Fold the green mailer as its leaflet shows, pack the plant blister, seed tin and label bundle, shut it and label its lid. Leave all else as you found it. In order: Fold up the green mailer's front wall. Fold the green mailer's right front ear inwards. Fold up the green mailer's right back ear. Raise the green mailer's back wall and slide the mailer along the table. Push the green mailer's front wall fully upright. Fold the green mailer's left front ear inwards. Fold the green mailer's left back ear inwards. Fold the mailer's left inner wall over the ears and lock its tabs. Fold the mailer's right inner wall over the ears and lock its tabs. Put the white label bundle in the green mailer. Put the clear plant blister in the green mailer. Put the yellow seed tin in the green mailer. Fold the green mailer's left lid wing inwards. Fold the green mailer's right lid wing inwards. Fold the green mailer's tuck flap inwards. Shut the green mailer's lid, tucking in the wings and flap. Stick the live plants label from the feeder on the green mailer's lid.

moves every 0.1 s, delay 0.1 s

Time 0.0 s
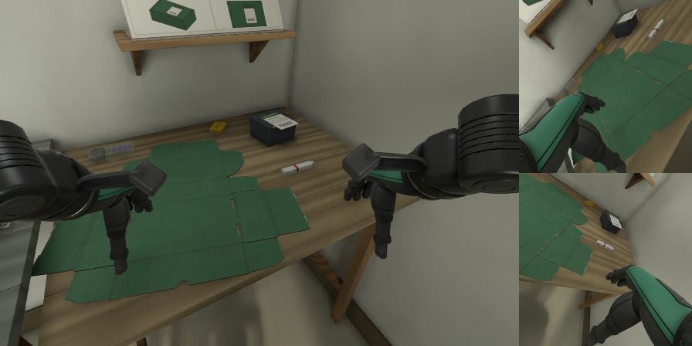C536 R547573326499600500492500600096t515488623i521606624m504606625r487607622l472604602e620503257 L458579321501600500508500400096t515512623i521394624m504394625r487393622l472396602e394567255 E496524

hold
E502490
E507466
E513437
E517418
E516421
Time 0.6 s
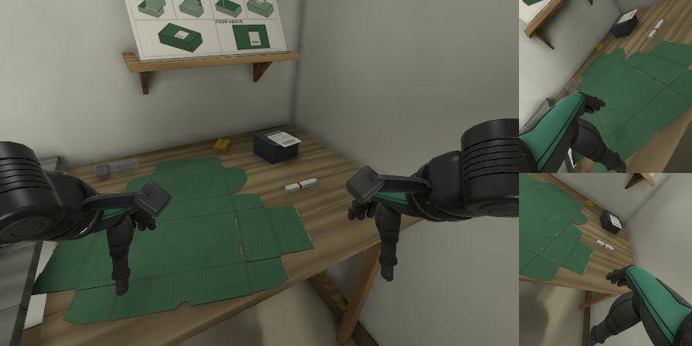C530 R549575324499600500494500600096t515488623i521606624m504606625r487607622l472604602e621505254 L460581322501600500506500400096t515512623i521394624m504394625r487393622l472396602e394569256 E497519

E511446
hold
hold
hold
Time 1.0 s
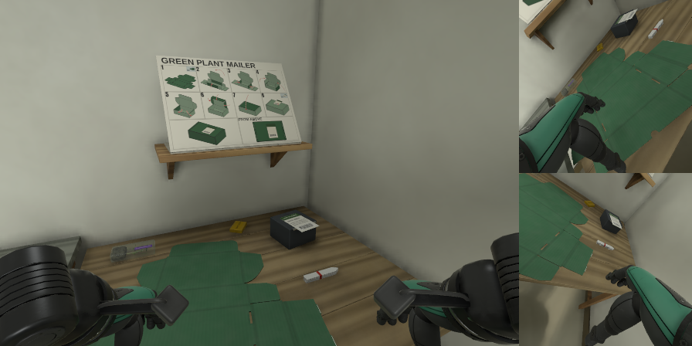C515 R554580320499600500500500600096t515488623i521606624m504606625r487607622l472604602e622510247 L465586323501600500500500400096t515512623i521394624m504394625r487393622l472396602e396574261 E500504

hold
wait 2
E500503
E500519
E500549
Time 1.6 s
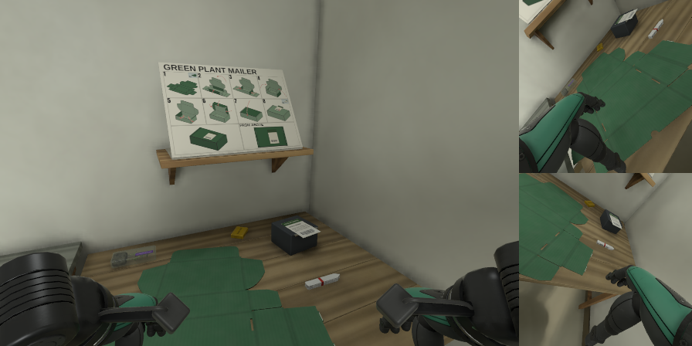C514 R555580320499600500500500600096t515488623i521606624m504606625r487607622l472604602e622510247 L465586323501600500500500400096t515512623i521394624m504394625r487393622l472396602e396574261 E500503

E500585
E500616
E500633
E500634
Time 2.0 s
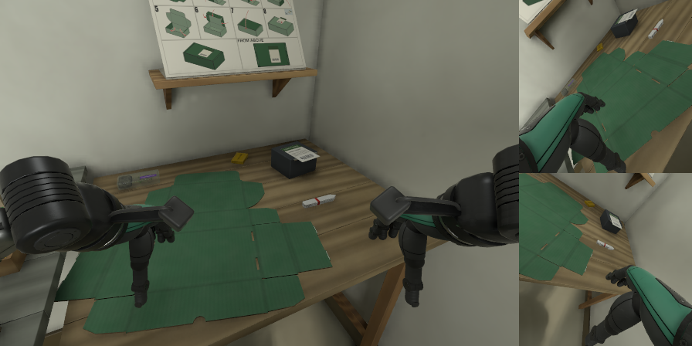C533 R554574322499600500500500600096t515488623i521606624m504606625r487607622l472604602e622504248 L465580324501600500500500400096t515512623i521394624m504394625r487393622l472396602e396568263 E500522

E500618
E500586
hold
hold
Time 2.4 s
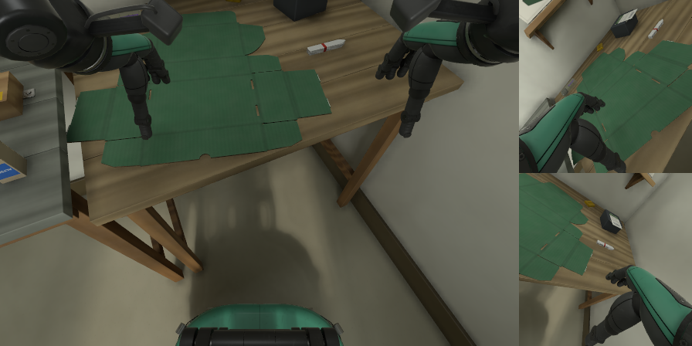C560 R554567327499600500500500600096t515488623i521606624m504606625r487607622l472604602e622497254 L465573330501600500500500400096t515512623i521394624m504394625r487393622l472396602e396561268 E500549

hold
hold
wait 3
R500498500 L500498500
R500494499e498492498 L500494499e502498499
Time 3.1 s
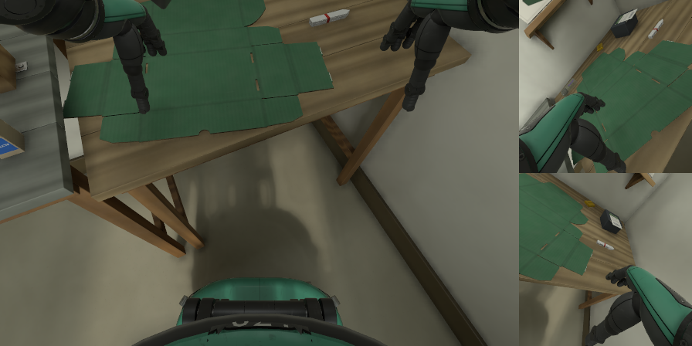C563 R554566328499600500500500600096t515488623i521606624m504606625r487607622l472604602e622496254 L465572330501600500500500400096t515512623i521394624m504394625r487393622l472396602e396560269 E500551

R500488499e497484497 L500488499e503493497
R500482499501500500500e495475496 L500482499501500500500e504487495
R500478499e495471496 L500478499e505483495
R500474499e494468495 L500473499e506480496
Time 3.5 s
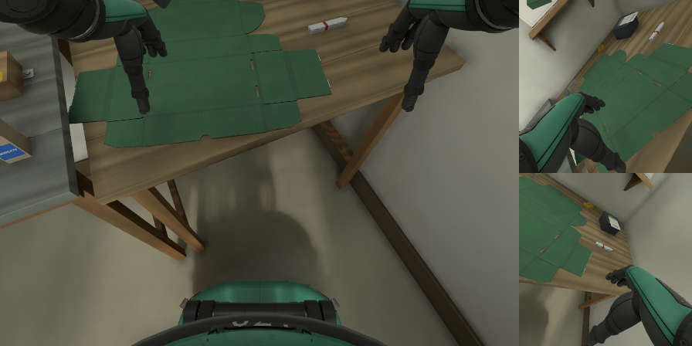C562 R554566329499600501500499600096t515488623i521606624m504606625r487607622l472604602e621495255 L465572332501600500500500400096t515512623i521394624m504394625r487393622l472396602e397562270 E500552

R500472500e495468495 L500473500e505478496
R500474500e495470496 L500475500e504478495
R500477500e495471497 L500477500e504478495
R500478500e495472497 L500477500e503478495
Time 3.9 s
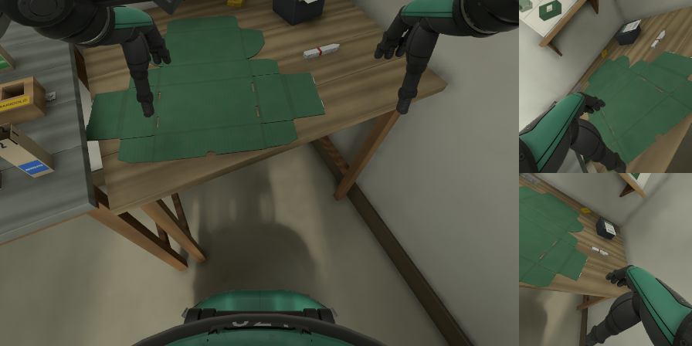C559 R554566334499600501500499600096t515488623i521606624m504606625r487607622l472604602e619493258 L465572337501600501500501400096t515512623i521394624m504394625r487393622l472396602e399564273 E500551

R500480500e496473498 L500479500e503479494
R501479500e496473498 L500479500e503479494
R500478499e496473498 L500478500e503478494
R500476500e496472497 L500477500e503477495
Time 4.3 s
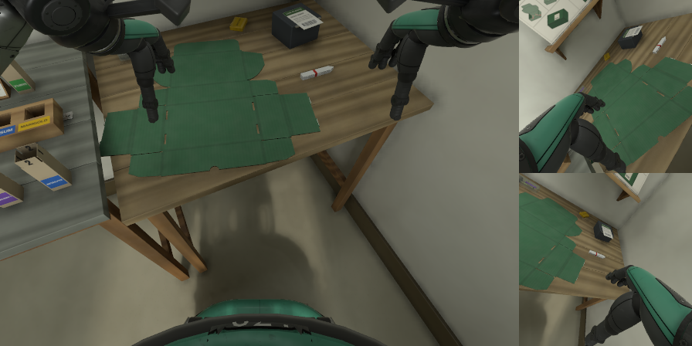C557 R554567338499600501500499600096t515488623i521606624m504606625r487607622l472604602e617492261 L464573341501600501500501400096t515512623i521394624m504394625r487393622l472396602e400566275 E500551

R500476500e496473498 L500476500e503477496
R500477500e496473498 L500477500e503478496
R500478500e496474498 L500478500e503479496
R500480500e497475499 L500480500e502479496
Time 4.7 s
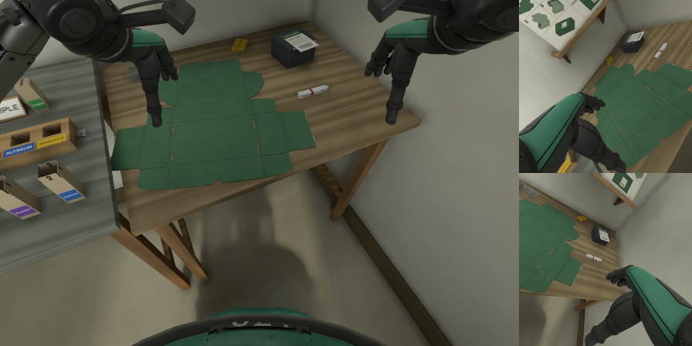C555 R554568342499600501500499600096t515488623i521606624m504606625r487607622l472604602e615492264 L464574344501600501500501400096t515512623i521394624m504394625r487393622l472396602e401567277 E500551

R500478500e497476499 L500478500e503479497
R500479500e497476499 L500479500e503479497
R500478500e497476499 L500478500e503480497
R501480500e498477500 L500480500e503481497
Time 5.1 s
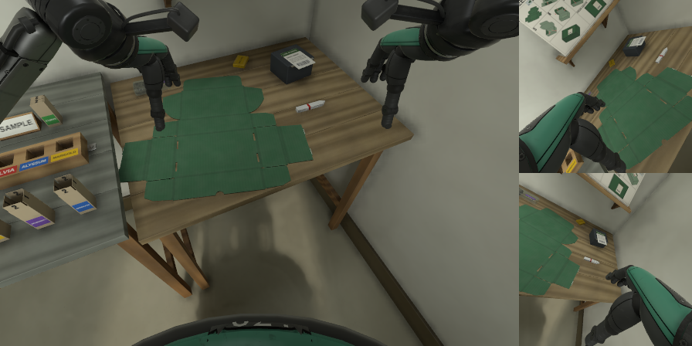C553 R554569344499600501500499600096t515488623i521606624m504606625r487607622l472604602e614491266 L464575347501600501500501400096t515512623i521394624m504394625r487393622l472396602e402568279 E500551

R500480500e498477500 L500479500e503481497
R500480501e498477501 L500480500e503481497
R500482500e497477502 L500482500e503482496
R500485500e498479503 L500486500499500500500e503484495
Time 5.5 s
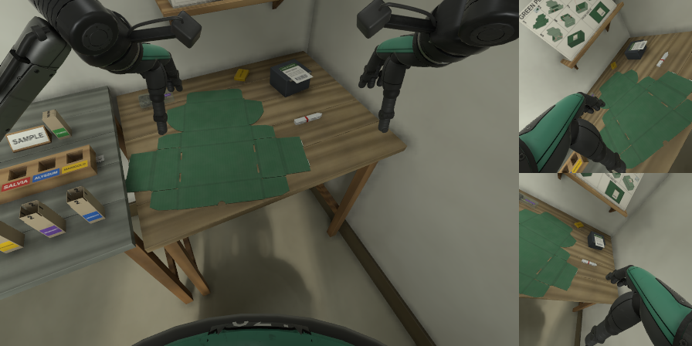C552 R554570347499600501500499600096t515488623i521606624m504606625r487607622l472604602e613491268 L464576349501600501500501400096t515512623i521394624m504394625r487393622l472396602e404570280 E500551

R500491500e498486502 L500492500e503491496
R500497500499500500500 Le502498498
hold
hold
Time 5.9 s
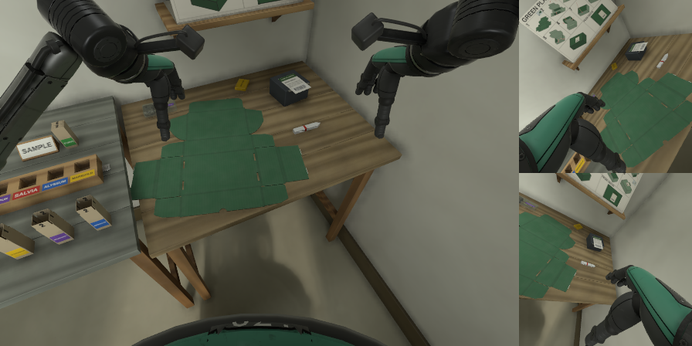C551 R554573348499600500500500600096t515488623i521606624m504606625r487607622l472604602e612492270 L464579350501600500500500400096t515512623i521394624m504394625r487393622l472396602e405572279 E500551

hold
hold
hold
B502499501
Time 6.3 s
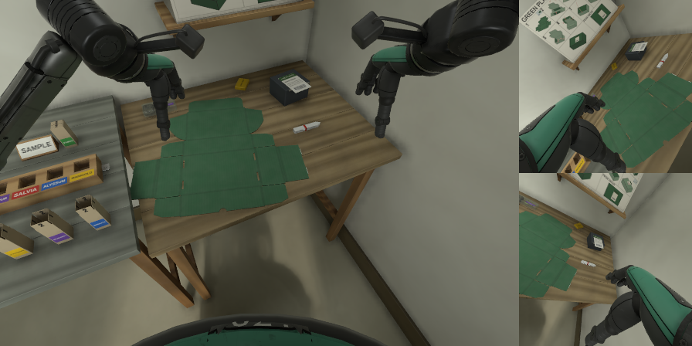C552 R554573348499600500500500600096t515488623i521606624m504606625r487607622l472604602e612492270 L464579350501600500500500400096t515512623i521394624m504394625r487393622l472396602e405572279 E500551

B507497503
B515493506
B523490509
B529486512
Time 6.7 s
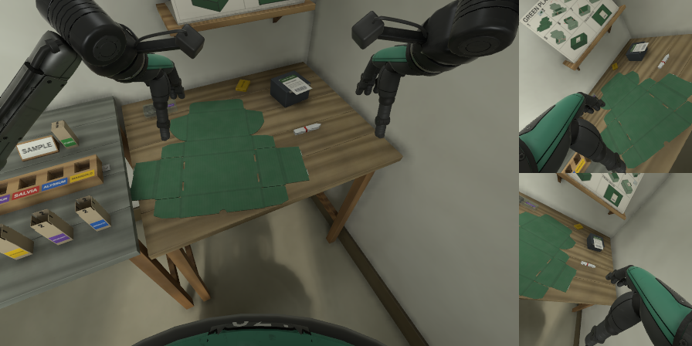C551 R554572348499600500500500600096t515488623i521606624m504606625r487607622l472604602e613492271 L465578351501600500500500400096t515512623i521394624m504394625r487393622l472396602e406572281 E500551

B534484515
B538482516
B541482517
B542481518
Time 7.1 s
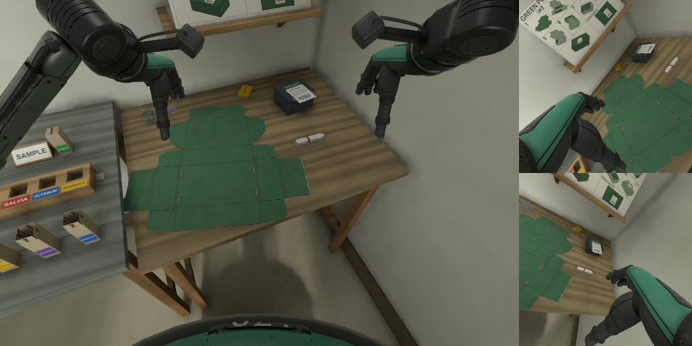C552 R554573348499600500500500600096t515488623i521606624m504606625r487607622l472604602e612492270 L464579350501600500500500400096t515512623i521394624m504394625r487393622l472396602e405572279 E500551

B543481519
B542482518
B539483516
B534484514
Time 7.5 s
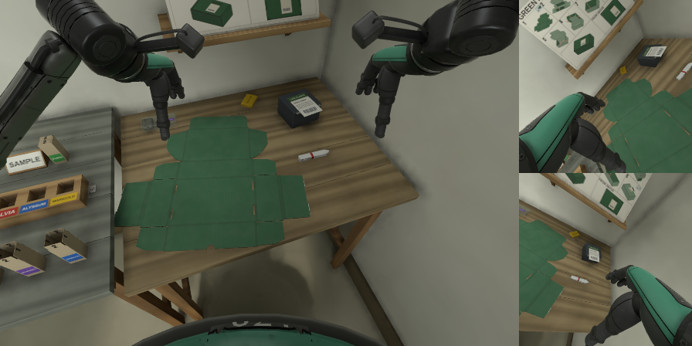C552 R554573348499600500500500600096t515488623i521606624m504606625r487607622l472604602e612491270 L464579350501600500500500400096t515512623i521394624m504394625r487393622l472396602e405572279 E500551

B529486513
B523489510
B517493507
B510496504
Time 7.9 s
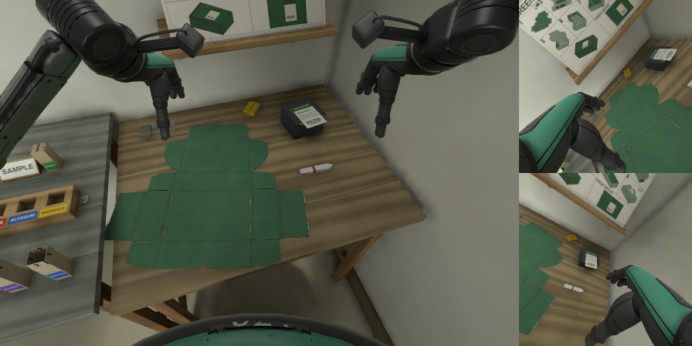C552 R554573348499600500500500600096t515488623i521606624m504606625r487607622l472604602e612491269 L464579350501600500500500400096t515512623i521394624m504394625r487393622l472396602e404572279 E500552

hold
hold
hold
hold
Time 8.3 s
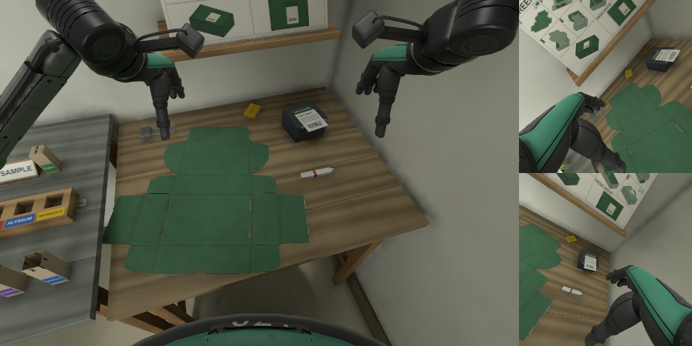C552 R554573348499600500500500600096t515488623i521606624m504606625r487607622l472604602e612491269 L464579350501600500500500400096t515512623i521394624m504394625r487393622l472396602e405572279 E500552

hold
hold
hold
hold
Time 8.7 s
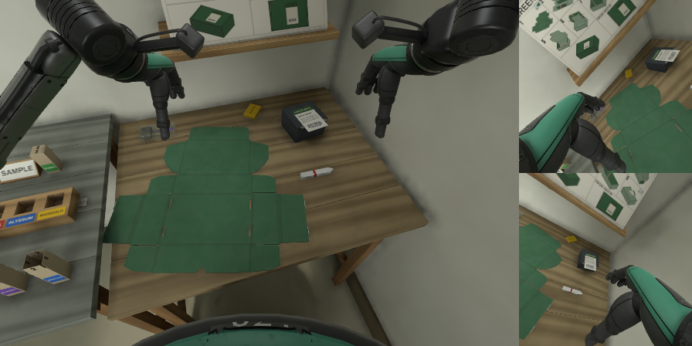C552 R554573348499600500500500600096t515488623i521606624m504606625r487607622l472604602e612491270 L464579350501600500500500400096t515512623i521394624m504394625r487393622l472396602e405572279 E500551

hold
hold
Lt517491502i501493497m500497500
Lt548461497i502480490m500484497r499492498l499498499
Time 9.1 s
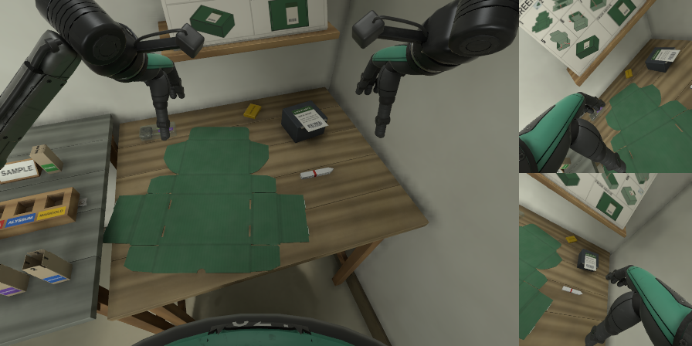C552 R554573348499600500500500600096t515488623i521606624m504606625r487607622l472604602e612491270 L464579350501600500500500400096t515512623i521394624m504394625r487393622l472396602e405572280 E500551

Lt560431479i504471482m500471491r498479491l496494496
Lt539411459i505469476m500462482r496474486l492488490
Lt499420455m500470481r496473481l491486487
Lt481449470r497483486l492487486
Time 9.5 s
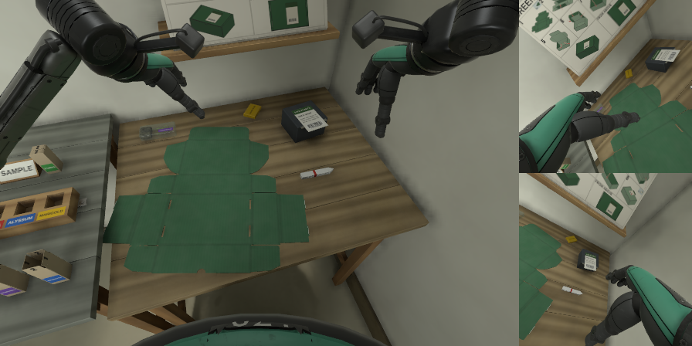C552 R554573348499600500500500600096t515488623i521606624m504606625r487607622l472604602e612491269 L464579350501600500500500400068t579449605i525367608m504365617r485374614l468391599e405572279 E500551

Lt483479488i501497496r499494495l495493493
Lt490494499i501499499m500506506r500502502
Lt492505509i502508508m501553523r501526516l500506505
Lt487513515i503517513m501600502r505579512l506544517
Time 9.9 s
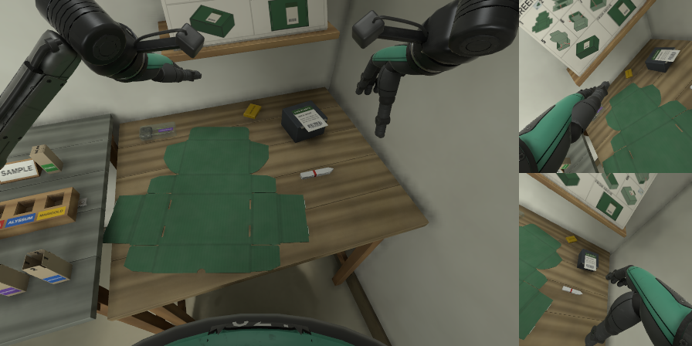C552 R554573348499600500500500600096t515488623i521606624m504606625r487607622l472604602e612491270 L464579350501600500500500400030t561400577i527361602m504349605r483360603l461380589e405572279 E500551

Lt480519515i502521515m501598459r507599472l515577496
Lt480516509i501517510m501559442r506572440l515572462
Li500509504l519537452
Lt493503499m500502486l507506470
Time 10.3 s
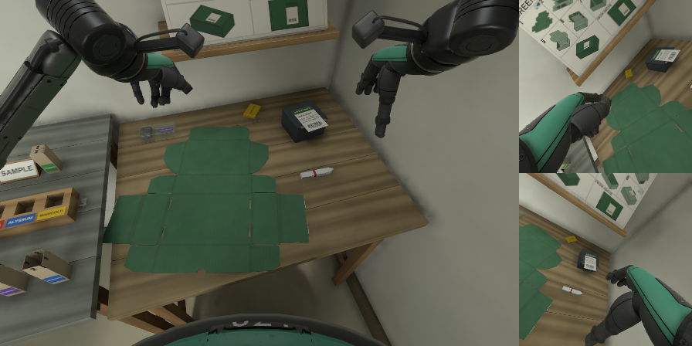C552 R554573348499600500500500600096t515488623i521606624m504606625r487607622l472604602e612491270 L464579350501600500500500400000t539417594i529385620m505459582r490462584l472457588e405572279 E500551

Lt498503502i500500499m500500493l500500490
Lt500502501i500500499m500499495l500500497
Rt518509502i501507497m500503500r500501500 Lt500502501i501498499m500499496l500500498
Rt548539497i502520490m500516497r499508497l499502499 Li501497498l500500498
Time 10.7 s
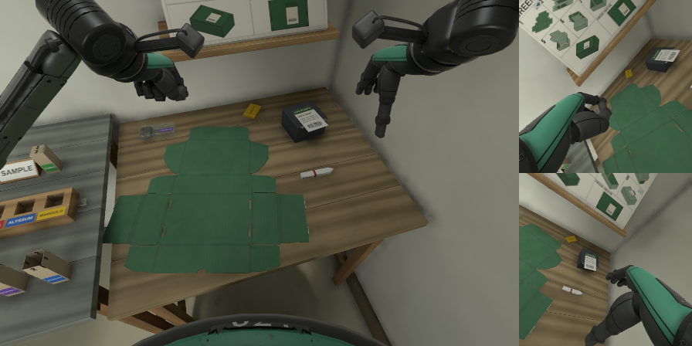C552 R554573348499600500500500600096t515488623i521606624m504606625r487607622l472604602e612491270 L464579350501600500500500400000t533421595i528392623m505461566r491462559l478463557e405572279 E500551

Rt559569479i504529482m500529491r498521491l496506496
Rt538589459i505531476m500538481r497526486l492512490
Rt500580455m501530481r496527481l491514487 Ll500499499
Rt482551468m501515488l492513486
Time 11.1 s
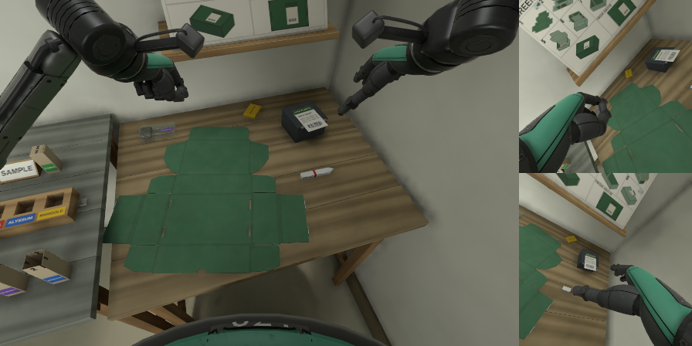C552 R554573348499600500500500600068t577551606i525633608m504635617r486626614l468609599e612491270 L464579350501600500500500400000t533422595i529393624m505460564r491462559l478463555e405572279 E500551

Rt483523486i501503496m500505495r498506495l495507493
Rt490506498i501501499m500492506r500498502
Rt493495509i502492508m500453522r501472518l500494505
Rt488486516i502483513m501404503r505420511l506456517
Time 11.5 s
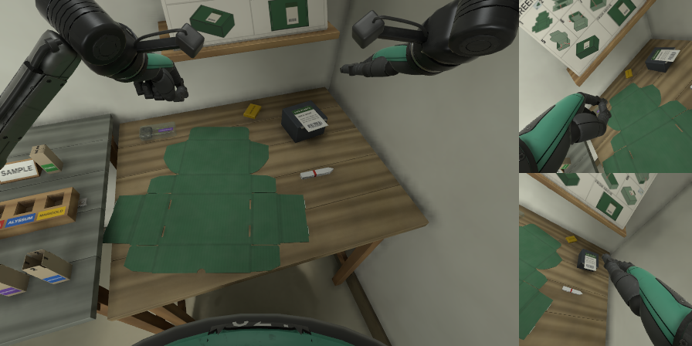C552 R554573348499600500500500600028t561601575i527639602m504649606r483640602l461620589e612491270 L464579350501600500500500400000t533422595i529393624m505460564r491462559l478462555e405572279 E500551

Rt480480516i502479515m501401456r507401471l515423496
Rt477484509i501483510m500438442r506428444l515428462
Rt485490505i501492504r503473449l519463452
Rt494496501i501498500l507494470
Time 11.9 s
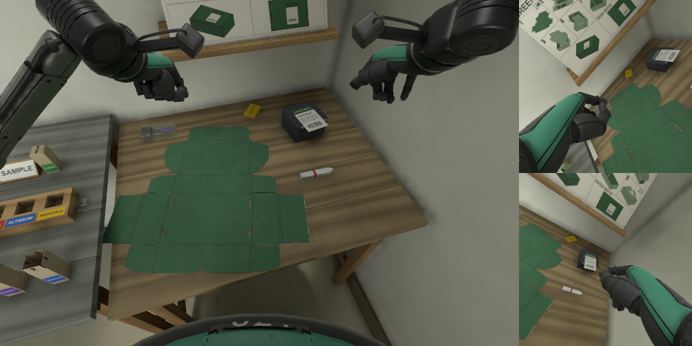C552 R554573348499600500500500600000t539583593i529615620m505540580r490538585l472543588e612491270 L464579350501600500500500400000t533422595i529393624m505460564r491462559l478462555e405572279 E500551

Rt499497502i500500499m500500494r500500494l499500488
Rt500498500i500500499m500501495r500501495l500501495
R501500500i500500499r500502496l500501497
R505501500i500503498
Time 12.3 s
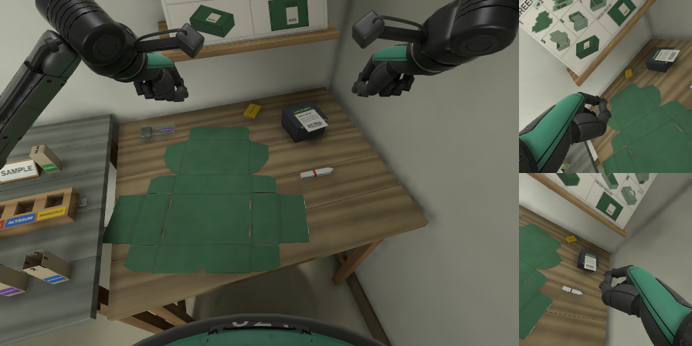C552 R554573348499600500500500600000t533579595i528608623m505540565r490536562l478537556e612491270 L464579350501600500500500400000t533422595i529393624m505460564r491462559l478462555e405572279 E500551

R511501501i501504498
R516502501500501501500
R521504501e514513490
R526507500499501501500e518518488
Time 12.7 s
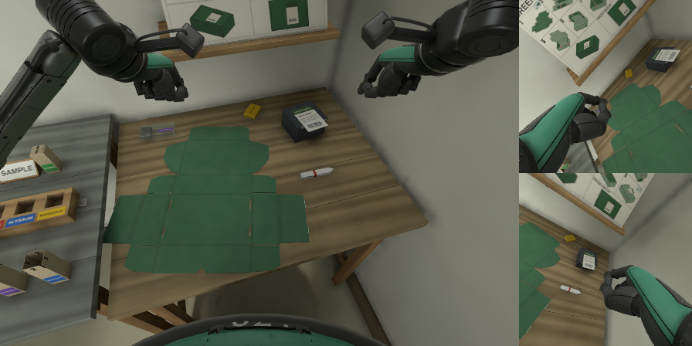C552 R558573348499600500500500600000t533578595i528606624m505540564r490538559l478538555e615493268 L464579350501600500500500400000t533422595i529393624m505460564r491462559l478462555e405572279 E500551

R530510499498501501500i500504498e520521486
R533513497498501502500e521524483
R534518495498501503500e521529481
R534523492498500503500e521534479
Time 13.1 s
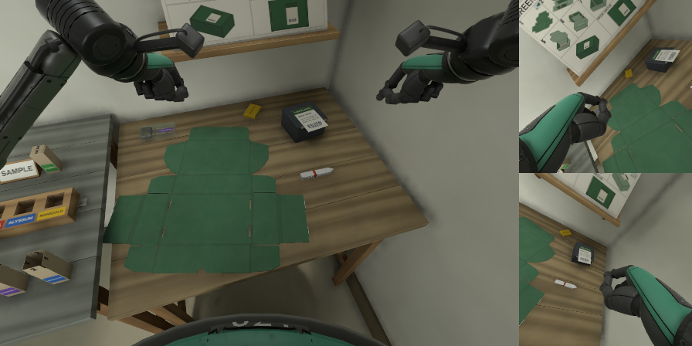C552 R569577348497600498501502600000t533578595i528606624m505540564r490538559l478538555e622501262 L464579350501600500500500400000t533422595i529393624m505460564r491462559l478462555e405572279 E500551

R532528490497499504500e520539478
R528534487496498505500e518545478
R522540483496497506500
R515545480496496506500
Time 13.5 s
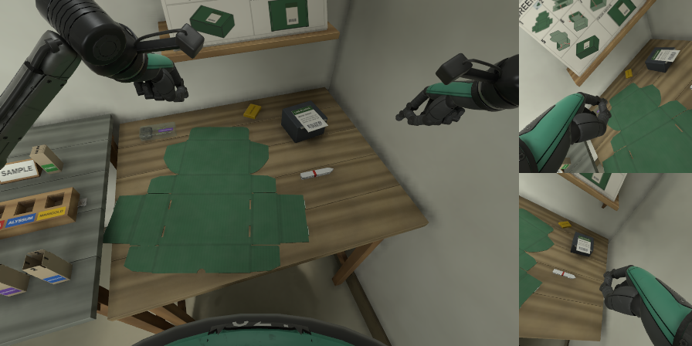C552 R581588344490599494500506600000t533578595i528606624m505540564r490538559l478538555e631517254 L464579350501600500500500400000t533422595i529393624m505460564r491462559l478462555e405572279 E500551

R505548479496494507500
R494551478497492508500e501556479
R483553477497490509500e495566480
R471553476498489510500e488570481
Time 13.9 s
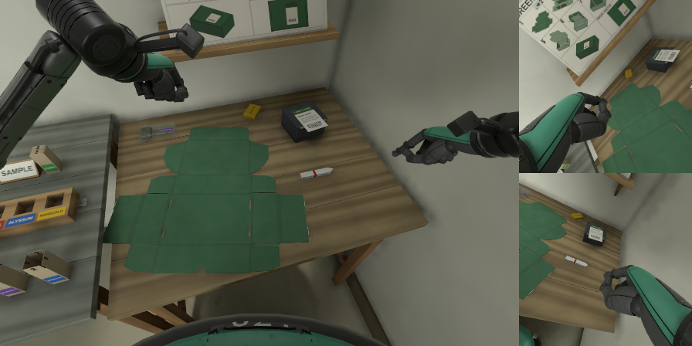C552 R584607336481597488491511599000t533578595i528606624m505540564r490538559l478538555e634537245 L464579350501600500500500400000t533422595i529393624m505460564r491462559l478462555e405572279 E500551

R462551475497486508500e483563486
R456550472496484505500e477560490
R449545471495481503500e471559494
R442539471496478502500e466555497
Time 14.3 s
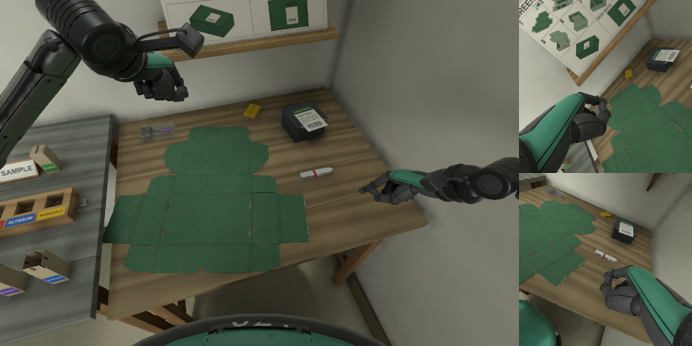C552 R570628326474594479471513595000t533578595i528606624m505540564r490538559l478538555e627564239 L464578350501600500500500400000t533422595i529393624m505460564r491462559l478462555e405572280 E500551

R437532472497476502500e462552501
R433524474498475502500e460546504
R431515475500475503500e458542507
R431507478502474503500e457536509
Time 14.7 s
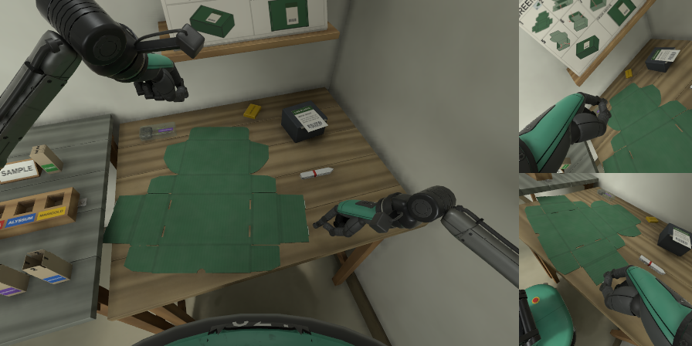C552 R546641314480592467442516580000t533578595i528606624m505540564r490538559l478538555e613585239 L464579350501600500500500400000t533422595i529393624m505460564r491462559l478462555e405572280 E500551

R433501480503475504500e457531510
R437495482504476504500e457525511
R442492484504477504500e459520510
R448489486505479503500e462515510
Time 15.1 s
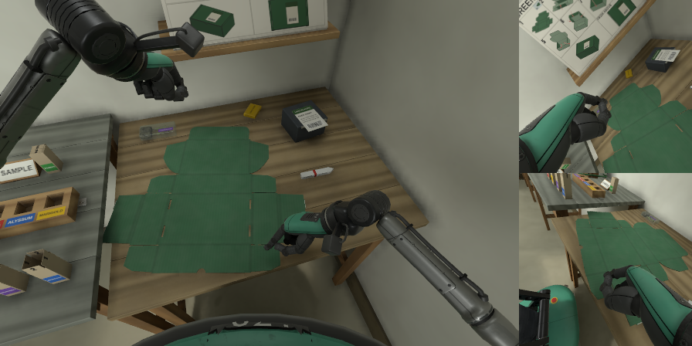C552 R519642306488593465418510556000t533578595i528606624m505540564r490538559l478538555e596597242 L464578350501600500500500400000t533422595i529393624m505460564r491462559l478462555e405572280 E500551

R454487488505481503500e467512510
R461487489505484503500e472509508
R469488491505487503500e476507506
R476489492504490502500e481504504
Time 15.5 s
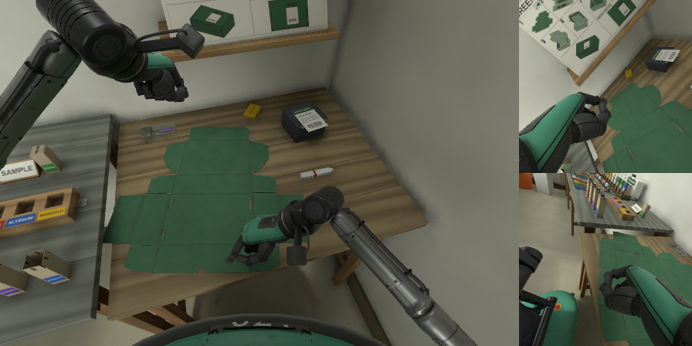C552 R501638300493595469405503532000t533578595i528606624m505540564r490538559l478538555e582603246 L464579350501600500500500400000t533422595i529393624m505460564r491462559l478462555e405572280 E500551

R483492495503492501500e486503504
R489495497502495501500e491502503
hold
hold
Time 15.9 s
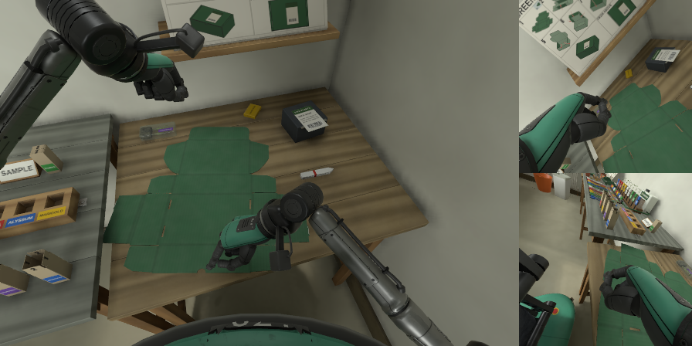C552 R493635298495596473402500520000t533578595i528606624m505540564r490538559l478538555e575604248 L464579350501600500500500400000t533422595i529393624m505460564r491462559l478462555e405572280 E500551

hold
hold
R500504499 L498513498499505500500
R500509499 L496527496499511501500
R500514499 L495540494498516501500
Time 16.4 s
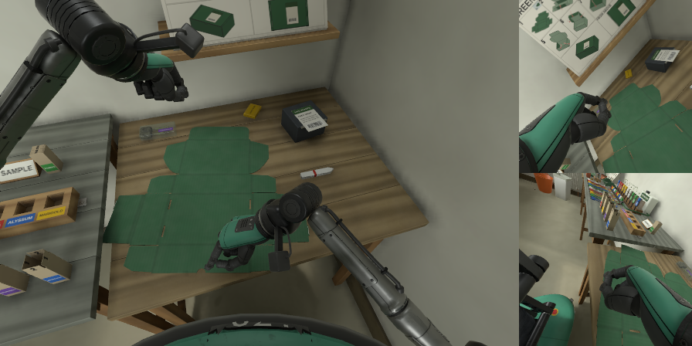C552 R493635298494596473402500520000t533578595i528606624m505540564r490538559l478538555e575604247 L464580350501600500498500400000t533422595i529393624m505460564r491462559l478462555e404572279 E500551

R500515500 L494544493498518501500
R501516500 L493547493498519501500
R501516500 L494548493498519501500
R501516499 L494548493498519501500
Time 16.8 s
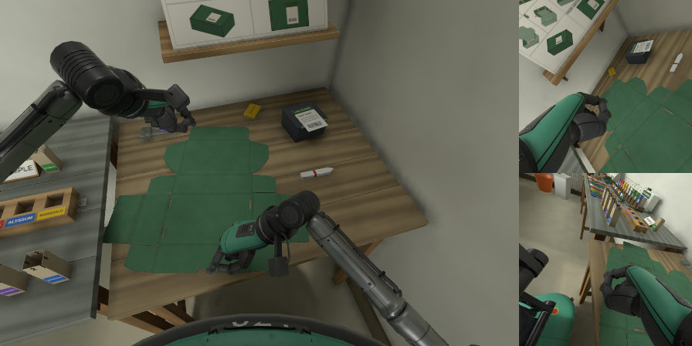C552 R493641298494596473402500520000t533578595i528606624m505540564r490538559l478538555e576604247 L462597348498600497475497403000t533422595i529393624m505460564r491462559l478462555e399574268 E500551

R500515499500500500500 L494547493498519501500
R501514500 L493547494498519501500
R500513500 L493548493498519501500
R500512500 L493548493498519501500
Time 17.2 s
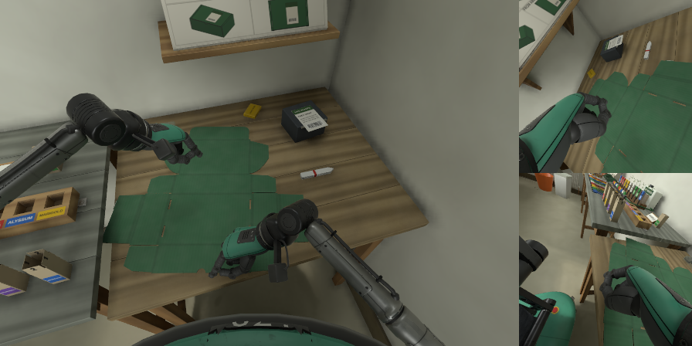C552 R493647298494596473402500520000t533578595i528606624m505540564r490538559l478538555e575604246 L459616345495600495450493413000t533422595i529393624m505460564r491462559l478462555e395575261 E500551

R500512499500499500500 L494547493498519501500
R501511500 L495547494498519501500
R500510500 L495548494498518501500
R500510500 L496545496498515501500
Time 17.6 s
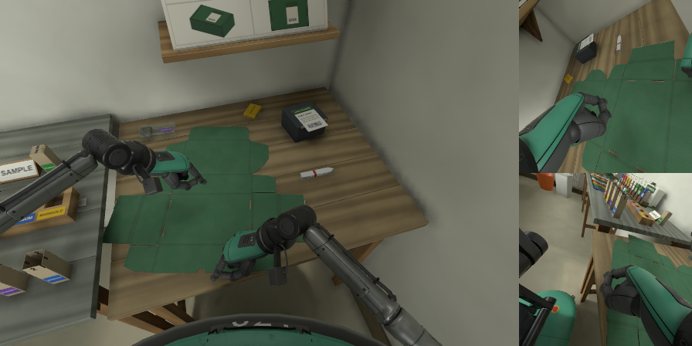C552 R493652298495596473402500519000t533578595i528606624m505540564r490538559l478538555e575604246 L457636342492599493430490430000t533422595i529393624m505460564r491462559l478462555e396577259 E500551

R500510500 L498541497499511500500
R500509500 L501533500500506500500
R500506499 L502525501500502500500
R500503499 L502514501
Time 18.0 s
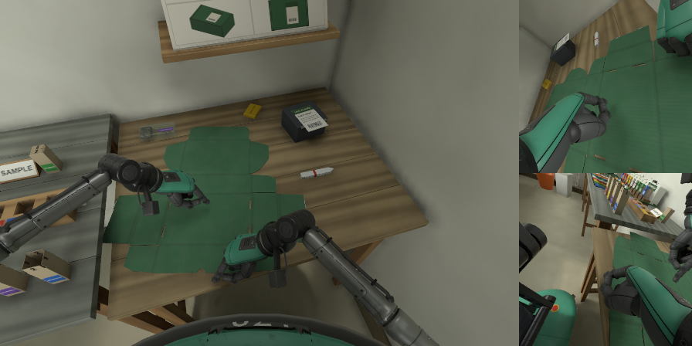C552 R493656298495596473402500519000t533578595i528606624m505540564r490538559l478538555e575605246 L456652340490599493419488442000t533422595i529393624m505460564r491462559l478462555e400581260 E500551

hold
hold
R500500500
hold
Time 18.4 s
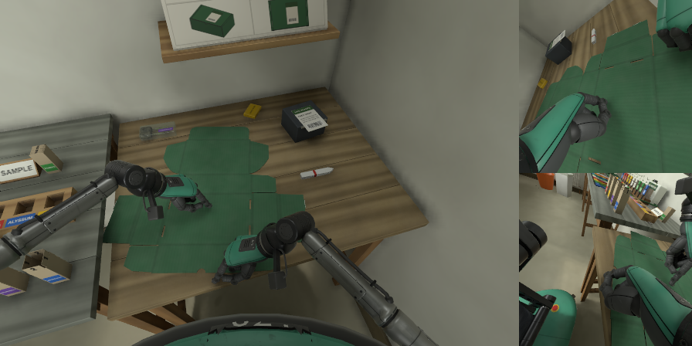C552 R493657298495596473402500520000t533578595i528606624m505540564r490538559l478538555e575605245 L456656341490599493419488442000t533422595i529393624m505460564r491462559l478462555e402582261 E500551

hold
L500500501
L500502501
L500505500
L501507499
L500508500
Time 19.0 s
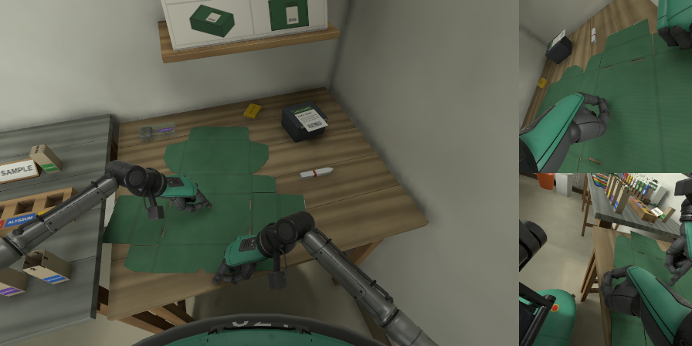C552 R493657298495596473402500520000t533578595i528606624m505540564r490538559l478538555e575605245 L456657341490599493419488442000t533422595i529393624m505460564r491462559l478462555e402583261 E500551

L500507500
L499507500i500497498
L500510499i499497498
L499512499i499496497
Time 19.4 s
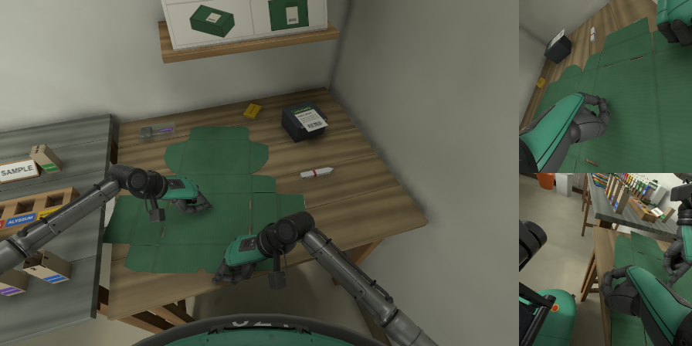C551 R493657298495596473402500520000t533578595i528606624m505540564r490538559l478538555e575605246 L456659341491599494419489442000t533422595i529393624m505460564r491462559l478462555e403584261 E500551

L499514497i499495496
L499515495
L499516493i499496496
L500516493i500497496
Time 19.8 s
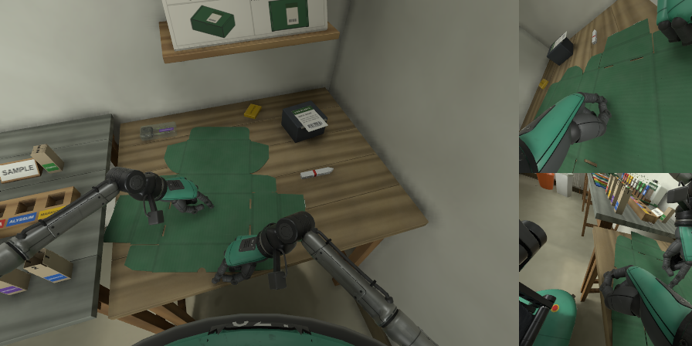C551 R493657298495596473402500520000t533578595i528606624m505540564r490538559l478538555e575605247 L457660342494600496419493442000t533422595i529391622m505460564r491462559l478462555e403584261 E500551

L500514494i501496497
Li502494496
Li502500501
Li502502502
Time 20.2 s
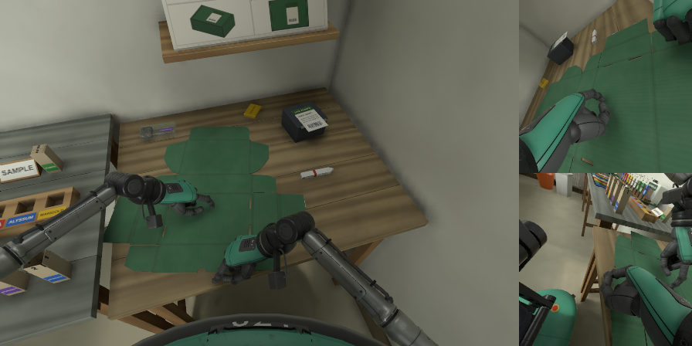C551 R493657298495596473402500520000t533578595i528606624m505540564r490538559l478538555e575605246 L456661340495600496419493441000t533422595i528386617m505460564r491462559l478462555e402584259 E500551

Li501505504
R501502502 L501511497i501507505
R501506503 L500514497i501507505
R501508504 L500516496i501507504
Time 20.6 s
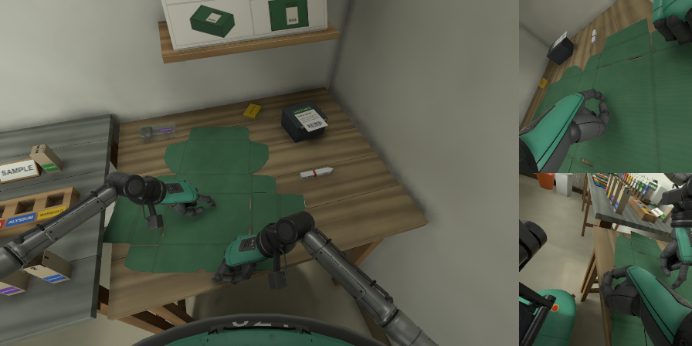C551 R493657298495596473402500520000t533578595i528606624m505540564r490538559l478538555e575605246 L456661341495600496419493441000t533422595i529384617m505460564r491462559l478462555e402584260 E500551

R502509504 L500517496i501509504
R502507504 L500518496
Li500509504
R501504503i500503498 L500518495i500510504
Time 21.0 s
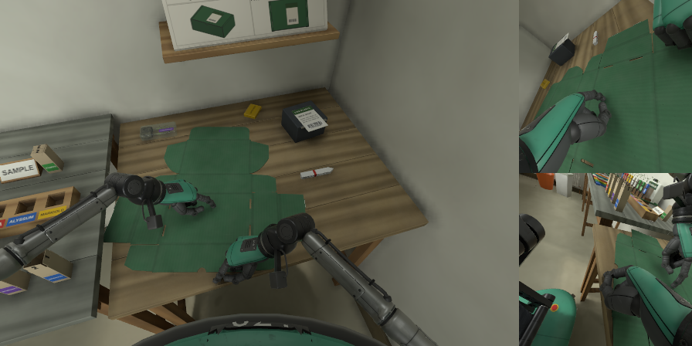C551 R493660299494596473402499520000t533578595i529607624m505540564r490538559l478538555e574605247 L457661341496600497419496441000t533422595i530386619m505460564r491462559l478462555e403584260 E500551

Ri499504497 Li500510505
Ri499504497 L500519495
Ri498504496
R501504506 Li499510504
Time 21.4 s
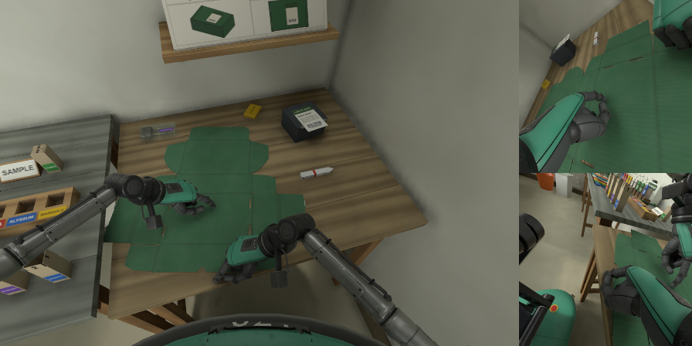C551 R493660300493596473402499519000t533578595i530607623m505540564r490538559l478538555e574605247 L457661342497600498419496441000t533422595i530387620m505460564r491462559l478462555e403584260 E500551

R501505510i498505495
R501505513i498503496
R500504513i497501498 Li499510504
Li499511504
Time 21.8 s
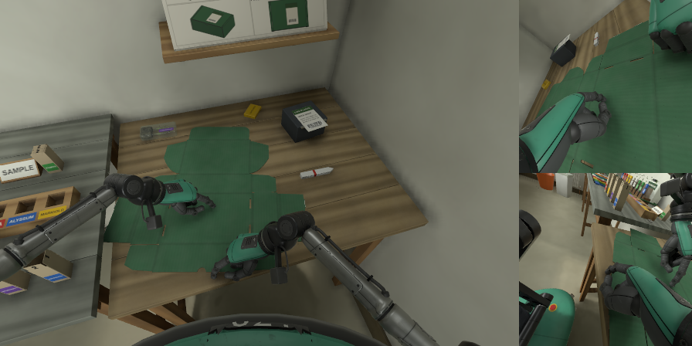C551 R493661302494596473402499519000t533578595i530614618m505540564r490538559l478538555e573605249 L457661342498600498419497441000t533422595i529387620m505460564r491462559l478462555e403584260 E500551

R501503506501501498500i497498501
R501502503507501497500i497498502
R501501502514501496500i496497503e505501484
R500500501519500495500i495497503 Li499512504
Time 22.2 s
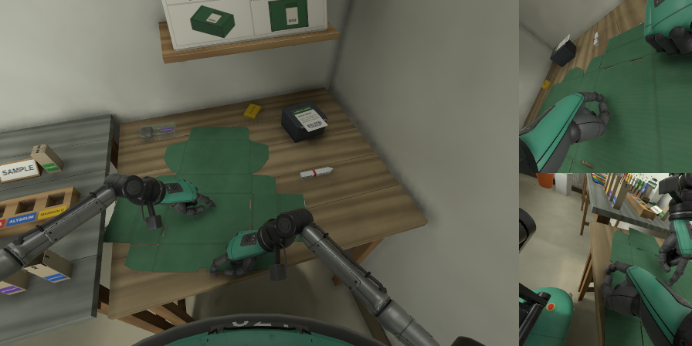C551 R493661303494597476402499519000t533578595i531614617m505540564r490538559l478538555e573605250 L457661342498600498419497441000t533422595i529388621m505460564r491462559l478462555e403584260 E500551

R500500500520500494500
R500500500520501494500i494496502
R500501501519501494500i495496502 Li499513504
R500500501518500495500i495495503
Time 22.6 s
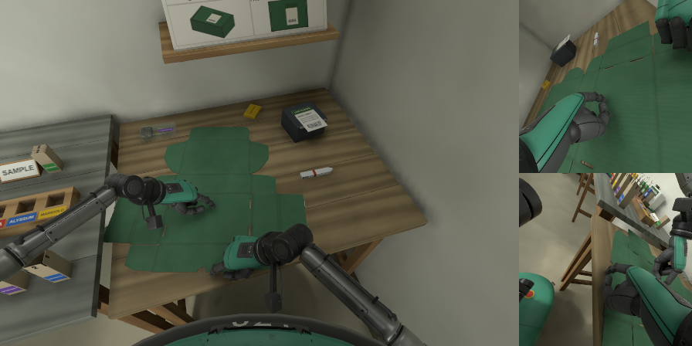C551 R493660303499600502402499519000t533578595i530614619m505540564r490538559l478538555e577605242 L457661342498600498419497441000t533422595i529388621m505460564r491462559l478462555e403584260 E500551

R500500502517500495500 Li499513503
R500500502517501495500 Li499514503
R500499502517501495500 Li499515504
R501497502517501495500i496495502
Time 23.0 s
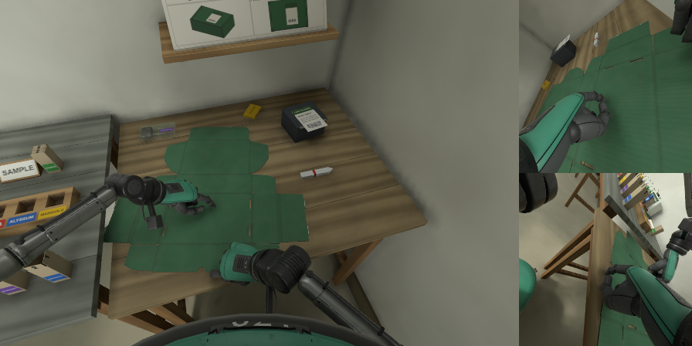C551 R493659303504597526402499519000t533578595i529612620m505540564r490538559l478538555e579604235 L457661342498600498419497441000t533422595i529388620m505460564r491462559l478462555e403584260 E500551

R500493502517501495500 L497520494i500513504
R500491502513501497500
R500490504509501498500i496496502
R501491505i499499501
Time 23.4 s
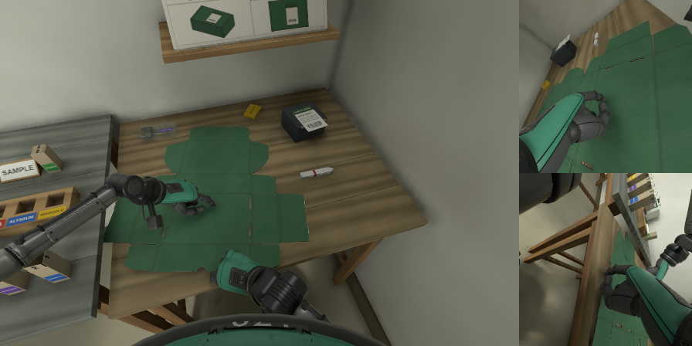C551 R493656303509589546402500519000t533578595i527608622m505540564r490538559l478538555e579603227 L457661342498600498419497441000t533422595i529388620m505460564r491462559l478462555e403584260 E500551

R499491505i503502499 Li499514505
hold
Ri503502499 Li499514505
Li498516505
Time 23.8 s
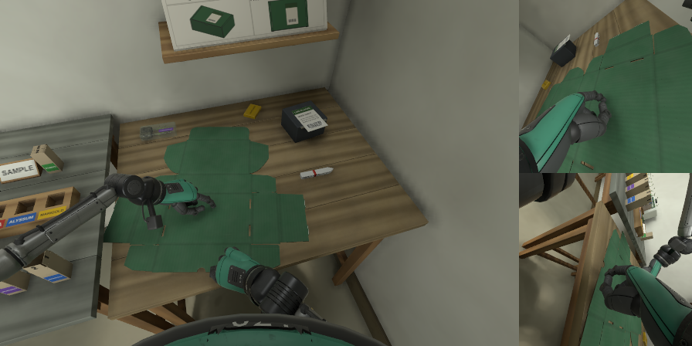C551 R493653304510587549402500519000t533578595i528608622m505540564r490538559l478538555e578603226 L457661342498600498419497441000t533422595i529388620m505460564r491462559l478462555e403584260 E500551

Li498517506
hold
Li498518506
L497521494
R500501504
R500501505 Li499516505
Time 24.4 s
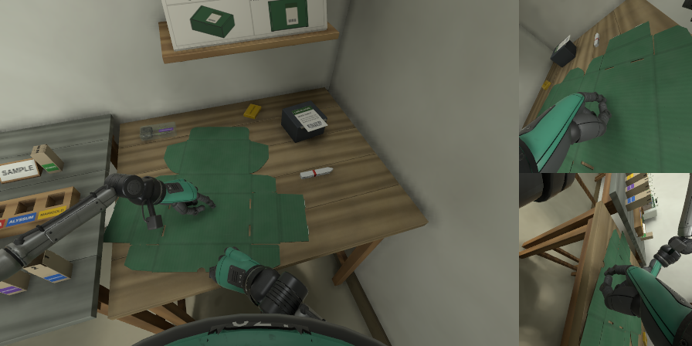C551 R493653304510587549402500520000t533578595i529610621m505540564r490538559l478538555e578603226 L457661342498600498419497441000t533422595i529389621m505460564r491462559l478462555e403584260 E500551

Li498518505
hold
hold
R501502502493501501500
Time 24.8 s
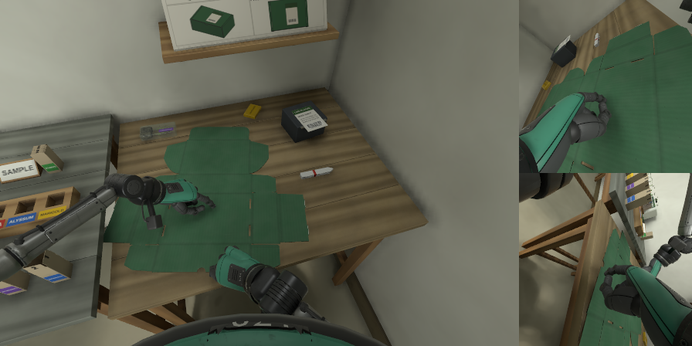C551 R493653304510587549402500520000t533578595i529610621m505540564r490538559l478538555e578603226 L457661342498600498419498441000t533422595i529389622m505460564r491462559l478462555e403584260 E500551

R502503502485501503500 Li498517504
R502503502481501504500
R502503501480500504500
R501503501480500504500
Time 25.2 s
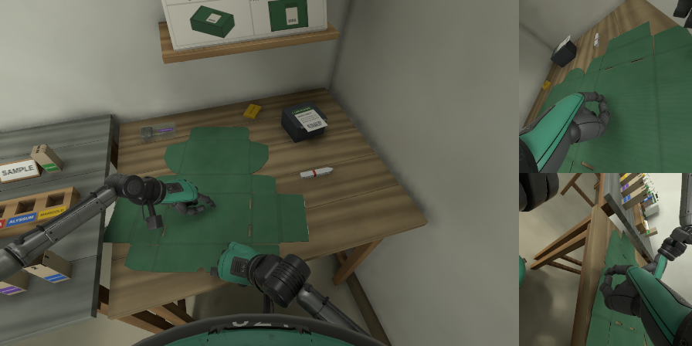C551 R493654303506595532402500520000t533578595i529610621m505540564r490538559l478538555e579604231 L457661342498600498419498441000t533422595i529390621m505460564r491462559l478462555e403584260 E500551

R501503502481500504500e495502517 Li498517504
R501503502481501504500
R501504502481501503500
R501504501480500503500 Li498518505
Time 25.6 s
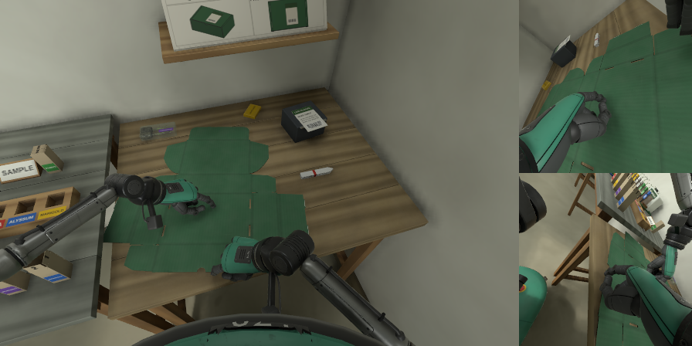C551 R493655302501600506402500520000t533578595i529610621m505540564r490538559l478538555e577604238 L457661342498600498419498441000t533422595i529390621m505460564r491462559l478462555e403584260 E500551

R501504502480500504500
R501504501480501504500
R502505501482501503500
R501507501488500502500
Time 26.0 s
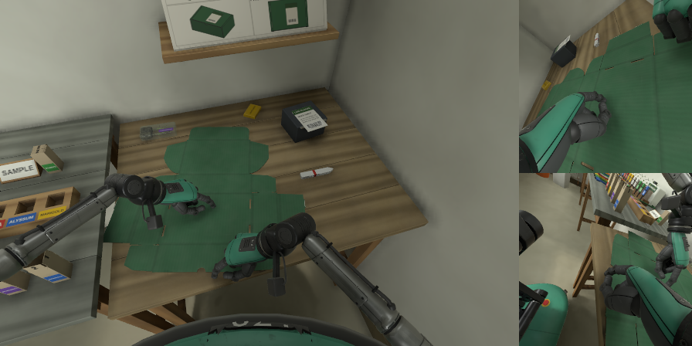C551 R494656300496598479402500520000t533578595i529610621m505540564r490538559l478538555e575605244 L457661342498600498419498441000t533422595i529390621m505460564r491462559l478462555e403584260 E500551

R500509503 Li498519505
R500511502
R500511501
R500508502
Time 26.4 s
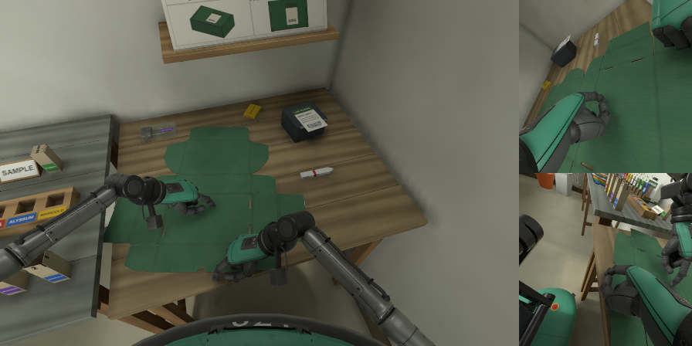C551 R494659300495596473402500520000t533578595i529610621m505540564r490538559l478538555e573605247 L457661342498600498419498441000t533422595i529390621m505460564r491462559l478462555e403584260 E500551

hold
Ri499500500 Li497519506
Ri498500500
hold
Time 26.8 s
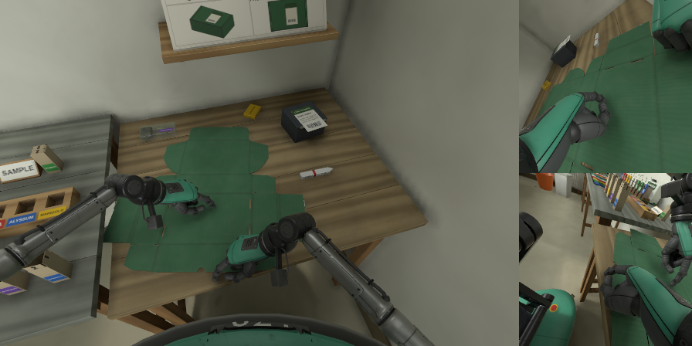C551 R493660300493596473402499520000t533578595i530610621m505540564r490538559l478538555e573605247 L457661342498600498419497441000t533422595i529390621m505460564r491462559l478462555e402584260 E500551

R500504503
R500505507i498499500 Li498517505
R500506511i497499500
R500507514i496499501
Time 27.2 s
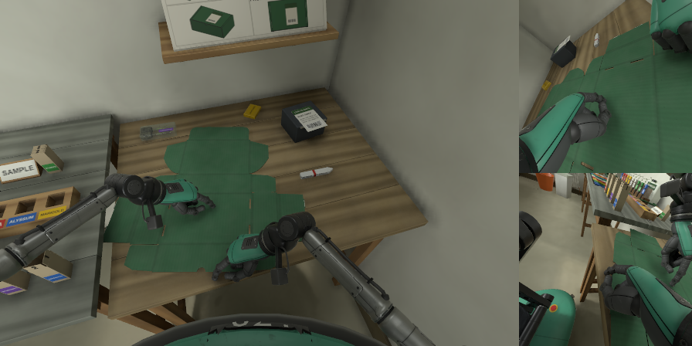C551 R493660301493596473402498520000t533578595i531611620m505540564r490538559l478538555e573605248 L457661342498600498419497441000t533422595i528390622m505460564r491462559l478462555e402584260 E500551

R501507512
R501506508i494497502
R501505505504501496500i494495502 Li499518504
R500503503511501495500i493495502
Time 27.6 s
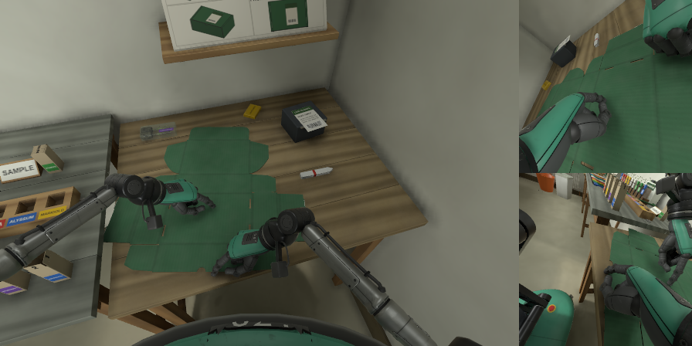C551 R493661304492596473402498519000t533578595i533613620m505540564r490538559l478538555e571605250 L457661342498600498419497441000t533422595i528389622m505460564r491462559l478462555e402584260 E500551

R500503502517501494500i493494502
R500503501520501493500i492494503 Li498519504
R501503501521502493500i492494503 Li498520504
R501503501520502493500i491493503
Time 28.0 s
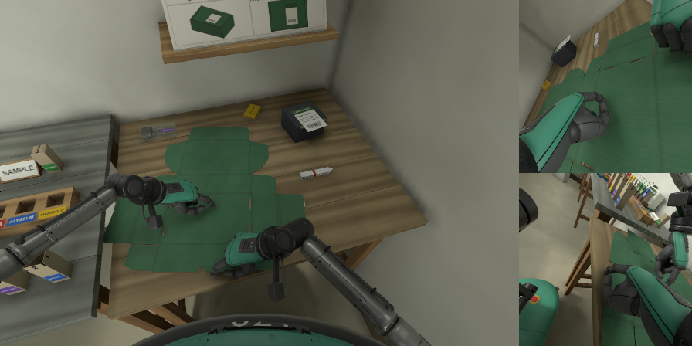C551 R493660304496600495402497519000t533578595i532612620m505540564r490538559l478538555e575605245 L457661342498600498419497441000t533422595i529390621m505460564r491462559l478462555e402585260 E500551

R500503502519501493500i491493503
R500502502518501493500i490492503e499500479 Li499521505
R501502502517501493500i491492503
R501502503517502493500i491492503
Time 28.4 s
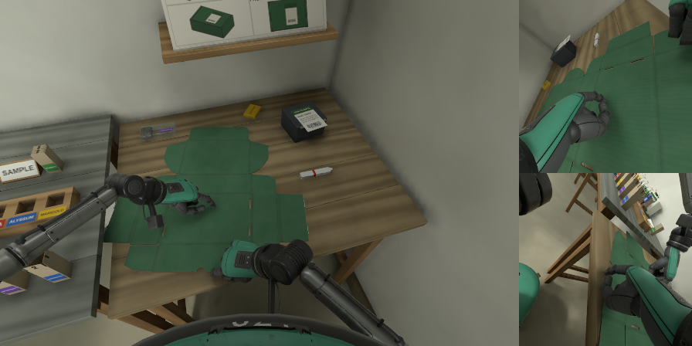C551 R493659303501598520402497518000t533578595i529612621m505540564r490538559l478538555e578604237 L457661342498600498419497441000t533422595i529390621m505460564r491462559l478462555e403585260 E500551

R501500504518502493500
R501496504518502494500
R500493505516502495500
R500491505511502496500i494493502 Li498522506
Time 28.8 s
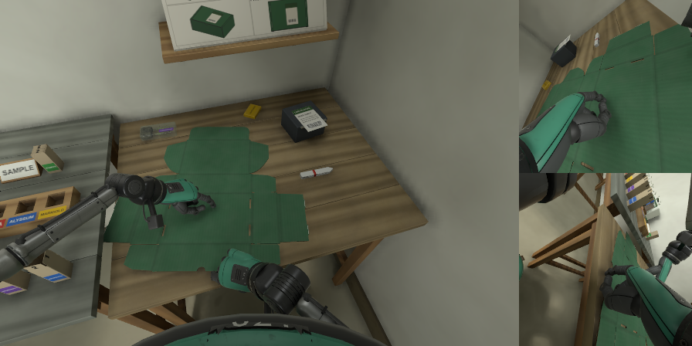C551 R493658303507591541402499518000t533578595i528610622m505540564r490538559l478538555e578603229 L457661342498600498419497441000t533422595i529390621m505460564r491462559l478462555e403585260 E500551

R501489506507502498500 L496521493
R501490508
R501492509i494495501 Li498521506
Ri494496500 Li498521505
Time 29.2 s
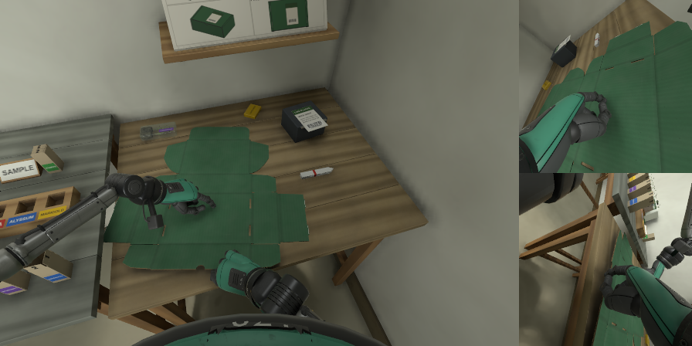C551 R493655303509587548402500518000t533578595i528608622m505540564r490538559l478538555e578603225 L457661342498600498419497441000t533422595i529390621m505460564r491462559l478462555e403585260 E500551

Ri494497500
hold
Ri494495501
R501497508501503500500
R501492511499505501500i494495501
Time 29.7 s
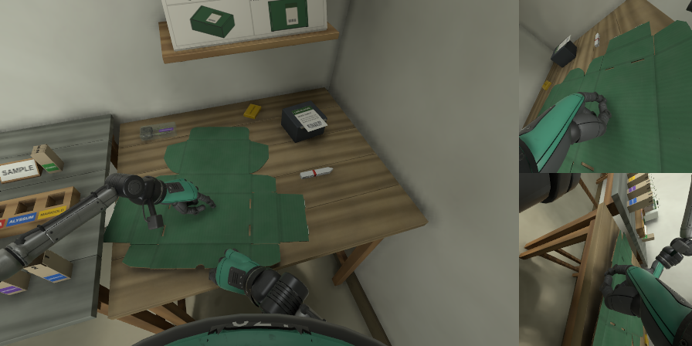C551 R493654303509587548402500518000t533578595i528608621m505540564r490538559l478538555e578603225 L457661342498600498419498441000t533422595i529390622m505460564r491462559l478462555e403585260 E500551

R501486515497508501500
R501480521495512502500i494496502
R500478526495514502500e481504507
R499483526496514503500i493502500e487504513 L496521492
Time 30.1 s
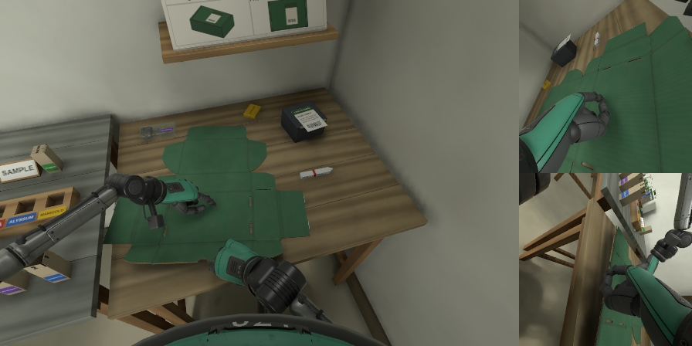C551 R493649306512590542404501527000t533578595i529601623m505540564r490538559l478538555e574604225 L457661342498600498420497441000t533422595i526387620m505460564r491462559l478462555e403585260 E500551

R499489524497514504500i494503500e494503516 L496521491
R499494521498513504500i495506498e497503516 L496522491i501526506
R499495520498512504500i497504499e498502516 Li501527506
R499499520498512504500i497508498e499502516 Li501528506
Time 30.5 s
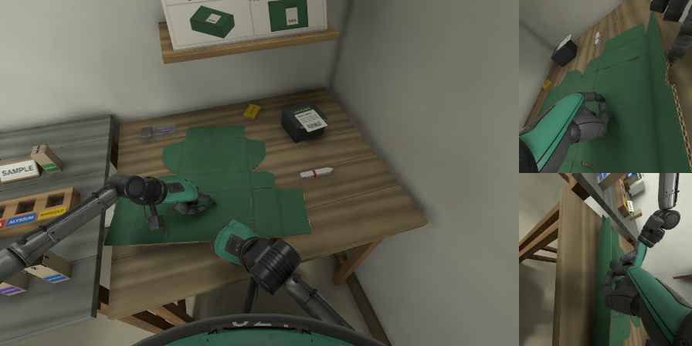C551 R493645313514592536409498541000t533578595i525603623m505540564r490538559l478538555e572605231 L457661342498600499420498440000t533422595i527386620m505460564r491462559l478462555e403585260 E500551

R499503520498512504500i498508498e499501517 Li501529506
R499505520497512505500e500501517
R498506519497511505500e500500516 Li502529506
R498509517497511504500i499505498e498500514 L495522490
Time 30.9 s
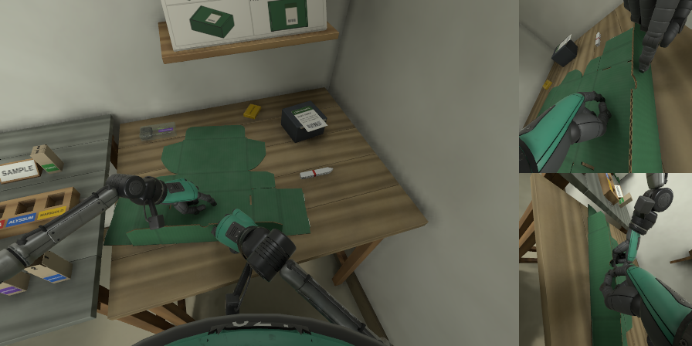C551 R492646319513595530416494554000t533578595i525608623m505540564r490538559l478538555e571606238 L457661342498600499420498440000t533422595i527387620m505460564r491462559l478462555e403585260 E500551

R498512515498511504500i500505498e495501509 L495522490i502530507
R498514514497511504500i500506497e494501508
R498513512497511504500e496500509 Li502531507
R497503502497511504500i501503498e500499505 Li501533507
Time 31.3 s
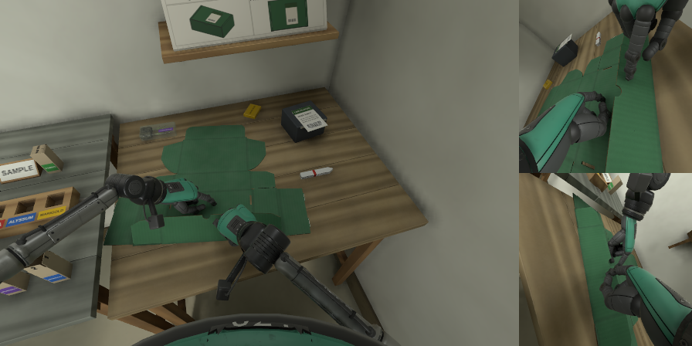C551 R491650323511596524425492566000t533578595i525612621m505540564r490538559l478538555e570606242 L457661343498600499420498440000t533422595i528386620m505460564r491462559l478462555e403585260 E500551

R497492491496512504500i501503498e502500497
R499482482495514504500i502503499e499501486 Li501534507
R501475477495515505500e500501482 Li501534506
R508472475496516506500e504499476
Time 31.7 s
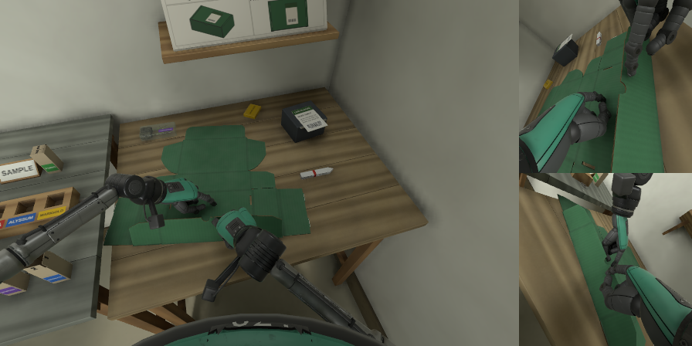C551 R491646318508598518437491577000t533578595i529613620m505540564r490538559l478538555e571606241 L457661343498600499420498440000t533422595i529388621m505460564r491462559l478462555e403585259 E500551

R515474474496516507500i500501500 Li500534506
R527483473498514508500i500498501
R537495472500511507500i500497501 Li500535506
R543504473501509507500i500497501
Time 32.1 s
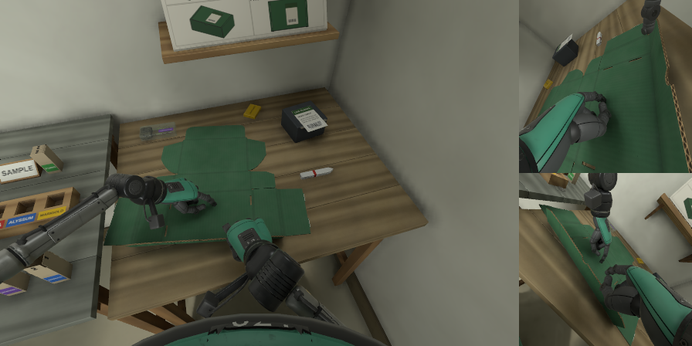C551 R498638307501599513455489589000t533578595i529613621m505540564r490538559l478538555e575604229 L457661343498600499420498440000t533422595i529388621m505460564r491462559l478462555e403585259 E500551

R542510475501507506500
R537518481501505504500i500499500
R530526488501503503500
R521530496
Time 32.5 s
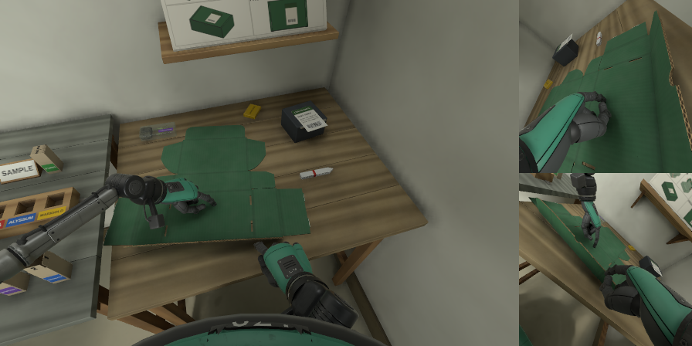C551 R514643298495599515464484592000t533578595i529610621m505540564r490538559l478538555e591595215 L457661343498600499420498439000t533422595i529388621m505460564r491462559l478462555e403585260 E500551

R514528500
R506517502
R502507502
hold
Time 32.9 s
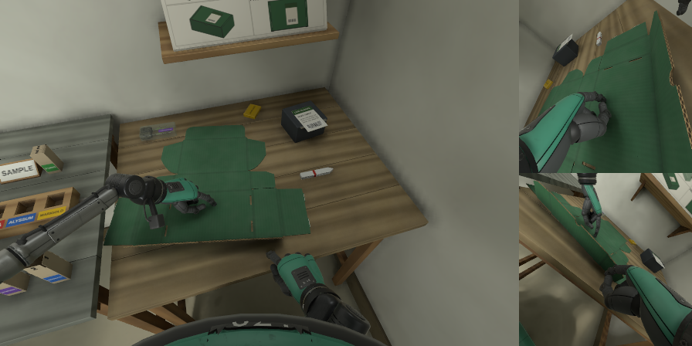C551 R519652297494599516465483592000t533578595i529610621m505540564r490538559l478538555e595592212 L457661343498600499420498440000t533422595i529388621m505460564r491462559l478462555e403585259 E500551

Li499535505
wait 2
R499500501
R498499500
hold
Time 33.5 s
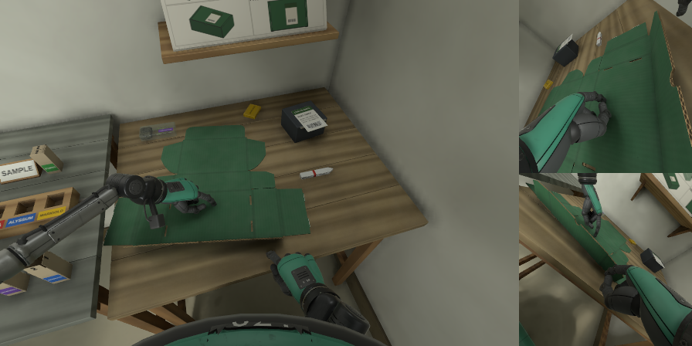C551 R519652297494599516465483592000t533578595i529610621m505540564r490538559l478538555e595592212 L457661343498600499420498440000t533422595i529389621m505460564r491462559l478462555e403585259 E500551

hold
hold
R506498514499497499500
R512496527498494499500
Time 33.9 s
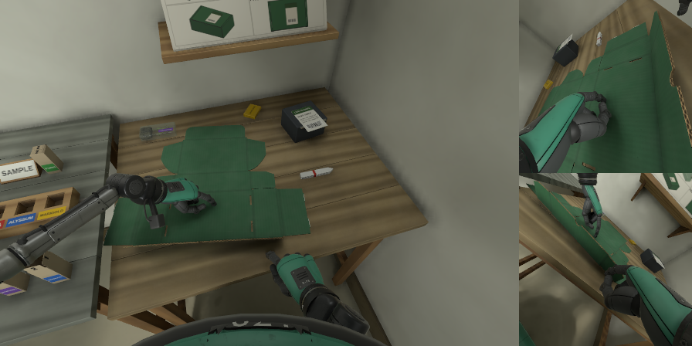C551 R519652297494599516465483592000t533578595i529610621m505540564r490538559l478538555e595592212 L457661343498600499420498440000t533422595i529389621m505460564r491462559l478462555e403585259 E500551

R517494536498492499500
R515494535497491499500 L495523488i500534506
R509494532496491498500
R502493528496491497500
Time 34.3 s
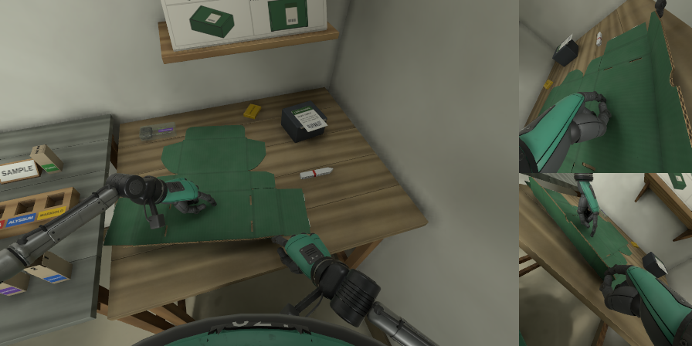C551 R524650308493599513456486589000t533578595i529609621m505540564r490538559l478538555e602592226 L457661343498600499420498440000t533422595i529389621m505460564r491462559l478462555e403585259 E500551

R499494527496491497500
R498494526495490498500
R495494524495490498500
R492495522496490497500i499502500
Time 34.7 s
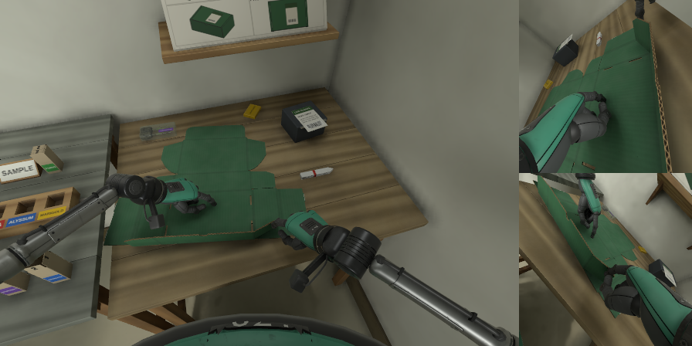C551 R525647318496600506444492582000t533578595i529608622m505540564r490538559l478538555e606591241 L457661343498600499420498440000t533422595i529388620m505460564r491462559l478462555e403585260 E500551

R489496520496491497500
R488496519496491497500i500503499
R487496516494490497500
R486496513493490498500
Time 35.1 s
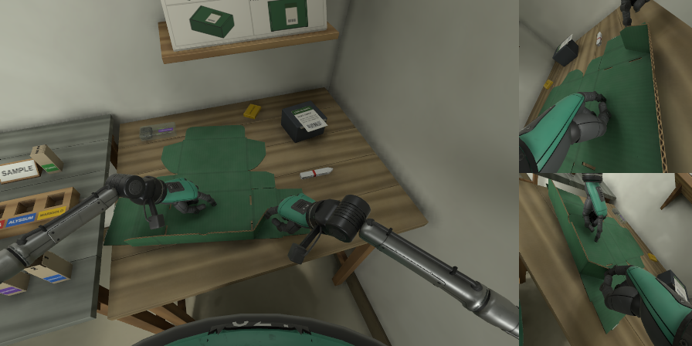C551 R521645325499600501433499574000t533578595i528609622m505540564r490538559l478538555e603591253 L457661343498600499420498440000t533422595i529388621m505460564r491462559l478462555e403585260 E500551

R485496510493491498500i500503499
R484496509493491498500
R484496506493491498500
R484497502493491498500
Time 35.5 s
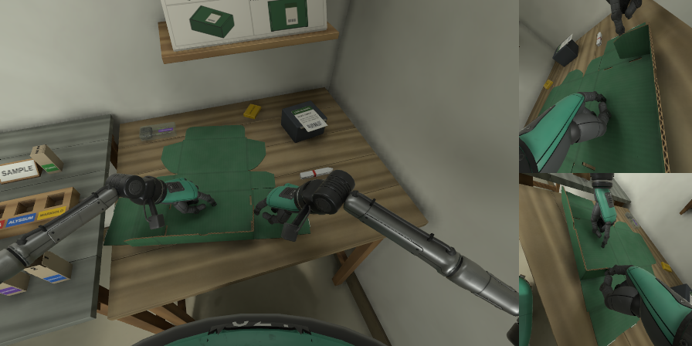C551 R515643329503600492423508564000t533578595i528611621m505540564r490538559l478538555e597591264 L457661343499600499420498440000t533422595i529388621m505460564r491462559l478462555e403585259 E500551

R483498498493491497500i501501499
R483498497493490497500
R482499492493489497500i501500500 Li499534505
R482502487493488498500
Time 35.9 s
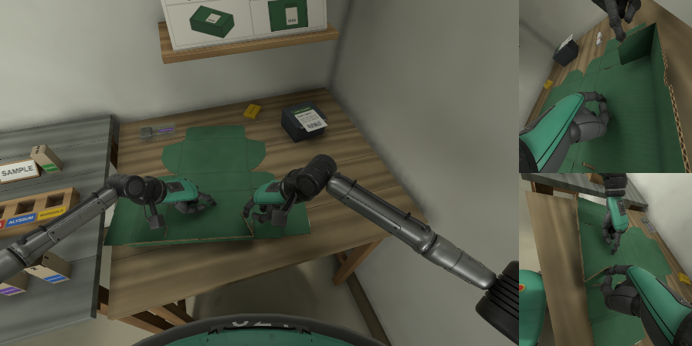C551 R509642328509598483416516552000t533578595i528611621m505540564r490538559l478538555e591591271 L457661343499600499420498440000t533422595i529388621m505460564r491462559l478462555e403585259 E500551

R485506482494488500500i501500500
R490509481495490501500i501500500
R494507487
R497503495498498500500
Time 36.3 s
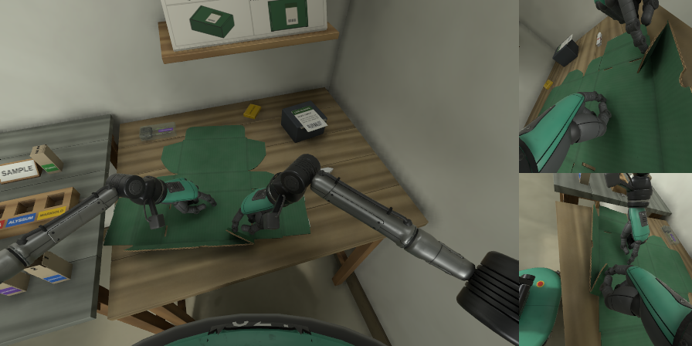C551 R504643321513597477409521536000t533578595i529611621m505540564r490538559l478538555e587592274 L458661343499600499420498440000t533422595i529389621m505460564r491462559l478462555e403585259 E500551

Ri501499500
hold
hold
Li499533506
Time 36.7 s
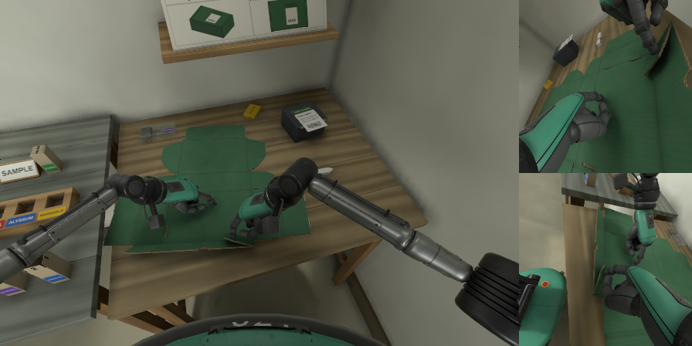C551 R503644319513596476408521534000t533578595i529610621m505540564r490538559l478538555e587592273 L458661343499600499420498440000t533422595i529389621m505460564r491462559l478462555e403585259 E500551

R500499501501500500500
R501489502503502501500i500499501
R502478503506505503500
R506474506509510503500
R511477509511514502500
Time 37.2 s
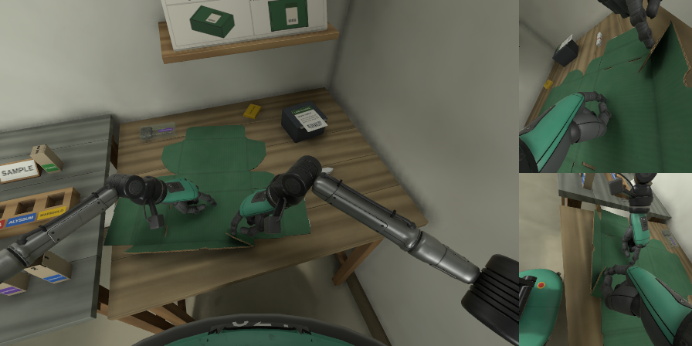C551 R504640320511597480409518538000t533578595i529610622m505540564r490538559l478538555e589591272 L457661343499600499420498440000t533422595i529388621m505460564r491462559l478462555e403585259 E500551

R515483513511516500500
R517488514510517500500
R518491515509517499500
R518493515509517499500e511498490
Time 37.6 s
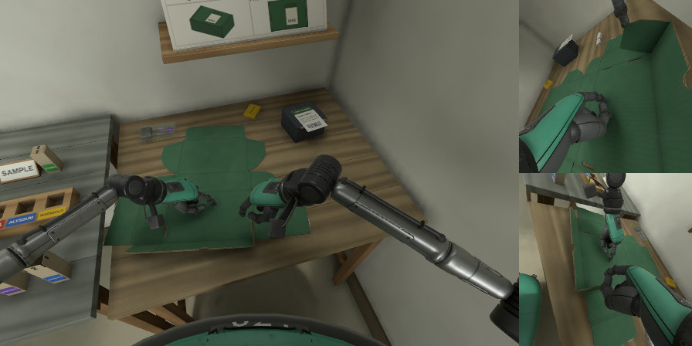C551 R509632324506600493419509558000t533578595i529609622m505540564r490538559l478538555e596591267 L457661343499600499420498440000t533422595i529388621m505460564r491462559l478462555e403585260 E500551

R516495517509517498500 Li499534505
R515498518509517496500
R513502520509517494500
R510507522508516492500
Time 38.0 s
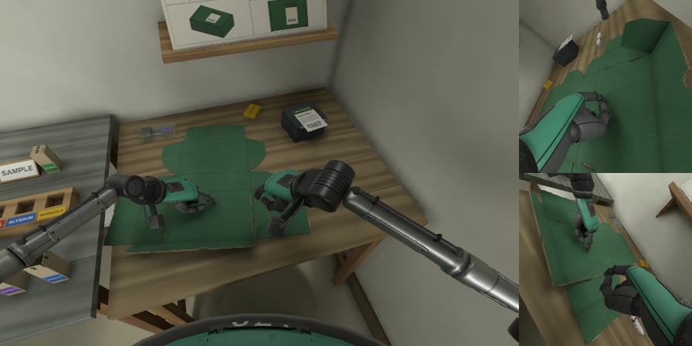C551 R516630331508600504436503577000t533578595i529609622m505540564r490538559l478538555e598591263 L457661343499600499420498440000t533422595i529389621m505460564r491462559l478462555e403585259 E500551

R508510524508516490500
R507512525507515489500
R507513526507515489500
R507514526507515489500
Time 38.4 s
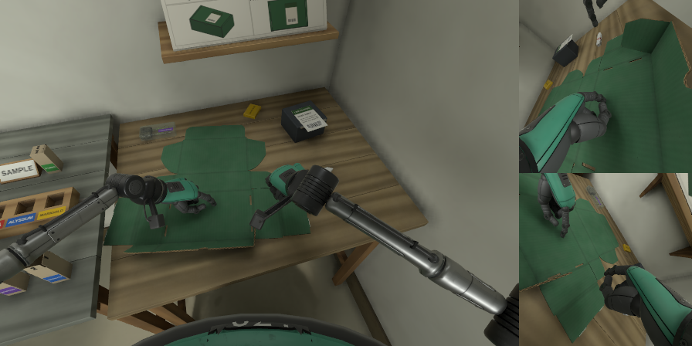C551 R521633339522597511455500589000t533578595i529609622m505540564r490538559l478538555e592594264 L458661343499600499420498440000t533422595i529389621m505460564r491462559l478462555e403585259 E500551

R507518526507515489500
R507523527507514489500
R506535526505510492500
R504544522503506496500e481501509 Li500533506
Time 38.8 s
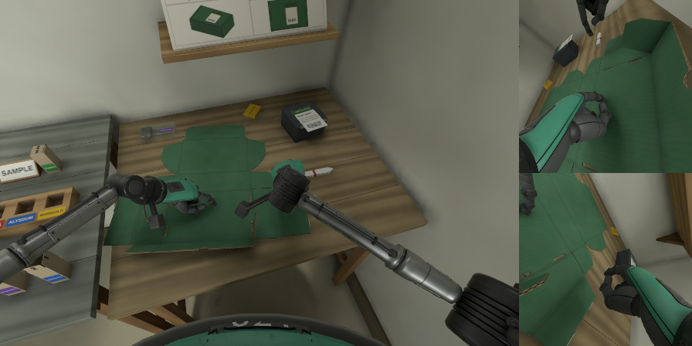C551 R525640350538592513475497597000t533578595i529609622m505540564r490538559l478538555e582597268 L458661343499600499420498440000t533422595i529389621m505460564r491462559l478462555e403585259 E500551

R503543516501502498500
R502534510
R500525504
R499517502
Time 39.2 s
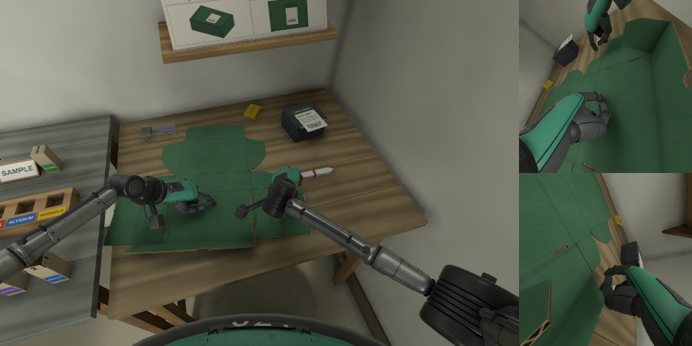C551 R526655356543590513480495598000t533578595i529609622m505540564r490538559l478538555e575597271 L457661343499600499420498440000t533422595i529389621m505460564r491462559l478462555e403585259 E500551

R499510501
Ri500501499
Ri501501499
Li499535505
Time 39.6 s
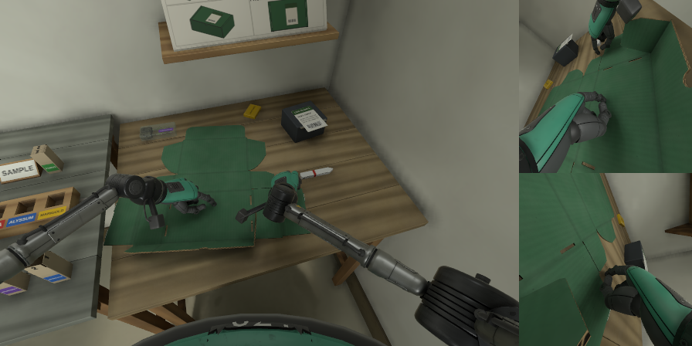C551 R526659357542590514480494598000t533578595i528610622m505540564r490538559l478538555e574598271 L457661343498600499420498440000t533422595i529388621m505460564r491462559l478462555e403585260 E500551

Ri502500500
R498503500i502499500
R493504500
R487505499i503498501
R485505499
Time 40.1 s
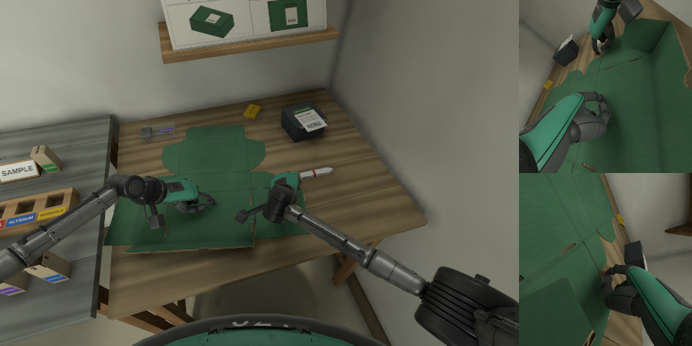C551 R525659357542590514480494598000t533578595i527611620m505540564r490538559l478538555e573598271 L457661343499600499420498440000t533422595i529389621m505460564r491462559l478462555e403585260 E500551

R488506499497499503500
R495506500496499510500i505496502
R500507500494498516500i505496501 Li499533505
R501507499494498518500
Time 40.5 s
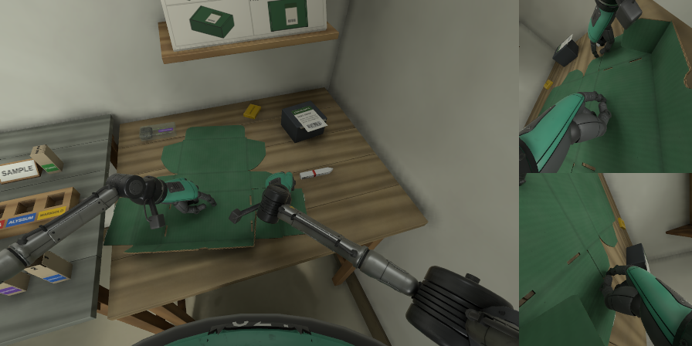C551 R521660357537592514481493598000t533578595i525612621m505540564r490538559l478538555e572598271 L458661343499600499420498440000t533422595i529389621m505460564r491462559l478462555e403585260 E500551

R501508499493498518500i506496501
R500508500493498518500i506495502
R501507500493498517500i508494502 Li500532506
R500506500494498516500i507493503
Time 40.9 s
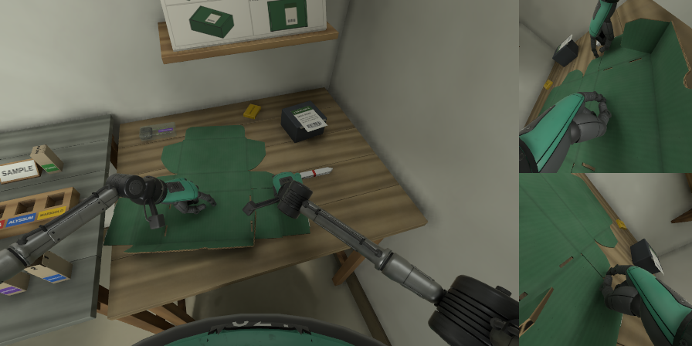C551 R522661357512599510481493598000t533578595i525613620m505540564r490538559l478538555e579598268 L457661343498600499420498440000t533422595i528389621m505460564r491462559l478462555e403585260 E500551

R499505499494497515500i507493503
R498505499494497515500i508492503
R497502499494497515500i508493502
R496498499494497516500i509493502
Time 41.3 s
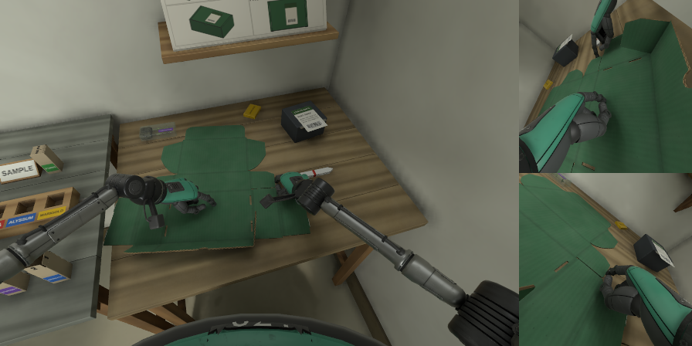C551 R522661357491599506481493598000t533578595i526612621m505540564r490538559l478538555e584597266 L457661343498600499420498440000t533422595i529389621m505460564r491462559l478462555e403585260 E500551

R494494499494496515500
R492490500496495512500i509493502 Li500533505
R489489500498492509500i509494501
R485490499499490507500i510495501
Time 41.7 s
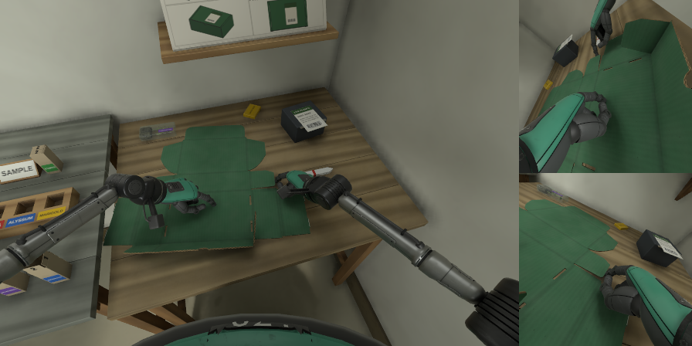C551 R522659357472596500481495598000t533578595i527609622m505540564r490538559l478538555e589595266 L457661343499600499420498440000t533422595i529389621m505460564r491462559l478462555e402585259 E500551

R482490500501489502500
R484486504504488494500i506497500
R484485504505488489500i502498500
R484487504505488488500i500499500e496494516 Li499530505
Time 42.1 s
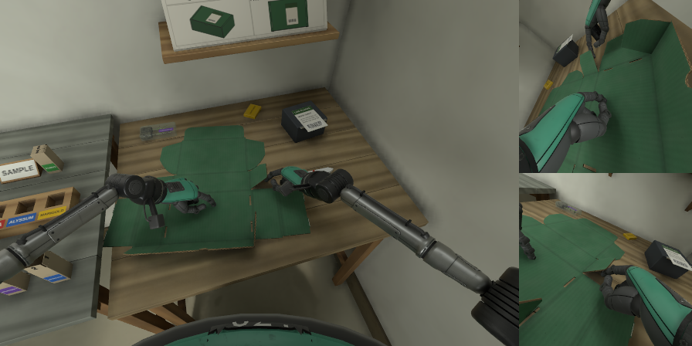C551 R517654357470595498469492595000t533578595i536604623m505540564r490538559l478538555e591592269 L458661343499600499420499440000t533422595i530391621m505460564r491462559l478462555e403585260 E500551

R483489504505489489500i499501499e494494515 L494523488
R483490505505489489500i498503499
R479494505505488489500i498504499
R472501505506486490500i498505498 Li499530505
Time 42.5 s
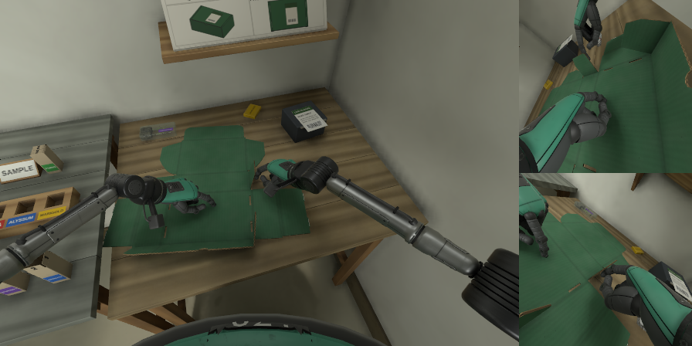C551 R511649358485599502453491588000t533578595i536603623m505540564r490538559l478538555e588590275 L457661343499600499420498440000t533422595i529390621m505460564r491462559l478462555e403585259 E500551

R469510505504484493500i498505498
R472519507502483497500i498505498 Li499529506
R480525508500484499500i498503499
R488526507500487500500i497502500
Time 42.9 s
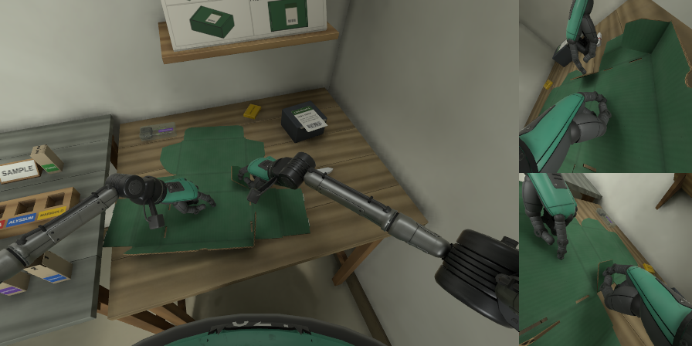C551 R500652360495600506435492576000t533578595i532607621m505540564r490538559l478538555e580589282 L457661343498600499420498440000t533422595i529390621m505460564r491462559l478462555e403585260 E500551

R494519505500491500500i497501500 L496523489
R498510503i497501500 Li499529505
Ri498502500
hold
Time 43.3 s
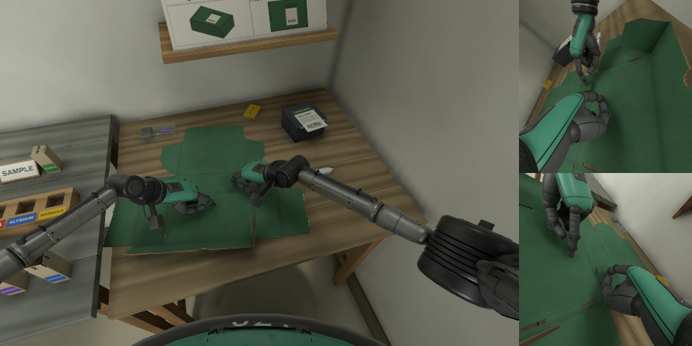C551 R497658362493600507425490566000t533578595i529610621m505540564r490538559l478538555e575587286 L457661343498600499420498440000t533422595i529390621m505460564r491462559l478462555e403585260 E500551

Li500529505
Ri499501500
R500500502i500501500
R500489502498500498500
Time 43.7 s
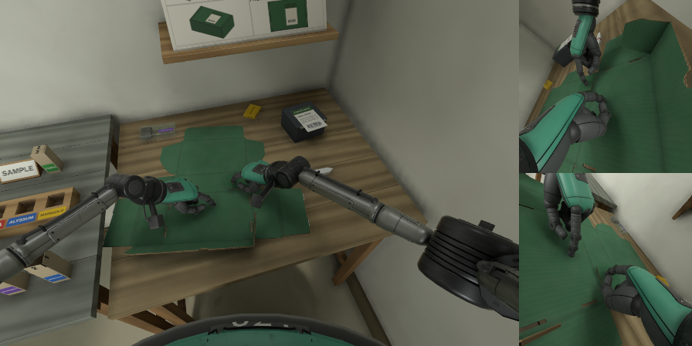C551 R497658361492599507425490566000t533578595i528611621m505540564r490538559l478538555e575587286 L457661343498600499420498440000t533422595i529390622m505460564r491462559l478462555e403585260 E500551

R502473505498497498500i501499500
R505460507498493498500i501500500
R509458510497489497500i501499500
R513463513497486497500
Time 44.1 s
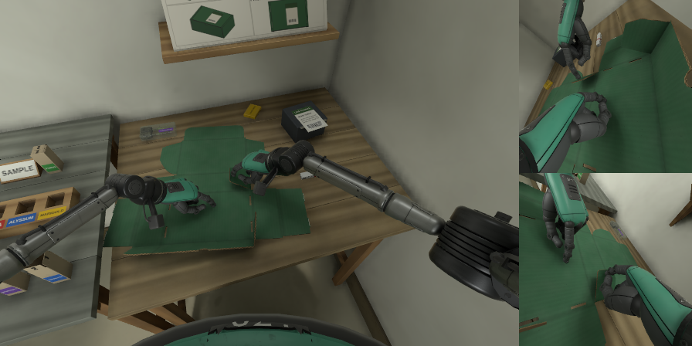C551 R498646362494600505421492561000t533578595i528611621m505540564r490538559l478538555e579584288 L457661343499600499420498440000t533422595i529390622m505460564r491462559l478462555e403585260 E500551

R515470515497485497500i500499500
R514478514498486498500 Li499529504
R510486511498489499500
R505494506
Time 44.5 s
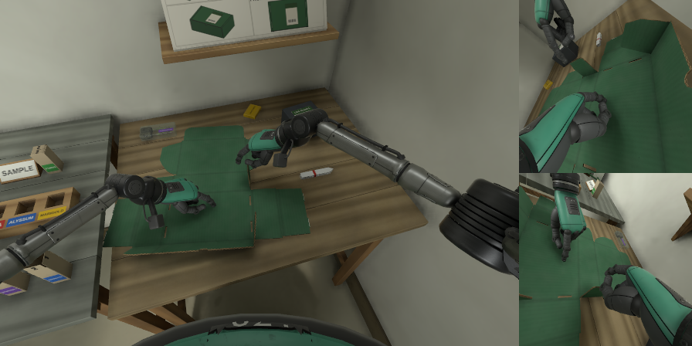C551 R504635367497600502410497544000t533578595i528610621m505540564r490538559l478538555e581577293 L457661343499600499420498440000t533422595i529390621m505460564r491462559l478462555e403585259 E500551

hold
hold
Li499529505
hold
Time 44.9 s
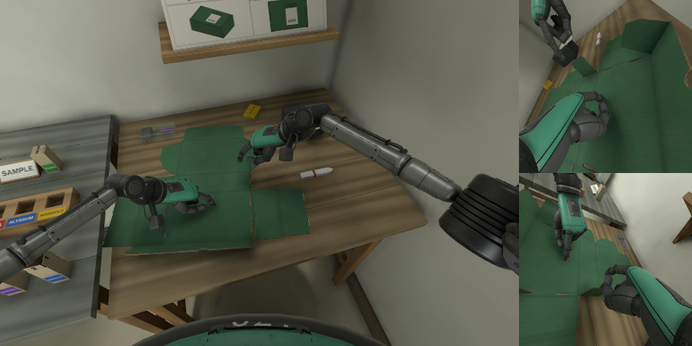C551 R504634367497600501409497541000t533578595i528610621m505540564r490538559l478538555e581576295 L457661343499600499420498440000t533422595i529390621m505460564r491462559l478462555e403585260 E500551

Li498530505
R500502502
hold
R499502502
R499502502
Li499530506
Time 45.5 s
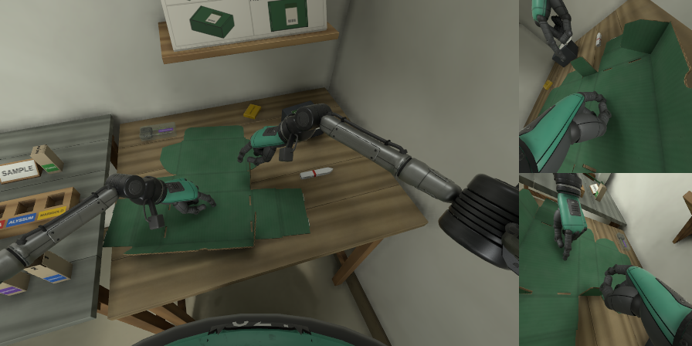C551 R504634367497600501409497541000t533578595i528610621m505540564r490538559l478538555e581576294 L458661343499600499420498440000t533422595i528390621m505460564r491462559l478462555e403585260 E500551

hold
hold
Rt499494508i499499501m500499505r500499501 Li499529506
Rt497472524i497498502m500501526r500495510l500498503
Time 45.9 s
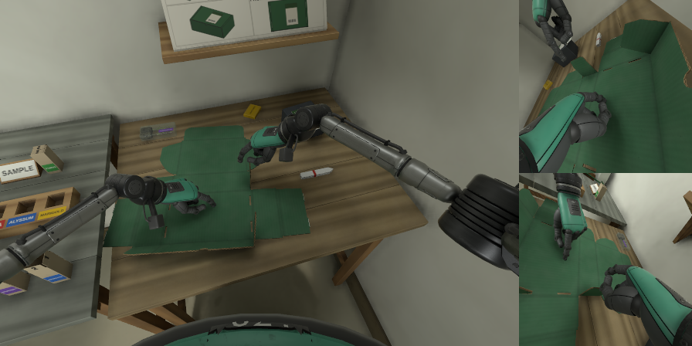C551 R505634367497600501409497541000t533578595i528610621m505540564r490538559l478538555e581576295 L457661343499600499420498440000t533422595i529390621m505460564r491462559l478462555e403585260 E500551

Rt491444531i494495503m499526553r498509545l501497526 Li499529505
Rt487422521i494494503m499559554r497542561l498520550
Rt487441508i496497502m499557535r496570549l493560546 Li499529505
Rt490462497m500538510r497562520l492564524
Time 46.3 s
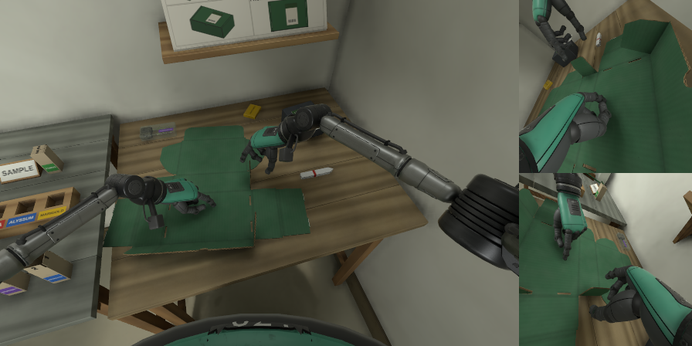C551 R505634367497600501409497541062t523514628i522605624m504576623r488556614l477542595e581576295 L457661343499600499420498440000t533422595i529390622m505460564r491462559l478462555e403585260 E500551

Rt494483496m500519500r501534501l497546499
Rr501512498l500519493
Rl501509495
Rt500505501i500498501m500498500r500499499l500498501
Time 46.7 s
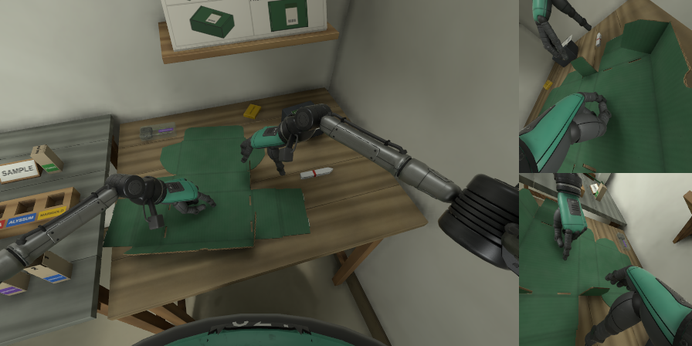C551 R505634367497600501409497541096t515488623i521604625m504605625r488606622l472602604e581576295 L457661343499600499420498440000t533422595i529390622m505460564r491462559l478462555e403585260 E500551

R498501502500498500500t500511501i500493500m500491500r500493499l500491504
R496501503501495499500t500513501i500489500m500488500r500489500l500490505 Li500528504
R495501504501493499500t500512500i500489500m500488500r500488500l500489503
R494501503501492499500t500512500i500489500m500488500r500488500l500488501
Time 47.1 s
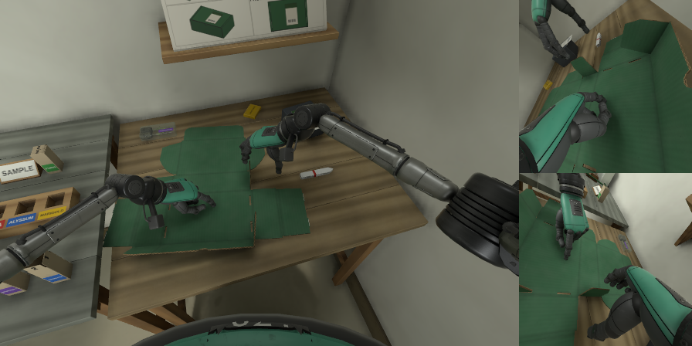C551 R504634368497600502407497537080t515500624i521594625m504595625r488598622l473592608e580576295 L457661343499600499420498440000t533422595i529390621m505460564r491462559l478462555e403585260 E500551

R494501504501491499500t500513500i500488500m500488500r500489500l500488500
R493501504501491499500t500513500i500489500m500488500r500488500l500488500 Li499529505
R494501504501491499500t500512500i500489500m500488500r500488500l500489500
R494501503501491499500t500510500i500488500m500488500r500488500l500494500
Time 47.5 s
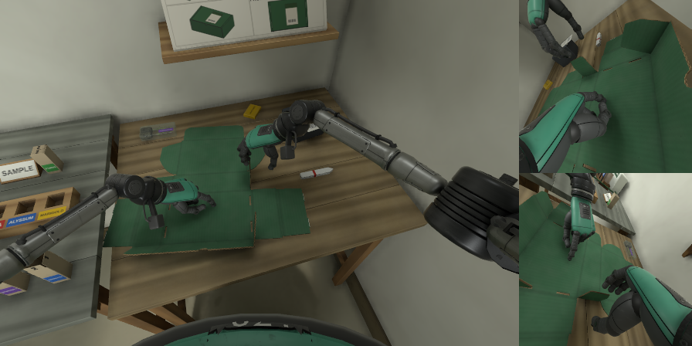C551 R502634369498600503403497526051t515515624i521580626m504581625r488583622l473576609e576575297 L457661343499600499420498440000t533422595i529390621m505460564r491462559l478462555e403585260 E500551

R494501503501491499500t500509500i500489500m500489500r500488500l500496500
R494501504501491499500t500502500i500498500m500499500r500492500l500499500
R494501504501491499500t501512498i500493499m500496499r500495500l500498500
R494501504502491499500t500502500i500498500m500497500l500499500
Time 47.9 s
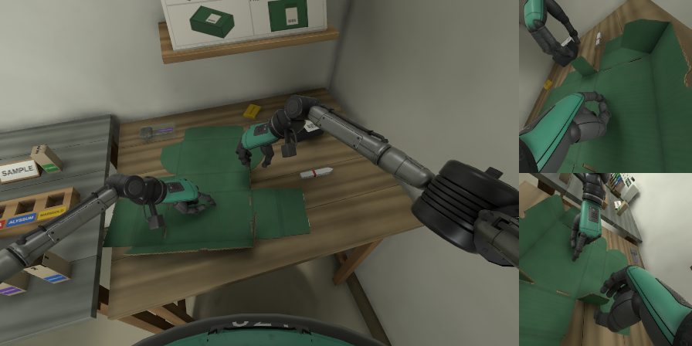C551 R499634369499600505401498513032t515523625i521570626m504571626r488570622l473571609e572574299 L457661343499600499420498440000t533422595i529390621m505460564r491462559l478462555e403585260 E500551

R494503504502491498500t500505499i500495499m500497499r500499500
R495504504501491498500t500512497i499492498m500495499 Li499529506
R495508504500492499500t499498500i500501500m500499500
R496512503501494499500i500503501m500500501
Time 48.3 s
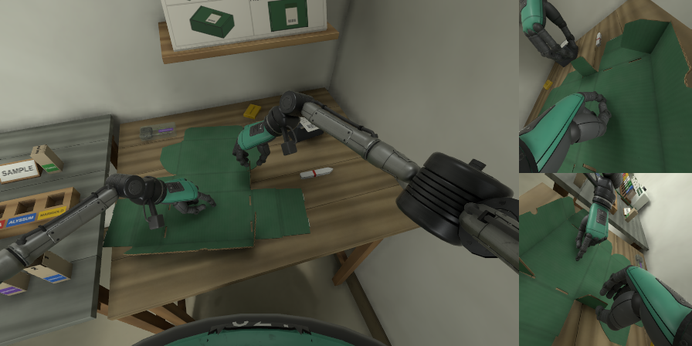C551 R497635370500600508400500501015t516534623i521563624m504566624r488568622l473570609e566572300 L457661343499600499420498440000t533422595i529390621m505460564r491462559l478462555e403585260 E500551

R497515502501496500500
R499515501
R499514501
R500514502 Li499530505
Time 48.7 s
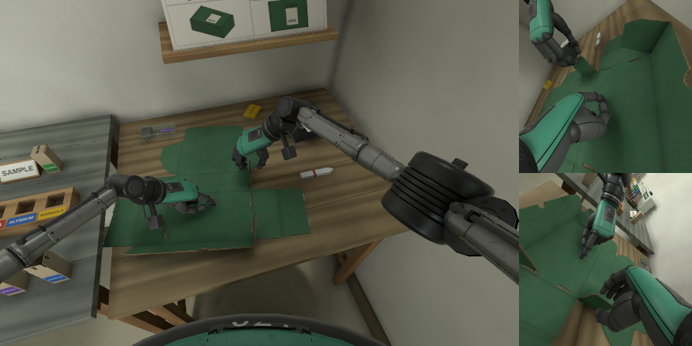C551 R496640370499600509400500496026t515526624i521567626m504567625r488568622l473570609e561572301 L457661343499600499420498440000t533422595i529390621m505460564r491462559l478462555e403585260 E500551

R500512502
R500511502500500499500
R500507502
hold
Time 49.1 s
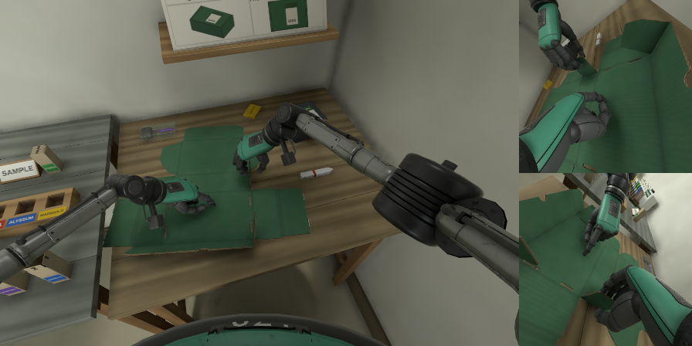C551 R496645370500600509400500496026t515526624i521567626m504567625r488568622l473570609e558573300 L457661343499600499420498440000t533422595i529390621m505460564r491462559l478462555e403585260 E500551

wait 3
Rt500504501i500495500m500495500r500495500l500495500
hold
Rt500504500i500494500m500494500r500495500l500495500
Rt500506500i500494500m500494500r500495500l500495500
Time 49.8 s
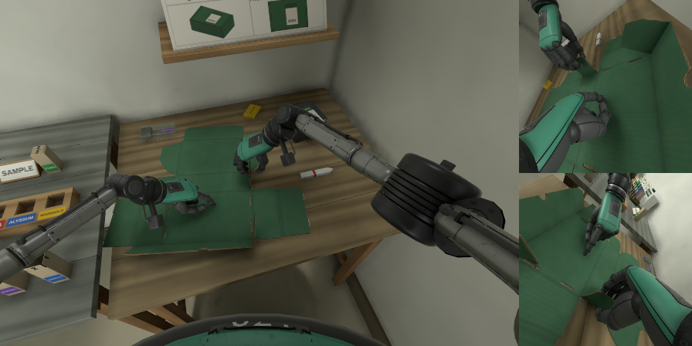C551 R496645370500600509400500496020t515529625i521564626m504563626r488565622l472566609e558573300 L457661343499600499420498440000t533422595i529390621m505460564r491462559l478462555e403585260 E500551

Rt500506500i500494500m500494500r500495500l500495500
Ri500494500m500494500r500495500l500495500
Rt500505500i500494500m500494500r500494500l500495500
Rt500506500i500494500m500494500r500495500l500495500
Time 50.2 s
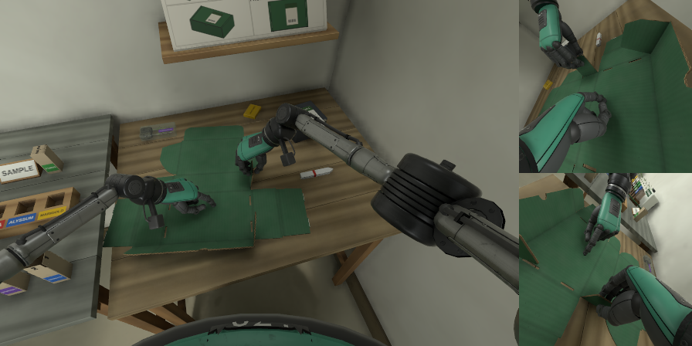C551 R496645370500600509400500496007t515535625i521557626m504557626r488559622l472560609e558573300 L457661343499600499420498440000t533422595i529390621m505460564r491462559l478462555e403585260 E500551

Rt500506500i500495500r500494500l500495500
Rt500503499i500497499m500498499r500493500l500493500
Rt501509497i499496498m500497498r500493500l500493500
Rt502515494i499494497m500496497r500497499
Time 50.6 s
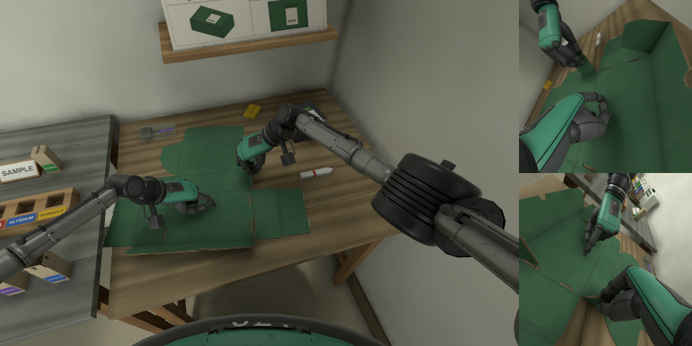C551 R496645370500600509400500496001t515537626i521552626m504553627r488552622l472554609e558573300 L457661343499600499420498440000t533422595i529390621m505460564r491462559l478462555e403585260 E500551

Rt502517493r500497498l501498500
Rr501496498
Rt502515494r501496498
hold
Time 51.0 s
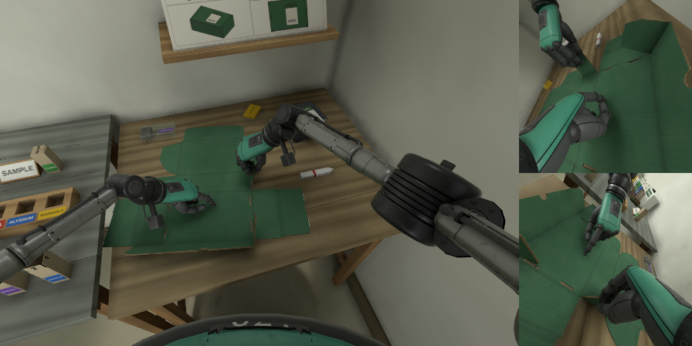C551 R496645370500600509400500496000t515538624i521551625m504552625r487551622l472549609e558573300 L457661343499600499420498440000t533422595i529390621m505460564r491462559l478462555e403585260 E500551

hold
R500498494501500500500r501497499
R501495486502500500500
R501496478503500500500e541512489
R500499475503500501500 Li498529505
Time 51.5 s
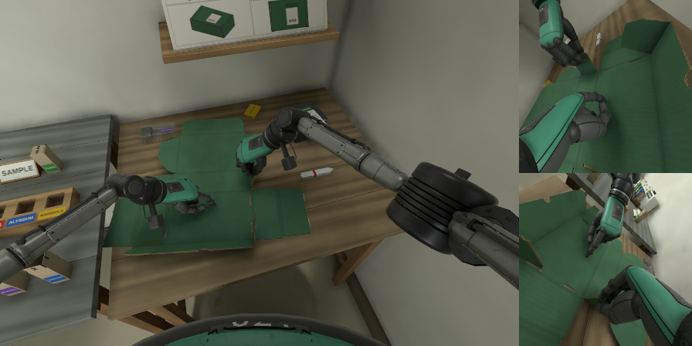C551 R497644367500599512400500496000t514538624i521551625m504552625r488552622l473549609e564575298 L458661342499600499420499440000t533422595i529390621m505460564r491462559l478462555e403585259 E500551

R500503471503500501500 L495522489
R500507470503500500500
R500513470503500500500
R500519472503500500500t507515495m500497499r500496498l501499499
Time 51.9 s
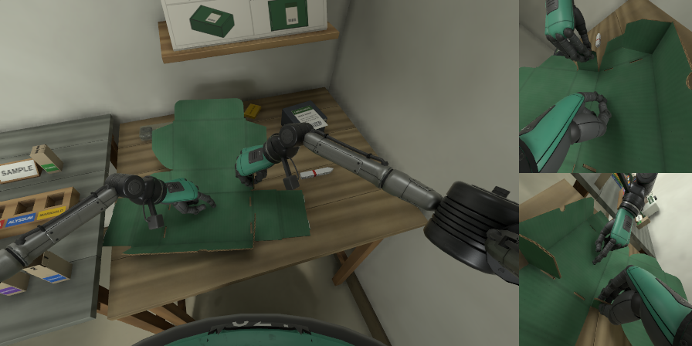C551 R497643357499598519400500496000t511537624i520551625m504552625r488552623l471550610e577579294 L458661342499600499420498440000t533422595i530391622m505460564r491462559l478462555e403585259 E500551

R500523475503500500500t509516495i500497498m500498499r500496498 Li497527504
R501525480502501500500i500497499m500499500
R501526485502501500500t509516495l500498499
R502524491l499499500
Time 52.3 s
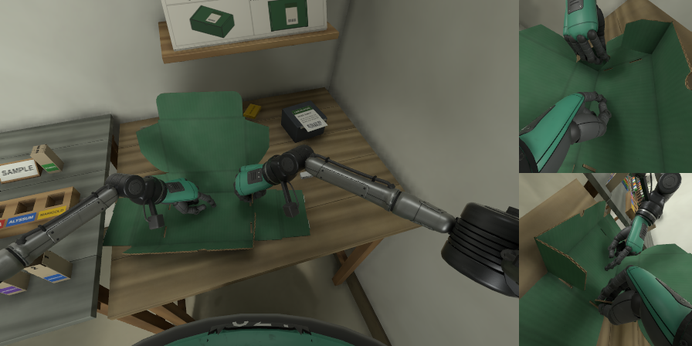C551 R497650349499597525400500495000t512537624i521551625m504552625r487552622l473551609e582583288 L458661342498600499420498440000t533422595i529391621m505460564r491462559l478462555e403585260 E500551

R503520495l498499500
R503515498499501500500i500495498 Li498528505
Rm500498499l499497499
hold
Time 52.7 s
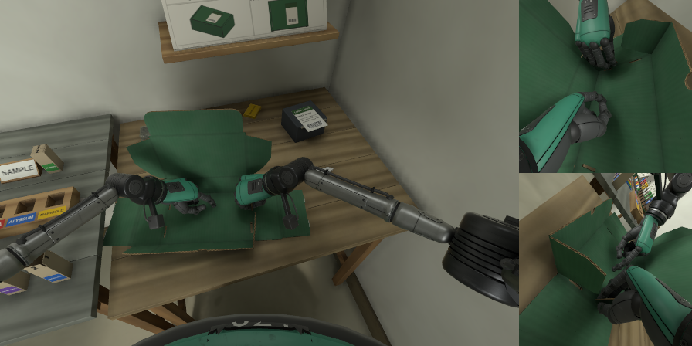C551 R497655347498596527400500495000t514538624i521552625m504552625r487552622l472551610e583585286 L458661342498600499420498441000t533422595i529391621m505460564r491462559l478462555e403585260 E500551

hold
L494521491
L494517491i497528506
L494513491
L495510492
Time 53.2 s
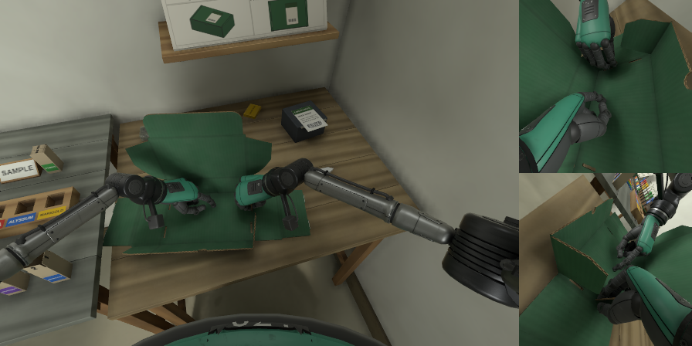C551 R497655347498596527400500495000t514538624i521552625m504552625r487552622l472551609e583585285 L458660342498600498420497441000t533422595i528390621m505460564r491462559l478462555e403585260 E500551

L495508493
L495508493i499527505
L495508494i499527504
Li499526503
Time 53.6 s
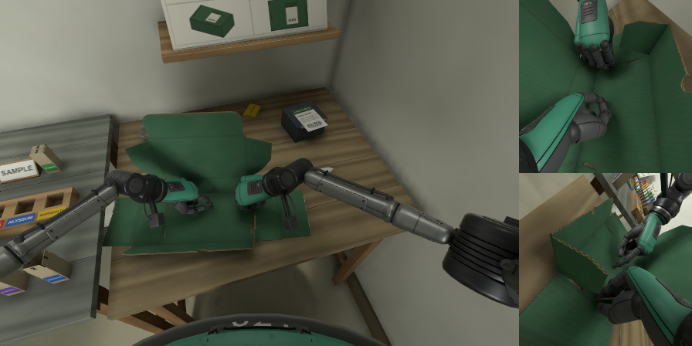C551 R497655347498596527400500495000t515538624i521552625m504552625r487552622l472551609e583585285 L457659341495600496419494441000t533422595i527396624m505460564r491462559l478462555e402584260 E500551

L495510495i499523503
Li499520502
Li499517502
Li499514501
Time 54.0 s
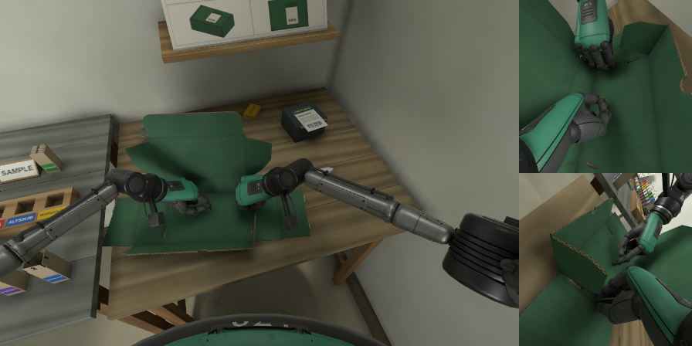C551 R497655347498596527400500495000t515538624i521552625m504552625r487552622l472551609e583585285 L457659341494600496419493441000t533422595i528403625m505460564r491462559l478462555e402584260 E500551

R507506502 L500511496i499512501
R514506503 L507511497i499509501
R523505505 L516512499i500506501
R532506508i499496498r501494497 L524512501i501501500
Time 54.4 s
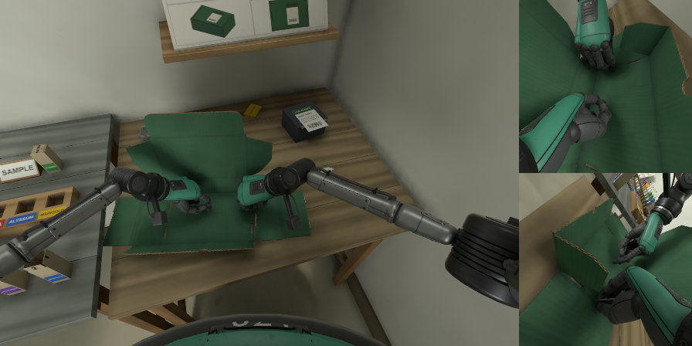C551 R499655347498596527400500494000t514538624i521551625m504553625r487553623l472553610e584585285 L459659341494600496419493441000t533422595i526410626m505460564r491462559l478462555e403584261 E500551

R537506510498502499500 L529512502i502497500
R539507511 L531513503i502494500
R538507511 L531512504i502493500
R538507510t505515495i500497499l500494498 L530513503i503490499
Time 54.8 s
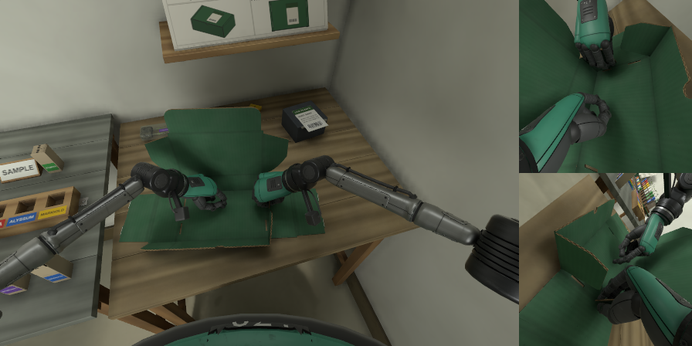C551 R510654350499596527400500494000t514538624i521551625m504553625r487553622l472553610e590583284 L471658344494600495419492441000t533422595i526410626m505460564r491462559l478462555e409587265 E500551

R538506510 L530513503i503488498
R537506510 L531513503i503488498
R537506510 L531513504i503489498
R536506509 L532512504i503490498
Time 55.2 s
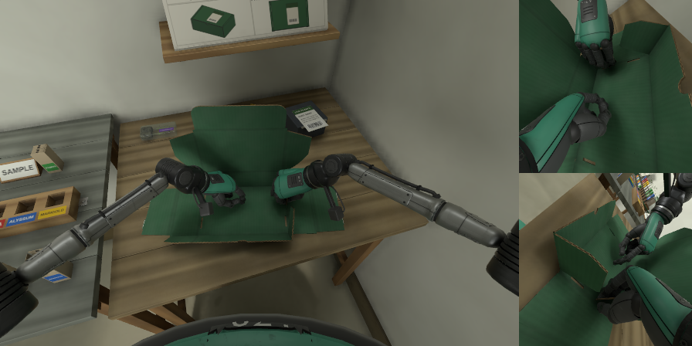C551 R523655353499596527400500495000t515539624i521552625m504552625r487551621l472550609e595582282 L483659347494600495419492442000t533422595i527401624m505460564r491462559l478462555e417590269 E500551

R533505508t504513495i500494498r501496498l499498500 L529512503i503490497
R528504507e508495498 L525512503i503490497
R520504505 L517511501i503489496
R512504504 L509510500i503490496
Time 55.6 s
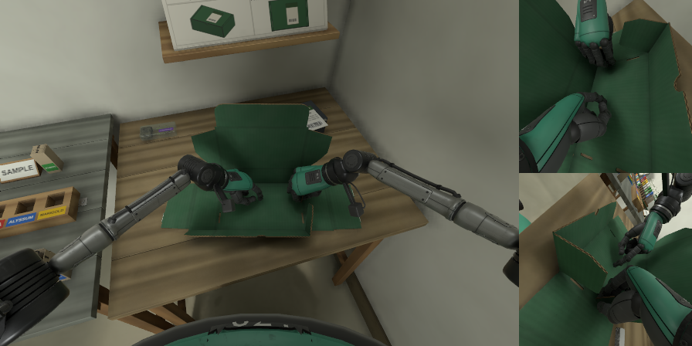C551 R534655355499596526400500495000t516539624i522553626m504552625r487550621l472549609e599580280 L493659349494600495419492442000t533422595i529390622m505460564r491462559l478462555e425592273 E500551

hold
Li501498499
Rt502513496i499492497r501499499 Li501501500
Rt502515494i498491496l501500499 Li500502500
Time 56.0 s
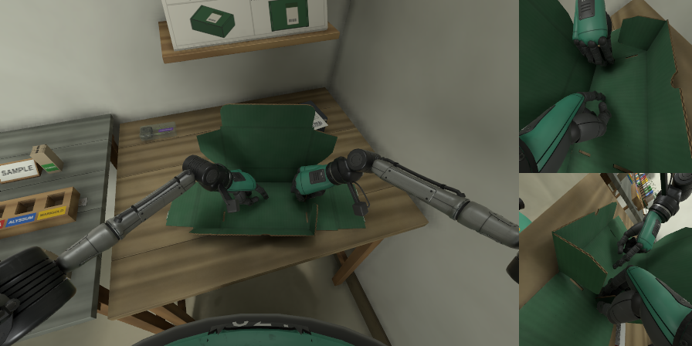C551 R535655356499597526400500496000t516539624i522553626m504552625r488550621l472548609e600580280 L494660349493600495419491442000t533422595i530383619m505460564r491462559l478462555e427592274 E500551

R504507500499502500500t502517494i498489496m501497499 Li500502501
R507511499499503500500t503518493 Li500501500
R509513498500504500500l500499500
R511514498499504499500m500496498r500499499l501499500 Li500503501
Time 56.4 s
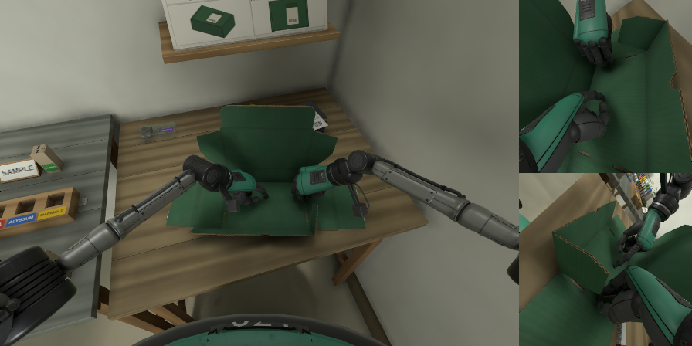C551 R536656356499597526400499498000t515540624i520553626m504553625r488551620l472549609e600580280 L494660349493600495419491442000t533422595i530383618m505460564r491462559l478462555e427592274 E500551

R509515499499502499500t502518493i500488495m500494497r499500500l501499500
R506515500498499499500 Li500506503
R508516499498500499500 Li500507504
R510518498498502498500 Li500508504
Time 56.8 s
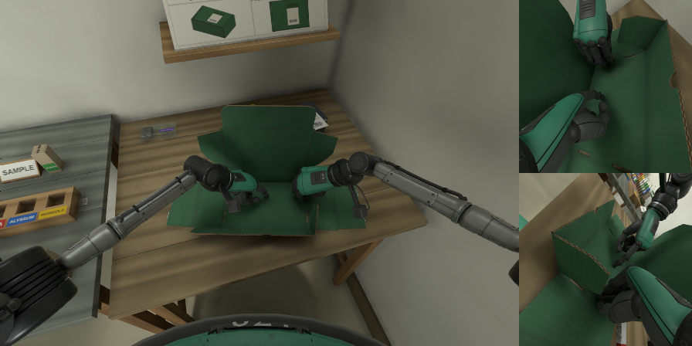C551 R536656356498596527400499499000t515540624i521553626m504552625r487552621l472550609e601580279 L495660349493600495419491442000t533422595i530382618m505460564r491462559l478462555e427592275 E500551

R509517498499501498500 Li500508504
R507516499498499498500 Li500509504
R509517498498500498500 Li500510504
R511518498498502498500 Li499513505
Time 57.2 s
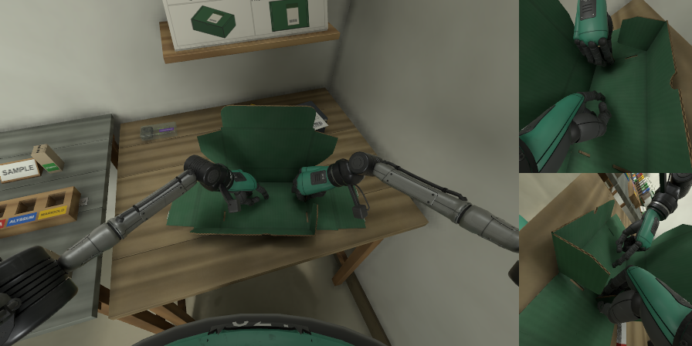C551 R536656356498596527400498499000t515540624i521553626m504552625r487552621l472550609e601580279 L495660349493600495419491442000t533422595i529384619m505460564r491462559l478462555e428592275 E500551

R512518497 Li499514505
hold
Li499514505
Li499515505
Li499516505
L498503499i499516505
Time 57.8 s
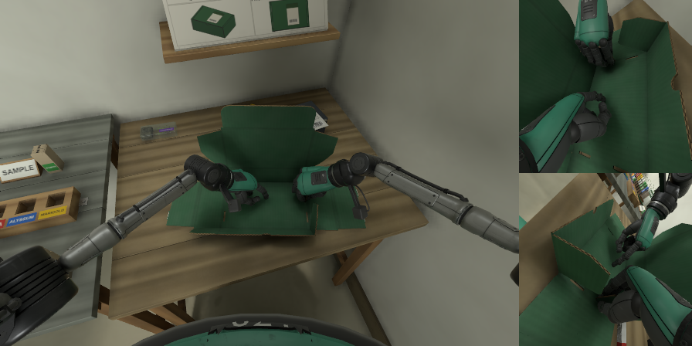C551 R536656356498596527400498501000t515541624i521553626m504553625r487553621l472551610e601580279 L495660349493600495419492442000t533422595i529386620m505460564r491462559l478462555e428592275 E500551

L499494499i499517505
L500481498498499503500
L504468496500497500500i499509502
L507461488504494496500i500492498
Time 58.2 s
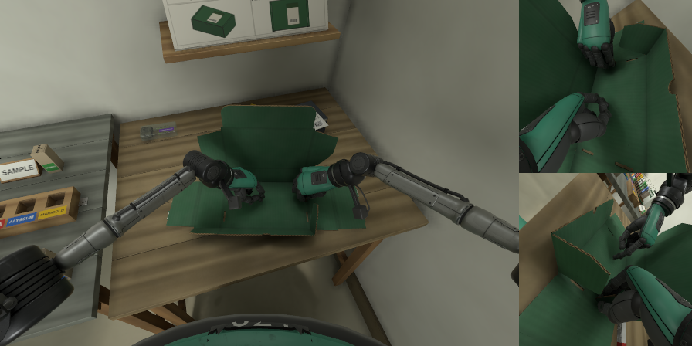C551 R536656356498596527400498501000t515541624i521553626m504553625r487553621l472551610e601580278 L495655348492599494420490441000t533422595i528403625m505460564r491462559l478462555e427592274 E500551

L510462476506492493500i501489497
L512471464507491492500i501488497
L514485454507492492500
L515497448506493494500
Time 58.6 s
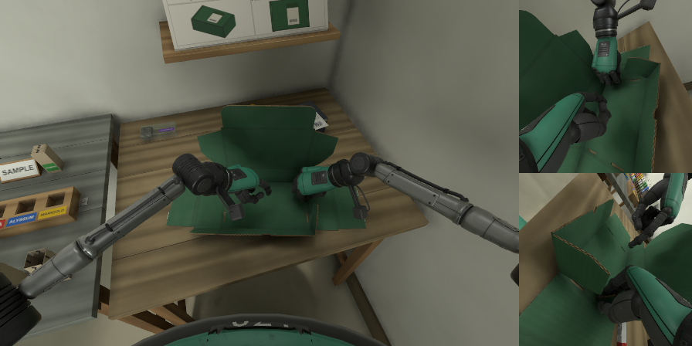C551 R536656356498596527400498501000t515541624i521553626m504553625r487553621l472551610e601580278 L499641337502600502426503433000t533422595i529391622m505460564r491462559l478462555e419593266 E500551

L517502446505494494500
L518505447504495495500
L519509448503496496500
L519516455502497498500
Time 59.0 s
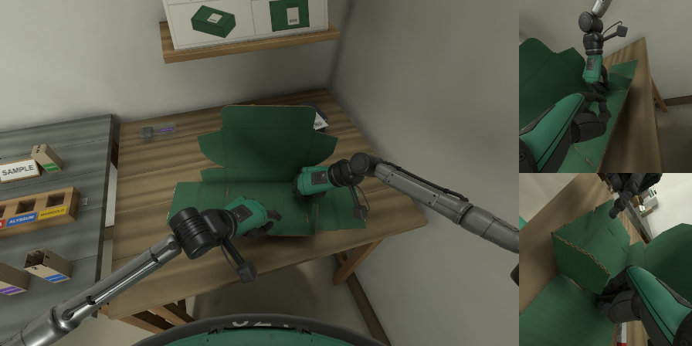C551 R536656356498596527400498501000t515541624i521553626m504553625r487553621l472551610e601580278 L505641316510599510433514428000t533422595i529390622m505460564r491462559l478462555e415596247 E500551

L518524465502497499500
L514528483501498499500
L509527502
L504520518
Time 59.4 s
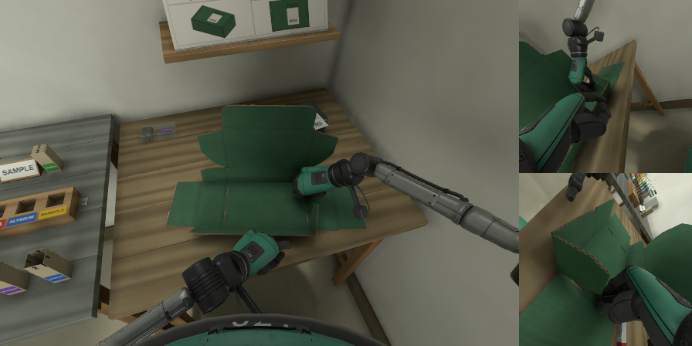C551 R536656356498596527400498501000t515541624i521553626m504553625r487553621l472551610e601580279 L511650304512598513436518426000t533422595i529390622m505460564r491462559l478462555e419599233 E500551

L502510525
L501501527
L501496528
L500496526
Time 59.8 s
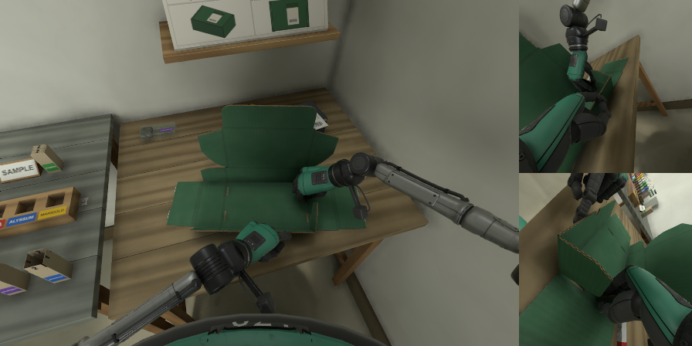C551 R537656356498596527400498501000t515541624i521553626m504553625r487553621l472551610e601580278 L512653312512598513435518426000t533422595i529390622m505460564r491462559l478462555e422600238 E500551

L501496523
L501498517i499499499
hold
hold
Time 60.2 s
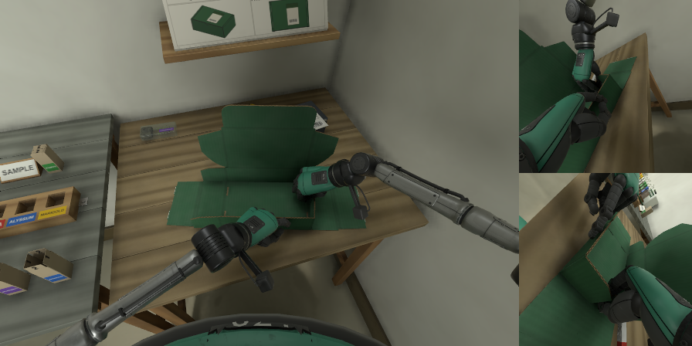C551 R536656356498596527400498501000t515541624i521553626m504553625r487553621l472551610e601580278 L511652320512598513435518426000t533422595i530392622m505460564r491462559l478462555e422600245 E500551

hold
R509519496502501497500 Li498498499
R509521494508500496500
R509521493513500496500
R508521493515500496500 Li498497499
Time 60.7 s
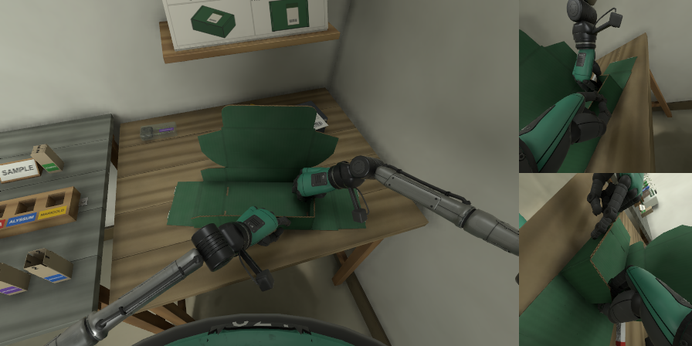C551 R536656356499595532400499501000t515540624i521553626m504553625r487553621l471551610e603580277 L511652320512598513435518426000t533422595i529391621m505460564r491462559l478462555e423600245 E500551

R508521493515499495500
R508521494515499495500 Li498497500
R508521494515499495500
R507520494515500495500
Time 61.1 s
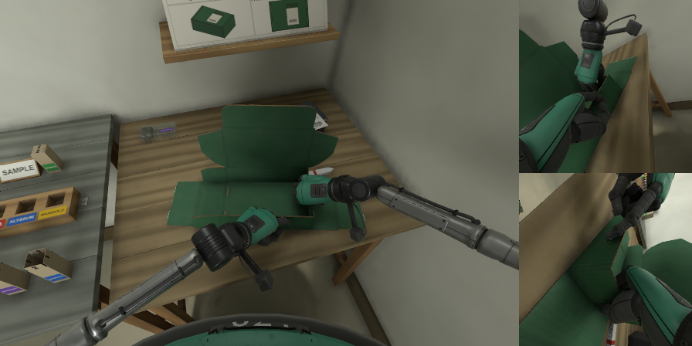C551 R536656355501585553400501501000t513539624i521552625m504552625r487552621l472550609e607581271 L511652320512598513435518426000t533422595i529391621m505460564r491462559l478462555e422600245 E500551

R506519495515499495500
R505518496514499495500 Li499497498
R503517497512499494500 Li499496498
R502517497512499494500 Li500497498
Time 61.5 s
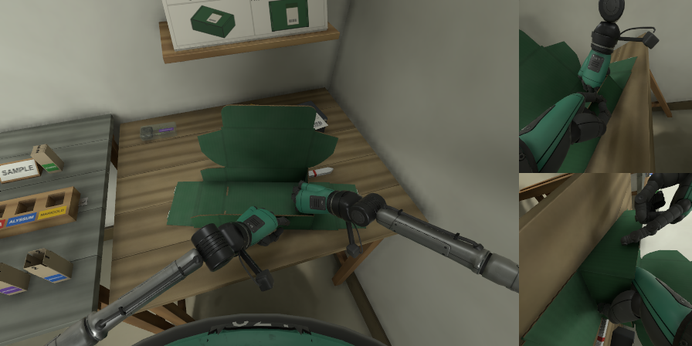C551 R536656355503570571400504501000t514538625i520551625m504551625r487551621l472549609e607584264 L511652320512598513435518426000t533422595i528391622m505460564r491462559l478462555e422600245 E500551

R502517497509499495500
R503518497506499497500
hold
Li499497499
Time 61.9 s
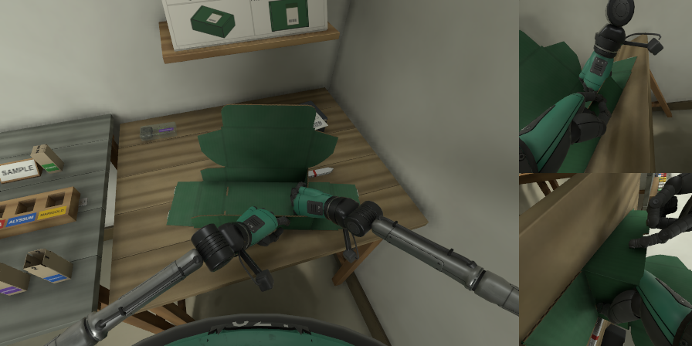C551 R536656355506564577400508502000t515538625i521551625m504550624r487551621l473549609e605588259 L511652320512598513435518426000t533422595i529391621m505460564r491462559l478462555e422600245 E500551

R504517497
hold
Li500497500
hold
Li500496499
L499501501500499500500
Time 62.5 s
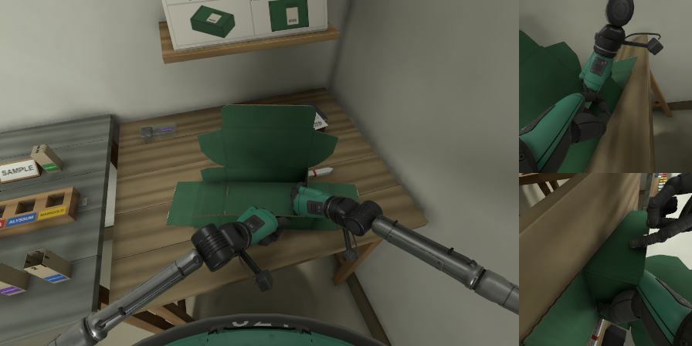C551 R536656355506564576400508501000t515538625i521551625m504550624r487551621l473549609e605588259 L511652320512598513435518426000t533422595i529391622m505460564r491462559l478462555e422600245 E500551

L491500492500496500500i499497498
L480499482500493500500i499495498
L466499478500491501500i500499499
L455499483500490501500i501502501
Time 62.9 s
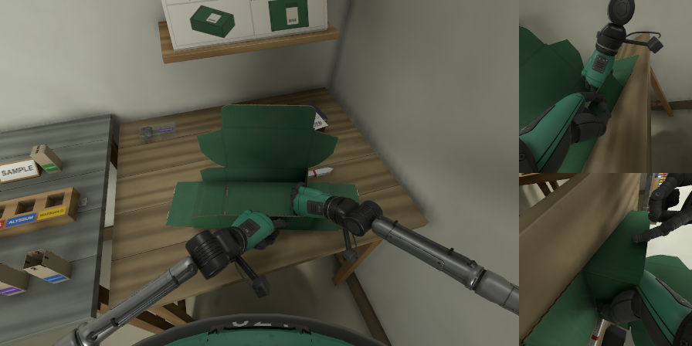C551 R536656355506564576400508501000t515538625i521551625m504550624r487551621l473549609e605588259 L507652316511598514439518423000t533422595i528388621m505460564r491462559l478462555e420600239 E500551

L448499490500489500500
L447499495500489500500
L447500497499489500500
L449500499499490501500
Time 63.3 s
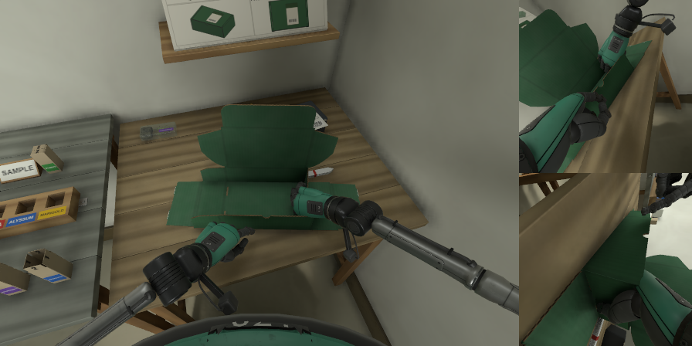C551 R536656355506564577400508501000t515538625i521551625m504550624r487551621l473549609e605588259 L488651311509598516451518415000t533422595i529390621m505460564r491462559l478462555e409592227 E500551

L451500502500491501500e476476488
L454500505500493501500
L460500509500495500500
L468500512499497500500
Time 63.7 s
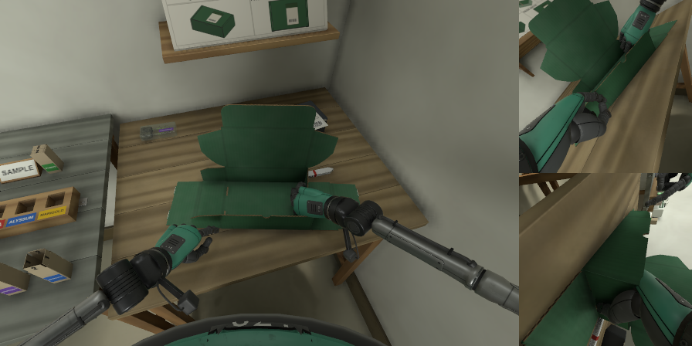C551 R536656355506564577400508502000t515538625i521551625m504550624r487551621l473549609e605588259 L467651310507598516462518409000t533422595i529390621m505460564r491462559l478462555e399582221 E500551

L478499522498502501500
L486498532496507502500
L493497533495509503500
L498497528495510503500
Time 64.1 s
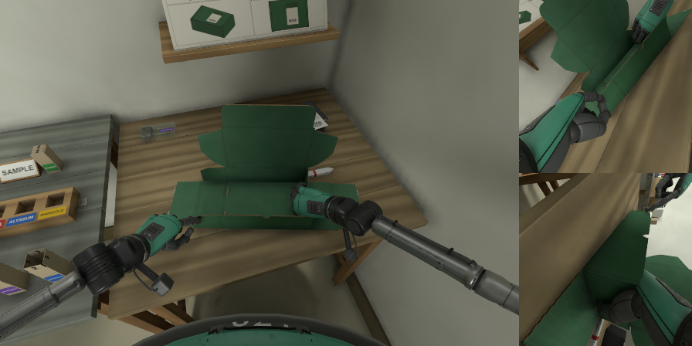C551 R536656355506564577400508502000t515538625i521551625m504550624r487551621l473549609e605588259 L457651318507599514460515410000t533422595i529390622m505460564r491462559l478462555e392576229 E500551

L501497523495510503500
L502497522496510502500i499499499
L505498521496510502500
L508498520496510503500i499498499
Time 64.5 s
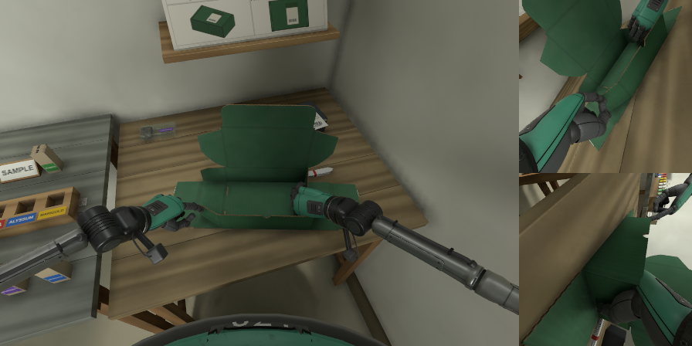C551 R536656355506564576400508501000t515538625i521551625m504550624r487551621l473549609e605588259 L456649327504600507447508415000t533422595i529392622m505460564r491462559l478462555e390574243 E500551

L511497519495510503500
L512497518495509503500
L513497516494509502500i500497499
L515498512494510502500
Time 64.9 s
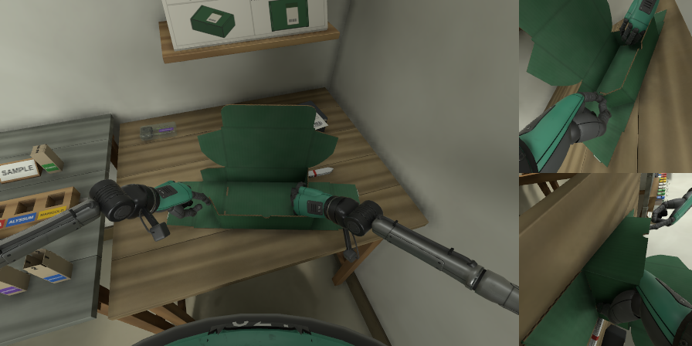C551 R536656355506564577400508501000t515538625i521551625m504550624r487551621l473549609e605588259 L460648334501600501436501423000t533422595i528391622m505460564r491462559l478462555e392575253 E500551

L516497511493510502500
L516497510493510502500
L516497508493510502500i501498499
L515497504493509502500
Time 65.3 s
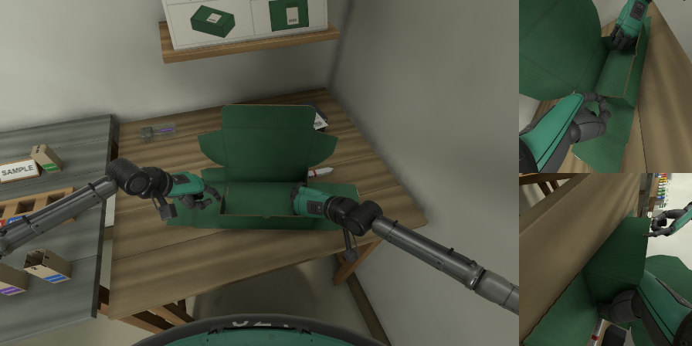C551 R536656355506564577400508501000t515538625i521551625m504550624r487551621l473549609e605588259 L465647338497600492426492433000t533422595i528390621m505460564r491462559l478462555e398577262 E500551

L511498502495506501500
Li501499500
hold
Li501500500
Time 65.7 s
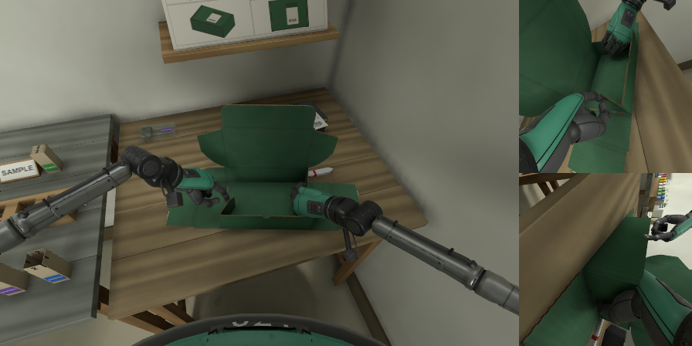C551 R536656355506564577400508501000t515538625i521551625m504550624r487551621l473549609e605588259 L469646338494599486421487441000t533422595i528389621m505460564r491462559l478462555e401579267 E500551

hold
Li501501500
hold
L501502503
hold
Li501500500
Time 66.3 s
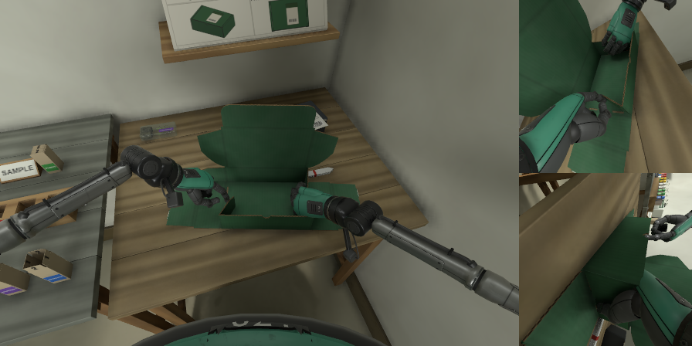C551 R536656355506564577400508501000t515538625i521551625m504550624r487551621l473549609e605588259 L469647339495599486421487440000t533422595i529390621m505460564r491462559l478462555e402579267 E500551

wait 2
L506499502497503502500
L513498501495507503500
L519498497493512502500
L520499492493513502500
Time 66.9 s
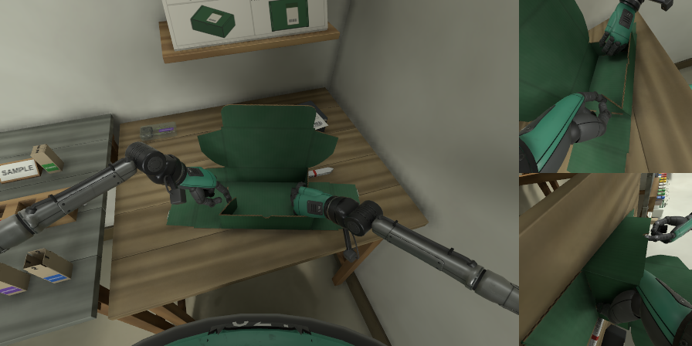C551 R536656355506564577400508501000t515538625i521551625m504550624r487551621l473549609e605588259 L471646339492598483419484444000t533422595i529390621m505460564r491462559l478462555e404579270 E500551

L516500487494512500500
L511500486495510499500
L506501490i500500501
hold
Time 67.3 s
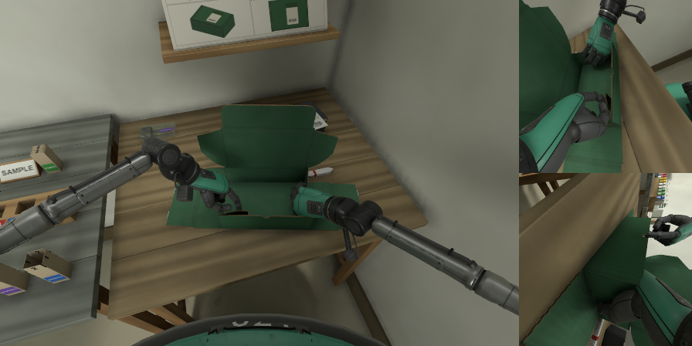C551 R536656355506564577400508501000t515538625i521551625m504550624r487551621l473549609e605588259 L477646334488597477411479459000t533422595i529390621m505460564r491462559l478462555e408580274 E500551

L501501501
Li500499499
Li500499500
L500499501i500499499
L500489502i501499499
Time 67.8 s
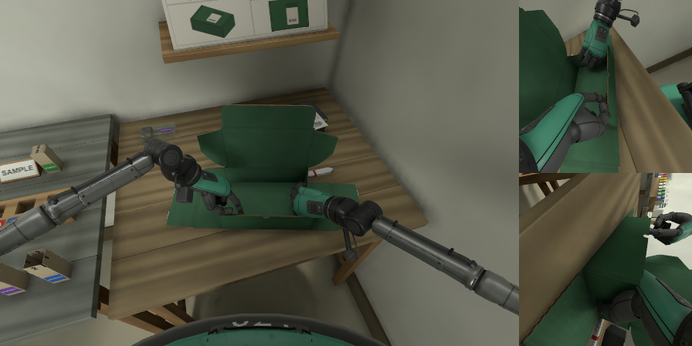C551 R536656355506564577400508501000t515538625i521551625m504550624r487551621l473549609e605588259 L478646333488596476410480461000t533422595i529389622m505460564r491462559l478462555e408580274 E500551

L498477504i501501500e493490504
L490471511500496497500i501500500
L479474518501492493500i500501500
L468484525501488491500
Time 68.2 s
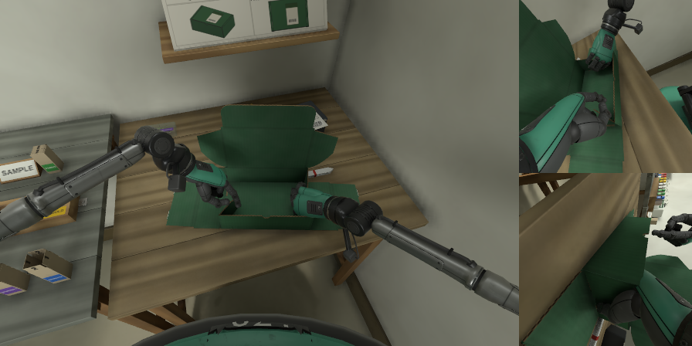C551 R536656355506564577400508501000t515538625i521551625m504550624r487551621l473549609e605588259 L475637335491597476411482458000t533422595i529389621m505460564r491462559l478462555e405577274 E500551

L462494531501487490500
L460502536501487491500
L460505539501489492500
L462508540501490494500
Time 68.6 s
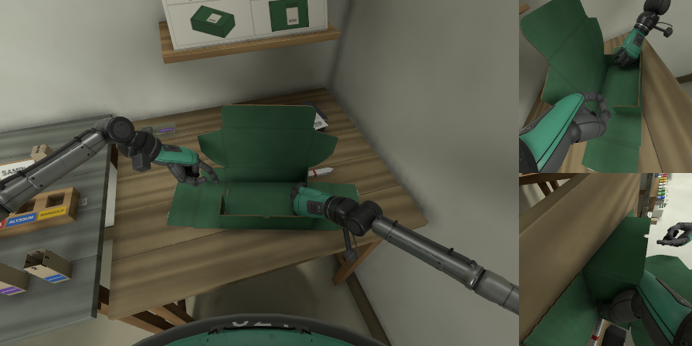C551 R536656355506564577400508501000t515538625i521551625m504550624r487551621l473549609e605588259 L461635347508597478418494443000t533422595i529390621m505460564r491462559l478462555e400575271 E500551

L465510541501491494500
L474518543501494496500
L484525542501497498500
L498532531
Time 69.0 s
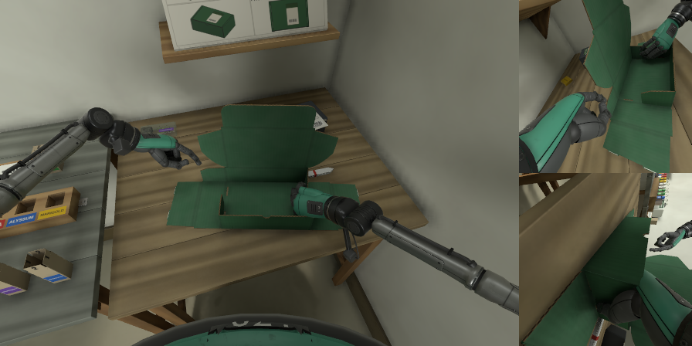C551 R536656355506564577400508501000t515538625i521551625m504550624r487551621l473549609e605588259 L448640363518596480424500435000t533422595i529390621m505460564r491462559l478462555e406576277 E500551

L505533517
L507523507
hold
hold
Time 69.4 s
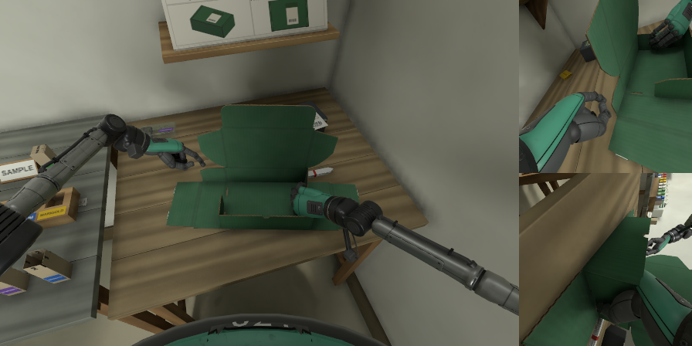C551 R536656355506564577400508501000t515538625i521551625m504550624r487551621l473549609e605588259 L449650369517597481424500434000t533422595i529390621m505460564r491462559l478462555e418577286 E500551

hold
L501499493
L503497484499499500500
L505498478499496501500
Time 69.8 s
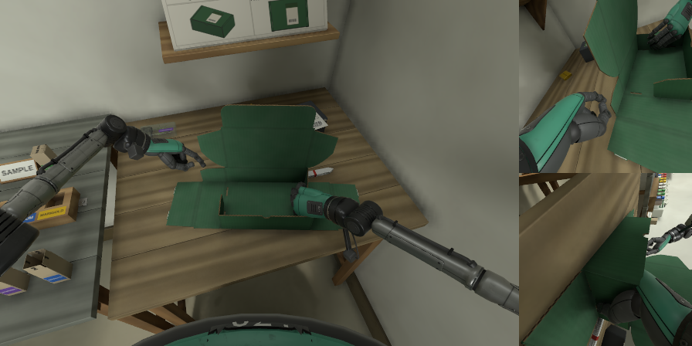C551 R536656355506564576400508501000t515538625i521551625m504550624r487551621l473549609e605588259 L449650367517597481424500434000t533422595i529390621m505460564r491462559l478462555e417578285 E500551

L509499477499494500500e474503473
L511501477500493500500
L512501478500492500500
L514501480500491501500
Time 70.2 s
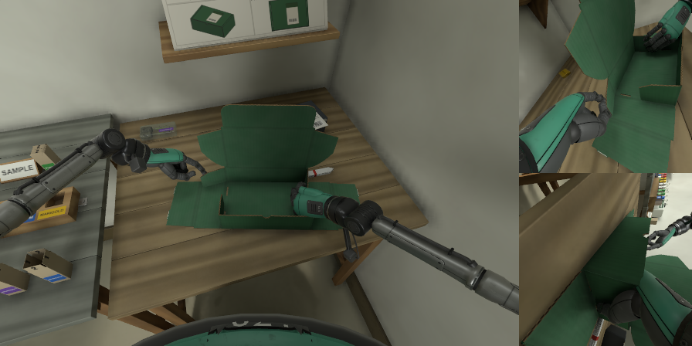C551 R536656355506564577400508501000t515538625i521551625m504550624r487551621l473549609e605588259 L452649358518597482430500428000t533422595i528390621m505460564r491462559l478462555e407579274 E500551

L517501481500490502500
L520502482501489502500
L520501484501489502500
L522501487502489504500
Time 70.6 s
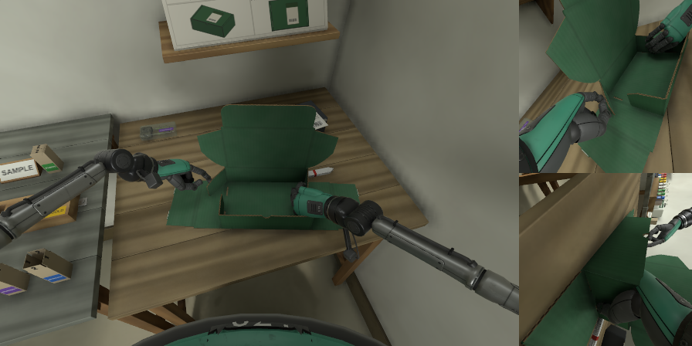C551 R536656355506564577400508501000t515538625i521551625m504550624r487551621l473549609e605588259 L459649350518597487442500419000t533422595i528390621m505460564r491462559l478462555e401579266 E500551

L523500490503489506500
L525500492504489508500
L525500494504489508500i501500500
L525501497506489509500i502500500
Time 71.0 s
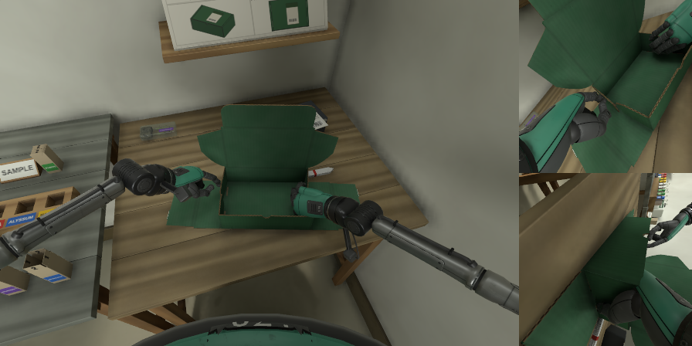C551 R536656355506564577400508501000t515538625i521551625m504550624r487551621l473549609e605588259 L468649345512599493454499411000t533422595i528390621m505460564r491462559l478462555e400581262 E500551

L524501500507490510500
L524501503508491511500
L524502505508491510500
L525503510509491508500i501499500
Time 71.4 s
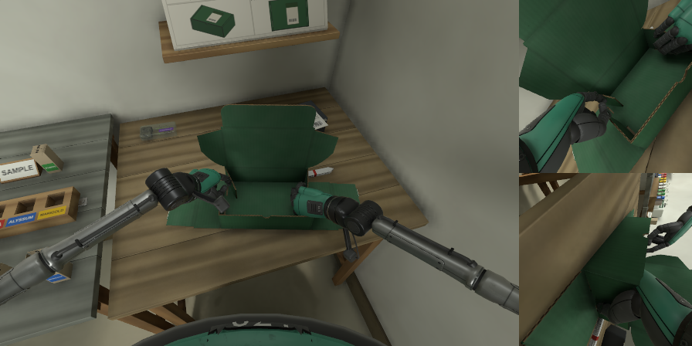C551 R536656355506564577400508501000t515538625i521551625m504550624r487551621l473549609e605588259 L477649345499600504467504406000t533422595i529391622m505460564r491462559l478462555e408588260 E500551

L525505515510491505500
L521505520510493502500
L515506519508495500500i500498500
L508504514505497499500
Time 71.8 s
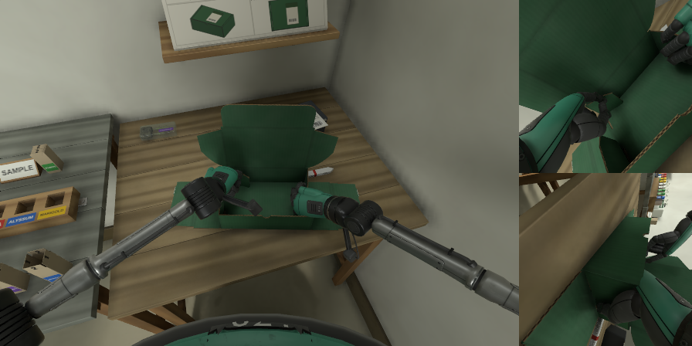C551 R536656355506564577400508501000t515538625i521551625m504550624r487551621l473549609e605588259 L485650351493598516477514404000t533422595i530391622m505460564r491462559l478462555e420595261 E500551

Li500497499
Li500493497
hold
hold
L500498503i500493497
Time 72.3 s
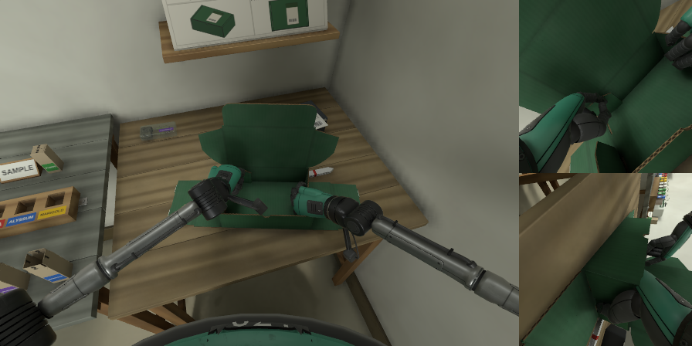C551 R536656355507564577400508502000t515538625i521551625m504550624r487551621l473549609e605588259 L487650353494598519479518404000t533422595i529392623m505460564r491462559l478462555e423597262 E500551

L500487503
L498475501499500501500i499495498
L489466496497500502500i499495497
L477466489495499504500i500497498
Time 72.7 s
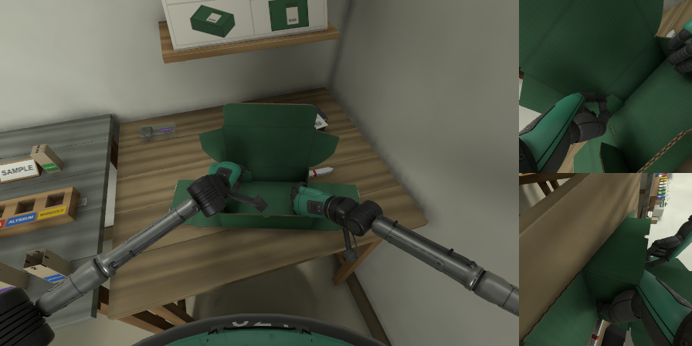C551 R536656355507564577400508502000t515538625i521551625m504550624r487551621l473549609e605588259 L487646353493598519479517404000t533422595i529391622m505460564r491462559l478462555e422596262 E500551

L464475482495499506500i500502500
L455486479495499508500e465483487
L450495478496498509500i500502501e463480484
L448500480497497510500
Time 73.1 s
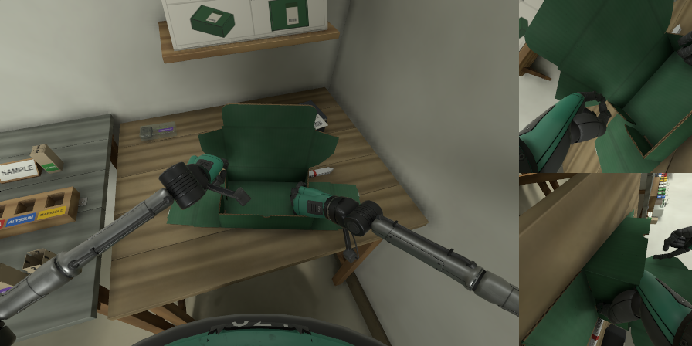C551 R536656355507564577400508502000t515538625i521551625m504550624r487551621l473549609e605588259 L474635347486598514479511403000t533422595i528389621m505460564r491462559l478462555e411591259 E500551

L448506482498497510500
L448511486499498509500
L449519491499499508500
L451525495500499508500
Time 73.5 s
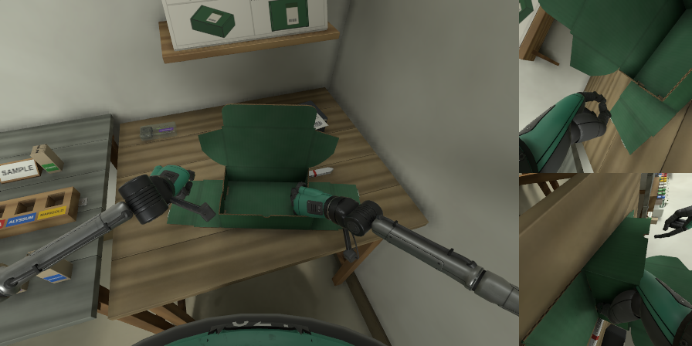C551 R536656355507564577400508502000t515538625i521551625m504550624r487551621l473549609e605588259 L453637338474596511482506402000t533422595i528390621m505460564r491462559l478462555e398583251 E500551

L456532497500499507500
L463537498501500506500
L476537500
L490534501
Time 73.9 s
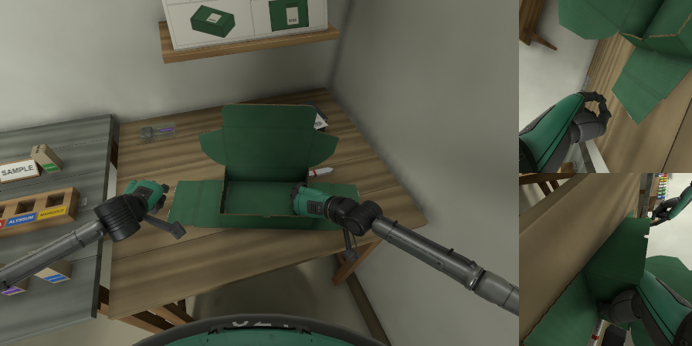C551 R536656355507564577400508502000t515538625i521551625m504550624r487551621l473549609e605588259 L434649336465593511482505402000t533422595i528390621m505460564r491462559l478462555e393578245 E500551

L499525502
L501518501
L501509501
L501504501
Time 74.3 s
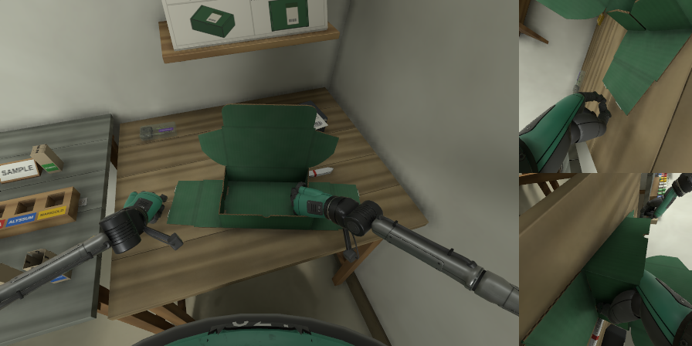C551 R536656355507564577400508502000t515538625i521551625m504550624r487551621l473549609e605588259 L431659336464593512481505402000t533422595i528390621m505460564r491462559l478462555e396581244 E500551

hold
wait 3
L500499502
hold
hold
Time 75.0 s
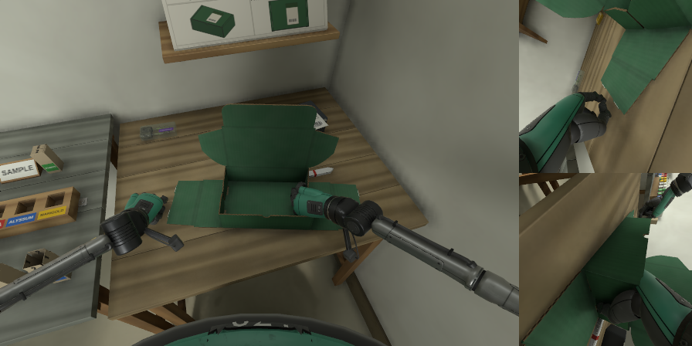C551 R536656355507564577400508502000t515538625i521551625m504550624r487551621l473549609e605588259 L431660336464593512481505402000t533422595i528390621m505460564r491462559l478462555e396582244 E500551

hold
L502504504e501500504
L502506505
L502505505
hold
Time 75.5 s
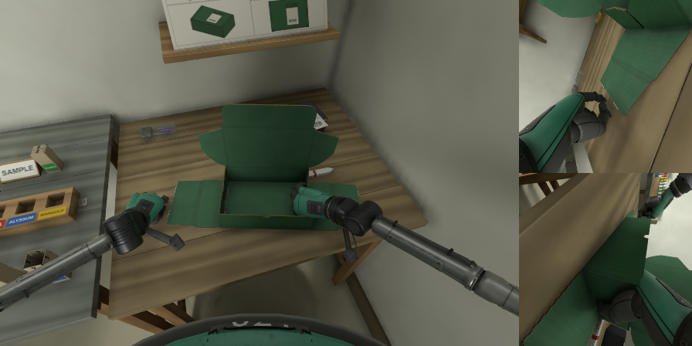C551 R536656355507564577400508502000t515538625i521551625m504550624r487551621l473549609e605588259 L432661337464593512481505402000t533422595i528390621m505460564r491462559l478462555e397582245 E500551

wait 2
Li501501500
hold
L501502501
Li501501501
hold
Li502501501
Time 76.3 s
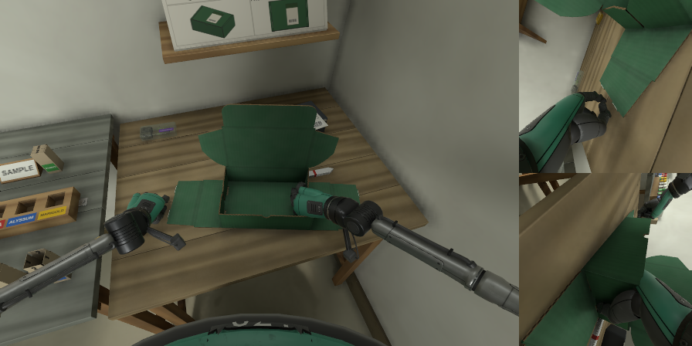C551 R536656355507564577400508502000t515538625i521551625m504550624r487551621l473549609e605588259 L432662337464593512481506402000t533422595i528390621m505460564r491462559l478462555e397583246 E500551

hold
hold
L507503501
L513505501499501499500
L511506501497501494500i503500500
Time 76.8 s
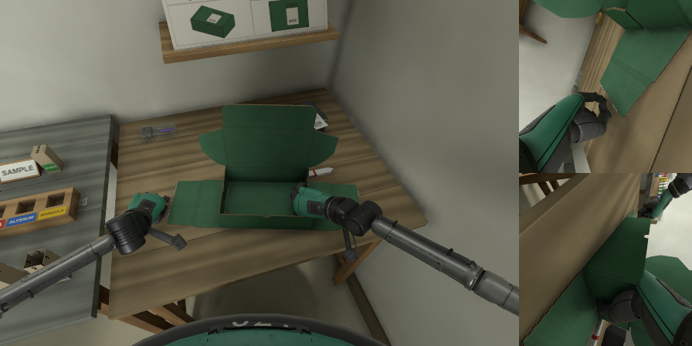C551 R536656355507564577400508502000t515538625i521551625m504550624r487551621l473549609e605588259 L433662337464593513482506402000t533422595i528389621m505460564r491462559l478462555e397583246 E500551

L504505501496501488500
L499505501495501485500i504503500
L499506501495502484500i504503501
L499506501495502483500i505503501
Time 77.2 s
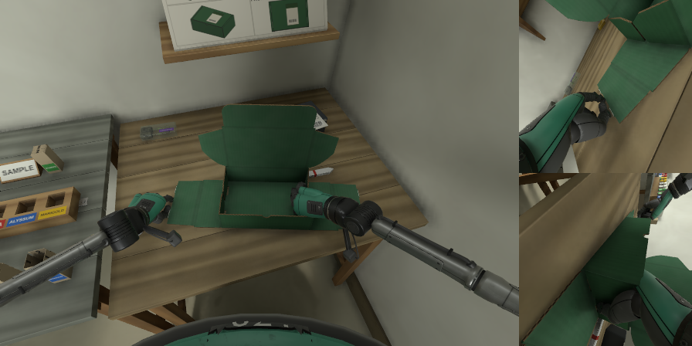C551 R536656355507564577400508502000t515538625i521551625m504550624r487551621l473549609e605588259 L435663337480597510482507402000t533422595i527388620m505460564r491462559l478462555e396581245 E500551

L499506501494502483500i505504501
L500504501494502484500
L500503501495502485500i505505501
L501503500495502485500i505506502
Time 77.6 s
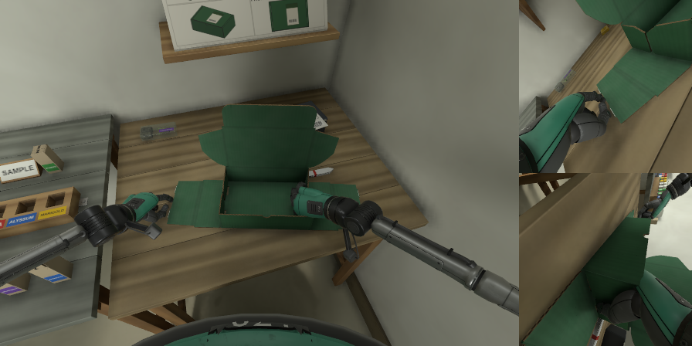C551 R536656355507564577400508502000t515538625i521551625m504550624r487551621l473549609e605588259 L435663338502600506482506402000t533422595i528388620m505460564r491462559l478462555e392576246 E500551

L502501500495502485500
L504495500495502484500
L506490500495503483500i505506502
L509486500496504486500i506504501e490472522
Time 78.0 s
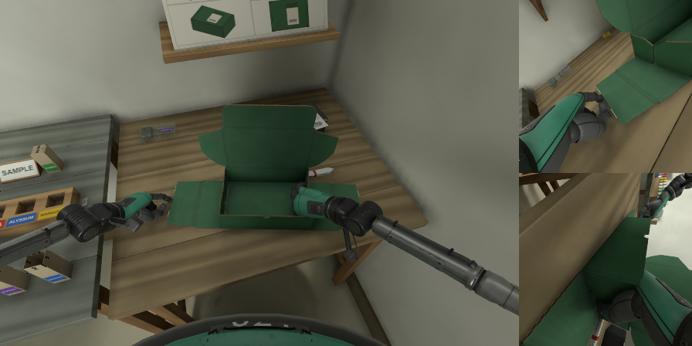C551 R536656355506564577400508501000t515538625i521551625m504550624r487551621l473549609e605588259 L435662337523597501482505402000t533422595i527391622m505460564r491462559l478462555e389570250 E500551

L512487500498505490500e494478518
L516492499499505497500i508502501e498488511
L518496499500504503500e501497506
L517498500501502507500i506500500e502504500
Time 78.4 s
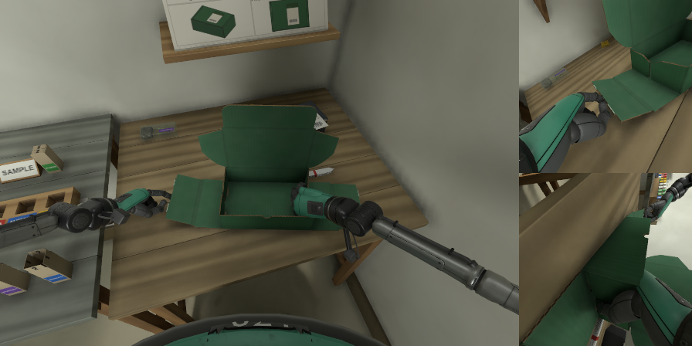C551 R536656355506564577400508501000t515538625i521551625m504550624r487551621l473549609e606588259 L438658337533595498479505402000t533422595i531393623m505460564r491462559l478462555e386562256 E500551

L514498501501501507500i504501500e502509494
L509499502501500505500
L505499502501500503500i500500499
hold
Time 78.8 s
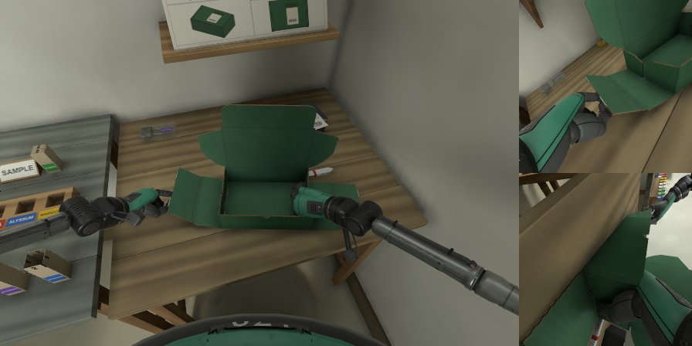C551 R536656355506564577400508502000t515538625i521551625m504550624r487551621l473549609e605588259 L441658337525597499478505402000t533422595i535394623m505460564r491462559l478462555e387564255 E500551

L502500502500501501500i498498499
Li498497499
Li498497499
L502501501500500501500i500497499
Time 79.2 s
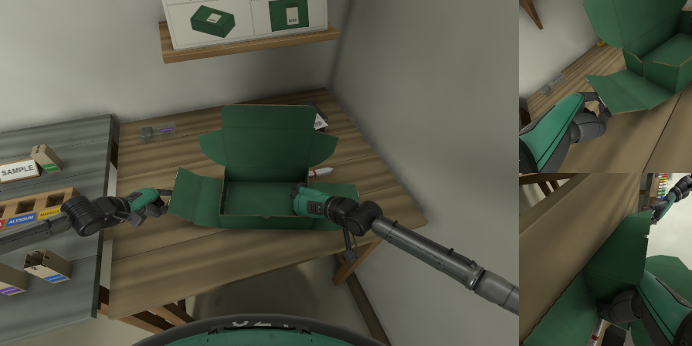C551 R536656355506564577400508502000t515538625i521551625m504550624r487551621l473549609e605588259 L441657337525597499478505403000t533422595i532393622m505460564r491462559l478462555e387565255 E500551

L508503500501501506500i499497499
L514506499502502512500i499498499
L518507498503502515500i498498500
L518507499504501515500
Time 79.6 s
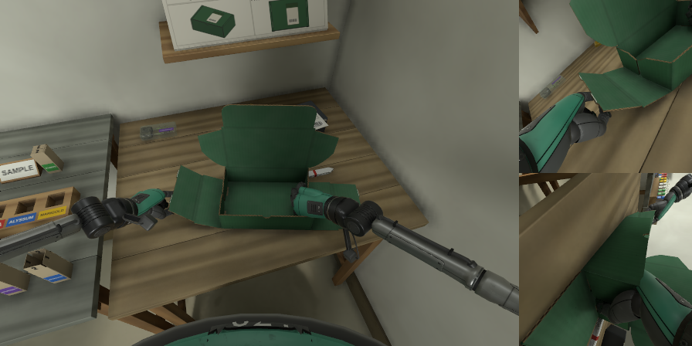C551 R536656355506564577400508501000t515538625i521551625m504550624r487551621l473549609e605588259 L444659337515599501476505403000t533422595i530390621m505460564r491462559l478462555e388568254 E500551

L519506499503500511500
L520503500
L514498501499498496500i500501500
L509493501497498487500
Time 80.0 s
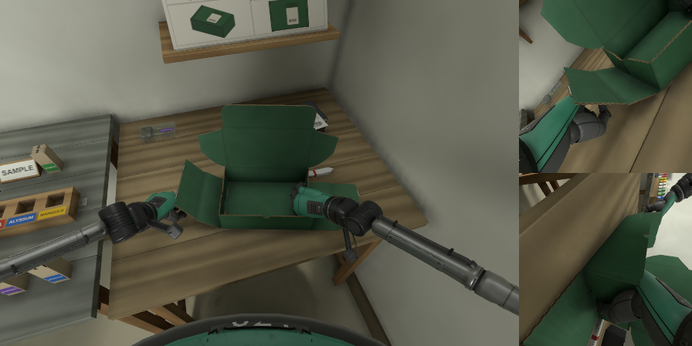C551 R536656355506564577400508502000t515538625i521551625m504550624r487551621l473549609e605588259 L451660336504600504475505403000t533422595i529389621m505460564r491462559l478462555e392575253 E500551

L504490501495499482500i500501500
L504487502495501482500
L505486504497506489500
L507487505499512496500
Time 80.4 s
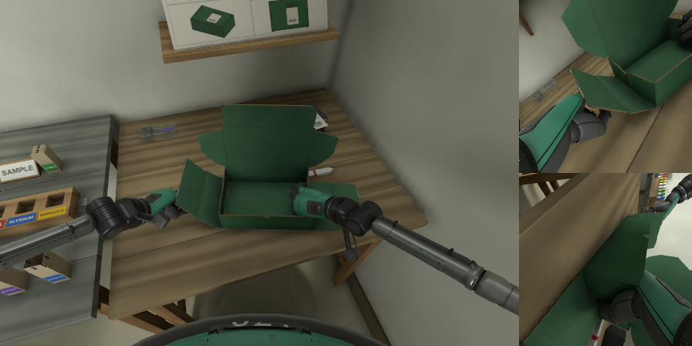C551 R536656355506564577400508501000t515538625i521551625m504550624r487551621l473549609e605588259 L454656336526596499477505403000t533422595i529390621m505460564r491462559l478462555e390571254 E500551

L506489507501516502500
L504491509503517505500
L504492509504517506500
L504492509504517506500
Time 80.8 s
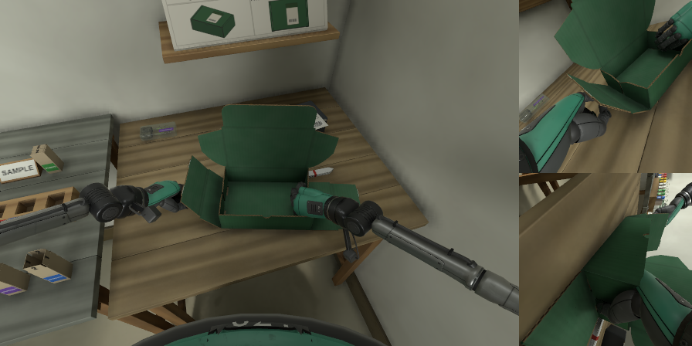C551 R536656355506564577400508501000t515538625i521551625m504550624r487551621l473549609e605588259 L455652338523597496457507410000t533422595i529390621m505460564r491462559l478462555e388565260 E500551

L502492508505515505500e500490512
L501492508506513505500
L499492508507512505500
L500492508507512505500
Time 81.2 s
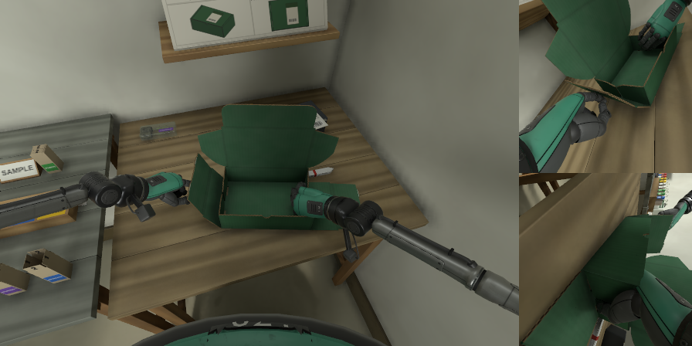C551 R536656355506564577400508501000t515538625i521551625m504550624r487551621l473549609e605588259 L455648341515599500440509421000t533422595i529391621m505460564r491462559l478462555e388561265 E500551

L499492508507512505500
L499492509507513504500
L499491510508515503500i501498500
L500490511509516503500
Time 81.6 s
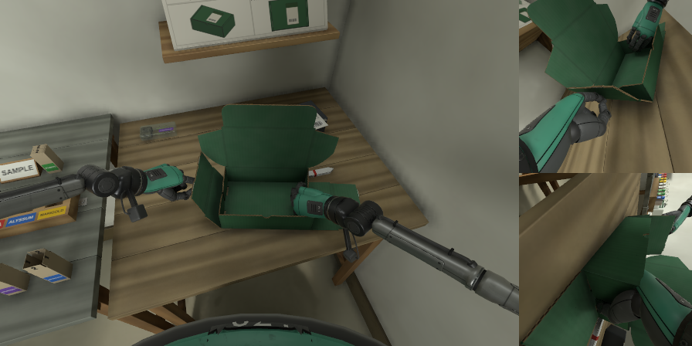C551 R536656355506564577400508501000t515538625i521551625m504550624r487551621l473549609e605588259 L454645345509599508426512433000t533422595i528391622m505460564r491462559l478462555e388560266 E500551

L501489512510517503500
L500491511510516502500i501497499
L500494508507511501500
hold
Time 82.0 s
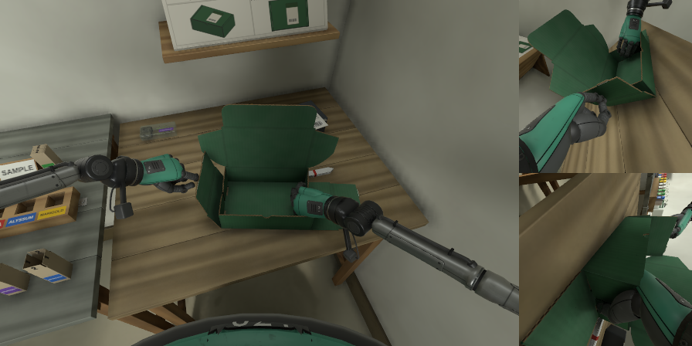C551 R536656355506564577400508501000t515538625i521551625m504550624r487551621l473549609e605588259 L454641349509598520414517453000t533422595i529390622m505460564r491462559l478462555e389560266 E500551

L501500502500501500500
hold
hold
Li500499499
Le502509494
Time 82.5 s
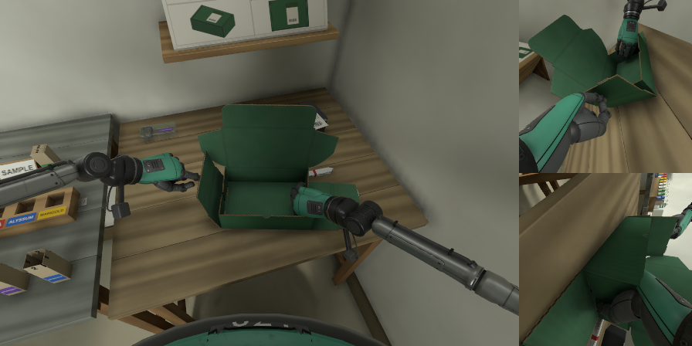C551 R536656355506564577400508501000t515538625i521551625m504550624r487551621l473549609e605588259 L454641349509598520413517455000t533422595i529390622m505460564r491462559l478462555e389560266 E500551

Li500498498e503516490
Li500498498e505520488
Li500499498e506520489
Le507519489
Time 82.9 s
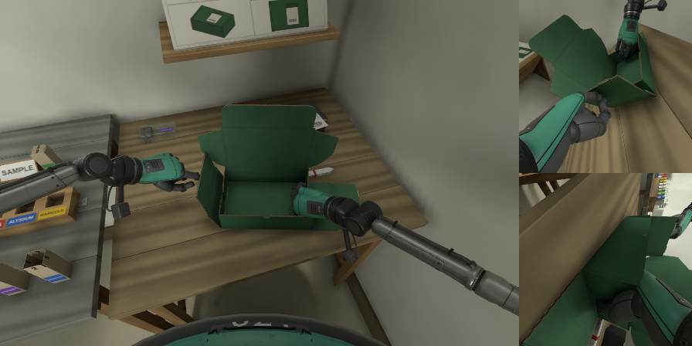C551 R536656355506564577400508502000t515538625i521551625m504550624r487551621l473549609e605588259 L454641349509598520413518454000t533422595i529390621m505460564r491462559l478462555e390565263 E500551

Li500501500e508520489
L501501502500500501500i500499499e510522488
Li500500501e512523488
L501500502i500498500e514524488
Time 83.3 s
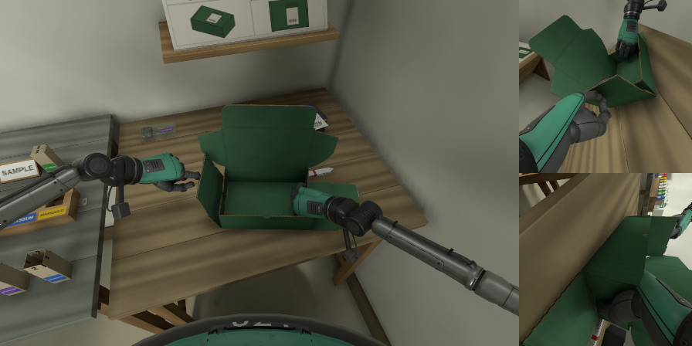C551 R536656355506564577400508502000t515538625i521551625m504550624r487551621l473549609e605588259 L454641349509598520413518454000t533422595i528391620m505460564r491462559l478462555e393574259 E500551

Li500500501e515523489
hold
L500501501
Li501499500
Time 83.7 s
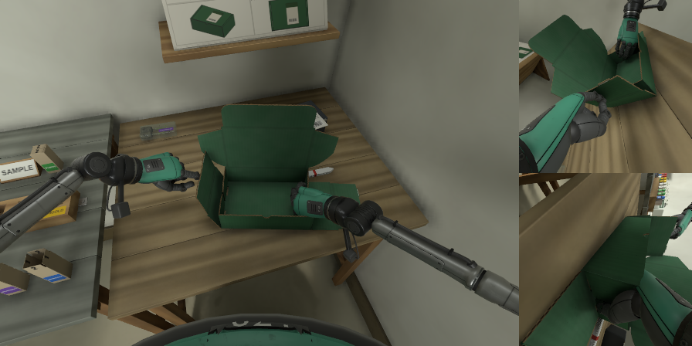C551 R536656355506564577400508502000t515538625i521551625m504550624r487551621l473549609e605588259 L454641349509598520413517454000t533422595i528391621m505460564r491462559l478462555e398582255 E500551

hold
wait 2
Lt499510511i499500501m500501507r500501501
Lt496532526i497501502m500496532r500503517l501503508
Lt490568531i494503502m499473554r498487549l501500531
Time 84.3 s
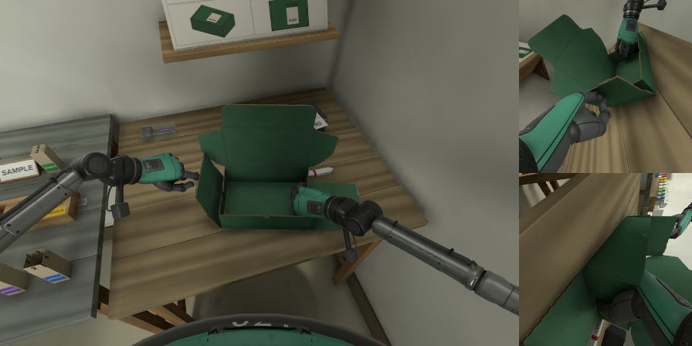C551 R536656355506564577400508502000t515538625i521551625m504550624r487551621l473549609e605588259 L453641349509598520413517454000t533423597i528391622m505460565r491463559l478462555e398581254 E500551

Lt487576519i495504502m499441552r497446561l497473551
Lt487555505i497502501m499445530r497430543l491436541
Lt490532495i498500500m500465508r499443514l492435517
Lm500486500l498463498
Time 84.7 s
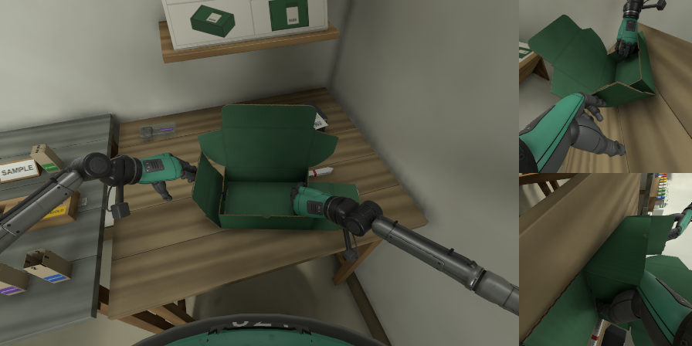C551 R536656355506564577400508502000t515538625i521551625m504550624r487551621l473549609e605588259 L454641349509598520413517454080t521499627i523395625m504413626r488420623l474439608e398581255 E500551

Lm500485499r500491498l501488495
Lm500485498l501494497
L502500502501502499500t500491501i500503500m500503499r500504500l500499500
L506499504504507496500t500485502i500509501m500512500r500510500l500506503
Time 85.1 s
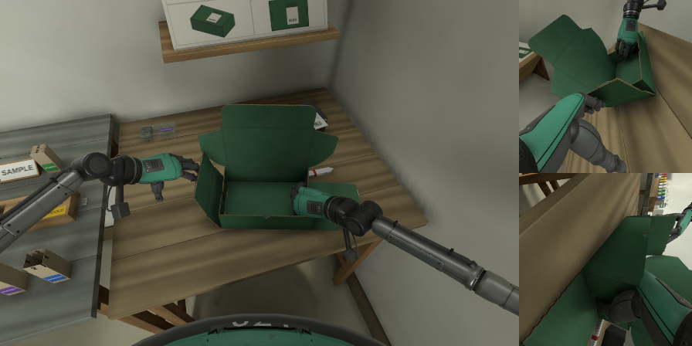C551 R536656355506564577400508502000t515538625i521551625m504550624r487551621l473549609e605588259 L454641349509598520413517454096t515512623i521396625m504393625r488394621l472399604e398581255 E500551

L509498507507511492500t500483501i500510500m500513500r500512500l500508504
L510500509509514490500t500487500m500511500r500512500l501509504
L510502511509514489500t500488500i500502498m500512500r500512500l501510503
L510503511508514489500t500494500i500505499m500512500r500512500l500511502
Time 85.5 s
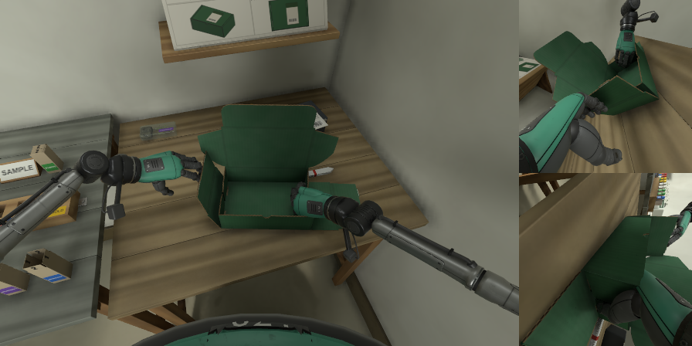C551 R536656355506564577400508502000t515538625i521551625m504550624r487551621l473549609e605588259 L457640351520594526410528468072t515494624i521409627m504406625r488406621l472406607e401584256 E500551

L511503511507513489500t500495500i500511500m500505500r500505500l500506501
L512504511507512489500m500505500r500505500l500504500
L513503510506510489500t500494500i500499500m500501500r500502500l500501500
L514502509504508490500t501485499i500501500m500504500r500503500
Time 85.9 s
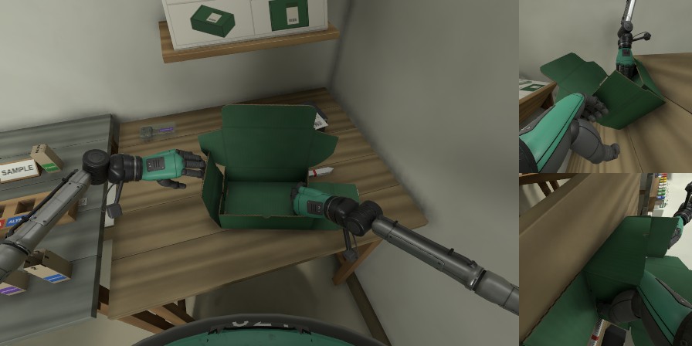C551 R536656355506564577400508502000t515538625i521551625m504550624r487551621l473549609e605588259 L461641355540586531412545488055t515487624i521417626m504417625r488416622l472416610e410589261 E500551

L515501507503506492500t501480497i500505499m500505499
L516501506502502494500t500505500i500502500m500501500
L516503504502500496500t499512501i500501500m500498501
L516504503502499497500m500496501
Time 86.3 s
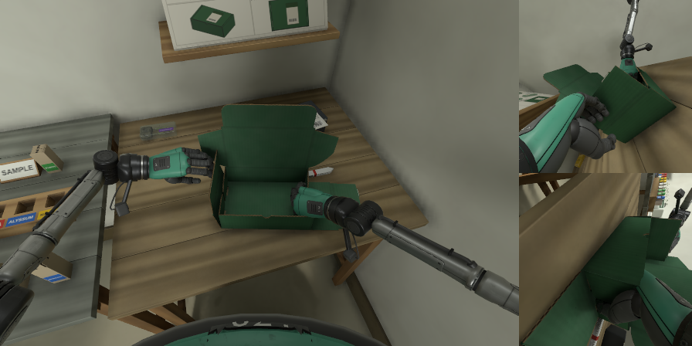C551 R536656355506564577400508502000t515538625i521551625m504550624r487551621l473549609e605588259 L468641357553579531417556498035t516472623i521421625m504423624r488419622l472417610e417591267 E500551

L517503502502498498500
L518503502501498500500i500498500
L519503502501498503500i500496500
L521503502502499507500i500493501m500501500
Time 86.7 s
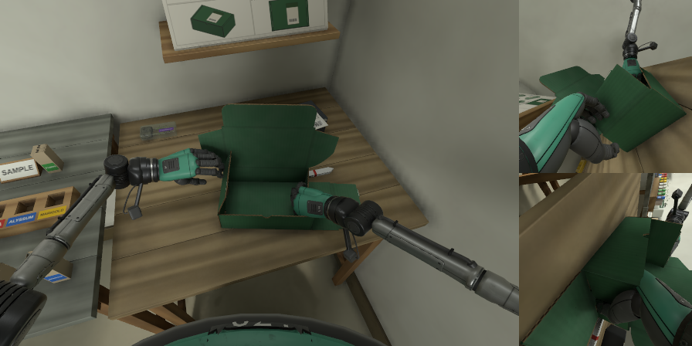C551 R536656355507564577400508502000t515537625i521551625m504550624r487551621l473549609e605588259 L474641358554576535419559498049t515486625i521425625m504419625r488419622l472417610e420593266 E500551

L522503501502499510500i501490501
L522503500502499511500i501488501
L518504500501498511500i501491501
L511503500
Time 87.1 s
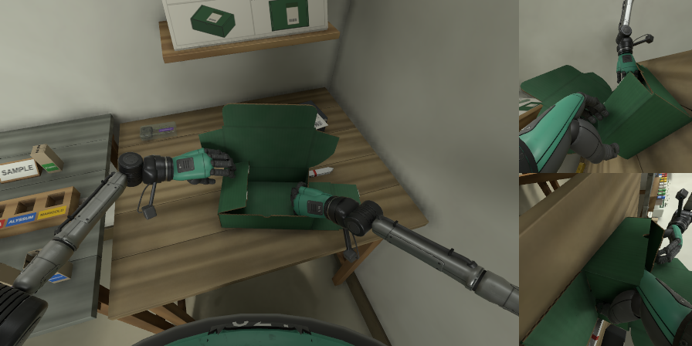C551 R536656355507564577400508502000t515538625i521551625m504550624r487551621l473549609e605588259 L480642358545581538413550498052t515487625i521419625m504420625r488419622l472417610e420594265 E500551

L504502501500500503500
Li501500500
L500501502500500501500i501501500
Li501503500
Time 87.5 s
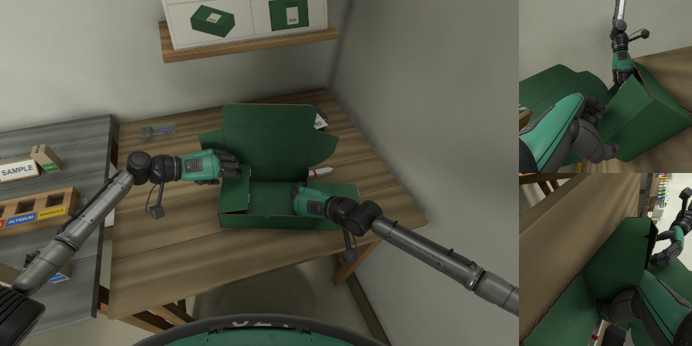C551 R536656355507564577400508502000t515538625i521551625m504550624r487551621l473549609e605588259 L483642358540583538410545498054t515487625i521415626m504420625r488419622l472417610e419594265 E500551

hold
Lt500499500i501499500m500501500r500501500
L503504502500500505500t500495500i500503500m500505500r500505500l500504500
L506506502501500512500m500505500
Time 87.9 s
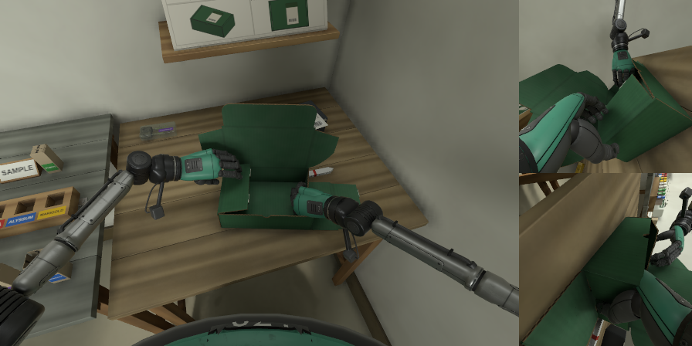C551 R536656355507564577400508502000t515538625i521551625m504550624r487551621l473549609e605588259 L483642358540583539410544498054t515487625i521415626m504420625r488419622l472417610e419594264 E500551

L507508502501499518500t500495500m500505500r500505500
L504511502502499520500t500496500i500504500m500505500r500505500l500503500
L502514501502499521500t500496500i500504500m500505500r500505500l500503500
L501516501502499521500t500496500i500504500m500505500r500505500l500504500
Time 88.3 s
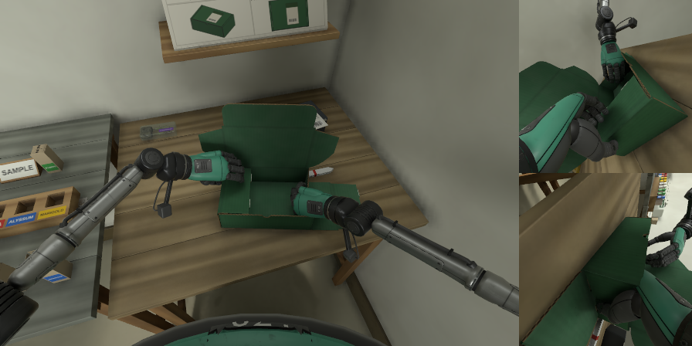C551 R536656355507564577400508502000t515538625i521551625m504550624r487551621l473549609e605588259 L484645358522589540403525498045t515481625i521417626m504426625r488425622l472421610e417592266 E500551

L501518501501499519500t500496500i500505500m500501500r500505500l500503500
L501518501501500517500t500496500i500505500m500499500r500505500l500504500
L500517502502500513500t500496500i500505500r500505500l500504500
L499515502502500507500t500495500i500501500r500505500l500504500
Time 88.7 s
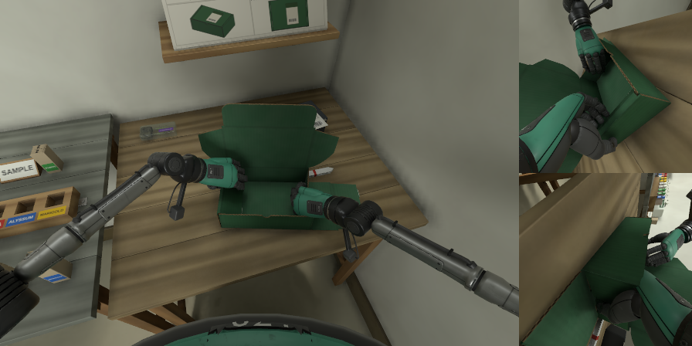C551 R536656355507564577400508502000t515538625i521551625m504550624r487551621l473549609e605588259 L483651358499590543400500497037t515477625i521423626m504427625r488432622l472426610e417590270 E500551

L498514501502500500500t500495500r500505500l500504500
L497511501502501493500t500495500r499500500l500505500
L497508501502500490500t500497499i500503499m500501500r500496500l500501500
L497504501501500490500t501486496i500509499m500504499l500499500
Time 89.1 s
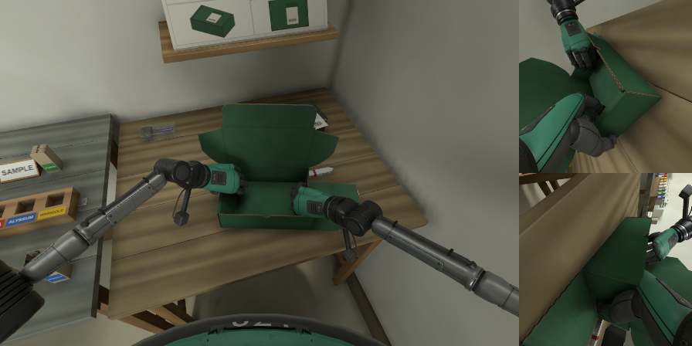C551 R536656355507564577400508502000t515538625i521551625m504550624r487551621l473549609e605588259 L483655358497589546400498498032t515473625i521424626m504428625r487436622l472431610e418591269 E500551

L498501502t503476491i500515497m500507498
L499500502500500497500t504472488i499516496m501509497r501504499e497497500
L501499502500500498500t504476490r500504499
L502498501500500497500t504477491i499509498m500505499r500504499l500503500
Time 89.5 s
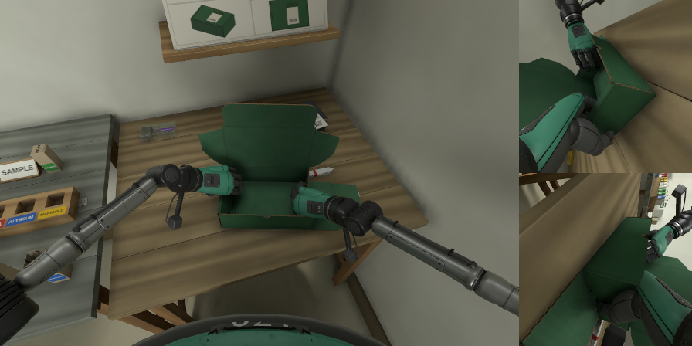C551 R536656355507564577400508502000t515537625i521551625m504550624r487551621l473549609e605588259 L481657358504588547400506497014t515463622i521435624m504434624r488432622l472430610e417591267 E500551

L502497500500500496500r500503499
L502496500500500494500i500507499m500504500
L503496501500501493500t504481492i500507498m500505499l501503500
L503497501500501493500t504480492i500508498m500506499l501503500
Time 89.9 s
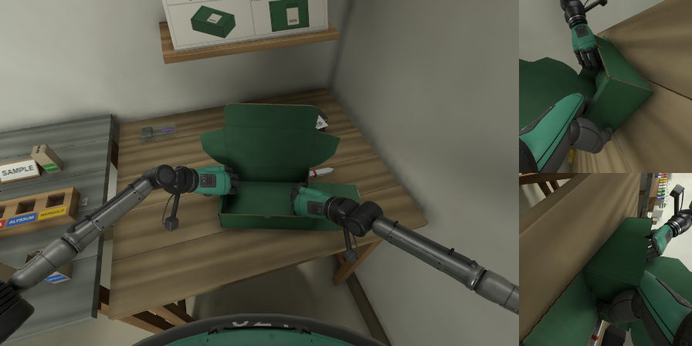C551 R536656355506564577400508501000t515537625i521551625m504550624r487551621l473549609e605588259 L480656358508588547401510497005t515458621i520439623m504437623r488435621l472433610e416591266 E500551

L503497501500500495500t504480491m500506498l500503499
Lt504479491m500507498l500503499
Lt504478490i500508497
Lr500503499
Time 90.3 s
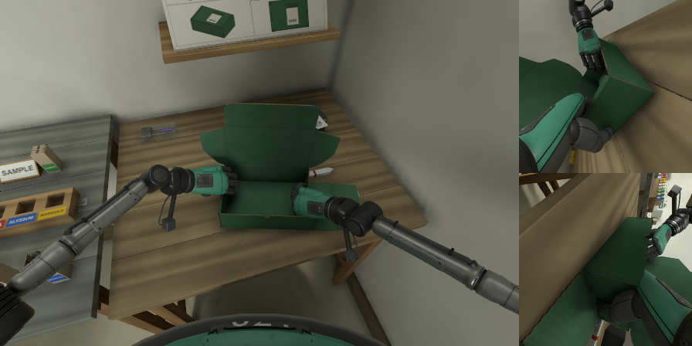C551 R536656355506564577400508501000t515537625i521551625m504550624r487551621l473549609e605588259 L480656358513587547401516497005t514459622i520440624m504438624r488435621l472433609e416592265 E500551

hold
L504497501502500500500m501507497
L504496500506499502500
L505494499510499505500i500507498
L505494498512499506500
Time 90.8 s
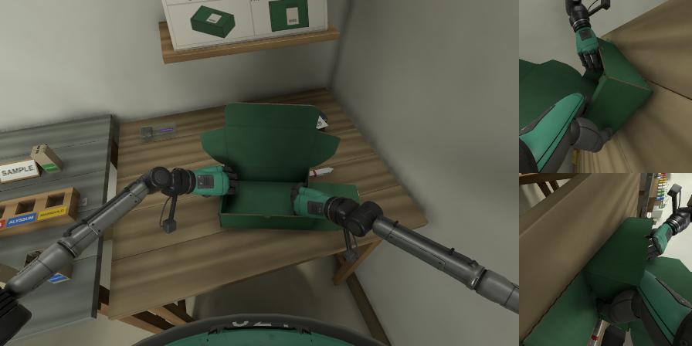C551 R536656355506564577400508501000t515537625i521551625m504550624r487551621l473549609e605588259 L480656358510585551401513498004t514458622i521440624m504438624r488435621l472433609e416592264 E500551

L506493498512499506500t504479491
L505495499m500508496l500502500
hold
Lt504477489i500508497m500509496
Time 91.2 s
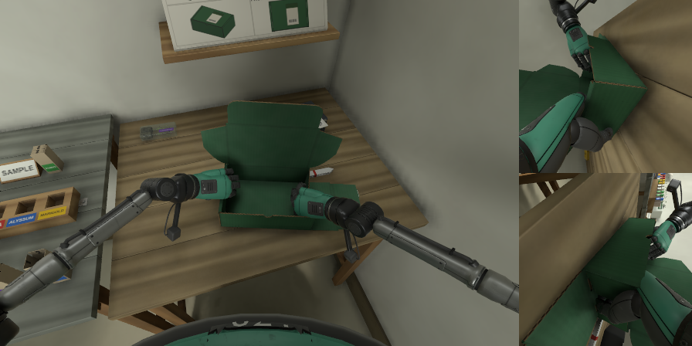C551 R536656355505563577400507501000t515537625i521551625m504550624r487551621l473549609e606587259 L480654357504579561400506498005t515459623i521440624m504439624r488436621l472434609e414592261 E500551

Ll500502500
Lt504478490
Rt502518493i500493497m500499499r501500500 L504499500503500500500t503483494i499505499m500507497
Rt502516494 L504500500507500500500t503487495i499502499m500506497r500501500
R502513499503500499500t502515494i500494497 L504501499511500501500t502489497i499501500
R500506499500500500500t501515495i499494498m500499500 L503501499514499501500t502491497i501500500m500505498
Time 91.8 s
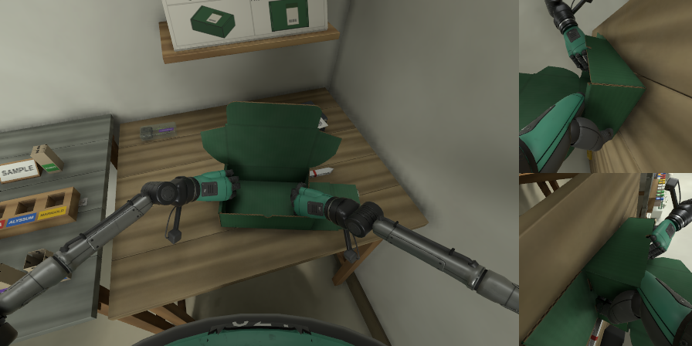C551 R536656355505563577400507501000t515537625i521551625m504550624r488552621l473549609e606588259 L480654357503576565400505498005t515460623i521440624m504439624r488437621l472435609e414592260 E500551

R499502500500500500500t501514495r500501500 L503501499514499501500t501492497i501500500l501502500
R499499500i500495498 L503502498513499501500m501504498r500500501
R500498500 L503500498509500501500t497490496i499500500
Rt502513496 L503499499505500500500t497490497i499502500m500503499l500501500
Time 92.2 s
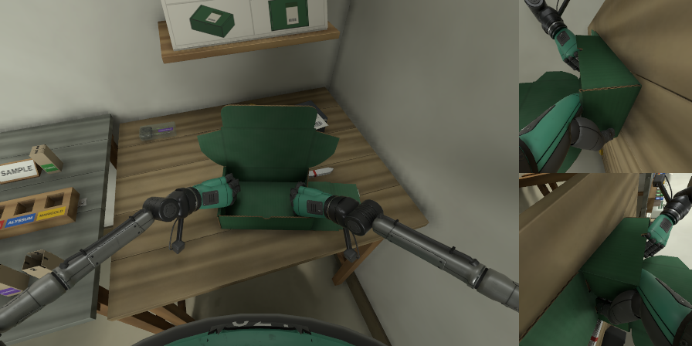C552 R535656354505564576400507501000t515537624i521552625m504550624r488552621l473549609e606587259 L480655356500564577400503498006t518461624i522440624m504440624r488437621l473437609e413594254 E500552

R500501500 Lm500503499r500501500
Rt501512496r500501500 L502500500t498491497
Ri499493497 Ll500501500
Lt497491497m500503499r500501500
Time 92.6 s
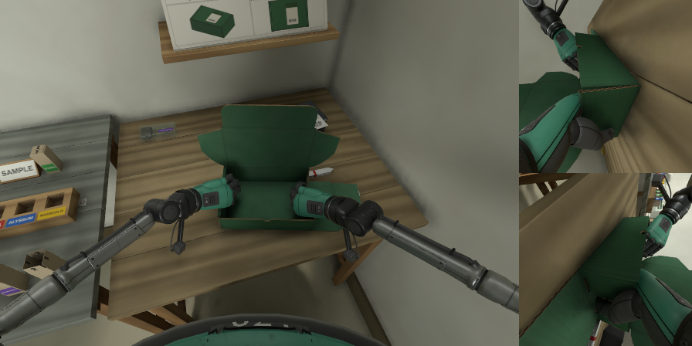C552 R535655354505564577400507501000t515538624i522552625m504550625r488553621l473549609e605588258 L480654356500564577400503498006t517461624i521440625m504440624r488438621l473438609e413594254 E500551

L502502500
L502508500i500501499
L502513500r500501500
L501514499
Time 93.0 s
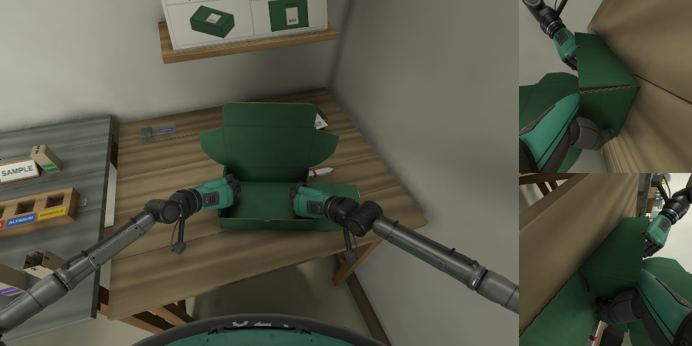C551 R535655354505564577400507501000t515538624i521552625m504550625r488553621l473549609e605588259 L480655357500564577400504497006t517461624i521440624m504440624r488438622l473438609e413594255 E500551

L501513498t500490496m500501500
L501514498
Lr500502499
L501513498
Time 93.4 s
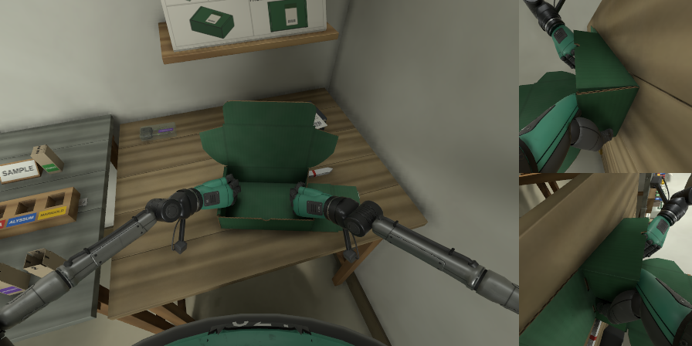C551 R535655355505564577400507501000t516538624i521552625m504550625r488553621l473549609e605588260 L480656358500565576400504496006t515461624i521440624m504439624r488438622l473438610e413594257 E500551

Li500502500
Lr500501500
hold
hold
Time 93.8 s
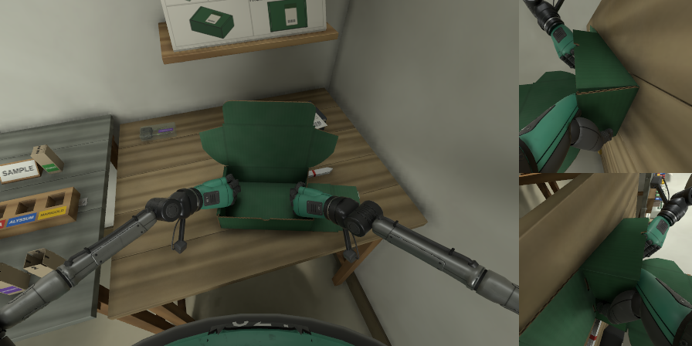C551 R535655355505564577400507501000t515538624i521552625m504550625r488553621l473549609e605588260 L479656358499565576400503496006t515460623i521440624m504439625r487438622l473438610e413594257 E500551

R509500503496503504500t500507498i499496499 L503509498502503501500t502489496i500503499m500503499
R518498503494505507500t500501500i500499500m500499500 L503505498499504502500t502486495i500505498m500504499r500502499
R517499503495505506500t500499500i500501500m500501500r500501500l500501500 L504500499497504503500
R507496503498502503500t500499500i500503500m500501500r500502500l499502500 L503494500496505504500l500502499
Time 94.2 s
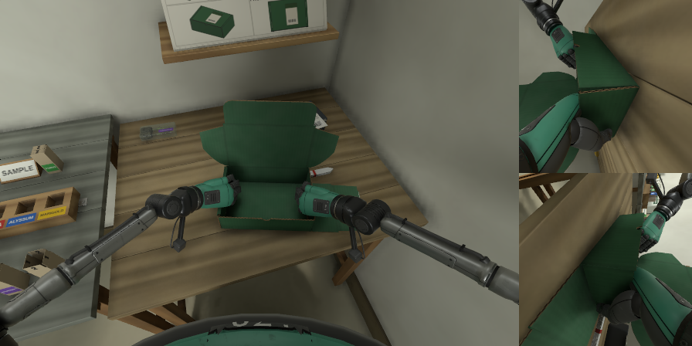C551 R540655354505568573400502505001t515535625i521551625m504551625r488553621l473550609e608585260 L480657357499569573400500498005t513460623i521440624m504439625r487438621l473438609e414594257 E500551

R501485499495501502500t501500499i500504500m500503500r500503500l499502500 L503490501495504504500t504486495
R501471496490501502500t501500499i500504500m500503500r500503500 L502488501495503504500t502489496i500505499m500503499
R503460496486503502500t501495499i500508500m500510500r500508500l499509500 Lt502491497i499504499r501500500
R504458496484505502500t500489499i500513501m500511500r500509500l500521500 Lt501493498l500499501
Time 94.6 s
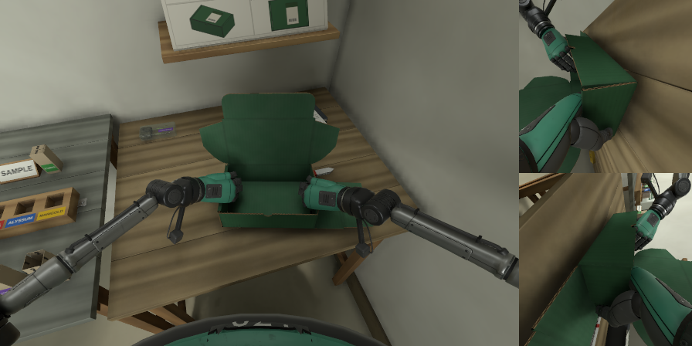C552 R541648353504575566400500506007t515532625i521555625m504554625r488557621l473553609e612581260 L481653357498574567400495503005t515459623i521438625m504439625r487439621l473440609e414593259 E500551

R506463497485509502500t500484499i500515501m500515500r500514501l502527498 L500500500500500500500t501492497
R509472496487512502500t500490500m500512501r500511501l501516499
R513481495489515502500t500497500i500506500m500508500l500505499 Lt501491497l500501500
R515486495492516502500t500502500l499498501
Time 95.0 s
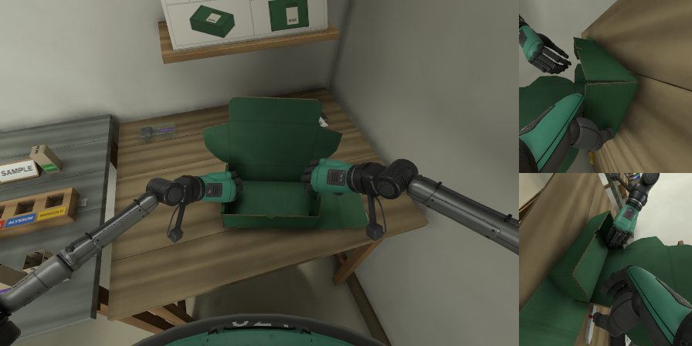C552 R544635350509586550402500519037t515519624i521571626m504570625r488571621l474577608e616575261 L481653357498574567400495503006t514459623i520438625m504439625r488438621l473439610e414592260 E500551

R516490494493517502500m500501500 L500499500t500492497
R515492494493517502500 Ll500501500
R513492495494515502500
R511494496495512502500
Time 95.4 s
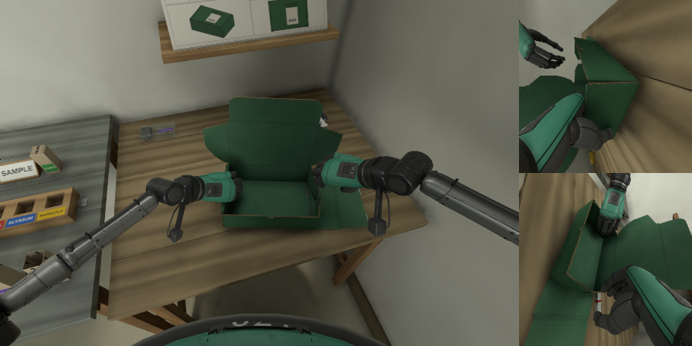C552 R550631347517591537409500541036t515521624i521572626m504572625r488572622l473575609e618574258 L481653357498574567400495503006t514459623i520438625m504439625r488438621l473440610e414592260 E500551

R507496497497507501500
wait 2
R499500500500500500500
hold
R500500500
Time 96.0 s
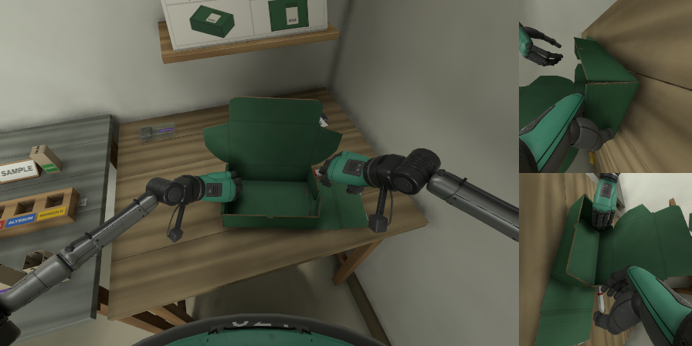C552 R553630346518593532413500549036t515521624i521572626m504572625r488572622l473575609e620573256 L481653357498574567400495503006t514459623i520438625m504439625r488438621l473440610e414592260 E500551

hold
R501499499 L500499499
R501499498 L500499498
hold
Lt499492497i501505499l500501499
hold
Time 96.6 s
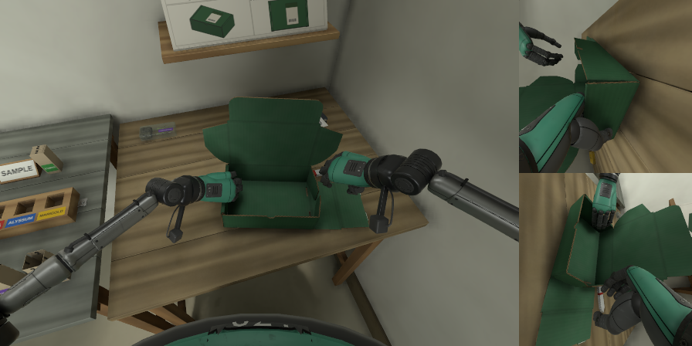C552 R553630346518593532413500549036t515521624i521572626m504572625r488572622l473575609e620573256 L481653356498574567400495503006t514459623i520438625m504439625r488438621l473440610e413592259 E500551

hold
Rt501501501i500502500
Rt519507500i500511501m500508502r499502500
Rt543529491i503542493m500527503r499515501l498506499 Ll501500500
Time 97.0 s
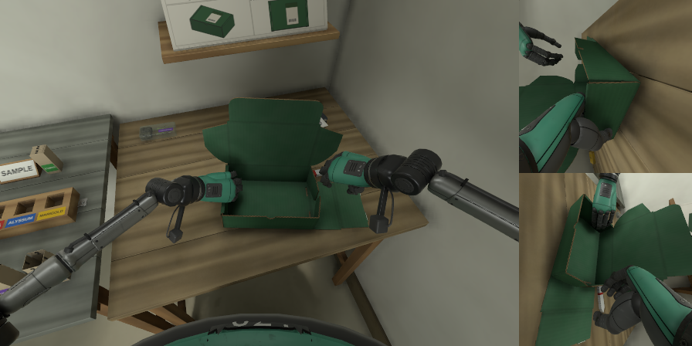C552 R553630346518593532413500549036t516521624i521573626m504572625r488573622l473575609e620573256 L481653356498574567400495503005t514459623i521439625m504439625r488438621l472440609e413592259 E500551

Rt550550474i504555483m500561492r497542497l494518497
Rt532563459i505554473m501563483r496558486l490533488
Rt497560456i503529481m501546479r496553477l490539479
Rt490536472i501512490r498527483l494526483 Li499505498l499499500
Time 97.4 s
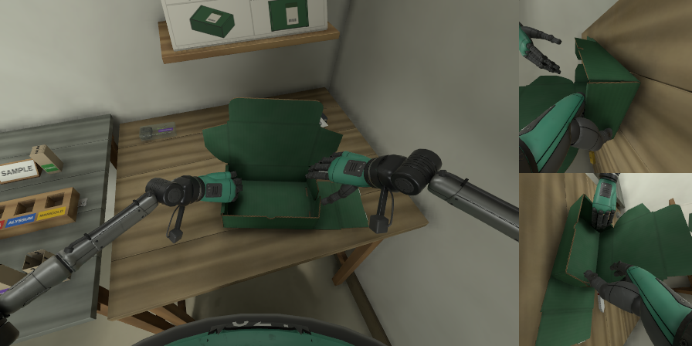C552 R553630346518593532413500549043t572577594i526634607m504636617r484623616l465600603e620573256 L481653356498574567400495503006t514459623i521439625m504439625r488438621l473440609e414592259 E500551

Rt489516488i501505495m500510491r499510491l498509493
Rt495501502i501498502m500492506r500501499l500501499
Rt494492511i502486512m500439519r502466518l501487509
Rt487484516i502479517m501397491r505414507l507449513
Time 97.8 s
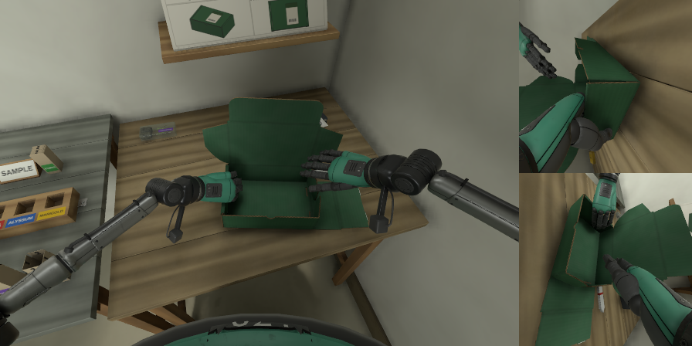C552 R553630346518593532413500549025t558601577i527639602m505643612r483639603l461618591e620573256 L481653356498574567400495503005t513459623i521439625m504439625r488438621l472439609e414592259 E500551

Rt479479515i502476516m501408449r507401464l515422486
Rt481487508r506435438l514436458
Rt488491505i500489505l512471452
Rt495497500r500501480
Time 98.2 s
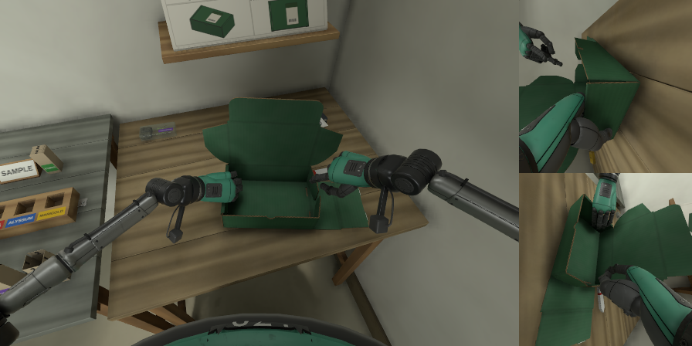C552 R553630346518593532413500549000t536582594i529613620m506539572r490536569l477537571e620573256 L481653356498574567400495503005t513459623i521439625m504439625r488438621l472439609e414592259 E500551

Rt499497501m500501494
R502500499500502500500t499498501l500500497 L498499500
R508501496500507501500t500498500 L493499498
R515503493500512501500 L487499496500499500500
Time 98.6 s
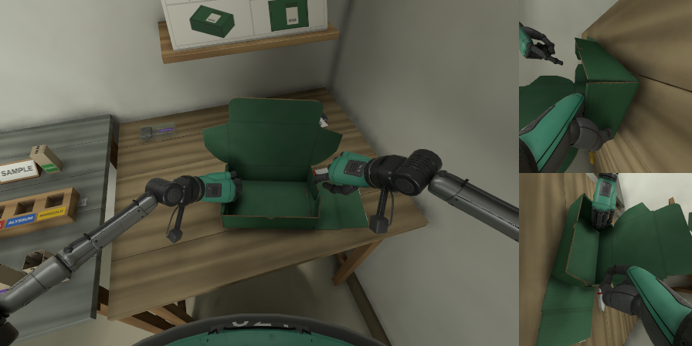C552 R554630346519593532414500550000t533579595i529610621m506540564r490538559l478537555e620573256 L481653356498574567400495503005t513459623i521439625m504439625r488438621l472439609e413592259 E500551

R520505491500516502500t500500499 L485500494500498500500
R522506490500518502500e504501480 L486500495500498500500
R524507489500520502500 L492499498
R524507489500520502500
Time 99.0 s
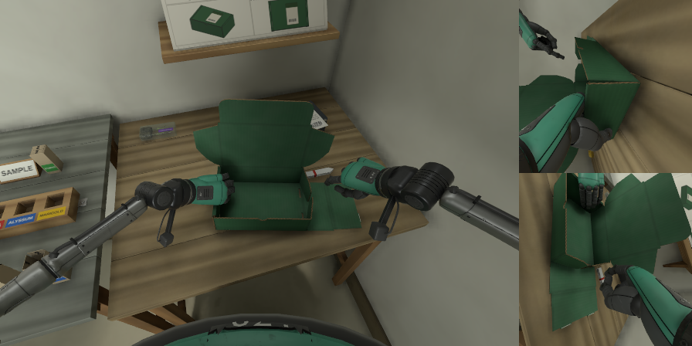C552 R562632342523594527427498568000t533578594i529610621m506540564r490538559l478537554e622572250 L475653354497574567400495501005t513459623i521439625m504439625r488438621l472439609e410591257 E500551

R525507490501520502500 L500499500
R524508490501520502500
R524511490500520501500
R523516490500520500500
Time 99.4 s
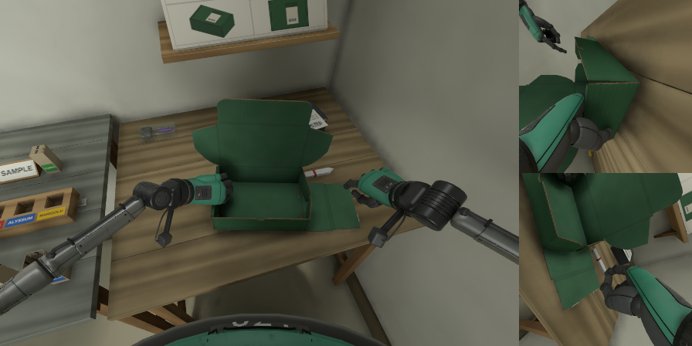C552 R572635338526594520449496586000t533578594i529610621m506540564r490538559l478537554e623572242 L475653354497574567400495501005t513459623i521439625m504439625r488438621l472439609e409591256 E500551

R523526491501520499500
R521535492502519497500
R517539494502516496500
R512534496501511496500
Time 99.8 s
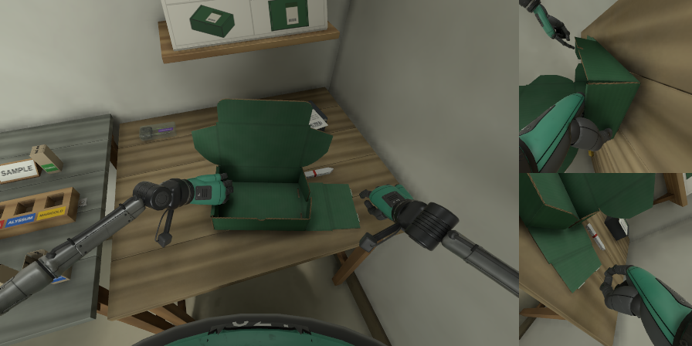C552 R582646334532594513474495597000t533578594i529610621m506540564r490538559l478537554e618579235 L475653354497574567400495501005t513459623i521439625m504439625r488438621l472439609e409591257 E500551

R506521498500506497500
hold
Lt498492497m501504498
hold
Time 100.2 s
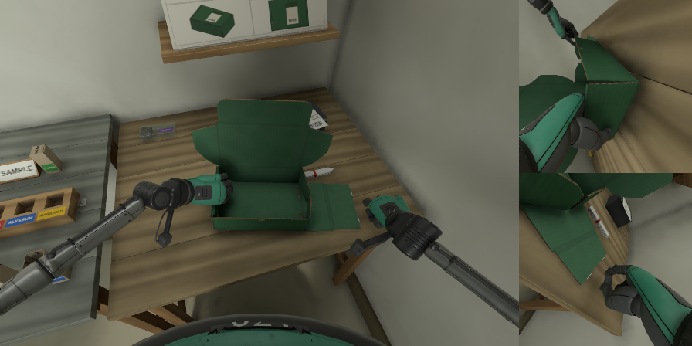C552 R585654334536593511482496598000t533578594i529610621m506540564r490538559l478537554e612585233 L475653354497574567400495501005t513459623i521439625m504439625r488438621l472439609e409591256 E500551

hold
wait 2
R500499501
hold
hold
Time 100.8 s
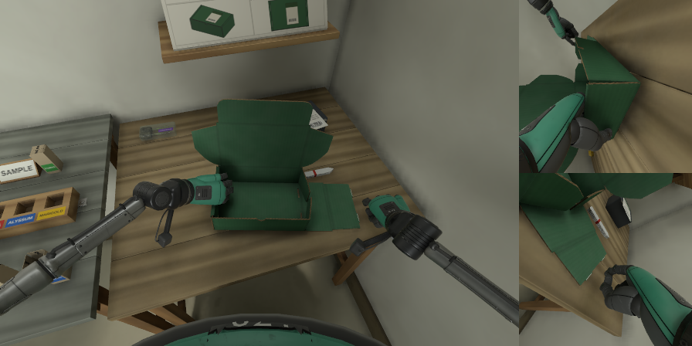C552 R584653334536593511482496598000t533578594i529610621m506540564r490538559l478537554e612585233 L475653354497574567400495501005t513459623i521439625m505439625r488438621l472439609e409591257 E500551

hold
L501500500496500500500t499495498i500503499m500502499
L503500500493499501500t500499500i500501500m500501500
L504501500490499501500t500501500i500499500m500499500r500499500l500499500
L504501500488499501500t500501500i500498500m500498500r500498500l500498500
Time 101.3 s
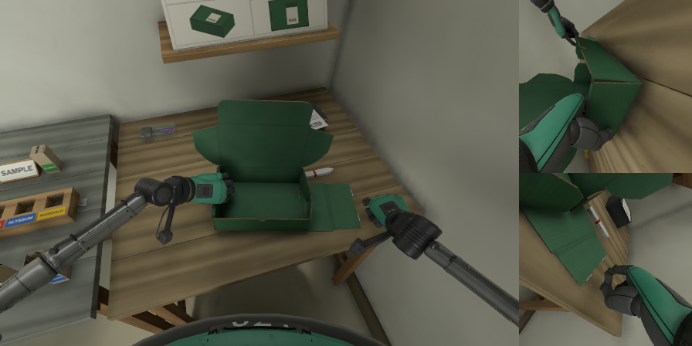C552 R584653334536593511482496598000t533578594i529610621m506540564r490538559l478537554e612585233 L476653354496578562400494501007t513460624i521438625m504439625r488438621l472439609e410591258 E500551

L504501500487499501500t500502500i500498500m500497500r500497500l500497500
L505500500487499500500t500502500i500497500m500497500r500497500l500497500
L505502500487499500500t500510500i500493500m500493500r500493500l500493500
L505502500487500501500t501518500i500487500m500488500r500489500l500489500
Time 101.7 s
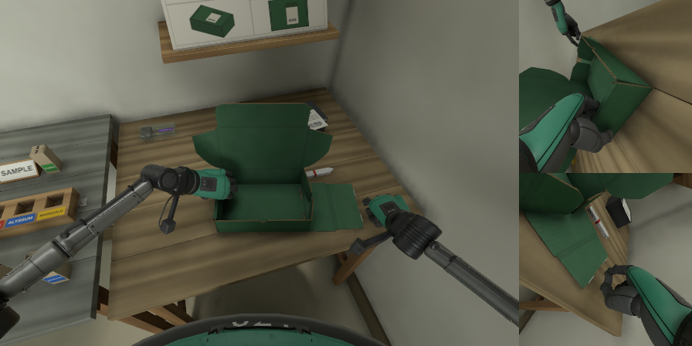C552 R584654334536593511482496598000t533578594i529610621m506540564r490538559l478537554e612585233 L477654354495588548400494501013t513463624i521435625m504435625r488435621l472435609e413590263 E500551

L505502500487499501500t502523500i500483500m500486500r500485501l500485500
L504501500487499500500t502521500i500482500m500482500r500486501l500482500
L504501500487499500500t501515500i500487500r499487500l500486500
L503502500487499500500i500494500m500493500r499493500
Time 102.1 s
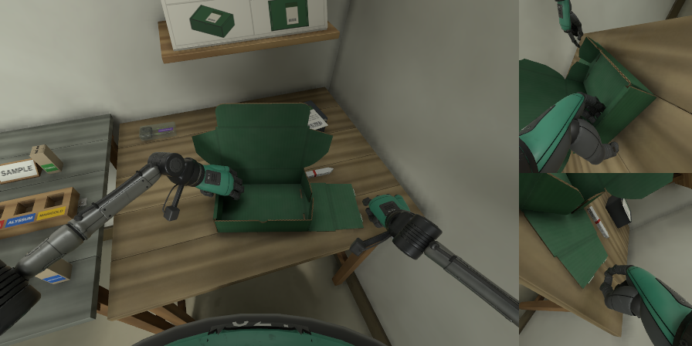C552 R584654334536593511482496598000t533578594i529610621m506540564r490538559l478537554e612585233 L479655353494595531400493501056t515487624i521415625m504417625r488419622l472416609e417590269 E500551

L503502500487499500500i500500501
L504502499487499500500i500502500r500499500
L504502500488499500500
L503502500490499500500
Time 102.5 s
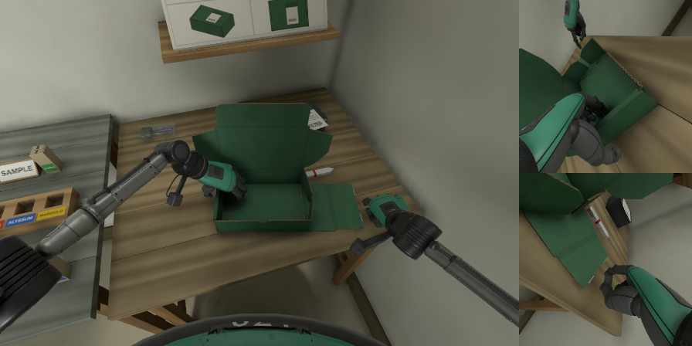C552 R584654334536593511482496598000t533578594i529610621m506540564r490538559l478537554e612585233 L481657352494599513400493501065t515493624i521414625m504413625r487413622l472411609e422588276 E500551

hold
hold
hold
L500500499
L500503499
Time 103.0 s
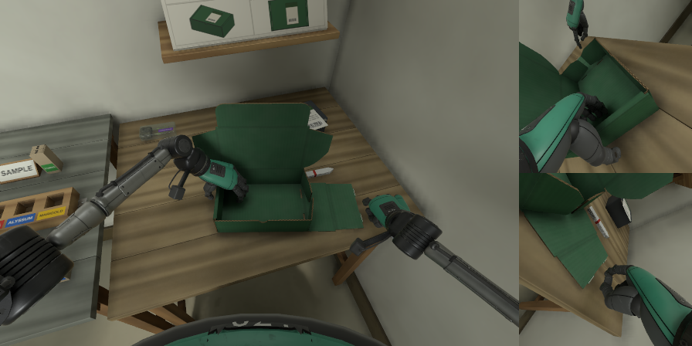C552 R584654334536593511482496598000t533578594i529610621m506540564r490538559l478537554e612585233 L481657352493600507400493501064t515493624i521414625m504413625r487413622l472411609e425588279 E500551

L500505500
L501507500
L501507501
L500508500
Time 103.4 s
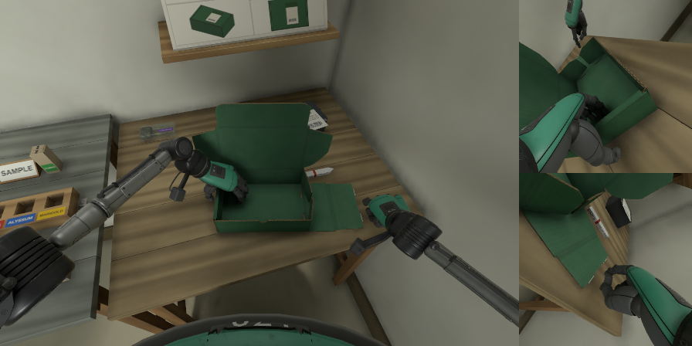C552 R584654334536593511482496598000t533578594i529610621m506540564r490538559l478537554e612585233 L481659352493600507400493501064t515493624i521414625m504413625r487413622l472411609e426588279 E500551

L499510500
L498512500i500497501
L498513500i500496501
R500501502500500500500 Li500495501
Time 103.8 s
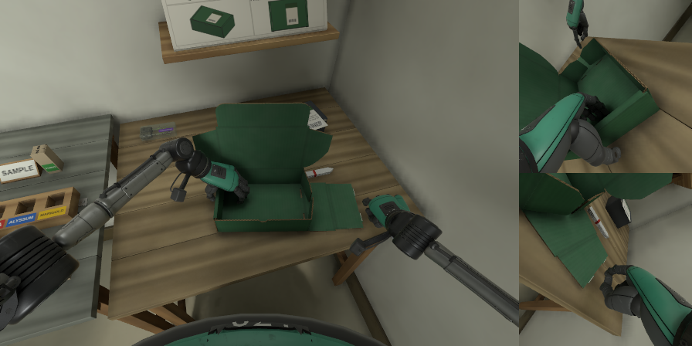C551 R584653334536593511482495598000t533578594i529610621m506540564r490538559l478537554e612585234 L482659353496600507400496501063t515493624i521417625m504413625r487413622l472411609e427588280 E500551

L497513499i499494501
Li499493501
Li499492501
hold
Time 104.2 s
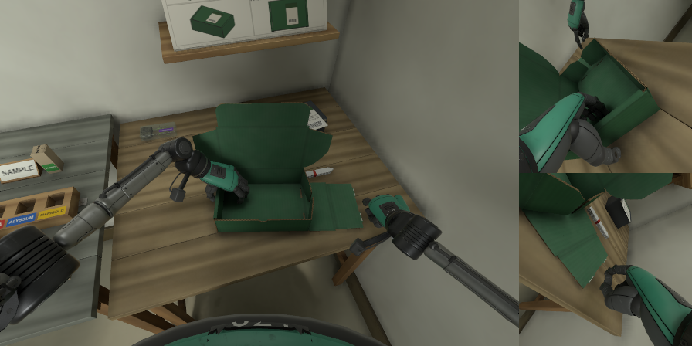C551 R584654334536593511482495598000t533578594i529610621m506540564r490538559l478537554e612585234 L482659353497600507400497501063t515493624i521417625m504413625r487413622l472411609e427588280 E500551

R501505502 L498514499i499491501
R502514503501499500500 L498515500
R502519504501498500500 Li500490500
R502516503 Li500489500
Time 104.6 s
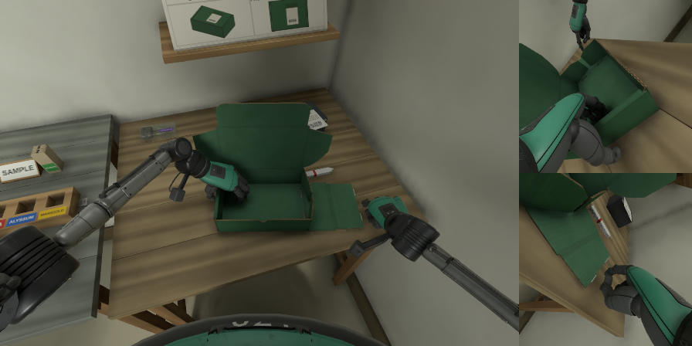C551 R585657335536592512481494598000t533578594i529610621m506540564r490538559l478537554e612586234 L482659353497600507400497501063t515493624i521417626m504413625r487413622l472411609e427588280 E500551

R501509503 Li499489500
Li499488500
hold
Li499487499
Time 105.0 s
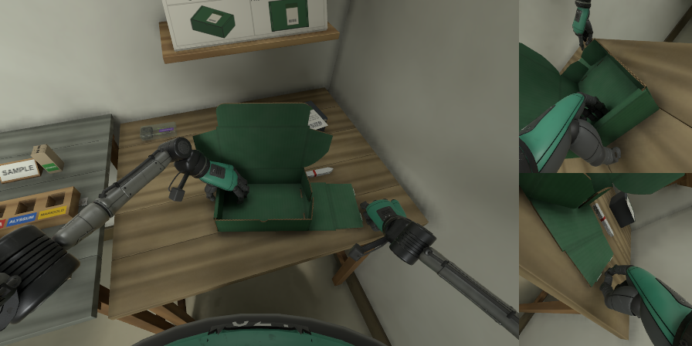C551 R585659335536592513480493598000t533578594i528610621m506540564r490538559l478537554e610587234 L482659353497600507400497501063t515493624i521416626m504413625r487413622l472411609e427588281 E500551

hold
R499502502 Li499487499
R494503502
R488505502499500501500i501499500 Li499486499
R491505502497500506500i502499500
R497505501496499512500
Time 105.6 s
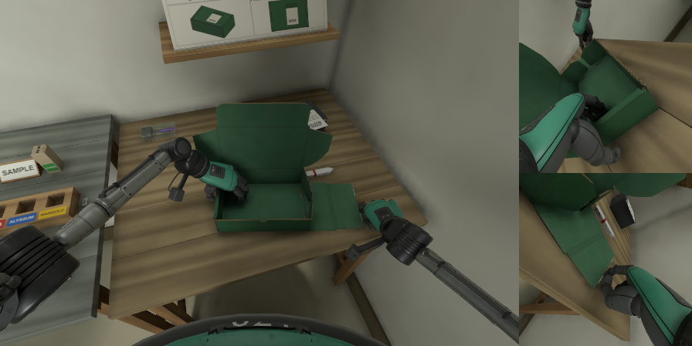C551 R583660335535592514480493598000t533578594i527611621m506540564r490538559l478537554e609588234 L482659353497600507400497501064t515493624i521416625m504413625r487413622l472411609e427588281 E500551

R502505502495499516500 Li499486500
R503506501495498517500i504498501 Li499486500
R503506501495498517500i505498501 Li499485500
R503506502494498517500
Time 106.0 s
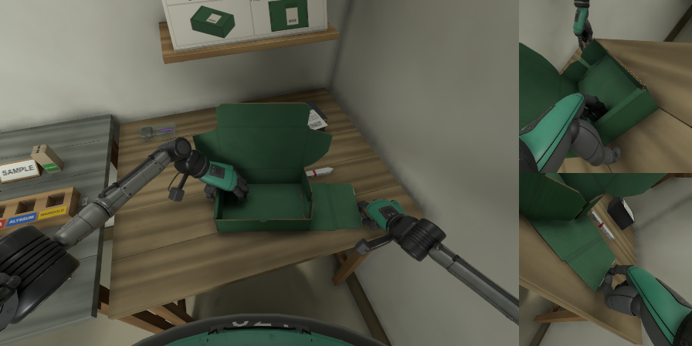C551 R582661336517598511481493598000t533578594i525611620m506540564r490538559l478537554e613584235 L481659353497600507400497501064t515493624i521416625m504413625r487413622l472411609e427588281 E500551

R502505502494499516500i505496502 Li499484499
R502504501494499515500i506496502 Li499484498
R502503501495499515500i506495502 Li499484498
R501502501495498515500i507496501
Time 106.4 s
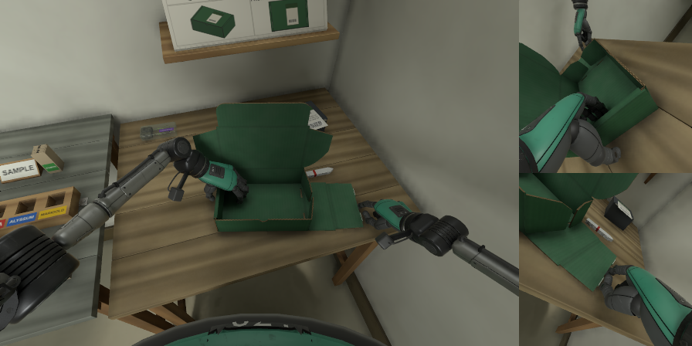C551 R582661336495600506481493598000t533578594i527612621m506540564r490538559l478537554e620577239 L481659353497600507400497501064t515493624i521415626m504413625r487413622l472411609e427588281 E500551

R500498501495498515500 Li499483498
R499494501495499515500
R497490502496498513500i506496501e507485510
R493489502497496510500i505496501e503494503
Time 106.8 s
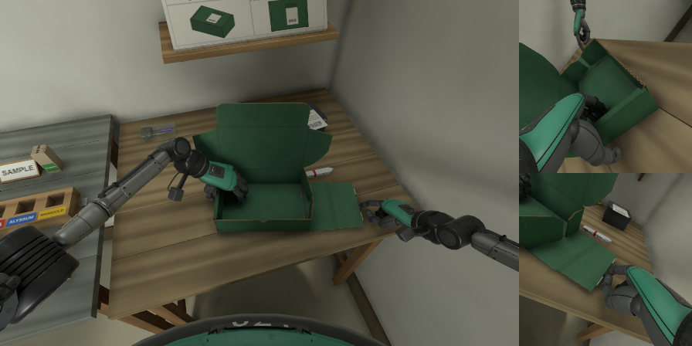C551 R582660335475597501481494598000t533578594i529610621m506540564r490538559l478537554e625568246 L481659353497600507400497501064t515493624i521415626m504413625r487413622l472411609e427588280 E500551

R487491501499495502500e502496503
R480496500500496495500 Li499483498
R482497502502498492500i503500500 Li499482498
R486500501i503501499
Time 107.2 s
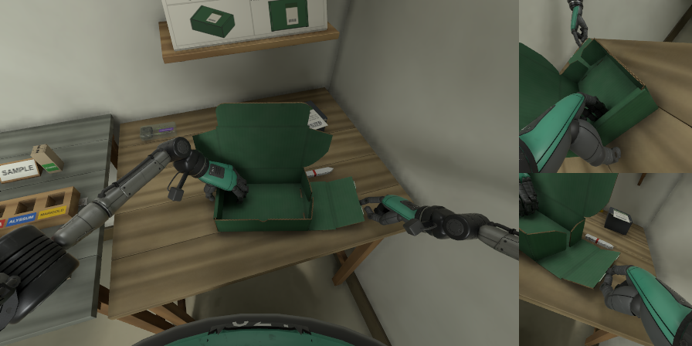C551 R579656336471596499478494597000t533578594i530606623m506540564r490538559l478537554e626566248 L481659353497600507400497501064t515493624i521415625m504413625r487413622l472411609e427588281 E500551

Ri502501499
Ri502502499 L501515499
Ri501502499
R499501502500499499500i501502499
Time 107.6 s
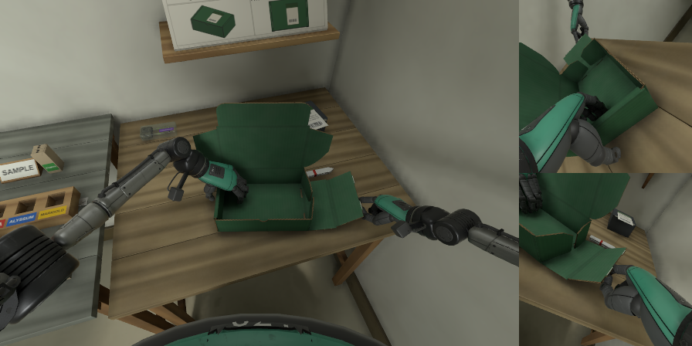C551 R576656335475597500478494597000t533578594i533607622m506540564r490538559l478537554e625568247 L481659353497600507400497501064t515493624i521414625m504413625r487413622l472411609e427588280 E500551

R493504502501498494500i500502499 Li499482497
R486507502502498489500i499502499
R482508502503498486500
R483507503503498485500i498501500
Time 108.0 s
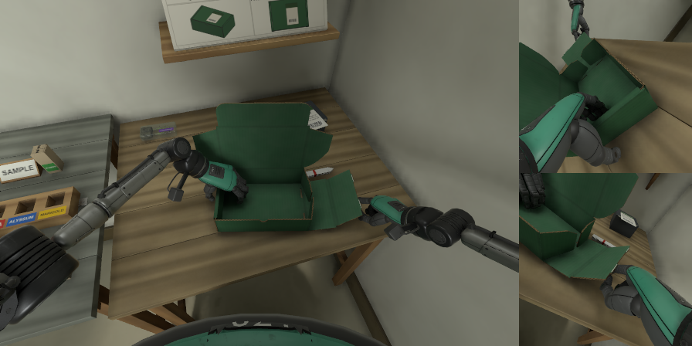C551 R574657335481598501476494597000t533578594i532610621m506540564r490538559l478537554e623571245 L481659353497600507400497501065t515493624i521414624m504413625r487413622l472411609e427588280 E500551

R482506502503498488500i498500501e484521496 Li499482499
R481504502502499492500i497500501
R485499502500501502500 Lm499501501
R492494502497503512500
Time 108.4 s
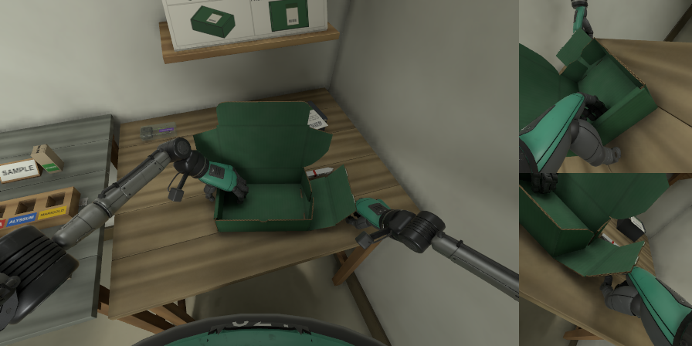C551 R568659335497600505474494596000t533578594i530610621m506540564r490538559l478537554e617580243 L481659353497600507400497501065t515493624i521414625m504413625r487413622l472411609e427588280 E500551

R497490502495502518500
R498489503495500518500 Li499483498
R497488505496495512500 Lm501500499
R497488506498490505500
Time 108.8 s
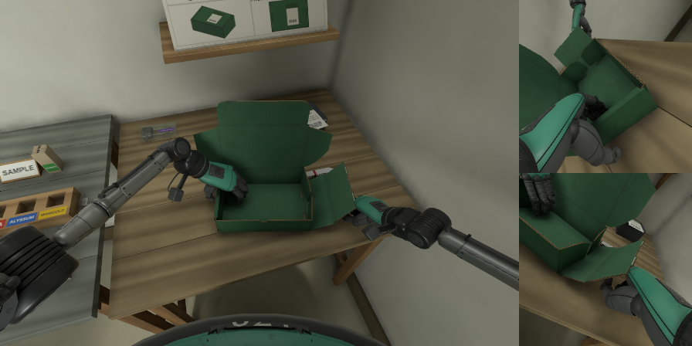C551 R564656335477597501477494597000t533578594i529610622m506540564r490538559l478537554e621575245 L481659353497600507400497501064t515493624i521414625m504414626r487413622l472411609e427588280 E500551

R497488509500485499500
R498491509502483496500
R498492510503483495500i501501499
R498494510504483494500
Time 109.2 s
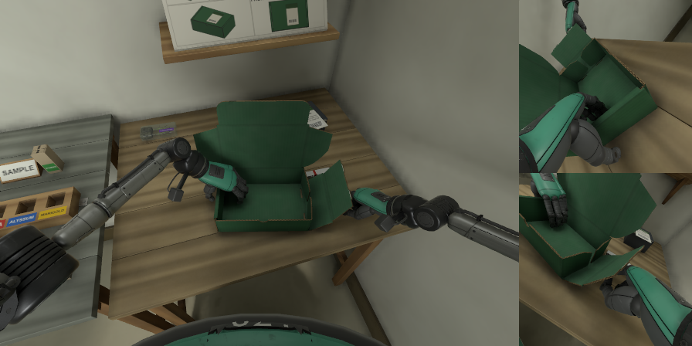C551 R562651337476597496460493591000t533578594i528610622m506540564r490538559l478537554e624569252 L481659353497600507400497501064t515493624i521414625m505414625r487413622l472411609e427588280 E500551

R499494510505485494500i501501499
R501493510506487495500
R502493509506488495500
R503493509507488495500 Li499483499
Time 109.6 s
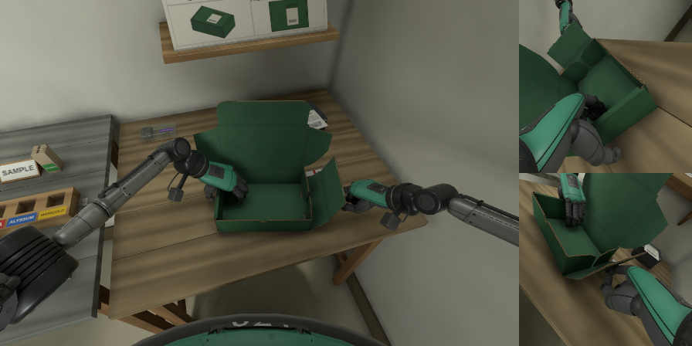C551 R562648340484599499441491580000t533578594i529610621m506540564r490538559l478537554e623568255 L481659353497600507400497501064t515493624i521414625m505414625r487413622l472411609e427588280 E500551

R503493509507488495500
R503493509507488496500
R502492510508486496500
R502492512509484497500 Li499482497
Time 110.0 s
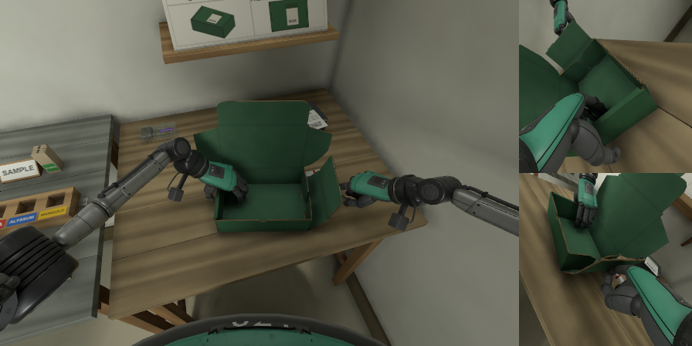C551 R563644343490599507428488568000t533578594i529609621m506540564r490538559l478537554e624567257 L481659353497600507400497501064t515493624i521414626m505414625r487413622l472411609e427588280 E500551

R502491514509483497500
R502491513509483498500
R501494510506488499500
Ri501502500
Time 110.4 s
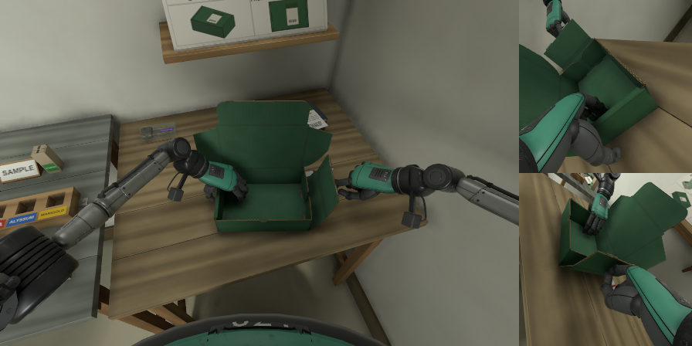C551 R563640347491598519414483549000t533578594i529609621m506540564r490538559l478537554e623568258 L481659353497600507400497501064t515493624i521414626m505414625r487413622l472411609e427588280 E500551

R501501503 Li499482497
R501501502500500500500
Ri501503499
Ri500502499
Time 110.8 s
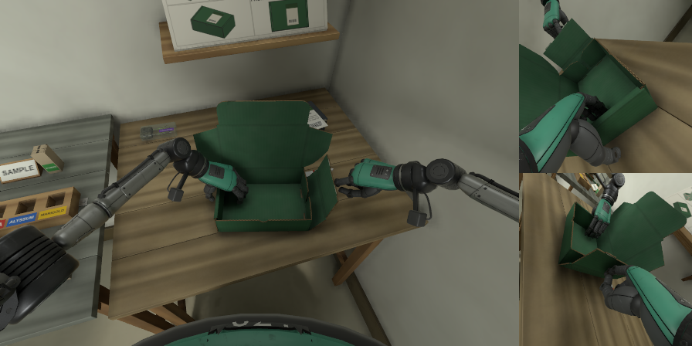C551 R564639348491597521412482544000t533578594i529610622m506540564r490538559l478537554e623568258 L481659353497600507400497501064t515493624i521414625m505414625r487413622l472411609e427588280 E500551

R500502502i500501499e498505497
Ri500501499e495513493
R499502502i500503498e491520490
Re488523489
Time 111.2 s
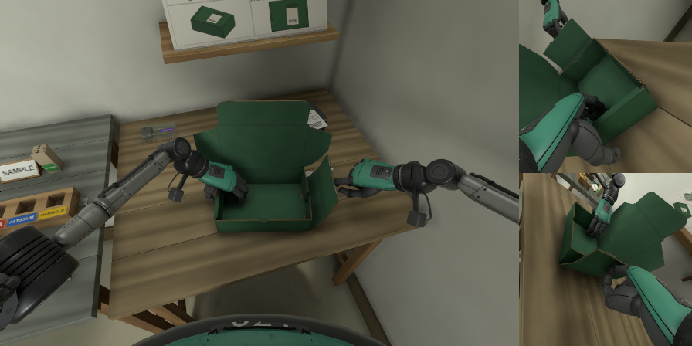C551 R563639348491597521412482544000t533578594i529609622m506540564r490538559l478537554e622570257 L481659353497600507400497501064t515493624i521414625m505414625r487413622l472411609e427588280 E500551

Re485525488
R500501503i501502499e482526488 Li500483498
Re479527489
R499501503i500501500e476527490
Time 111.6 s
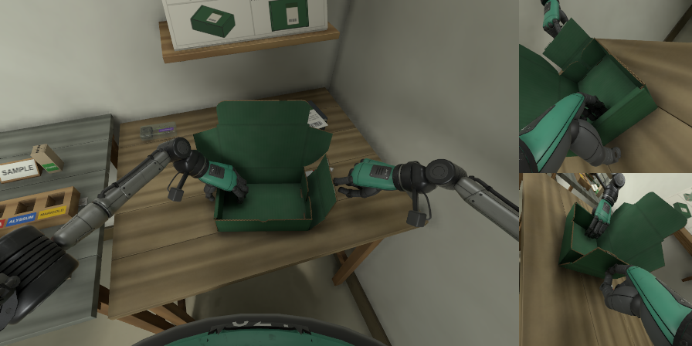C551 R563639348490597521412482544000t533578594i529611621m506540564r490538559l478537554e616580252 L481659353497600507400497501064t515493624i521414625m505414625r487413622l472411609e427588280 E500551

Ri500501500e473527491 Li500483499
Re479520494
Li499483499
hold
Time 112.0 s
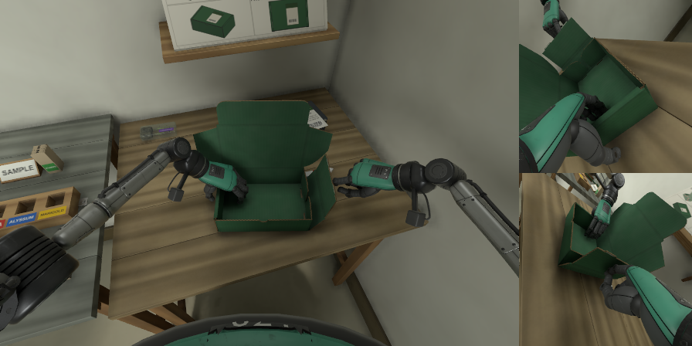C551 R563639348490597521412482544000t533578594i529610621m506540564r490538559l478537554e607590249 L481659353497600507400497501064t515493624i521414625m505414625r487413622l472411609e427588280 E500551

hold
Ri500499500
Rt499494507i499499501m500499503
Rt497476522i497498502m500498519r500496509l500500502
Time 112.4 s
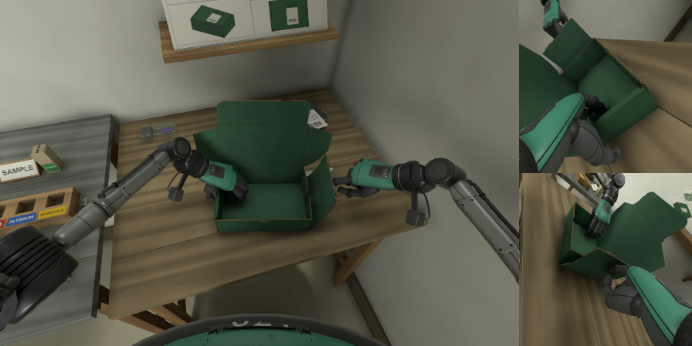C551 R563639348491597521412482544000t533578594i528609621m506540564r490538559l478537554e606590249 L481659353497600507400497501064t515493624i521414625m505414625r487413622l472411609e427588280 E500551

Rt491439532i495498502m499522551r499505540l502497524
Rt488426524i494494503m499554557r497536561l499517549
Rt486437509i497499501m499565540r498564552l493555549
Rt489461497i498501500m499547512r499559525l491567525 Li499482498
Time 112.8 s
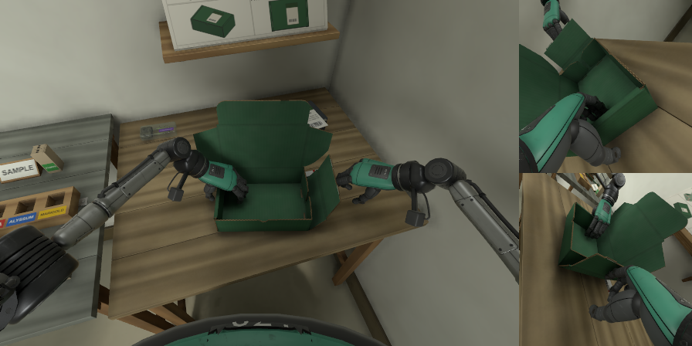C551 R563639348491597521412482544057t524515628i523604625m505571622r489552611l477540592e606590249 L481659353497600507400497501064t515493624i521414625m505414625r487413622l472411609e427588280 E500551

Rt494481496i499503499m500521500l497547501
Rm500512498r500517497
Ri499500500m500509498l501507496
Rt499505501i500498501m500501499r499502499l500489504
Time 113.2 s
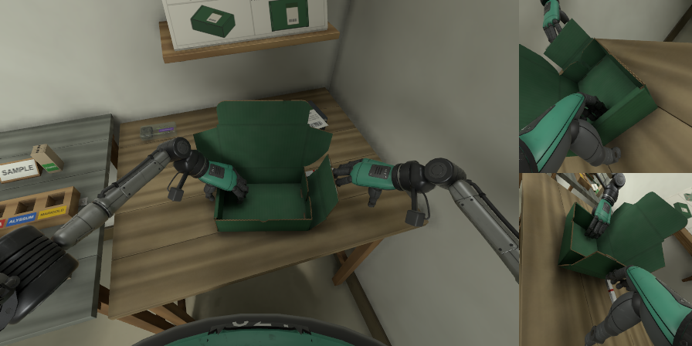C551 R563639348491597521412482544096t516488623i521606624m504607625r488603622l473599605e606590249 L481659353497600507400497501064t515493624i521414625m505414625r487413622l472411609e427588280 E500551

R498500504503495503500t499512501i500492501m500490500r500492500l500483505
R494500506506490507500t500516501i500489501m500486501r500488500
R492501509508487509500t500513500i500487500m500487500r500489500
R492503511508486510500t500512500i500488500m500488500r500489500
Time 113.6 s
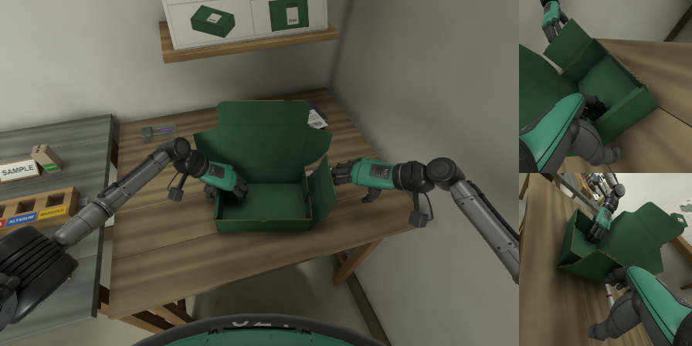C551 R561639349483595525410475535080t515502624i521596625m504597625r488595622l473583609e605591250 L481659353497600507400497501064t515493624i521414625m505414625r487413622l472411609e427588280 E500551

R491504512507486511500t500506500i500488500m500488500r500488500
R490505512506487511500t500507500i500495500m500489500r500490500
R489505511506488511500i500495500m500495500r500495500
R488505510506489511500t500501500i500499500m501500500r500498500
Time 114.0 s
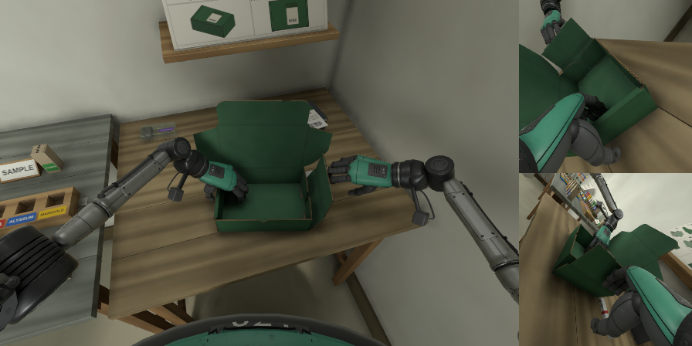C551 R557639353464588530410458515057t515511624i521584625m504582625r488582622l473583610e600593256 L481659353497600507400497501064t515493624i521414625m505414625r487413622l472411609e427588280 E500551

R488503509504491510500t500508500i500494500m500499500
R487502508503493509500t501515498i500491499m500497499
R486502506502496507500t501517498i500490499m500496499
R485503505502499505500t500495500i500502500m500501500
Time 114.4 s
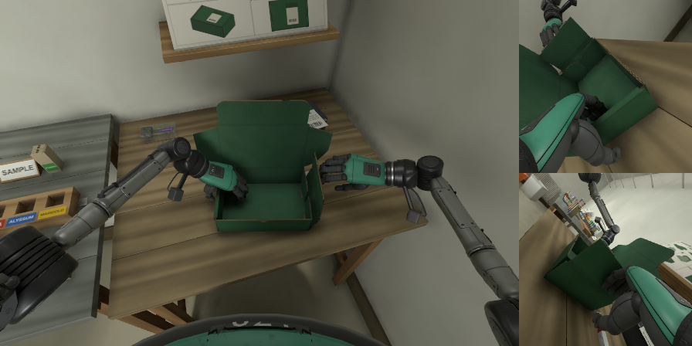C551 R551639356448580531416445501041t516522624i521576625m504579625r488581622l473583610e594594264 L481659353497600507400497501064t515493624i521414625m505414625r487413622l472411609e427588280 E500551

R485504504501501503500
R485504503502502503500m500503501
R484504503502502501500
R483503503502502499500 Li500482498
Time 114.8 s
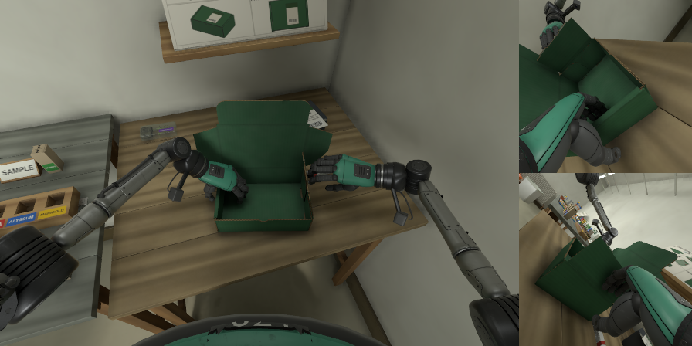C551 R545640356445576534419441500049t515514624i521576625m504581625r488581622l473583610e590596265 L481659353497600507400497501064t515493624i521414625m505414625r487413622l472411609e427588280 E500551

R481504503501501495500i500507501
R479505503501501491500i500511502 Li500481498
R478506503502501488500i501515502
R478506502502501488500i501517502
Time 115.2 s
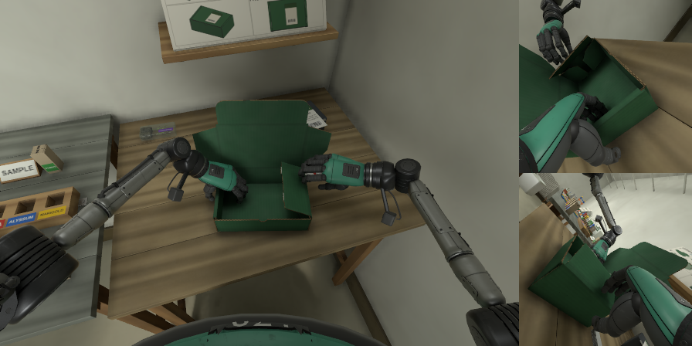C551 R538639357451579537415447500050t515513624i520575625m504581625r488581622l473583610e588597262 L481659353497600507400497501064t515493624i521415626m505414625r487413622l472411609e427588281 E500551

R487504501501501491500i501509500
R496502501500501496500
Ri501500500m500499500
Ri501498501
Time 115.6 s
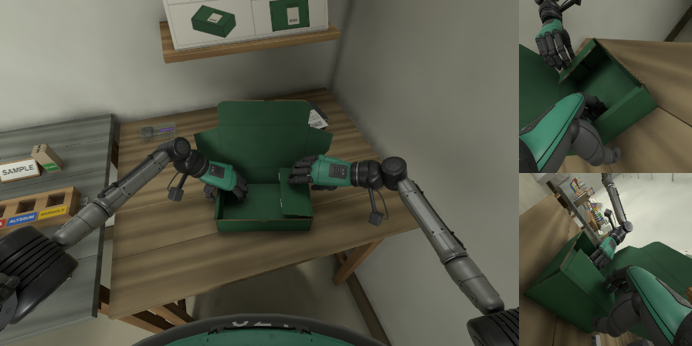C551 R534640356460583539410456501056t515513624i521588625m504581625r488581622l473583610e589597260 L481659353497600507400497501065t515493624i521413626m505414625r487413622l472411609e427588280 E500551

Ri501496501
Ri500494500 Li501494499m499500501
R499503502500500497500t500505500i500498499m500495500r500495500l500496500 L498514498i501501500
R497505502501500490500i499498499 L499515498i501504500m499498502
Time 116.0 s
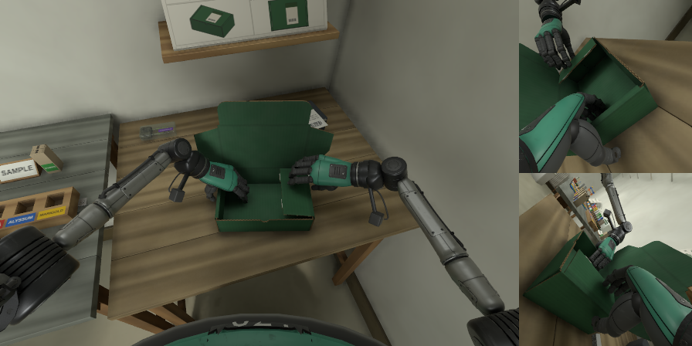C551 R534641356460583539410456501055t515513624i521586626m504580625r488581622l473582610e589598260 L482660353498600507400498501071t515493624i520399624m505415624r487413622l472411609e427588280 E500551

R496507502502501484500i500495500m500495500r500495500 Li501506500
R497510502502501481500t500504500m500495500r500495500l500497500 Li502509501
R498513502502501480500i500494500m500495500r500495500l500496500 L497515499i502511502m499495503
R499514502502500480500t500503500i500495500m500495500r500495500 L496516499i502513502m499494503
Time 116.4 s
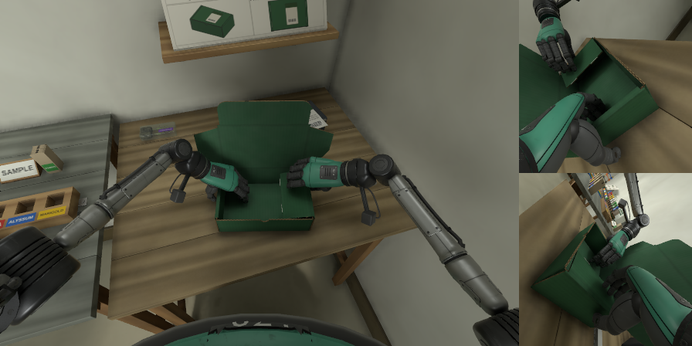C551 R533644356479589541403476501044t515519624i521582625m504574625r488574622l472578610e590597260 L482660353498600508400498501069t515493624i520401623m504417624r487413622l472411609e427588280 E500551

R499515502502500481500t500503500i500495500m500501500r500495500l500496500 Li502515502m499493503
R500517502502500483500t500503500i500495500r500495500l500496500 Li502517502m498491503
R500518502502500486500t500503500i500495500r500495500l500496500 Li502520502m498490503
R501517502502500491500t499504500i500501500r500495500l500496500 Li502522502m498489503
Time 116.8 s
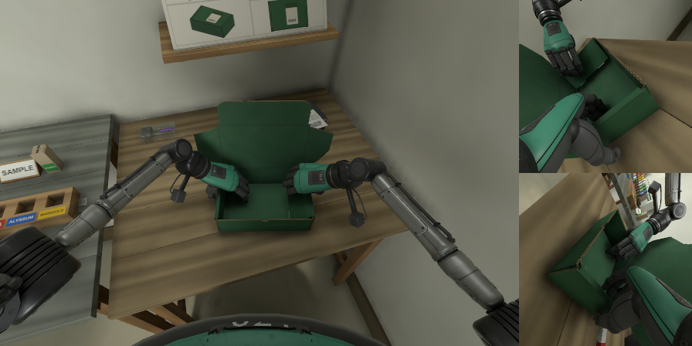C551 R534649357501590544400501501038t516522624i521577625m504574625r488568622l472573610e591596262 L483660353499600508400499501068t515493624i521402624m504418624r487413622l472411609e427588280 E500551

R501515501502500498500i500501500r500495500l500495500 L494517498i501523501m498488503
R502512501502500505500t500504500r500497500l500495500 Li501524501
R503509501501500509500t500504500r500500499l500494500 Li500523500m499489502
R504506502500500509500t500504500l500494500 Li500522500
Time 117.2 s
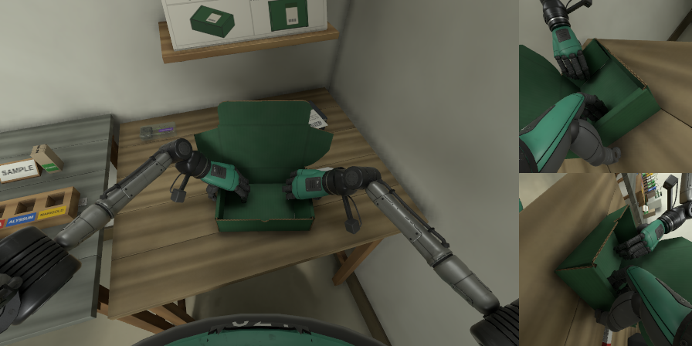C551 R534654357502588547400501501034t515526624i521577625m504574625r487565622l472567610e590597261 L483659354499600508400499500066t515493624i522410625m503414626r487413622l472411609e427589280 E500551

R504503502500500507500t500504500l500494500 Li500521499
Rt500504500r501500500l500494500 L493518498
R502501502500500502500t500504500l500494500 L493518498m501494501
R503501502499500502500t500502499i500498500m500499500r500502500l500507500 Lm501496501
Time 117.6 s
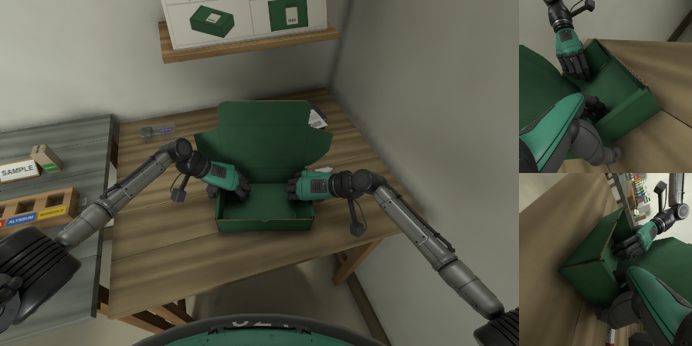C551 R535655356495588548400494501031t515530624i521577625m504574625r488568622l472561610e590597260 L483659353499600508400499500064t515493624i522419625m503410626r487413622l472411609e427589280 E500551

R504500502499501504500t501514495i500492499m500496499l501512499 Li500510500
R505500502499501506500t503524490i500486497m500493498 Li500507501m500500501
R504499502500500507500t503526489i499484497m500491498r500495499 Li499504501m500501501
R502498502500500506500m500491498r501493498l500499500 Li499502501m500502501
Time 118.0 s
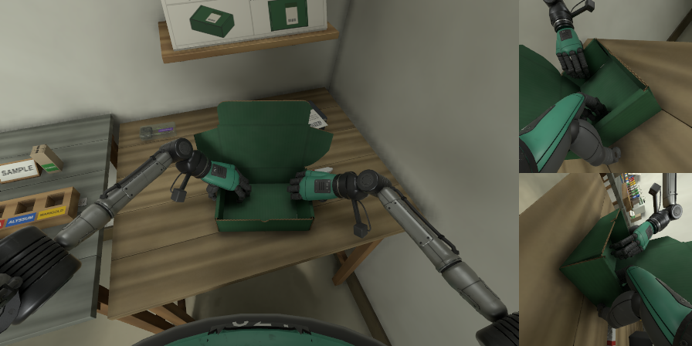C551 R536655356490587547401488501021t515537622i521574625m504573625r487571622l473572609e591597259 L483659353499600508400499500062t515493624i522424625m504408626r487413622l472411609e427588280 E500551

R501498502500500504500t503521491i499485497m500490497l500498500 Li499499501m500503500
R500497502500501503500m500490497 L492517498i499497501m501504500
Rt503522491m500490497l500498500 Li500496501m501505500
L493517498499500506500i500494501m501506500
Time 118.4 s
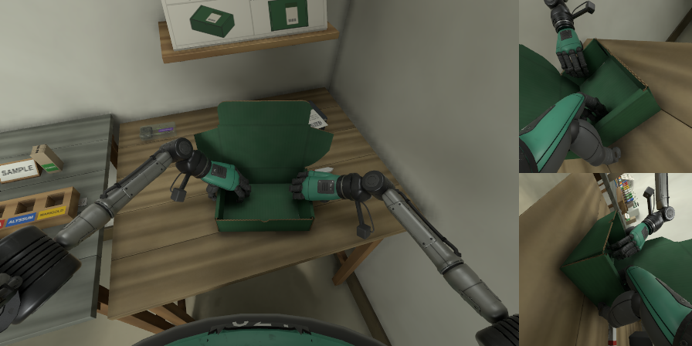C551 R536655356486587547401483501016t515538622i521570625m504570625r488569621l473571609e590597258 L483659353498600507400498501062t515493624i521422625m504409626r487413622l472411609e427588280 E500551

R499497502t503522491r500494499 Li500493501m501506500
Ri500490498m500492498l500498500 Li500492501m500506500
Li500491501m500505500
Rt503522491r500494498 Li500489501
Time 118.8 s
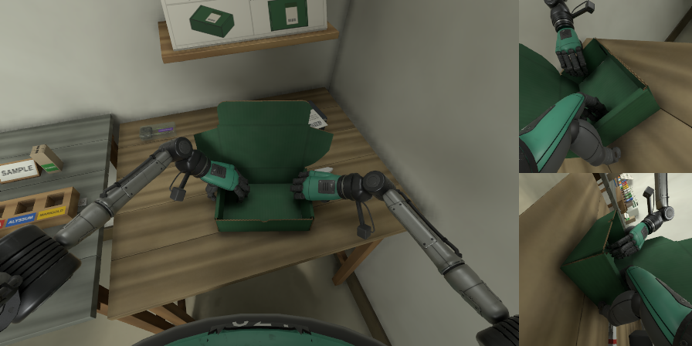C551 R537654356486587548401483501011t515540622i521566624m504567624r488568621l473569609e590597258 L482659353498600507400498501061t515493624i521421625m504414626r487413622l472411609e427588280 E500551

Rt503523490i500491497m501493498r500494498l500498500 Li500489500m500503499
R498497501503500499500m501493497 L496516498i500488500
R498494500507501496500t503523489i500491497m500493497 Li500487500m500499499
R498492498511501494500m500493498r501495499l500498500 Li500487500m500497500
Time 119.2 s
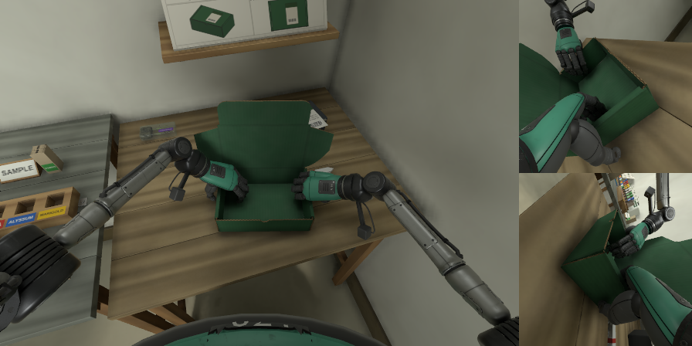C551 R537654356487586550401485501007t516542622i521563624m504564624r487566621l472568609e591597258 L482659353497600507400497501060t515493624i521418625m504417625r487413622l472411609e427588280 E500551

R499491498512501493500t502521490r501495499l500497499 Li500486500
R499492498510501495500t502521490i499495499 Li500485500
R499493500506501498500i499494499r500495499 L498516498
Rt501522490m500494498l501498500 Li500486500
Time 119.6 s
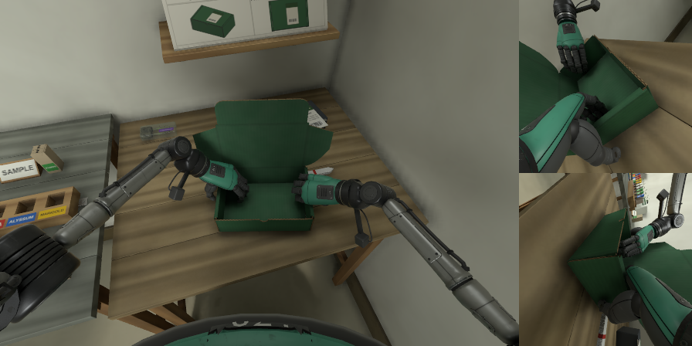C551 R538652355496579561400494501005t516543622i521562624m504563624r488565621l472566609e593597253 L482659353498600507400498501063t515493624i521416625m504414625r487413622l472411609e427588281 E500551

Ri500493498r500494498 Li499486500
Rm500493497 Li499485500
R499498502502500501500t500520491 L499516497
R499499501505500500500t499516493i499496499m500495498
R499500500509501499500t499513495i499498500m500496499r500495499 L499516498
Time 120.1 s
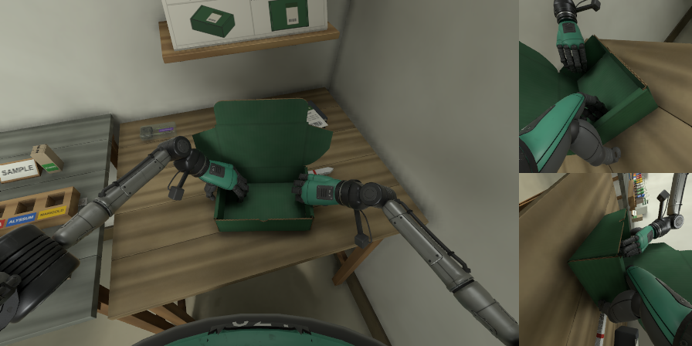C551 R538652355496579562400494501005t516543623i521562624m504563625r488564621l473566609e594597252 L482658353498600507400498501063t515493624i521416625m504414625r487413622l472411609e427588280 E500551

R500501499512501499500t498512496i499500500m500497499r500496499l500499500 Li500485500
R500502499514500499500t498510496
R500503499513500498500t498509496i500501500m500498499 L500515498i500485499
R499503499511500498500
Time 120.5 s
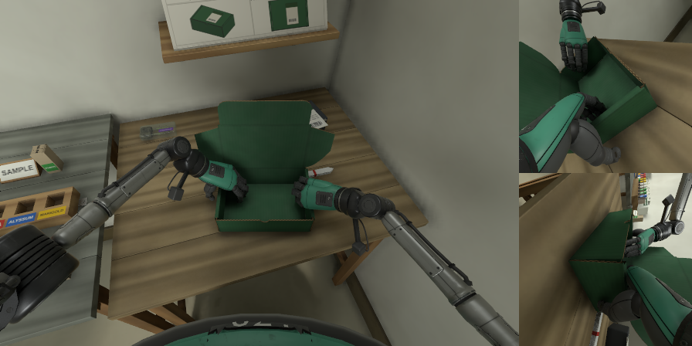C551 R538652355498569572400495501006t516542624i520563624m504563625r487563621l473565609e594598247 L481659353497600507400497501063t515493624i521415626m504414625r487413622l472411609e427588280 E500551

R499503499507500499500t497509497i501500500
R499503499t497508497i500497499r500498500 Li500485498
R499504499501500500500
Rt497508497
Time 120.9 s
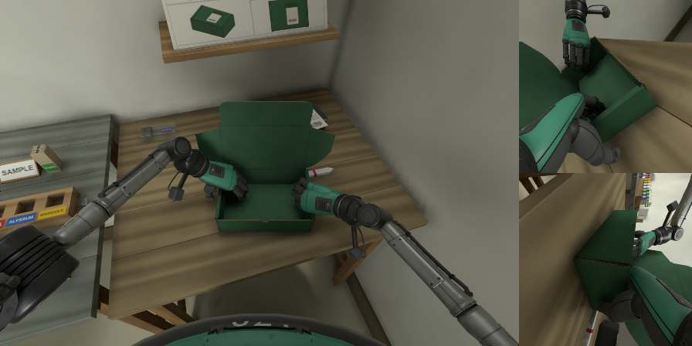C551 R538652356499562579400497502006t516541624i521563624m504563625r487562621l473565609e594598245 L481659353497600507400497501064t515493624i521414626m504414625r487413622l472411609e427588280 E500551

Ri500499500m500499500r501497499 Li501485499
L501515498
R500507499
R500514499r500498499
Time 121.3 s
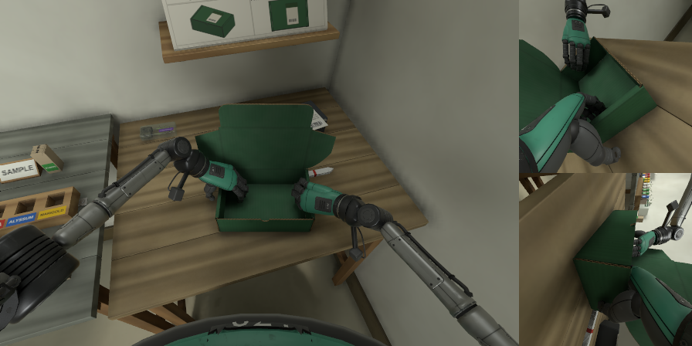C551 R538652356499562579400497502006t515541624i521562624m504563625r488562621l473565609e594598245 L481659353497600507400497501064t515493624i521414625m504414625r487413622l472411609e427588280 E500551

R500518499 Li501484499
R500519499t501510497r500499500
R500519499r500499500
R500519499
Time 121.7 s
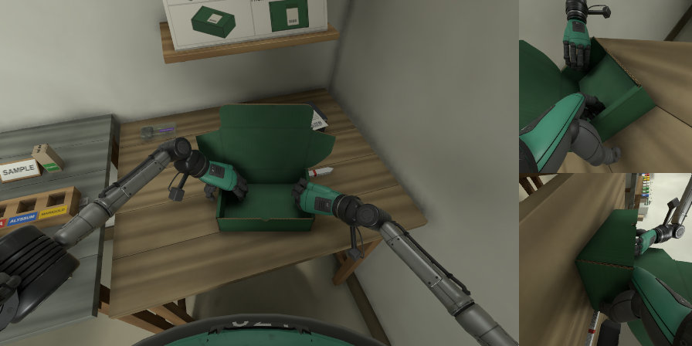C551 R539653357500563578400496503006t513541624i521562624m504563625r488563621l473565609e594598247 L481659354497600507400497501064t515493624i520413626m504414625r487413622l472411609e428588281 E500551

Rr500499500 L502516499
R500519499
Li503485498
hold
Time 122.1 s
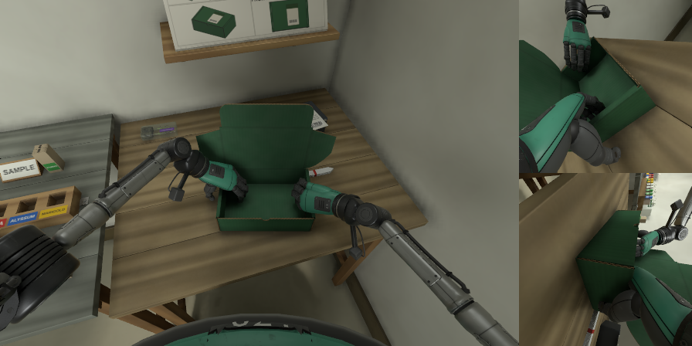C551 R539653357501562579400500501006t514541624i521562624m504562625r488562621l473565609e594598247 L481659354497600508400497500064t515493624i520413626m504414625r487413622l472411609e428588282 E500551

R500520498r500499500 Li503486498
L503517499i503487499
hold
L502517499
Rt502513495i500498499m500498499r500498499 L502515499i503487500
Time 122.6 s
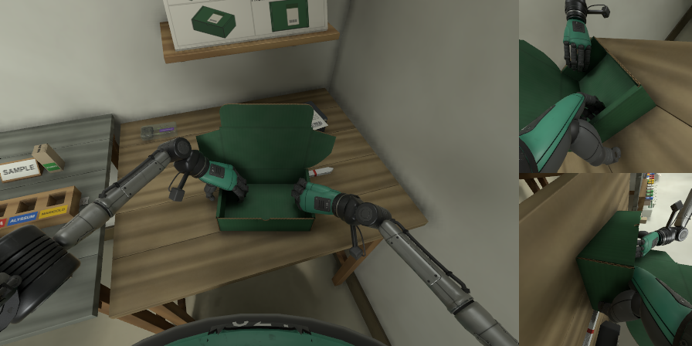C551 R539653357501562579400500501006t514541624i521562624m504562625r488562622l473565609e594598247 L482659354497600508400497500064t515493624i521413625m504414625r487413622l472411609e428588282 E500551

Rt503517493i500495499m500497499 L500508500499500502500
R500518498t503518493 L500498500500500500500
R500509498501500502500i500495499m500496499 L500483501i503490499
R500500499501500500500t503518493 L500465503i501500500
R498499499i500493498 L500452503i498510500
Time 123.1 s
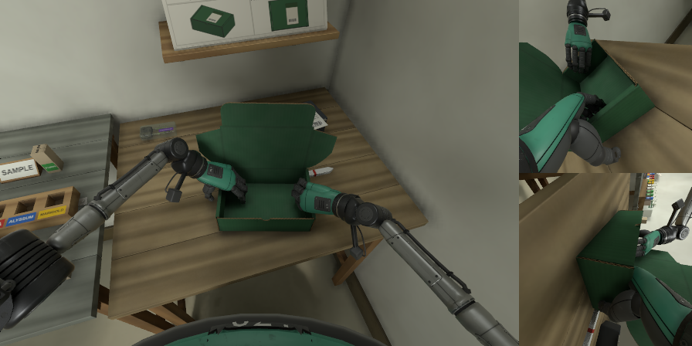C551 R539652356501562578400501501005t514543623i521563625m504562625r487562621l473565609e594598246 L481656352499600508400499500070t515493624i523401625m504414625r487413622l472411609e425588279 E500551

L497446500500498501500i498512500
L487448496500493500500i498510500
R498500499502499500500 L477457493501487499500
R493501504501498500500 L471469492501482498500
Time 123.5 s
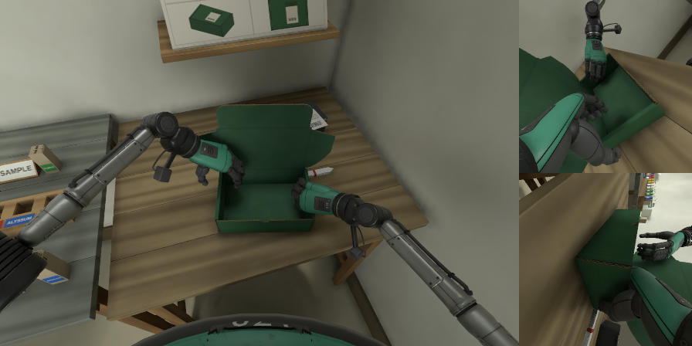C552 R538652355501562578400500501005t515543624i521562625m504563625r487563621l473565609e594598244 L479636352497600508400498496065t515493624i522412625m504414625r487413622l472411609e417585277 E500552

R488501511501496500500 L469478493501481498500
R483501518501495500500 L467482493501480498500
R479501522500495500500 L467483493501480499500
R476501523500494500500 L468482493502480499500
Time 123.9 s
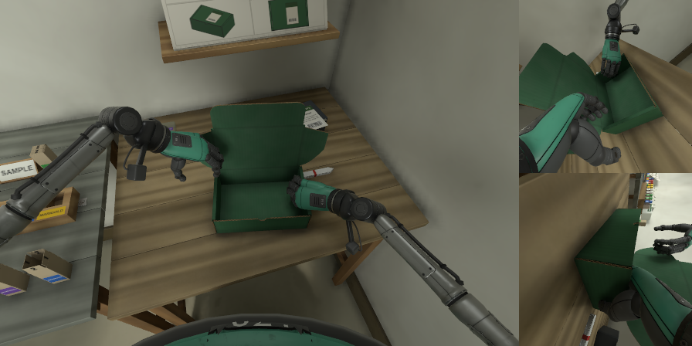C552 R534652359497562579400500496005t515543624i521562625m504563625r487563621l473565609e592598250 L467626349498600510404501471064t515493624i521414625m504414625r487413622l472411609e405582267 E500551

R476501523501494500500 L469482493502480498500
R477501523501494500500 L468482493502480498500
R477501523501494500500 L468483493501480498500
R476501523501494500500 L468483493502480499500
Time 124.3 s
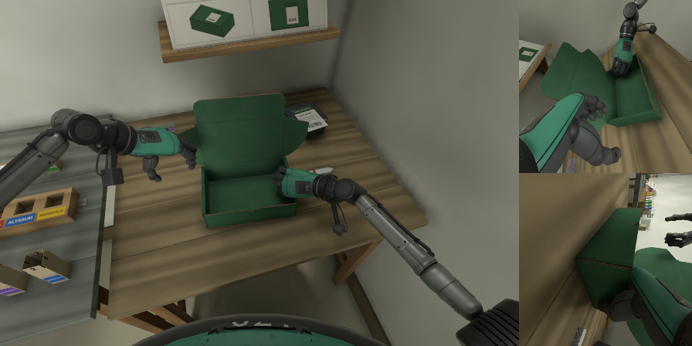C552 R524652368490562578401500488005t515543624i521562625m504563625r487563621l473565609e585598261 L454618346498599512416505445064t515493624i521414625m504414625r487413622l472411609e395577256 E500551

R477501522501494501500 L469482493502481499500
R480501519501495501500 L469482493502481499500
R485501515501496500500 L469482493501480498500
R491501508 L469482493501480498500
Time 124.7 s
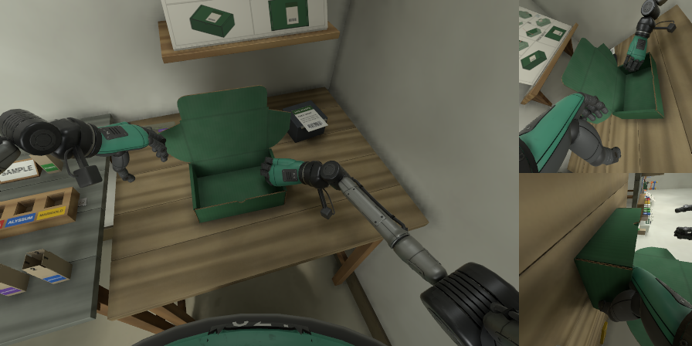C552 R515652376483562577402500479005t515543624i521562625m504563625r487563621l473565609e576596272 L441611343496599514434508425064t515493624i521414625m504414625r487413622l472411609e387568245 E500551

L469482493502480498500
L470482494502481499500
L470482493502481499500
L469481493502480499500
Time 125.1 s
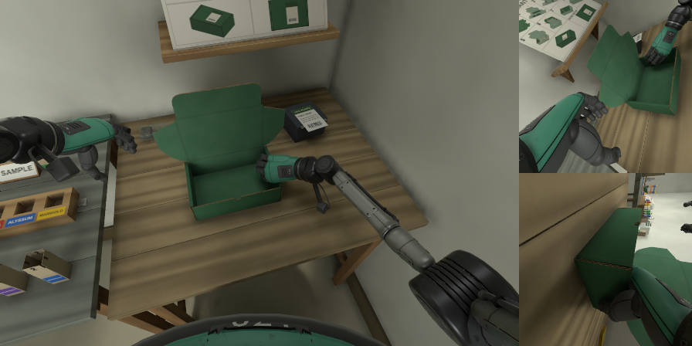C552 R512652378482562576403500477005t515543624i521562625m504563625r487563621l473565609e573595275 L428603340495599515458512410064t515493624i521414625m504414625r487413622l472411609e382561236 E500551

L468482493501480498500
L471484494501482498500
L477487495501486499500
L486493497500491500500
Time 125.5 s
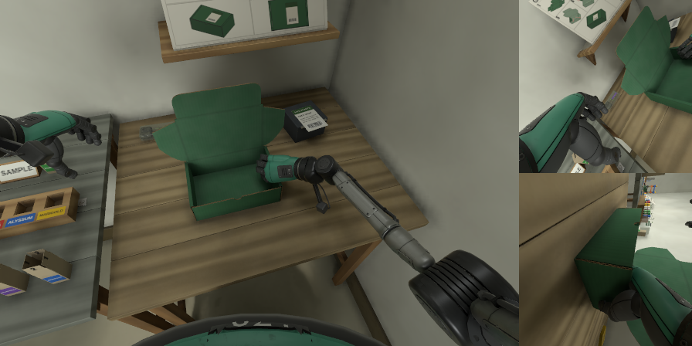C552 R512652378482562576403500477005t515543624i521562625m504563625r487563621l473565609e573595275 L416596338494599516483515403064t515493624i521414625m504414625r487413622l472411609e385565228 E500551

hold
hold
hold
hold
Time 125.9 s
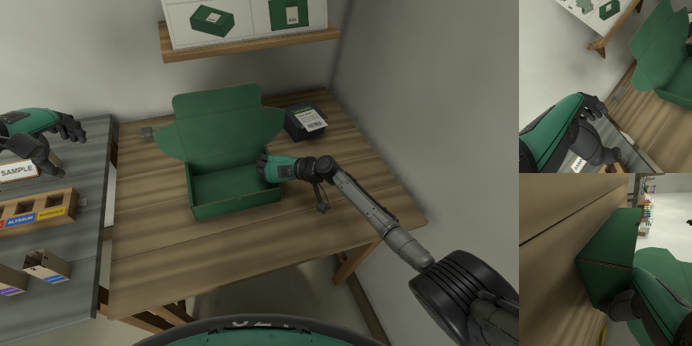C552 R512652378482562576403500477005t515543624i521562625m504563625r487563621l473565609e573595275 L412594337493598516491515402064t515493624i521414625m504414625r487413622l472411609e386567227 E500551

hold
hold
L501501501
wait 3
R500499500t502512495i499496499m500496499r500498499 L500498500501500500500t500495500i500504500m500503500r500503500l500504500
R500498500t500504499i500499500m500499500r500499500 L500497499t500490500i500509500m500509500r500509500l500509500
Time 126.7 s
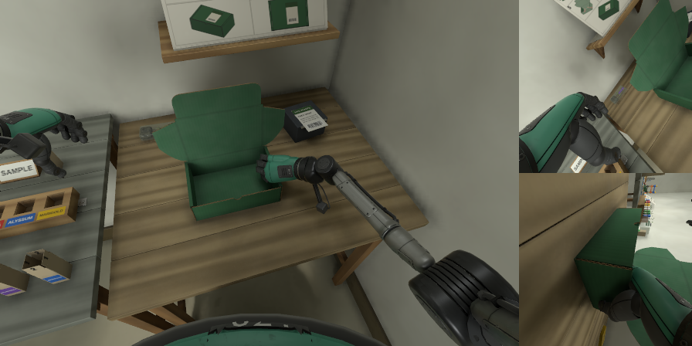C552 R512652378482562576403500477005t515543624i521562625m504563625r487563621l473565609e573595275 L412595337493599516491515402064t515493624i521414625m504414625r487413622l472411609e386567227 E500551

Rt500499500i500501500m500501500r500501500l500501500 Lt500487500i500512500m500512500r500512500l500512500
R501497500500500500500t500499500i500501500m500501500r500502500l500502500 Lt500499500i500501500m500501500r500506500l500505500
R501490499496499498500t500498500i500502500m500502500r500502500l500503500 Lt500494500i500503500m499500500r500505500l500504500
R501481497491498496500t500498500i500503500m500503500r500503500l500503500 Lt500500501i500502500m500502500
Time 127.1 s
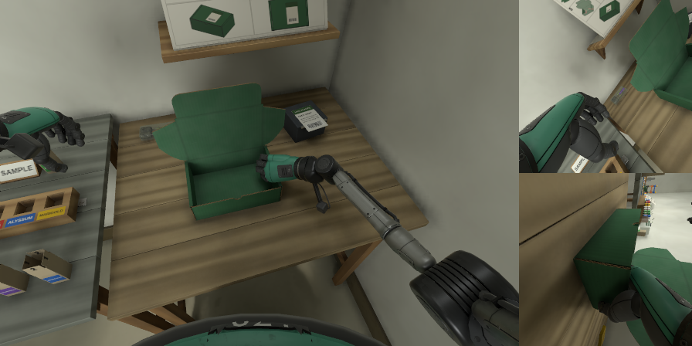C552 R512651378482563576403500477009t515540624i521564625m504564625r487564621l473566609e574595275 L412594337493598516491516402047t515484624i521422625m504422625r487423622l472422609e386567226 E500551

R503471495486500495500t500491500i500506500m500506500r500506500l500506500 Lt500496500i500505500r500504500l500503500
R505467492483503496500t500483500i500512500m500511500r500510500l500511500 Lt500497500i500504500m500505500
R507465492483507499500t500480500i500514500m500513500r500513500l500511500 Lt500495499i500502500m500501500
R508467491484510502500i500510500m500508500r500508500l499508500 Lt501488498i500505499m500502499
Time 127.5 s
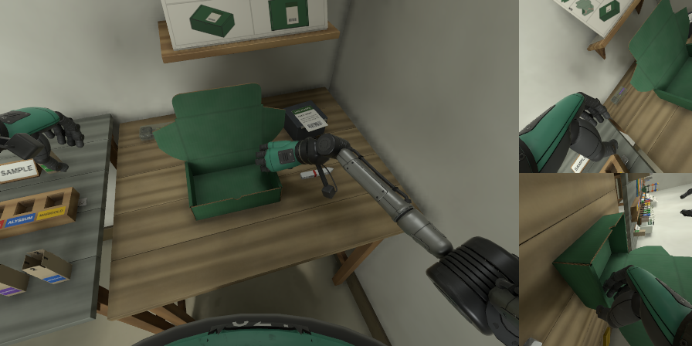C552 R513640375487577563403502477029t514529624i521573625m504573626r487572622l473575609e579591278 L412594337493598516491516402039t515480624i521427625m504426625r487427622l472425609e386567226 E500551

R510471492486513504500i500503500m500502500r500503500l499502500 Lt500499500i500501500m500501500
R510474493488515505500i500498500r500499500 Lt500495500i500504500m500503500
R510478495491516505500i500497500l500499500 Lt500505501i500498501m500501501
R510481497493517505500
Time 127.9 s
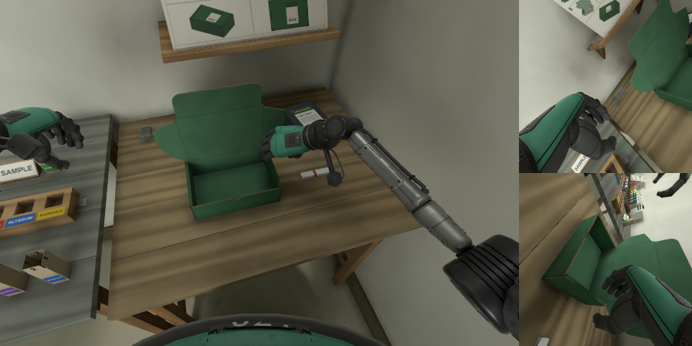C552 R518629371493587549400494495044t514518624i521578625m504577626r487577622l472579609e584590278 L412594337493598516491516402030t515474624i521430625m504428625r487427622l472425609e386567226 E500551

R510483497494518504500
R510483497495519504500
R510483497495519505500
R511483497495519505500
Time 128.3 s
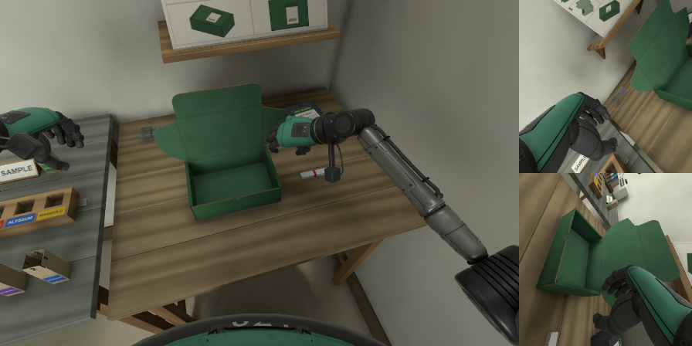C552 R522623370499591543403489521044t514518624i521577625m504577626r487577622l473579609e588590275 L412594337493598516491516402035t515478624i521428626m504428625r487427622l472425609e386567226 E500551

R511483497495518504500
R510483498495518504500
R510483498495518504500
R510483498495519504500
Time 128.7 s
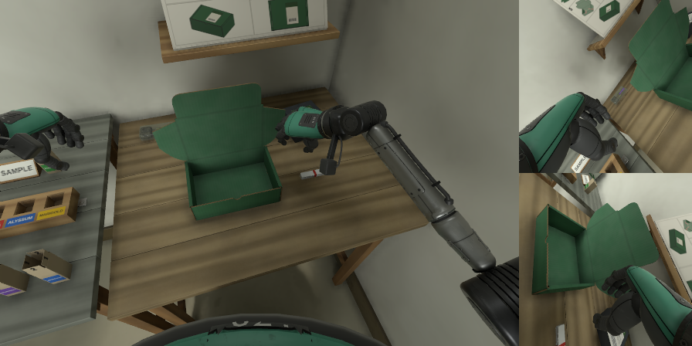C552 R527616369503593535412486545044t514518624i521577625m504577626r487577622l473579609e589592272 L412594337493598516491516402035t515478624i521428626m504428625r487427622l472425609e386567227 E500551

R511483497495519504500
R510483497495518505500
R511483498495518505500
R511483498495518504500
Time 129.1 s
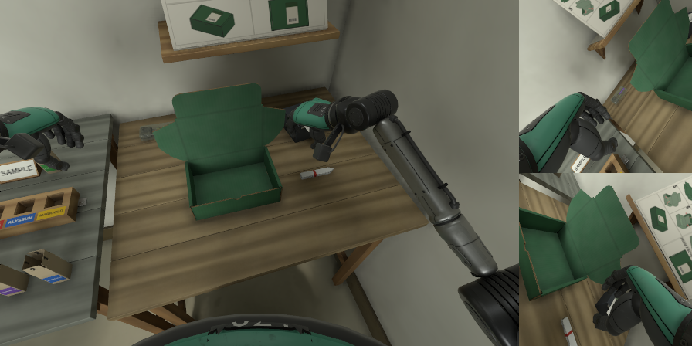C552 R531609367505596527427485567044t514518624i521577625m504577626r487577622l473579609e588593270 L412594337493598516491516402035t515478624i521428626m504428625r487427622l472425609e386567227 E500551

R511483498495519504500
R511483497495519504500
R511483498495518504500
R511483498495518504500
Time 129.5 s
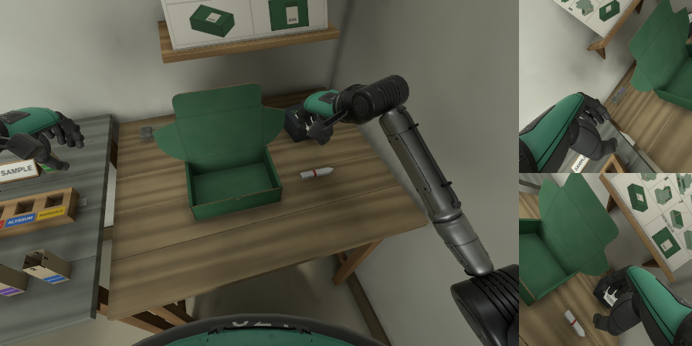C552 R536603366505598518448487585044t514518624i521577625m504577626r487577622l473579609e586594270 L412594337493598516491516402035t515478624i521428626m504428625r487427622l472425609e386567226 E500551

R510485498496516503500
R509488498496513503500
R505493499498508501500
hold
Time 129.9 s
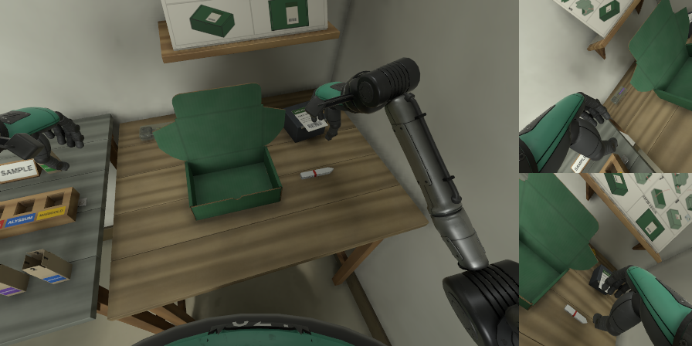C552 R540598365503599511467490594044t514518624i521577625m504577626r487577622l473579609e583594272 L412594337493598516491516402035t515478624i521428626m504428625r487427622l472425609e386567226 E500551

hold
hold
B503500499
B510499495
B520497491
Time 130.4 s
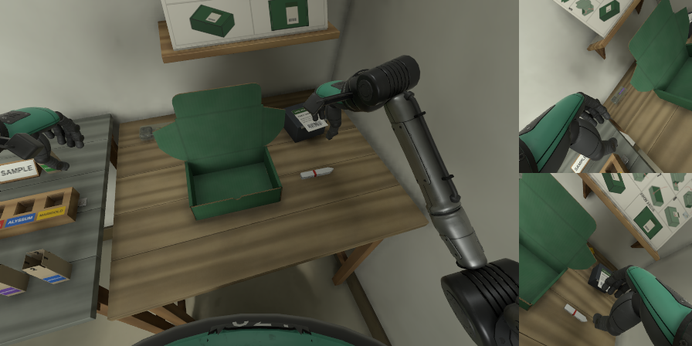C552 R540597365504599511468490594044t514518624i521577625m504577626r487577622l473579609e583594273 L412594337493598517491516402035t515478624i521428626m504428625r487427622l472425609e386567227 E500551

R501501503499500500500 B526496488
B526497489
B518498491
hold
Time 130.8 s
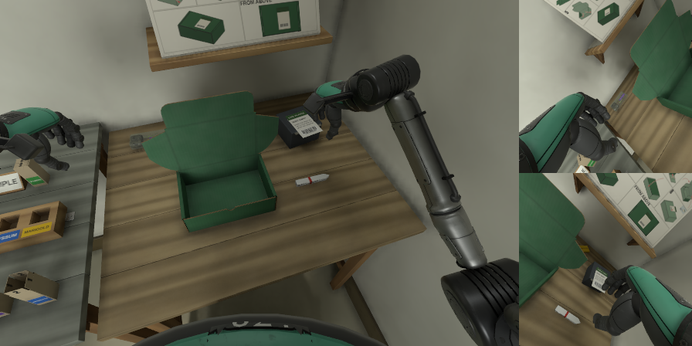C552 R540598364504599511468491594044t514518624i521577625m504577626r487577622l473579609e583594272 L412594336493598516491516402035t515478624i521428626m504428625r487427622l472425609e386567226 E500551

hold
hold
hold
hold
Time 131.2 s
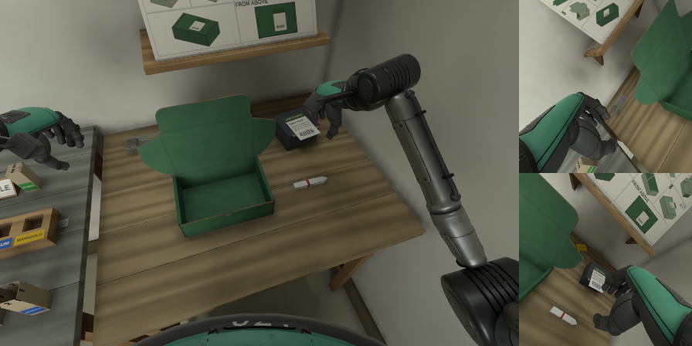C551 R540597365504599511468491594044t514518624i521577625m504577626r487577622l473579609e583594274 L412594337493598517491516402035t515478624i521428626m504428625r487427622l472425609e386567227 E500551

hold
hold
hold
hold
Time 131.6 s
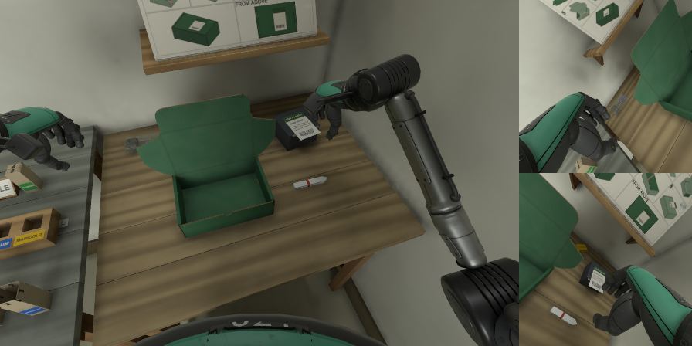C552 R540598364504599511468491594044t514518624i521577625m504577626r487577622l473579609e583594272 L412594336493598516491515402035t515478624i521428626m504428625r487427622l472425609e386567226 E500552

hold
hold
R500504501 L500503501e502506500
R500509501e501508501 L500509501e505517501
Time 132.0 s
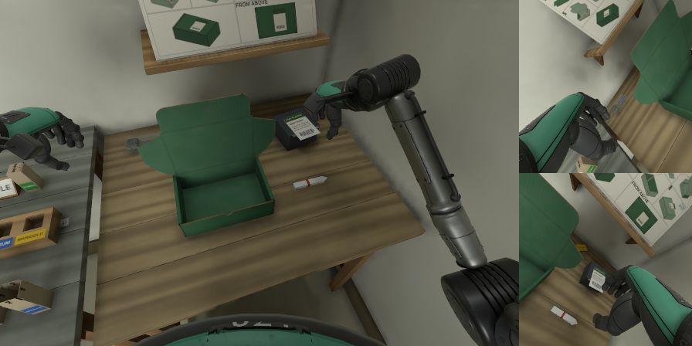C551 R540597365504599511468491594044t514518624i521577625m504577626r487577622l473579609e583594273 L412594337493598517491516402035t515478624i521428626m504428625r487427622l472425609e386567227 E500551

R500517500e502516501 L500516500e507528502
R500523500e503522501 L500523500e507534501
R500528500e503525500 L500528500e507536501
R500527500e502525501 L500527500e507534501
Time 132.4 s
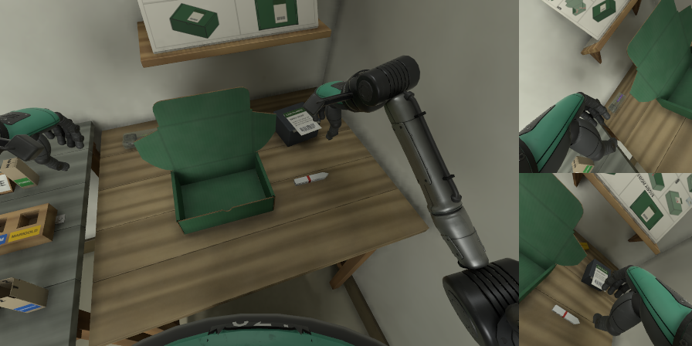C552 R540598364504599511468491594044t514518624i521577625m504577626r487577622l473579609e584594272 L412595336493598516491516402035t515478624i521428626m504428625r487427622l472425609e388571226 E500551

R500524500e502524502 L500524500e505531501
R500523500500500500500e502524502 L500522500500500500500e504529502
R500522500e501524503 L500523500e504529502
R500522500e501524503 L500522500e504529502
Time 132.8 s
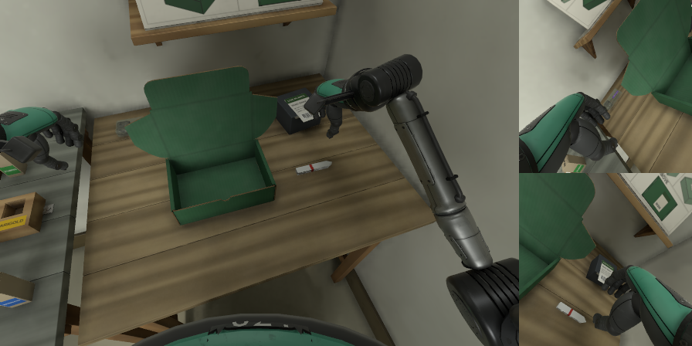C553 R540599362504599511469491595044t514518624i521577625m504577626r487577622l473579609e585594270 L412595334493598516491515402035t515478624i521428626m504428625r487427622l472425609e391574224 E500551

R500520500e501524503 L500521500e504528502
R500522500e502524503 L500521500e504528502
R500522500e502524503 L500522500e505529501
R500522500e502524503 L500522500e505529502
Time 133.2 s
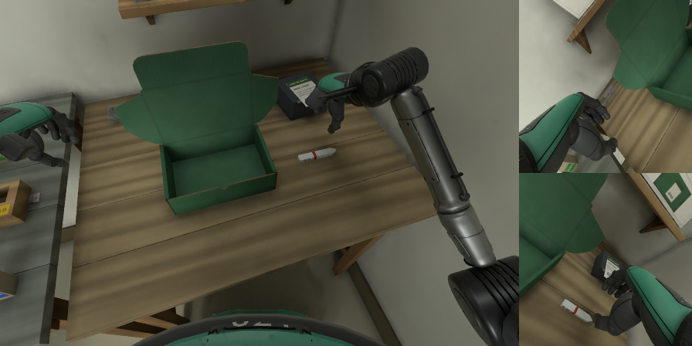C555 R540598359504599511468491594044t514518624i521577625m504577626r487577622l473579609e585594268 L412595331493598516491515402035t515478624i521428626m504428625r487427622l472425609e393575221 E500551

R500520500e502524504 L500521499e505529502
R500516500e502524506 L500516499e504528503
R500509499e502518506 L500510500e504524504
L500503500e503514503
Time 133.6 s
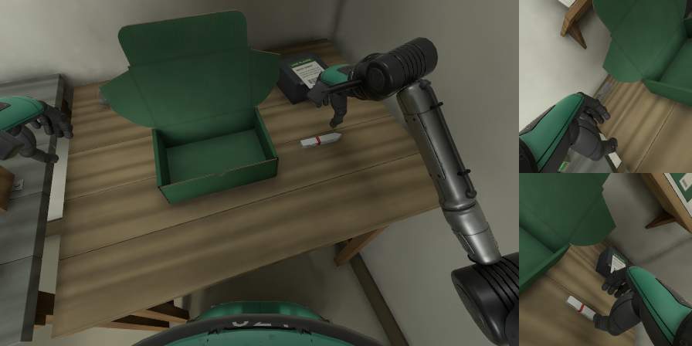C557 R540596355504599511468491594044t514518624i521577625m504577626r487577622l473579609e586593266 L412593327493598516491515402035t515478624i521428626m504428625r487427622l472425609e395577218 E500551

hold
hold
hold
hold
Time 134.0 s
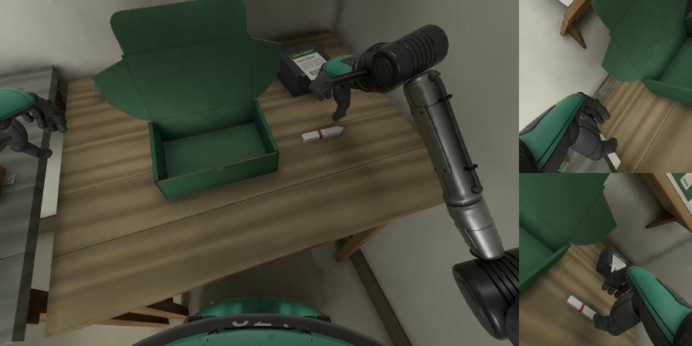C557 R540594354504599511468491594044t514518624i521577625m504577626r487577622l473579609e586593266 L412590326493598516491516402035t515478624i521428626m504428625r487427622l472425609e395578218 E500551

R502509505
R503517509500501500500
R504523510500502500500
R504521509500502501500
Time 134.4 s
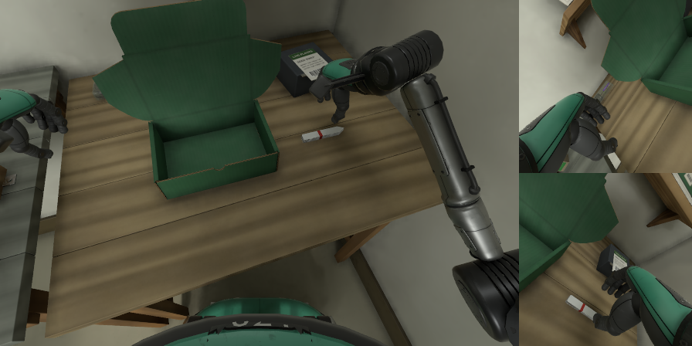C557 R541597356504599511469491595044t514518624i521577625m504577626r487577622l473579609e586593265 L412591326493598516491516402035t515478624i521428626m504428625r487427622l472425609e395578218 E500551

R503514506 L500500500
hold
hold
R500500500
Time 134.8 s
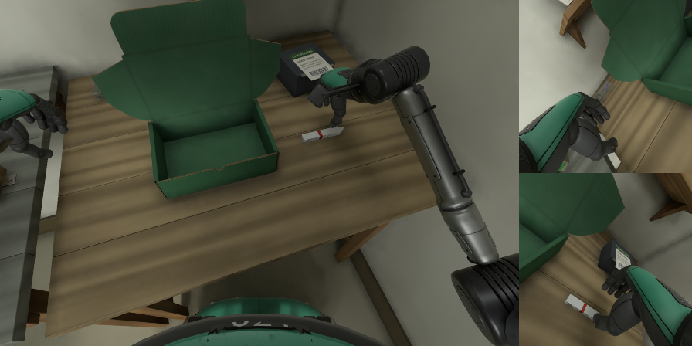C557 R542603358504599510471491595044t514518624i521577625m504577626r487577622l473579609e586594264 L412591326493598516491515402035t515478624i521428626m504428625r487427622l472425609e395578218 E500551

hold
R500507500
R500520500
R501530499
R501533499
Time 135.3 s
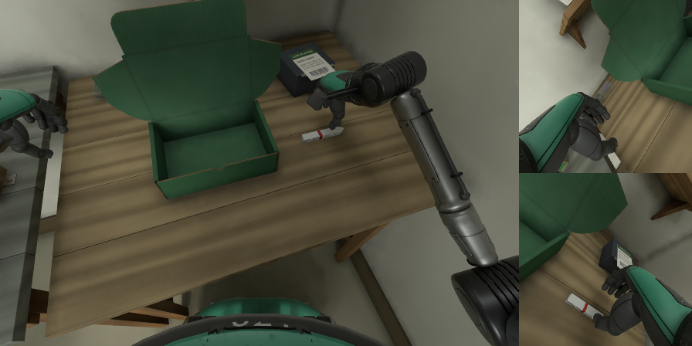C557 R542606359504599510471491595044t514518624i521577625m504577626r487577622l473579609e586594263 L412591326493598516491515402035t515478624i521428626m504428625r487427622l472425609e395578218 E500551

R501528500
R500522500
R500514499
R500507499
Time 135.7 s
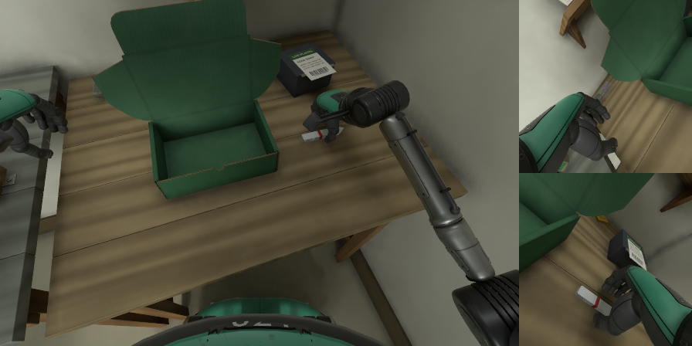C557 R542617359504599510471491595044t514518624i521577625m504577626r487577622l473579609e586596259 L412591326493598516491515402035t515478624i521428626m504428625r487427622l472425609e395578218 E500551

R500502500
Rm500499500
Rt501499501
Rt501502501i500498501m500497500r500497500l500497500
Rt501504500i500496500m500495500r500495500l500495500
Rt501505500i500495500m500495500r500495500l500495500
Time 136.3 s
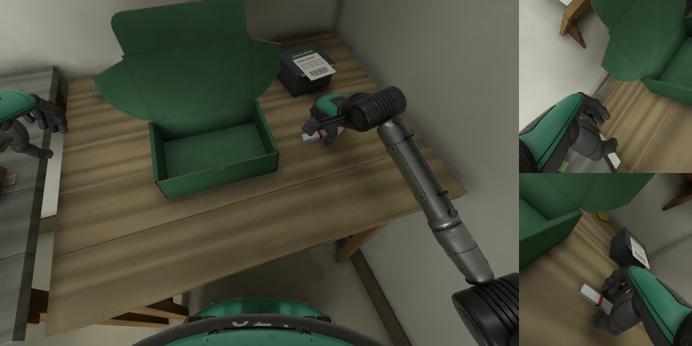C557 R542619359504599510471491595043t515518625i521576625m504576625r487576622l473578609e586596258 L412591326493598516491515402035t515478624i521428626m504428625r487427622l472425609e395578218 E500551

Rt500506500i500494500m500495500r500495500l500495500
Rm500495500r500495500l500495500
Rt500506500i500495500m500495500r500495500l500495500
Rt501506500i500494500m500494500r500495500l500495500
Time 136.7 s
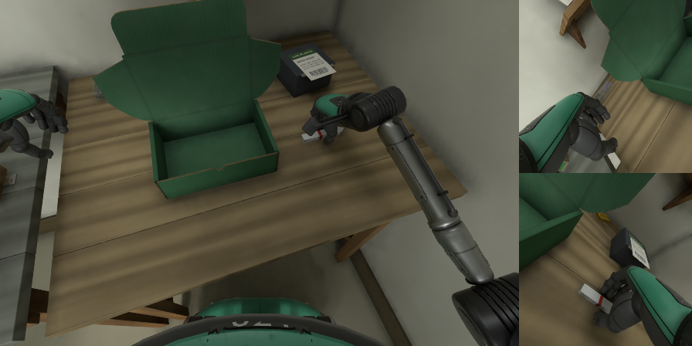C557 R542619359504599510471491595033t514521625i521570626m504569626r487570622l473572609e586596258 L412591326493598516491516402035t515478624i521428626m504428625r487427622l472425609e395578218 E500551

Rt501507500i500494500m500494500r500495500l500495500
Rt501507500i500495500m500494500r500495500l500495500
Rt501507500i500494500m500494500r500495500l500495500
Rt500507499i500494500m500494500r500495500l500495500
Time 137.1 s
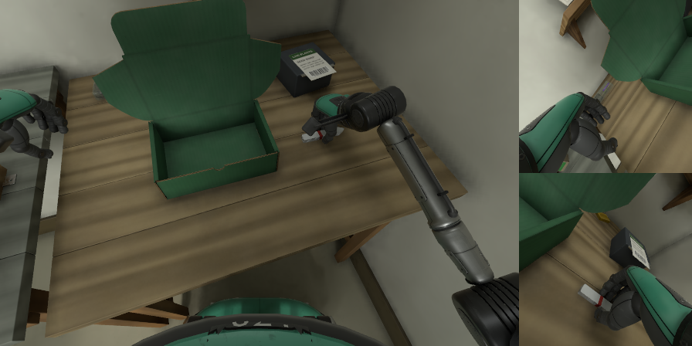C557 R542619359504599510471491595021t515526625i521563626m504562626r487564622l473566609e586596258 L412591326493598516491516402035t515478624i521428626m504428625r487427622l472425609e395578218 E500551

Rt500508499i500494500m500494500r500495500l500495500
Rt500504499i500497499m500499499r500494500l500494500
Rt501509498i500497499m500498499r500494500l500494500
Rt501515496i499494498m500497498
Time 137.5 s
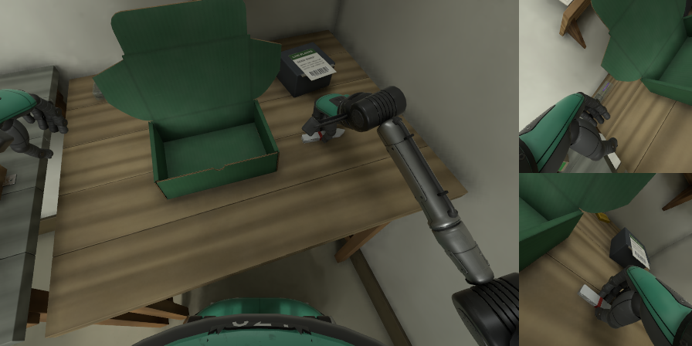C557 R542619359504599510471491595015t515529625i521559626m504558626r487557622l473559609e586596258 L412591326493598516491516402035t515478624i521428626m504428625r487427622l472425609e395578218 E500551

Rt502518494i499492497m501495498
Rr501497499
Rt501517495i500490497m501494498l500499500
hold
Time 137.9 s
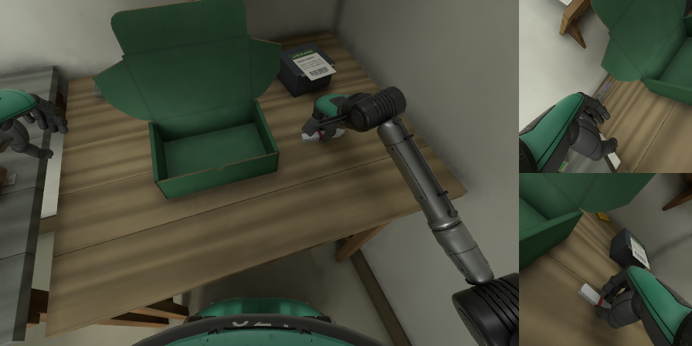C557 R542619359504599511471491595013t515531624i521559626m504558626r487555622l473555609e586596258 L412591326493598516491515402035t515478624i521428626m504428625r487427622l472425609e395578218 E500551

hold
hold
R500489500
R500476500
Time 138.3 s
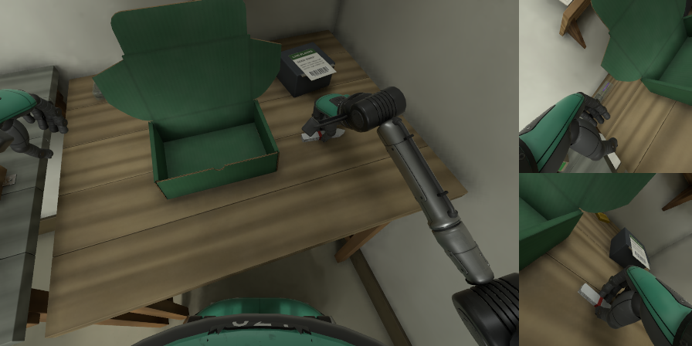C557 R542619359504599511471491595013t515530625i521559626m505558626r488554622l473554609e586596258 L412591326493598516491515402035t515478624i521428626m504428625r487427622l472425609e395578218 E500551

R500463501
R500459501
R500460501
R500467501
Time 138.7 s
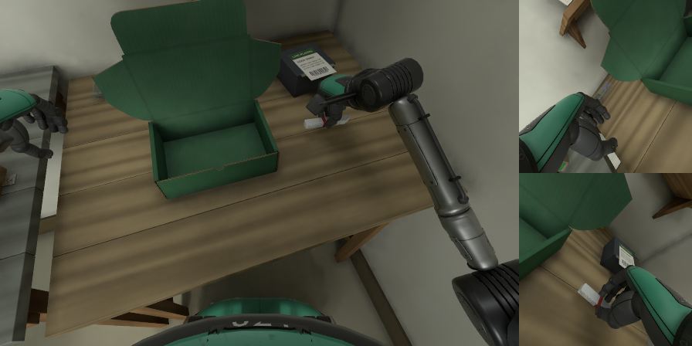C557 R542605359504599511471491595013t515531625i521559626m505558626r488553622l473554609e586595262 L412591326493598516491515402035t515478624i521428626m504428625r487427622l472425609e395578218 E500551

R500480500
hold
hold
hold
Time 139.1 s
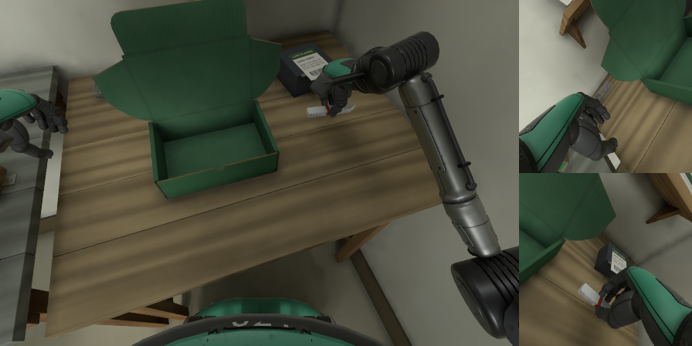C557 R542598359504599510471491595013t515531625i521559626m505558626r488553622l473554609e586593266 L412591326493598516491515402035t515478624i521428626m504428625r487427622l472425609e395578218 E500551

R492499498500495500500
R484499496500489500500
R477498493500484500500
R474499492500482500500
R473499492499480500500
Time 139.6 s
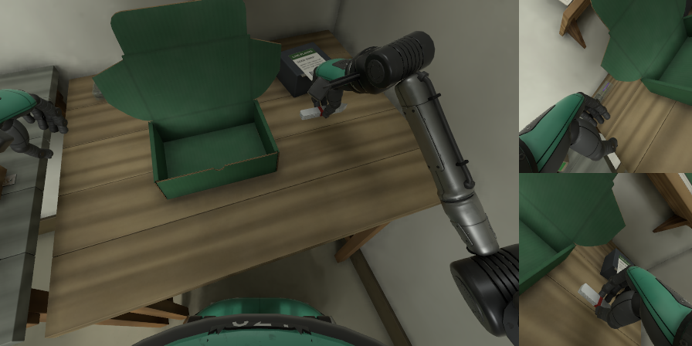C557 R537598357503599511459491591013t515531625i521559626m505558626r488553622l473554609e586592267 L412591326493598516491515402035t515478624i521428626m504428625r487427622l472425609e395578218 E500551

R472499492499480500500
R473498492500480500500
R472499492500480501500
R472498492500480501500i499490496m500494496r500499500
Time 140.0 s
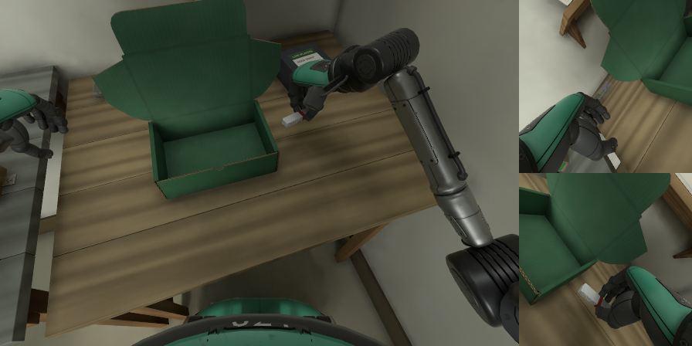C557 R526597354500599511436492576013t515531625i521559626m505558626r488553622l473554609e585591270 L412591326493598516491515402035t515478624i521428626m504428625r487427622l472425609e395578218 E500551

R472498492499480501500
R473499492499480500500
R473499492499480500500
R472498492500480500500
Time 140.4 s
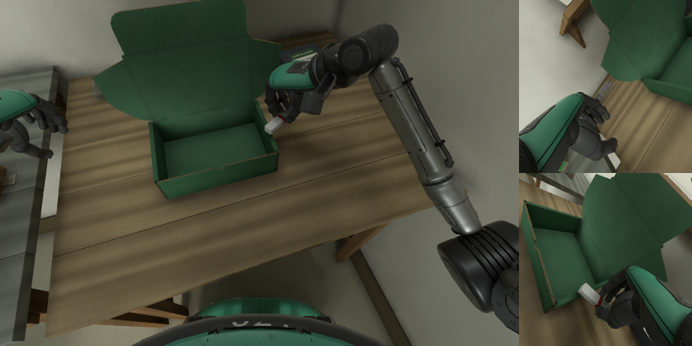C557 R514597350497599510417492555013t515530625i521559626m504558625r488553622l473554609e582589274 L412591326493598516491515402035t515478624i521428626m504428625r487427622l472425609e395578218 E500551

R472498492500480501500
R473498493500481501500
R473499492500481500500
R473499492500480500500
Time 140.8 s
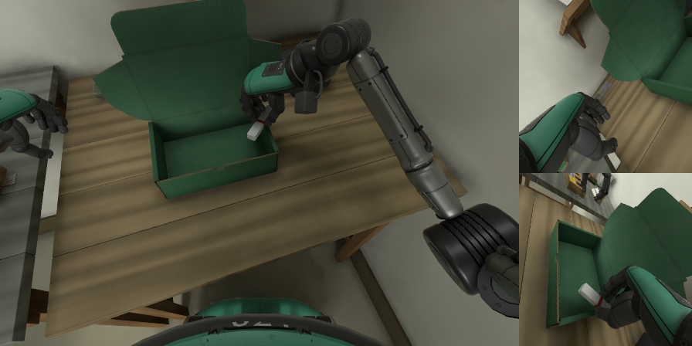C557 R503596347494599509405491530013t515530625i521559626m504558625r488553622l473554609e577587279 L412591326493598516491515402035t515478624i521428626m504428625r487427622l472425609e395578218 E500551

R472499492499480500500e486489516
R472498493499480501500e489485518
R472499493500480500500e491482520
R471503493500481500500e489482518
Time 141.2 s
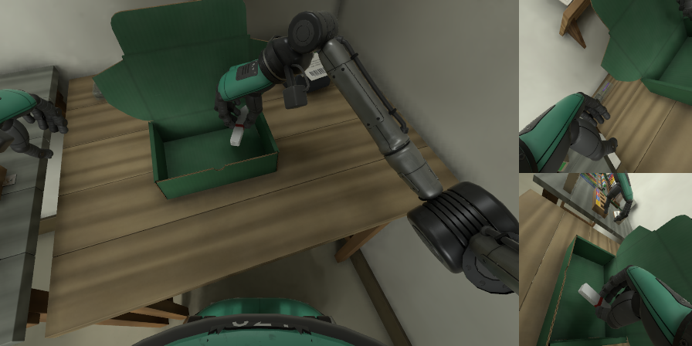C557 R492595344492599507400491503013t515530625i521559626m504558625r488553622l473554609e572583286 L412591326493598516491515402035t515478624i521428626m504428625r487427622l472425609e395578218 E500551

R470509492500482500500
R473523493500487501500
R479536495500493501500
R488540497500498500500
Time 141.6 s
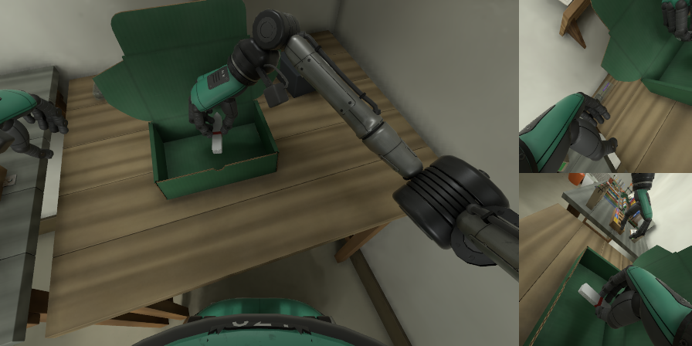C557 R480599341490599505403491479013t515530625i521559626m504558625r488553622l473554609e565578291 L412591326493598516491515402035t515478624i521428626m504428625r487427622l472425609e395578218 E500551

R494534498t500517495m500495498r500499499
R498528499
R499523499500500500500
R500513499
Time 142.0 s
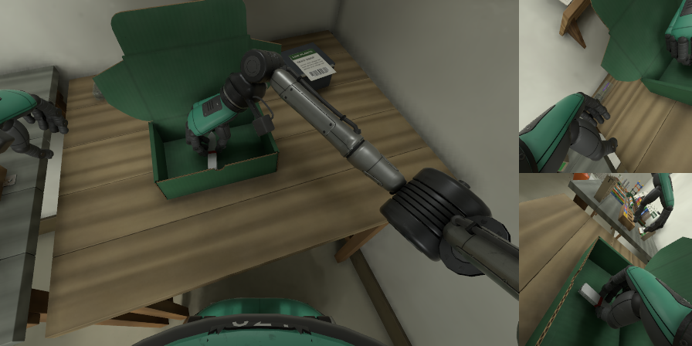C557 R476614340490599505403491477013t515530625i521559626m504558625r488553621l473554609e562582288 L412591326493598516491515402035t515478624i521428626m504428625r487427622l472425609e395578218 E500551

hold
hold
R500500500
hold
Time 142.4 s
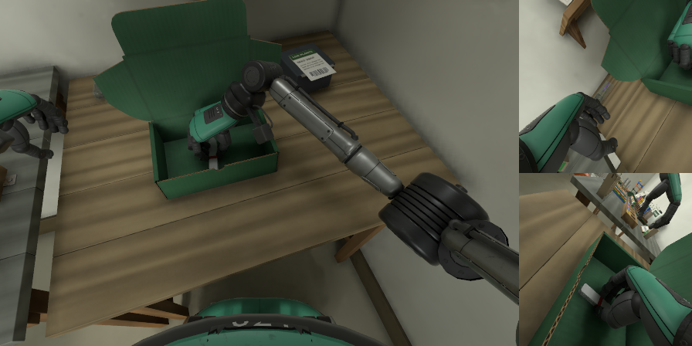C557 R476617340490599505403491477013t515530625i521559626m504558625r488553621l473554609e562582287 L412591326493598516491515402035t515478624i521428626m504428625r487427622l472425609e395578218 E500551

R500502500r499500500
R500504500
R500506500
R500500500500500500500
Rt499517495r501502501
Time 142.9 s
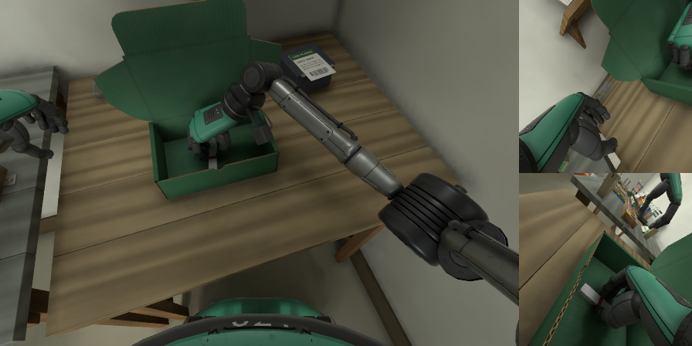C557 R476617340489599505403491477013t515530625i521559626m504558625r487553620l473554609e562583288 L412591326493598516491516402035t515478624i521428626m504428625r487427622l472425609e395578218 E500551

hold
hold
hold
hold
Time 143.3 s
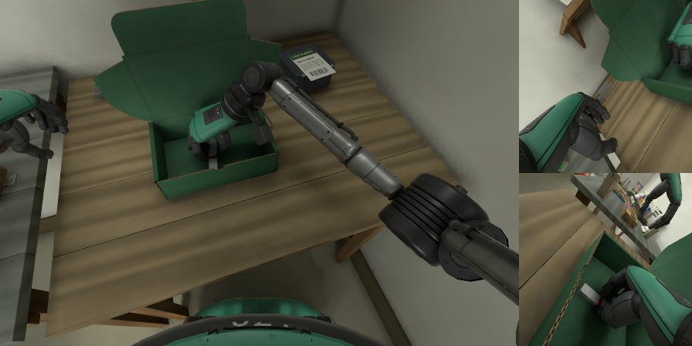C557 R476617340490599505403491477013t515530625i521559626m504558625r488554621l473554609e562583287 L412591326493598516491515402035t515478624i521428626m504428625r487427622l472425609e395578218 E500551

hold
Le508509503
R500500500 L499500500e520523507
Le531533512
L499500500e536535515
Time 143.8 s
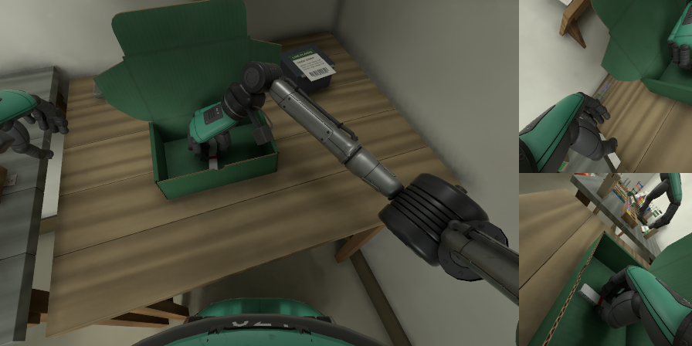C557 R476617340490599505403491477013t515530625i521559626m504558625r488554621l473554609e562583287 L412591326493598516491516402035t515478624i521428626m504428625r487427622l472425609e399582219 E500551

Le538533518
Le539529520
L500500499e541526521
L499499499e542522523
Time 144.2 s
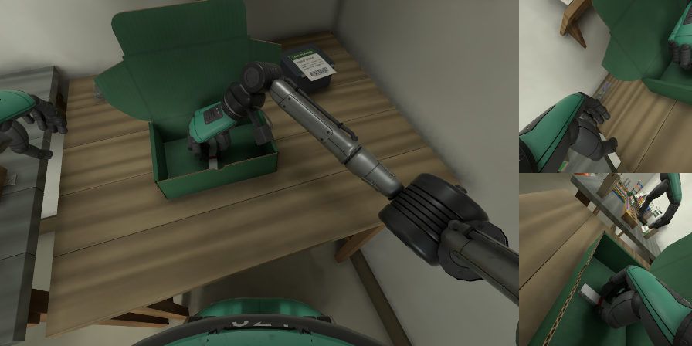C557 R476617340490599505403491477013t515530625i521559626m504558625r488554621l473554609e562583287 L412591326493598516490516402035t515478624i521428626m504428625r487427622l472425609e414595226 E500551

Le543518524
Le535512521
L500500500
hold
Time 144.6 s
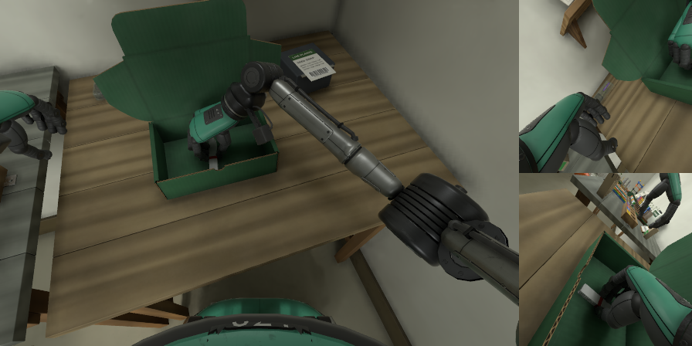C557 R476617340490599505403491477013t515530625i521559626m504558625r488554621l473554609e562583287 L412591326493598516490516402035t515478624i521428626m504428625r487427622l472425609e430602236 E500551

R500500500
hold
hold
hold
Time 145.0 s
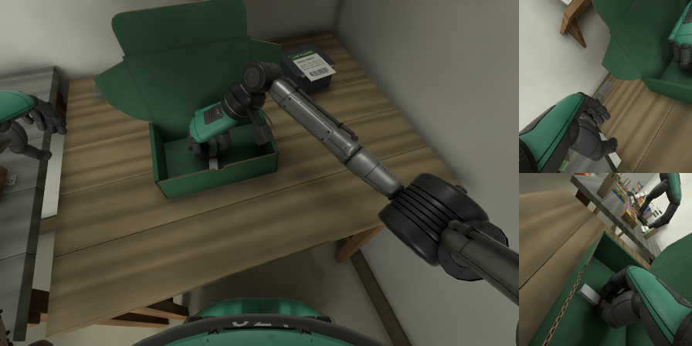C557 R476617340490599505403491477013t515530625i521559626m504558625r488554621l473554609e562583287 L412591326493598516490515402035t515478624i521428626m504428625r487427622l472425609e431602236 E500551

Le482495489
Le464488478
L500500500e454481473
Le455477475
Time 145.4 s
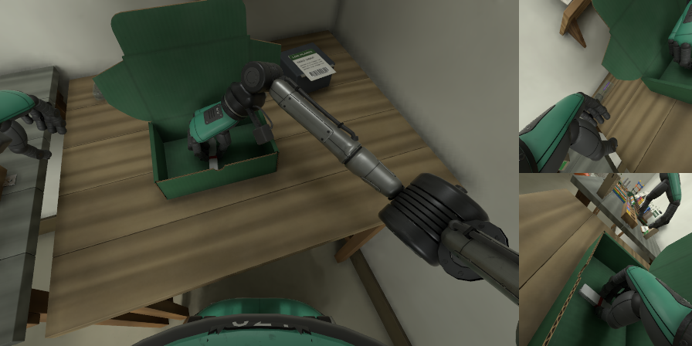C557 R476617340490599505403491477013t515530625i521559626m504558625r488554621l473554609e562583287 L412591326493598516490515402035t515478624i521428626m504428625r487427622l472425609e424600232 E500551

L501500500e457473477
L502500500e459469479
Le461466481
Le463463484
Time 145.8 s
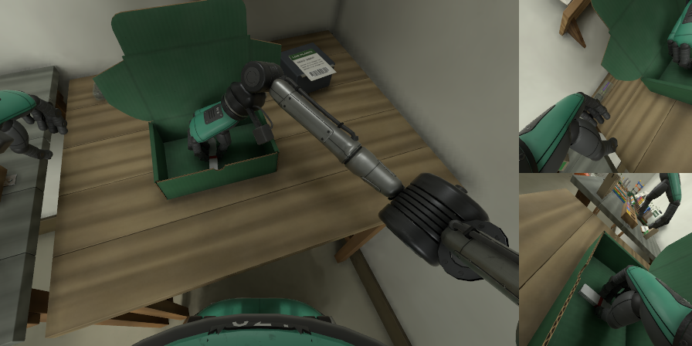C557 R476617340490599505403491477013t515530625i521559626m504558625r488554621l473554609e562583287 L412591326493598516491515402035t515478624i521428626m504428625r487427622l472425609e407590223 E500551

Le466461487
L501499501e469459490
Rt501516495r499501501 L502499501e474461493
Le485475496
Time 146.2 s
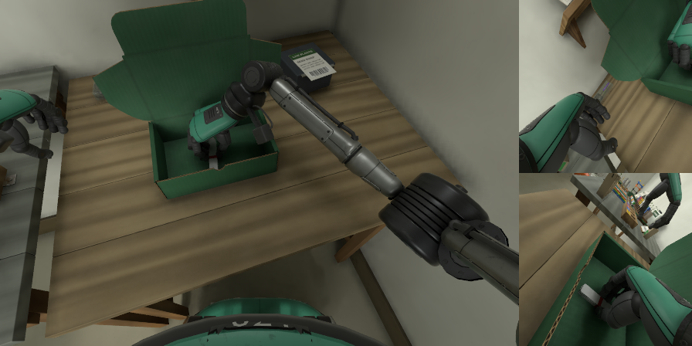C557 R476617340490599505403491477013t515530625i521559626m504558625r488554621l473554609e562583287 L412591326493598516491515402035t515478624i521428626m504428625r487427622l472425609e393574217 E500551

hold
hold
hold
Rt501510498i500494498m500497499r500499500 L495501515t500504500i500496500m500496500r500496500l500496500
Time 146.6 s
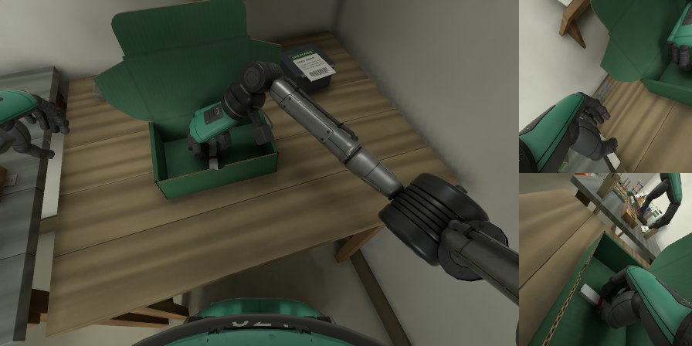C557 R476617340490599505403491477013t515530625i521559626m504558625r487555621l473554609e562583287 L412591326493598516491515402035t515478624i521428626m504428625r487427622l472425609e389568216 E500551

R500499500t500502500i500499500m500499500r501500500 L491503531500501500500t500510500i500491500m500490500r500490500l500493500
Rt500499500i500501500m500501500r500501500l500501500 L488505546t500515500i500486500m500485500r500487500l500486500
R500497501t500499500i500502500m500502500r500502500l500502500 L487505551500501500500t500518500i500483500m500483500r500483500l501488499
R500488501t500499500i500502500m500502500r499503500l500503500 L486503550l500488497
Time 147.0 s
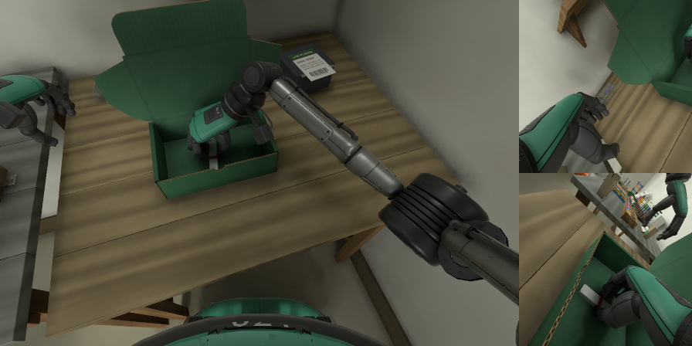C557 R476617340490599505403491477016t515528625i521560626m504559626r488555621l473555609e562582287 L409593339493599516490515402058t515489624i521417626m504416626r487416622l472413610e384563226 E500551

R500476501t500498500i500503500m500503500r500504500l500503500 L484502544l500494498e493478537
R500465500t500494500i500508500m500508500r500511500l499509500 L483501542e507511536
R502454500499501500500t500494499i500509499m500510499l500511500 L483501547e519533541
R510449499499504500500t500496499r500509500e512487510 L488501552501497499500
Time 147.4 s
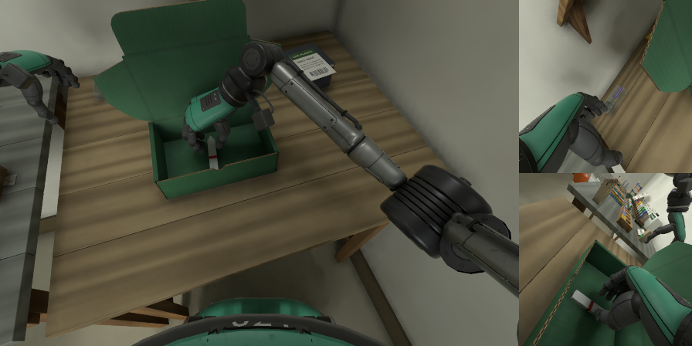C557 R476607340490599505403491477025t515525625i521566626m504565626r487563621l472561609e562580289 L403594357493599516489515402077t515500624i521407626m504407626r487407622l472405607e381555242 E500551

R526457495500509500500t500499499i500503500m500504500r500506500l500509500e529493503 L496502551501491500500
R543473489500513500500l500506500 L506504544501486500500
R554487485499516500500 L515503532501482501500
R558495484499517499500 L518503523501481501500
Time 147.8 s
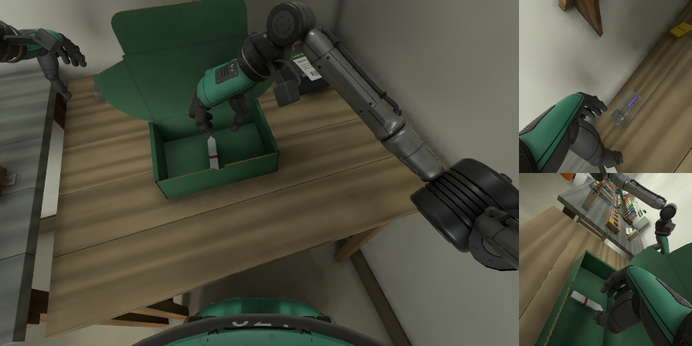C557 R488592337490599507401491489033t515523624i521571626m504571625r487570621l473572609e572578290 L402595376492599515502515401078t515500624i521407626m504407626r487407622l472405607e392566260 E500551

R558499484499518499500 L519505519500480501500
R557499484499518499500 L516508523500481500500
R558500485499517499500 L509513532501484500500
R559500486499517499500 L501515539501489500500
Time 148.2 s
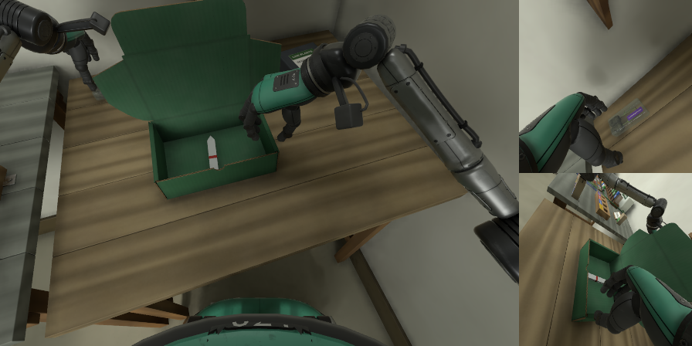C557 R511591332493599508401492514033t515523624i521570626m504571625r487571621l473573609e592582278 L408597385488599512527515405078t515500624i521407626m504407626r487407622l472405607e402571272 E500551

R559500486499518499500 L494513540
R558499485499518499500e540489454 L492507534
R557499484499517499500e538485452 L494502519
R557499484499517498500e536479450
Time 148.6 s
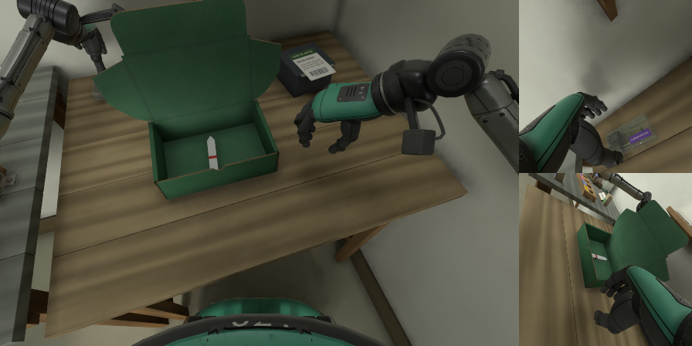C557 R534591326495600508408493538033t515523624i521570626m504571625r487571621l473573609e610579261 L406602399487599511534515407078t515500624i521407626m504407626r487407622l472405607e413568285 E500551

R558500484499517498500e532476448
R558499485500518499500e522479446
R557499486499518499500e510490447
R555499487499517499500e498502453
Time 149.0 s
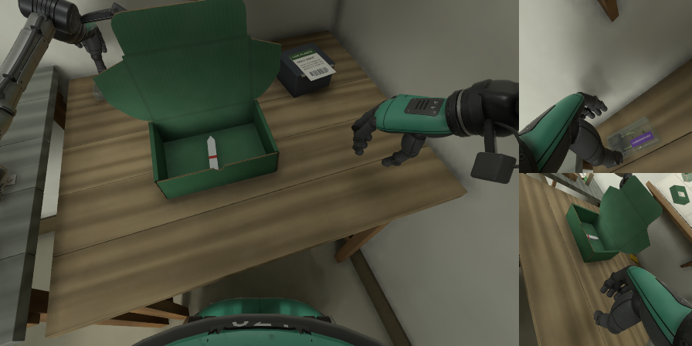C557 R558591320498600509420493559033t515523624i521570626m504571625r487571621l473573609e623571240 L406602399487598511533515407078t515500624i521407626m504407626r487407622l472405607e414567286 E500551

R549499489499515498500 L500500500
R539501491499511498500
R522500495500506499500
hold
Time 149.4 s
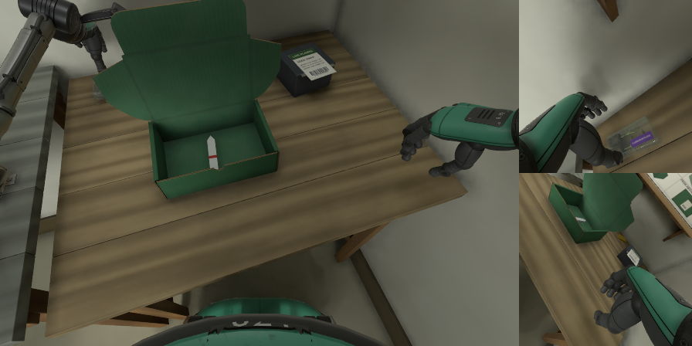C557 R575590316501600508432495573033t515523624i521570626m504571625r487571621l473573609e621572224 L406602399487598512533515407078t515500624i521407626m504407626r487407622l472405607e414567286 E500551

hold
hold
L501513499500504500500
L502526498500507500500
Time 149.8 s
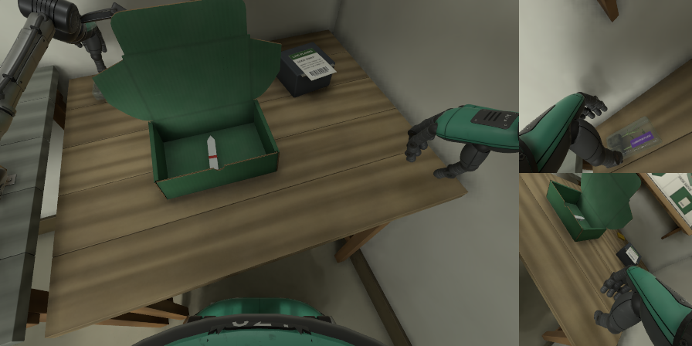C557 R576591316501600508432495573033t515523624i521570626m504571625r487571621l473573609e620573223 L406602399487598512533516407078t515500624i521407626m504407626r487407622l472405607e414567286 E500551

L502534497500507500500
L501530498500505500500
L501525499500503500500
L500518500
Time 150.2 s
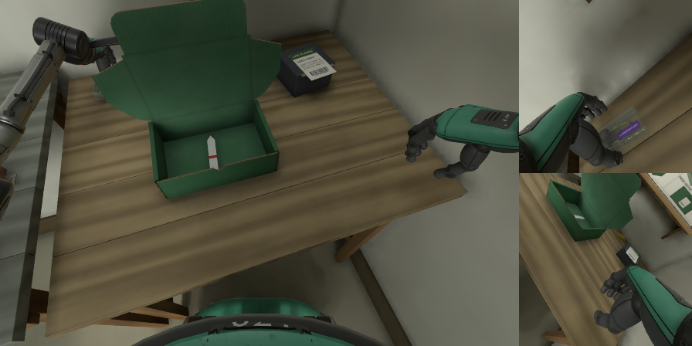C557 R576591316501600508432495573033t515523624i521570626m504571625r487571621l473573609e620573223 L407614399488598512525515404078t515500624i521407626m504407626r487407622l472405607e414570284 E500551

L500510500
hold
L500500500
hold
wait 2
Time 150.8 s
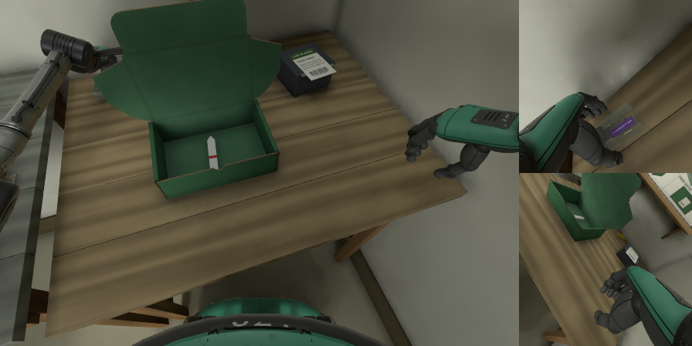C557 R576591316501600508432495573033t515523624i521570626m504571625r487571621l473573609e620573223 L407618399488598513524515404078t515500624i521407626m504407626r487407622l472405607e415572284 E500551

hold
L499499499
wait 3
Lt500496500i500501500m500502500r500502500l500502501
Lt500494500i500503500m500505500r500504500l500504501
Lr500504500l500504502
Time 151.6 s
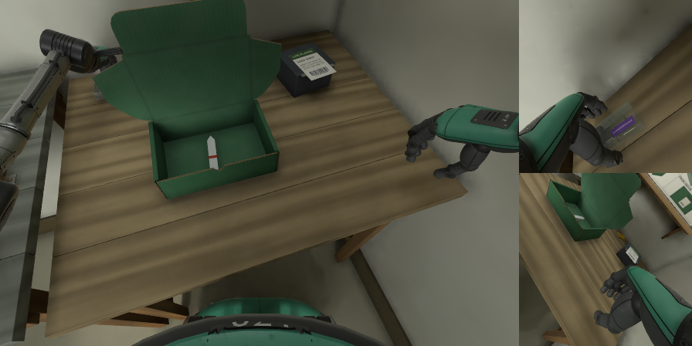C557 R576591316501600508432495573033t515523624i521570626m504571625r487571621l473573609e620573223 L407618398488598513524515404075t515498624i521408626m504408626r487408622l472406607e415572284 E500551

Lt500495500i500503500m500505500r500504500l500504501
Lt500495500i500503500m500505500r500504500l500507501
Lt500495500i500503500m500505500r500504500
Lt500495500i500503500m500505500r500505500l500506500
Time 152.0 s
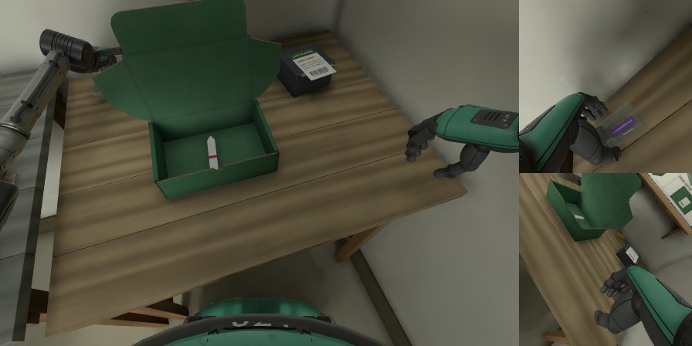C557 R576591316501600508432495573033t515523624i521570626m504571625r487571621l473573609e620573223 L407618398488598513524515404063t515491624i521412626m504415626r487413622l473414609e415572284 E500551

Lt500495500i500503500m500505500r500505500l500505500
Li500503500m500505500r500505500l500505500
Lt500496500i500503500m500505500r500505500l500505500
Lt499501500i500503500m500500499r500505500l500505500
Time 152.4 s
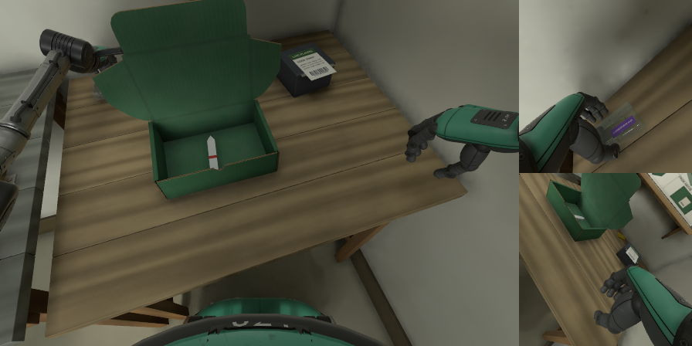C557 R576591316501600508432495573033t515523624i521570626m504571625r487571621l473573609e620573223 L407618398488598513524515404055t516488624i521415626m504419626r488419622l473420609e415572284 E500551

Li500504499r500505500l500505500
Li500504500r500505500l500505500
Li500505500r500505500l500505500
Li500505500r500506500l500505500
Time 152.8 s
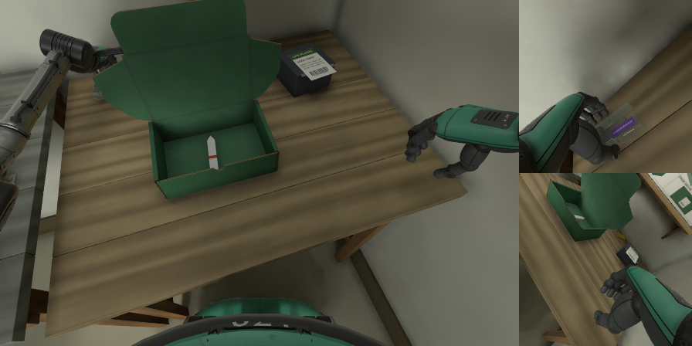C557 R576591316501600508432495573033t515523624i521570626m504571625r487571621l473573609e620573223 L407618398488598513524515404055t515489624i521419625m504419625r488425622l473427609e415572284 E500551

Lt501495500i500501500r500499500l500495500
Lt501489499i500502499m500502500r500497500
Lt501488499
Li500505499m500503500r500501499l500499500
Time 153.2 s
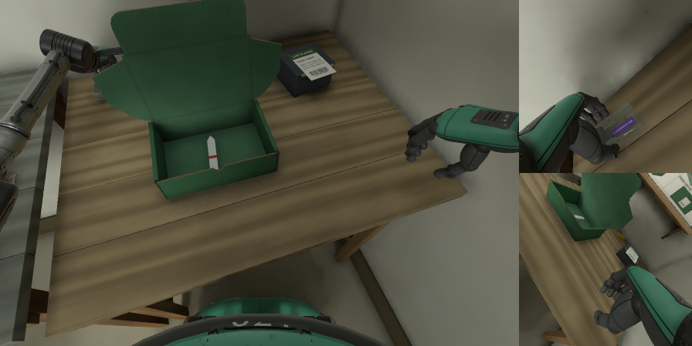C557 R576591316501600508432495573033t515523624i521570626m504571625r487571621l473573609e620573223 L407618398488598513524515404052t515487624i521419625m504419625r487424622l473423609e415572284 E500551

Li500507500m500504500
Li500508500l500501500
Lt500491500r500501500
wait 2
L500484500
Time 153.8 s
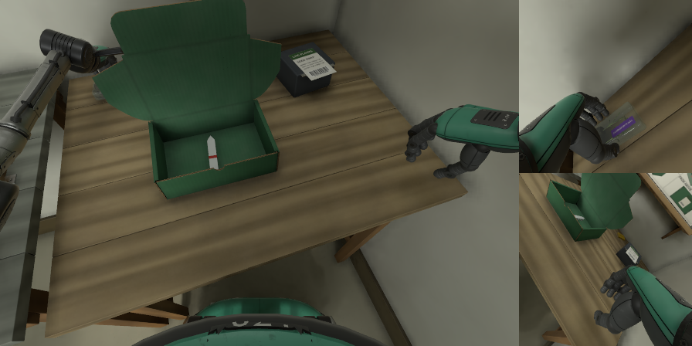C557 R576591316501600508432495573033t515523624i521570626m504571625r487571621l473573609e620573223 L407618399488598513524516404051t515487625i521420625m504420625r487426621l473424609e415572284 E500551

L501468498
L503455493
L506457484t500493499i500505500m500504500r500501500l500504500e482494490
L508464475t500494499m500505500l500505500
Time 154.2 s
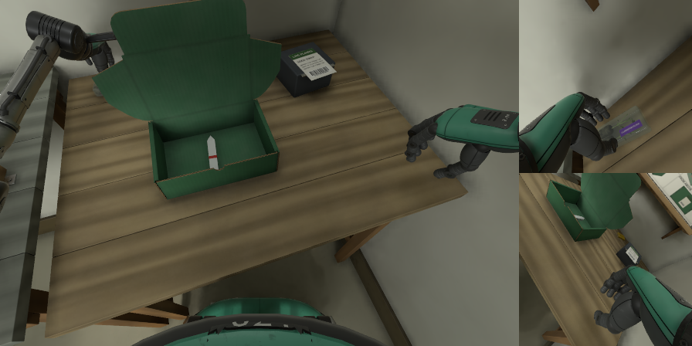C557 R576591316501600508432495573033t515523624i521570626m504571625r487571621l473573609e620573223 L407608397488598513524516404038t515478624i521426625m504423625r487426621l473424609e412570283 E500551

L508477475t500498500m500504500r500505500
L505490484t500499500i500504500m500504500l500505500
Lt500499501i500504500m500504500r500505500l500505500
Li500504500m500504500r500505500l500505500
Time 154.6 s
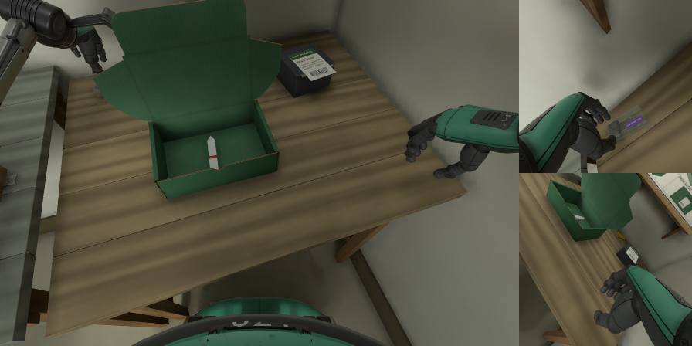C557 R576591316501600508432495573033t515523624i521570626m504571625r487571621l473573609e620573223 L410597390488598513525516404030t515474624i521431625m504428625r487430621l473429609e406570277 E500551

L500500500500500500500t500498500i500504500m500504500r500505500l500505500
Lt500496500i500504500m500504500r500505500l500505500
Lt499496500i500504500m500504500r500505500l500505500
Li500504500m500504500r500505500l500505500
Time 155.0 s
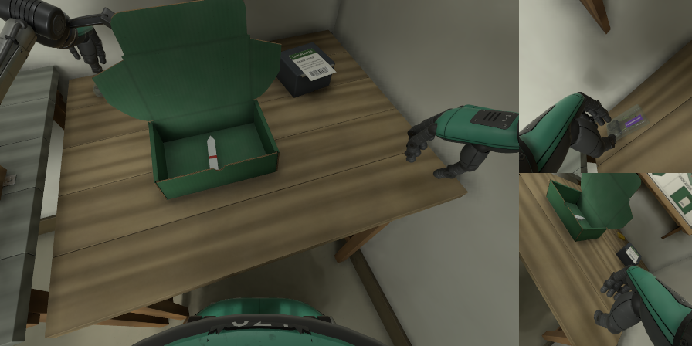C557 R576591316501600508432495573033t515523624i521570626m504571625r487571621l473573609e620573223 L410598389488598513525516404022t516472624i521436625m504433625r488435621l473436609e405570277 E500551

Lt500496500i500504500m500504500r500505500l500505500
Lt500496500i500505500m500504500r500505500l500505500
Lt500496500i500505500m500504500r500505500l500505500
Lt500496500i500505500m500504500r500505500l500505500
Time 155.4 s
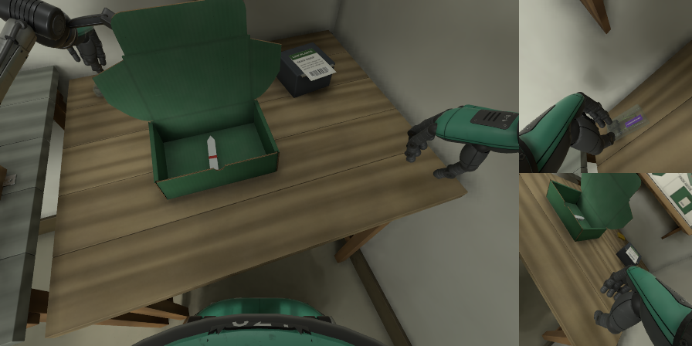C557 R576591316501600508432495573033t515523624i521570626m504571625r487571621l473573609e620573223 L410598389488598513525516404012t515467624i521441625m504438625r487441622l472442609e405570277 E500551

Lt500495500i500505500m500504500r500505500l500504500
Lt500495500i500505500m500504500r500505500
Lt500495500i500504500m500505500r500503500
Lt500503500i500497500m500499500r500494500l500494500
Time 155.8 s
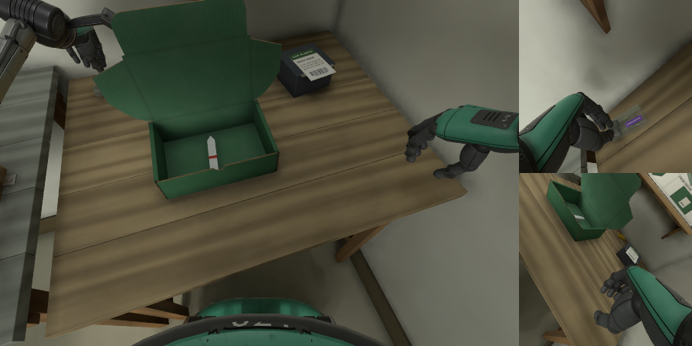C557 R576591316501600508432495573033t515523624i521570626m504571625r487571621l473573609e620573223 L410598389488598513525516404002t515462624i521447626m504443625r487448622l472447609e405570277 E500551

L499502503t500510500i500492499m500492500r500489500l500490500
L499504506499501500500t500515500i500488499m500486500r500484500l500483500
L498506508499502499500t500518500i500479500m500487500r500484500l501486500
L498507509499502499500t500518500i500482501m500484500r500483500l498482500
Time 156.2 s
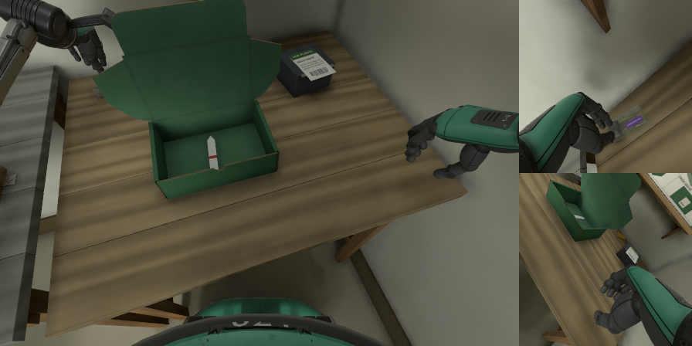C557 R576591316501600508432495573033t515523624i521570626m504571625r487571621l473573609e620573223 L409598390488598513524515404014t515469625i521441625m504437625r487438622l472437610e406570278 E500551

L496508510499502499500t500518499i500479500m500482500r500481500l499480500
L497508510499502500500t500518500i500481500m500481500r500485501l500480498
L497509510499503500500t500516500i500483500m500483500r500484500l501485497
L497508511499502499500r500489500
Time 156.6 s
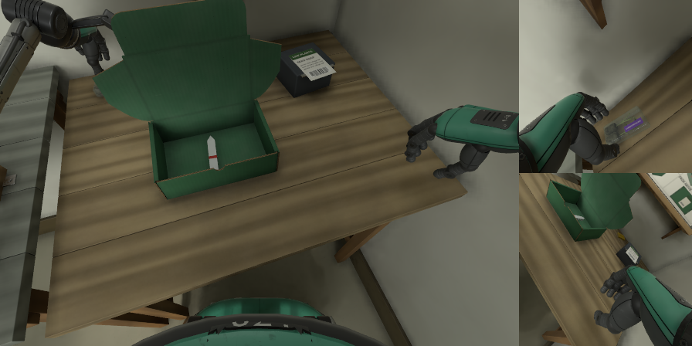C557 R576591316501600508432495573033t515523624i521570626m504571625r487571621l473573609e620573223 L408602394490599511522513403059t515490624i521416625m504416625r487416622l471412610e409569281 E500551

L497508511499502499500r500493499
L497507511499502499500
L497507509499502500500
L498507507499502500500
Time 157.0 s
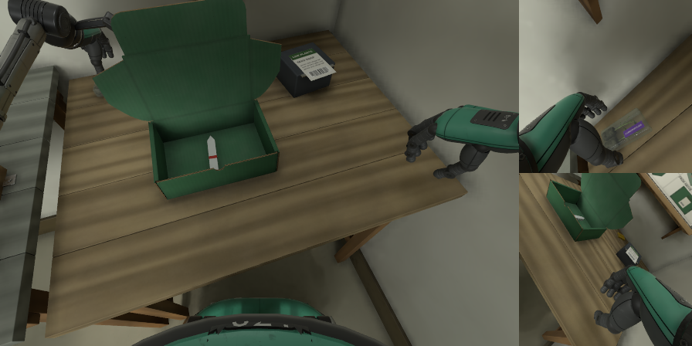C557 R576591316501600508432495573033t515523624i521570626m504571625r487571621l473573609e620573223 L407605398491599510518511402080t515501624i521406626m504406625r487406622l472405607e412567285 E500551

L499510504
L499514502
L500520500
L500523500
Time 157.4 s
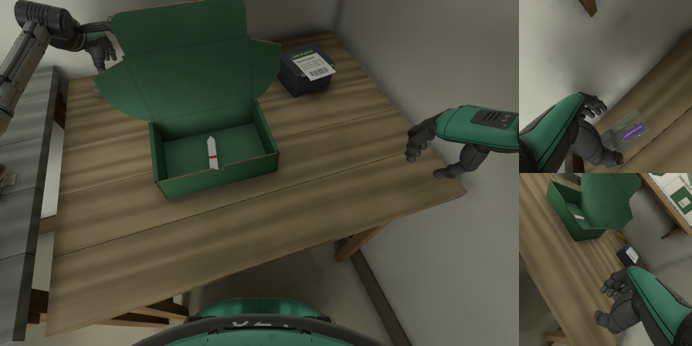C557 R576591316501600508432495573033t515523624i521570626m504571625r487571621l473573609e620573223 L407609400491599509517510402080t515501624i521406626m504406625r487405621l472405607e414566287 E500551

L500522500
L500518500
L500511500
hold
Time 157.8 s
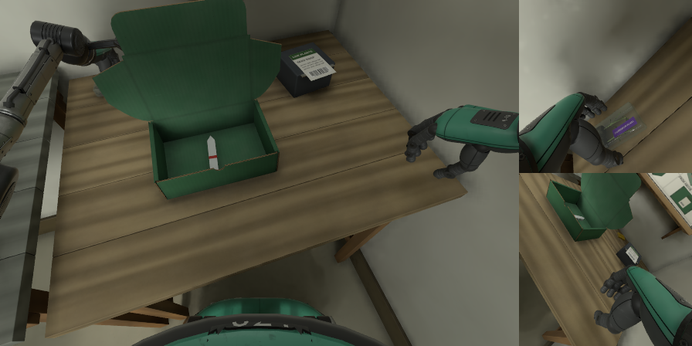C557 R576591316501600508432495573033t515523624i521570626m504571625r487571621l473573609e620573223 L407618400491599509517510402080t515501625i521406626m504406625r487405621l472405607e416568287 E500551

hold
hold
Lt500496500i500504500m500505500r500505500l500502501
hold
Lt500496500i500504500m500505500r500505500l500503501
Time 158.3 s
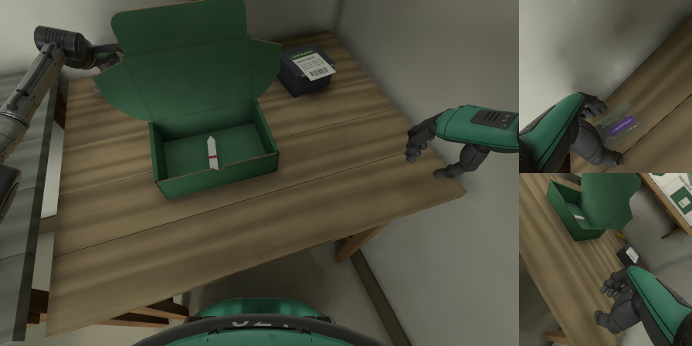C557 R576591316501600508432495573033t515523624i521570626m504571625r487571621l473573609e620573223 L407619400491599509517510402079t515500625i521407626m504406625r487406621l472405607e417568287 E500551

Lt500496500i500504500m500505500r500505500l500504501
Lt500496500i500504500m500505500r500505500l500503501
Lt500496500i500504500m500505500r500505500l500507501
Lt500496500i500504500m500505500r500505500l500507501
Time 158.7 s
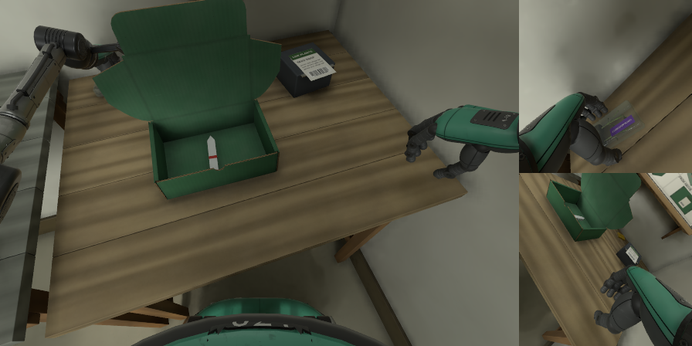C557 R576591316501600508432495573033t515523624i521570626m504571625r487571621l473573609e620573223 L407619400491599509517510402067t515495625i521412626m504413625r487413621l472410608e417568287 E500551

Lt500496500i500504500m500505500r500505500l500506500
Lt500496500i500504500m500505500r500505500l500504500
Lt500496500i500504500m500505500r500505500l500504500
Lt500496500i500505500m500505500r500505500l500505500
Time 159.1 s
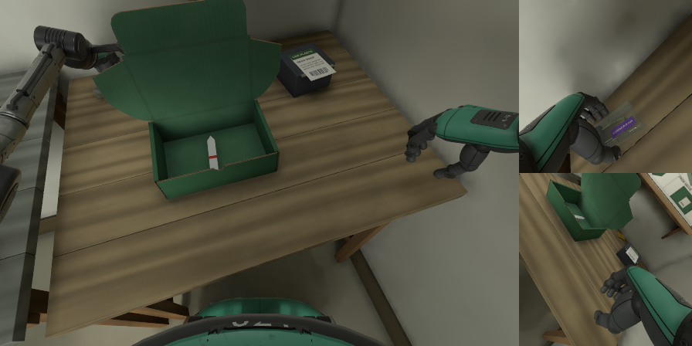C557 R576591316501600508432495573033t515523624i521570626m504571625r487571621l473573609e620573223 L407619400491599509517510402057t515491625i521417626m504419625r487419621l472417609e417568287 E500551

Lt500501500i500505500m500499500r500505500l500505500
Li500505500m500499500r501500500l500505500
Lt500499500i500501500m500501500r501500500
Lt500493500i500501500m500503500
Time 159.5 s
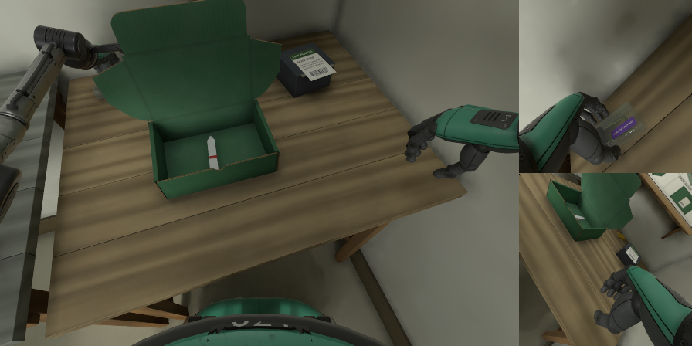C557 R576591316501600508432495573033t515523624i521570626m504571625r487571621l473573609e620573223 L407619400491599509517510402055t515491625i521422626m504420625r487423622l472423609e417568287 E500551

Lt500488499i500503499m500504499r500501500
Lt500488499i500504499
Lt500488499i500506499m500504499l500501500
Lm500505499r500502500
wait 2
L500487500
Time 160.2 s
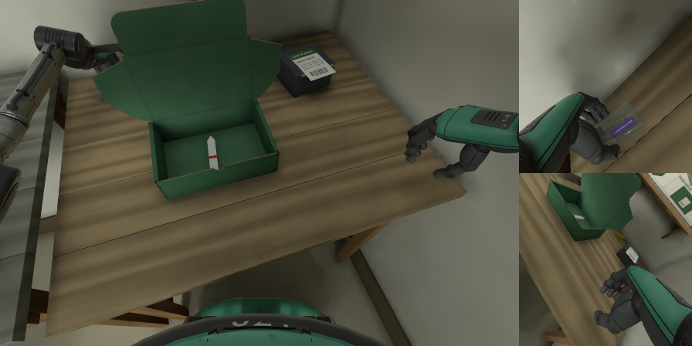C557 R576591316501600508432495573033t515523624i521570626m504571625r487571621l473573609e620573223 L407619400491599509517510402051t516488624i521422625m504422625r488423622l473426609e417568287 E500551

L500473499
L501460497
L503459492
L506466479
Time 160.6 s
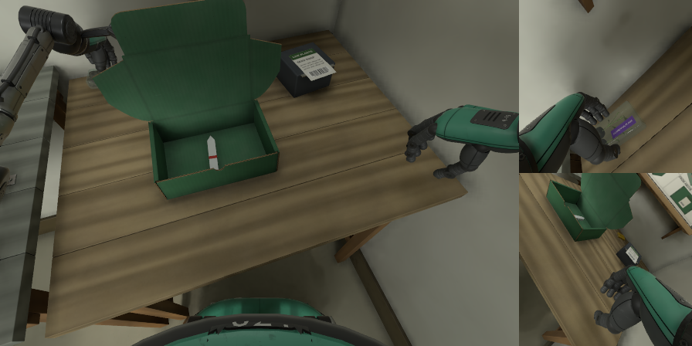C557 R576591316501600508432495573033t515523624i521570626m504571625r487571621l473573609e620573223 L407608400491599509517511402051t516489624i521422625m504422625r488423622l473426609e414567287 E500551

L510478467
L512486463e475508472
L511487469
L506491482
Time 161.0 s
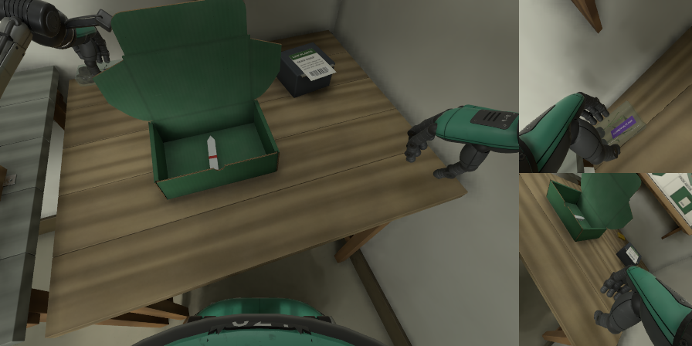C557 R576591316501600508432495573033t515523624i521570626m504571625r487571621l473573609e620573223 L411599388491599510517511402051t516489624i521422625m504423625r488423622l473426609e406570278 E500551

L503497493
hold
hold
hold
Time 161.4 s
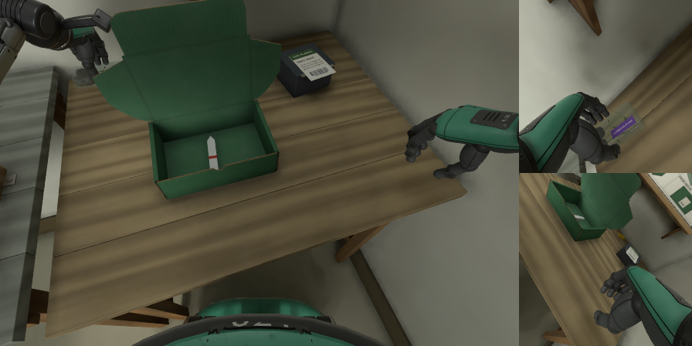C557 R576591316501600508432495573033t515523624i521570626m504571625r487571621l473573609e620573223 L412597385491599509517510402051t516489624i521422625m504423625r488423622l473426609e403570275 E500551

Le496495500
Le490487500
Le485480499
Le485478500
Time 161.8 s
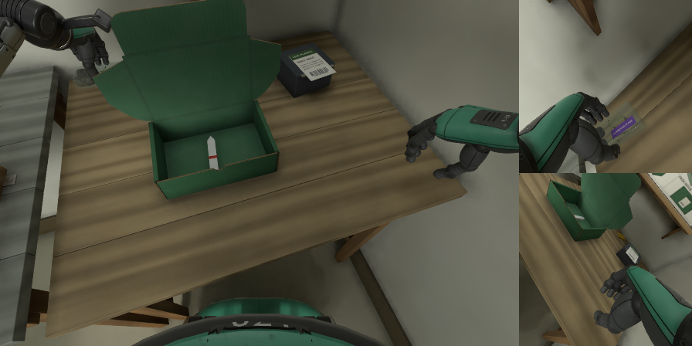C557 R576591316501600508432495573033t515523624i521570626m504571625r487571621l473573609e620573223 L412598385491599509517510402051t516489624i521422625m504423625r488423622l473426609e401568275 E500551

Le486477500
Le487477499
Le490478501
Le491479501
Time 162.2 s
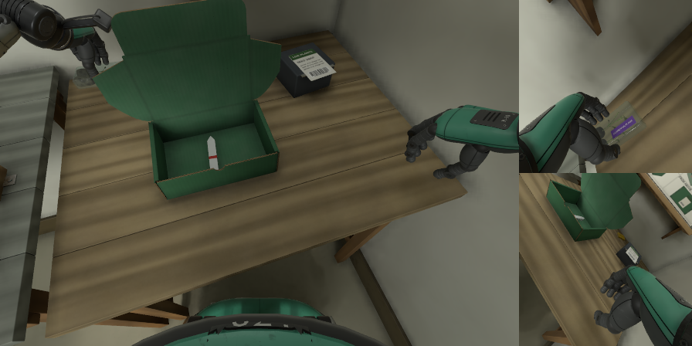C557 R576591316501600508432495573033t515523624i521570626m504571625r487571621l473573609e620573223 L412597385491599509517511402051t516489624i521422625m504423625r488423622l473426609e396559275 E500551

L500500500e494483501
Le497490501
hold
hold
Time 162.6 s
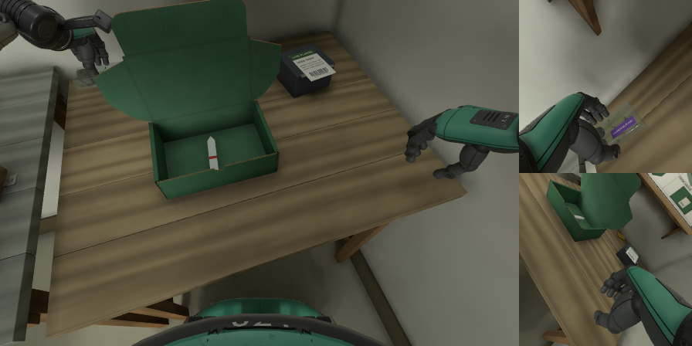C557 R576591316501600508432495573033t515523624i521570626m504571625r487571621l473573609e620573223 L412598385491599509517511402051t516489624i521422625m504423625r488423622l473426609e393552275 E500551

hold
L491497493500505500500t498489499m500504500r500502499
L481495485499511500500
L472493475500516500500
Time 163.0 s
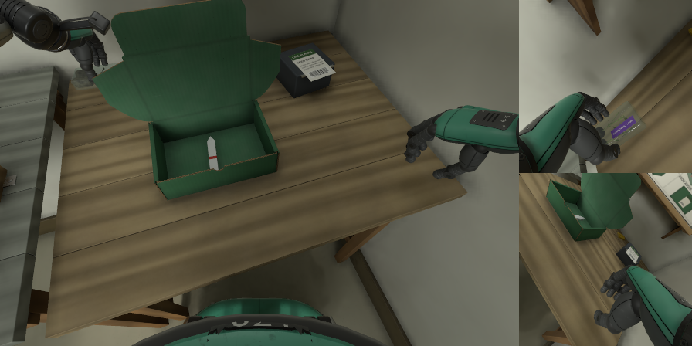C557 R576591316501600508432495573033t515523624i521570626m504571625r487571621l473573609e620573222 L409597383491599509513510401051t515489624i521422625m504422625r488423621l473426609e392552274 E500551

L473492467500518499500
L482493457500515500500
L495495449500511500500
L508498444500508500500t501489499r500501500
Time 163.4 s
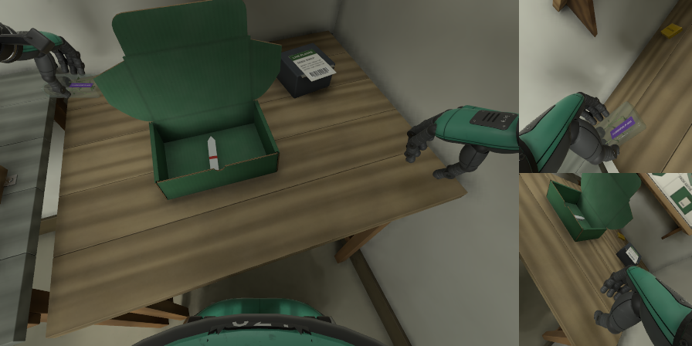C557 R576591316501600508432495573033t515523624i521570626m504571625r487571621l473573609e620573223 L401595370493599511492510401051t514488624i521422625m504422626r488424621l473426609e384546260 E500551

L514499443499508500500
L517500445499512500500
L516501449499517499500
L515501453499520499500
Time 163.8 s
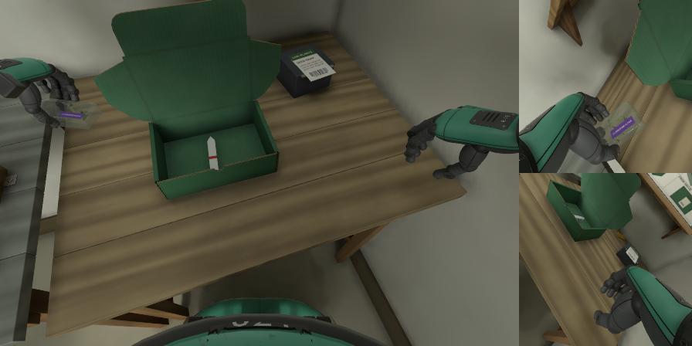C557 R576591316501600508432495573033t515523624i521570626m504571625r487571621l473573609e620573223 L406594348495599512478511403051t515488624i521422625m504422626r488424621l473426609e377534241 E500551

L514500456499520499500
L514500458499520499500e503479472
L516499461499520499500
L524499468499521499500
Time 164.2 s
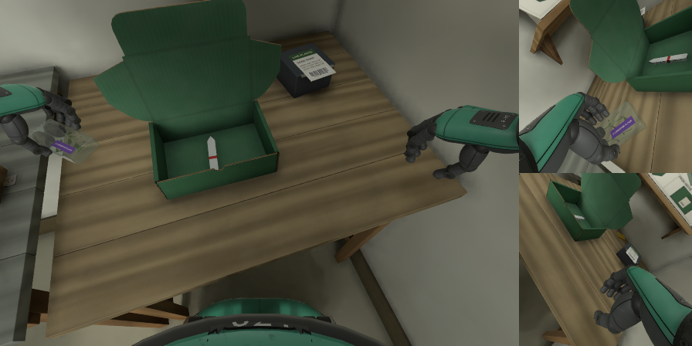C557 R576591316501600508432495573033t515523624i521570626m504571625r487571621l473573609e620573223 L412594330498599513453511412051t515488624i521422625m504422626r488424621l473426609e378522228 E500551

L533500478499520499500
L544501494499518500500
L552501508499516500500
L555500516500514500500
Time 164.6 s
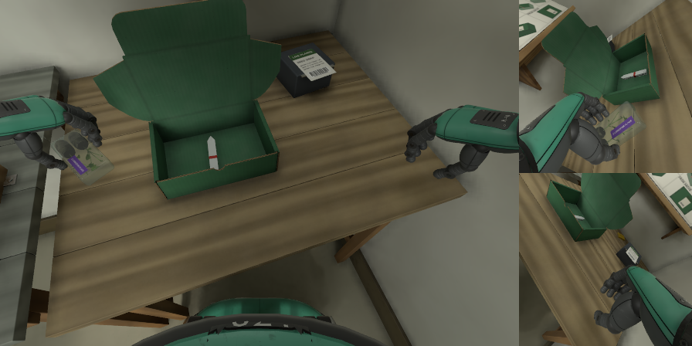C557 R576591316501600508432495573033t515523624i521570626m504571625r487571621l473573609e620573223 L426594324501599512432510427051t515488624i521422625m504422626r488424621l473426609e378521226 E500551

L555500518500512499500
L554499518500512499500
L554499518500512500500
L554499518500512500500
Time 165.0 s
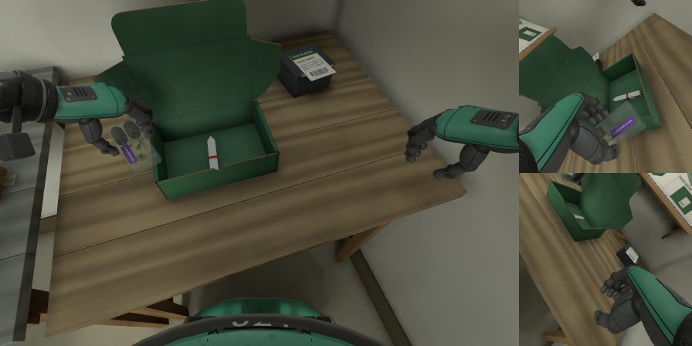C557 R576591316501600508432495573033t515523624i521570626m504571625r487571621l473573609e620573223 L448594331504599511420510441051t515488624i521422625m504422626r488424621l473426609e378535242 E500551

L555499518501512500500
L555499519501512499500e524528548
L554501518500512499500
L553504518500512500500
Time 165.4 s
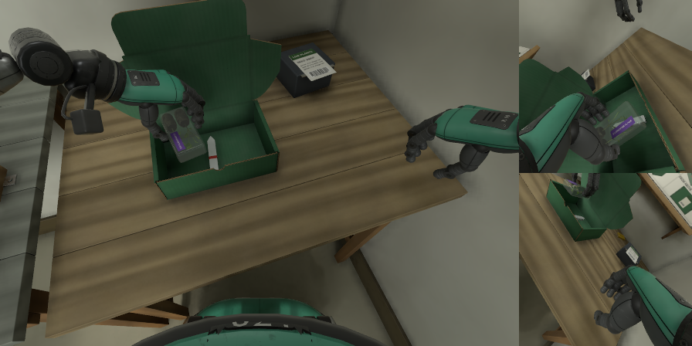C557 R576591316502600508432495573033t515523624i521570626m504571625r487571621l473573609e620573223 L470594339506599510411510455051t515488624i521422625m504422626r488424621l473426609e385549262 E500551

L551511517500510500500
L539524514501507500500
L525535510
L512539505
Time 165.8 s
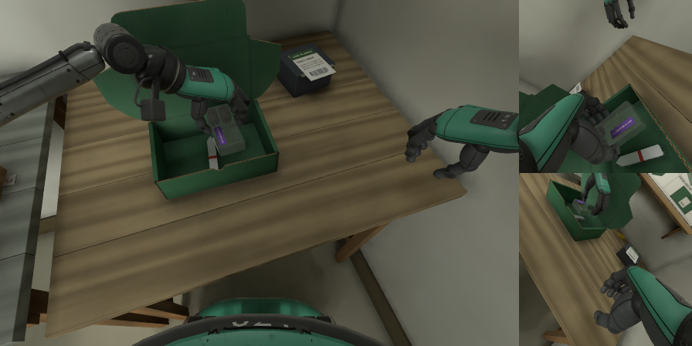C557 R576591316501600508432495573033t515523624i521570626m504571625r487571621l473573609e620573222 L488601345507599509406509467051t515488624i521422625m504422626r488424621l473426609e398558278 E500551

L505535502
L502529501
L501523501t501489499i499506499m501505498
L500513500
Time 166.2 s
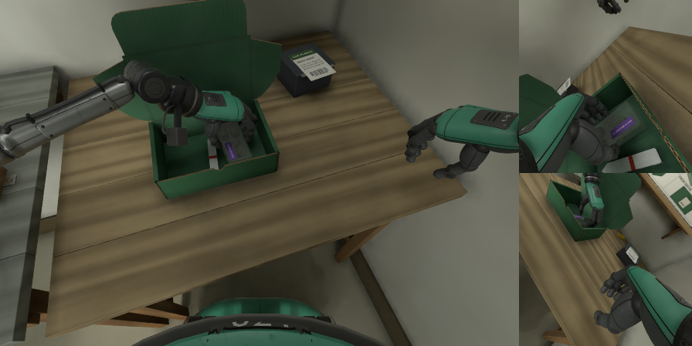C557 R576591316501600508432495573033t515523624i521570626m504571625r487571621l473573609e620573223 L491614346507599510406510467051t515488624i521422625m504422626r488424621l473426609e402564279 E500551

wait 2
L500499500
hold
L500501500
L500503500
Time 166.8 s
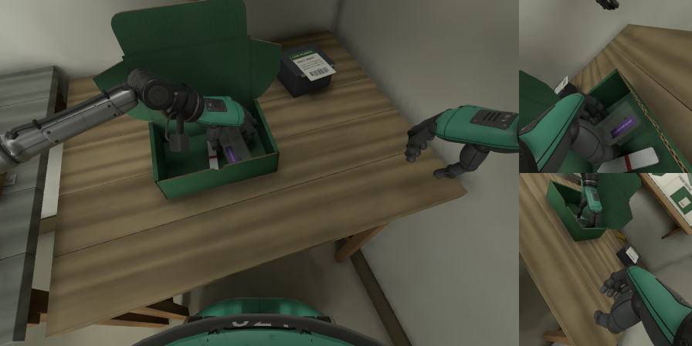C557 R576591316501600508432495573033t515523624i521570626m504571625r487571621l473573609e620573223 L491617346507599510406510467051t516489624i521423625m504423625r488424621l473426609e403565278 E500551

L500505500
L500506500
L500506500
L500499500
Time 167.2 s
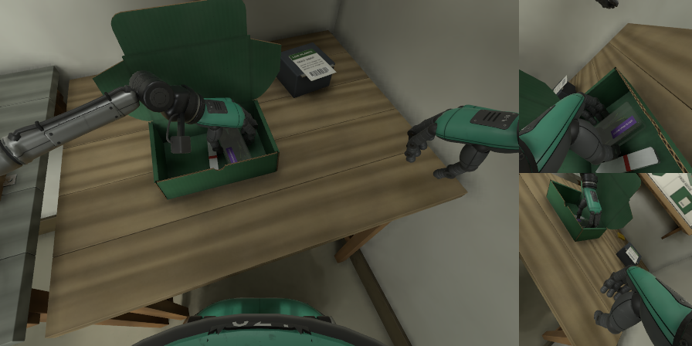C557 R576591316501600508432495573033t515523624i521570626m504571625r487571621l473573609e620573223 L491618346507599510406510467051t516489624i521423625m504423625r488424621l473426609e403565278 E500551

hold
hold
hold
hold
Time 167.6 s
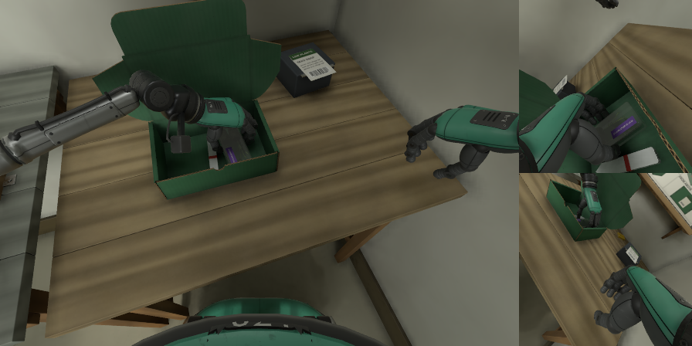C557 R576591316501600508432495573033t515523624i521570626m504571625r487571621l473573609e620573222 L491618346507599510406510467051t516489624i521423625m504423625r488424621l473426609e403565278 E500551

hold
Lt499493500i500503500m500502500
L500499499t500499500i500501500m500501500r500501500
Lt500501500i500499500m500499500r500499500l500499500
L499497500t500501500i500498500m500498500r500498500l500498500
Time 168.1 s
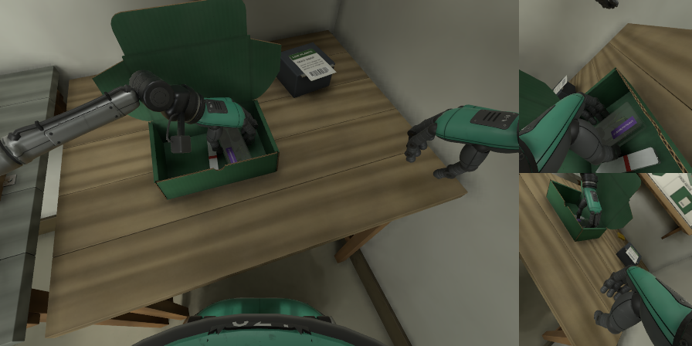C557 R576591316501600508432495573033t515523624i521570626m504571625r487571621l473573609e620573223 L491618346507599510406510467053t516490624i521422625m504423625r488424621l473426609e403565278 E500551

L500484500t500501500i500498500m500498500r500497500l500497500
L500468500t500502500i500497500m500497500r500497500l500497500
L499454499t500506500i500492500m500491500r500490500l500489500
L495449498500499500500t500505500i500491500m500491500r500490500l501488500
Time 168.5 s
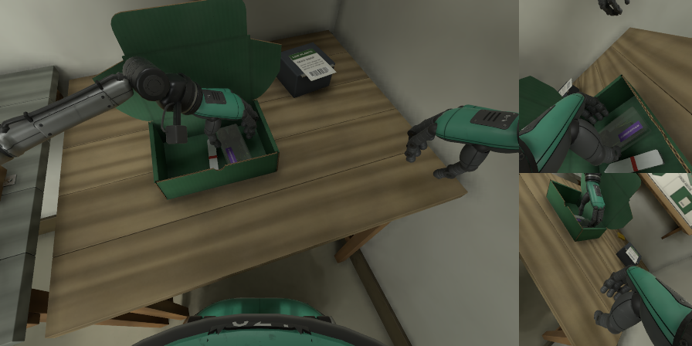C557 R576591316501600508432495573033t515523624i521570626m504571625r487571621l473573609e620573223 L491610346507599510406510467058t516492624i521419625m504420625r488420621l473422609e402563279 E500551

L485451493501496499500t499503500m500493500r500492500
L473457488501492499500m500497500
L461469481502489498500l499497499
L455478478502487498500
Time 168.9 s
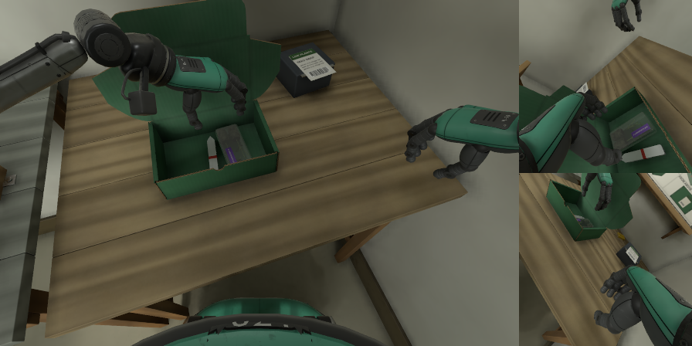C557 R576591316501600508432495573033t515523624i521570626m504571625r487571621l473573609e620573223 L484591343508599512409512460070t515496624i521411625m504411625r488411621l473411609e396556276 E500551

L451485476502486498500
L451485477502485498500
L451485477502485498500
L453485477502486498500
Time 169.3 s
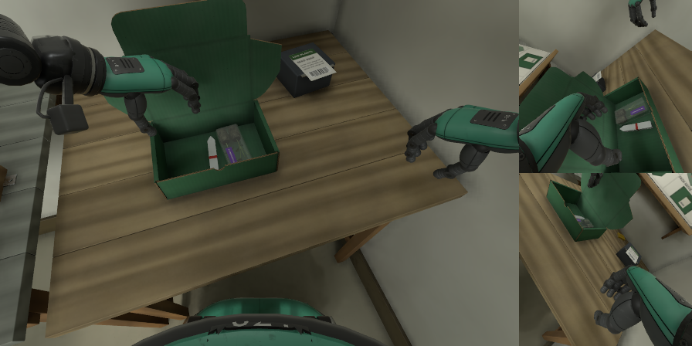C557 R576591316501600508432495573033t515523624i521570626m504571625r487571621l473573609e620573223 L465584334508598518419517443070t515496624i521411625m504411625r488411621l473410609e382545256 E500551

L457486480502487498500
L465489483502489498500
L479494491501493499500
L492498497
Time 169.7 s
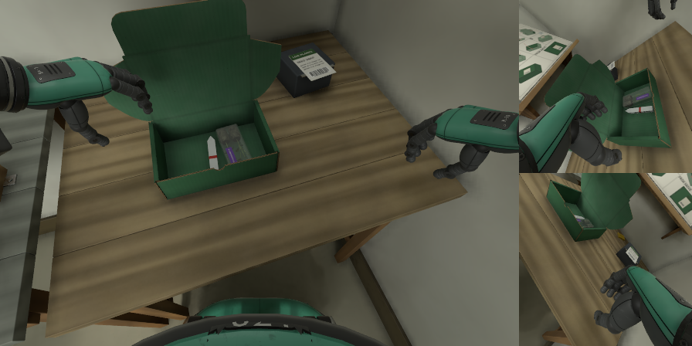C557 R576591316501600508432495573033t515523624i521570626m504571625r487571621l473573609e620573223 L448579326508597522431521431070t515496624i521411625m504411625r488411621l473410609e377527235 E500551

L499500500
hold
hold
B500500502
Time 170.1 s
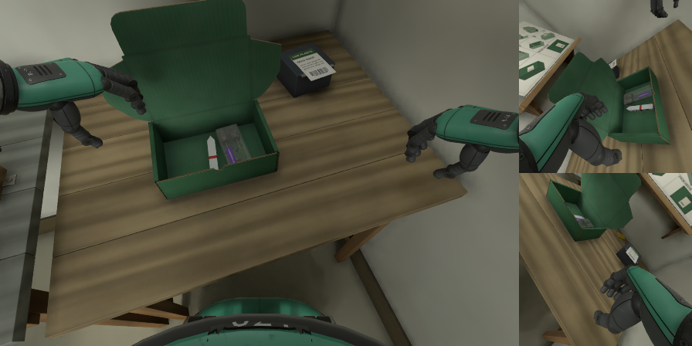C557 R576591316501600508432495573033t515523624i521570626m504571625r487571621l473573609e620573222 L447579326508597522431521430070t515496624i521411625m504411625r488411621l473410609e377524232 E500551

B500500509
B500500519
B500499529
B500499539
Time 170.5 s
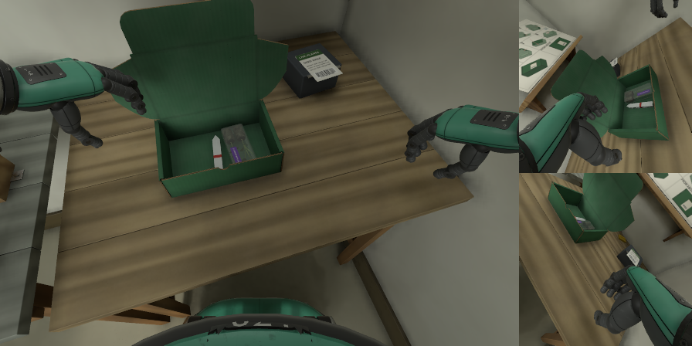C557 R576591316501600508432495573033t515523624i521570626m504571625r487571621l473573609e620573221 L447579326507597522431521430070t515496624i521411625m504411625r488411621l473410609e377524233 E500551

B500499549
B500499558
B500498565
B500498571
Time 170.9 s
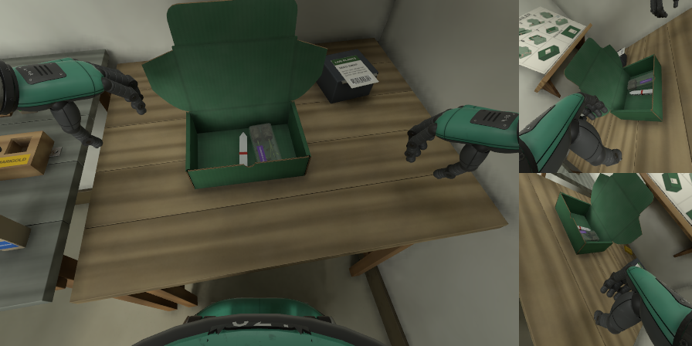C557 R576591316501600508432495573033t515523624i521570626m504571625r487571621l473573609e620573220 L447579326507597522431521430070t515496624i521411625m504411625r488411621l473410609e377524235 E500551

B501498577
B501498582
B500498586
B500499588
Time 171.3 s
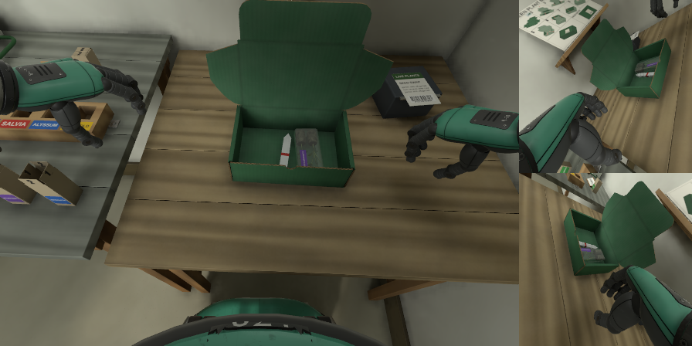C557 R576591316501600508432495573033t515523624i521570626m504571625r487571621l473573609e620573219 L447579326507597522431521430070t515496624i521411625m504411625r488411621l473410609e377524236 E500551

B500499588
B501498587
B500498585
B500498583
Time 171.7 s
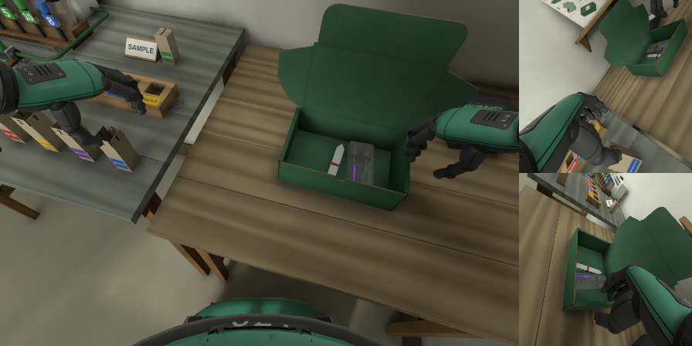C557 R576591316502600508432495573033t515523624i521570626m504571625r487571621l473573609e620573219 L448579326508597522431521430070t515496624i521411625m504411625r488411621l473410609e378524236 E500551

B500498578
B500498573
B500499566
B500499559
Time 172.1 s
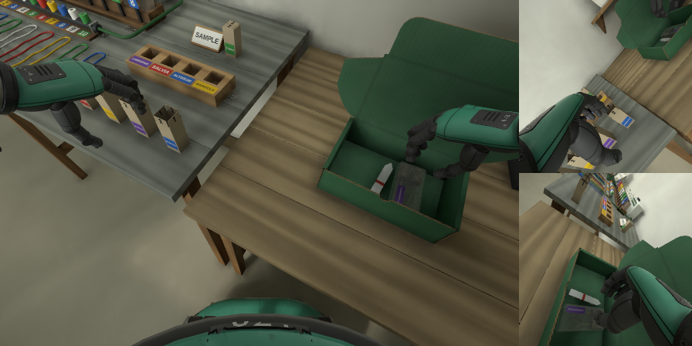C557 R576591316501600508432495573033t515523624i521570626m504571625r487571621l473573609e620573220 L447579326508597522431521430070t515496624i521411625m504411625r488411621l473410609e378524235 E500551

B501499550
B501499540
B500499530
B500499520
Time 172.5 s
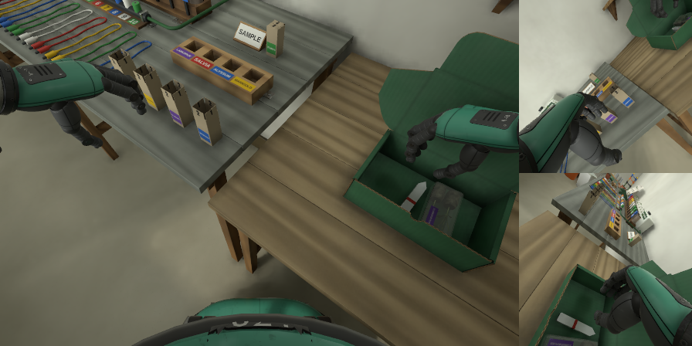C557 R576591316501600508432495573033t515523624i521570626m504571625r487571621l473573609e620573222 L447579326508597522431521430070t515496624i521411625m504411625r488411621l473410609e377524233 E500551

B500500510
hold
hold
hold
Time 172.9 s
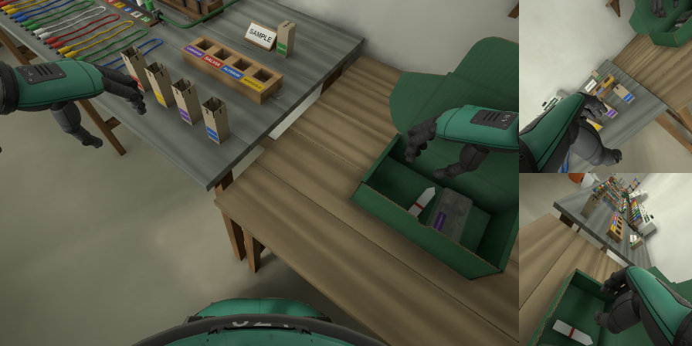C557 R576591316501600508432495573033t515523624i521570626m504571625r487571621l473573609e620573223 L447579326508597522431521430070t515496624i521411625m504411625r488411621l473410609e377524232 E500551

hold
R512499490t500498500i500502500m500501500r500502500l500502500
R525499479t500493500i500507500m500507500r500508500l500508500
R537499469t500487500i500513500m500513500r500512500l500510500
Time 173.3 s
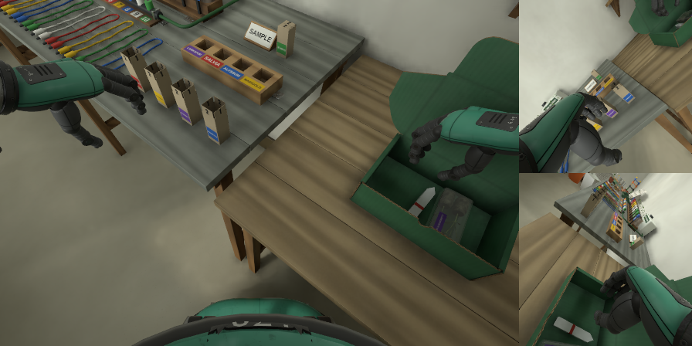C557 R579591314502600508432495573034t515522624i521571626m504571625r487572622l473574609e619574221 L447579326508597522431521430070t515496624i521411625m504411625r488411621l473410609e377524232 E500551

R542499464499501500500t500484500i500516500m500516500r500514500l500515499
R545499462t500485500i500514500m500514500r500514500l500513499
R546499462499501500500
R546499463
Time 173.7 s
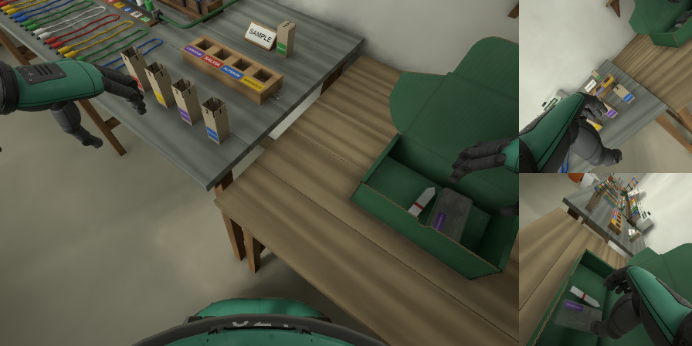C557 R596590300501600508433494574069t514505624i521589626m504589625r487589622l473591608e610578207 L447579326508597522431521430070t515496624i521411625m504411625r488411621l473410609e377524232 E500551

R546499462499501500500l500501500
R546499462l500501500
R546499462
R546499462499501500500
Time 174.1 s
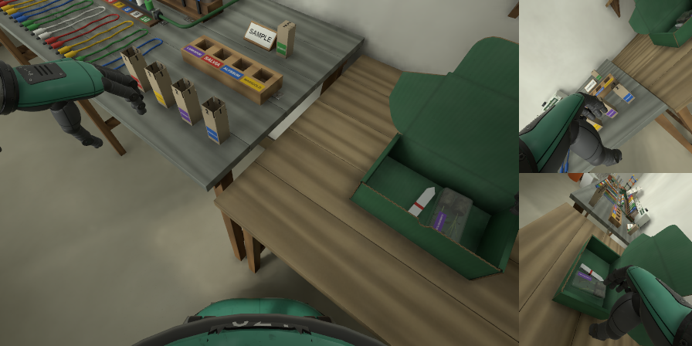C557 R614590285501600508434494575074t515502624i521591626m504591625r487591622l473593608e603579198 L447579326508597522431521430070t515496624i521411625m504411625r488411621l473410609e377524232 E500551

R546499463
R547499467e508480487
R547497475499500500500e515478492
R543495494e523480504
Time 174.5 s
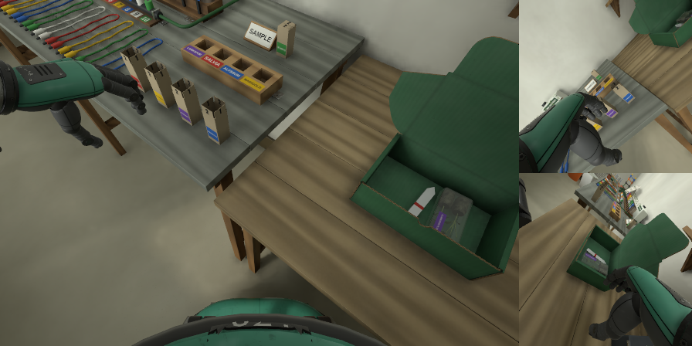C557 R632590271501600508435494575074t515502624i521591626m504591625r487591622l473593608e602576193 L447579326508597522431521430070t515496624i521411625m504411625r488411621l473410609e377524232 E500551

R536494515
R531494530
R527494534500501498500
R524496535
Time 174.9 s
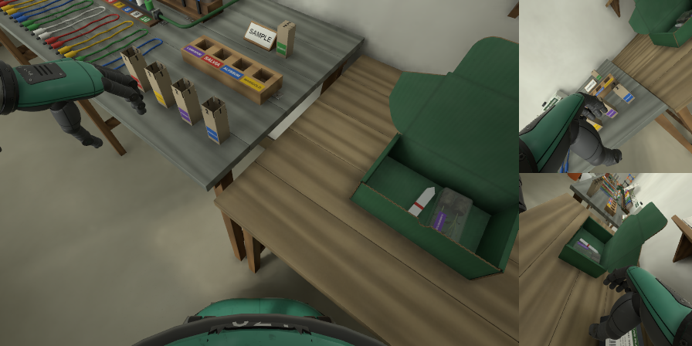C557 R646588277500600508435494575074t515502624i521591626m504591625r487591622l473593608e613569198 L447579326508597522431521430070t515496624i521411625m504411625r488411621l473410609e377524232 E500551

R520498536501500497500
R512506537503498496500
R502514537505498495500
R494521534506497494500
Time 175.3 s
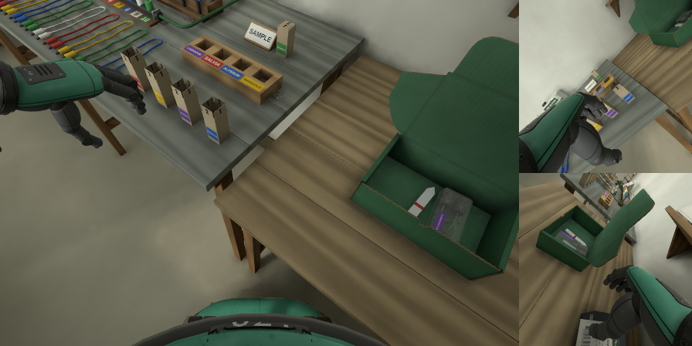C557 R653589292504599510434495575074t515502624i521591626m504591625r487591622l473593608e621565209 L447579326507597522431521430070t515496624i521411625m504411625r488411621l473410609e377524232 E500551

R489524532506497494500
R487526532506497494500
R487526532506497494500
R488525532506497494500
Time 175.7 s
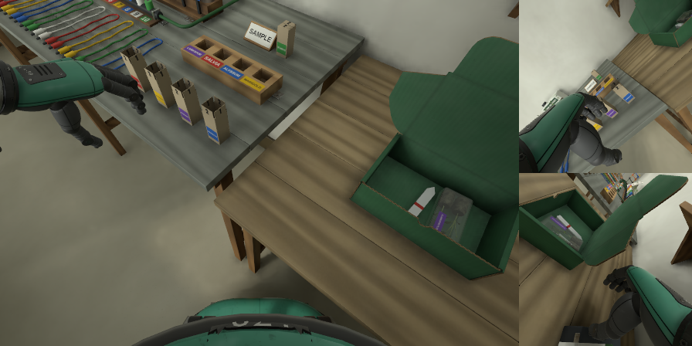C557 R650598306511598517431495572074t515502624i521591626m504591625r487591622l473593608e622567213 L447579326507597522431521430070t515496624i521411625m504411625r488411621l473410609e377524232 E500551

R490525532506496494500
R496524534505496495500
R503522535503497497500
R512518536
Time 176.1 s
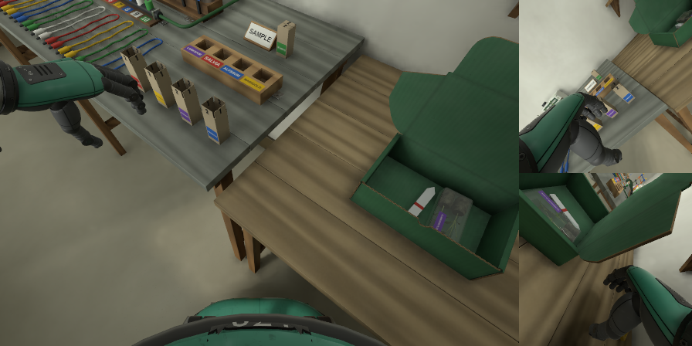C557 R647607319516596524427495568074t515502624i521591626m504591625r487591622l473593608e622569219 L447579326507597522431521430070t515496624i521411625m504411625r488411621l473410609e377524232 E500551

R518514536501500500500
R523509535501504500500
R525505533501508500500
R526501531501513500500
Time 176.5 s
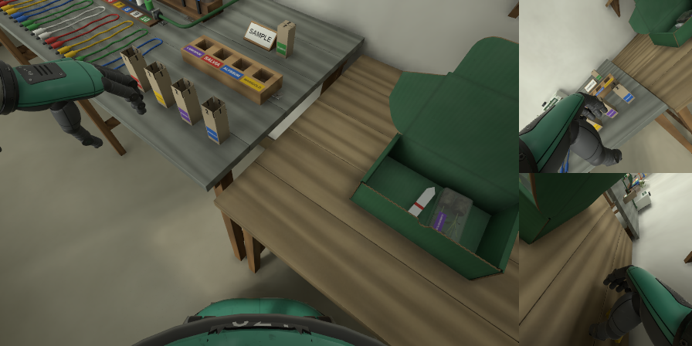C557 R654613334517596524429495570074t515502624i521591626m504591625r487591622l473593608e626565233 L447579326507597522431521430070t515496624i521411625m504411625r488411621l473410609e377524232 E500551

R524498529501517500500
R521497525501519500500
R518496520501520500500
R515496517500521500500
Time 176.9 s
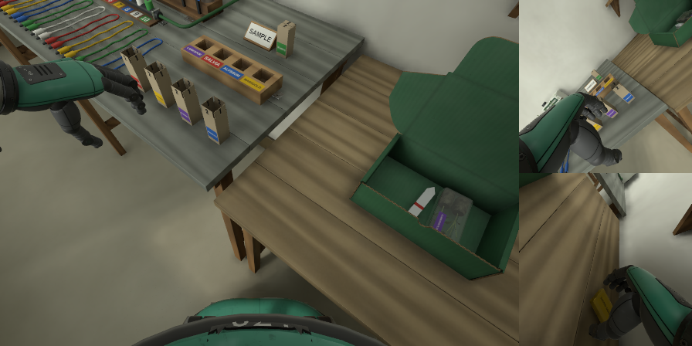C557 R664612344521596520446494584074t515502624i521591626m504591625r487591622l473593608e626563244 L447579326507597522431521430070t515496624i521411625m504411625r488411621l473410609e377524232 E500551

R514496516500520500500
R513496515501518500500
R511497512501515500500
R506498507
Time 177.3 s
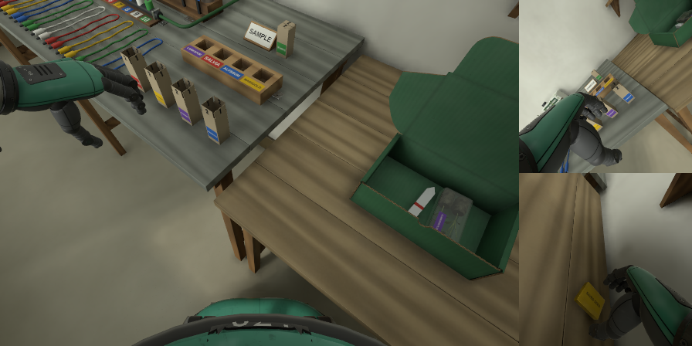C557 R669611350524596513470495595074t515502624i521591626m504591625r487591622l473593608e626562249 L447579326507597522431521430070t515496624i521411625m504411625r488411621l473410609e377524232 E500551

R502499503500503499500
hold
hold
hold
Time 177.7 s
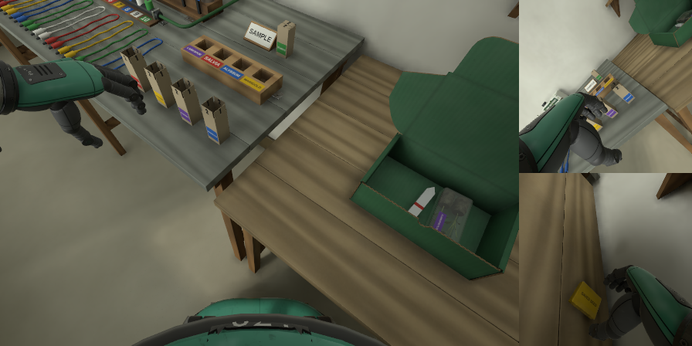C557 R671611351526596511475495597074t515502624i521591626m504591625r487591622l473593608e626562251 L447579326507597522431521430070t515496624i521411625m504411625r488411621l473410609e377524232 E500551

hold
R495510500t500502501i500499500m500499500r500499500l500499500
R491519501
R492524500t500501500
R498518500
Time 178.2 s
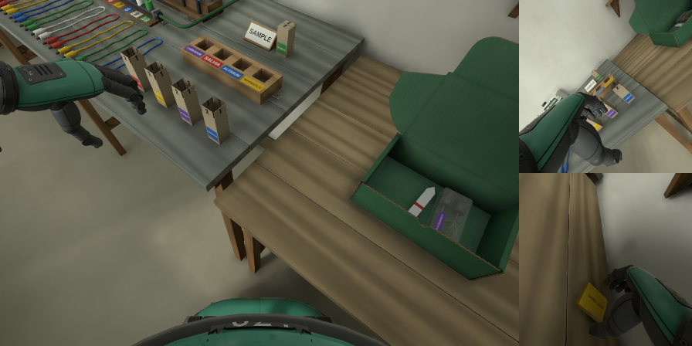C557 R668616352526596512475495597072t515503625i521590626m504590625r487591622l473592608e625563250 L447579326507597522431521430070t515496624i521411625m504411625r488411621l473410609e377524232 E500551

R500511499
hold
hold
R500499500
hold
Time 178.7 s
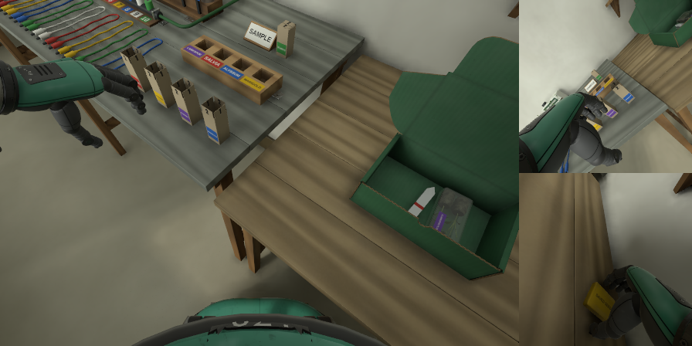C557 R668619352526596512475495597072t515503624i521590626m504590625r487591622l473592608e624565251 L447579326507597522431521430070t515496624i521411625m504411625r488411621l473410609e377524232 E500551

Rt500505500i500496500m500495500r500495500l500491501
hold
Rt500505500m500495500r500495500l500492501
Rt500505500i500496500m500495500r500495500l500494500
Rt500505500i500496500m500495500r500495500l500494500
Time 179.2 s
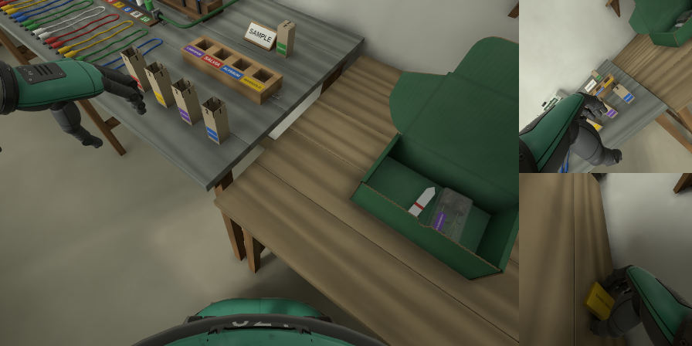C557 R668620352526596512475495597063t515508624i521586626m504585625r487585622l473583609e624565251 L447579326507597522431521430070t515496624i521411625m504411625r488411621l473410609e377524232 E500551

Rt500505500i500496500m500495500r500495500l500495500
Rt500504500i500496500m500495500r500495500l499494500
Rt500504500i500495500m500495500r500495500l499494500
Rt500504500i500495500m500495500r500495500l500494500
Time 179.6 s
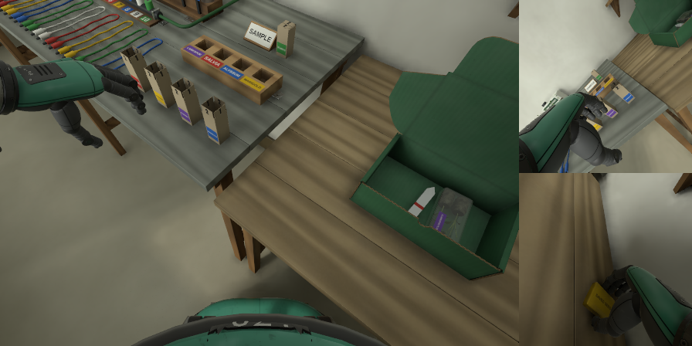C557 R668620352526596512475495597051t515513624i521581626m504579626r487579622l473575609e624565251 L447579326507597522431521430070t515496624i521411625m504411625r488411621l473410609e377524232 E500551

Rt500504500i500495500m500495500r500495500l500494500
Rt500504500i500494500m500494500r500495500l500495500
Rt500499500i500494500m500500499r500495500l500495500
Rt500504499i500498499m500499499r500496500l500503500
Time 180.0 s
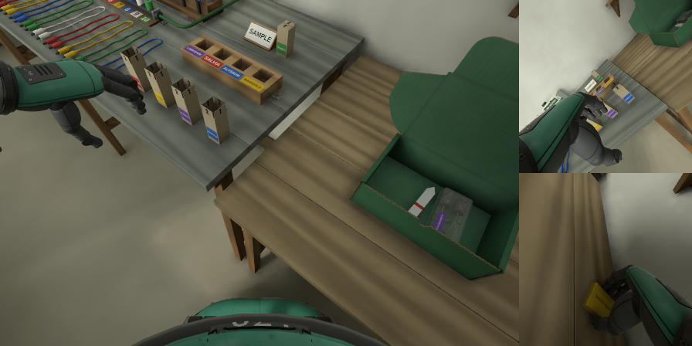C557 R668619352526596512475495597045t515515624i521575626m504575626r487573622l472568609e624565251 L447579326507597522431521430070t515496624i521411625m504411625r488411621l473410609e377524232 E500551

Rt501511499i500496499m500498499
Rt502519497i500494498m500495499
Rt501519497i499491499
Ri499490499m500493499r500499500l500499500
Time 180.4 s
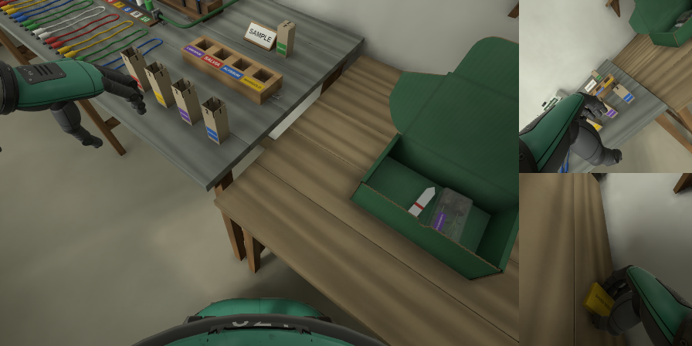C557 R668620352526596512475495597043t515517624i521576625m504575625r487570622l472572609e624565251 L447579326507597522431521430070t515496624i521411625m504411625r488411621l473410609e377524232 E500551

hold
Ri500489498
Rm501493498
hold
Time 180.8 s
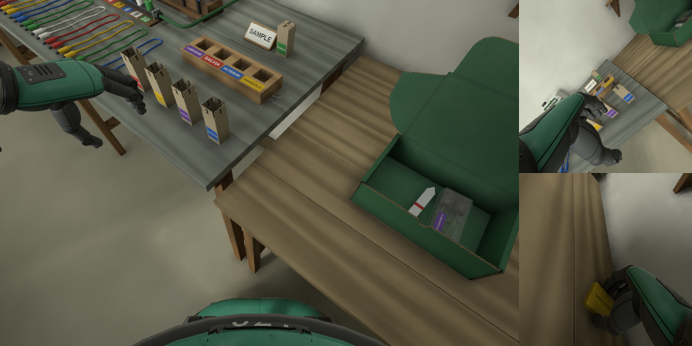C557 R668619352526596512475495597043t515517624i521575626m503575626r487569622l473571609e624565251 L447579326507597522431521430070t515496624i521411625m504411625r488411621l473410609e377524232 E500551

R500499500
R500492500
R499485499500499500500
R496482495500493500500
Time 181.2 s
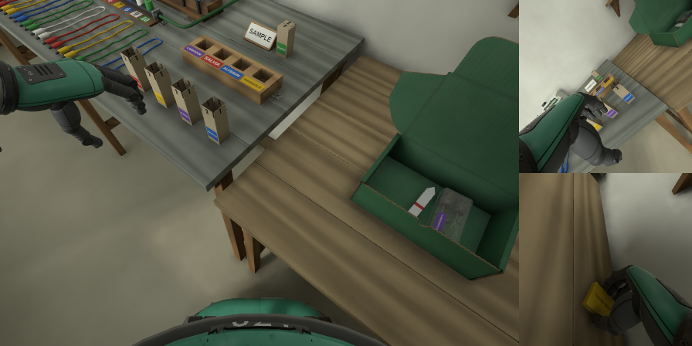C557 R668618351526596511475495597043t515517624i521575626m504575625r487569622l473571609e624565250 L447579326507597522431521430070t515496624i521411625m504411625r488411621l473410609e377524232 E500551

R491485490500487500500
R489491486500482500500
R488497484500480500500
R487501483500479500500
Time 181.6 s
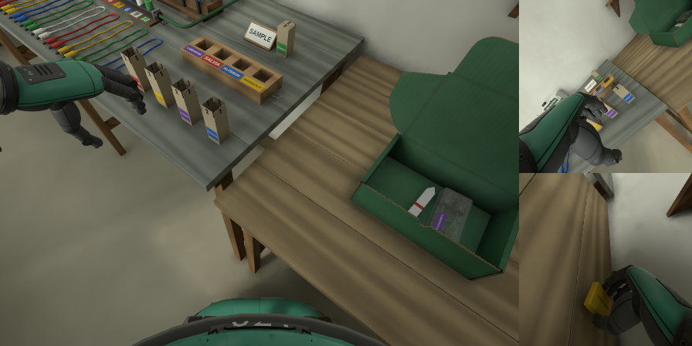C557 R665613348524596517458495590041t515518624i521575626m504573625r487569622l473571609e626563247 L447579326508597522431521430070t515496624i521411625m504411625r488411621l473410609e377524232 E500551

R486502482499480500500
R482501477499481501500
R477500473499483501500
R474498469500486501500
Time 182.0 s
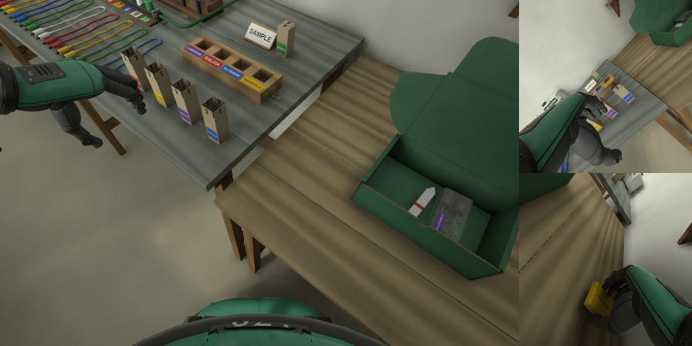C557 R659613339519595523435495576041t515518624i521575626m504573625r487569622l473571609e626563242 L447579326507597522431521430070t515496624i521411625m504411625r488411621l473410609e377524232 E500551

R474496468500490500500
R476492467500495500500
R479489468
R482488471500501500500e490506466
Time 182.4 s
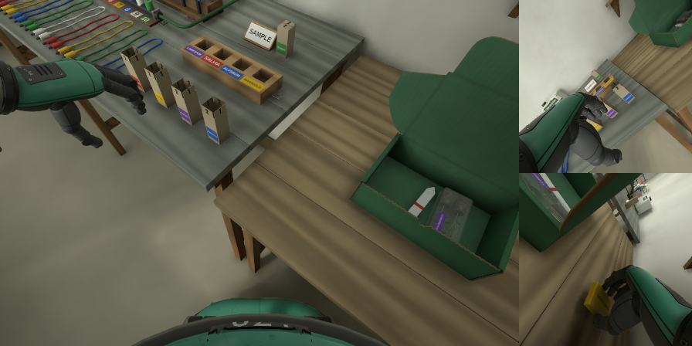C557 R649611326517595526426495567041t515518624i521575626m504573625r487569622l473571609e625566228 L447579326508597522431521430070t515496624i521411625m504411625r488411621l473410609e377524232 E500551

R486490475500502500500e491505472
R492493485e494503483
Re497502494
R500499500
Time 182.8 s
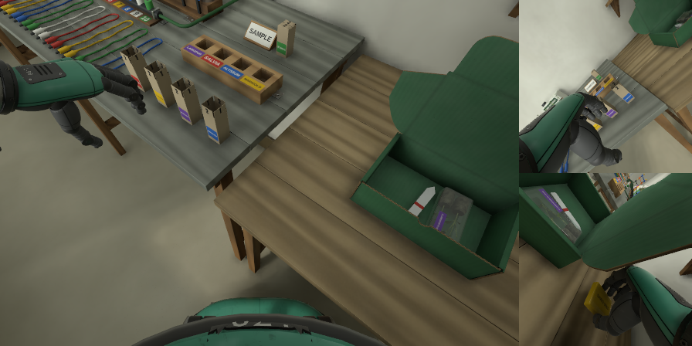C557 R645607318518595526427495568041t515518624i521575626m504573625r487569622l473571609e622568217 L448579326508597522431521430070t515496624i521411625m504411625r488411621l473410609e377524232 E500551

hold
Rt502517497m500496500
hold
R500500500
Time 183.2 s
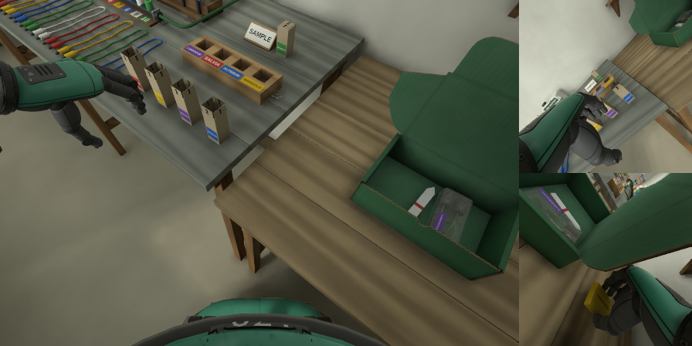C557 R645607318518595526427495569041t515518624i521575626m504573625r487569622l473571609e622569217 L447579326507597522431521430070t515496624i521411625m504411625r488411621l473410609e377524232 E500551

R500505500501500499500
R500511500502500498500
R499516499503500498500
R499518499503500498500
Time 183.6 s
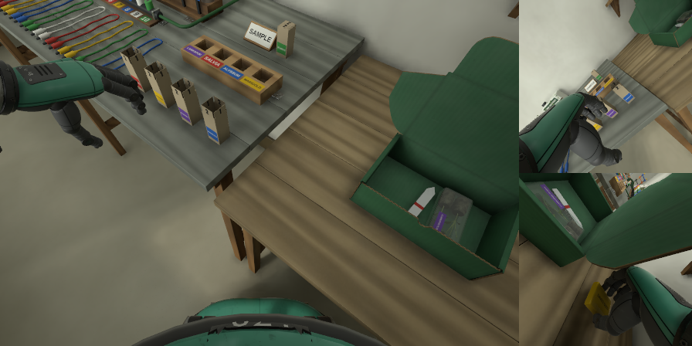C557 R645610318519594527427495569041t515518624i521576626m504572625r487569622l473571609e621570216 L447579326507597522431521430070t515496624i521411625m504411625r488411621l473410609e377524232 E500551

R499517499503500498500
R500514499502500497500
R500509499
hold
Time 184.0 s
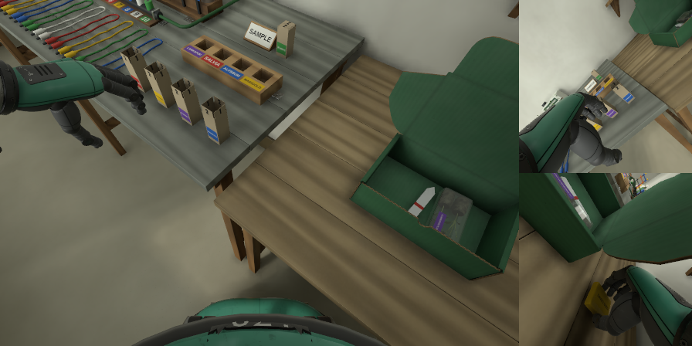C557 R645617318522593530427495569041t515518624i521576626m504572625r487569622l473571609e618573215 L447579326507597522431521430070t515496624i521411625m504411625r488411621l473410609e377524232 E500551

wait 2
R500501500
R500503500
R500505500
R500506500
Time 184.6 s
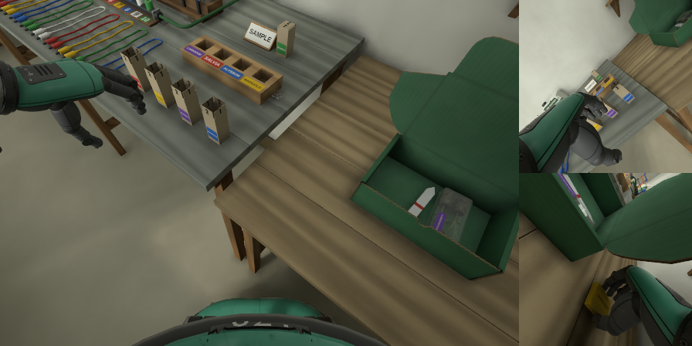C557 R645618318522593530427495569041t515518624i521576626m504572625r487569622l473571609e618573215 L447579326507597522431521430070t515496624i521411625m504411625r488411621l473410609e377524232 E500551

R500506500
R500505500
R500500500500500500500
hold
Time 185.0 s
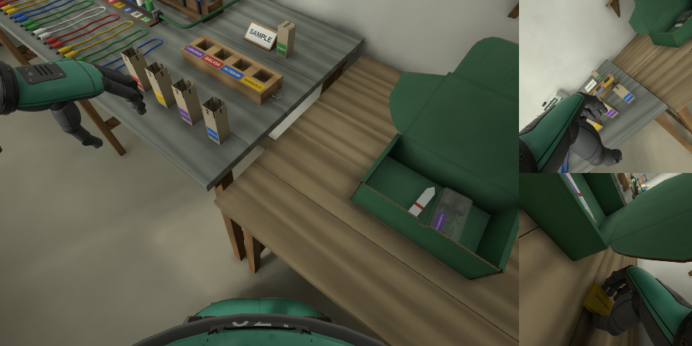C557 R645619318522592531427495568041t515518624i521575626m504572625r487569622l473571609e618574215 L448579326508597522431521430070t515496624i521411625m504411625r488411621l473410609e378524232 E500551

hold
hold
hold
hold
Rt502516497m500497499
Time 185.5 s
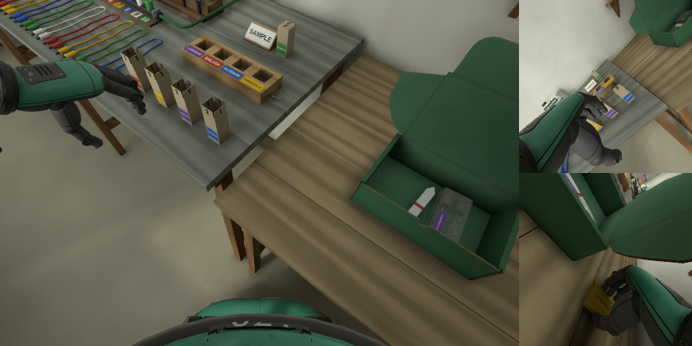C557 R645619318523592531427495569041t515518624i521576626m504572625r487569622l473571609e617574215 L448579326508597522431521430070t515496624i521411625m504411625r488411621l473410609e377524232 E500551

Rt501508499i500495499m500498499
Rt500499500i500501500m500500501
Rm500501500r500501500l500501500
Rt500498500i500501500m500502500r500502500l500502500
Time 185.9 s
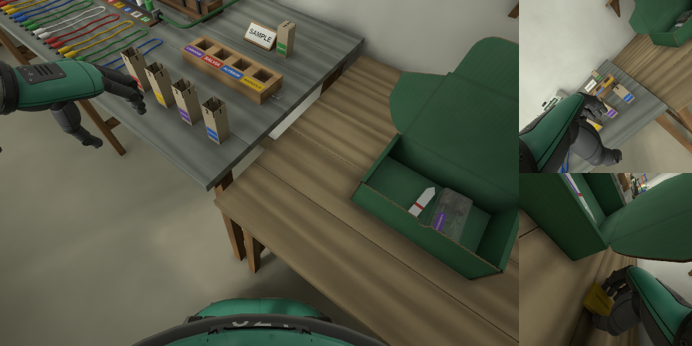C557 R645619318522592531427495568043t515516624i521577626m504572625r487569622l473571609e617574215 L447579326507597522431521430070t515496624i521411625m504411625r488411621l473410609e377524232 E500551

Rt500498500i500502500m500503500r500503500l500503500
Rt500497500i500503500m500505501r500504500l500504500
Rt500493500i500508500m500511501r500512500l500514500
Rt500493500i500508500m500511500r500513500l500513501
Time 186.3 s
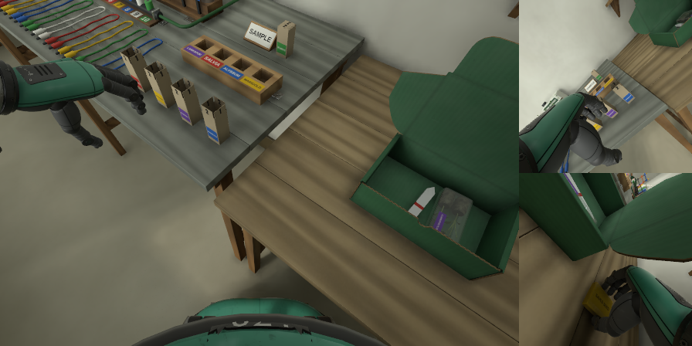C557 R645619318522592531427495569049t515514624i521580626m504577625r487573622l473574609e617574214 L447579326507597522431521430070t515496624i521411625m504411625r488411621l473410609e377524232 E500551

Rr500512500
hold
Rl500502499
hold
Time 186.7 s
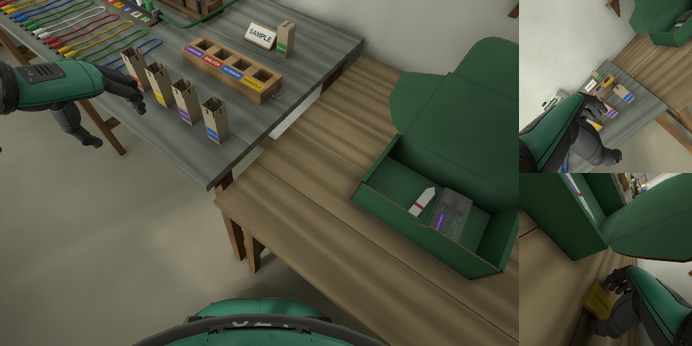C557 R645619318522592531427495569064t515508624i522587626m504586625r487586622l473587610e617574215 L447579326507597522431521430070t515496624i521411625m504411625r488411621l473410609e377524232 E500551

hold
Rl500501500
R501500500497500502500
R502500501493500506500
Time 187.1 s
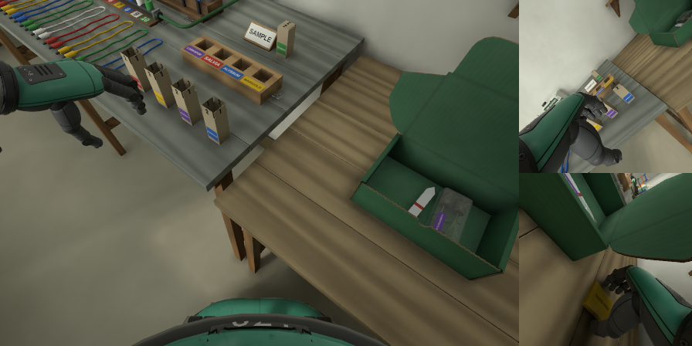C557 R645619318522593531427495569064t515507624i522587626m504586625r487587622l472589609e617574215 L447579326507597522431521430070t515496624i521411625m504411625r488411621l473410609e377524232 E500551

R503501503489500509500
R503502503486500511500
R503502503485500511500
R503501502487500510500
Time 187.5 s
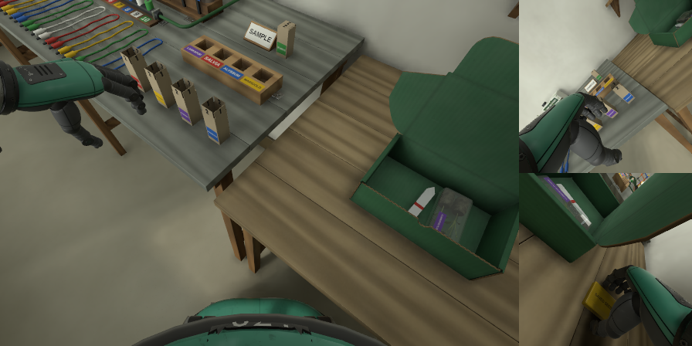C557 R645620318510598515427497569064t515507624i522587626m504586625r487587622l473589609e622570222 L447579326507597522431521430070t515496624i521411625m504411625r488411621l473410609e377524232 E500551

R503500501491500507500
Ri499499500
hold
hold
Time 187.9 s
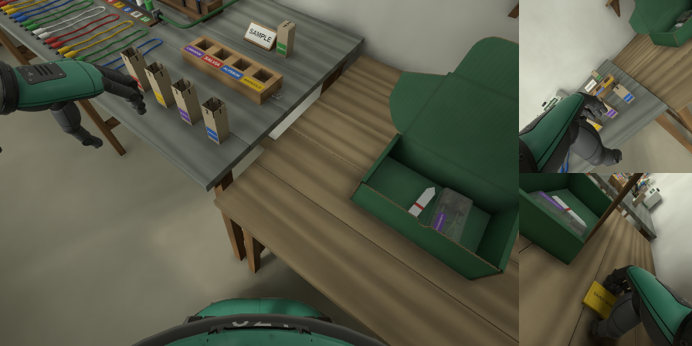C557 R645620319502600505427498569064t515507624i521586626m504586625r487587622l473589609e626565230 L447579326507597522431521430070t515496624i521411625m504411625r488411621l473410609e377524232 E500551

hold
Rt500504500i500498500m500497500r500497500l500497500
Rt500505500i500496500m500495500r500495500l500495500
Rt500505500l500495500
Rt500505500i500496500m500495500r500495500l500496500
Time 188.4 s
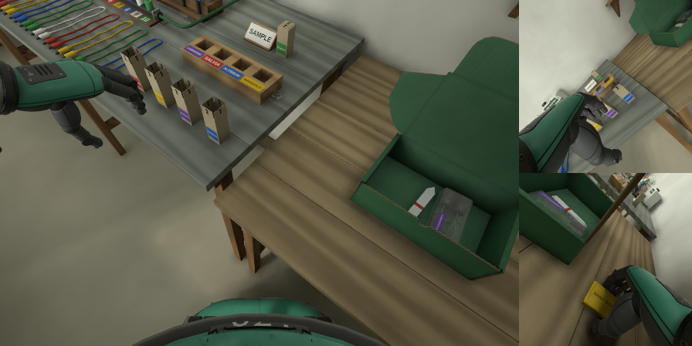C557 R645620319502600505427498569058t515511624i521584626m504583625r487583622l473585609e626565229 L447579326507597522431521430070t515496624i521411625m504411625r488411621l473410609e377524232 E500551

Rt500504500i500495500m500495500r500495500l500495500
Rt500504500m500495500r500495500
Rt500504500i501495500m500495500r500495500l500496500
Rt499504500i501495500m500495500r500495500l500496500
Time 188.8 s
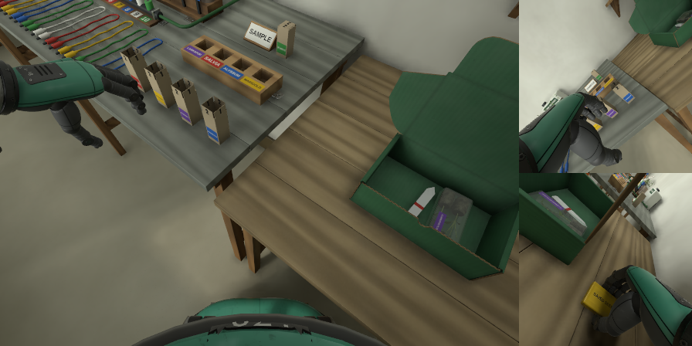C557 R645620319502600505427498569048t516515624i520579626m504577625r487577622l473579609e626565229 L447579326507597522431521430070t515496624i521411625m504411625r488411621l473410609e377524232 E500551

Rt499499500i500494500m501500500r500495500l500496500
Ri500494500m500501500r500495500l500496500
Rt500506499i500498499m500499499r500499500l500496500
Rt501515498i500497499m500496499r500499500
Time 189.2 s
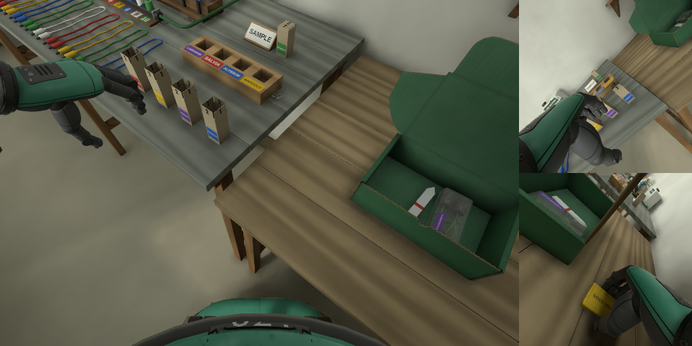C557 R645620319502600505427498569047t515513624i521575626m504576625r487572622l473574609e626565229 L447579326508597522431521430070t515496624i521411625m504411625r488411621l473410609e377524232 E500551

Rt502522497i500494499m500494499r500498499
Rt501519497i500492499
Ri500490498m500494499
hold
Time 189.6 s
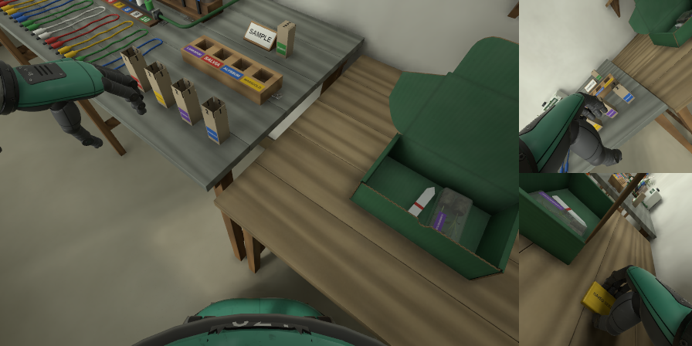C557 R645620319502600505427498569043t516517624i521576625m504575625r487573622l473572609e626565229 L447579326507597522431521430070t515496624i521411625m504411625r488411621l473410609e377524232 E500551

hold
R498488498504500497500
R497476496508500494500
R498464490511501493500
R501460485510502494500
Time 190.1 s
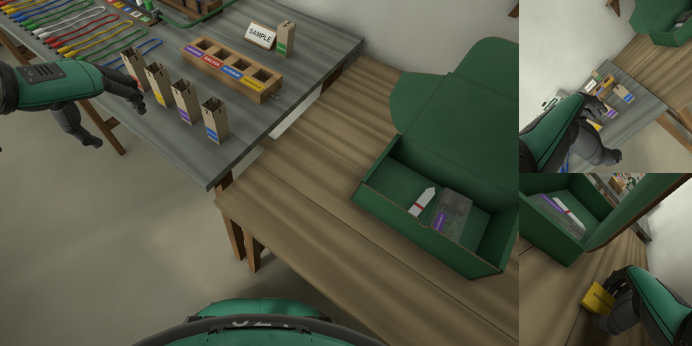C557 R645614317507599512427497569043t516517624i521576625m504575625r487573622l473572609e625566225 L447579326507597522431521430070t515496624i521411625m504411625r488411621l473410609e377524232 E500551

R506462478506502497500
R510468473501503501500
R512472469497503504500t499518497e499494486
R513473468495503505500
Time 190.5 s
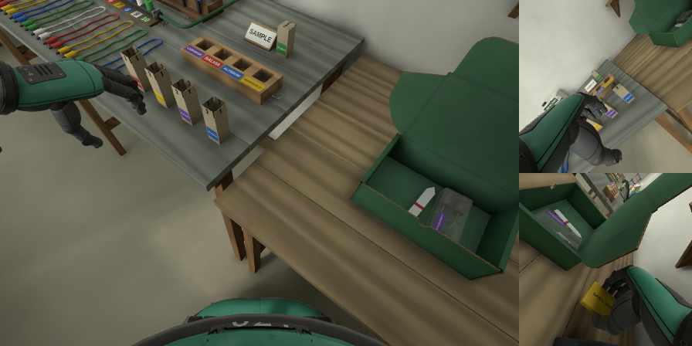C557 R648600308511598518430494571043t516517624i521576625m504575625r487573622l473572609e622568215 L447579326508597522431521430070t515496624i521411625m504411625r488411621l473410609e377524232 E500551

R513473467495504505500
R511474466496505505500
R503478464497508503500
R492484464498511500500
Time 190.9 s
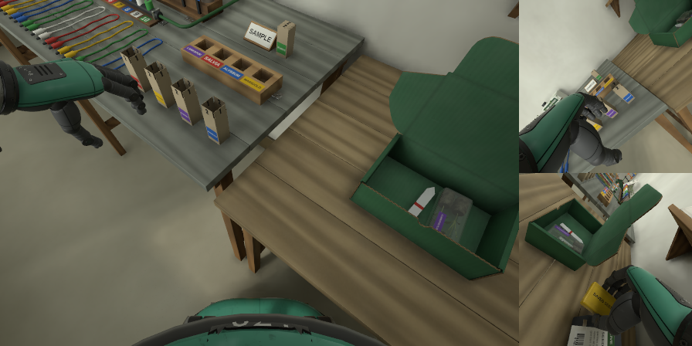C557 R653589294506599513435494575043t516517625i521575625m504575625r487573622l473572609e621566211 L447579326508597522431521430070t515496624i521411625m504411625r488411621l473410609e377524232 E500551

R480494467501515497500
R472501471503517495500e459519461
R468505474504518494500
R467505475503517493500
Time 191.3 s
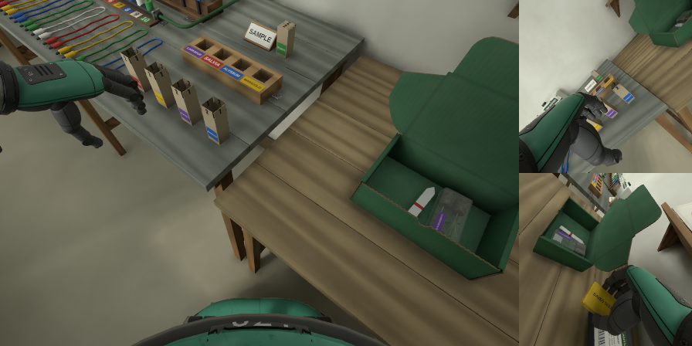C557 R645588281514598512452496588043t516517625i521575625m504575625r487573622l473572609e609572198 L447579326507597522431521430070t515496624i521411625m504411625r488411621l473410609e377524232 E500551

R470505478503516494500
R475503482503513495500
R486502490502507497500
R495501496
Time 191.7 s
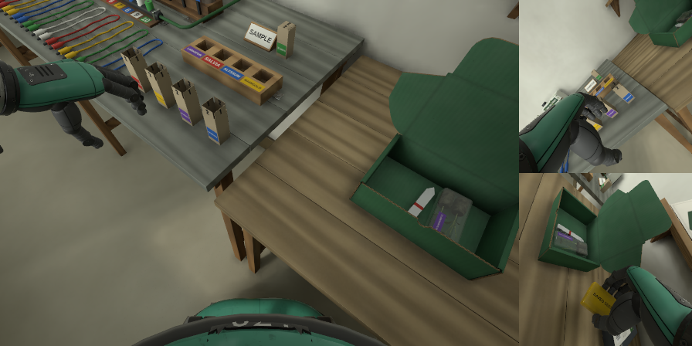C557 R634589273524596512471495596043t516517625i521575625m504575625r487573622l473572609e590578186 L448579326507597522431521430070t515496624i521411625m504411625r488411621l473410609e377524232 E500551

R500500500500500500500
hold
hold
R500497500 L499497500
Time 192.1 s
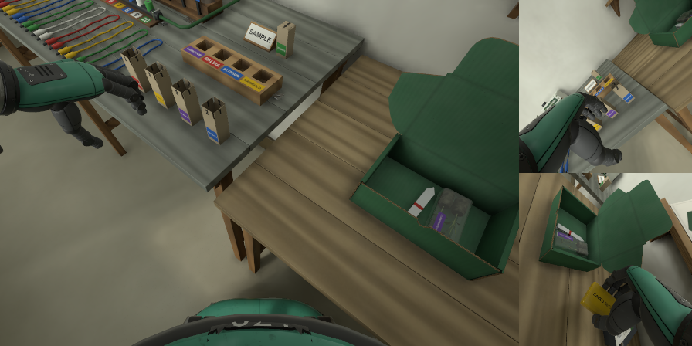C557 R634590272525596512472495596043t516517625i521575625m504575625r487573622l473572609e587579185 L447579326507597522431521430070t515496624i521411625m504411625r488411621l473410609e377524232 E500551

R500490500e502494501 L500489499e500488499
R500481500e502486500 L500480499501500500500e500478499
R500475500e502479500 L500474500e500473499
R500477499e502478499 L500476500e500476501
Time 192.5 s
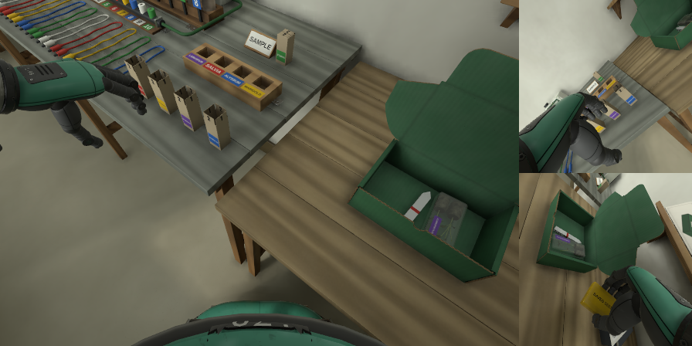C556 R634589274525596513472495596043t516517625i521575625m504575625r487573622l473572609e588581187 L447578328507597523431522431070t515496624i521411625m504411625r488411621l473410609e377525233 E500552

R500482500t498518496i499491499r501498500e502482499 L500482500e500481502
R500490501e501489500 L500492501499500500500e500489502
Le500496502
hold
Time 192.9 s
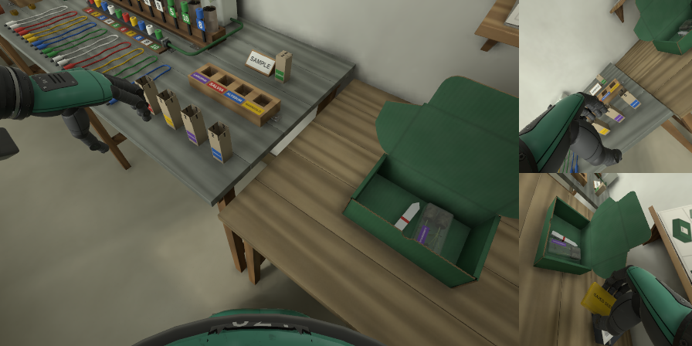C555 R634591277525596512471495596043t514517624i521576625m504575625r488574622l473572609e588582190 L447580331508597522431521430070t515496624i521411625m504411625r488411621l473410609e377525237 E500551

hold
hold
Rt501518497
B500500499
B500502492
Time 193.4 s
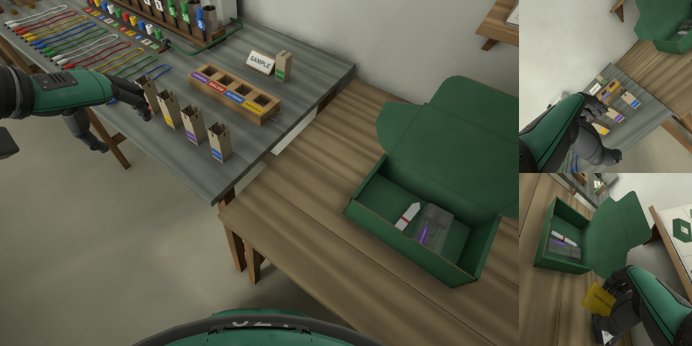C555 R634591277525596512471495596043t514517624i521575625m504575625r488574622l473572609e588582190 L447580331508597522431521430070t515496624i521411625m504411625r488411621l473410609e377525237 E500551

B500504481
B500507468
B500509456
B500512445
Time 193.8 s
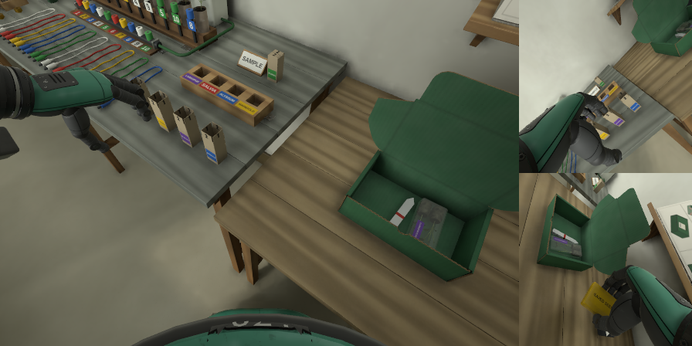C555 R634591277525596512471495596043t515517624i521576625m504575625r488574622l473572609e588582190 L447580331508597522431521430070t515496624i521411625m504411625r488411621l473410609e377525237 E500551

B500514436
B500516428
B500517422
B501518418
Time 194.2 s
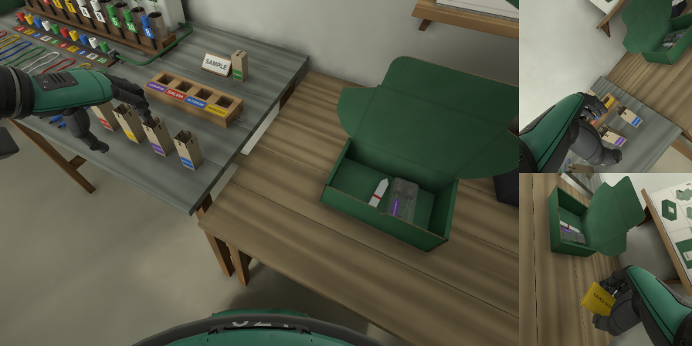C555 R634591277525596512471495596043t515517624i521576625m504575625r488574622l473572609e588582190 L447580331508597522431521430070t515496624i521411625m504411625r488411621l473410609e377525237 E500551

B501518416
B501519416
B500518417
B501517422
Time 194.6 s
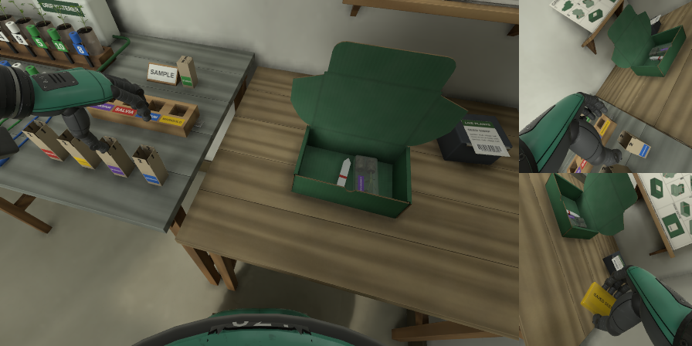C555 R634591277525596513471495596043t515517624i521576625m504575625r488574622l473572609e588582190 L447580331508597522431521430070t515496624i521411625m504411625r488411621l473410609e377525237 E500551

B501515428
B500514436
B500512445
B500510455
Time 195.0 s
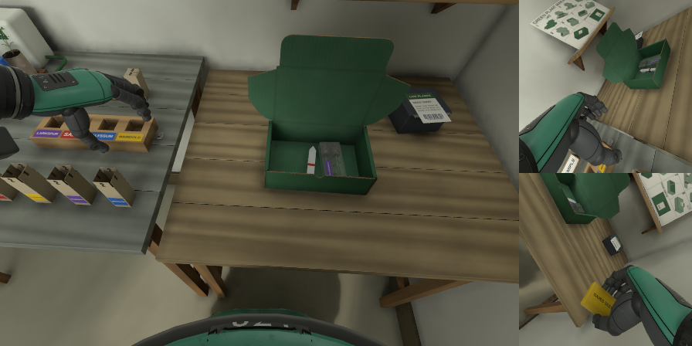C555 R634591277525596513471495596043t515517624i521576625m504575625r488574622l473572609e588582190 L447580331508597522431521430070t515496624i521411625m504411625r488411621l473410609e377525237 E500551

Rt502518497i500491499r500497499 B500507467
B500504480
hold
hold
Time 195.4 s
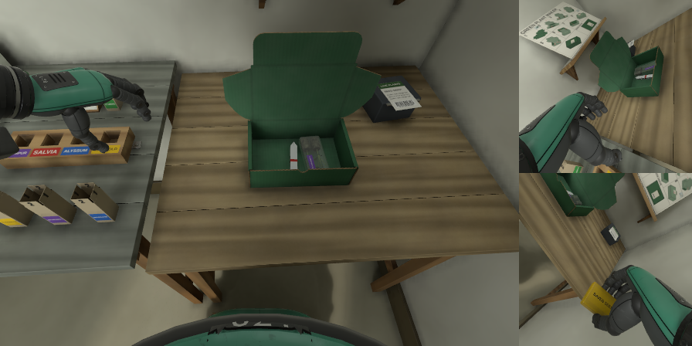C555 R634591277525596513471495596043t516517624i521576626m504575625r487574622l473572609e589582190 L447580331508597522431521430070t515496624i521411625m504411625r488411621l473410609e378525237 E500551

hold
hold
hold
R491502514500500501500
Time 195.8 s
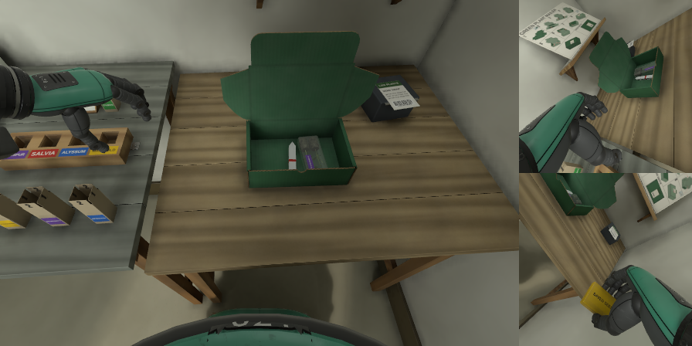C555 R634591277525596512471495596043t516517624i521576626m504575625r487573622l473572609e588582190 L447580331508597522431521430070t515496624i521411625m504411625r488411621l473410609e377525237 E500551

R481505528499500502500
R473508542499501503500t499518496
R469509547499501503500
R467509550499501503500
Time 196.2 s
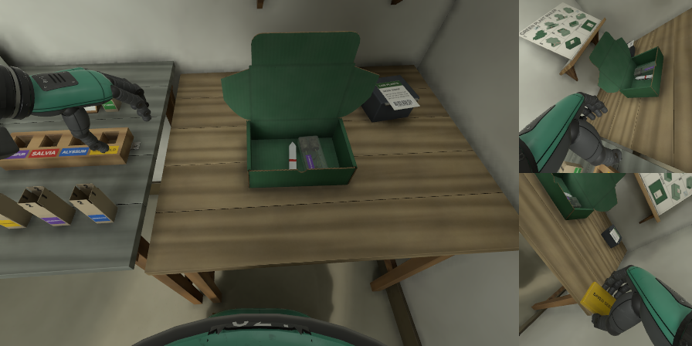C555 R628593286522597511472495596043t516517624i521576626m504575625r487573622l473572609e592583193 L447580331508597522431521430070t515496624i521411625m504411625r488411621l473410609e377525237 E500551

R466509550500501503500
R467509551500501503500
R467509551500501504500
R467509551499500504500
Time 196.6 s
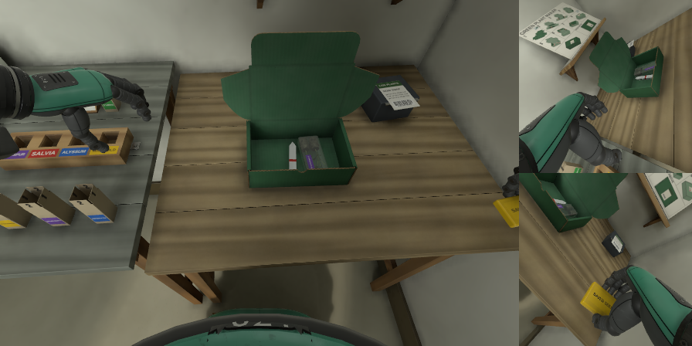C555 R615597306518598509474496596043t516517624i521576626m504575625r487574622l473572609e602584204 L447580331508597522431521430070t515496624i521411625m504411625r488411621l473410609e377525237 E500551

R467510550499501503500
R467510550500501503500
R467509550500501504500
R465509548500501504500
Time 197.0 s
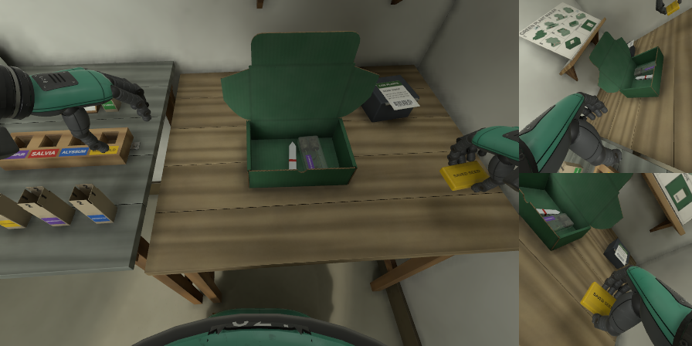C555 R601601326514599507475497597043t516517624i521576626m504575625r487574622l473572609e611584222 L447580331507597522431521430070t515496624i521411625m504411625r488411621l473410609e377525237 E500551

R461508544500502503500
R454508536500503503500
R448506529500503503500
R444505523500503502500t499517497m501493498
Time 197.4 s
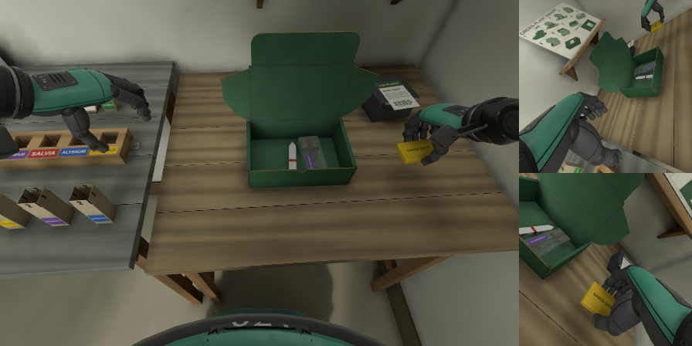C555 R585604343510599505478497597043t516517624i521576626m504575625r487574622l473572609e611585242 L447580331507597522431521430070t515496624i521411625m504411625r488411621l473410609e377525236 E500551

R442504521500503502500
R442504520500504502500
R442504519500504502500
R442504517500504502500
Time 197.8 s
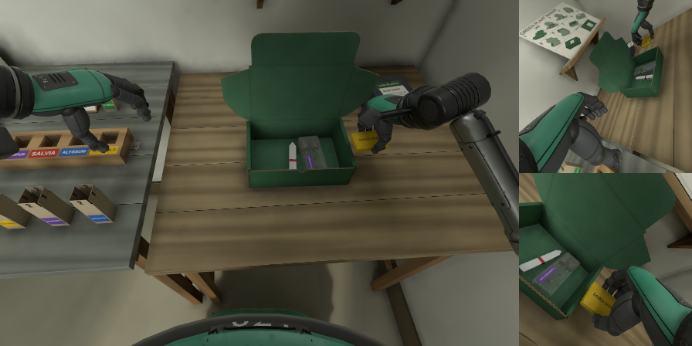C555 R562606352507600503482498598043t515517624i521576626m504575625r487574622l473572609e600590257 L447580331507597522431521430070t515496624i521411625m504411625r488411621l473410609e377525237 E500551

R441503513500504502500
R440502508500504501500
R440502503501505500500
R440505500501505500500
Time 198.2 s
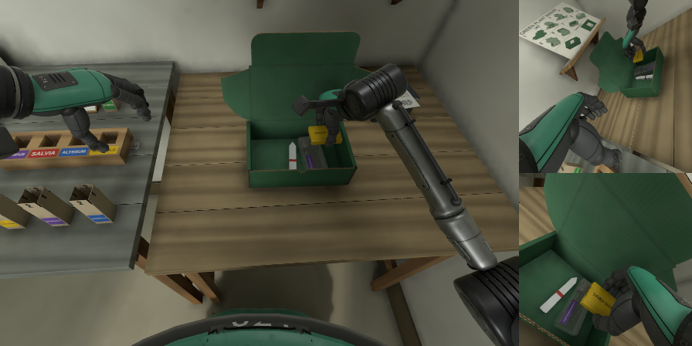C555 R538607357505600502488499599043t515517624i521576626m504575625r487574622l473572609e585594268 L447580331507597522431521430070t515496624i521411625m504411625r488411621l473410609e377525237 E500551

R442510499501504500500e467500515
R454523501500503500500e480498511
R468536502e493497507
R483541501e503498502
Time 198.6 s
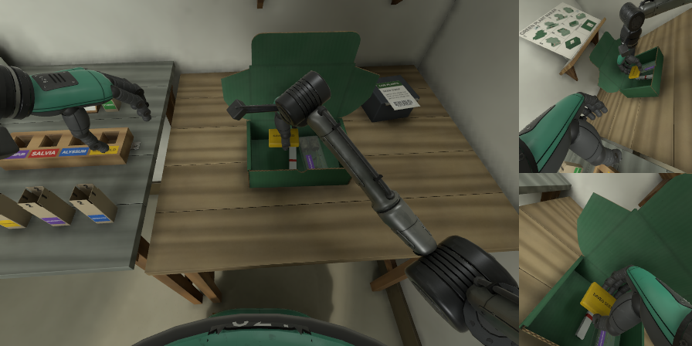C555 R516612357506600502494498600043t515517624i521576626m504575625r487574622l473572609e572594274 L447580331508597522431521430070t515496624i521411625m504411625r488411621l473410609e378525237 E500551

R494537501e505501497
R500531500e504503494
R501525499
R501513500
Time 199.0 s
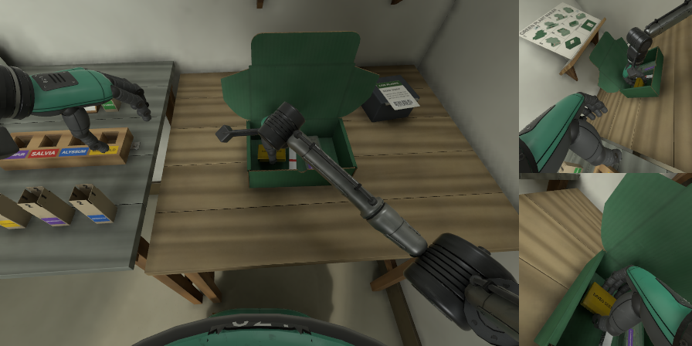C555 R511627358506600502495499600043t515517624i521576626m504575625r487574622l473572609e572594274 L447580331508597522431521430070t515496624i521411625m504411625r488411621l473410609e377525237 E500551

R501505500
hold
hold
hold
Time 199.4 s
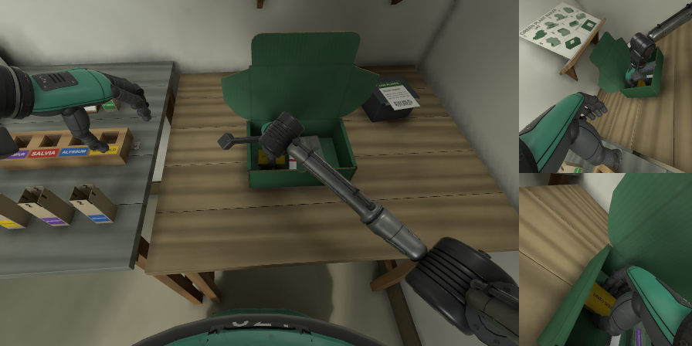C555 R511630358506600502495498600043t515517624i521576626m504575625r487574622l473572609e572594273 L447580331508597522431521430070t515496624i521411625m504411625r488411621l473410609e377525237 E500551

R500501500
R500503500
R500505500
R500506499
R500506499
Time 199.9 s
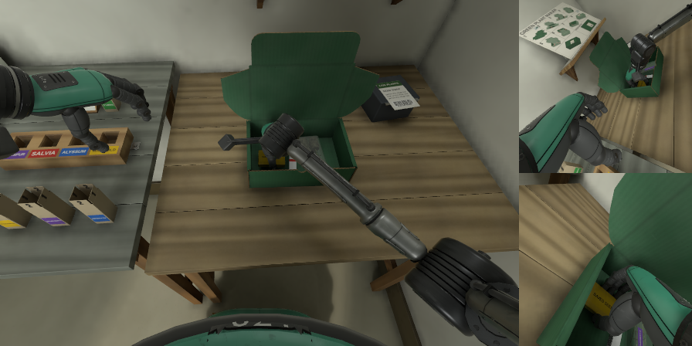C555 R511631358506600502495498600043t515517624i521576626m504575625r487574622l473572609e572595273 L447580331508597522431521430070t515496624i521411625m504411625r488411621l473410609e377525237 E500551

R500500500
hold
hold
hold
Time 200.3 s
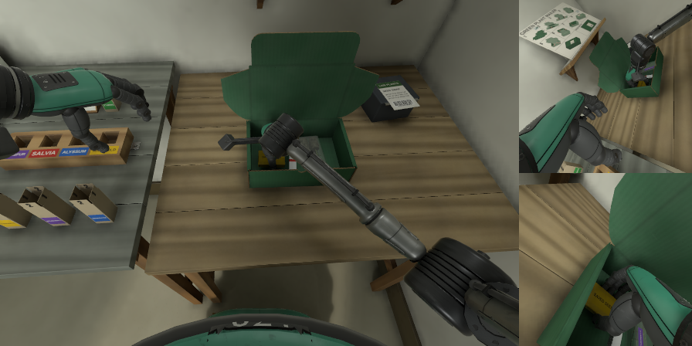C555 R511631358506600502495499600043t515517624i521575626m504575625r487574622l473572609e572595273 L447580331508597522431521430070t515496624i521411625m504411625r488411621l473410609e377525237 E500551

hold
hold
R500499500t501510499i500495499m500496499r500499500
Rt500501500i500499500m500499500r500499500
Rt500499500i500501500m500501500r500501500l500501500
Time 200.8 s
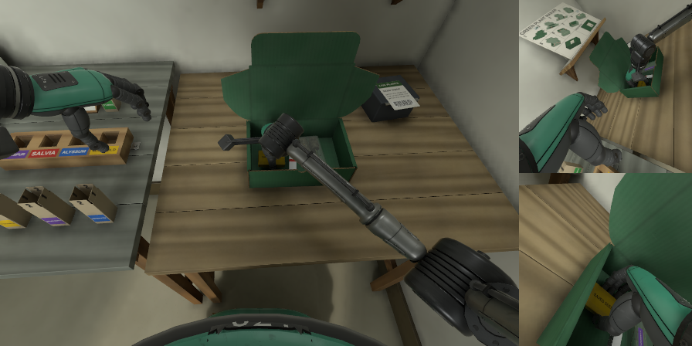C555 R511631358506600502495499600044t515517624i521576626m504575625r487574622l473572609e572595273 L447580331508597522431521430070t515496624i521411625m504411625r488411621l473410609e377525237 E500551

R501497500t500499500i500502500m500502500r500502500l500502500
R500484500t500499500i500503500m500503500r500503500l500503500
R500468500t500498500i500503500m500503500r500503500l500504500
R501453500t500493500i500508500m500507500r500509500l500512500
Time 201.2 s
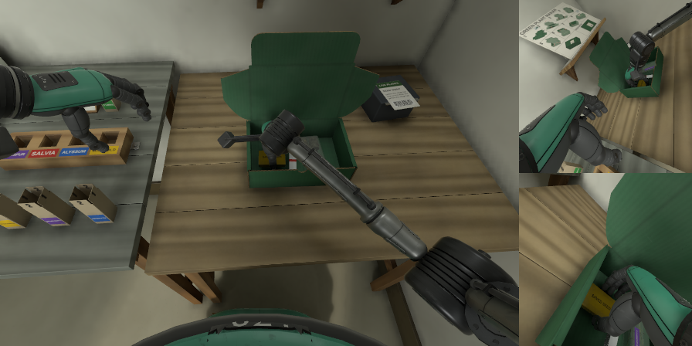C555 R511627358506600502495498600048t515515624i521578626m504577625r487576622l473575609e572594273 L447580331508597522431521430070t515496624i521411625m504411625r488411621l473410609e377525237 E500551

R504448499501498500500m500507500r500509500l500513500
R515453496502492500500
R527464492502486499500m500503500
R536478489503483498500
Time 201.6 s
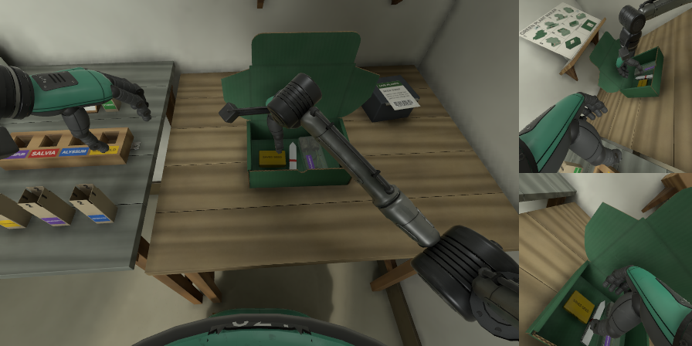C555 R516609357505600505488496599062t515508624i521585626m504584625r487585622l473588609e575592277 L447580331508597522431521430070t515496624i521411625m504411625r488411621l473410609e378525237 E500551

R538488488503481498500
R539495487503481498500
R538495488503481498500
R538496488504481498500
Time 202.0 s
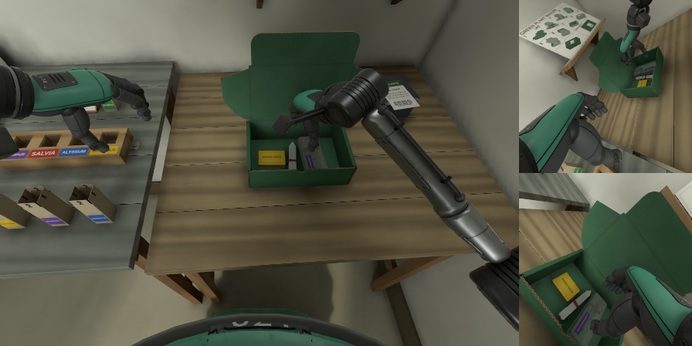C555 R530604353506599512463492592063t515508624i521586626m504585625r487586622l473588609e591589270 L447580331508597522431521430070t515496624i521411625m504411625r488411621l473410609e377525237 E500551

R538496488504481498500 L502501501
R539496488503481498500 L513506504
R539495489503481498500 L526513508501499499500
R539496489503481498500 L537519513502498498500
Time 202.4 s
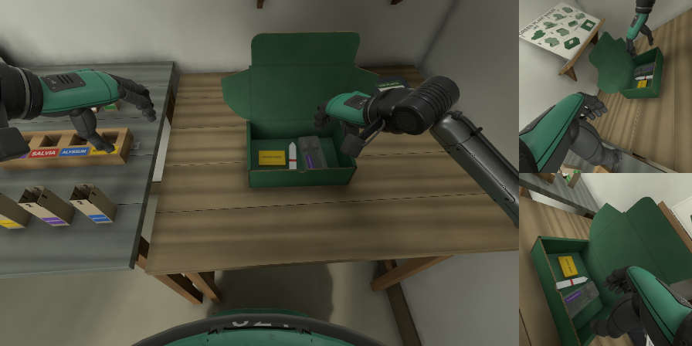C555 R546602348505598519439488579063t515508624i521586626m504585625r487586622l473588609e609582260 L451582332508597522431521430070t515496624i521411625m504411625r488411621l473410609e377527239 E500551

R539496489504481498500 L543522516503497498500
R539496488503481498500 L547523516503498498500
R539495488503481498500 L547523515503498499500
R535496490503483498500 L543520514503498499500
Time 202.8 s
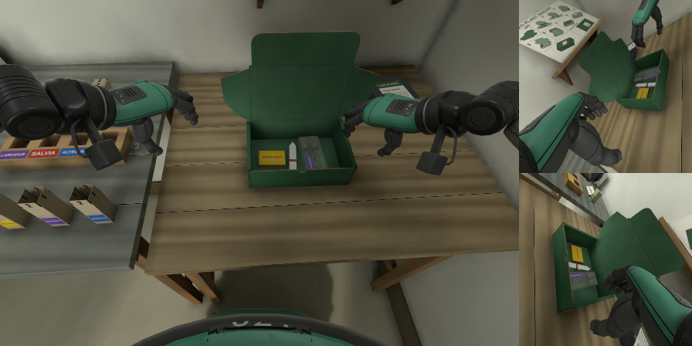C555 R561600344502597526421486559063t515508624i521586626m504585625r487586622l473588609e623568249 L468591338510596525434525429070t515496624i521411625m504411625r488411621l473410609e381551252 E500551

R528496492503486499500 L535517512502498499500
R516498495501492499500 L521510507
R506499498
hold
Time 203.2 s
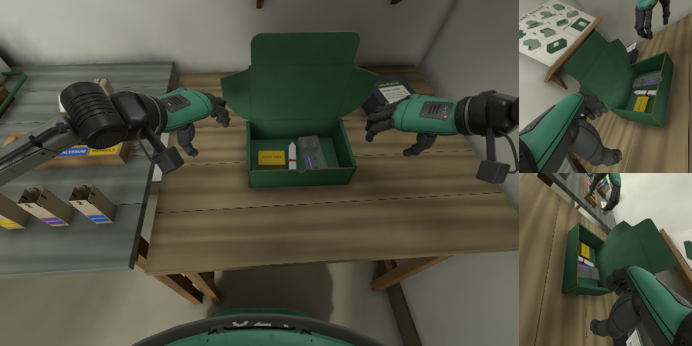C555 R570599342499595530412486545063t515508624i521586626m504585625r487586622l473588609e629558243 L480596342510596527436527428070t515496624i521411625m504411625r488411621l473410609e391567261 E500551

R499500499500500500500 L499500499
hold
hold
hold
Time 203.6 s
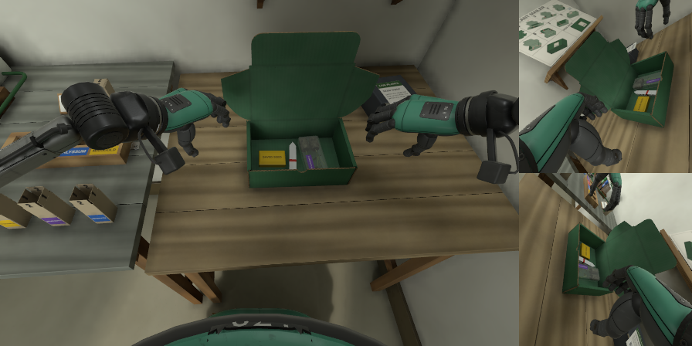C555 R570599341500595530412486545063t515508624i521586626m504585625r487586622l473588609e629557243 L480596342510596527436527428070t515496624i521411625m504411625r488411621l473410609e391567261 E500551

R500500500
hold
Le504509496
Le511522492
Le517531489
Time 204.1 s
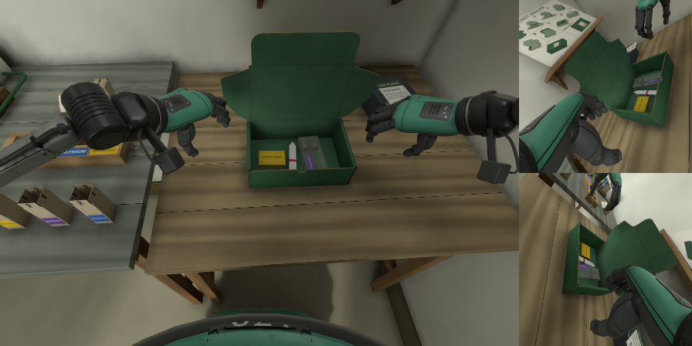C555 R570599341500596530412486545063t515508624i521586626m504585625r487586622l473588609e629558243 L480596342510596527436527428070t515496624i521411625m504411625r488411621l473410609e392568261 E500551

Le521534488
Le524534488
Le528534487
Le532534487
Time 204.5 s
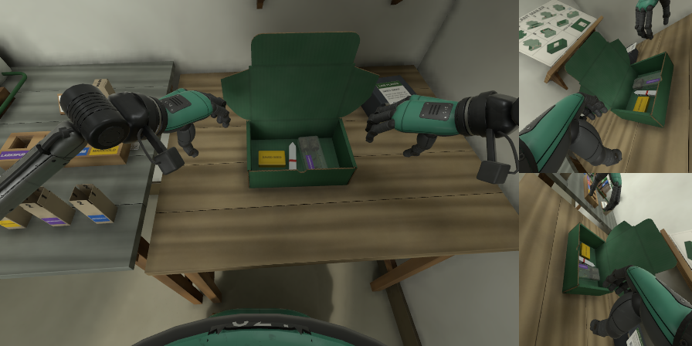C555 R570599342500596530412486545063t515508624i521586626m504585625r487586622l473588609e629558243 L480596342511596527436527428070t515496624i521411625m504411625r488411621l473410609e399581256 E500551

Le533530488
Le522519492
hold
hold
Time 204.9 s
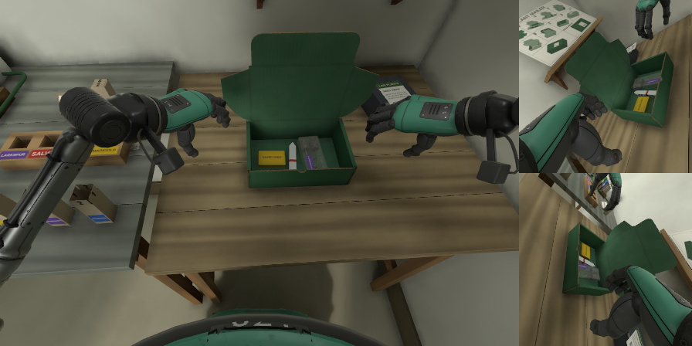C555 R570599342500596530412486545063t515508624i521586626m504585625r487586622l473588609e629558243 L480597342511596527436527428070t515496624i521411625m504411625r488411621l473410609e411592252 E500551

hold
R496502503502495498500t500505500i500497500m500496500r500496500l499496500 L497502507502500498500t500495500i500506500m500505500r500505500l500504500
R492505506504490495500t500511500i500491500m500490500r500490500l499490500 L495504515503500496500t500490500i500511500m500510500r500511500l500509500
R489507509506486493500t500512500i500489500m500488500r500488500l500489500 L493507522504499495500t500488500i500513500m500512500r500513500l500510500
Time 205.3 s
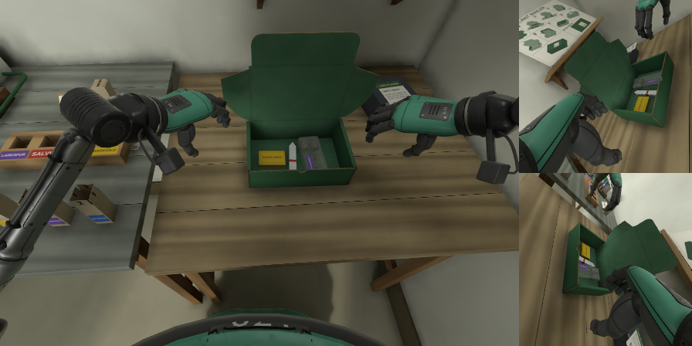C555 R570599342500595530411486543061t515508624i521585626m504585625r487585622l473587609e629558244 L480597343511595528436528428068t515496624i521412625m504412625r488412621l473411609e411592252 E500551

R488509509508484492500t500511500i500489500m500488500r500488500l500490500 L491507525504499494500t500489500i500505500m500510500r500505500
R488510510509483492500t500510500i500492500m500495500r500495500l500491500 L490508526504498494500t500497500i500505500m500505500r500505500l499501499
R488511510509483492500t500502500i500494500m500495500r500495500l500496500 L490507527505498494500t500497500m500503500l500502500
R488513511510484493500t500503500i500495500m500496500r500496500l500496500 L491507526505498494500t500501500i500501500m499500500l500502500
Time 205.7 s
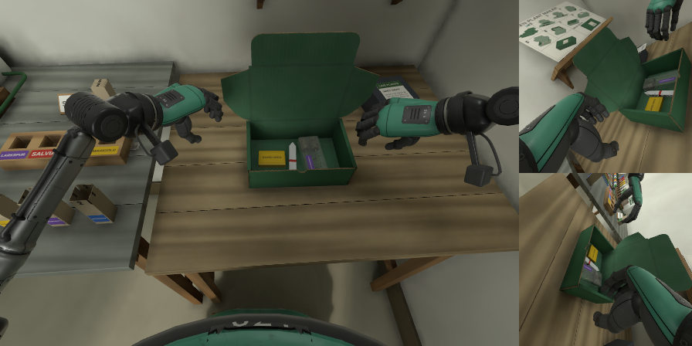C555 R566603346502591540403492522035t515522625i521572626m504571625r487571622l473574610e625565249 L477600352518593533440537429044t515483624i521423625m504425625r488422621l473421609e412592252 E500551

R487518512512485494500m500499500r500497500 L491507526505499493500t500494499i500502500m500502500
R488527514515488495500t501508498i500495498m500498499 L491508526505498493500t500499500i501500500m500500501
R489534516517491497500t500501500i500499500m500499500 L491508527505498493500t500495500i500503500m500501500
R491538517517494499500t500501500 L491507526505498494500t500501500i500499500m500499500
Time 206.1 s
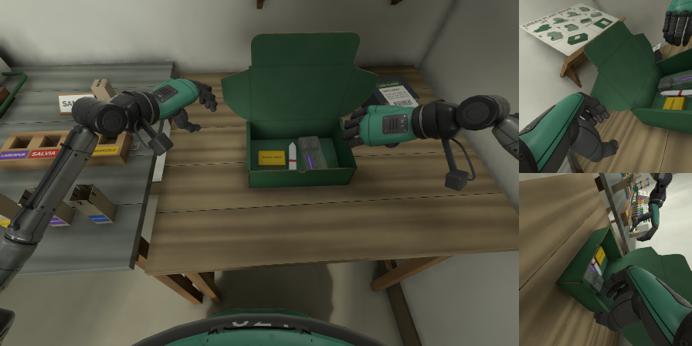C555 R560610352500583555400499501027t515526624i521567625m504569625r487568622l473570610e621571252 L473603363525588539445546431039t515480624i521426625m504426625r488425621l473423609e413592254 E500551

R494536517515496500500i500502501 L491507526505499494500i500499500
R497532514512498500500 L491507523504499494500t500501500i500499500
R498525511509499500500 L493505519503499495500
R499514507 L496503511502499497500
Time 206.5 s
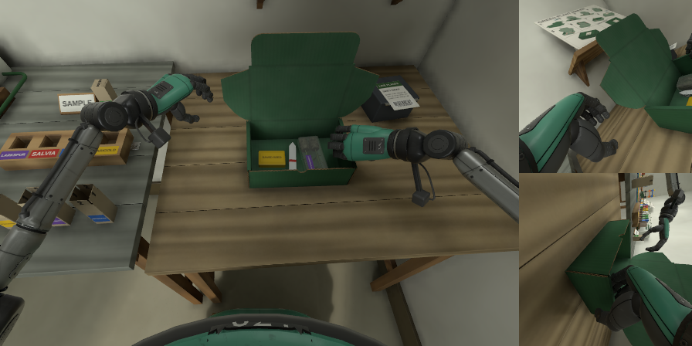C555 R557624359497570571400500495026t515527624i521567626m504567625r487568622l473570610e615580251 L470606373532583545450555433041t515481624i521426625m504425625r488425621l473423609e414592258 E500551

R500505502
hold
hold
hold
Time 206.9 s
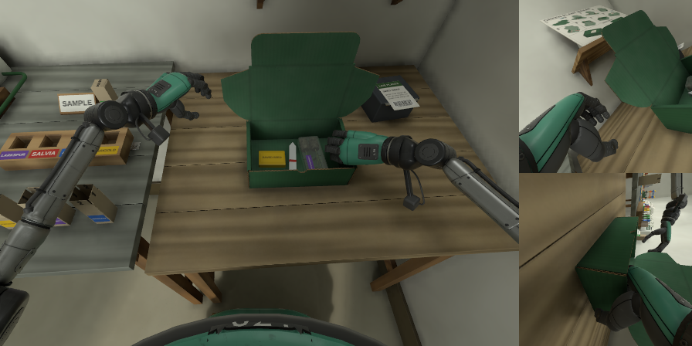C555 R557627361497567574400500495026t515527624i521567626m504567625r487568622l473570610e613582251 L469607376533582547453558433040t515481624i521426625m504425625r488425621l473423609e415592259 E500551

R499502500500500499500t500505500i500494500m500495500r500495500l500495500
R498507500500500497500
R498509500500500495500i500494500m500495500r500495500l500494500
R499507500501500494500t500504500i500493500m500495500r500494500l500494500
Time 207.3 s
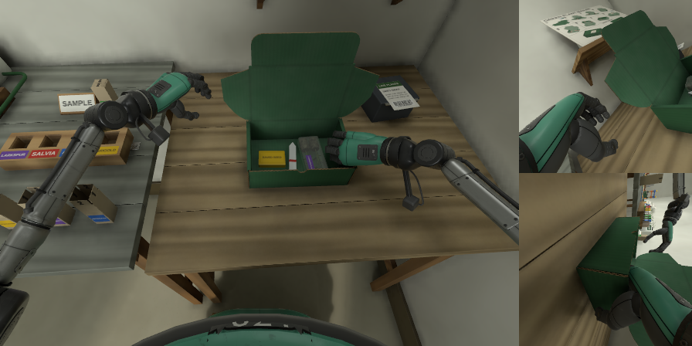C555 R557628361498567574400502495019t515530624i521563626m504564625r487565622l473566610e612582251 L469606376533582547453557433040t515480624i521426625m504425625r488425621l473423609e415592259 E500551

R500506499501499494500t500504500i500494500m500495500r500495500l500494500
Ri500493499m500495500r500494500l500494500
Rt500504500i500499499m500495500r500494500l500494500
Rt500504500m500495500r500494500l500494500 L500500501
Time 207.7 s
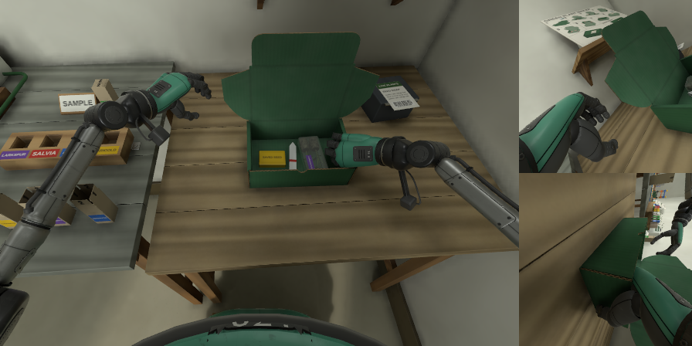C555 R557629361502567574401509495009t515534624i521558626m504558625r487558622l473559610e612582253 L469606376533582547453558433040t515480624i521426625m504425625r488425621l473423609e415592260 E500551

R501507500t499500500m500497500r500494500
R501509500t500507497i500493498m500498498r500498499l500497499
R502510500t501514495i499489497m500497498r501497499
R502509500t503521492i499488496m500496497r501496498
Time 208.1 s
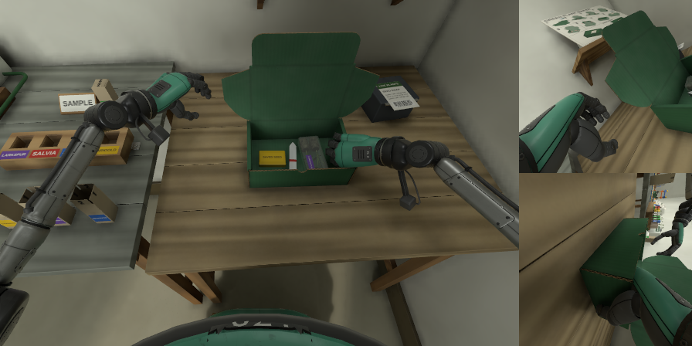C555 R557630361502567574401509495007t515534625i521557625m504556626r487553622l473553609e612582253 L469606377533582547453558433040t515480624i521426625m504425625r488425621l473423609e415592260 E500551

Rt502520493r501497499
Ri499488496m500495498l500499500
R502509500502500500500
L502500501
R502510500 L507500503
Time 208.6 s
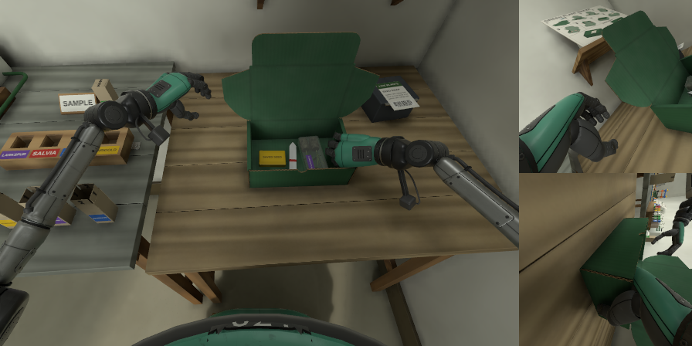C555 R557630361502568573401509495004t515536624i520556626m504555625r488553622l472552609e612582253 L469606377533582547453558433040t515480624i521426625m504425625r488425621l473423609e415592260 E500551

R502512500 L514501506
L517501507
L518501506
L517501501
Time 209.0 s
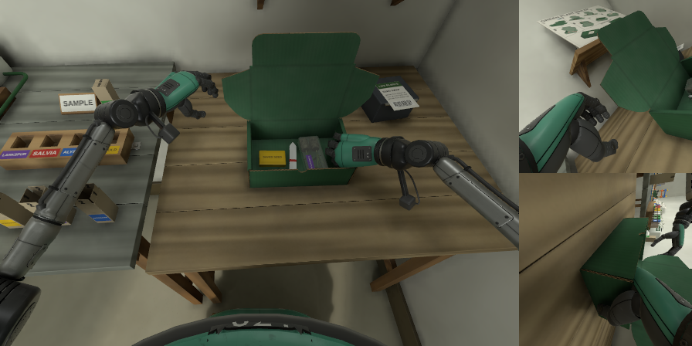C555 R557630362502568573400508495004t514536624i520555626m504555625r488553622l472552609e612582254 L474606378533582547452558434040t515480624i521426625m504425625r488425621l473423609e418593262 E500551

L516501494
L513501486500504500500
L509500482500508500500e492500492
L508500482500511500500
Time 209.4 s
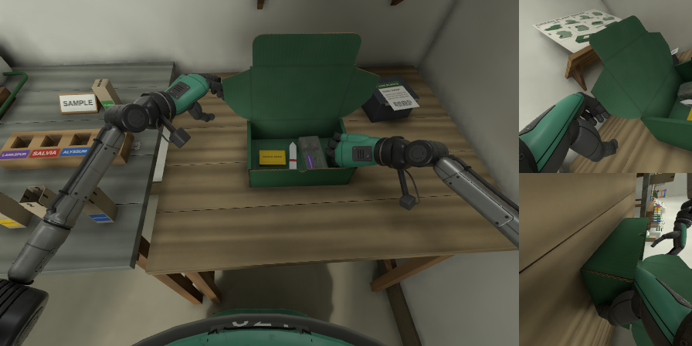C555 R557630361502568573400508495004t514536624i520555626m504555625r488553622l472552609e612582254 L479606375535582546451558435040t515480624i521426625m504425625r488425621l473423609e420594261 E500551

L511500483499513500500
L513498486499513501500
L516495488500512501500
R501512500 L519496487500504501500
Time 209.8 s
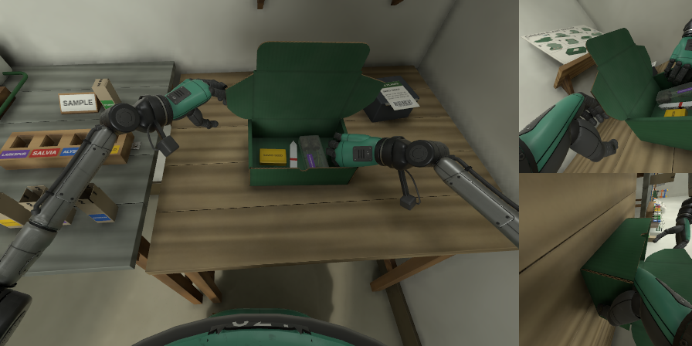C555 R557630361502568573400508495004t514536624i520555626m504555625r488553622l473552609e612582254 L483605367542582540441558444040t515480624i520426625m504425625r488425621l473423609e416592260 E500551

L523499486500496501500i501499501
R501512500 L526501488499491500500
L526501493500491500500
L519501498500494500500i501498500
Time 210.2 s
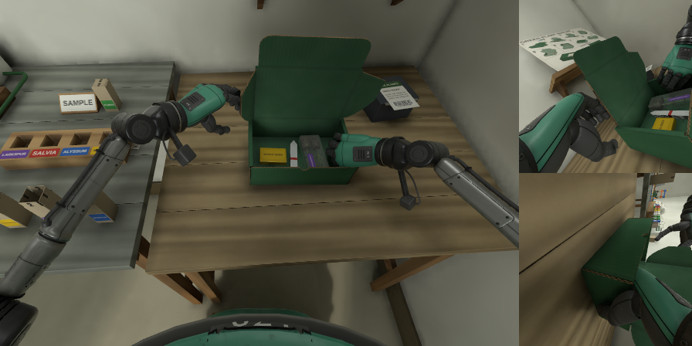C555 R557630362502568574400508495004t514536624i520555626m504554625r488553622l473552609e612582254 L491604362540582542444558441039t515481624i521427626m504425625r488425621l473423609e418594257 E500551

Li501497500
hold
Li501496500
hold
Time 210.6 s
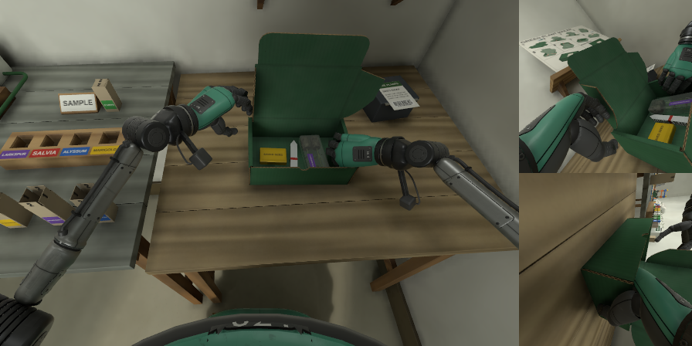C555 R557630362502568574400508495004t514536624i520555626m504554625r488553622l473552609e612582254 L494604362538582543446558439040t515481624i521427625m504425625r488425621l473423609e422597256 E500551

L502500502
Li501497500
hold
R501509500501500500500t501510497i500494498m500498499r500499499 L493500504498501501500t500495500i500504500m500505500r500504500l500505500
R500503499500500500500t500501500i500499500m500499500r500501500 L479499509496503504500
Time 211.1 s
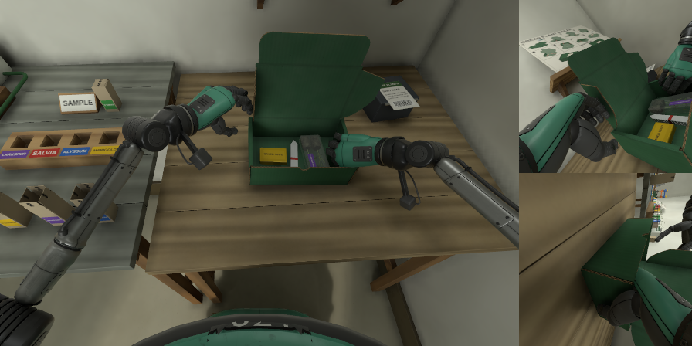C555 R557630362502568574400508495004t514536624i520555626m504554625r488553622l473552609e612582253 L494604362538582543446558439040t515481624i521426625m504425625r488425621l473423609e422597256 E500551

R500500499t500499500i500501500m500501500l500501500 L466496505495506508500m500505500r500504500l500505500
R500500500t500499500i500502500m500502500r500502500l500502500 L461491492494507512500t500499500m500501500r500504500l500504500
R501492502500500501500t501499500i500503500m500503500r500502500l500503500 L467488477495508516500t500496500i500502500m500501500
R502476505496501502500t500498500i500503500m500503500r500503500l500504500 L480488470497508518500t500492498i500504499m500502499
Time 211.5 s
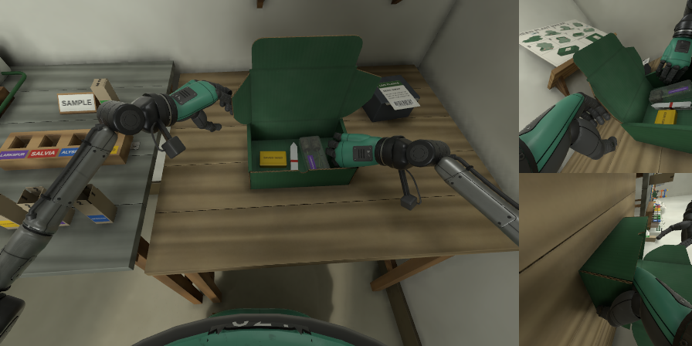C555 R557630360502569573400508495008t514533625i520557626m504556625r488554622l473552609e612582252 L483603361533588535437548439031t515476624i521430625m504430625r488430621l473429609e412591257 E500552

R504462505491503504500t501492499i500509499m500509500r500511500l500509500 L495494473500510518500t501490498i500505499m500503499
R506456502487506505500t501488500i500513500m500512500r500515500l500514501 L508501482503511516500t500501500i500499500m500501500
R508460497485509507500t501488500i501514500m500515500l499516501 L515506491506513514500t500500501i500499500
R510465494485511508500r500510500l500511501 L519507494507513514500t499505502i500499501m500500501
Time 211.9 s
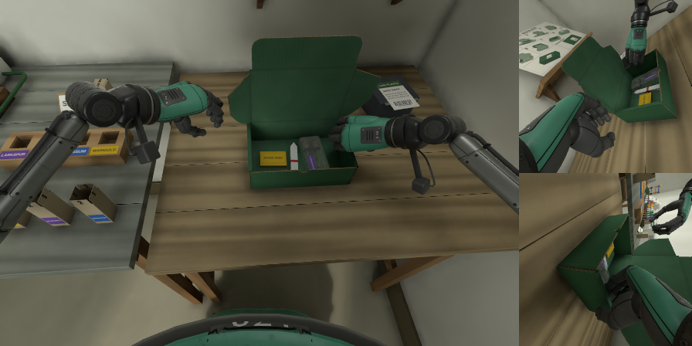C555 R558618361501576565400504498023t515527624i520565625m503564625r488564622l473562609e614578257 L478601351515593532420531449020t516468623i521434624m504433625r488432621l473430609e405585258 E500551

R512475493487512510500t500497500r500506500l500509500 L520507495507513514500t499500500
R516482495489512512500 L521506494507513513500t500503500
R519490497491512514500l500504499 L520507495507513513500t500502500
R521494499493512514500 L520508495507513513500
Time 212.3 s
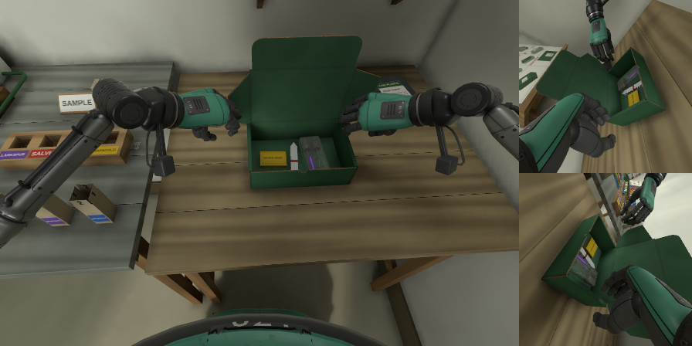C555 R562607358499587549401491513040t515519624i521574626m503574625r488574622l472575610e618574257 L486603349504592540408518467024t515472624i521432625m504432626r488432621l473430609e407584263 E500551

R522497501494512515500 L520510497508513513500
R523497501494512515500 L519514500510512511500
R523498501494512515500 L516522505513510509500
R522498501495512514500 L513531512516508506500
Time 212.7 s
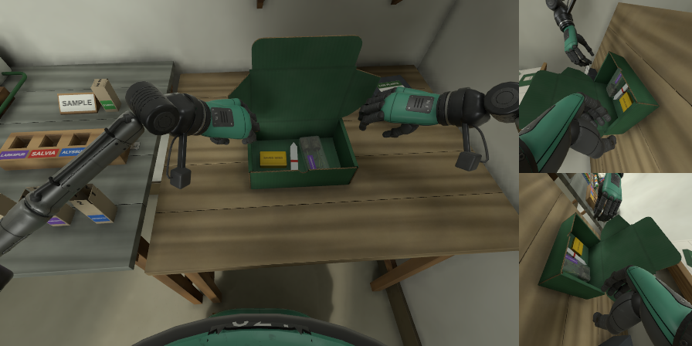C555 R571605358488590541409473531040t515519624i521574626m503575625r488575622l472577609e619573252 L493607349496587550401504485026t515474624i521433625m504432626r488432621l473430609e411584268 E500551

R522498504495512515500 L509536516517506503500
R522499509495511515500 L505536518515504501500
R519500517495509514500 L502532517512502500500
R513502525497506512500 L501528515509501500500
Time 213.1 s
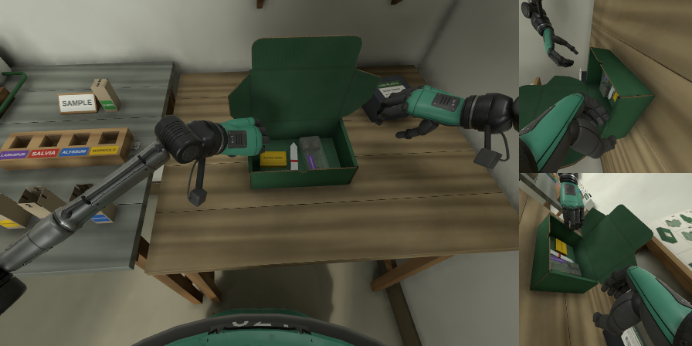C555 R579604360475589537422459547040t515519624i521574626m503575625r488575622l472577609e619575250 L497620355496574568400500494026t515474624i521432625m504432626r488432621l473430609e414588266 E500551

R509503530499503509500 L500520510507501500500
R506504531500501507500
R505503531500500506500
R504503530500501506500
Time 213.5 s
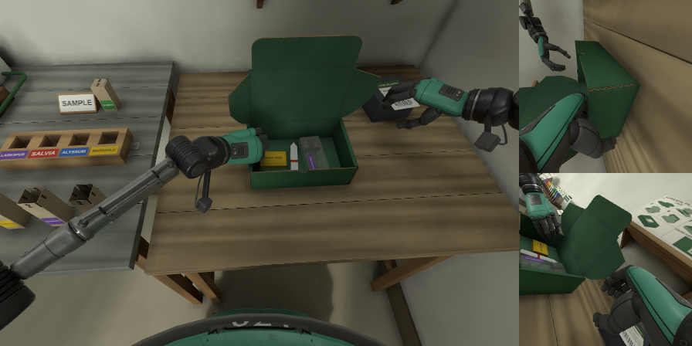C555 R583605370464586536431449552040t515519624i521574626m503575625r488575622l472577609e613578260 L498628359497567574400500496026t515474624i521433625m504432626r488432621l473430609e416590264 E500551

R504502528500501506500 L499500500
R504502525500501505500
R503501518500500503500
R501501508
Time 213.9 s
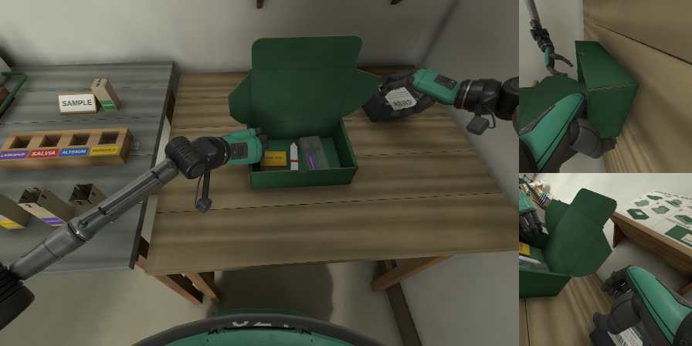C555 R584606382457582536436443552040t515519624i521574626m503575625r488575622l472577609e605577273 L497628359497567575400500496026t515474624i521433625m504432626r488432621l473430609e416590265 E500551

hold
R500500499
hold
L501501500t500497500i500503500m500503500r500502500l500503500
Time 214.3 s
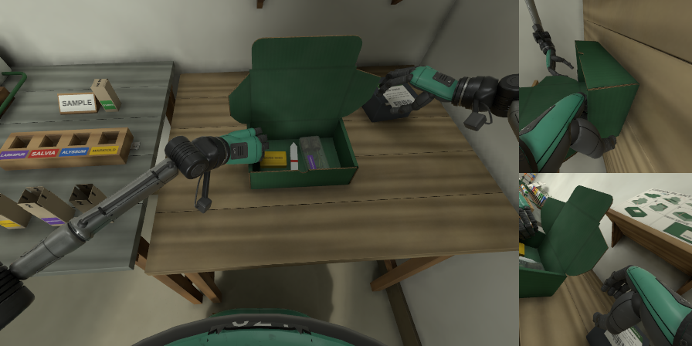C555 R584606384456582536436443552040t515519624i521574626m503575625r488575622l472577609e604576276 L497628359497567575400500496026t515474624i521433625m504432626r488432621l473430609e416590265 E500551

L501505500500500502500t500495500i500505500m500506500r500504500l500505500
L502509500500500504500i500505500l500505500
L502508500500500506500t500496500i500501500m500506500r500504500l500505500
L501506500499500506500t500496500i500499500m500500499r500504500l500505500
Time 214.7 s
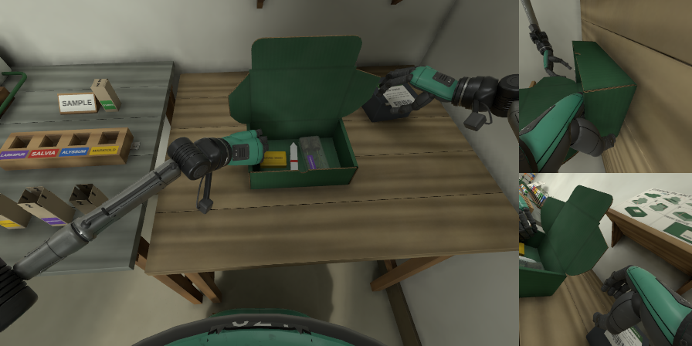C555 R584606384456582536436443552040t515519624i521574626m503575625r488575622l472577609e604576276 L498630359495567575400497496018t515470624i521436626m504437626r488435621l473435609e417590265 E500551

L499504500499500505500t500496500r500504500l500505500
Lt500496500r500504500l500505500
Lt500496500m500499500r500504500l500505500
L499503500t500496500r500504500l500505500
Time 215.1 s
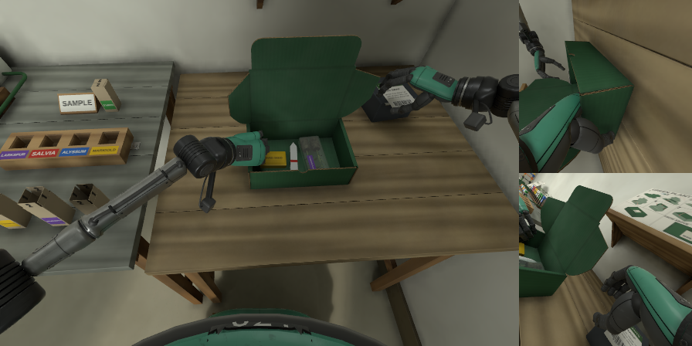C555 R584606384456582536436443552040t515519624i521574626m503575625r488575622l472577609e604576276 L498630359491567573400491496014t515465624i521435626m504437625r488440621l473441609e418590266 E500551

Lt500496500r500499500l500505500
Lt500496500l500501500
Lt500498500i500501500r500501500l500498500
Lt501493498i500505499m500501500r500501500l501495499
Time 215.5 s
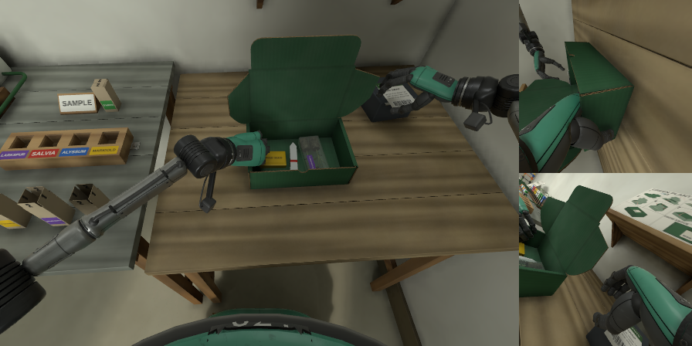C555 R584606384456582536436443552040t515519624i521574626m503575625r488575622l472577609e604576276 L498630359491567573400491496011t515462625i521435626m504437625r488440622l472445610e418590266 E500551

Lt501486494i500509498m500503499r500502499
Lt502481492i499510497m500505499r500503499
Lm500504498
R496500501 L499503500i499509497m500504499
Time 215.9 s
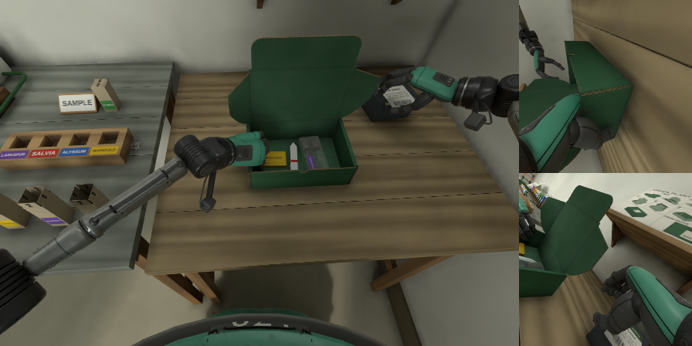C555 R584606384456582536436443552040t515519624i521574626m503575625r488575622l472577609e604576276 L498631359491567573400491496005t515459624i521438625m504439625r488441621l473440609e418590266 E500551

R488500501500498500500 L499505500
R481500501500497500500 L499507500r500503499
R479500501500497500500 L499509500
R481501497 L499510500
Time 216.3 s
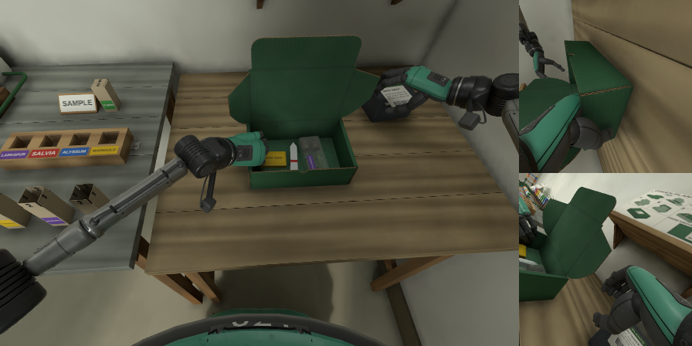C555 R580606385455582535435443551040t515519624i521574626m503575625r488575622l472577609e603577277 L498631359491567573400491496005t515459624i520439625m504440625r487441622l473440609e419591267 E500551

R484501492500499501500 L498511500
R489501486500497501500 L498512500
R494501482500494500500
R496501481500491500500e508499492
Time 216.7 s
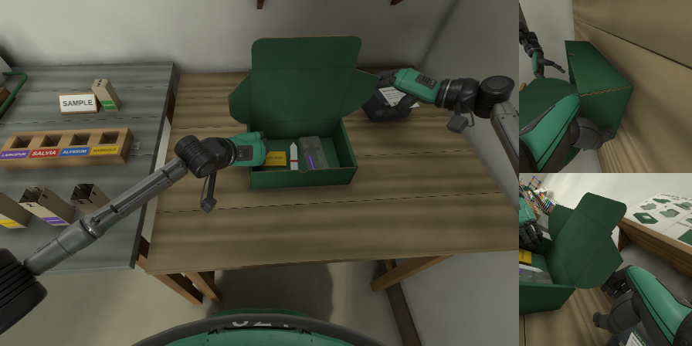C555 R574606381454582534434443549040t515519624i521574626m503575625r488575622l472577609e603580274 L498631360491568573400492496005t514459624i520439625m504440624r487442621l473440609e419591267 E500551

R493502481499488500500 L498512500
R491500484499487500500 L498512500502500501500
R490497487499487500500
R490495489 L498513500
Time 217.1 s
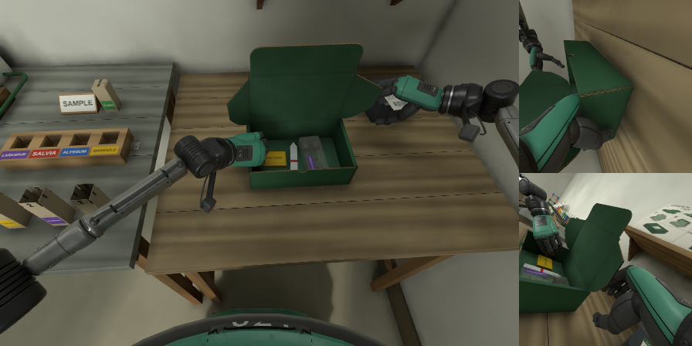C555 R572606373449582527428443539040t515519624i521574626m503575625r488575622l472577609e605579272 L498631360492568573400492496005t514459624i520439625m504440624r487442621l473440609e418590267 E500551

R489497490500501500500
R489500489500508500500i501502500 L498512500
R488500489500511500500
R487501490500511500500i502503500
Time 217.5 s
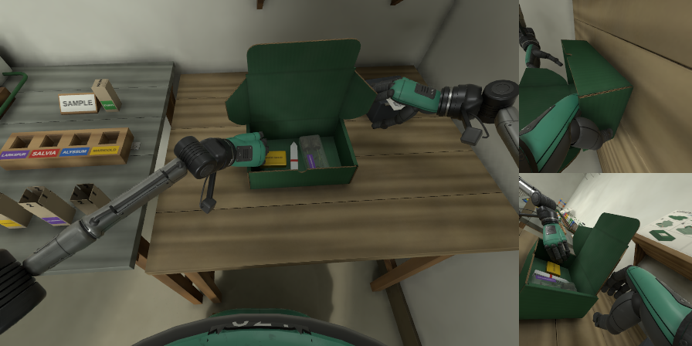C555 R568605368449582526427443538039t515519624i520573625m503575625r488575622l472577609e607581267 L498631360492568573400492496005t514459624i520439625m504440624r487442621l473440609e418591267 E500551

R486500492501511500500
R485501494501511500500
R485500495500512500500 L498513500
R487500496500509500500i501503500
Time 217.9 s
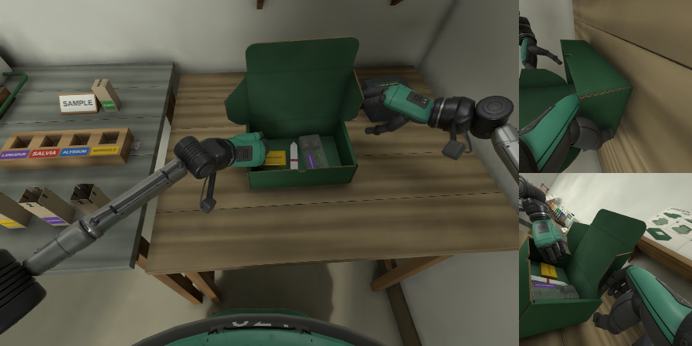C555 R563605365454582534434443548040t515519624i521574625m503575625r488575622l472577609e609583257 L498631360492568573400492496005t514459624i520439625m504440624r487442621l473440609e418591267 E500551

hold
R506499504
R522496510500499501500
R530483510501501502500
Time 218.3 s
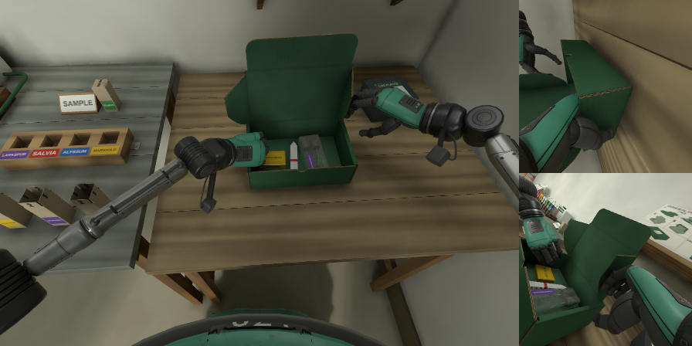C555 R561605364457582537438443554040t515519624i522575625m503575625r488575622l472577609e611584253 L498631360492568573400492496005t514459624i520439625m504440624r487442621l473440609e419591267 E500551

R526466506504506503500e513489494
R515454498506512504500
R501448492507516506500i499499500
R489448491507517506500i499498500
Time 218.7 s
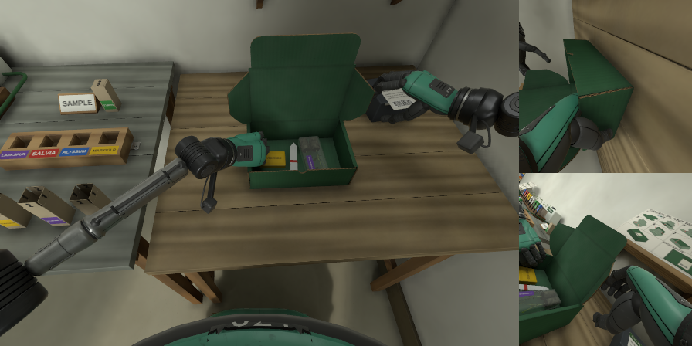C555 R571593366457579544444438555041t515519624i522576625m503575625r488575622l472577609e614580251 L498631360491568573400492495005t514460624i520440625m504440624r487442621l473440609e419591267 E500551

R481453494507516505500
R475459499506514504500
R468467504505511503500e492510508
R464472510503510503500
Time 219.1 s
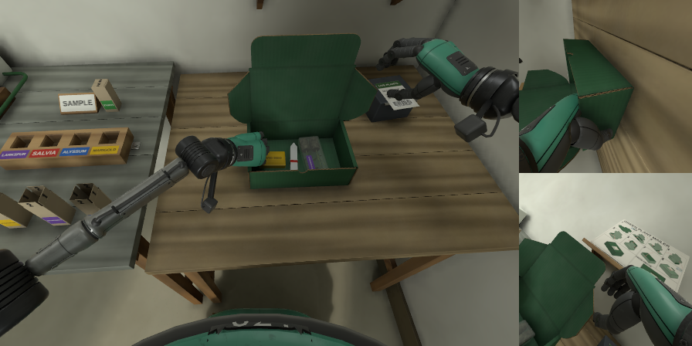C555 R566574363464572560462430560040t515519624i521574625m503575625r488575622l472577609e622573244 L499631360491568573400492495005t514460624i520440625m504440624r487442621l473440609e419591267 E500551

R460476515502512502500 L497513501
R456475519503513501500
R456481523504513501500
R464493528503511501500
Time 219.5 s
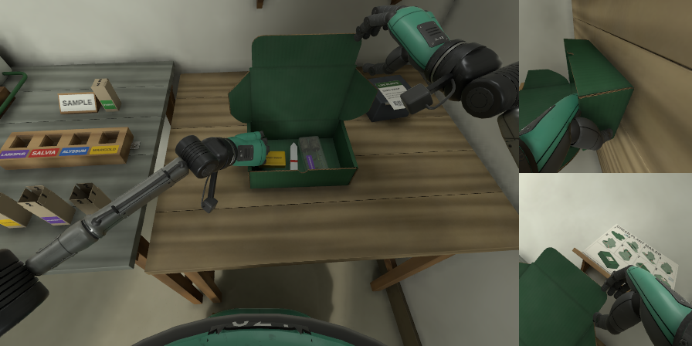C555 R550563367471568567473427563040t515519624i521574625m503575625r488575622l472577609e605588254 L499631360491568573400492495005t514460624i520440625m504440624r487442621l473440609e419591267 E500551

R476503526502507500500
R489505517
R497504507501501500500
hold
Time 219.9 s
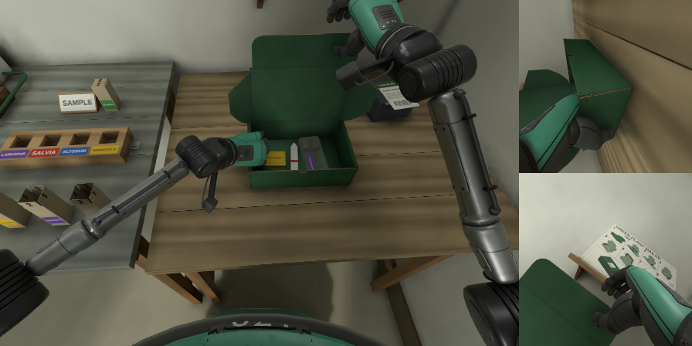C555 R540561376478566572481425563040t515519624i521574625m503575625r488575622l472577609e588595263 L499631360491568573400492495005t514460624i520440625m504440624r487442621l473440609e419591267 E500551

hold
R500501502
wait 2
R500503503
R500503504
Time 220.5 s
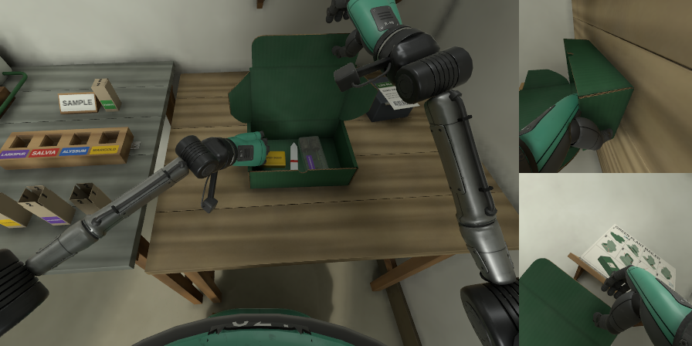C555 R540561376478565572481424563040t515519624i521574625m503575625r488575622l472577609e588595263 L499631360491568573400492495005t514460624i520440625m504440624r487442621l473440609e419591267 E500551

hold
hold
hold
R501509503501500500500
R502518504502501500500
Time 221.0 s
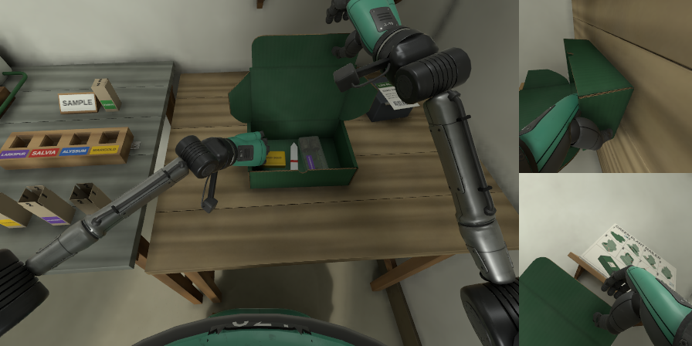C555 R540562376478565572481424563040t515519624i521574625m503575625r488575622l472577609e588595263 L499631360491568573400492495005t514460624i520440625m504440624r487442621l473440609e419591267 E500551

R502525504502502501500
R502523504503502501500
R501516502508501502500
R501509500513500503500
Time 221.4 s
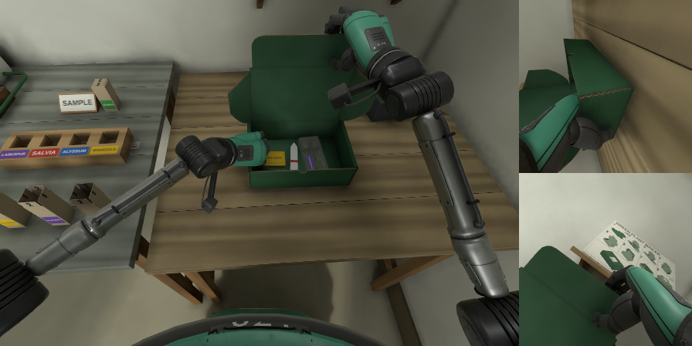C555 R541569377479563575483422560040t515519624i521574625m503575625r488575622l472577609e586598258 L499631360491568573400492495005t514460624i520440625m504440624r487442621l473440609e419591267 E500551

R500505498515499504500
R500505498515499504500
R500505498516499505500
R500506499517500505500
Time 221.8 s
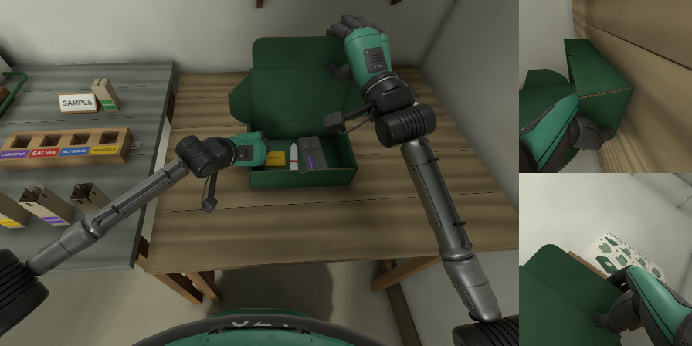C555 R541571377476546585487411544041t515519625i521575625m503575625r488575622l472577609e583601251 L499631360491568573400492495005t514460624i520440625m504440624r487442621l473440609e419591267 E500551

R500506499517500505500
R500506499517500504500i500497500
R500506499517499504500
R500507499517499505500i500495500
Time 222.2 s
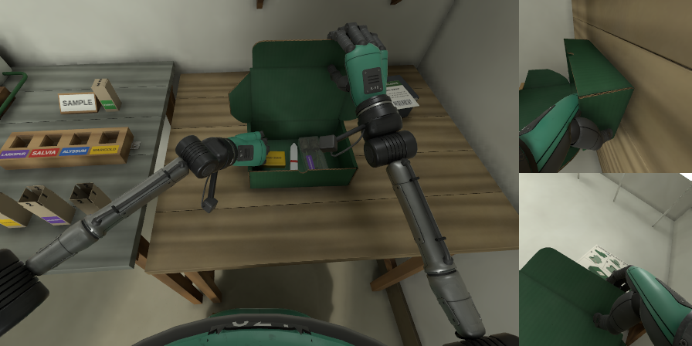C555 R542571375474524594494403523042t514519624i521577625m503575625r488575622l472577609e578603247 L499631360491568573400492495005t514460624i520440625m504440624r487442621l473440609e419591267 E500551

R500508499517499505500t501504500i500497500m501499500r500496500l500496500
R500508500516500505500t502508499i499495500m501498500
R500506501511500503500i499495499l500499500 L497514500
Rl500499500
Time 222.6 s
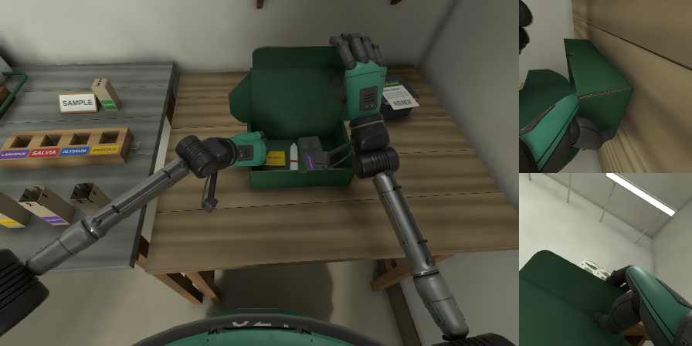C555 R542572374473500596500400500041t514520624i522579626m504574625r488572622l472575609e575604247 L499631360491568573400492495005t514460624i520440625m504440624r487442621l473440609e419591267 E500551

Rt501503500i500496500
Rt501502500i500497500m500501500
Rt501501500l501499500
R501506502499500500500i500498500l500499500
R501512497497500500500t500501500i500499500m500499500r500501500l499500500
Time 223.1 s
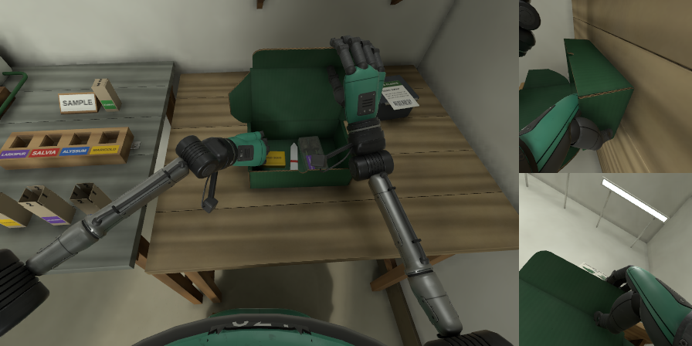C555 R542572373474496596501400496040t514521624i521579626m504573625r488572622l472576609e574604248 L499631360491568573400492495005t514460624i520440625m504440624r487442621l473440609e419591267 E500551

R502518494494500499500t500499500i500501500m500501500l500501500
R502521496490500498500t500496500i499500500r500501500l500502500
R502521498487500497500t500496500i499498500m500503500r501500500l501501500
R501518497485500497500t500496500i499497500m500503500r500501500l501501500
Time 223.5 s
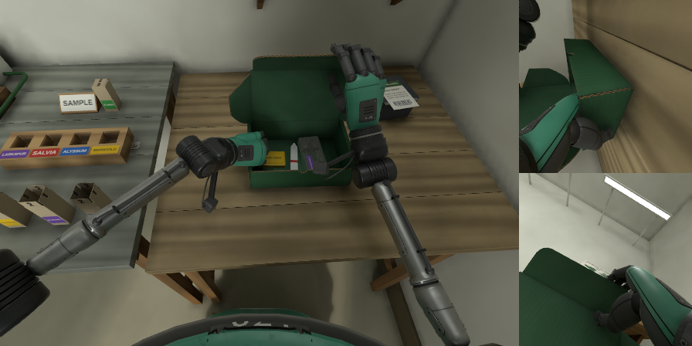C555 R543576371474502596499400502043t514521624i522585625m504574625r487575622l471579609e575604244 L499631360491568573400492495005t514460624i520440625m504440625r487441621l473440609e419591268 E500551

R501515495485500497500t500490500i499503500m500509500r500508500l500508500
R501513494485500497500t500486500i500509500m500512500r500517499l500512500
R501514495485500496500i500509500m500513500r500517499l500512498
R501515498484500496500i500505500m500510499r500509499l502505499
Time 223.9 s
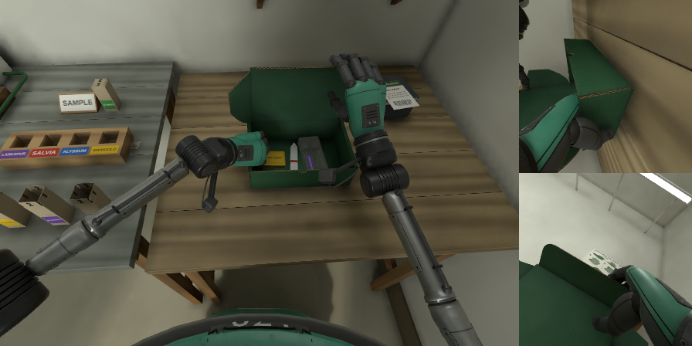C555 R543581367474521594494402520061t514512624i521592625m504584625r488584622l471589609e579603237 L499631360491568573400492495005t514460624i520440625m504440625r487441621l473440609e419591267 E500551

R501517501484500496500t501497500m500506499r500501500l503501500
R501518502484501496500i499496501r500497500
R500517504484501496500i499495501m500498500l503497501
R500515507485500496500i499495501m499496501r500495501l502497501
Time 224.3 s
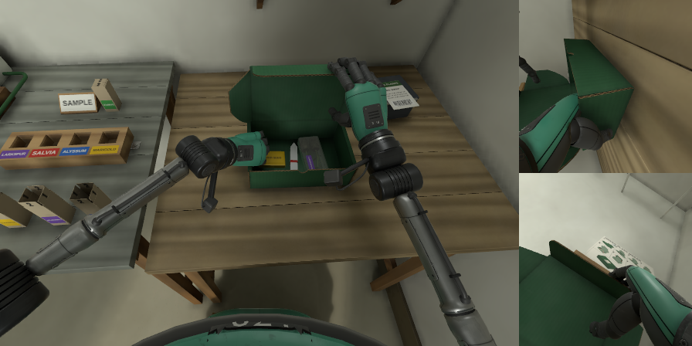C555 R544586365476540589489408538078t515504624i521598625m504597624r488594621l473595607e582602234 L499631360491568573400492495005t514460624i520440625m504440624r487441621l473440609e419591267 E500551

R500514510486500496500i500494501m499494501r500493501l499498501
R500513510487500497500i500494501m500493501r500493501
R500513513487500497500m500492501r500493500
R500514518488500497500i500496500m500490500
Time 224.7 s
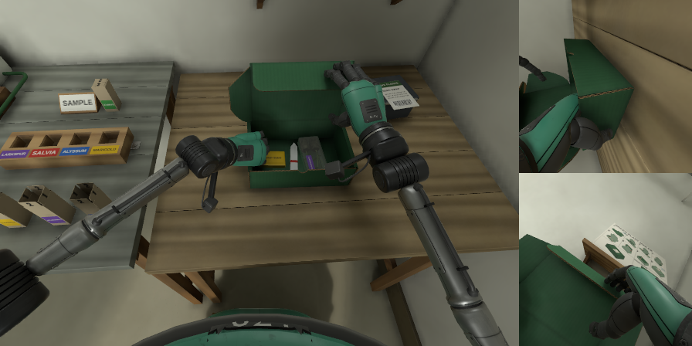C555 R544590367478554581485416552076t515504624i521594626m504596625r487592622l473591608e585601237 L499631360491568573400492495005t514460624i520440625m504440625r487441621l473440609e419591267 E500551

R501511513490500498500i500498500m500488500r500493500
R501501497493500499500i500501499m500488500
R503490480494500499500i500500499m500489500r500499500
R506483469494500499500i500499500r500503500
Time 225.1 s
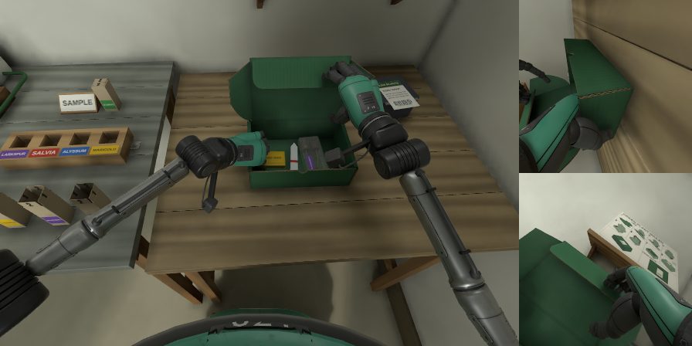C555 R544592369479563575483422561071t515504624i521591626m504590625r487586622l473591608e587600241 L499631360491568573400492495005t513460624i520440625m504440624r487441621l473440609e419591267 E500551

R510480466493500499500m500495500r500504500
R514479467491499498500m500498500
R516480471490498497500m500500501r500502500
R516483475490498497500m500501501
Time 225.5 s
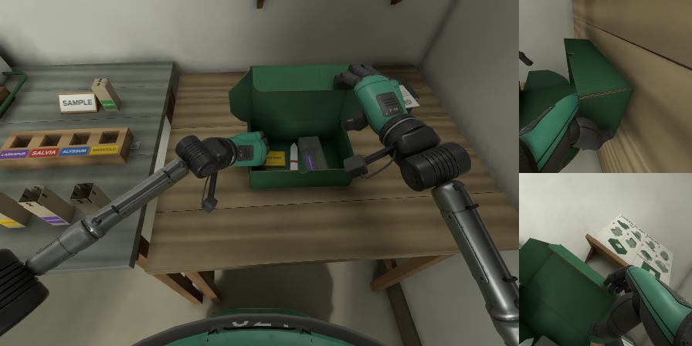C555 R548584355480569569481428567068t515504624i521590626m504584625r487589622l473591608e595597233 L499631360491568573400492495005t513460624i520440625m504440625r487441621l473440609e419591267 E500551

R512488483492498498500m500502500
R506494492m500504500
hold
Rm500503500
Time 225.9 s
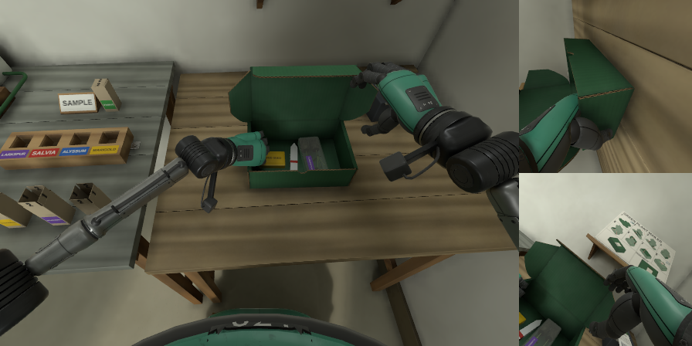C555 R552579347480576562477435573069t515504624i521590626m504586626r487590622l473591608e604591231 L499631360491568573400492495005t513460624i520440625m504440624r487441621l473440609e419591267 E500551

hold
R501501502499500500500t500504500i500498500m500497500r500497500l500497501 L497512500t503486495i500506498m500502499r501502499
R506501503497498499500t500509500i500493500m500491500r500492500l500492501 L498507500t501495499i500502500m500501500r500501500
R513501505494495497500t500513500i500489500m500488500r500488500l500488501 L499501500501500500500t500501500i500499500m500499500r500499500
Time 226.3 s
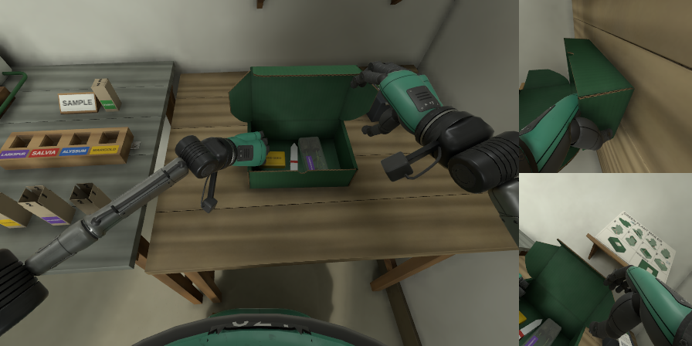C555 R553579347480577561477436573069t515505624i521589626m504588626r487589622l473591609e605591231 L499631360491568573400492495005t513460624i520440625m504440625r487441621l473440609e419591267 E500551

R520501506492493496500t500512500i500489500m500489500r500488500l500489500 L500500500t500501500i500499500m500499500r500499500l500498500
R524501505491492496500t500504500i500494500m500494500r500495500l500498499 L500499499501500499500t500502500i500498500m500498500r500498500l500497500
R525500504491492496500t500502500i500495500m500497500r500496500l500498499 L499488492499500497500t500502500i500498500m500497500r500497500l500496500
R525500504491492496500i500498500l500499500 L499474485495499495500t500507500i500494500m500494500r500494500l500494500
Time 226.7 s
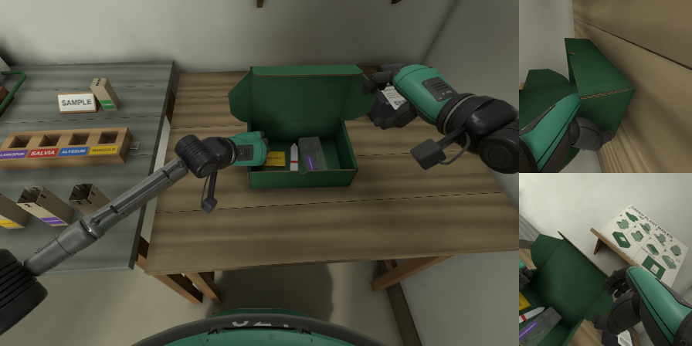C555 R559580347479583552468444576044t515518624i521578626m504575626r487576622l473578609e617579234 L499630359491568573400492495009t513462624i520438625m504438625r487440622l473438609e419591266 E500551

R524500505491492496500t500507499i500495499m500497499 L498463481490498494500t501515500i500488500m500489500r500491500l500490500
R523501506491492495500t499500500i500499500m500499500e517467512 L498460480485497494500t501516500i501487500m500488500r500488500l500489500
R522501508491492495500t500501500 L496463483483496496500t501512500i501492500m500493500l499491500
R521502510491491495500m500501500 L494468487482496497500i501498500
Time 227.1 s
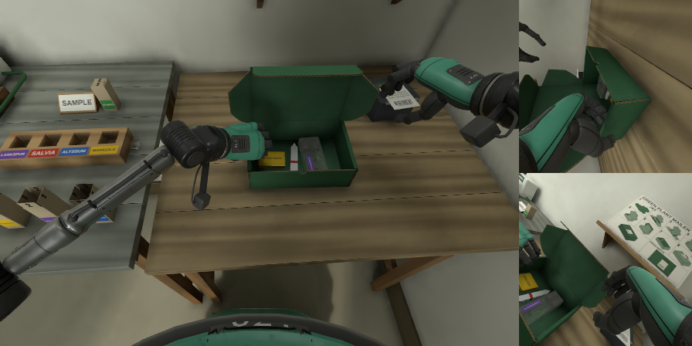C555 R569580349479590539456456578037t515521624i520574625m504573625r487575622l473577609e627564238 L498619352495577564400499493032t514475624i520427625m504428625r487430622l473428609e414588266 E500551

R520502512491491495500 L489474490481495498500i500502500
R518502514492491495500 L483476492481494498500
R515502517493491495500 L475478493482493498500i500501500
R513502519493491495500 L469480496483493497500
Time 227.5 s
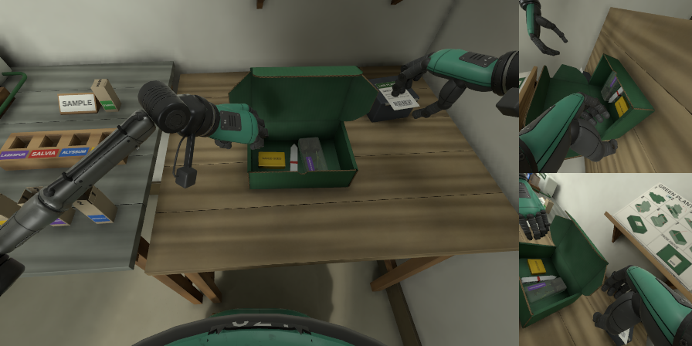C555 R576581353482595526443468576040t515519624i520575626m504574625r487575622l473577609e629557246 L494608347495591542401500487040t514480624i521426625m504425625r487425622l472423609e412584271 E500551

R510502522493491495500 L466480501484491497500
R509502523494490494500 L465479509485489497500
R506503524494490494500 L467476520487487497500
R504502525494490494500 L471474531489485496500
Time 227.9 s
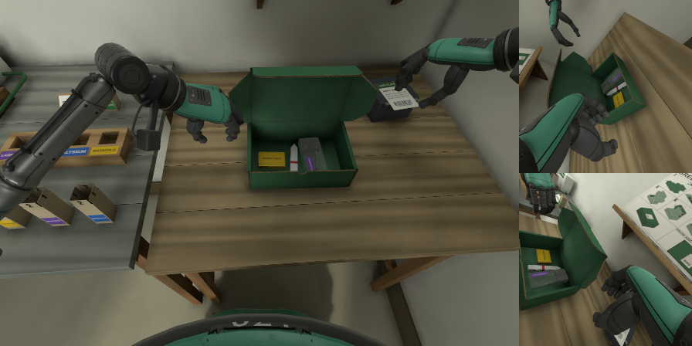C555 R581582361486598515431479569040t515520624i520575626m504574625r487575622l473577609e624561260 L481600346495598521403500475040t514480624i521426625m504425625r487425622l472423609e408579273 E500551

R499502527494490494500 L483473541491484497500
R494502528495490494500 L495475546493485497500
R485502529495491494500 L512479547494488498500
R480502528496491494500 L523483545496490498500
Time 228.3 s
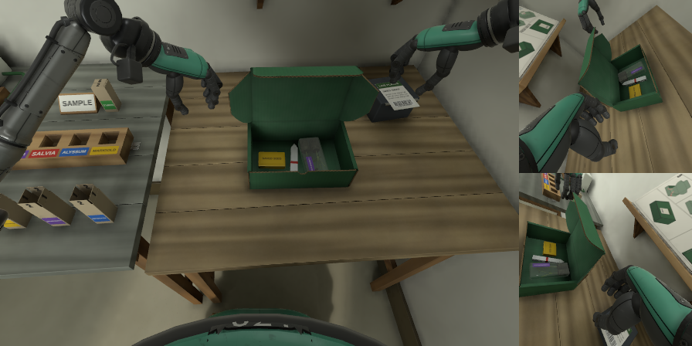C555 R580583371492600505420491559040t515520624i520575626m504574625r487575622l473577609e614561277 L474590360497600506411500455040t514480624i521426625m504425625r487425622l472423609e412573283 E500551

R478501525497492495500 L527486539497491498500
R481501520498494496500 L523489532498493498500
R488499512499497497500 L514494519499496499500
R495499504
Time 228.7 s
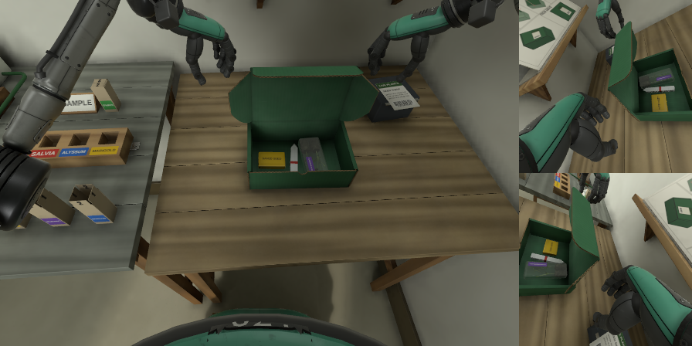C555 R572584381499600500413499550040t515520624i520575626m504574625r487575622l473577609e602557291 L482584375500600499417499445040t514480624i521426625m504425625r487425622l472423609e425566295 E500551

L501500500
hold
hold
hold
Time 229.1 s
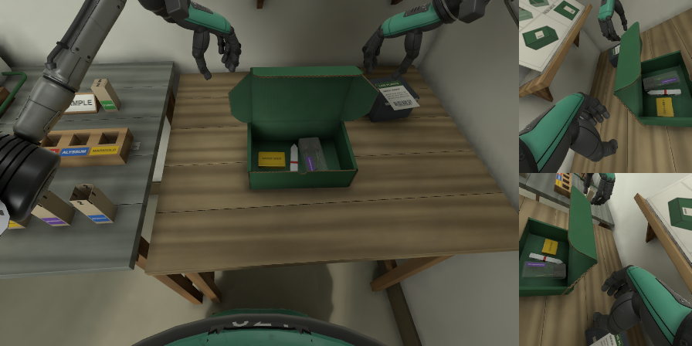C555 R571584382500600499413501549040t515520624i520575626m504574625r487575622l473577609e600556293 L484583378500600499417500444040t514480624i521426625m504425625r487425622l472423609e427565297 E500551

L500500501
R500499499 L500500501
R500498498
hold
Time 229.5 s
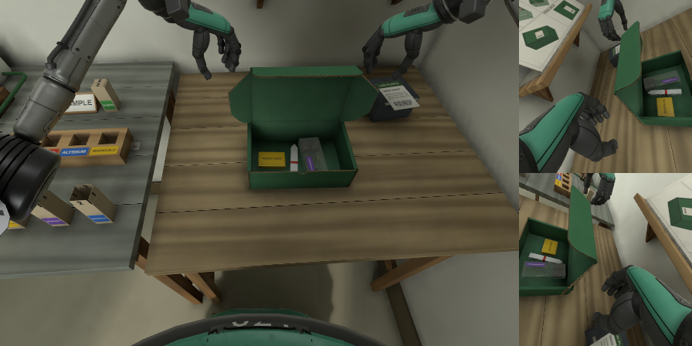C555 R571584382500600499413500549040t515520624i520575626m504574625r487575622l473577609e601556293 L484583378500600499417500444040t514480624i521426625m504425625r487425622l472423609e427565297 E500551

hold
hold
R488501496 L511502497
R476502492 L522504495501500500500
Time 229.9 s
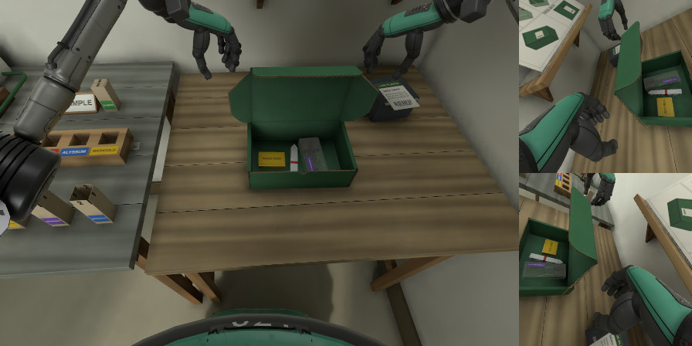C555 R571583382500600499413500549040t515520624i520575626m504574625r487575622l473577609e601556293 L484584378500600500417500444040t514480624i521426625m504425625r487425622l472423609e427565297 E500551

R468503490501499500500 L529505493
R470502490502500501500 L528504494501499500500
R477503490501505501500e506508491 L520504493501493500500
R487502491500511501500 L513503493501488500500
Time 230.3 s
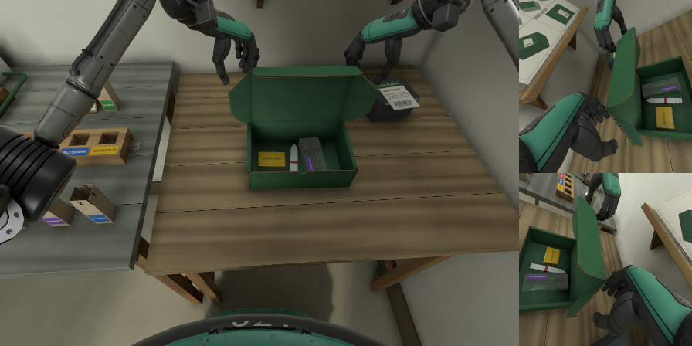C555 R559584378500600501413499550040t515520624i520575626m504574625r487575622l473577609e601560291 L495585376500600501418500443040t514480624i521426625m504425625r487425622l472423609e431566297 E500551

R491501493500516500500 L509502493500484500500
R490501494501517500500 L510501495500484500500
R489501495501515500500 L511501496500485500500t501500500
R489501495501513501500 L511502496501486500500
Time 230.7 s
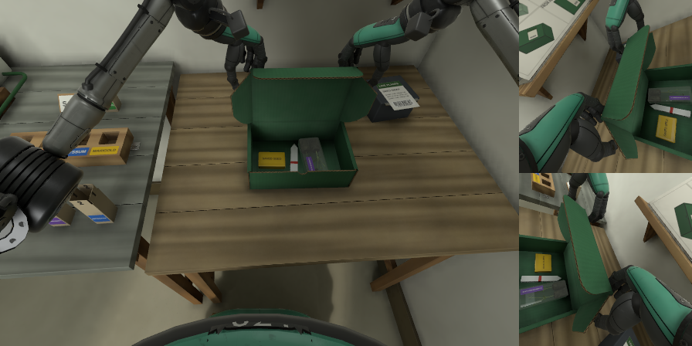C555 R555585375500600501426500567040t515519624i520575626m504574625r487575622l473577609e604562287 L499586373500600501432501427040t514481624i521426625m504425625r487425622l472423609e432569296 E500551

R489501493503512501500 L511501493503488500500
R490502488506510501500 L510502489506490500500
R494505482512506501500 L506506483512494500500t503498500
R498508477517502501500 L503509478518497500500
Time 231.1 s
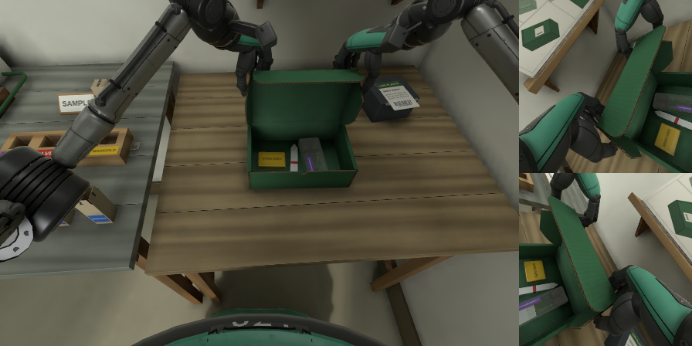C555 R552586372500600507437495577042t513518624i520575626m504574625r487575622l473577609e607565282 L503587370499600507444505417042t513483624i521426625m504425625r487425622l472423609e433572294 E500551

R499511475520499501500t503503500 L502511475520499501500t504497500
R499511475521499501500 L502511476520500501500t504496500
R499512478519499500500t504503500 L501512480519501501500
R499512481516499500500 L501513483517501501500t505496500
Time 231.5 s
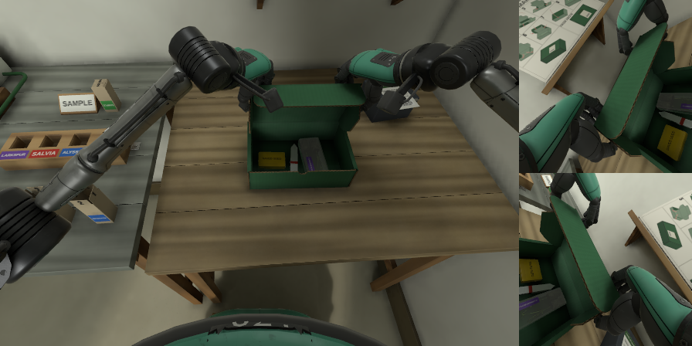C555 R552590364498594533438473574041t513519624i520575626m504574625r487575622l473577609e617568267 L503590363498594533445527421041t513482624i521426625m504425625r487425622l472423609e425581284 E500551

R499512484515499501500t505502501i501499500 L501513485515500501500
R499513484515499501500 L501513486515500501500
R499514485515499501500 L501513487516500501500t504496500
R498515485516499500500 L500514487517500501500
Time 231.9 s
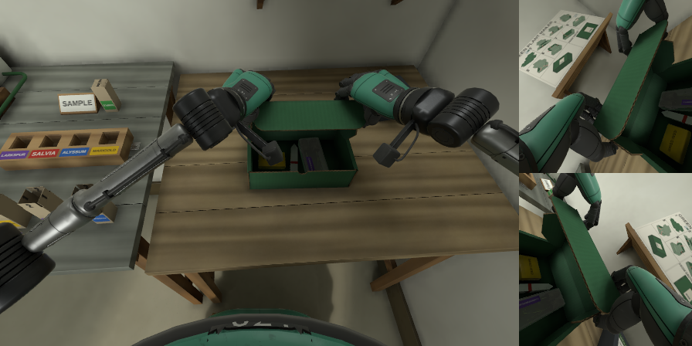C555 R552594358497585553438457566041t514519625i521575626m504574625r487575622l473577609e622569253 L504595357498585553444543429041t515482624i521426625m504425625r487425622l472423609e420587274 E500551

R497515485516499500500t504502499i501498499 L500514487517500501500
R498516485516499500500t504503499 L500515487516500501500
R499516487515499501500 L501515489515500501500
R499516489515500501500i500498500 L501514490515500501500t503495499
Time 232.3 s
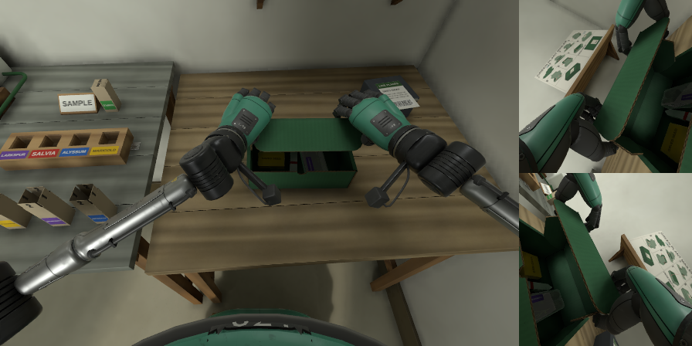C555 R552598354496571570438443555041t515519624i521575625m504574625r487575622l473577609e620576240 L504599352497571570444557440041t515481625i521426625m504425625r487425622l472423609e418592263 E500551

R500515490514500500500 L500514492515500501500
R500515491513500500500 L499513492514500501500
R500511494508500500500 L500509495
Ri500497500 L501504498504500500500
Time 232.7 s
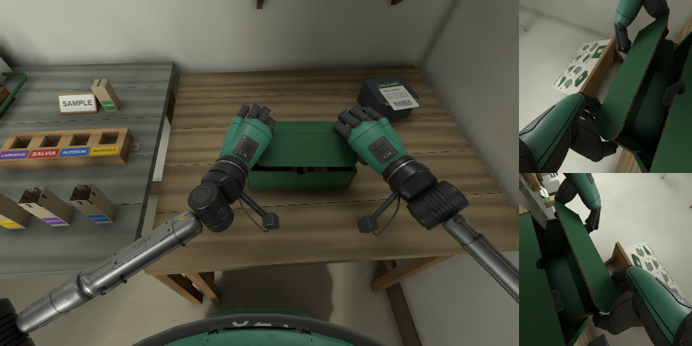C555 R553603350496557582439433543040t516519624i521575625m504574625r487575622l473577609e610586227 L504604349496557582443566451039t516480624i521426625m504425625r487425622l472423609e419596252 E500551

Lt502497500
R501503501500500499500t502503500
L500501501
hold
R506499497500502500500t502496500i501503500m500506500r500506500l500505500 L499501500499501501500
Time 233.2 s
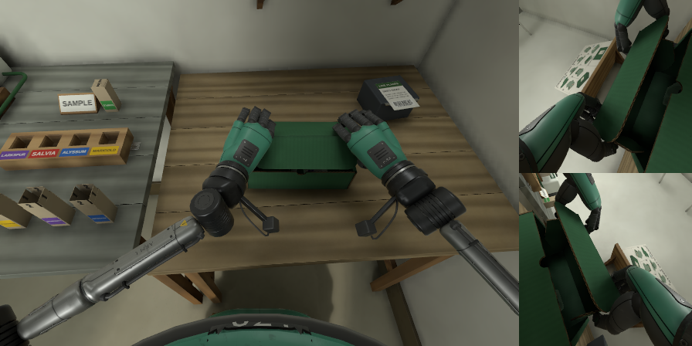C555 R553603350496556583439433542040t516519624i521575626m504574625r487575622l473577609e608588225 L504604349496556583444568452040t516481624i521426625m504425625r487425622l472423609e420597250 E500551

R516492489501504500500t502491500i501508500m500509500r500509500l500508500 L498500498497502501500
R521487484499506501500t501490500i501509500l500508500 L497499496495502500500
R518484485493508502500t501492500i500506500 L497498495494503500500t502499500
R511485491487510503500t498497500 L496498495495503500500t501500500
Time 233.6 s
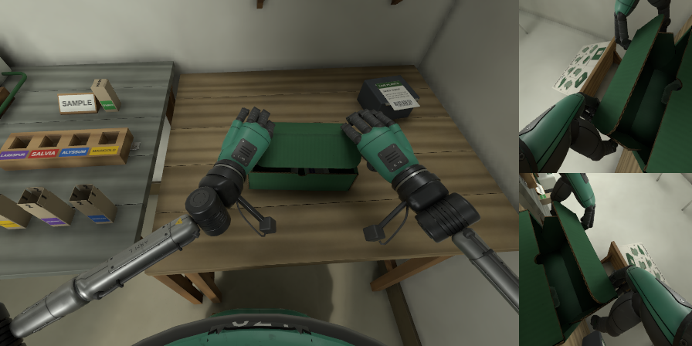C555 R558601346499556583441432545054t517512624i522582626m504582625r487582622l472585610e608586219 L503604348498558581442566451037t516478624i521425625m504425625r487425622l472423609e418596251 E500552

R504488496484510504500t498500500i499500500m500501500 L496498495495503500500t500501500
R500490499484509504500 L497499496496502500500t498502500
R499491499483508504500e511496520 Lt498503500
R499491499483508504500e510497524
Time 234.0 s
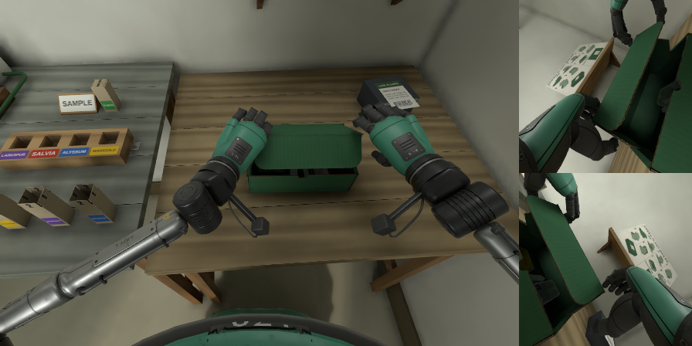C555 R560596343505571570452440564059t515509624i521584626m504583625r487583622l472586610e611583220 L502603346501564577441562449038t517478624i521425625m504425625r487425622l472423609e413593252 E500551

R499492499483509505500e508498526
R499492499484509505500e504500527 Li500502500
R499492499483509505500
R498492499483508504500 Li500502501
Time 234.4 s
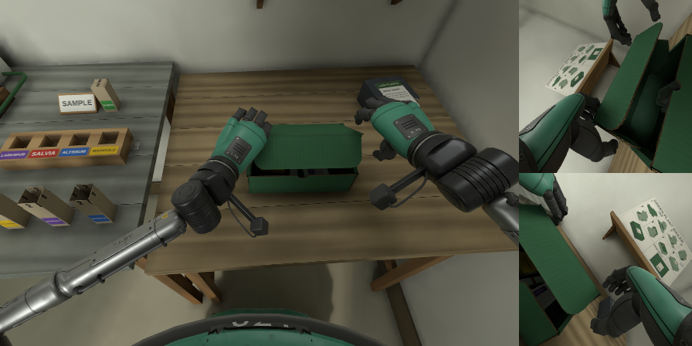C555 R559594342506586551463455581059t515510624i521584626m504583625r487583622l472586610e614582230 L502603346501564577440562449041t515481624i521425625m504425625r487425622l472423609e413593252 E500551

R497492500483508504500
R489494500483508505500 Li500503500
R476496501484509505500
R462499502485509504500
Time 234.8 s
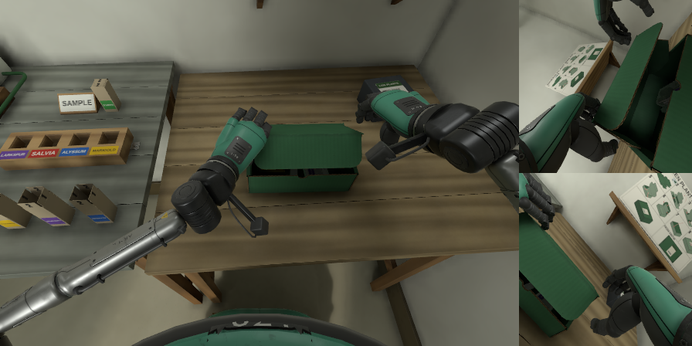C555 R557591340504596529475473593059t515510624i521584626m504583625r487583622l472586610e612584244 L502603346501564577440562449040t515481624i521425626m504425625r487425622l472423609e413593252 E500551

R451501503486508503500
R449504503487507503500
R453508503489506503500
R467513502492505502500
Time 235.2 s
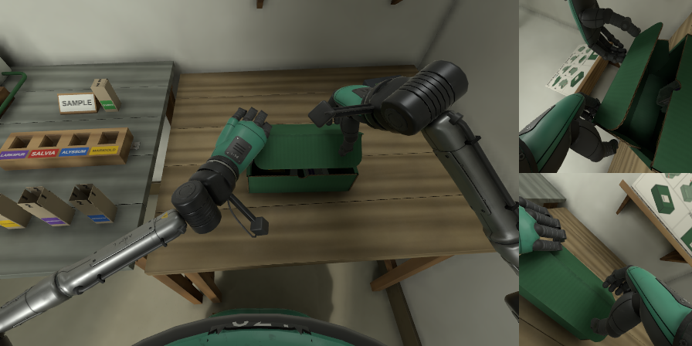C555 R539592340502600508486492599059t515510624i521584626m504583625r487583622l472586610e597590263 L502603346501564577441562449040t515481624i521425626m504425625r487425622l472423609e413593252 E500551

R484516500
R496514499
R501508499500500500500 Li500503499
L500500500i500499499
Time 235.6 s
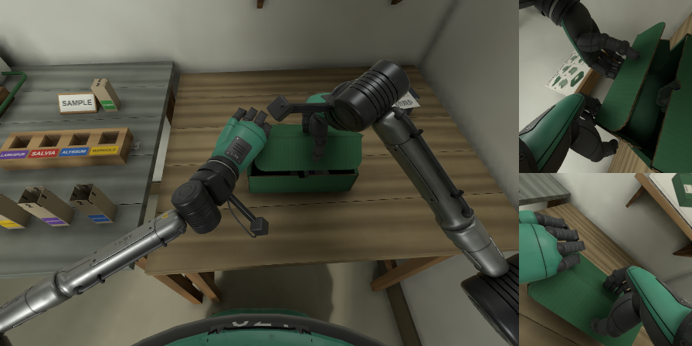C555 R531597340500600501491499600059t515510624i521584626m504584625r487583622l472586610e589592267 L502603346501564577441562449040t515481624i521427626m504425625r487425622l472423609e413593252 E500551

Li500498500
R500502500m500499500
R501502499500499500500t500503500m501500500r500497500l500498500 L500499500
R501506495506498501500t500509500m501500500r500492500l500493500 L500497500
R502509491513496502500t500501500m500499500r500496500l500495500 L499496500
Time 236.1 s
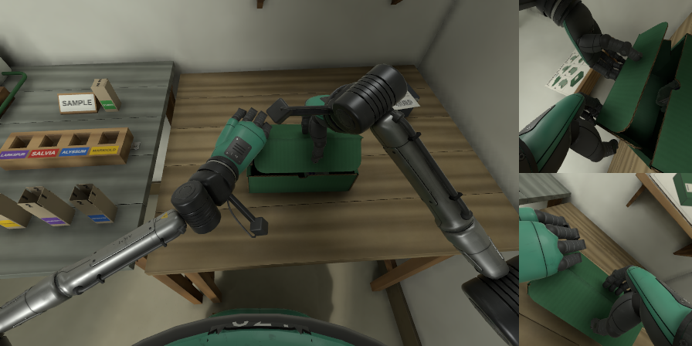C555 R530598340500600501490499600059t515510624i521584626m504584625r487583622l473586610e589592267 L502604346501564577440562449040t515481624i521426625m504425625r487425622l472423609e413593252 E500551

R501509491517497502500t500505500i500496500m500498500r500498500 L496496497498501496500
R500506494517498502500 L491497494496503493500
R499505497516499502500t500505500i500494500m500497500r500499500l500499500 L486495492494504489500
R499506499515499502500t500505500i500494500m500496500r500498500l500498500 L483493492493505487500
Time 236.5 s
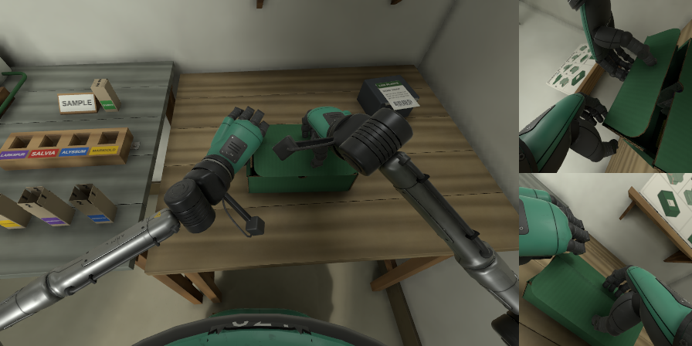C555 R531600339497598521488479597052t515516625i521583626m504583625r487578622l473580610e596594255 L500602345505566575442563448040t515481624i521426625m504425625r487425622l472423609e410592251 E500551

R499506499516499502500t501505499i500494499r500497500l500497500 L482492491493505486500
R499506499516499502500t501505499i500494499m500496500r500496500l500496500 L482491491493505487500
R499506499516499502500t502505499i500494499r500496500e508498474 L483491491493505487500
R499507499517499502500t502505500m500497500l500497500e505499475 L483492491493505487500
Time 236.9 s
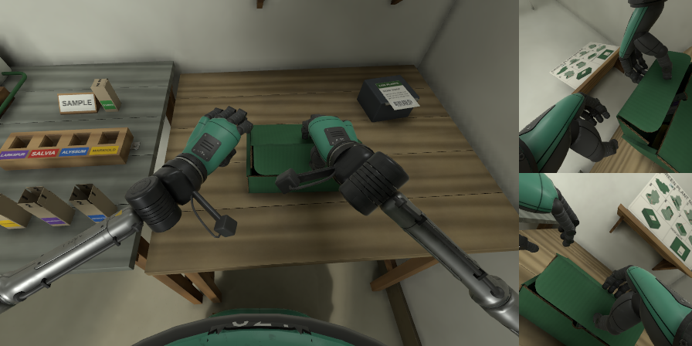C555 R531602340495591541489458590045t514519624i521579625m504579625r487576622l472577610e600594245 L494600341522570568451568446040t515481624i521426625m504425625r487425622l472423609e401585246 E500551

R498507499517499502500m500497500r500498500 L485493492493505488500
R498508498516499502500t502505500i500496500r500498500l500498500 L488494493494504490500
R498507498513499502500i500495500m500497499r500497500l500498500 L493495497497502494500
R499510496510499501500t502505499r500497500l500498500 L497499499
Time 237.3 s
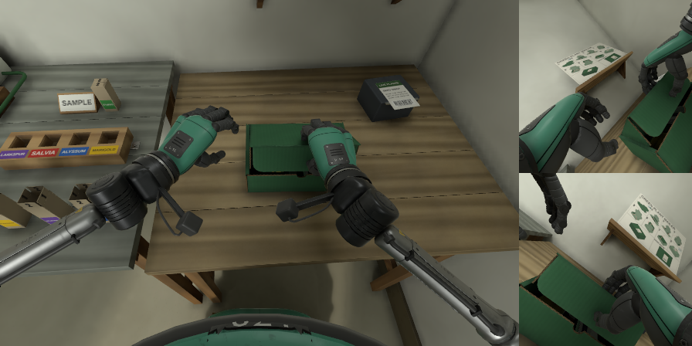C555 R531604340492579560490439579040t515522624i521576625m504576625r487573622l472574610e601594235 L488596337538571559459570442040t515481624i521426625m504425625r487425622l472423609e393577242 E500551

R499510495508500501500i500495500m500497500r500498499l500498500
R499510495507500501500
R500508496505500501500r500498499l500498500
R500507497504499501500t500504500i500495500m500497500r500499500
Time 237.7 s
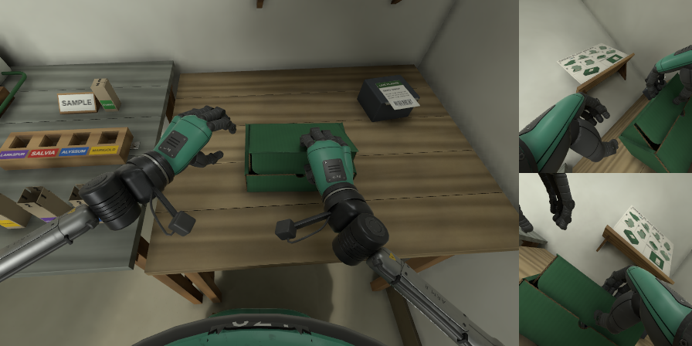C555 R530607339491571570491430571036t516523624i521575626m504574625r487572621l472572610e598595227 L488596337540571558460571442040t515481624i521426625m504425625r487425622l472423609e392577241 E500551

R500505498i500495499
Ri500494499l500499500
Rt500506499m500497499l500498500
hold
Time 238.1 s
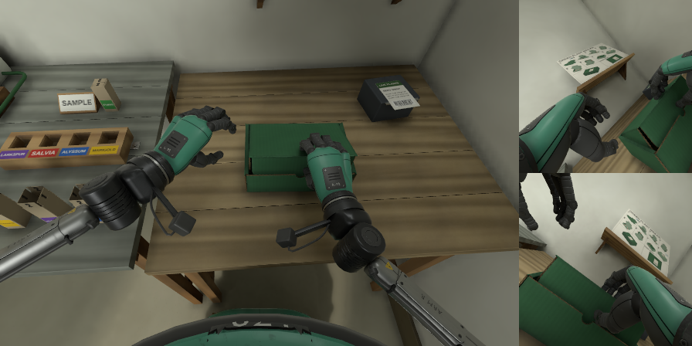C555 R531609338490569572491427568035t516524624i521574625m504574626r487571621l472570610e597595224 L488596337540571558460571442040t515481624i521426625m504425625r487425622l472423609e393577241 E500551

hold
R499498502493501499500t500503500i500497500m500499500
R498496503486502498500t500499500i500499500m500500501l500501500
R499496502481502497500t500498500i500502500m500501500r500501500l500502500
R500498499480501497500t500498500i500503500m500503500r500503500l500503500
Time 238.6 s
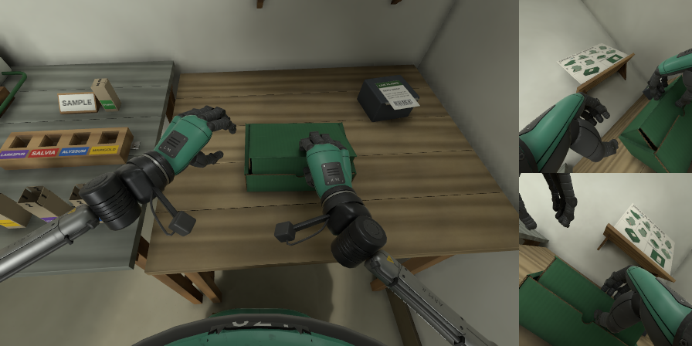C555 R530608339492575566491434574035t515524624i521573626m504573626r487571621l472569610e598595229 L488596337540571559460571442040t515481624i521426625m504425625r487425622l472423609e393577241 E500551

R501500497479500497500t500497500i500503500m500503500r500504500l500504500e506497528
R501501496480500498500t500497500i500503500m500503500r500504500l500504500
R501504495482500498500t500490500i500508500m500507500r500509500l500513500
R501508494484500498500t500489500i500511499m500510499r500510500l500514500
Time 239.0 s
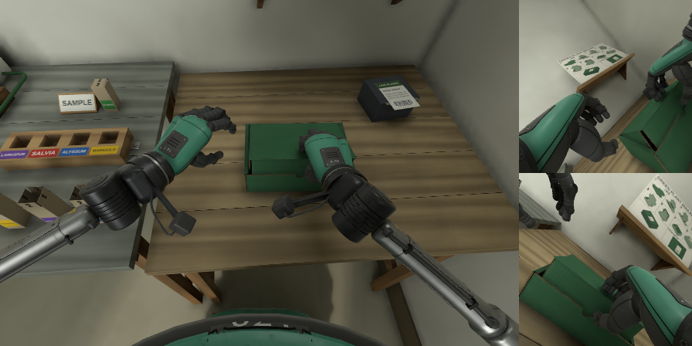C555 R530609337495590543489457590042t515521624i521578626m504578626r487575621l472573610e600594239 L488596337540571559460571442040t515481624i521426625m504425625r487425622l472423609e393577241 E500551

R501512493489500499500i500510499m500508499
R501516494494500500500t500495500i500504500m500506499
R500519495i500498500
R500518497499500500500i500495500m499500500
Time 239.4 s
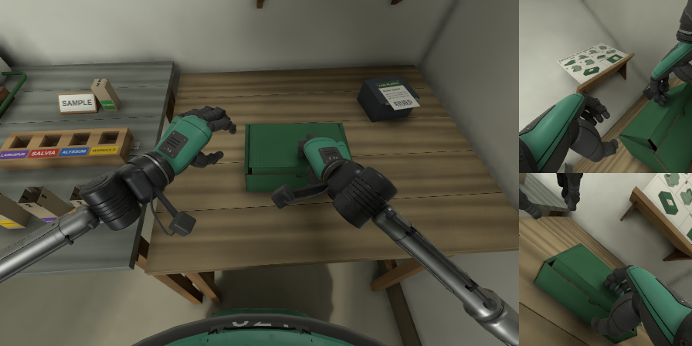C555 R530613333496596528488472595063t515510624i521589625m504589625r487584621l472587610e599595242 L488596337540571558460571442040t515481624i521426625m504425625r487425622l472423609e393577241 E500551

R500512499i500495500m500498500
R500506499m500497500
Ri500496501m500496501
Ri501495501m500496501
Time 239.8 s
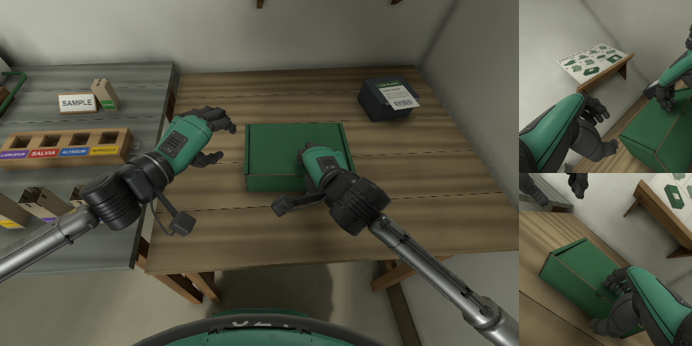C555 R530618333496596528488472595064t515509624i521587625m504589624r487584621l472587610e599595240 L488596337540571558460571442040t515481624i521426625m504425625r487425622l472423609e393577241 E500551

Rm500495501
R500502500i501495500m500494500
Ri500495500
R503495500t500506500m500494500r500494500l501496500
R507481501499497499500t500511500i500491500m500490500r500489500l501490500
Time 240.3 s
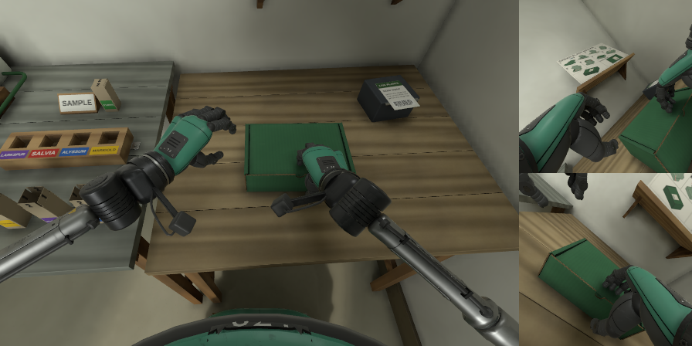C555 R530618333496596528488472595062t515509624i521585626m504587625r487584621l472587610e599595240 L488596337540571558460571442040t515481624i521426625m504425625r487425622l472423609e393577241 E500551

R520470503499492500500t500512500i500488500m500488500r500488500l500490499
R536469505499486500500t500511500i500488500m500488500r500488500l500491499
R548474506498482500500t500509500m500488500r500495500l500490500
R552477507498480500500t500507500i500493500m500495500r500495500l500495500
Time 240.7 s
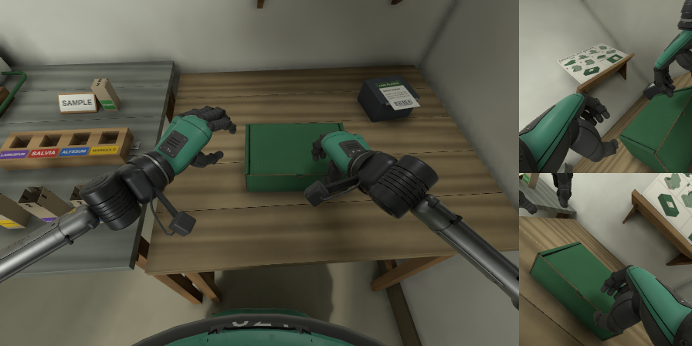C555 R540607334493596526475473593034t515522624i521571626m504573625r487570622l473575609e609588242 L488596337540571558460571442040t515481624i521426625m504425625r487425622l472423609e393577241 E500551

R549480506499481500500t500503500m500495500r500497500l500495500
R543482505499483500500t500499500m500499500
R529486504499488500500t500504499i500496499m500497499l500498500
R514492503499494501500t500502500i500500499m500498500
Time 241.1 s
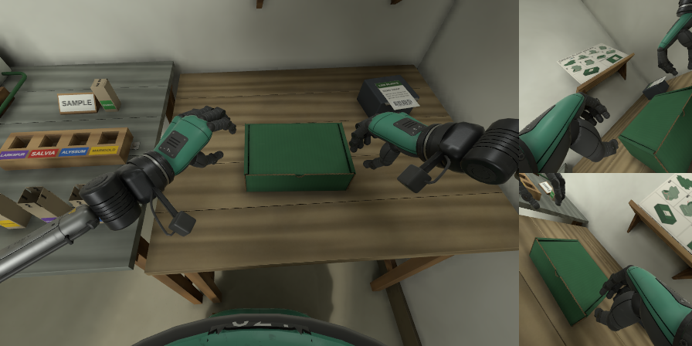C555 R558600336488597523452474584025t515526624i521565626m504567625r487566622l473569609e629558240 L488596337540571558460571442040t515481624i521426625m504425625r487425622l472423609e392577241 E500551

Rt500503499i500498499
Rt500506499i500497500m500498500
Rt500499500i500501500m501500500
Ri500502501m501500500
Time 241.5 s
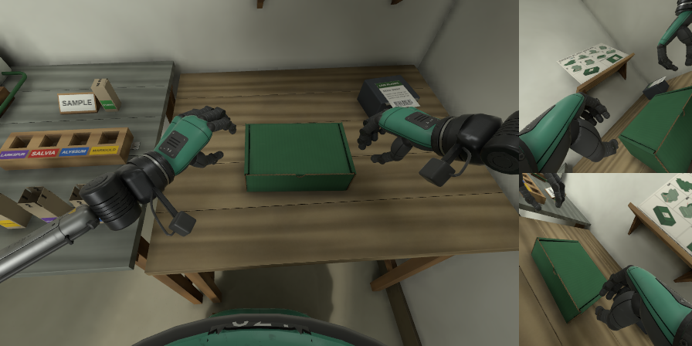C555 R560599337486597522450474583017t515532623i521562625m504565625r487566622l473568609e632549241 L488596337540571558460571442040t515481624i521426625m504425625r487425622l472423609e393577241 E500551

R501501502501500501500m500501500
R503502507502501503500e500500501
R506504515504502506500e499502503
R511506524506502509500e499503504
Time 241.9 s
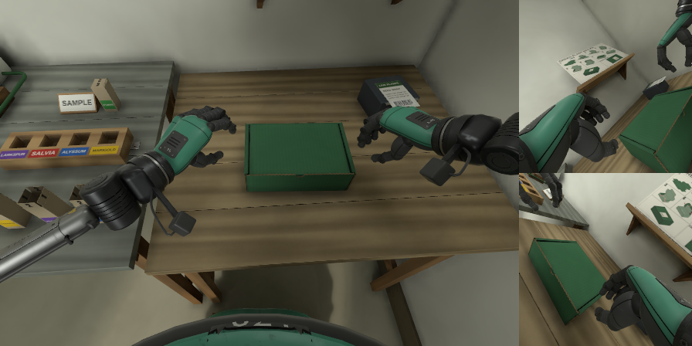C555 R560599338484596524451472583022t515528624i521565626m504566625r487566622l473568609e632549241 L488596337540571558460571442040t515481624i521426625m504425625r487425622l472423609e393577241 E500551

R517507531510504511500e498505505
R525508536513506512500e498507505
R532509538515507512500e498507506
R541508539517509511500
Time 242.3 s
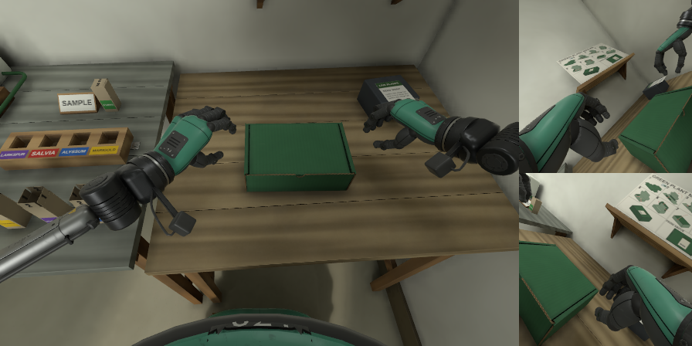C555 R567602352472588538462453580022t515528624i521565626m504566625r487566622l473568609e631551243 L488596337540571558460571442040t515481624i521426625m504425625r487425622l472423609e393577241 E500551

R549506537519511509500
R554505532521512506500e496509508
R555503526521512503500e496508509
R553501520519512501500e497506508
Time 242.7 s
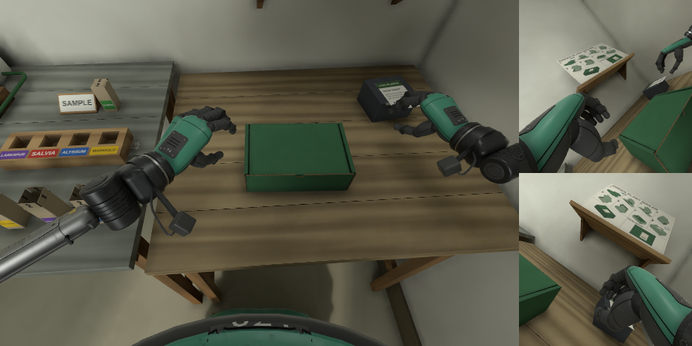C555 R586603367469571563480430569022t515528624i521565626m504566625r487566622l473568609e630554246 L488596337540571558460571442040t515481624i521426625m504425625r487425622l472423609e393577241 E500551

R547499514517511499500e497506507
R539497509514510498500e498504506
R528497505510507498500e498503504
R515498502506504499500e499502503
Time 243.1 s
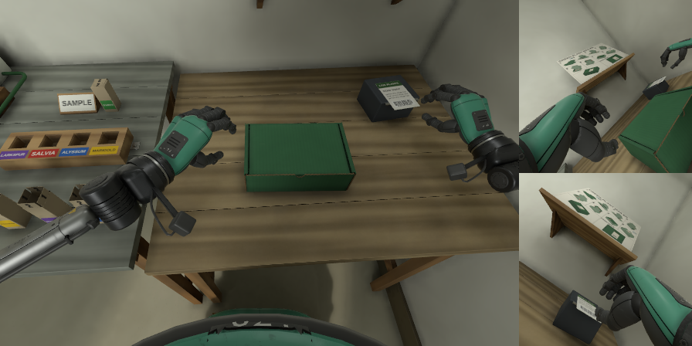C555 R604602373480556581488417554022t515528624i521565626m504566625r487566622l473568609e629555249 L488596337540571558460571442040t515481624i521426625m504425625r487425622l472423609e393577241 E500551

R505499501
hold
R500500500
hold
R500500500 Lt500499500i500501500r500501500l500502500
R499509505501500500500 L504500504498502502500t500494500i500507500m500506500r500505500l500506500
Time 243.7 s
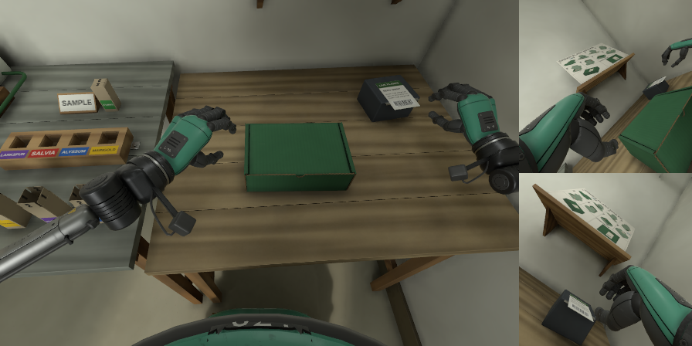C555 R607602374483553583489415552022t515528624i521565626m504566625r487566622l473568609e629556250 L488596337540571558460571442040t515481624i521426625m504425625r487425622l472423609e393577241 E500551

R498523511503500501500 L510501511495505505500t500493500i500507500m500507501l500505500
R496535516504500501500 L515502518492508508500t500491499i500504499m500502500r500505500l500504500
R496537518504500501500 L517503522490510510500t500499500i500502500m500501500l500503500
R497527513503500501500 L518503523489511511500t500497500i500504500m500505500r500505500l500505500
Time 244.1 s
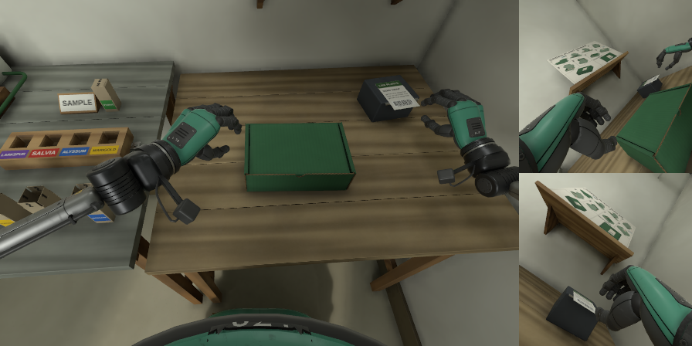C555 R607609378482550585490413549022t515528624i521565626m504566625r487566622l473568609e625564255 L491597341539576552453565441028t515474624i521432625m504431625r487430622l472428609e391572252 E500551

R498512506 L519503523488511511500i500503500m500505500
L521502522488512511500i500503500m500504500
L521501521489512511500t500490498i500505499m501502499
L521501522489512511500t499501500i500499500m501500500
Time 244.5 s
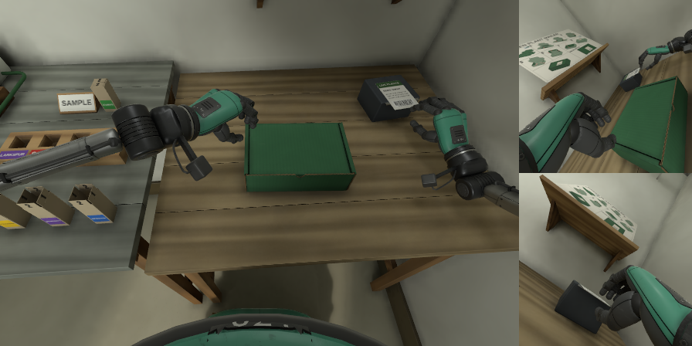C555 R605616381482547586491412546022t515528624i521565626m504566625r487566622l473568609e619570259 L499599349533588534435547441022t516472624i521435625m504435625r487435622l472433609e395561274 E500551

L521502523489511511500t500498500i500501500m500501500
L520501521490510510500t500504501i500498501
L518501517492509509500
L512500510494506506500
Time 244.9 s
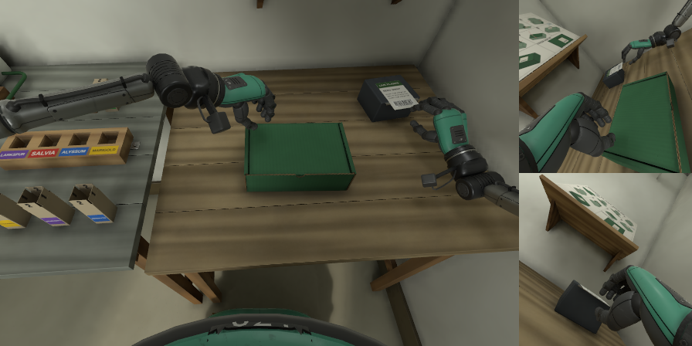C555 R605616381482547586491412546022t515528624i521565626m504566625r487566622l473568609e619570259 L506601358522596516420527446018t515469624i521436625m504436625r487435622l472433609e406550290 E500551

L505499504
L500499500500501500500
hold
hold
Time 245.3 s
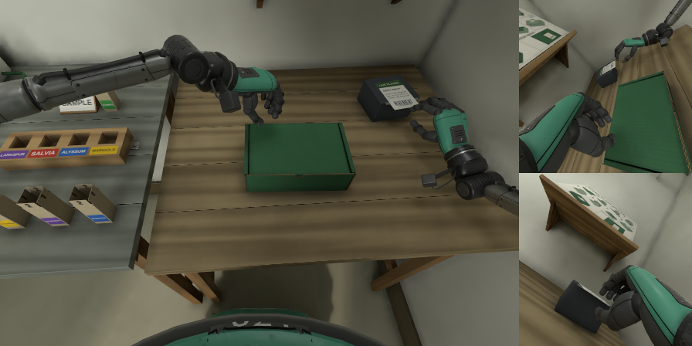C555 R605616381482547586491412546022t515528624i521565626m504566625r487566622l473568609e619570259 L509601360518598510416520450020t515471624i521436626m504436625r487435622l472433609e411549295 E500551

R499500506
R499500513
R497500520
R497501522
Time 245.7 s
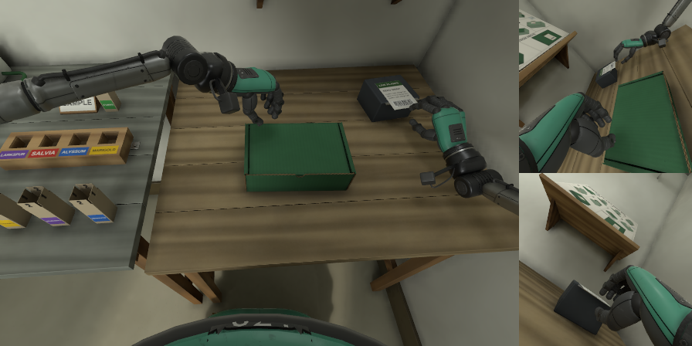C555 R605616383482547586491412546022t515528624i521565626m504566625r487566622l473568609e618571261 L509601360518598511416521450020t515471624i521436626m504436625r487435622l472433609e411549295 E500551

R497501521 L500500500
R498500517
R499499510500500499500
hold
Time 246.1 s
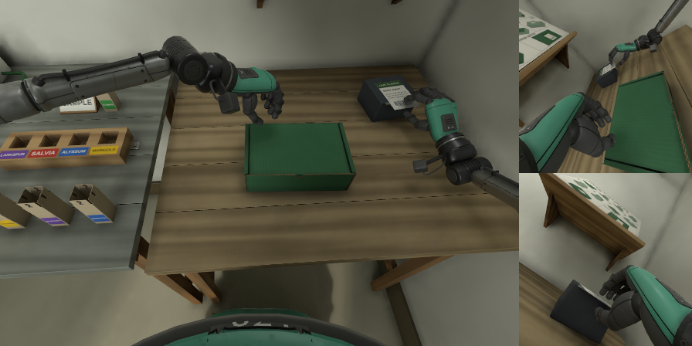C555 R604617391482547586491412546022t515528624i521565626m504566625r487566622l473568609e613573268 L509601360518598510416521450020t515471624i521436626m504436625r487435622l472433609e411549295 E500551

hold
hold
R500500500
Rt500502500i500496499m500497500r500497500l500497500
Rt500504500i500493499m500495500r500495500l500495500
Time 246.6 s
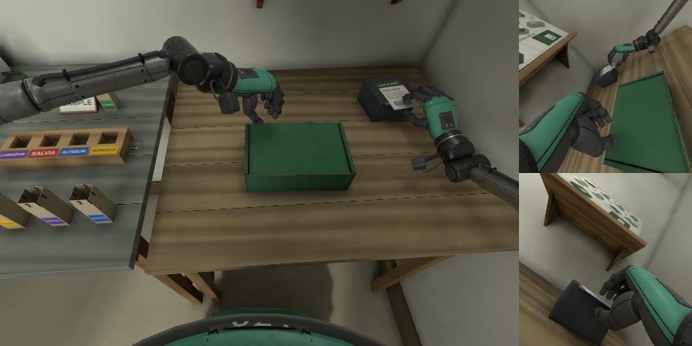C555 R604617393482547586490412546022t515528624i521565626m504566625r487566622l473568609e612573269 L509601360518598510416521450020t515471624i521436626m504436625r487435622l472433609e411549295 E500551

Ri500494500r500495500l500495500
Rt500503500i500496500m500495500r500495500l500495500
Rt500503500i500496500m500495500r500495500l500495500
Rt499503500i500495500m500495500r500495500l500495500
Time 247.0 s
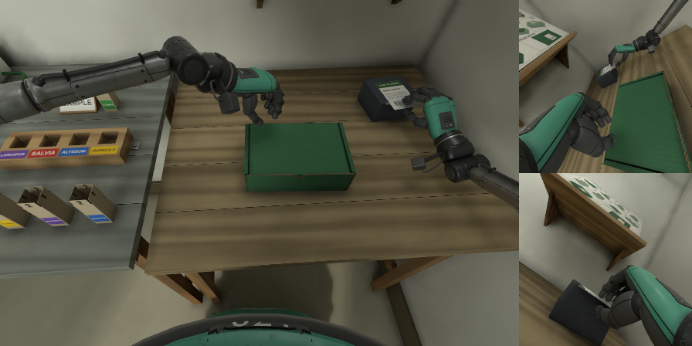C555 R604617393482547586490412546013t516532624i521559625m504561625r487561622l472562609e612573269 L509601360518598510416521450020t515471624i521436626m504436625r487435622l472433609e411549295 E500551

Rt499503500i500495500m500495500r500495500l500495500
Rt500503500i499500500m500495500r500495500l500495500
Rt500504501i500501500m500495500r500495500l500495500
Rt500504500m500500499
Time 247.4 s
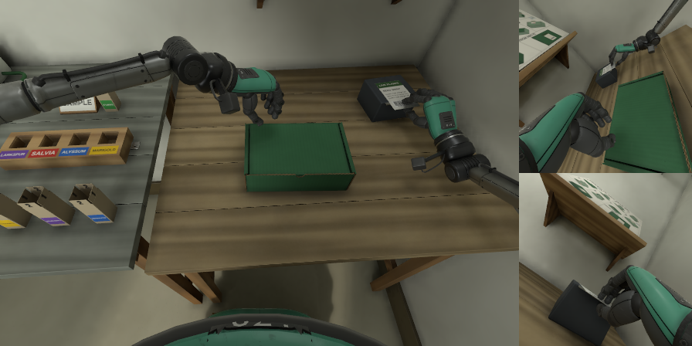C555 R604616393482547586490412546005t515535624i521555626m504555626r487555622l472556609e612573269 L509601360518598511416521450020t515471624i521436626m504436625r487435622l472433609e411549295 E500551

Rt500505500m500500499
Rt500505500i500499500m500498499
Rt500505498i500496499m500496499l500498500
Rt501506498m500495499r501498499
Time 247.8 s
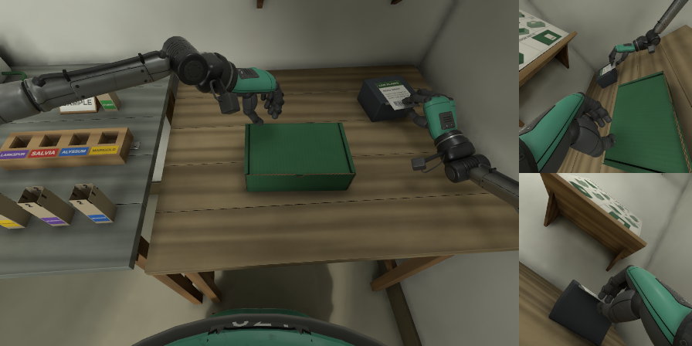C555 R604617393482547586490412546003t515538625i521557626m504556626r487553622l472553609e612573269 L509601360518598511416521450020t515471624i521436626m504436625r487435622l472433609e411549295 E500551

Rt501507497i499494498m501494498l500497500
Ri499496499
hold
Rm500495498
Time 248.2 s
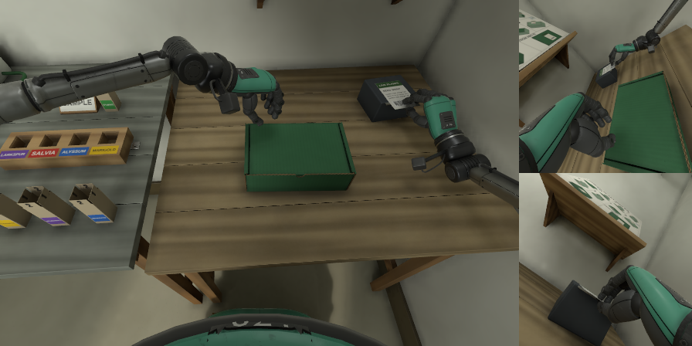C555 R604616393482547586490412546000t515539624i521555626m504554626r488552622l472550609e612573269 L509601360518598511416521450020t515471624i521436626m504436625r487435622l472433609e411549295 E500551

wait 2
R500496499500500501500
R500489499502500501500
R500477497503500501500
R499467495505500501500
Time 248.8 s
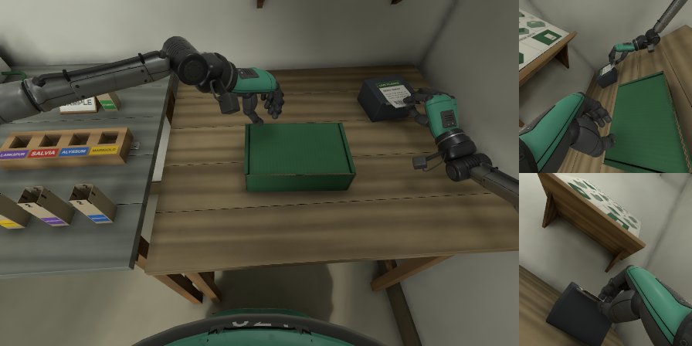C555 R604614392482546587491411545000t515540624i521554625m504553626r488552622l472549609e613572268 L509601360518598510416521450020t515471624i521436626m504436625r487435622l472433609e411549295 E500551

R491459489506500501500
R479460484507501501500e517490477
R465472478506503501500e513496474
R455487474504504501500
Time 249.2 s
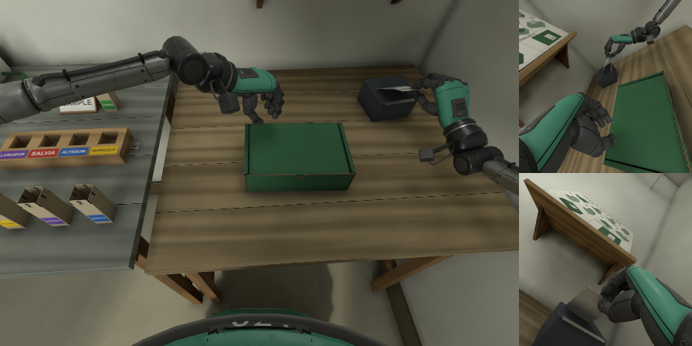C555 R600600389482539590492408538000t515541624i521554625m504552625r488551621l472549609e619569261 L509601360518598511416521450020t515471624i521436626m504436625r487435622l472433609e411549295 E500551

R448497471502504501500
R447499470502503500500
R447500470502503500500 L500499500
R448499470502504500500t500504499i500497499
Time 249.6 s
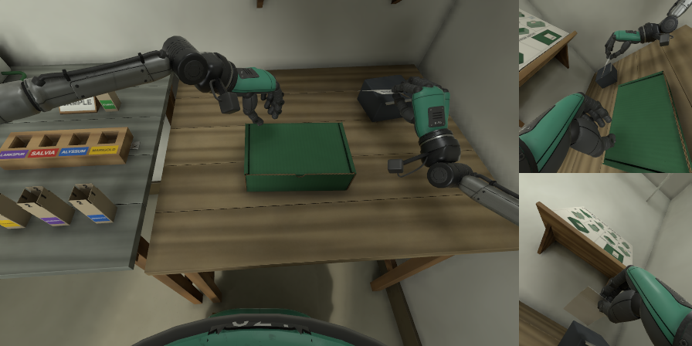C555 R582597377486536592495407536000t515541624i521554625m504552625r488551621l472549609e620572251 L509601360518598510416521450020t515471624i521436626m504436625r487435622l472433609e411549295 E500551

R448499470502504500500e488518488
R449499470502504500500
R448499471502503500500
R448500470501503500500
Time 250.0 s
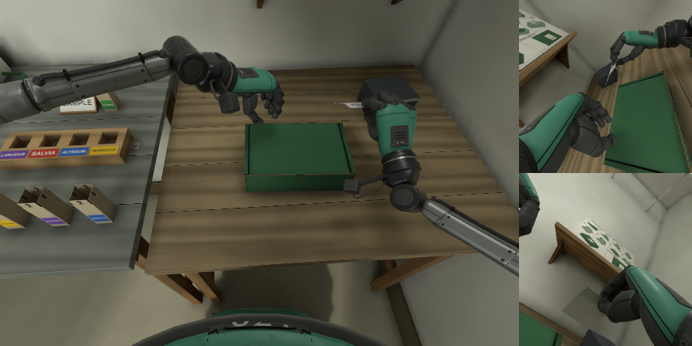C555 R562596365491534594497406534000t515541624i521554625m504552625r488551621l472549609e616580246 L509601360518598511416521450020t515471624i521436626m504436625r487435622l472433609e411549295 E500551

R448499470502503500500
R450499471502504500500e473524493
R454499474502503500500e474521495
R462499478501502500500e477516496
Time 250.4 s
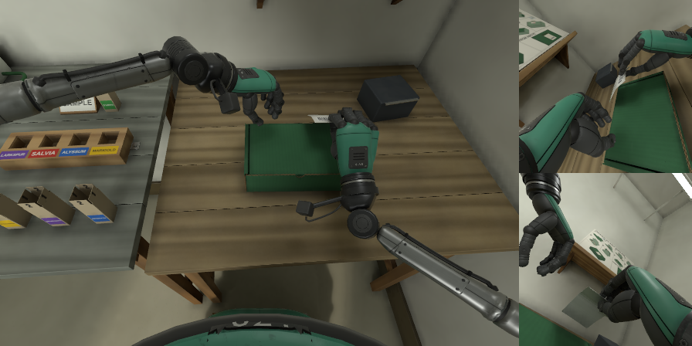C555 R542596353496532595499405532000t515541624i521554625m504552625r488551621l472549609e606590242 L509601360518598510416521450020t515471624i521436626m504436625r487435622l472433609e411549295 E500551

R477500487
R492500495
R500500500500500500500
Rt499504499m500497499
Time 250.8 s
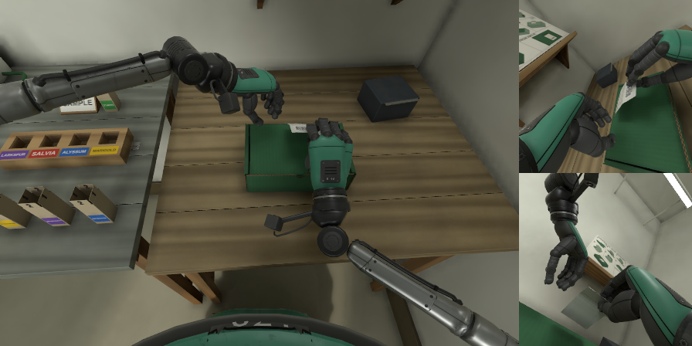C555 R531596347498531595499405531000t515541624i521554625m504552625r488551621l472549609e600594241 L509601360518598511416521450020t515471624i521436626m504436625r487435622l472433609e411549295 E500551

hold
R501503500
R501508499498500500500t499503499i500498499
R501514499495500500500
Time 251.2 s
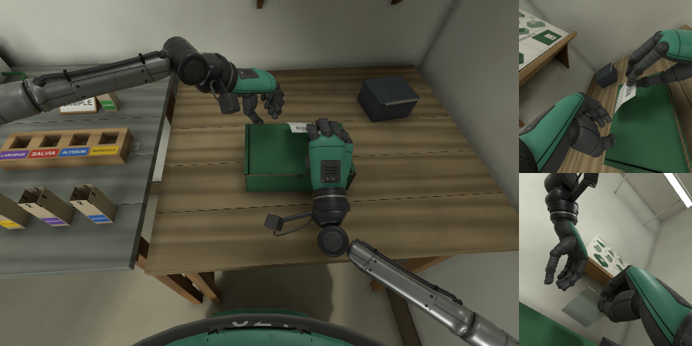C555 R532596347498531595499405531000t515541624i521554625m504552625r488551621l472549609e600594241 L509601360518598510416521450020t515471624i521436626m504436625r487435622l472433609e411549295 E500551

R501517499493500500500
R501519498491500500500m500498499
R501519496488500500500
R501517496485500500500 L508502500
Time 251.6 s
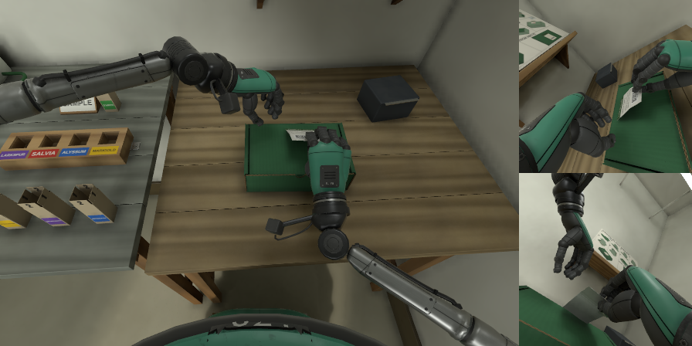C555 R532603347498539592499408539000t515541624i521554625m504551625r488551621l472549609e599595239 L509601360518598510416521450020t515471624i521436626m504436625r487435622l472433609e411549295 E500551

R501513497484500500500 L523505500
R501509498485500500500 L540509500
R500507498486500500500e503499501 L551511500e539506518
R500504499490500500500e503499503 L552514500e542506516
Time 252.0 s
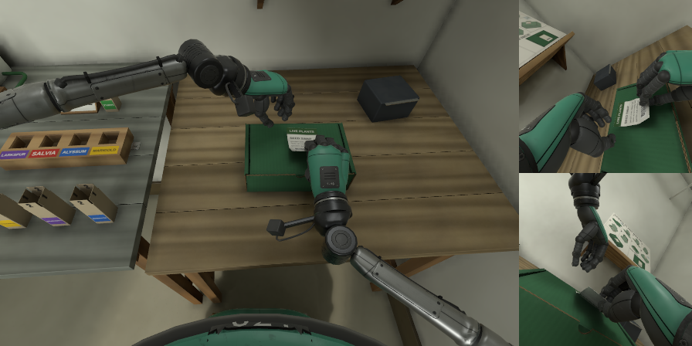C555 R532610345498557582499418557000t515541624i521554625m503551625r488551621l472549609e600594237 L517603361518598510416521450020t515471624i521436626m504436625r487435622l472433609e418551298 E500551

L545517500
L530520499500499500500
L514520498
L503515499
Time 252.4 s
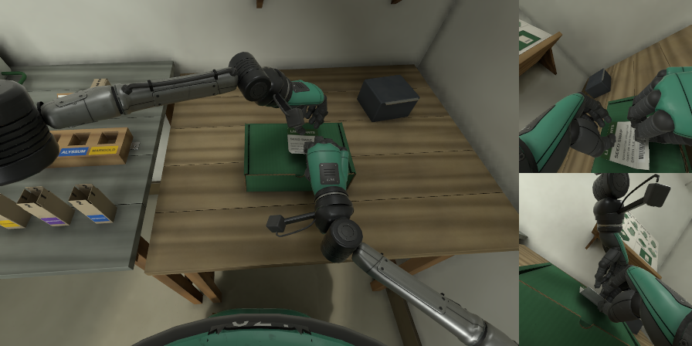C555 R532611345498564577499423564000t515541624i521554625m503552625r488551621l472549609e600594237 L535609360518598510416520450020t515471624i521436626m504436625r487435622l472433609e432554303 E500551

hold
hold
hold
hold
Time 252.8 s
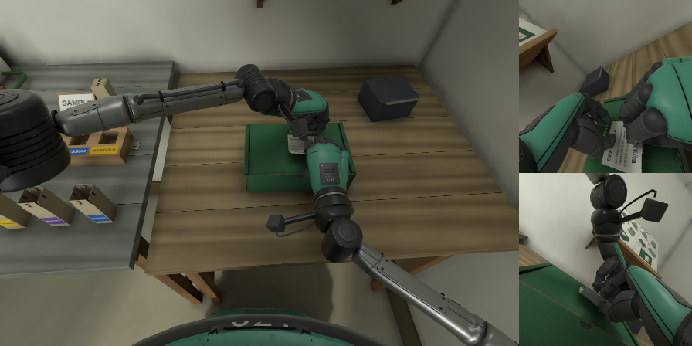C555 R532611345498564577499423564000t515541624i521554625m503552625r488551621l472549609e600594237 L536613360518598510416521449020t515471624i521436626m504436625r487435622l472433609e434556302 E500551

hold
hold
L500499499
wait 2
Rm501497498
hold
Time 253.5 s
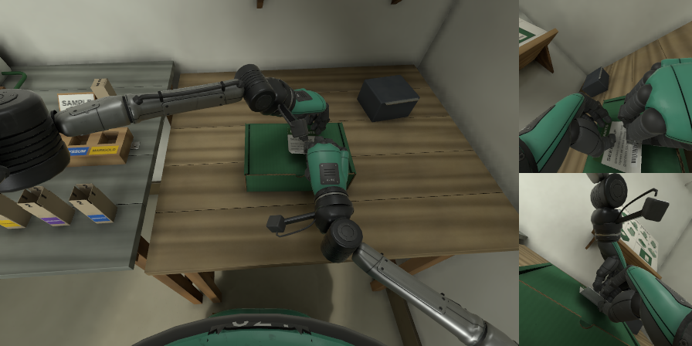C555 R532611345498564577499423564000t515541624i521554625m503552625r488551621l472549609e600594237 L536613360518598510416521449020t515471624i521436626m504436625r487435622l472433609e433556302 E500551

Rt499504499 L500500500
L500502500
L500503500
L500505500
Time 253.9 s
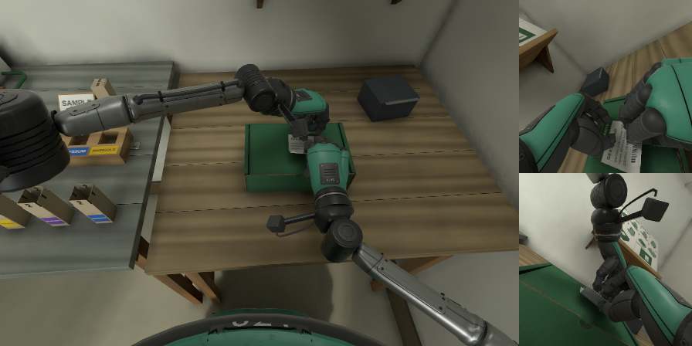C555 R532611345498564577499423564000t515541624i521554625m504551625r488551621l472549609e600594237 L536613360518598510416521449020t515471624i521436626m504436625r487435622l472433609e434556302 E500551

L500505500
L500505500
L500506499
hold
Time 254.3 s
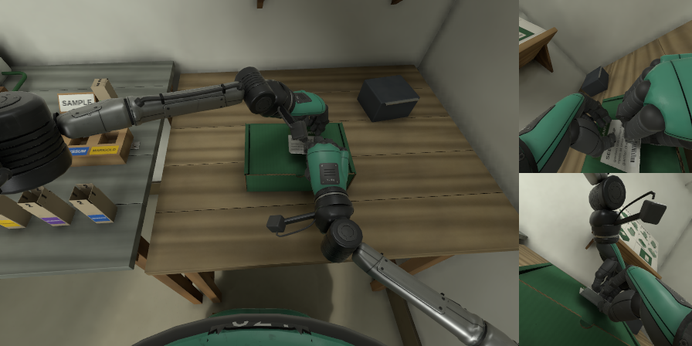C555 R532611345498564577499423564000t515540624i521554625m504552625r488551621l472549609e600594237 L536614360518598510416521449019t515470624i521436626m504436625r487435622l472433609e434557302 E500551

Lt499501501
L500505500
hold
Rt500506498m500497499 Lt499502501
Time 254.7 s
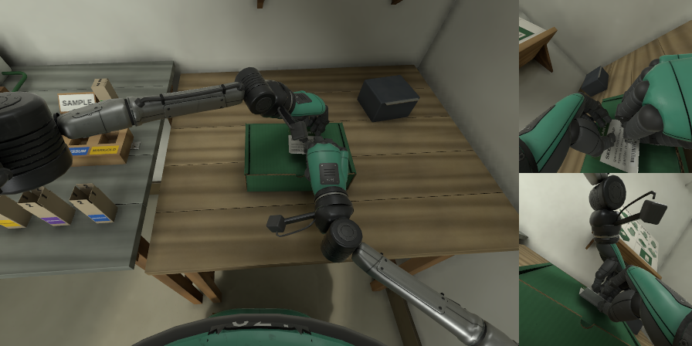C555 R532611345498564577499423564000t515540625i521553625m504551625r488551621l472549609e600594237 L536615360518598510416521449019t515470624i521436626m504436625r487435622l472433609e434557302 E500551

Rt500503499i500499500m500499500
Rt499500500i500499500m500500499 L500506500
Rt500499500i500501500m500501500r500501500l500501500 Lt499503500
Rt500498500i500502500m500502500r500502500l500502500 L500505500
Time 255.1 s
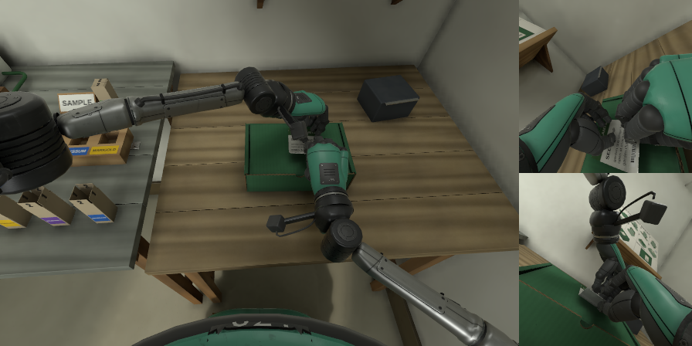C555 R532611345498564577499423564000t515539625i521553625m504552625r488551621l472549609e600594238 L536614360518598510416521449019t515470625i521436626m504436625r487435622l472433609e434557302 E500551

Rt500498500i500504500m500503500r500503500l500503500
Rt500497500i500504500m500503500r500504500l500504500
Rt500493499i500508500m500509500r500508500l500510500 L500505500t499503501
Rt500492499i500506500r500508500l500513500
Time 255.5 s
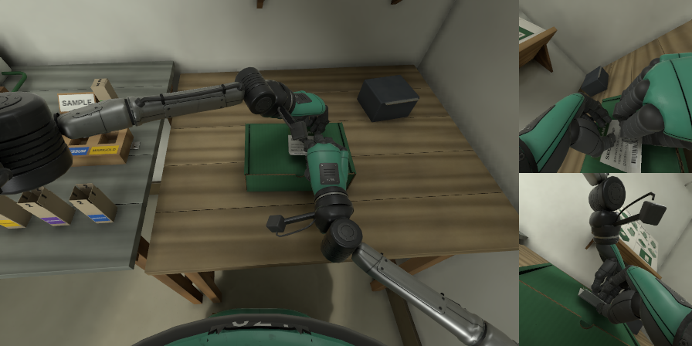C555 R532611345498564577499423564005t515536625i521557625m504555625r488554621l472553609e600594237 L536615360518598510416521449019t515470624i521436626m504436625r487435622l472433609e434557302 E500551

Rr500507500l500510500
Rt499497499 Lt500503501
hold
Rt499500499 Lt499504501
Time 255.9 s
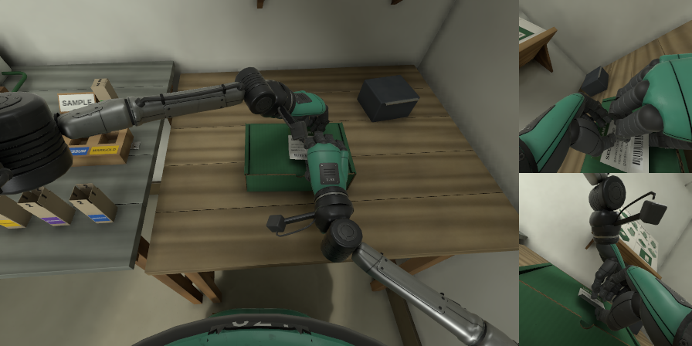C555 R532611345498564577499423564019t515528624i521562625m504562625r488562621l472565609e600594237 L536615360518598510416521449019t515470624i521436626m504436625r487435622l472433609e434557302 E500551

Rt499501500
Rt499502500 Lt499504501
R501499495
R501499489t499502500
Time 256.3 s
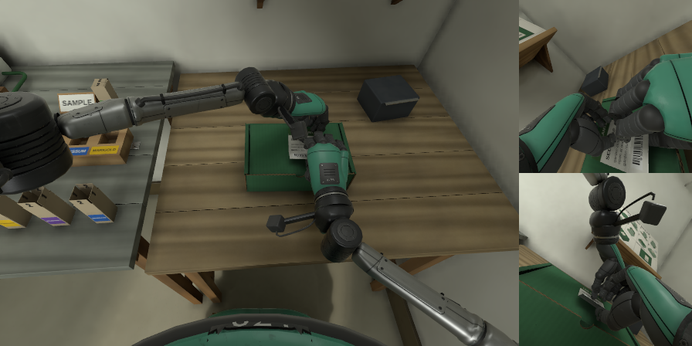C555 R532611345498564577499423564018t515529624i521562625m504562625r488563621l472565609e600594238 L536615360518598510416521449019t515470624i521436626m504436625r487435622l472433609e434557302 E500551

R500498481501500500500t499502500
R500496473502500500500t499502500
R500494469t500501500 Lt496504501
R500491471499500500500 L499505501t496504501
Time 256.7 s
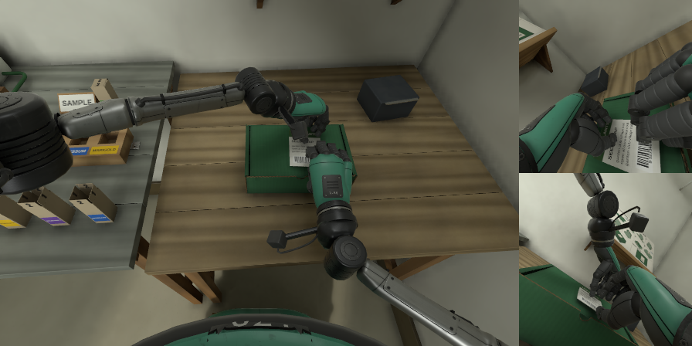C555 R532610337498563578499422563016t514531624i521562625m504562625r488563621l472565609e602593233 L536615360518598510416521449020t517470625i521436626m504436625r487435622l472433609e434557303 E500551

R500491478497500500500t501500500 Lt495504500
hold
R500499498
Lt495504501
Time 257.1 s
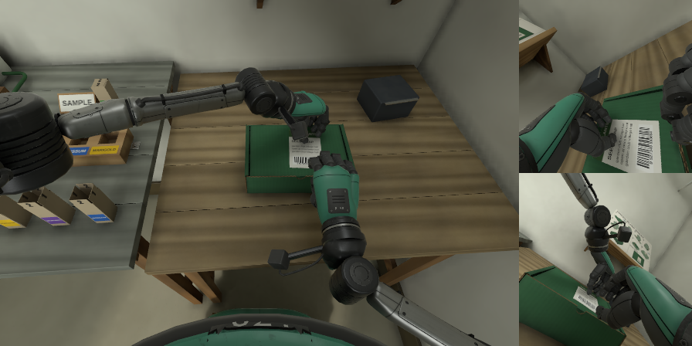C555 R532607329498565576499424565016t515531624i521562625m504562625r488563621l472565609e606590228 L536615360518598510416521449020t517471624i521436626m504436625r487435622l472433609e434557303 E500551

R500500501 Lt494504501
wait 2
Lt494504500
R500500502
L498506501
hold
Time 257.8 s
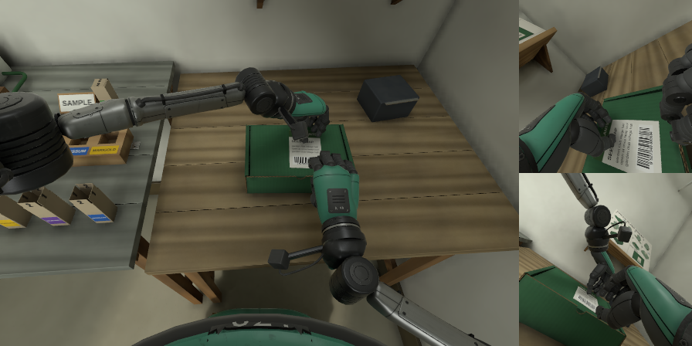C555 R532607329498565576499424565016t515531624i521562625m504562625r488563621l472565609e606590228 L536615360518598510416521449020t515471624i521436626m504436625r487435622l472433609e434557303 E500551

hold
hold
R513499505 L499499502
R528497511498501500500 L499493504t497505501
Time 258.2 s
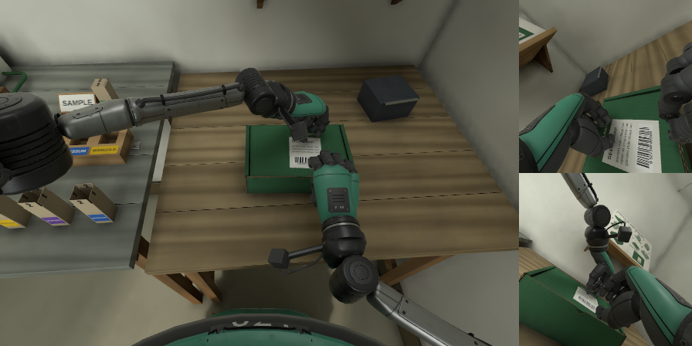C555 R533607329498565576499424565016t515531624i521562625m504562625r488563621l472565609e606590229 L536615360518598510416521449019t513470624i521436626m504436625r487435622l472433609e434557303 E500551

R541495515 L500493515t499504501
R546493516497500500500 L500498524t503499500
R549493517497500500500 L500506519t504497500
R550492517497500500500 L500511508t503496500
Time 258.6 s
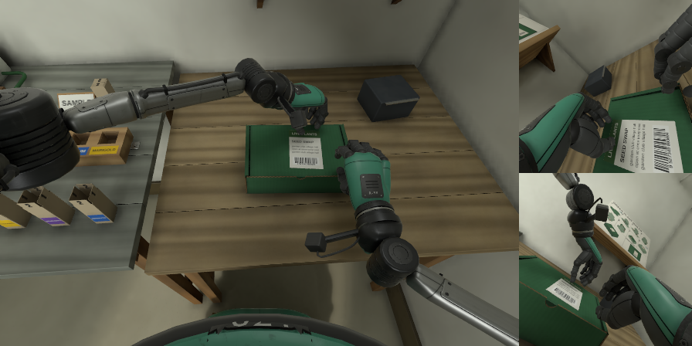C555 R549605335498567574499426567016t515531624i521562625m504562625r488563621l472565609e616581230 L535613366518598510416520449023t512474625i521436626m504436625r487435622l472433609e436556303 E500551

R549492517497500500500 L500509501
R547493517497500499500 Lt501498500
R544495517 Lt501499500
R537496514498501500500 L501506500
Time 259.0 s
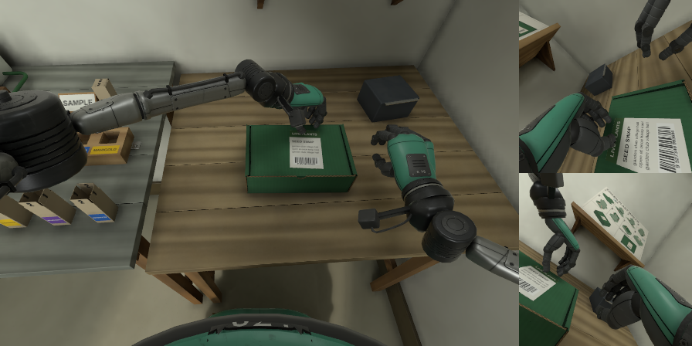C555 R568602342498570571498429570016t515531624i521562625m504562625r488563621l472565609e628562234 L536614367518598510416521449020t514471625i521436626m504436625r487435622l472433609e438557304 E500551

R522498508 L501500500
R509499504 L500495498t501499500
L501494487e490495500
L500495474e484496498
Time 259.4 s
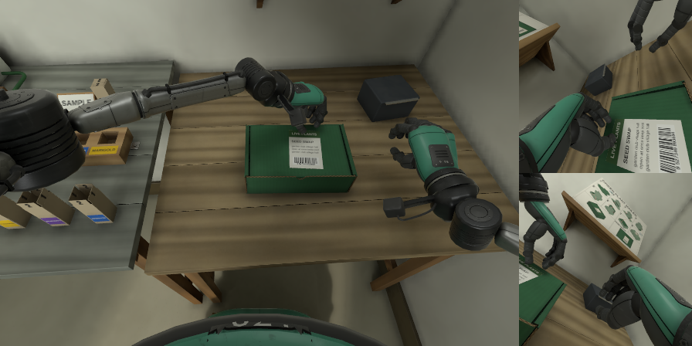C555 R575602344498571570499430571016t515531624i521562625m504562625r488563621l472565609e631552236 L535613366517598510416520449020t515470625i521436626m504436625r487435622l472433609e438556303 E500551

L499499465e481500495
L499501466e483504494
L500507478
L501512491
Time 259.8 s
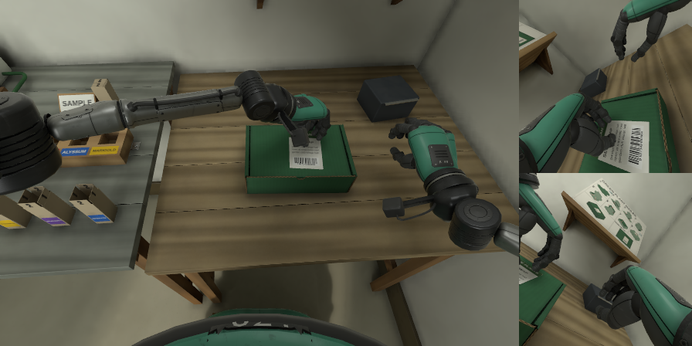C555 R575602345498571571499429571016t515531624i521562625m504562625r488563621l472565609e631552236 L536613354518598511416521450020t515470625i521436626m504436625r487435622l472433609e431556302 E500551

L500509500
hold
Lt500501500
L500503501
L500497501t499503500
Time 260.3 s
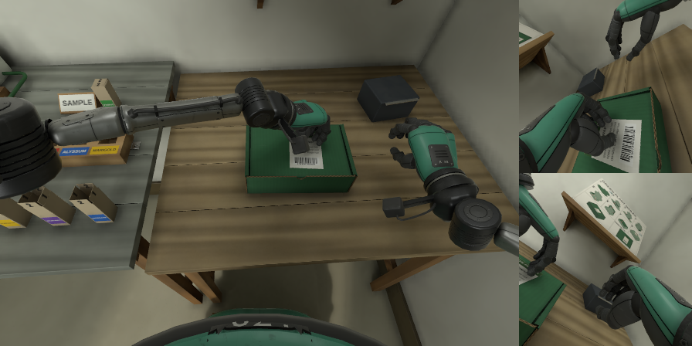C555 R575602344498571571499429571016t515531624i521562625m504562625r488563621l472565609e631552236 L536615353518598510416521450018t516469624i521436626m504436625r487435622l472433609e431557301 E500551

L500492498t499503501
L500492487
L500497476t500500501
L500506479t500499500
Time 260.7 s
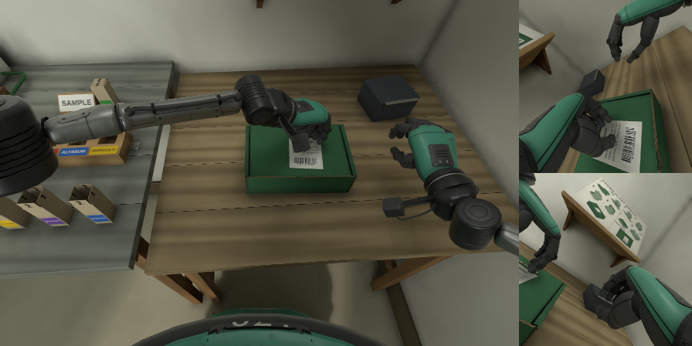C555 R575602344498571570499430571016t515531624i521562625m504562625r488563621l472565609e631552236 L536613351518598510416521449021t515472625i521436626m504436625r487435622l472433609e429557301 E500551

L500510491
L500509499
hold
hold
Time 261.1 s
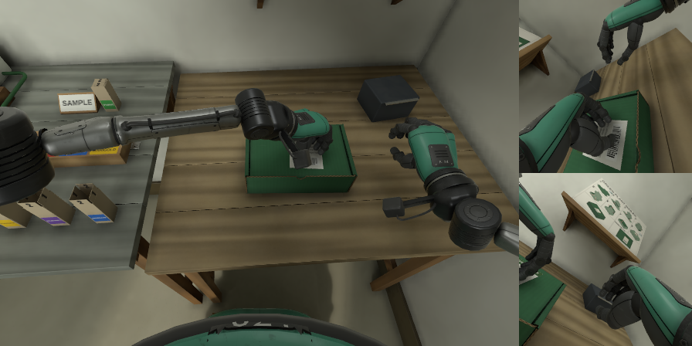C555 R575602344498571571499429571016t515531624i521562625m504562625r488563621l472565609e631552236 L536615346518598510416521450020t515471625i521436626m504436625r487435622l472433609e428559300 E500551

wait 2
L497491501
L492479500501499500500
L478472500502496498500e475487495
L463476498502494498500
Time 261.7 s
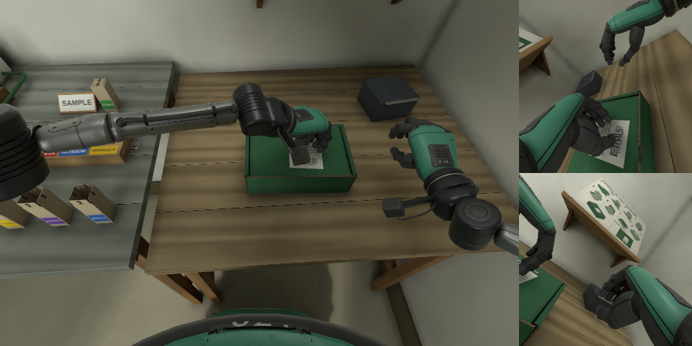C555 R575602344498571570499430571016t515531624i521562625m504562625r488563621l472565609e631552236 L534611346518598510416521449020t515471625i521436626m504436625r487435622l472433609e426558299 E500551

L453481497502493498500
L452483497501492498500
L452485498501492498500
L452486498501492498500
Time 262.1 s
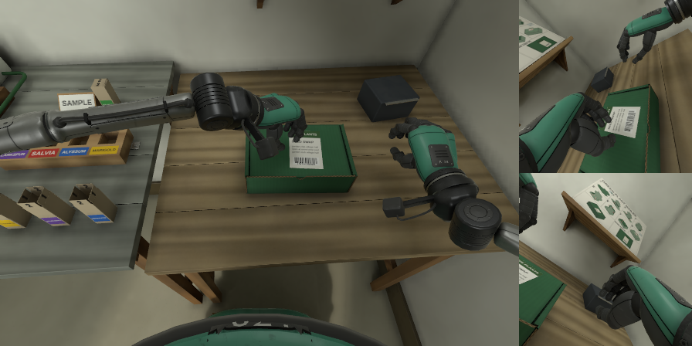C555 R575602344498571571499429571016t515531624i521562625m504562625r488563621l472565609e632552236 L518603345520597515422525442020t515471625i521436626m504436625r487435622l472433609e411554293 E500551

L452486498502493498500
L453486497502493498500
L457487497502493498500
L465490498501494498500e477487475
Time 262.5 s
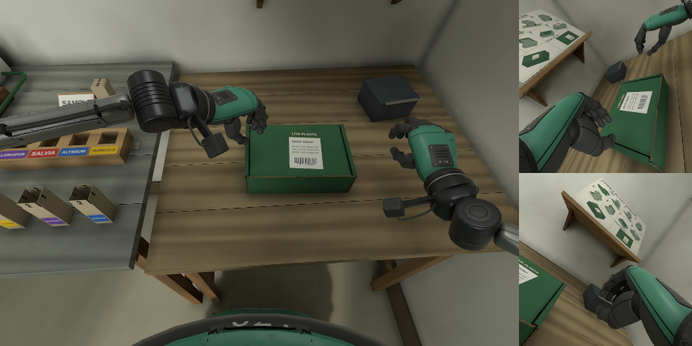C555 R575602344498571570499430571016t515531624i521562625m504562625r488563621l472565609e631552236 L499597344521596520430529435020t515471625i521436626m504436625r487435622l472433609e396551280 E500551

L479494499
hold
hold
hold
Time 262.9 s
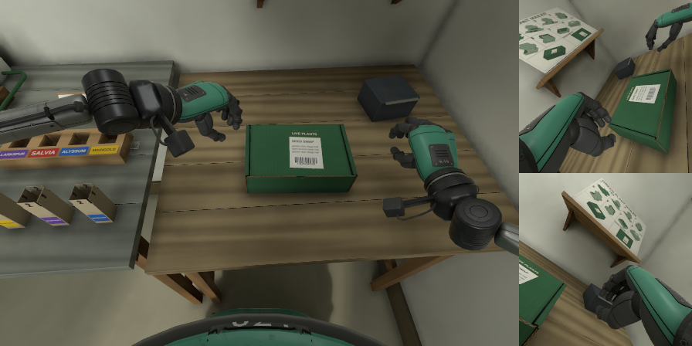C555 R575601344498571570499429571016t515531624i521562625m504562625r488563621l472565609e632552236 L489594344522595522434531432020t515471625i521436626m504436625r487435622l472433609e389547273 E500551

hold
hold
hold
hold
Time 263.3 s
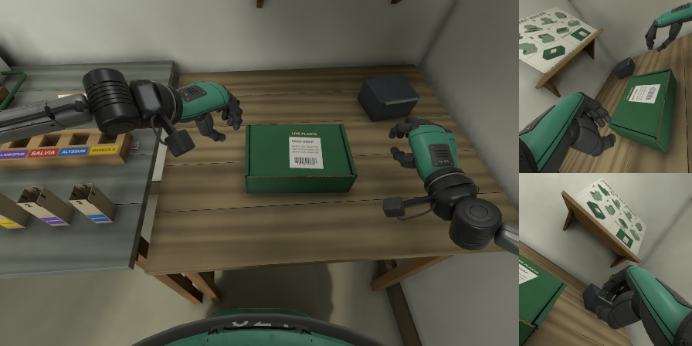C555 R575601344498571570499430571016t515531624i521562625m504562625r488563621l472565609e631552236 L489594344522595522434531432020t515471625i521436626m504436625r487435622l472433609e389547273 E500551

hold
hold
hold
hold
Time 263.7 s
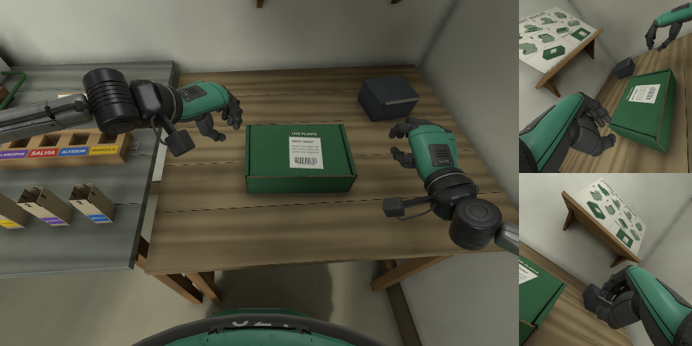C555 R575601344498571570499430571016t515531624i521562625m504562625r488563621l472565609e631552236 L489594344522595522434531432020t515471625i521436626m504436625r487435622l472433609e389547273 E500551

done
